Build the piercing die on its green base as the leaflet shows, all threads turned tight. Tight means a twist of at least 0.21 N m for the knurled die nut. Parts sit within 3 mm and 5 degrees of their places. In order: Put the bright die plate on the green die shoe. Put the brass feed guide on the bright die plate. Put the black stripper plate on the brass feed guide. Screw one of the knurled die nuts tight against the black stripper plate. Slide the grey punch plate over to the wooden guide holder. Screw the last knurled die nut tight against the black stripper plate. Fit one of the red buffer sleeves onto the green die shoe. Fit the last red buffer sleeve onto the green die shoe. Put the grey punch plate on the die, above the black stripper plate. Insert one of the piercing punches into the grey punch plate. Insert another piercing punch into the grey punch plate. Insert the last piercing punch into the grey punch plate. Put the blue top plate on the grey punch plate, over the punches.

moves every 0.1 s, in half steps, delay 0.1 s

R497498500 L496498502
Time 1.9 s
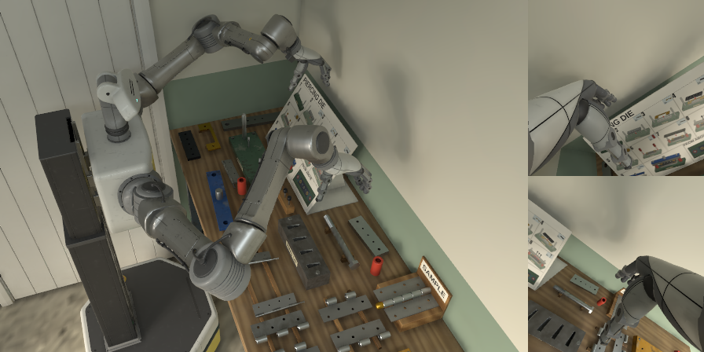C544 R548742484500600500594500534104t509490633i525612635m507613635r489613631e473733415 L538742602500600500406500467104t509510633i525388635m506387635r489387631e456724654

Ri499500500m500498500
Ri497500500m499479498r500489501
Ri494500500m498453484r499455493
Ri493500499m500443458r499437468
Rm501460454r500448443
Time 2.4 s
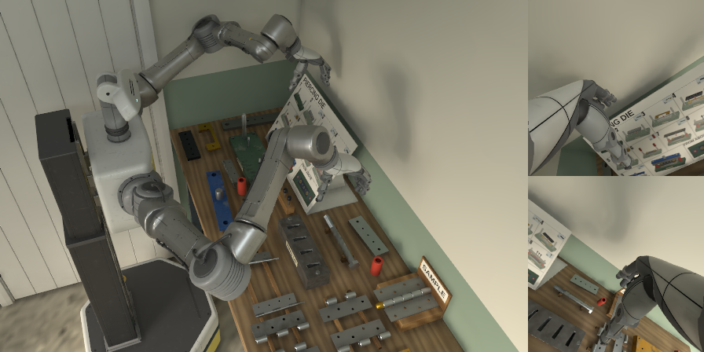C544 R548742483500600500594500534093t509490633i522612635m505587631r488594632e473733415 L538742603500600500406500467104t509510633i525388635m506387635r489387631e456724654

Rm502484469r500477451
Rm501496488r501496478
Rm500499493r502500493
Rm500500495r501501497
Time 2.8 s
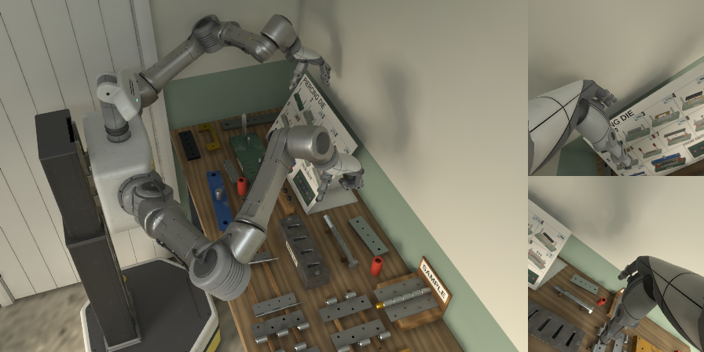C544 R548742483500600500594500534074t509490633i517612634m507547585r488543575e473733415 L538742603500600500406500467104t509510633i525388635m506387635r489387631e456724654

hold
hold
Lr500507501
Lr499535497
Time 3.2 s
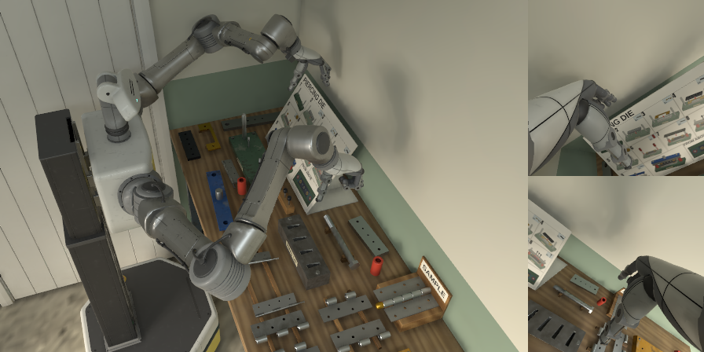C544 R548742483500600500594500534074t509490633i517612634m507547580r489544572e473733415 L538742603500600500406500467104t509510633i525388635m506387635r489387631e456724654

Li501500500r499564471
Lr500556448
Lr500528448
Lr501506474
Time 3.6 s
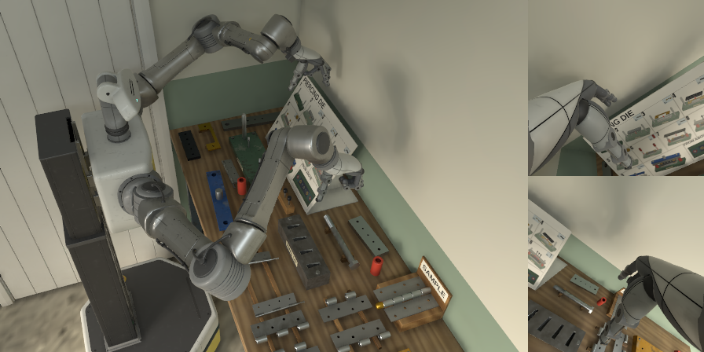C544 R548742483500600500594500534074t509490633i517612634m507547580r489544572e473733415 L538742603500600500406500467104t509510633i526388635m506387635r488455591e456724654

Lr501501493
Lr501500496
hold
R496496502 L497498500
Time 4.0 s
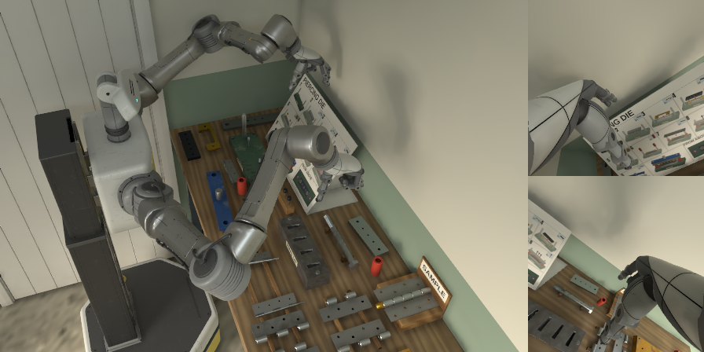C544 R548742483500600500594500534074t509490633i517612634m507547580r489544572e473733415 L538742603500600500406500467104t509510633i526388635m506387635r489457573e456724654

R496488502e506492502 L497490500e504494498
R496474502e506478502 L497476500e504480498
R496460502e503464502 L496460502e501464498
R496450502e506460505 L496450502e501458496
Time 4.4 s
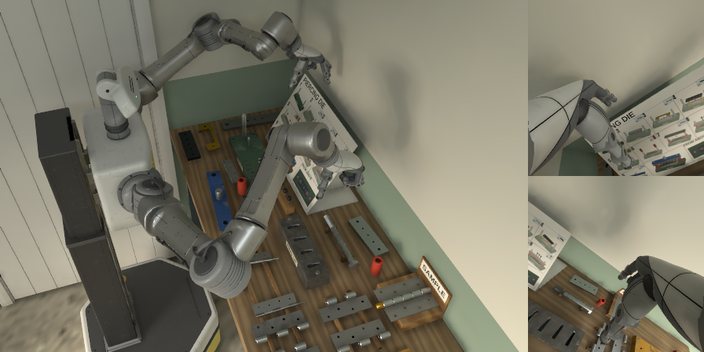C544 R548738484500600500594500534074t509490633i517612634m507547580r489544572e473730415 L538739602500600500406500467104t509510633i526388635m506387635r490456572e456722654

R496444502e510460507 L496446502e502456494
R497450500e509462504 L497450500e504458495
R499452502e508460503 L497452500e502458497
R499458502e504458501 L496456502e504460498
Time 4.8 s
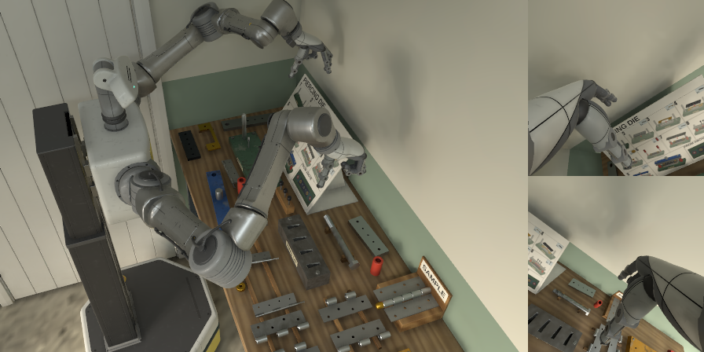C544 R548728483500600500594500533074t509490633i517612634m507547580r489544572e473722415 L538729602500600500406500467104t509510633i526388635m506387635r490456572e456713654

R496452502e505456504 L496454502e504458498
R496454502e503456502 L496454502e503458500
R496452502e505456504 L496454502e502456497
R496456502e503460502 L496458502e504460498
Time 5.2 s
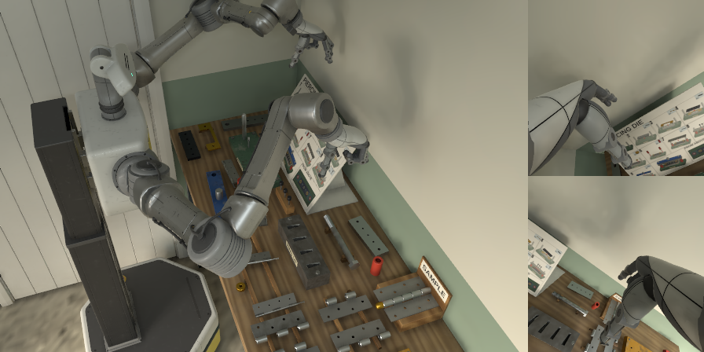C544 R548719483500600500594500534074t509490633i517612634m507547580r489544572e473712415 L538719602500600500406500467104t509510633i526388635m506387635r490456572e456704654

R496456502e506460502 L497456500e504460498
R496454502e506458502 L497454500e504458498
R496458502e502456501 L496458502e503458500
R496468502e498462499 L496470502e503468502
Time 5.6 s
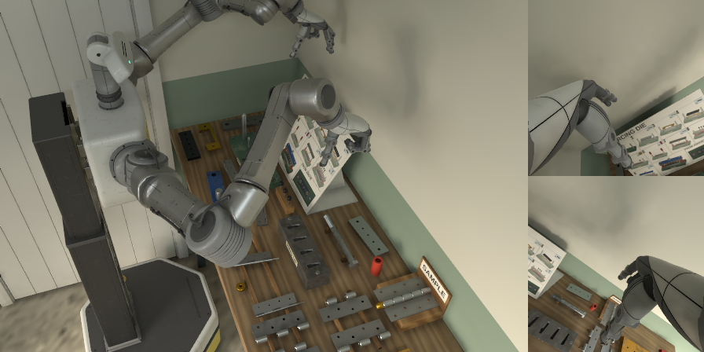C544 R548710484500600500594500534074t509490633i517612634m507547580r489544572e473703415 L538710602500600500406500467104t509510633i526388635m506387635r490456572e456694654

R496482502e501482498 L496484502
R497494500e504498501
Re505502504
hold
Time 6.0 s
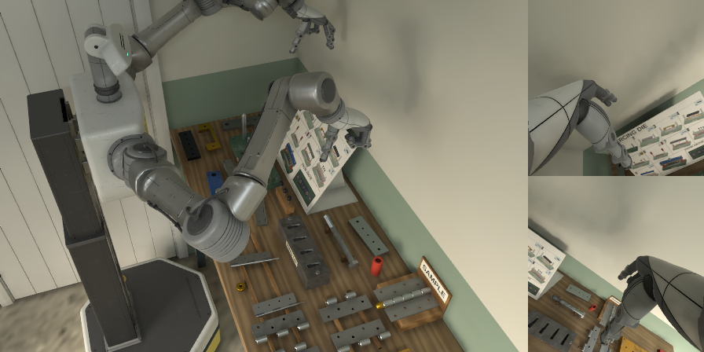C544 R548708484500600500594500534074t509490633i517612634m507547580r489544572e473698415 L538708602500600500406500467104t509510633i526388635m506387635r490456572e456690655

hold
hold
hold
B498497503
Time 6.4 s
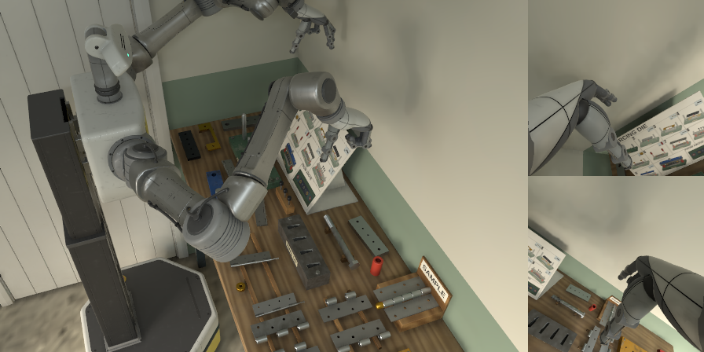C544 R548707483500600500594500534074t509490633i517612634m507547580r489544572e472698415 L538708602500600500406500467104t509510633i526388635m506387635r490456572e456690654

B493490509
B487481518
B480472526
L493494492 B475463534
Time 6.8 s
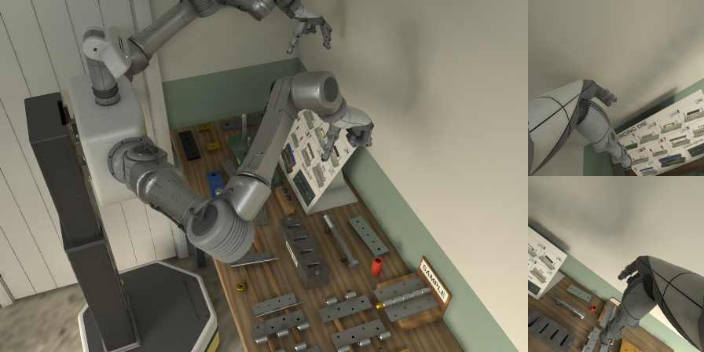C544 R548707484500600500593500537074t509490633i517612634m507547580r489544572e474698413 L535708603500600500407499463104t509510633i526388635m506387635r490456572e452690652

B470456541
B467450547
B464445551
B462442553
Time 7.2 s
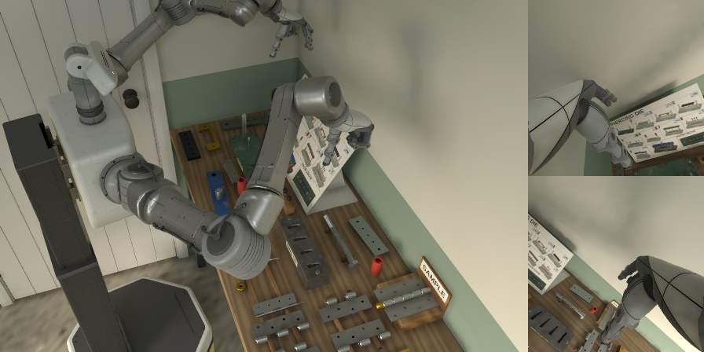C544 R548707482500600500588500548074t509490633i517612634m507547580r489544572e483698403 L520708598500600500412500452104t509510633i526388635m506387635r490456572e434690639

B461441554
B462441554
B463443553
B466448549
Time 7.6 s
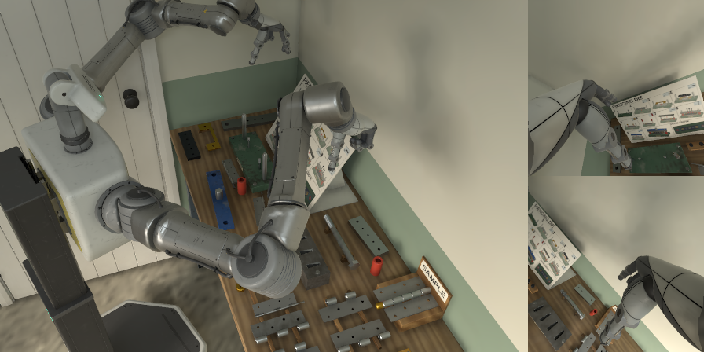C544 R549707479500600500579500561074t509490633i517612634m507547580r489544572e497698393 L504708590500600500420500439104t509510633i526388635m506387635r490456572e412690617

B468453544
B473459538
B477467531
B483476523
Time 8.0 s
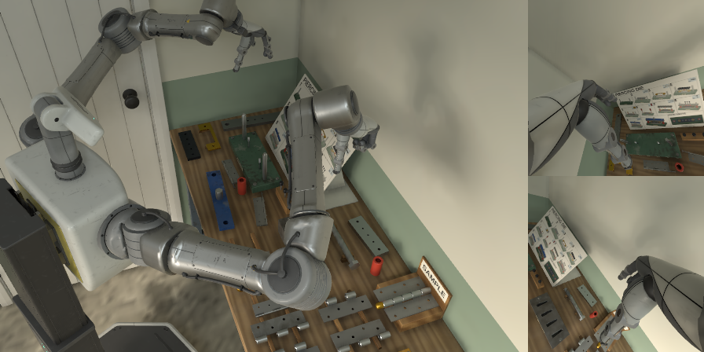C544 R550707479500600500571500570074t509490633i517612634m507547580r489544572e510698386 L492708583500600500428500430104t509510633i526388635m506387635r490456572e396690597

B489485514
hold
hold
hold
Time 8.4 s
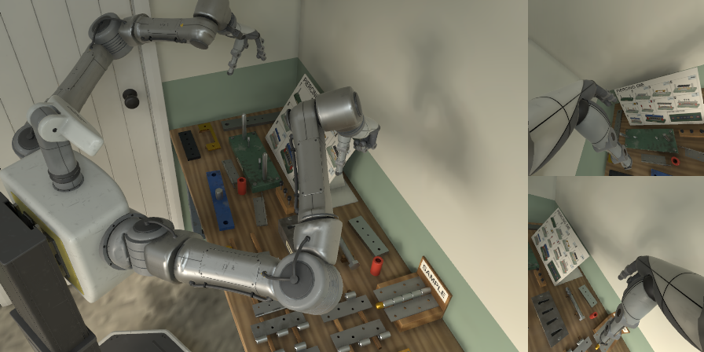C544 R550707478500600500569500572074t509490633i517612634m507547580r489544572e515698384 L489708580500600500431500428104t509510633i526388635m506387635r490456572e391690589

hold
hold
hold
L497498498
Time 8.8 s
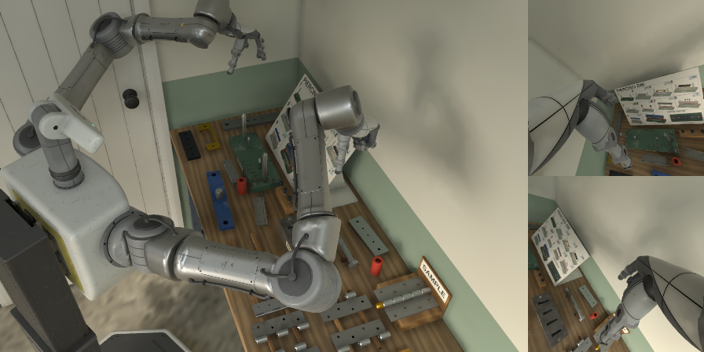C544 R550707478500600500569500572074t509490633i517612634m507547580r489544572e514698383 L489708580500600500431500428104t509510633i526388635m506387635r490456572e391690590

hold
R496498505
hold
hold
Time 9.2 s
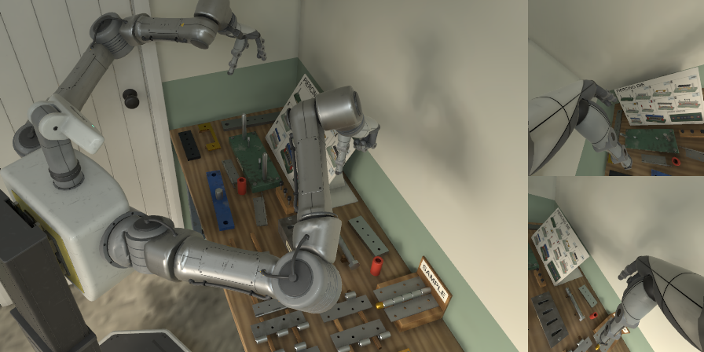C544 R551707479500600500569500572074t509490633i517612634m507547580r489544572e514698383 L489708581500600500431500428104t509510633i526388635m506387635r490456572e391690590

hold
hold
hold
hold
hold
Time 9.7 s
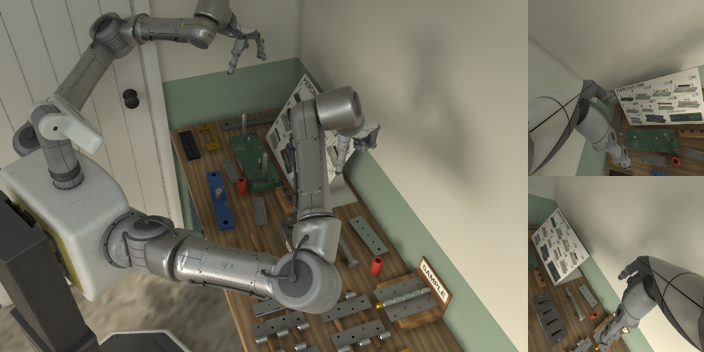C544 R550707478500600500569500572074t509490633i517612634m507547580r489544572e514698383 L489708580500600500431500428104t509510633i526388635m506387635r490456572e391690589

hold
hold
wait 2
R498506503t500503501i499493502
R502518507500502500500t501507501i500490502
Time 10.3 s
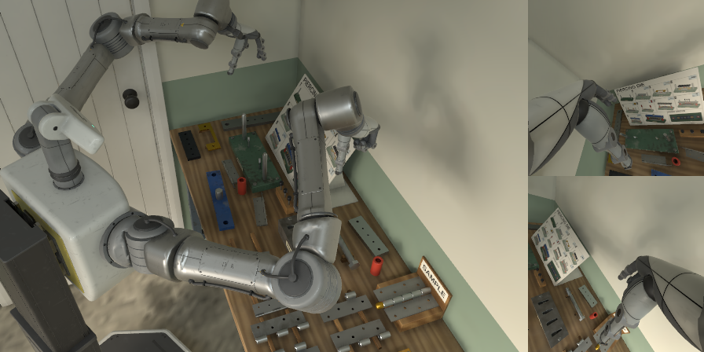C544 R551707478500600500569500572074t509490633i517612634m507547580r489544572e514698383 L489708580500600500431500428104t509510633i526388635m506387635r490456572e391690590

R510538513500504500500t502510501i500488501
R516556519500506500500t502510500i500489500
R519578524500508500500t502509500i500490500
R524592528500508500500t502509500i500490500
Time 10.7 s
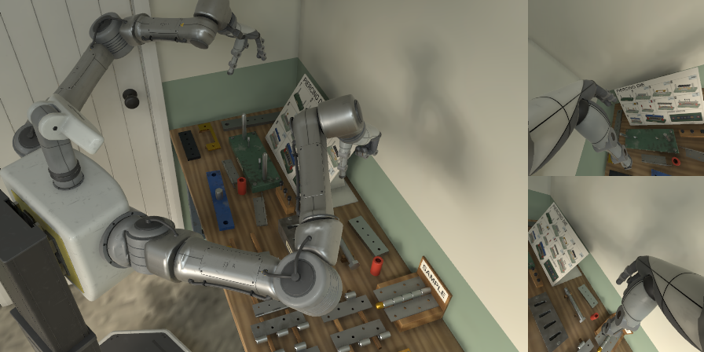C544 R553717482499600500571501570054t511502634i516597636m507547580r489544572e515700383 L489708580500600500431500428104t509510633i526388635m506387635r490456572e391690589

R524602531501510498500t502509500i500496500
R521606531501512498500t501503500i500496500
R520608530501512498500t501503500i500498500
R518610529501512498500t501503500
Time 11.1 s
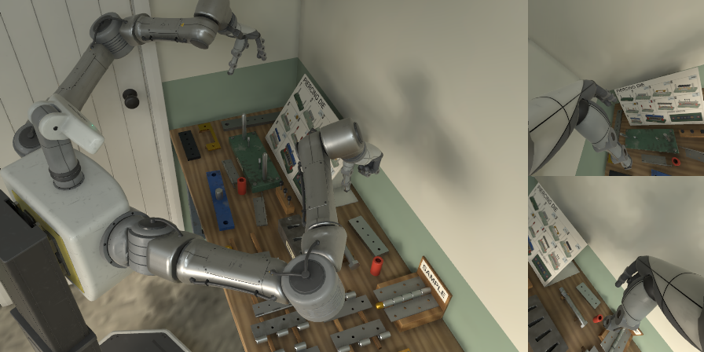C544 R559738488499600500576501564042t512510634i516589636m507547580r489544572e518706386 L489708580500600500431500428104t509510633i526388635m506387635r490456572e391690590

R518610529501514498500t501502500e522542527
R518610529498514499500t501502500e525548534
R521608531498514499500t500503500i500494500m500500499r500500499
R524608531501514498500t500499500i500500499m500500499
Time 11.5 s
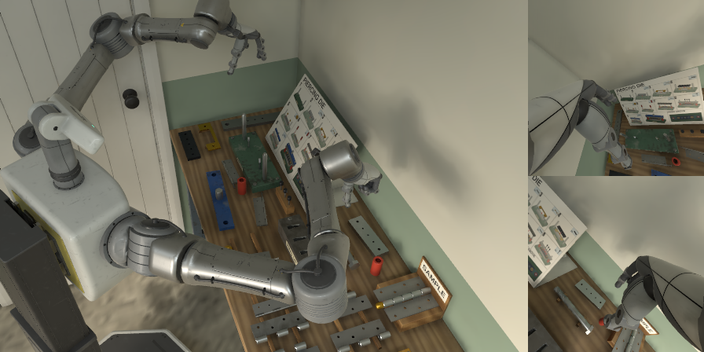C544 R563761494499600499582501557038t512513634i516588636m507547580r489544572e522714391 L489708580500600500431500428104t509510633i526388635m506387635r490456572e391690590

R526606532501514498500t500499500i500500499m500499500
R529604532501514498500t500499500i500503500m500500501
R532604534501514498500t500501500r500500501
R536602535501512498500
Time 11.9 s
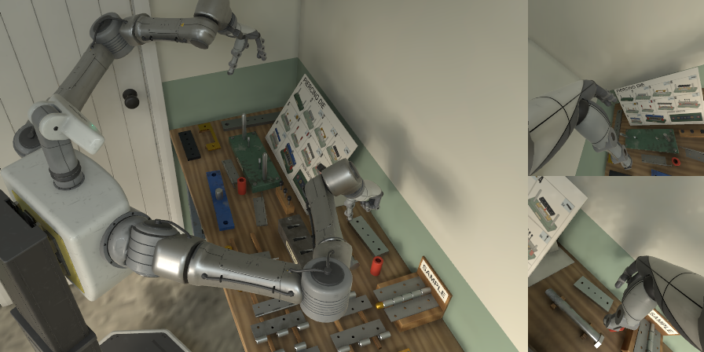C544 R570784501499600500587501549038t512513634i516587635m507547580r489544571e527728399 L489708580500600500431500428104t509510633i526388635m506387635r490456572e391690589

R539598535500512497500e511566558
R539592532500510497500
R532578527501508498500
R523564520501506498500
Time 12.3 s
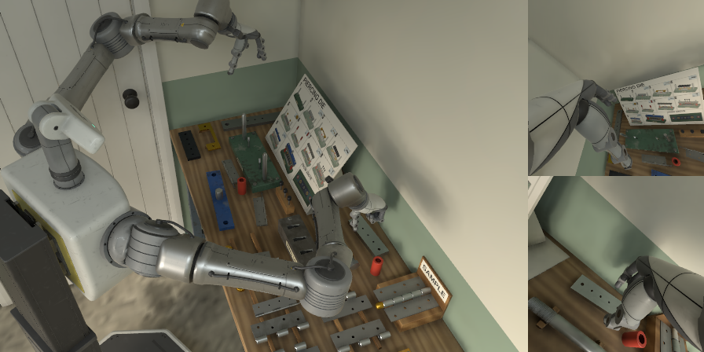C544 R578804508499600500591501542038t513514634i516588635m507547581r489544572e529741410 L489708581500600500431500428104t509510633i526388635m506387635r490456572e391690590

R513542512
R506526505
R502508501
R499500502
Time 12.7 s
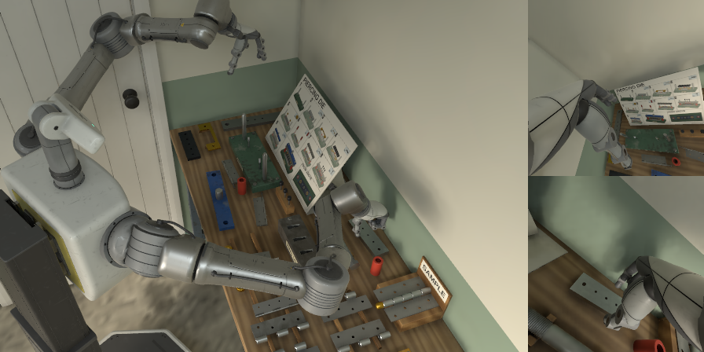C544 R581813510499600500591501540038t513514634i516588635m507547581r489544572e529748415 L489708580500600500431500428104t509510633i526388635m506387635r490456572e391690589

hold
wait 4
R496494499
hold
hold
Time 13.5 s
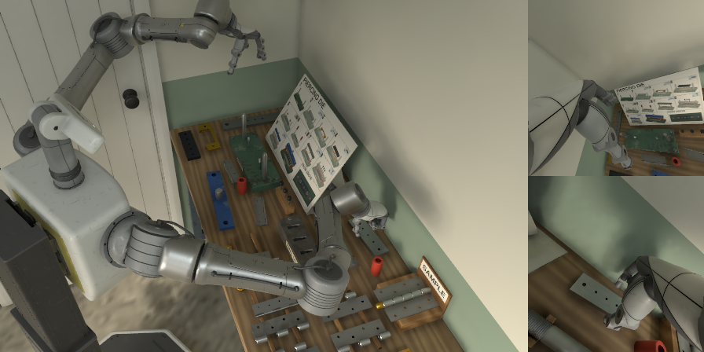C544 R581813510500600500591500540038t513514634i516588635m507547581r489544572e529749415 L489708580500600500431500428104t509510633i526388635m506387635r490456572e391690590

hold
R502508504
R508522509
R508532509498502499500
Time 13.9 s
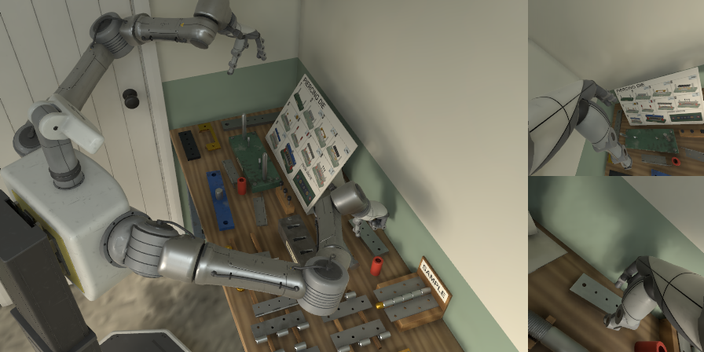C544 R581814511500600500591500540038t513514634i516588635m507547581r489544572e529749415 L489708580500600500431500428104t509510633i526388635m506387635r490456572e391690590

R506534505
R500532503
R498524499
R490512497
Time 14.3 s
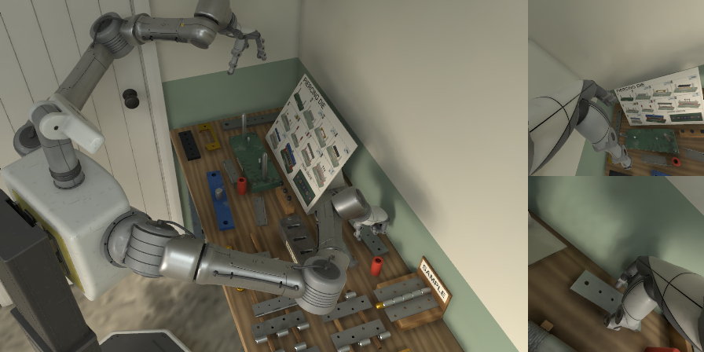C544 R583821512500600499592500540038t513514634i516588635m507547581r489544572e528753419 L489708581500600500431500428104t509510633i526388635m506387635r490456572e391690589

R483502492e499498494
R476498489 L494498501
R473496490
R473498490i500496500
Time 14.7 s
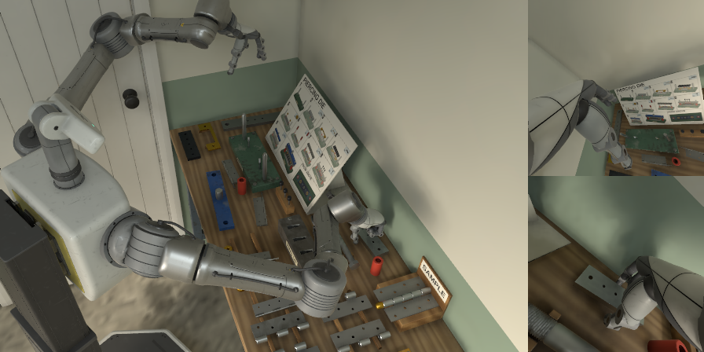C544 R580822510500600500592500540040t513514634i516593635m507547581r489544572e528754417 L489708581500600500431500428104t509510633i526388635m506387635r490456572e391690590

R476496492i500492500
R485488496i500491500
R494476498i500489500
R497458500i501490500
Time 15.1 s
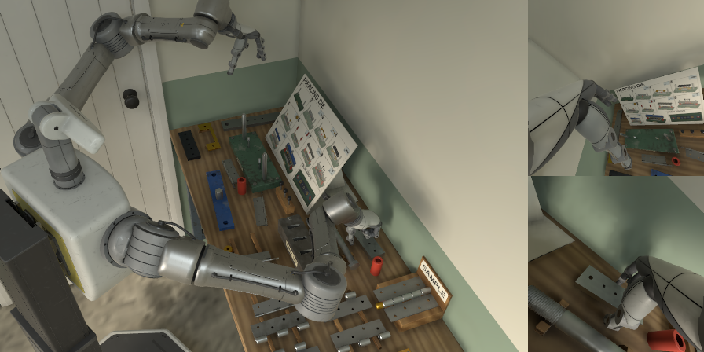C544 R577822509500600500592500539040t513514634i516592635m507547581r489544572e528753414 L489708581500600500431500428104t509510633i526388635m506387635r490456572e391690590

R497448500i501491500
R497452500i501500500
R497464500i500504500
R497478500
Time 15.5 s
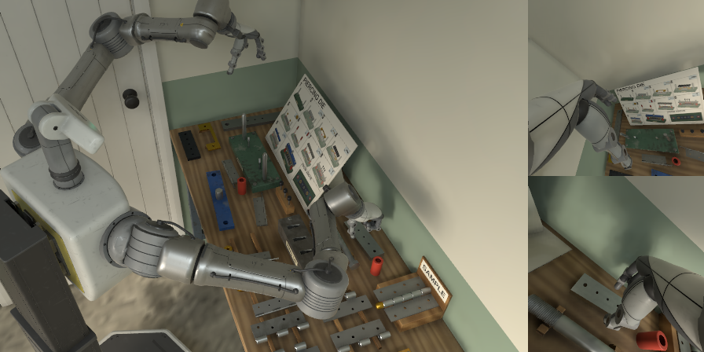C544 R577813509500600500592500540036t513514634i517584635m507547581r489544572e528749413 L488708580500600500431500428104t509510633i526388635m506387635r490456572e391690590

Ri499503500
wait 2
Rt500499500i500502500
Rt499494501i502508502m499501512
Rt498486501i505516501m499510533
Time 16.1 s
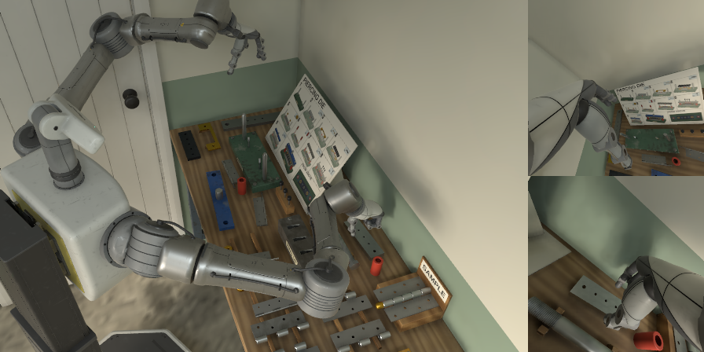C544 R577811509500600500592500540038t513514634i516588635m507547581r489544572e529748413 L488708581500600500431500428104t509510633i526388635m506387635r490456572e391690590

Rt497480499i507516500m499540549
Rt497483498i505512499m501556540
Ri505509498m501547518
Rm501529503
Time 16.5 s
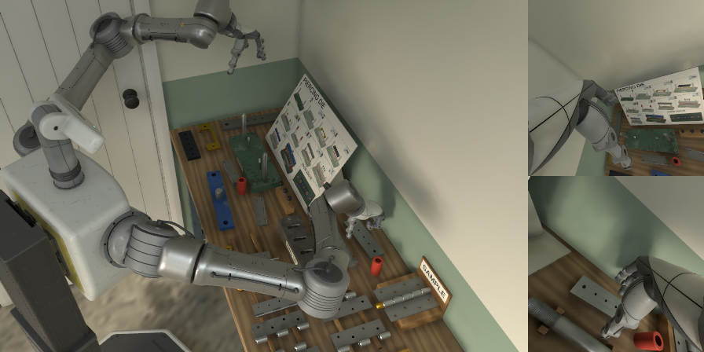C544 R577811509500600500592500540086t509494634i523607636m506583633r489544572e529748413 L488708581500600500431500428104t509510633i526388635m506387635r490456572e391690590

hold
hold
Rt501505501i500494501m500496500
R497500500t501507501i500492501m500496500
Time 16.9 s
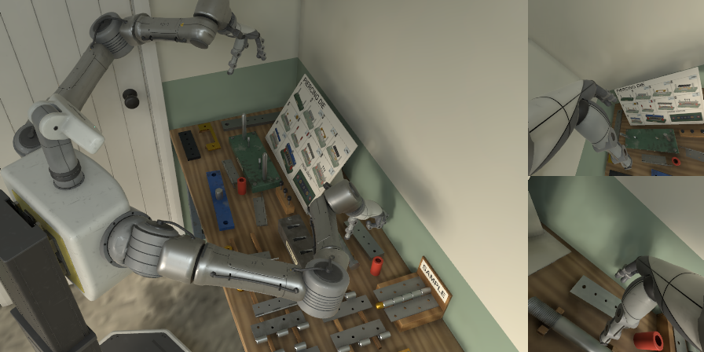C544 R577811509500600500592500540104t509490633i526613635m507612636r489544572e529748413 L488708581500600500431500428104t509510633i526388635m506387635r490456572e391690590

Rm500496499
R498500499t501503500i500496500m500496500
R498500499t501503500i500496500m500495500
Ri500496500m500495500
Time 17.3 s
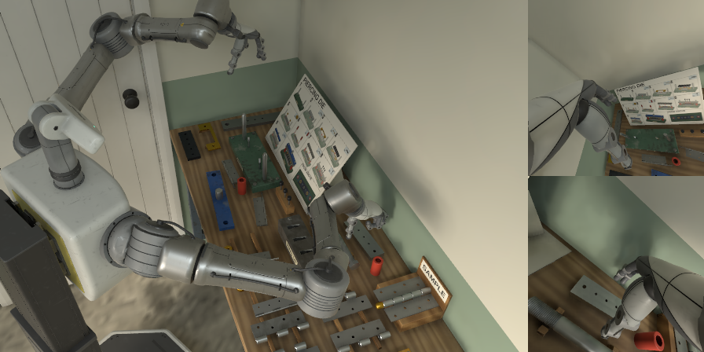C544 R577812509500600500592500540092t510497634i526604636m507606635r489544572e529748413 L488708581500600500431500428104t509510633i526388635m506387635r490456572e391690590

R496500499t501503500i500496500m500495500
R496500499t501503500i500496500m500495500
R497500500t501503500i500496500m500495500
R499502502t501503500i500496500m500495500
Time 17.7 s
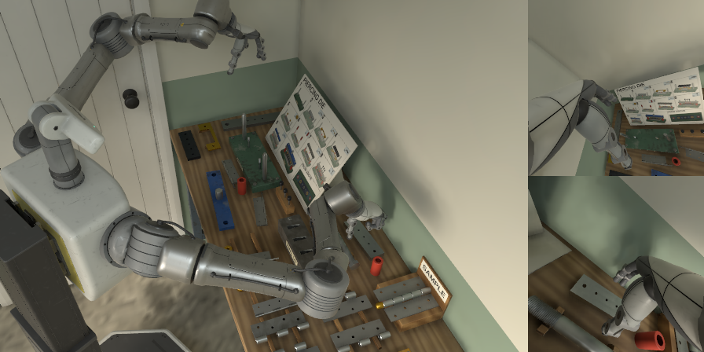C544 R577812509500600500592500540082t510501634i526598636m506600635r489544572e528748413 L488708581500600500431500428104t509510633i526388635m506387635r490456572e391690590

R503512502t501503500i500496500m500495500
R509522504t501503500i500496500m500495500
R509530504t501503500i500496500m500495500e498518516
R506534502t501504500i500496500m500495500e498518516
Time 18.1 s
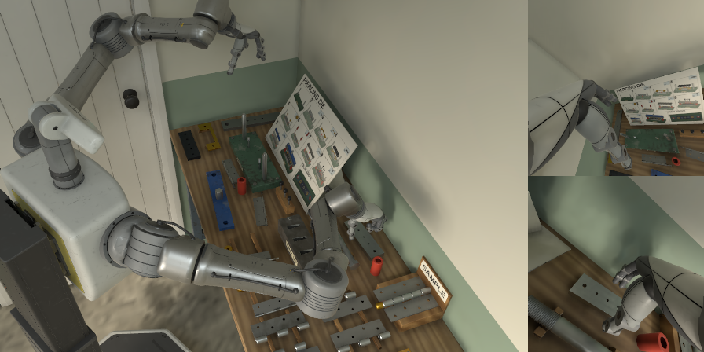C544 R578815510500600500592500540072t511505634i526593636m506593635r489544572e528750414 L488708581500600500431500428104t509510633i526388635m506387635r490456572e391690590

R502532501i500496500m500495500e496518509
R498526499501500498500t501504500i500496500m500495500e497518510
R496514499t501504500i500495500m500495500
Rt501504500i500495500m500495500
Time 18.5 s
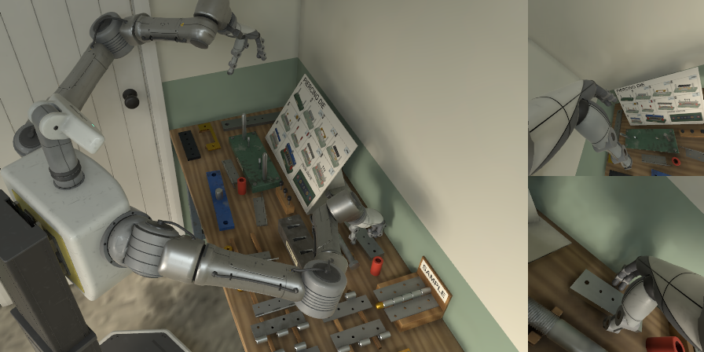C544 R579822510500600500592500540062t512509634i526588636m506587635r489544572e528753416 L489708581500600500431500428104t509510633i526388635m506387635r490456572e391690590

Rt501504500i500495500m500495500
Rt501505500i500495500m500495500
Rt501505500i500494500m501500500
Rt501505500i500499500
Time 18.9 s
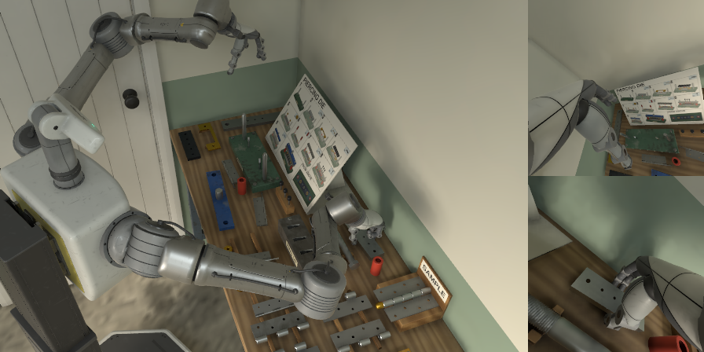C544 R579823510500600500592500540051t513515634i526582636m506582636r489544572e528754416 L488708581500600500431500428104t509510633i526388635m506387635r490456572e391690590

Rt501505500
Rt500507499i500494499m500495499r500500499
Rt502522495i499485497m499487496r500500497
Rt503537489i498477494m499480493
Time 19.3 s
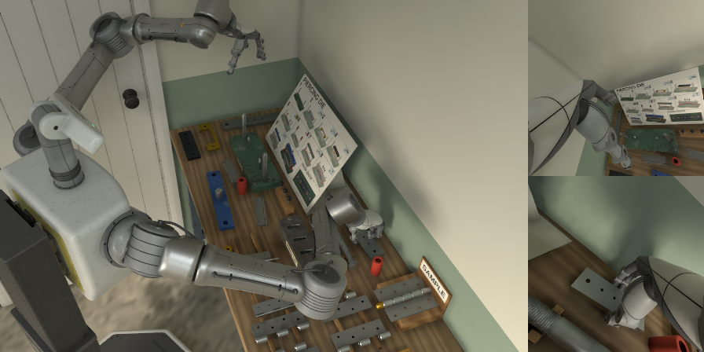C544 R579823510500600500592500540046t513519634i526581636m507582636r489544571e528754416 L488708580500600500431500428104t509510633i526388635m506387635r490456572e391690590

Rt504542486i497475493m499479492r500500497
R497496500t504543485i497475493m499478492r500500497
Rm499478493r500497495 L496498499
hold
Rm499479493
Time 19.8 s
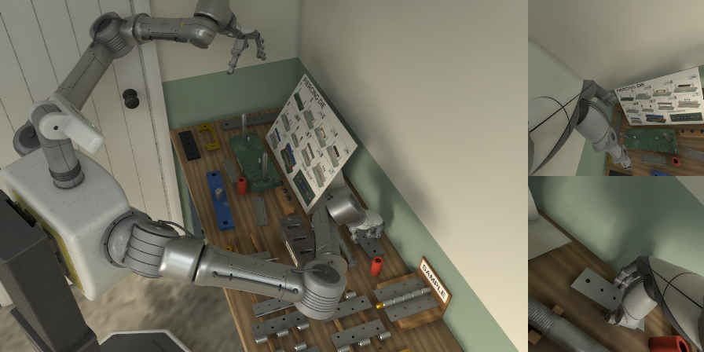C544 R579823510500600500592500540044t514520634i526580635m507580635r489542565e528754416 L489708581500600500431500428104t509510633i526388635m506387635r490456572e391690590

hold
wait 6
R496488499 L494506505t501495501i500504501m500503500
R496476499 L489516512500502500500t501491501i500508501m500507500
R488452499 L483532522500504500500t502489500i500510500m500510500
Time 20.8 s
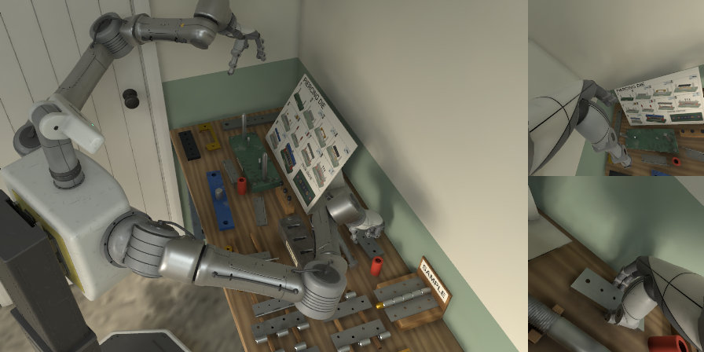C544 R579823510500600500592500540044t514520634i526580635m507580635r489541564e528754416 L488709581500600500431500428101t509507634i526391636m506389635r490456572e391690590

R477430498 L475546534500508500500t502490500i500510500m500511500
R456408495 L466564545500510500500t502491500i500509500m500511500
R438404496 L461578551498512499500t502491500i500510500m500510500
R422406504e506458492 L462590554498512499500t502490500i500510500m500510500
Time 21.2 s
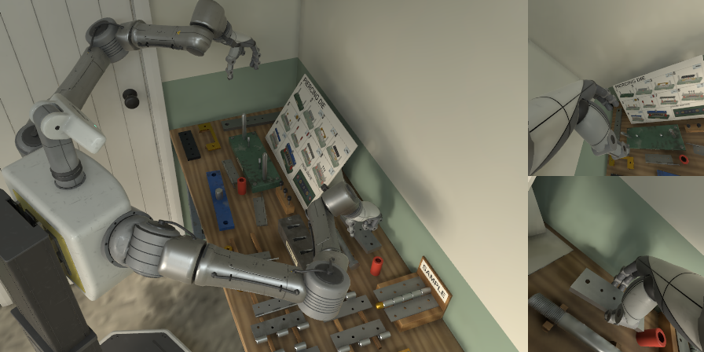C544 R574810509501600500592499539044t514520634i526580635m507580635r489541564e528748412 L484720589499600500427500432074t511494634i526404636m506403635r490456572e385697595

R412422514499502502500e506466505 L464594558501512498500t502489500i500510500m500510500
R407432533e508480529 L465594556500514500500t502490500i500510500m500511500
R408442548e509498552 L465594556500514500500t502491500i500510499m500511500
R412452566499502502500e509508574 L465594556500514500500t500492499i499505499m500505499r500500499
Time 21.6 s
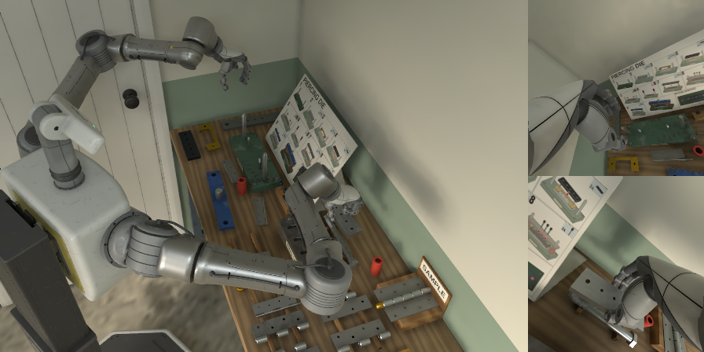C544 R557796513501600500592499539044t514520634i526579635m507580635r489541564e529742411 L478740600499600500420499439048t513481634i526417636m506417635r490456572e373710602

R418462579e508510589 L463596555498514499500t500502500i500501500m501500500
R426470592500502500500e505510606 L463596555498516499500t500501500i500501500m500502500
R435478599500502500500e499512614 L462596557501516498500t500498500m500502500
R444482603e491514618 L464592558501516498500t501481496i499509498m500509497r500500498
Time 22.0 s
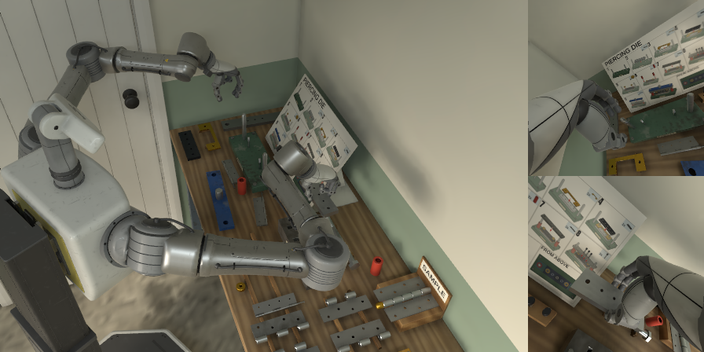C544 R541790529500600500593500537044t514520634i526579635m507580635r489541564e531744427 L471760612499600500414499449042t514479634i525421635m507421635r490456571e361722606

R449486604500502500500e484512618 L464592558500516500500t500500501i500501500m500501500r500500501
R453490605e478506616 L464590558500514500500t499500500i500500501m500500501r500500501
R458494606e470506615 L464590558501514498500t499508502i501496501m500496502
R462494607503502500500e463508612 L464590558500514497500
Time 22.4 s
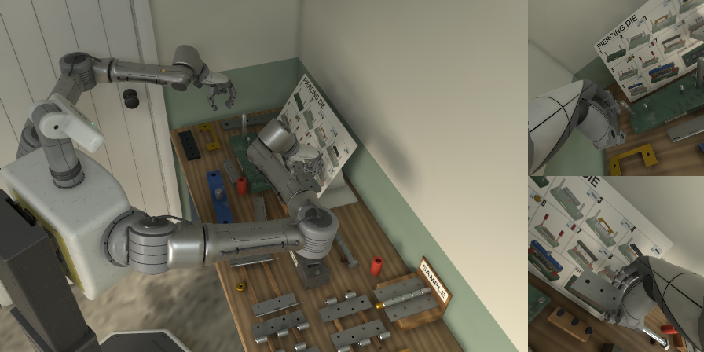C544 R531790551500600499593500536044t514520634i526579635m507580635r489541564e528746451 L464779624499600500409499458034t515473634i525423635m507424635r490456571e352731606

R462496604e457502610 L465592553501514498500m500499500
R462498604501502498500e450498610 L467592550501512498500
R462498604501502498500e441496611 L473588542500510500500
R459500604503502500500e433500605 L480578530500506500500
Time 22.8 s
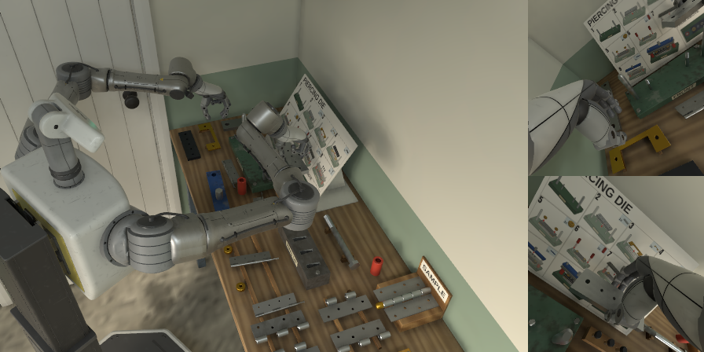C544 R524791574500600499594500534044t514520634i526579635m507580635r489541564e519746474 L457799636500600500406500467038t514476634i526422635m507422635r490456571e347739606

R456502602503502500500e426494602 L488564516
R448504596e418494599 L494546505
R439506587503502500500e413496592 L497524500
R425508566503504500500e417502577 L498510496
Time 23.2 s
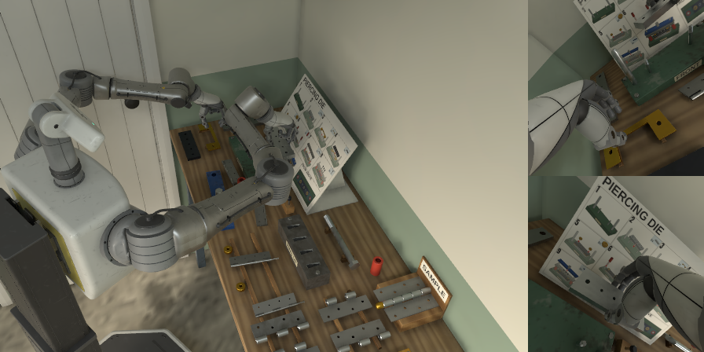C544 R514793595500600499594501533044t514520634i526579635m507580635r489541564e504745494 L455812640500600499405500469038t514476634i526422635m507422635r490456571e347746605

R415510546e428508556
R421512518e452514534
R435512496501502498500e471514518
R460510487e485516504
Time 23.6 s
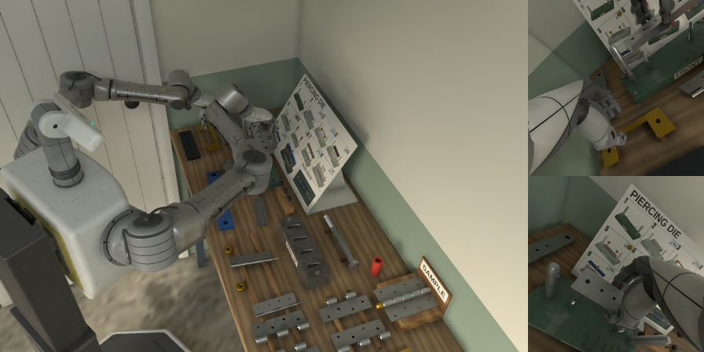C544 R498797604500600500595500531044t514520634i526579635m507580635r489541564e491747506 L455813640500600500405500469038t514476634i526422635m507422635r490456571e348747605

R478508489e490510503
R493502492e493504502 L498496496500502500500
Re493502502
R499492494e495498504 L498496496
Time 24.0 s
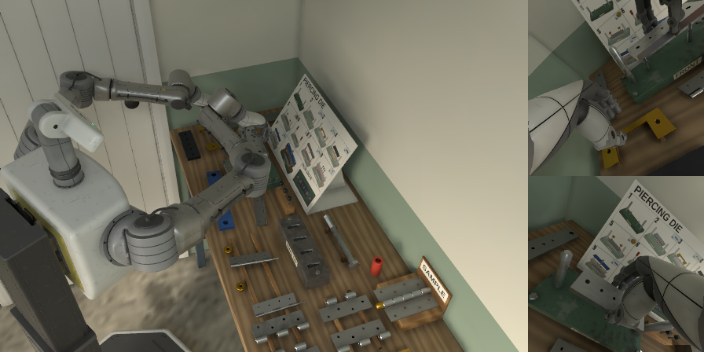C544 R493800602500600500595500531044t514520634i526579635m507580635r489541564e489750506 L455813640500600500405500470038t514476634i526422635m507422635r490456571e348747605

Re496498502
hold
hold
hold
hold
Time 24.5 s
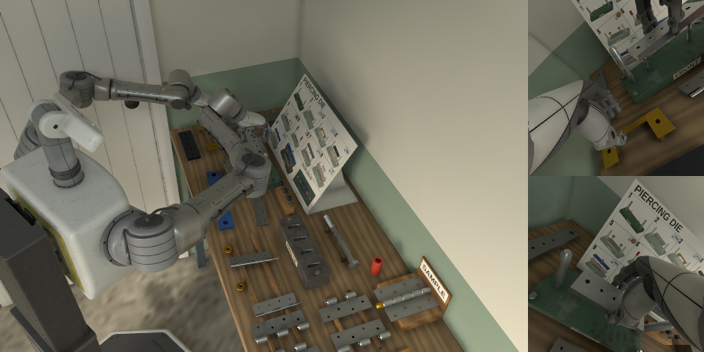C544 R493800602500600500595500531044t514520634i526579635m507580635r489541564e490750506 L455813640500600499405500470038t514476634i526422635m507422635r490456571e348747605

hold
R499490494 L499494494
R500490493
L499494494
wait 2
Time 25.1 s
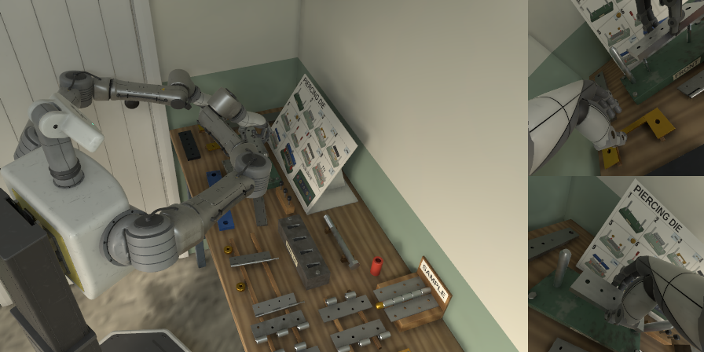C544 R494800602500600500595500531044t514520634i526579635m507580635r489541564e490750506 L455812640500600499405500470038t514476634i526422635m507422635r490456571e347746605

hold
L499496494e508522496
Le506552489
Le509576482
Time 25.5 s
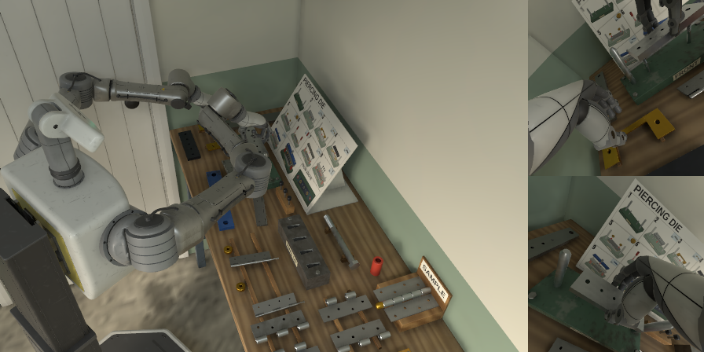C544 R494800602500600500595500531044t514520634i526579635m507580635r489541564e490750506 L455812639500600499405500470038t514476634i526422635m507422635r490456571e347748605

Le512582477
Le519584472
Le527586468
Le535584464
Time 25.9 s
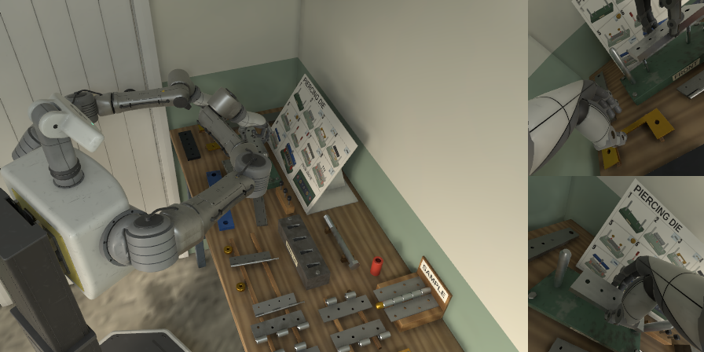C544 R494800602500600500595500531044t514520634i526579635m507580635r489541564e490750506 L455812639500600499405500470038t514476634i526422635m507422635r490456571e348763600

Le543580460
Le548574456
L501496496e555568454
Le562560451
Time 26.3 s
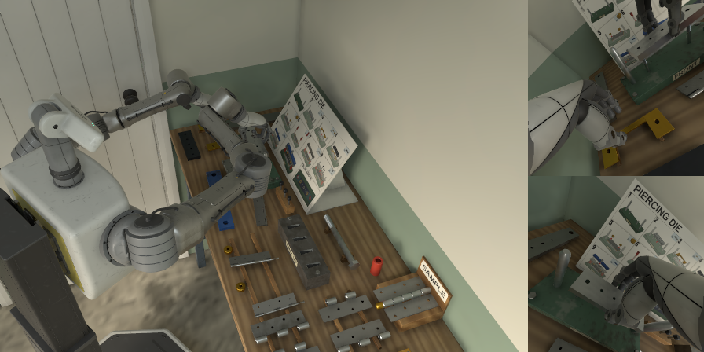C544 R494800602500600500595500531044t514520634i526579635m507580635r489541564e490750506 L455812639500600499405500470038t514476634i526422635m507422635r490456571e355780592

L501496496e557546458
Le535522477
hold
hold
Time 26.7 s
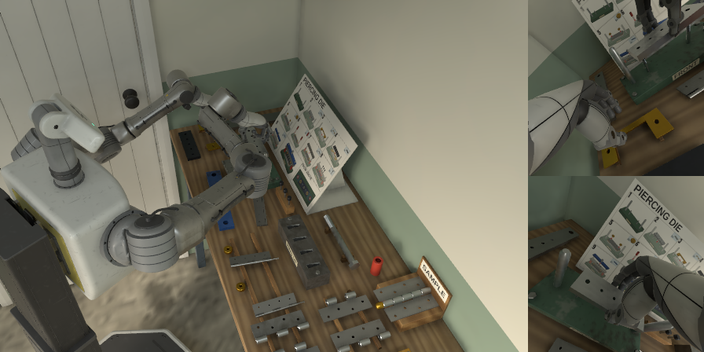C544 R494800602500600500595500531044t514520634i526579635m507580635r489541564e490750506 L455812639500600499405500470038t514476634i526422635m507422635r490456571e363790584

R499500494 L499510494t501496500i500502500m500502500
R499506492 L499524492503498500500t501494500i500505500m500505500
R500506493 L499534492t501494500
R499500494 L498534493t501495500i500505500m500505500
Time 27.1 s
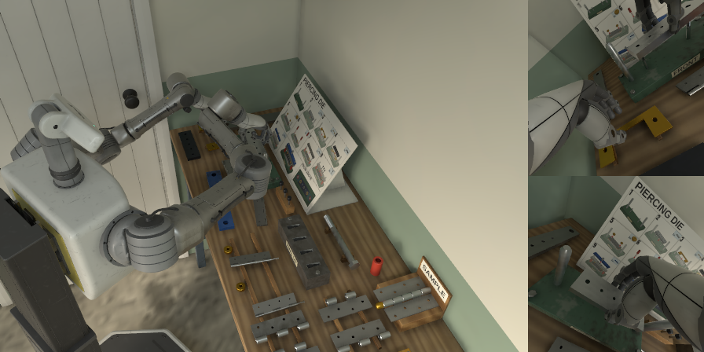C544 R493802601500600500595500531044t514520634i526579635m507580635r489541564e490751505 L455816639500600500405500469030t515472634i526425635m507426635r490456571e363791584

R498498496 L499532494t501496500i500505500m500505500
R498498496 L499526494t501496500i500505500m500505500
R501498496 L500514497t501496500i500505500m500505500
R501502496e494498505 L500502497t501496500i500505500m500505500
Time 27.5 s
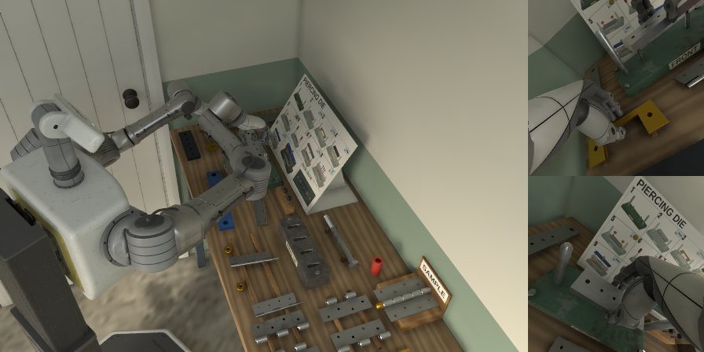C544 R493803602500600500595500531044t514520634i526579635m507580635r489541564e490752505 L454823639500600500405500469019t516467634i526431635m507432635r490456571e362794581

R499506494e493504502 Lt501496500i500505500m500505500
R499512494e491508506 Lt501496500i500505500m500505500
R498520496e489512504 Lt500498500i500505500m500505500
R500526497e486514505 Li500502500m500501500
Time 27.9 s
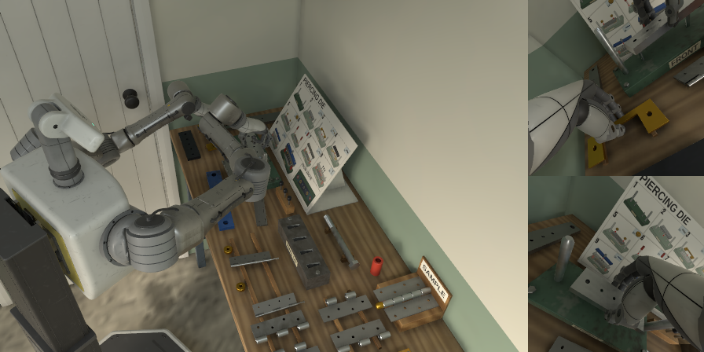C544 R493807601500600500595500531044t514520634i526579635m507580635r489541564e489753505 L455823639500600500405500469010t516463635i526437636m507437636r490456571e362794581

R498528496e486516505 Lt502483494i498507497m499507496r500500499
R499536494e486518505 Lt504468486i497514494m499514492r500500497
R499538494e488518503 Lt506458477i496520490m499520488
R499540494e488520503 Lt505460478m499519489r500500497
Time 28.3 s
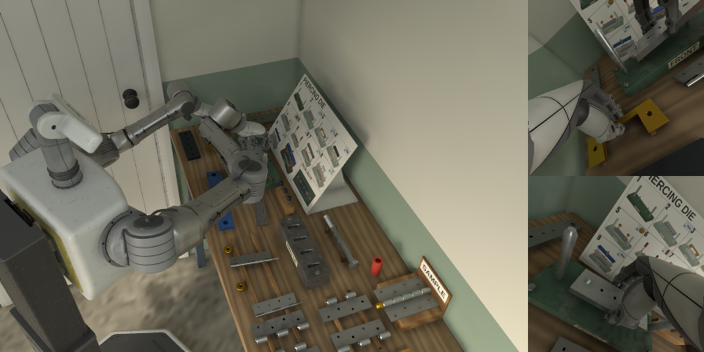C544 R493812601500600500595500531044t514520634i526579635m507580635r489541564e488755505 L454823638500600500405500469006t517461634i526438635m506438635r490456569e363794581

Re493508502 Lt505460479i494520491m499520489r500500497
Lt505460478r500500497
Lt505460478r500500497
Lt505460478r500499497
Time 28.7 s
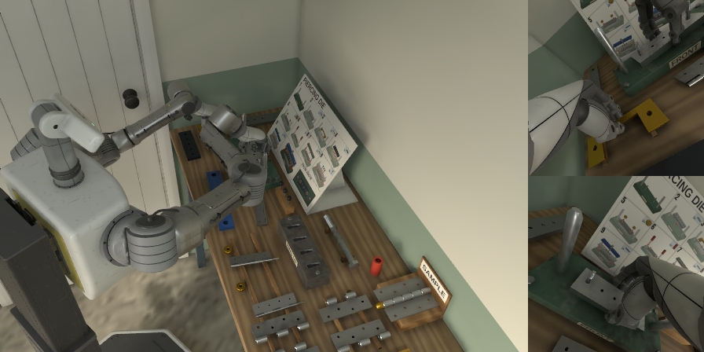C544 R493816602500600500595500531044t513520634i526579635m507579635r489541564e487758505 L455823639500600500405500469005t517460634i523438635m508439635r490456566e362794581

Lt508461479i498521490r500503498
hold
hold
hold
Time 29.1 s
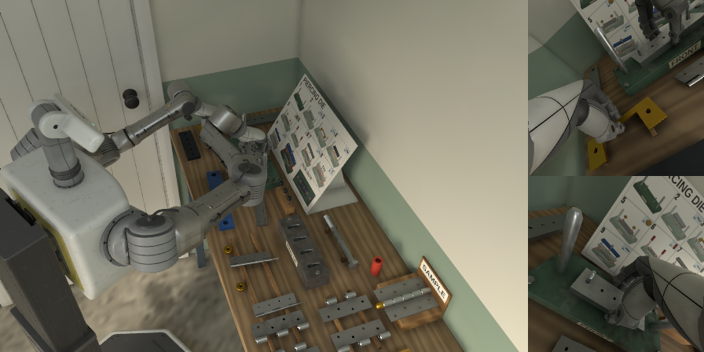C544 R493816602500600500595500531044t513520634i526579635m507579635r489541564e487758505 L455823639500600500405500469005t517460634i519439635m507439635r490459563e362794581

Lt508461479
Lt508461479i502521490
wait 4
R499498494t504523495i499488497m500489497
Rt500499500i500499500m500499500
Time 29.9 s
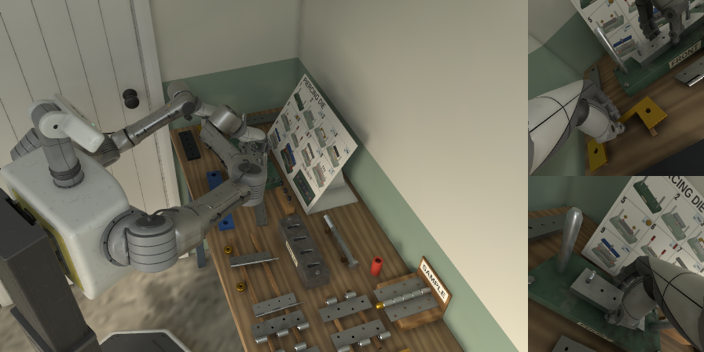C544 R494816602500600500595500531044t513519634i526579635m507579635r489541564e487758505 L455823639500600500405500469005t517460634i519439635m507439635r490459563e362794581

Ri500501500m500501500
hold
Rt500501500i500501500m500501500
R500496497t500500499
R500488497t499496500i500504500m500504500
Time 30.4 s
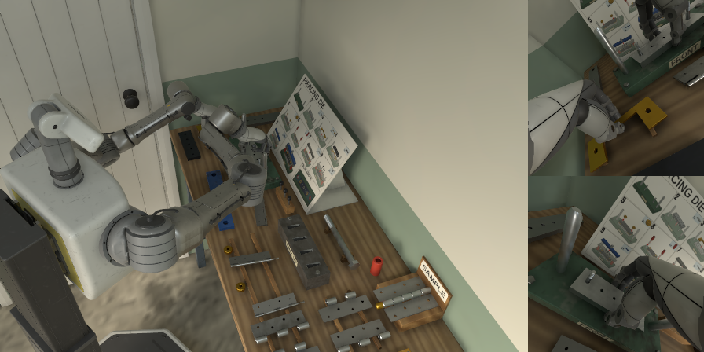C544 R493816601500600500595500531048t513517634i526581635m507582635r489541564e487758505 L455823639500600500405500469005t517460634i519439635m507439635r490459563e362794581

R499476494t499493500i499509500m500508500r500501504 L500494497
R500458490t499492500i499510500m500510500r500501505 L500486497
R500440480500496500500i500508500m500509500r500501505 L499476494
R500426460500490500500t500498500m500504500r500502504e550470470 L500460480
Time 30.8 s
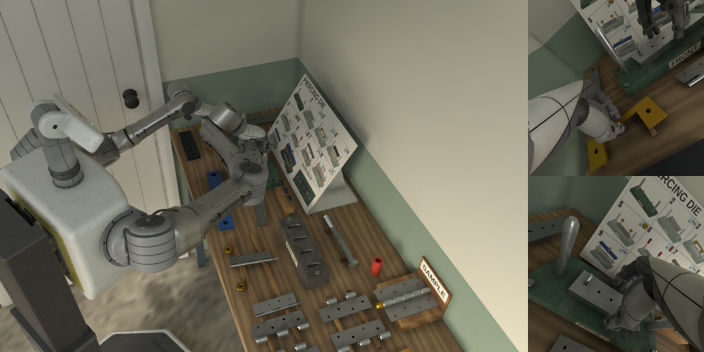C544 R493812601500600500595500531063t512511634i525590636m507589636r489542567e488756505 L455822639500600500405500469005t517460634i519439635m507439635r490459563e363794581

R504420438500482500500i500501500e572466451 L503450462
R514426418499476502500e584472428 L513444437
R526438406499468502500e588478414 L524448418
R536458407499464502500e584484403 L540454407
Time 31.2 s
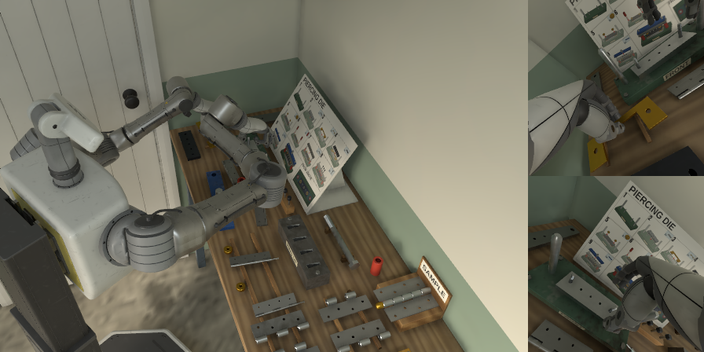C544 R495797590501600501591499541069t512509634i526593636m507593636r489543571e503750495 L455814632501600501405501469005t517460634i519439635m507439635r490459563e362794581

R542474411499462502500 L552458409
R545492421499460502500 L564462413
R543506430499460502500 L571464419
R535518437499460502500 L583466427
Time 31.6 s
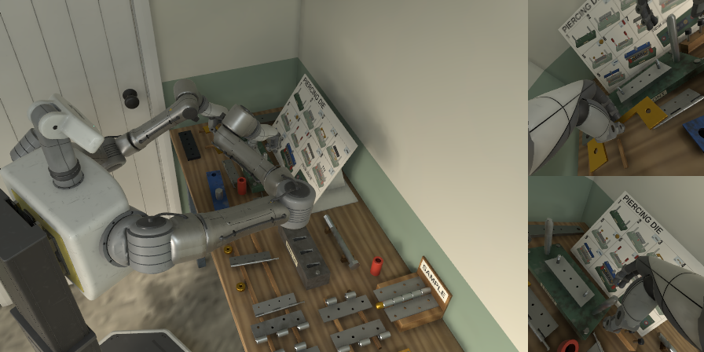C544 R503791573501600501577499564069t512509634i525593636m507593636r489543571e519748474 L465806614500600501405501469005t517460634i519439635m507439635r490459563e369796578

R525524436499460502500 L590468440
R511528436499460502500e528502413 L594474458
R498532433500460500500e521502418 L594480476
R483532430500462500500 L580494493
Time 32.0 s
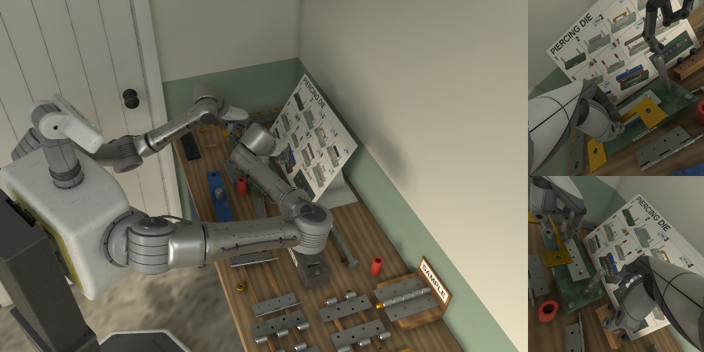C544 R508795560500600500556500583069t512509634i525593636m507593636r489543571e526749455 L484800602500600500405500469005t517460634i519439635m507439635r490459563e386791575

R473530430499464502500 L561506506
R470524437500470503500 L534514508
R471520448500476503500 L512514507
R478514463499484502500 L499510504
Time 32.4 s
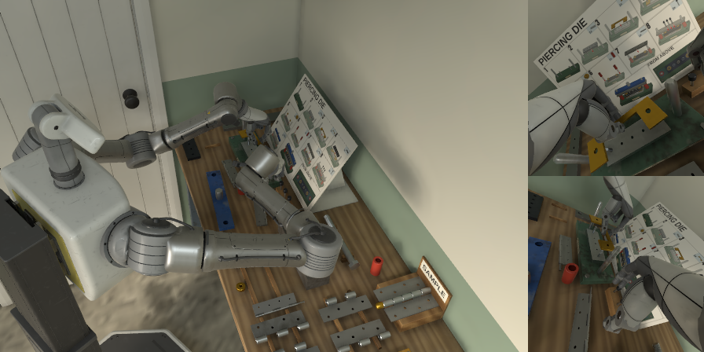C544 R505802546500600500533500594069t512509634i525593636m507593636r489543571e529750439 L498801602499600500405499469005t517460634i519439635m507439635r490459563e396785573

R486508479500490500500
R492502491500494500500
hold
hold
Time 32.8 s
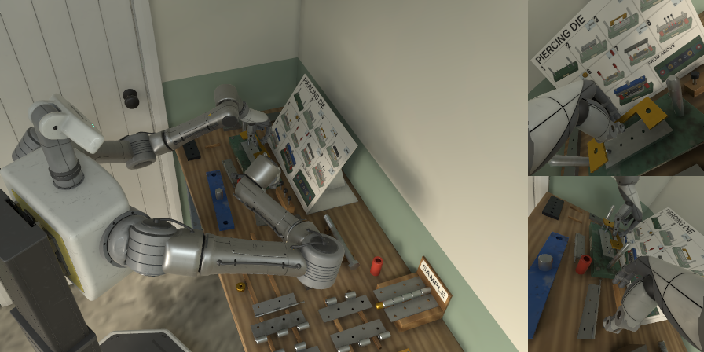C544 R502804541500600501524499597069t512509634i525593636m507593636r489543571e529750433 L498803603500600500405500469005t517460634i519439635m507439635r490459563e396786573

hold
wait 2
R496498502 L496496502
hold
hold
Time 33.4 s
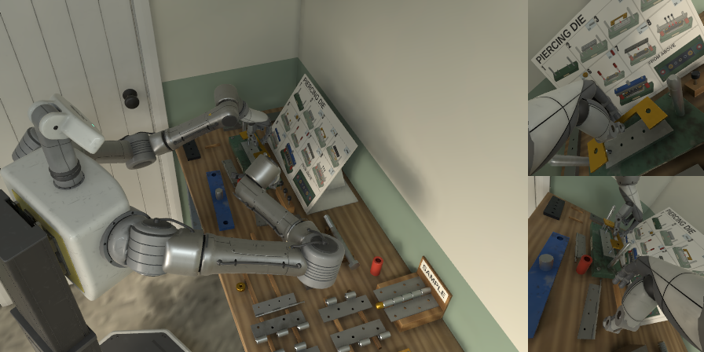C544 R501804541500600500524500597069t512509634i525593636m507593636r489543571e529750433 L498803603500600501405500469005t517460634i519439635m507439635r490459563e396786573

hold
L496498499500504500500
L496500499499506502500
L496502499499508502500
L497502500500508500500
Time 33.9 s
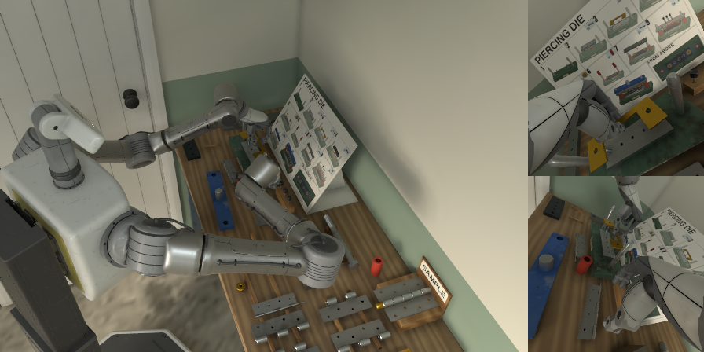C544 R501804541500600500524500597069t512509634i525593636m507593636r489543571e529750434 L498803603500600500404500471005t517460634i519439635m507439635r490459563e396786573

L497502500498506499500
L496500499497506500500
L496498499
L497498500500504500500
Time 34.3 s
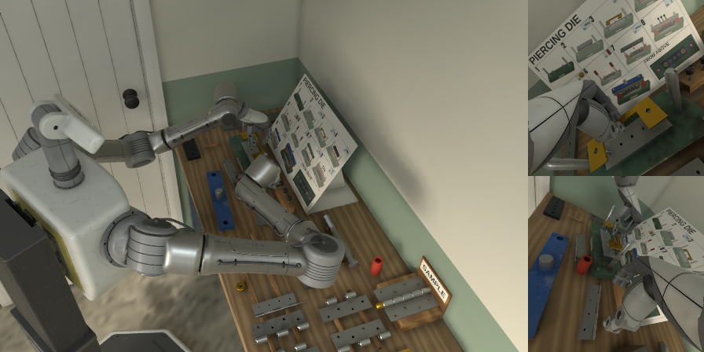C544 R501804541500600500524500597069t512509634i525593636m507593636r489543571e529750434 L498804603500600499403499476005t517460634i519439635m507439635r490459563e395786574

hold
L497498500500502500500
L497500498
L497504498
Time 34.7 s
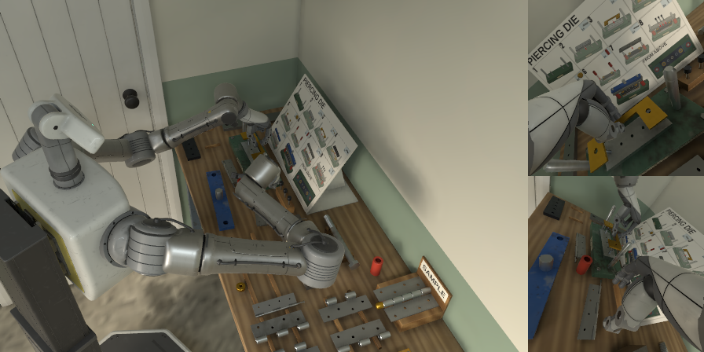C544 R501804541500600500524500597069t512509634i525593636m507593636r489543571e529750434 L498804603499600499403499478005t517460634i519439635m507439635r490459563e395785574

L497508498
L497510500
L497512500
L497514500
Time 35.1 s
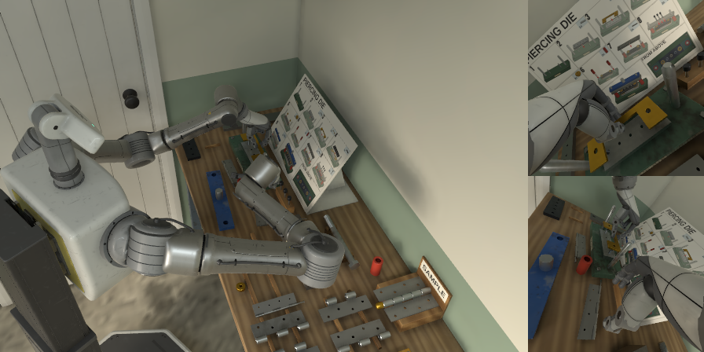C544 R501804541500600500524500597069t512509634i525593636m507593636r489543571e529750434 L498806603499600499403499478005t517460634i519439635m507439635r490459563e395786574

L496518499
L496522499
L496520499
L497514500
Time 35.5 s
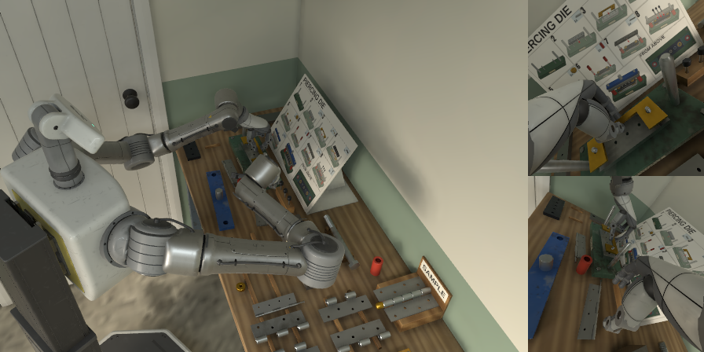C544 R502804541500600500524500597069t512509634i525593636m507593636r489543571e529750434 L498810603499600499403499478005t517460634i519439635m507439635r490459563e394788573

L497512500
R499500502
hold
hold
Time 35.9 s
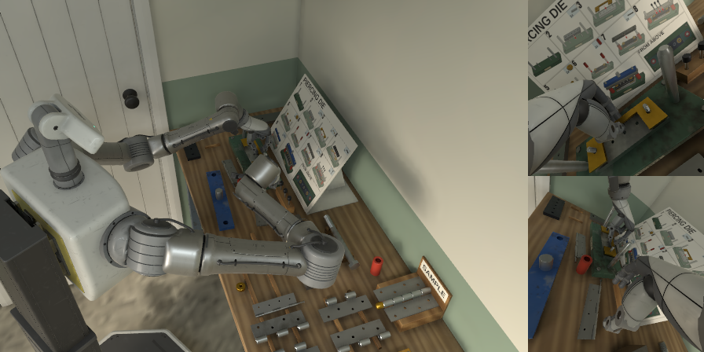C544 R502804541500600500524500597069t512509634i525593636m507593636r489543571e529750434 L498813603499600499402499478005t517460634i519438635m507439635r490459563e394788572

L494498501496500495500
L494496501493500490500
L494496501492500487500
L494496501496500489500
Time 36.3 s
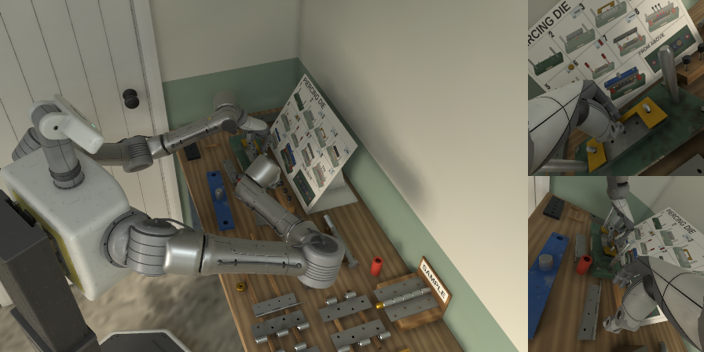C544 R502804541500600501524500597069t512509634i525593636m507593636r489543571e529750434 L498812603502600497402502478005t517460634i519438635m507439635r490459563e393789572

L496498499498500493500
hold
L498500499
L500500500
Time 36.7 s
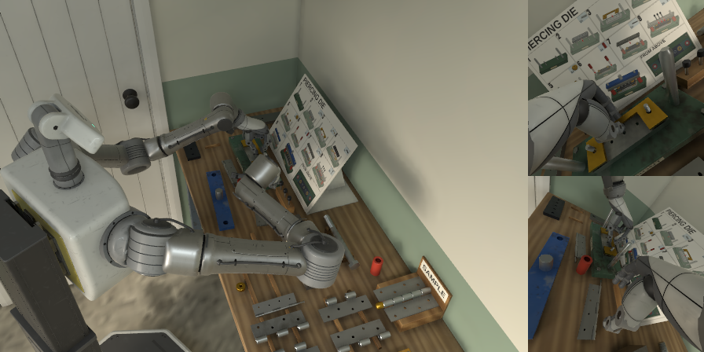C544 R502804542500600501524500597069t512509634i525593636m507593636r489543571e529750434 L497812603508600494403506478005t517460634i519438635m507439635r490459563e391791572

L499502502
L496502502
L494502501
L494504498
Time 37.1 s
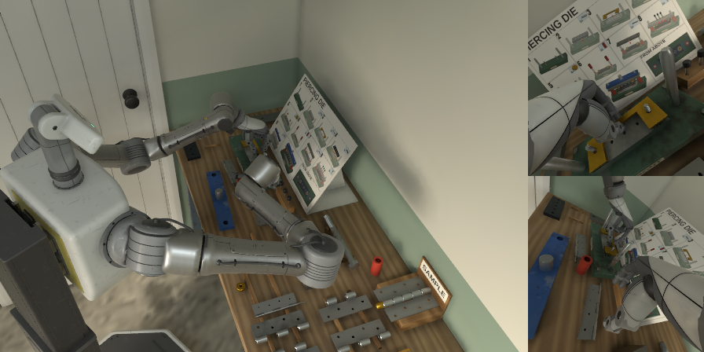C544 R501804541500600501524500597069t512509634i525593636m507593636r489543571e529750434 L498812603508600494403506478005t517460634i519438635m507439635r490459563e391791572

hold
L497504498
L498504499
L497506500
hold
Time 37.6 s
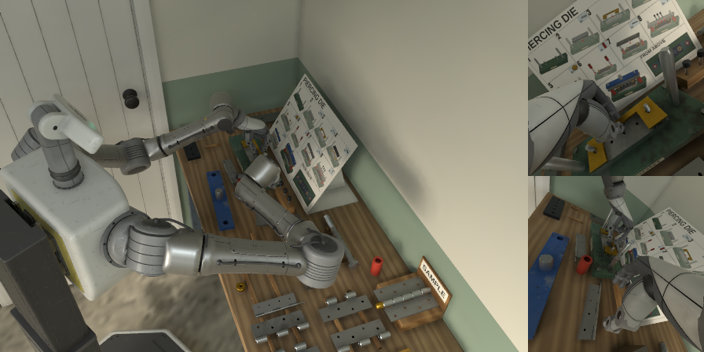C544 R501804542500600501524500597069t512509634i525593636m507593636r489543571e529750434 L498812603508600494403507478005t517460634i519438635m507439635r490459563e391791572

hold
L497508500
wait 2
L498504499502500504500
L498500499506500509500
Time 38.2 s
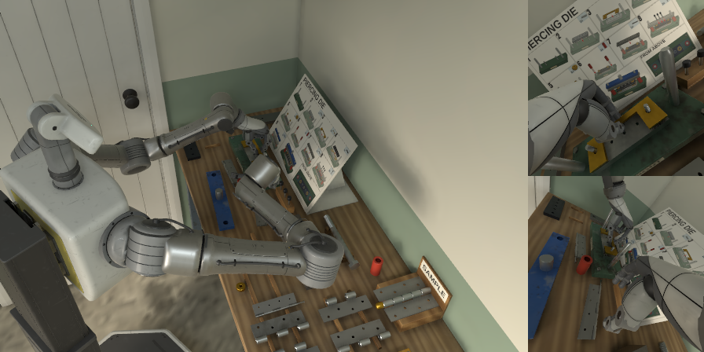C544 R501804541500600501524500597069t512509634i525593636m507593636r489543571e529750434 L498812603508600494403506478005t517460634i519438635m507439635r490459563e391791572

L498498499506502509500
L498496499505502506500
L498496496505500504500
hold
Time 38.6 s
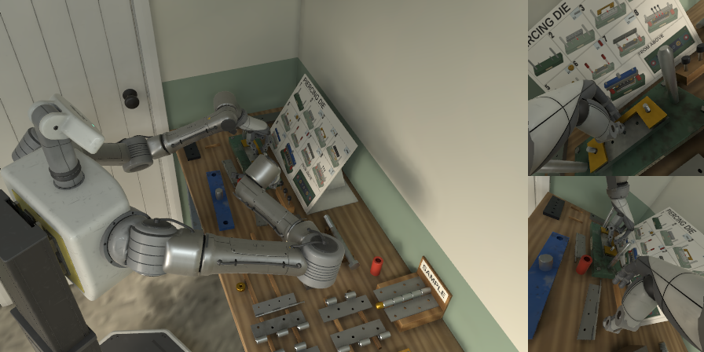C544 R502804542500600500524500597069t512509634i525593636m507593636r489543571e529750434 L498812603502600498402501479005t517460634i519438635m507439635r490459563e393789572

L498498499500500500500
L499498502
L498500503
L496500502
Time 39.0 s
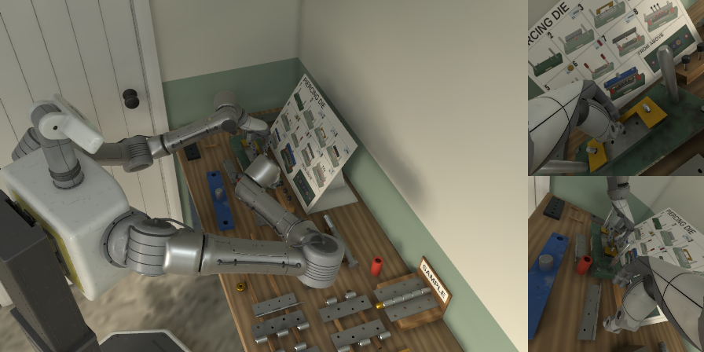C544 R501804542500600501524500597069t512509634i525593636m507593636r489543571e529750434 L498812603501600498402501479005t517460634i519438635m507439635r490459563e394789572

L494500501
L494502498
L495502496
L498502496
hold
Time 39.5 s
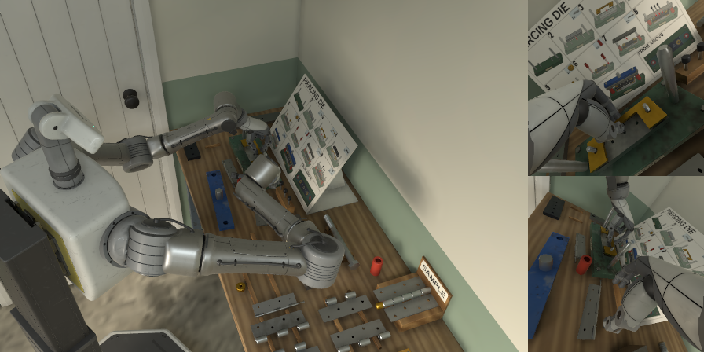C544 R502804542500600500524500597069t512509634i525593636m507593636r489543571e529750434 L498813603501600498402501478005t517460634i519438635m507439635r490459563e393789572

L498504499
L498506499
L497508500
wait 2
Lt504479492i501511496m499510495
Lt500499500i500499500m500501500
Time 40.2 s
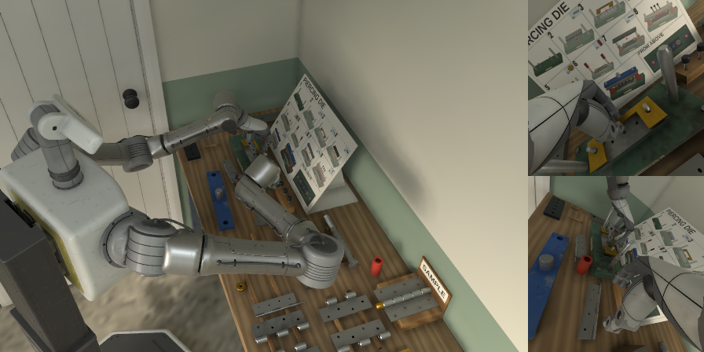C544 R501804541500600501524500597069t512509634i525593636m507593636r489543571e529750434 L498813603501600498402501479005t517460634i519438635m507439635r490459563e394789572

Lt500501500m500499500
hold
Lt500501500i499500500
Lt500501500i499499500m500500499
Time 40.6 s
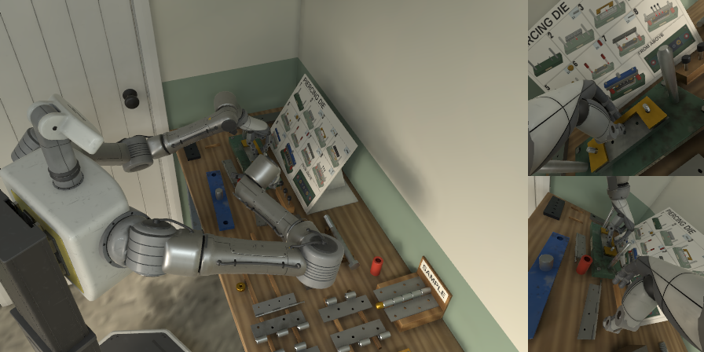C544 R501804541500600501524500597069t512509634i525593636m507593636r489543571e529750434 L498812603501600498402501478009t517461634i520436635m507437635r490459563e394789572

L496500499t499506500i499495500m500496500
L494488498t498511500i501491500m500492500r500499504
L475474496t497516500i502488500m500490500r500499505
L450462493t498512500i504487500m500489500r500499505
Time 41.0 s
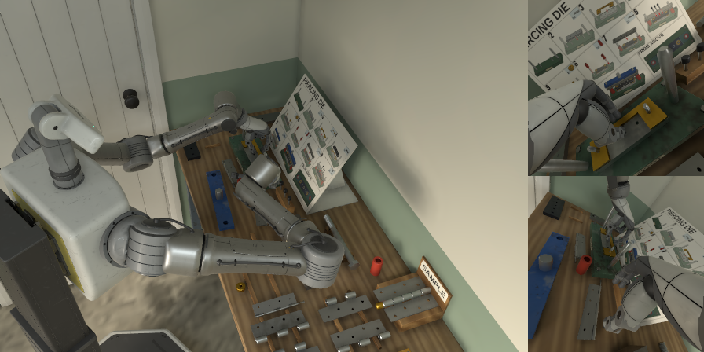C544 R502804542499600500524500597069t512509634i525593636m507593636r489543571e529750434 L497811603501600498402501478023t515469634i520430635m507430635r490459565e393789572

L420466493500498500500t498509500i504487500m500490500r500498504
L400474497500496500500t499508500i503488500m500489500
L387488510500496500500t498509500i502489500m500489500r500499502
L385498523500496503500t498510500i501489500m500489500
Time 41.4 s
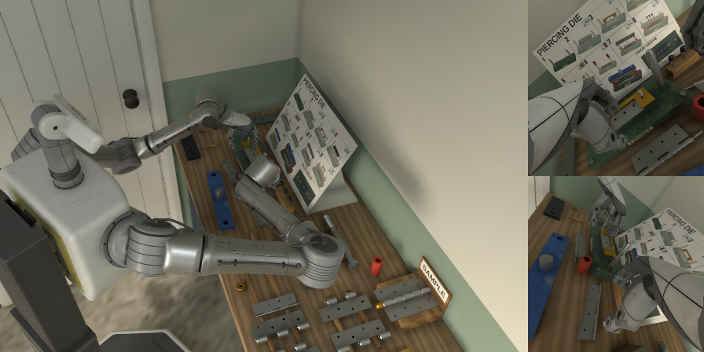C544 R501804541500600501524500597069t512509634i525593636m507593636r489543571e529750434 L481805602502600499403502476051t513482634i525414635m507416635r490457570e383793575

L387508537500494503500t498510500i501490500m500490500
L391512548500494503500i500494500
L397514557499494502500i500499500
L402516564499496502500e430504507
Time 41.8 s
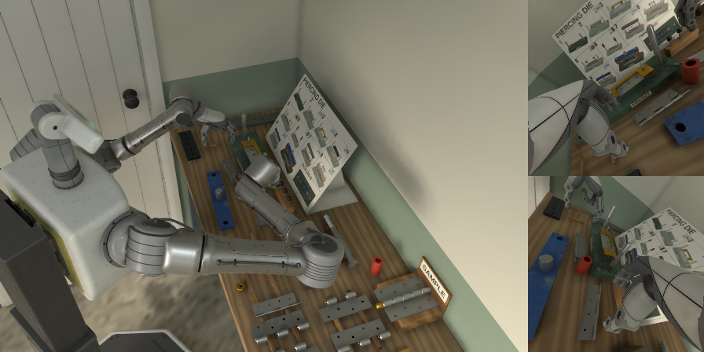C544 R501804542500600500524500597069t512509634i525593636m507593636r489543571e529750434 L458807610501600500404501473073t511493634i525403635m507405635r490457571e364798577

L405518563500496503500i500502500
L408520558i500501500
L421518548502496501500
L438518536
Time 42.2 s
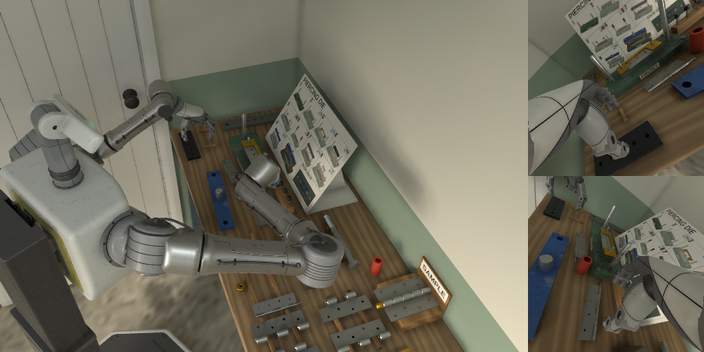C544 R501804542500600500524500597069t512509634i525593636m507593636r489543571e529750434 L439811623500600500404500470073t511494634i525404635m507404635r490457571e349799578

L460518520
L478516509
L492508501
hold
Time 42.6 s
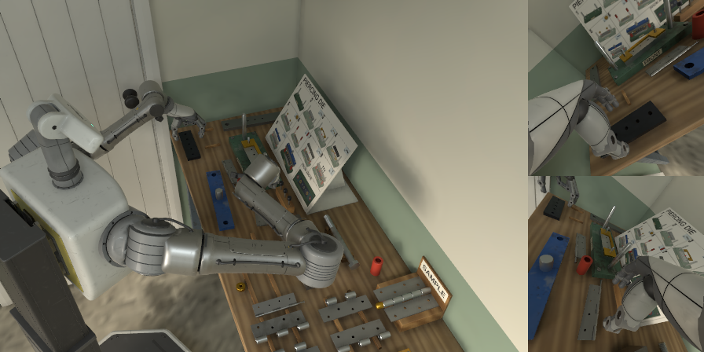C544 R501804542500600500524500597069t512509634i525593636m507593636r489543571e529750434 L432815627500600500405500469073t511494634i525404635m507404635r490457571e341799577

hold
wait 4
L502498497
hold
hold
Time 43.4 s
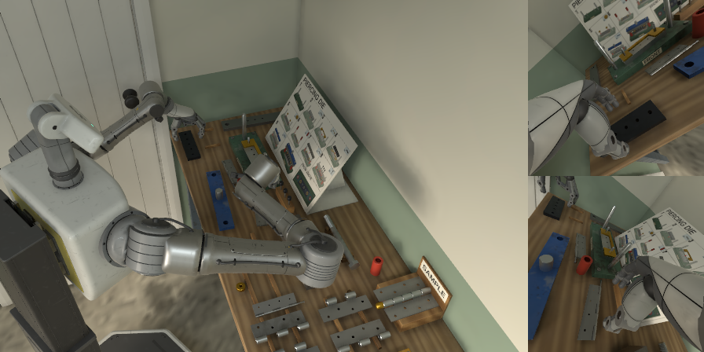C544 R501804542500600500524500597069t512509634i525593636m507593636r489543571e529750434 L432815627500600500405500469073t511494634i525404635m507404635r490457571e341799577

hold
L498516496t501496500i500504500m500504500
L498534496t501494500i500505500m500505500
L498542496t501494500i500505500m500505500
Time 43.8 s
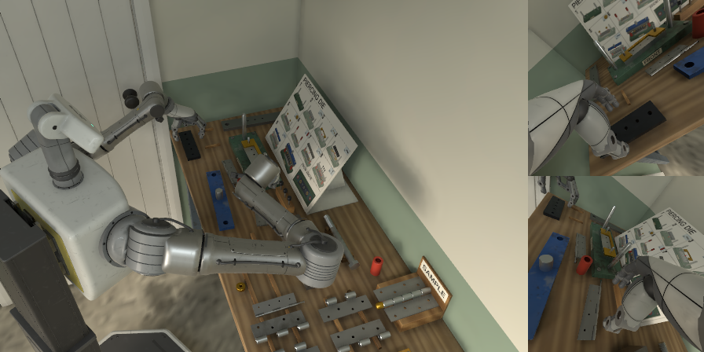C544 R501804542500600500524500597069t512509634i525593636m507593636r489543571e529750434 L432816627500600500405500469072t511493634i525405635m507405635r490457571e341800576

L500532497t501495500i500505500m500505500
L498518499500498500500t501495500i500505500m500505500
L498506499i500505500m500505500
Lt501496500i500505500m500505500
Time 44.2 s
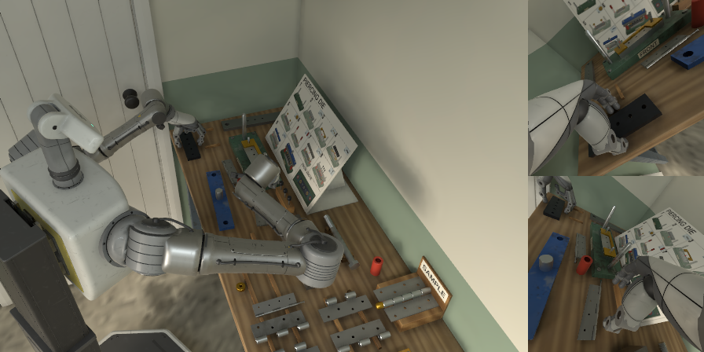C544 R501804542500600500524500597069t512509634i525593636m507593636r489543571e529750434 L432823626500600500405500469057t513486634i525412635m507412635r490457571e340802574

L500498497t501496500i500505500m500505500
Li500505500m500505500
Lt500501500i500505500m500505500
Li500505500m500505500
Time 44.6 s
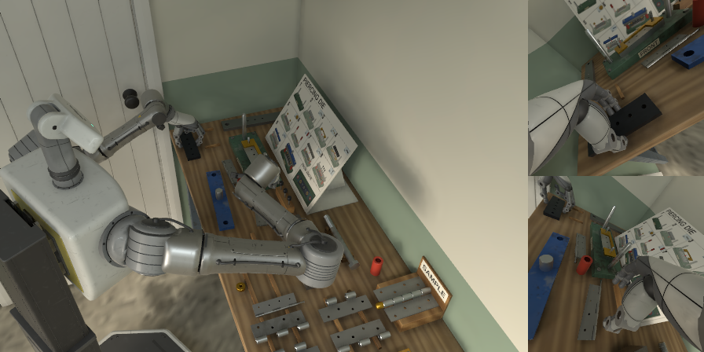C544 R501804542500600500524500597069t512509634i525593636m507593636r489543571e529750434 L432823626500600500405500469049t513483634i525418635m507418635r490457571e340802574

Lt500492499i500503499m500503499
Lt502474496i499510498m500509497r500500498
Lt504459489i498517496m499516494r500500497
Lt505456486i498520495m499519493r500500497
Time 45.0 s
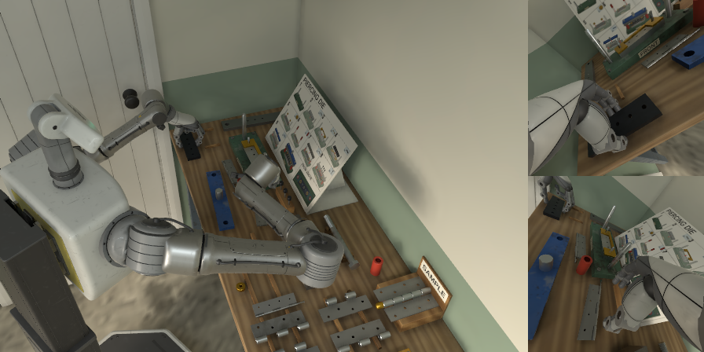C544 R501804542500600500524500597069t512509634i525593636m507593636r489543571e529750434 L432823626500600500405500469045t513482634i525421635m507421635r490457571e340802574

Lt505456485i498523494m499522492r500500497
Lr500503495
hold
hold
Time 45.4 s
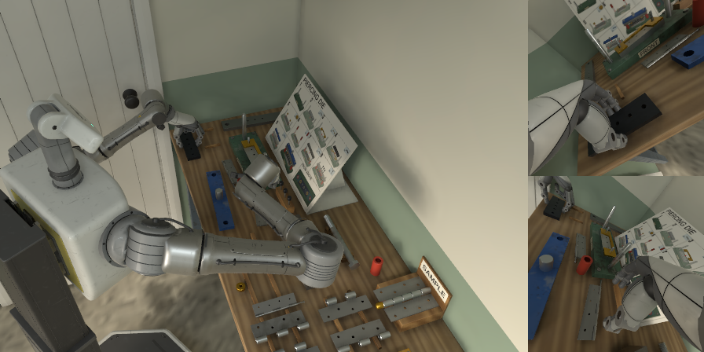C544 R501804542500600500524500597069t512509634i525593636m507593636r489543571e529750434 L432823626500600500405500469043t513481634i526421635m507421635r490457566e340802574

hold
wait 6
L501488498
L502476497
L512454494
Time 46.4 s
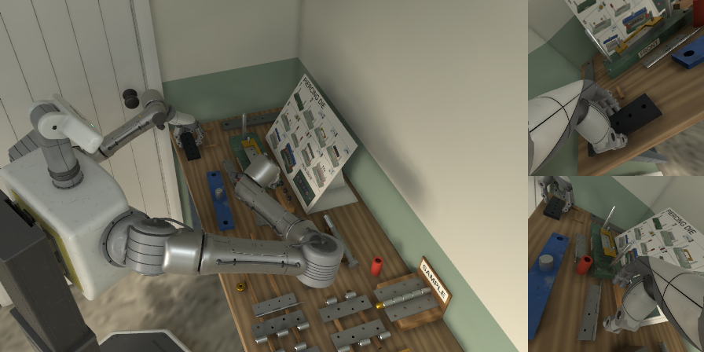C544 R501804542500600500524500597069t512509634i525593636m507593636r489543571e529750434 L432823626500600500405500469044t513481634i526421635m507421635r490460563e340802574

L527436488
L552428471
L573436453
L589448439e585494504
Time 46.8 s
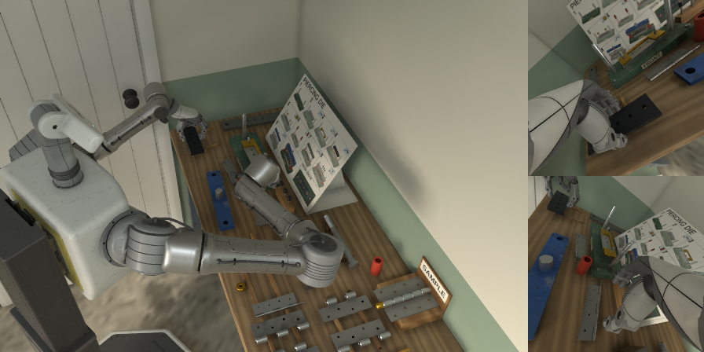C544 R501804542500600500524500597069t512509634i525593636m507593636r489543571e529750434 L438813624500600500405500469044t513481634i526421635m507421635r490460563e345799577

L591458433
L593462427
L591462429
L594462436
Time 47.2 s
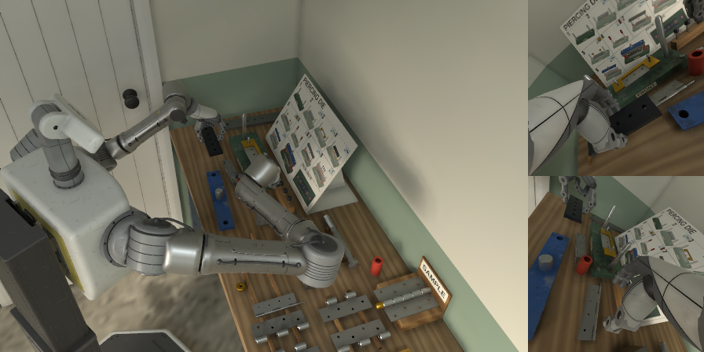C544 R502804542500600500524500597069t512509634i525593636m507593636r489543571e529750434 L456805611500600500405500468044t513481634i526421635m507421635r490460563e362798577

L598462446
L603468463
L602474477
L588488494
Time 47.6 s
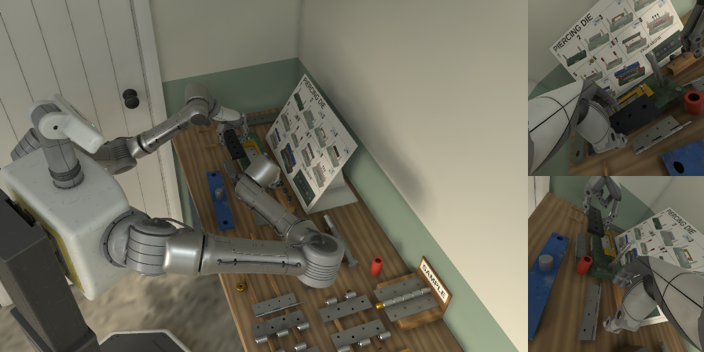C544 R501804542500600500524500597069t512509634i525593636m507593636r489543571e529750434 L477799601500600500405500469044t513481634i526421635m507421635r490460563e380794576

L569500505
L540510510
L518510506
L502504504
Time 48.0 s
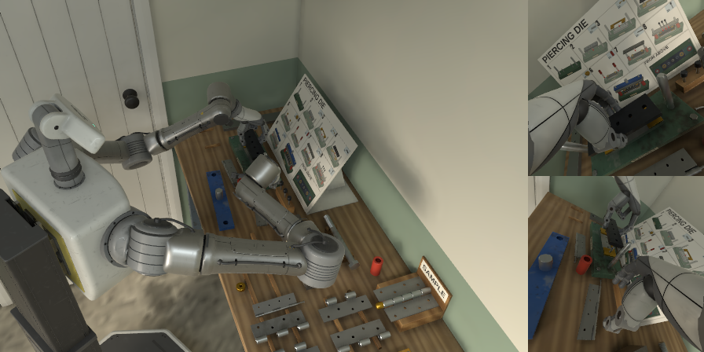C544 R502804542500600500524500597069t512509634i525593636m507593636r489543571e529750434 L493800601499600500405499469044t513481634i526421635m507421635r490460563e393788574

hold
hold
hold
hold
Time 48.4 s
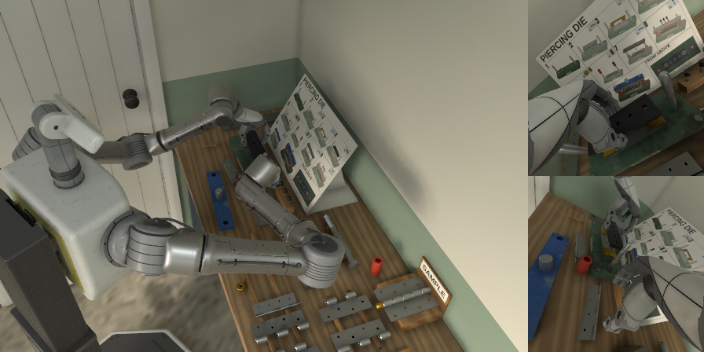C544 R502804542500600500524500597069t512509634i525593636m507593636r489543571e529750434 L493801601500600500405500469044t513481634i526421635m507421635r490460563e393788574

hold
hold
L494492501
hold
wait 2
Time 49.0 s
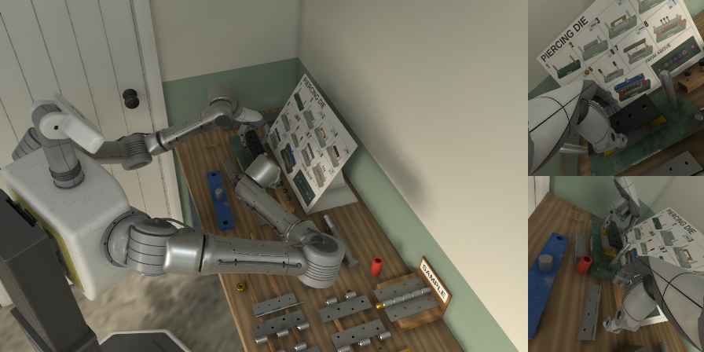C544 R502804542500600500524500597069t512509634i525593636m507593636r489543571e529750434 L493801601500600500405500469044t513481634i526421635m507421635r490460563e392788574

L498498499
L500504500499498502500
L500504500
L498500499
L497498498
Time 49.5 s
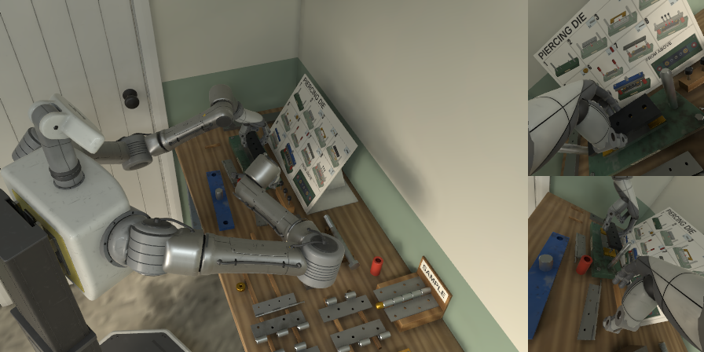C544 R502804542500600500524500597069t512509634i525593636m507593636r489543571e529750434 L493803602499600499405499468044t513481634i526421635m507421635r490460563e393788574

L497500498
L497500498
L497504498
L496506499
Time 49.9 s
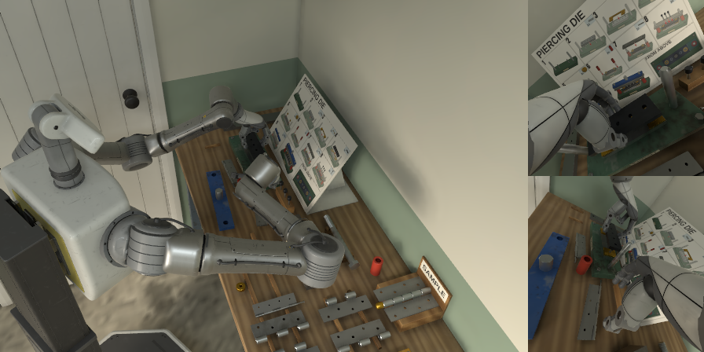C544 R502804542500600500524500597069t512509634i525593636m507593636r489543571e529750434 L493804602499600499405499468044t513481634i526421635m507421635r490460563e392789573

L497512500
L497516500
L496520499
L496516499
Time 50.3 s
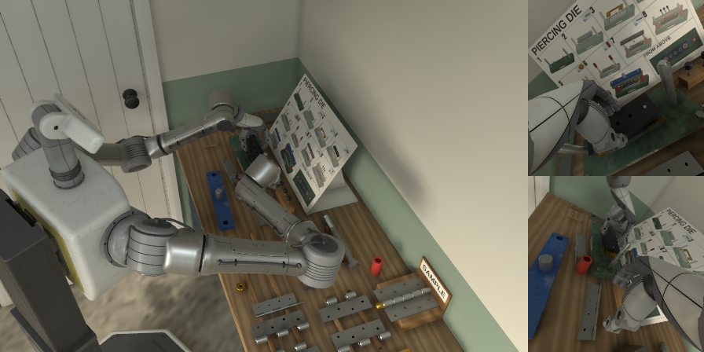C544 R502804542500600500524500597069t512509634i525593636m507593636r489543571e529750434 L493807602499600499405499468044t513481634i526421635m507421635r490460563e392790572

L497514498
hold
hold
hold
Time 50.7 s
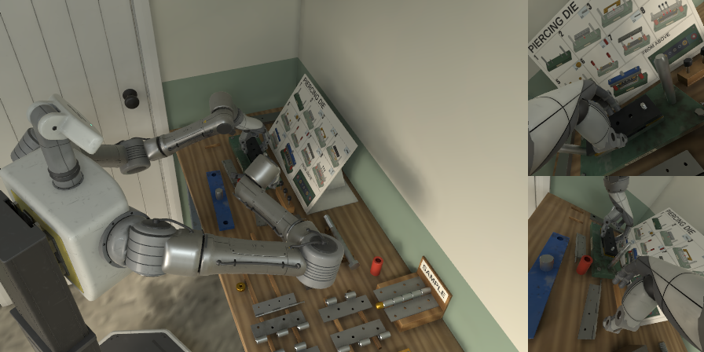C544 R501804541500600501524500597069t512509634i525593636m507593636r489543571e529750434 L494810601500600500405500468043t513481634i526421635m507421635r490460563e391791572

hold
L496496499
Re492530504
Re483564500
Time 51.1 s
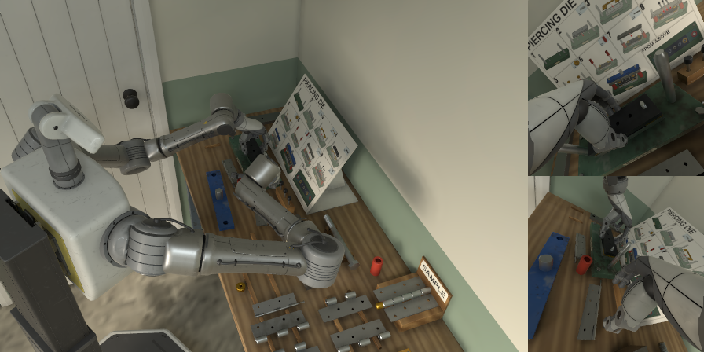C544 R501804542500600500524500597069t512509634i525593636m507593636r489543571e529750434 L493811601499600499405499468043t513481634i526421635m507421635r490460563e391791572

Re474586501
Re468592503
Re461594508
Re456592515
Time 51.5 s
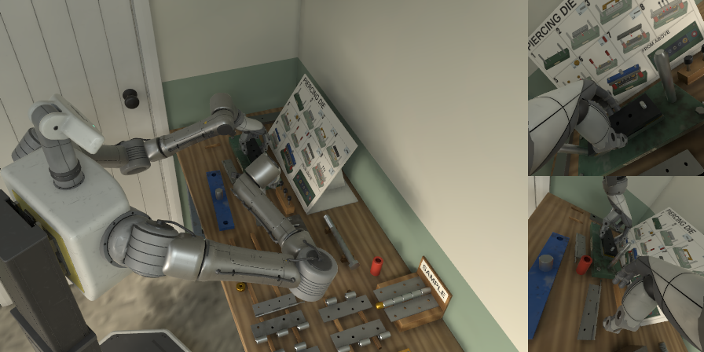C544 R502804542499600501524500597069t512509634i525593636m507593636r489543571e525765433 L493811602499600499405499468043t513481634i526421635m507421635r490460563e391791572

Re464568515
hold
hold
hold
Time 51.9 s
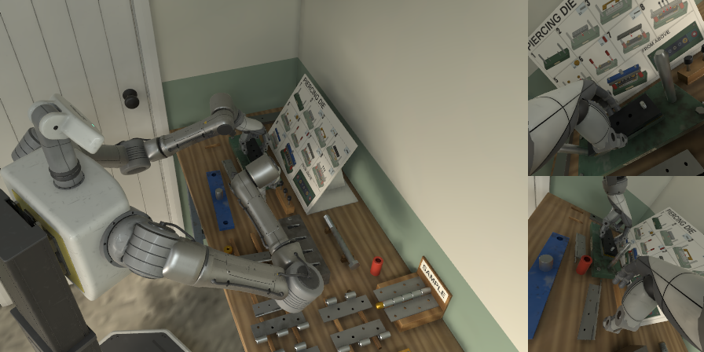C544 R502804542499600501524500597069t512509634i525593636m507593636r489543571e518779434 L493811602499600499405499468043t513481634i526421635m507421635r490460563e391791572

R503496492t500503500i500498500m500497500 L497498500t505473494i499514497m499514496
R511492486t501506500i500494500m500494500 Lt501495500i500502500m500502500
R523488472t501509500i500491500 Lt500501500i500499500m500499500
R536484462t501504500i500495500m500495500 L497500498
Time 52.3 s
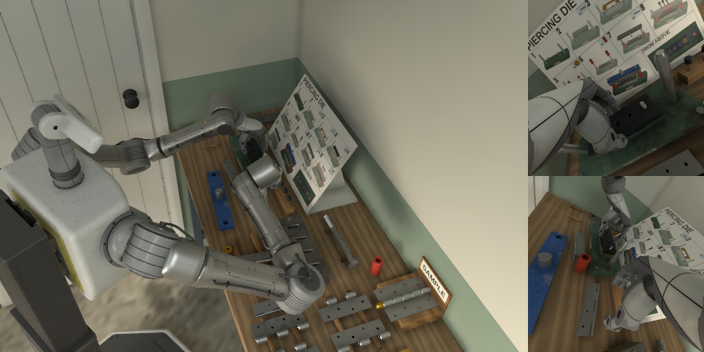C544 R503803540500600501524500597060t512513634i525589636m507589636r489543571e519778433 L493811602499600499405499468046t513482634i526420636m507420636r490460563e391791572

R553478447t501503500i500495500m500495500 Li500499500m500499500
R563474437t500501500i500499500m500499500 L497498498t500500499
R569470429t500506499i500496499m500497499r500500499 L497488500t500503500i500496500m500497500
R571468426498500499500t500501500i500499500m500498500r500500501 L498476499t499507500i499492500m500492500r500499503
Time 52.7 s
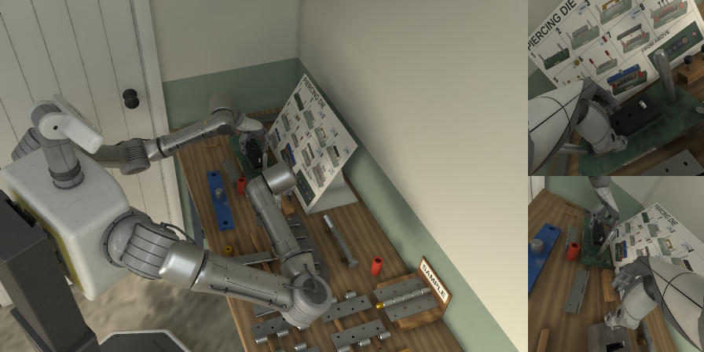C544 R515799529500600501524499597051t513517634i525584636m507585636r489543571e521772421 L493811601499600499405499468049t513483634i526418636m507418636r490460563e391791572

R570470427t500503500i500498500m500497500r500500501 L502456491501504498500t499507500i499490500m500489500r500499505
R566472432t500499500i500501500m500499500 L507442480501510498500t499506500i500491500m500491500r500499505
R557476445 L516432462500520500500i500496500m500496500r500498504
R544480455t500499500 L523430440500528500500t500501500r500498503
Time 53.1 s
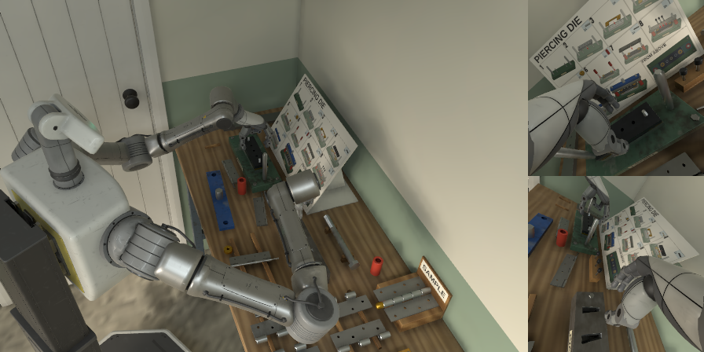C544 R530794514500600500524500597047t513519634i525582635m507582635r489544572e523762404 L495802599500600500404500472068t512491634i526407636m507407636r490458568e393789573

R530486470 L525436421498536499500m500501500
R517490480 L522448411498538499500
R504494491 L516462406498540499500
L510470400500540500500
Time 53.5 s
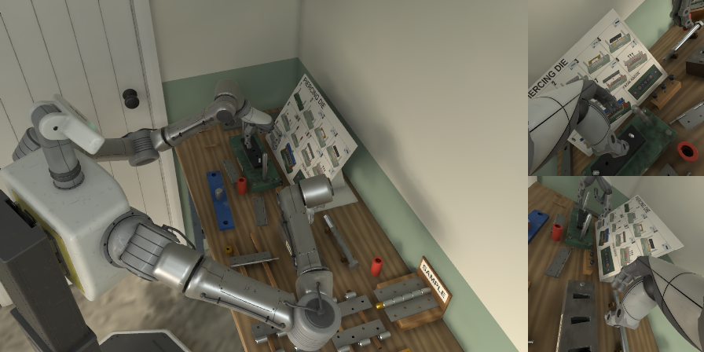C544 R536791509500600500524500597048t513519634i525583635m507582635r489544572e523757397 L500790583500600500400500497068t512491634i525407636m507407636r490457571e399783573

R497498500 L504480395498540499500
L499486392498540499500e511490498
L493496387498540499500e507492500
L488500386498540499500e509498494
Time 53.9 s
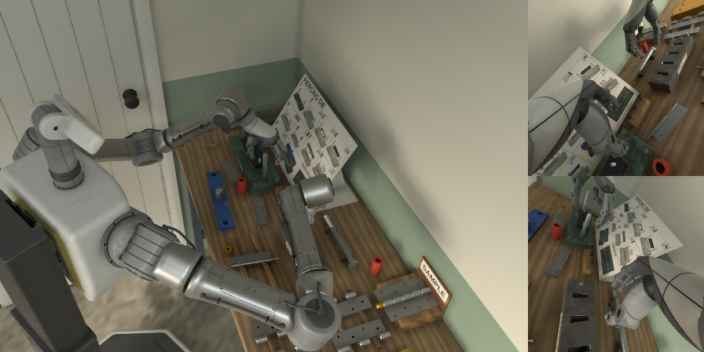C544 R536791508500600500524500597048t513519634i525583635m507582635r489544572e523756397 L502786561501600501403501525068t512491634i525407636m507407636r490457571e403782571

L482508384498538499500e506496499
L478512386498538499500e507496498
L476516389497536500500e508502489
L474518388497536500500e509496494
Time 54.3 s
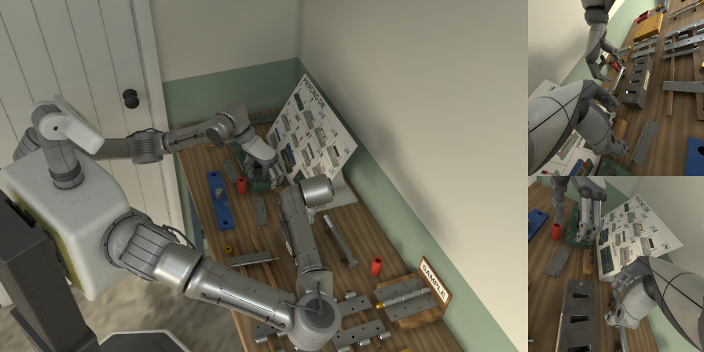C544 R536791509500600500524500597048t513519634i525583635m507582635r489544572e523756397 L499788537502600501414501551068t512491634i525407636m507407636r490457571e404781571

L473520387497536500500e510492497
L470522390497536500500e512484504
L469526391496536499500e515488496
L468528393498536499500e520482497
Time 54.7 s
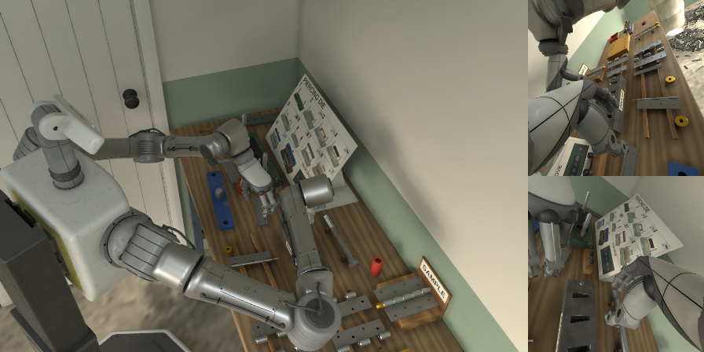C544 R536791508500600500524500597048t513519634i525583635m507582635r489544572e523756397 L494793515501600500429501571068t512491634i525407636m507407636r490457571e406779570

L468530390498536499500e524488485
L466532392497536500500
L468534393496538499500
L467536395497538500500
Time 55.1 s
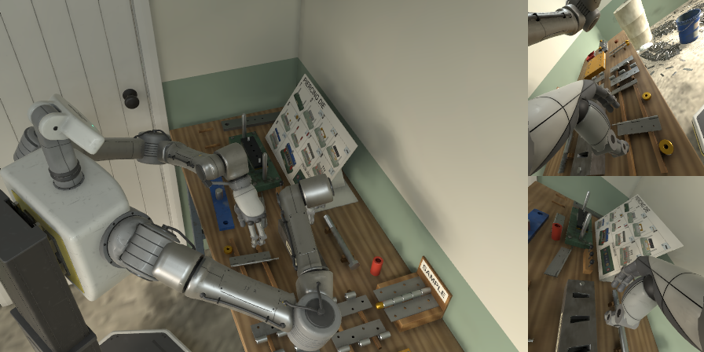C544 R536791509500600500524500597048t513519634i525583635m507582635r489544572e523756397 L488799492502600499450502587068t512491634i525407636m507407636r490457571e411777567

L470538400497538500500
L473538407497536500500
L478538423498530499500
L483536442498524499500
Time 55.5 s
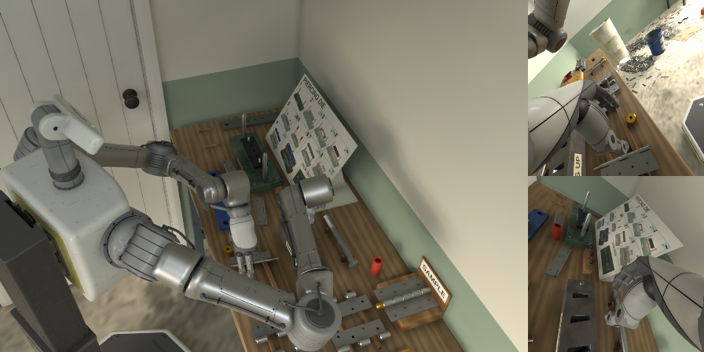C544 R536791508500600500524500597048t513519634i525583635m507582635r489544572e523756397 L482807472501600497475503597068t512491634i525407636m507407636r490457571e417780558

L488530466498516499500
L492520484
L495510494500502500500
hold
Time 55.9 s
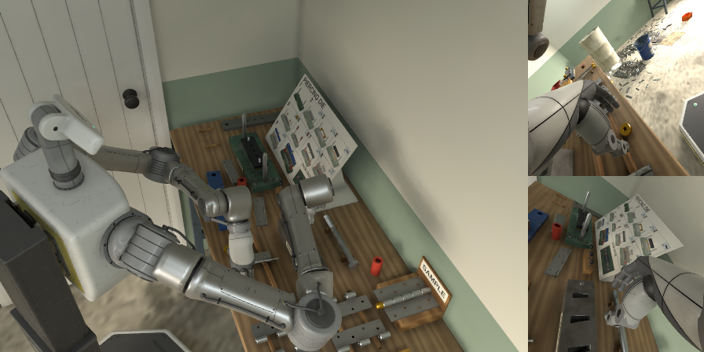C544 R536791509500600500524500597048t513519634i525583635m507582635r489544572e523756397 L481813466501600497484503599068t512491634i525407636m507407636r490457571e419782552

hold
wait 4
L499500502
hold
hold
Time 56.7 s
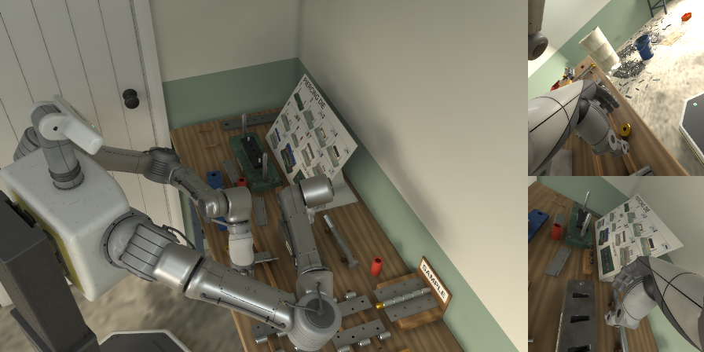C544 R536791509500600500524500597048t513519634i525583635m507582635r489544572e523756397 L481814465501600497484503599068t512491634i525407636m507407636r490457571e419782552

hold
Lt501496500i500503500m500504500
L497500500t501495500i500504500m500505500
Lt501495500i500504500m500505500
L497502500t501496500i500504500m500505500
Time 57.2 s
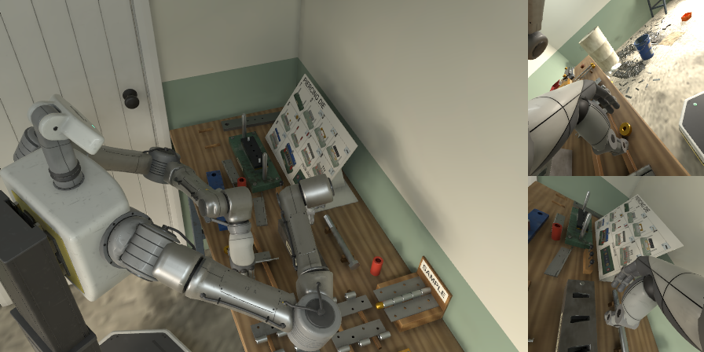C544 R536791509500600500524500597048t513519634i525583635m507582635r489544572e523756397 L481814466501600497484503599061t512487634i525410636m507411636r490457571e419782552

Lt501496500i500505500m500505500
L496502499t501496500i500505500m500506500
Lt501496501i500505500m500506500
L497504500t501496501i500505500m500506500
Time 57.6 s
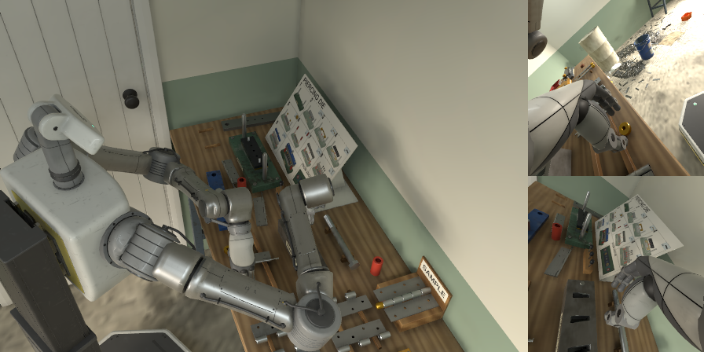C544 R536791509500600500524500597048t513519634i525583635m507582635r489544572e523756397 L481815466501600497484503599050t513483634i525416636m507418636r490457571e418783552

L499518502t501496500i500506500m500506500
L500532503t501495500i500506500m500506500
L499538502t501495500i500506500m500506500
L499532502498500499500t501495500i500506500m500506500
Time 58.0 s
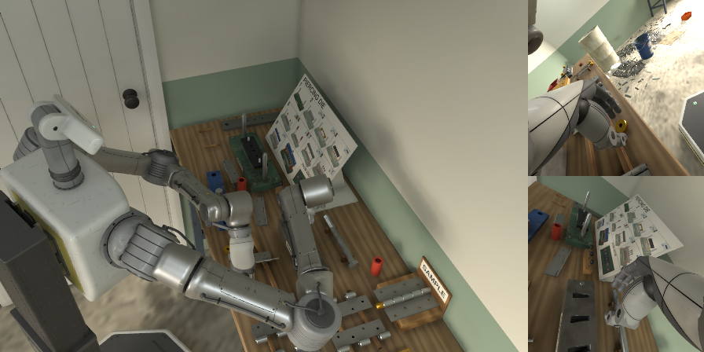C544 R536791509500600500524500597048t513519634i525583635m507582635r489544572e523756397 L481819466501600497484503599037t514477634i525423636m507426636r490457571e417784552

L497520500t501495500i500506500m500506500
L497506500500500500500t501495500i500506500m500506500
Lt501495500i500506500m500506500
Lt501494500i500506500m500501500
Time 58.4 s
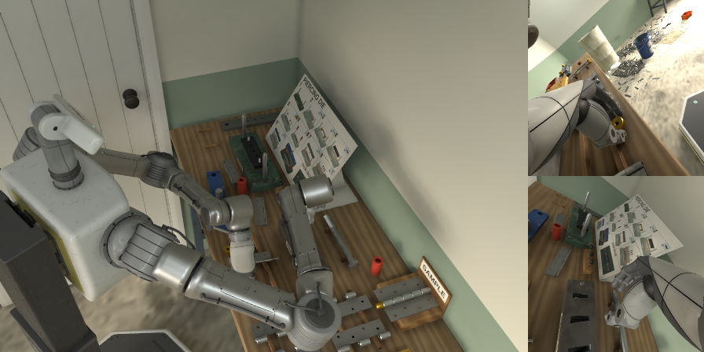C544 R536791509500600500524500597048t513519634i525583635m507582635r489544572e523756397 L481823466501600497484504599024t515472635i525431636m507433636r490457571e416786551

Lt500499499i500506499m500500499
Li500506500
Lt501494498i500502499m500504498
Lt502486497i499504498m500507498r500500498
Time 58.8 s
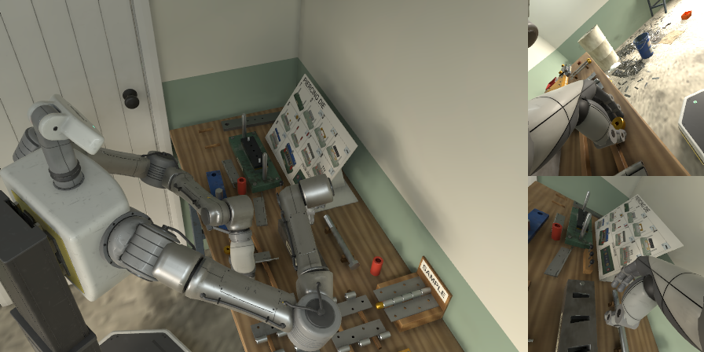C544 R536791509500600500524500597048t513519634i525583635m507582635r489544572e523756397 L481823466501600497484503599022t515473634i526436636m507433635r490457571e416786551

Lt502484497i499504498r500500497
Lt501486497m499507498r500500497
Lt501487497i499506498m499508497r500500497
Lt501487497r500500497
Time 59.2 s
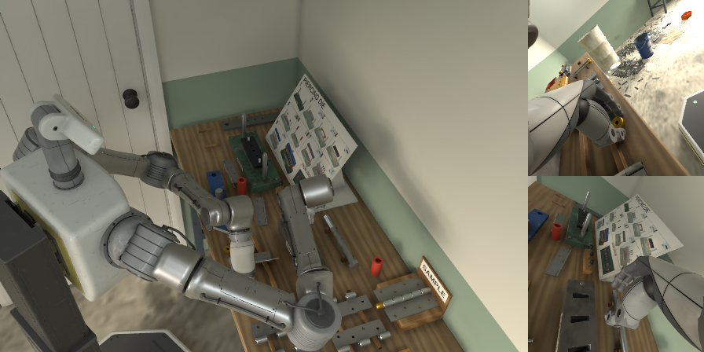C544 R536791509500600500524500597048t513519634i525583635m507582635r489544572e523756397 L481823466501600496484504599019t515470634i526435636m507433636r490457568e416786551

Lt501486497r500500497
L497488500t501486497r500500497
L498478503500498500500t501485496r500499497
L499462512500490500500t501485496m500509496r500499497
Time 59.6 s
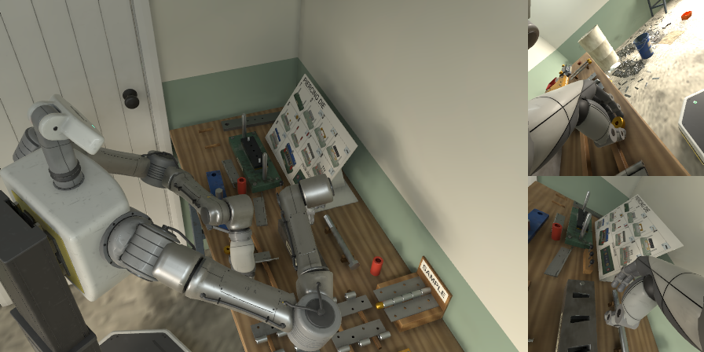C544 R536791509500600500524500597048t513519634i525583635m507582635r489544572e523756397 L481822466501600496484504599019t515470634i526436635m507433636r490456564e416786551

L500450523500482500500t501485496
L501450538500472500500t501483496i498507498r499499498e484500525
L501460551500466500500t502482495i498508498m499510496
L499470557500462500500t502482495r500498499
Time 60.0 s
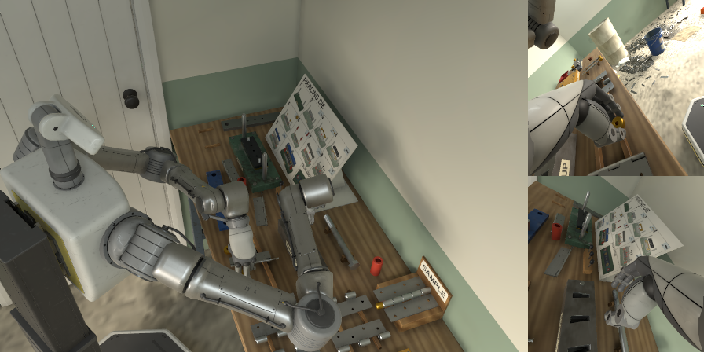C544 R536791509500600500524500597048t513519634i525583635m507582635r489544572e523756397 L482813472501600496469504595019t515470634i525436635m507434636r489455561e415784555

L497478560500460500500t501482495
L496482562500460500500t501482495r500499500
L493486565500460500500t501482495
L494486568500460500500t501482495
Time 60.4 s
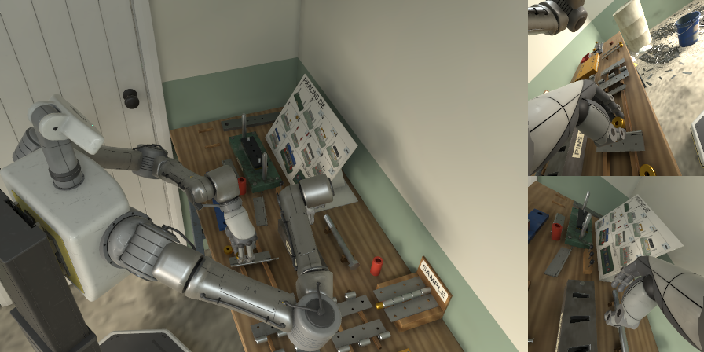C544 R536791509500600500524500597048t513519634i525583635m507582635r489544572e523756397 L482809485502600496444504583019t515470634i525436636m507434636r489453560e407787562

L493488570500460500500t501482495
L490488570503460500500t501483495
L487490573503460500500t501483495
L486488575500460500500t501483495
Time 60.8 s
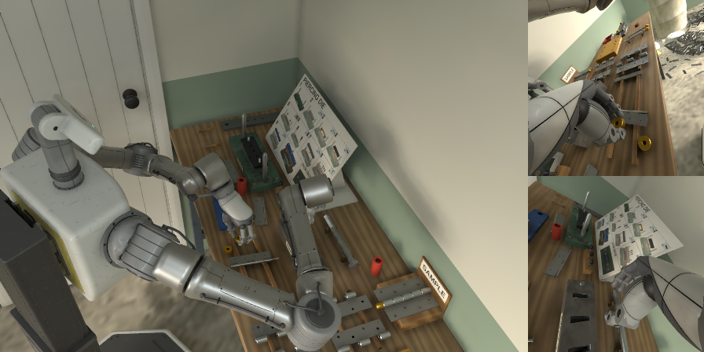C544 R536791509500600500524500597048t513519634i525583635m507582635r489544572e523756397 L481806499503600497423504563019t515470634i525436636m507434636r489453560e398790567

L488488576500460500500t501483495
L488488576502460501500t501483495
L487488578502460501500t501483495
L488486579500460500500t501483495e467510510
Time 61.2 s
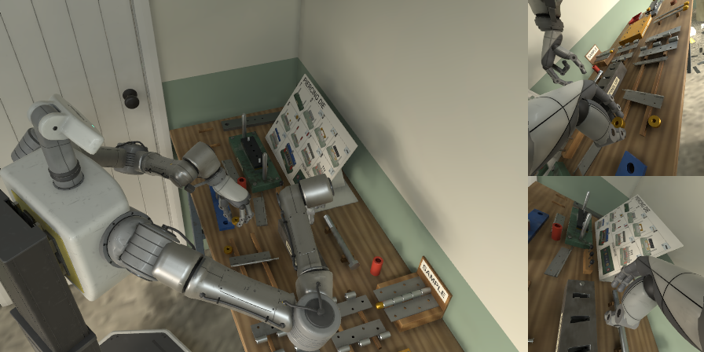C544 R536791509500600500524500597048t513519634i525583635m507582635r489544572e523756397 L478804515503600498408504538019t515470634i525436636m507434636r489453560e390793571

L490486580501460498500t501483495
L490486580503460500500t501483495
L491486578502460501500t501483495
L495486576502460501500t501483495
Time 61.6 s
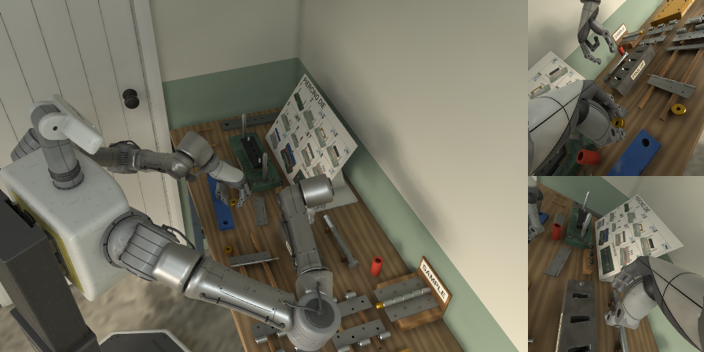C544 R536791509500600500524500597048t513519634i525583635m507582635r489544572e523756397 L477802532504600499401504510019t515470634i525436636m507434636r489453560e383794574

L498486576502460501500t500483495
L499486574502460501500t500483495
L503486572500460500500t500483495
L508486569501460498500t500483495
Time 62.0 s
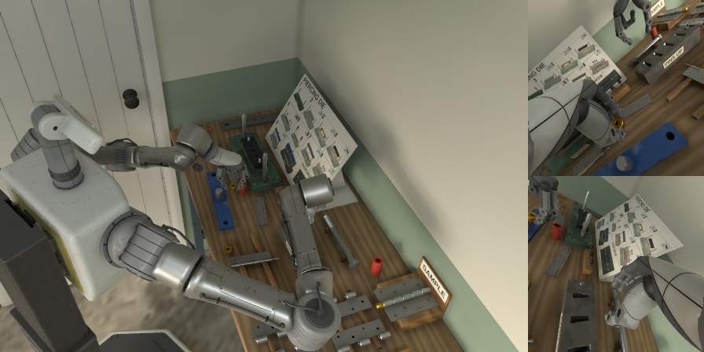C544 R536791509500600500524500597048t513519634i525583635m507582635r489544572e523756397 L476799548503600500402503482019t515470634i525436636m507434636r489453560e380794575

L511488566503460500500t500483495
L515490564502460501500t500483495
L519490562502460501500t500483495
L522492557503460500500t500483495
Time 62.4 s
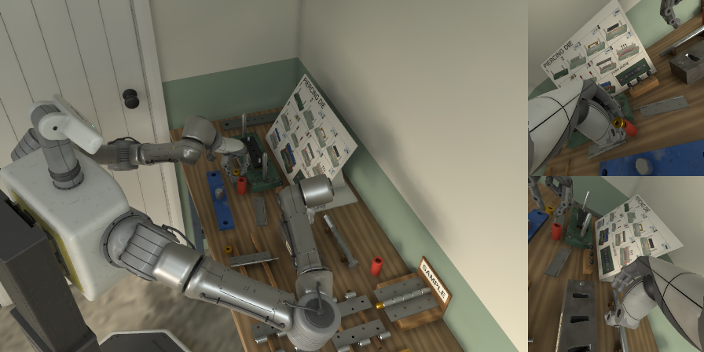C544 R536791509500600500524500597048t513519634i525583635m507582635r489544572e523756397 L479797562503600500411503454019t515470634i525436636m507434636r489453560e382793575

L525494554503460500500t500483495
L529496552501460498500t500483495m500511495
L531498549500460500500t500483495
L533500545502460501500t500483495i499507497
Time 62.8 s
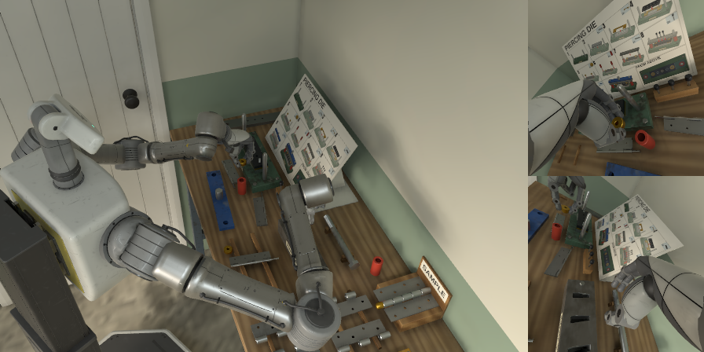C544 R536791509500600500524500597048t513519634i525583635m507582635r489544572e523756397 L485797573503600501428503431019t515470634i525436636m507434636r489453560e389791574

L536502542503460500500t500483495
L538504539503462500500t500483496m499510496
L539508535501464498500t500483496e549474485
L535510527501468498500t500482495e544474485
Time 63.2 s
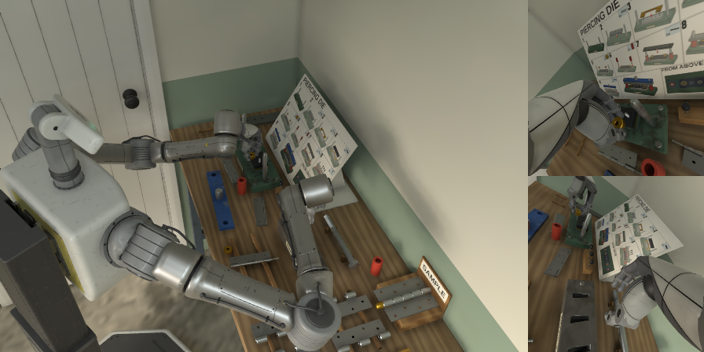C544 R536791509500600500524500597048t513519634i525583635m507582635r489544572e523756397 L492798582501600502450503414019t515470634i525436635m507434635r489453560e398787570

L529510522501474498500t500482495i499506498e535474494
L520510513501482498500t500482495e524476501
L511508508501490498500t500482495e514480505
L502504504500496500500t500482495
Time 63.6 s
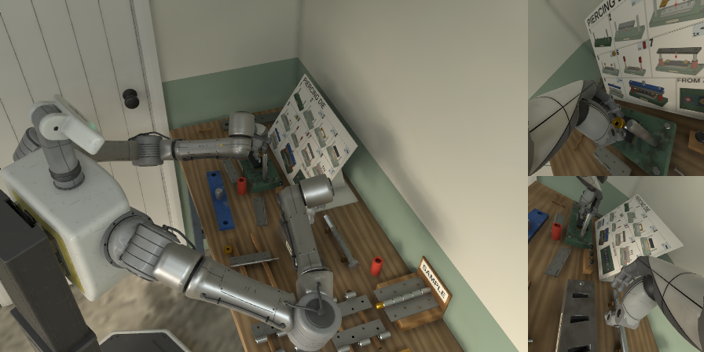C544 R536791509500600500524500597048t513519634i525583635m507582635r489544572e523756397 L498800586501600503465503406019t515470635i526436635m507434635r489453560e405782569

Lt500482495
Lt500482495m499510495
L498498499t500482495
Lt500482495
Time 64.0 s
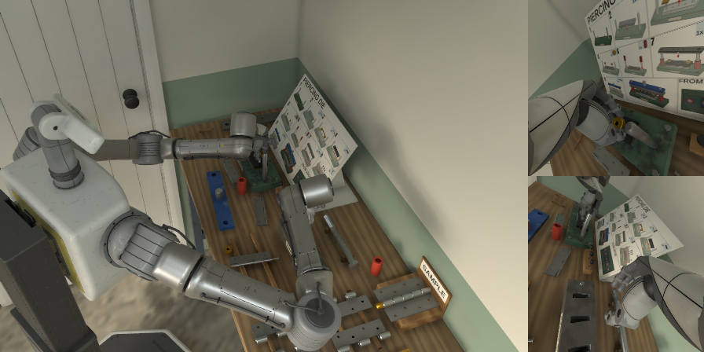C544 R536791509500600500524500597048t513519634i525583635m507582635r489544572e523756397 L498801587501600503466503406019t515470635i526436635m507434635r489453560e405781570

Lt500482495
Lt500482495
Lt500482495
Lt500482495
L496502502499500502500t500482495
L498504503498500503500t500482495
L499504504t500482495
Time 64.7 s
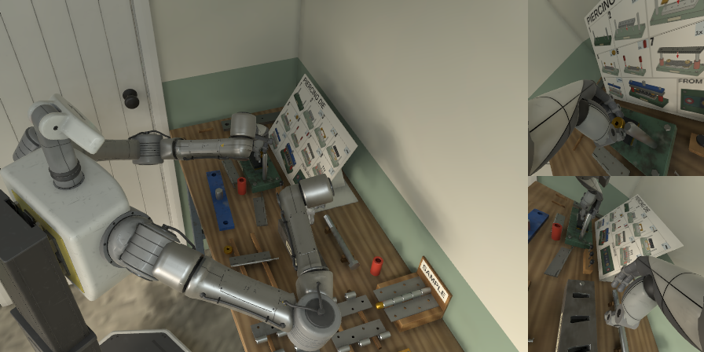C544 R536791509500600500524500597048t513519634i525583635m507582635r489544572e523756397 L498801587501600502466503406019t515470635i526436635m507434635r489453560e405781570

L498502503499500502500t500482495
L496502502t499482495
L497502500t499482495
L497504500t499482495
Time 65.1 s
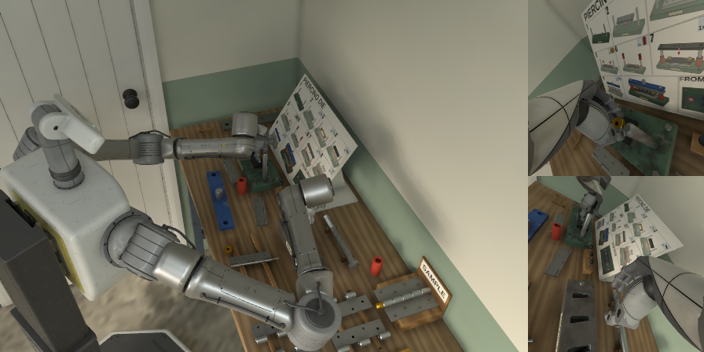C544 R536791509500600500524500597048t513519634i525583635m507582635r489544572e523756397 L499802587499600501466501406019t515470635i526436635m507434635r489453560e406781569

L496506499t499482495
L496506499t499482495
L497506500t499482495
L497508500t499482495
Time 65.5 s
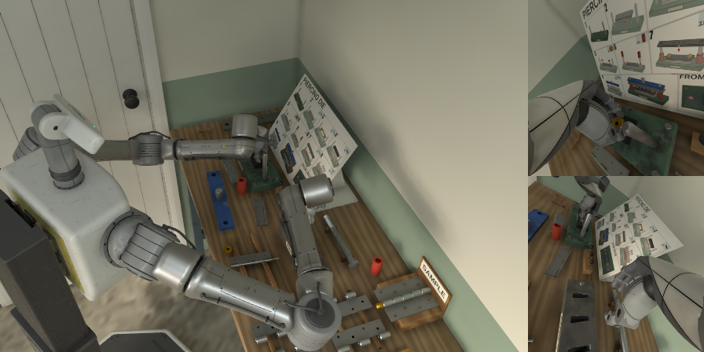C544 R536791509500600500524500597048t513519634i525583635m507582635r489544572e523756397 L498804587499600501466501406019t515470635i526436635m507434635r489453560e405781569

L497510500t499482495
L497510500t499482495
L497508500500502500500t499482495
L496504499500514500500t499482495
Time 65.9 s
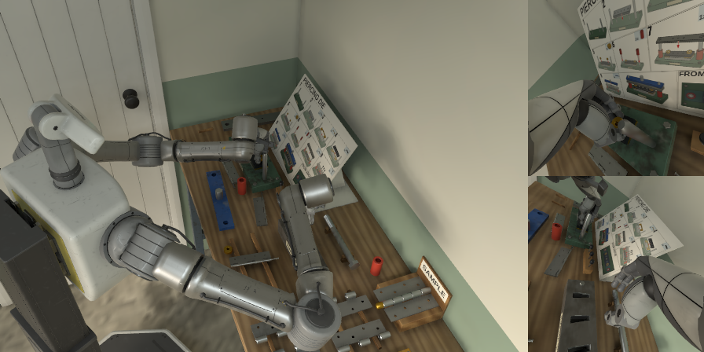C544 R536791509500600500524500597048t513519634i525583635m507582635r489544572e523756397 L499806587499600501466501406019t515470635i526436635m507434635r489453560e405782569

L497498500500500500500t499482495
Lt499482495
Lt499482495
Lt499482495
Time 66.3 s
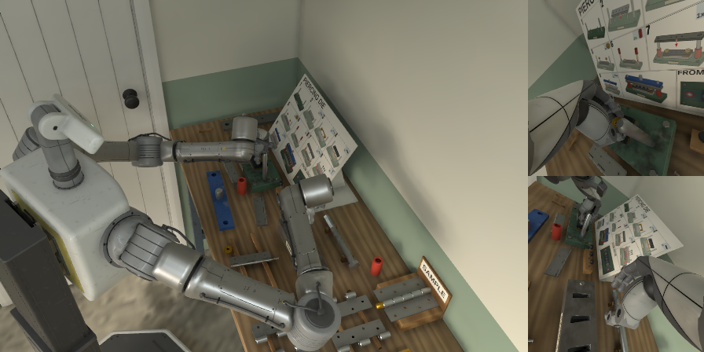C544 R536791509500600500524500597048t513519634i525583635m507582635r489544572e523756397 L499807587499600501465501406019t515470635i526437635m507434635r489453560e405783569

Lt499482495
Lt499482495
Lt499482495
L497498500500512500500t499482495
L496498499500526500500t499482495
L496498499501536498500t499482495
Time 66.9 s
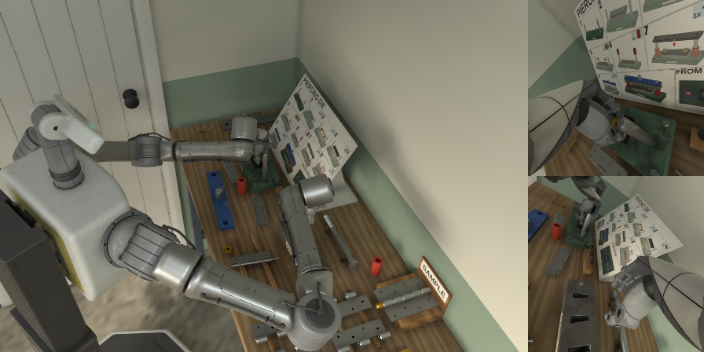C544 R536791508500600500524500597048t513519634i525583635m507582635r489544572e523756397 L499806587499600501460501408019t515470635i526437635m507434635r489453560e404783569

L496498499500536500500t499482495
L496498499500524500500t499482495
L497498500t499482495
Lt499482495
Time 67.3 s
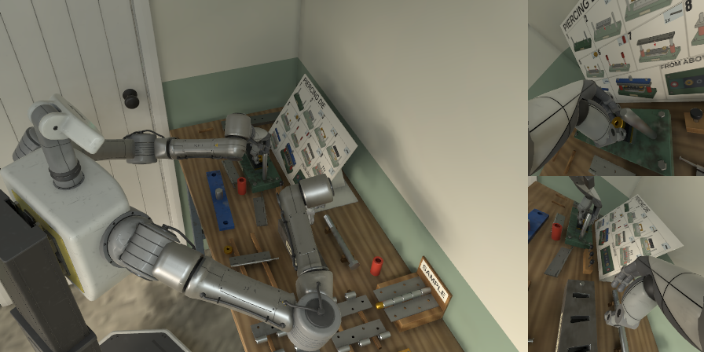C544 R536791509500600500524500597048t513519634i525583635m507582635r489544572e523756397 L499806587499600502443501418019t515470635i526436635m507434635r489453560e400783573

Lt499482495
L497498500498502499500t499486497i499505499m500508497
L496498502498514499500t499495499i500502500m500503499
L495500504498528499500t500501500i500499500m500499500
L494500505498536499500e472492527
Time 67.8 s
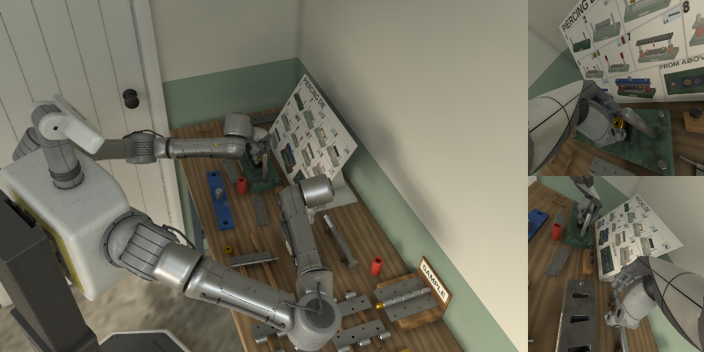C544 R536791508500600500524500597048t513519634i525583635m507582635r489544572e523756397 L499806587499600501440501420020t515471635i526436636m507434635r489453560e398783574

L494500508497534498500m500499500e472490527
L502500521497524498500t500500499i500499500m500499500
L509500534t500501500i500497500m500497500
L511498536t500503499i500492500m500493500r500501503
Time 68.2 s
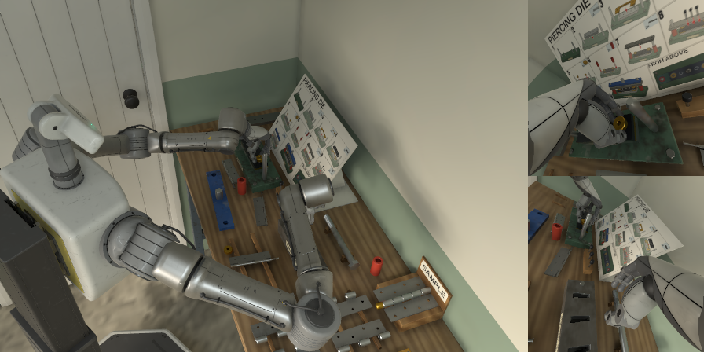C544 R536791509500600500524500597048t513519634i525583635m507582635r489544572e523756397 L498807589500600500424500435025t514475635i526435635m507433635r489453560e393781578

L507498530i500491500m500493500r500502506
L509498522t501496499m500495500r500503507
L509498514t501494499r500502507
L512498504t501496499
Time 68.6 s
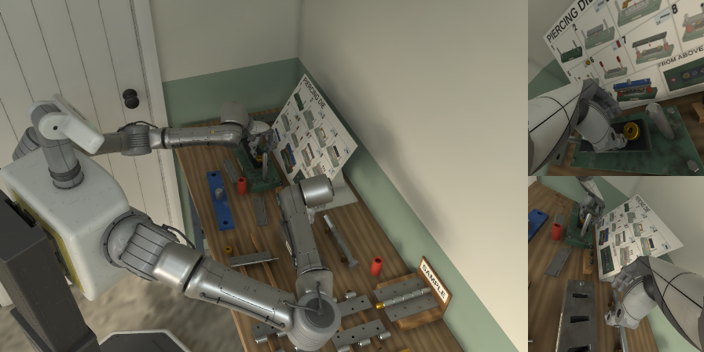C544 R536791509500600500524500597048t513519634i525583635m507582635r489544572e523756397 L501807595500600499423500436037t514479634i526426635m507425635r489456566e394779580

L514498495t500498500r500500503
L515498486
L517498478500500500500
L515498466
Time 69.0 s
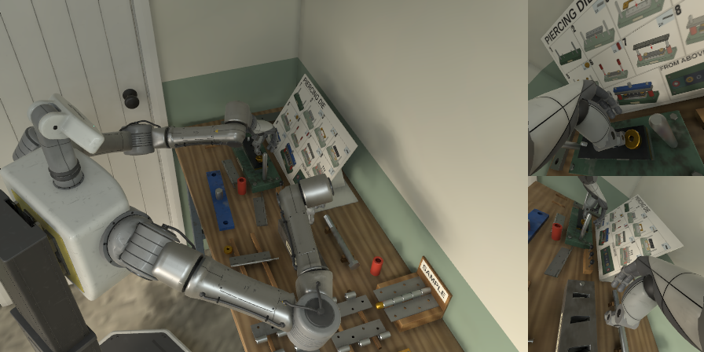C544 R536791509500600500524500597048t513519634i525583635m507582635r489544572e523756397 L504807596500600500423500436034t514474634i526425635m507425635r489457571e397778579

L510498460t499505501
L502500461t498510502
L494502465t497514502
L485502476t497516502
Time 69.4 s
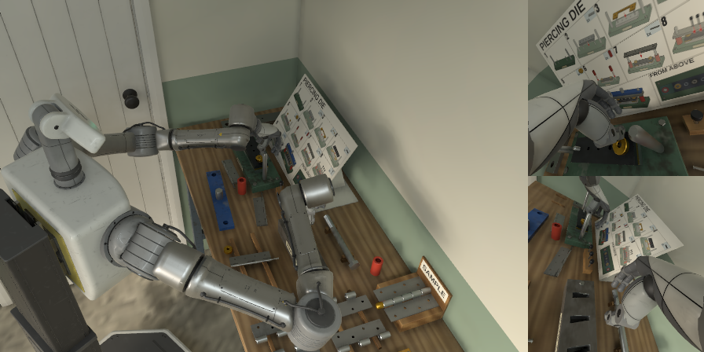C544 R536792508500600500524500597048t513519634i525583635m507582635r489544572e522756397 L507806590500600499423500436025t516466633i526425635m507425635r489457571e400778576

L481502486t497515502
L478500496t498512501
L476500505
L478500513
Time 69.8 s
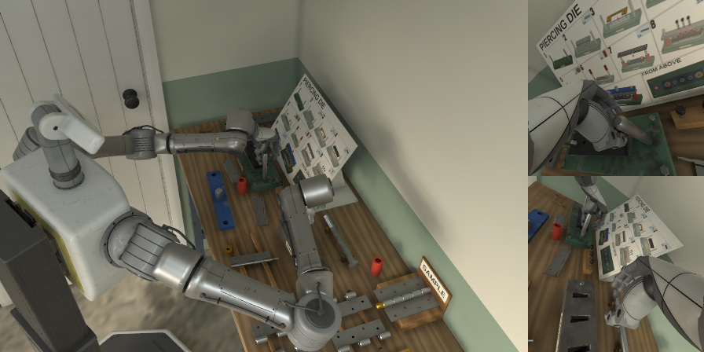C544 R536791508500600500524500597048t513519634i525583635m507582635r489544572e523756397 L504807586500600500423500436040t513481635i526425635m507425635r489457571e399780576

L480500520t501495500
L484498525t501493500
L488498529t502491499
L493498530t502490499
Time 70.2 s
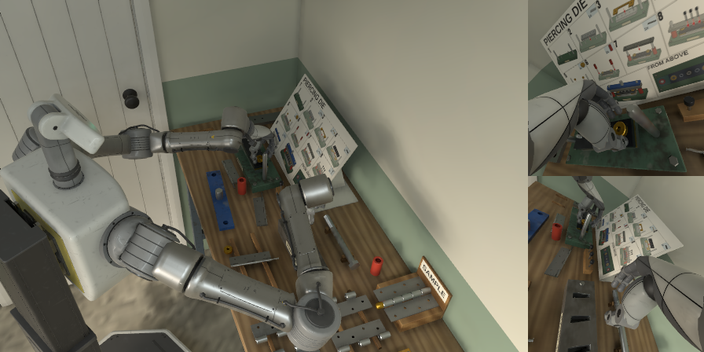C544 R536791508500600500524500597048t513519634i525583635m507582635r489544572e523756397 L501807590500600499423500436043t513484635i526425635m507425635r489457571e395781578

L498498529t502489499e502486511
L506498522t502489499
L512498514t502490499
L515496504t500498500
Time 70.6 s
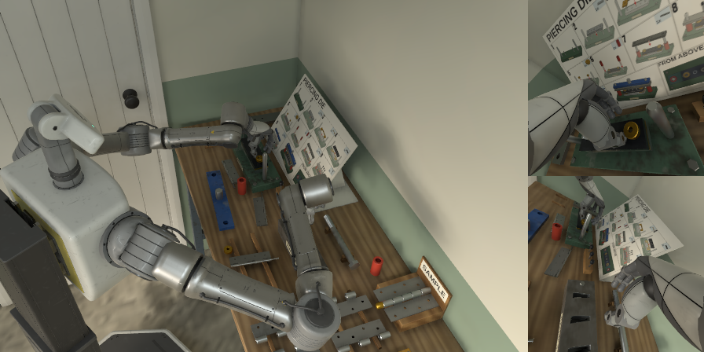C544 R536791509500600500524500597048t513519634i525583635m507582635r489544572e523756397 L500807595500600499423500436033t514474634i526425635m507425635r489457571e394779580

L514496495t500503500
L515496486
L515498476t499504500
L515498466t499506501
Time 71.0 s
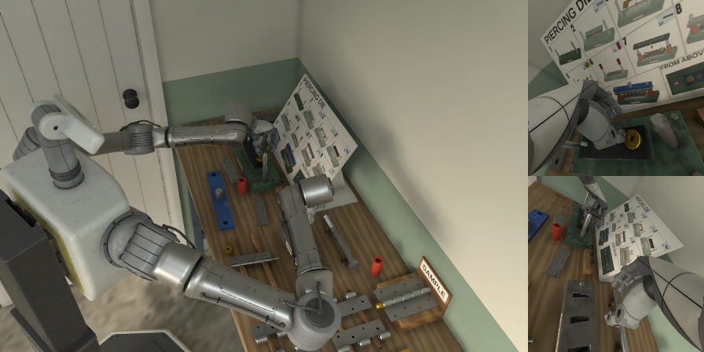C544 R536791509500600500524500597048t513519634i525583635m507582635r489544572e523756397 L504807596500600500423500436030t515471633i526425635m507425635r489457571e397778579

L510498460t498509502
L502500461t498513502
L494502465t497516502
L485502476t497516502
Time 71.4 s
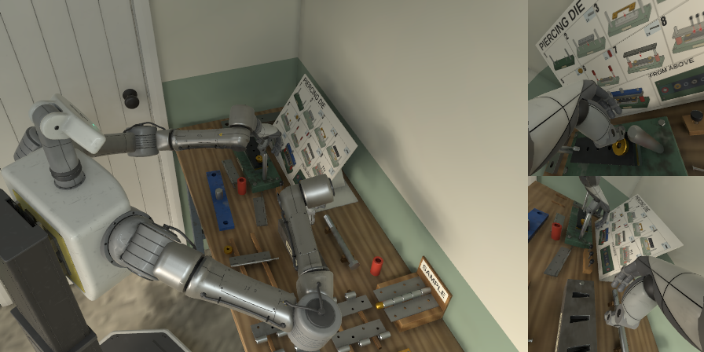C544 R536792508500600500524500597048t513519634i525583635m507582635r489544572e522756397 L507807590500600500423500436026t516467633i526425635m507425635r489457571e400778576

L480502487t497515502
L477502498t498511501
L476500505
L478500513t500502500
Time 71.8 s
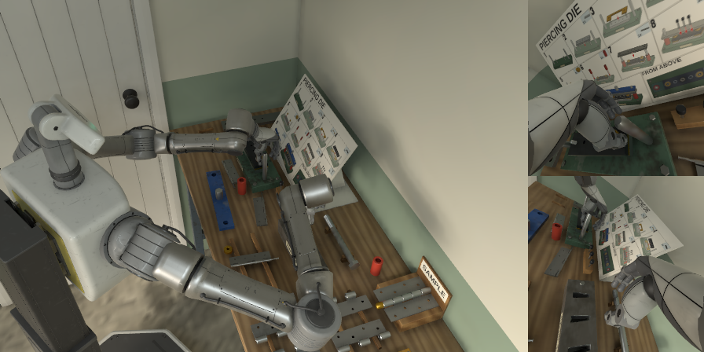C544 R536791508500600500524500597048t513519634i525583635m507582635r489544572e523756397 L504807586501600500423500436041t513482635i526425635m507425635r489457571e398781576

L481500518t501494500
L485498524t502490499
L487496528t502488499
L493498530t502487499
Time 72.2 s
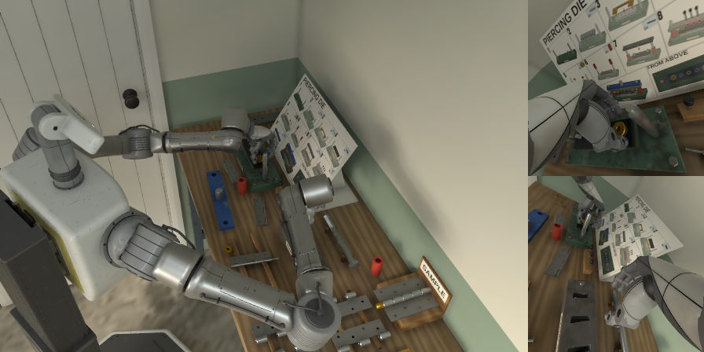C544 R536791508500600500524500597048t513519634i525583635m507582635r489544572e523756397 L501807590500600499423500436043t513484635i526425635m507425635r489457571e395781578

L500498530t502487499
L508498523t502487498
L511496516t502489498
L513496502
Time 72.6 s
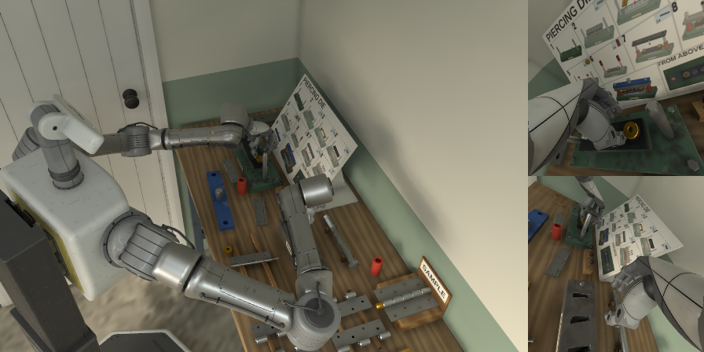C544 R536791509500600500524500597048t513519634i525583635m507582635r489544572e523756397 L500808595500600499423500436032t515473634i526425635m507425635r489457571e395780579

L514498495t499503501e518488496
L515498486t499506501
L516498479t499507501
L513498470t499508501
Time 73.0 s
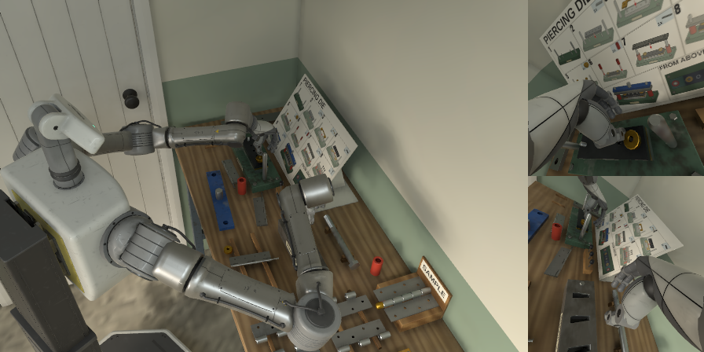C544 R536791509500600500524500597048t513519634i525583635m507582635r489544572e523756397 L504807596500600500423500436027t516468633i526425635m507425635r489457571e397778579

L508498463t498510502
L501498463t498513502
L491500466t497516502
L465502476t497517502
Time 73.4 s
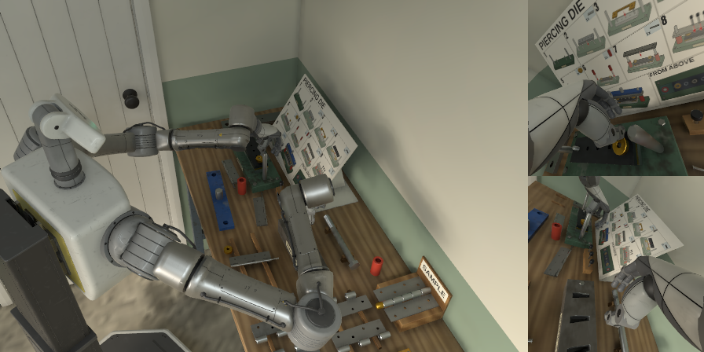C544 R536792508500600500524500597048t513519634i525583635m507582635r489544572e522756397 L507807590500600499423500436025t516466633i526425635m507425635r489457571e400778576

L442502487t497516502
L450502497t498513501
L474500501t499504500
Lt501494500
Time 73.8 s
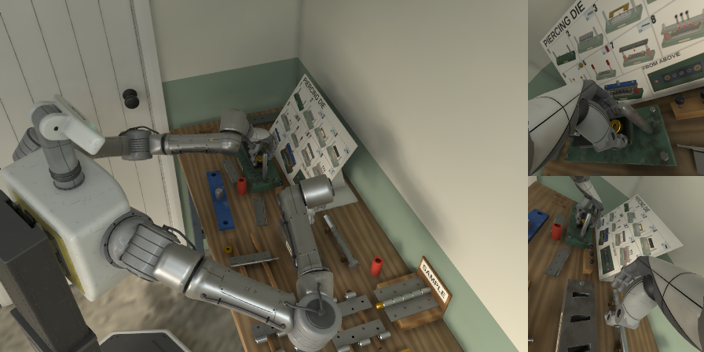C544 R536791508500600500524500597048t513519634i525583635m507582635r489544572e523756397 L499807586501600500423500436042t513483635i526425635m507425635r489457571e394783577

Lt501491499
hold
L496498499
hold
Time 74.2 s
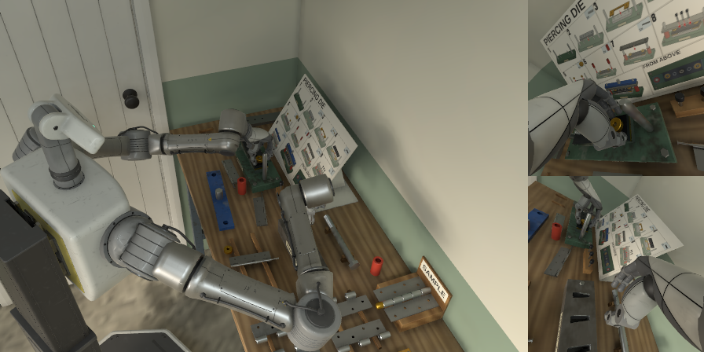C544 R536792508500600500524500597048t513519634i525583635m507582635r489544572e523756397 L499807586500600500423500436035t514476634i526425635m507425635r489457571e394783577

L496498499
hold
L497498498
hold
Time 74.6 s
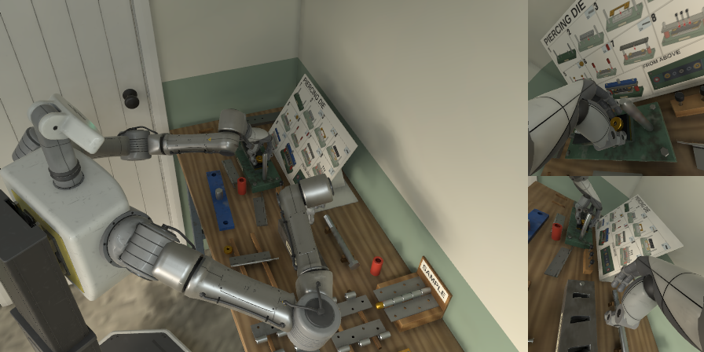C544 R536791509500600500524500597048t513519634i525583635m507582635r489544572e523756397 L499807586500600499423500436034t514475634i526425635m507425635r489457571e394783577

hold
L494498508
L492498517
L498498529
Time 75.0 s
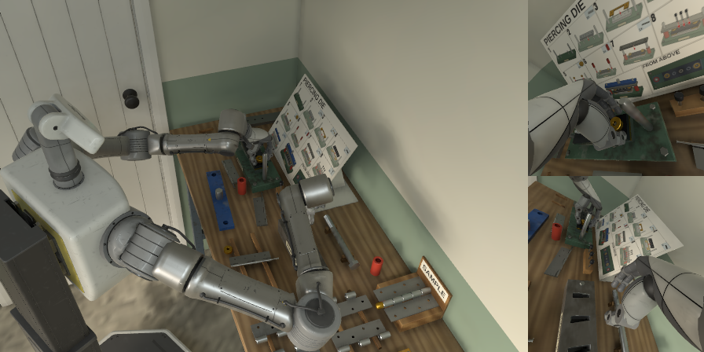C544 R536791509500600500524500597048t513519634i525583635m507582635r489544572e523756397 L499807586500600500423500436034t514475634i526425635m507425635r489457571e394783577

L508498536
L511498536
L505498529503498500500t501495500
L507498520t501492500
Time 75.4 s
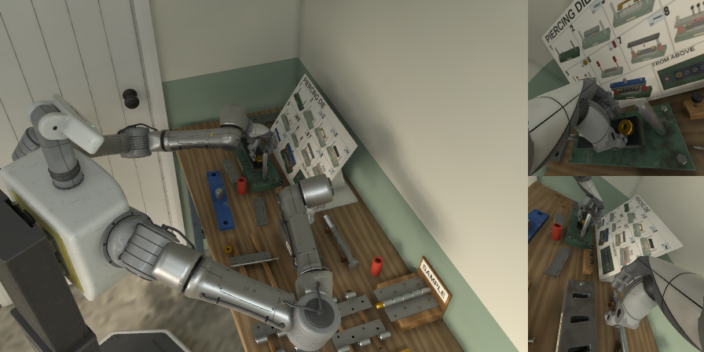C544 R536791508500600500524500597048t513519634i525583635m507582635r489544572e523756397 L500807593500600499423499436039t513480634i526425635m507425635r489457571e394781579

L510498513t501492500
L515496504t501494499
L515498496
L516498485e519490494
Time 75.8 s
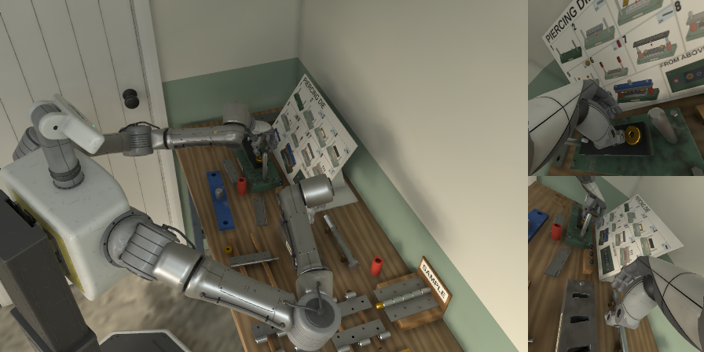C544 R536791509500600500524500597048t513519634i525583635m507582635r489544572e523756397 L502807596500600500424500435032t515473634i526425635m507425635r489457571e396779578

L515498476t500499500
L513498470t500502501
L507498465t499506501
L499500464t498510502
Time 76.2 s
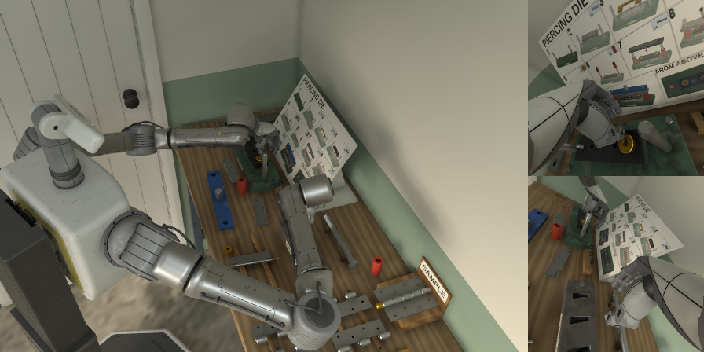C544 R536791509500600500524500597048t513519634i525583635m507582635r489544572e523756397 L506807593500600500424500435024t516465633i526425635m507425635r489457571e399778577

L493500470t498512502
L486502479t498513502
L482502487t498513502
L478500496t498512501
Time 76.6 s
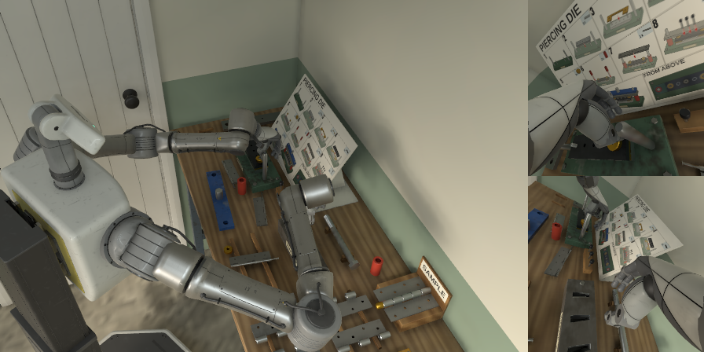C544 R536791508500600500524500597048t513519634i525583635m507582635r489544572e523756397 L506807587500600501424501435028t515469633i526425635m507425635r489457571e400779576

L476500505t499509501
L476498515
L478498523t500502500
L481498528t500498500
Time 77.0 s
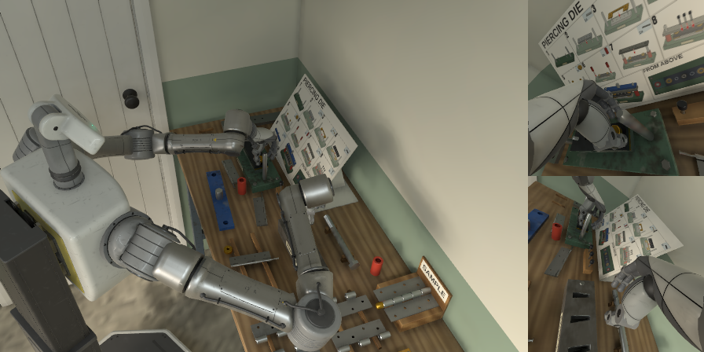C544 R536791508500600500524500597048t513519634i525583635m507582635r489544572e523756397 L502807587500600501424501435041t513482635i526425635m507425635r489457571e397781577

L486500532t501495499
L491498531t501492499
L500498527t502491499
L506496522t502490499
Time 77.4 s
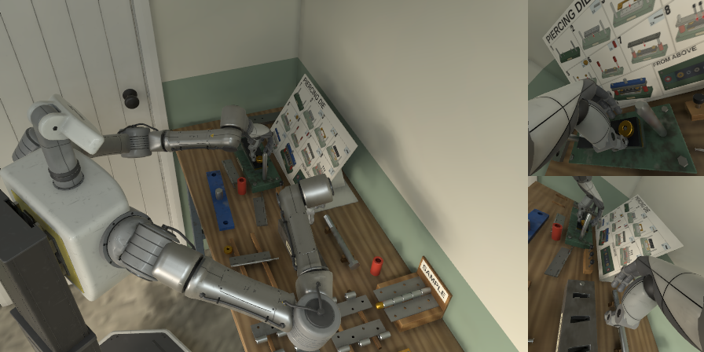C544 R536791509500600500524500597048t513519634i525583635m507582635r489544572e523756397 L500808593500600500424500435042t513483635i526425635m507425635r489457571e394781579

L510498513t501492499
L513498502t501494499
L515498494t501496500
L515496486
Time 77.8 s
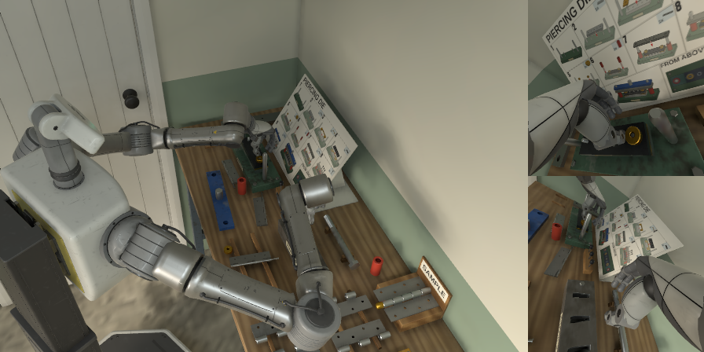C544 R536791509500600500524500597048t513519634i525583635m507582635r489544572e523756397 L502807596500600500424500435032t515473634i526425635m507425635r489457571e396779579

L515498476
L514498468t499503501
L509500464t499506501
L501500466t498510502
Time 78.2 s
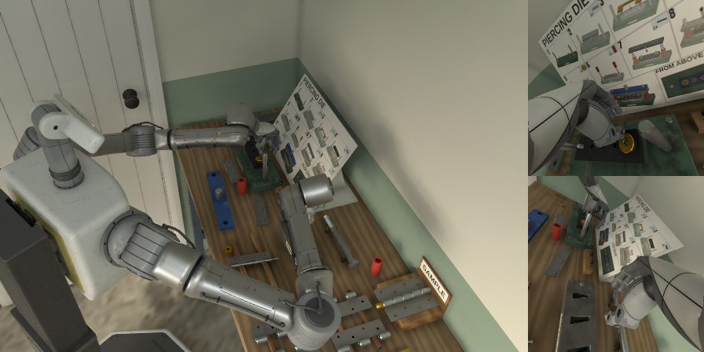C544 R536791509500600500524500597048t513519634i525583635m507582635r489544572e523756397 L506807593500600500424500435024t516465633i526425635m507425635r489457571e399778577

L492500471t498512502
L486500479t498513502
L481500486t498513501e492502504
L478500496t498512501
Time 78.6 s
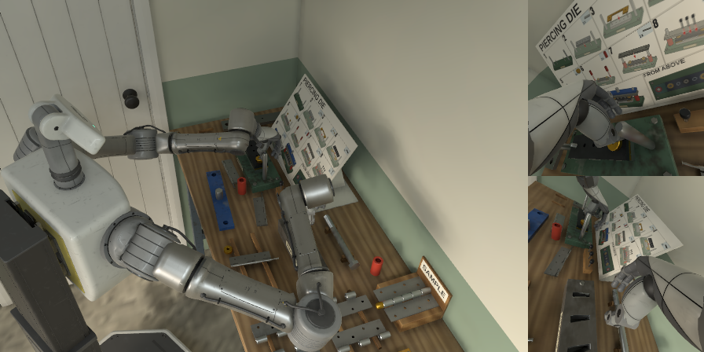C544 R536791508500600500524500597048t513519634i525583635m507582635r489544572e523756397 L506807587500600500424501435028t515469634i526425635m507425635r489457571e400780575

L476500505t499508500
L476500515
L478500523t500502500
L481498528t500499500
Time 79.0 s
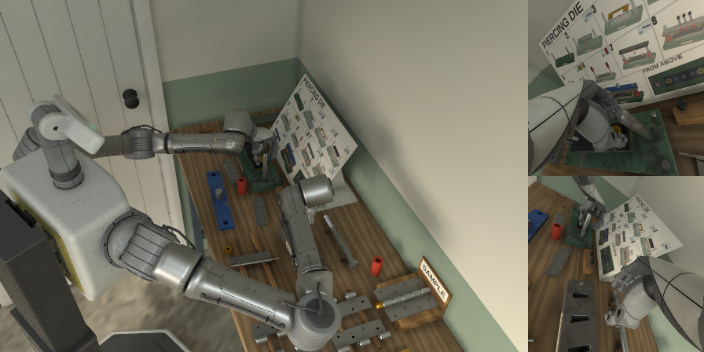C544 R536791508500600500524500597048t513519634i525583635m507582635r489544572e523756397 L503807587500600501424501435040t513481634i526425635m507425635r489457571e397781577

L486498532t501495500
L491498531t501492500
L498498529t502490500
L506498522t502490500
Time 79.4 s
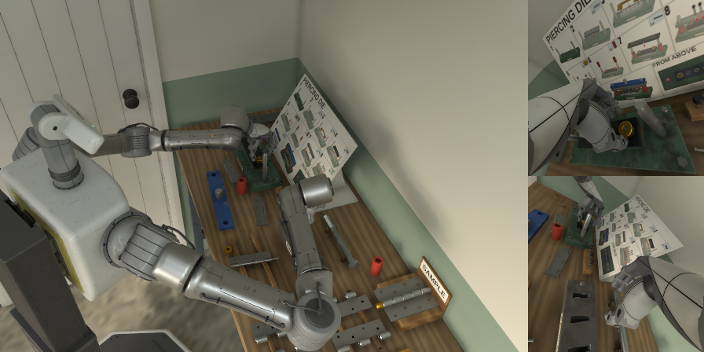C544 R536791509500600500524500597048t513519634i525583635m507582635r489544572e523756397 L500807593500600500424500435042t513483635i526425635m507425635r489457571e394780579

L509498514t502490499
L513498502t501493499
L514498495
L516496485
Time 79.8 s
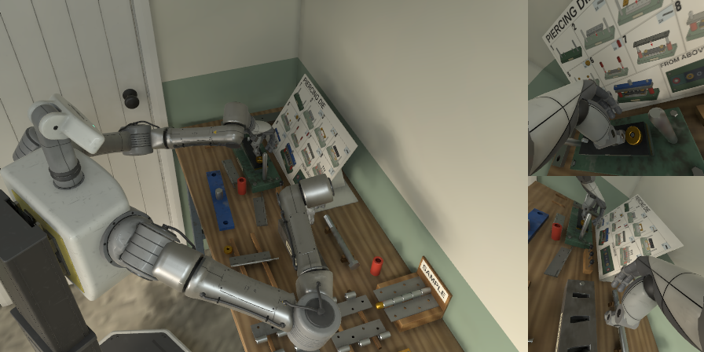C544 R536791509500600500524500597048t513519634i525583635m507582635r489544572e523756397 L502807596500600500424500435031t515472634i526425635m507425635r489457571e396779579

L515498476t500501500
L513498470
L508500466t499506501
L501500466t498509501
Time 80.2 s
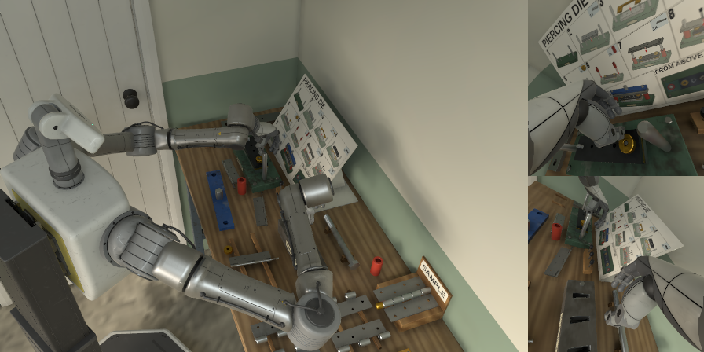C544 R536791509500600500524500597048t513519634i525583635m507582635r489544572e523756397 L506807593500600500424500435025t516465633i526425635m507425635r489457571e399778577

L493500470t498511502
L486500479t498512502
L478500486t498513502
L463500492t498512501
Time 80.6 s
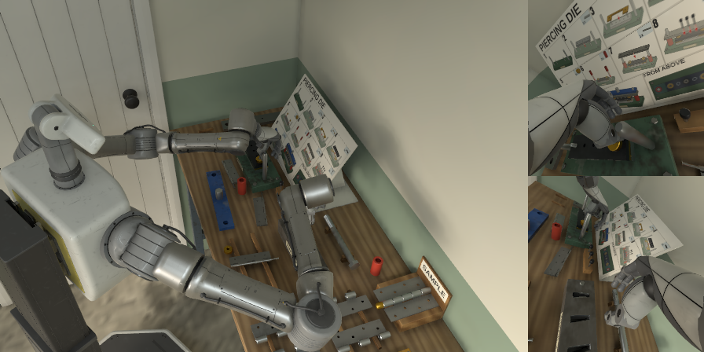C544 R536791508500600500524500597048t513519634i525583635m507582635r489544572e523756397 L506807587500600500424501435028t515469633i526425635m507425635r489457571e400780575

L451500498t498510501
L460500503
Lt500498500
Lt501494499
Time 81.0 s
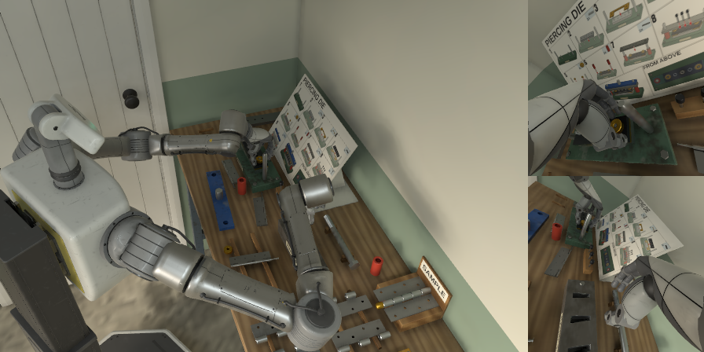C544 R536791509500600500524500597048t513519634i525583635m507582635r489544572e523756397 L499807586501600501424501435040t513481635i526425635m507425635r489457571e394783577

Lt501494499
hold
L496498499t500498500
L495498504
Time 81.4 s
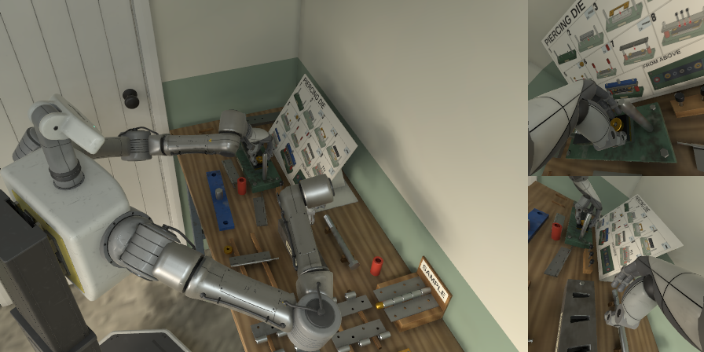C544 R536792508500600500524500597048t513519634i525583635m507582635r489544572e523756397 L499807586500600501424500435034t514475634i526425635m507425635r489457571e394783577

L493498510497502500500
L496498519
L505498534e504482511
L509498537
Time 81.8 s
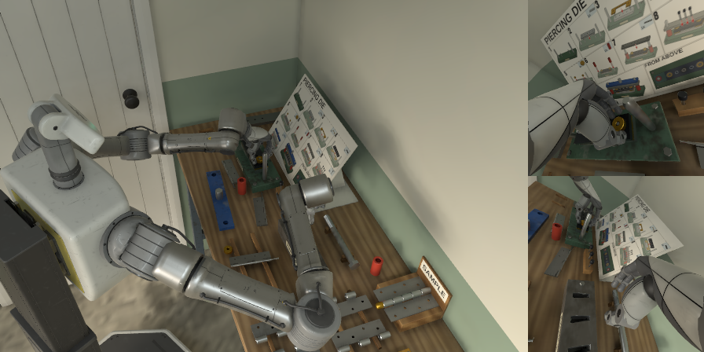C544 R536791509500600500524500597048t513519634i525583635m507582635r489544572e523756397 L499807588500600499423499436033t514474634i526425635m507425635r489457571e394783578

L506498535
L507498528t501491499
L510498517t502491499
L512496507t502491499
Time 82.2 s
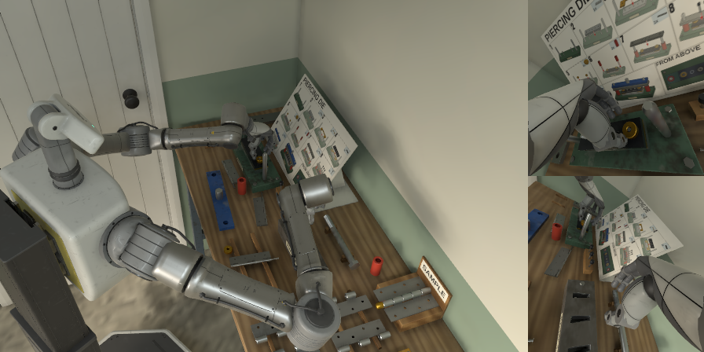C544 R536791509500600500524500597048t513519634i525583635m507582635r489544572e523756397 L500807595499600499423499436039t514480635i526425635m507425635r489457571e395779579

L514498498t501495499
L516498489
L517498480
L517498470t500498500
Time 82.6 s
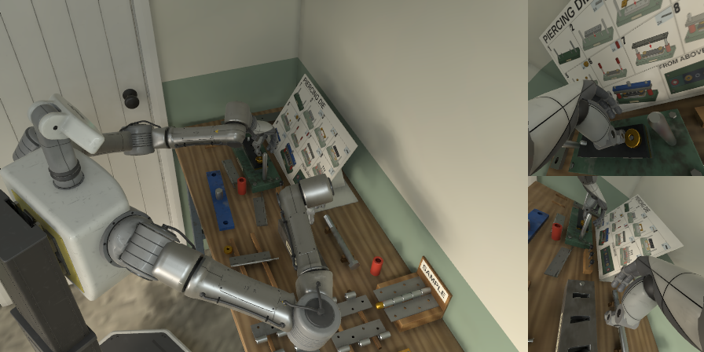C544 R536791509500600500524500597048t513519634i525583635m507582635r489544572e523756397 L503807596499600499423499436031t515472634i526425635m507425635r489457571e397778578

L517496460t500499500
L515496464t499505501
L515500474t498509502
L511496488500496500500t498509502
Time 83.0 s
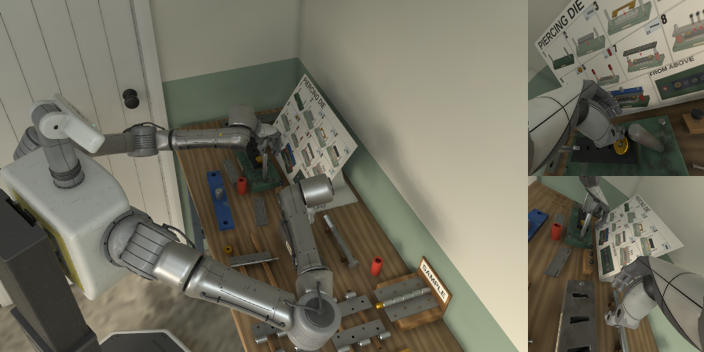C544 R536791508500600500524500597048t513519634i525583635m507582635r489544572e522756397 L507807590500600499423499436025t516466633i526425635m507425635r489457571e401778576

L504486498501490498500
L497478500501484498500t500502500
L490476500500478500500
L481478496500472500500t500499500
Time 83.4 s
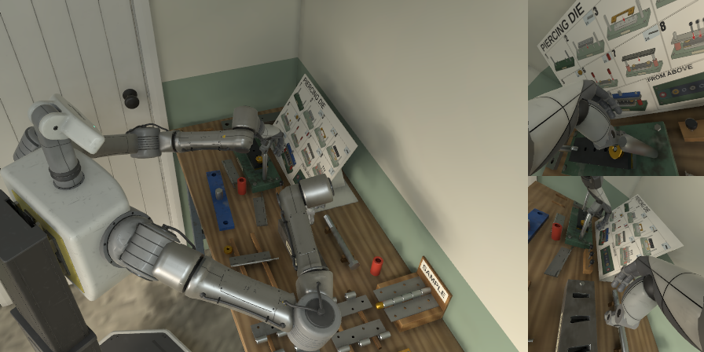C544 R536791509500600500524500597048t513519634i525583635m507582635r489544572e523756397 L509805589500600500427500431034t514475635i526425635m507425635r489457571e403778574

L470484493500468500500
L463492492500466500500e502508491
L462500494500466500500e502510491
L465508493500468503500
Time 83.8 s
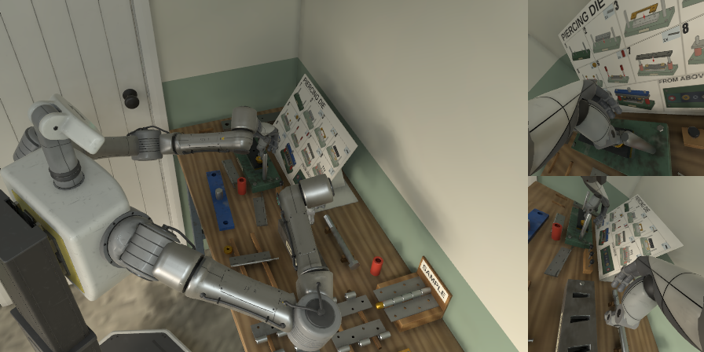C544 R536791508500600500524500597048t513519634i525583635m507582635r489544572e523756397 L504802588501600499444500417033t514474634i526425635m507425635r489457571e404779572

L472516494500472503500
L481520496502478501500
L487524498500484500500
L494520498500490500500
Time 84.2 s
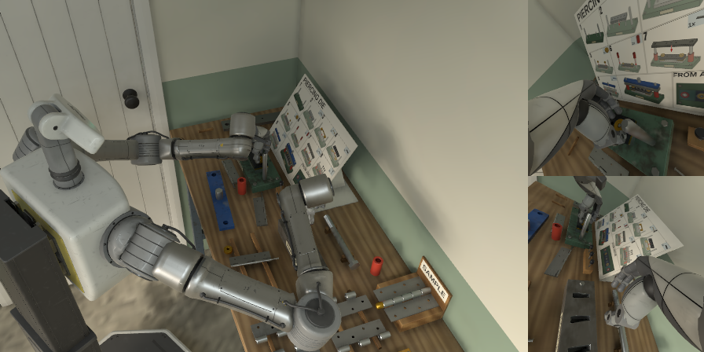C544 R536791509500600500524500597048t513519634i525583635m507582635r489544572e523756397 L499805587500600500461500408033t514474634i526425635m507425635r489457571e404782570

L496510499
hold
hold
hold
Lt501495500i500504500m500503500
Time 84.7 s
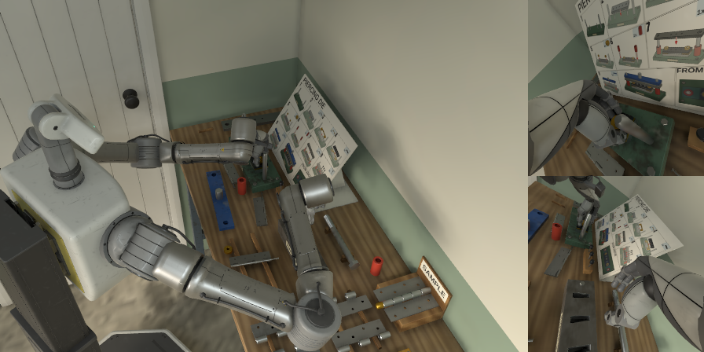C544 R536791509500600500524500597048t513519634i525583635m507582635r489544572e523756397 L498808586500600500466500406033t514474634i526425635m507425635r489457571e404784568

L499498502500498500500t501494500i500505500m500504500e504488508
Lt501494500i500505500m500504500e504486511
Lt501495500i500505500m500504500
Lt500500499i500505500m500504500
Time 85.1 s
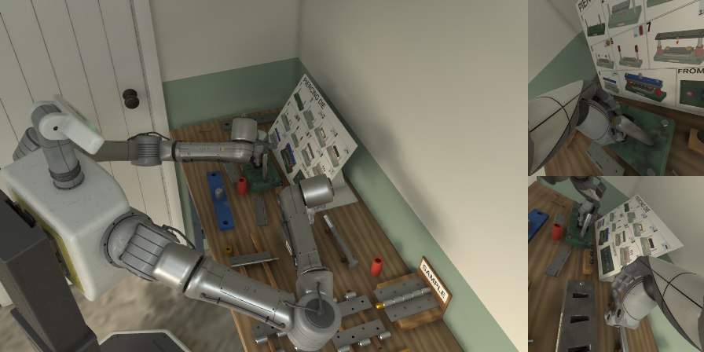C544 R536791509500600500524500597048t513519634i525583635m507582635r489544572e523756397 L498808587500600500466500406024t515469635i526430635m507429635r489457571e404782570

Li500505500m500502500
L497498500500508500500t501490498i499504499m500503499
L496498499500524500500t503473492i498510496m499510496r500500498
L496498499500536500500t504466488i497513495m499514494r500500497
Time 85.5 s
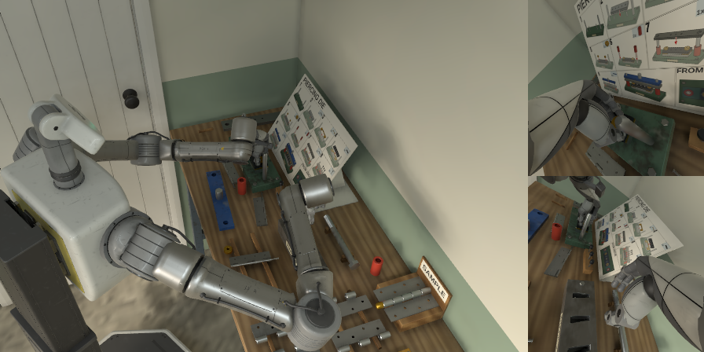C544 R536791509500600500524500597048t513519634i525583635m507582635r489544572e523756397 L498808587500600500463500407020t515468634i526433636m507431635r489457571e404782570

L497498500500540500500t504467486i497514494m499515493r500500497
L497498500498540499500t504464484i497517493m500517492r500500497
L496498502498540499500t505461481i497519492m500518491r500500497
L498498503500540500500t505460480i497520492m500520490r500500497
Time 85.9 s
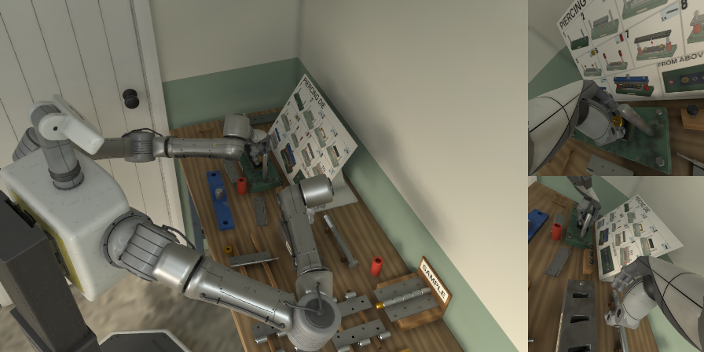C544 R536791508500600500524500597048t513519634i525583635m507582635r489544572e523756397 L498808586500600500439500421017t516466634i525433635m506431635r489457567e398782575

L499496502500540500500t505460480r500499497e475486526
L498496503498540499500t504460480i498520492r500499497
L498498503500540497500t504460480m501519491r500499497
L498498503500542497500t504460480
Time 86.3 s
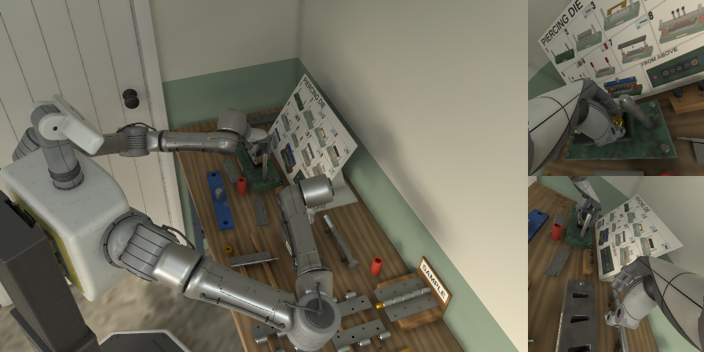C544 R536791508500600500524500597048t513519634i525583635m507582635r489544572e523756397 L498808586499600500420499441016t516465634i525434635m505431635r489456563e393781580

L498498503500542500500t504460480i497518493r500499498
L498496503500542500500t504460480
L498496503500542500500t504460480r500498499
L498498503498542499500t504460480i496517493
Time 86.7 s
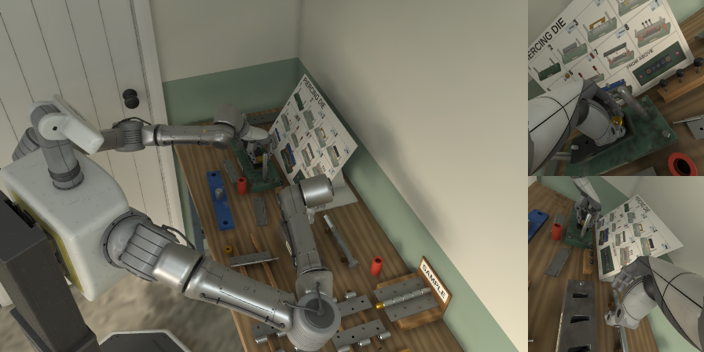C544 R536791508500600500524500597048t513519634i525583635m507582635r489544572e523756397 L498808586499600500406499465016t516465634i527435635m507431635r489454561e389778584

L499498504498540499500t504460480
L499496504500540497500t504460480
L498496506501542498500t504460480
L500498507500544500500t504460480
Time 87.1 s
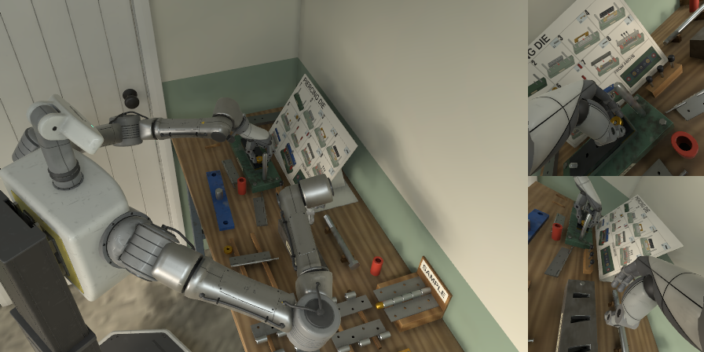C544 R536791508500600500524500597048t513519634i525583635m507582635r489544572e523756397 L498808586500600500400500492016t516465634i525436635m507431635r489453560e386775587

L500496507500542500500t503461480i497515494m499521490
L499500502500496500500t503461481i498513495
Lt503461481
Lt503461481
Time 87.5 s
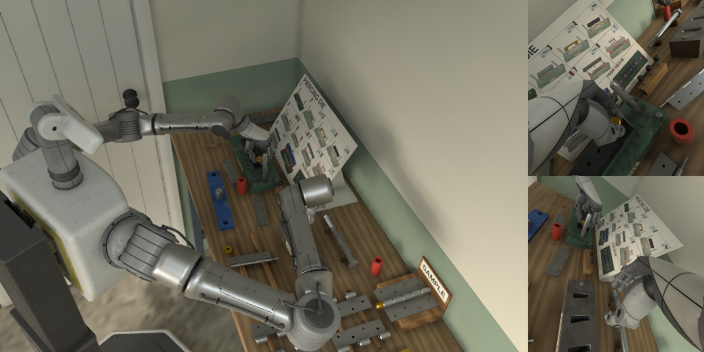C544 R536791509500600500524500597048t513519634i525583635m507582635r489544572e523756397 L498808585499600500400499502014t516464634i526439634m507430635r489453560e386772589

Lt503461480i497511495
Lt503461480
Lt503461480m498522489
L497498500500500500500t503461480
Lt503461481
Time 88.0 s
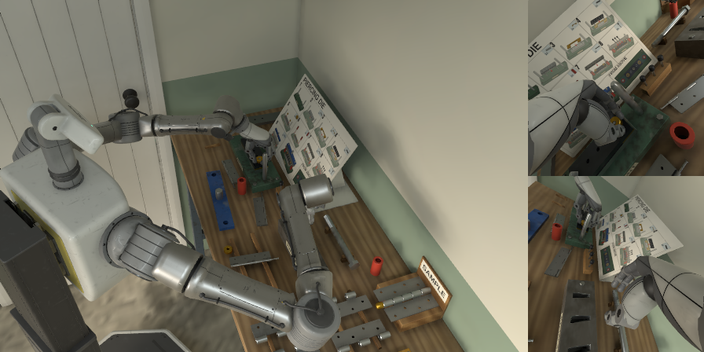C544 R536791508500600500524500597048t513519634i525583635m507582635r489544572e523756397 L498808585499600500400499501013t516464634i525439634m506430635r489453560e386773588

Lt502462481
Lt502462481
L497498500t502462481
Lt502462481
Lt502462481
Lt501462481m500523489
Lt501462481
L497498500t501462481
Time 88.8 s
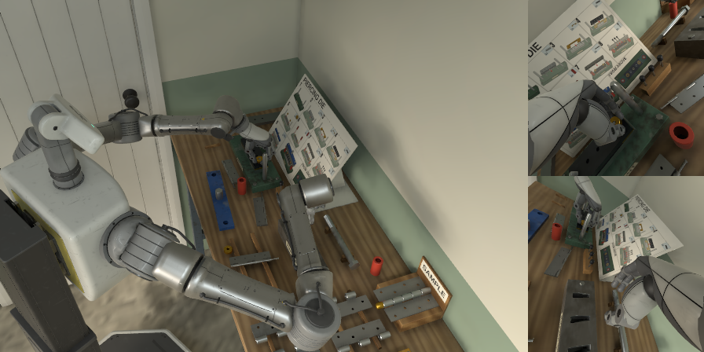C544 R536791509500600500524500597048t513519634i525583635m507582635r489544572e523756397 L497808585499600500400499501013t516464633i525439633m504430635r489453560e386773588

Lt501463481i498510496m502523488
Lt500463481
Lt500463481
Lt499475490i499506498m503517493
Lt500494499i500501500m502504499
Lt500501500i500499500m500500501
Li500499500m499500500
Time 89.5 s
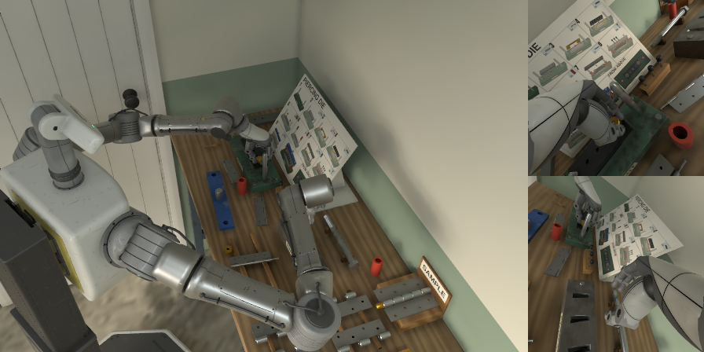C544 R536791508500600500524500597048t513519634i525583635m507582635r489544572e523756397 L497808585499600500400499502013t516464634i525440633m503430635r489453560e386773588

Lt500500499m499500499
Li500499500m500499499
Lt500502500i500496500m499497500
Lt499509500i500488501m501492500r500502504
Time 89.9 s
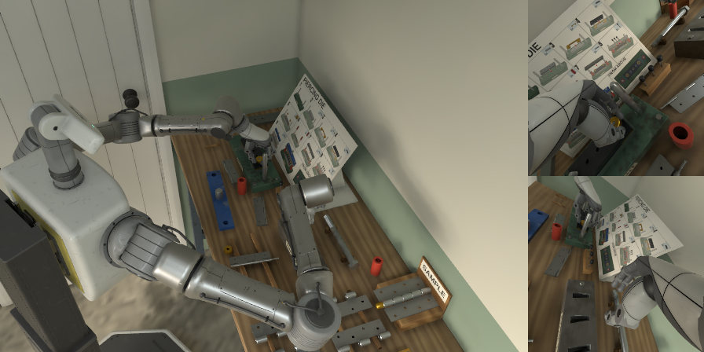C544 R536791509500600500524500597048t513519634i525583635m507582635r489544572e523756397 L497808585499600500400499501017t516466633i525438633m502428635r489453560e386773588

Lt498511500i500484501m503491500r500503507
Lt499507500i500485501m503494500r500503507
Lt500502501i500495501m503498501r500501506
Li500501501m502501501r500500504
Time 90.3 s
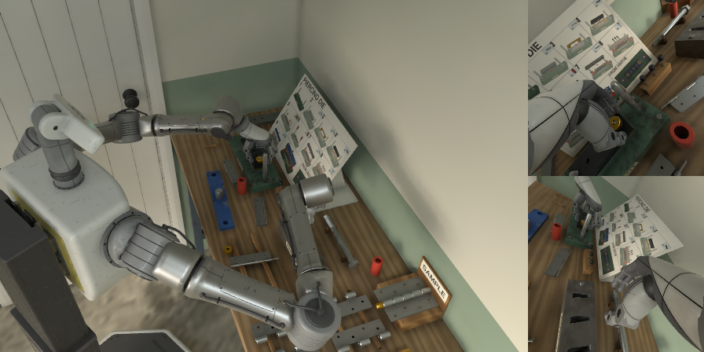C544 R536791509500600500524500597048t513519634i525583635m507582635r489544572e523756397 L497808585499600500400499501040t514476633i525421635m505419635r489457567e386773588

Lm502502500
Lm501503500
L497498500500496500500r500500501
L497498500500484500500m500503499
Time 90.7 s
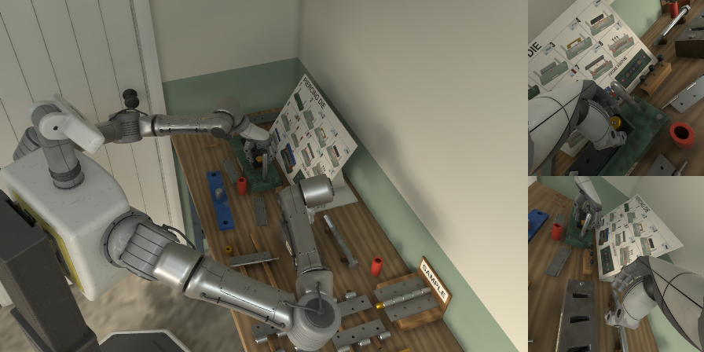C544 R536791509500600500524500597048t513519634i525583635m507582635r489544572e523756397 L498808585499600500400499501038t514476634i525423635m507419636r489456571e386773588

L499500502500470500500m500503499
L499500502501462498500m500504499
L498498503501462498500
L496500502500462500500
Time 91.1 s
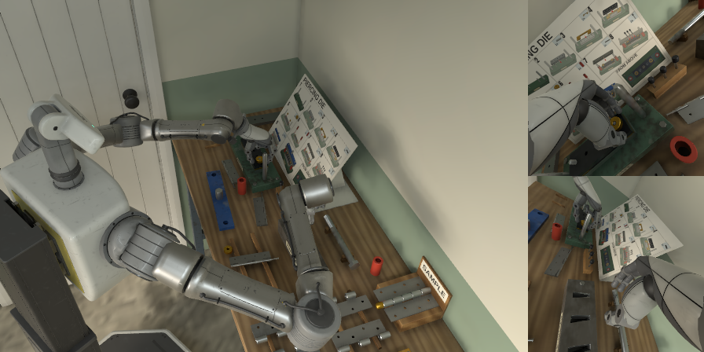C544 R536791508500600500524500597048t513519634i525583635m507582635r489544572e523756397 L498808585500600500402500480036t514476634i526424635m507423635r489456571e387775586

L497500500500462500500m500500501
L498500499502462501500m500500501
L498500499502462501500
L498500499502462501500
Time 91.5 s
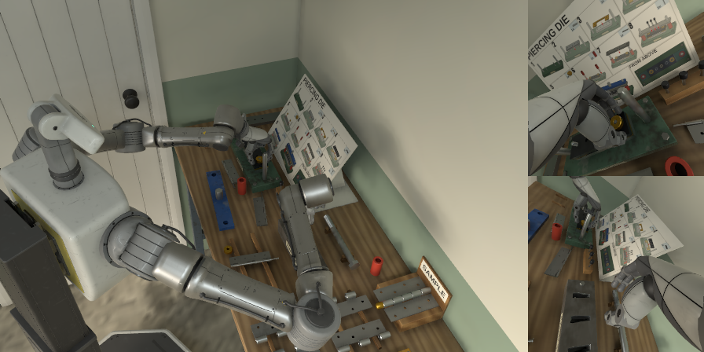C544 R536791509500600500524500597048t513519634i525583635m507582635r489544572e523756397 L498808586500600500411500454036t514476634i525424635m507423636r489456571e389779583

L497500500500462500500m500500499
L496500499500462500500
L496500499502462501500
L497498500502462501500
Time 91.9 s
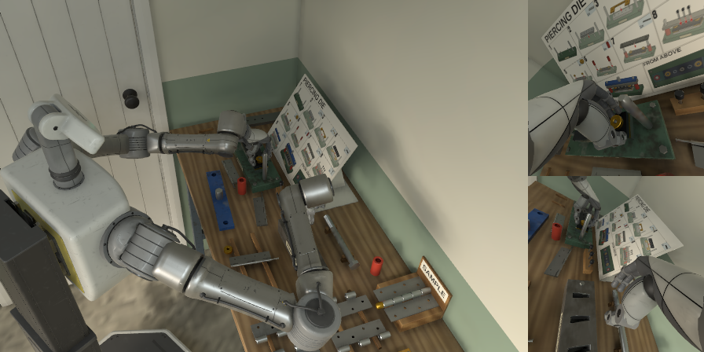C544 R536791509500600500524500597048t513519634i525583635m507582635r489544572e523756397 L498808586500600499427500432036t514476634i525423636m507424635r489456571e393782579

L498498499500462500500m500499501
L497498500500462500500e531498479
L497498500502462501500
L497500500502462501500
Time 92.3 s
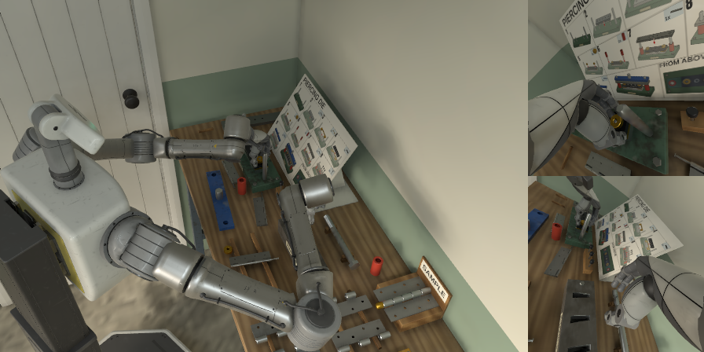C544 R536791508500600500524500597048t513519634i525583635m507582635r489544572e523756397 L498808586500600500448500415037t514476634i526422636m507423635r489456571e399783574

L497500498500466500500
L497500498500480500500i500501500m500501500
hold
hold
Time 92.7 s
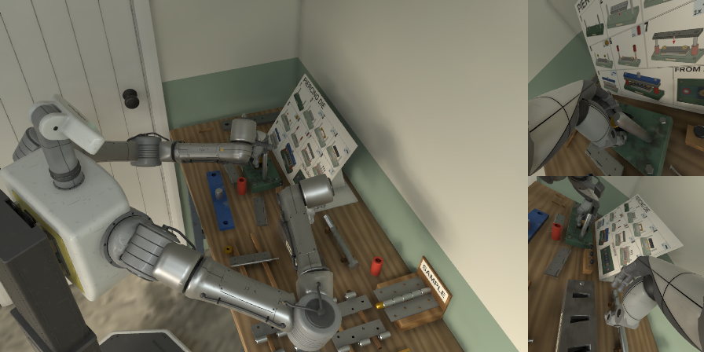C544 R536791508500600500524500597048t513519634i525583635m507582635r489544572e523756397 L498808586500600500466500406036t514476634i525424635m507423635r489456571e404783570

L496500502t501497500i500503500m500503500
L498498506500500500500t501494500i500505500m500505500
L500498507i500505500m500505500
Lt501495500i500505500m500505500
Lt501496500i500505500m500505500
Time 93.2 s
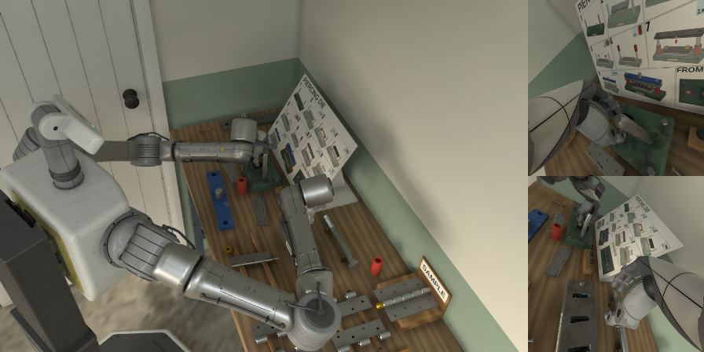C544 R536791509500600500524500597048t513519634i525583635m507582635r489544572e523756397 L498808587500600500466500406026t515471634i526428636m507428635r489456571e404783570

Lt500501500i500506500m500505500
L497498500500504500500t500501500i500506500m500500499
L497500500500518500500t501488497i499505498m500506497r500500499
L497500498500532500500t503471490i498511495m499513494r500500497
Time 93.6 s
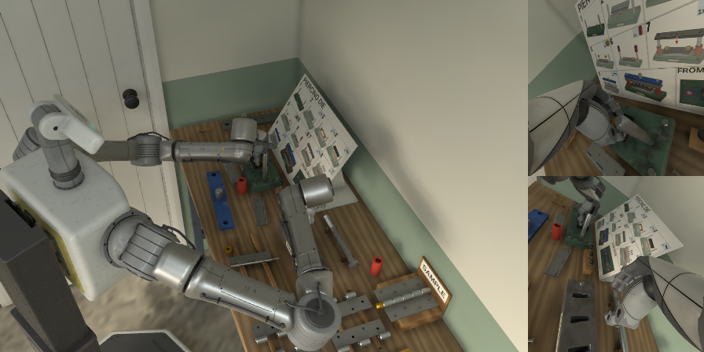C544 R536791509500600500524500597048t513519634i525583635m507582635r489544572e523756397 L498808587500600500465500406022t515471635i526433636m507431636r489456571e404782570

L496500499500538500500t505460483i497517493m499518492
L497498500500540500500t504468487i498514495m499516494r500500497e473492530
L496498502500540500500t504466485i497515494m499518492r500500497
L496498502498540499500t504463483i497518493m500519491r500500497
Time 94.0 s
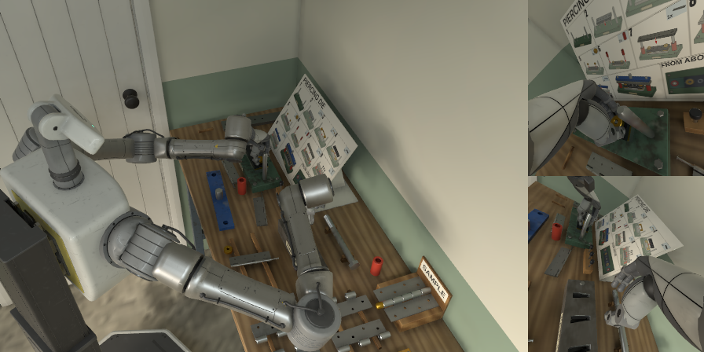C544 R536791508500600500524500597048t513519634i525583635m507582635r489544572e523756397 L498808586499600501443500418017t516466634i526434635m506432635r489456568e399782574

L496498502498540499500t505460481i497519492m500520490r500499497
L496498505498542499500t504461481r500499497
L496498505500542500500t504461481r500499497
L495498506500542500500t504461481i496514495m501521490r500499497
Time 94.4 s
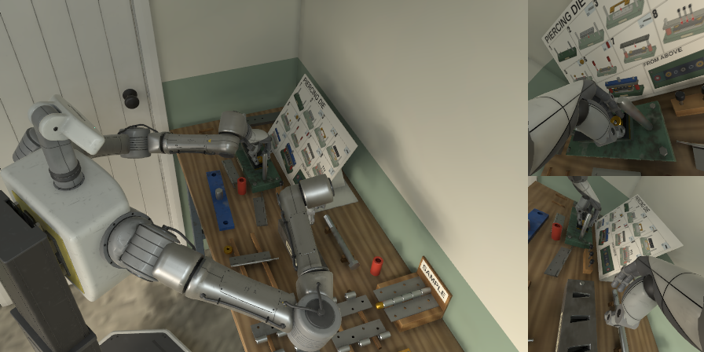C544 R536791508500600500524500597048t513519634i525583635m507582635r489544572e523756397 L499808586499600500423500437014t516465633i526438634m504432635r489455564e393781579

L496498509500542500500t504462481m502522489
L496498509498542499500t503462481r500499498
L496498509498542499500t503462481i498514494r500499499
L496498509500542500500t503462481
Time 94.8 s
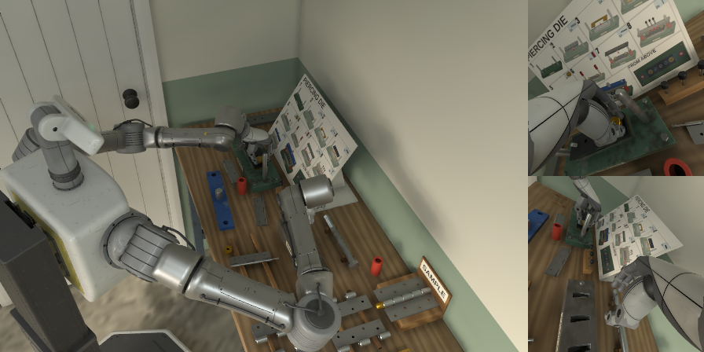C544 R536791508500600500524500597048t513519634i525583635m507582635r489544572e523756397 L498808585499600500408500460014t516465633i524438634m504431635r489454561e389779583

L497498510500542500500t503462481i498513494
L497498510500542500500t503462481
L497498500500490500500t502462481
Lt505462481i497514494m501522490
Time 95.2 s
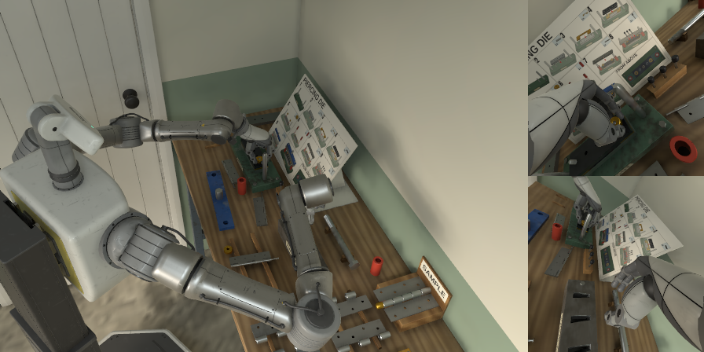C544 R536791508500600500524500597048t513519634i525583635m507582635r489544572e523756397 L498808585500600500401500487014t516465633i525439634m504430635r489454560e387776586

L499498504500484500500t504463482
Lt504463482i498510496
Lt504463482
Lt504464482
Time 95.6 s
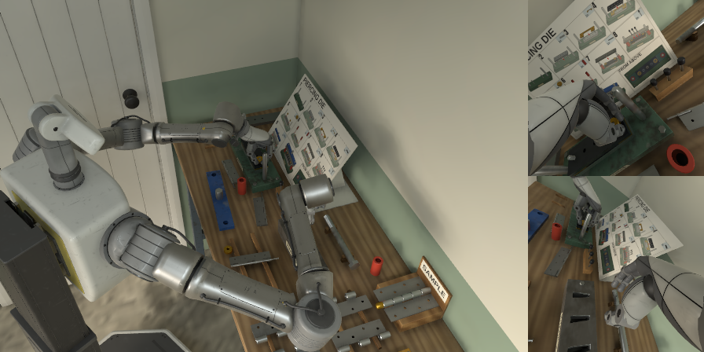C544 R536791508500600500524500597048t513519634i525583635m507582635r489544572e523756397 L498808584500600500403500475010t516463633i524443632m504430635r489454560e387777585

L497498500500500500500t504464482m501523489
Lt504464482
Lt504465482
Lt503465482i499505497
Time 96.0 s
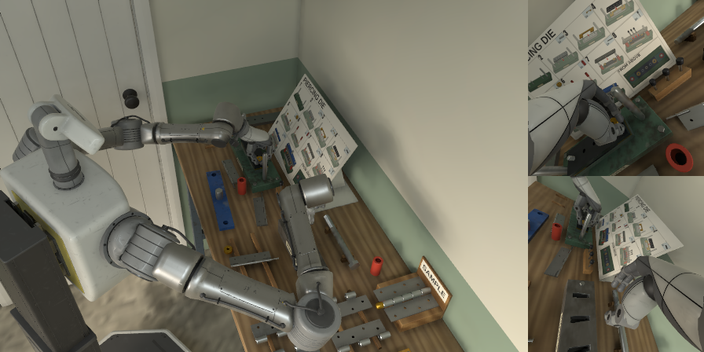C544 R536791509500600500524500597048t513519634i525583635m507582635r489544572e523756397 L498808584500600500403500476007t517461633i523447631m504430635r489454560e387777585

Lt503466482i500502498m501525488
L497498500500500500500t503466482i500501499
Lt503468484i499504498m503524489
Lt502466484i499506498m506526488
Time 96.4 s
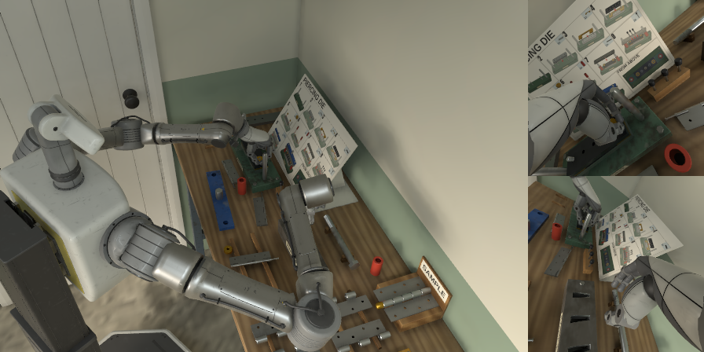C544 R536791508500600500524500597048t513519634i525583635m507582635r489544572e523756397 L498808583500600500403500477005t517460632i523448630m499430635r489454560e387777585

Lt502466484
Lt502467484i499506498m500527488
Lt502467483i499506497
Lt501473488i499505498m500522491
Lt502490496i500501499m499509497
Lt500501500i500499500m499500500
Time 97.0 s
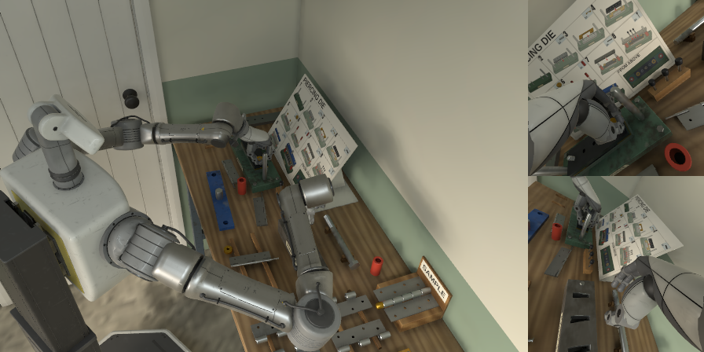C544 R536791508500600500524500597048t513519634i525583635m507582635r489544572e523756397 L498808584500600500403500476004t517460633i523449630m507430636r489454560e387777585

Li500498500m499499500
Lt500500499m500499500
Li500498501m500499500
Lt500501500i500497501m500497500
Lt499507501i501488503m500493500r500501503
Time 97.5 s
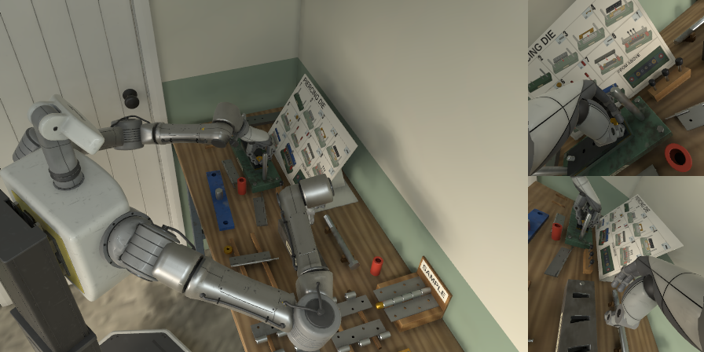C544 R536791509500600500524500597048t513519634i525583635m507582635r489544572e523756397 L498808584500600500403500476009t517463632i523447631m506428636r489454560e387777585

Lt498513501i502478503m500489499r500502506
Lt498513501i502474503m501489499r500503507
Lt499507501i501486502m501491500r500502507
Li500497501m501500500
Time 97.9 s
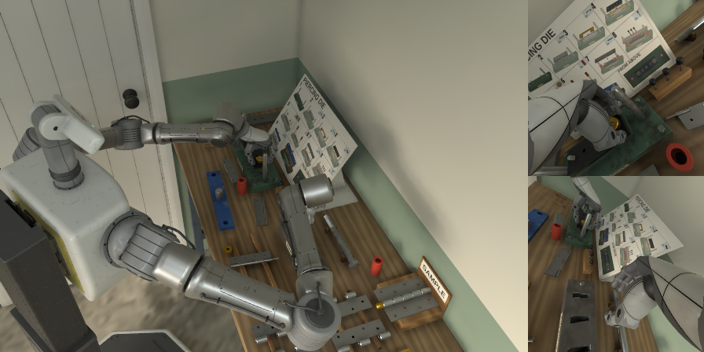C544 R536791509500600500524500597048t513519634i525583635m507582635r489544572e523756397 L498808584500600500403500476040t514475634i525423634m506416635r489456567e387777585

Lt500499500m500504500r500500503
Lm500506500
Lm500505500
Lm500504500
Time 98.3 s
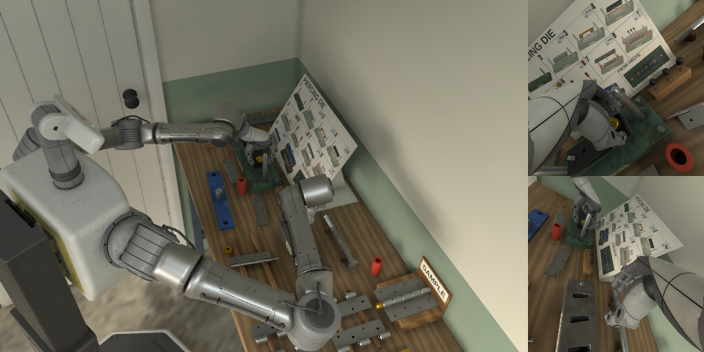C544 R536791509500600500524500597048t513519634i525583635m507582635r489544572e523756397 L498808584500600500403500476038t514475634i525423635m507419635r489457571e387777585

Lm500503500
hold
L497498500500498500500
L496498505500484500500
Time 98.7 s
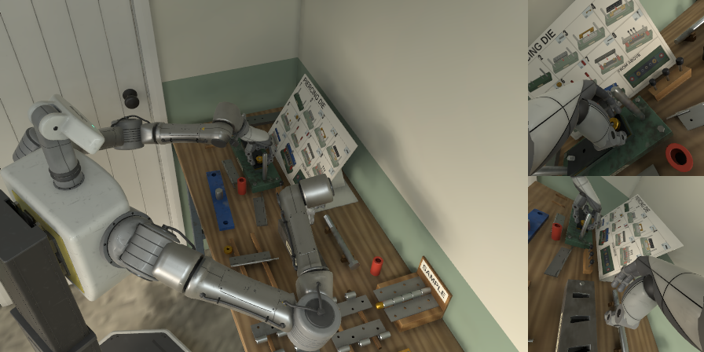C544 R536791509500600500524500597048t513519634i525583635m507582635r489544572e523756397 L498808584500600500403500476036t514475634i525423635m507423635r489457571e387777585

L497498508500470500500
L497500508500462500500
L498500503500460500500
L497498500502460501500
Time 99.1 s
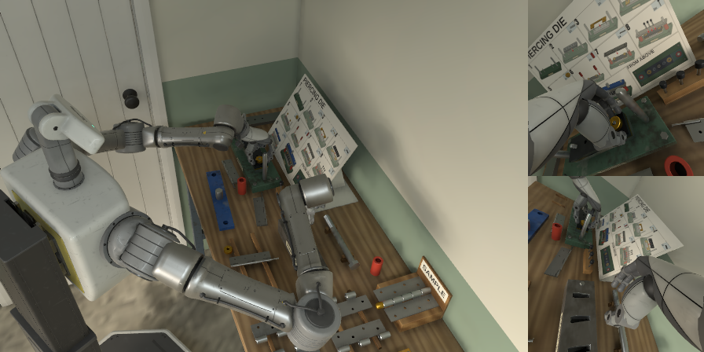C544 R536791509500600500524500597048t513519634i525583635m507582635r489544572e523756397 L498808585500600500410500456036t514475634i525423635m507423635r489457571e389779583

L497498500502462501500
L498498499501462498500
L498500499501462498500
L496500499502462501500
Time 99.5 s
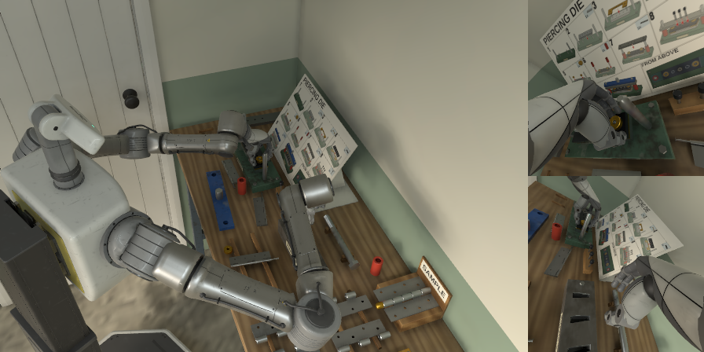C544 R536791509500600500524500597048t513519634i525583635m507582635r489544572e523756397 L498808585500600500426500433036t514475634i525423635m507423635r489457571e393782578

L496498499502462501500
L497498500500460500500
L498498499500460500500m500500501e532496477
L498498499502462501500
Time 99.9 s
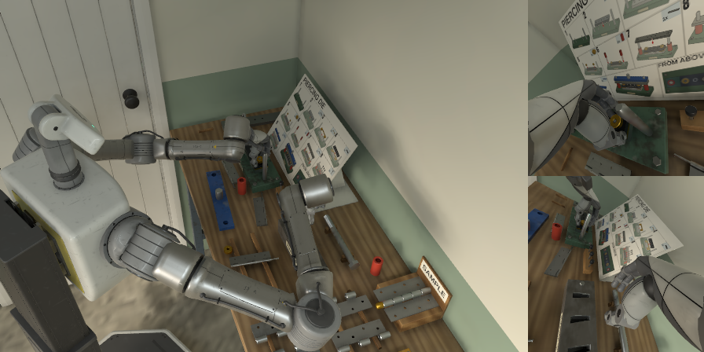C544 R536791509500600500524500597048t513519634i525583635m507582635r489544572e523756397 L498808585500600500447500415036t514475634i525423635m507423635r489457571e399784573

L497498500502464501500
L497500500500476500500
L497500500500490500500
hold
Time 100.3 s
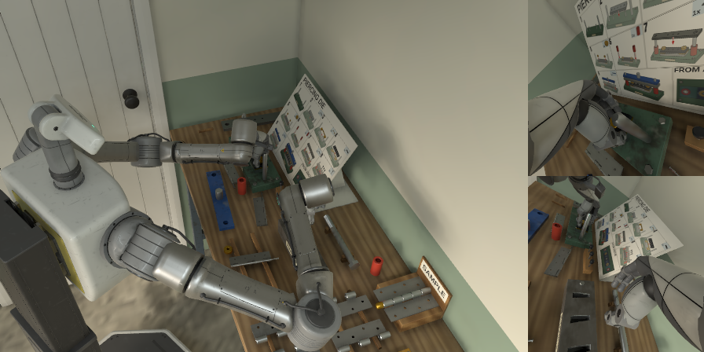C544 R536791508500600500524500597048t513519634i525583635m507582635r489544572e523756397 L498808585500600500466500406036t514475634i525423635m507423636r489457571e404783569

hold
L496500502t500498501i500501501m500504500
L495500506t501496501i500503501m500506500
L497498508t501496500i500504500
Lt501494500i500506500m500506500
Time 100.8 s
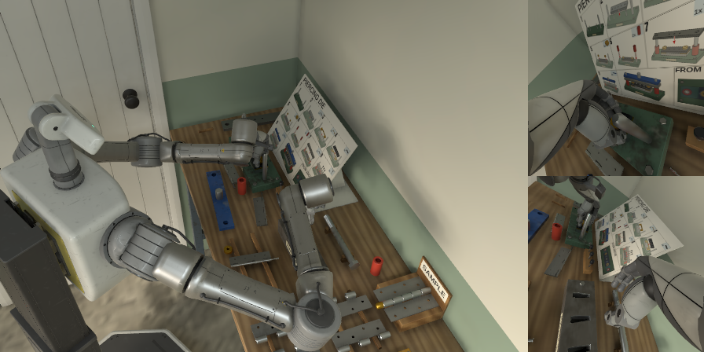C544 R536791509500600500524500597048t513519634i525583635m507582635r489544572e523756397 L498808586500600501466500406032t515473635i525425636m507427636r489457571e404783569

Lt501495500i500506500m500506500
Lt501495500i500505500m500506500
L496500499498508499500t500501500i500506500m500500499
L496500499498522499500t501493498i500503499m500505498
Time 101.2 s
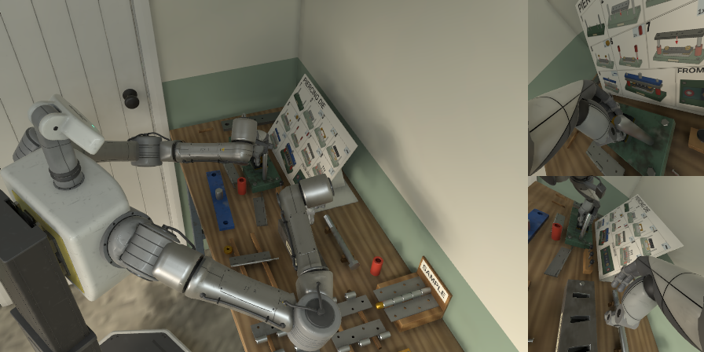C544 R536791509500600500524500597048t513519634i525583635m507582635r489544572e523756397 L498808587500600500466500406022t515469635i525431636m507431636r489457571e404783569

L496500499500534500500t503476492i499511496m499512495r500500498
L496500499500540500500t505462484i497518493m499519492r500500497
L498498499500540500500t506457479i497522491m499521489r500500497
L498498499498540499500t505459480r500500497
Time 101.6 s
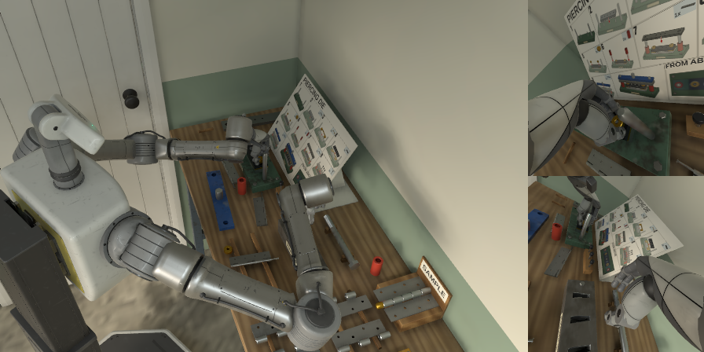C544 R536791509500600500524500597048t513519634i525583635m507582635r489544572e523756397 L498808587499600500448500415018t516467634i526432635m507433635r489457569e399783573

L498498499498540499500t505459480r500500497e474490528
L501498498498542499500t505460480r500500497
L502498497498542499500t505459480m498520490r500499497
L501498496498542499500t505459480m498519491r500499497
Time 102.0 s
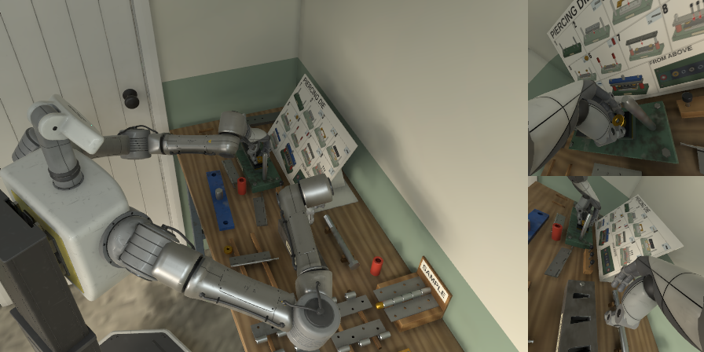C544 R535791509500600500524500597048t513519634i525583635m507582635r489544572e523756397 L497808587499600500427500432017t516466634i528433635m508434635r489457565e394782578

L501498496498544499500t505459480r500499497
L502498494500544500500t506458479
L502498491498544499500t506459480i494522491m498516492r500499498
L501498488498544499500t506459480
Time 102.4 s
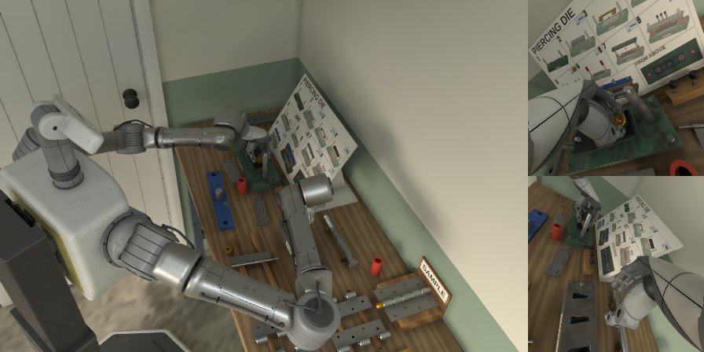C544 R536791509500600500524500597048t513519634i525583635m507582635r489544572e523756397 L497808588499600500411500454015t516466634i528433635m507437634r489455562e389780583

L500498497500486500500t505459480i495523491m499513494r500498499
L498498499502468501500t505460480i497524490
Lt505459480m501510495
Lt505460480i496525490
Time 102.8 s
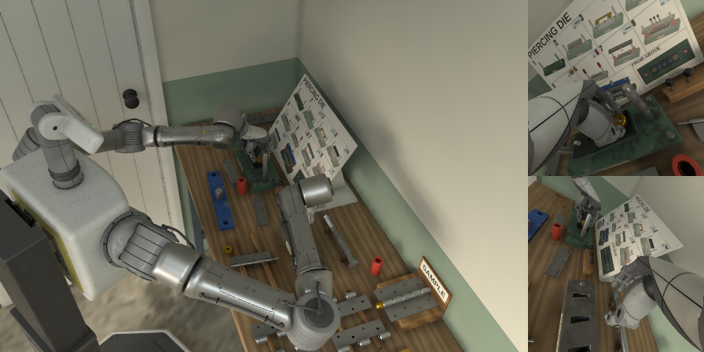C544 R536791508500600500524500597048t513519634i525583635m507582635r489544572e523756397 L497808588499600500410500456014t516465634i526431635m505440634r489453560e389780583

Lt505459480
Lt505459480
Lt502478492i497513496m500505497
L501496496t500501500i499500500m500501500
Li500499500m500499500
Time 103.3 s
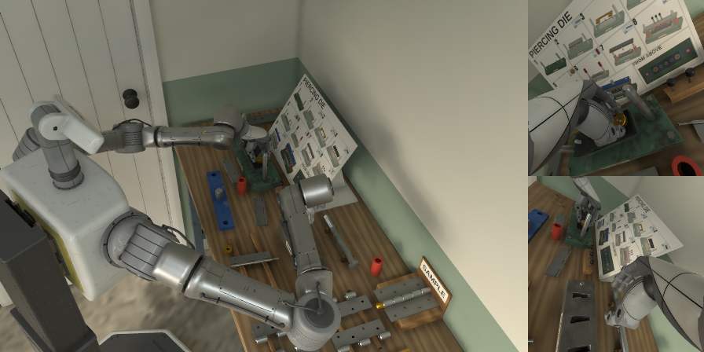C544 R536791509500600500524500597048t513519634i525583635m507582635r489544572e523756397 L497808588499600501410500456014t516466634i527431635m506439634r489453560e389780583

L500498497
Lt500499500i500499500
Lt500500499i500499500m500499500
L500492497t499504499i500495500m500494500
L500482497t499508500i499490500m501486501r500502505
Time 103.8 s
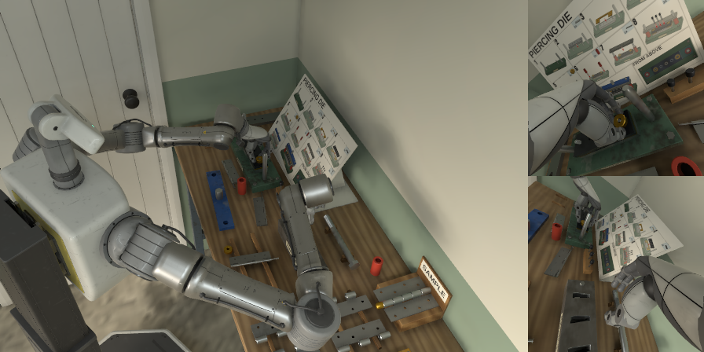C544 R536791509500600500524500597048t513519634i525583635m507582635r489544572e523756397 L497808588499600501410500455019t515469634i527430635m506438634r489453560e389779583

L498464499t498509500i499488500m501481501r500503507
L495446506t498509501i499490500m501484501r500503507
L489430522501500498500t499507500i500494500r500501506
L480422543502498497500i500498500m500497500
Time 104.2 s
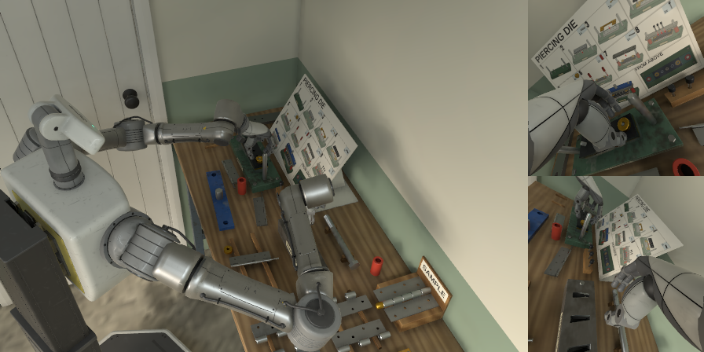C544 R536791508500600500524500597048t513519634i525583635m507582635r489544572e523756397 L498802588499600501410500455044t514478634i526417635m507419635r489456567e390777584

L473422565505498496500i500501500
L467430583505498496500m500501500r500500501
L463446595508500496500
L461464601509500494500
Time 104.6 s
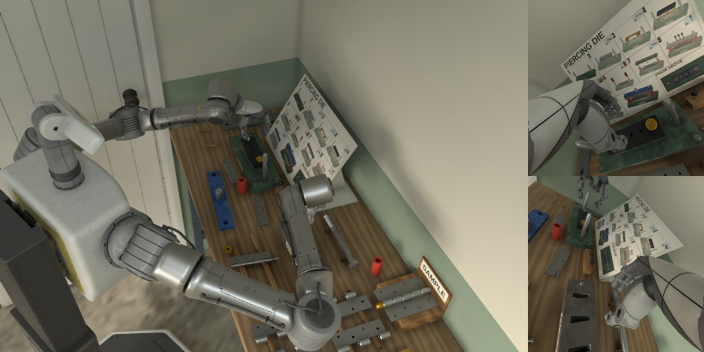C544 R536791509500600500524500597048t513519634i525583635m507582635r489544572e523756397 L493787600501600504411503455050t513482634i526416635m507416635r489456571e387769590

L460484605509498494500
L459500607508498493500e457488520
L460518605508498493500e458494516
L462532604509498494500
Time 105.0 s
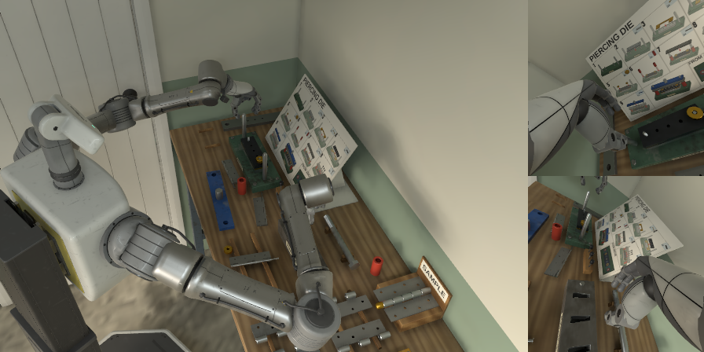C544 R536791509500600500524500597048t513519634i525583635m507582635r489544572e523756397 L486783622505599509411509454050t513482634i526416635m507417635r489457571e378765595

L464546598509498494500
L467558593509498494500
L472568584506498495500
L475574574506498495500
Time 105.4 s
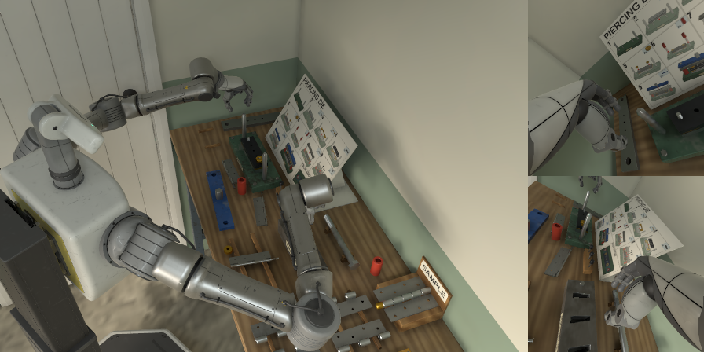C544 R536791509500600500524500597048t513519634i525583635m507582635r489544572e523756397 L479791643508598515412514454050t513482634i526416635m507417635r489457571e371766597

L480574560506498495500
L485568544
L491554526
L494536511503500500500
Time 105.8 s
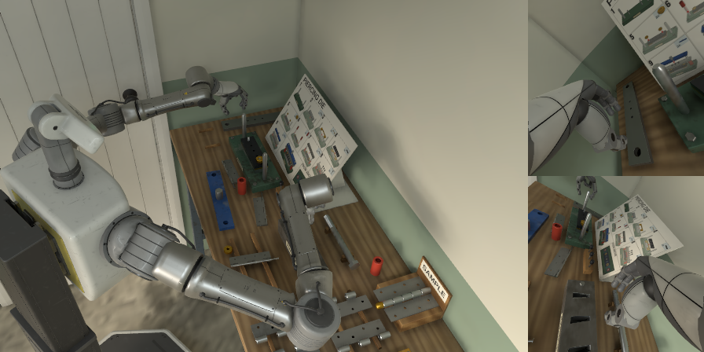C544 R536791509500600500524500597048t513519634i525583635m507582635r489544572e523756397 L475806656511598518413518454050t513482634i526416635m507417635r489457571e369771595

L496520502
hold
hold
hold
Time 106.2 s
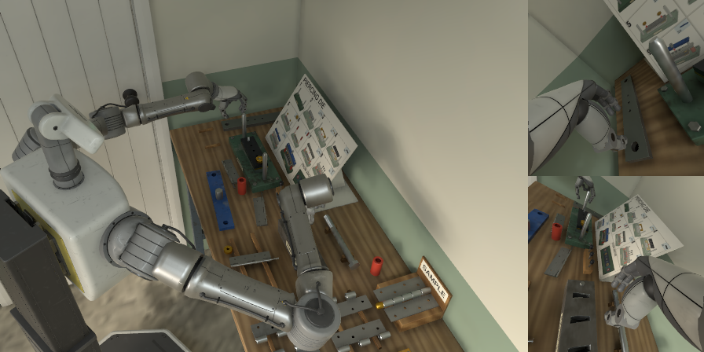C544 R536791509500600500524500597048t513519634i525583635m507582635r489544572e523756397 L474811658511598519413519454050t513482634i526416635m507417635r489457571e370773594

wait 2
L497512500
L497524500501500498500
L497532500
L498530499
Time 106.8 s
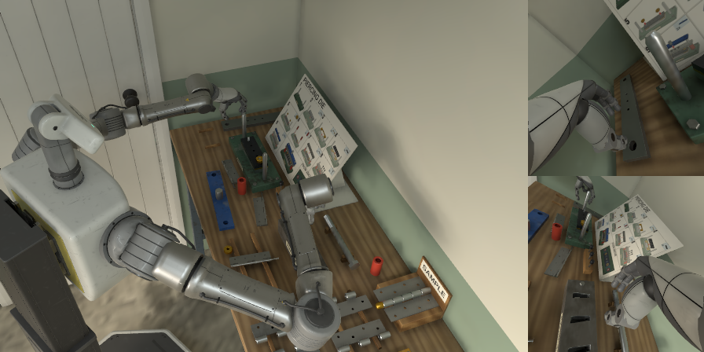C544 R536791509500600500524500597048t513519634i525583635m507582635r489544572e523756397 L474814658511597519413519454050t513482634i526416635m507417635r489457571e370774593

L498528499
L497524498
L497514498
hold
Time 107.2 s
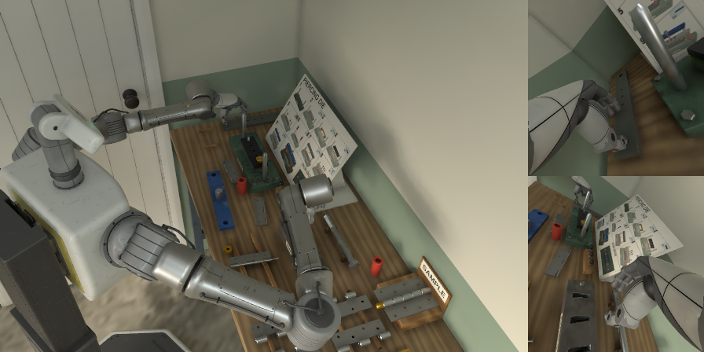C544 R536791509500600500524500597048t513519634i525583635m507582635r489544572e523756397 L474820658511597520413519454050t513482634i526416635m507417635r489457571e371777592

L498500496500498500500
L500500493500496500500
L503500482500492500500
L505498474500488500500
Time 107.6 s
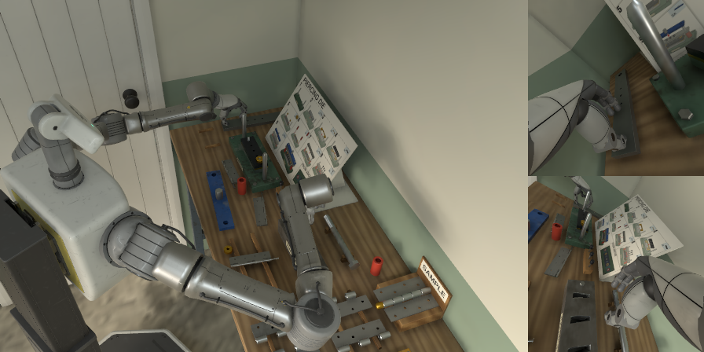C544 R536791509500600500524500597048t513519634i525583635m507582635r489544572e523756397 L474821658511597520414519453049t513481634i526416635m507417635r489457571e371777591

L505498466500482500500
L504498465501478498500t500502501
L497500465501476498500
L485500466498474499500t499504500
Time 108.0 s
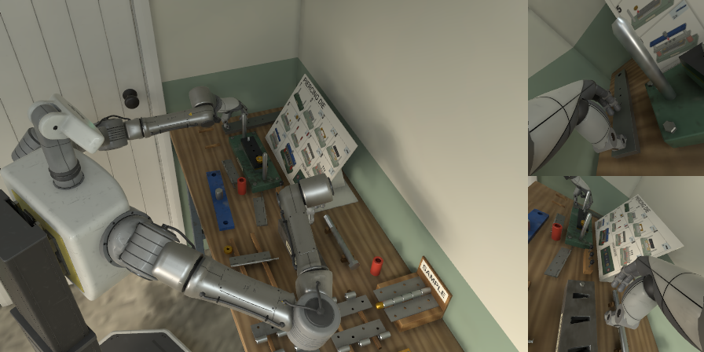C544 R536791509500600500524500597048t513519634i525583635m507582635r489544572e523756397 L475821653508597521420519444047t514480634i526416635m507417635r489457571e371782588

L472500471498474499500t499506500e490524487
L459500474500474500500t498509500
L442500477500474500500t498513501
L430502477499474502500t497518502
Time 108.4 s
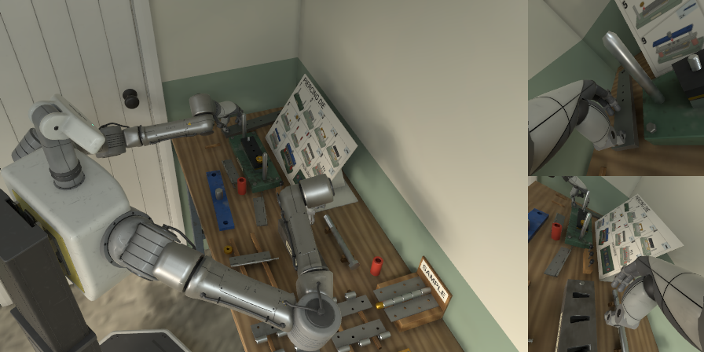C544 R536792509500600500524500597048t513519634i525583635m507582635r489544572e523756397 L471820647506597522431520431039t515471633i526416635m507417635r489457571e369787585

L423506479499476502500t496521502
L419512481499480502500t496526502
L423508482499482502500t498510500
L425500483500484503500t501495500
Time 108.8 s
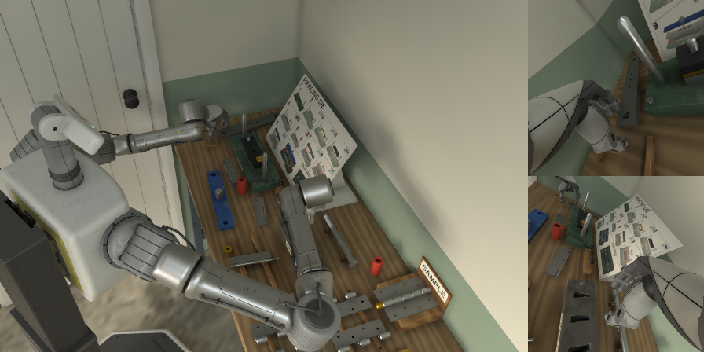C544 R536791508500600500524500597048t513519634i525583635m507582635r489544572e523756397 L457821643502597523443520420056t512489634i526416635m507417635r489457571e359793582

L427498480502486501500t501491500e449514491
L427498480500486500500e446512492
L426498479500488500500
L426498479499488502500
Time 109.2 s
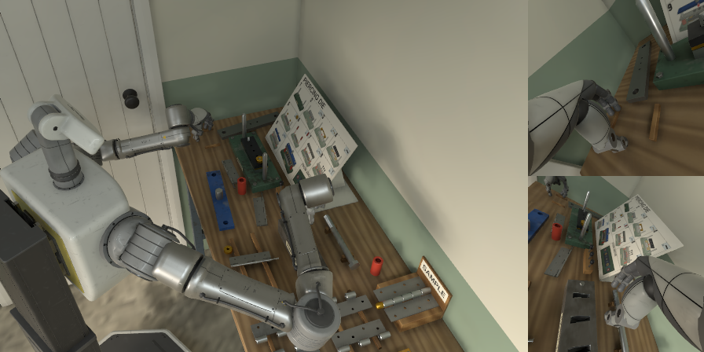C544 R536791509500600500524500597048t513519634i525583635m507582635r489544572e523756397 L442821639500597523452520415051t513483634i526416635m507417635r489457571e347797580

L426498479499488502500
L428498479499490502500
L433498479500492500500
L437498480500492500500
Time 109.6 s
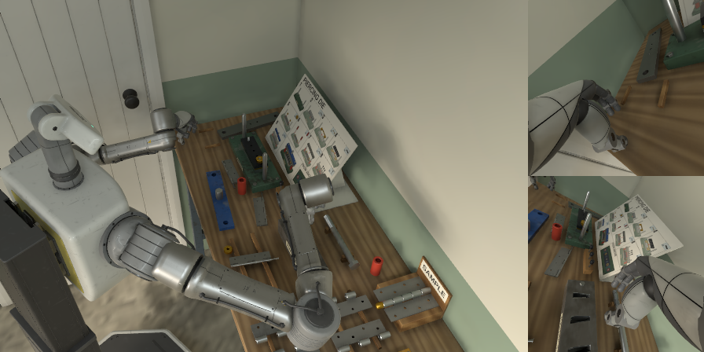C544 R536791509500600500524500597048t513519634i525583635m507582635r489544572e523756397 L428821635498597522458519411050t513483634i526416635m507417635r489457571e336800576

L448500483499492502500e461500488
L460498487e469496494
L472498491500496500500
L482500494
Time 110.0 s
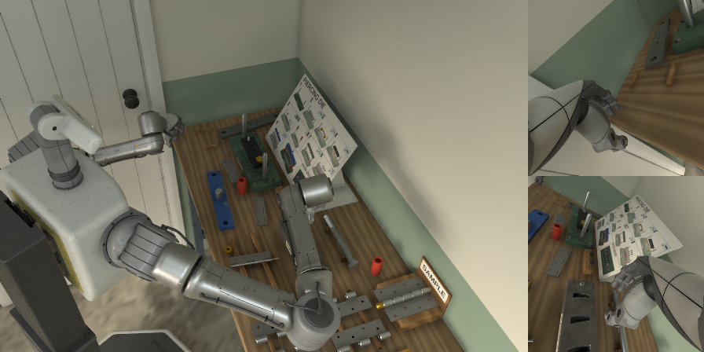C544 R536791509500600500524500597048t513519634i525583635m507582635r489544572e523756397 L417821631496597522463519409050t513483634i526416635m507417635r489457571e327800573

L490500497
L496494499
L498480499
L498464499
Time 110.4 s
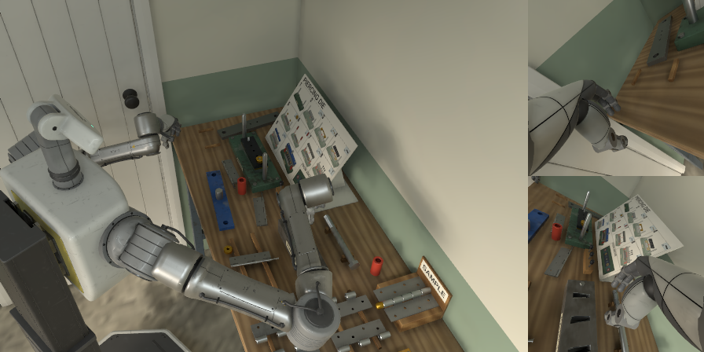C544 R536791509500600500524500597048t513519634i525583635m507582635r489544572e523756397 L415821630497597522464519409050t513483634i526416635m507417635r489457571e325800572

L498456499
L498460499
L498474499
hold
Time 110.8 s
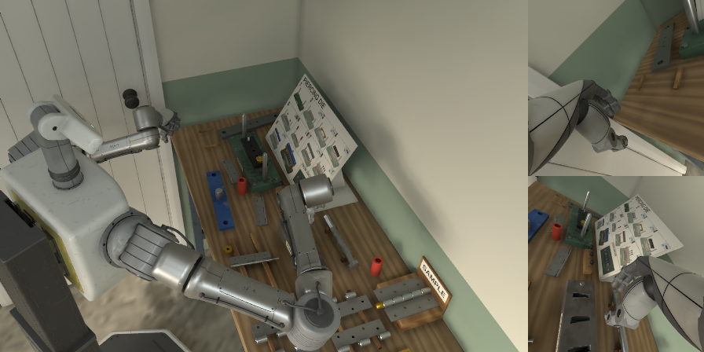C544 R536791509500600500524500597048t513519634i525583635m507582635r489544572e523756397 L415814630497597522464519409050t513483634i526416635m507417635r489457571e326799575

hold
hold
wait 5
L506496499500502500500t499503500i500496500m500496500
L516490499500506500500t499507500i500493500m500492500
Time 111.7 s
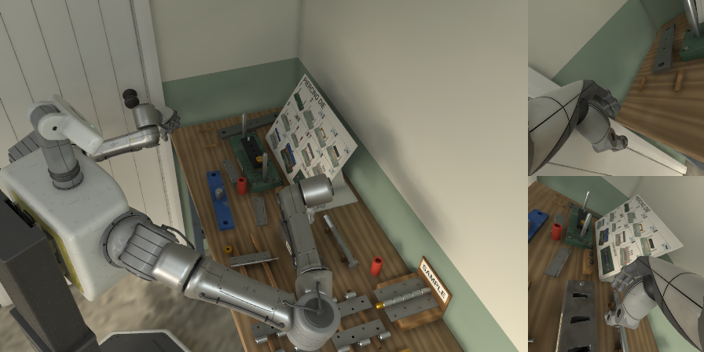C544 R536791509500600500524500597048t513519634i525583635m507582635r489544572e523756397 L415812630496597522464519409050t513483634i526416635m507417635r489457571e326798575

L532484501498512499500t498510500i500490500m500489500
L546480502498518499500t498511500i500489500m500489500
L564478508498524496500t498511500i500489500m500489500
L579482515496530495500t498511499i500489500m500490500e544476531
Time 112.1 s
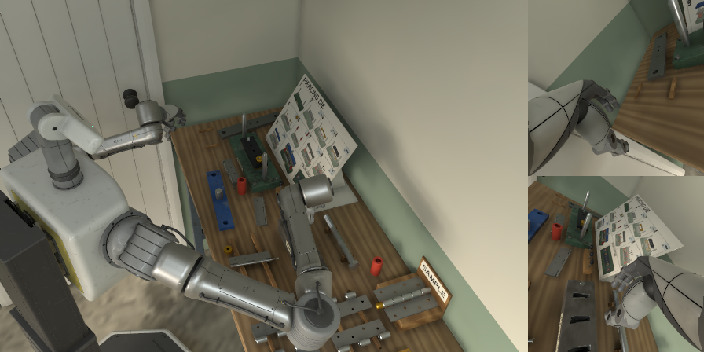C544 R536791509500600500524500597048t513519634i525583635m507582635r489544572e523756397 L421810631498598522457519412071t511493634i526405636m507405635r489457571e330797578

L590488523496532495500t498510499i500490500m500490500e552472534
L595494530495532496500m500493500
L597498534495532496500
L596500535496530495500
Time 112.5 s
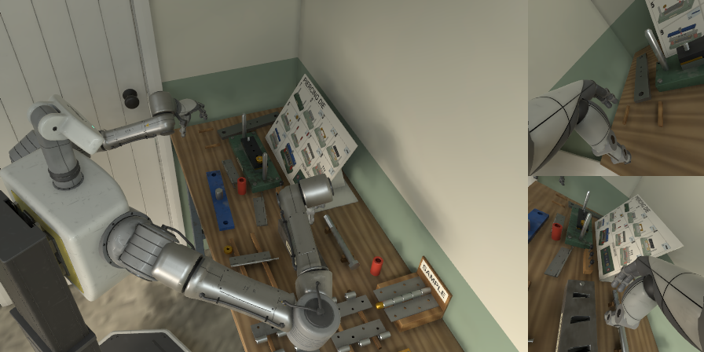C544 R536791509500600500524500597048t513519634i525583635m507582635r489544572e523757397 L439808635504598518439517422097t509505633i526392636m507393635r489457571e341791584

L596502535496530495500
L595502537496530495500
L591500536496528495500
L584500531496526495500
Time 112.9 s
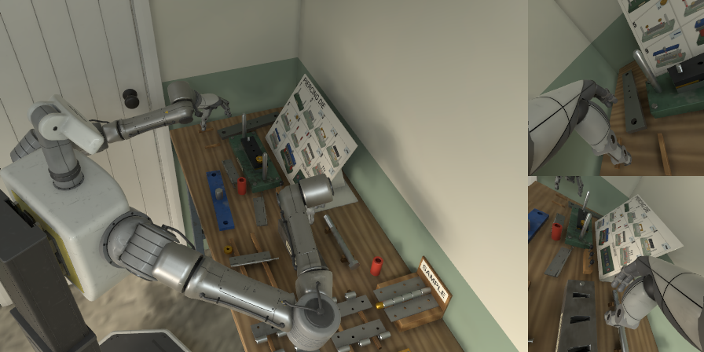C544 R536791509500600500524500597048t513519634i525583635m507582635r489544572e523756397 L460809643509599513424516437099t509506633i526391636m507391635r489457571e356785589

L569504525498520496500
L554508518498516496500
L532512511500510497500
L514512505
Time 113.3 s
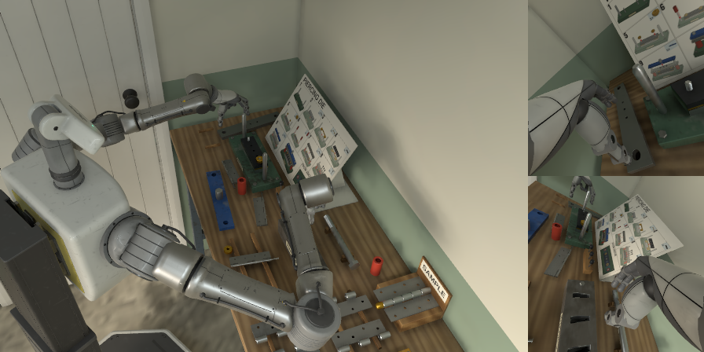C544 R536791509500600500524500597048t513519634i525583635m507582635r489544572e523756397 L475810648513599508416515449099t509506633i526391636m507391635r489457571e369778591

L502510501
hold
L496500499500500500500
hold
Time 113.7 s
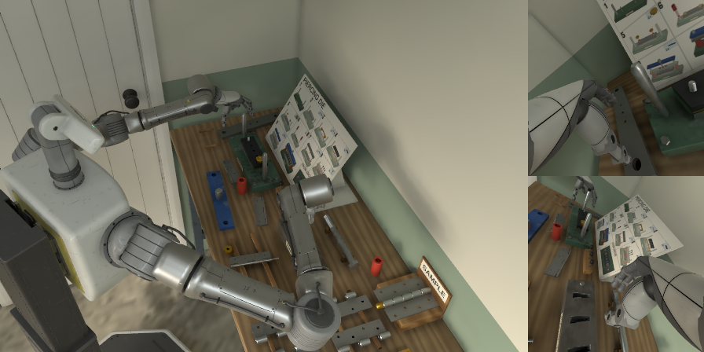C544 R536791509500600500524500597048t513519634i525583635m507582635r489544572e523756397 L477812649514599509415516450099t509506633i526391636m507391635r489457571e372778591

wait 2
L497510498
L495524496500500497500
L495532496
L496530499
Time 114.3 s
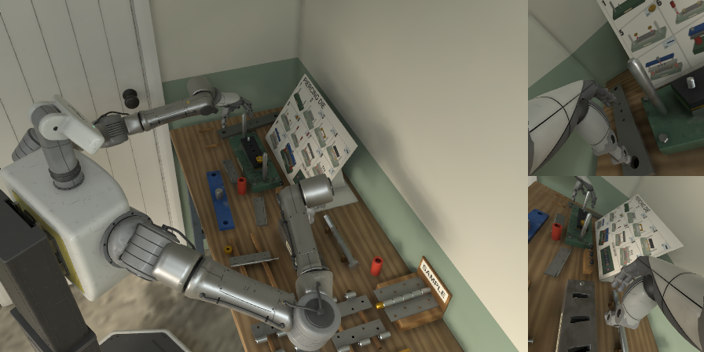C544 R536791509500600500524500597048t513519634i525583635m507582635r489544572e523756397 L477815649514599508415516451099t509506633i526391636m507391635r489457571e371779590

L496528499
L496522499
L497512498
Lt500501500
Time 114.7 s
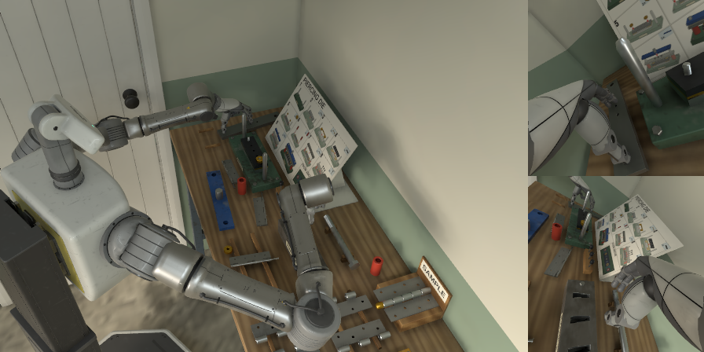C544 R536791509500600500524500597048t513519634i525583635m507582635r489544572e523756397 L477821648515599508415517451098t509505634i526391636m507391635r489457571e371782589

L494498498t500502500
L488498496
L478498493500498500500
L466498492500496500500t499505499
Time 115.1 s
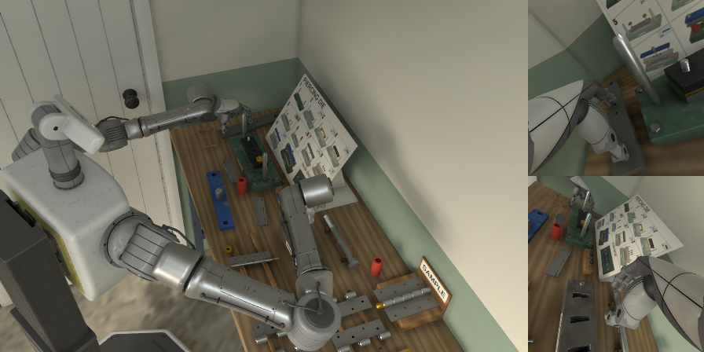C544 R536791509500600500524500597048t513519634i525583635m507582635r489544572e523756397 L476821648515599508415517451095t510503635i526391636m507391635r489457571e370782588

L454500488500496500500t499509498
L445500483499496502500t498514497
L439502481499494502500t498516496
L436502482500494500500t498517496e441514498
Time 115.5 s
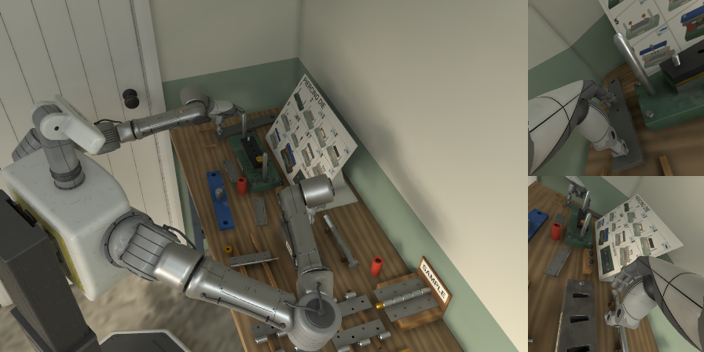C544 R536791509500600500524500597048t513519634i525583635m507582635r489544572e523756397 L469821646514599509416517449090t511497636i526391636m507391635r489457571e363785588

L434500481500494500500t498517495
L434502481499494502500t498517495
L434500481499494502500t498516495
L434500481t498516495
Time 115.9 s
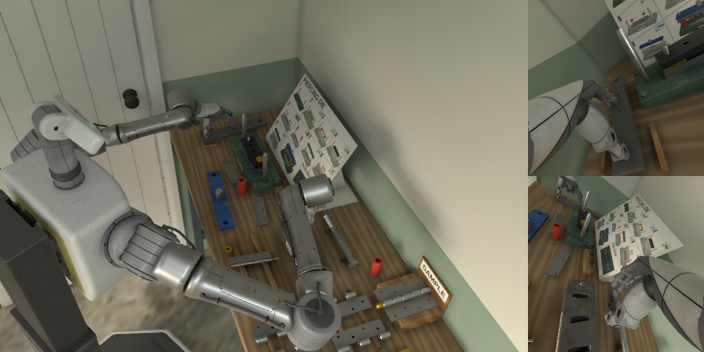C544 R536791509500600500524500597048t513519634i525583635m507582635r489544572e523756397 L458821642514599510418517445096t510503634i526391636m507391635r489457571e350788587

L434500481499496502500
L436500482499494502500
L436500482
L436500479500496500500
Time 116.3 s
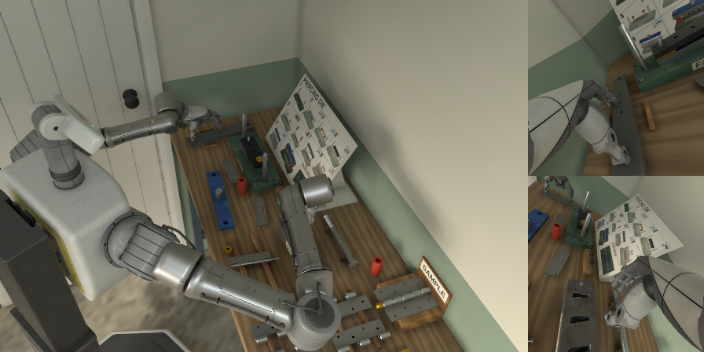C544 R536791509500600500524500597048t513519634i525583635m507582635r489544572e523756397 L446821639514599510420517442100t509508633i526391636m507391635r489457571e338791585

L434500481499494502500
L436500482499494502500
L439500481499496502500t499510497
L443500482499496502500
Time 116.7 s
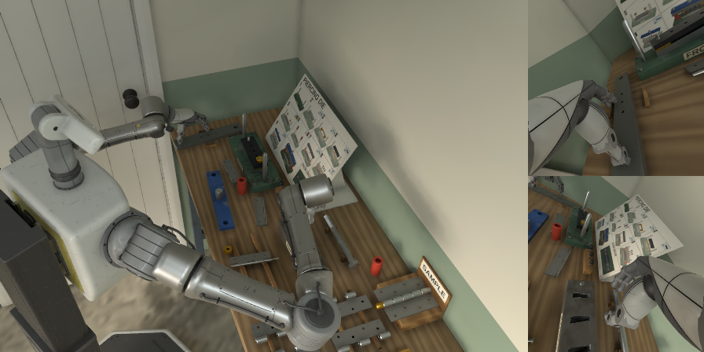C544 R536791509500600500524500597048t513519634i525583635m507582635r489544572e523756397 L434821635513599511423517439101t509509633i526391636m507391635r489457571e327792581

L449500484t499508497
L460500487500498500500t499507497
L470500490500498500500t499507497
L479502494t499509497
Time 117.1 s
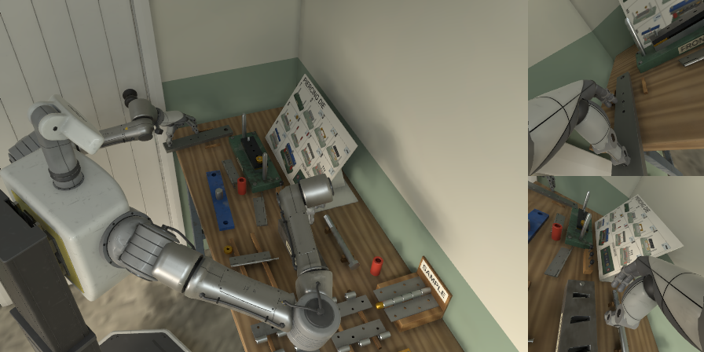C544 R536791509500600500524500597048t513519634i525583635m507582635r489544572e523756397 L425821632513598511424517437099t509507633i526391636m507391635r489457571e318792578

L485502496t499510497
L490500497
L496494499t499509497
L503484502t499506498
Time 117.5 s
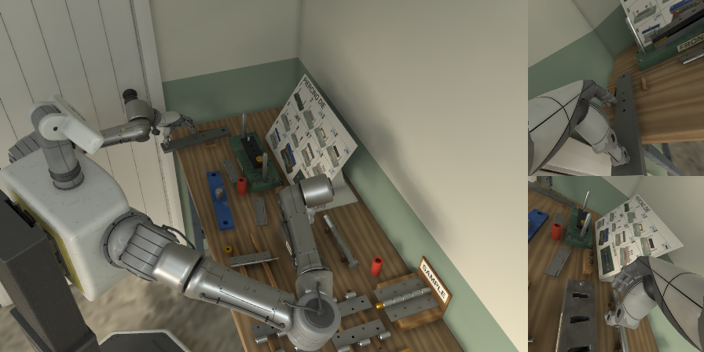C544 R536791509500600500524500597048t513519634i525583635m507582635r489544572e523756397 L422821631513599511424517437100t509507633i526391636m507391635r489457571e316792577

L504468501t500503499
L503458500
L501458498t501496502
L498468499t501495502
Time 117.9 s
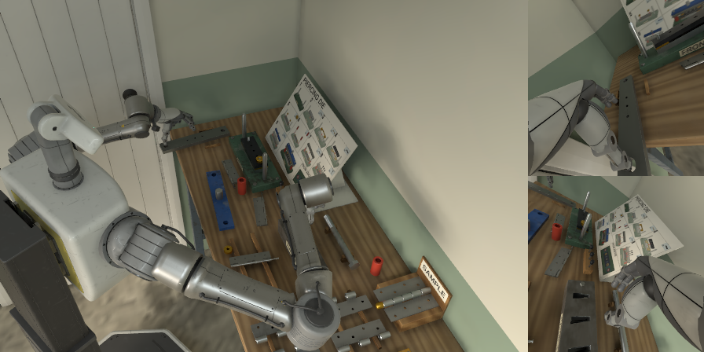C544 R536791509500600500524500597048t513519634i525583635m507582635r489544572e523756397 L423816632513599511424517437104t509512631i526391636m507391635r489457571e316790579

L498482499
L498492499
hold
hold
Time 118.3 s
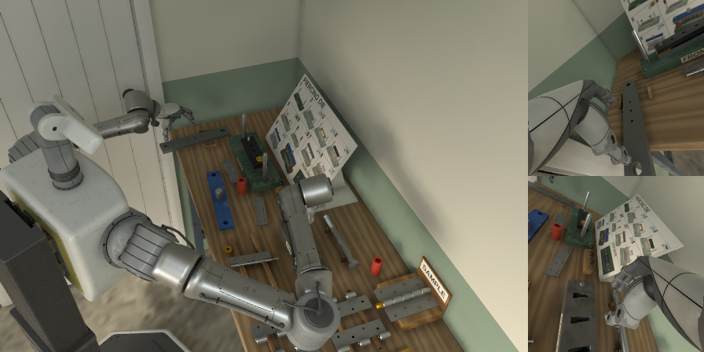C544 R536791509500600500524500597048t513519634i525583635m507582635r489544572e523757397 L423812632513599511424517437099t509507633i526391636m507391635r489457571e317788581

hold
Le510508497
Le522530484
Le533548473
Le537550471
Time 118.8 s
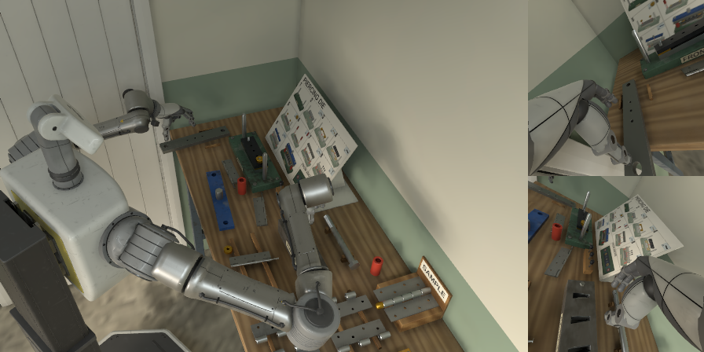C544 R536791509500600500524500597048t513519634i525583635m507582635r489544572e523756397 L423812632513599511424517437099t509507633i526391636m507391635r489457571e318790579

Le530534480
hold
hold
hold
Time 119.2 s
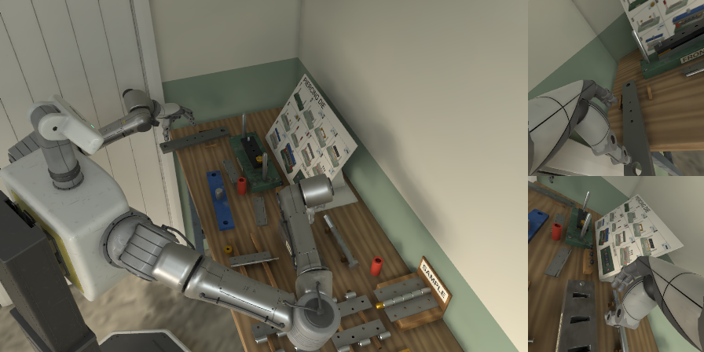C544 R536791509500600500524500597048t513519634i525583635m507582635r489544572e523756397 L423812632513599510424517437099t509507633i526391636m507391635r489457571e323797575

L501492496t500497501m500501500
L505484486t501494501i500504500m500504500
L515480471499504502500t501491500i500507500m500508500
L525480454498506503500t502490500i500509500m500510500
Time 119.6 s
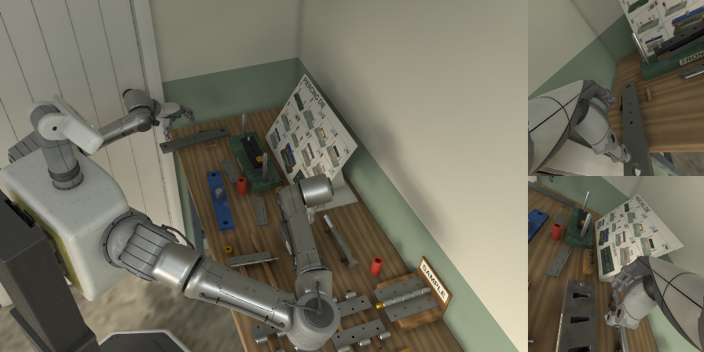C544 R536791509500600500524500597048t513519634i525583635m507582635r489544572e523756397 L424810630513599511424517437092t510502634i526394636m507394635r489457571e323797575

L537484435498508503500t501497500i500504500m500505500
L546486419498508503500t500497500i500504500m500505500
L552488409496510505500i500503500
L552488404496512505500i500503500
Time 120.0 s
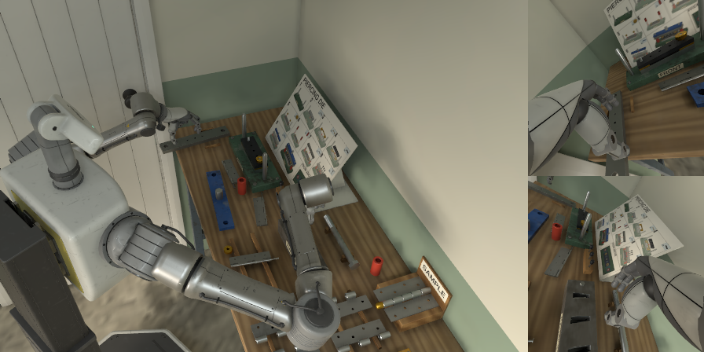C544 R536791509500600500524500597048t513519634i525583635m507582635r489544572e523756397 L432807616511599508421514441077t511496634i526402636m507403635r489457571e329798576

L554490403495514504500t500494500m500503500
L555492404495512506500t500499500i500500499m500501500
L554492405495512506500i500501500
L554490405496512505500m500499500
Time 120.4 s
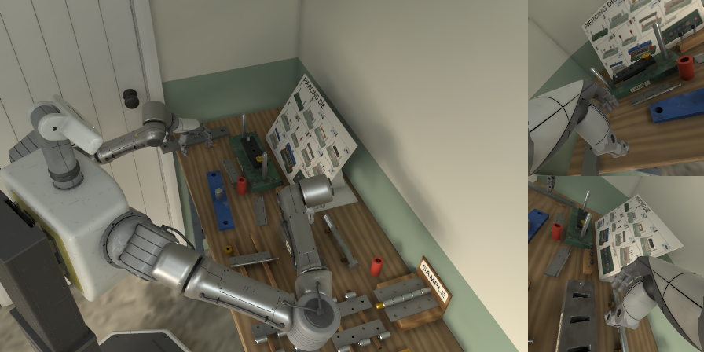C544 R536791509500600500524500597048t513519634i525583635m507582635r489544572e523756397 L444806596507600505415509448071t512492634i526404635m507405635r489457571e340801576

L554490405496512505500
L555490404496512505500
L555490404496512505500
L552490404496512505500
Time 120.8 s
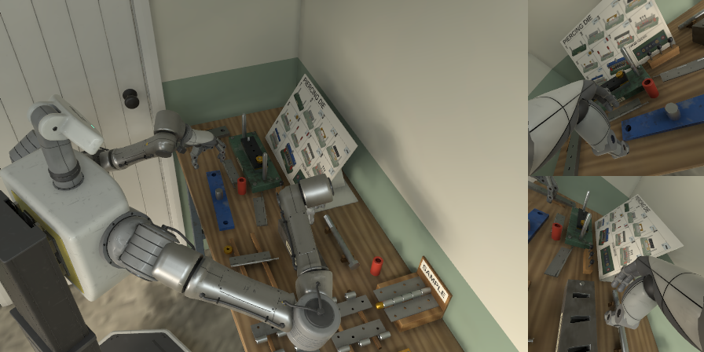C544 R536791509500600500524500597048t513519634i525583635m507582635r489544572e523756397 L456804577504600503411505455072t511493634i526405636m507405635r489457571e355803574

L550490407496512505500
L547490415498510503500
L540492427498508503500
L531494443
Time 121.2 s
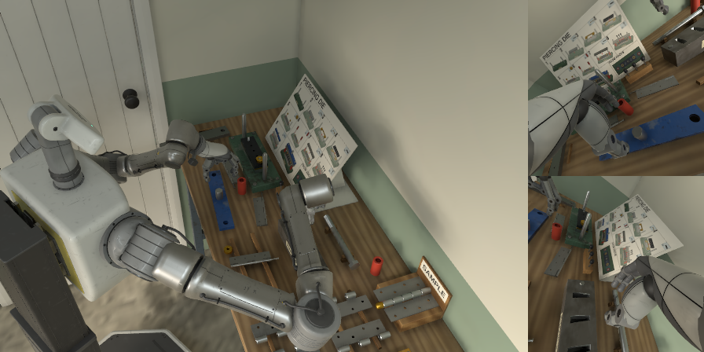C544 R536791509500600500524500597048t513519634i525583635m507582635r489544572e523756397 L466802558501600501408501461072t511493634i526405636m507405635r489457571e372803570

L520496460499504502500
L511496476
hold
L500498497498500499500
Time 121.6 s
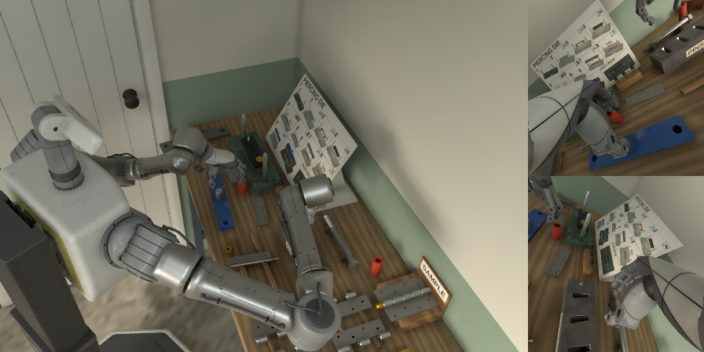C544 R536791509500600500524500597048t513519634i525583635m507582635r489544572e523756397 L471802551500600500407500464072t511493634i526405636m507405635r489457571e380803567

hold
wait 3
L496498502
hold
hold
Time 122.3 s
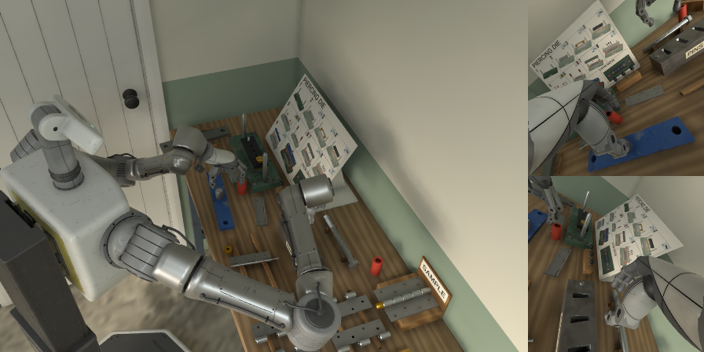C544 R536791509500600500524500597048t513519634i525583635m507582635r489544572e523756397 L471802551500600500407500463072t511493634i526405636m507405635r489457571e380803566

hold
R497494500 L497494500
R497484500e500488503 L497484500e499482504
R497468500e500472503 L496470499e499466504
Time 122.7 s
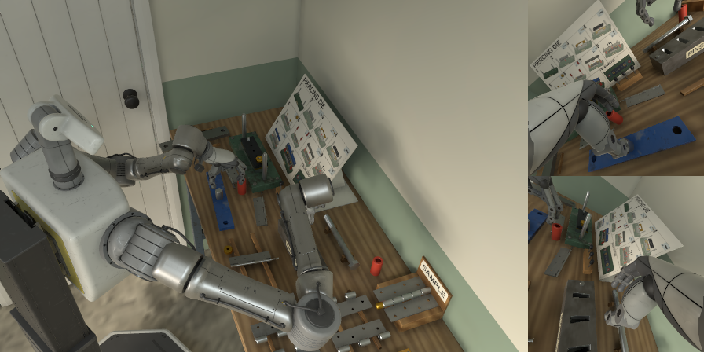C544 R536791509500600500524500597048t513519634i525583635m507582635r489544572e523756397 L471801551500600500407500463072t511493634i526405636m507405635r489457571e380803566

R496454499e500458503 L496454499e500456503
R496444499e502454504 L497444498e507452500
R497444500e502454504 L498444499e507450500
R497448500e502454504 L497450500e504452501
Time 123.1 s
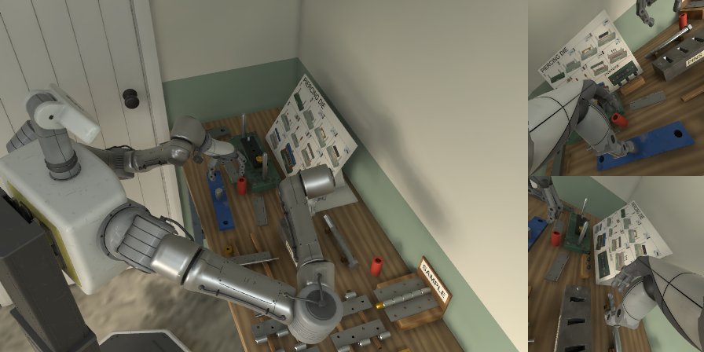C544 R536781509500600500524500597048t513519634i525583635m507582635r489544572e523748397 L471791551500600500407500464072t511493634i526405636m507405635r489457571e380795567

R497454500e502458504 L497456500e502456501
R497456500e500460503 L497458500e502458501
R497458500e499464504 L497460500e500458500
R497456500e500460503 L497456500e500456500
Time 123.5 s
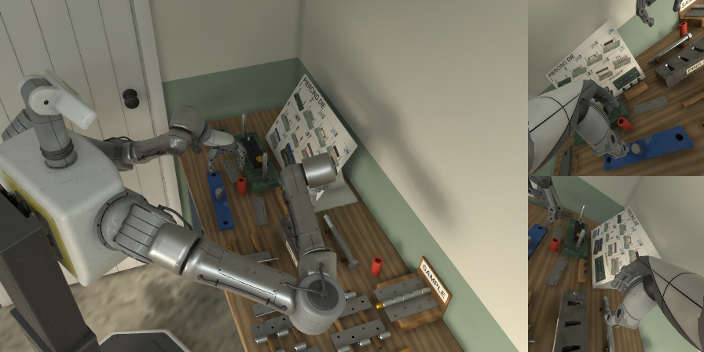C544 R536772509500600500524500597048t513519634i525583635m507582635r489544572e523739397 L471783551500600500407500464072t511493634i526405636m507405635r489457571e381785567

R497454500e500458503 L496454499e500456500
R497456498e500460503 L496456499e500456500
R496466499e498466503 L496468499e494460498
R496480499e499480504 L497482500e494474498
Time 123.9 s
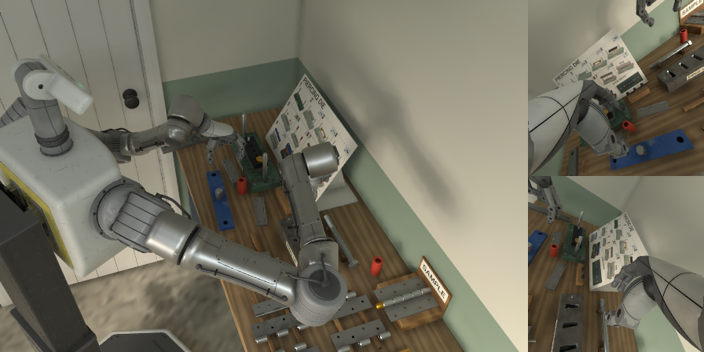C544 R536764508500600500524500597048t513519634i525583635m507582635r489544572e523730397 L471774551500600500407500463072t511493634i526405636m507405635r489457571e381776567

hold
R497500500
hold
hold
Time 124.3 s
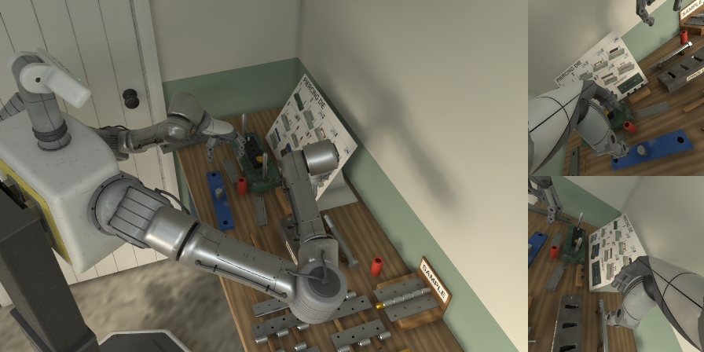C544 R536763509500600500524500597048t513519634i525583635m507582635r489544572e523728397 L471773551500600500407500463072t511493634i526405636m507405635r489457571e379773567

hold
B500504505
B500512517
B501523533
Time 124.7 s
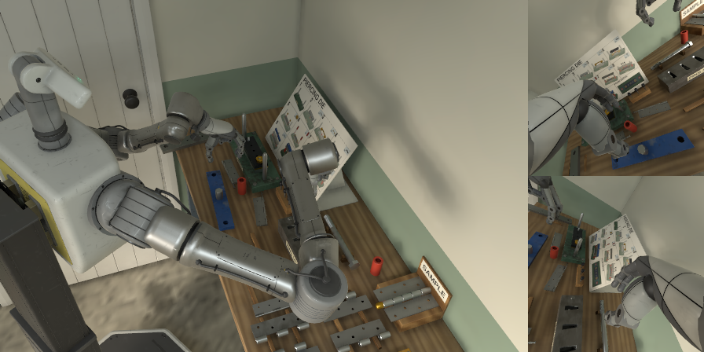C544 R535763510500600500523500597048t513519634i525583635m507582635r489544572e523728398 L469773552500600500407500463072t511493634i526405636m507405635r489457571e379773567

B500533548
B500542559
B499549568
B499552574
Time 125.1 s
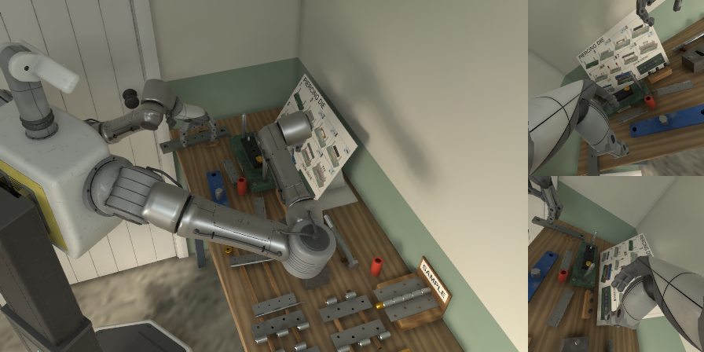C544 R514763543500600500509500600048t513519634i525583635m507582635r489544572e519728426 L443773575500600500414500450072t511493634i526405636m507405635r489457571e355773575

B499553576
B499551574
B499547567
B499540558
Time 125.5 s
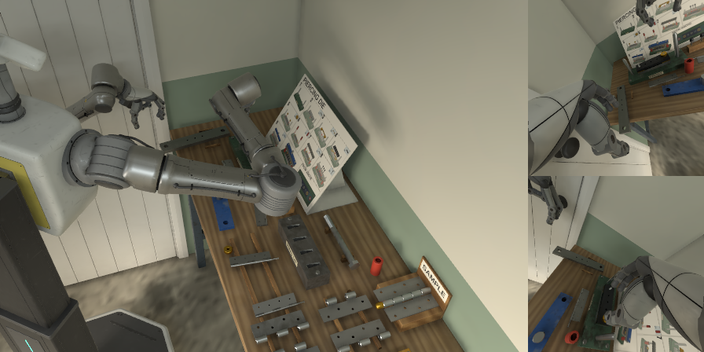C544 R476762583500600500488500599048t513519634i525583635m507582635r489544572e506728469 L400773600500600500426500433072t511493634i526405636m507405635r489457571e314773581

B500532546
B501522532
B501511516
hold
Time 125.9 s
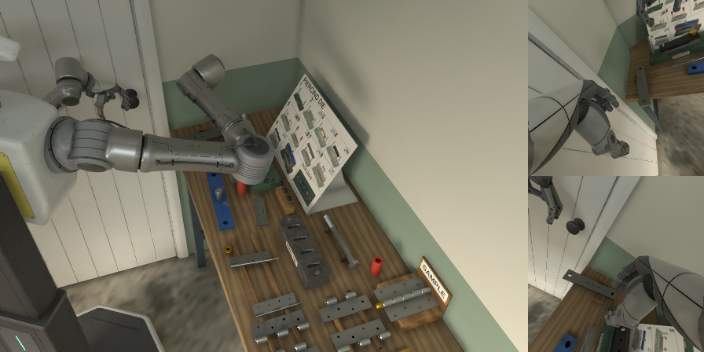C544 R450762602501600500476501597048t513519634i525583635m507582635r489544572e492728496 L372773609501600500435500424072t511493634i526405636m507405635r489457571e287773581

hold
hold
hold
hold
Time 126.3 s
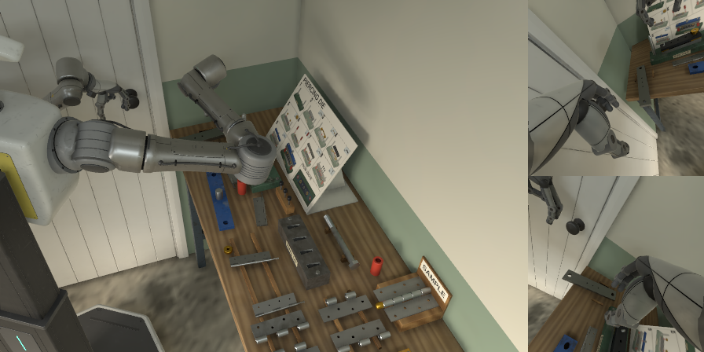C544 R452763602500600500476500597048t513519634i525583635m507582635r489544572e491728498 L374773609500600500435500424072t511493634i526405636m507405635r489457571e286773581

R493496500
hold
hold
hold
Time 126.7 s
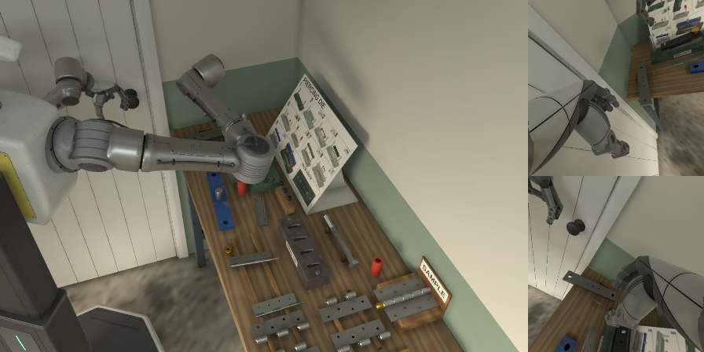C544 R451762602500600500476500597048t513519634i525583635m507582635r489544572e491728498 L373773609500600500435500424072t511493634i526405636m507405635r489457571e285773581

hold
Re495514506
Re486542509
Re475568514
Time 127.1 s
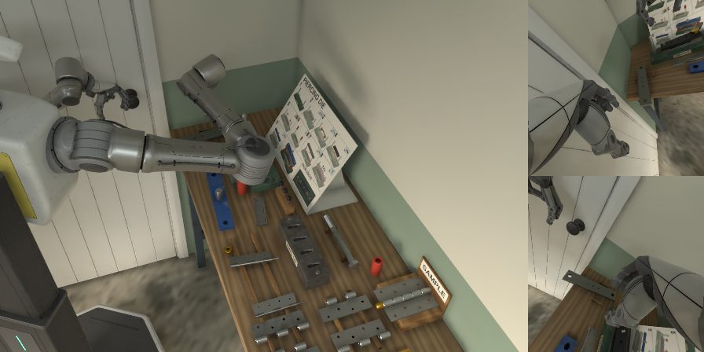C544 R451762602500600500476500597048t513519634i525583635m507582635r489544572e491728498 L373773609500600500435500424072t511493634i526405636m507405635r489457571e286773581

Re468578519
Re462580524
Re466562522
hold
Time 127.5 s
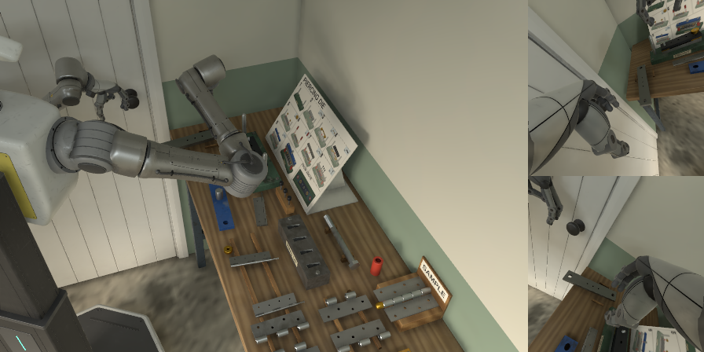C544 R451762602500600500476500597048t513519634i525583635m507582635r489544572e485743500 L373773609500600500435500424072t511493634i526405636m507405635r489457571e286773581

hold
hold
hold
R499502492
R500506480
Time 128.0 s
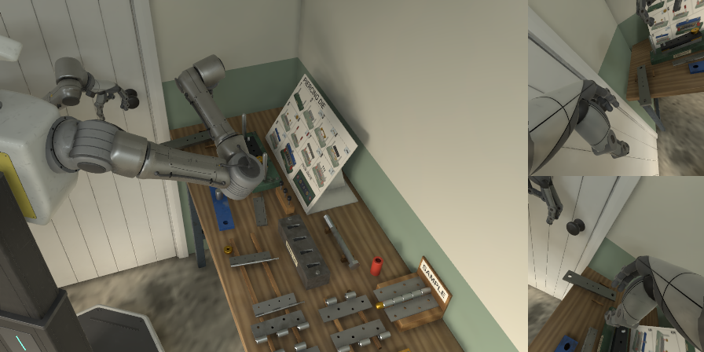C544 R451762602500600500476500597048t513519634i525583635m507582635r489544572e483747501 L373773609500600500435500424072t511493634i526405636m507405635r489457571e285773581

R503512462500498500500
R508518446
R511526428500496500500
R514534415500496500500e501510406
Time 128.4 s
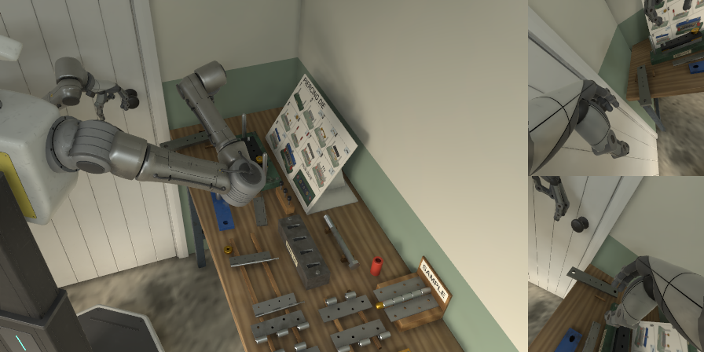C544 R452765596500600500475500597048t513519634i525583635m507582635r489544572e484747493 L373773609500600500435500424072t511493634i526405636m507405635r489457571e286773581

R516540406500494500500e495510394
R516542402500494500500
R518544400500494500500
R516546399500494500500
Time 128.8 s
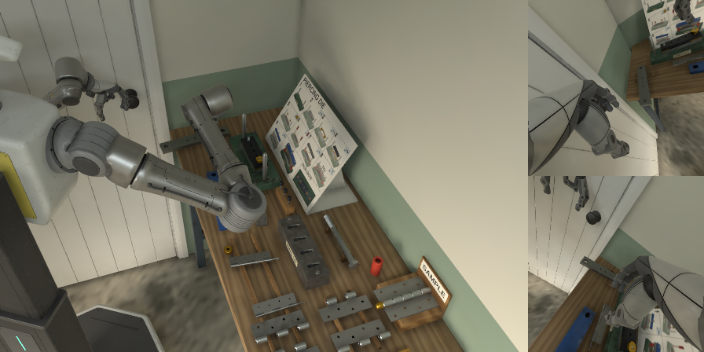C544 R456773577500600501471499596048t513519634i525583635m507582635r489544572e484748471 L373773609500600500435500424072t511493634i526405636m507405635r489457571e285773581

R516546402500492500500
R516546402500492500500e468492393
R518546400500492500500e463490397
R518544400500494500500e459484401
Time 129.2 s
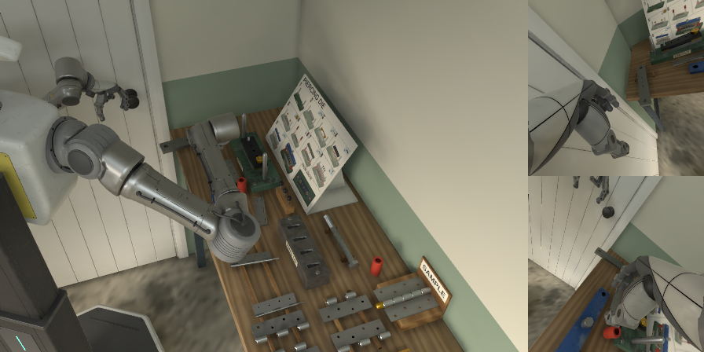C544 R460783557500600502466498594048t513519634i525583635m507582635r489544572e478746447 L373773609500600500435500424072t511493634i526405636m507405635r489457571e285773581

R518544400500494500500e458476406
R518542400500492500500e455474413
R516542399500492500500
R516542399497494500500
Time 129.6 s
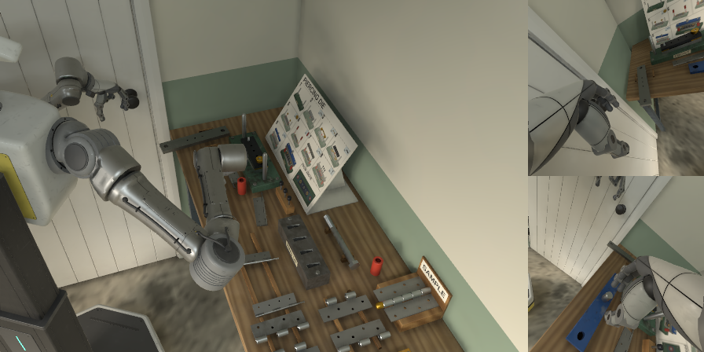C544 R464792537499600503462497592048t513519634i525583635m507582635r489544572e469742426 L373773609500600500435500424072t511493634i526405636m507405635r489457571e285773581

R518542400497494500500
R519542402500494500500
R517542405500494500500
R515542411500494500500
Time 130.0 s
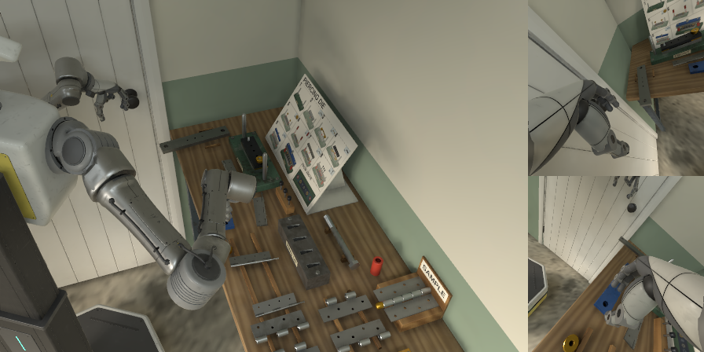C544 R469801516499600503458497590048t513519634i525583635m507582635r489544572e459736411 L373773609500600500435500424072t511493634i526405636m507405635r489457571e285773581

R511540428
R507538448
R504530468498498499500
R501520486
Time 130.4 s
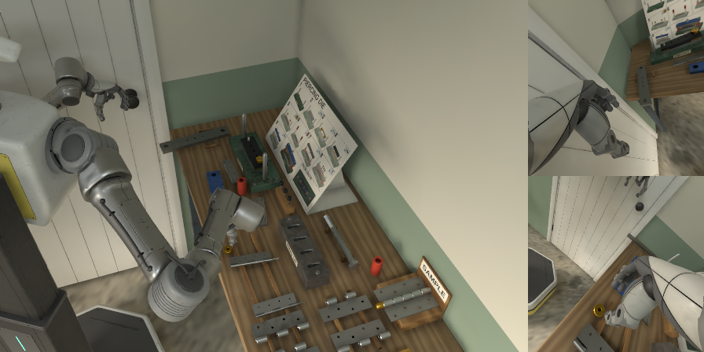C544 R471810501498600504455496589048t513519634i525583635m507582635r489544572e452733403 L373773609500600500435500424072t511493634i526405636m507405635r489457571e285773581

R498508496
hold
R497498498
hold
R498498499
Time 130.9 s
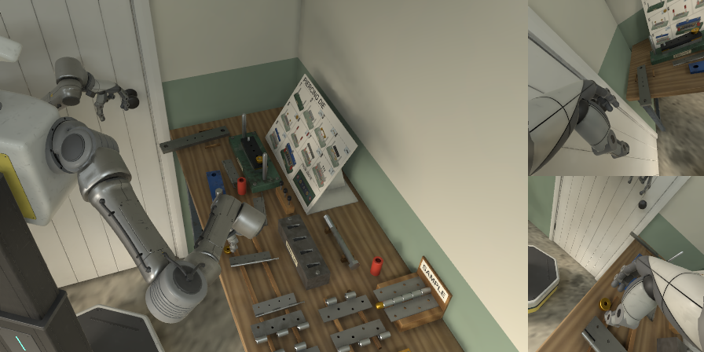C544 R472813499499600503455497589048t513519634i525583635m507582635r489544572e451734403 L373773609500600500435500424072t511493634i526405636m507405635r489457571e285773581

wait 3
Rt500503500i500497500m500497500
R498502499t501505500i500496500m500495500
R496514499i500496500
R494524501500498500500t501504500i500496500m500495500
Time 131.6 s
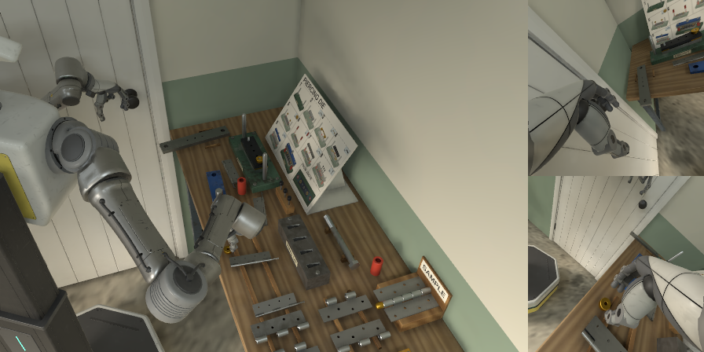C544 R472813500499600503454497589043t514521634i525580635m507580635r489544572e451734403 L373773609500600500435500424072t511493634i526405636m507405635r489457571e285773581

R494532501t500503500i500496500m500495500e497526510
R497534500500498500500t500503500i500496500m500495500e497528510
R497530500t500503500i500496500m500495500
R497524500t501503500i500496500m500495500
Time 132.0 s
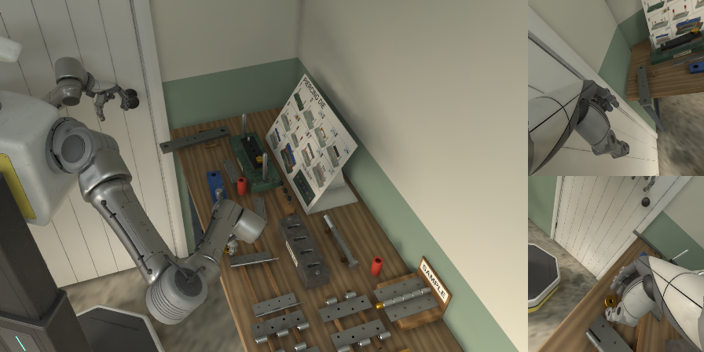C544 R471820500498600503454497588033t514525634i525575635m507573635r489544572e450739405 L373773609500600500435500424072t511493634i526405636m507405635r489457571e285773581

Rt501503500i500496500m500495500
R497504498t501503500i500496500m500495500
Rt501504500i500496500m500495500
Rt500499500i500496500m500501500
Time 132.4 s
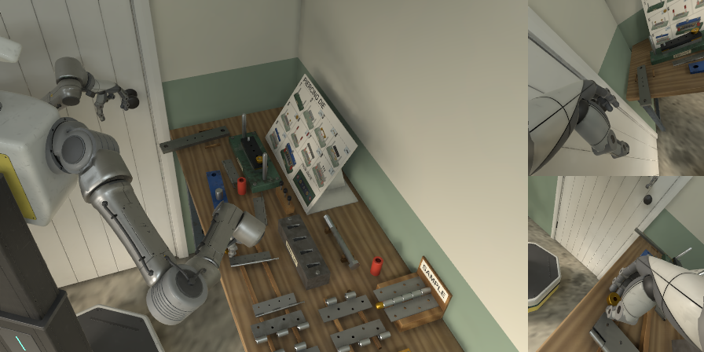C544 R471823500498600503453497588025t515528634i525570635m507568635r489544572e450741406 L373773609500600500435500424072t511493634i526405636m507405635r489457571e286773581

Ri500496500
Ri500496500m500501499
Ri500496500
Rt500503500i500499500m500498500
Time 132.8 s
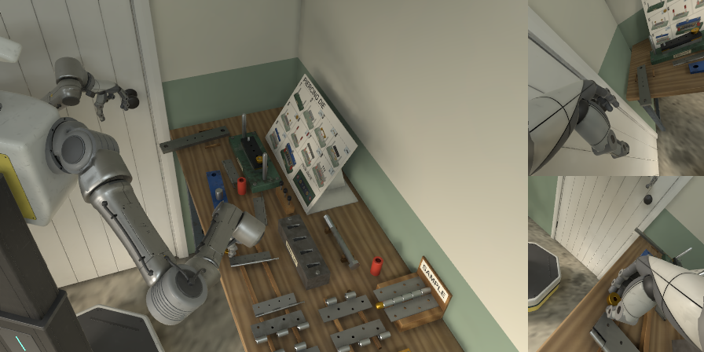C544 R471823500498600503453497588023t515528634i526566635m507569635r489544572e450741406 L373773609500600500435500424072t511493634i526405636m507405635r489457571e286773581

Rt501509499i499498499m499496499r500500498
Rt501515497i499495498m499493498r500500497
R498498499t501516496i499494498r500500497
R497490500t501516496i499492498m500492497r500500497
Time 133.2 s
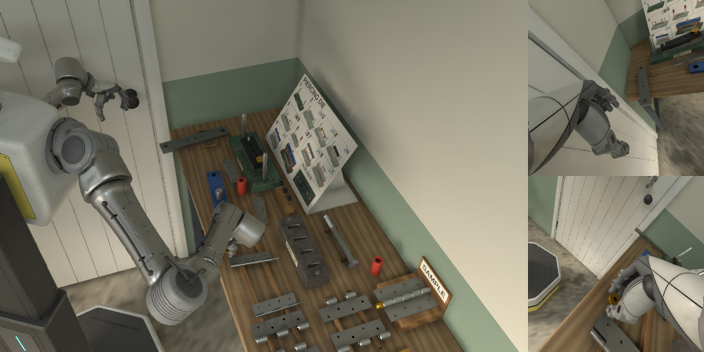C544 R471823500498600503453497588020t515530634i525565635m506567635r489544570e450741406 L373773609500600500435500424072t511493634i526405636m507405635r489457571e286773581

R496478505t501515496r500500497
R496460519500506500500t501515496m500491497r500500497
R494448538500512500500t501515496r500500497
R493444565500520500500t501515496r500501497
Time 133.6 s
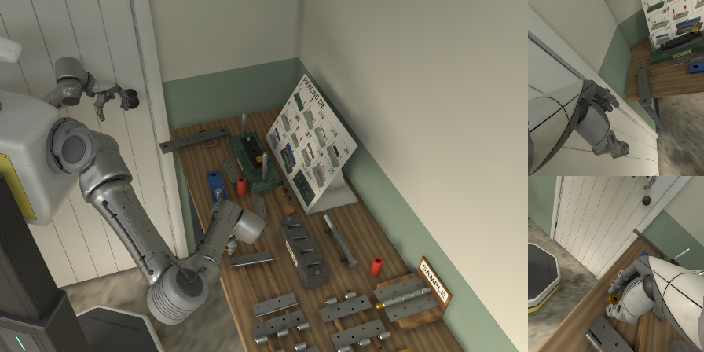C544 R471819502498600503455497589019t515530634i526564635m507567635r489544566e451739405 L373773609500600500435500424072t511493634i526405636m507405635r489457571e286773581

R496448588503526500500t501516496r500501497
R500454603503528500500t501516496r500501497e520554550
R504460608500530500500t501516496r500501498e522568567
R507464610500530500500t501516496e525572579
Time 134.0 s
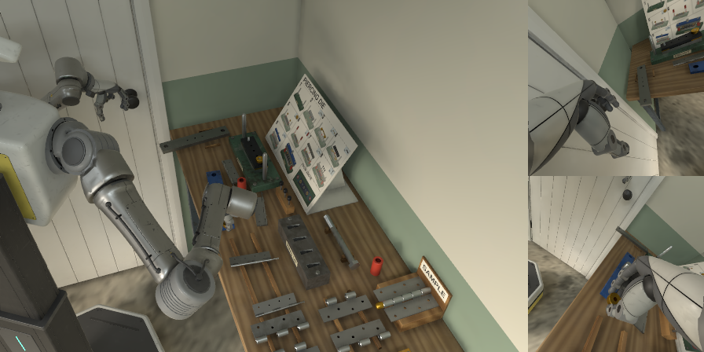C544 R471809518499600503470497595019t515530634i526564635m507567636r489545562e455745412 L373773609500600500435500424072t511493634i526405636m507405635r489457571e286773581

R510468613501530498500t501516496r500502499e527572590
R514472614501528498500t501516495e527568600
R517476613503526500500t501516495e526562608
R518478612503526500500t500516495e523556612
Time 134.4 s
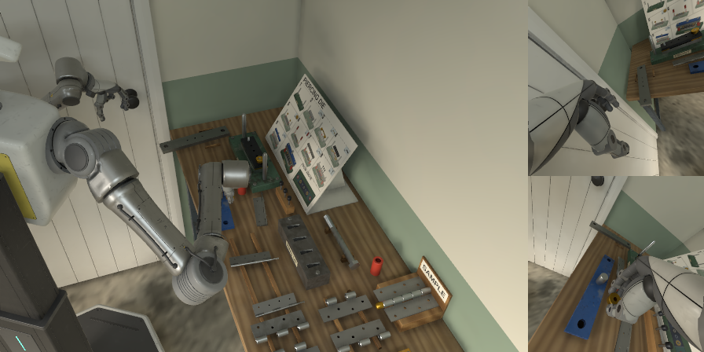C544 R473803542499600503491497600019t515530634i526564635m507567636r489547560e460759430 L373773609500600500435500424072t511493634i526405636m507405635r489457571e286773581

R520480610501526498500t500515496e519550617
R520482613501526498500t500515496
R522484614500524500500t500515496
R520488613500524500500t500515496
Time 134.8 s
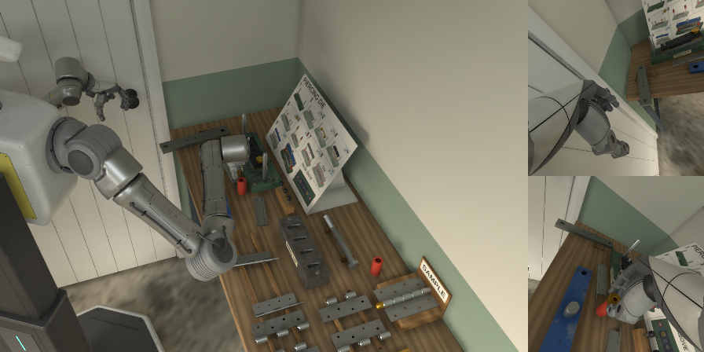C544 R478799565500600503509497600019t515530634i526564635m507567636r489547560e465769454 L373773609500600500435500424072t511493634i526405636m507405635r489457571e286773581

R521488611501524498500t500515496
R520492613501524498500t500515496
R520494613501524498500t500515496
R518498609501524498500t500515496
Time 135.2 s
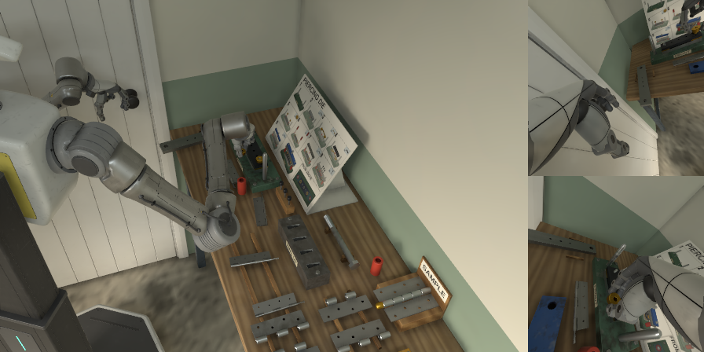C544 R483797589500600503526497596019t515530634i526564635m507567636r489547560e466773479 L373773609500600500435500424072t511493634i526405636m507405635r489457571e286773581

R517500603501522498500t500515496
R512506590501518498500t500515496
R509512572501514498500t500515496
R505516544501510498500t500515496
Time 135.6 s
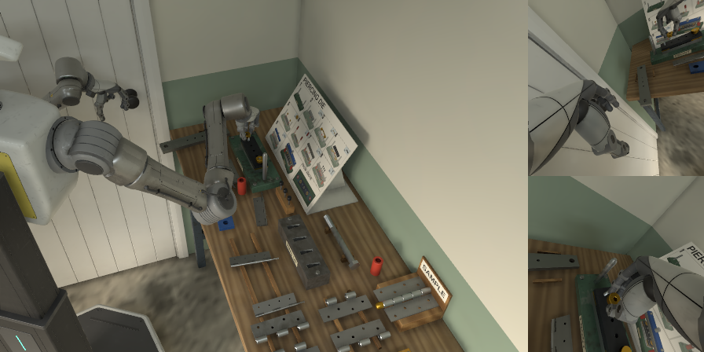C544 R487797611500600503541497591019t515530634i526564635m507567636r489547560e463773502 L373773609500600500435500424072t511493634i526405636m507405635r489457571e286773581

R502514521t500515496
R499510504t500515496
Rt500515496
Rt500515496
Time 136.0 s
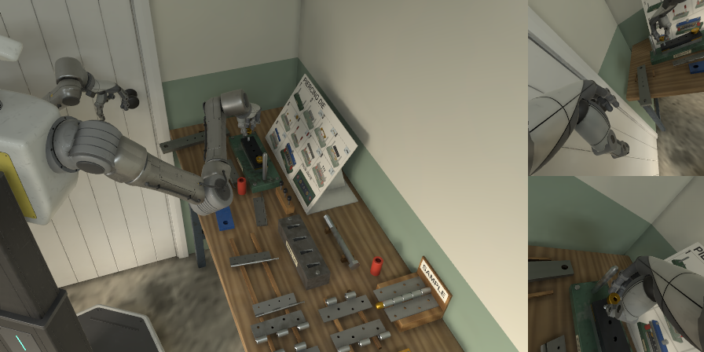C544 R488800617501600503545497589019t515530634i526564635m507567636r489547560e460773509 L373773609500600500435500424072t511493634i526405636m507405635r489457571e286773581

Rt500515496
Rt500515496
Rt500515496
Rt500515496
Rt500515496
R498498499t499515496
R498502499498502499500t499515496
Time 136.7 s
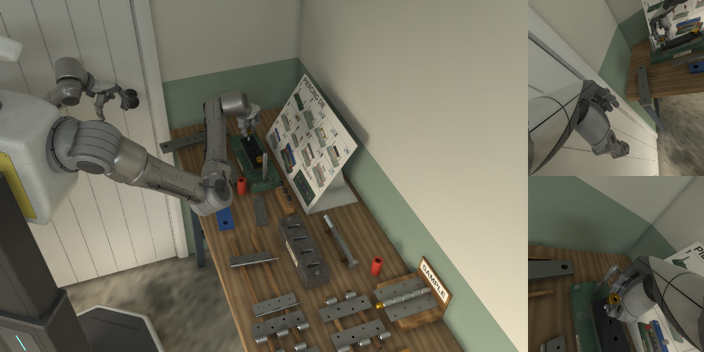C544 R488800617501600503545497589019t515530634i526564635m507567636r489547560e460773509 L373773609500600500435500424072t511493634i526405636m507405635r489457571e286773581

R498506496t499515496
R498508496500500497500t499515496
R498508496500500497500t499515496
R498504496t499515496
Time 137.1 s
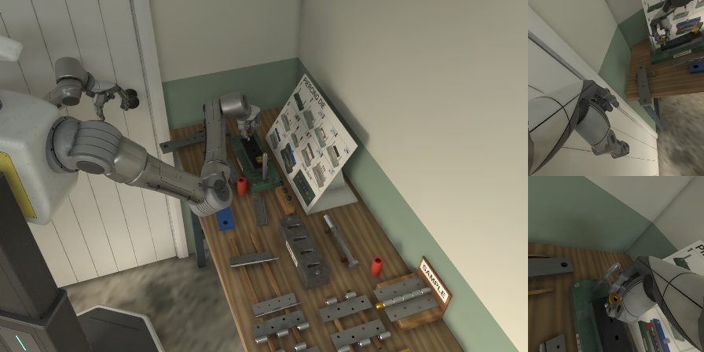C544 R488802617502600503545497589019t515530634i526564635m507567636r489547560e460773509 L373773609500600500435500424072t511493634i526405636m507405635r489457571e286773581

R498502496t499515496
R498502499t499515496
R498504499t499515496
R498506499t499515496
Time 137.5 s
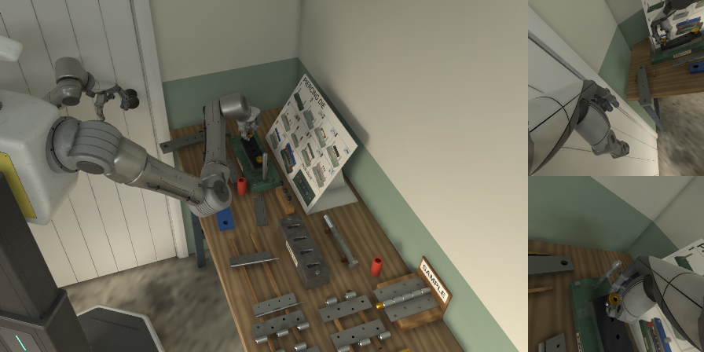C544 R488803617502600502545497589019t515530634i526564635m507567636r489547560e459774508 L373773609500600500435500424072t511493634i526405636m507405635r489457571e286773581

R497508498t499515496
R497508498t499515496
R497508498t499515496
R498508499t499515496
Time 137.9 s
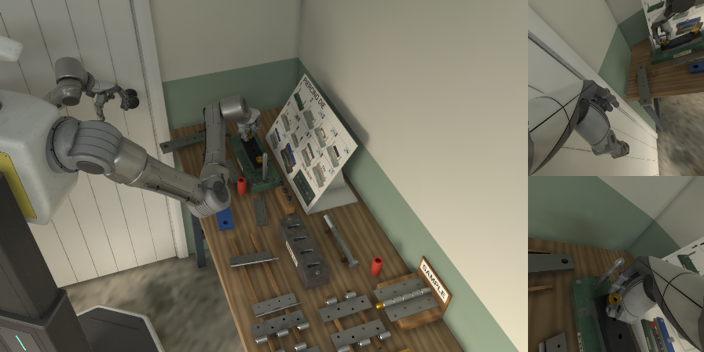C544 R488806617502600502545497589019t515530634i526564635m507567636r489547560e459774508 L373773609500600500435500424072t511493634i526405636m507405635r489457571e286773581

R498506499500508500500t499515496
R497502498500522500500t499515496
R498502499500534500500t499516496
R498502499500538500500t499515496
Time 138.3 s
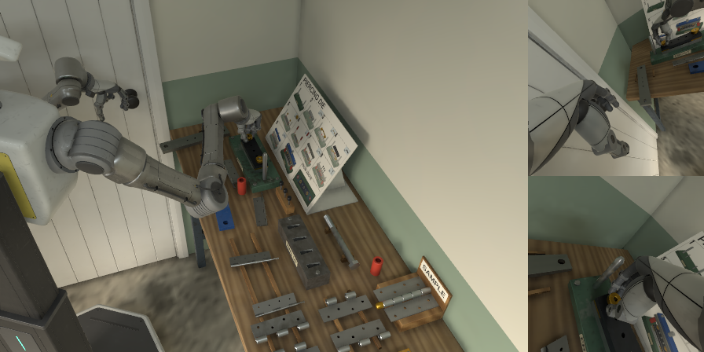C544 R488806617502600503554497584019t515530634i526564635m507566635r489547560e457775509 L373773609500600500435500424072t511493634i526405636m507405635r489457571e286773581

R498502499500538500500t499516496
R498502499498536499500t499516496
R498502499498536499500t499516496
R497502498498538499500t499516496
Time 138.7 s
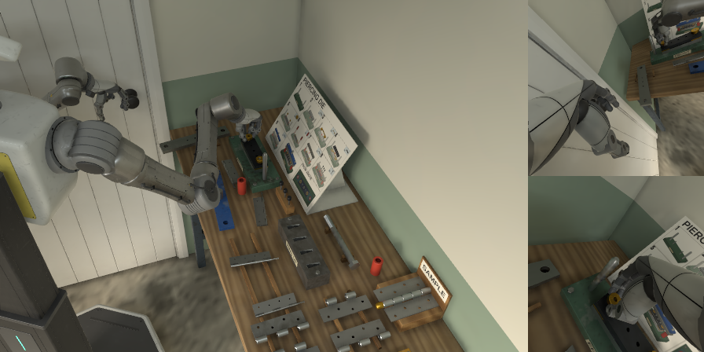C544 R488806617503600502574497568019t515530634i526564635m507566635r489547560e451778514 L373773609500600500435500424072t511493634i526405636m507405635r489457571e286773581

R497502498500530500500t499516496i499494498
R497502498500516500500t499515496
Rt499515496
Rt499515496
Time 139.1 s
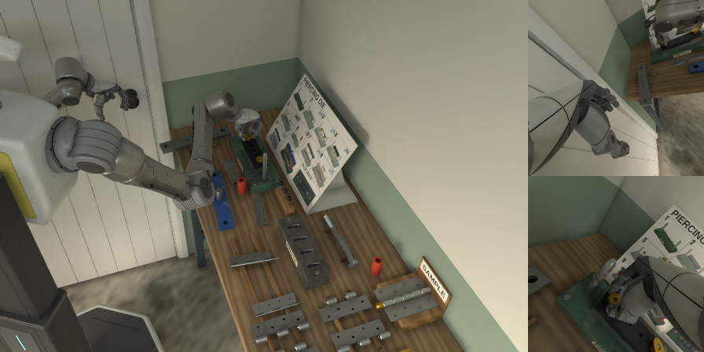C544 R488806617503600501584497554019t515530634i526564635m507566635r489547560e447779518 L373773609500600500435500424072t511493634i526405636m507405635r489457571e286773581

Rt498515496
R497502500t499508498i499497499m500496498
R498504503496500505500t500501500i500499500m500499500
R503504512t500499500i500501500m500501500
R512504527499500504500
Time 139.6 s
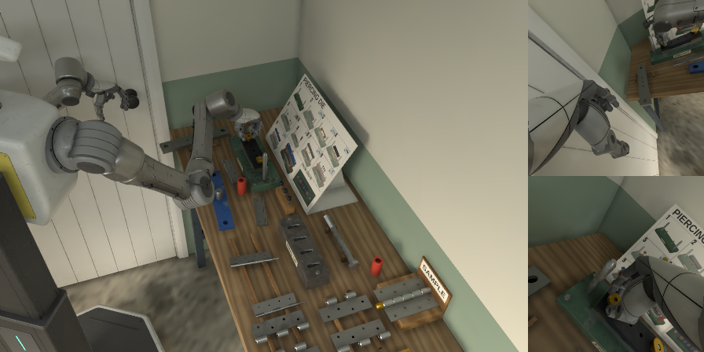C544 R488807617501600500584499555021t515529634i526564635m507567635r489547560e447778519 L373773609500600500435500424072t511493634i526405636m507405635r489457571e286773581

R516500535t500501500i500502500m500502500
R514496531t501505499i500502500m500502500
R513496522t501506498i500506500m500505500
R515498514i500510500m500508500r500498505
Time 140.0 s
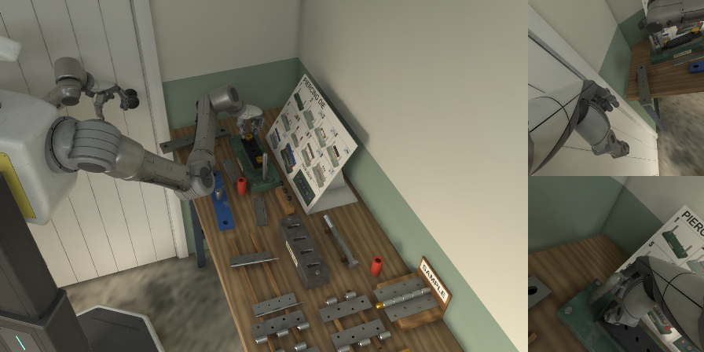C544 R490807624500600500584500555031t513520635i526566635m507569635r489547560e447775525 L373773609500600500435500424072t511493634i526405636m507405635r489457571e286773581

R518496503m500506500
R519496494500500500500t501503499r500499506
R519496484r500499506
R518496476
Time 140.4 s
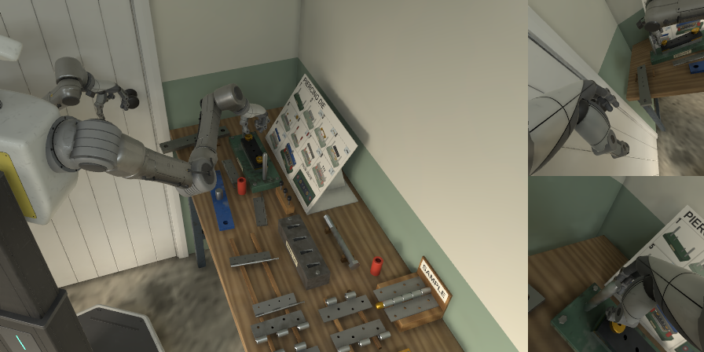C544 R494808625500600500584500554033t515526633i526575635m507576635r489545567e448773527 L373773609500600500435500424072t511493634i526405636m507405635r489457571e286773581

R515496466t499497501r500499503
R510500460t499492502r500499502
R503502460t498487503
R494502465t497482504
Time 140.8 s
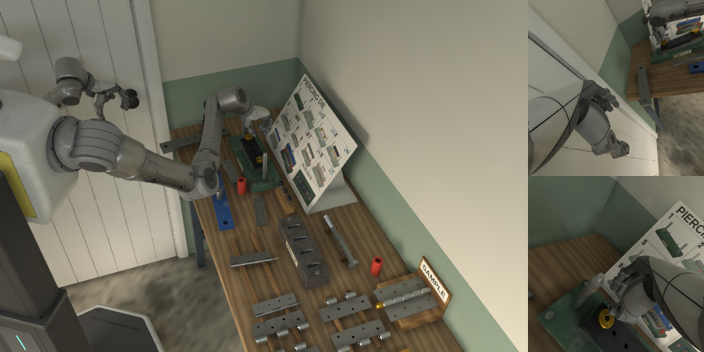C544 R497807620500600500584500554023t517537631i526575635m507576635r489543571e450774524 L373773609500600500435500424072t511493634i526405636m507405635r489457571e286773581

R485502474t496480504
R478502483t497482502
R479500492t498489500
R482496501t500502499
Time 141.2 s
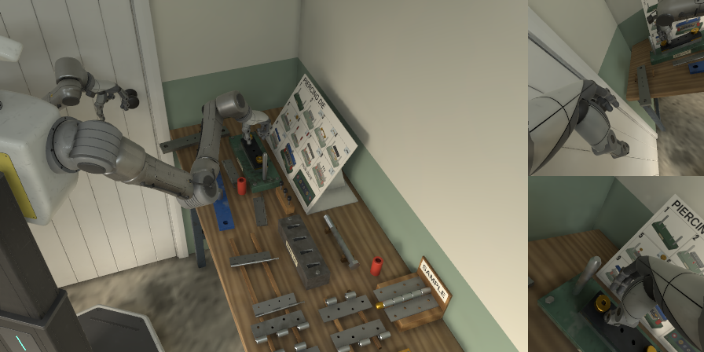C544 R495808615500600500584500554043t513516635i526575635m507576635r489543571e450777519 L373773609500600500435500424072t511493634i526405636m507405635r489457571e286773581

R483498510t501509499
R482498517t502510500
R486498522t501507500
R488496529t501508500
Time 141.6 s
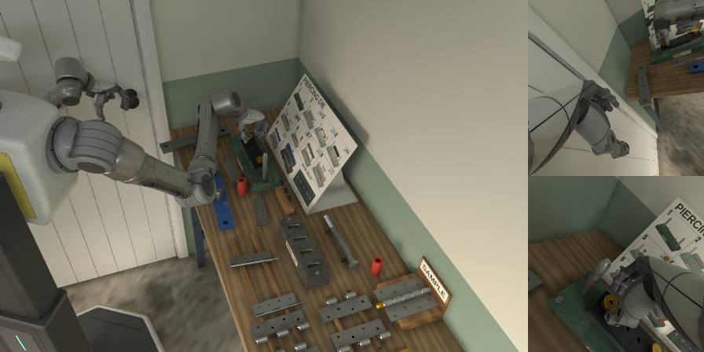C544 R492808617500600499584500554041t513519635i526575635m507576635r489543571e448777520 L373773609500600500435500424072t511493634i526405636m507405635r489457571e286773581

R493498532t502511499
R501498531t502514498
R509498524t503516498
R516498515t503516498
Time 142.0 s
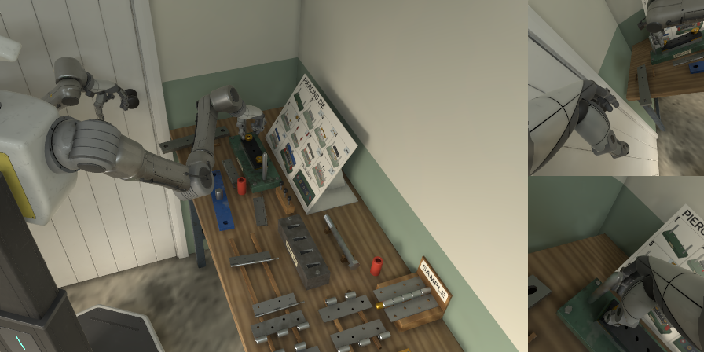C544 R490808624500600499584501554039t513520635i526575635m507576635r489543571e447775525 L373773609500600500435500424072t511493634i526405636m507405635r489457571e286773581

R519496504t502511498
R518496493t501504499
R512496487t499495501
R510496480t499493501
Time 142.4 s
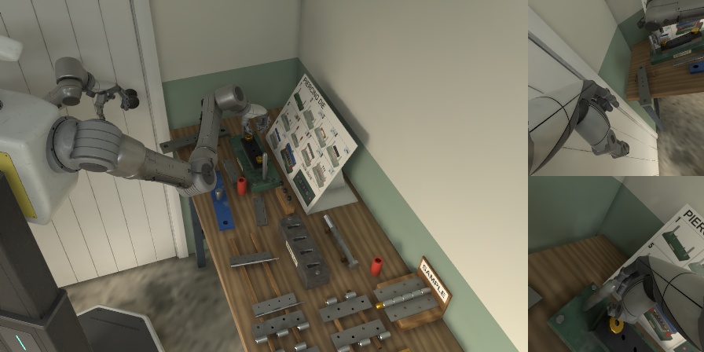C544 R495808625500600500584500554025t516534632i526575635m507576635r489543571e448773527 L373773609500600500435500424072t511493634i526405636m507405635r489457571e286773581

R510498473t498490502e513502480
R508498463t498488502
R502500461t497485503
R492502464t497482503
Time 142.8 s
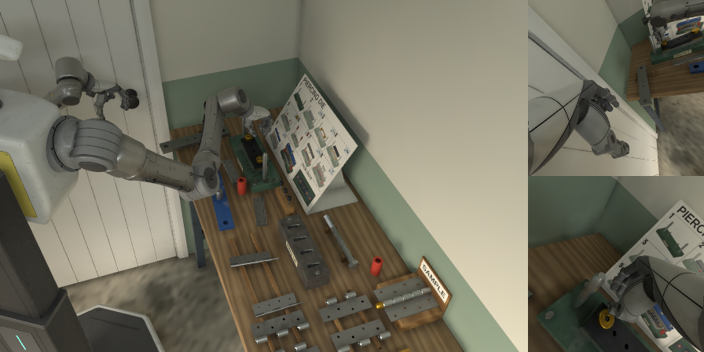C544 R497807620500600500584500554023t516537632i526575635m507576635r489543571e450774523 L373773610500600500435500424072t511493634i526405636m507405635r489457571e286773581

R483502472t496480503
R478502483t497482502
R479500494t498490500
R482498501t500498500
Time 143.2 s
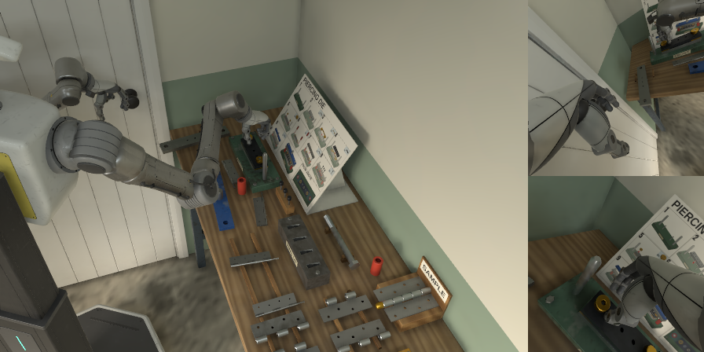C544 R495808615500600500584500554042t513517635i526575635m507576635r489543571e450777518 L373773609500600500435500424072t511493634i526405636m507405635r489457571e285773581

R483498510t500502500
R482498517t501505500
R485498524t501506499
R490498527t501507499
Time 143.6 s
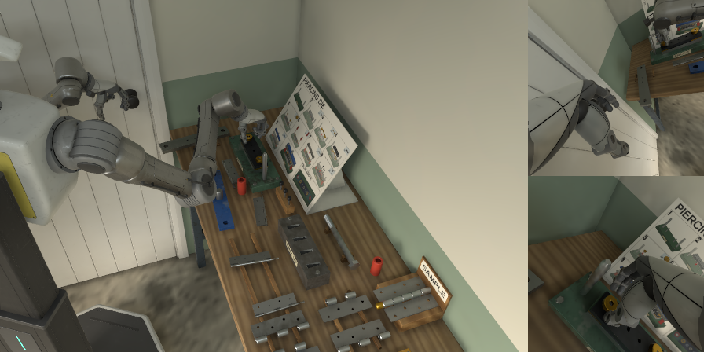C544 R492808618500600499584500554042t513517635i526575635m507576635r489543571e448777520 L373773609500600500435500424072t511493634i526405636m507405635r489457571e286773581

R494498531t502509499
R500498530t502512499
R508498523t503515499
R514498515t503516498
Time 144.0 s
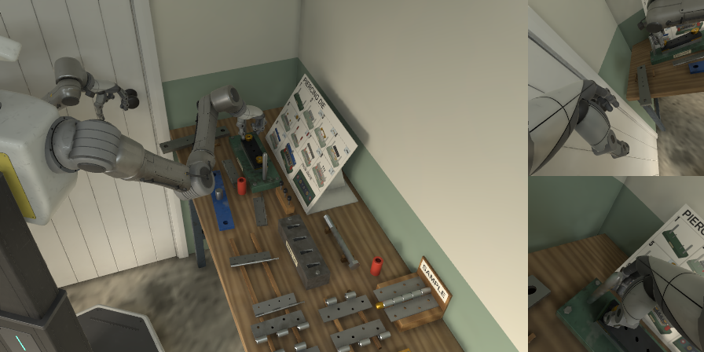C544 R491808624500600499584501554042t513517635i526575635m507576635r489543571e447775525 L373773609500600500435500424072t511493634i526405636m507405635r489457571e286773581

R518498503t502514498
R519498494
R516496485t500498500
R513496480t499494501
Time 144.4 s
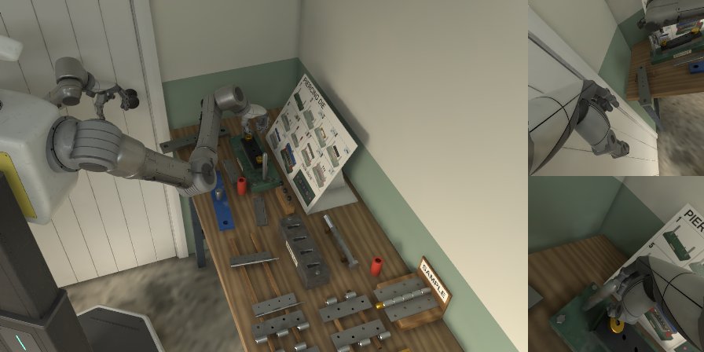C544 R494808625500600500584501554026t516533633i526575635m507576635r489543571e448773527 L373773609500600500435500424072t511493634i526405636m507405635r489457571e286773581

R509498472t498491502
R507498465t498489502
R502500461t497485503
R495500464t497482503
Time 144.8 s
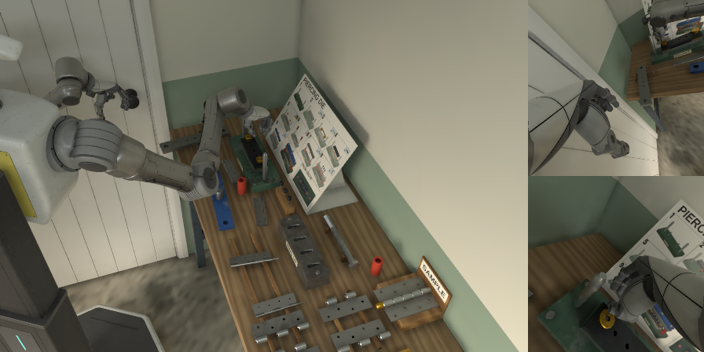C544 R497807620500600500584500554022t517537632i526575635m507576635r489543571e450774524 L373773610500600500435500424072t511493634i526405636m507405635r489457571e286773581

R485502471t496480503
R478502483t497482502
R470500493t498490500
R460500500e490508500
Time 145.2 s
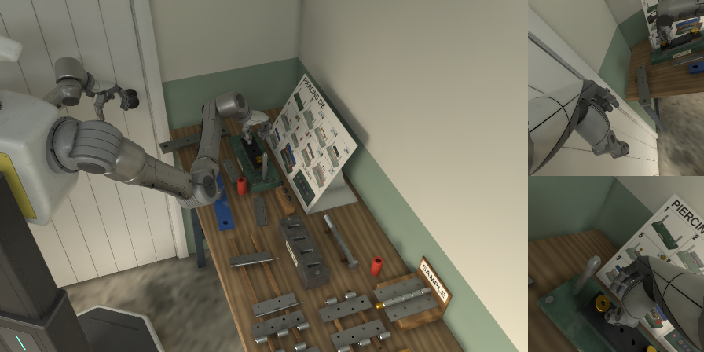C544 R495808615500600500584500554042t513518635i526575635m507576635r489543571e449777519 L373773609500600500435500424072t511493634i526405636m507405635r489457571e286773581

R462498501t500499500
R477498500t501504500
Rt501509500
Rt502509499
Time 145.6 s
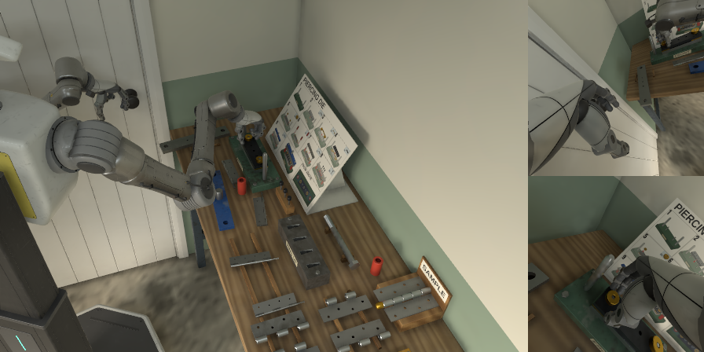C544 R489808616500600500584500554042t513518635i526577636m507576635r489543571e447778518 L373773609500600500435500424072t511493634i526405636m507405635r489457571e286773581

hold
R493496502
R491494508m500499500
R496494519t500505499i500496499m500497499r500500499
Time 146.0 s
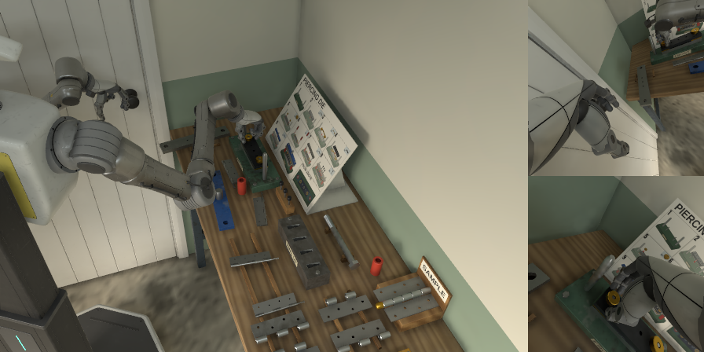C544 R489808616500600500584500554035t514525634i526577636m507576635r489543571e447778518 L373773609500600500435500424072t511493634i526405636m507405635r489457571e286773581

R507496530t500507499i500496499m500497499r500500497
R513496535t500500501i500501500m500501500r500501500
R514496531501500498500i500502501r500500501
R515496524
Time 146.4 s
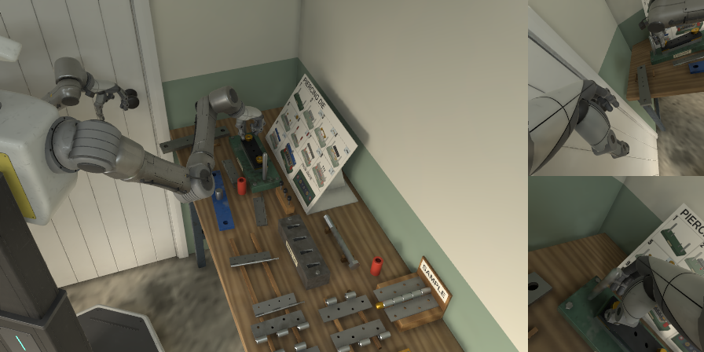C544 R490807622500600499584501554038t514520635i526575635m507574635r489544570e447776524 L373773609500600500435500424072t511493634i526405636m507405635r489457571e286773581

R515498514t501508499
R518496503t501508499
R518496493t501507499
R518496483t501504499
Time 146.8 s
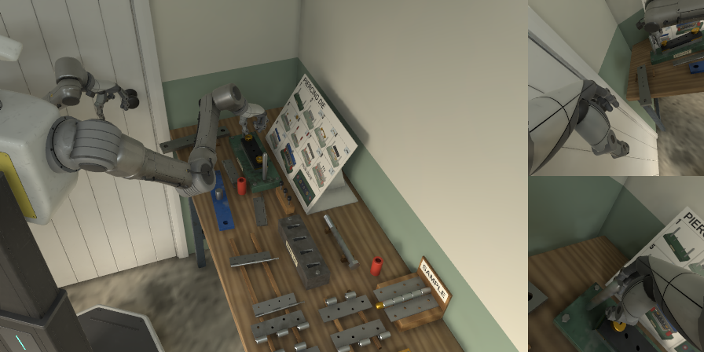C544 R493807626500600500584500554032t515528634i526576636m507575635r489543571e448773527 L373773609500600500435500424072t511493634i526405636m507405635r489457571e286773581

R515498476
R513498470t500497500
R509500464t499493501
R503500462t498489502
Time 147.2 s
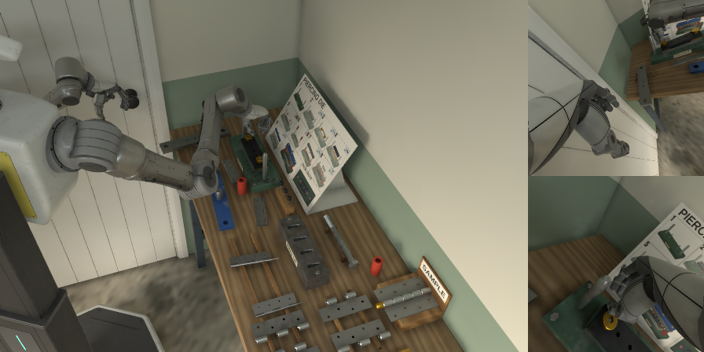C544 R496807622500600500584500554022t517537632i526576636m507575635r489543571e449774525 L373773609500600500435500424072t511493634i526405636m507405635r489457571e286773581

R497500465t497485503
R487502470t497483503
R480502480t497482503
R477500490t497485502
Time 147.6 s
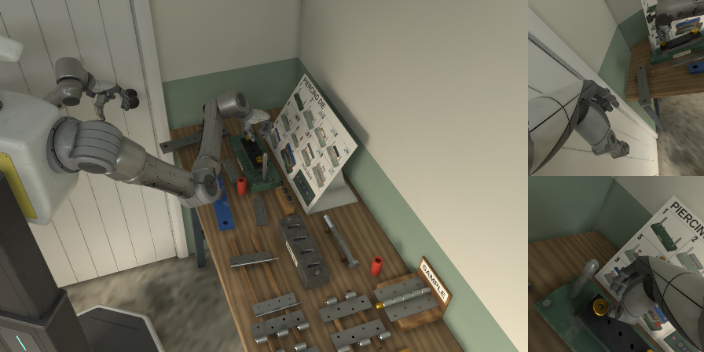C544 R496807616500600500584500554032t515527634i526576636m507575635r489543571e450776519 L374773609500600500435500424072t511493634i526405636m507405635r489457571e286773581

R479496502
R482498511t501503500
R484498518t501508499
R488498523
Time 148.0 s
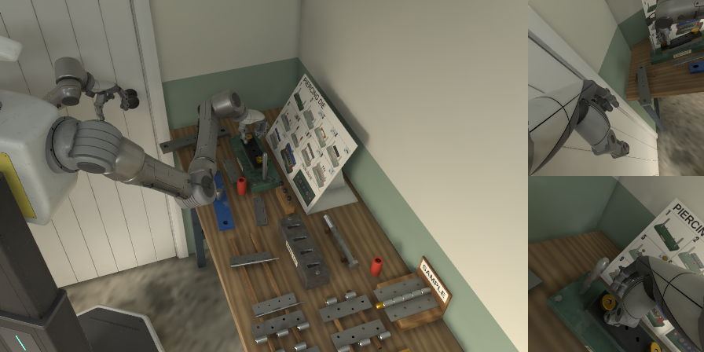C544 R492807617500600500584500554040t513519635i526576636m507575635r489543571e448777519 L373773609500600500435500424072t511493634i526405636m507405635r489457571e286773581

R490496527t501508499
R494496531t502510499
R500496530t502513499
R508496523t503515498
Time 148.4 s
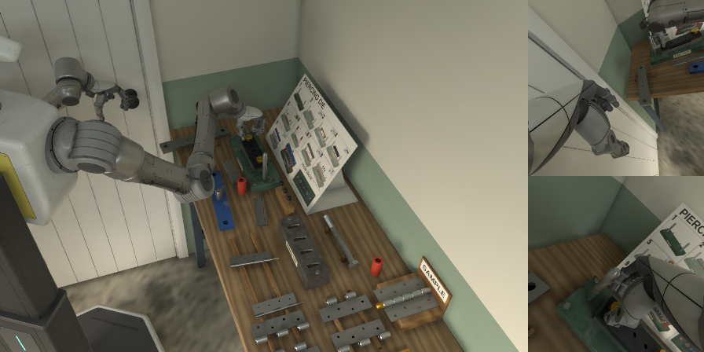C544 R490807622500600500584500555042t513518635i526576636m507575635r489543571e447776524 L373773609500600500435500424072t511493634i526405636m507405635r489457571e286773581

R515496514t502514498
R519496504t502510498
R516496495t500503500
R515496486t499495501e515494494
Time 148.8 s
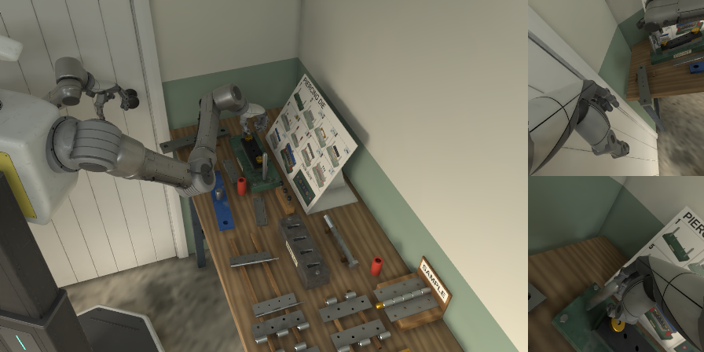C544 R493807625500600500584500554027t516533633i526576636m507575635r489543571e447773527 L373773609500600500435500424072t511493634i526405636m507405635r489457571e286773581

R513496480t499493501
R512498471t499492501
R507500465t498490501
R501502463t498487502
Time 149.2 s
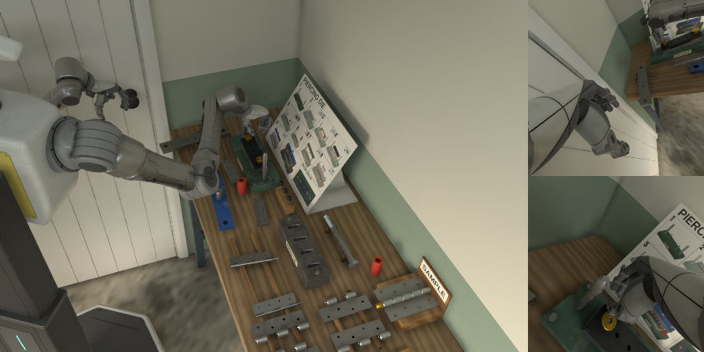C544 R496807622500600500584499554024t516535632i526576636m507575635r489543571e450773524 L373773610500600500435500424072t511493634i526405636m507405635r489457571e286773581

R494502465t497484503
R486502472t497482503
R479502482t497482502
R478500493t498489501
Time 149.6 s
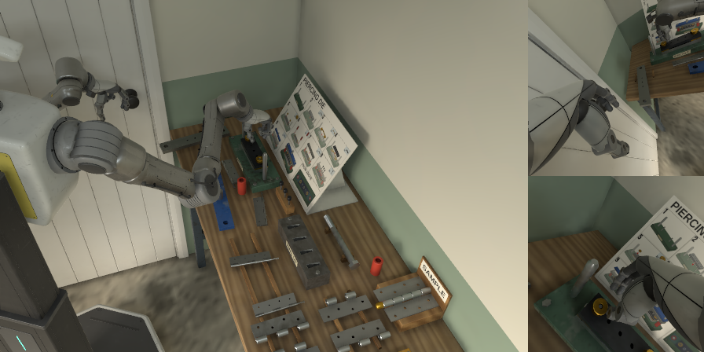C544 R496807616500600500584500554037t514522635i526576636m507575635r489543571e451776519 L374773609500600500435500424072t511493634i526405636m507405635r489457571e286773581

R479498502t500502500
R480498510t501508499
R482496517
R483496510t501506499
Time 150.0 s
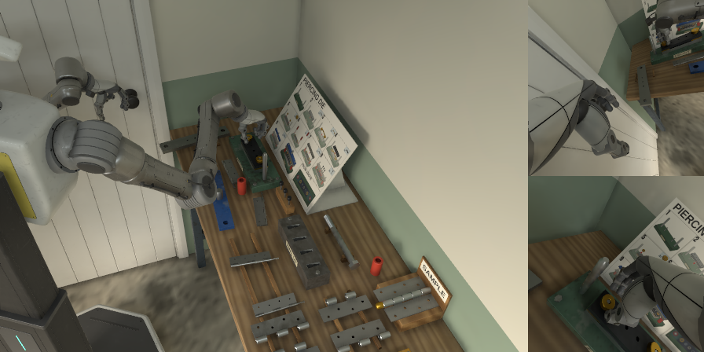C544 R492807617500600500584500554039t514520635i526576636m507575635r489543571e449777519 L373773609500600500435500424072t511493634i526405636m507405635r489457571e286773581

R479496494t501507499
R481498486t501508499
R488496489
Rt500500501
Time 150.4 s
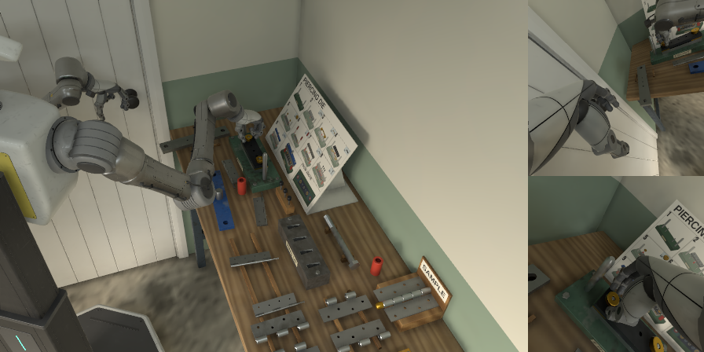C544 R489807616500600500584500554032t515527634i526576636m507575635r489543571e447778518 L373773609500600500435500424072t511493634i526405636m507405635r489457571e286773581

hold
hold
R496498505t500499500
R497498510
R505498524
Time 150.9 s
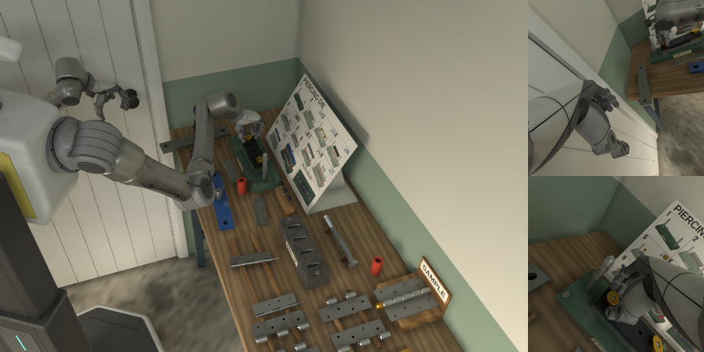C544 R489807616500600500584500554033t514526635i526576636m507575635r489543571e447779518 L373773609500600500435500424072t511493634i526405636m507405635r489457571e286773581

R513498532
R513496532
R511498528t501507499
R513498520t502511499
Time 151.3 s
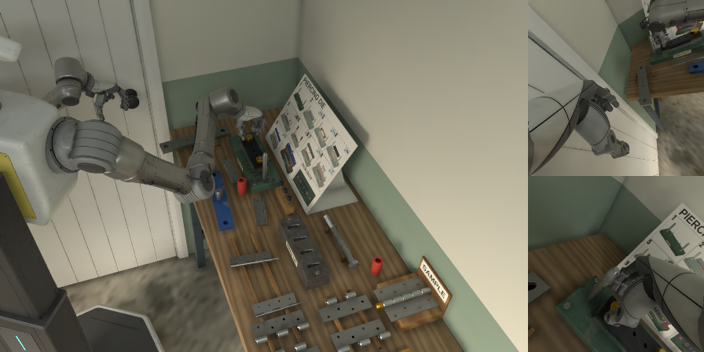C544 R490807622500600500584500554043t513517635i526576636m507575635r489543571e447776524 L373773609500600500435500424072t511493634i526405636m507405635r489457571e286773581

R517498510t502513498
R520498497t502512498
R520496487t502509498
R518496479t501504499
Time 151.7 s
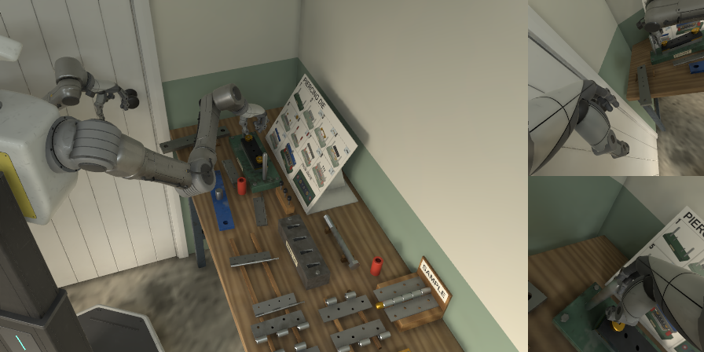C544 R493807625500600500584500554032t515528634i526576636m507575635r489543571e448773527 L373773610500600500435500424072t511493634i526405636m507405635r489457571e286773581

R516498472
R510500467t499496501
R504500465t499493502
R498500466t498490503
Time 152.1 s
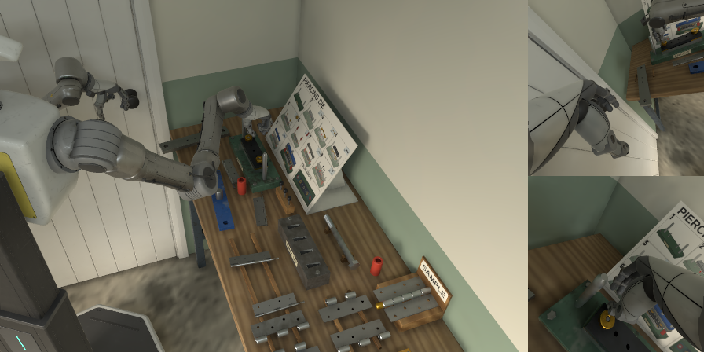C544 R496807621500600500584500554023t516536631i526576636m507575635r489543571e450774524 L373773609500600500435500424072t511493634i526405636m507405635r489457571e286773581

R491500468t498487503
R485500476t497486503e503506482
R481500486t498486502
R480498497t498491501
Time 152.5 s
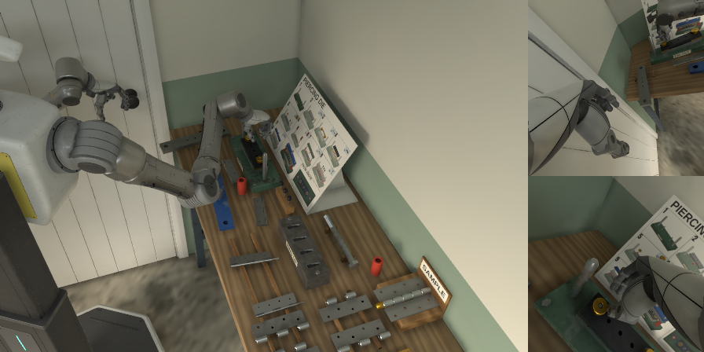C544 R496807615500600500584500554032t515527634i526576636m507575635r489543571e450777518 L374773609500600500435500424072t511493634i526405636m507405635r489457571e286773581

R479498504t500501500
R480498513t501505499
R484498515
R480496503t501505499
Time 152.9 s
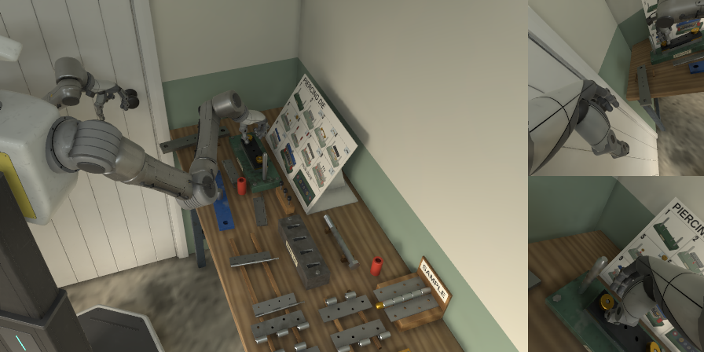C544 R492807616500600500584500554038t514521635i526576636m507575635r489543571e449777519 L373773609500600500435500424072t511493634i526405636m507405635r489457571e286773581

R478496489t501506499
R484496485t501506499
R493498490t500502500
Rt500500501
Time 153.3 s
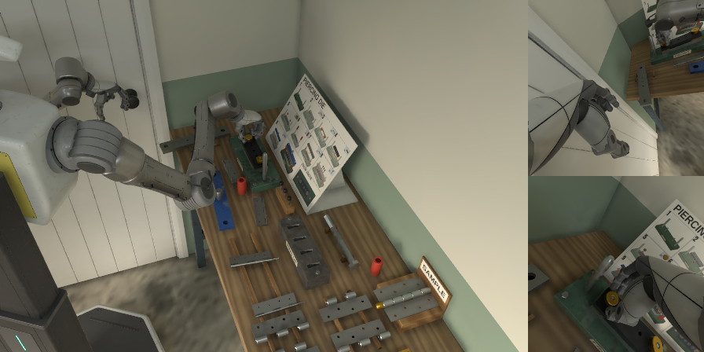C544 R489807615500600500584500554033t515526634i526576636m507575635r489543571e448779518 L373773609500600500435500424072t511493634i526405636m507405635r489457571e286773581

Rt500499500
Rt500499500
R495496506
R494496515500500503500
R502496527
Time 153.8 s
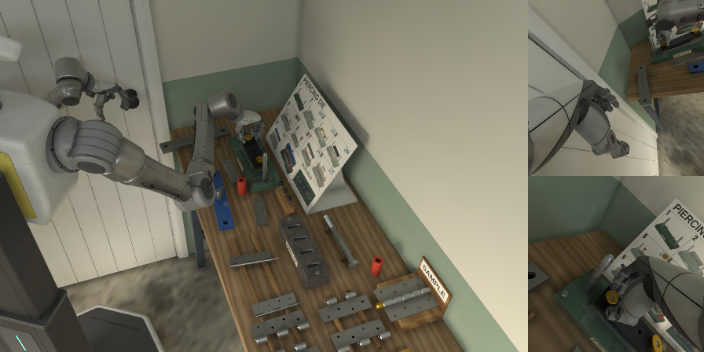C544 R489807616500600500584500554033t515526634i526576636m507575635r489543571e447778518 L373773609500600500435500424072t511493634i526405636m507405635r489457571e286773581

R513498532
R513496532
R510496527t501506499
R513498520t502511499
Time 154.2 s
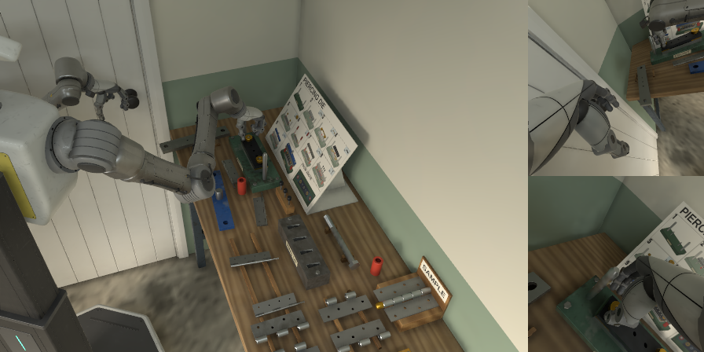C544 R490807622499600500584501554042t513517635i526576636m507575635r489543571e447775524 L373773609500600500435500424072t511493634i526405636m507405635r489457571e286773581

R517498510t502512499
R518496499t502512499
R518496489t502509499
R518498479
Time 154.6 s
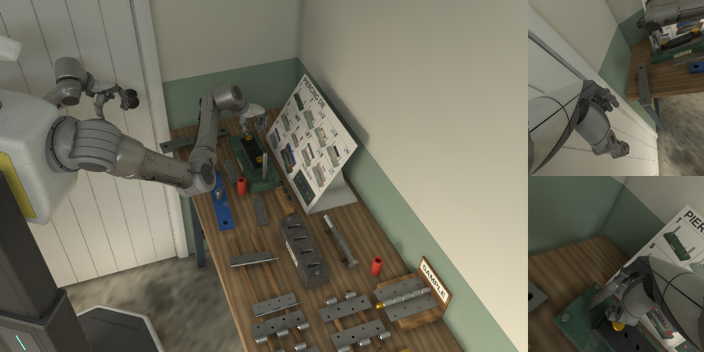C544 R493807625499600500584501554032t515527634i526576636m507575635r489543571e448773527 L373773610500600500435500424072t511493634i526405636m507405635r489457571e286773581

R516498472t500501500
R511498466t499497500
R505500464t499493501
R499500464t498490502
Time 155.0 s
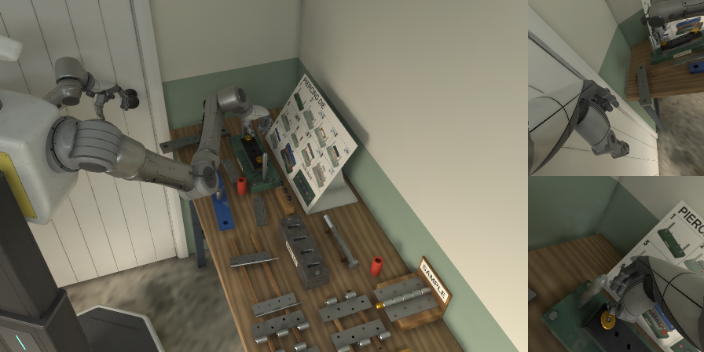C544 R496807621499600500584501554023t516537632i526576636m507575635r489543571e450774524 L373773609500600500435500424072t511493634i526405636m507405635r489457571e286773581

R494500468t498486502
R485500476t497484503
R479500484t498486502
R478498496t499495501
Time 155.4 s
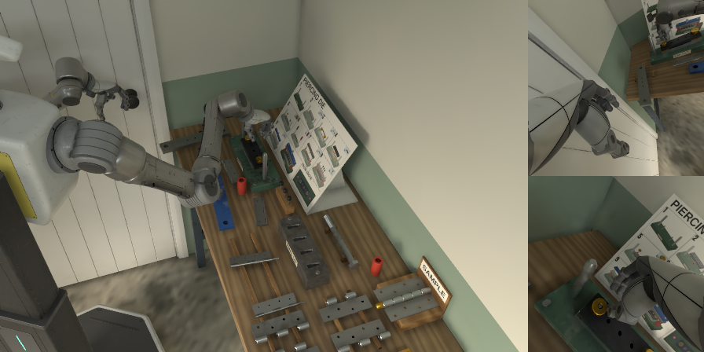C544 R496807615499600500584501554032t515527634i526576636m507575635r489543571e450776518 L374773609500600500435500424072t511493634i526405636m507405635r489457571e286773581

R479498504t500502500
R482498514t501504499
R482498517t501504499
R476496515
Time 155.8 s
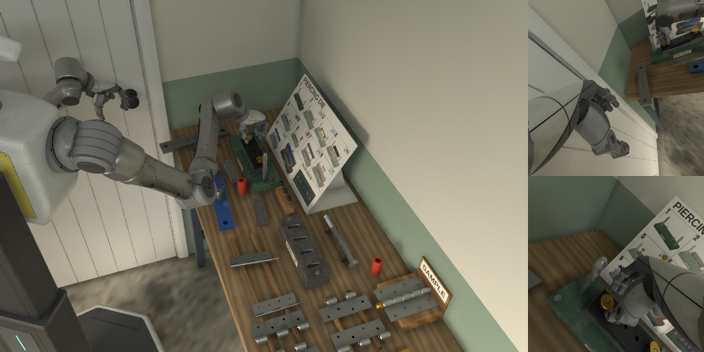C544 R492807616499600500584501554037t514522635i526576636m507575635r489543571e448777519 L373773609500600500435500424072t511493634i526405636m507405635r489457571e286773581

R467494510501498498500t501506499
R474488505501494498500t501507499e500498503
R488482499500488500500
R499476494500482500500t500500501
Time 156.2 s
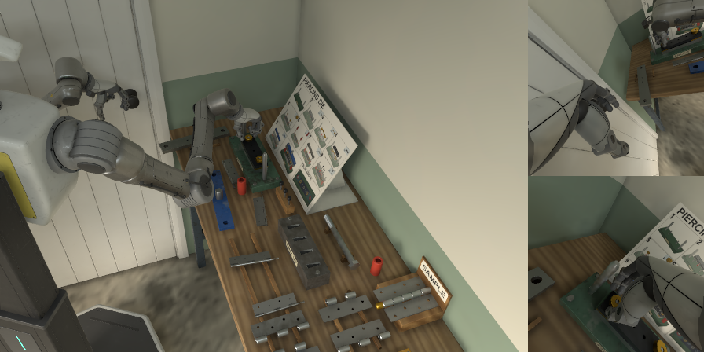C544 R487807619500600500583500556033t515526634i526576636m507575635r489543571e447778520 L373773609500600500435500424072t511493634i526405636m507405635r489457571e286773581

R500476493500476500500
R500480493500470500500
R500488493500466500500
R503496490500466500500
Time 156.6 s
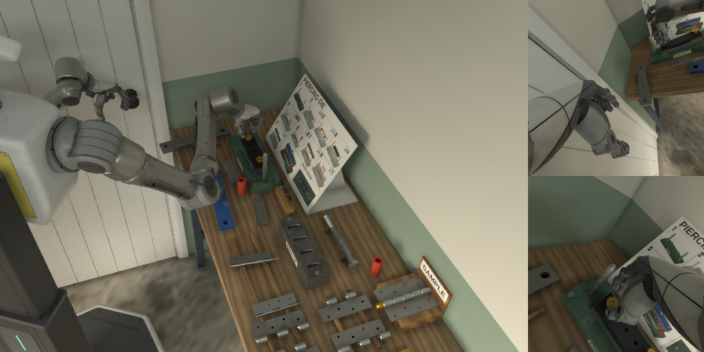C544 R487803618500600500572500569033t515526634i526576636m507575635r489543571e451776517 L373773609500600500435500424072t511493634i526405636m507405635r489457571e286773581

R501500488502468501500
R502508491502470501500
R500516493500474500500
R499520494500480500500
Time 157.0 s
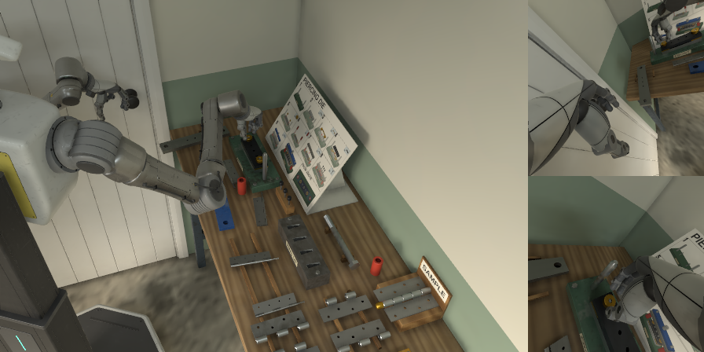C544 R488803616500600500555500584033t515526635i526576636m507575635r489543571e456775511 L373773609500600500435500424072t511493634i526405636m507405635r489457571e286773581

R497522498502486501500
R497514498
hold
hold
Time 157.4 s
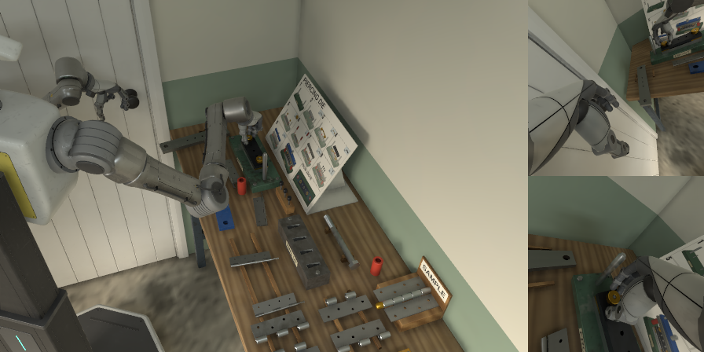C544 R488808616499600500545500589033t515526635i526576636m507575635r489543571e457775509 L373773609500600500435500424072t511493634i526405636m507405635r489457571e286773581

Rt501504500i500495500m500497500
R498500499498500499500t501506500i500494500m500495500
Ri500494500
R497500498t501505499i500499499m500495500
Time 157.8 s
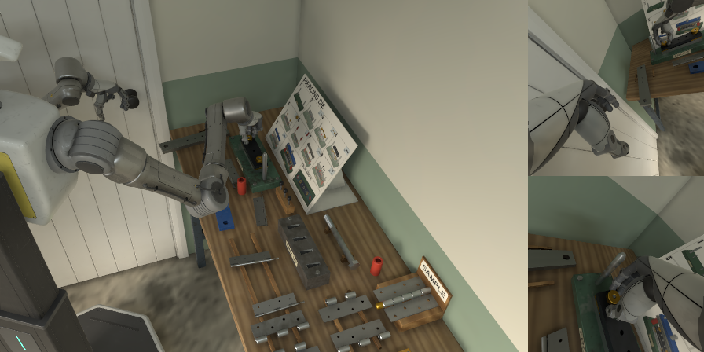C544 R489808616500600500545500589025t515530635i526572636m507572635r489543571e457775509 L373773609500600500435500424072t511493634i526405636m507405635r489457571e286773581

Rt501505500m500495500
Rt500499500m500495500
R497500498500510500500t500507498i499494499m499497498
R497500498500524500500t502523492i498486497m499489495r500500497
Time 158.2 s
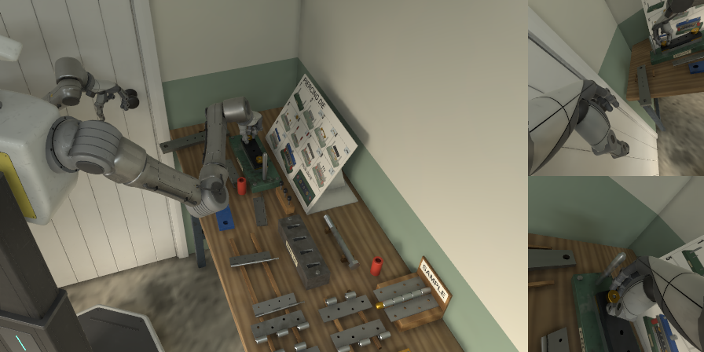C544 R489808616500600500546500589022t516533635i526572635m507569636r489543571e457775509 L373773609500600500435500424072t511493634i526405636m507405635r489457571e286773581

R497500498500534500500t504537483i497479493m499483491
R496498499500540500500t505539481i497478492m499482491r500500497
R496498499498540499500t505540480i496478492m499482491r500500497
R496498499498540499500t505539480r500500497
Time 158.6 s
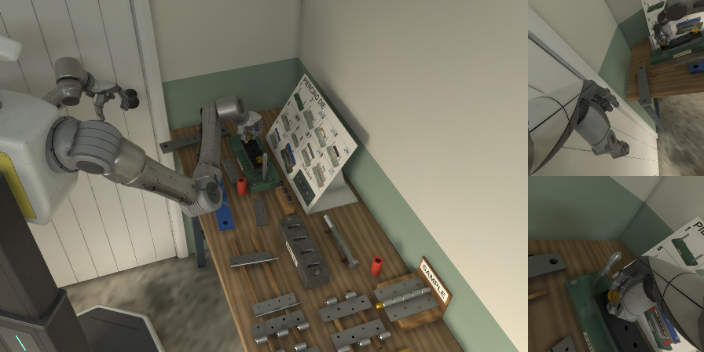C544 R489808615499600500565500576016t516536634i527569635m506567634r489543568e453777512 L373773609500600500435500424072t511493634i526405636m507405635r489457571e286773581

R496498499498542499500t505539480r500500497
R497498500500542500500t504539481r500501497
R497498500500542500500t504539481r500501497
R497498500498542499500t504539480r500501497
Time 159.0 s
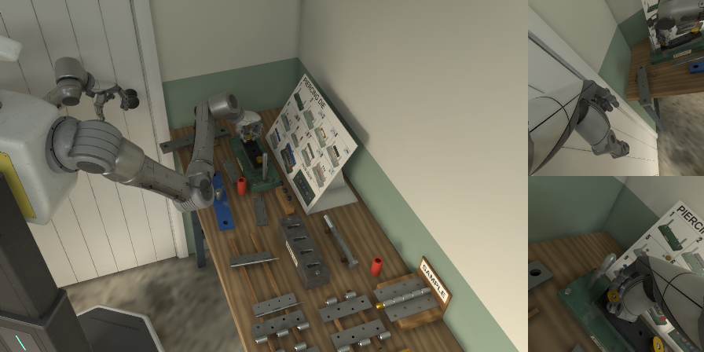C544 R488808615499600500583500555017t516535634i526569635m507566634r489544564e447779517 L373773609500600500435500424072t511493634i526405636m507405635r489457571e286773581

R497498500498542499500t504539480r500501498
R497498500498542499500t504539480m499483492r500501498
R496498502500542500500t504539480i496477491m500488494r500501499e481490541
R498498503500542500500t504540480m500490496r500502499
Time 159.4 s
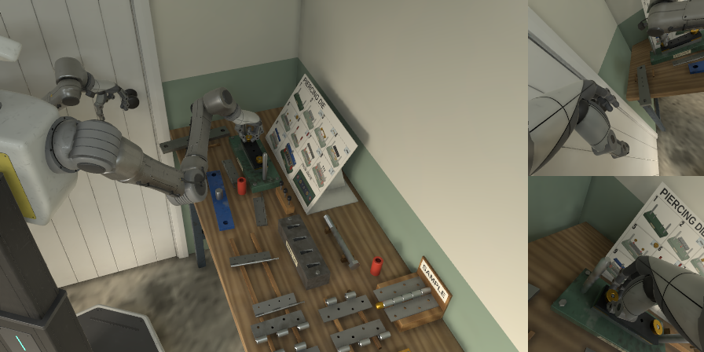C544 R488808615500600500595500530014t516535634i526570635m506561632r489545561e442779524 L373773609500600500435500424072t511493634i526405636m507405635r489457571e286773581

R498498503498544499500t504540480
R498498503498544499500t504539480
R498498503500544500500t504539480
R498498503500542500500t504540480
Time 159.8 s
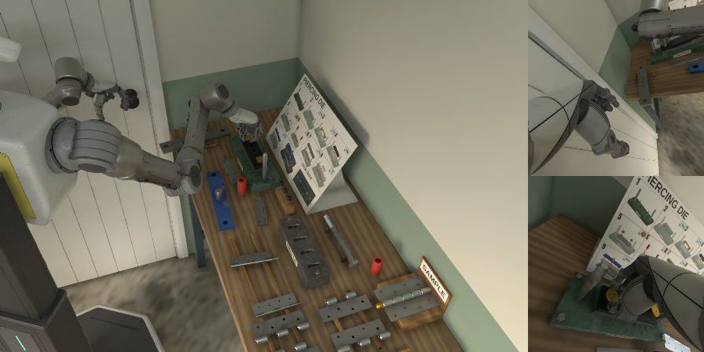C544 R488808615500600500600500502014t516535634i527570635m507561633r489547560e438777531 L373773609500600500435500424072t511493634i526405636m507405635r489457571e286773581

R499498504500542500500t504540480m499491495
R500498500500498500500t505540480i496478492m499489494
Rt505539480m500493496
Rt505538481m500498499
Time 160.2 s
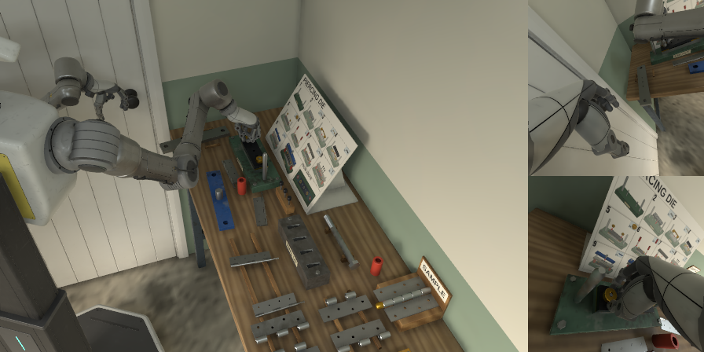C544 R488808614500600499600500492007t516537633i527570635m506551628r489547560e435775535 L373773609500600500435500424072t511493634i526405636m507405635r489457571e286773581

Rt504537481
Rt505537481
Rt505537481
R500500500500500500500t505537481
Rt505537481i495477491
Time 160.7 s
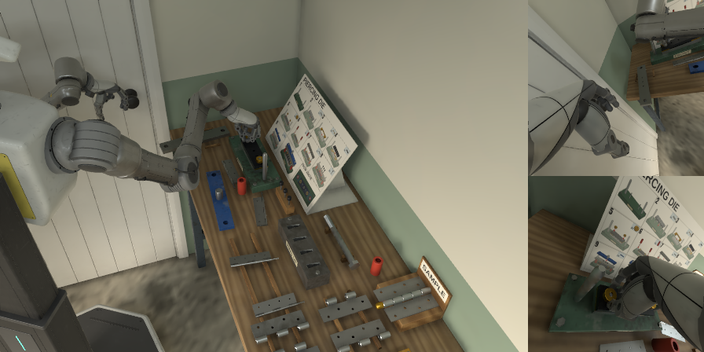C544 R488808614500600499600500492007t516537633i527570635m506551627r489547560e436776534 L373773609500600500435500424072t511493634i526405636m507405635r489457571e286773581

Rt505536481
Rt505536481
Rt505536482
R500498497500500500500t505536482
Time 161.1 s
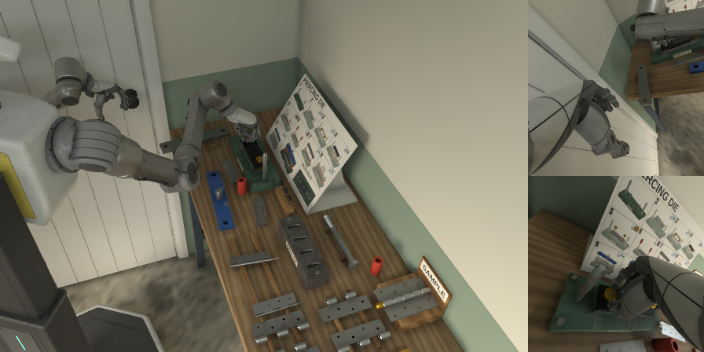C544 R487808614500600499600500493007t517538633i526571636m506551627r489547560e435776534 L373773609500600500435500424072t511493634i526405636m507405635r489457571e286773581

Rt505535482
Rt504535482
Rt504535482i496475491
R500498497500500500500t504535482
Rt504535482
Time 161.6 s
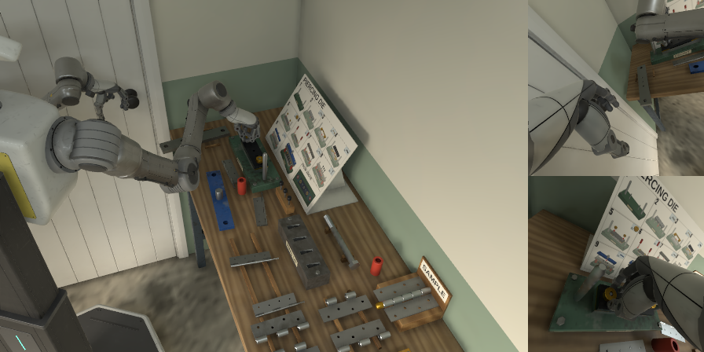C544 R487808614501600499600499493006t517539633i526571636m506551627r489547560e435777533 L373773609500600500435500424072t511493634i526405636m507405635r489457571e286773581

Rt505538481i497471490m500496499
Rt505537481
Rt505537481i495471489
Rt505537481i490470488m500496498
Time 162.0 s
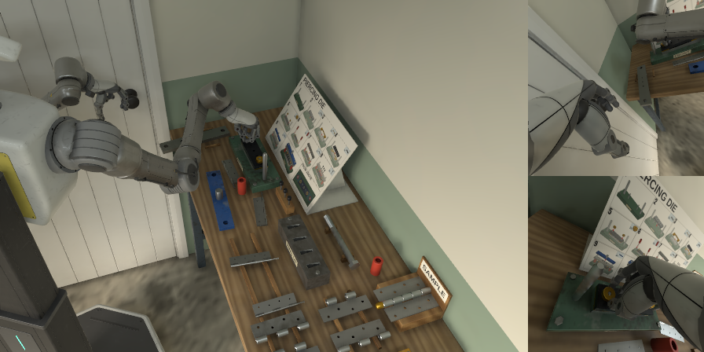C544 R488808613501600499600499493003t517541633i531570636m506549627r489547560e435777533 L373773609500600500435500424072t511493634i526405636m507405635r489457571e286773581

Rt505537481
Rt505538481m499496499
Rt502520492i493485495m499498499
Rt500500499i499500500m500501500
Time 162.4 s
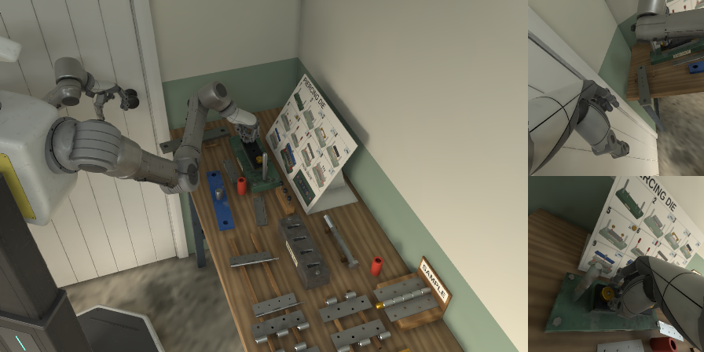C544 R488808613501600499600499492002t517541633i532569636m506548628r489547560e435777533 L373773609500600500435500424072t511493634i526405636m507405635r489457571e286773581

Ri500501500
Rt500500499m501502500
Rt500501500i501501500m500502500
Rt500501500m500502500
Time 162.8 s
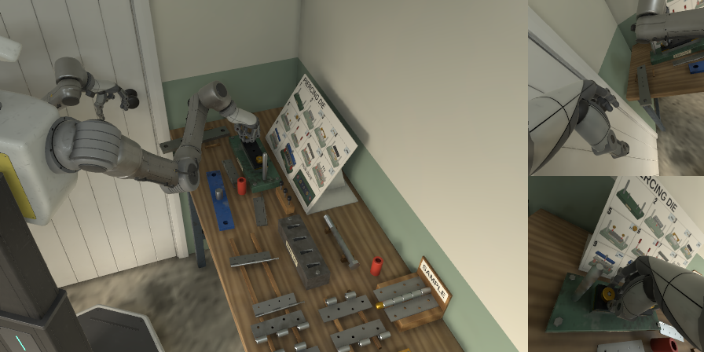C544 R488808613501600499600499492006t517538633i531571636m506549628r489547560e435777533 L373773609500600500435500424072t511493634i526405636m507405635r489457571e286773581

Rt500497500i501505500m501506501
Rt499492500i499507499m501516505r500498505
Rt498487500i497510499m501521506
Ri494509499m501519506r500499506
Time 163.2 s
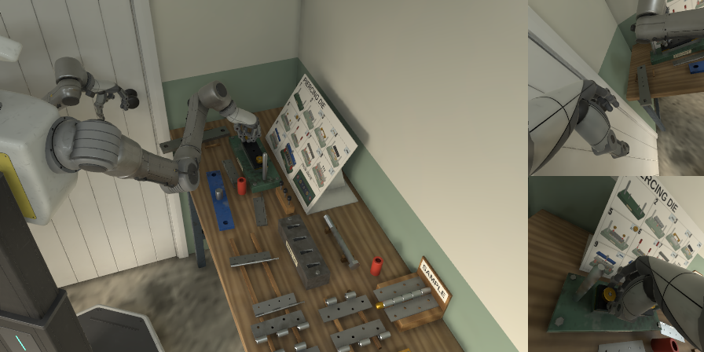C544 R488808614501600499600499493016t516534633i531575636m507557629r489546561e435777533 L373773609500600500435500424072t511493634i526405636m507405635r489457571e286773581

Rt499495501i494505499m499512503r500499506
R497496498i497498500m499505501r500499505
R498496499502492501500i500495501r500499504
R502498504500480503500i501495501r500499502
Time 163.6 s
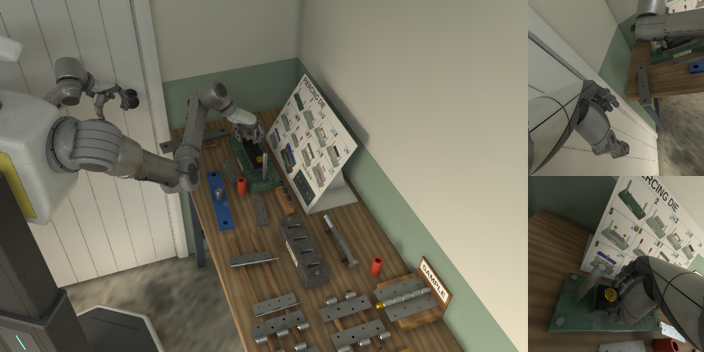C544 R488808614501600499600499493039t514524634i525582635m507576635r489544569e435777533 L373773609500600500435500424072t511493634i526405636m507405635r489457571e286773581

R504498505500468503500
R500498503502464501500i500498500
R498498499503464500500
R498498496500464500500
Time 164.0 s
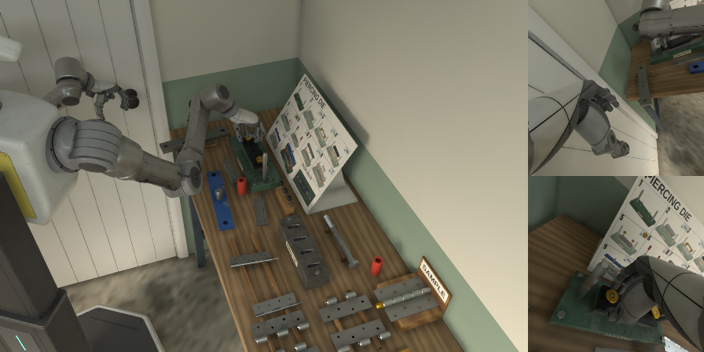C544 R488808615499600499599501512036t514524634i526577636m507576635r489543571e438778529 L373773609500600500435500424072t511493634i526405636m507405635r489457571e286773581

R500498497500464500500m500501501
R498498499502464501500
R498498499502464501500
R498498499502464501500
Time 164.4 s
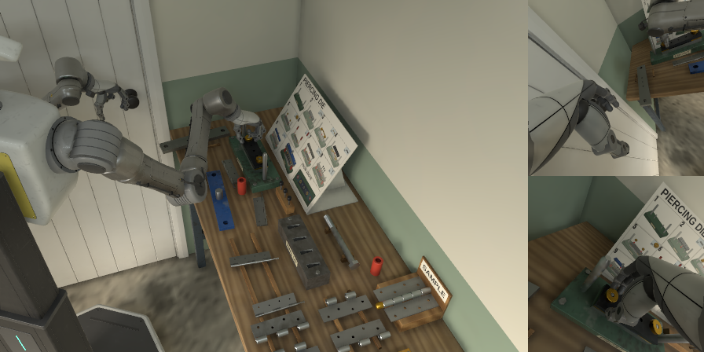C544 R488808615500600499593501537037t514524634i525578636m507576635r489543571e442780523 L373773609500600500435500424072t511493634i526405636m507405635r489457571e286773581

R497498500502462501500i500497499
R497498498500462500500e529494472
R496498499502464501500i500495499
R496498499502464501500i500493499
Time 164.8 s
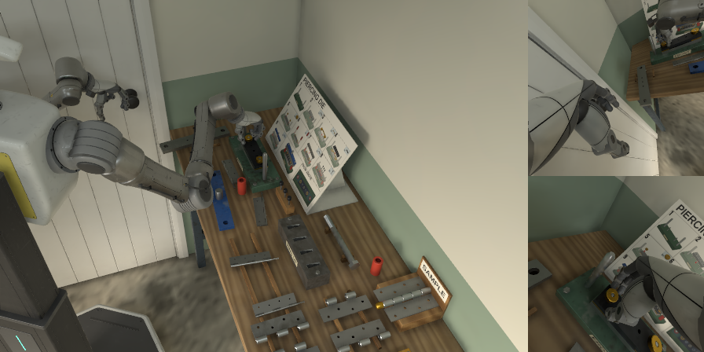C544 R489808615500600499580501560038t514524634i525581636m507576635r489543571e447780517 L373773609500600500435500424072t511493634i526405636m507405635r489457571e286773581

R494498498502464501500i501491499
R493498500502462501500i501490498m501502500
R494498498500462500500i500488498
R495498496499462502500t500501500i499487498
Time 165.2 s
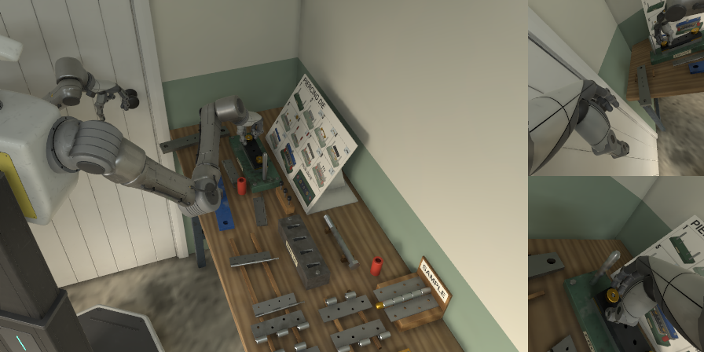C544 R489808615500600500562500578039t514524634i527583636m507577635r489543571e452778512 L373773609500600500435500424072t511493634i526405636m507405635r489457571e285773581

R501498496500472503500i499498500
R500498497502486501500i499500500m499499500
hold
hold
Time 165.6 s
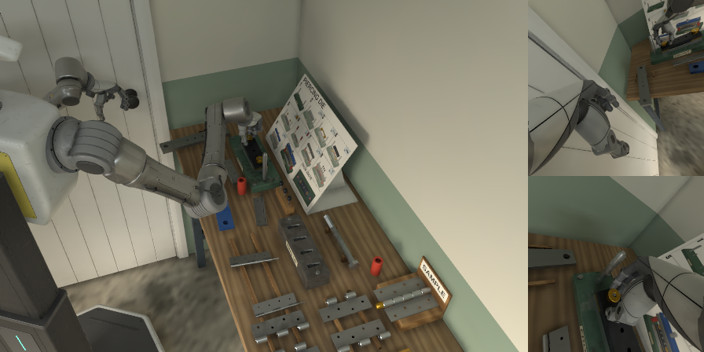C544 R488808615500600500545500589035t514525634i526574635m507577635r489543571e456776509 L373773609500600500435500424072t511493634i526405636m507405635r489457571e286773581

Rt500499500i500500501
R498498499t501504500i500501500m500497500
R499500502t501505500i500501500m500495500
R499500504t501505500
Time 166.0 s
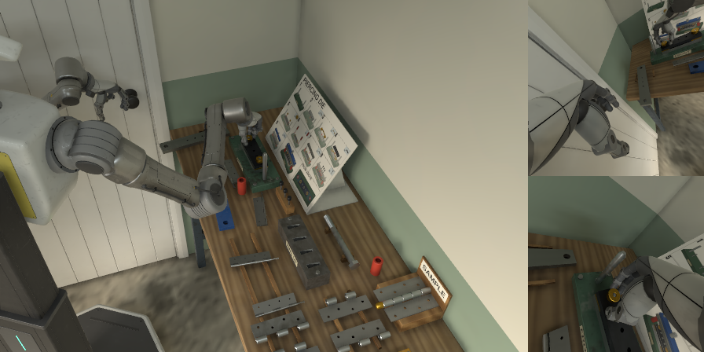C544 R488808615500600500545500589032t515527634i525576635m507575635r489543571e456776509 L373773609500600500435500424072t511493634i526405636m507405635r489457571e286773581

Rt501505500m500495500
Rt501505500m500495500
Rt501505500m500495500
R498500499500508500500t501505500m501500500
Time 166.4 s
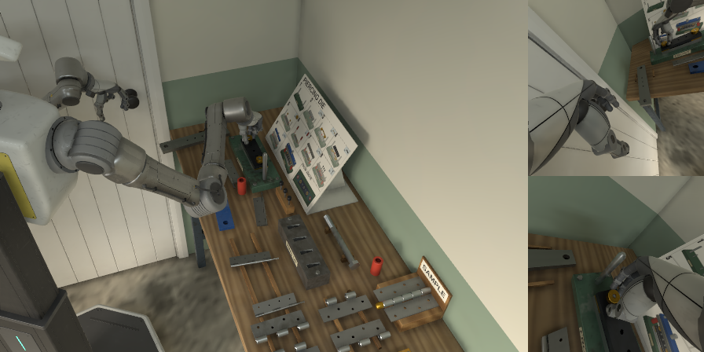C544 R488808615500600500545500589026t515531635i525576635m507570636r489543571e456776509 L373773609500600500435500424072t511493634i526405636m507405635r489457571e286773581

R497500498500524500500t501505500m500501500
R496500499500536500500t500502499m500498499
R496500499501540498500t501516494i499492498m499490496r500500498
R496500502501540498500t503531487i498484496m499482493r500500497
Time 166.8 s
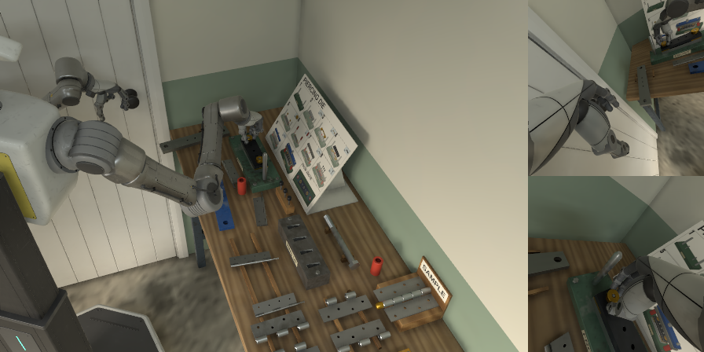C544 R489808615499600500560501580023t516534634i525576635m507570635r489543571e453777511 L373773609500600500435500424072t511493634i526405636m507405635r489457571e286773581

R496498502500540500500t505541480i498480494m499479490r500500497
R495498504500540500500t505539480m499485492r500500497
R494498505501540498500t505540480i498481494m500488495r500500497
R497498500500500500500t505539480m500493498r500500497
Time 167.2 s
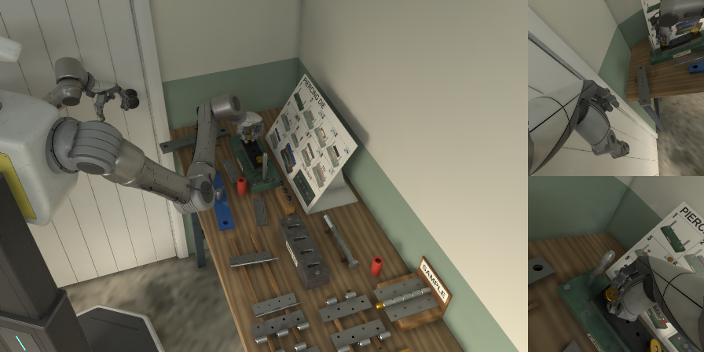C544 R489808614499600500580501560010t516537633i526572635m506554629r489543567e447779516 L374773609500600500435500424072t511493634i526405636m507405635r489457571e286773581

Rt505539480i496479493m501504504r500500497
Rt504538480i496478492r500501497
Rt504537480i496477492r500501497
Rt504537480
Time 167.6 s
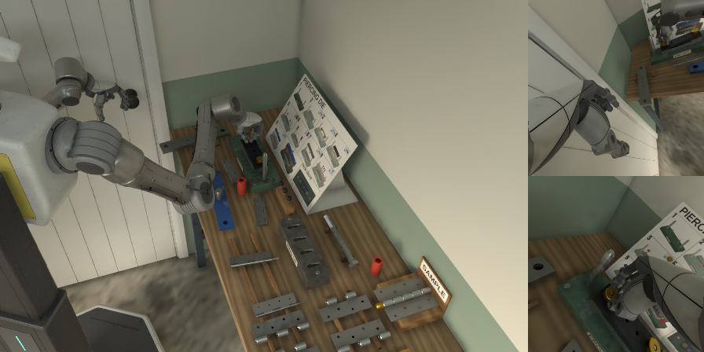C544 R489808614499600500577501563007t517539633i527573635m506551629r489544563e447780516 L373773609500600500435500424072t511493634i526405636m507405635r489457571e286773581

Rt504537480m500506503r500501498
R497498500t504537480
Rt504537480i496476491m500507504r499501499
Rt503536481m500503502r499502499
R499498502t503536481i496476491m500499500
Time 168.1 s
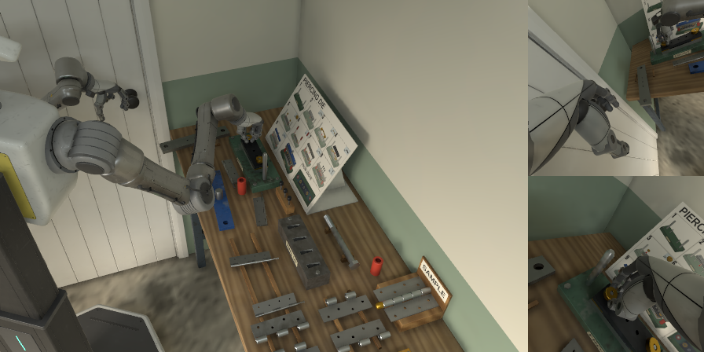C544 R489808614499600500577501563009t517540633i526574635m506556632r489545561e447780515 L373773609500600500435500424072t511493634i526405636m507405635r489457571e286773581

Rt503536481m500498499
R498498499500500500500t503536481
Rt503536481m501500500
Rt503535481i497475491
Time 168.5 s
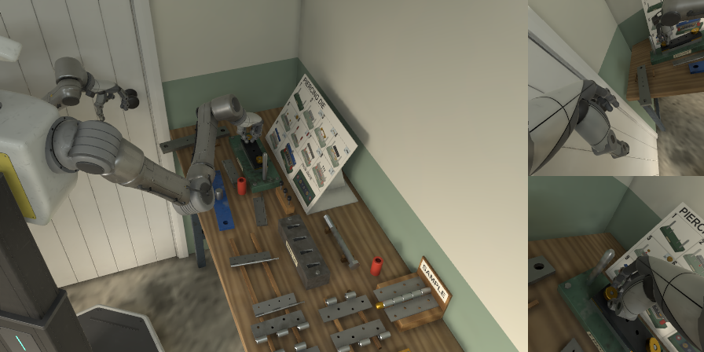C544 R489808614499600500577501564008t517541633i526574635m506556632r488547560e447780515 L373773609500600500435500424072t511493634i526405636m507405635r489457571e286773581

Rt502535482
R498498499500500500500t503538480i496471490m500497500
Rt503537480
Rt503537481i495471489
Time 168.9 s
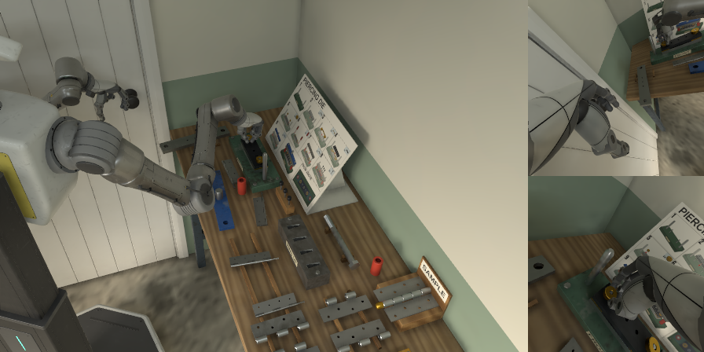C544 R489808613499600501577500564007t517542632i527574635m507555632r488547560e447780514 L373773609500600500435500424072t511493634i526405636m507405635r489457571e286773581

Rt502536481i495470489m500500501
Rt501528487i496477493
Rt500510496i498492498m500500499
Rt500499500i499500500m500500499
R497498500i500501500m500501500
Rt500500499i500501500m500502500
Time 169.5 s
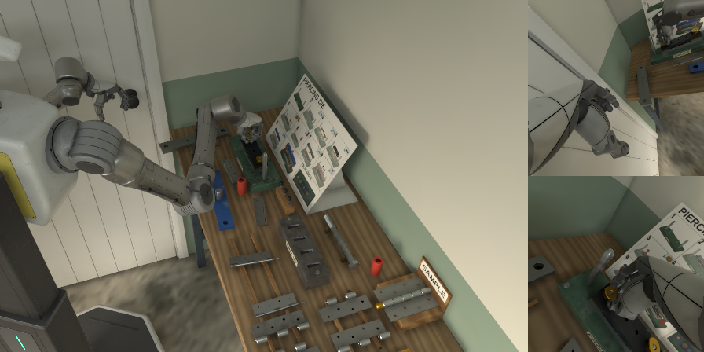C544 R489808613499600500577500564009t517540633i527576635m507554632r488547560e447780514 L373773609500600500435500424072t511493634i526405636m507405635r489457571e286773581

Ri500501500
Rt500499499i500503500m500504500
Rt499491500i499507500m501512502r500498503
Rt497485501i499512500m500523503r500499505
Ri498512500m500525503r500499506
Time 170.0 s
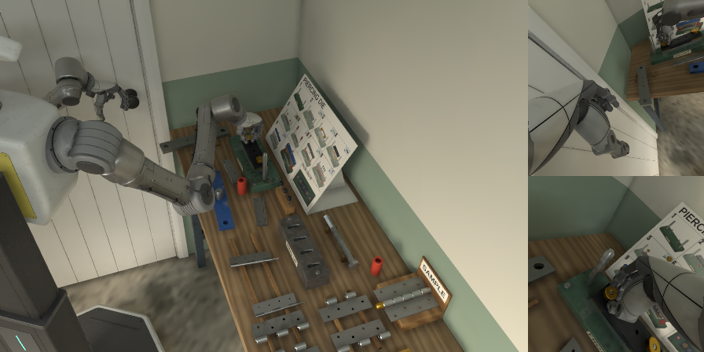C544 R489808613499600500577501564021t516534633i527581635m507562633r489546562e447780514 L373773609500600500435500424072t511493634i526405636m507405635r489457571e286773581

Rt499494501i498509500m499516502r501499506
Ri499499500m500503501r501499505
Ri500495500m500496500r500498504
Ri501493500m500495500
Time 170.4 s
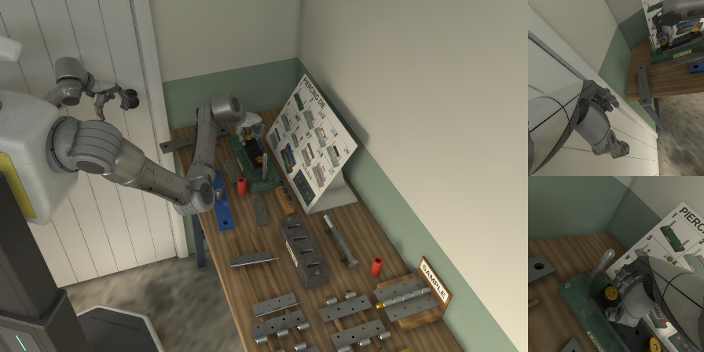C544 R489808613499600500577501564044t514525634i525589635m507581635r489545569e447780514 L373773609500600500435500424072t511493634i526405636m507405635r489457571e286773581

hold
Ri500496500m500497500r500500501
Ri500497500
Ri500497500m500497499
Ri500497500m500497499
Ri500497500m500496499
Ri500496500
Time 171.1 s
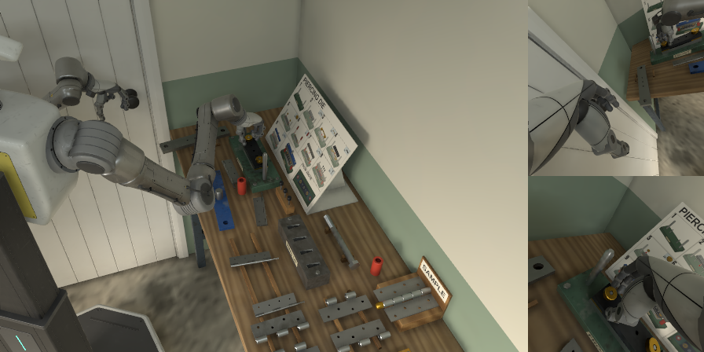C544 R489808614499600500577501564039t514525634i526582636m507578636r489543571e447780514 L373773609500600500435500424072t511493634i526405636m507405635r489457571e286773581

hold
R496498499500498500500m500496499
R496498502500486500500i500496499
R496498505499472502500i500495499
R496498505500462500500i500496499
R496498502500460500500t500506499i500494499m500496499r500500499
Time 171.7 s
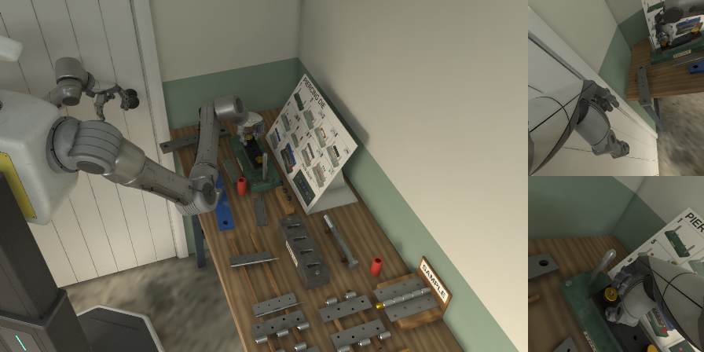C544 R490808614499600499569501572038t514525634i525582636m507576635r489543571e449779513 L373773609500600500435500424072t511493634i526405636m507405635r489457571e286773581

R493498500502460501500t501512498i500491499m500495499r500500497
R494498498502462501500t501514497i499489499m500493498
R495498496502474501500t499494501i500494500m500504501r500500501
Ri500495500
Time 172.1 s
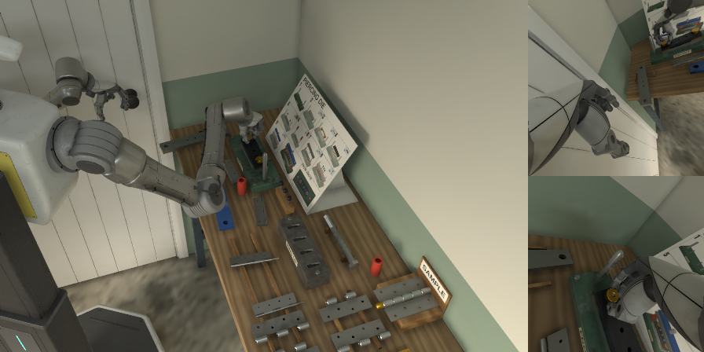C544 R489808615499600500547501588024t516535632i526580636m507570634r489543569e455777510 L373773609500600500435500424072t511493634i526405636m507405635r489457571e285773581

Rt498489502i499495499
Rt499495501i499495499
Rt500502500i499496499m500499500
R496498499498500499500t501506500i499498499m500496500
R493500502500500497500
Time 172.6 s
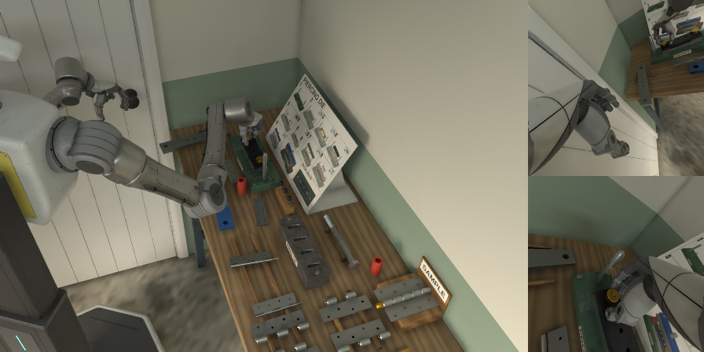C544 R489808615499600500545501589037t514525634i526579636m507576635r489543571e456776509 L373773609500600500435500424072t511493634i526405636m507405635r489457571e286773581

R495500504t501505500i499499500m500496500
Rt501504500m500495500
R497500500t501504500
R497500500500502500500t501505500m500498500
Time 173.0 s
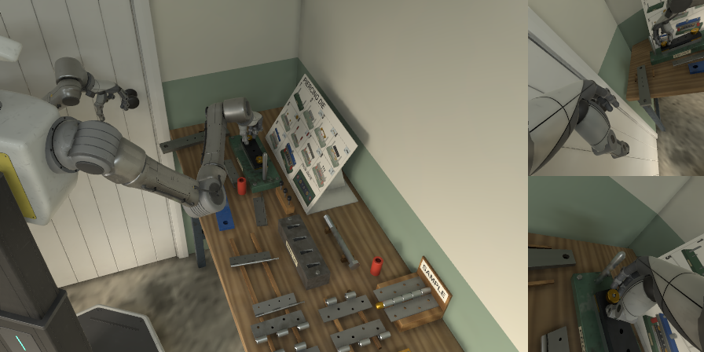C544 R489808615500600500545500589028t515530634i525578636m506570635r489543571e456776510 L373773609500600500435500424072t511493634i526405636m507405635r489457571e286773581

R496500499500516500500t501505500m500501500
R496500499500530500500t501505500
R496500499501538498500t500503500
R496500499501540498500t501515495i500492498m500492497r500500499
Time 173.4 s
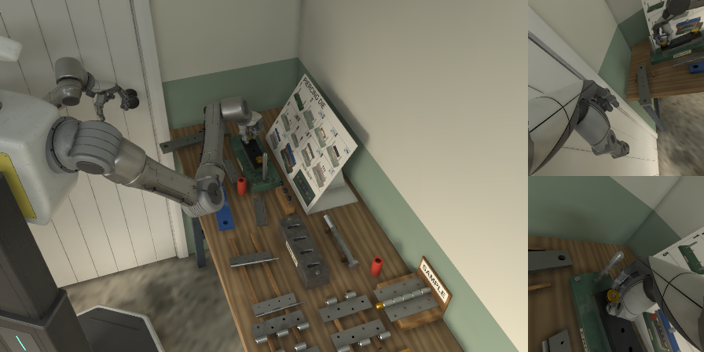C544 R489808615499600499554501584024t516534635i525578636m506570636r489543571e453777511 L373773609500600500435500424072t511493634i526405636m507405635r489457571e286773581

R494500501501540498500t503530487i499484496m500484493r500500497
R496500502500540500500t505541479i498479494m499480491
R496498505500540500500t505539479m499486493r500500497
R494498508501540498500t505539480i497481494m499488495r500500497
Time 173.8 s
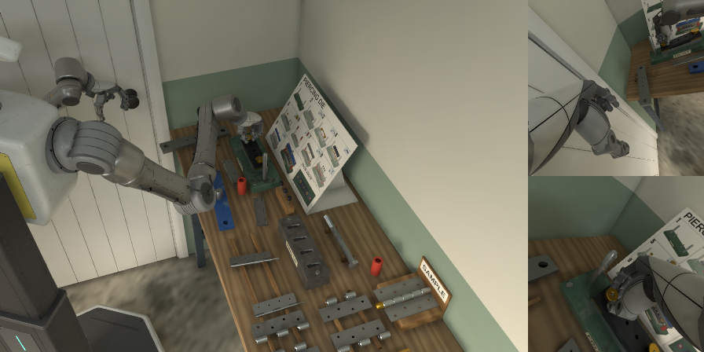C544 R489808614499600500575501566013t517538633i526573635m507562632r489544569e447780515 L373773609500600500435500424072t511493634i526405636m507405635r489457571e286773581

R496498509500540497500t505539479i497480493m500502502r500500497
R499498502500494500500t505538480i496479493m501506505r500501497
Rt505540479r500501497
Rt505539479m500503502r500501497
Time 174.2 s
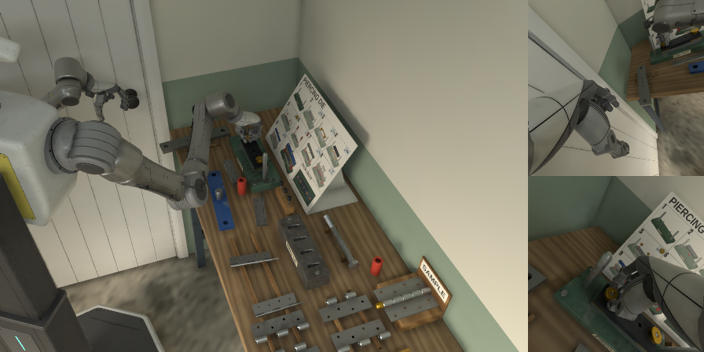C544 R488808614500600499585501552008t517539633i527573635m506553629r489544565e443780519 L373773609500600500435500424072t511493634i526405636m507405635r489457571e286773581

Rt504536480i497479493m499492494r500501497
Rt504536481
Rt504536481m500495497r500501498
R497498500500500500500t504536481m500500501r500501499
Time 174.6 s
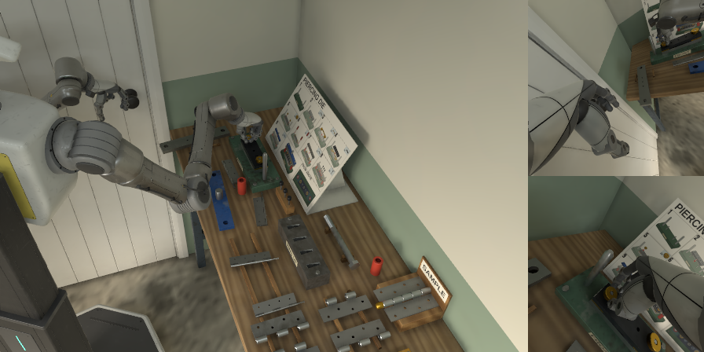C544 R489808614500600500582500557006t517540633i526574635m505549627r489545561e444781517 L373773609500600500435500424072t511493634i526405636m507405635r489457571e286773581

Rt504536481
Rt504535481
Rt504535482
R498498499500500500500t504535482
Rt504534482
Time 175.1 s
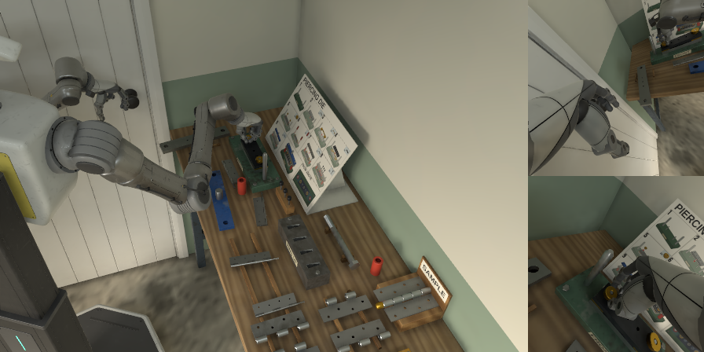C544 R489808613500600500582500558005t517541633i526574635m505550628r489546560e444781517 L373773609500600500435500424072t511493634i526405636m507405635r489457571e286773581

Rt504537481i497475492m500497499
Rt504536481
Rt504536481i496474492m500497499
Rt504536481i495473491
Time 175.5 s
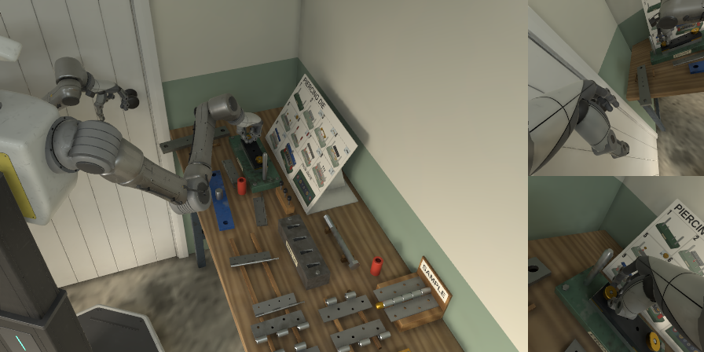C544 R489808613500600500582500558003t517542633i528575635m505549628r489546560e445781516 L373773609500600500435500424072t511493634i526405636m507405635r489457571e286773581

Rt504536482m500497499
Rt502524490i496482495m500498499
Rt500506498i499496499m500500499
Rt500500499i499500500m500501500
Rt500500499i500501500
Rt500500499i500501500m500502500
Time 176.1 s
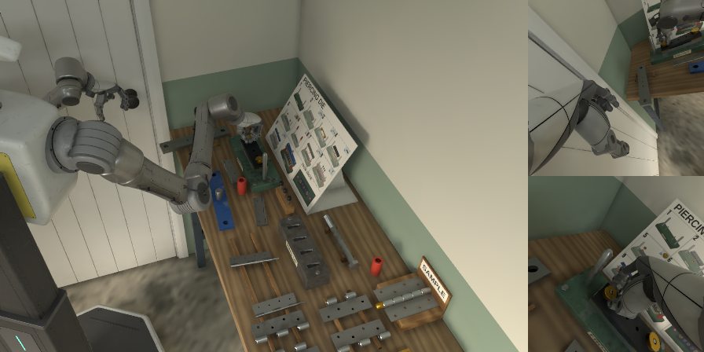C544 R489808613500600500582500558006t517540633i528575635m505549627r489546560e445781516 L373773609500600500435500424072t511493634i526405636m507405635r489457571e286773581

Ri500502500m500502500
Rt500498499i500505500m500504500
Rt498490500i499509500m500514504r500498504
Rt497484501i499513500m501521506r500497507
Rt498488501i498512500m501519506r500498508
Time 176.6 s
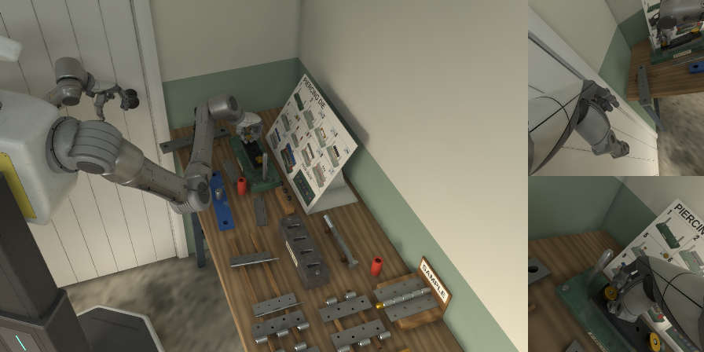C544 R489808613500600500582500558016t516536633i528579635m505555629r489546561e445781517 L373773609500600500435500424072t511493634i526405636m507405635r489457571e286773581

Rt499495501i498506500m501512503r500499506
Ri499497500r500500504
R498496499500496500500i500494500m501503501
R499498502500486500500i500494500
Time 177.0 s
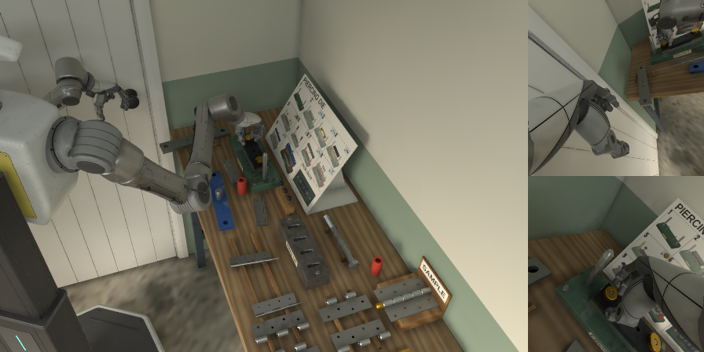C544 R489808613500600500582500558041t514524634i525589635m506575634r489543570e445781517 L373773609500600500435500424072t511493634i526405636m507405635r489457571e286773581

R499498504500474500500i500496500
R499498502502468501500i500497500m500502501
R498498499502466501500i500499500
R498500499502466501500t500504499i500498500m500499500
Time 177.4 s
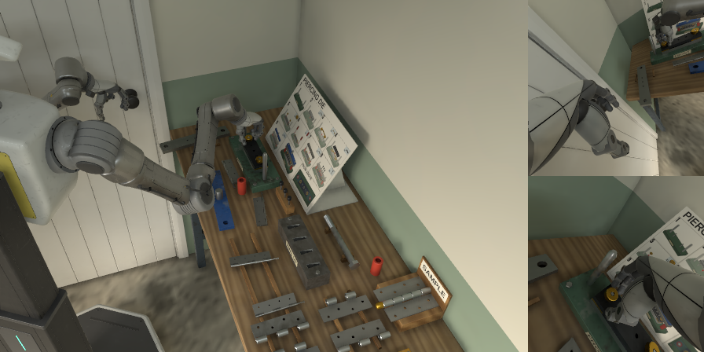C544 R489808614500600499572500569039t514525634i525584635m507575635r489543571e448780514 L373773609500600500435500424072t511493634i526405636m507405635r489457571e286773581

R498500499500464500500t501510498i500494499m500496499r500501498
R497500498500466500500t501510498r500500497
R497500498499470502500t500503500i500496500m500499500r500500497
R497498498500482503500t499492502i500495501m500504501r500499502
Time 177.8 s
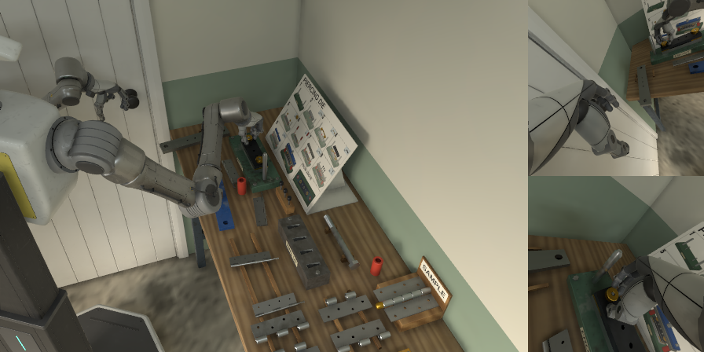C544 R489808614500600499553500585028t516532633i525581635m507572634r489544569e453778510 L373773609500600500435500424072t511493634i526405636m507405635r489457571e286773581

Ri500495501
R498500499i500495501r500500503
Ri500496500
Rt501504500i500496500m500498500
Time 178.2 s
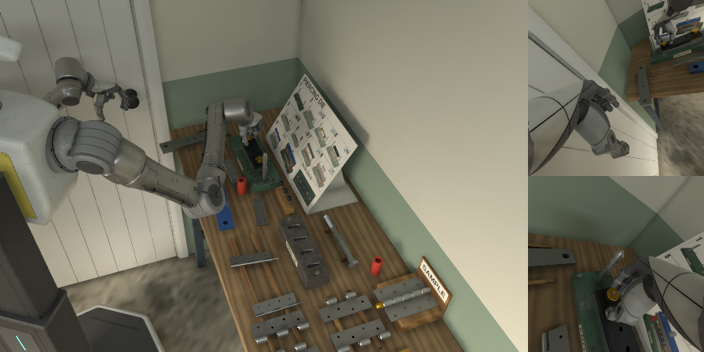C544 R489808614499600500546500589035t514525634i525577636m507576635r489543571e455777509 L373773609500600500435500424072t511493634i526405636m507405635r489457571e286773581

R496502502498500499500t501506500i500494499m500495500
R494502505500500497500t501506500i500492499
R494502505t501505500i500498499m500495500
Rt501505500m500495500
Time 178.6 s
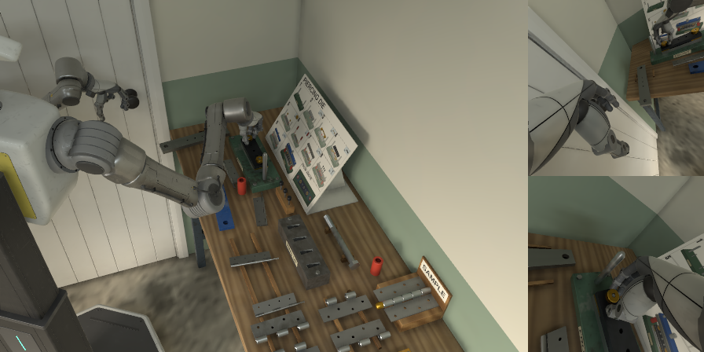C544 R489808615500600500545500589026t515530635i526573636m507572635r489543571e455777510 L373773609500600500435500424072t511493634i526405636m507405635r489457571e286773581

Rt501506500i500501500m500495500
R497502500t501506500m500501500
R497502500500512500500t501507499m500501499
R497502500500528500500t501508499
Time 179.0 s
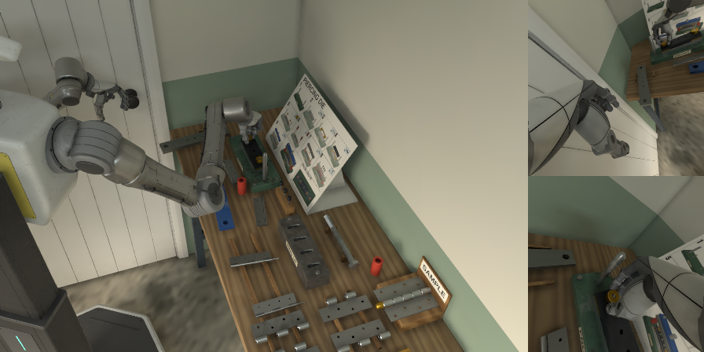C544 R489808615500600500546500589023t516533635i526574636m507570636r489543571e455777510 L373773609500600500435500424072t511493634i526405636m507405635r489457571e286773581

R497502500500538500500t501507498i500497499m500497499
R496502502501542498500t502523492i499489497m499489496r500500498
R496502502501542498500t505537483i498482495m499482493r500500497
R496502502501542498500t506543477i497479493m499482492r500500497
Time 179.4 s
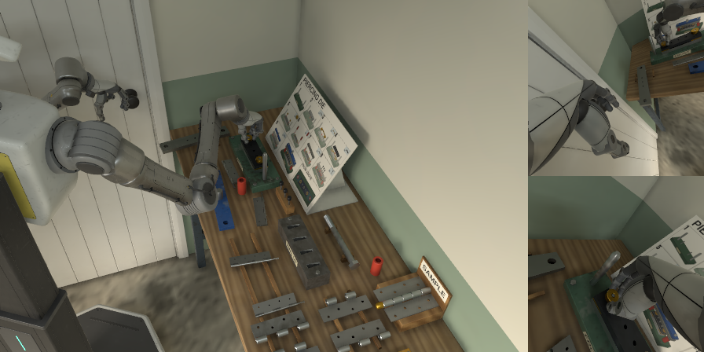C544 R489808615500600499567501574017t516536635i526572635m506565633r489543570e450779514 L373773609500600500435500424072t511493634i526405636m507405635r489457571e286773581

R495502504501540498500t506543477m500488494r500500497
R494502505501542498500t505542478i495478492m500491496r500500497
R499498502500492500500t505541479i495479493m500493497r500500497
Rt505540479r500501497
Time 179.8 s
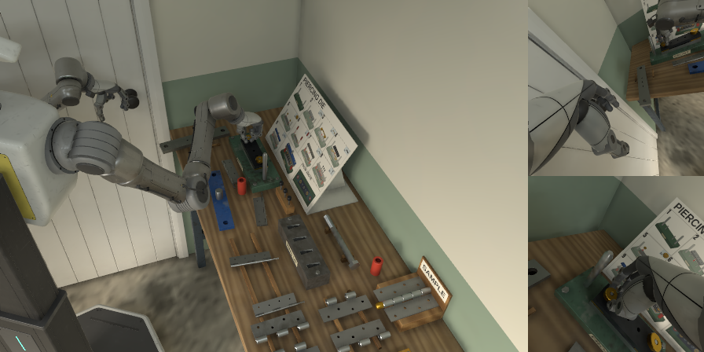C544 R489808614500600500584500555009t517538634i527573635m506554629r489543566e443781518 L373772609500600500435500424072t511493634i526405636m507405635r489457571e286773581

Rt505539479i497478492r500501497
R496498505500502500500t505539479i497477492r500501497
Rt505538479i497477492r500501497
Rt505538479
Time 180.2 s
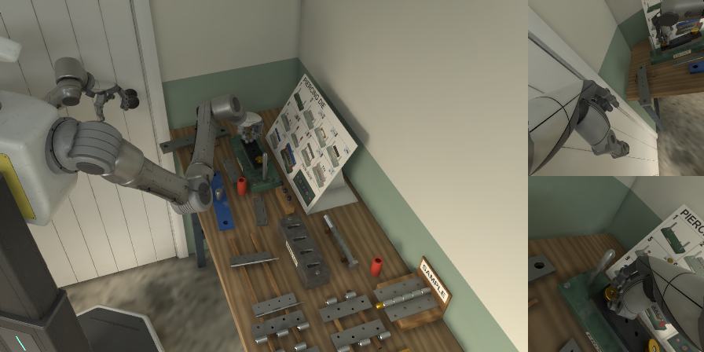C544 R489808614500600499576501565006t517540634i526573635m506550627r489545562e446780516 L373773609500600500435500424072t511493634i526405636m507405635r489457571e286773581

R497498500500500500500t505538479r500501499
Rt505538480r500502499
Rt504537480
Rt504536481
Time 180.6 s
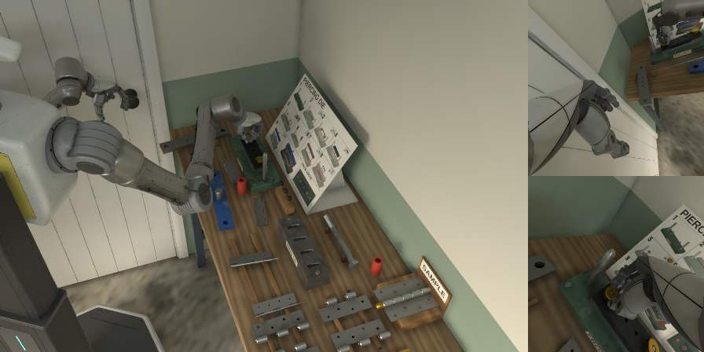C544 R489808614500600499576500565005t517541633i526574635m506551628r489547560e446781516 L373773609500600500435500424072t511493634i526405636m507405635r489457571e286773581

R498498499500500500500t504536481
Rt504536481
Rt504538480i496473491m500497499
Rt504538480
R498498499500500500500t504538480
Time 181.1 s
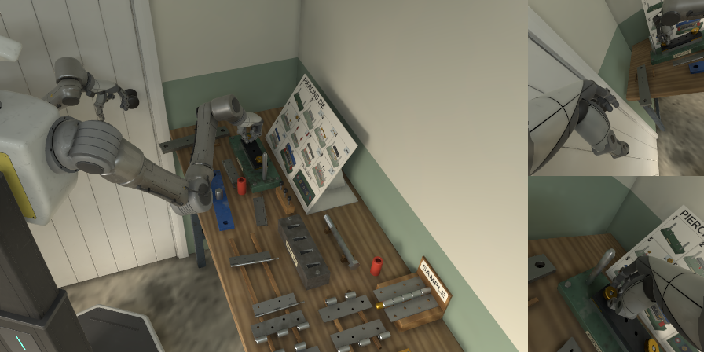C544 R489808613500600500576500566005t517541633i526574636m506550628r489547560e446781515 L373773609500600500435500424072t511493634i526405636m507405635r489457571e286773581

Rt504538480
Rt504538480i496471490
Rt504538480
Rt504537480m499496498
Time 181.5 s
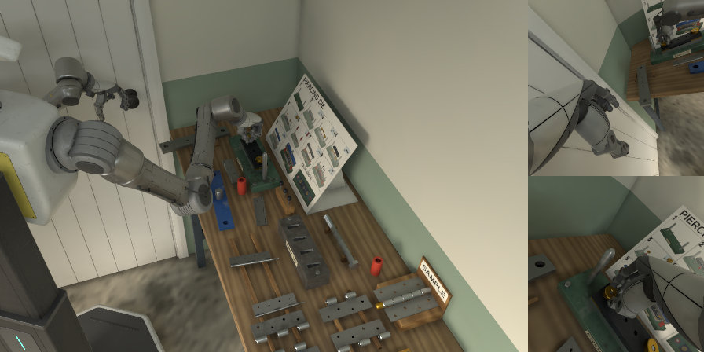C544 R489808613501600500575500566004t517543633i528575636m507550628r489547560e446781515 L373773609500600500435500424072t511493634i526405636m507405635r489457571e286773581

Rt504537480
Rt504537480i493471490
Rt502527488i495479494m500498499
Rt500508497i499494499m501500500
Rt500499500i502500500m500501500
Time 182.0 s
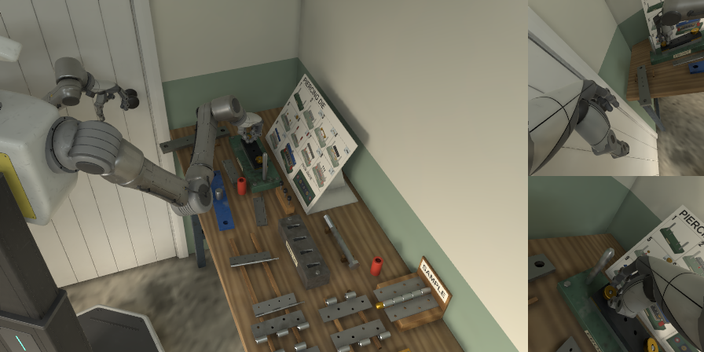C544 R489808613501600500575500566003t517543633i527575636m506549628r489547560e446781515 L373773609500600500435500424072t511493634i526405636m507405635r489457571e286773581

Ri501500500m500501500
Ri500501499m500502500
Rt500500499m500502500
Rt500498499i500504500m500504501
Rt499491500i499507501m500513504r500498504
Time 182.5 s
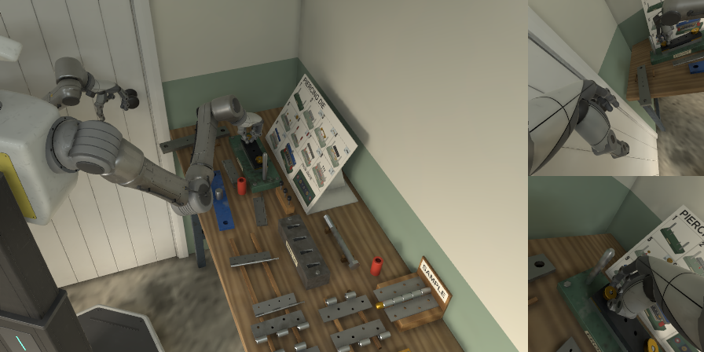C544 R489808613500600500575500566008t517540634i529576635m506551628r489547560e446781515 L373773609500600500435500424072t511493634i526405636m507405635r489457571e286773581

Rt497485500i499510500m501519505r500497507
Rt498487501i498510500m501517505r500497507
Rt499494500i497507499m500512503r500499506
Rt500499501i498501500r500500504
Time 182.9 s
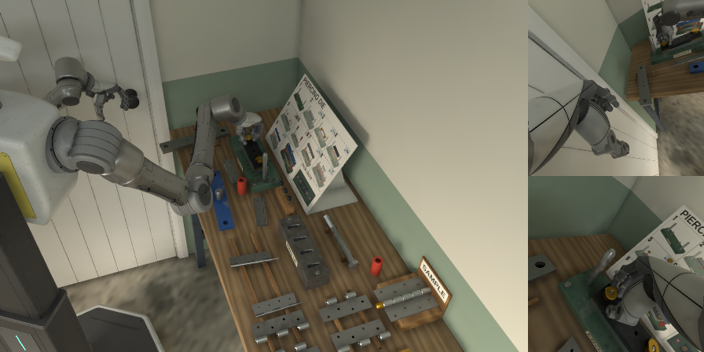C544 R489808613500600500575500566035t515527634i527586635m507570633r489544566e446781515 L373773609500600500435500424072t511493634i526405636m507405635r489457571e286773581

R497496500i499496500r500500503
R498496506500502500500i500494500
R496498512500504500500i500495500
R495498514i500496500m500500501
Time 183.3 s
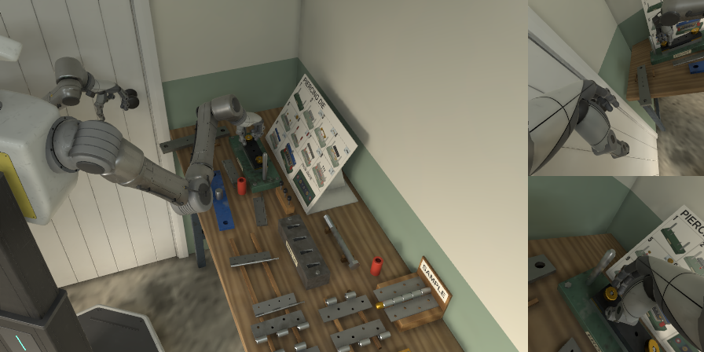C544 R489808614500600500576500565038t514525635i525584635m506575635r489544571e446781516 L373773609500600500435500424072t511493634i526405636m507405635r489457571e286773581

R494498511i500497500
Ri500497500
R496498502502500501500i500499500
Ri500496500
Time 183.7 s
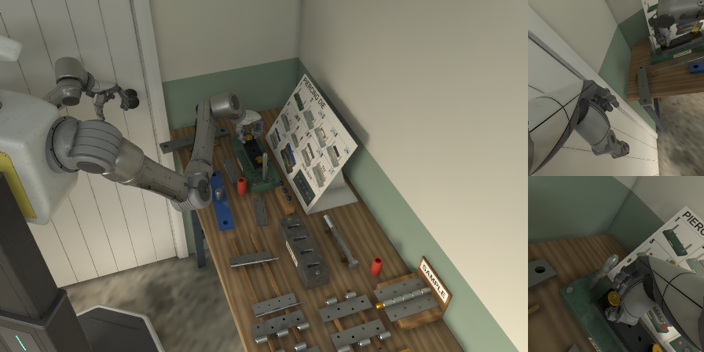C544 R489808616500600499577500564036t514525635i525580635m506575635r489544571e445780518 L373773609500600500435500424072t511493634i526405636m507405635r489457571e286773581

Rt500504499i500499500m500499499
R498500499t500500499i500497500m500501500
hold
Rt500498500
hold
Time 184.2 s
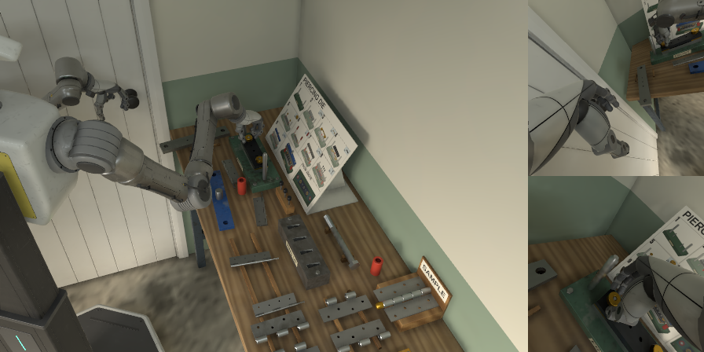C544 R489808617499600500577500564034t515526634i525577635m506575635r489544571e445780518 L373773609500600500435500424072t511493634i526405636m507405635r489457571e286773581

Rt500501500i500498500m500498500
Rt501504500i500495500m500495500
hold
Ri500495500m500495500
Rt500503500i500495500m500495500
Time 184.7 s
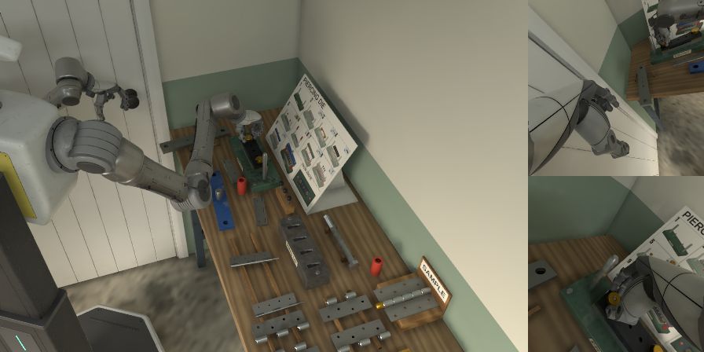C544 R489808617499600500577500564027t515528634i525573635m506571635r489544571e445780518 L373773609500600500435500424072t511493634i526405636m507405635r489457571e286773581

Rt500498500i500495500m500495500
Ri500495500m500495500
Ri500494500m501500500
Ri500494500m500501500
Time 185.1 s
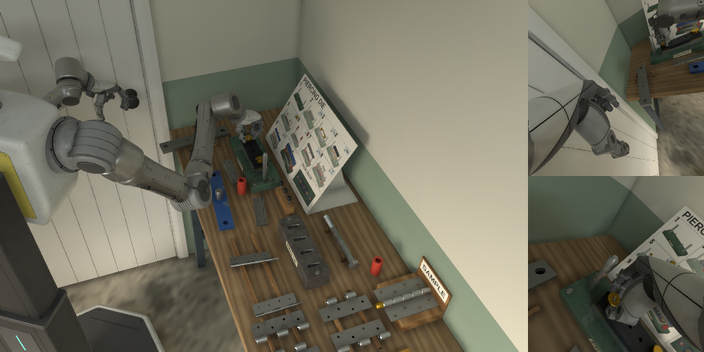C544 R489808617500600500577500564024t515527634i526567636m506567636r489544571e445780518 L373773609500600500435500424072t511493634i526405636m507405635r489457571e286773581

Rt500501500i500499499m500499499
Rt501518496i498491497m499490496r500500499
Rt503533489i497484494m499483493r500500497
Rt505540482i496479491m499479490
Rt504539482r500500497
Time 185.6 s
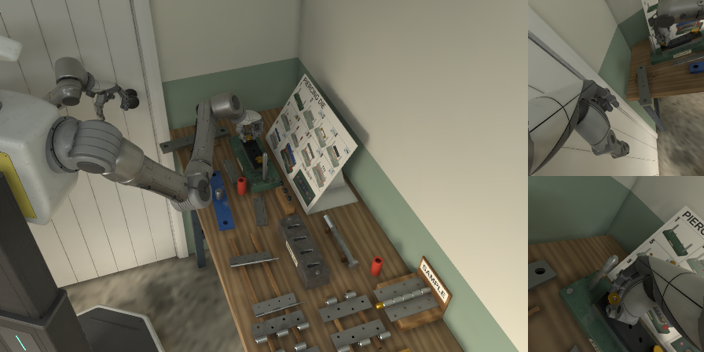C544 R489808617499600500577500564019t515530634i525565635m506565635r489544570e445780518 L373773609500600500435500424072t511493634i526405636m507405635r489457571e286773581

Rt504540482i497478490m499479489r500500497
R497498498t504539483m499479490r500500497
Rt504539482i496478491r500501497
Rt505540482i494481492m494477489r500501497
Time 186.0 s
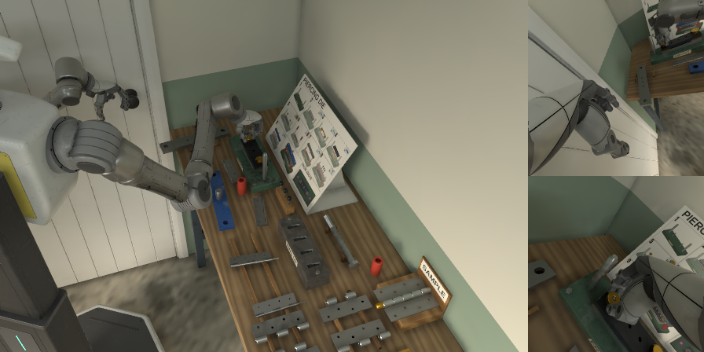C544 R489808616500600500577500564018t515531634i528563635m511566635r489544566e445780518 L373773609500600500435500424072t511493634i526405636m507405635r489457571e286773581

Rt505540481r500501497
Rt505540481i495480491r500501497
Rt505540482
Rt505539482r500501498
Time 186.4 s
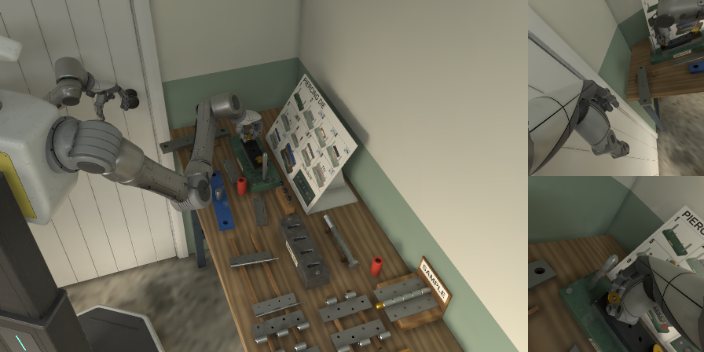C544 R489808616500600500577500564017t515531633i526564635m508565635r489545562e445780518 L373773609500600500435500424072t511493634i526405636m507405635r489457571e286773581

R497500498500502500500t505539482i496478491r500501499
R497498498500510500500t505540482
R497498498500520500500t505540482
R497500498500528500500t505540482
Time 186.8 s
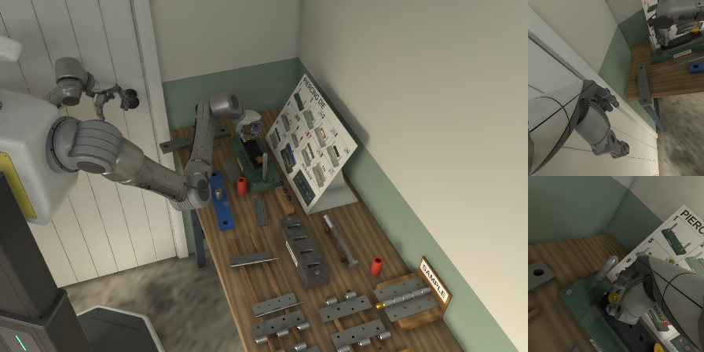C544 R489808617500600500579500561018t515531634i524565635m508566636r489546560e444780519 L373773609500600500435500424072t511493634i526405636m507405635r489457571e286773581

R498500496500534500500t505540482
R498500496500538500500t505540481
R497500498500540500500t505540481
R496500499498542499500t505540482i499477490m497480489
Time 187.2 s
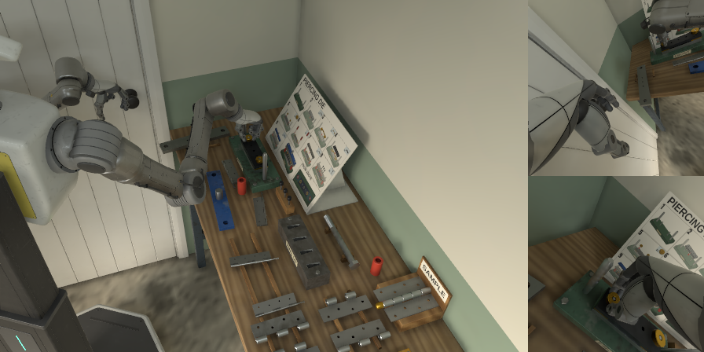C544 R489808616500600501591500541018t515531634i523565636m508564635r489546560e440780523 L373773609500600500435500424072t511493634i526405636m507405635r489457571e286773581

R496500499498542499500t504540482
R496498502500538500500t504540481
R495498504500532500500t504540481i496479491m496480489
R495498504500520500500t505540482i495480492
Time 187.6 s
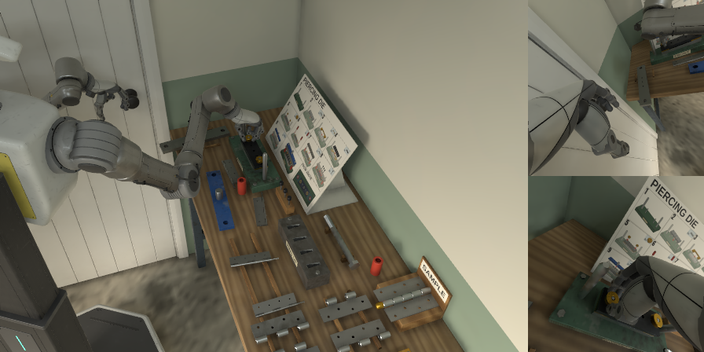C544 R489808616500600501599500517017t515531634i527564635m509564635r489546560e436779529 L373773609500600500435500424072t511493634i526405636m507405635r489457571e286773581

Rt505540481m498482490
Rt505540481i493478490m503494497
Rt504540481m504496498
Rt504539482i492477490m503495498
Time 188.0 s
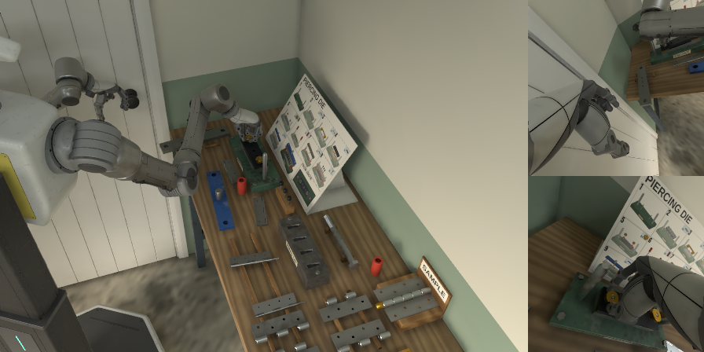C544 R489808615500600500599499511012t516532633i531564636m504556632r489546560e435778531 L373773609500600500435500424072t511493634i526405636m507405635r489457571e286773581

Rt504539481m500492496
Rt504539482
Rt504539482i496476490
Rt503529489i499482494m500495498
Rt501509498i500495499m500499500
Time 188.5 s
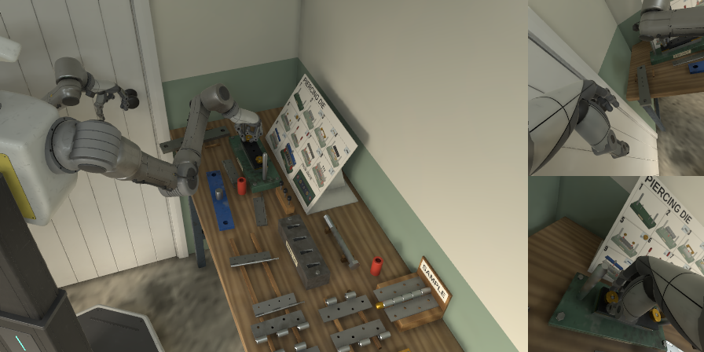C544 R489808615501600500599499511014t516532633i524567636m505556632r489546560e435778531 L373773609500600500435500424072t511493634i526405636m507405635r489457571e286773581

Rt500499500i499500500m500501500
Ri499501500
R497500508i499501500m500501500
Rt500501499i499502500m501502500
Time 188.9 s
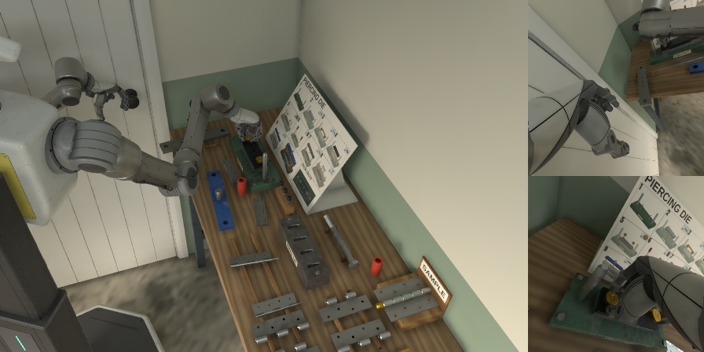C544 R489808615500600500599499511017t515529634i525568636m505557632r489546560e435778531 L373773609500600500435500424072t511493634i526405636m507405635r489457571e286773581

R497496508t500498499i499505500m501504500
R497488508t499495500i499509500m501514502r500499504
R498476506t499492500i500512499m501521502r500497507
R504458498t499491501i501510499m502524502r500497507
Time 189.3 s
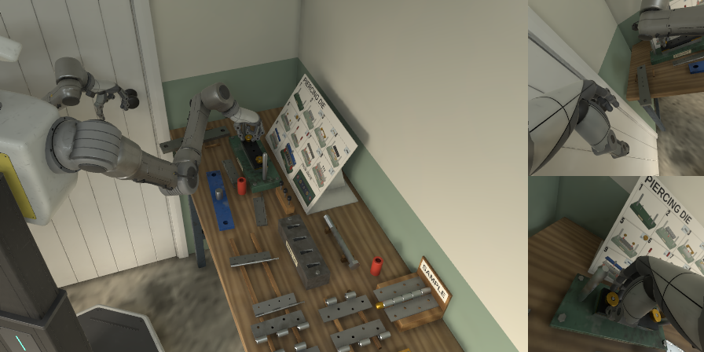C544 R489807616500600501599500510029t515526633i524575636m505567633r489546562e435778532 L373773609500600500435500424072t511493634i526405636m507405635r489457571e286773581

R514444481t499492500i501508499m502515501r500499506
R536440459500498500500t499496501i501504500m501505501r500500504e535490487
R554446438t500499500r500500503e546494469
R567454425500498500500m500498500
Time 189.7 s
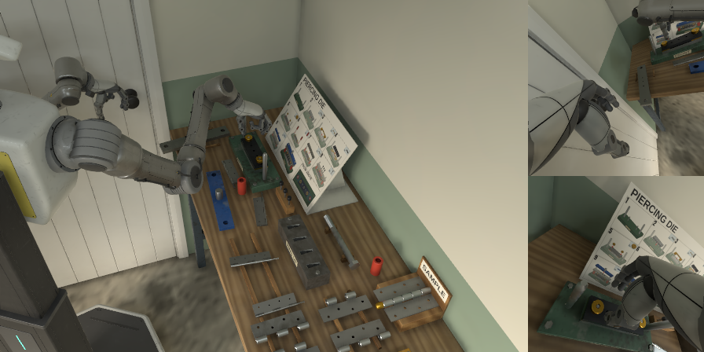C544 R494796612500600501599500511052t513517634i525584635m507585635r489543570e438776531 L373773609500600500435500424072t511493634i526405636m507405635r489457571e286773581

R567462418500496500500t500501500
R565468414
R563472410498496499500
R561476406498496499500
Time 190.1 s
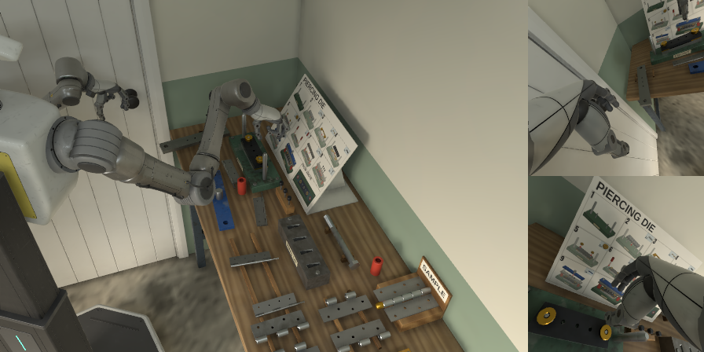C544 R508789595500600501599500513050t513518634i525584635m507584635r489543571e447777521 L373773609500600500435500424072t511493634i526405636m507405635r489457571e286773581

R558480403
R555484401500496500500
R552486401e531500429
R552488401498496499500
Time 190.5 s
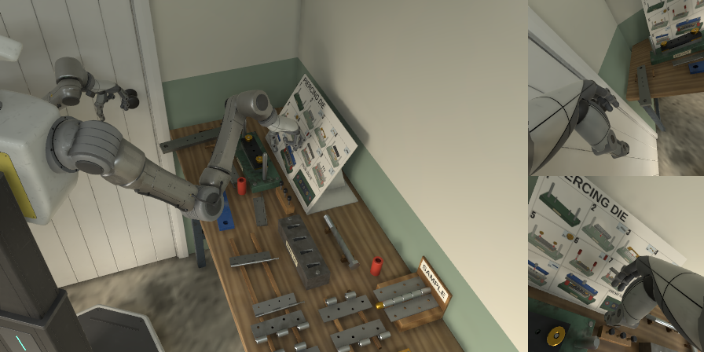C544 R521786575500600501599500517050t513518634i525584635m507584635r489543571e454778507 L373773609500600500435500424072t511493634i526405636m507405635r489457571e286773581

R550490400498496499500
R549494399500496500500
R548498396501496498500
R550500397501496498500
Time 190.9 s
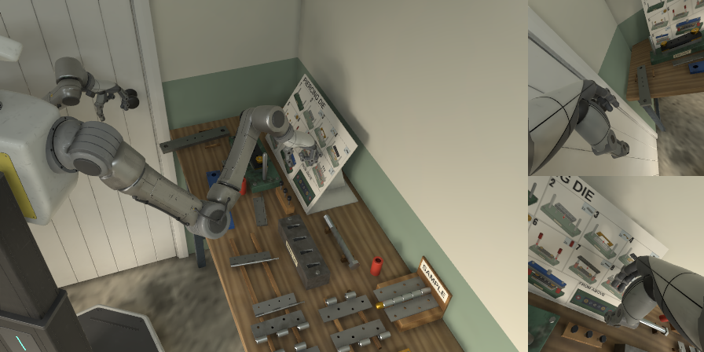C544 R532785555500600501598500520050t513518634i525584635m507584635r489543571e459778491 L373773609500600500435500424072t511493634i526405636m507405635r489457571e285773581

R549502399498496499500
R549504399498496499500
R549506399
R552508399501496498500
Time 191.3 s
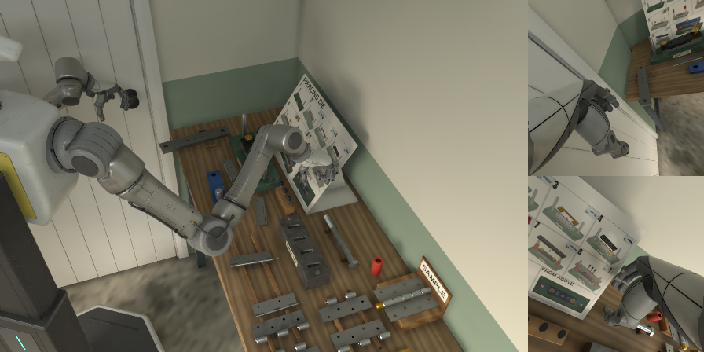C544 R542786534501600501597499523050t513518634i525584635m507584635r489543571e461777476 L373773609500600500435500424072t511493634i526405636m507405635r489457571e285773581

R552512401
R552514401500496500500
R555516404498496499500
R558518406500496497500
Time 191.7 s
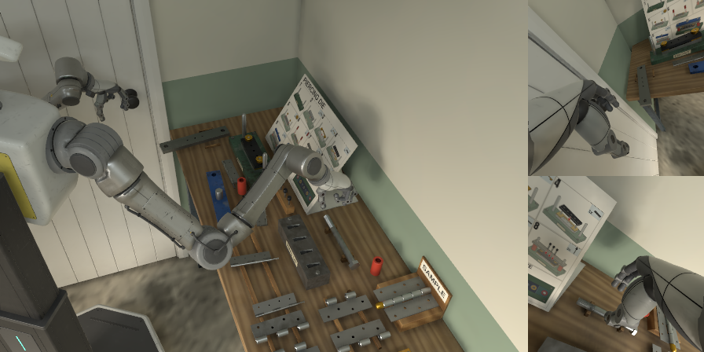C544 R554789514500600501597499526050t513518634i525584635m507584635r489543571e462774464 L373773609500600500435500424072t511493634i526405636m507405635r489457571e285773581

R560522407
R560524410500498497500
R562526414500496497500
R563530420
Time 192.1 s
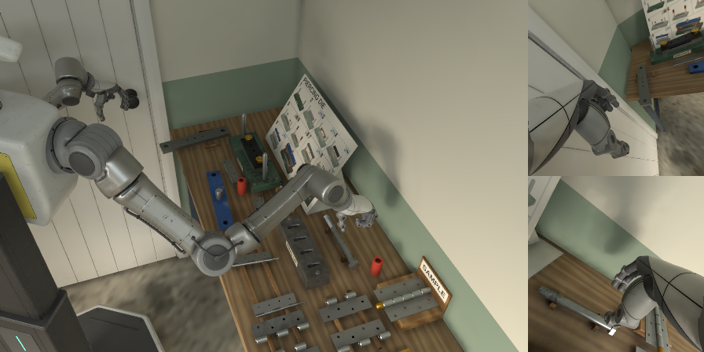C544 R567794495501600501596499528050t513518634i525584635m507584635r489543571e464769455 L373773609500600500435500424072t511493634i526405636m507405635r489457571e285773581

R561532429501498498500
R553532443501498498500
R541530459498498499500
R524524475
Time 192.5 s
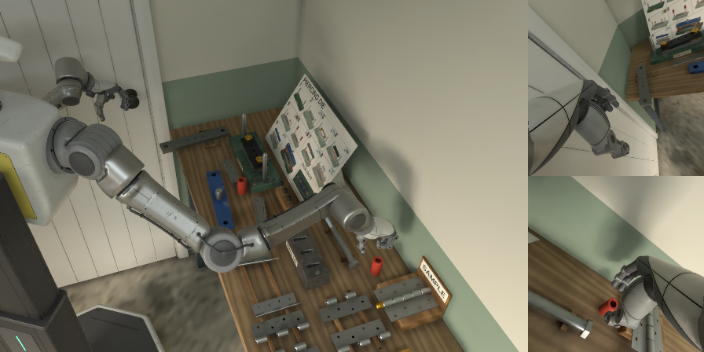C544 R580801482501600502595498530050t513518634i525584635m507584635r489543571e470763453 L373773609500600500435500424072t511493634i526405636m507405635r489457571e285773581

R510516490
hold
R498500499
hold
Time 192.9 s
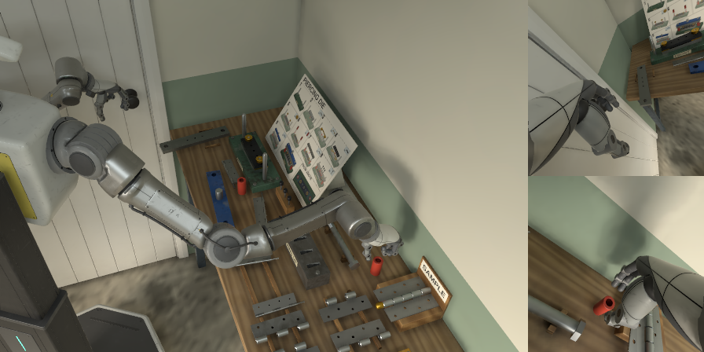C544 R583804480502600501595498530050t513518634i525584635m507584635r489543571e472760454 L373773609500600500435500424072t511493634i526405636m507405635r489457571e285773581

hold
hold
R498516499501498498500t500502500i500498500m500498500
R501534498t501505500i500495500m500495500
R501544498
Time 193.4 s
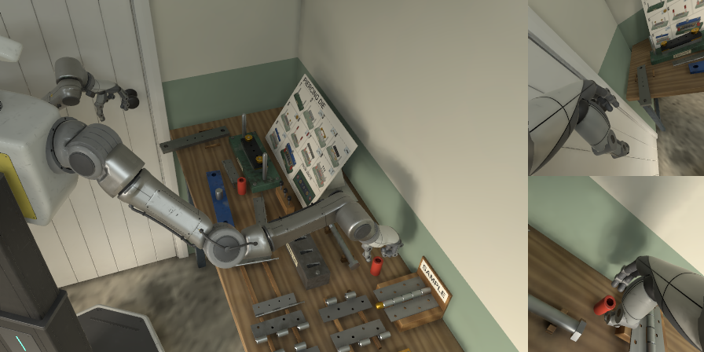C544 R583807480502600501595498531048t513519634i525583635m507583635r489543571e472761455 L373773609500600500435500424072t511493634i526405636m507405635r489457571e285773581

R498536499t501504500i500495500m500496500
R496522499t501504500i500495500m500496500
Ri500495500m500496500
Rt501504500i500495500m500496500
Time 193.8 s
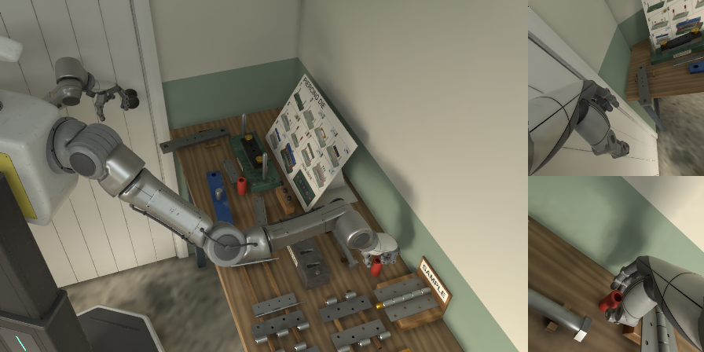C544 R583814480502600501595498531036t514524634i525576635m507577635r489543571e472762457 L373773609500600500435500424072t511493634i526405636m507405635r489457571e285773581

Rt501504500i500495500m500496500
Rt501504500i500495500m500496500
Rt501504500i500495500m500496500
R498496499t501504500i500495500m500495500
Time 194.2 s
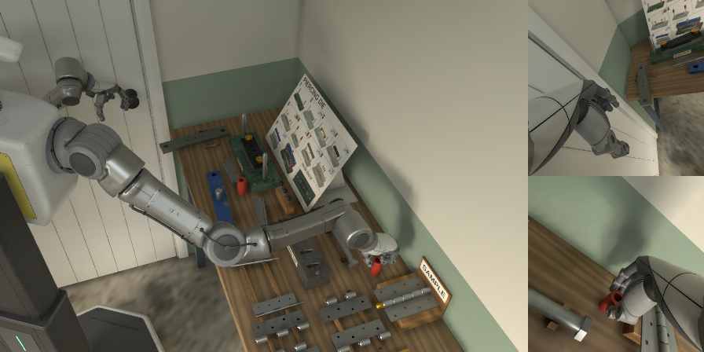C544 R583814480502600501595498531026t515529634i525570635m507572635r489543571e472762457 L373773609500600500435500424072t511493634i526405636m507405635r489457571e285773581

Rt500499500i500497500m500501500
Rt501516496i499493498m499494498r500500499
Rt503532488i498487495m499487494r500500497
Rt504537485i497484494m499483493
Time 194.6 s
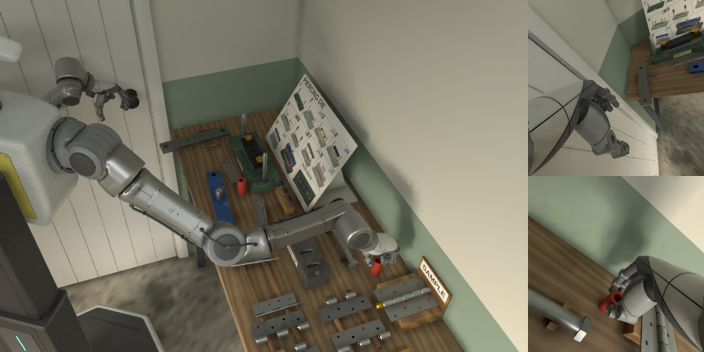C544 R583814480502600501595498531022t515531634i526567636m507570635r489543570e472762457 L373773609500600500435500424072t511493634i526405636m507405635r489457571e285773581

Rt504534486i497483493m499483492r500500497
Rt504534486i497481493m499481492r500500497
Rt504535485r500500497
Rt504537484i497480493m500481492r500501497
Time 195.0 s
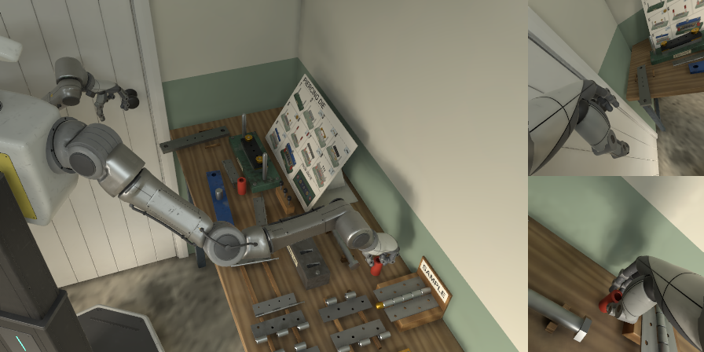C544 R583814480502600501595498531020t516532634i525567635m505569635r489543566e472762457 L373773609500600500435500424072t511493634i526405636m507405635r489457571e285773581

R497488500t504538483i497480492r500501497
R495476504t504538483m501481491r500501497
R490460517t504539482m501480491r500501497
R482450537t504540481i496480491
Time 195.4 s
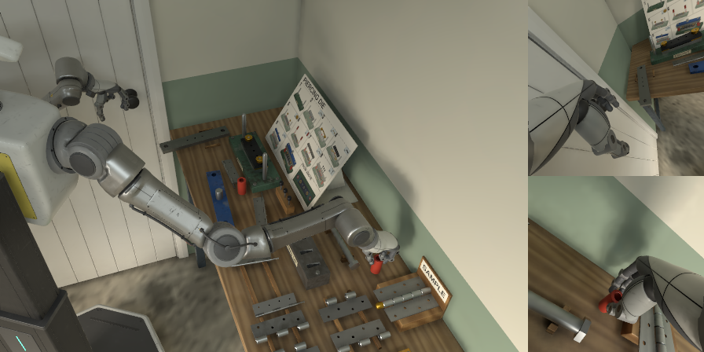C544 R583811480502600501595498531020t516532634i526566635m506569635r489545562e472762456 L373773609500600500435500424072t511493634i526405636m507405635r489457571e285773581

R471444558t504540481r500501499
R462444574t504540481r500502499
R452448587t504540481
R447452590t504539481
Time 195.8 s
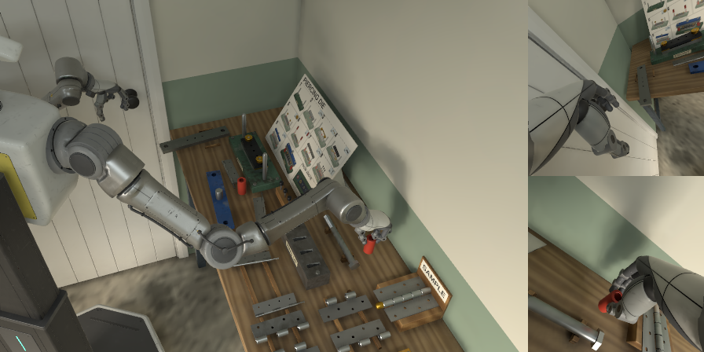C544 R577800493503600501595497531020t516532634i525567635m506570635r489547560e470764457 L373773609500600500435500424072t511493634i526405636m507405635r489457571e285773581

R440458590t503539481
R434460588t503539481
R428464586t503539482i497479492m499479490
R425466583t503539482
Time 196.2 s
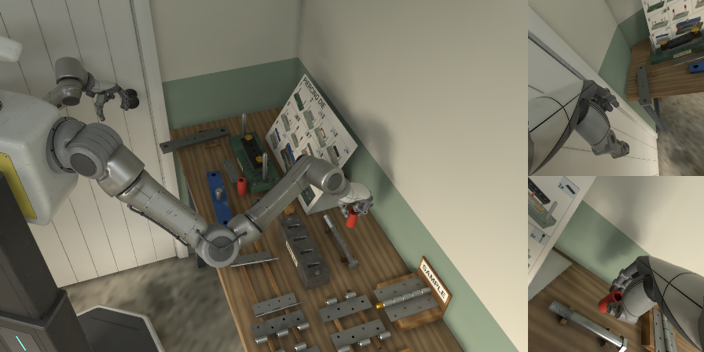C544 R565792511503600501595497531020t516533633i525567635m506570635r489547560e467769462 L373773609500600500435500424072t511493634i526405636m507405635r489457571e285773581

R419468581t503539482
R415468579t503539482i498478491
R415470576t503539482
R413470575t502539482
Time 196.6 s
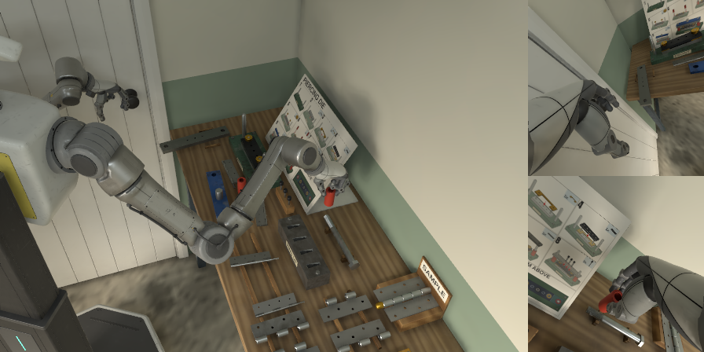C544 R548786528503600501595497531019t516533634i526567635m505570635r489547560e463775468 L373773609500600500435500424072t511493634i526405636m507405635r489457571e285773581

R413470575t502539482
R413472575t502539482
R412472576t502539482e490510550
R414474578t502539482
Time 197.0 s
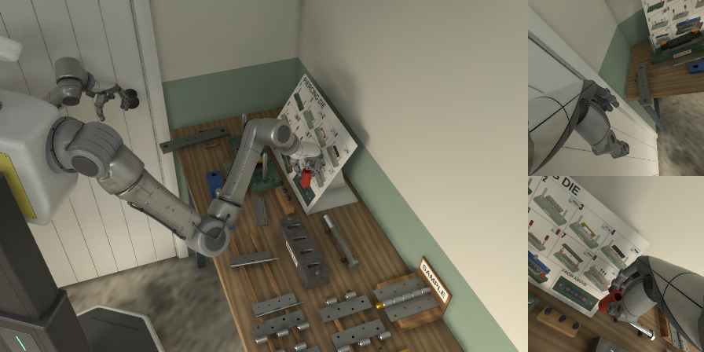C544 R531780543503600501595497531019t516533634i526567635m505570635r489547560e459779477 L373773609500600500435500424072t511493634i526405636m507405635r489457571e285773581

R415474579t502539482
R417478580t502539482
R421480581t502539482
R428482579t502539482
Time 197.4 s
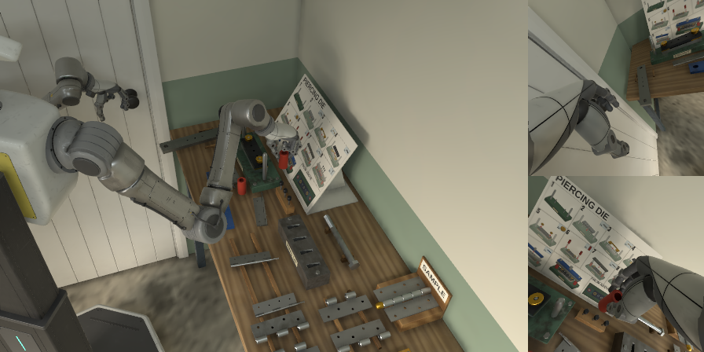C544 R514776559503600501595497531019t516533634i526567635m505570635r489547560e456780489 L373773609500600500435500424072t511493634i526405636m507405635r489457571e285773581

R439486567t502539482
R451492555t501539482
R468498536t501539482
R482502521t501539482
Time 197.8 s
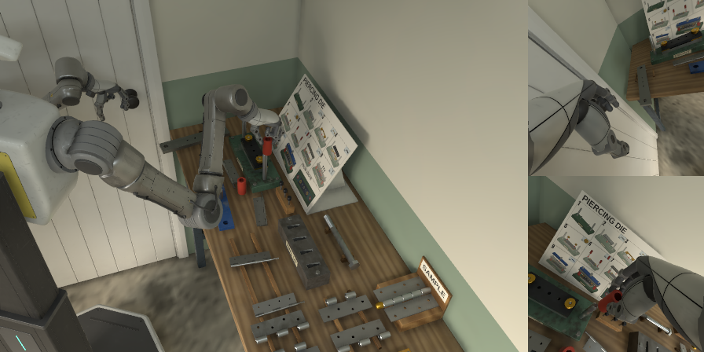C544 R503774573503600501595497531019t516533634i526567635m505570635r489547560e453781501 L373773609500600500435500424072t511493634i526405636m507405635r489457571e286773581

R491504508t501539482
Rt501539482
Rt501539482
Rt501539482
Rt501539482
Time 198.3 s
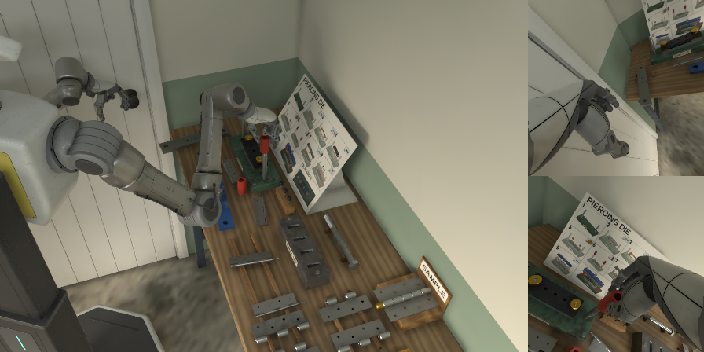C544 R501775575502600501595498531019t516533634i526567635m505570635r489547560e452781503 L373773609500600500435500424072t511493634i526405636m507405635r489457571e286773581

Rt501539482
Rt501539482
Rt501539482
Rt500538482
R497500498500500497500t500538482
R496504499499500494500t500538482
R497504500t500539482
R498504499500500497500t500538482
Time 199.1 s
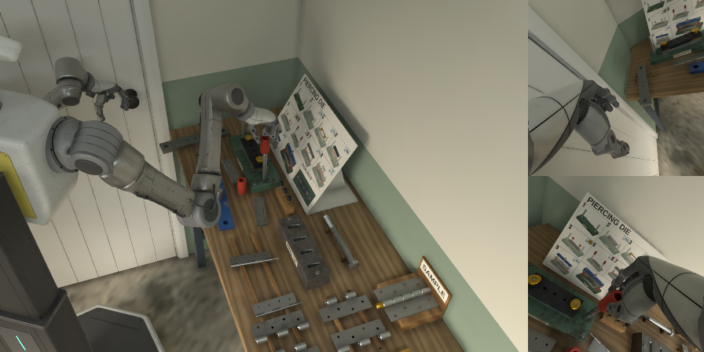C544 R501775575504600501595496531019t516533633i526566635m505570635r489547560e452781503 L373773609500600500435500424072t511493634i526405636m507405635r489457571e286773581

R498504499t500538482
R497506498498500499500t500538482
R497508498t500538482
R497510498t500538482
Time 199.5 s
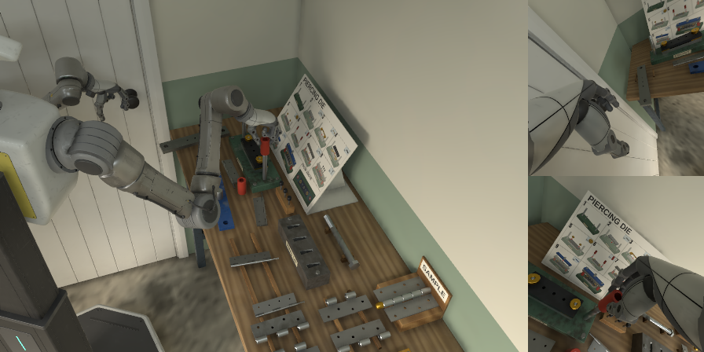C544 R501777575505600500595495531019t516533633i526566635m505570635r489547560e451782502 L373773609500600500435500424072t511493634i526405636m507405635r489457571e286773581

R498514499t500538482e500504490
R498520499t499538482
R498530499t499538482
R497540498t499538482i496478491
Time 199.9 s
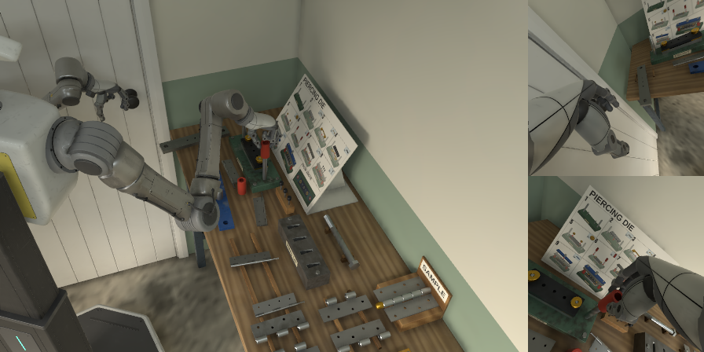C544 R502781575505600500595495531019t516533633i526566635m505570635r489547560e451782500 L373773609500600500435500424072t511493634i526405636m507405635r489457571e286773581

R497544498t499538483
R497544498t499538482m500479489
R497546498t499538482
R498546499t499538482i494480491
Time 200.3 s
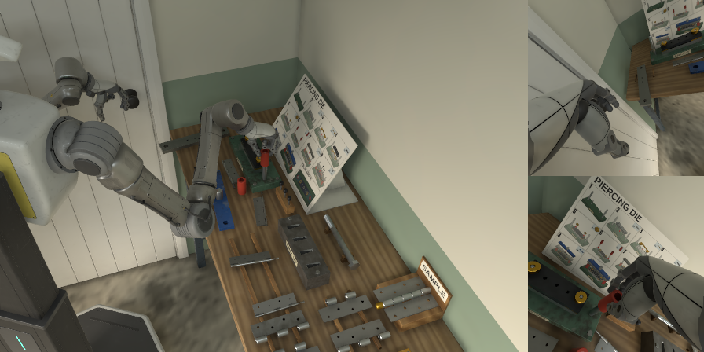C544 R502791575505600500595495531018t516533633i528565635m505569635r489547560e447785496 L373773609500600500435500424072t511493634i526405636m507405635r489457571e286773581

R498546499t499538482
R498544499t499539482
R497544498t499539482
R497540498t499539482m501479490e492506487
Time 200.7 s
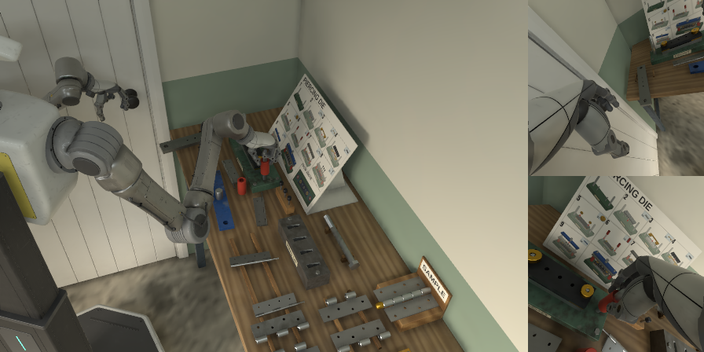C544 R502801575505600500595495531019t516532634i526565635m505569635r489547560e444788493 L373773609500600500435500424072t511493634i526405636m507405635r489457571e286773581

R497532498t499539482
R498522499t499539482
R498510499t499539482
Rt499539482m500479490
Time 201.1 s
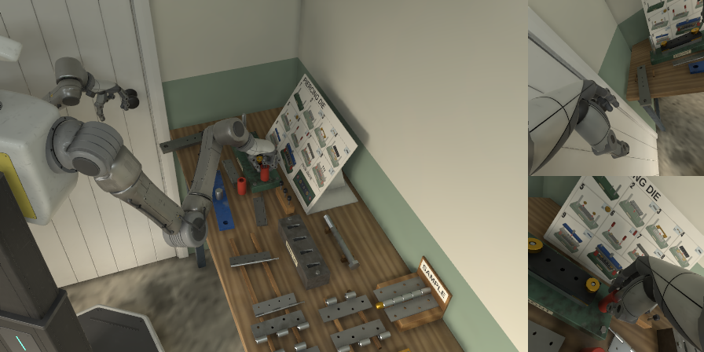C544 R502807575505600500595495531019t516532634i526565635m506569635r489547560e443789491 L373773609500600500435500424072t511493634i526405636m507405635r489457571e286773581

Rt498539482
Rt498539482
Rt498530488i496484494m500484493
Rt499511497i498495498m501494498
R497498498t500499500i501500500m501500500
Ri501500500m500501500
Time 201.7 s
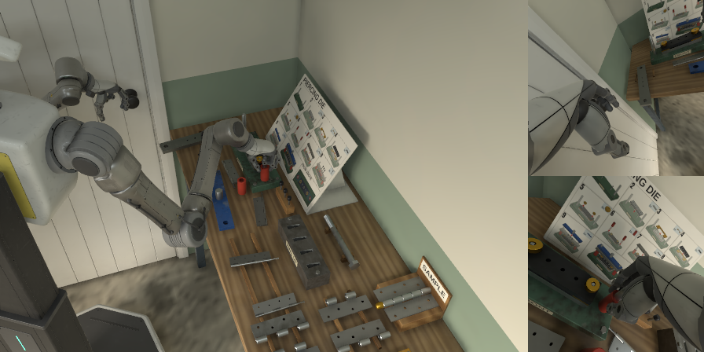C544 R502807575505600500595495531021t515531634i526566635m506570635r489547560e442789491 L373773609500600500435500424072t511493634i526405636m507405635r489457571e286773581

R498500499i500501500
R498500499t500500499m499500500
R498496499t500498500i499503500m500503500
R497488498t499494500i500508500m500507500r500499503
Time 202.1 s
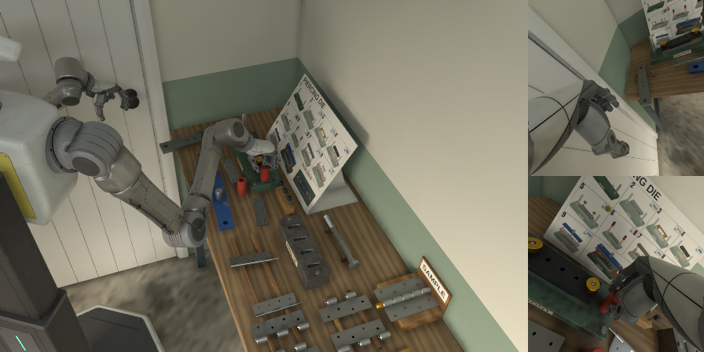C544 R502807575505600500595495531024t515529633i527568635m505571635r489547560e442789491 L373773609500600500435500424072t511493634i526405636m507405635r489457571e286773581

R497476498t499491501i500513500m501511500r500497507
R498458499t498490500i499513500m501511500r500497507
R498440499i499508500m501507500r500498507
R498418496m501502500
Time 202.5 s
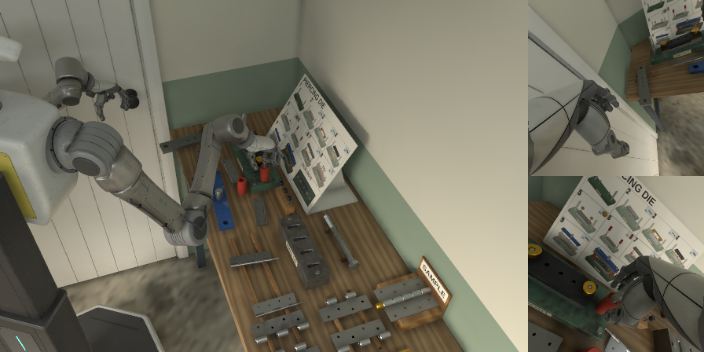C544 R502801575505600500595495531047t514520634i526582635m506584635r489544567e443788492 L373773609500600500435500424072t511493634i526405636m507405635r489457571e286773581

R497406490t500499500r500500503
R490402473m500499500e531480516
R478412453e523486500
R449444441500500503500e498504483
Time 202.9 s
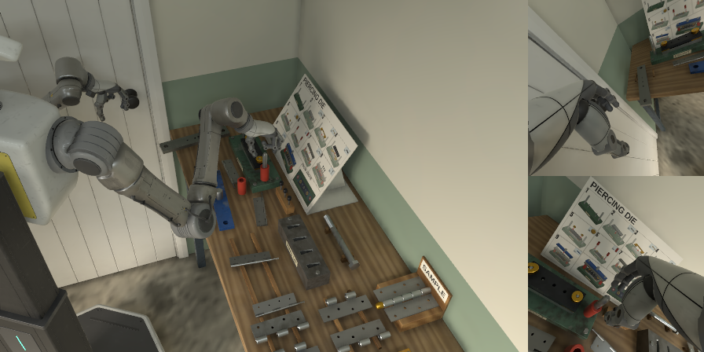C544 R501783571506600500595495531050t513518634i526584635m507584635r489544571e448785496 L373773609500600500435500424072t511493634i526405636m507405635r489457571e286773581

R422484444
R410528460
R414556480499500502500
R437578500499500504500
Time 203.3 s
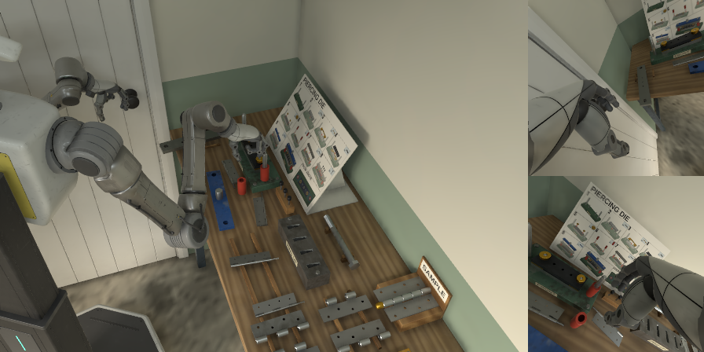C544 R486782562505600501595495531050t513518634i526584635m507584635r489544571e443788490 L373773609500600500435500424072t511493634i526405636m507405635r489457571e286773581

R463586512
R491578516e472512477
R508562513e490504483
R511540508
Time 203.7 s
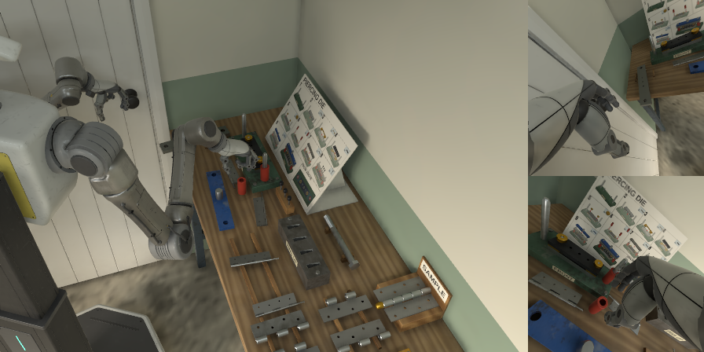C544 R480799564503600500595497531050t513518634i526584635m507584635r489544571e433793483 L373773609500600500435500424072t511493634i526405636m507405635r489457571e286773581

R505526504
R500510500
hold
hold
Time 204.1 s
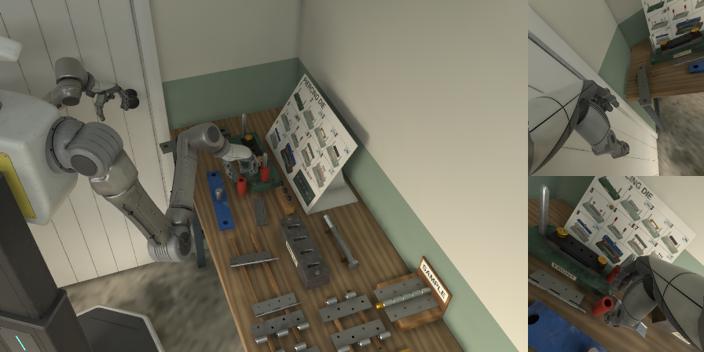C544 R482804565503600501595497531050t513518634i526584635m507584635r489544571e432794482 L373773609500600500435500424072t511493634i526405636m507405635r489457571e286773581

R498498499
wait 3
R498510499t500503500i500497500m500497500
R497522500t501505500i500495500m500495500
R497532500m500495500
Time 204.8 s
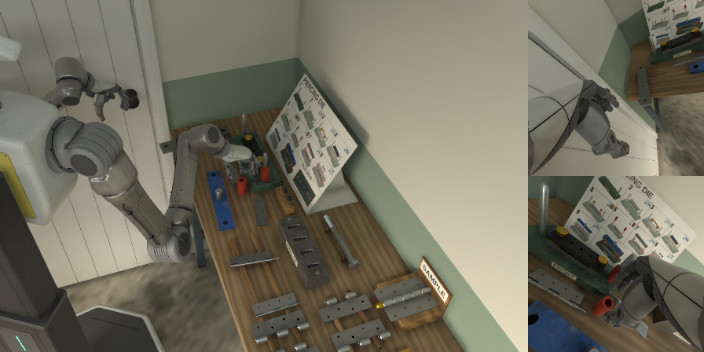C544 R482806565503600501595497531047t513519634i526582635m507582635r489544571e432794481 L373773609500600500435500424072t511493634i526405636m507405635r489457571e286773581

R497532500t501504500i500495500m500495500
R498530499t500503500i500496500m500495500
R498524499t500503500i500496500m500495500
Rt500503500i500496500m500495500
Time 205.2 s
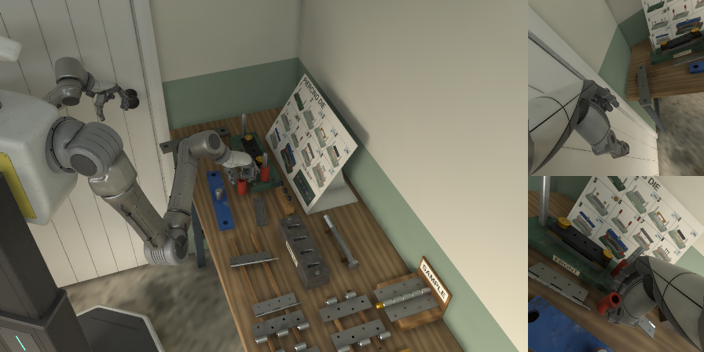C544 R482812565503600501595497531036t514524634i526576635m506575635r489544571e430795479 L373773609500600500435500424072t511493634i526405636m507405635r489457571e286773581

Rt501503500i500496500m500495500
Rt501503500i500496500m500495500
Rt501503500i500496500m500495500
Rt501503500i500496500m500495500
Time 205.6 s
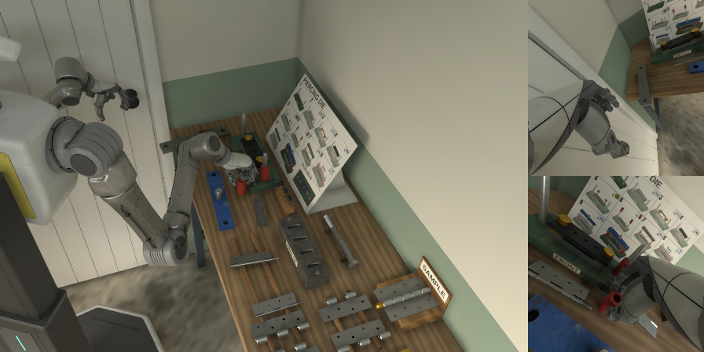C544 R482813565503600501595497531027t515527634i526571635m506570635r489544571e429795479 L373773609500600500435500424072t511493634i526405636m507405635r489457571e286773581

Rt500499500i500496500m501500500
Ri500495500m500501499
Ri500495500
Rt500502500i499500500m500499500
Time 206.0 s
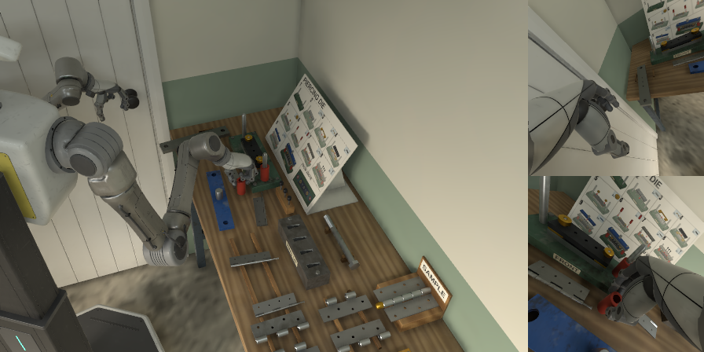C544 R482813565503600501595497531026t514526634i526566636m507569635r489544571e429795479 L373773609500600500435500424072t511493634i526405636m507405635r489457571e286773581

Rt501515497i499496498m500493498r500500499
Rt502523494i499492497m500489496r500500497
Rt502522494i499490497m499489496
Rt502527491i498487495m499486494r500500497
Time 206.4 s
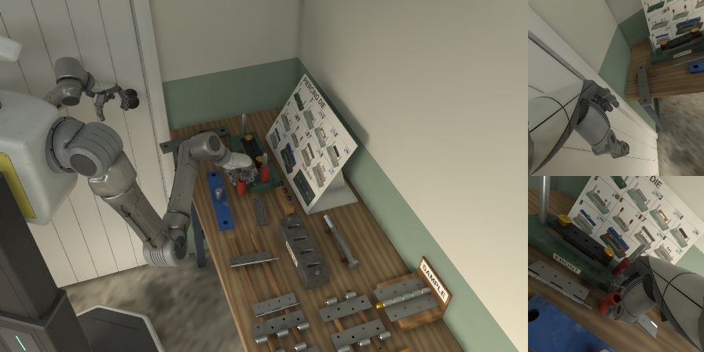C544 R482813565503600501595497531022t515529634i526565635m507568635r489544569e429795479 L373773609500600500435500424072t511493634i526405636m507405635r489457571e286773581

R496490499t503529490i497486495m499485493r500500497
R490480500t503531489i497485494m499483493r500500497
R479464504t503532488i497485494r500501497
R472452511t503533488i497484494r500501497
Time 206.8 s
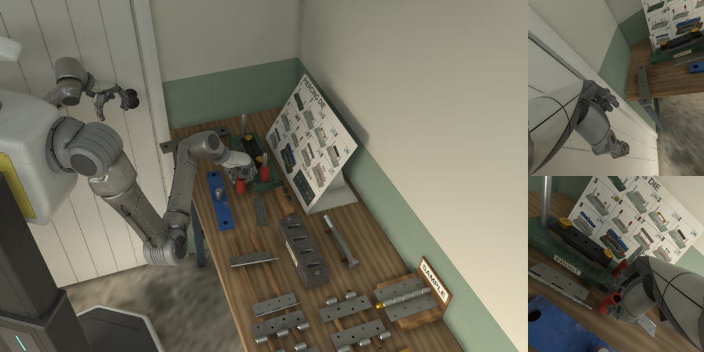C544 R481811566503600501595497531020t515529634i526564635m506567635r489544565e429795479 L373773609500600500435500424072t511493634i526405636m507405635r489457571e286773581

R469438531t503535486i497483493m500482491r500501497e513494552
R474428551t504537485i497482493m500481491r500501497
R488428569t504539483i497481492m500480490
R503434582t504541482i496480492m499479489r500501498
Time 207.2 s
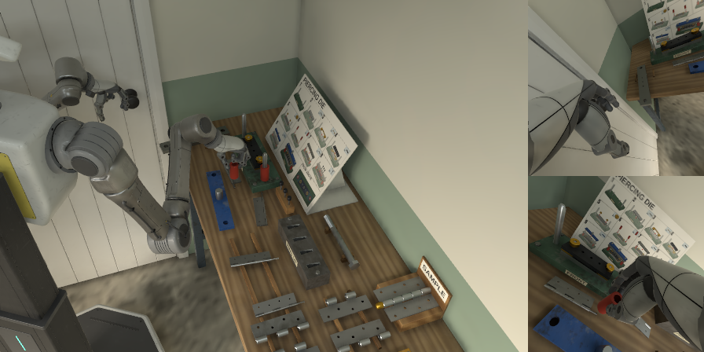C544 R476798573503600501595497531020t515530634i526564635m507567635r489545561e431794489 L373773609500600500435500424072t511493634i526405636m507405635r489457571e286773581

R517438590t504541482r500501499
R523442592t504541482
R524446594t504541482i498479491e534450598
R524450594t504541482e531446591
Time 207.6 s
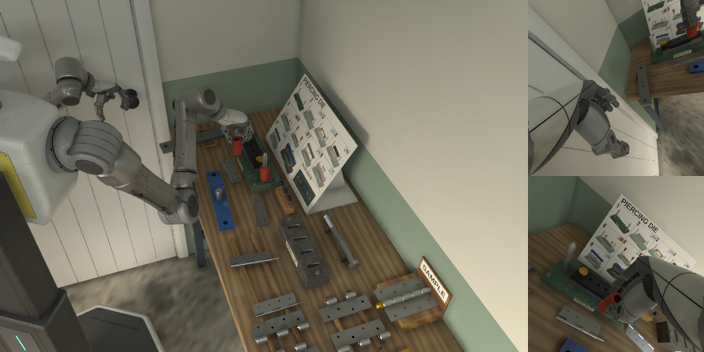C544 R479787592502600500595498531020t515530634i524565635m506567635r489546560e436787511 L373773609500600500435500424072t511493634i526405636m507405635r489457571e286773581

R523452595t504541481e524444591
R520454596t504541482i496481492e515442589
R513456595t503540482i496482492m500478489e510440586
R508460592503500500500t503540482e505440576
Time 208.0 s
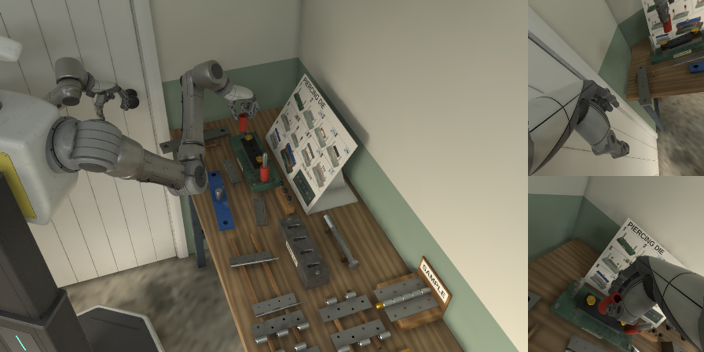C544 R484777612502600500595498531019t515530634i525563635m506567635r489546560e442776530 L373773609500600500435500424072t511493634i526405636m507405635r489457571e286773581

R502472577t503541482
R494482561t504542481m494479489
R491496538t504542481
R493506520t504541481
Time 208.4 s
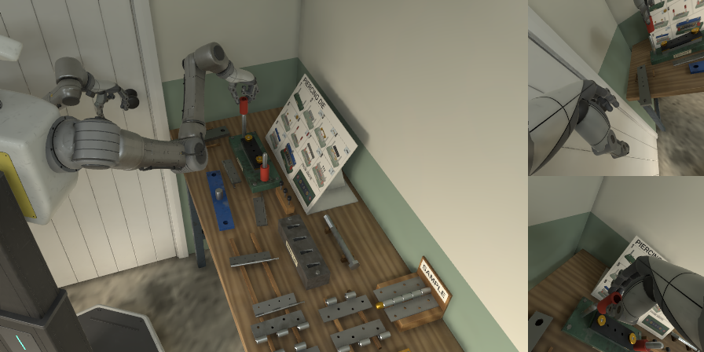C544 R484772628502600500595498531019t515530634i526563635m506567635r489546560e442765543 L373773609500600500435500424072t511493634i526405636m507405635r489457571e286773581

R496508505t504540482m501478489
Rt503539482
Rt503539482m501477488
Rt503539483
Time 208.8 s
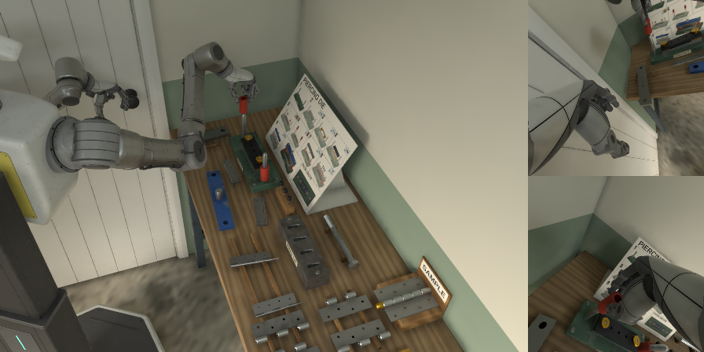C544 R484774629502600501595498531018t515531633i526563635m507568636r489546560e441764544 L373773609500600500435500424072t511493634i526405636m507405635r489457571e286773581

Rt503539483
Rt503539483
Rt503539483
Rt503539483
Rt503539483i496483493
R497502500498500496500t503539483
R497506500496500495500t502539483
R497506500496500495500t502539482
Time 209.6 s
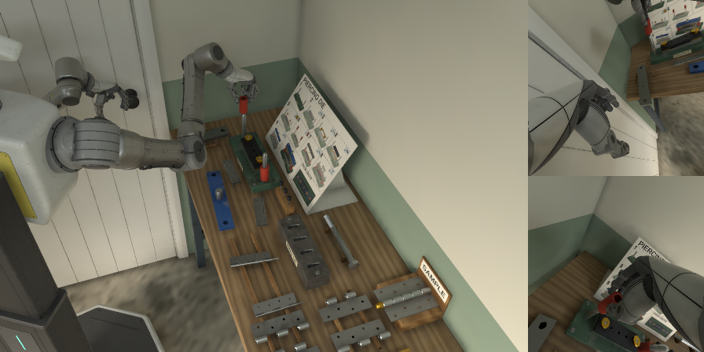C544 R484774629503600501595497531018t515531633i526563635m506568636r489546560e441764544 L373773609500600500435500424072t511493634i526405636m507405635r489457571e286773581

R497502500498500496500t502539482
R498502499t502539482
R498504499t502539482
R498508496t502539482
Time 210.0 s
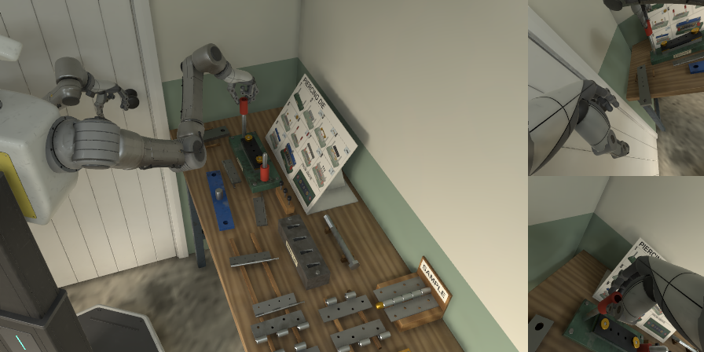C544 R484776630506600499595495531018t515531633i526563635m506568636r489546560e440765544 L373773609500600500435500424072t511493634i526405636m507405635r489457571e286773581

R497512498t502539482
R497516498t502539482
R498522499t502539482
R498530499t502539483m499476487
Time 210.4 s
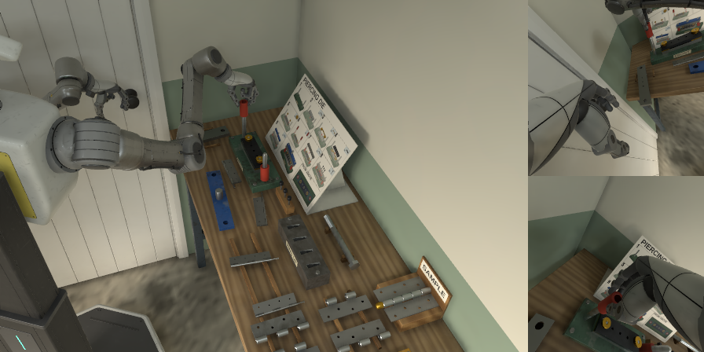C544 R484779630506600499595495531018t515531633i526563635m506568636r489546560e440766544 L373773609500600500435500424072t511493634i526405636m507405635r489457571e286773581

R498538499t502539483
R498544496t502539483
R498546496t501539483
R498546496t501539483
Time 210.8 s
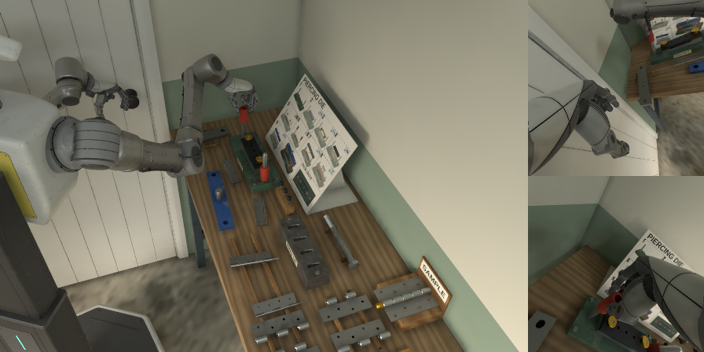C544 R484786630506600499595495531018t515531633i525563635m503567635r489546560e439768542 L373773609500600500435500424072t511493634i526405636m507405635r489457571e286773581

R498546496t501539483
R498546496t501539483
R498546496t500539483m502476487
R498544496t500539483
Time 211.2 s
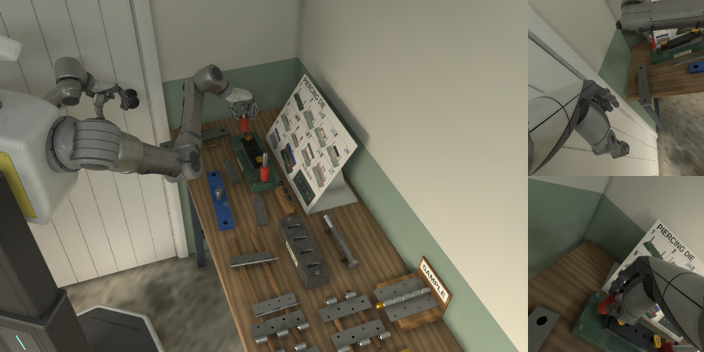C544 R484796630506600499595495531018t515531633i525563635m503567635r489546560e437771539 L373773609500600500435500424072t511493634i526405636m507405635r489457571e286773581

R498540496t500539483
R500532497t500539483m498477488e502502497
R500522497t500539483
R500510497t500539483
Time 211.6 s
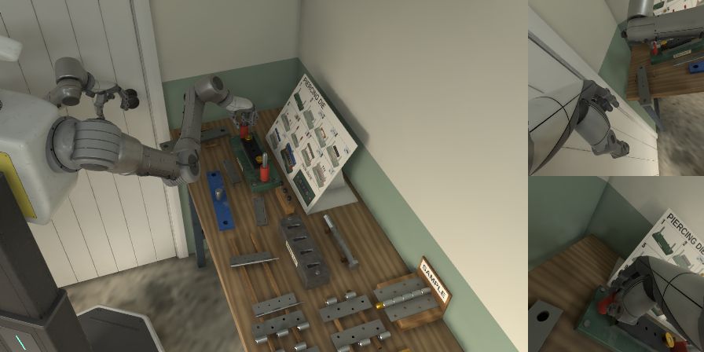C544 R484805630506600499595495531019t515530634i526562635m508568635r489546560e436773538 L373773609500600500435500424072t511493634i526405636m507405635r489457571e286773581

R497502498t500540482i496484493
Rt500539482
Rt500539482
Rt499530489i498488495m497482491
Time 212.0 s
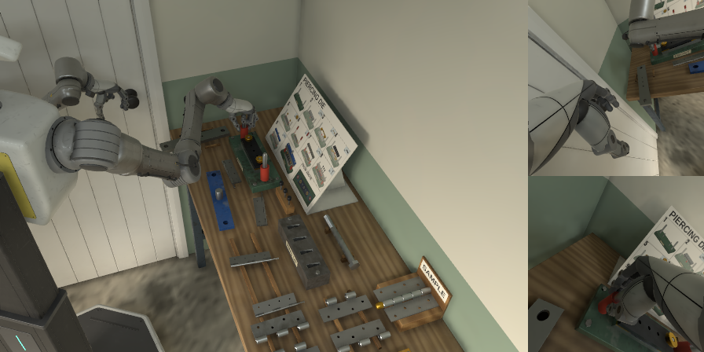C544 R484806630506600499595495531019t515531634i526563635m509568635r489546560e436773537 L373773609500600500435500424072t511493634i526405636m507405635r489457571e286773581

R498500496t499511498i499496499m499493498 L503502500500496500500
Rt500499500i500501500m501500500 L509508502500492500500
R500500497m501500500 L518516506500486500500
Ri499501500m501500500 L527524510500480497500
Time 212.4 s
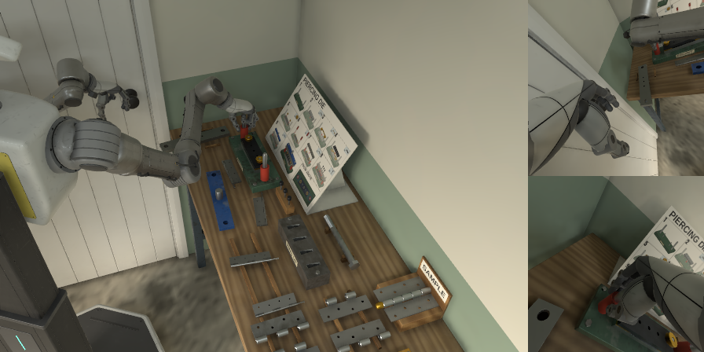C544 R484806630506600499595495531022t515529634i526564635m509570636r489546560e436773537 L375774610500600500438500422072t511493634i526405636m507405635r489457571e287774580

Rt500500499m500500499 L537534511500472497500
R498498496t500498499i500503500m500502499 L543542510500466497500e536502492
R498490496t499495500i500510500m499506499r500499503 L547546508500464497500e531488509
R498476499t499492501i500515500m499510500r500499506 L548548506500462497500e531478519
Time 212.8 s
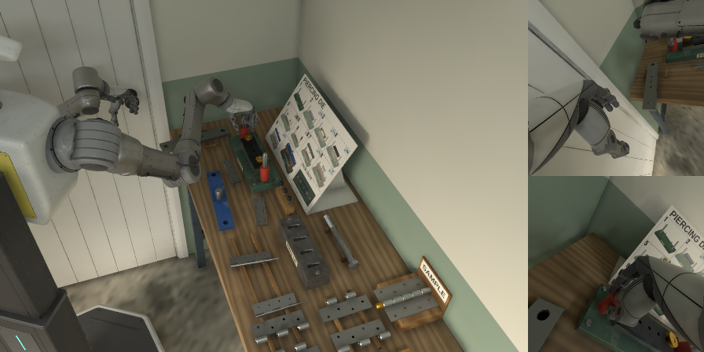C544 R484807630506600499595495531026t515527633i526567635m509572635r489546560e436773537 L383782612502600499455500411073t511493634i526405636m507405635r489457571e294775578

R497454500t499492501i499516500m498510500r500499506 L548550503500460497500e536476519
R497438500t499492500i500512500m498509500r500499506 L548548503501460496500e541474519
R493432502498492499500t499491500i500509500m499509500r500499505 L545546507501462496500e547478511
R488436509498482499500t498490500i500509500m500510500r500499504 L544544508501462496500e558490493
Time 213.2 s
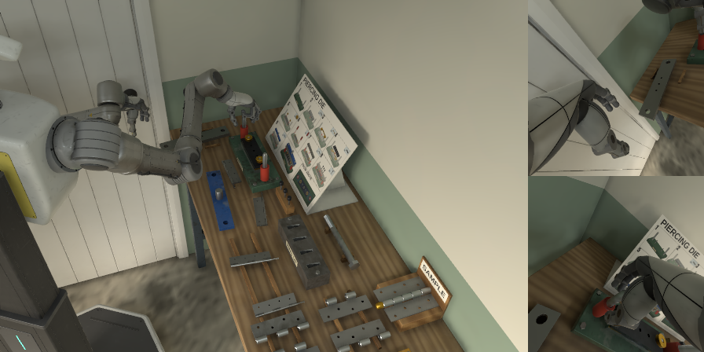C544 R484797630506600499595495531051t513517634i526585635m507584635r489544568e437772538 L393792614504600499482500402073t511493634i526405636m507405635r489457571e301771581

R484458515497472500500t498490500i500510500m500510500 L544542511501460496500e565500477
R480482517497466500500t499494500 L545542517501460496500e570500470
R480498517497462500500i500503500 L544544521501462496500e570494473
R481506516499460502500 L539546525501466496500e564482485
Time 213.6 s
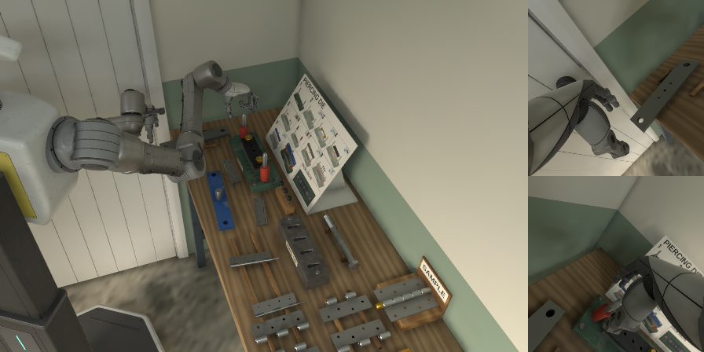C544 R481791633507600498586495550073t511506634i526595635m507595635r489544571e440770539 L403802617506600500510500400073t511493634i526405636m507405635r489457571e314770578

R481508516499460502500 L534546525501470496500e554472498
R481508516499462502500 L525542524502476497500e544468505
R480510513499462502500 L514532515502486497500e528476506
R482512511500460500500 L504520508501494498500e514486505
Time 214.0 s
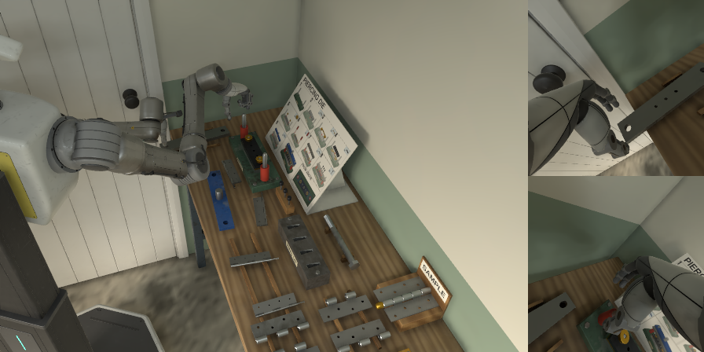C544 R478793637506600498569497572073t511506634i526595635m507595635r489544571e442770536 L410811622508600503530500404073t511493634i526405636m507405635r489457571e326765577

R483512510500460500500 L499510502e508492503
R483512510500462500500 Le503496502
R483514510500462500500
R481518508497462500500
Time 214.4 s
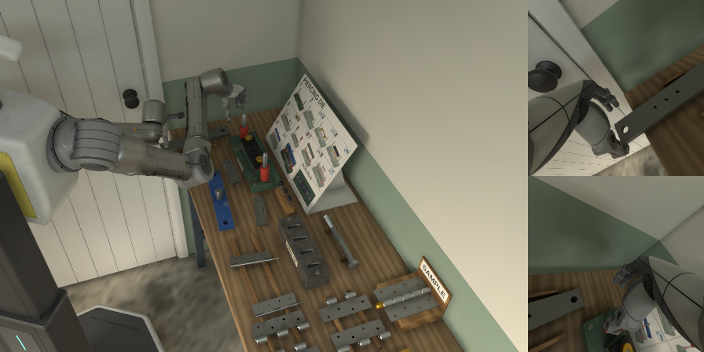C544 R474796639507600499546497589073t511506634i526595635m507595635r489544571e446770534 L410814623508600503531500405073t511493634i526405636m507405635r489457571e327763577

R482518507497462500500
R481518508500460500500
R480520507500460500500
R480522507498462499500
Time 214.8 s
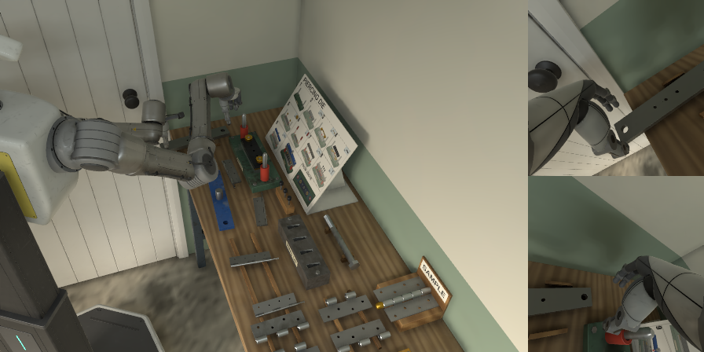C544 R471801641507600500519499598073t511506634i526595635m507595635r489544571e449769532 L410814623508600503531500405073t511493634i526405636m507405635r489457571e327763577

R477524508498462499500
R476524509500460500500
R477526508500462500500
R478526506500466500500
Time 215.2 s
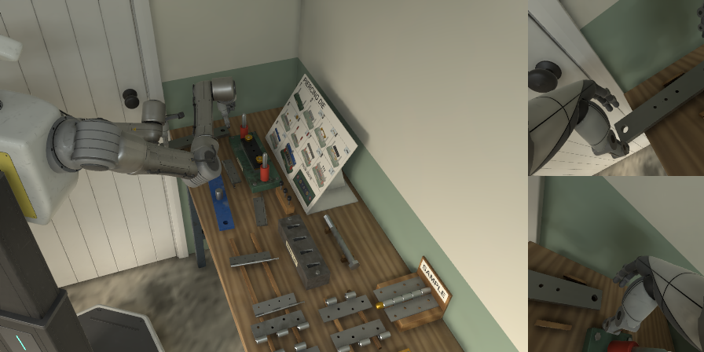C544 R467806644508600501491500600073t511506634i526595635m507595635r489544571e451767532 L410814623508600503531500405073t511493634i526405636m507405635r489457571e327763577

R478526506500470500500
R481524506500476500500
R485520504500484500500
R490516500500490500500
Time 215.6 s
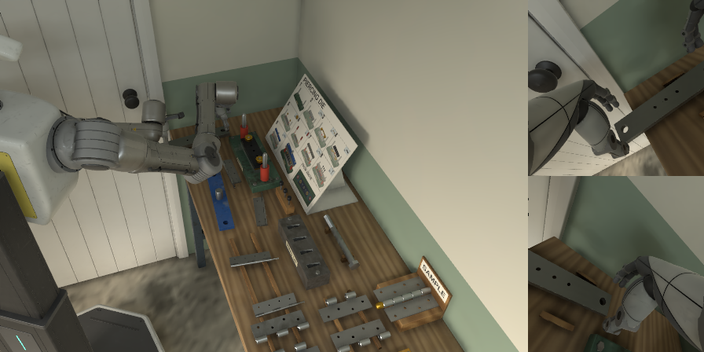C544 R463812645508600502472501596073t511506634i526595635m507595635r489544571e452765534 L410814623508600503531500405073t511493634i526405636m507405635r489457571e327763577

hold
R497500498
R497498498
hold
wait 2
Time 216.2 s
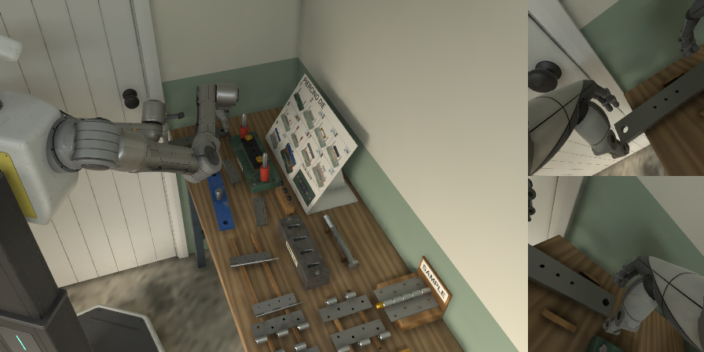C544 R462814645508600502469500595073t511506634i526595635m507595635r489544571e452764535 L410814623508600503531500405073t511493634i526405636m507405635r489457571e327763577

R497516500t501504500i500496500m500496500 L498510499t501497500i500502500m500503500e505492506
R496534502t501505500i500494500m500495500 L498524499500498500500t501495500i500504500m500505500e504486511
R496544502t501505500i500494500m500495500 L497532500m500505500e505484514
R497536500501500498500t501504500i500494500m500495500 L496532502t501496500i500504500m500505500e504484511
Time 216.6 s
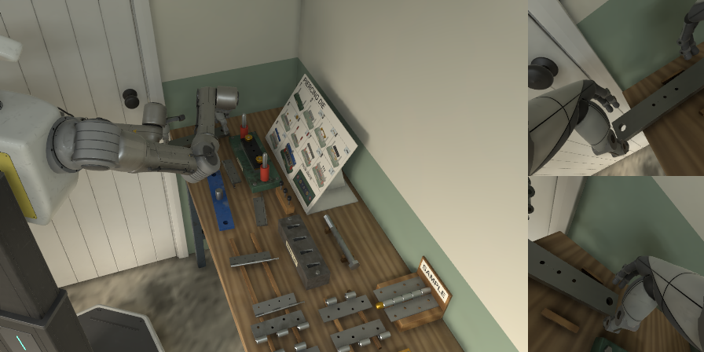C544 R462819646508600502469500595065t512510634i526591635m507591635r489544571e450765536 L411817623508600503531500405066t512490634i526407636m507408635r489457571e327762579

R496522499t501504500i500495500m500495500 L496528499t501496500i500504500m500505500e504488508
Rt501504500i500495500m500495500 L497520498t501496500i500504500m500505500e505492504
Rt501504500i500495500m500495500 L497512498t501496500i500505500m500505500e504496501
Rt501504500m500495500 Lt501496500i500505500m500505500e503496500
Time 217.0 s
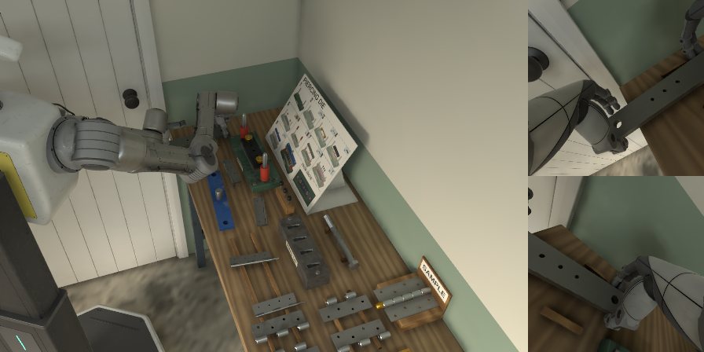C544 R462823646509600503469500595055t513515634i526585635m507585635r489544571e449766536 L410823623508600503532500405056t513485634i526412636m507414635r489457571e327760580

R500498497t501504500i500495500m500495500 Lt501496500i500505500m500505500
Rt501504500i500495500m500495500 Lt501496500i500505500m500505500
Rt500499500m500500499 Lt500501500i500506500m500505500
Ri500495500m500500499 Lt500493499i500504499m500503499
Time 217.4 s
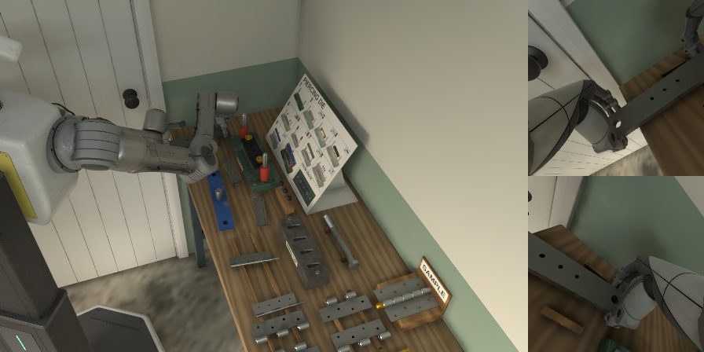C544 R462823646508600503469500595048t513517634i526581635m507582636r489544571e449766536 L410823624508600503532500405048t513483634i526418636m507419636r489457571e327760581

Rt501509499i500497500m500495499 Lt502476495i499511497m500511496r500500498
Rt502526495i499489498m499486497r500500498 Lt504460488i498518495m499517493r500500497
Rt504540488i498481495m499480494r500500497 Lt504457486i498521495m499520493r500500497
Rt504543486i497478494m499478492r500500497 Lt505457486i498523495m499521493r500500497
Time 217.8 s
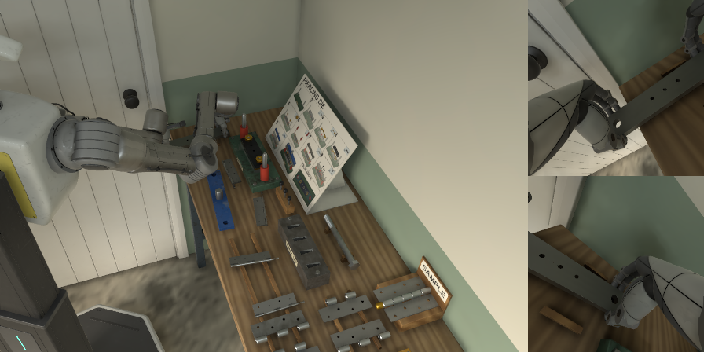C544 R462823646508600503469500595045t513519634i526579635m507581635r489544570e449766536 L410823623508600503532500405044t514480633i526419635m506421635r489457569e327760580

Rt504543486i497477494m499476492r500500497 Lt504457486r500500497
Rt504543486r500500497 Lt504457485r500500497
Rt504543485i498478494m499477492r500500497 Lt504457485m500521492r500499497
Rt504544485r500501497 Lt504457485r500499497
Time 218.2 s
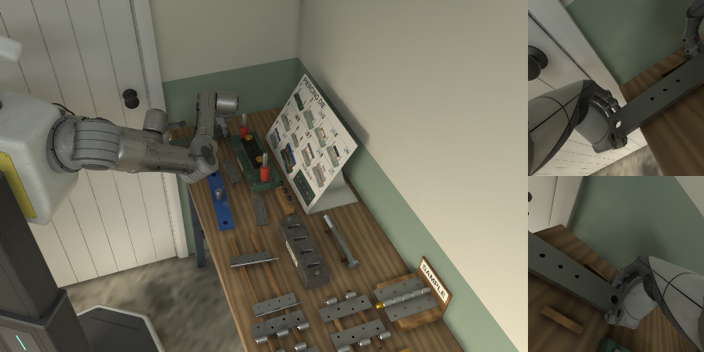C544 R462823646509600503469500595044t513519634i525578635m507580635r489544566e449766536 L410823624508600503532500405044t514480634i526419636m506421635r489456565e327760580

Rt504544485r500501497 L500496497t504457485r500499497
Rt504544485r500501497 Lt504457485
Rt504544485r500501497 Lt504457485i497523494r500499498
Rt504544485 Lt504457485
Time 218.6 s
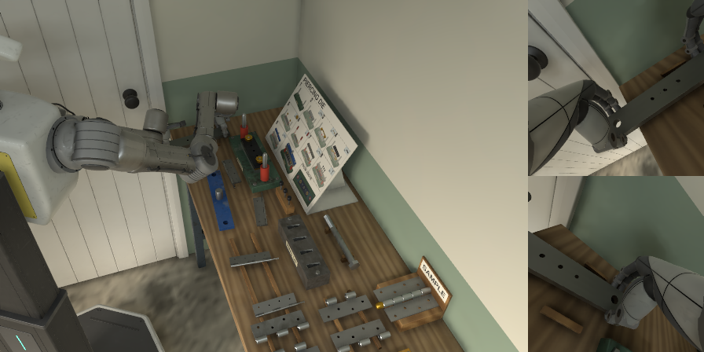C544 R462823646509600503469500595044t513519634i526578635m507580635r489545562e449766536 L411823623508600503532500405044t514480634i526419636m507421635r489455562e328760580

Rt504544485r500501499 Lt504457485r500498499
Rt504544485 Lt504457485
R497494498t504544485 L498490499t504457485
R497484498t504544485 L498482499t504457485e500486510
R496466499t504544485 L498464499t504457485e496472525
R496442499t504544484 L498442496t504457485e497466530
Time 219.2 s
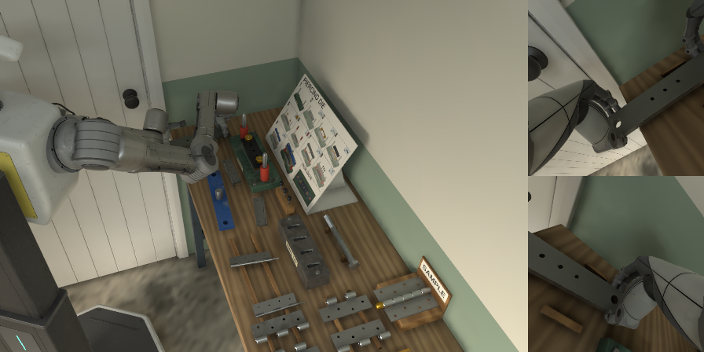C544 R463823646509600502469501595044t513519634i526578635m507580635r489546560e449766536 L411823623508600503532500405044t514480634i525419636m507421635r489453560e327760581

R494420498t504544484 L495422496t504457485e495466529
R495402496t504544484 L495404496t504457485e498466526
R495398496t504544485 L497398498t504457485e499466524
R497400498t504544485 L497398498t504457485e502464524
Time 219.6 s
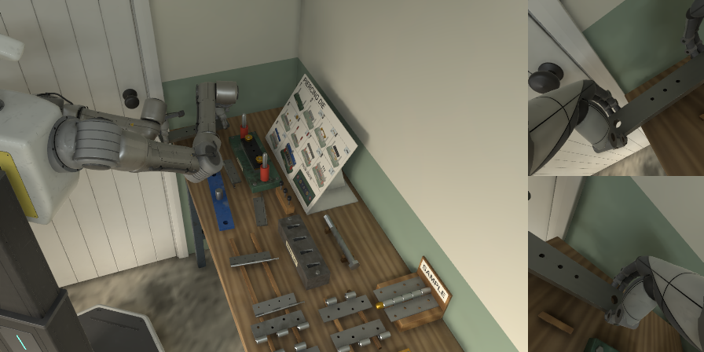C544 R462810646509600503469500595044t513519634i526578635m507580635r489546560e453764535 L411810623508600503532500405044t514480634i525419636m507421635r489453560e325754587

R497402498t503544485 L497402498t504457485e505462524
R497400500t503544484 L498402499t504457485e504444531
R497410498t503544484 L497410498t504457485e502432537
R496420499t503544484 L497418498t504457485e503428535
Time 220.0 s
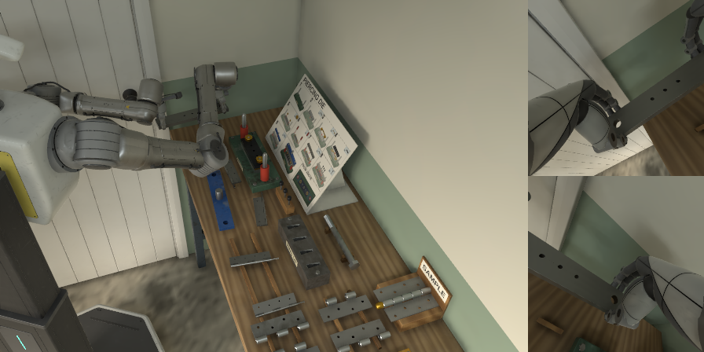C544 R462791646509600503469500595044t513519634i526578635m507580635r489546560e457759536 L411791623508600503532500405044t514480634i525419636m507421635r489453560e325746592

R495438496t503544484 L495436496t504457485e502440527
R497454498t503544484 L497454498t504457485e504454518
R497472498t503544484 L497470498t504457485e502470511
Rt503544484 Lt504457485e504484505
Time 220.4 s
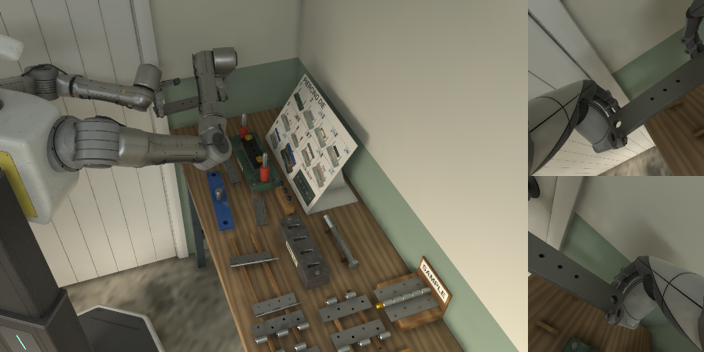C544 R462779646509600503469500595044t513519634i526578635m507580635r489546560e459754538 L410779623508600503532500405044t514480634i525419636m507421635r489453560e325735598

Rt503544484 Lt504457485
Rt503544484 Lt504457485
Rt503544484 Lt504457485
Rt503544484 Lt504457485
Rt503544484 Lt504457485
R494492495t503544484 L494494495t504457485
Rt503544484 Lt504457485
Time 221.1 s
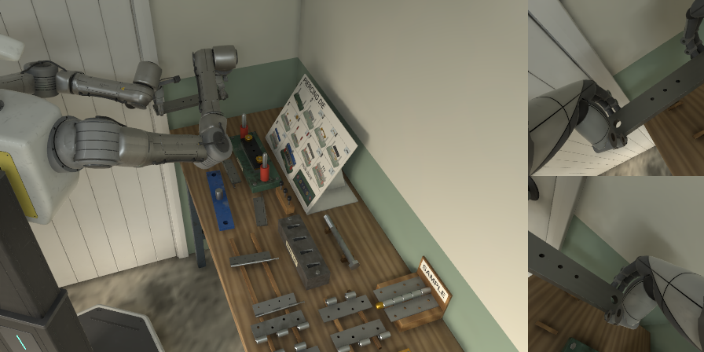C544 R462778646509600503469500595044t513519634i526578635m507580635r489546560e459754539 L411778623508600503532500405044t514480634i525419636m507421635r489453560e325733599

Rt503544484i498479494 Lt504457485
Rt503544484 Lt503457485i498522494
Rt503544484 Lt503457485
R498490496t503544484 L497490498t503457485
R498480496t503544484e500482507 L498482496t503457484e502484501
R495464496t503544484e500466507 L496466495t503457484e502468501
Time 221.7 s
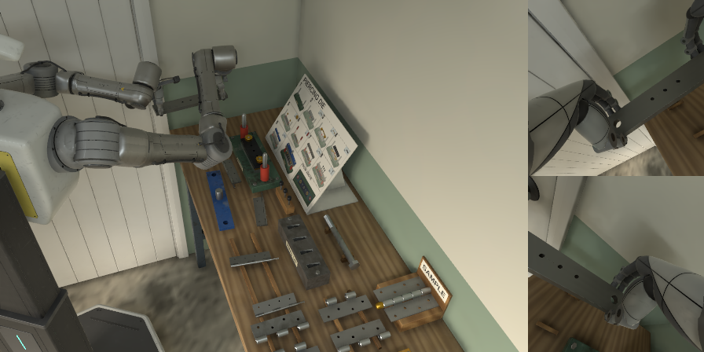C544 R462778646509600503469500595044t513519634i526578635m507580635r489546560e459754538 L410778623508600503532500405044t514480634i526419635m507421635r489453560e325733599

R495448496t503544484e498452509 L495450496t503457485e502456501
R495444496t503544484e497450510 L495444496t503457485e502454501
R495448496t503544484e497452510 L495450496t503457485e503456500
R495462496t503544484e495458506 L495464496t503457485e501464498
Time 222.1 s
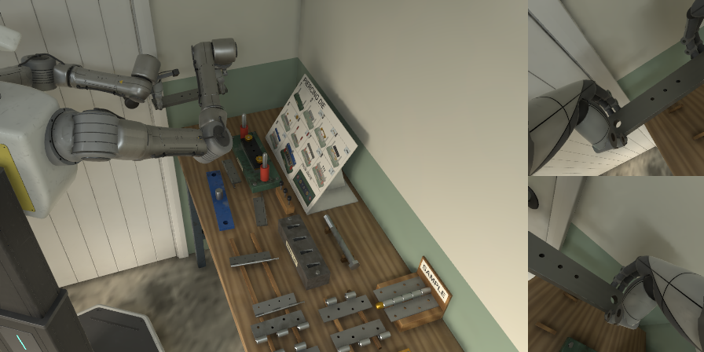C544 R462770646509600503469500595044t513519634i526578635m507580635r489546560e460747538 L410770623508600503532500405044t514480634i526419635m507421635r489453560e325726599

Rt503544484 L497480498t503457484e500482497
Rt503544484 Lt503457484e501494498
Rt503544484m499477491 Lt503457485
Rt503544484 Lt503457485
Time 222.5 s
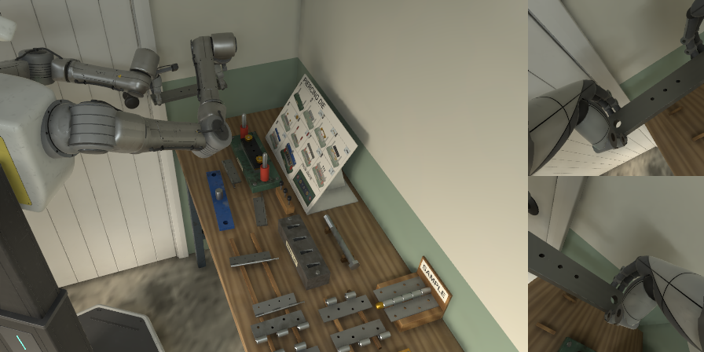C544 R462767646509600502469500595044t513519634i526578635m507580635r489546560e460743538 L410767623508600503532500405044t514480634i526419635m507421635r489453560e325722599

R495490496t503544484 Lt503457485
Rt503544484 Lt503457484 B500500499
Rt503544484 Lt503457484 B500498491
Rt503544484 Lt503457484 B500495478
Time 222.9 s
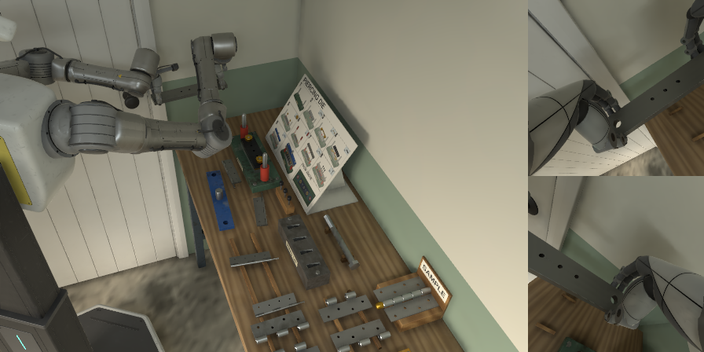C544 R462767646509600503469500595044t513519634i526578635m507580635r489546560e460743538 L411767623508600503532500405044t514480634i526419635m507421635r489453560e325722599

Rt502543484 Lt503457485 B499492464
Rt502543484 Lt503457485 B498489451
Rt502543484 Lt503457485 B498487440
Rt502543484 Lt503457485 B498485431
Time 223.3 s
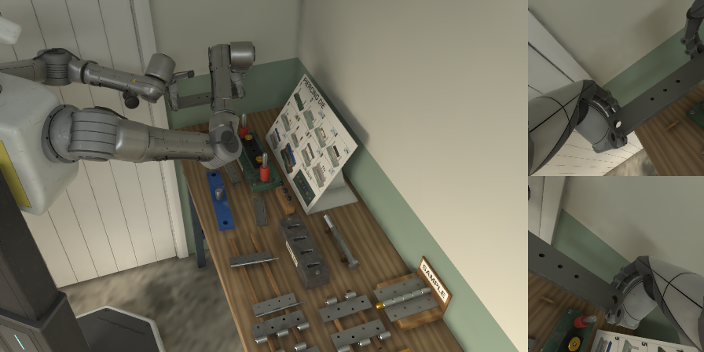C544 R484767629509600501480501598044t513519634i526578635m508580635r489546560e467743525 L430767613508600501521500402044t514480634i526419635m507421635r489453560e339722598

Rt502543485 L496492495t503457484 B497484426
Rt503543485 Lt503457484 B497482422
Rt503544485 Lt503457485 B497482421
Rt503544484 Lt503457485 B497483423
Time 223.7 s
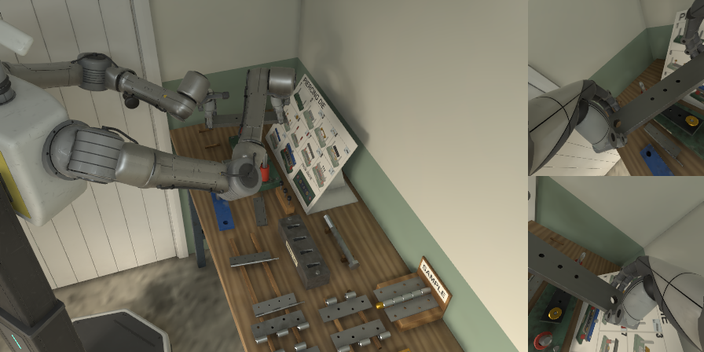C544 R519767591509600500502500600044t513519634i526578635m507580635r489546560e480743494 L462767586508600500499500400044t514480634i526419635m507421635r489453560e369722592

Rt503544484 Lt503457484 B497485429
Rt503544485 Lt503457484 B498486437
Rt503544485 Lt503457484 B498488447
Rt503544484 Lt503457484 B499491459
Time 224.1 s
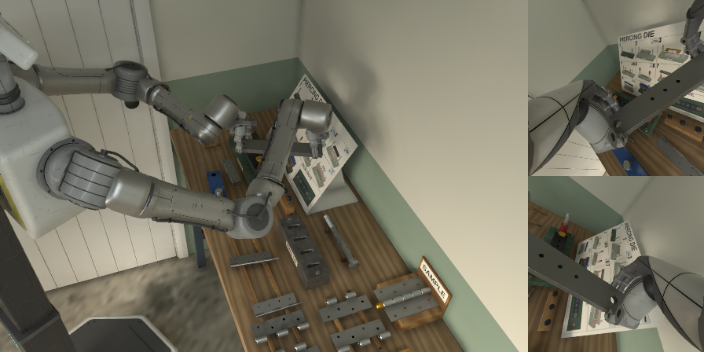C544 R543767550509600498521500598044t513519634i526578635m507580635r489546560e486743461 L486767556508600499480500402044t514480634i526419635m507421635r489453560e397722580

Rt503544484 Lt503457484 B499494472
Rt503544484 Lt503457484 B500497486
Rt503544485 Lt503457485
Rt503544485 Lt503457485
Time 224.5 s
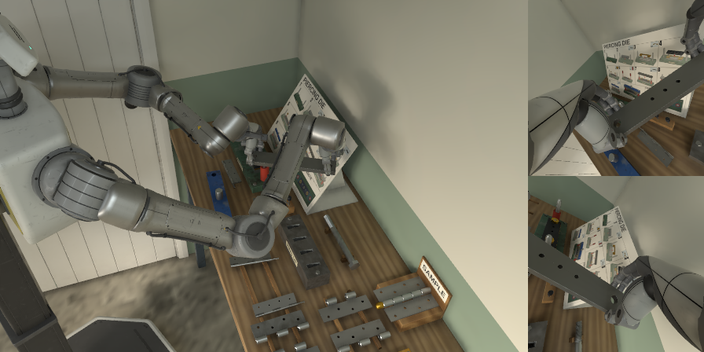C544 R549767535508600498528500596044t513519634i526578635m507580635r489546560e486743447 L493767545508600498473500404044t514480634i526419635m507421635r489453560e409722573

Rt503544485 Lt503457484
Rt503544484 Lt503457484
Rt503544484 Lt503457484
Rt503544485 Lt503457484
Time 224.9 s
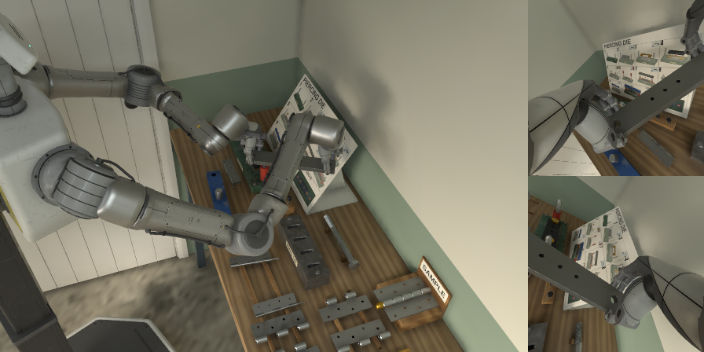C544 R549767535509600497528500596044t513519634i526578635m507580635r489546560e486743448 L493767546508600498473500404044t514480634i526419635m507421635r489453560e409722573

Rt503544485 Lt503457484i498522494
Rt503544485 Lt503457484
Rt503544485 Lt503457484
Rt503544485 Lt503457485
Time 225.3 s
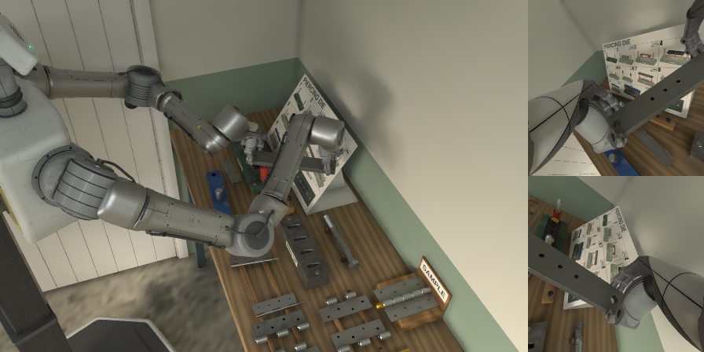C544 R549767535509600497528500596044t513519634i526578635m507580635r489546560e486743447 L493767546508600498473500404044t514480634i526419635m507421635r489453560e409722573

R493492500t503544485 L493492502t503457485
R490492503500504500500t503544485 L492494511500504500500t503457484e498488513
R484494511500510500500t503544485 L490496527500510500500t503457484e490476533
R476498519500516500500t503544485 L483498550500516500500t503457484e477470553
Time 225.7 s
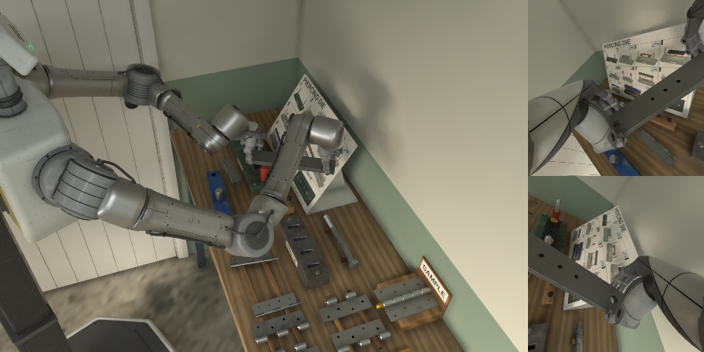C544 R548767536508600497530500596044t513519634i527578635m508580635r489546560e486743448 L493767547508600498472500404044t514480634i526419635m507421635r489453560e408721574

R467504527498520499500t503544485 L480502570500522500500t502457485e461480565
R459506534498526499500t503544485 L476506588498528499500t502457485e446488575
R453508539500532500500t503544485 L475508596498532499500t502457484e432500577
R450508540501534498500t503544485 L477508600500534500500t502457484
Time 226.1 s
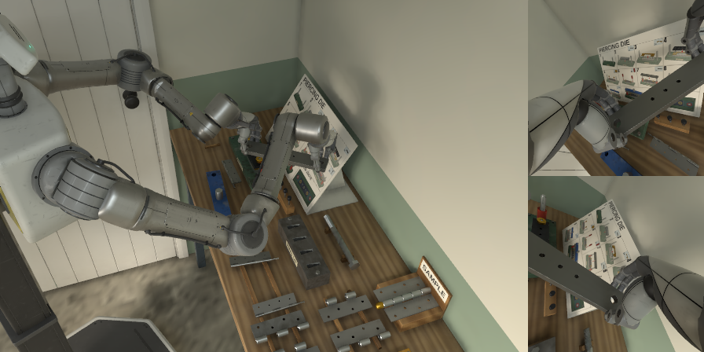C544 R542769541508600496545501589044t513519634i526578635m507580635r489546560e482747451 L490769562507600496456500410044t514480634i526419635m507421635r489453560e400717587

R448508539501534498500t503544485 L482508600501536498500t502457485
R448508539500534500500t503544485 L485510596501536498500t502457485
R447510540500534500500t503544485 L486508595501536498500t502457485
R444510541498534499500t503544485 L487508593498536499500t502457485
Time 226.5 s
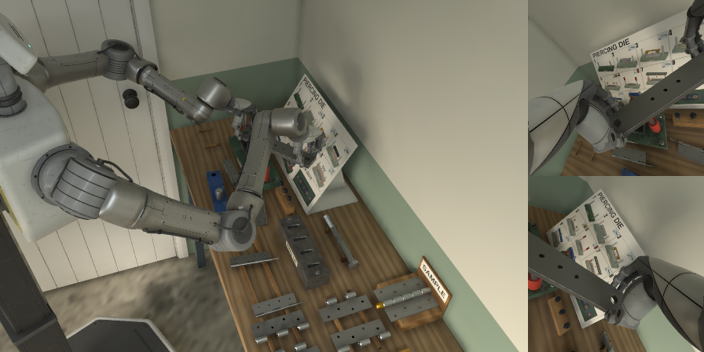C544 R533773549506600494566500576044t513519634i527578635m508580635r489546560e476753459 L487773582506600495435500424044t514480634i526419635m507421635r489453560e386717601

R441508541498534499500t503544485 L488508592498536499500t502457484e453484535
R442506544498534499500t503544485 L491506591498536499500t502457484e463480529
R441508545500534500500t503544485e466502562 L492506590501536498500t502457485e472480521
R438508549500534500500t503544485e479490554 L494506588501534498500t502457485e481480516
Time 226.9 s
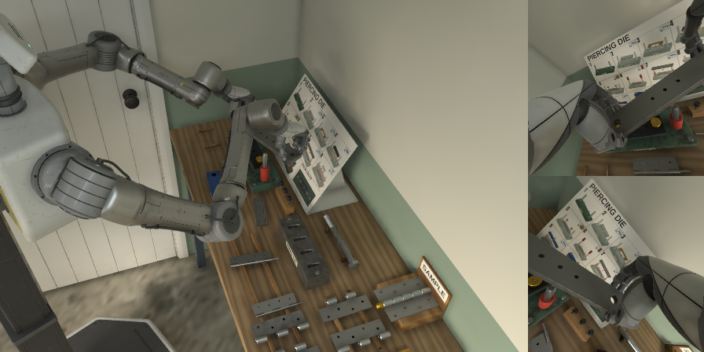C544 R522776558505600492582500557044t513519634i527578635m508580635r489546560e467757469 L485776602504600493418499443044t514480634i526419635m507421635r489453560e375714609

R437508550500534500500t503544485e493476550 L495508586501534498500t502457485e493478510
R437508550498534499500t503544485e499468552 L496508582500534500500t502457485e505478504
R442510547500532500500t503544485e492470554 L496508575500532500500t502457485e514482498
R451510541500526500500t503544485e482476554 L497506563501526498500t502457485e520486493
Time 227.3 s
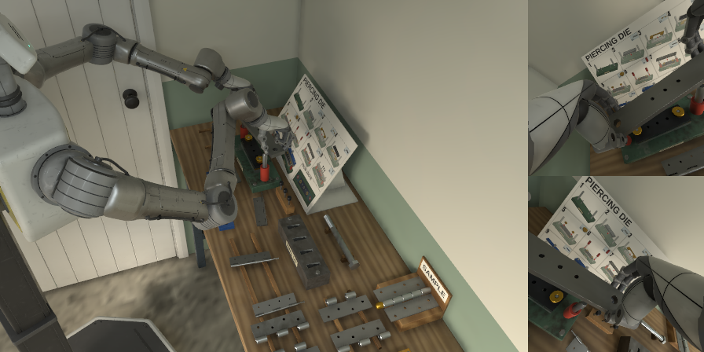C544 R509779569503600491594500535044t513519634i527578635m508580635r489546560e464754479 L484780620502600492407499464044t514480634i526419635m507421635r489453560e371710612

R461508531500518500500t503544485e475484546 L497506548501520498500t502457485e524494488
R474506518500510500500t503544485e480490533 L495504526501514498500t502457485e521500488
R486502505500506500500t503544485e488494519 L496500509t502457485e518504489
R494498498t503544485e497494510 Lt502457485e514504491
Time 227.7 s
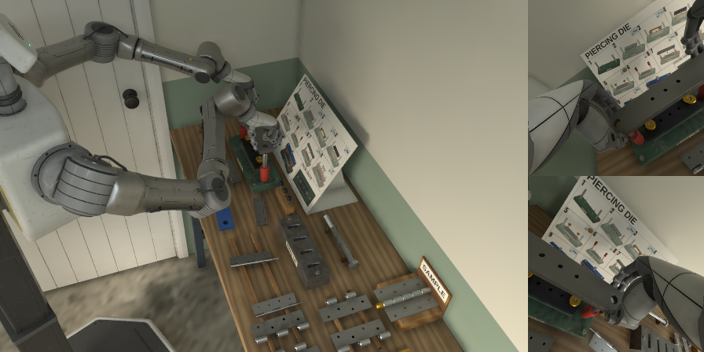C544 R502783576502600491597500523044t513519634i527578635m508580635r489546560e460752488 L484783629502600491403500476044t514480634i526419635m507421635r489453560e373708611

Rt503544485 Lt502457485
Rt503544485 L496492495t502457485
Rt503544485 Lt502457485
Rt503544485 Lt502457485
Rt503544485 Lt502457485
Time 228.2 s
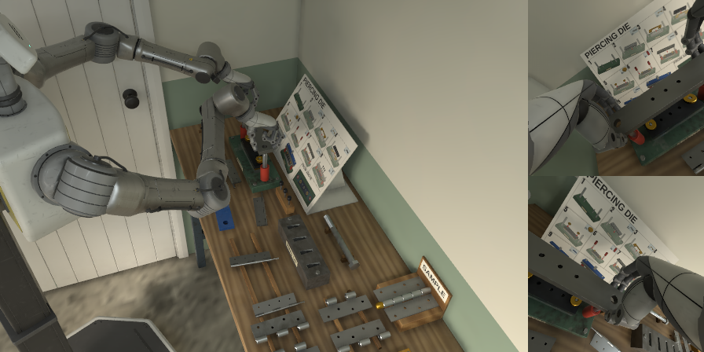C544 R502783576502600491597500523044t513519634i527578635m508580635r489546560e459752488 L484783629502600492403500476044t514480634i526419635m507421635r489453560e373708611

Rt503544485 Lt502457485
Rt503544485 Lt502457485
R499496494t503544485 L498494493t502457485
R500504490t503544485 L497504490t502457485
R500508487t503544485 L498510489t502457485
R500506490t503544485 L497506490t502457485
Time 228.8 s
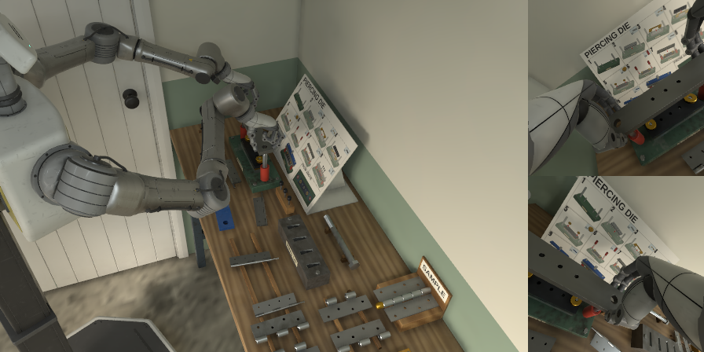C544 R502784575502600491597500523044t513519634i527578635m508580635r489546560e459752488 L484784629502600492403500476044t514480634i526419635m507421635r489453560e374709611

R499500494t503544485 L498498493500500500500t502457485
R498498496t503544485 L496496495t502457485
R498498496t503544485 L496498495t502457485
R498500496t503544485 L496498495500502500500t502457485
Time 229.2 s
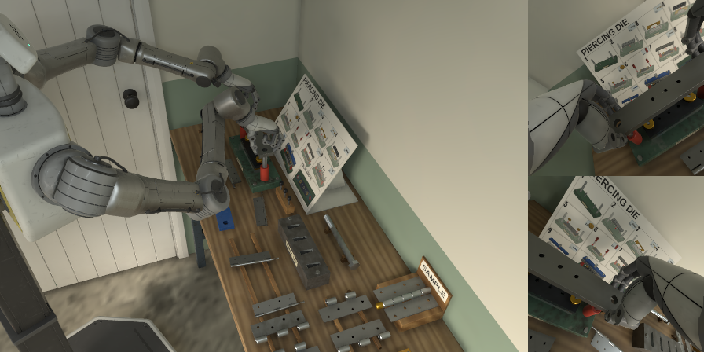C544 R502786575502600491597500523044t513519634i527578635m508580635r489546560e459753487 L484786628502600491403500476044t514480634i526419635m507421635r489453560e374710610

R498504496t503544485i497480495 L496502495t502457485
R498510496t503544485 L496510495t502457485
R498518496t503544485 L496518495t502457485
R498530496t503543485 L496530495t502457485
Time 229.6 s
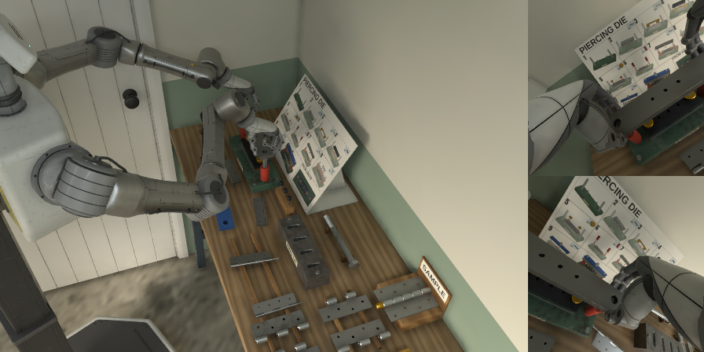C544 R502788575502600491597500523044t513519634i526578635m508580635r489546560e458754487 L484788628502600491403500476044t514480634i526419635m507421635r489453560e375711610

R498536496t503543485 L496536495t502457485
R498536496t503544485 L496536495t502457485
R498530496t503544485 L496530495t502457485
R496524495t503544485 L495522494t502457485e520516483
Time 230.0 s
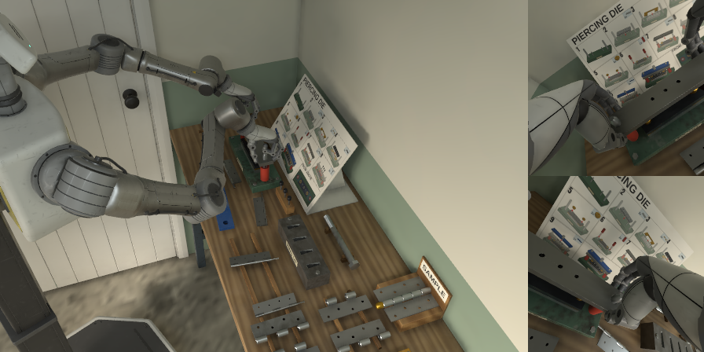C544 R502797575502600490597500523044t513519634i526578635m508580635r489546560e456755486 L484797629502600491403499476044t514480634i526419635m507421635r489453560e377717607

R496514495t503543484i497479494 L495512494t502457485e521512486
Rt503543484 Lt502457485e516506489
Rt503543485 Lt502457485
Rt503543485m499476490 L496494495t502457485
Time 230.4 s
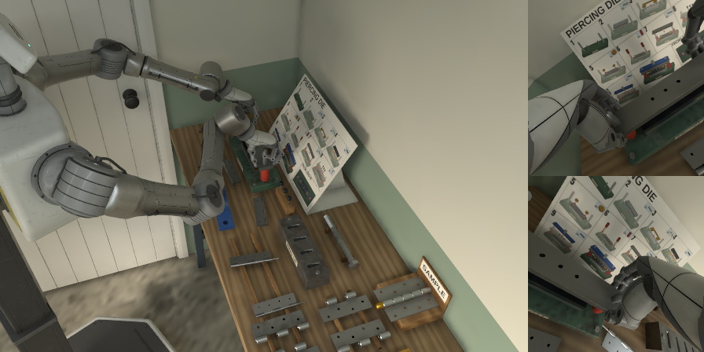C544 R502801575502600491597500523044t514520634i526578635m507580635r489546560e455756486 L484801628502600491403500476044t514480634i526419635m507421635r489453560e378719605

R498496496t503543485 Lt502457485
Rt503543485e515486504 Lt502457485
Rt503543485e540472497 Lt502457485
Rt503543485e558456493 Lt502457485
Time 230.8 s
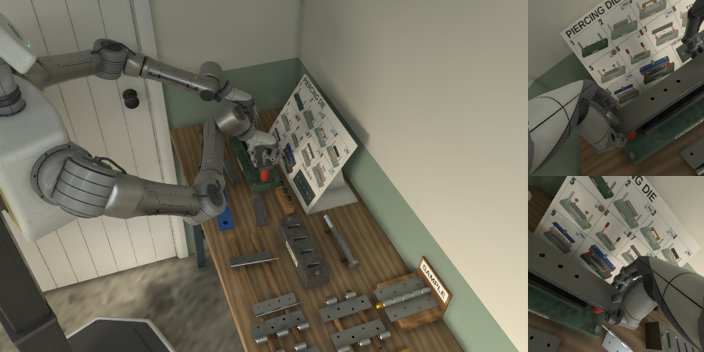C544 R502801575502600491597500523043t514520634i526579635m508580635r489546560e456756486 L484801628502600491403500476044t514480634i526419635m507421635r489453560e378719605

Rt503543485e562446494 Lt502457485
Rt503543485e561438499 Lt502457485
Rt503543485e558434503 Lt502457485
Rt503543485e553428510 Lt502457485
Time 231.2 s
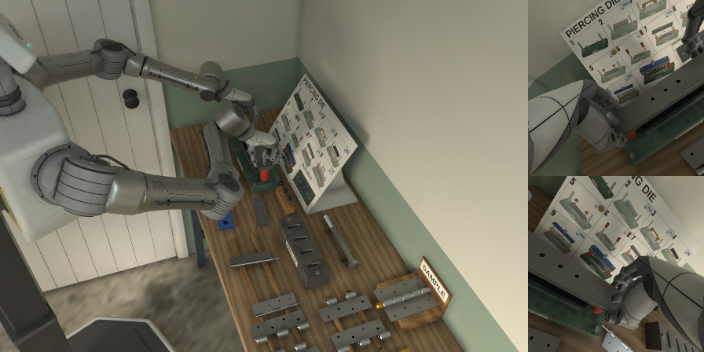C544 R502801575502600491597500523043t514520634i526578635m508580635r489546560e468746484 L484801628502600491403500476044t514480634i526419635m507421635r489453560e378719605

Rt502543485e545424514 Lt502457485
Rt502543485e537420521 Lt502457485
R497496498t502543485e530418527 Lt502457485i498522495
Rt503543485e521416531 Lt502457485
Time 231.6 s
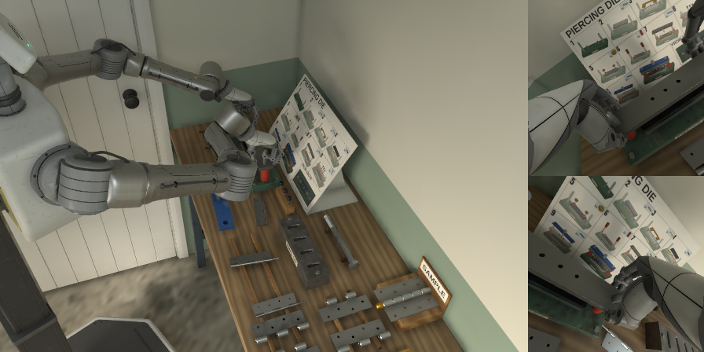C544 R502801575502600491597500523043t514520634i526578635m508580635r489546560e479731485 L484801628502600491403500476044t514480634i526419635m507421635r489453560e378719605

Rt502543485e513418535 Lt502457485
Rt502543485e504434531 Lt502457485
R498496496t502543485 Lt502457485
Rt502543485 Lt502457485
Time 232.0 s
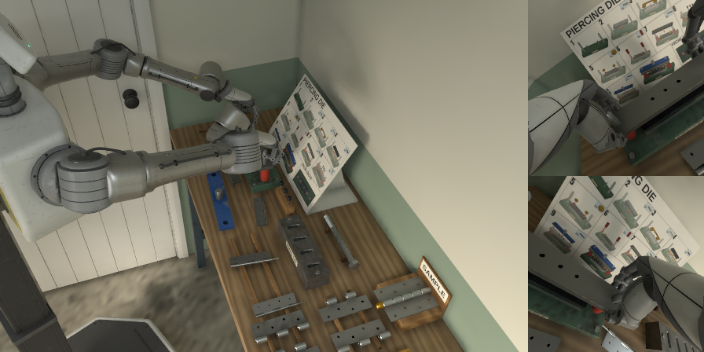C544 R502801575502600491597500523043t514520634i526578635m508580635r489546560e483715490 L484801628502600491403500476044t514480634i526419636m507421635r489453560e378719605

Rt502543485 Lt502457485
Rt502543485 Lt502457485
Rt502543485 Lt503457485
Rt502543485 Lt503457485
Rt502543485 Lt503457485e506518489
Rt502543485 Lt503457485e502538484
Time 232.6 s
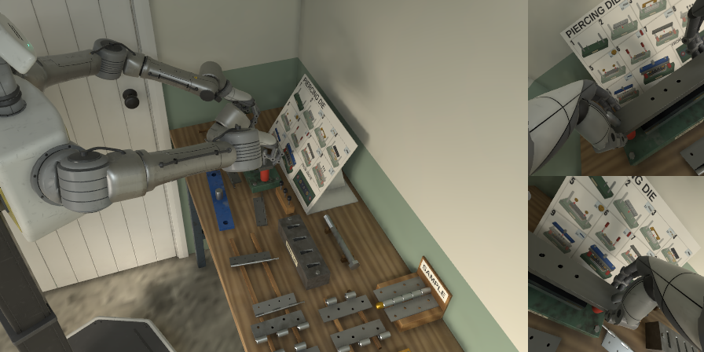C544 R502801575502600491597500523043t514520634i526578635m508580635r489546560e483713491 L484801628502600491403500476044t514480634i526419636m507421635r489453560e378719605

Rt502543485 Lt503457484e501550478
Rt502543485 Lt503457484e505550474
Rt502543485 Lt503457485e507548470
Rt502543485m498476490 Lt503457485e511546468
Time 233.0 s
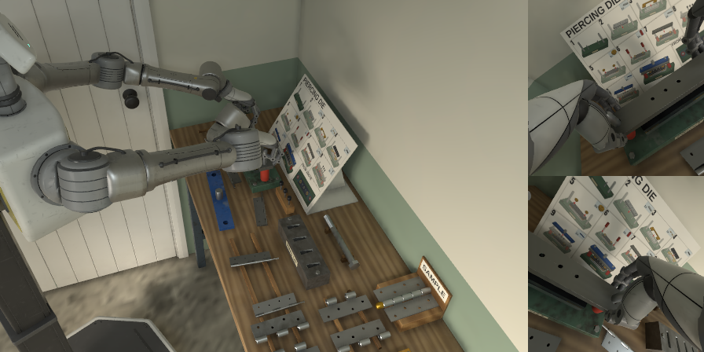C544 R502801575502600491597500523044t514520634i526578635m508580635r489546560e483713490 L484801628502600491403500476044t514480634i526419636m507421635r489453560e376728603

Rt502543485 Lt503457484e514542465
Rt502543485 Lt503457484e518538463
Rt502543485 Lt503457484e519528469
Rt502543485i498480495 Lt503457484
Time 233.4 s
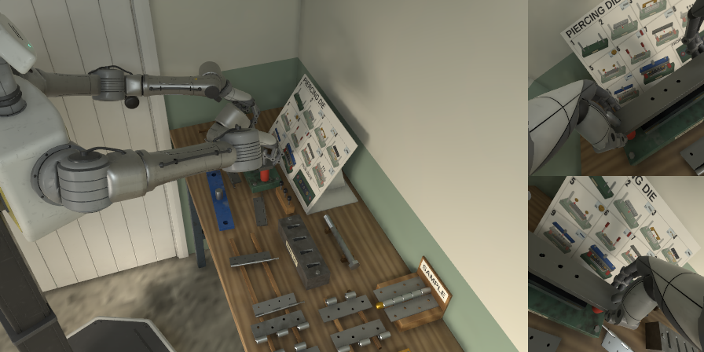C544 R502801575502600491597500523044t514520634i526578635m508580635r489546560e483713490 L484801628502600491403500476044t514480634i526419636m507420635r489453560e376737597

Rt502543485 Lt503458484
Rt502543485 Lt503457484
Rt502543485 Lt503458484
Rt502542487i498481495m498477491 Lt502459486i498521495m498521493
R498500496t500521496i499491498m499489497 L496498495t501480495i499510498m499510497
Rt500499500i499500500m501500500 Lt500500499i500500501m501500500
Ri500501500m501500500 Lt500501500i500499500
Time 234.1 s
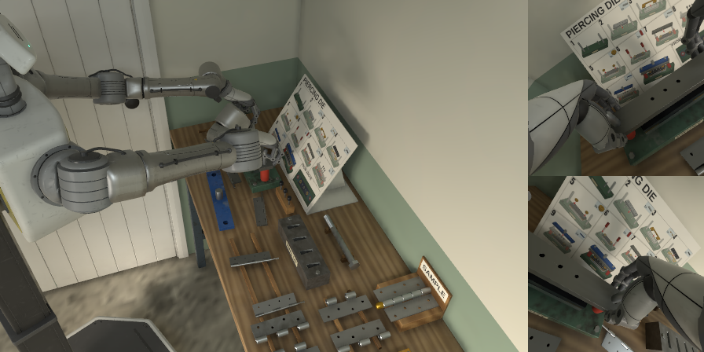C544 R502801575502600491597500523045t513519634i526579635m507580635r489546560e483714490 L484801628502600491403500476045t514480634i526418636m507420635r489453560e377739595

Rm500501500 Lm501500500
Rt500500499i500501500 Li500500499m500500499
Rt500499500i500501500m500501500 Lt500501500i500499500m500499500
R498494499t499495500i500505500m500504500r500500501 L497492498t499505500i500496500m499495500r500501501
R498486499t499494500i500508500m499509500r500498505e497490508 L497482498t499508500i499492500m499491500r500502505
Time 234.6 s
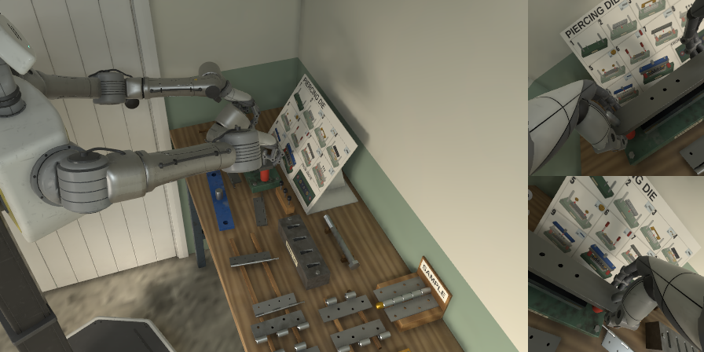C544 R502801574502600491597500523050t513516634i526582636m508583635r489546560e483714490 L484801628502600491403500477050t513483634i527416636m508417635r489453560e377739595

R500470497t499493500i499510500m499511500r500497507e502482507 L497462498t499508500i499491500m499489500r500503507
R498456496t499496500i499506500m499507500r500498507e507472500 L495442496t499507500i499491500m500490500r500502507
R506458479503498500500m500501500r500499505 L482424497t499505500r500501505
R518472453507494500500r500500504 L462414497i500498500m500498500r500500504
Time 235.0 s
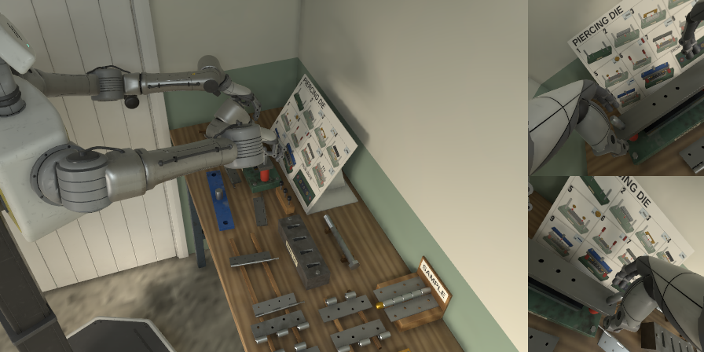C544 R502795574502600491597500523067t512509634i525591636m507594635r489543568e484710490 L484793628502600491403500477071t512492634i525405636m507404635r489456568e375738597

R537494438510492500500t500501500 L432430487502500501500m500501500
R553512440510490500500 L410458470504500501500m500501500
R555524451507492500500e522512444 L401494452504502501500
R542530464507494500500e512514464 L404520438503502502500
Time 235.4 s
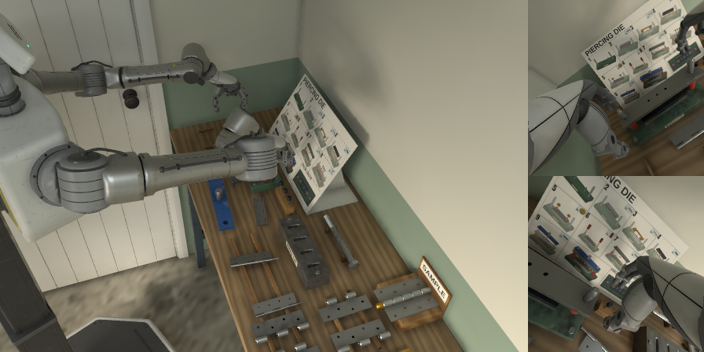C544 R511795564503600497596498529066t512510634i525591636m507592636r489543571e492708477 L469781625502600494403501476074t511494634i525404636m507404635r489456571e360738605

R523528480504496501500 L415540426503502502500
R510522490 L429550419503502502500
R504512495 L442558414503502502500
L457562415503502502500
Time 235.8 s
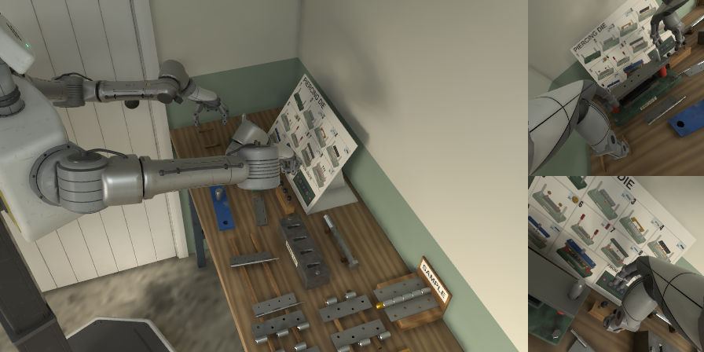C544 R515800560502600500595498531066t512510634i525591636m507592636r489543571e494710471 L453789610501600497403501477074t511494634i525404636m507404635r489456571e341748603

L467562425503502502500
L477556440
L487544458502502501500
L492530474
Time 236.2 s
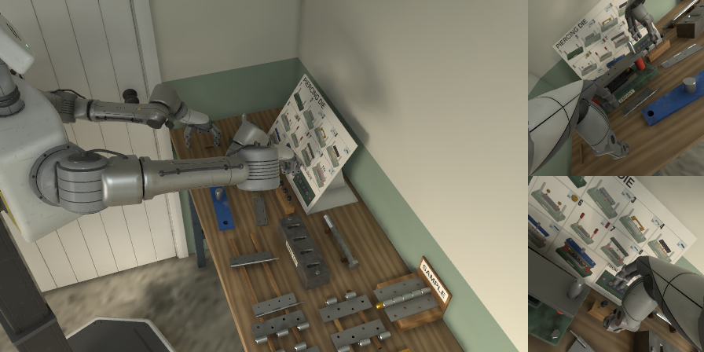C544 R515801560502600500595498531066t512510634i525591636m507592636r489543571e494711471 L447801596500600499402500478074t511494634i525404636m507404635r489456571e335758596

L495516486
L498506493
hold
hold
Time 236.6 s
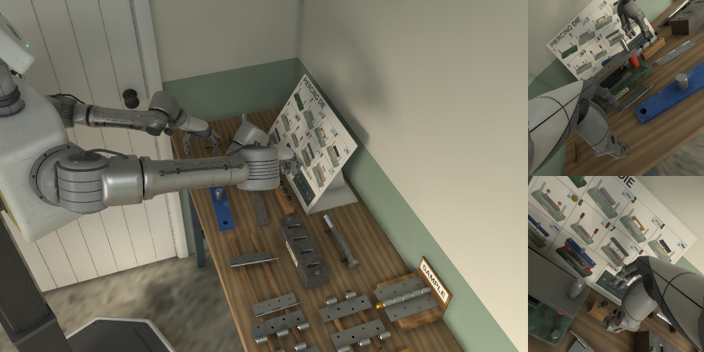C544 R515801560502600500595498531066t512510634i525591636m507592636r489543571e494711471 L447805594500600500402500479074t511494634i525404636m507404635r489456571e334760593

hold
hold
R500498497 L501498498
R501498496 L502498497
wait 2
R500498497
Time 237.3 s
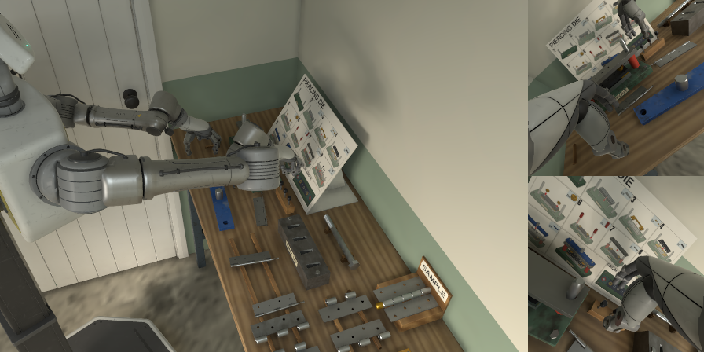C544 R516801560502600500595498531066t512510634i525591636m507592636r489543571e494711471 L447805594500600500402500479074t511494634i525404636m507404635r489456571e334760593

hold
Rt501503500i500498500m500497500
R498500499t501505500i500496500m500495500
Rt501505500i500496500m500495500
R498502499t501505501i500495500m500495500
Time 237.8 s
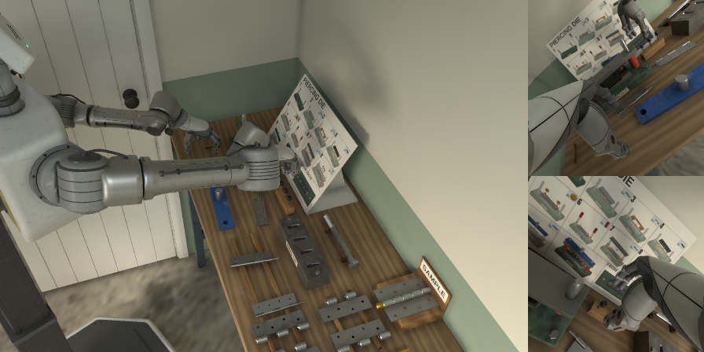C544 R516801560502600500595498531059t513513634i525589636m507589636r489543571e494711471 L447805594500600500402500479074t511494634i525404636m507404635r489456571e334760593

Ri500495500m500495500
R500502497t501504500i500495500m500495500
Rt501504500i500495500m500494500
R498500499t501504500i500495500m500494500
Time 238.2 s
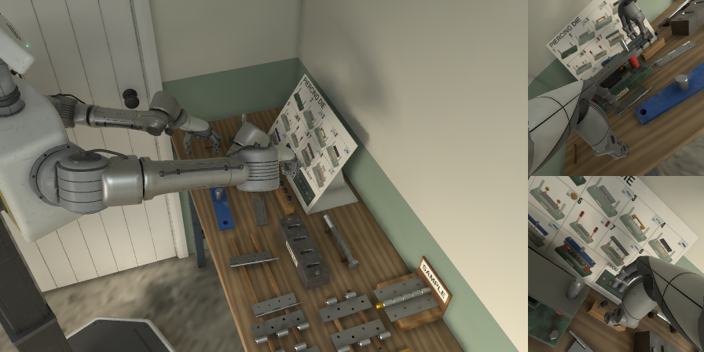C544 R516802560502600500595498531048t513518634i525583636m507582636r489543571e494711471 L447805594500600500402500479074t511494634i525404636m507404635r489456571e334760593

R498500499t501504500i500494500m500494500
Rt501504500i500494500m500494500
R498502496t501505500i500494500m500494500
Rt501504500i500494500m500494500
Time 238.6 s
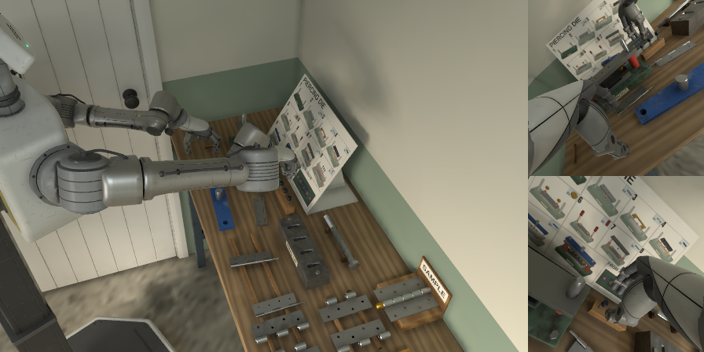C544 R516802560502600500595498531035t514523634i525575636m507574636r489543571e493712471 L447805594500600500402500479074t511494634i525404636m507404635r489456571e334760593

R498506499t501505500i500494500m500494500
R499520502501500498500t501505500i500494500m500494500
R499534502t501505500i500494500m500494500
R499536502t501505500i500494500m500494500
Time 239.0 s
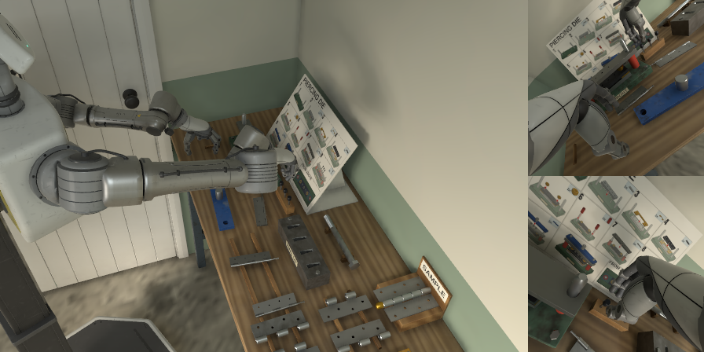C544 R516805560503600500595497531022t515529634i525568636m507567636r489543571e493713472 L447805594500600500402500479074t511494634i525404636m507404635r489456571e334760593

R501528498t501505500i500494500m500494500
R500514497t501505500i500494500m500494500
Rt501505500i500494500m500494500
Rt501505500i500493499m500495499
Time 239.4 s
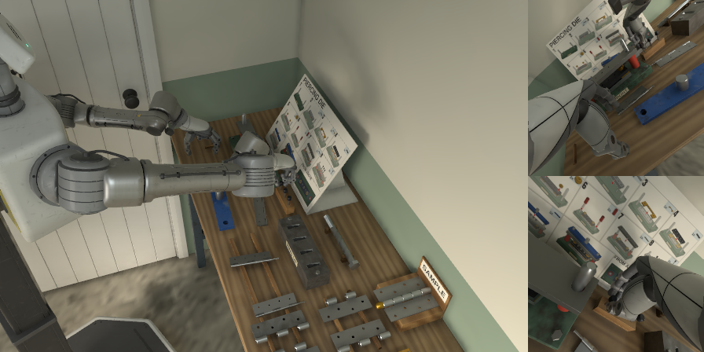C544 R516811561503600500595497531009t516535634i525560636m507559636r489543571e491718473 L447805594500600500402500479074t511494634i525404636m507404635r489456571e334760593

Rt500505498i500497498m499498498 L498498499
Rt501512496i499496497m499496497r500500497
Rt502517494i498494497m499494497
Rt501511497i498494498m500497499r500500497
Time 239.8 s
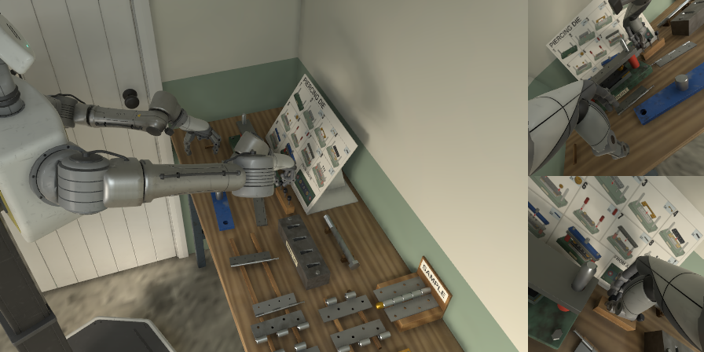C544 R516811560503600500595497531005t516537634i526560635m506557635r489543570e491718473 L447805594500600500402500479074t511494634i525404636m507404635r489456571e334760593

Rt500509498r500500497
Rt500508497i498492497r500500497
Rt500509497r500500497
Rt500510497m500497498r500501497
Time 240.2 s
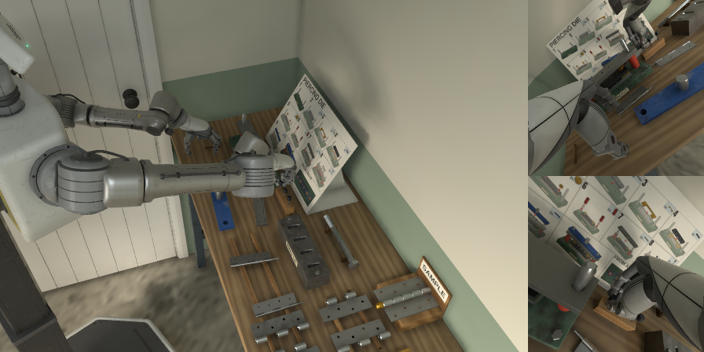C544 R516811560503600500595497531005t516537634i526560636m506557635r489543566e491718473 L447805594500600500402500479074t511494634i525404636m507404635r489456571e334760593

Rt500510497r500501497
Rt500510497r500501497
Rt500511497
Rr500498500
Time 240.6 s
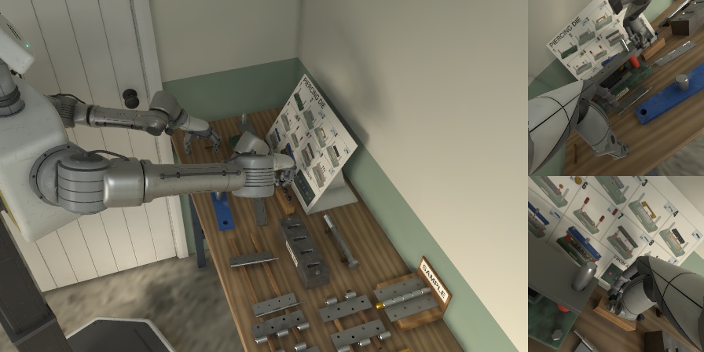C544 R516811560503600500595497531005t516537634i526560636m507556634r489545562e491718473 L447805594500600500402500479074t511494634i525404636m507404635r489456571e334760593

hold
hold
Ri498492497r500498501
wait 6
R498488499
R498476499e505482504
R498458499e509470502
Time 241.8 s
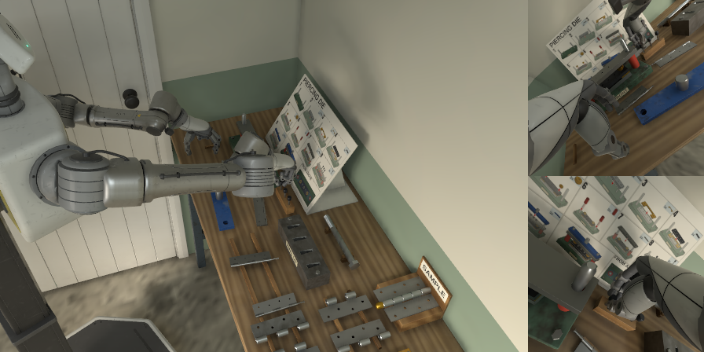C544 R516810561503600500595497531005t516537634i526560636m507556634r489541563e491718473 L447805594500600500402500479074t511494634i525404636m507404635r489456571e334760593

R499442504e510464500
R503432530e500464523
R501432558e487468550
R495434584e473474570
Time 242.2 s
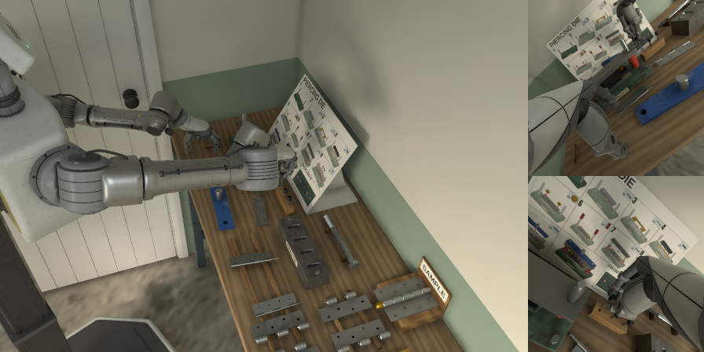C544 R517800563503600500595497531005t516537634i526560636m507556634r489541563e493711473 L447805594500600500402500479074t511494634i525404636m507404635r489456571e334760593

R487438590e464478578
R471442591e456482585
R458444586e452484584
R443454582e445492579
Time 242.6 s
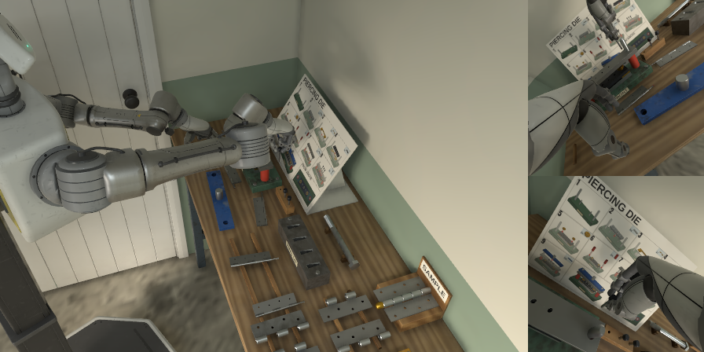C544 R514787581502600500595498531005t516537634i526560636m507556634r489541563e487705488 L447805594500600500402500479074t511494634i525404636m507404635r489456571e334760593

R433464579e439500577
R428482576e432508574
R430496570e426516572
R441506558e427522560
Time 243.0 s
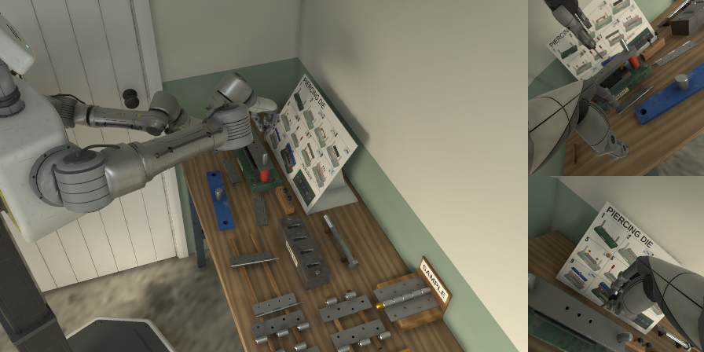C544 R501781598502600500595498531005t516537634i526560636m507556634r489541563e475704503 L447805594500600500402500479074t511494634i526404636m507404635r489456571e334760593

R453512542e435526549
R471514525
R484512511
R494506501
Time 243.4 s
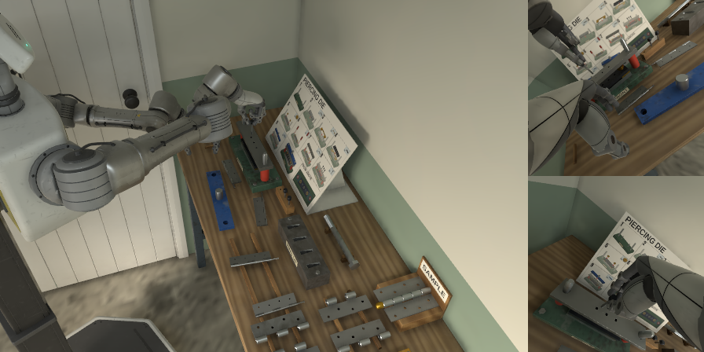C544 R491783608503600500595498531005t516537634i526560636m507556634r489541563e463708513 L447805594500600500402500479074t511494634i525404636m507404635r489456571e334760593

hold
R498498496
hold
hold
hold
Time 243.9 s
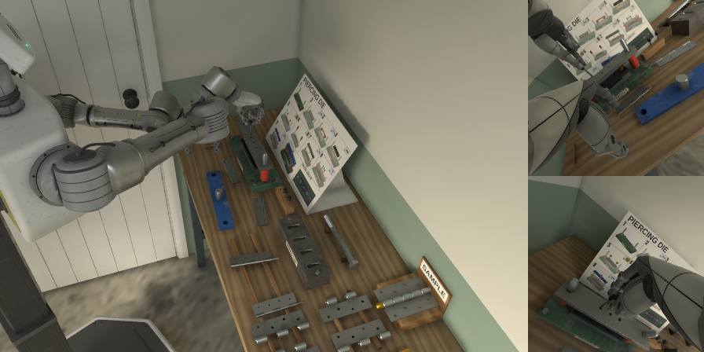C544 R490784609503600500595497531005t516537634i526560636m507556634r489541563e462709514 L447805594500600500402500479074t511494634i525404636m507404635r489456571e334760593

hold
hold
hold
R500496493
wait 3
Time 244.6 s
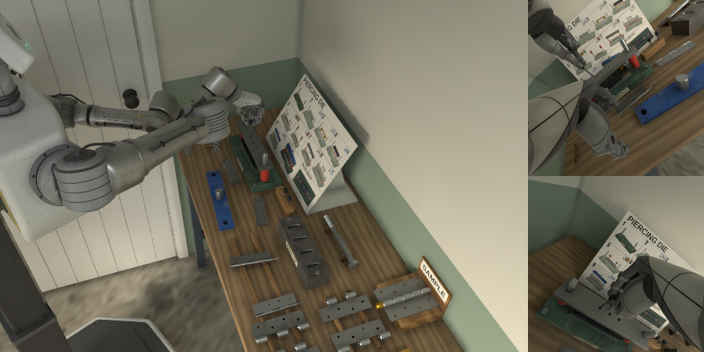C544 R491784609503600500595497531005t516537634i526560636m507556634r489541563e462709513 L447805594500600500402500479074t511494634i525404636m507404635r489456571e334760593

R499502492504498498500
R498506489507498498500
R500508487507500498500
R500504490
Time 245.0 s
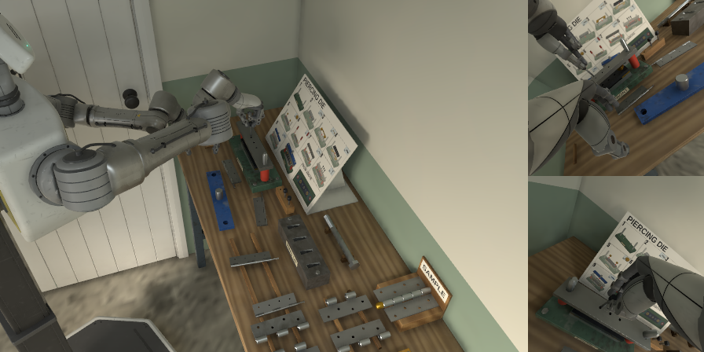C544 R491785608504600503595495532005t516537634i526560636m507556634r489541563e464709512 L447805594500600500402500479074t511494634i525404636m507404635r489456571e334760593

R498502493503500500500
hold
hold
hold
hold
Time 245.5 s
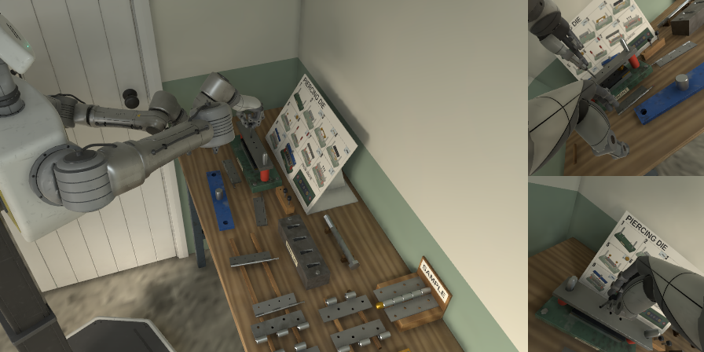C544 R491786608505600504595494531005t516537634i526560636m507556634r489541563e466710510 L447805594500600500402500479074t511494634i525404636m507404635r489456571e334760593

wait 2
R500498497
R500500500
R498502499
R500502497
R498502496
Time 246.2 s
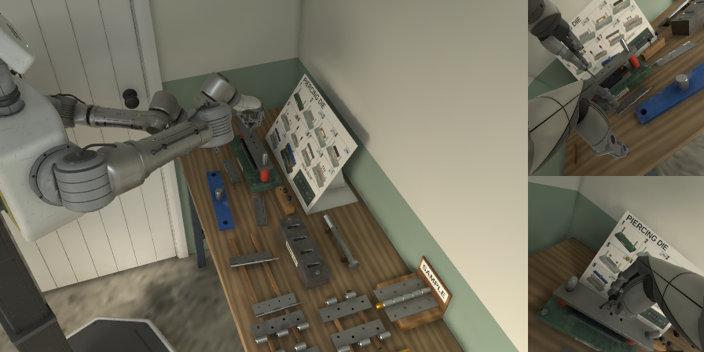C544 R491786608505600504595494531005t516537634i526560636m507556634r489541563e465710511 L447805594500600500402500479074t511494634i525404636m507404635r489456571e334760593

R498504496
R498506496
R499510494
R501514496
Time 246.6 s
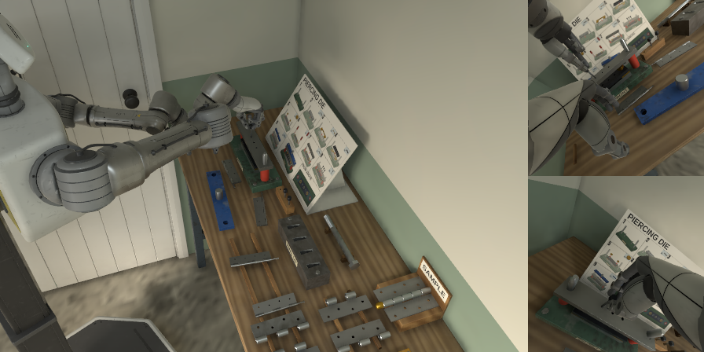C544 R491788608505600504595494531005t516537634i526560636m507556634r489541563e464711511 L447805594500600500402500479074t511494634i525404636m507404635r489456571e334760593

R501518496
R498520496
R499522494
R498520496
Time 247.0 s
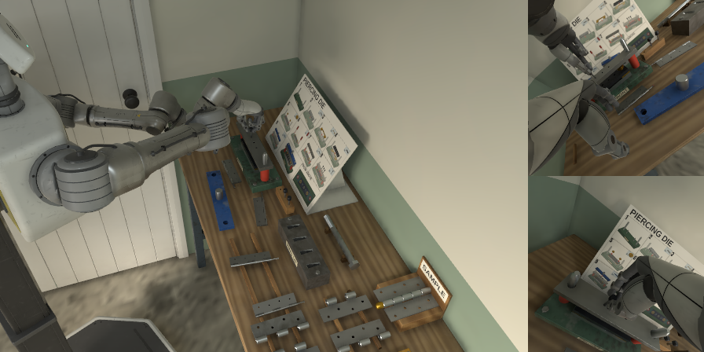C544 R491792608505600504595494531005t516537634i526560636m507556634r489541563e462714511 L447805594500600500402500479074t511494634i525404636m507404635r489456571e334760593

R499514494
R499510494
R499508494
R498506496
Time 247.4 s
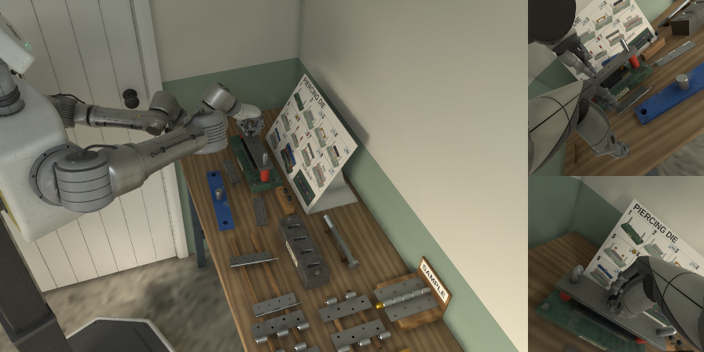C544 R491796608505600504595494531005t516537634i526560636m507556634r489541563e461717512 L447805594500600500402500479074t511494634i525404636m507404635r489456571e334760593

R498504496
R498504496
hold
R501500496
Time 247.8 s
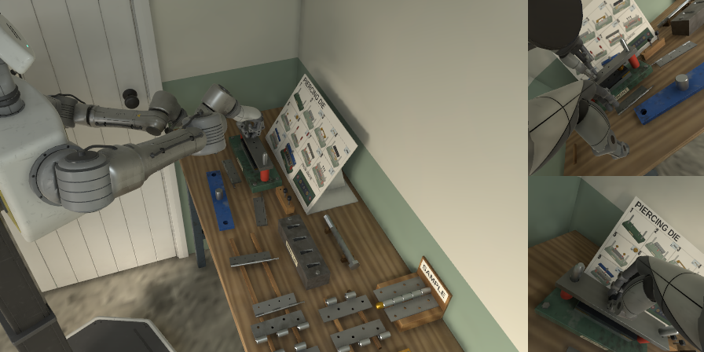C544 R491797608505600504595494531005t516537634i526560636m507556634r489541563e459718512 L447805594500600500402500479074t511494634i525404636m507404635r489456571e334760593

hold
R499498494
hold
hold
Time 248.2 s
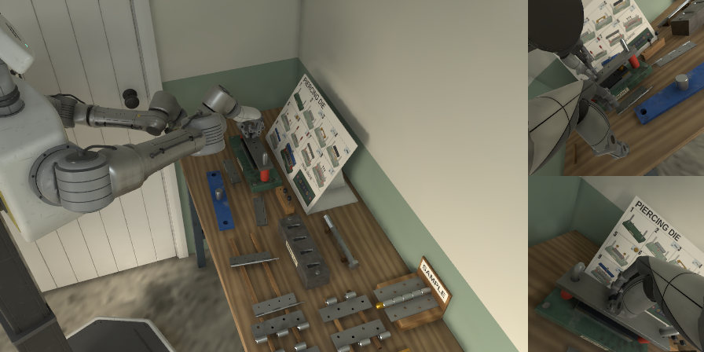C544 R491798608505600504595494531004t516538634i526560636m507556634r489541563e459719512 L447805594500600500402500479074t511494634i525404636m507404635r489456571e334760593

Rt501508498i499494498m500498499
Rt500503499i500498499m500499499
Rt500499500i500501500m500501500
hold
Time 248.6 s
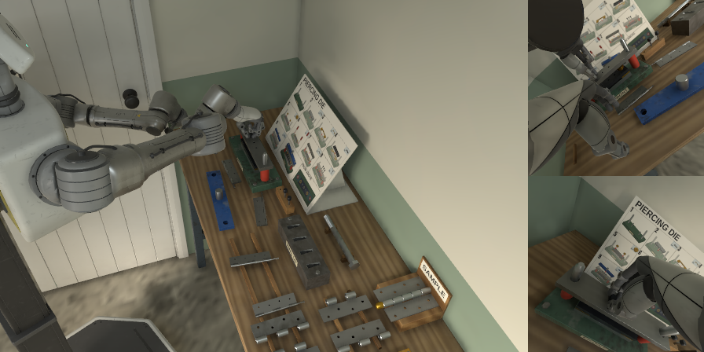C544 R491798608505600504595494531006t516537634i526561636m507557635r489541563e459718512 L447805594500600500402500479074t511494634i525404636m507404635r489456571e334760593

Rt500499500i499501500m500501500
R498496496t500498500m500501500
R498488496t499496500i500502500m500503500e497490508
R500476493t499492500i500508499m500510500r500501503
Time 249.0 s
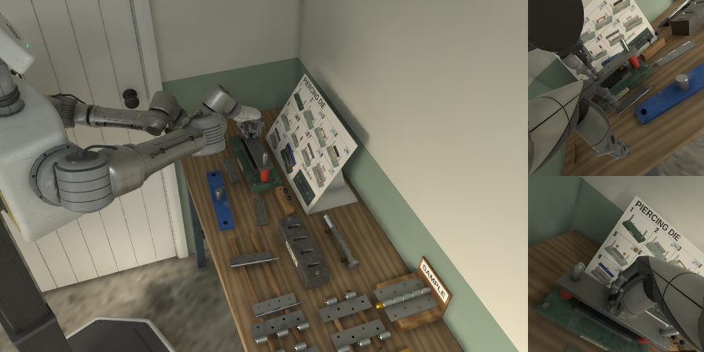C544 R491798608504600504595494531009t516535634i526562636m507559635r489541563e459718512 L447805594500600500402500479074t511494634i525404636m507404635r489456571e334760593

R508460479t498491500i500511499m500514500r500501505
R516452459i500509500r500501505
R529448435497500500500t500497500r500501504
R538448416t500501500r500501503
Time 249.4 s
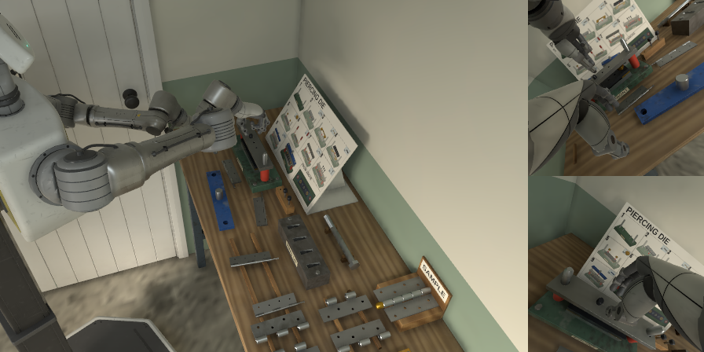C544 R493790603505600505595494531030t515526634i526573635m507573635r489542568e467712508 L447805594500600500402500479074t511494634i525404636m507404635r489456571e334760593

R545452404498500503500e582454421
R547460398498500503500e575456417
R548476393496500502500e565466414
R549494392496500502500m500500501e555482414
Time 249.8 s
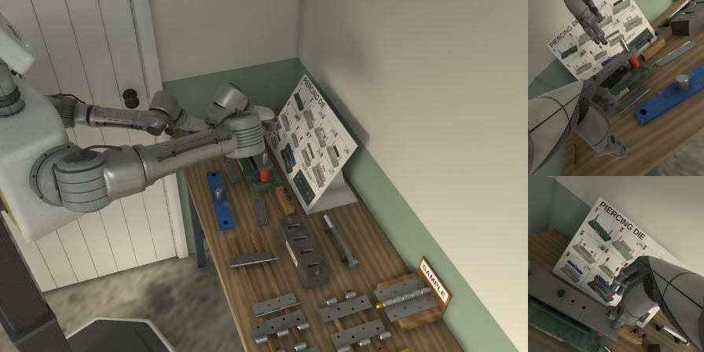C544 R502781584505600503595495531030t515528634i526574636m507573635r489543571e484702492 L447805594500600500402500479074t511494634i525404636m507404635r489456571e334760593

R551514393496502502500e545494414
R548534396496502502500e535508421
R543550407496500502500e525522431
R537560418e516528442
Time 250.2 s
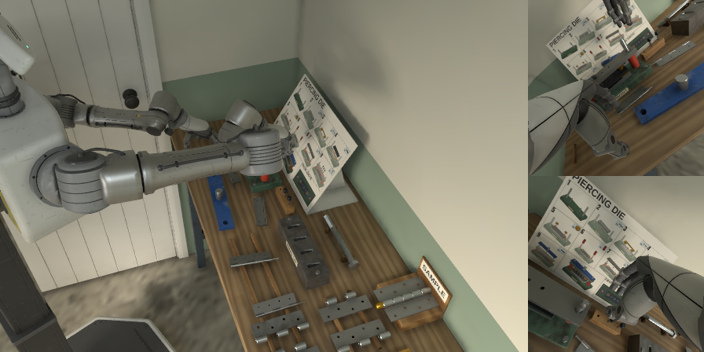C544 R512785564504600501595496531030t515528634i526574636m507573636r489543571e495700474 L447805594500600500402500479074t511494634i525404636m507404635r489456571e334761593

R527564438
R518556456499500502500
R509540474
R504526488
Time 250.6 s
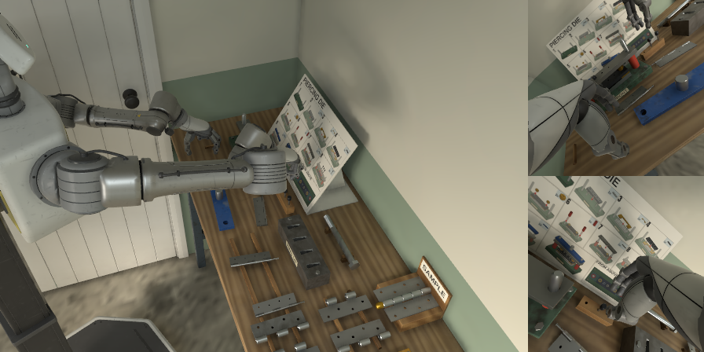C544 R518798552502600500595498531030t515528634i526574636m507573636r489543571e497706464 L447805594500600500402500479074t511494634i526404636m507404635r489456571e334760593

R501512496
hold
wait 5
R496498502
hold
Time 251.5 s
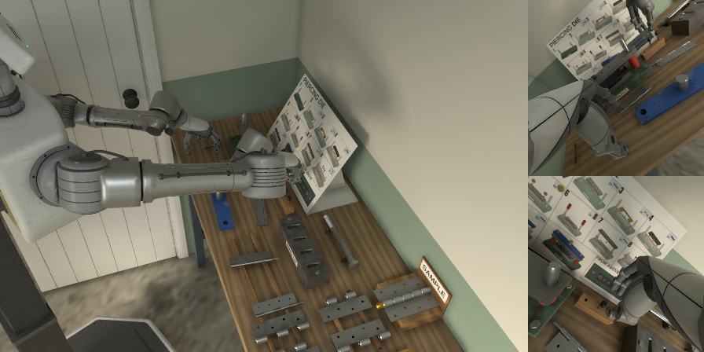C544 R519800551503600500595498531030t515528634i526574636m507573636r489543571e497709463 L447805594500600500402500479074t511494634i525404636m507404635r489456571e334760593

hold
hold
R500512500t500503501i500496500m500496500
R500526500t501504501i500495500m500494500
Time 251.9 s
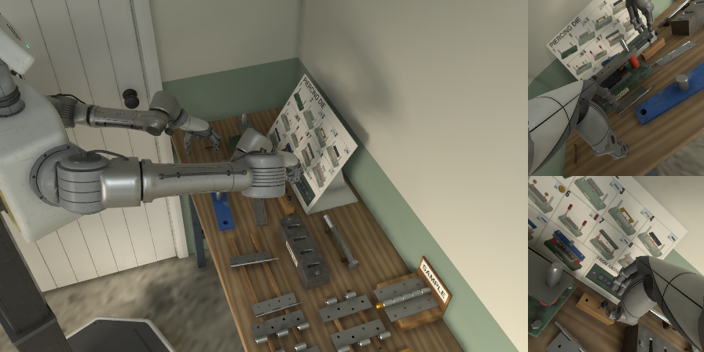C544 R518800552503600500595497531029t515528634i526574636m507573636r489543571e497709464 L447805594500600500402500479074t511494634i525404636m507404635r489456571e334760593

R499534502t501505500i500494500m500494500
R497536500t501506500i500494500m500494500e489522514
R498532499t501506500i500494500m500494500
R498524499t501505500i500494500m500494500
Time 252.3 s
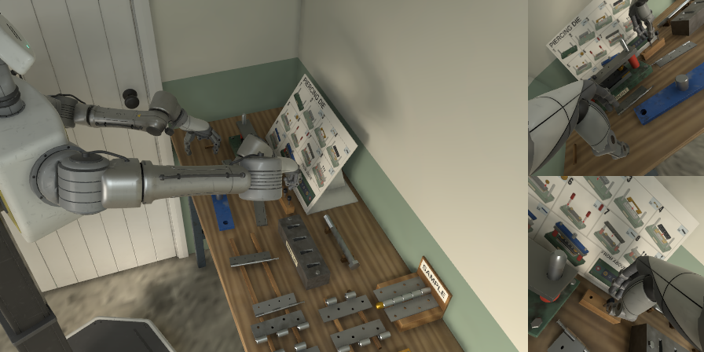C544 R518808552502600500595498531015t516534635i526566636m507565636r489543571e495713465 L447805594500600500402500479074t511494634i526404636m507404635r489456571e334760593

R498512499t501505500i500494500m500494500
R500504497t500501500i500494500m500499500
Ri500494500m500500499
Rt501506498i499498499m500496498
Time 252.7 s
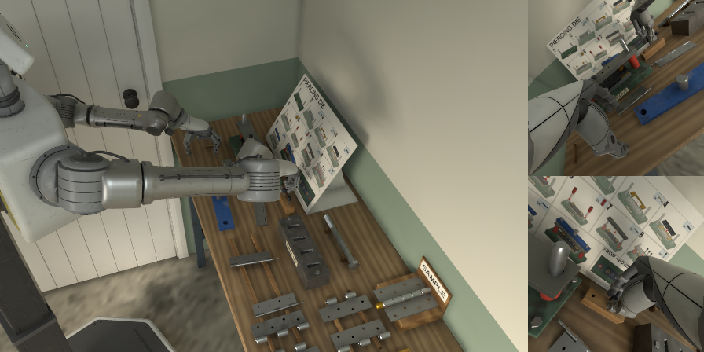C544 R518810552503600500595498531007t516537635i526559636m507562636r489543571e494716466 L447805594500600500402500479074t511494634i525404636m507404635r489456571e334760593

Rt501513496i498497498m500492497r500501498
Rt501514496i499497498r500500497
Rt501512496i499496498r500500497
Rt501512497m499492497r500500497
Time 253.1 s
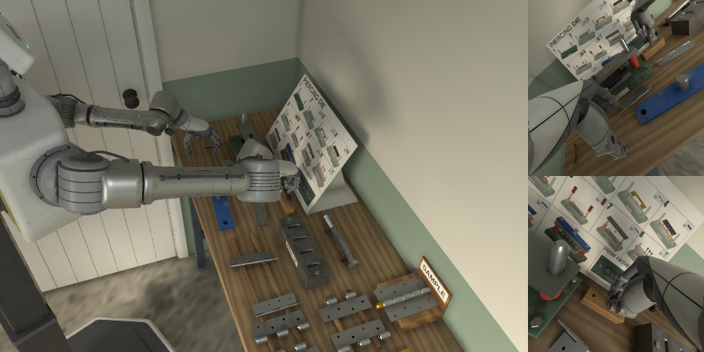C544 R519811552503600500595498531005t517539634i526558635m507561636r489543568e494716466 L447805594500600500402500479074t511494634i525404636m507404635r489456571e334760593

Rt501511496r500500497
Rt501511496r500501497
Rr500498498
Rt502511497
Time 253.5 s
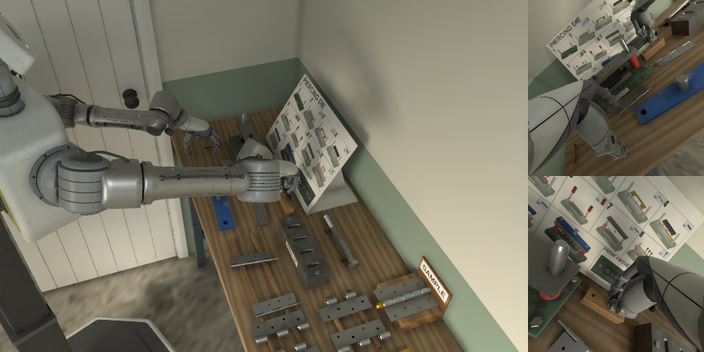C544 R519811552503600500595498531005t517539634i525558635m507561636r489544565e494716466 L447805594500600500402500479074t511494634i525404636m507404635r489456571e334760593

Rr500497499
Rm500494497
hold
hold
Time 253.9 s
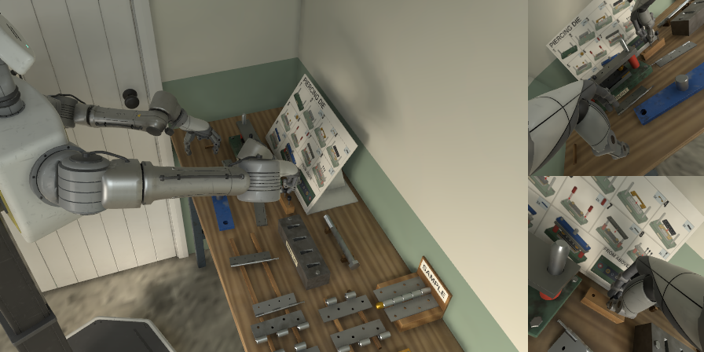C544 R518811552503600500595498531005t517539634i525558635m507561636r489541564e494716466 L447805594500600500402500479074t511494634i526404636m507404635r489456571e334760593

hold
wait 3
R498488499
R498476499
R498458499
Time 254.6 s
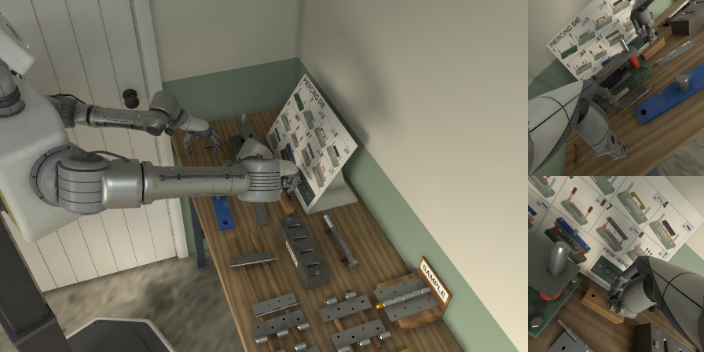C544 R519809552503600500595497531005t517539634i525558635m507561636r489540563e494715466 L447805594500600500402500479074t511494634i525404636m507404635r489456571e334760593

R497442508
R498434536e500462530
R497436563e488466559
R492438587e477472573
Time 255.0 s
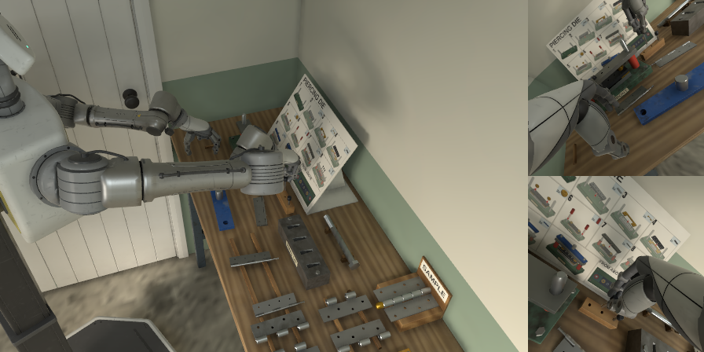C544 R518798557503600500595497531005t517539634i525558635m507561636r489540563e496709467 L447805594500600500402500479074t511494634i525404636m507404635r489456571e334760593

R486438595e470480580
R474438594e465482583
R462442587e461482578
R446452582e456488582
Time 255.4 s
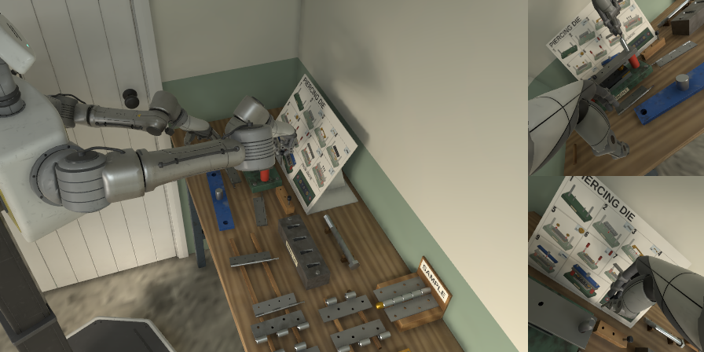C544 R515786576502600500595498531005t517539634i525558635m507561636r489540563e491704482 L447805594500600500402500479074t511494634i525404636m507404635r489456571e334760593

R435464579e450496580
R428480576e444506578
R429496571e437516573
R438506559
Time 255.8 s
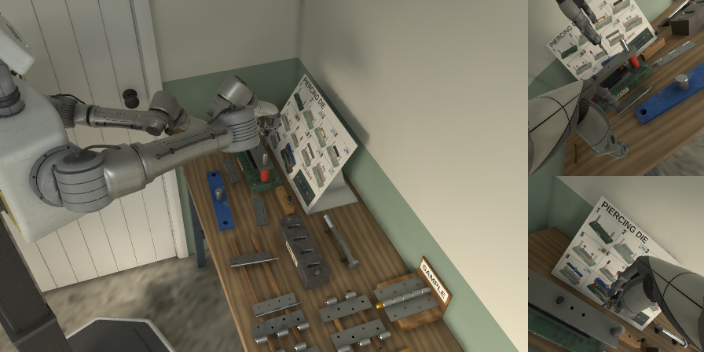C544 R502781593502600500595498531005t517539634i525558635m507561636r489540563e481702497 L447805594500600500402500479074t511494634i525404636m507404635r489456571e334761593

R452514544
R471516525
R485512514
R495504504501500498500
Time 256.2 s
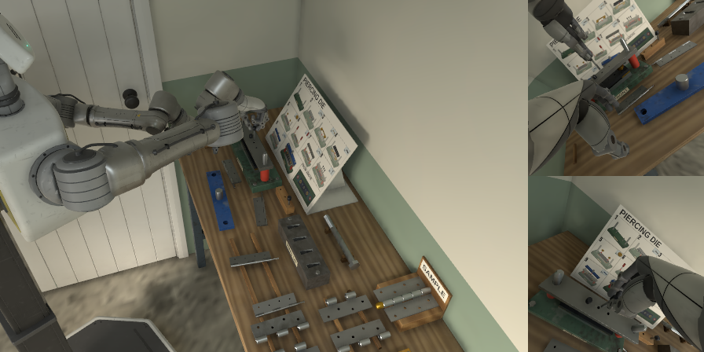C544 R493784602503600499595498531005t517539634i525558635m507561636r489540563e471706507 L447805594500600500402500479074t511494634i525404636m507404635r489456571e334760593

hold
hold
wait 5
R499498494
R500498493
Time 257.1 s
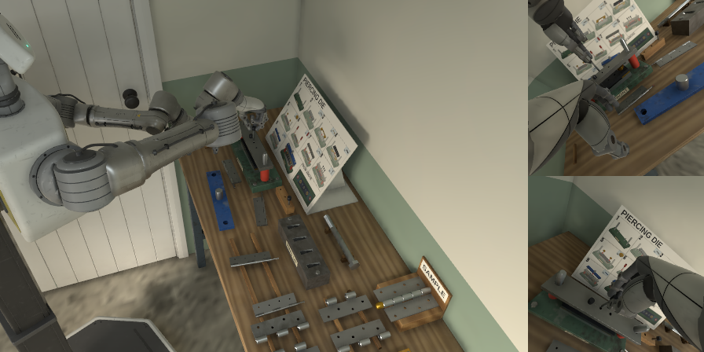C544 R493784602503600500595497531005t517539634i525558635m507561636r489540563e470707508 L447805594500600500402500479074t511494634i525404636m507404635r489456571e334760593

hold
hold
hold
R498502496500500497500
R496506495498500496500
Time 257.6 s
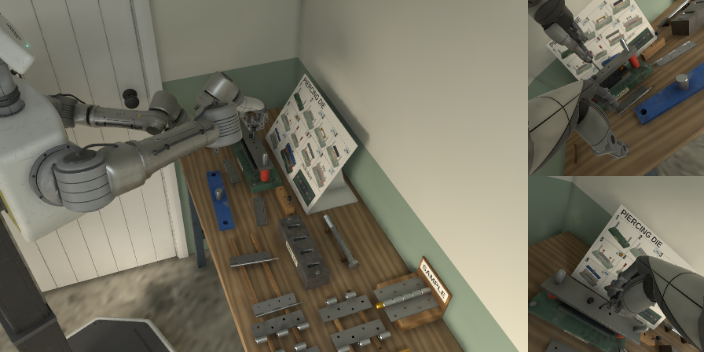C544 R493784602503600500595497531005t517539634i525558635m507561636r489540563e470707507 L447805594500600500402500479074t511494634i525404636m507404635r489456571e334760593

R496506495498500496500
R498504496498500496500
hold
hold
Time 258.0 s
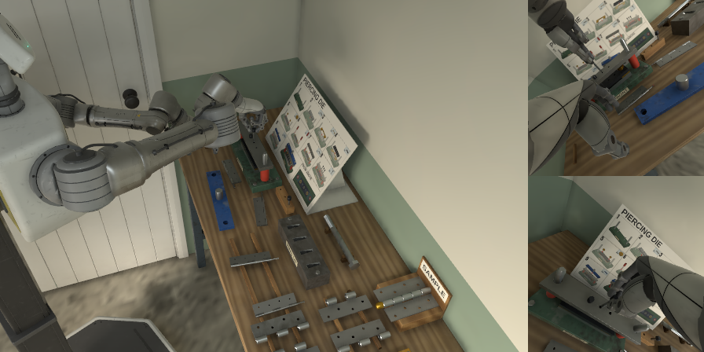C544 R493786602506600498595495531005t517539634i525558635m507561636r489540563e469708508 L447805594500600500402500479074t511494634i526404636m507404635r489456571e334760593

hold
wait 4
R498500496
R497502498501500498500
hold
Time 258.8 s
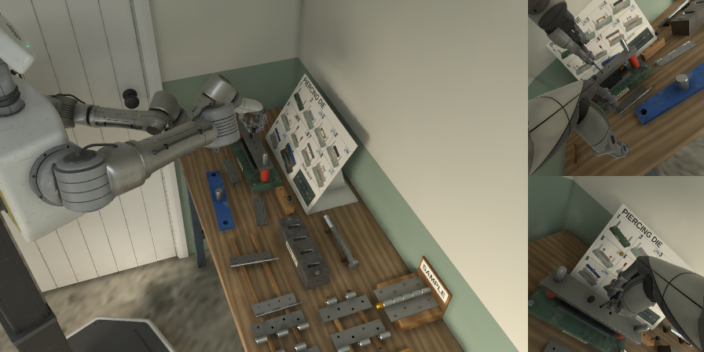C544 R493786602506600498595494531005t517539634i525558635m507561636r489540563e469708508 L447805594500600500402500479074t511494634i525404636m507404635r489456571e334760593

R498502496
R501502496
R501504496
R500506497
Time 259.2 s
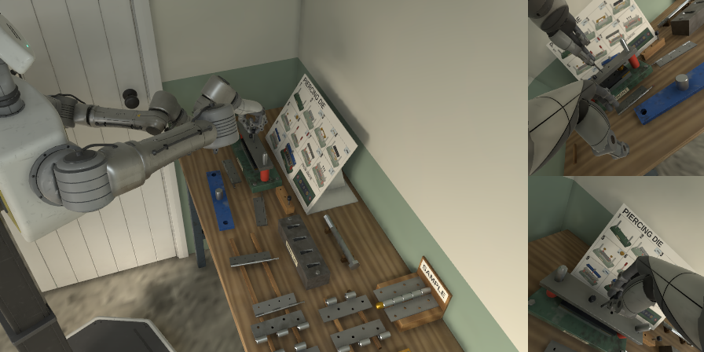C544 R493787602507600499595494531005t517539634i525558635m507561636r489540563e468709508 L447805594500600500402500479074t511494634i525404636m507404635r489456571e334760593

R498510496
R498514496
R499518494
R498520496
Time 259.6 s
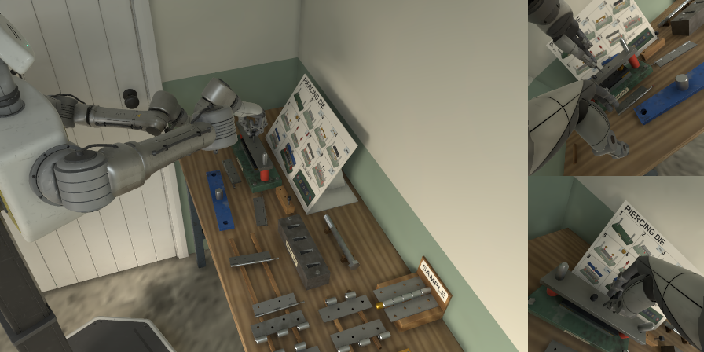C544 R492790602507600498595494531005t517539634i525558635m507561636r489540563e467711509 L447805594500600500402500479074t511494634i526404636m507404635r489456571e334760593

R498522496
R500520497e483514510
R501516496
R501508496
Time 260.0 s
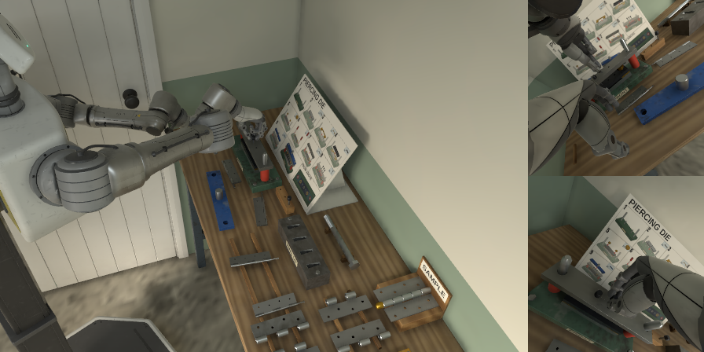C544 R493795602507600498595494531005t517539634i525558635m507562636r489540563e465714509 L447805594500600500402500479074t511494634i525404636m507404635r489456571e334760593

R498508496
R498506496
R498504496
R499504494
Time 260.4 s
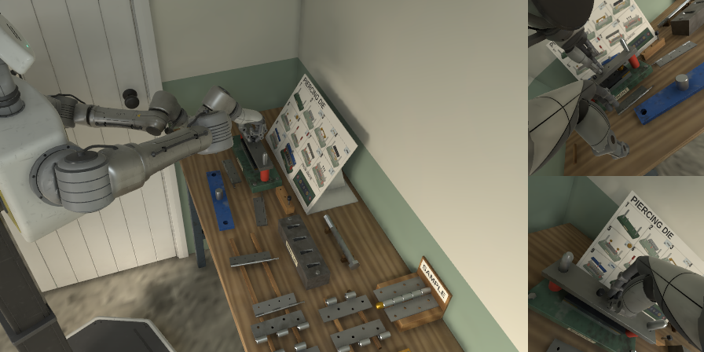C544 R492797602507600498595494531005t517539634i525558635m507562636r489540563e464715510 L447805594500600500402500479074t511494634i525404636m507404635r489456571e334760593

R499504494
hold
hold
hold
Rt501505498i499498499m500497498
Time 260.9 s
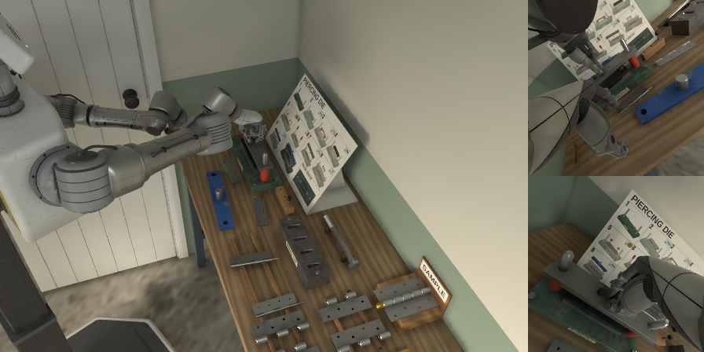C544 R492797602507600499595494531005t517539634i525558635m507562636r489540563e464716510 L447805594500600500402500479074t511494634i525404636m507404635r489456571e334760593

R501498496t500499500i500499500m500499500
R501500496i500501500m500501500
Rt500499500
R498500496t500499500i500501500m500501500
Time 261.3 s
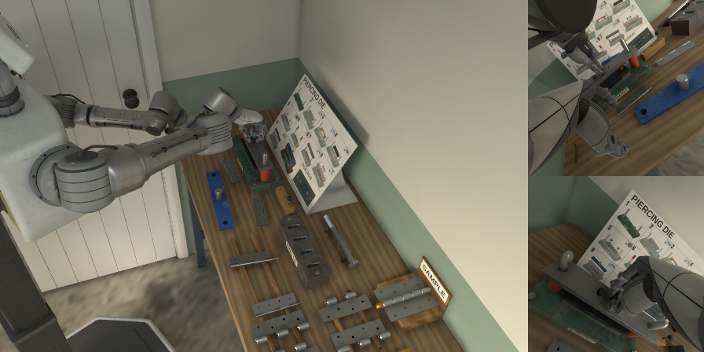C544 R493797602507600499595494531007t516538634i526559635m507563636r489540563e464716510 L447805594500600500402500479074t511494634i525404636m507404635r489456571e334760593

R498498496i500501500m500501500
R498490496t499494500i500506500m500505499
R499480494t498490500i500512500m500509499r500501504
R504462488t498489500i500513500m500510499r500501505
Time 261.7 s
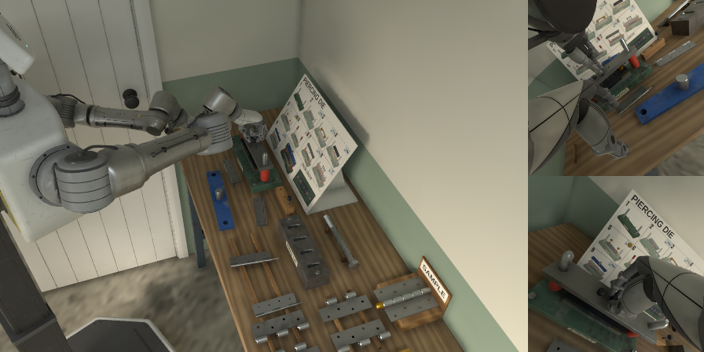C544 R492797602507600498595494531011t516536634i526561635m507565636r489540563e464715510 L447805594500600500402500479074t511494634i525404636m507404635r489456571e334760593

R508450476502500501500t499495500i500508500m500506500r500502506
R521444453m500502500r500502504e557456461
R531446433e568450443
R541454416500500503500m500499500e572454431
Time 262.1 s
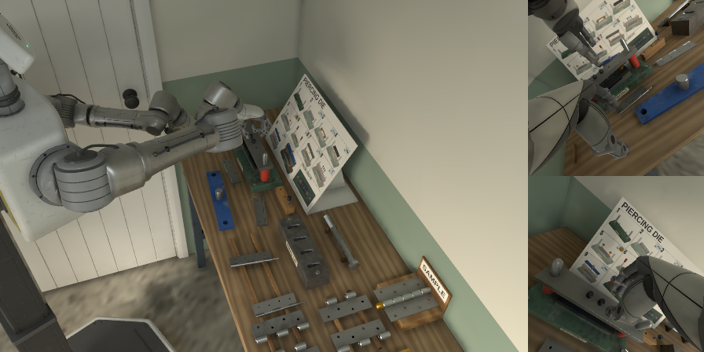C544 R494789598507600499595494531031t515527634i526574635m507575635r489542570e473709504 L447805594500600500402500479074t511494634i526404636m507404635r489456571e334760593

R546466407499500504500
R548480401
R546494399e554484415
R546508399499500504500r500500501e547490415
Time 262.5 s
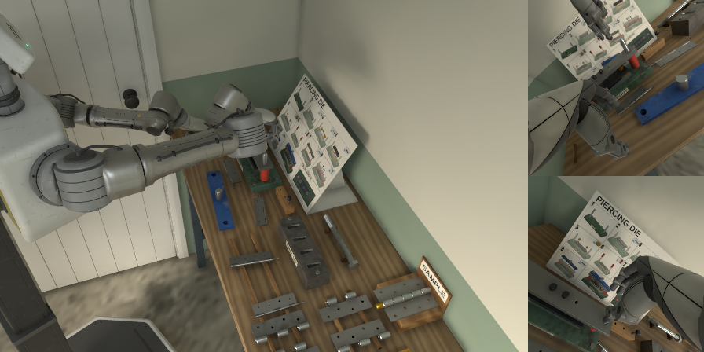C544 R503781580506600500595495531030t515527634i526574635m507574635r489543571e487700488 L447805594500600500402500479074t511494634i525404636m507404635r489456571e334760593

R548516401e540498415
R546528402500500503500e532508421
R543540407500500503500e524516428
R538548416e517522435
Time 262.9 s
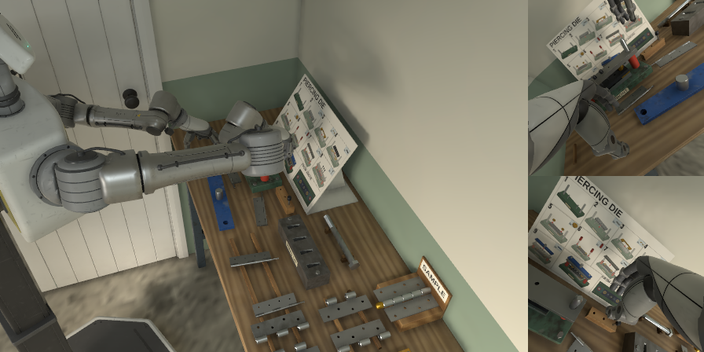C544 R513785560504600500595496531030t515527634i526574635m507574635r489543572e497699470 L447805594500600500402500479074t511494634i525404636m507404635r489456571e334760593

R533552427e510528447
R522552444e504530465
R516546462
R508534479
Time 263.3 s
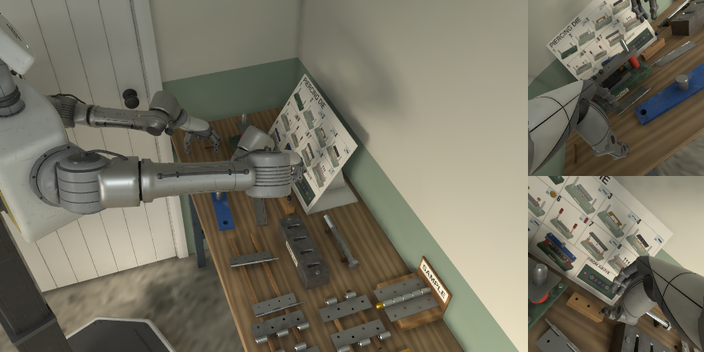C544 R520795545503600500595497531030t515527634i526574635m507574635r489543572e499704458 L447805594500600500402500479074t511494634i525404636m507404635r489456571e334760593

R503524490
hold
L498498499
hold
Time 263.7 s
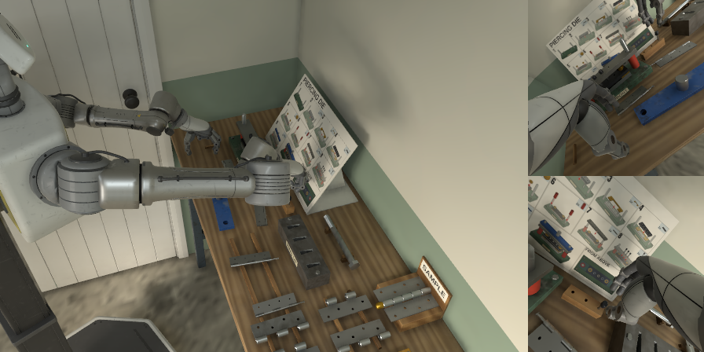C544 R522801543503600500595497531030t515527634i526574635m507574635r489543572e499707456 L447805594500600500402500479074t511494634i525404636m507404635r489456571e334760593

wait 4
R497498500
R496498502
hold
hold
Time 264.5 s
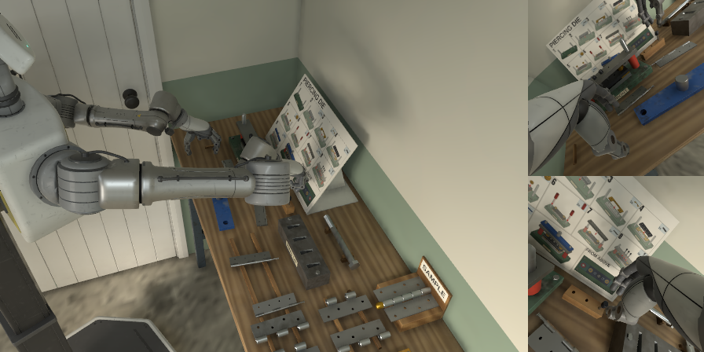C544 R521801543503600500595497531030t515527634i526574635m507574635r489543572e499707456 L447805594500600500402500479074t511494634i525404636m507404635r489456571e334760593

hold
R500512497t501503500i500497500m500496500
R500524497500500503500t501505500i500496500m500495500
R498534499i500496500m500495500
R500532500500500500500t501504500i500495500m500495500
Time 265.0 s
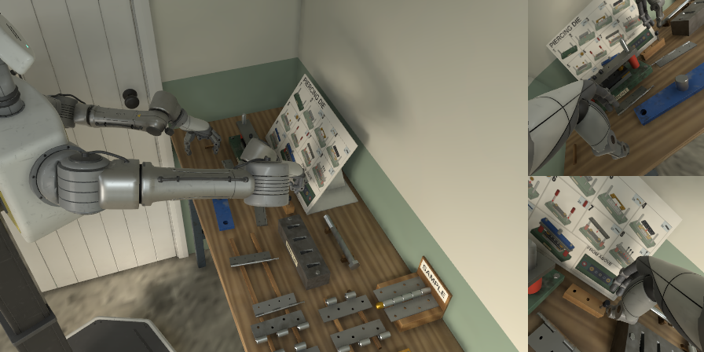C544 R521804543502600500595498531025t515530634i526571635m507570635r489543572e498709456 L447805594500600500402500479074t511494634i525404636m507404635r489456571e334760593

R498530499t501504500i500495500m500495500e492520514
R497522498i500495500m500494500
R498510499t501504500i500495500m500494500
Rt501504500i500495500m500494500
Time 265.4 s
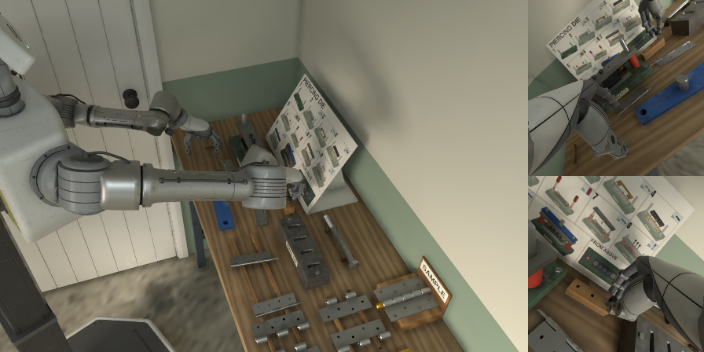C544 R521810543502600500595498531013t516535634i526565635m507564636r489543572e497713458 L447805594500600500402500479074t511494634i525404636m507404635r489456571e334760593

R498498499t500501500i500495500m500497500
Rt500499500i500495500m500500499
Ri500495500
Rt500504499i500499499m499497499
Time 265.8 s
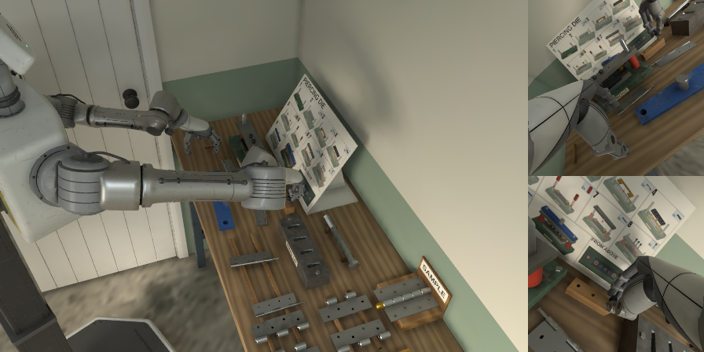C544 R521810543502600500595498531009t516535635i526559636m507561636r489543572e497714458 L447805594500600500402500479074t511494634i525404636m507404635r489456571e334760593

Rt501511497i499498498m499494498r500501498
Rt501514496i499497498m499493497r500500497
Rt501512497r500500497
Rt501510497m500493497r500500497
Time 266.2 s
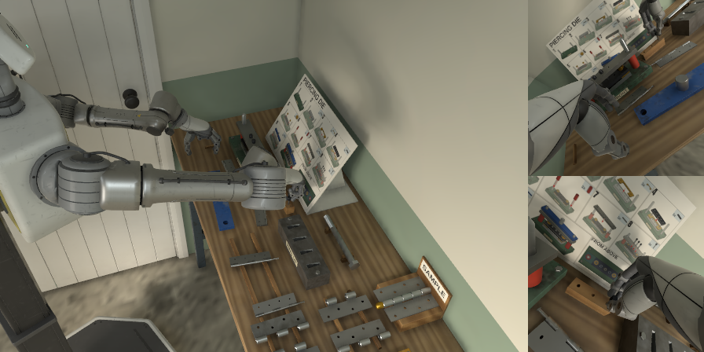C544 R521810543502600500595498531005t516538634i526558635m507560635r489544570e497714458 L447805594500600500402500479074t511494634i525404636m507404635r489456571e334760593

Ri499496498r500499498
Rr500499498
Rr500498498
Ri499496499r500499498
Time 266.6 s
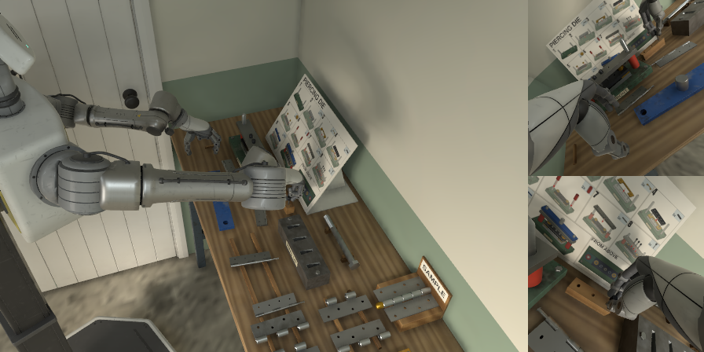C544 R521810543502600500595498531005t516538634i526558634m507560636r489543567e497714458 L447805594500600500402500479074t511494634i525404636m507404635r489456571e334760593

Rr500499498
Rr500499498
hold
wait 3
R498488499 L503504492
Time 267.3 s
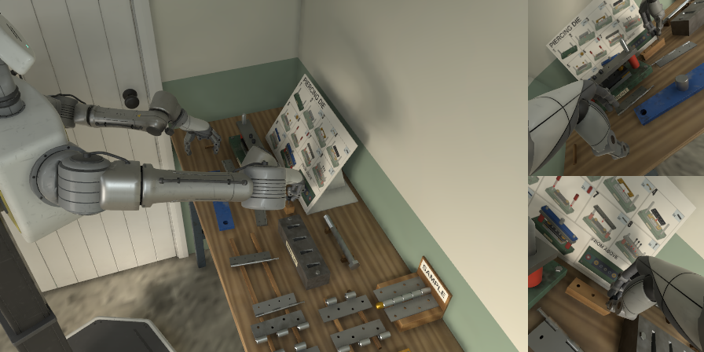C544 R521810543502600500595498531005t516538634i526558635m507560636r489541563e497714458 L447805594500600500402500479074t511494634i525404636m507404635r489456571e334760593

R498476499 L512508484
R497456500 L523516472
R495440504 L532522461
R488428526e505456524 L535524457
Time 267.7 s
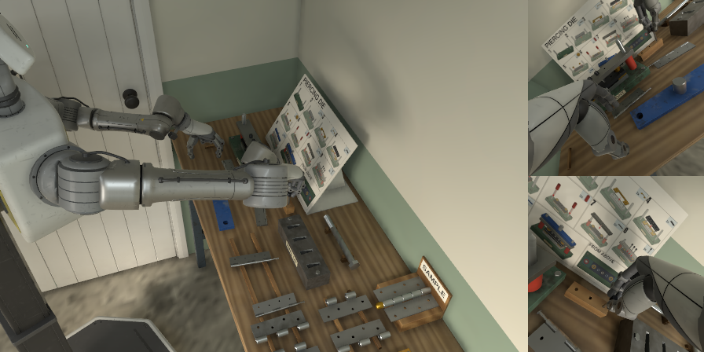C544 R521804544502600500595498531005t516538634i526558635m507560636r489541563e498711457 L451807590500600500402500479074t511494634i525404636m507404635r489456571e337762591

R482422554 L533524457
R477424578 L520524473
R474430591 L507520488
R472440597e474478588 L498512496
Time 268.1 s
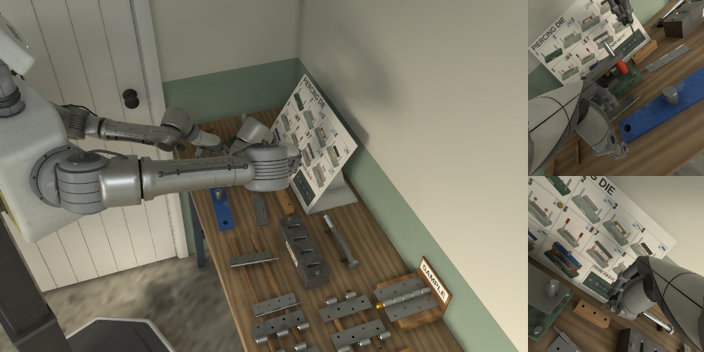C544 R518790555502600500595498531005t516538634i526558635m507560636r489541563e498703464 L457813583500600500402500479074t511494634i526404636m507404635r489456571e344766586

R468450599e466482595
R460464600e458496596
R449476597e450508593 L498498499502498501500e506494505
R440490590e445514589
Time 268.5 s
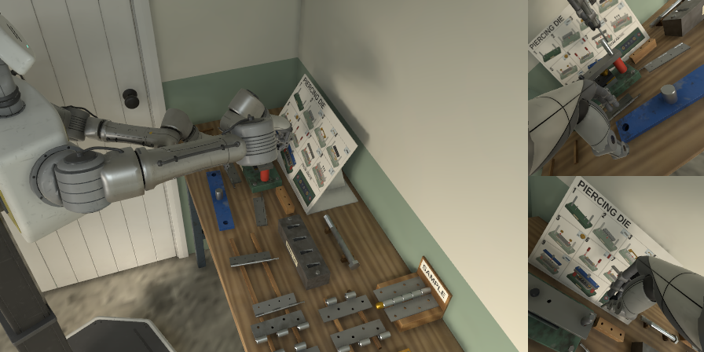C544 R511781576502600499595498531005t516538634i526558635m507560636r489541563e492699481 L457814583500600500402500479074t511494634i526404636m507404635r489456571e344767585

R434500581e443518579 L500496500500500500500
R437508563e448522566
R448510546e455522553
R466514525
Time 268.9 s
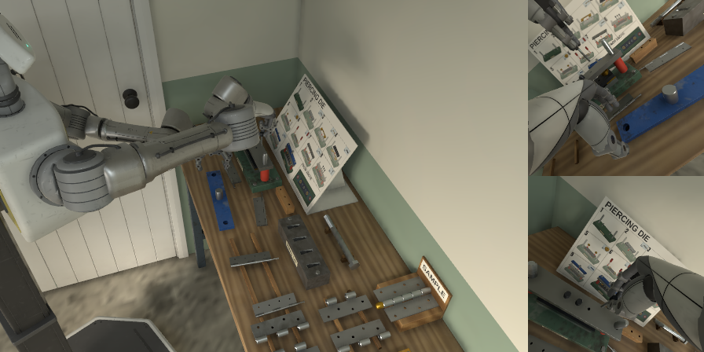C544 R498782592502600499595498531005t516538634i526558635m507560636r489541563e481701497 L457814583500600500402500479074t511494634i526404636m507404635r489456571e344766585

R482512511
R493508502
R500502497
hold
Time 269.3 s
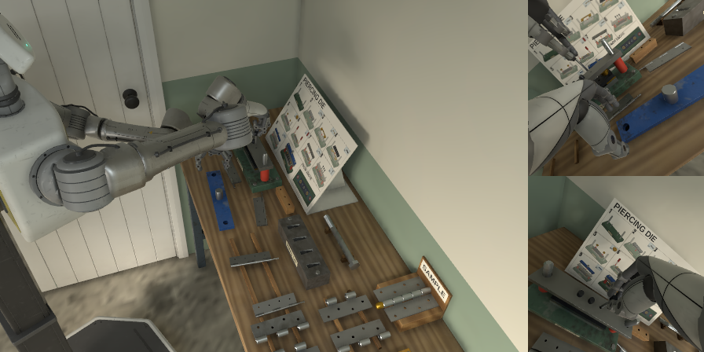C544 R495784595502600500595498531005t516538634i526558635m507560636r489541563e477704501 L457814583500600500402500478074t511494634i526404636m507404635r489456571e344766585

hold
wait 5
R501496496
hold
hold
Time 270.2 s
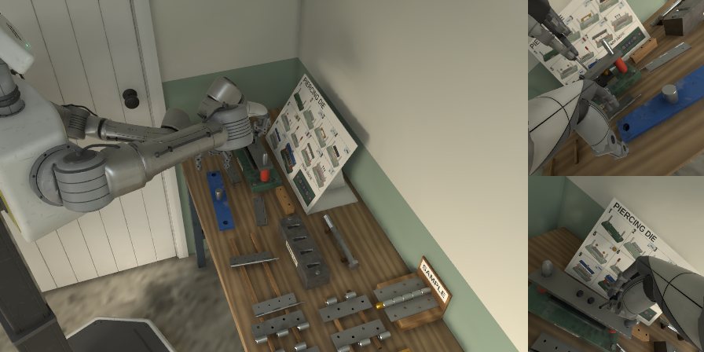C544 R495784595502600500595498531005t516538634i526558635m507560636r489541563e477704501 L457814583500600500402500478074t511494634i526404636m507404635r489456571e344766585

R498498496
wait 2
R500502497500500497500
R498506496499500494500
R497508498
R497504498500500497500
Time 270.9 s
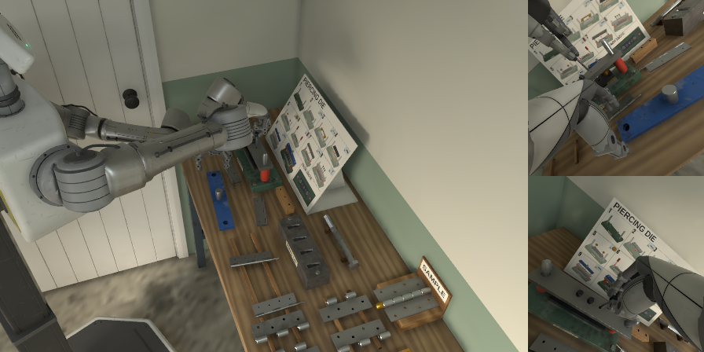C544 R495785594504600499595496531005t516538634i526558635m507560636r489541563e477705501 L457814583500600500402500478074t511494634i526404636m507404635r489456571e344766585

hold
hold
hold
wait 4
R500502497
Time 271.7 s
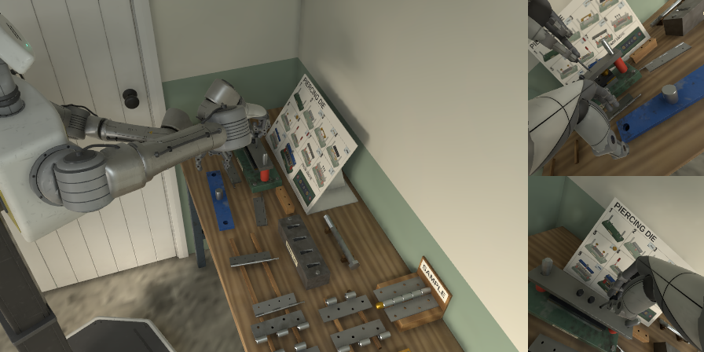C544 R495786595505600499595495531005t516538634i526558635m507560636r489541563e476705502 L457814583500600500402500478074t511494634i526404636m507404635r489456571e344766585

R500504497
R497504498501500498500
R498502496
R500502497
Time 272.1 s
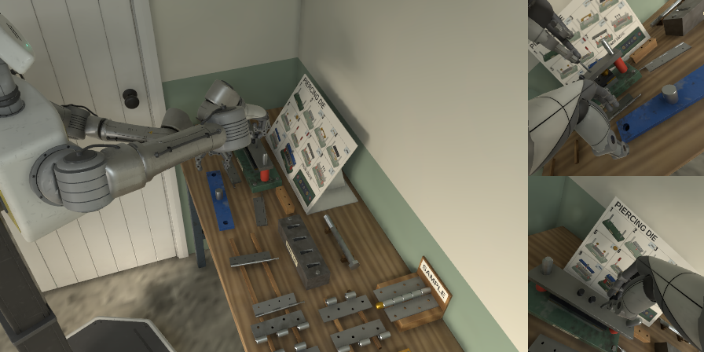C544 R495787595506600499595495531005t516538634i526558635m507560636r489541563e476706502 L457814583500600500402500478074t511494634i526404636m507404635r489456571e344766585

R500502497
R500506497
R500510497
R500516497
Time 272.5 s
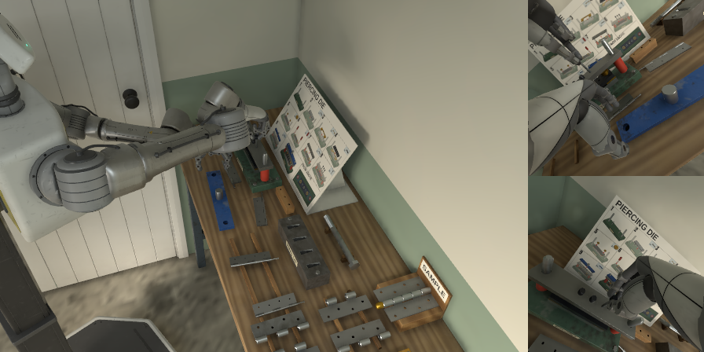C544 R495788595506600500595495531005t516538634i526558635m507560636r489541563e475707502 L457814583500600500402500478074t511494634i526404636m507404635r489456571e344766585

R498518496
R499522494
R501522496
R500520497
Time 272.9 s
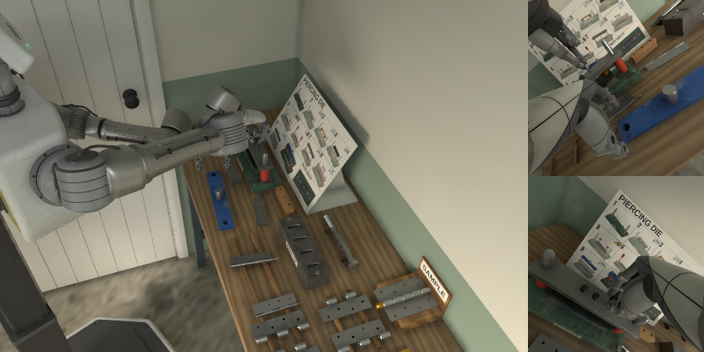C544 R495793595506600499595495531005t516538634i526558635m507560636r489541563e474710502 L457814583500600500402500478074t511494634i526404636m507404635r489456571e344766585

R497514498e488510509
R500510497
R500506497
R500506497
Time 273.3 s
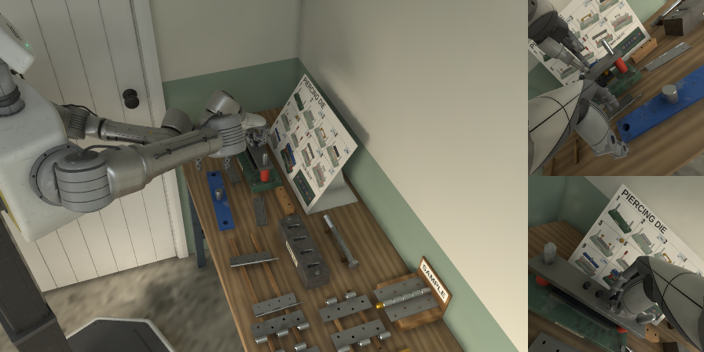C544 R495796595506600500595495531005t516538634i526558635m507560636r489541563e473712503 L457814583500600500402500478074t511494634i526404636m507404635r489456571e344766585

R498506496
R498506496
R498504496
hold
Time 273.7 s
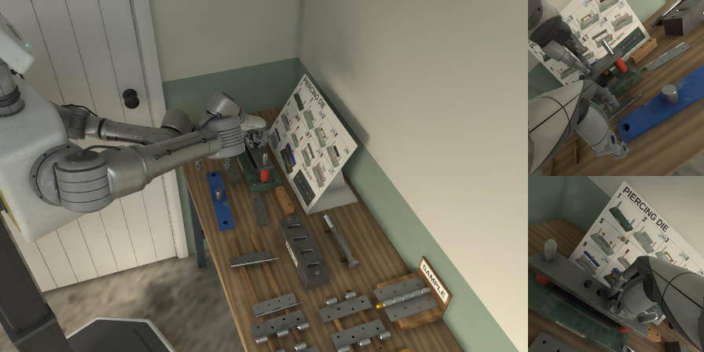C544 R495798595506600500595494531005t516538634i526558635m507560636r489541563e472713503 L457814583500600500402500478074t511494634i526404636m507404635r489456571e344766585

hold
hold
R500500497
hold
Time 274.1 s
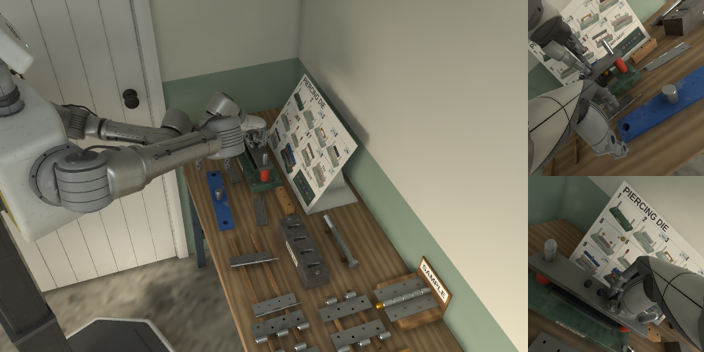C544 R495798595506600500595495531005t516538634i526558635m507560636r489541563e472713503 L457814583500600500402500478074t511494634i526404636m507404635r489456571e344766585

hold
Rt501505498i499498499m500496498
Rt500501500i500499500m500499500
Rt500499500i500501500m500501500
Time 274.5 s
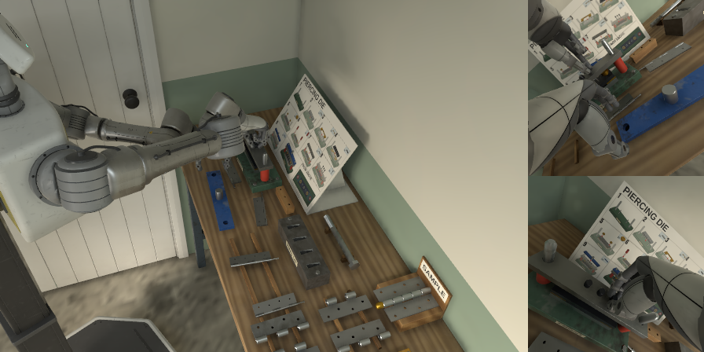C544 R495798595506600500595495531006t516537634i526558635m507560636r489541563e472714503 L457814583500600500402500478074t511494634i526404636m507404635r489456571e344766585

hold
Rt500499500i500501500m500501500
R498498496t500498500i500501500
R498492496t499494500i500505500m500504499
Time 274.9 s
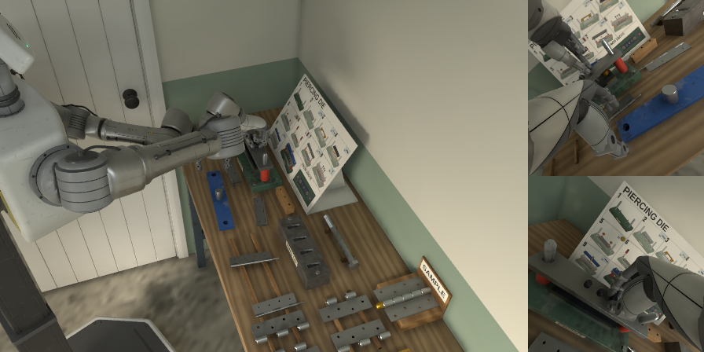C544 R495798595506600500595495531008t516537634i526560635m507563636r489541563e472714503 L457814583500600500402500478074t511494634i526404636m507404635r489456571e344766585

R500482493t498489501i501512500m500511499r500501504
R507474478500500500500t498488500i500515500m500513499r500501505
R515472456t498489500i499513500m500512500r500501505
R523480432499502502500t498490500i499511500m500510500r500502504e549476452
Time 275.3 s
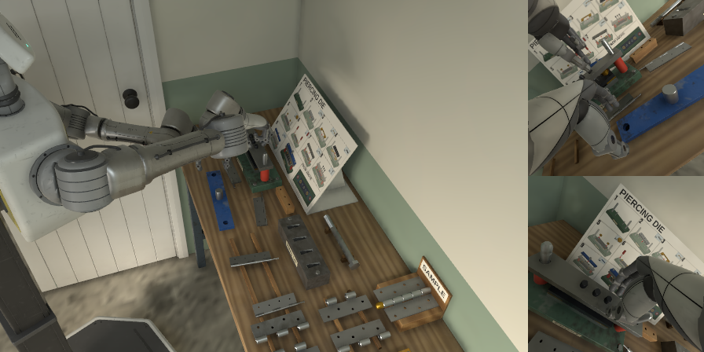C544 R496794592506600500595494531032t514525634i526573635m507574635r489542568e474712502 L457814583500600500402500478074t511494634i526404636m507404635r489456571e344766585

R528490410500502503500t498491500i500510500m500509500e558478433
R524498398500504503500t498490500i500511500m500510500r500501502e558482423
R518502390t498490500i500511500m500510500e553488420
R507506388498504503500t498489500i500511500m500511500e547492415
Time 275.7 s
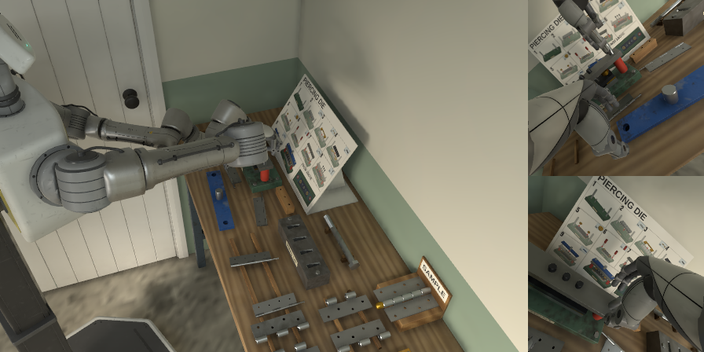C544 R501793575505600500595495529058t512513634i526587635m507587635r489543571e486707488 L457814583500600500402500478074t511494634i526404636m507404635r489456571e344766586

R497508388499504504500t499493500e541494416
R482514391499504504500t500498499e533498420
R468518396499504504500e524508428
R452524404498506503500t500501500e516516439
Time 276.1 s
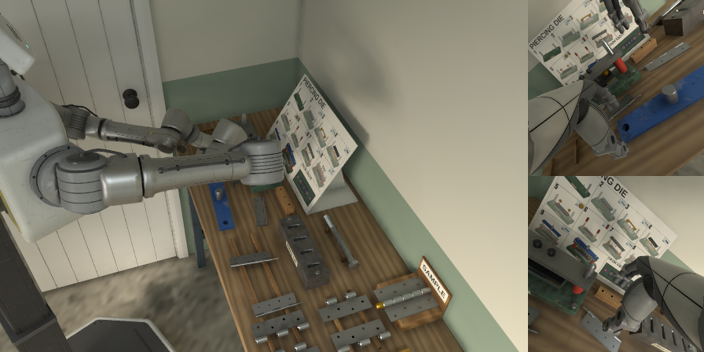C544 R500795553503600500596497527074t511506634i526596635m507596635r489543571e495705470 L457814583500600500402500478074t511494634i526404636m507404635r489456571e344766586

R439528411498506503500e508522456
R427536425e502528471
R418540436500504503500e495540484
R417544450
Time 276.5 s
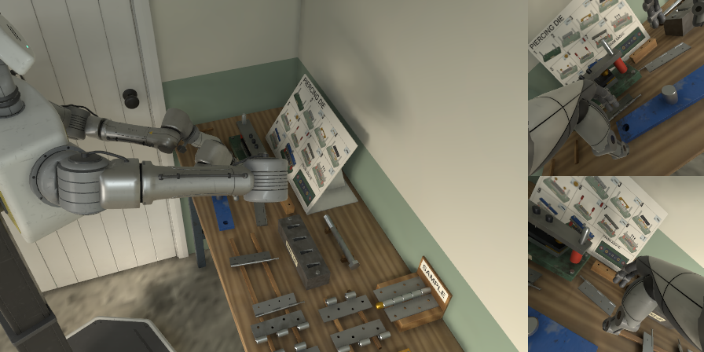C544 R487801536502600500597498524074t511506634i526596635m507596635r489543571e498709460 L457814583500600500402500478074t511494634i526404636m507404635r489456571e344766586

R420546460498504503500
R433544472
R448538483499502502500e483540512
R469528491e489524512
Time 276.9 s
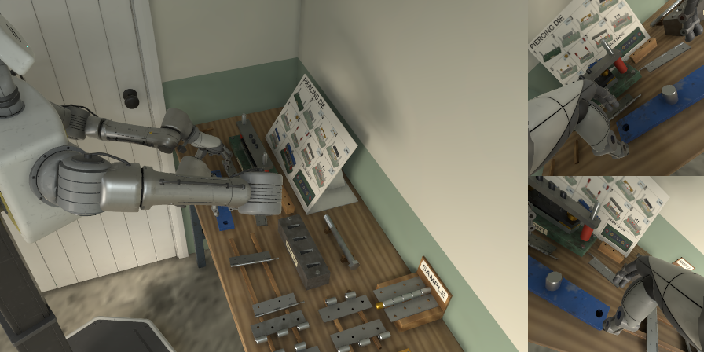C544 R472810528500600500598500522073t511506634i526596635m507596635r489543571e495720459 L457814583500600500402500478074t511494634i526404636m507404635r489456571e344766586

R484520495
R492512497
hold
R498498499
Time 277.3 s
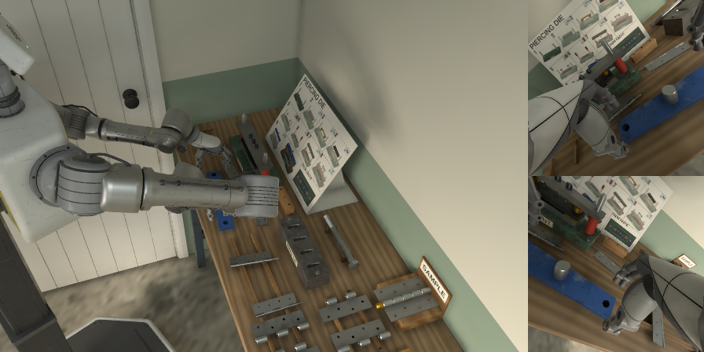C544 R469814527500600500598500521073t511506634i526596635m507596635r489543571e493724460 L457814583500600500402500478074t511494634i526404636m507404635r489456571e344766586

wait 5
R497500500
hold
hold
R498498499
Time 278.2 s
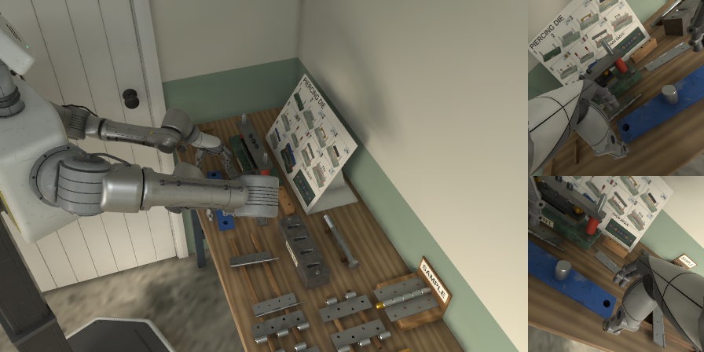C544 R469814528500600500598500521073t511506634i526596635m507596635r489543571e493724461 L457814583500600500402500478074t511494634i526404636m507404635r489456571e344766586

hold
R498500499t500501500i500497500m500498500 L498500499t500498500m500502500
R498516499t501504500i500494500m500495500 L500512497t501495500i500503500m500505500
R501536498i500494500 L501524496t501495500m500505500
R501544498t501504500i500494500m500495500e488524503 L501532496t501495500i500503500m500505500
R500536500t501504500i500495500m500495500e489520504 L500532497501500498500t501495501i500503500m500505500
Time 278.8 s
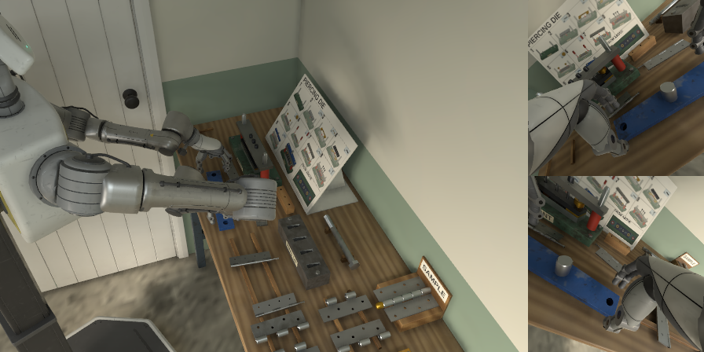C544 R469819528500600499598500521065t512510634i526590635m507591635r489543571e492726461 L457817583500600500402500478066t512490634i525406636m507409635r489456571e344767585

R498522499t501504500i500495500m500495500e493512502 L498528499t501495501i500503500m500505500
R497508498t501504500i500495500m500495500e497506500 L497524498t501496500i500504500m500505500
Rt501504500i500495500m500495500e502498501 L498512499m500505500
Rt501504500i500495500m500495500 Lt501497500i500504500m500505500
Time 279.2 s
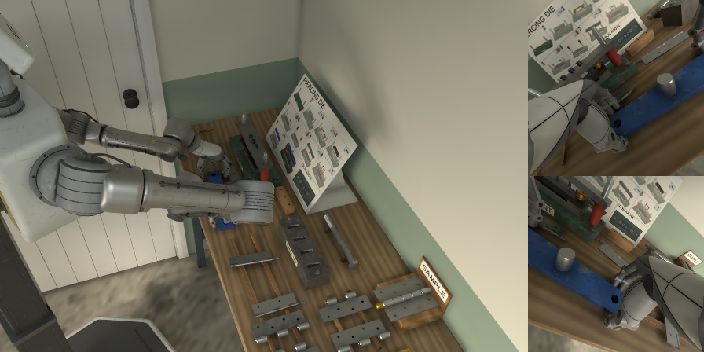C544 R469823528500600500598500521054t513514634i526583635m507585635r489543571e491729461 L457823583500600500402500479055t513484634i525410636m507415636r489456571e344768582

Rt501504500i499500500m500495500 L498498499t501496500i500504500m500505500
Rt501504500i500501500m500495500 Li500504500m500505500
Rt500499500i500499500m499500500 Lt500501500i500505500m500500499
Rt501516498i499491499m499493498r500500499 Li500505500
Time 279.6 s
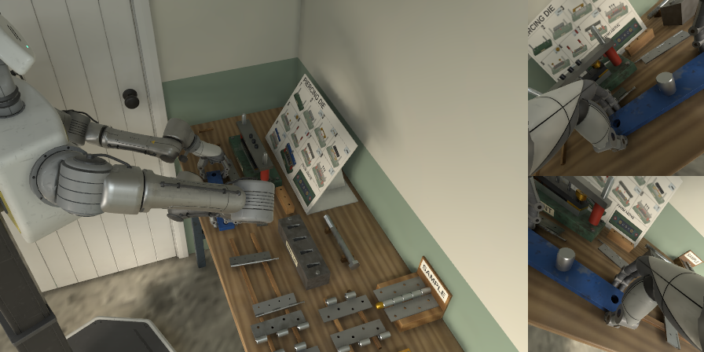C544 R469823528500600500598500521048t513517634i526583635m507581636r489543571e491729461 L457823583500600501402500479049t513482634i525415636m507419636r489456571e344769582

Rt503532492i498483497m499485495r500500497 Li500506500
Rt504543486i498478495m499478492 Li500506500
Rt504542486r500500497 Lt501492499i500505499m500503500
Rt504543485i498477494m500477492r500500497 Lt502475495i499512497m500510497r500500498
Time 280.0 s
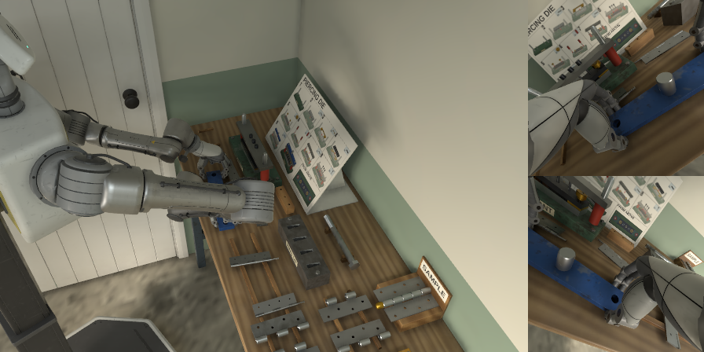C544 R469823528500600500598500522044t514520634i525580635m506580635r489543569e491729461 L457823583500600500402500478049t513483634i526419636m507418635r489456571e344769582

Rt504543485r500500497 Lt504461488i498520494m499518494r500500497
Rt504543485r500501497 Lt504457485i498523493m499520493r500500497
Rt504543485r500501497 L498496499t504457485i497524493m499521493r500500497
R497490500t504543485r500501497 L498490499t504457485r500500497
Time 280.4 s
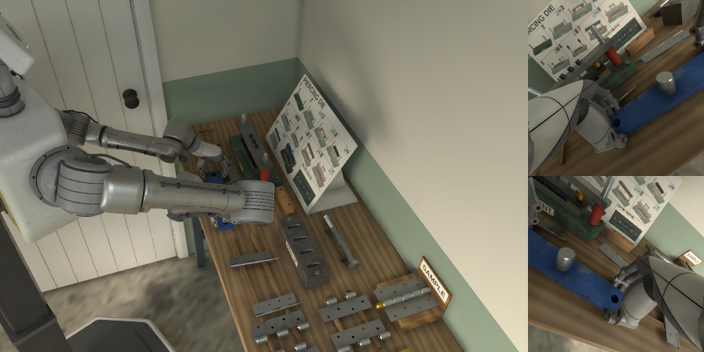C544 R469823528500600500598500521044t514520634i526580635m507580635r489544565e491729461 L457823583500600500402500478044t514480634i526420635m506420634r489456568e344769582

R499480502t504543484r500501497 L499480502t504458485r500500497
R497462508t504543484 L497460508t504457485r500499497
R495442516t504543484r500501498e512466511 L494440518t504457485r500499497
R496428532503498500500t504543485r500502499e512456521 L494426531500498500500t504457485r500499497
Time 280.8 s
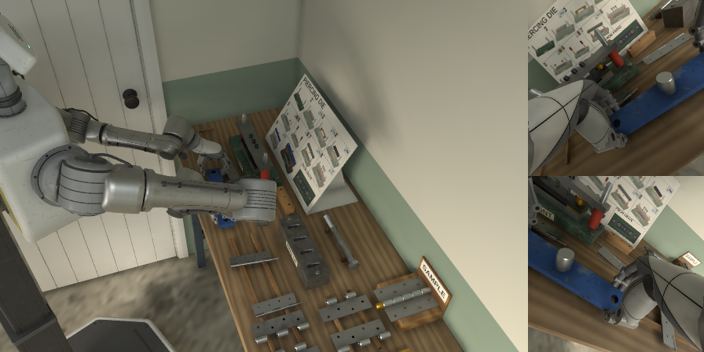C544 R469819529500600500598500521044t514520634i526580635m508580635r489545561e491728461 L457819584500600500402500478044t514480634i525420635m506420635r489455564e344768583

R505416546500496500500t504543485e511448528 L499414544500496500500t504457485r500499497
R518414556500494500500t504543484e510442530 L512410554500496500500t504457485
R530414560500494500500t504543484e510440527 L523414560500496500500t504457485r500499499
R543420560t504543484e509440524 L535418559500496500500t504457485r500499499
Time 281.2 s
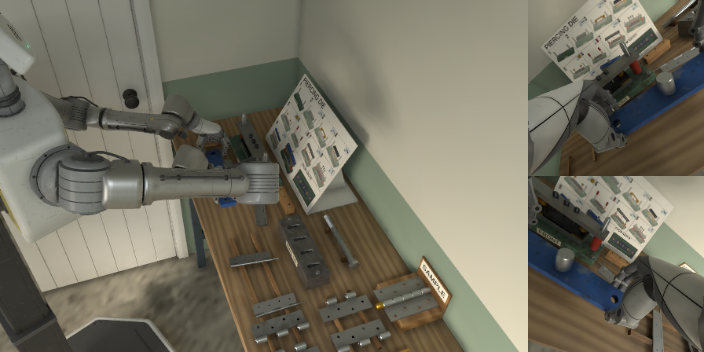C544 R472804539500600500597500524044t514520634i526580635m508580635r489547560e494718466 L458804594500600500403500476044t514480634i525420635m506420635r489454561e345761591

R548424559500494500500t504543484e508440523 L541422559501496498500t504457485
R555428557t504543484e506446519 L548426556501494498500t503457485
R558432559503494500500t504543485e502452521 L549432557t503457485i498524494
R563438560t504543485e499460522 L554438558501496498500t503457485
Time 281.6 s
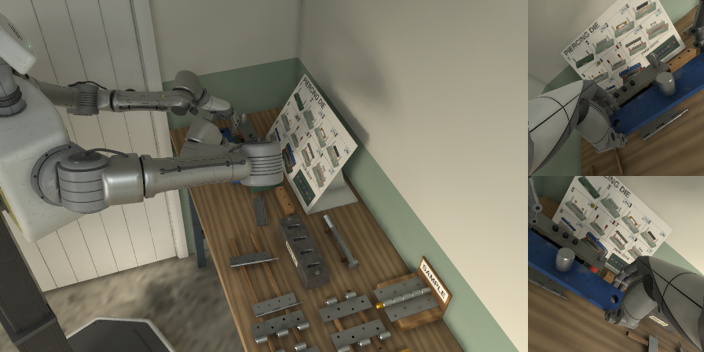C544 R482790552500600499596500526044t514520634i526580635m508580635r489547560e495706471 L467790606500600500404500473044t514480634i525420635m506420635r489453560e353752598

R565444564501494498500t504543485e495462526 L556444562501496498500t503457485
R562456564t504543484e489478534 L555456564501494498500t503457484
R556468565501496498500t504543484e484488541 L550468563t503457484
R545486557503496500500t504543485e483502540 L538484556501496498500t503457485
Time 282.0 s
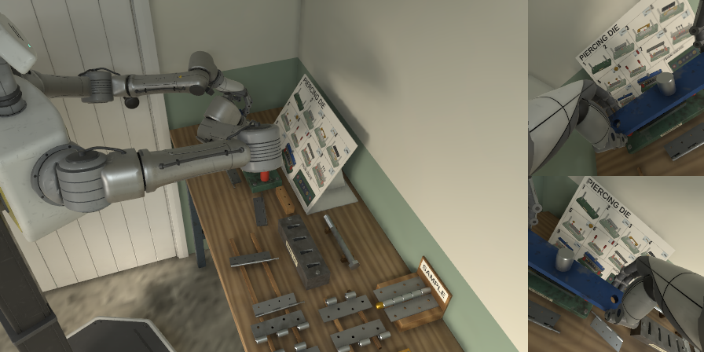C544 R496781566500600500596500529044t514520634i526580635m508580635r489547560e494699476 L479782620500600500405500470044t514480634i525421636m506420635r489453560e365741600

R533498545503496500500t504543485e482510537 L526496545t503457485
R516506525t504543485e485516529 L512506524t503457485
R504506511501498498500t504543484e490516517 L503506510t503457485
Rt504543484e493510512 Lt502457485
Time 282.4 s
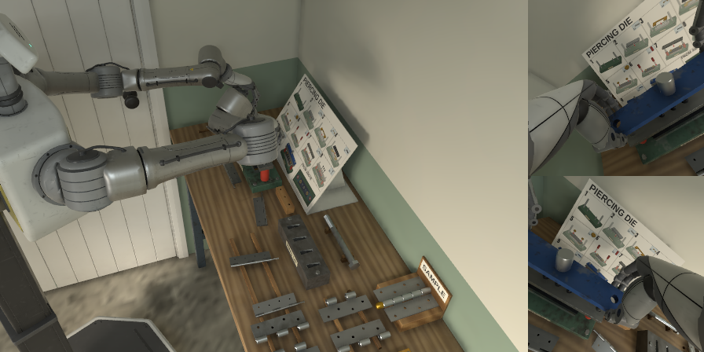C544 R502782575499600500595501531044t514520634i526580635m508580635r489547560e491699482 L485783628500600500405500469044t514480634i525420636m506420635r489453560e374736599

Rt503543484 Lt502457485
Rt503543485 L496492495t502457485
Rt503543484 Lt502457485
R498494496t503543484 Lt502457485
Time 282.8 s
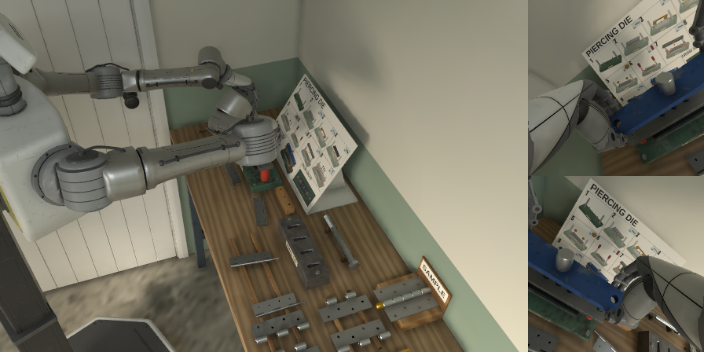C544 R502783575500600500595500531044t514520634i526580635m508580635r489547560e491700482 L484783629500600500405500469044t514480634i525420636m506420635r489453560e374737599

Rt503543484 Lt502457485
Rt503543484 Lt502457485
Rt503543484 Lt502457485
Rt503543484 Lt502457485
Rt503543484 Lt502457485
R496492495t503543484 Lt502457485
Rt503543484 L496490495t502457485
Rt503543484 Lt501457485
R496490495t503543484 Lt501457485
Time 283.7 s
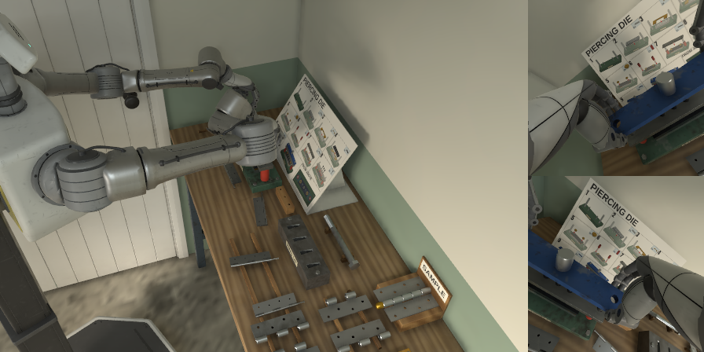C544 R502783575500600500595500531044t514520634i526580635m508580635r489547560e491700482 L484784628500600500405500469044t514480634i525420636m506420635r489453560e374737599

Rt503543484 Lt501457485
Rt503543484 Lt501457485
R496498495t503543484 L496494495t501457485
R495506494t503543484 L495500494503500500500t501457485
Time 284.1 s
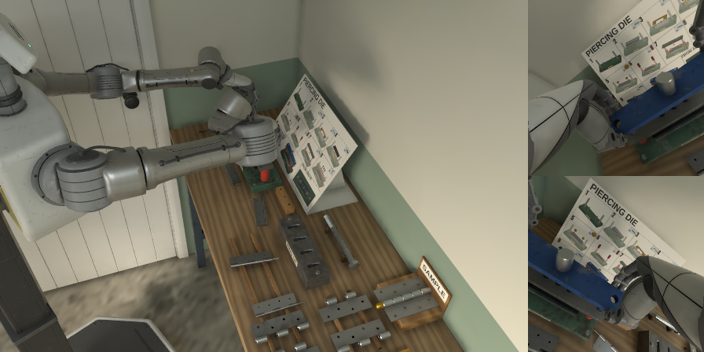C544 R502783575500600500595500531044t514520634i526580635m508580635r489547560e491700482 L484783628500600500405500469044t514480634i525421636m506420635r489453560e373737599

R495508494503500500500t503543484 L495504494t501457485
R496502495t503543484 L496502495t501457485i498523494
R496498495t503543484 L496498495t501457485
R498498496t503543484 L496498495t501457485
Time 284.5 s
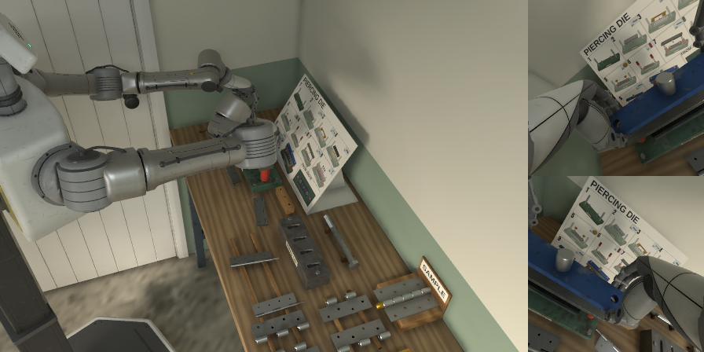C544 R502785574500600501595500531044t514520634i526580635m508580635r489547560e491702482 L484785628500600501405501469044t514480634i525420636m506420635r489453560e373738599

R498500496t503543484 L495500496t501457485
R498500496t503543484 L497500498t500457485
R495504496t503543484 L498504496t500457485
R496510495t503543484 L498508496t500457485
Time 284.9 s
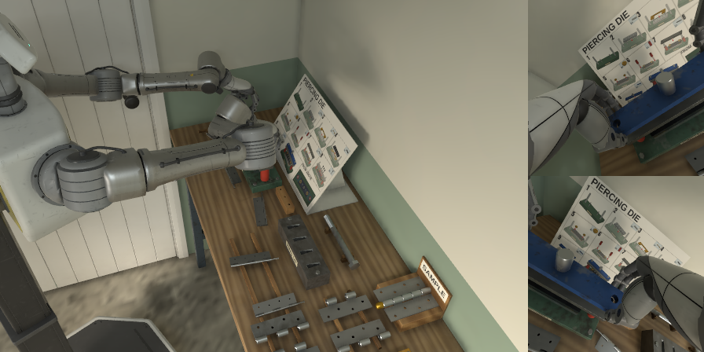C544 R502787574500600501595500531044t514520634i526580635m508580635r489547560e491703482 L484787628500600501405501469044t514480634i526420636m506420635r489453560e373739598

R496516495t503543484 L496514495t500457485
R496524495t503542485 L495524496t500457485
R495526496t503542485 L494526495t500457485
R494518495t503542485e492516511 L494520495t500457484
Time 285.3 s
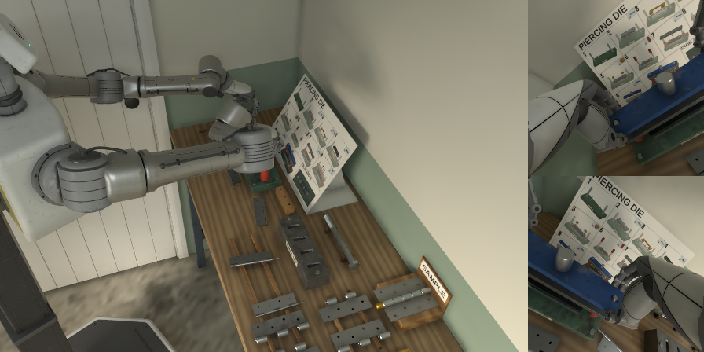C544 R502792574500600501595500531044t514521634i526580635m508580635r489547560e490706482 L484792628501600501405501469044t514480634i526420636m506420635r489453560e374740597

R495508494t503543485e494510508 L494508495t500457484
Rt503542485e495508506 Lt500457484
Rt503542485 Lt500458484
Rt503542485 Lt499458485i498524493
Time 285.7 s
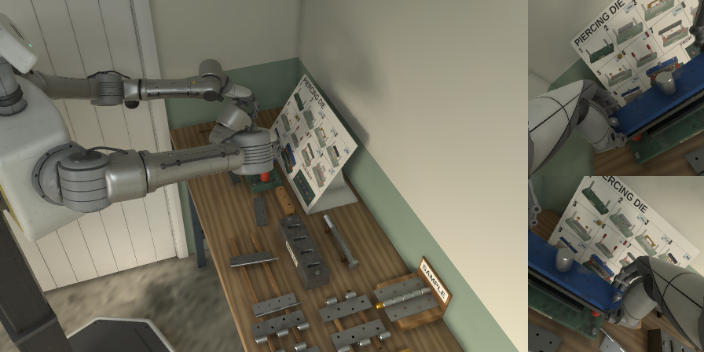C544 R502795574500600501595500531044t514521634i526580635m508580635r489547560e489708483 L484795628501600501405501469043t514479634i526420636m506420635r489453560e374741596

Rt503542485 Lt499458485
Rt503542485 Lt499458485
Rt503542485 Lt499458485
Rt503542485 Lt499458485
Rt502542485 Lt499458485e521514478
Rt502542485 Lt499458485e529530459
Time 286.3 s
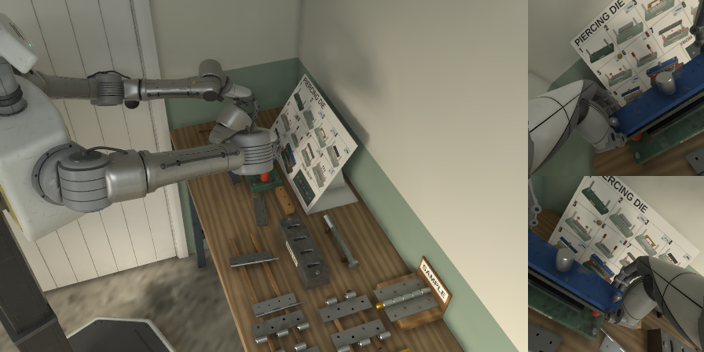C544 R502795574500600501595500531044t514521634i526580635m508580635r489547560e489708483 L484795628501600501405501469043t514479634i526420636m506420635r489453560e374741596

Rt502542485 Lt499458485e532532451
Rt502542485 Lt499458485e533524453
Rt502542485 Lt499458485e536520452
Rt502542485 Lt499458485e535514457
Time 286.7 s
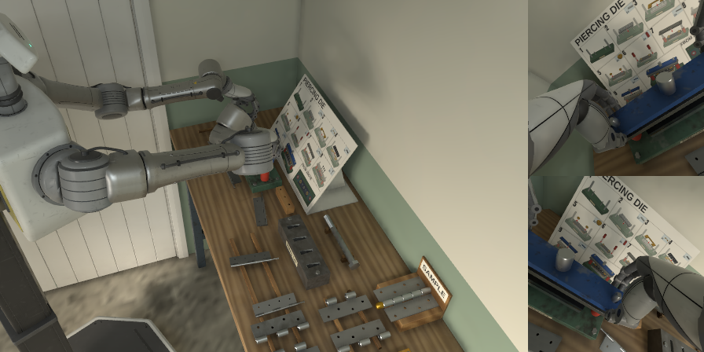C544 R502795574500600501595500531044t514521634i526580635m508580635r489547560e489709483 L484795628501600501405501469043t514479634i526420636m507420635r489453560e377748587

Rt502542485 Lt499458485
Rt502542485 Lt499458485m500522492
Rt502542485 Lt499458485
Rt502542485 Lt499458485
Rt502542485 Lt499458485
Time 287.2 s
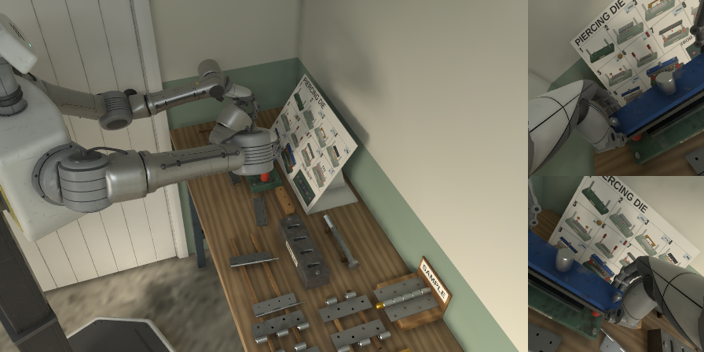C544 R502795574500600501595500531044t514521634i526580635m508580635r489547560e489709483 L484795628501600501405501468043t514479634i526420636m508420635r489453560e380751582

R495498496t501529492i499485497m499484495 L495498494t498472492i498516496m499514495
Rt500507499i500496499m500496499 Lt499493499i500504499m500504499
Rt500499500i500501500m500501500 L495496494t500501500i500499500m500500501
L496496495m500501500
Ri499500500 Lt500501500m500500499
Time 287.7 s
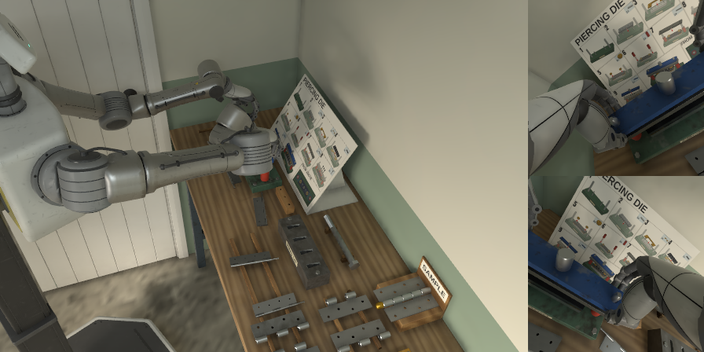C544 R502795574500600501595500531047t513519634i526582635m508582636r489547560e489709483 L484795628501600501405501468047t514480634i527418636m508418636r489453560e381751582

Rt500499500i499500500m500500499 Lt500501500i500501500m500500499
R495496496t499497500i500503500m500503500 L497496498t499503500i500497500m500498500
R495488496t499493500i500507500m500506500r500498504 L497488498t499506500i500494500m500494500r500502504
R498478496t499492500i500510500m499510500r500497507e501486506 L495478496t499507500i499491499m500490500r500501505
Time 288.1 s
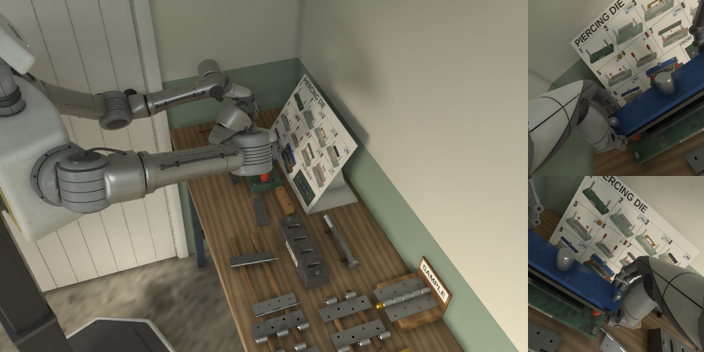C544 R501794574500600501595500531053t513517634i526585636m508585636r489547561e489709483 L484794628501600501405501469052t513483634i527415636m508415635r489454560e381751582

R498462496t499494500i500509500m499509500r500497507e505472504 L494462498t499506500m499491500r500501506
R493448490i500503500m499504500r500499506 L487448500i499497500m499496500r500501506
R481434476498500499500i500499500m500499500 L470436507499500502500m499500500r500501505
R467430460i500497500r500500503 L453430509m500502500r500501504
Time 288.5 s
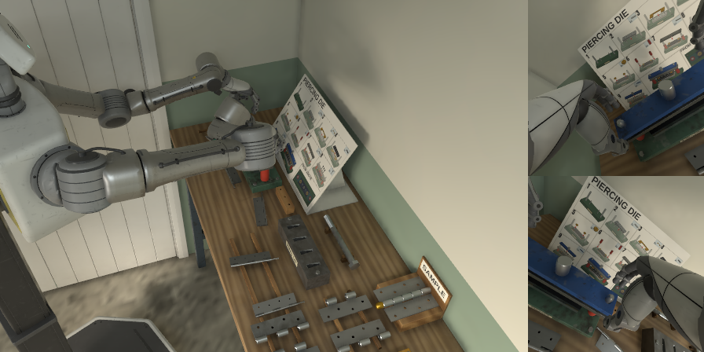C544 R500786573500600502595500531068t512510634i526594636m507594636r489544569e491704482 L482786628501600501405501469067t512490634i525408635m507406635r489456568e380750583

R462432451497500500500m500498500 L442430514
R462438451e516458472 L442436514
R469446459t500501500e512462477 L449446514
R476458469e508468483 L462458511
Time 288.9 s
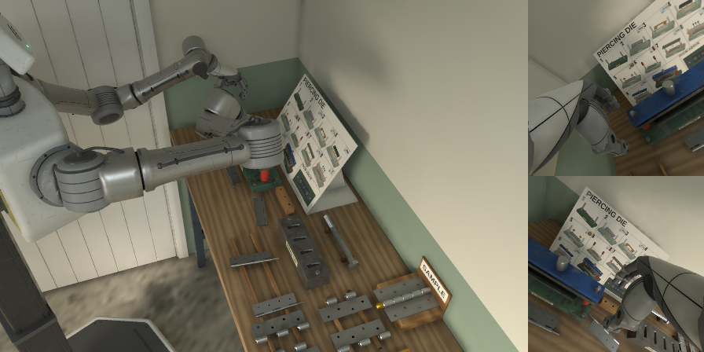C544 R493773564501600501595499531066t512509634i526592636m507592636r489544571e495695475 L471773631500600501405501469066t512490634i525408636m507408635r489456571e373751588

R483474480e503484492 L472474507498500503500e496492509
R491482486 L485482504
L492494497
L498492499
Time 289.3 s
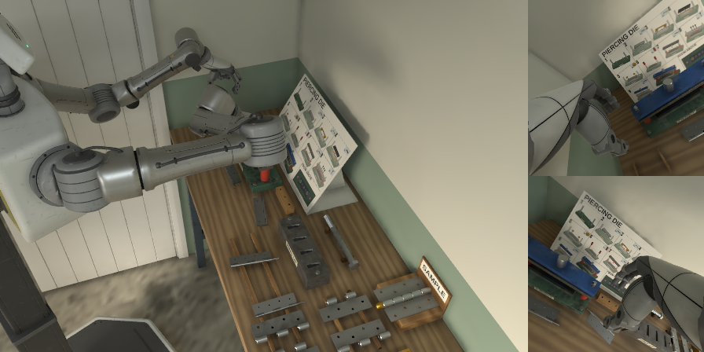C544 R490768560500600500595500531066t512510634i526592636m507592636r489544571e496690472 L467768633499600500405499469066t512490634i525408636m507408635r489456571e370750591

hold
R497498498
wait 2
R498500499 L498498499
hold
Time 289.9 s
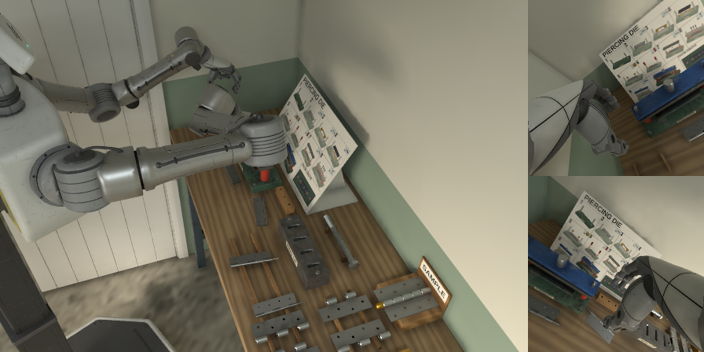C544 R490768560500600500595500531066t512510634i526592636m507592636r489544571e497690472 L467768633499600500405499469066t512490634i525408636m507408635r489456571e370750591

hold
R498498499 L500498497
hold
hold
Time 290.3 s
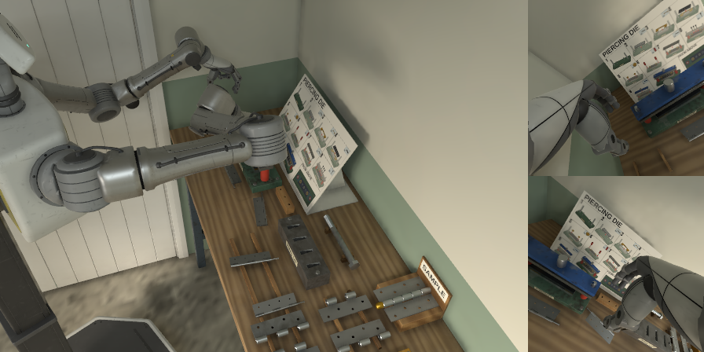C544 R490768560500600500595500531066t512510634i526592636m507592636r489544571e496690472 L467768633499600500405499469066t512490634i525408636m507408635r489456571e370750591

L498498499
hold
hold
hold
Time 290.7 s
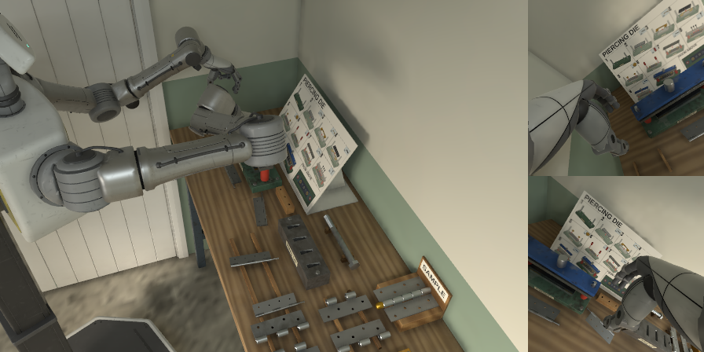C544 R490768560500600500595500531066t512510634i526592636m507592636r489544571e496690472 L467768633499600500405499469066t512490634i525408636m507408635r489456571e370750591

done
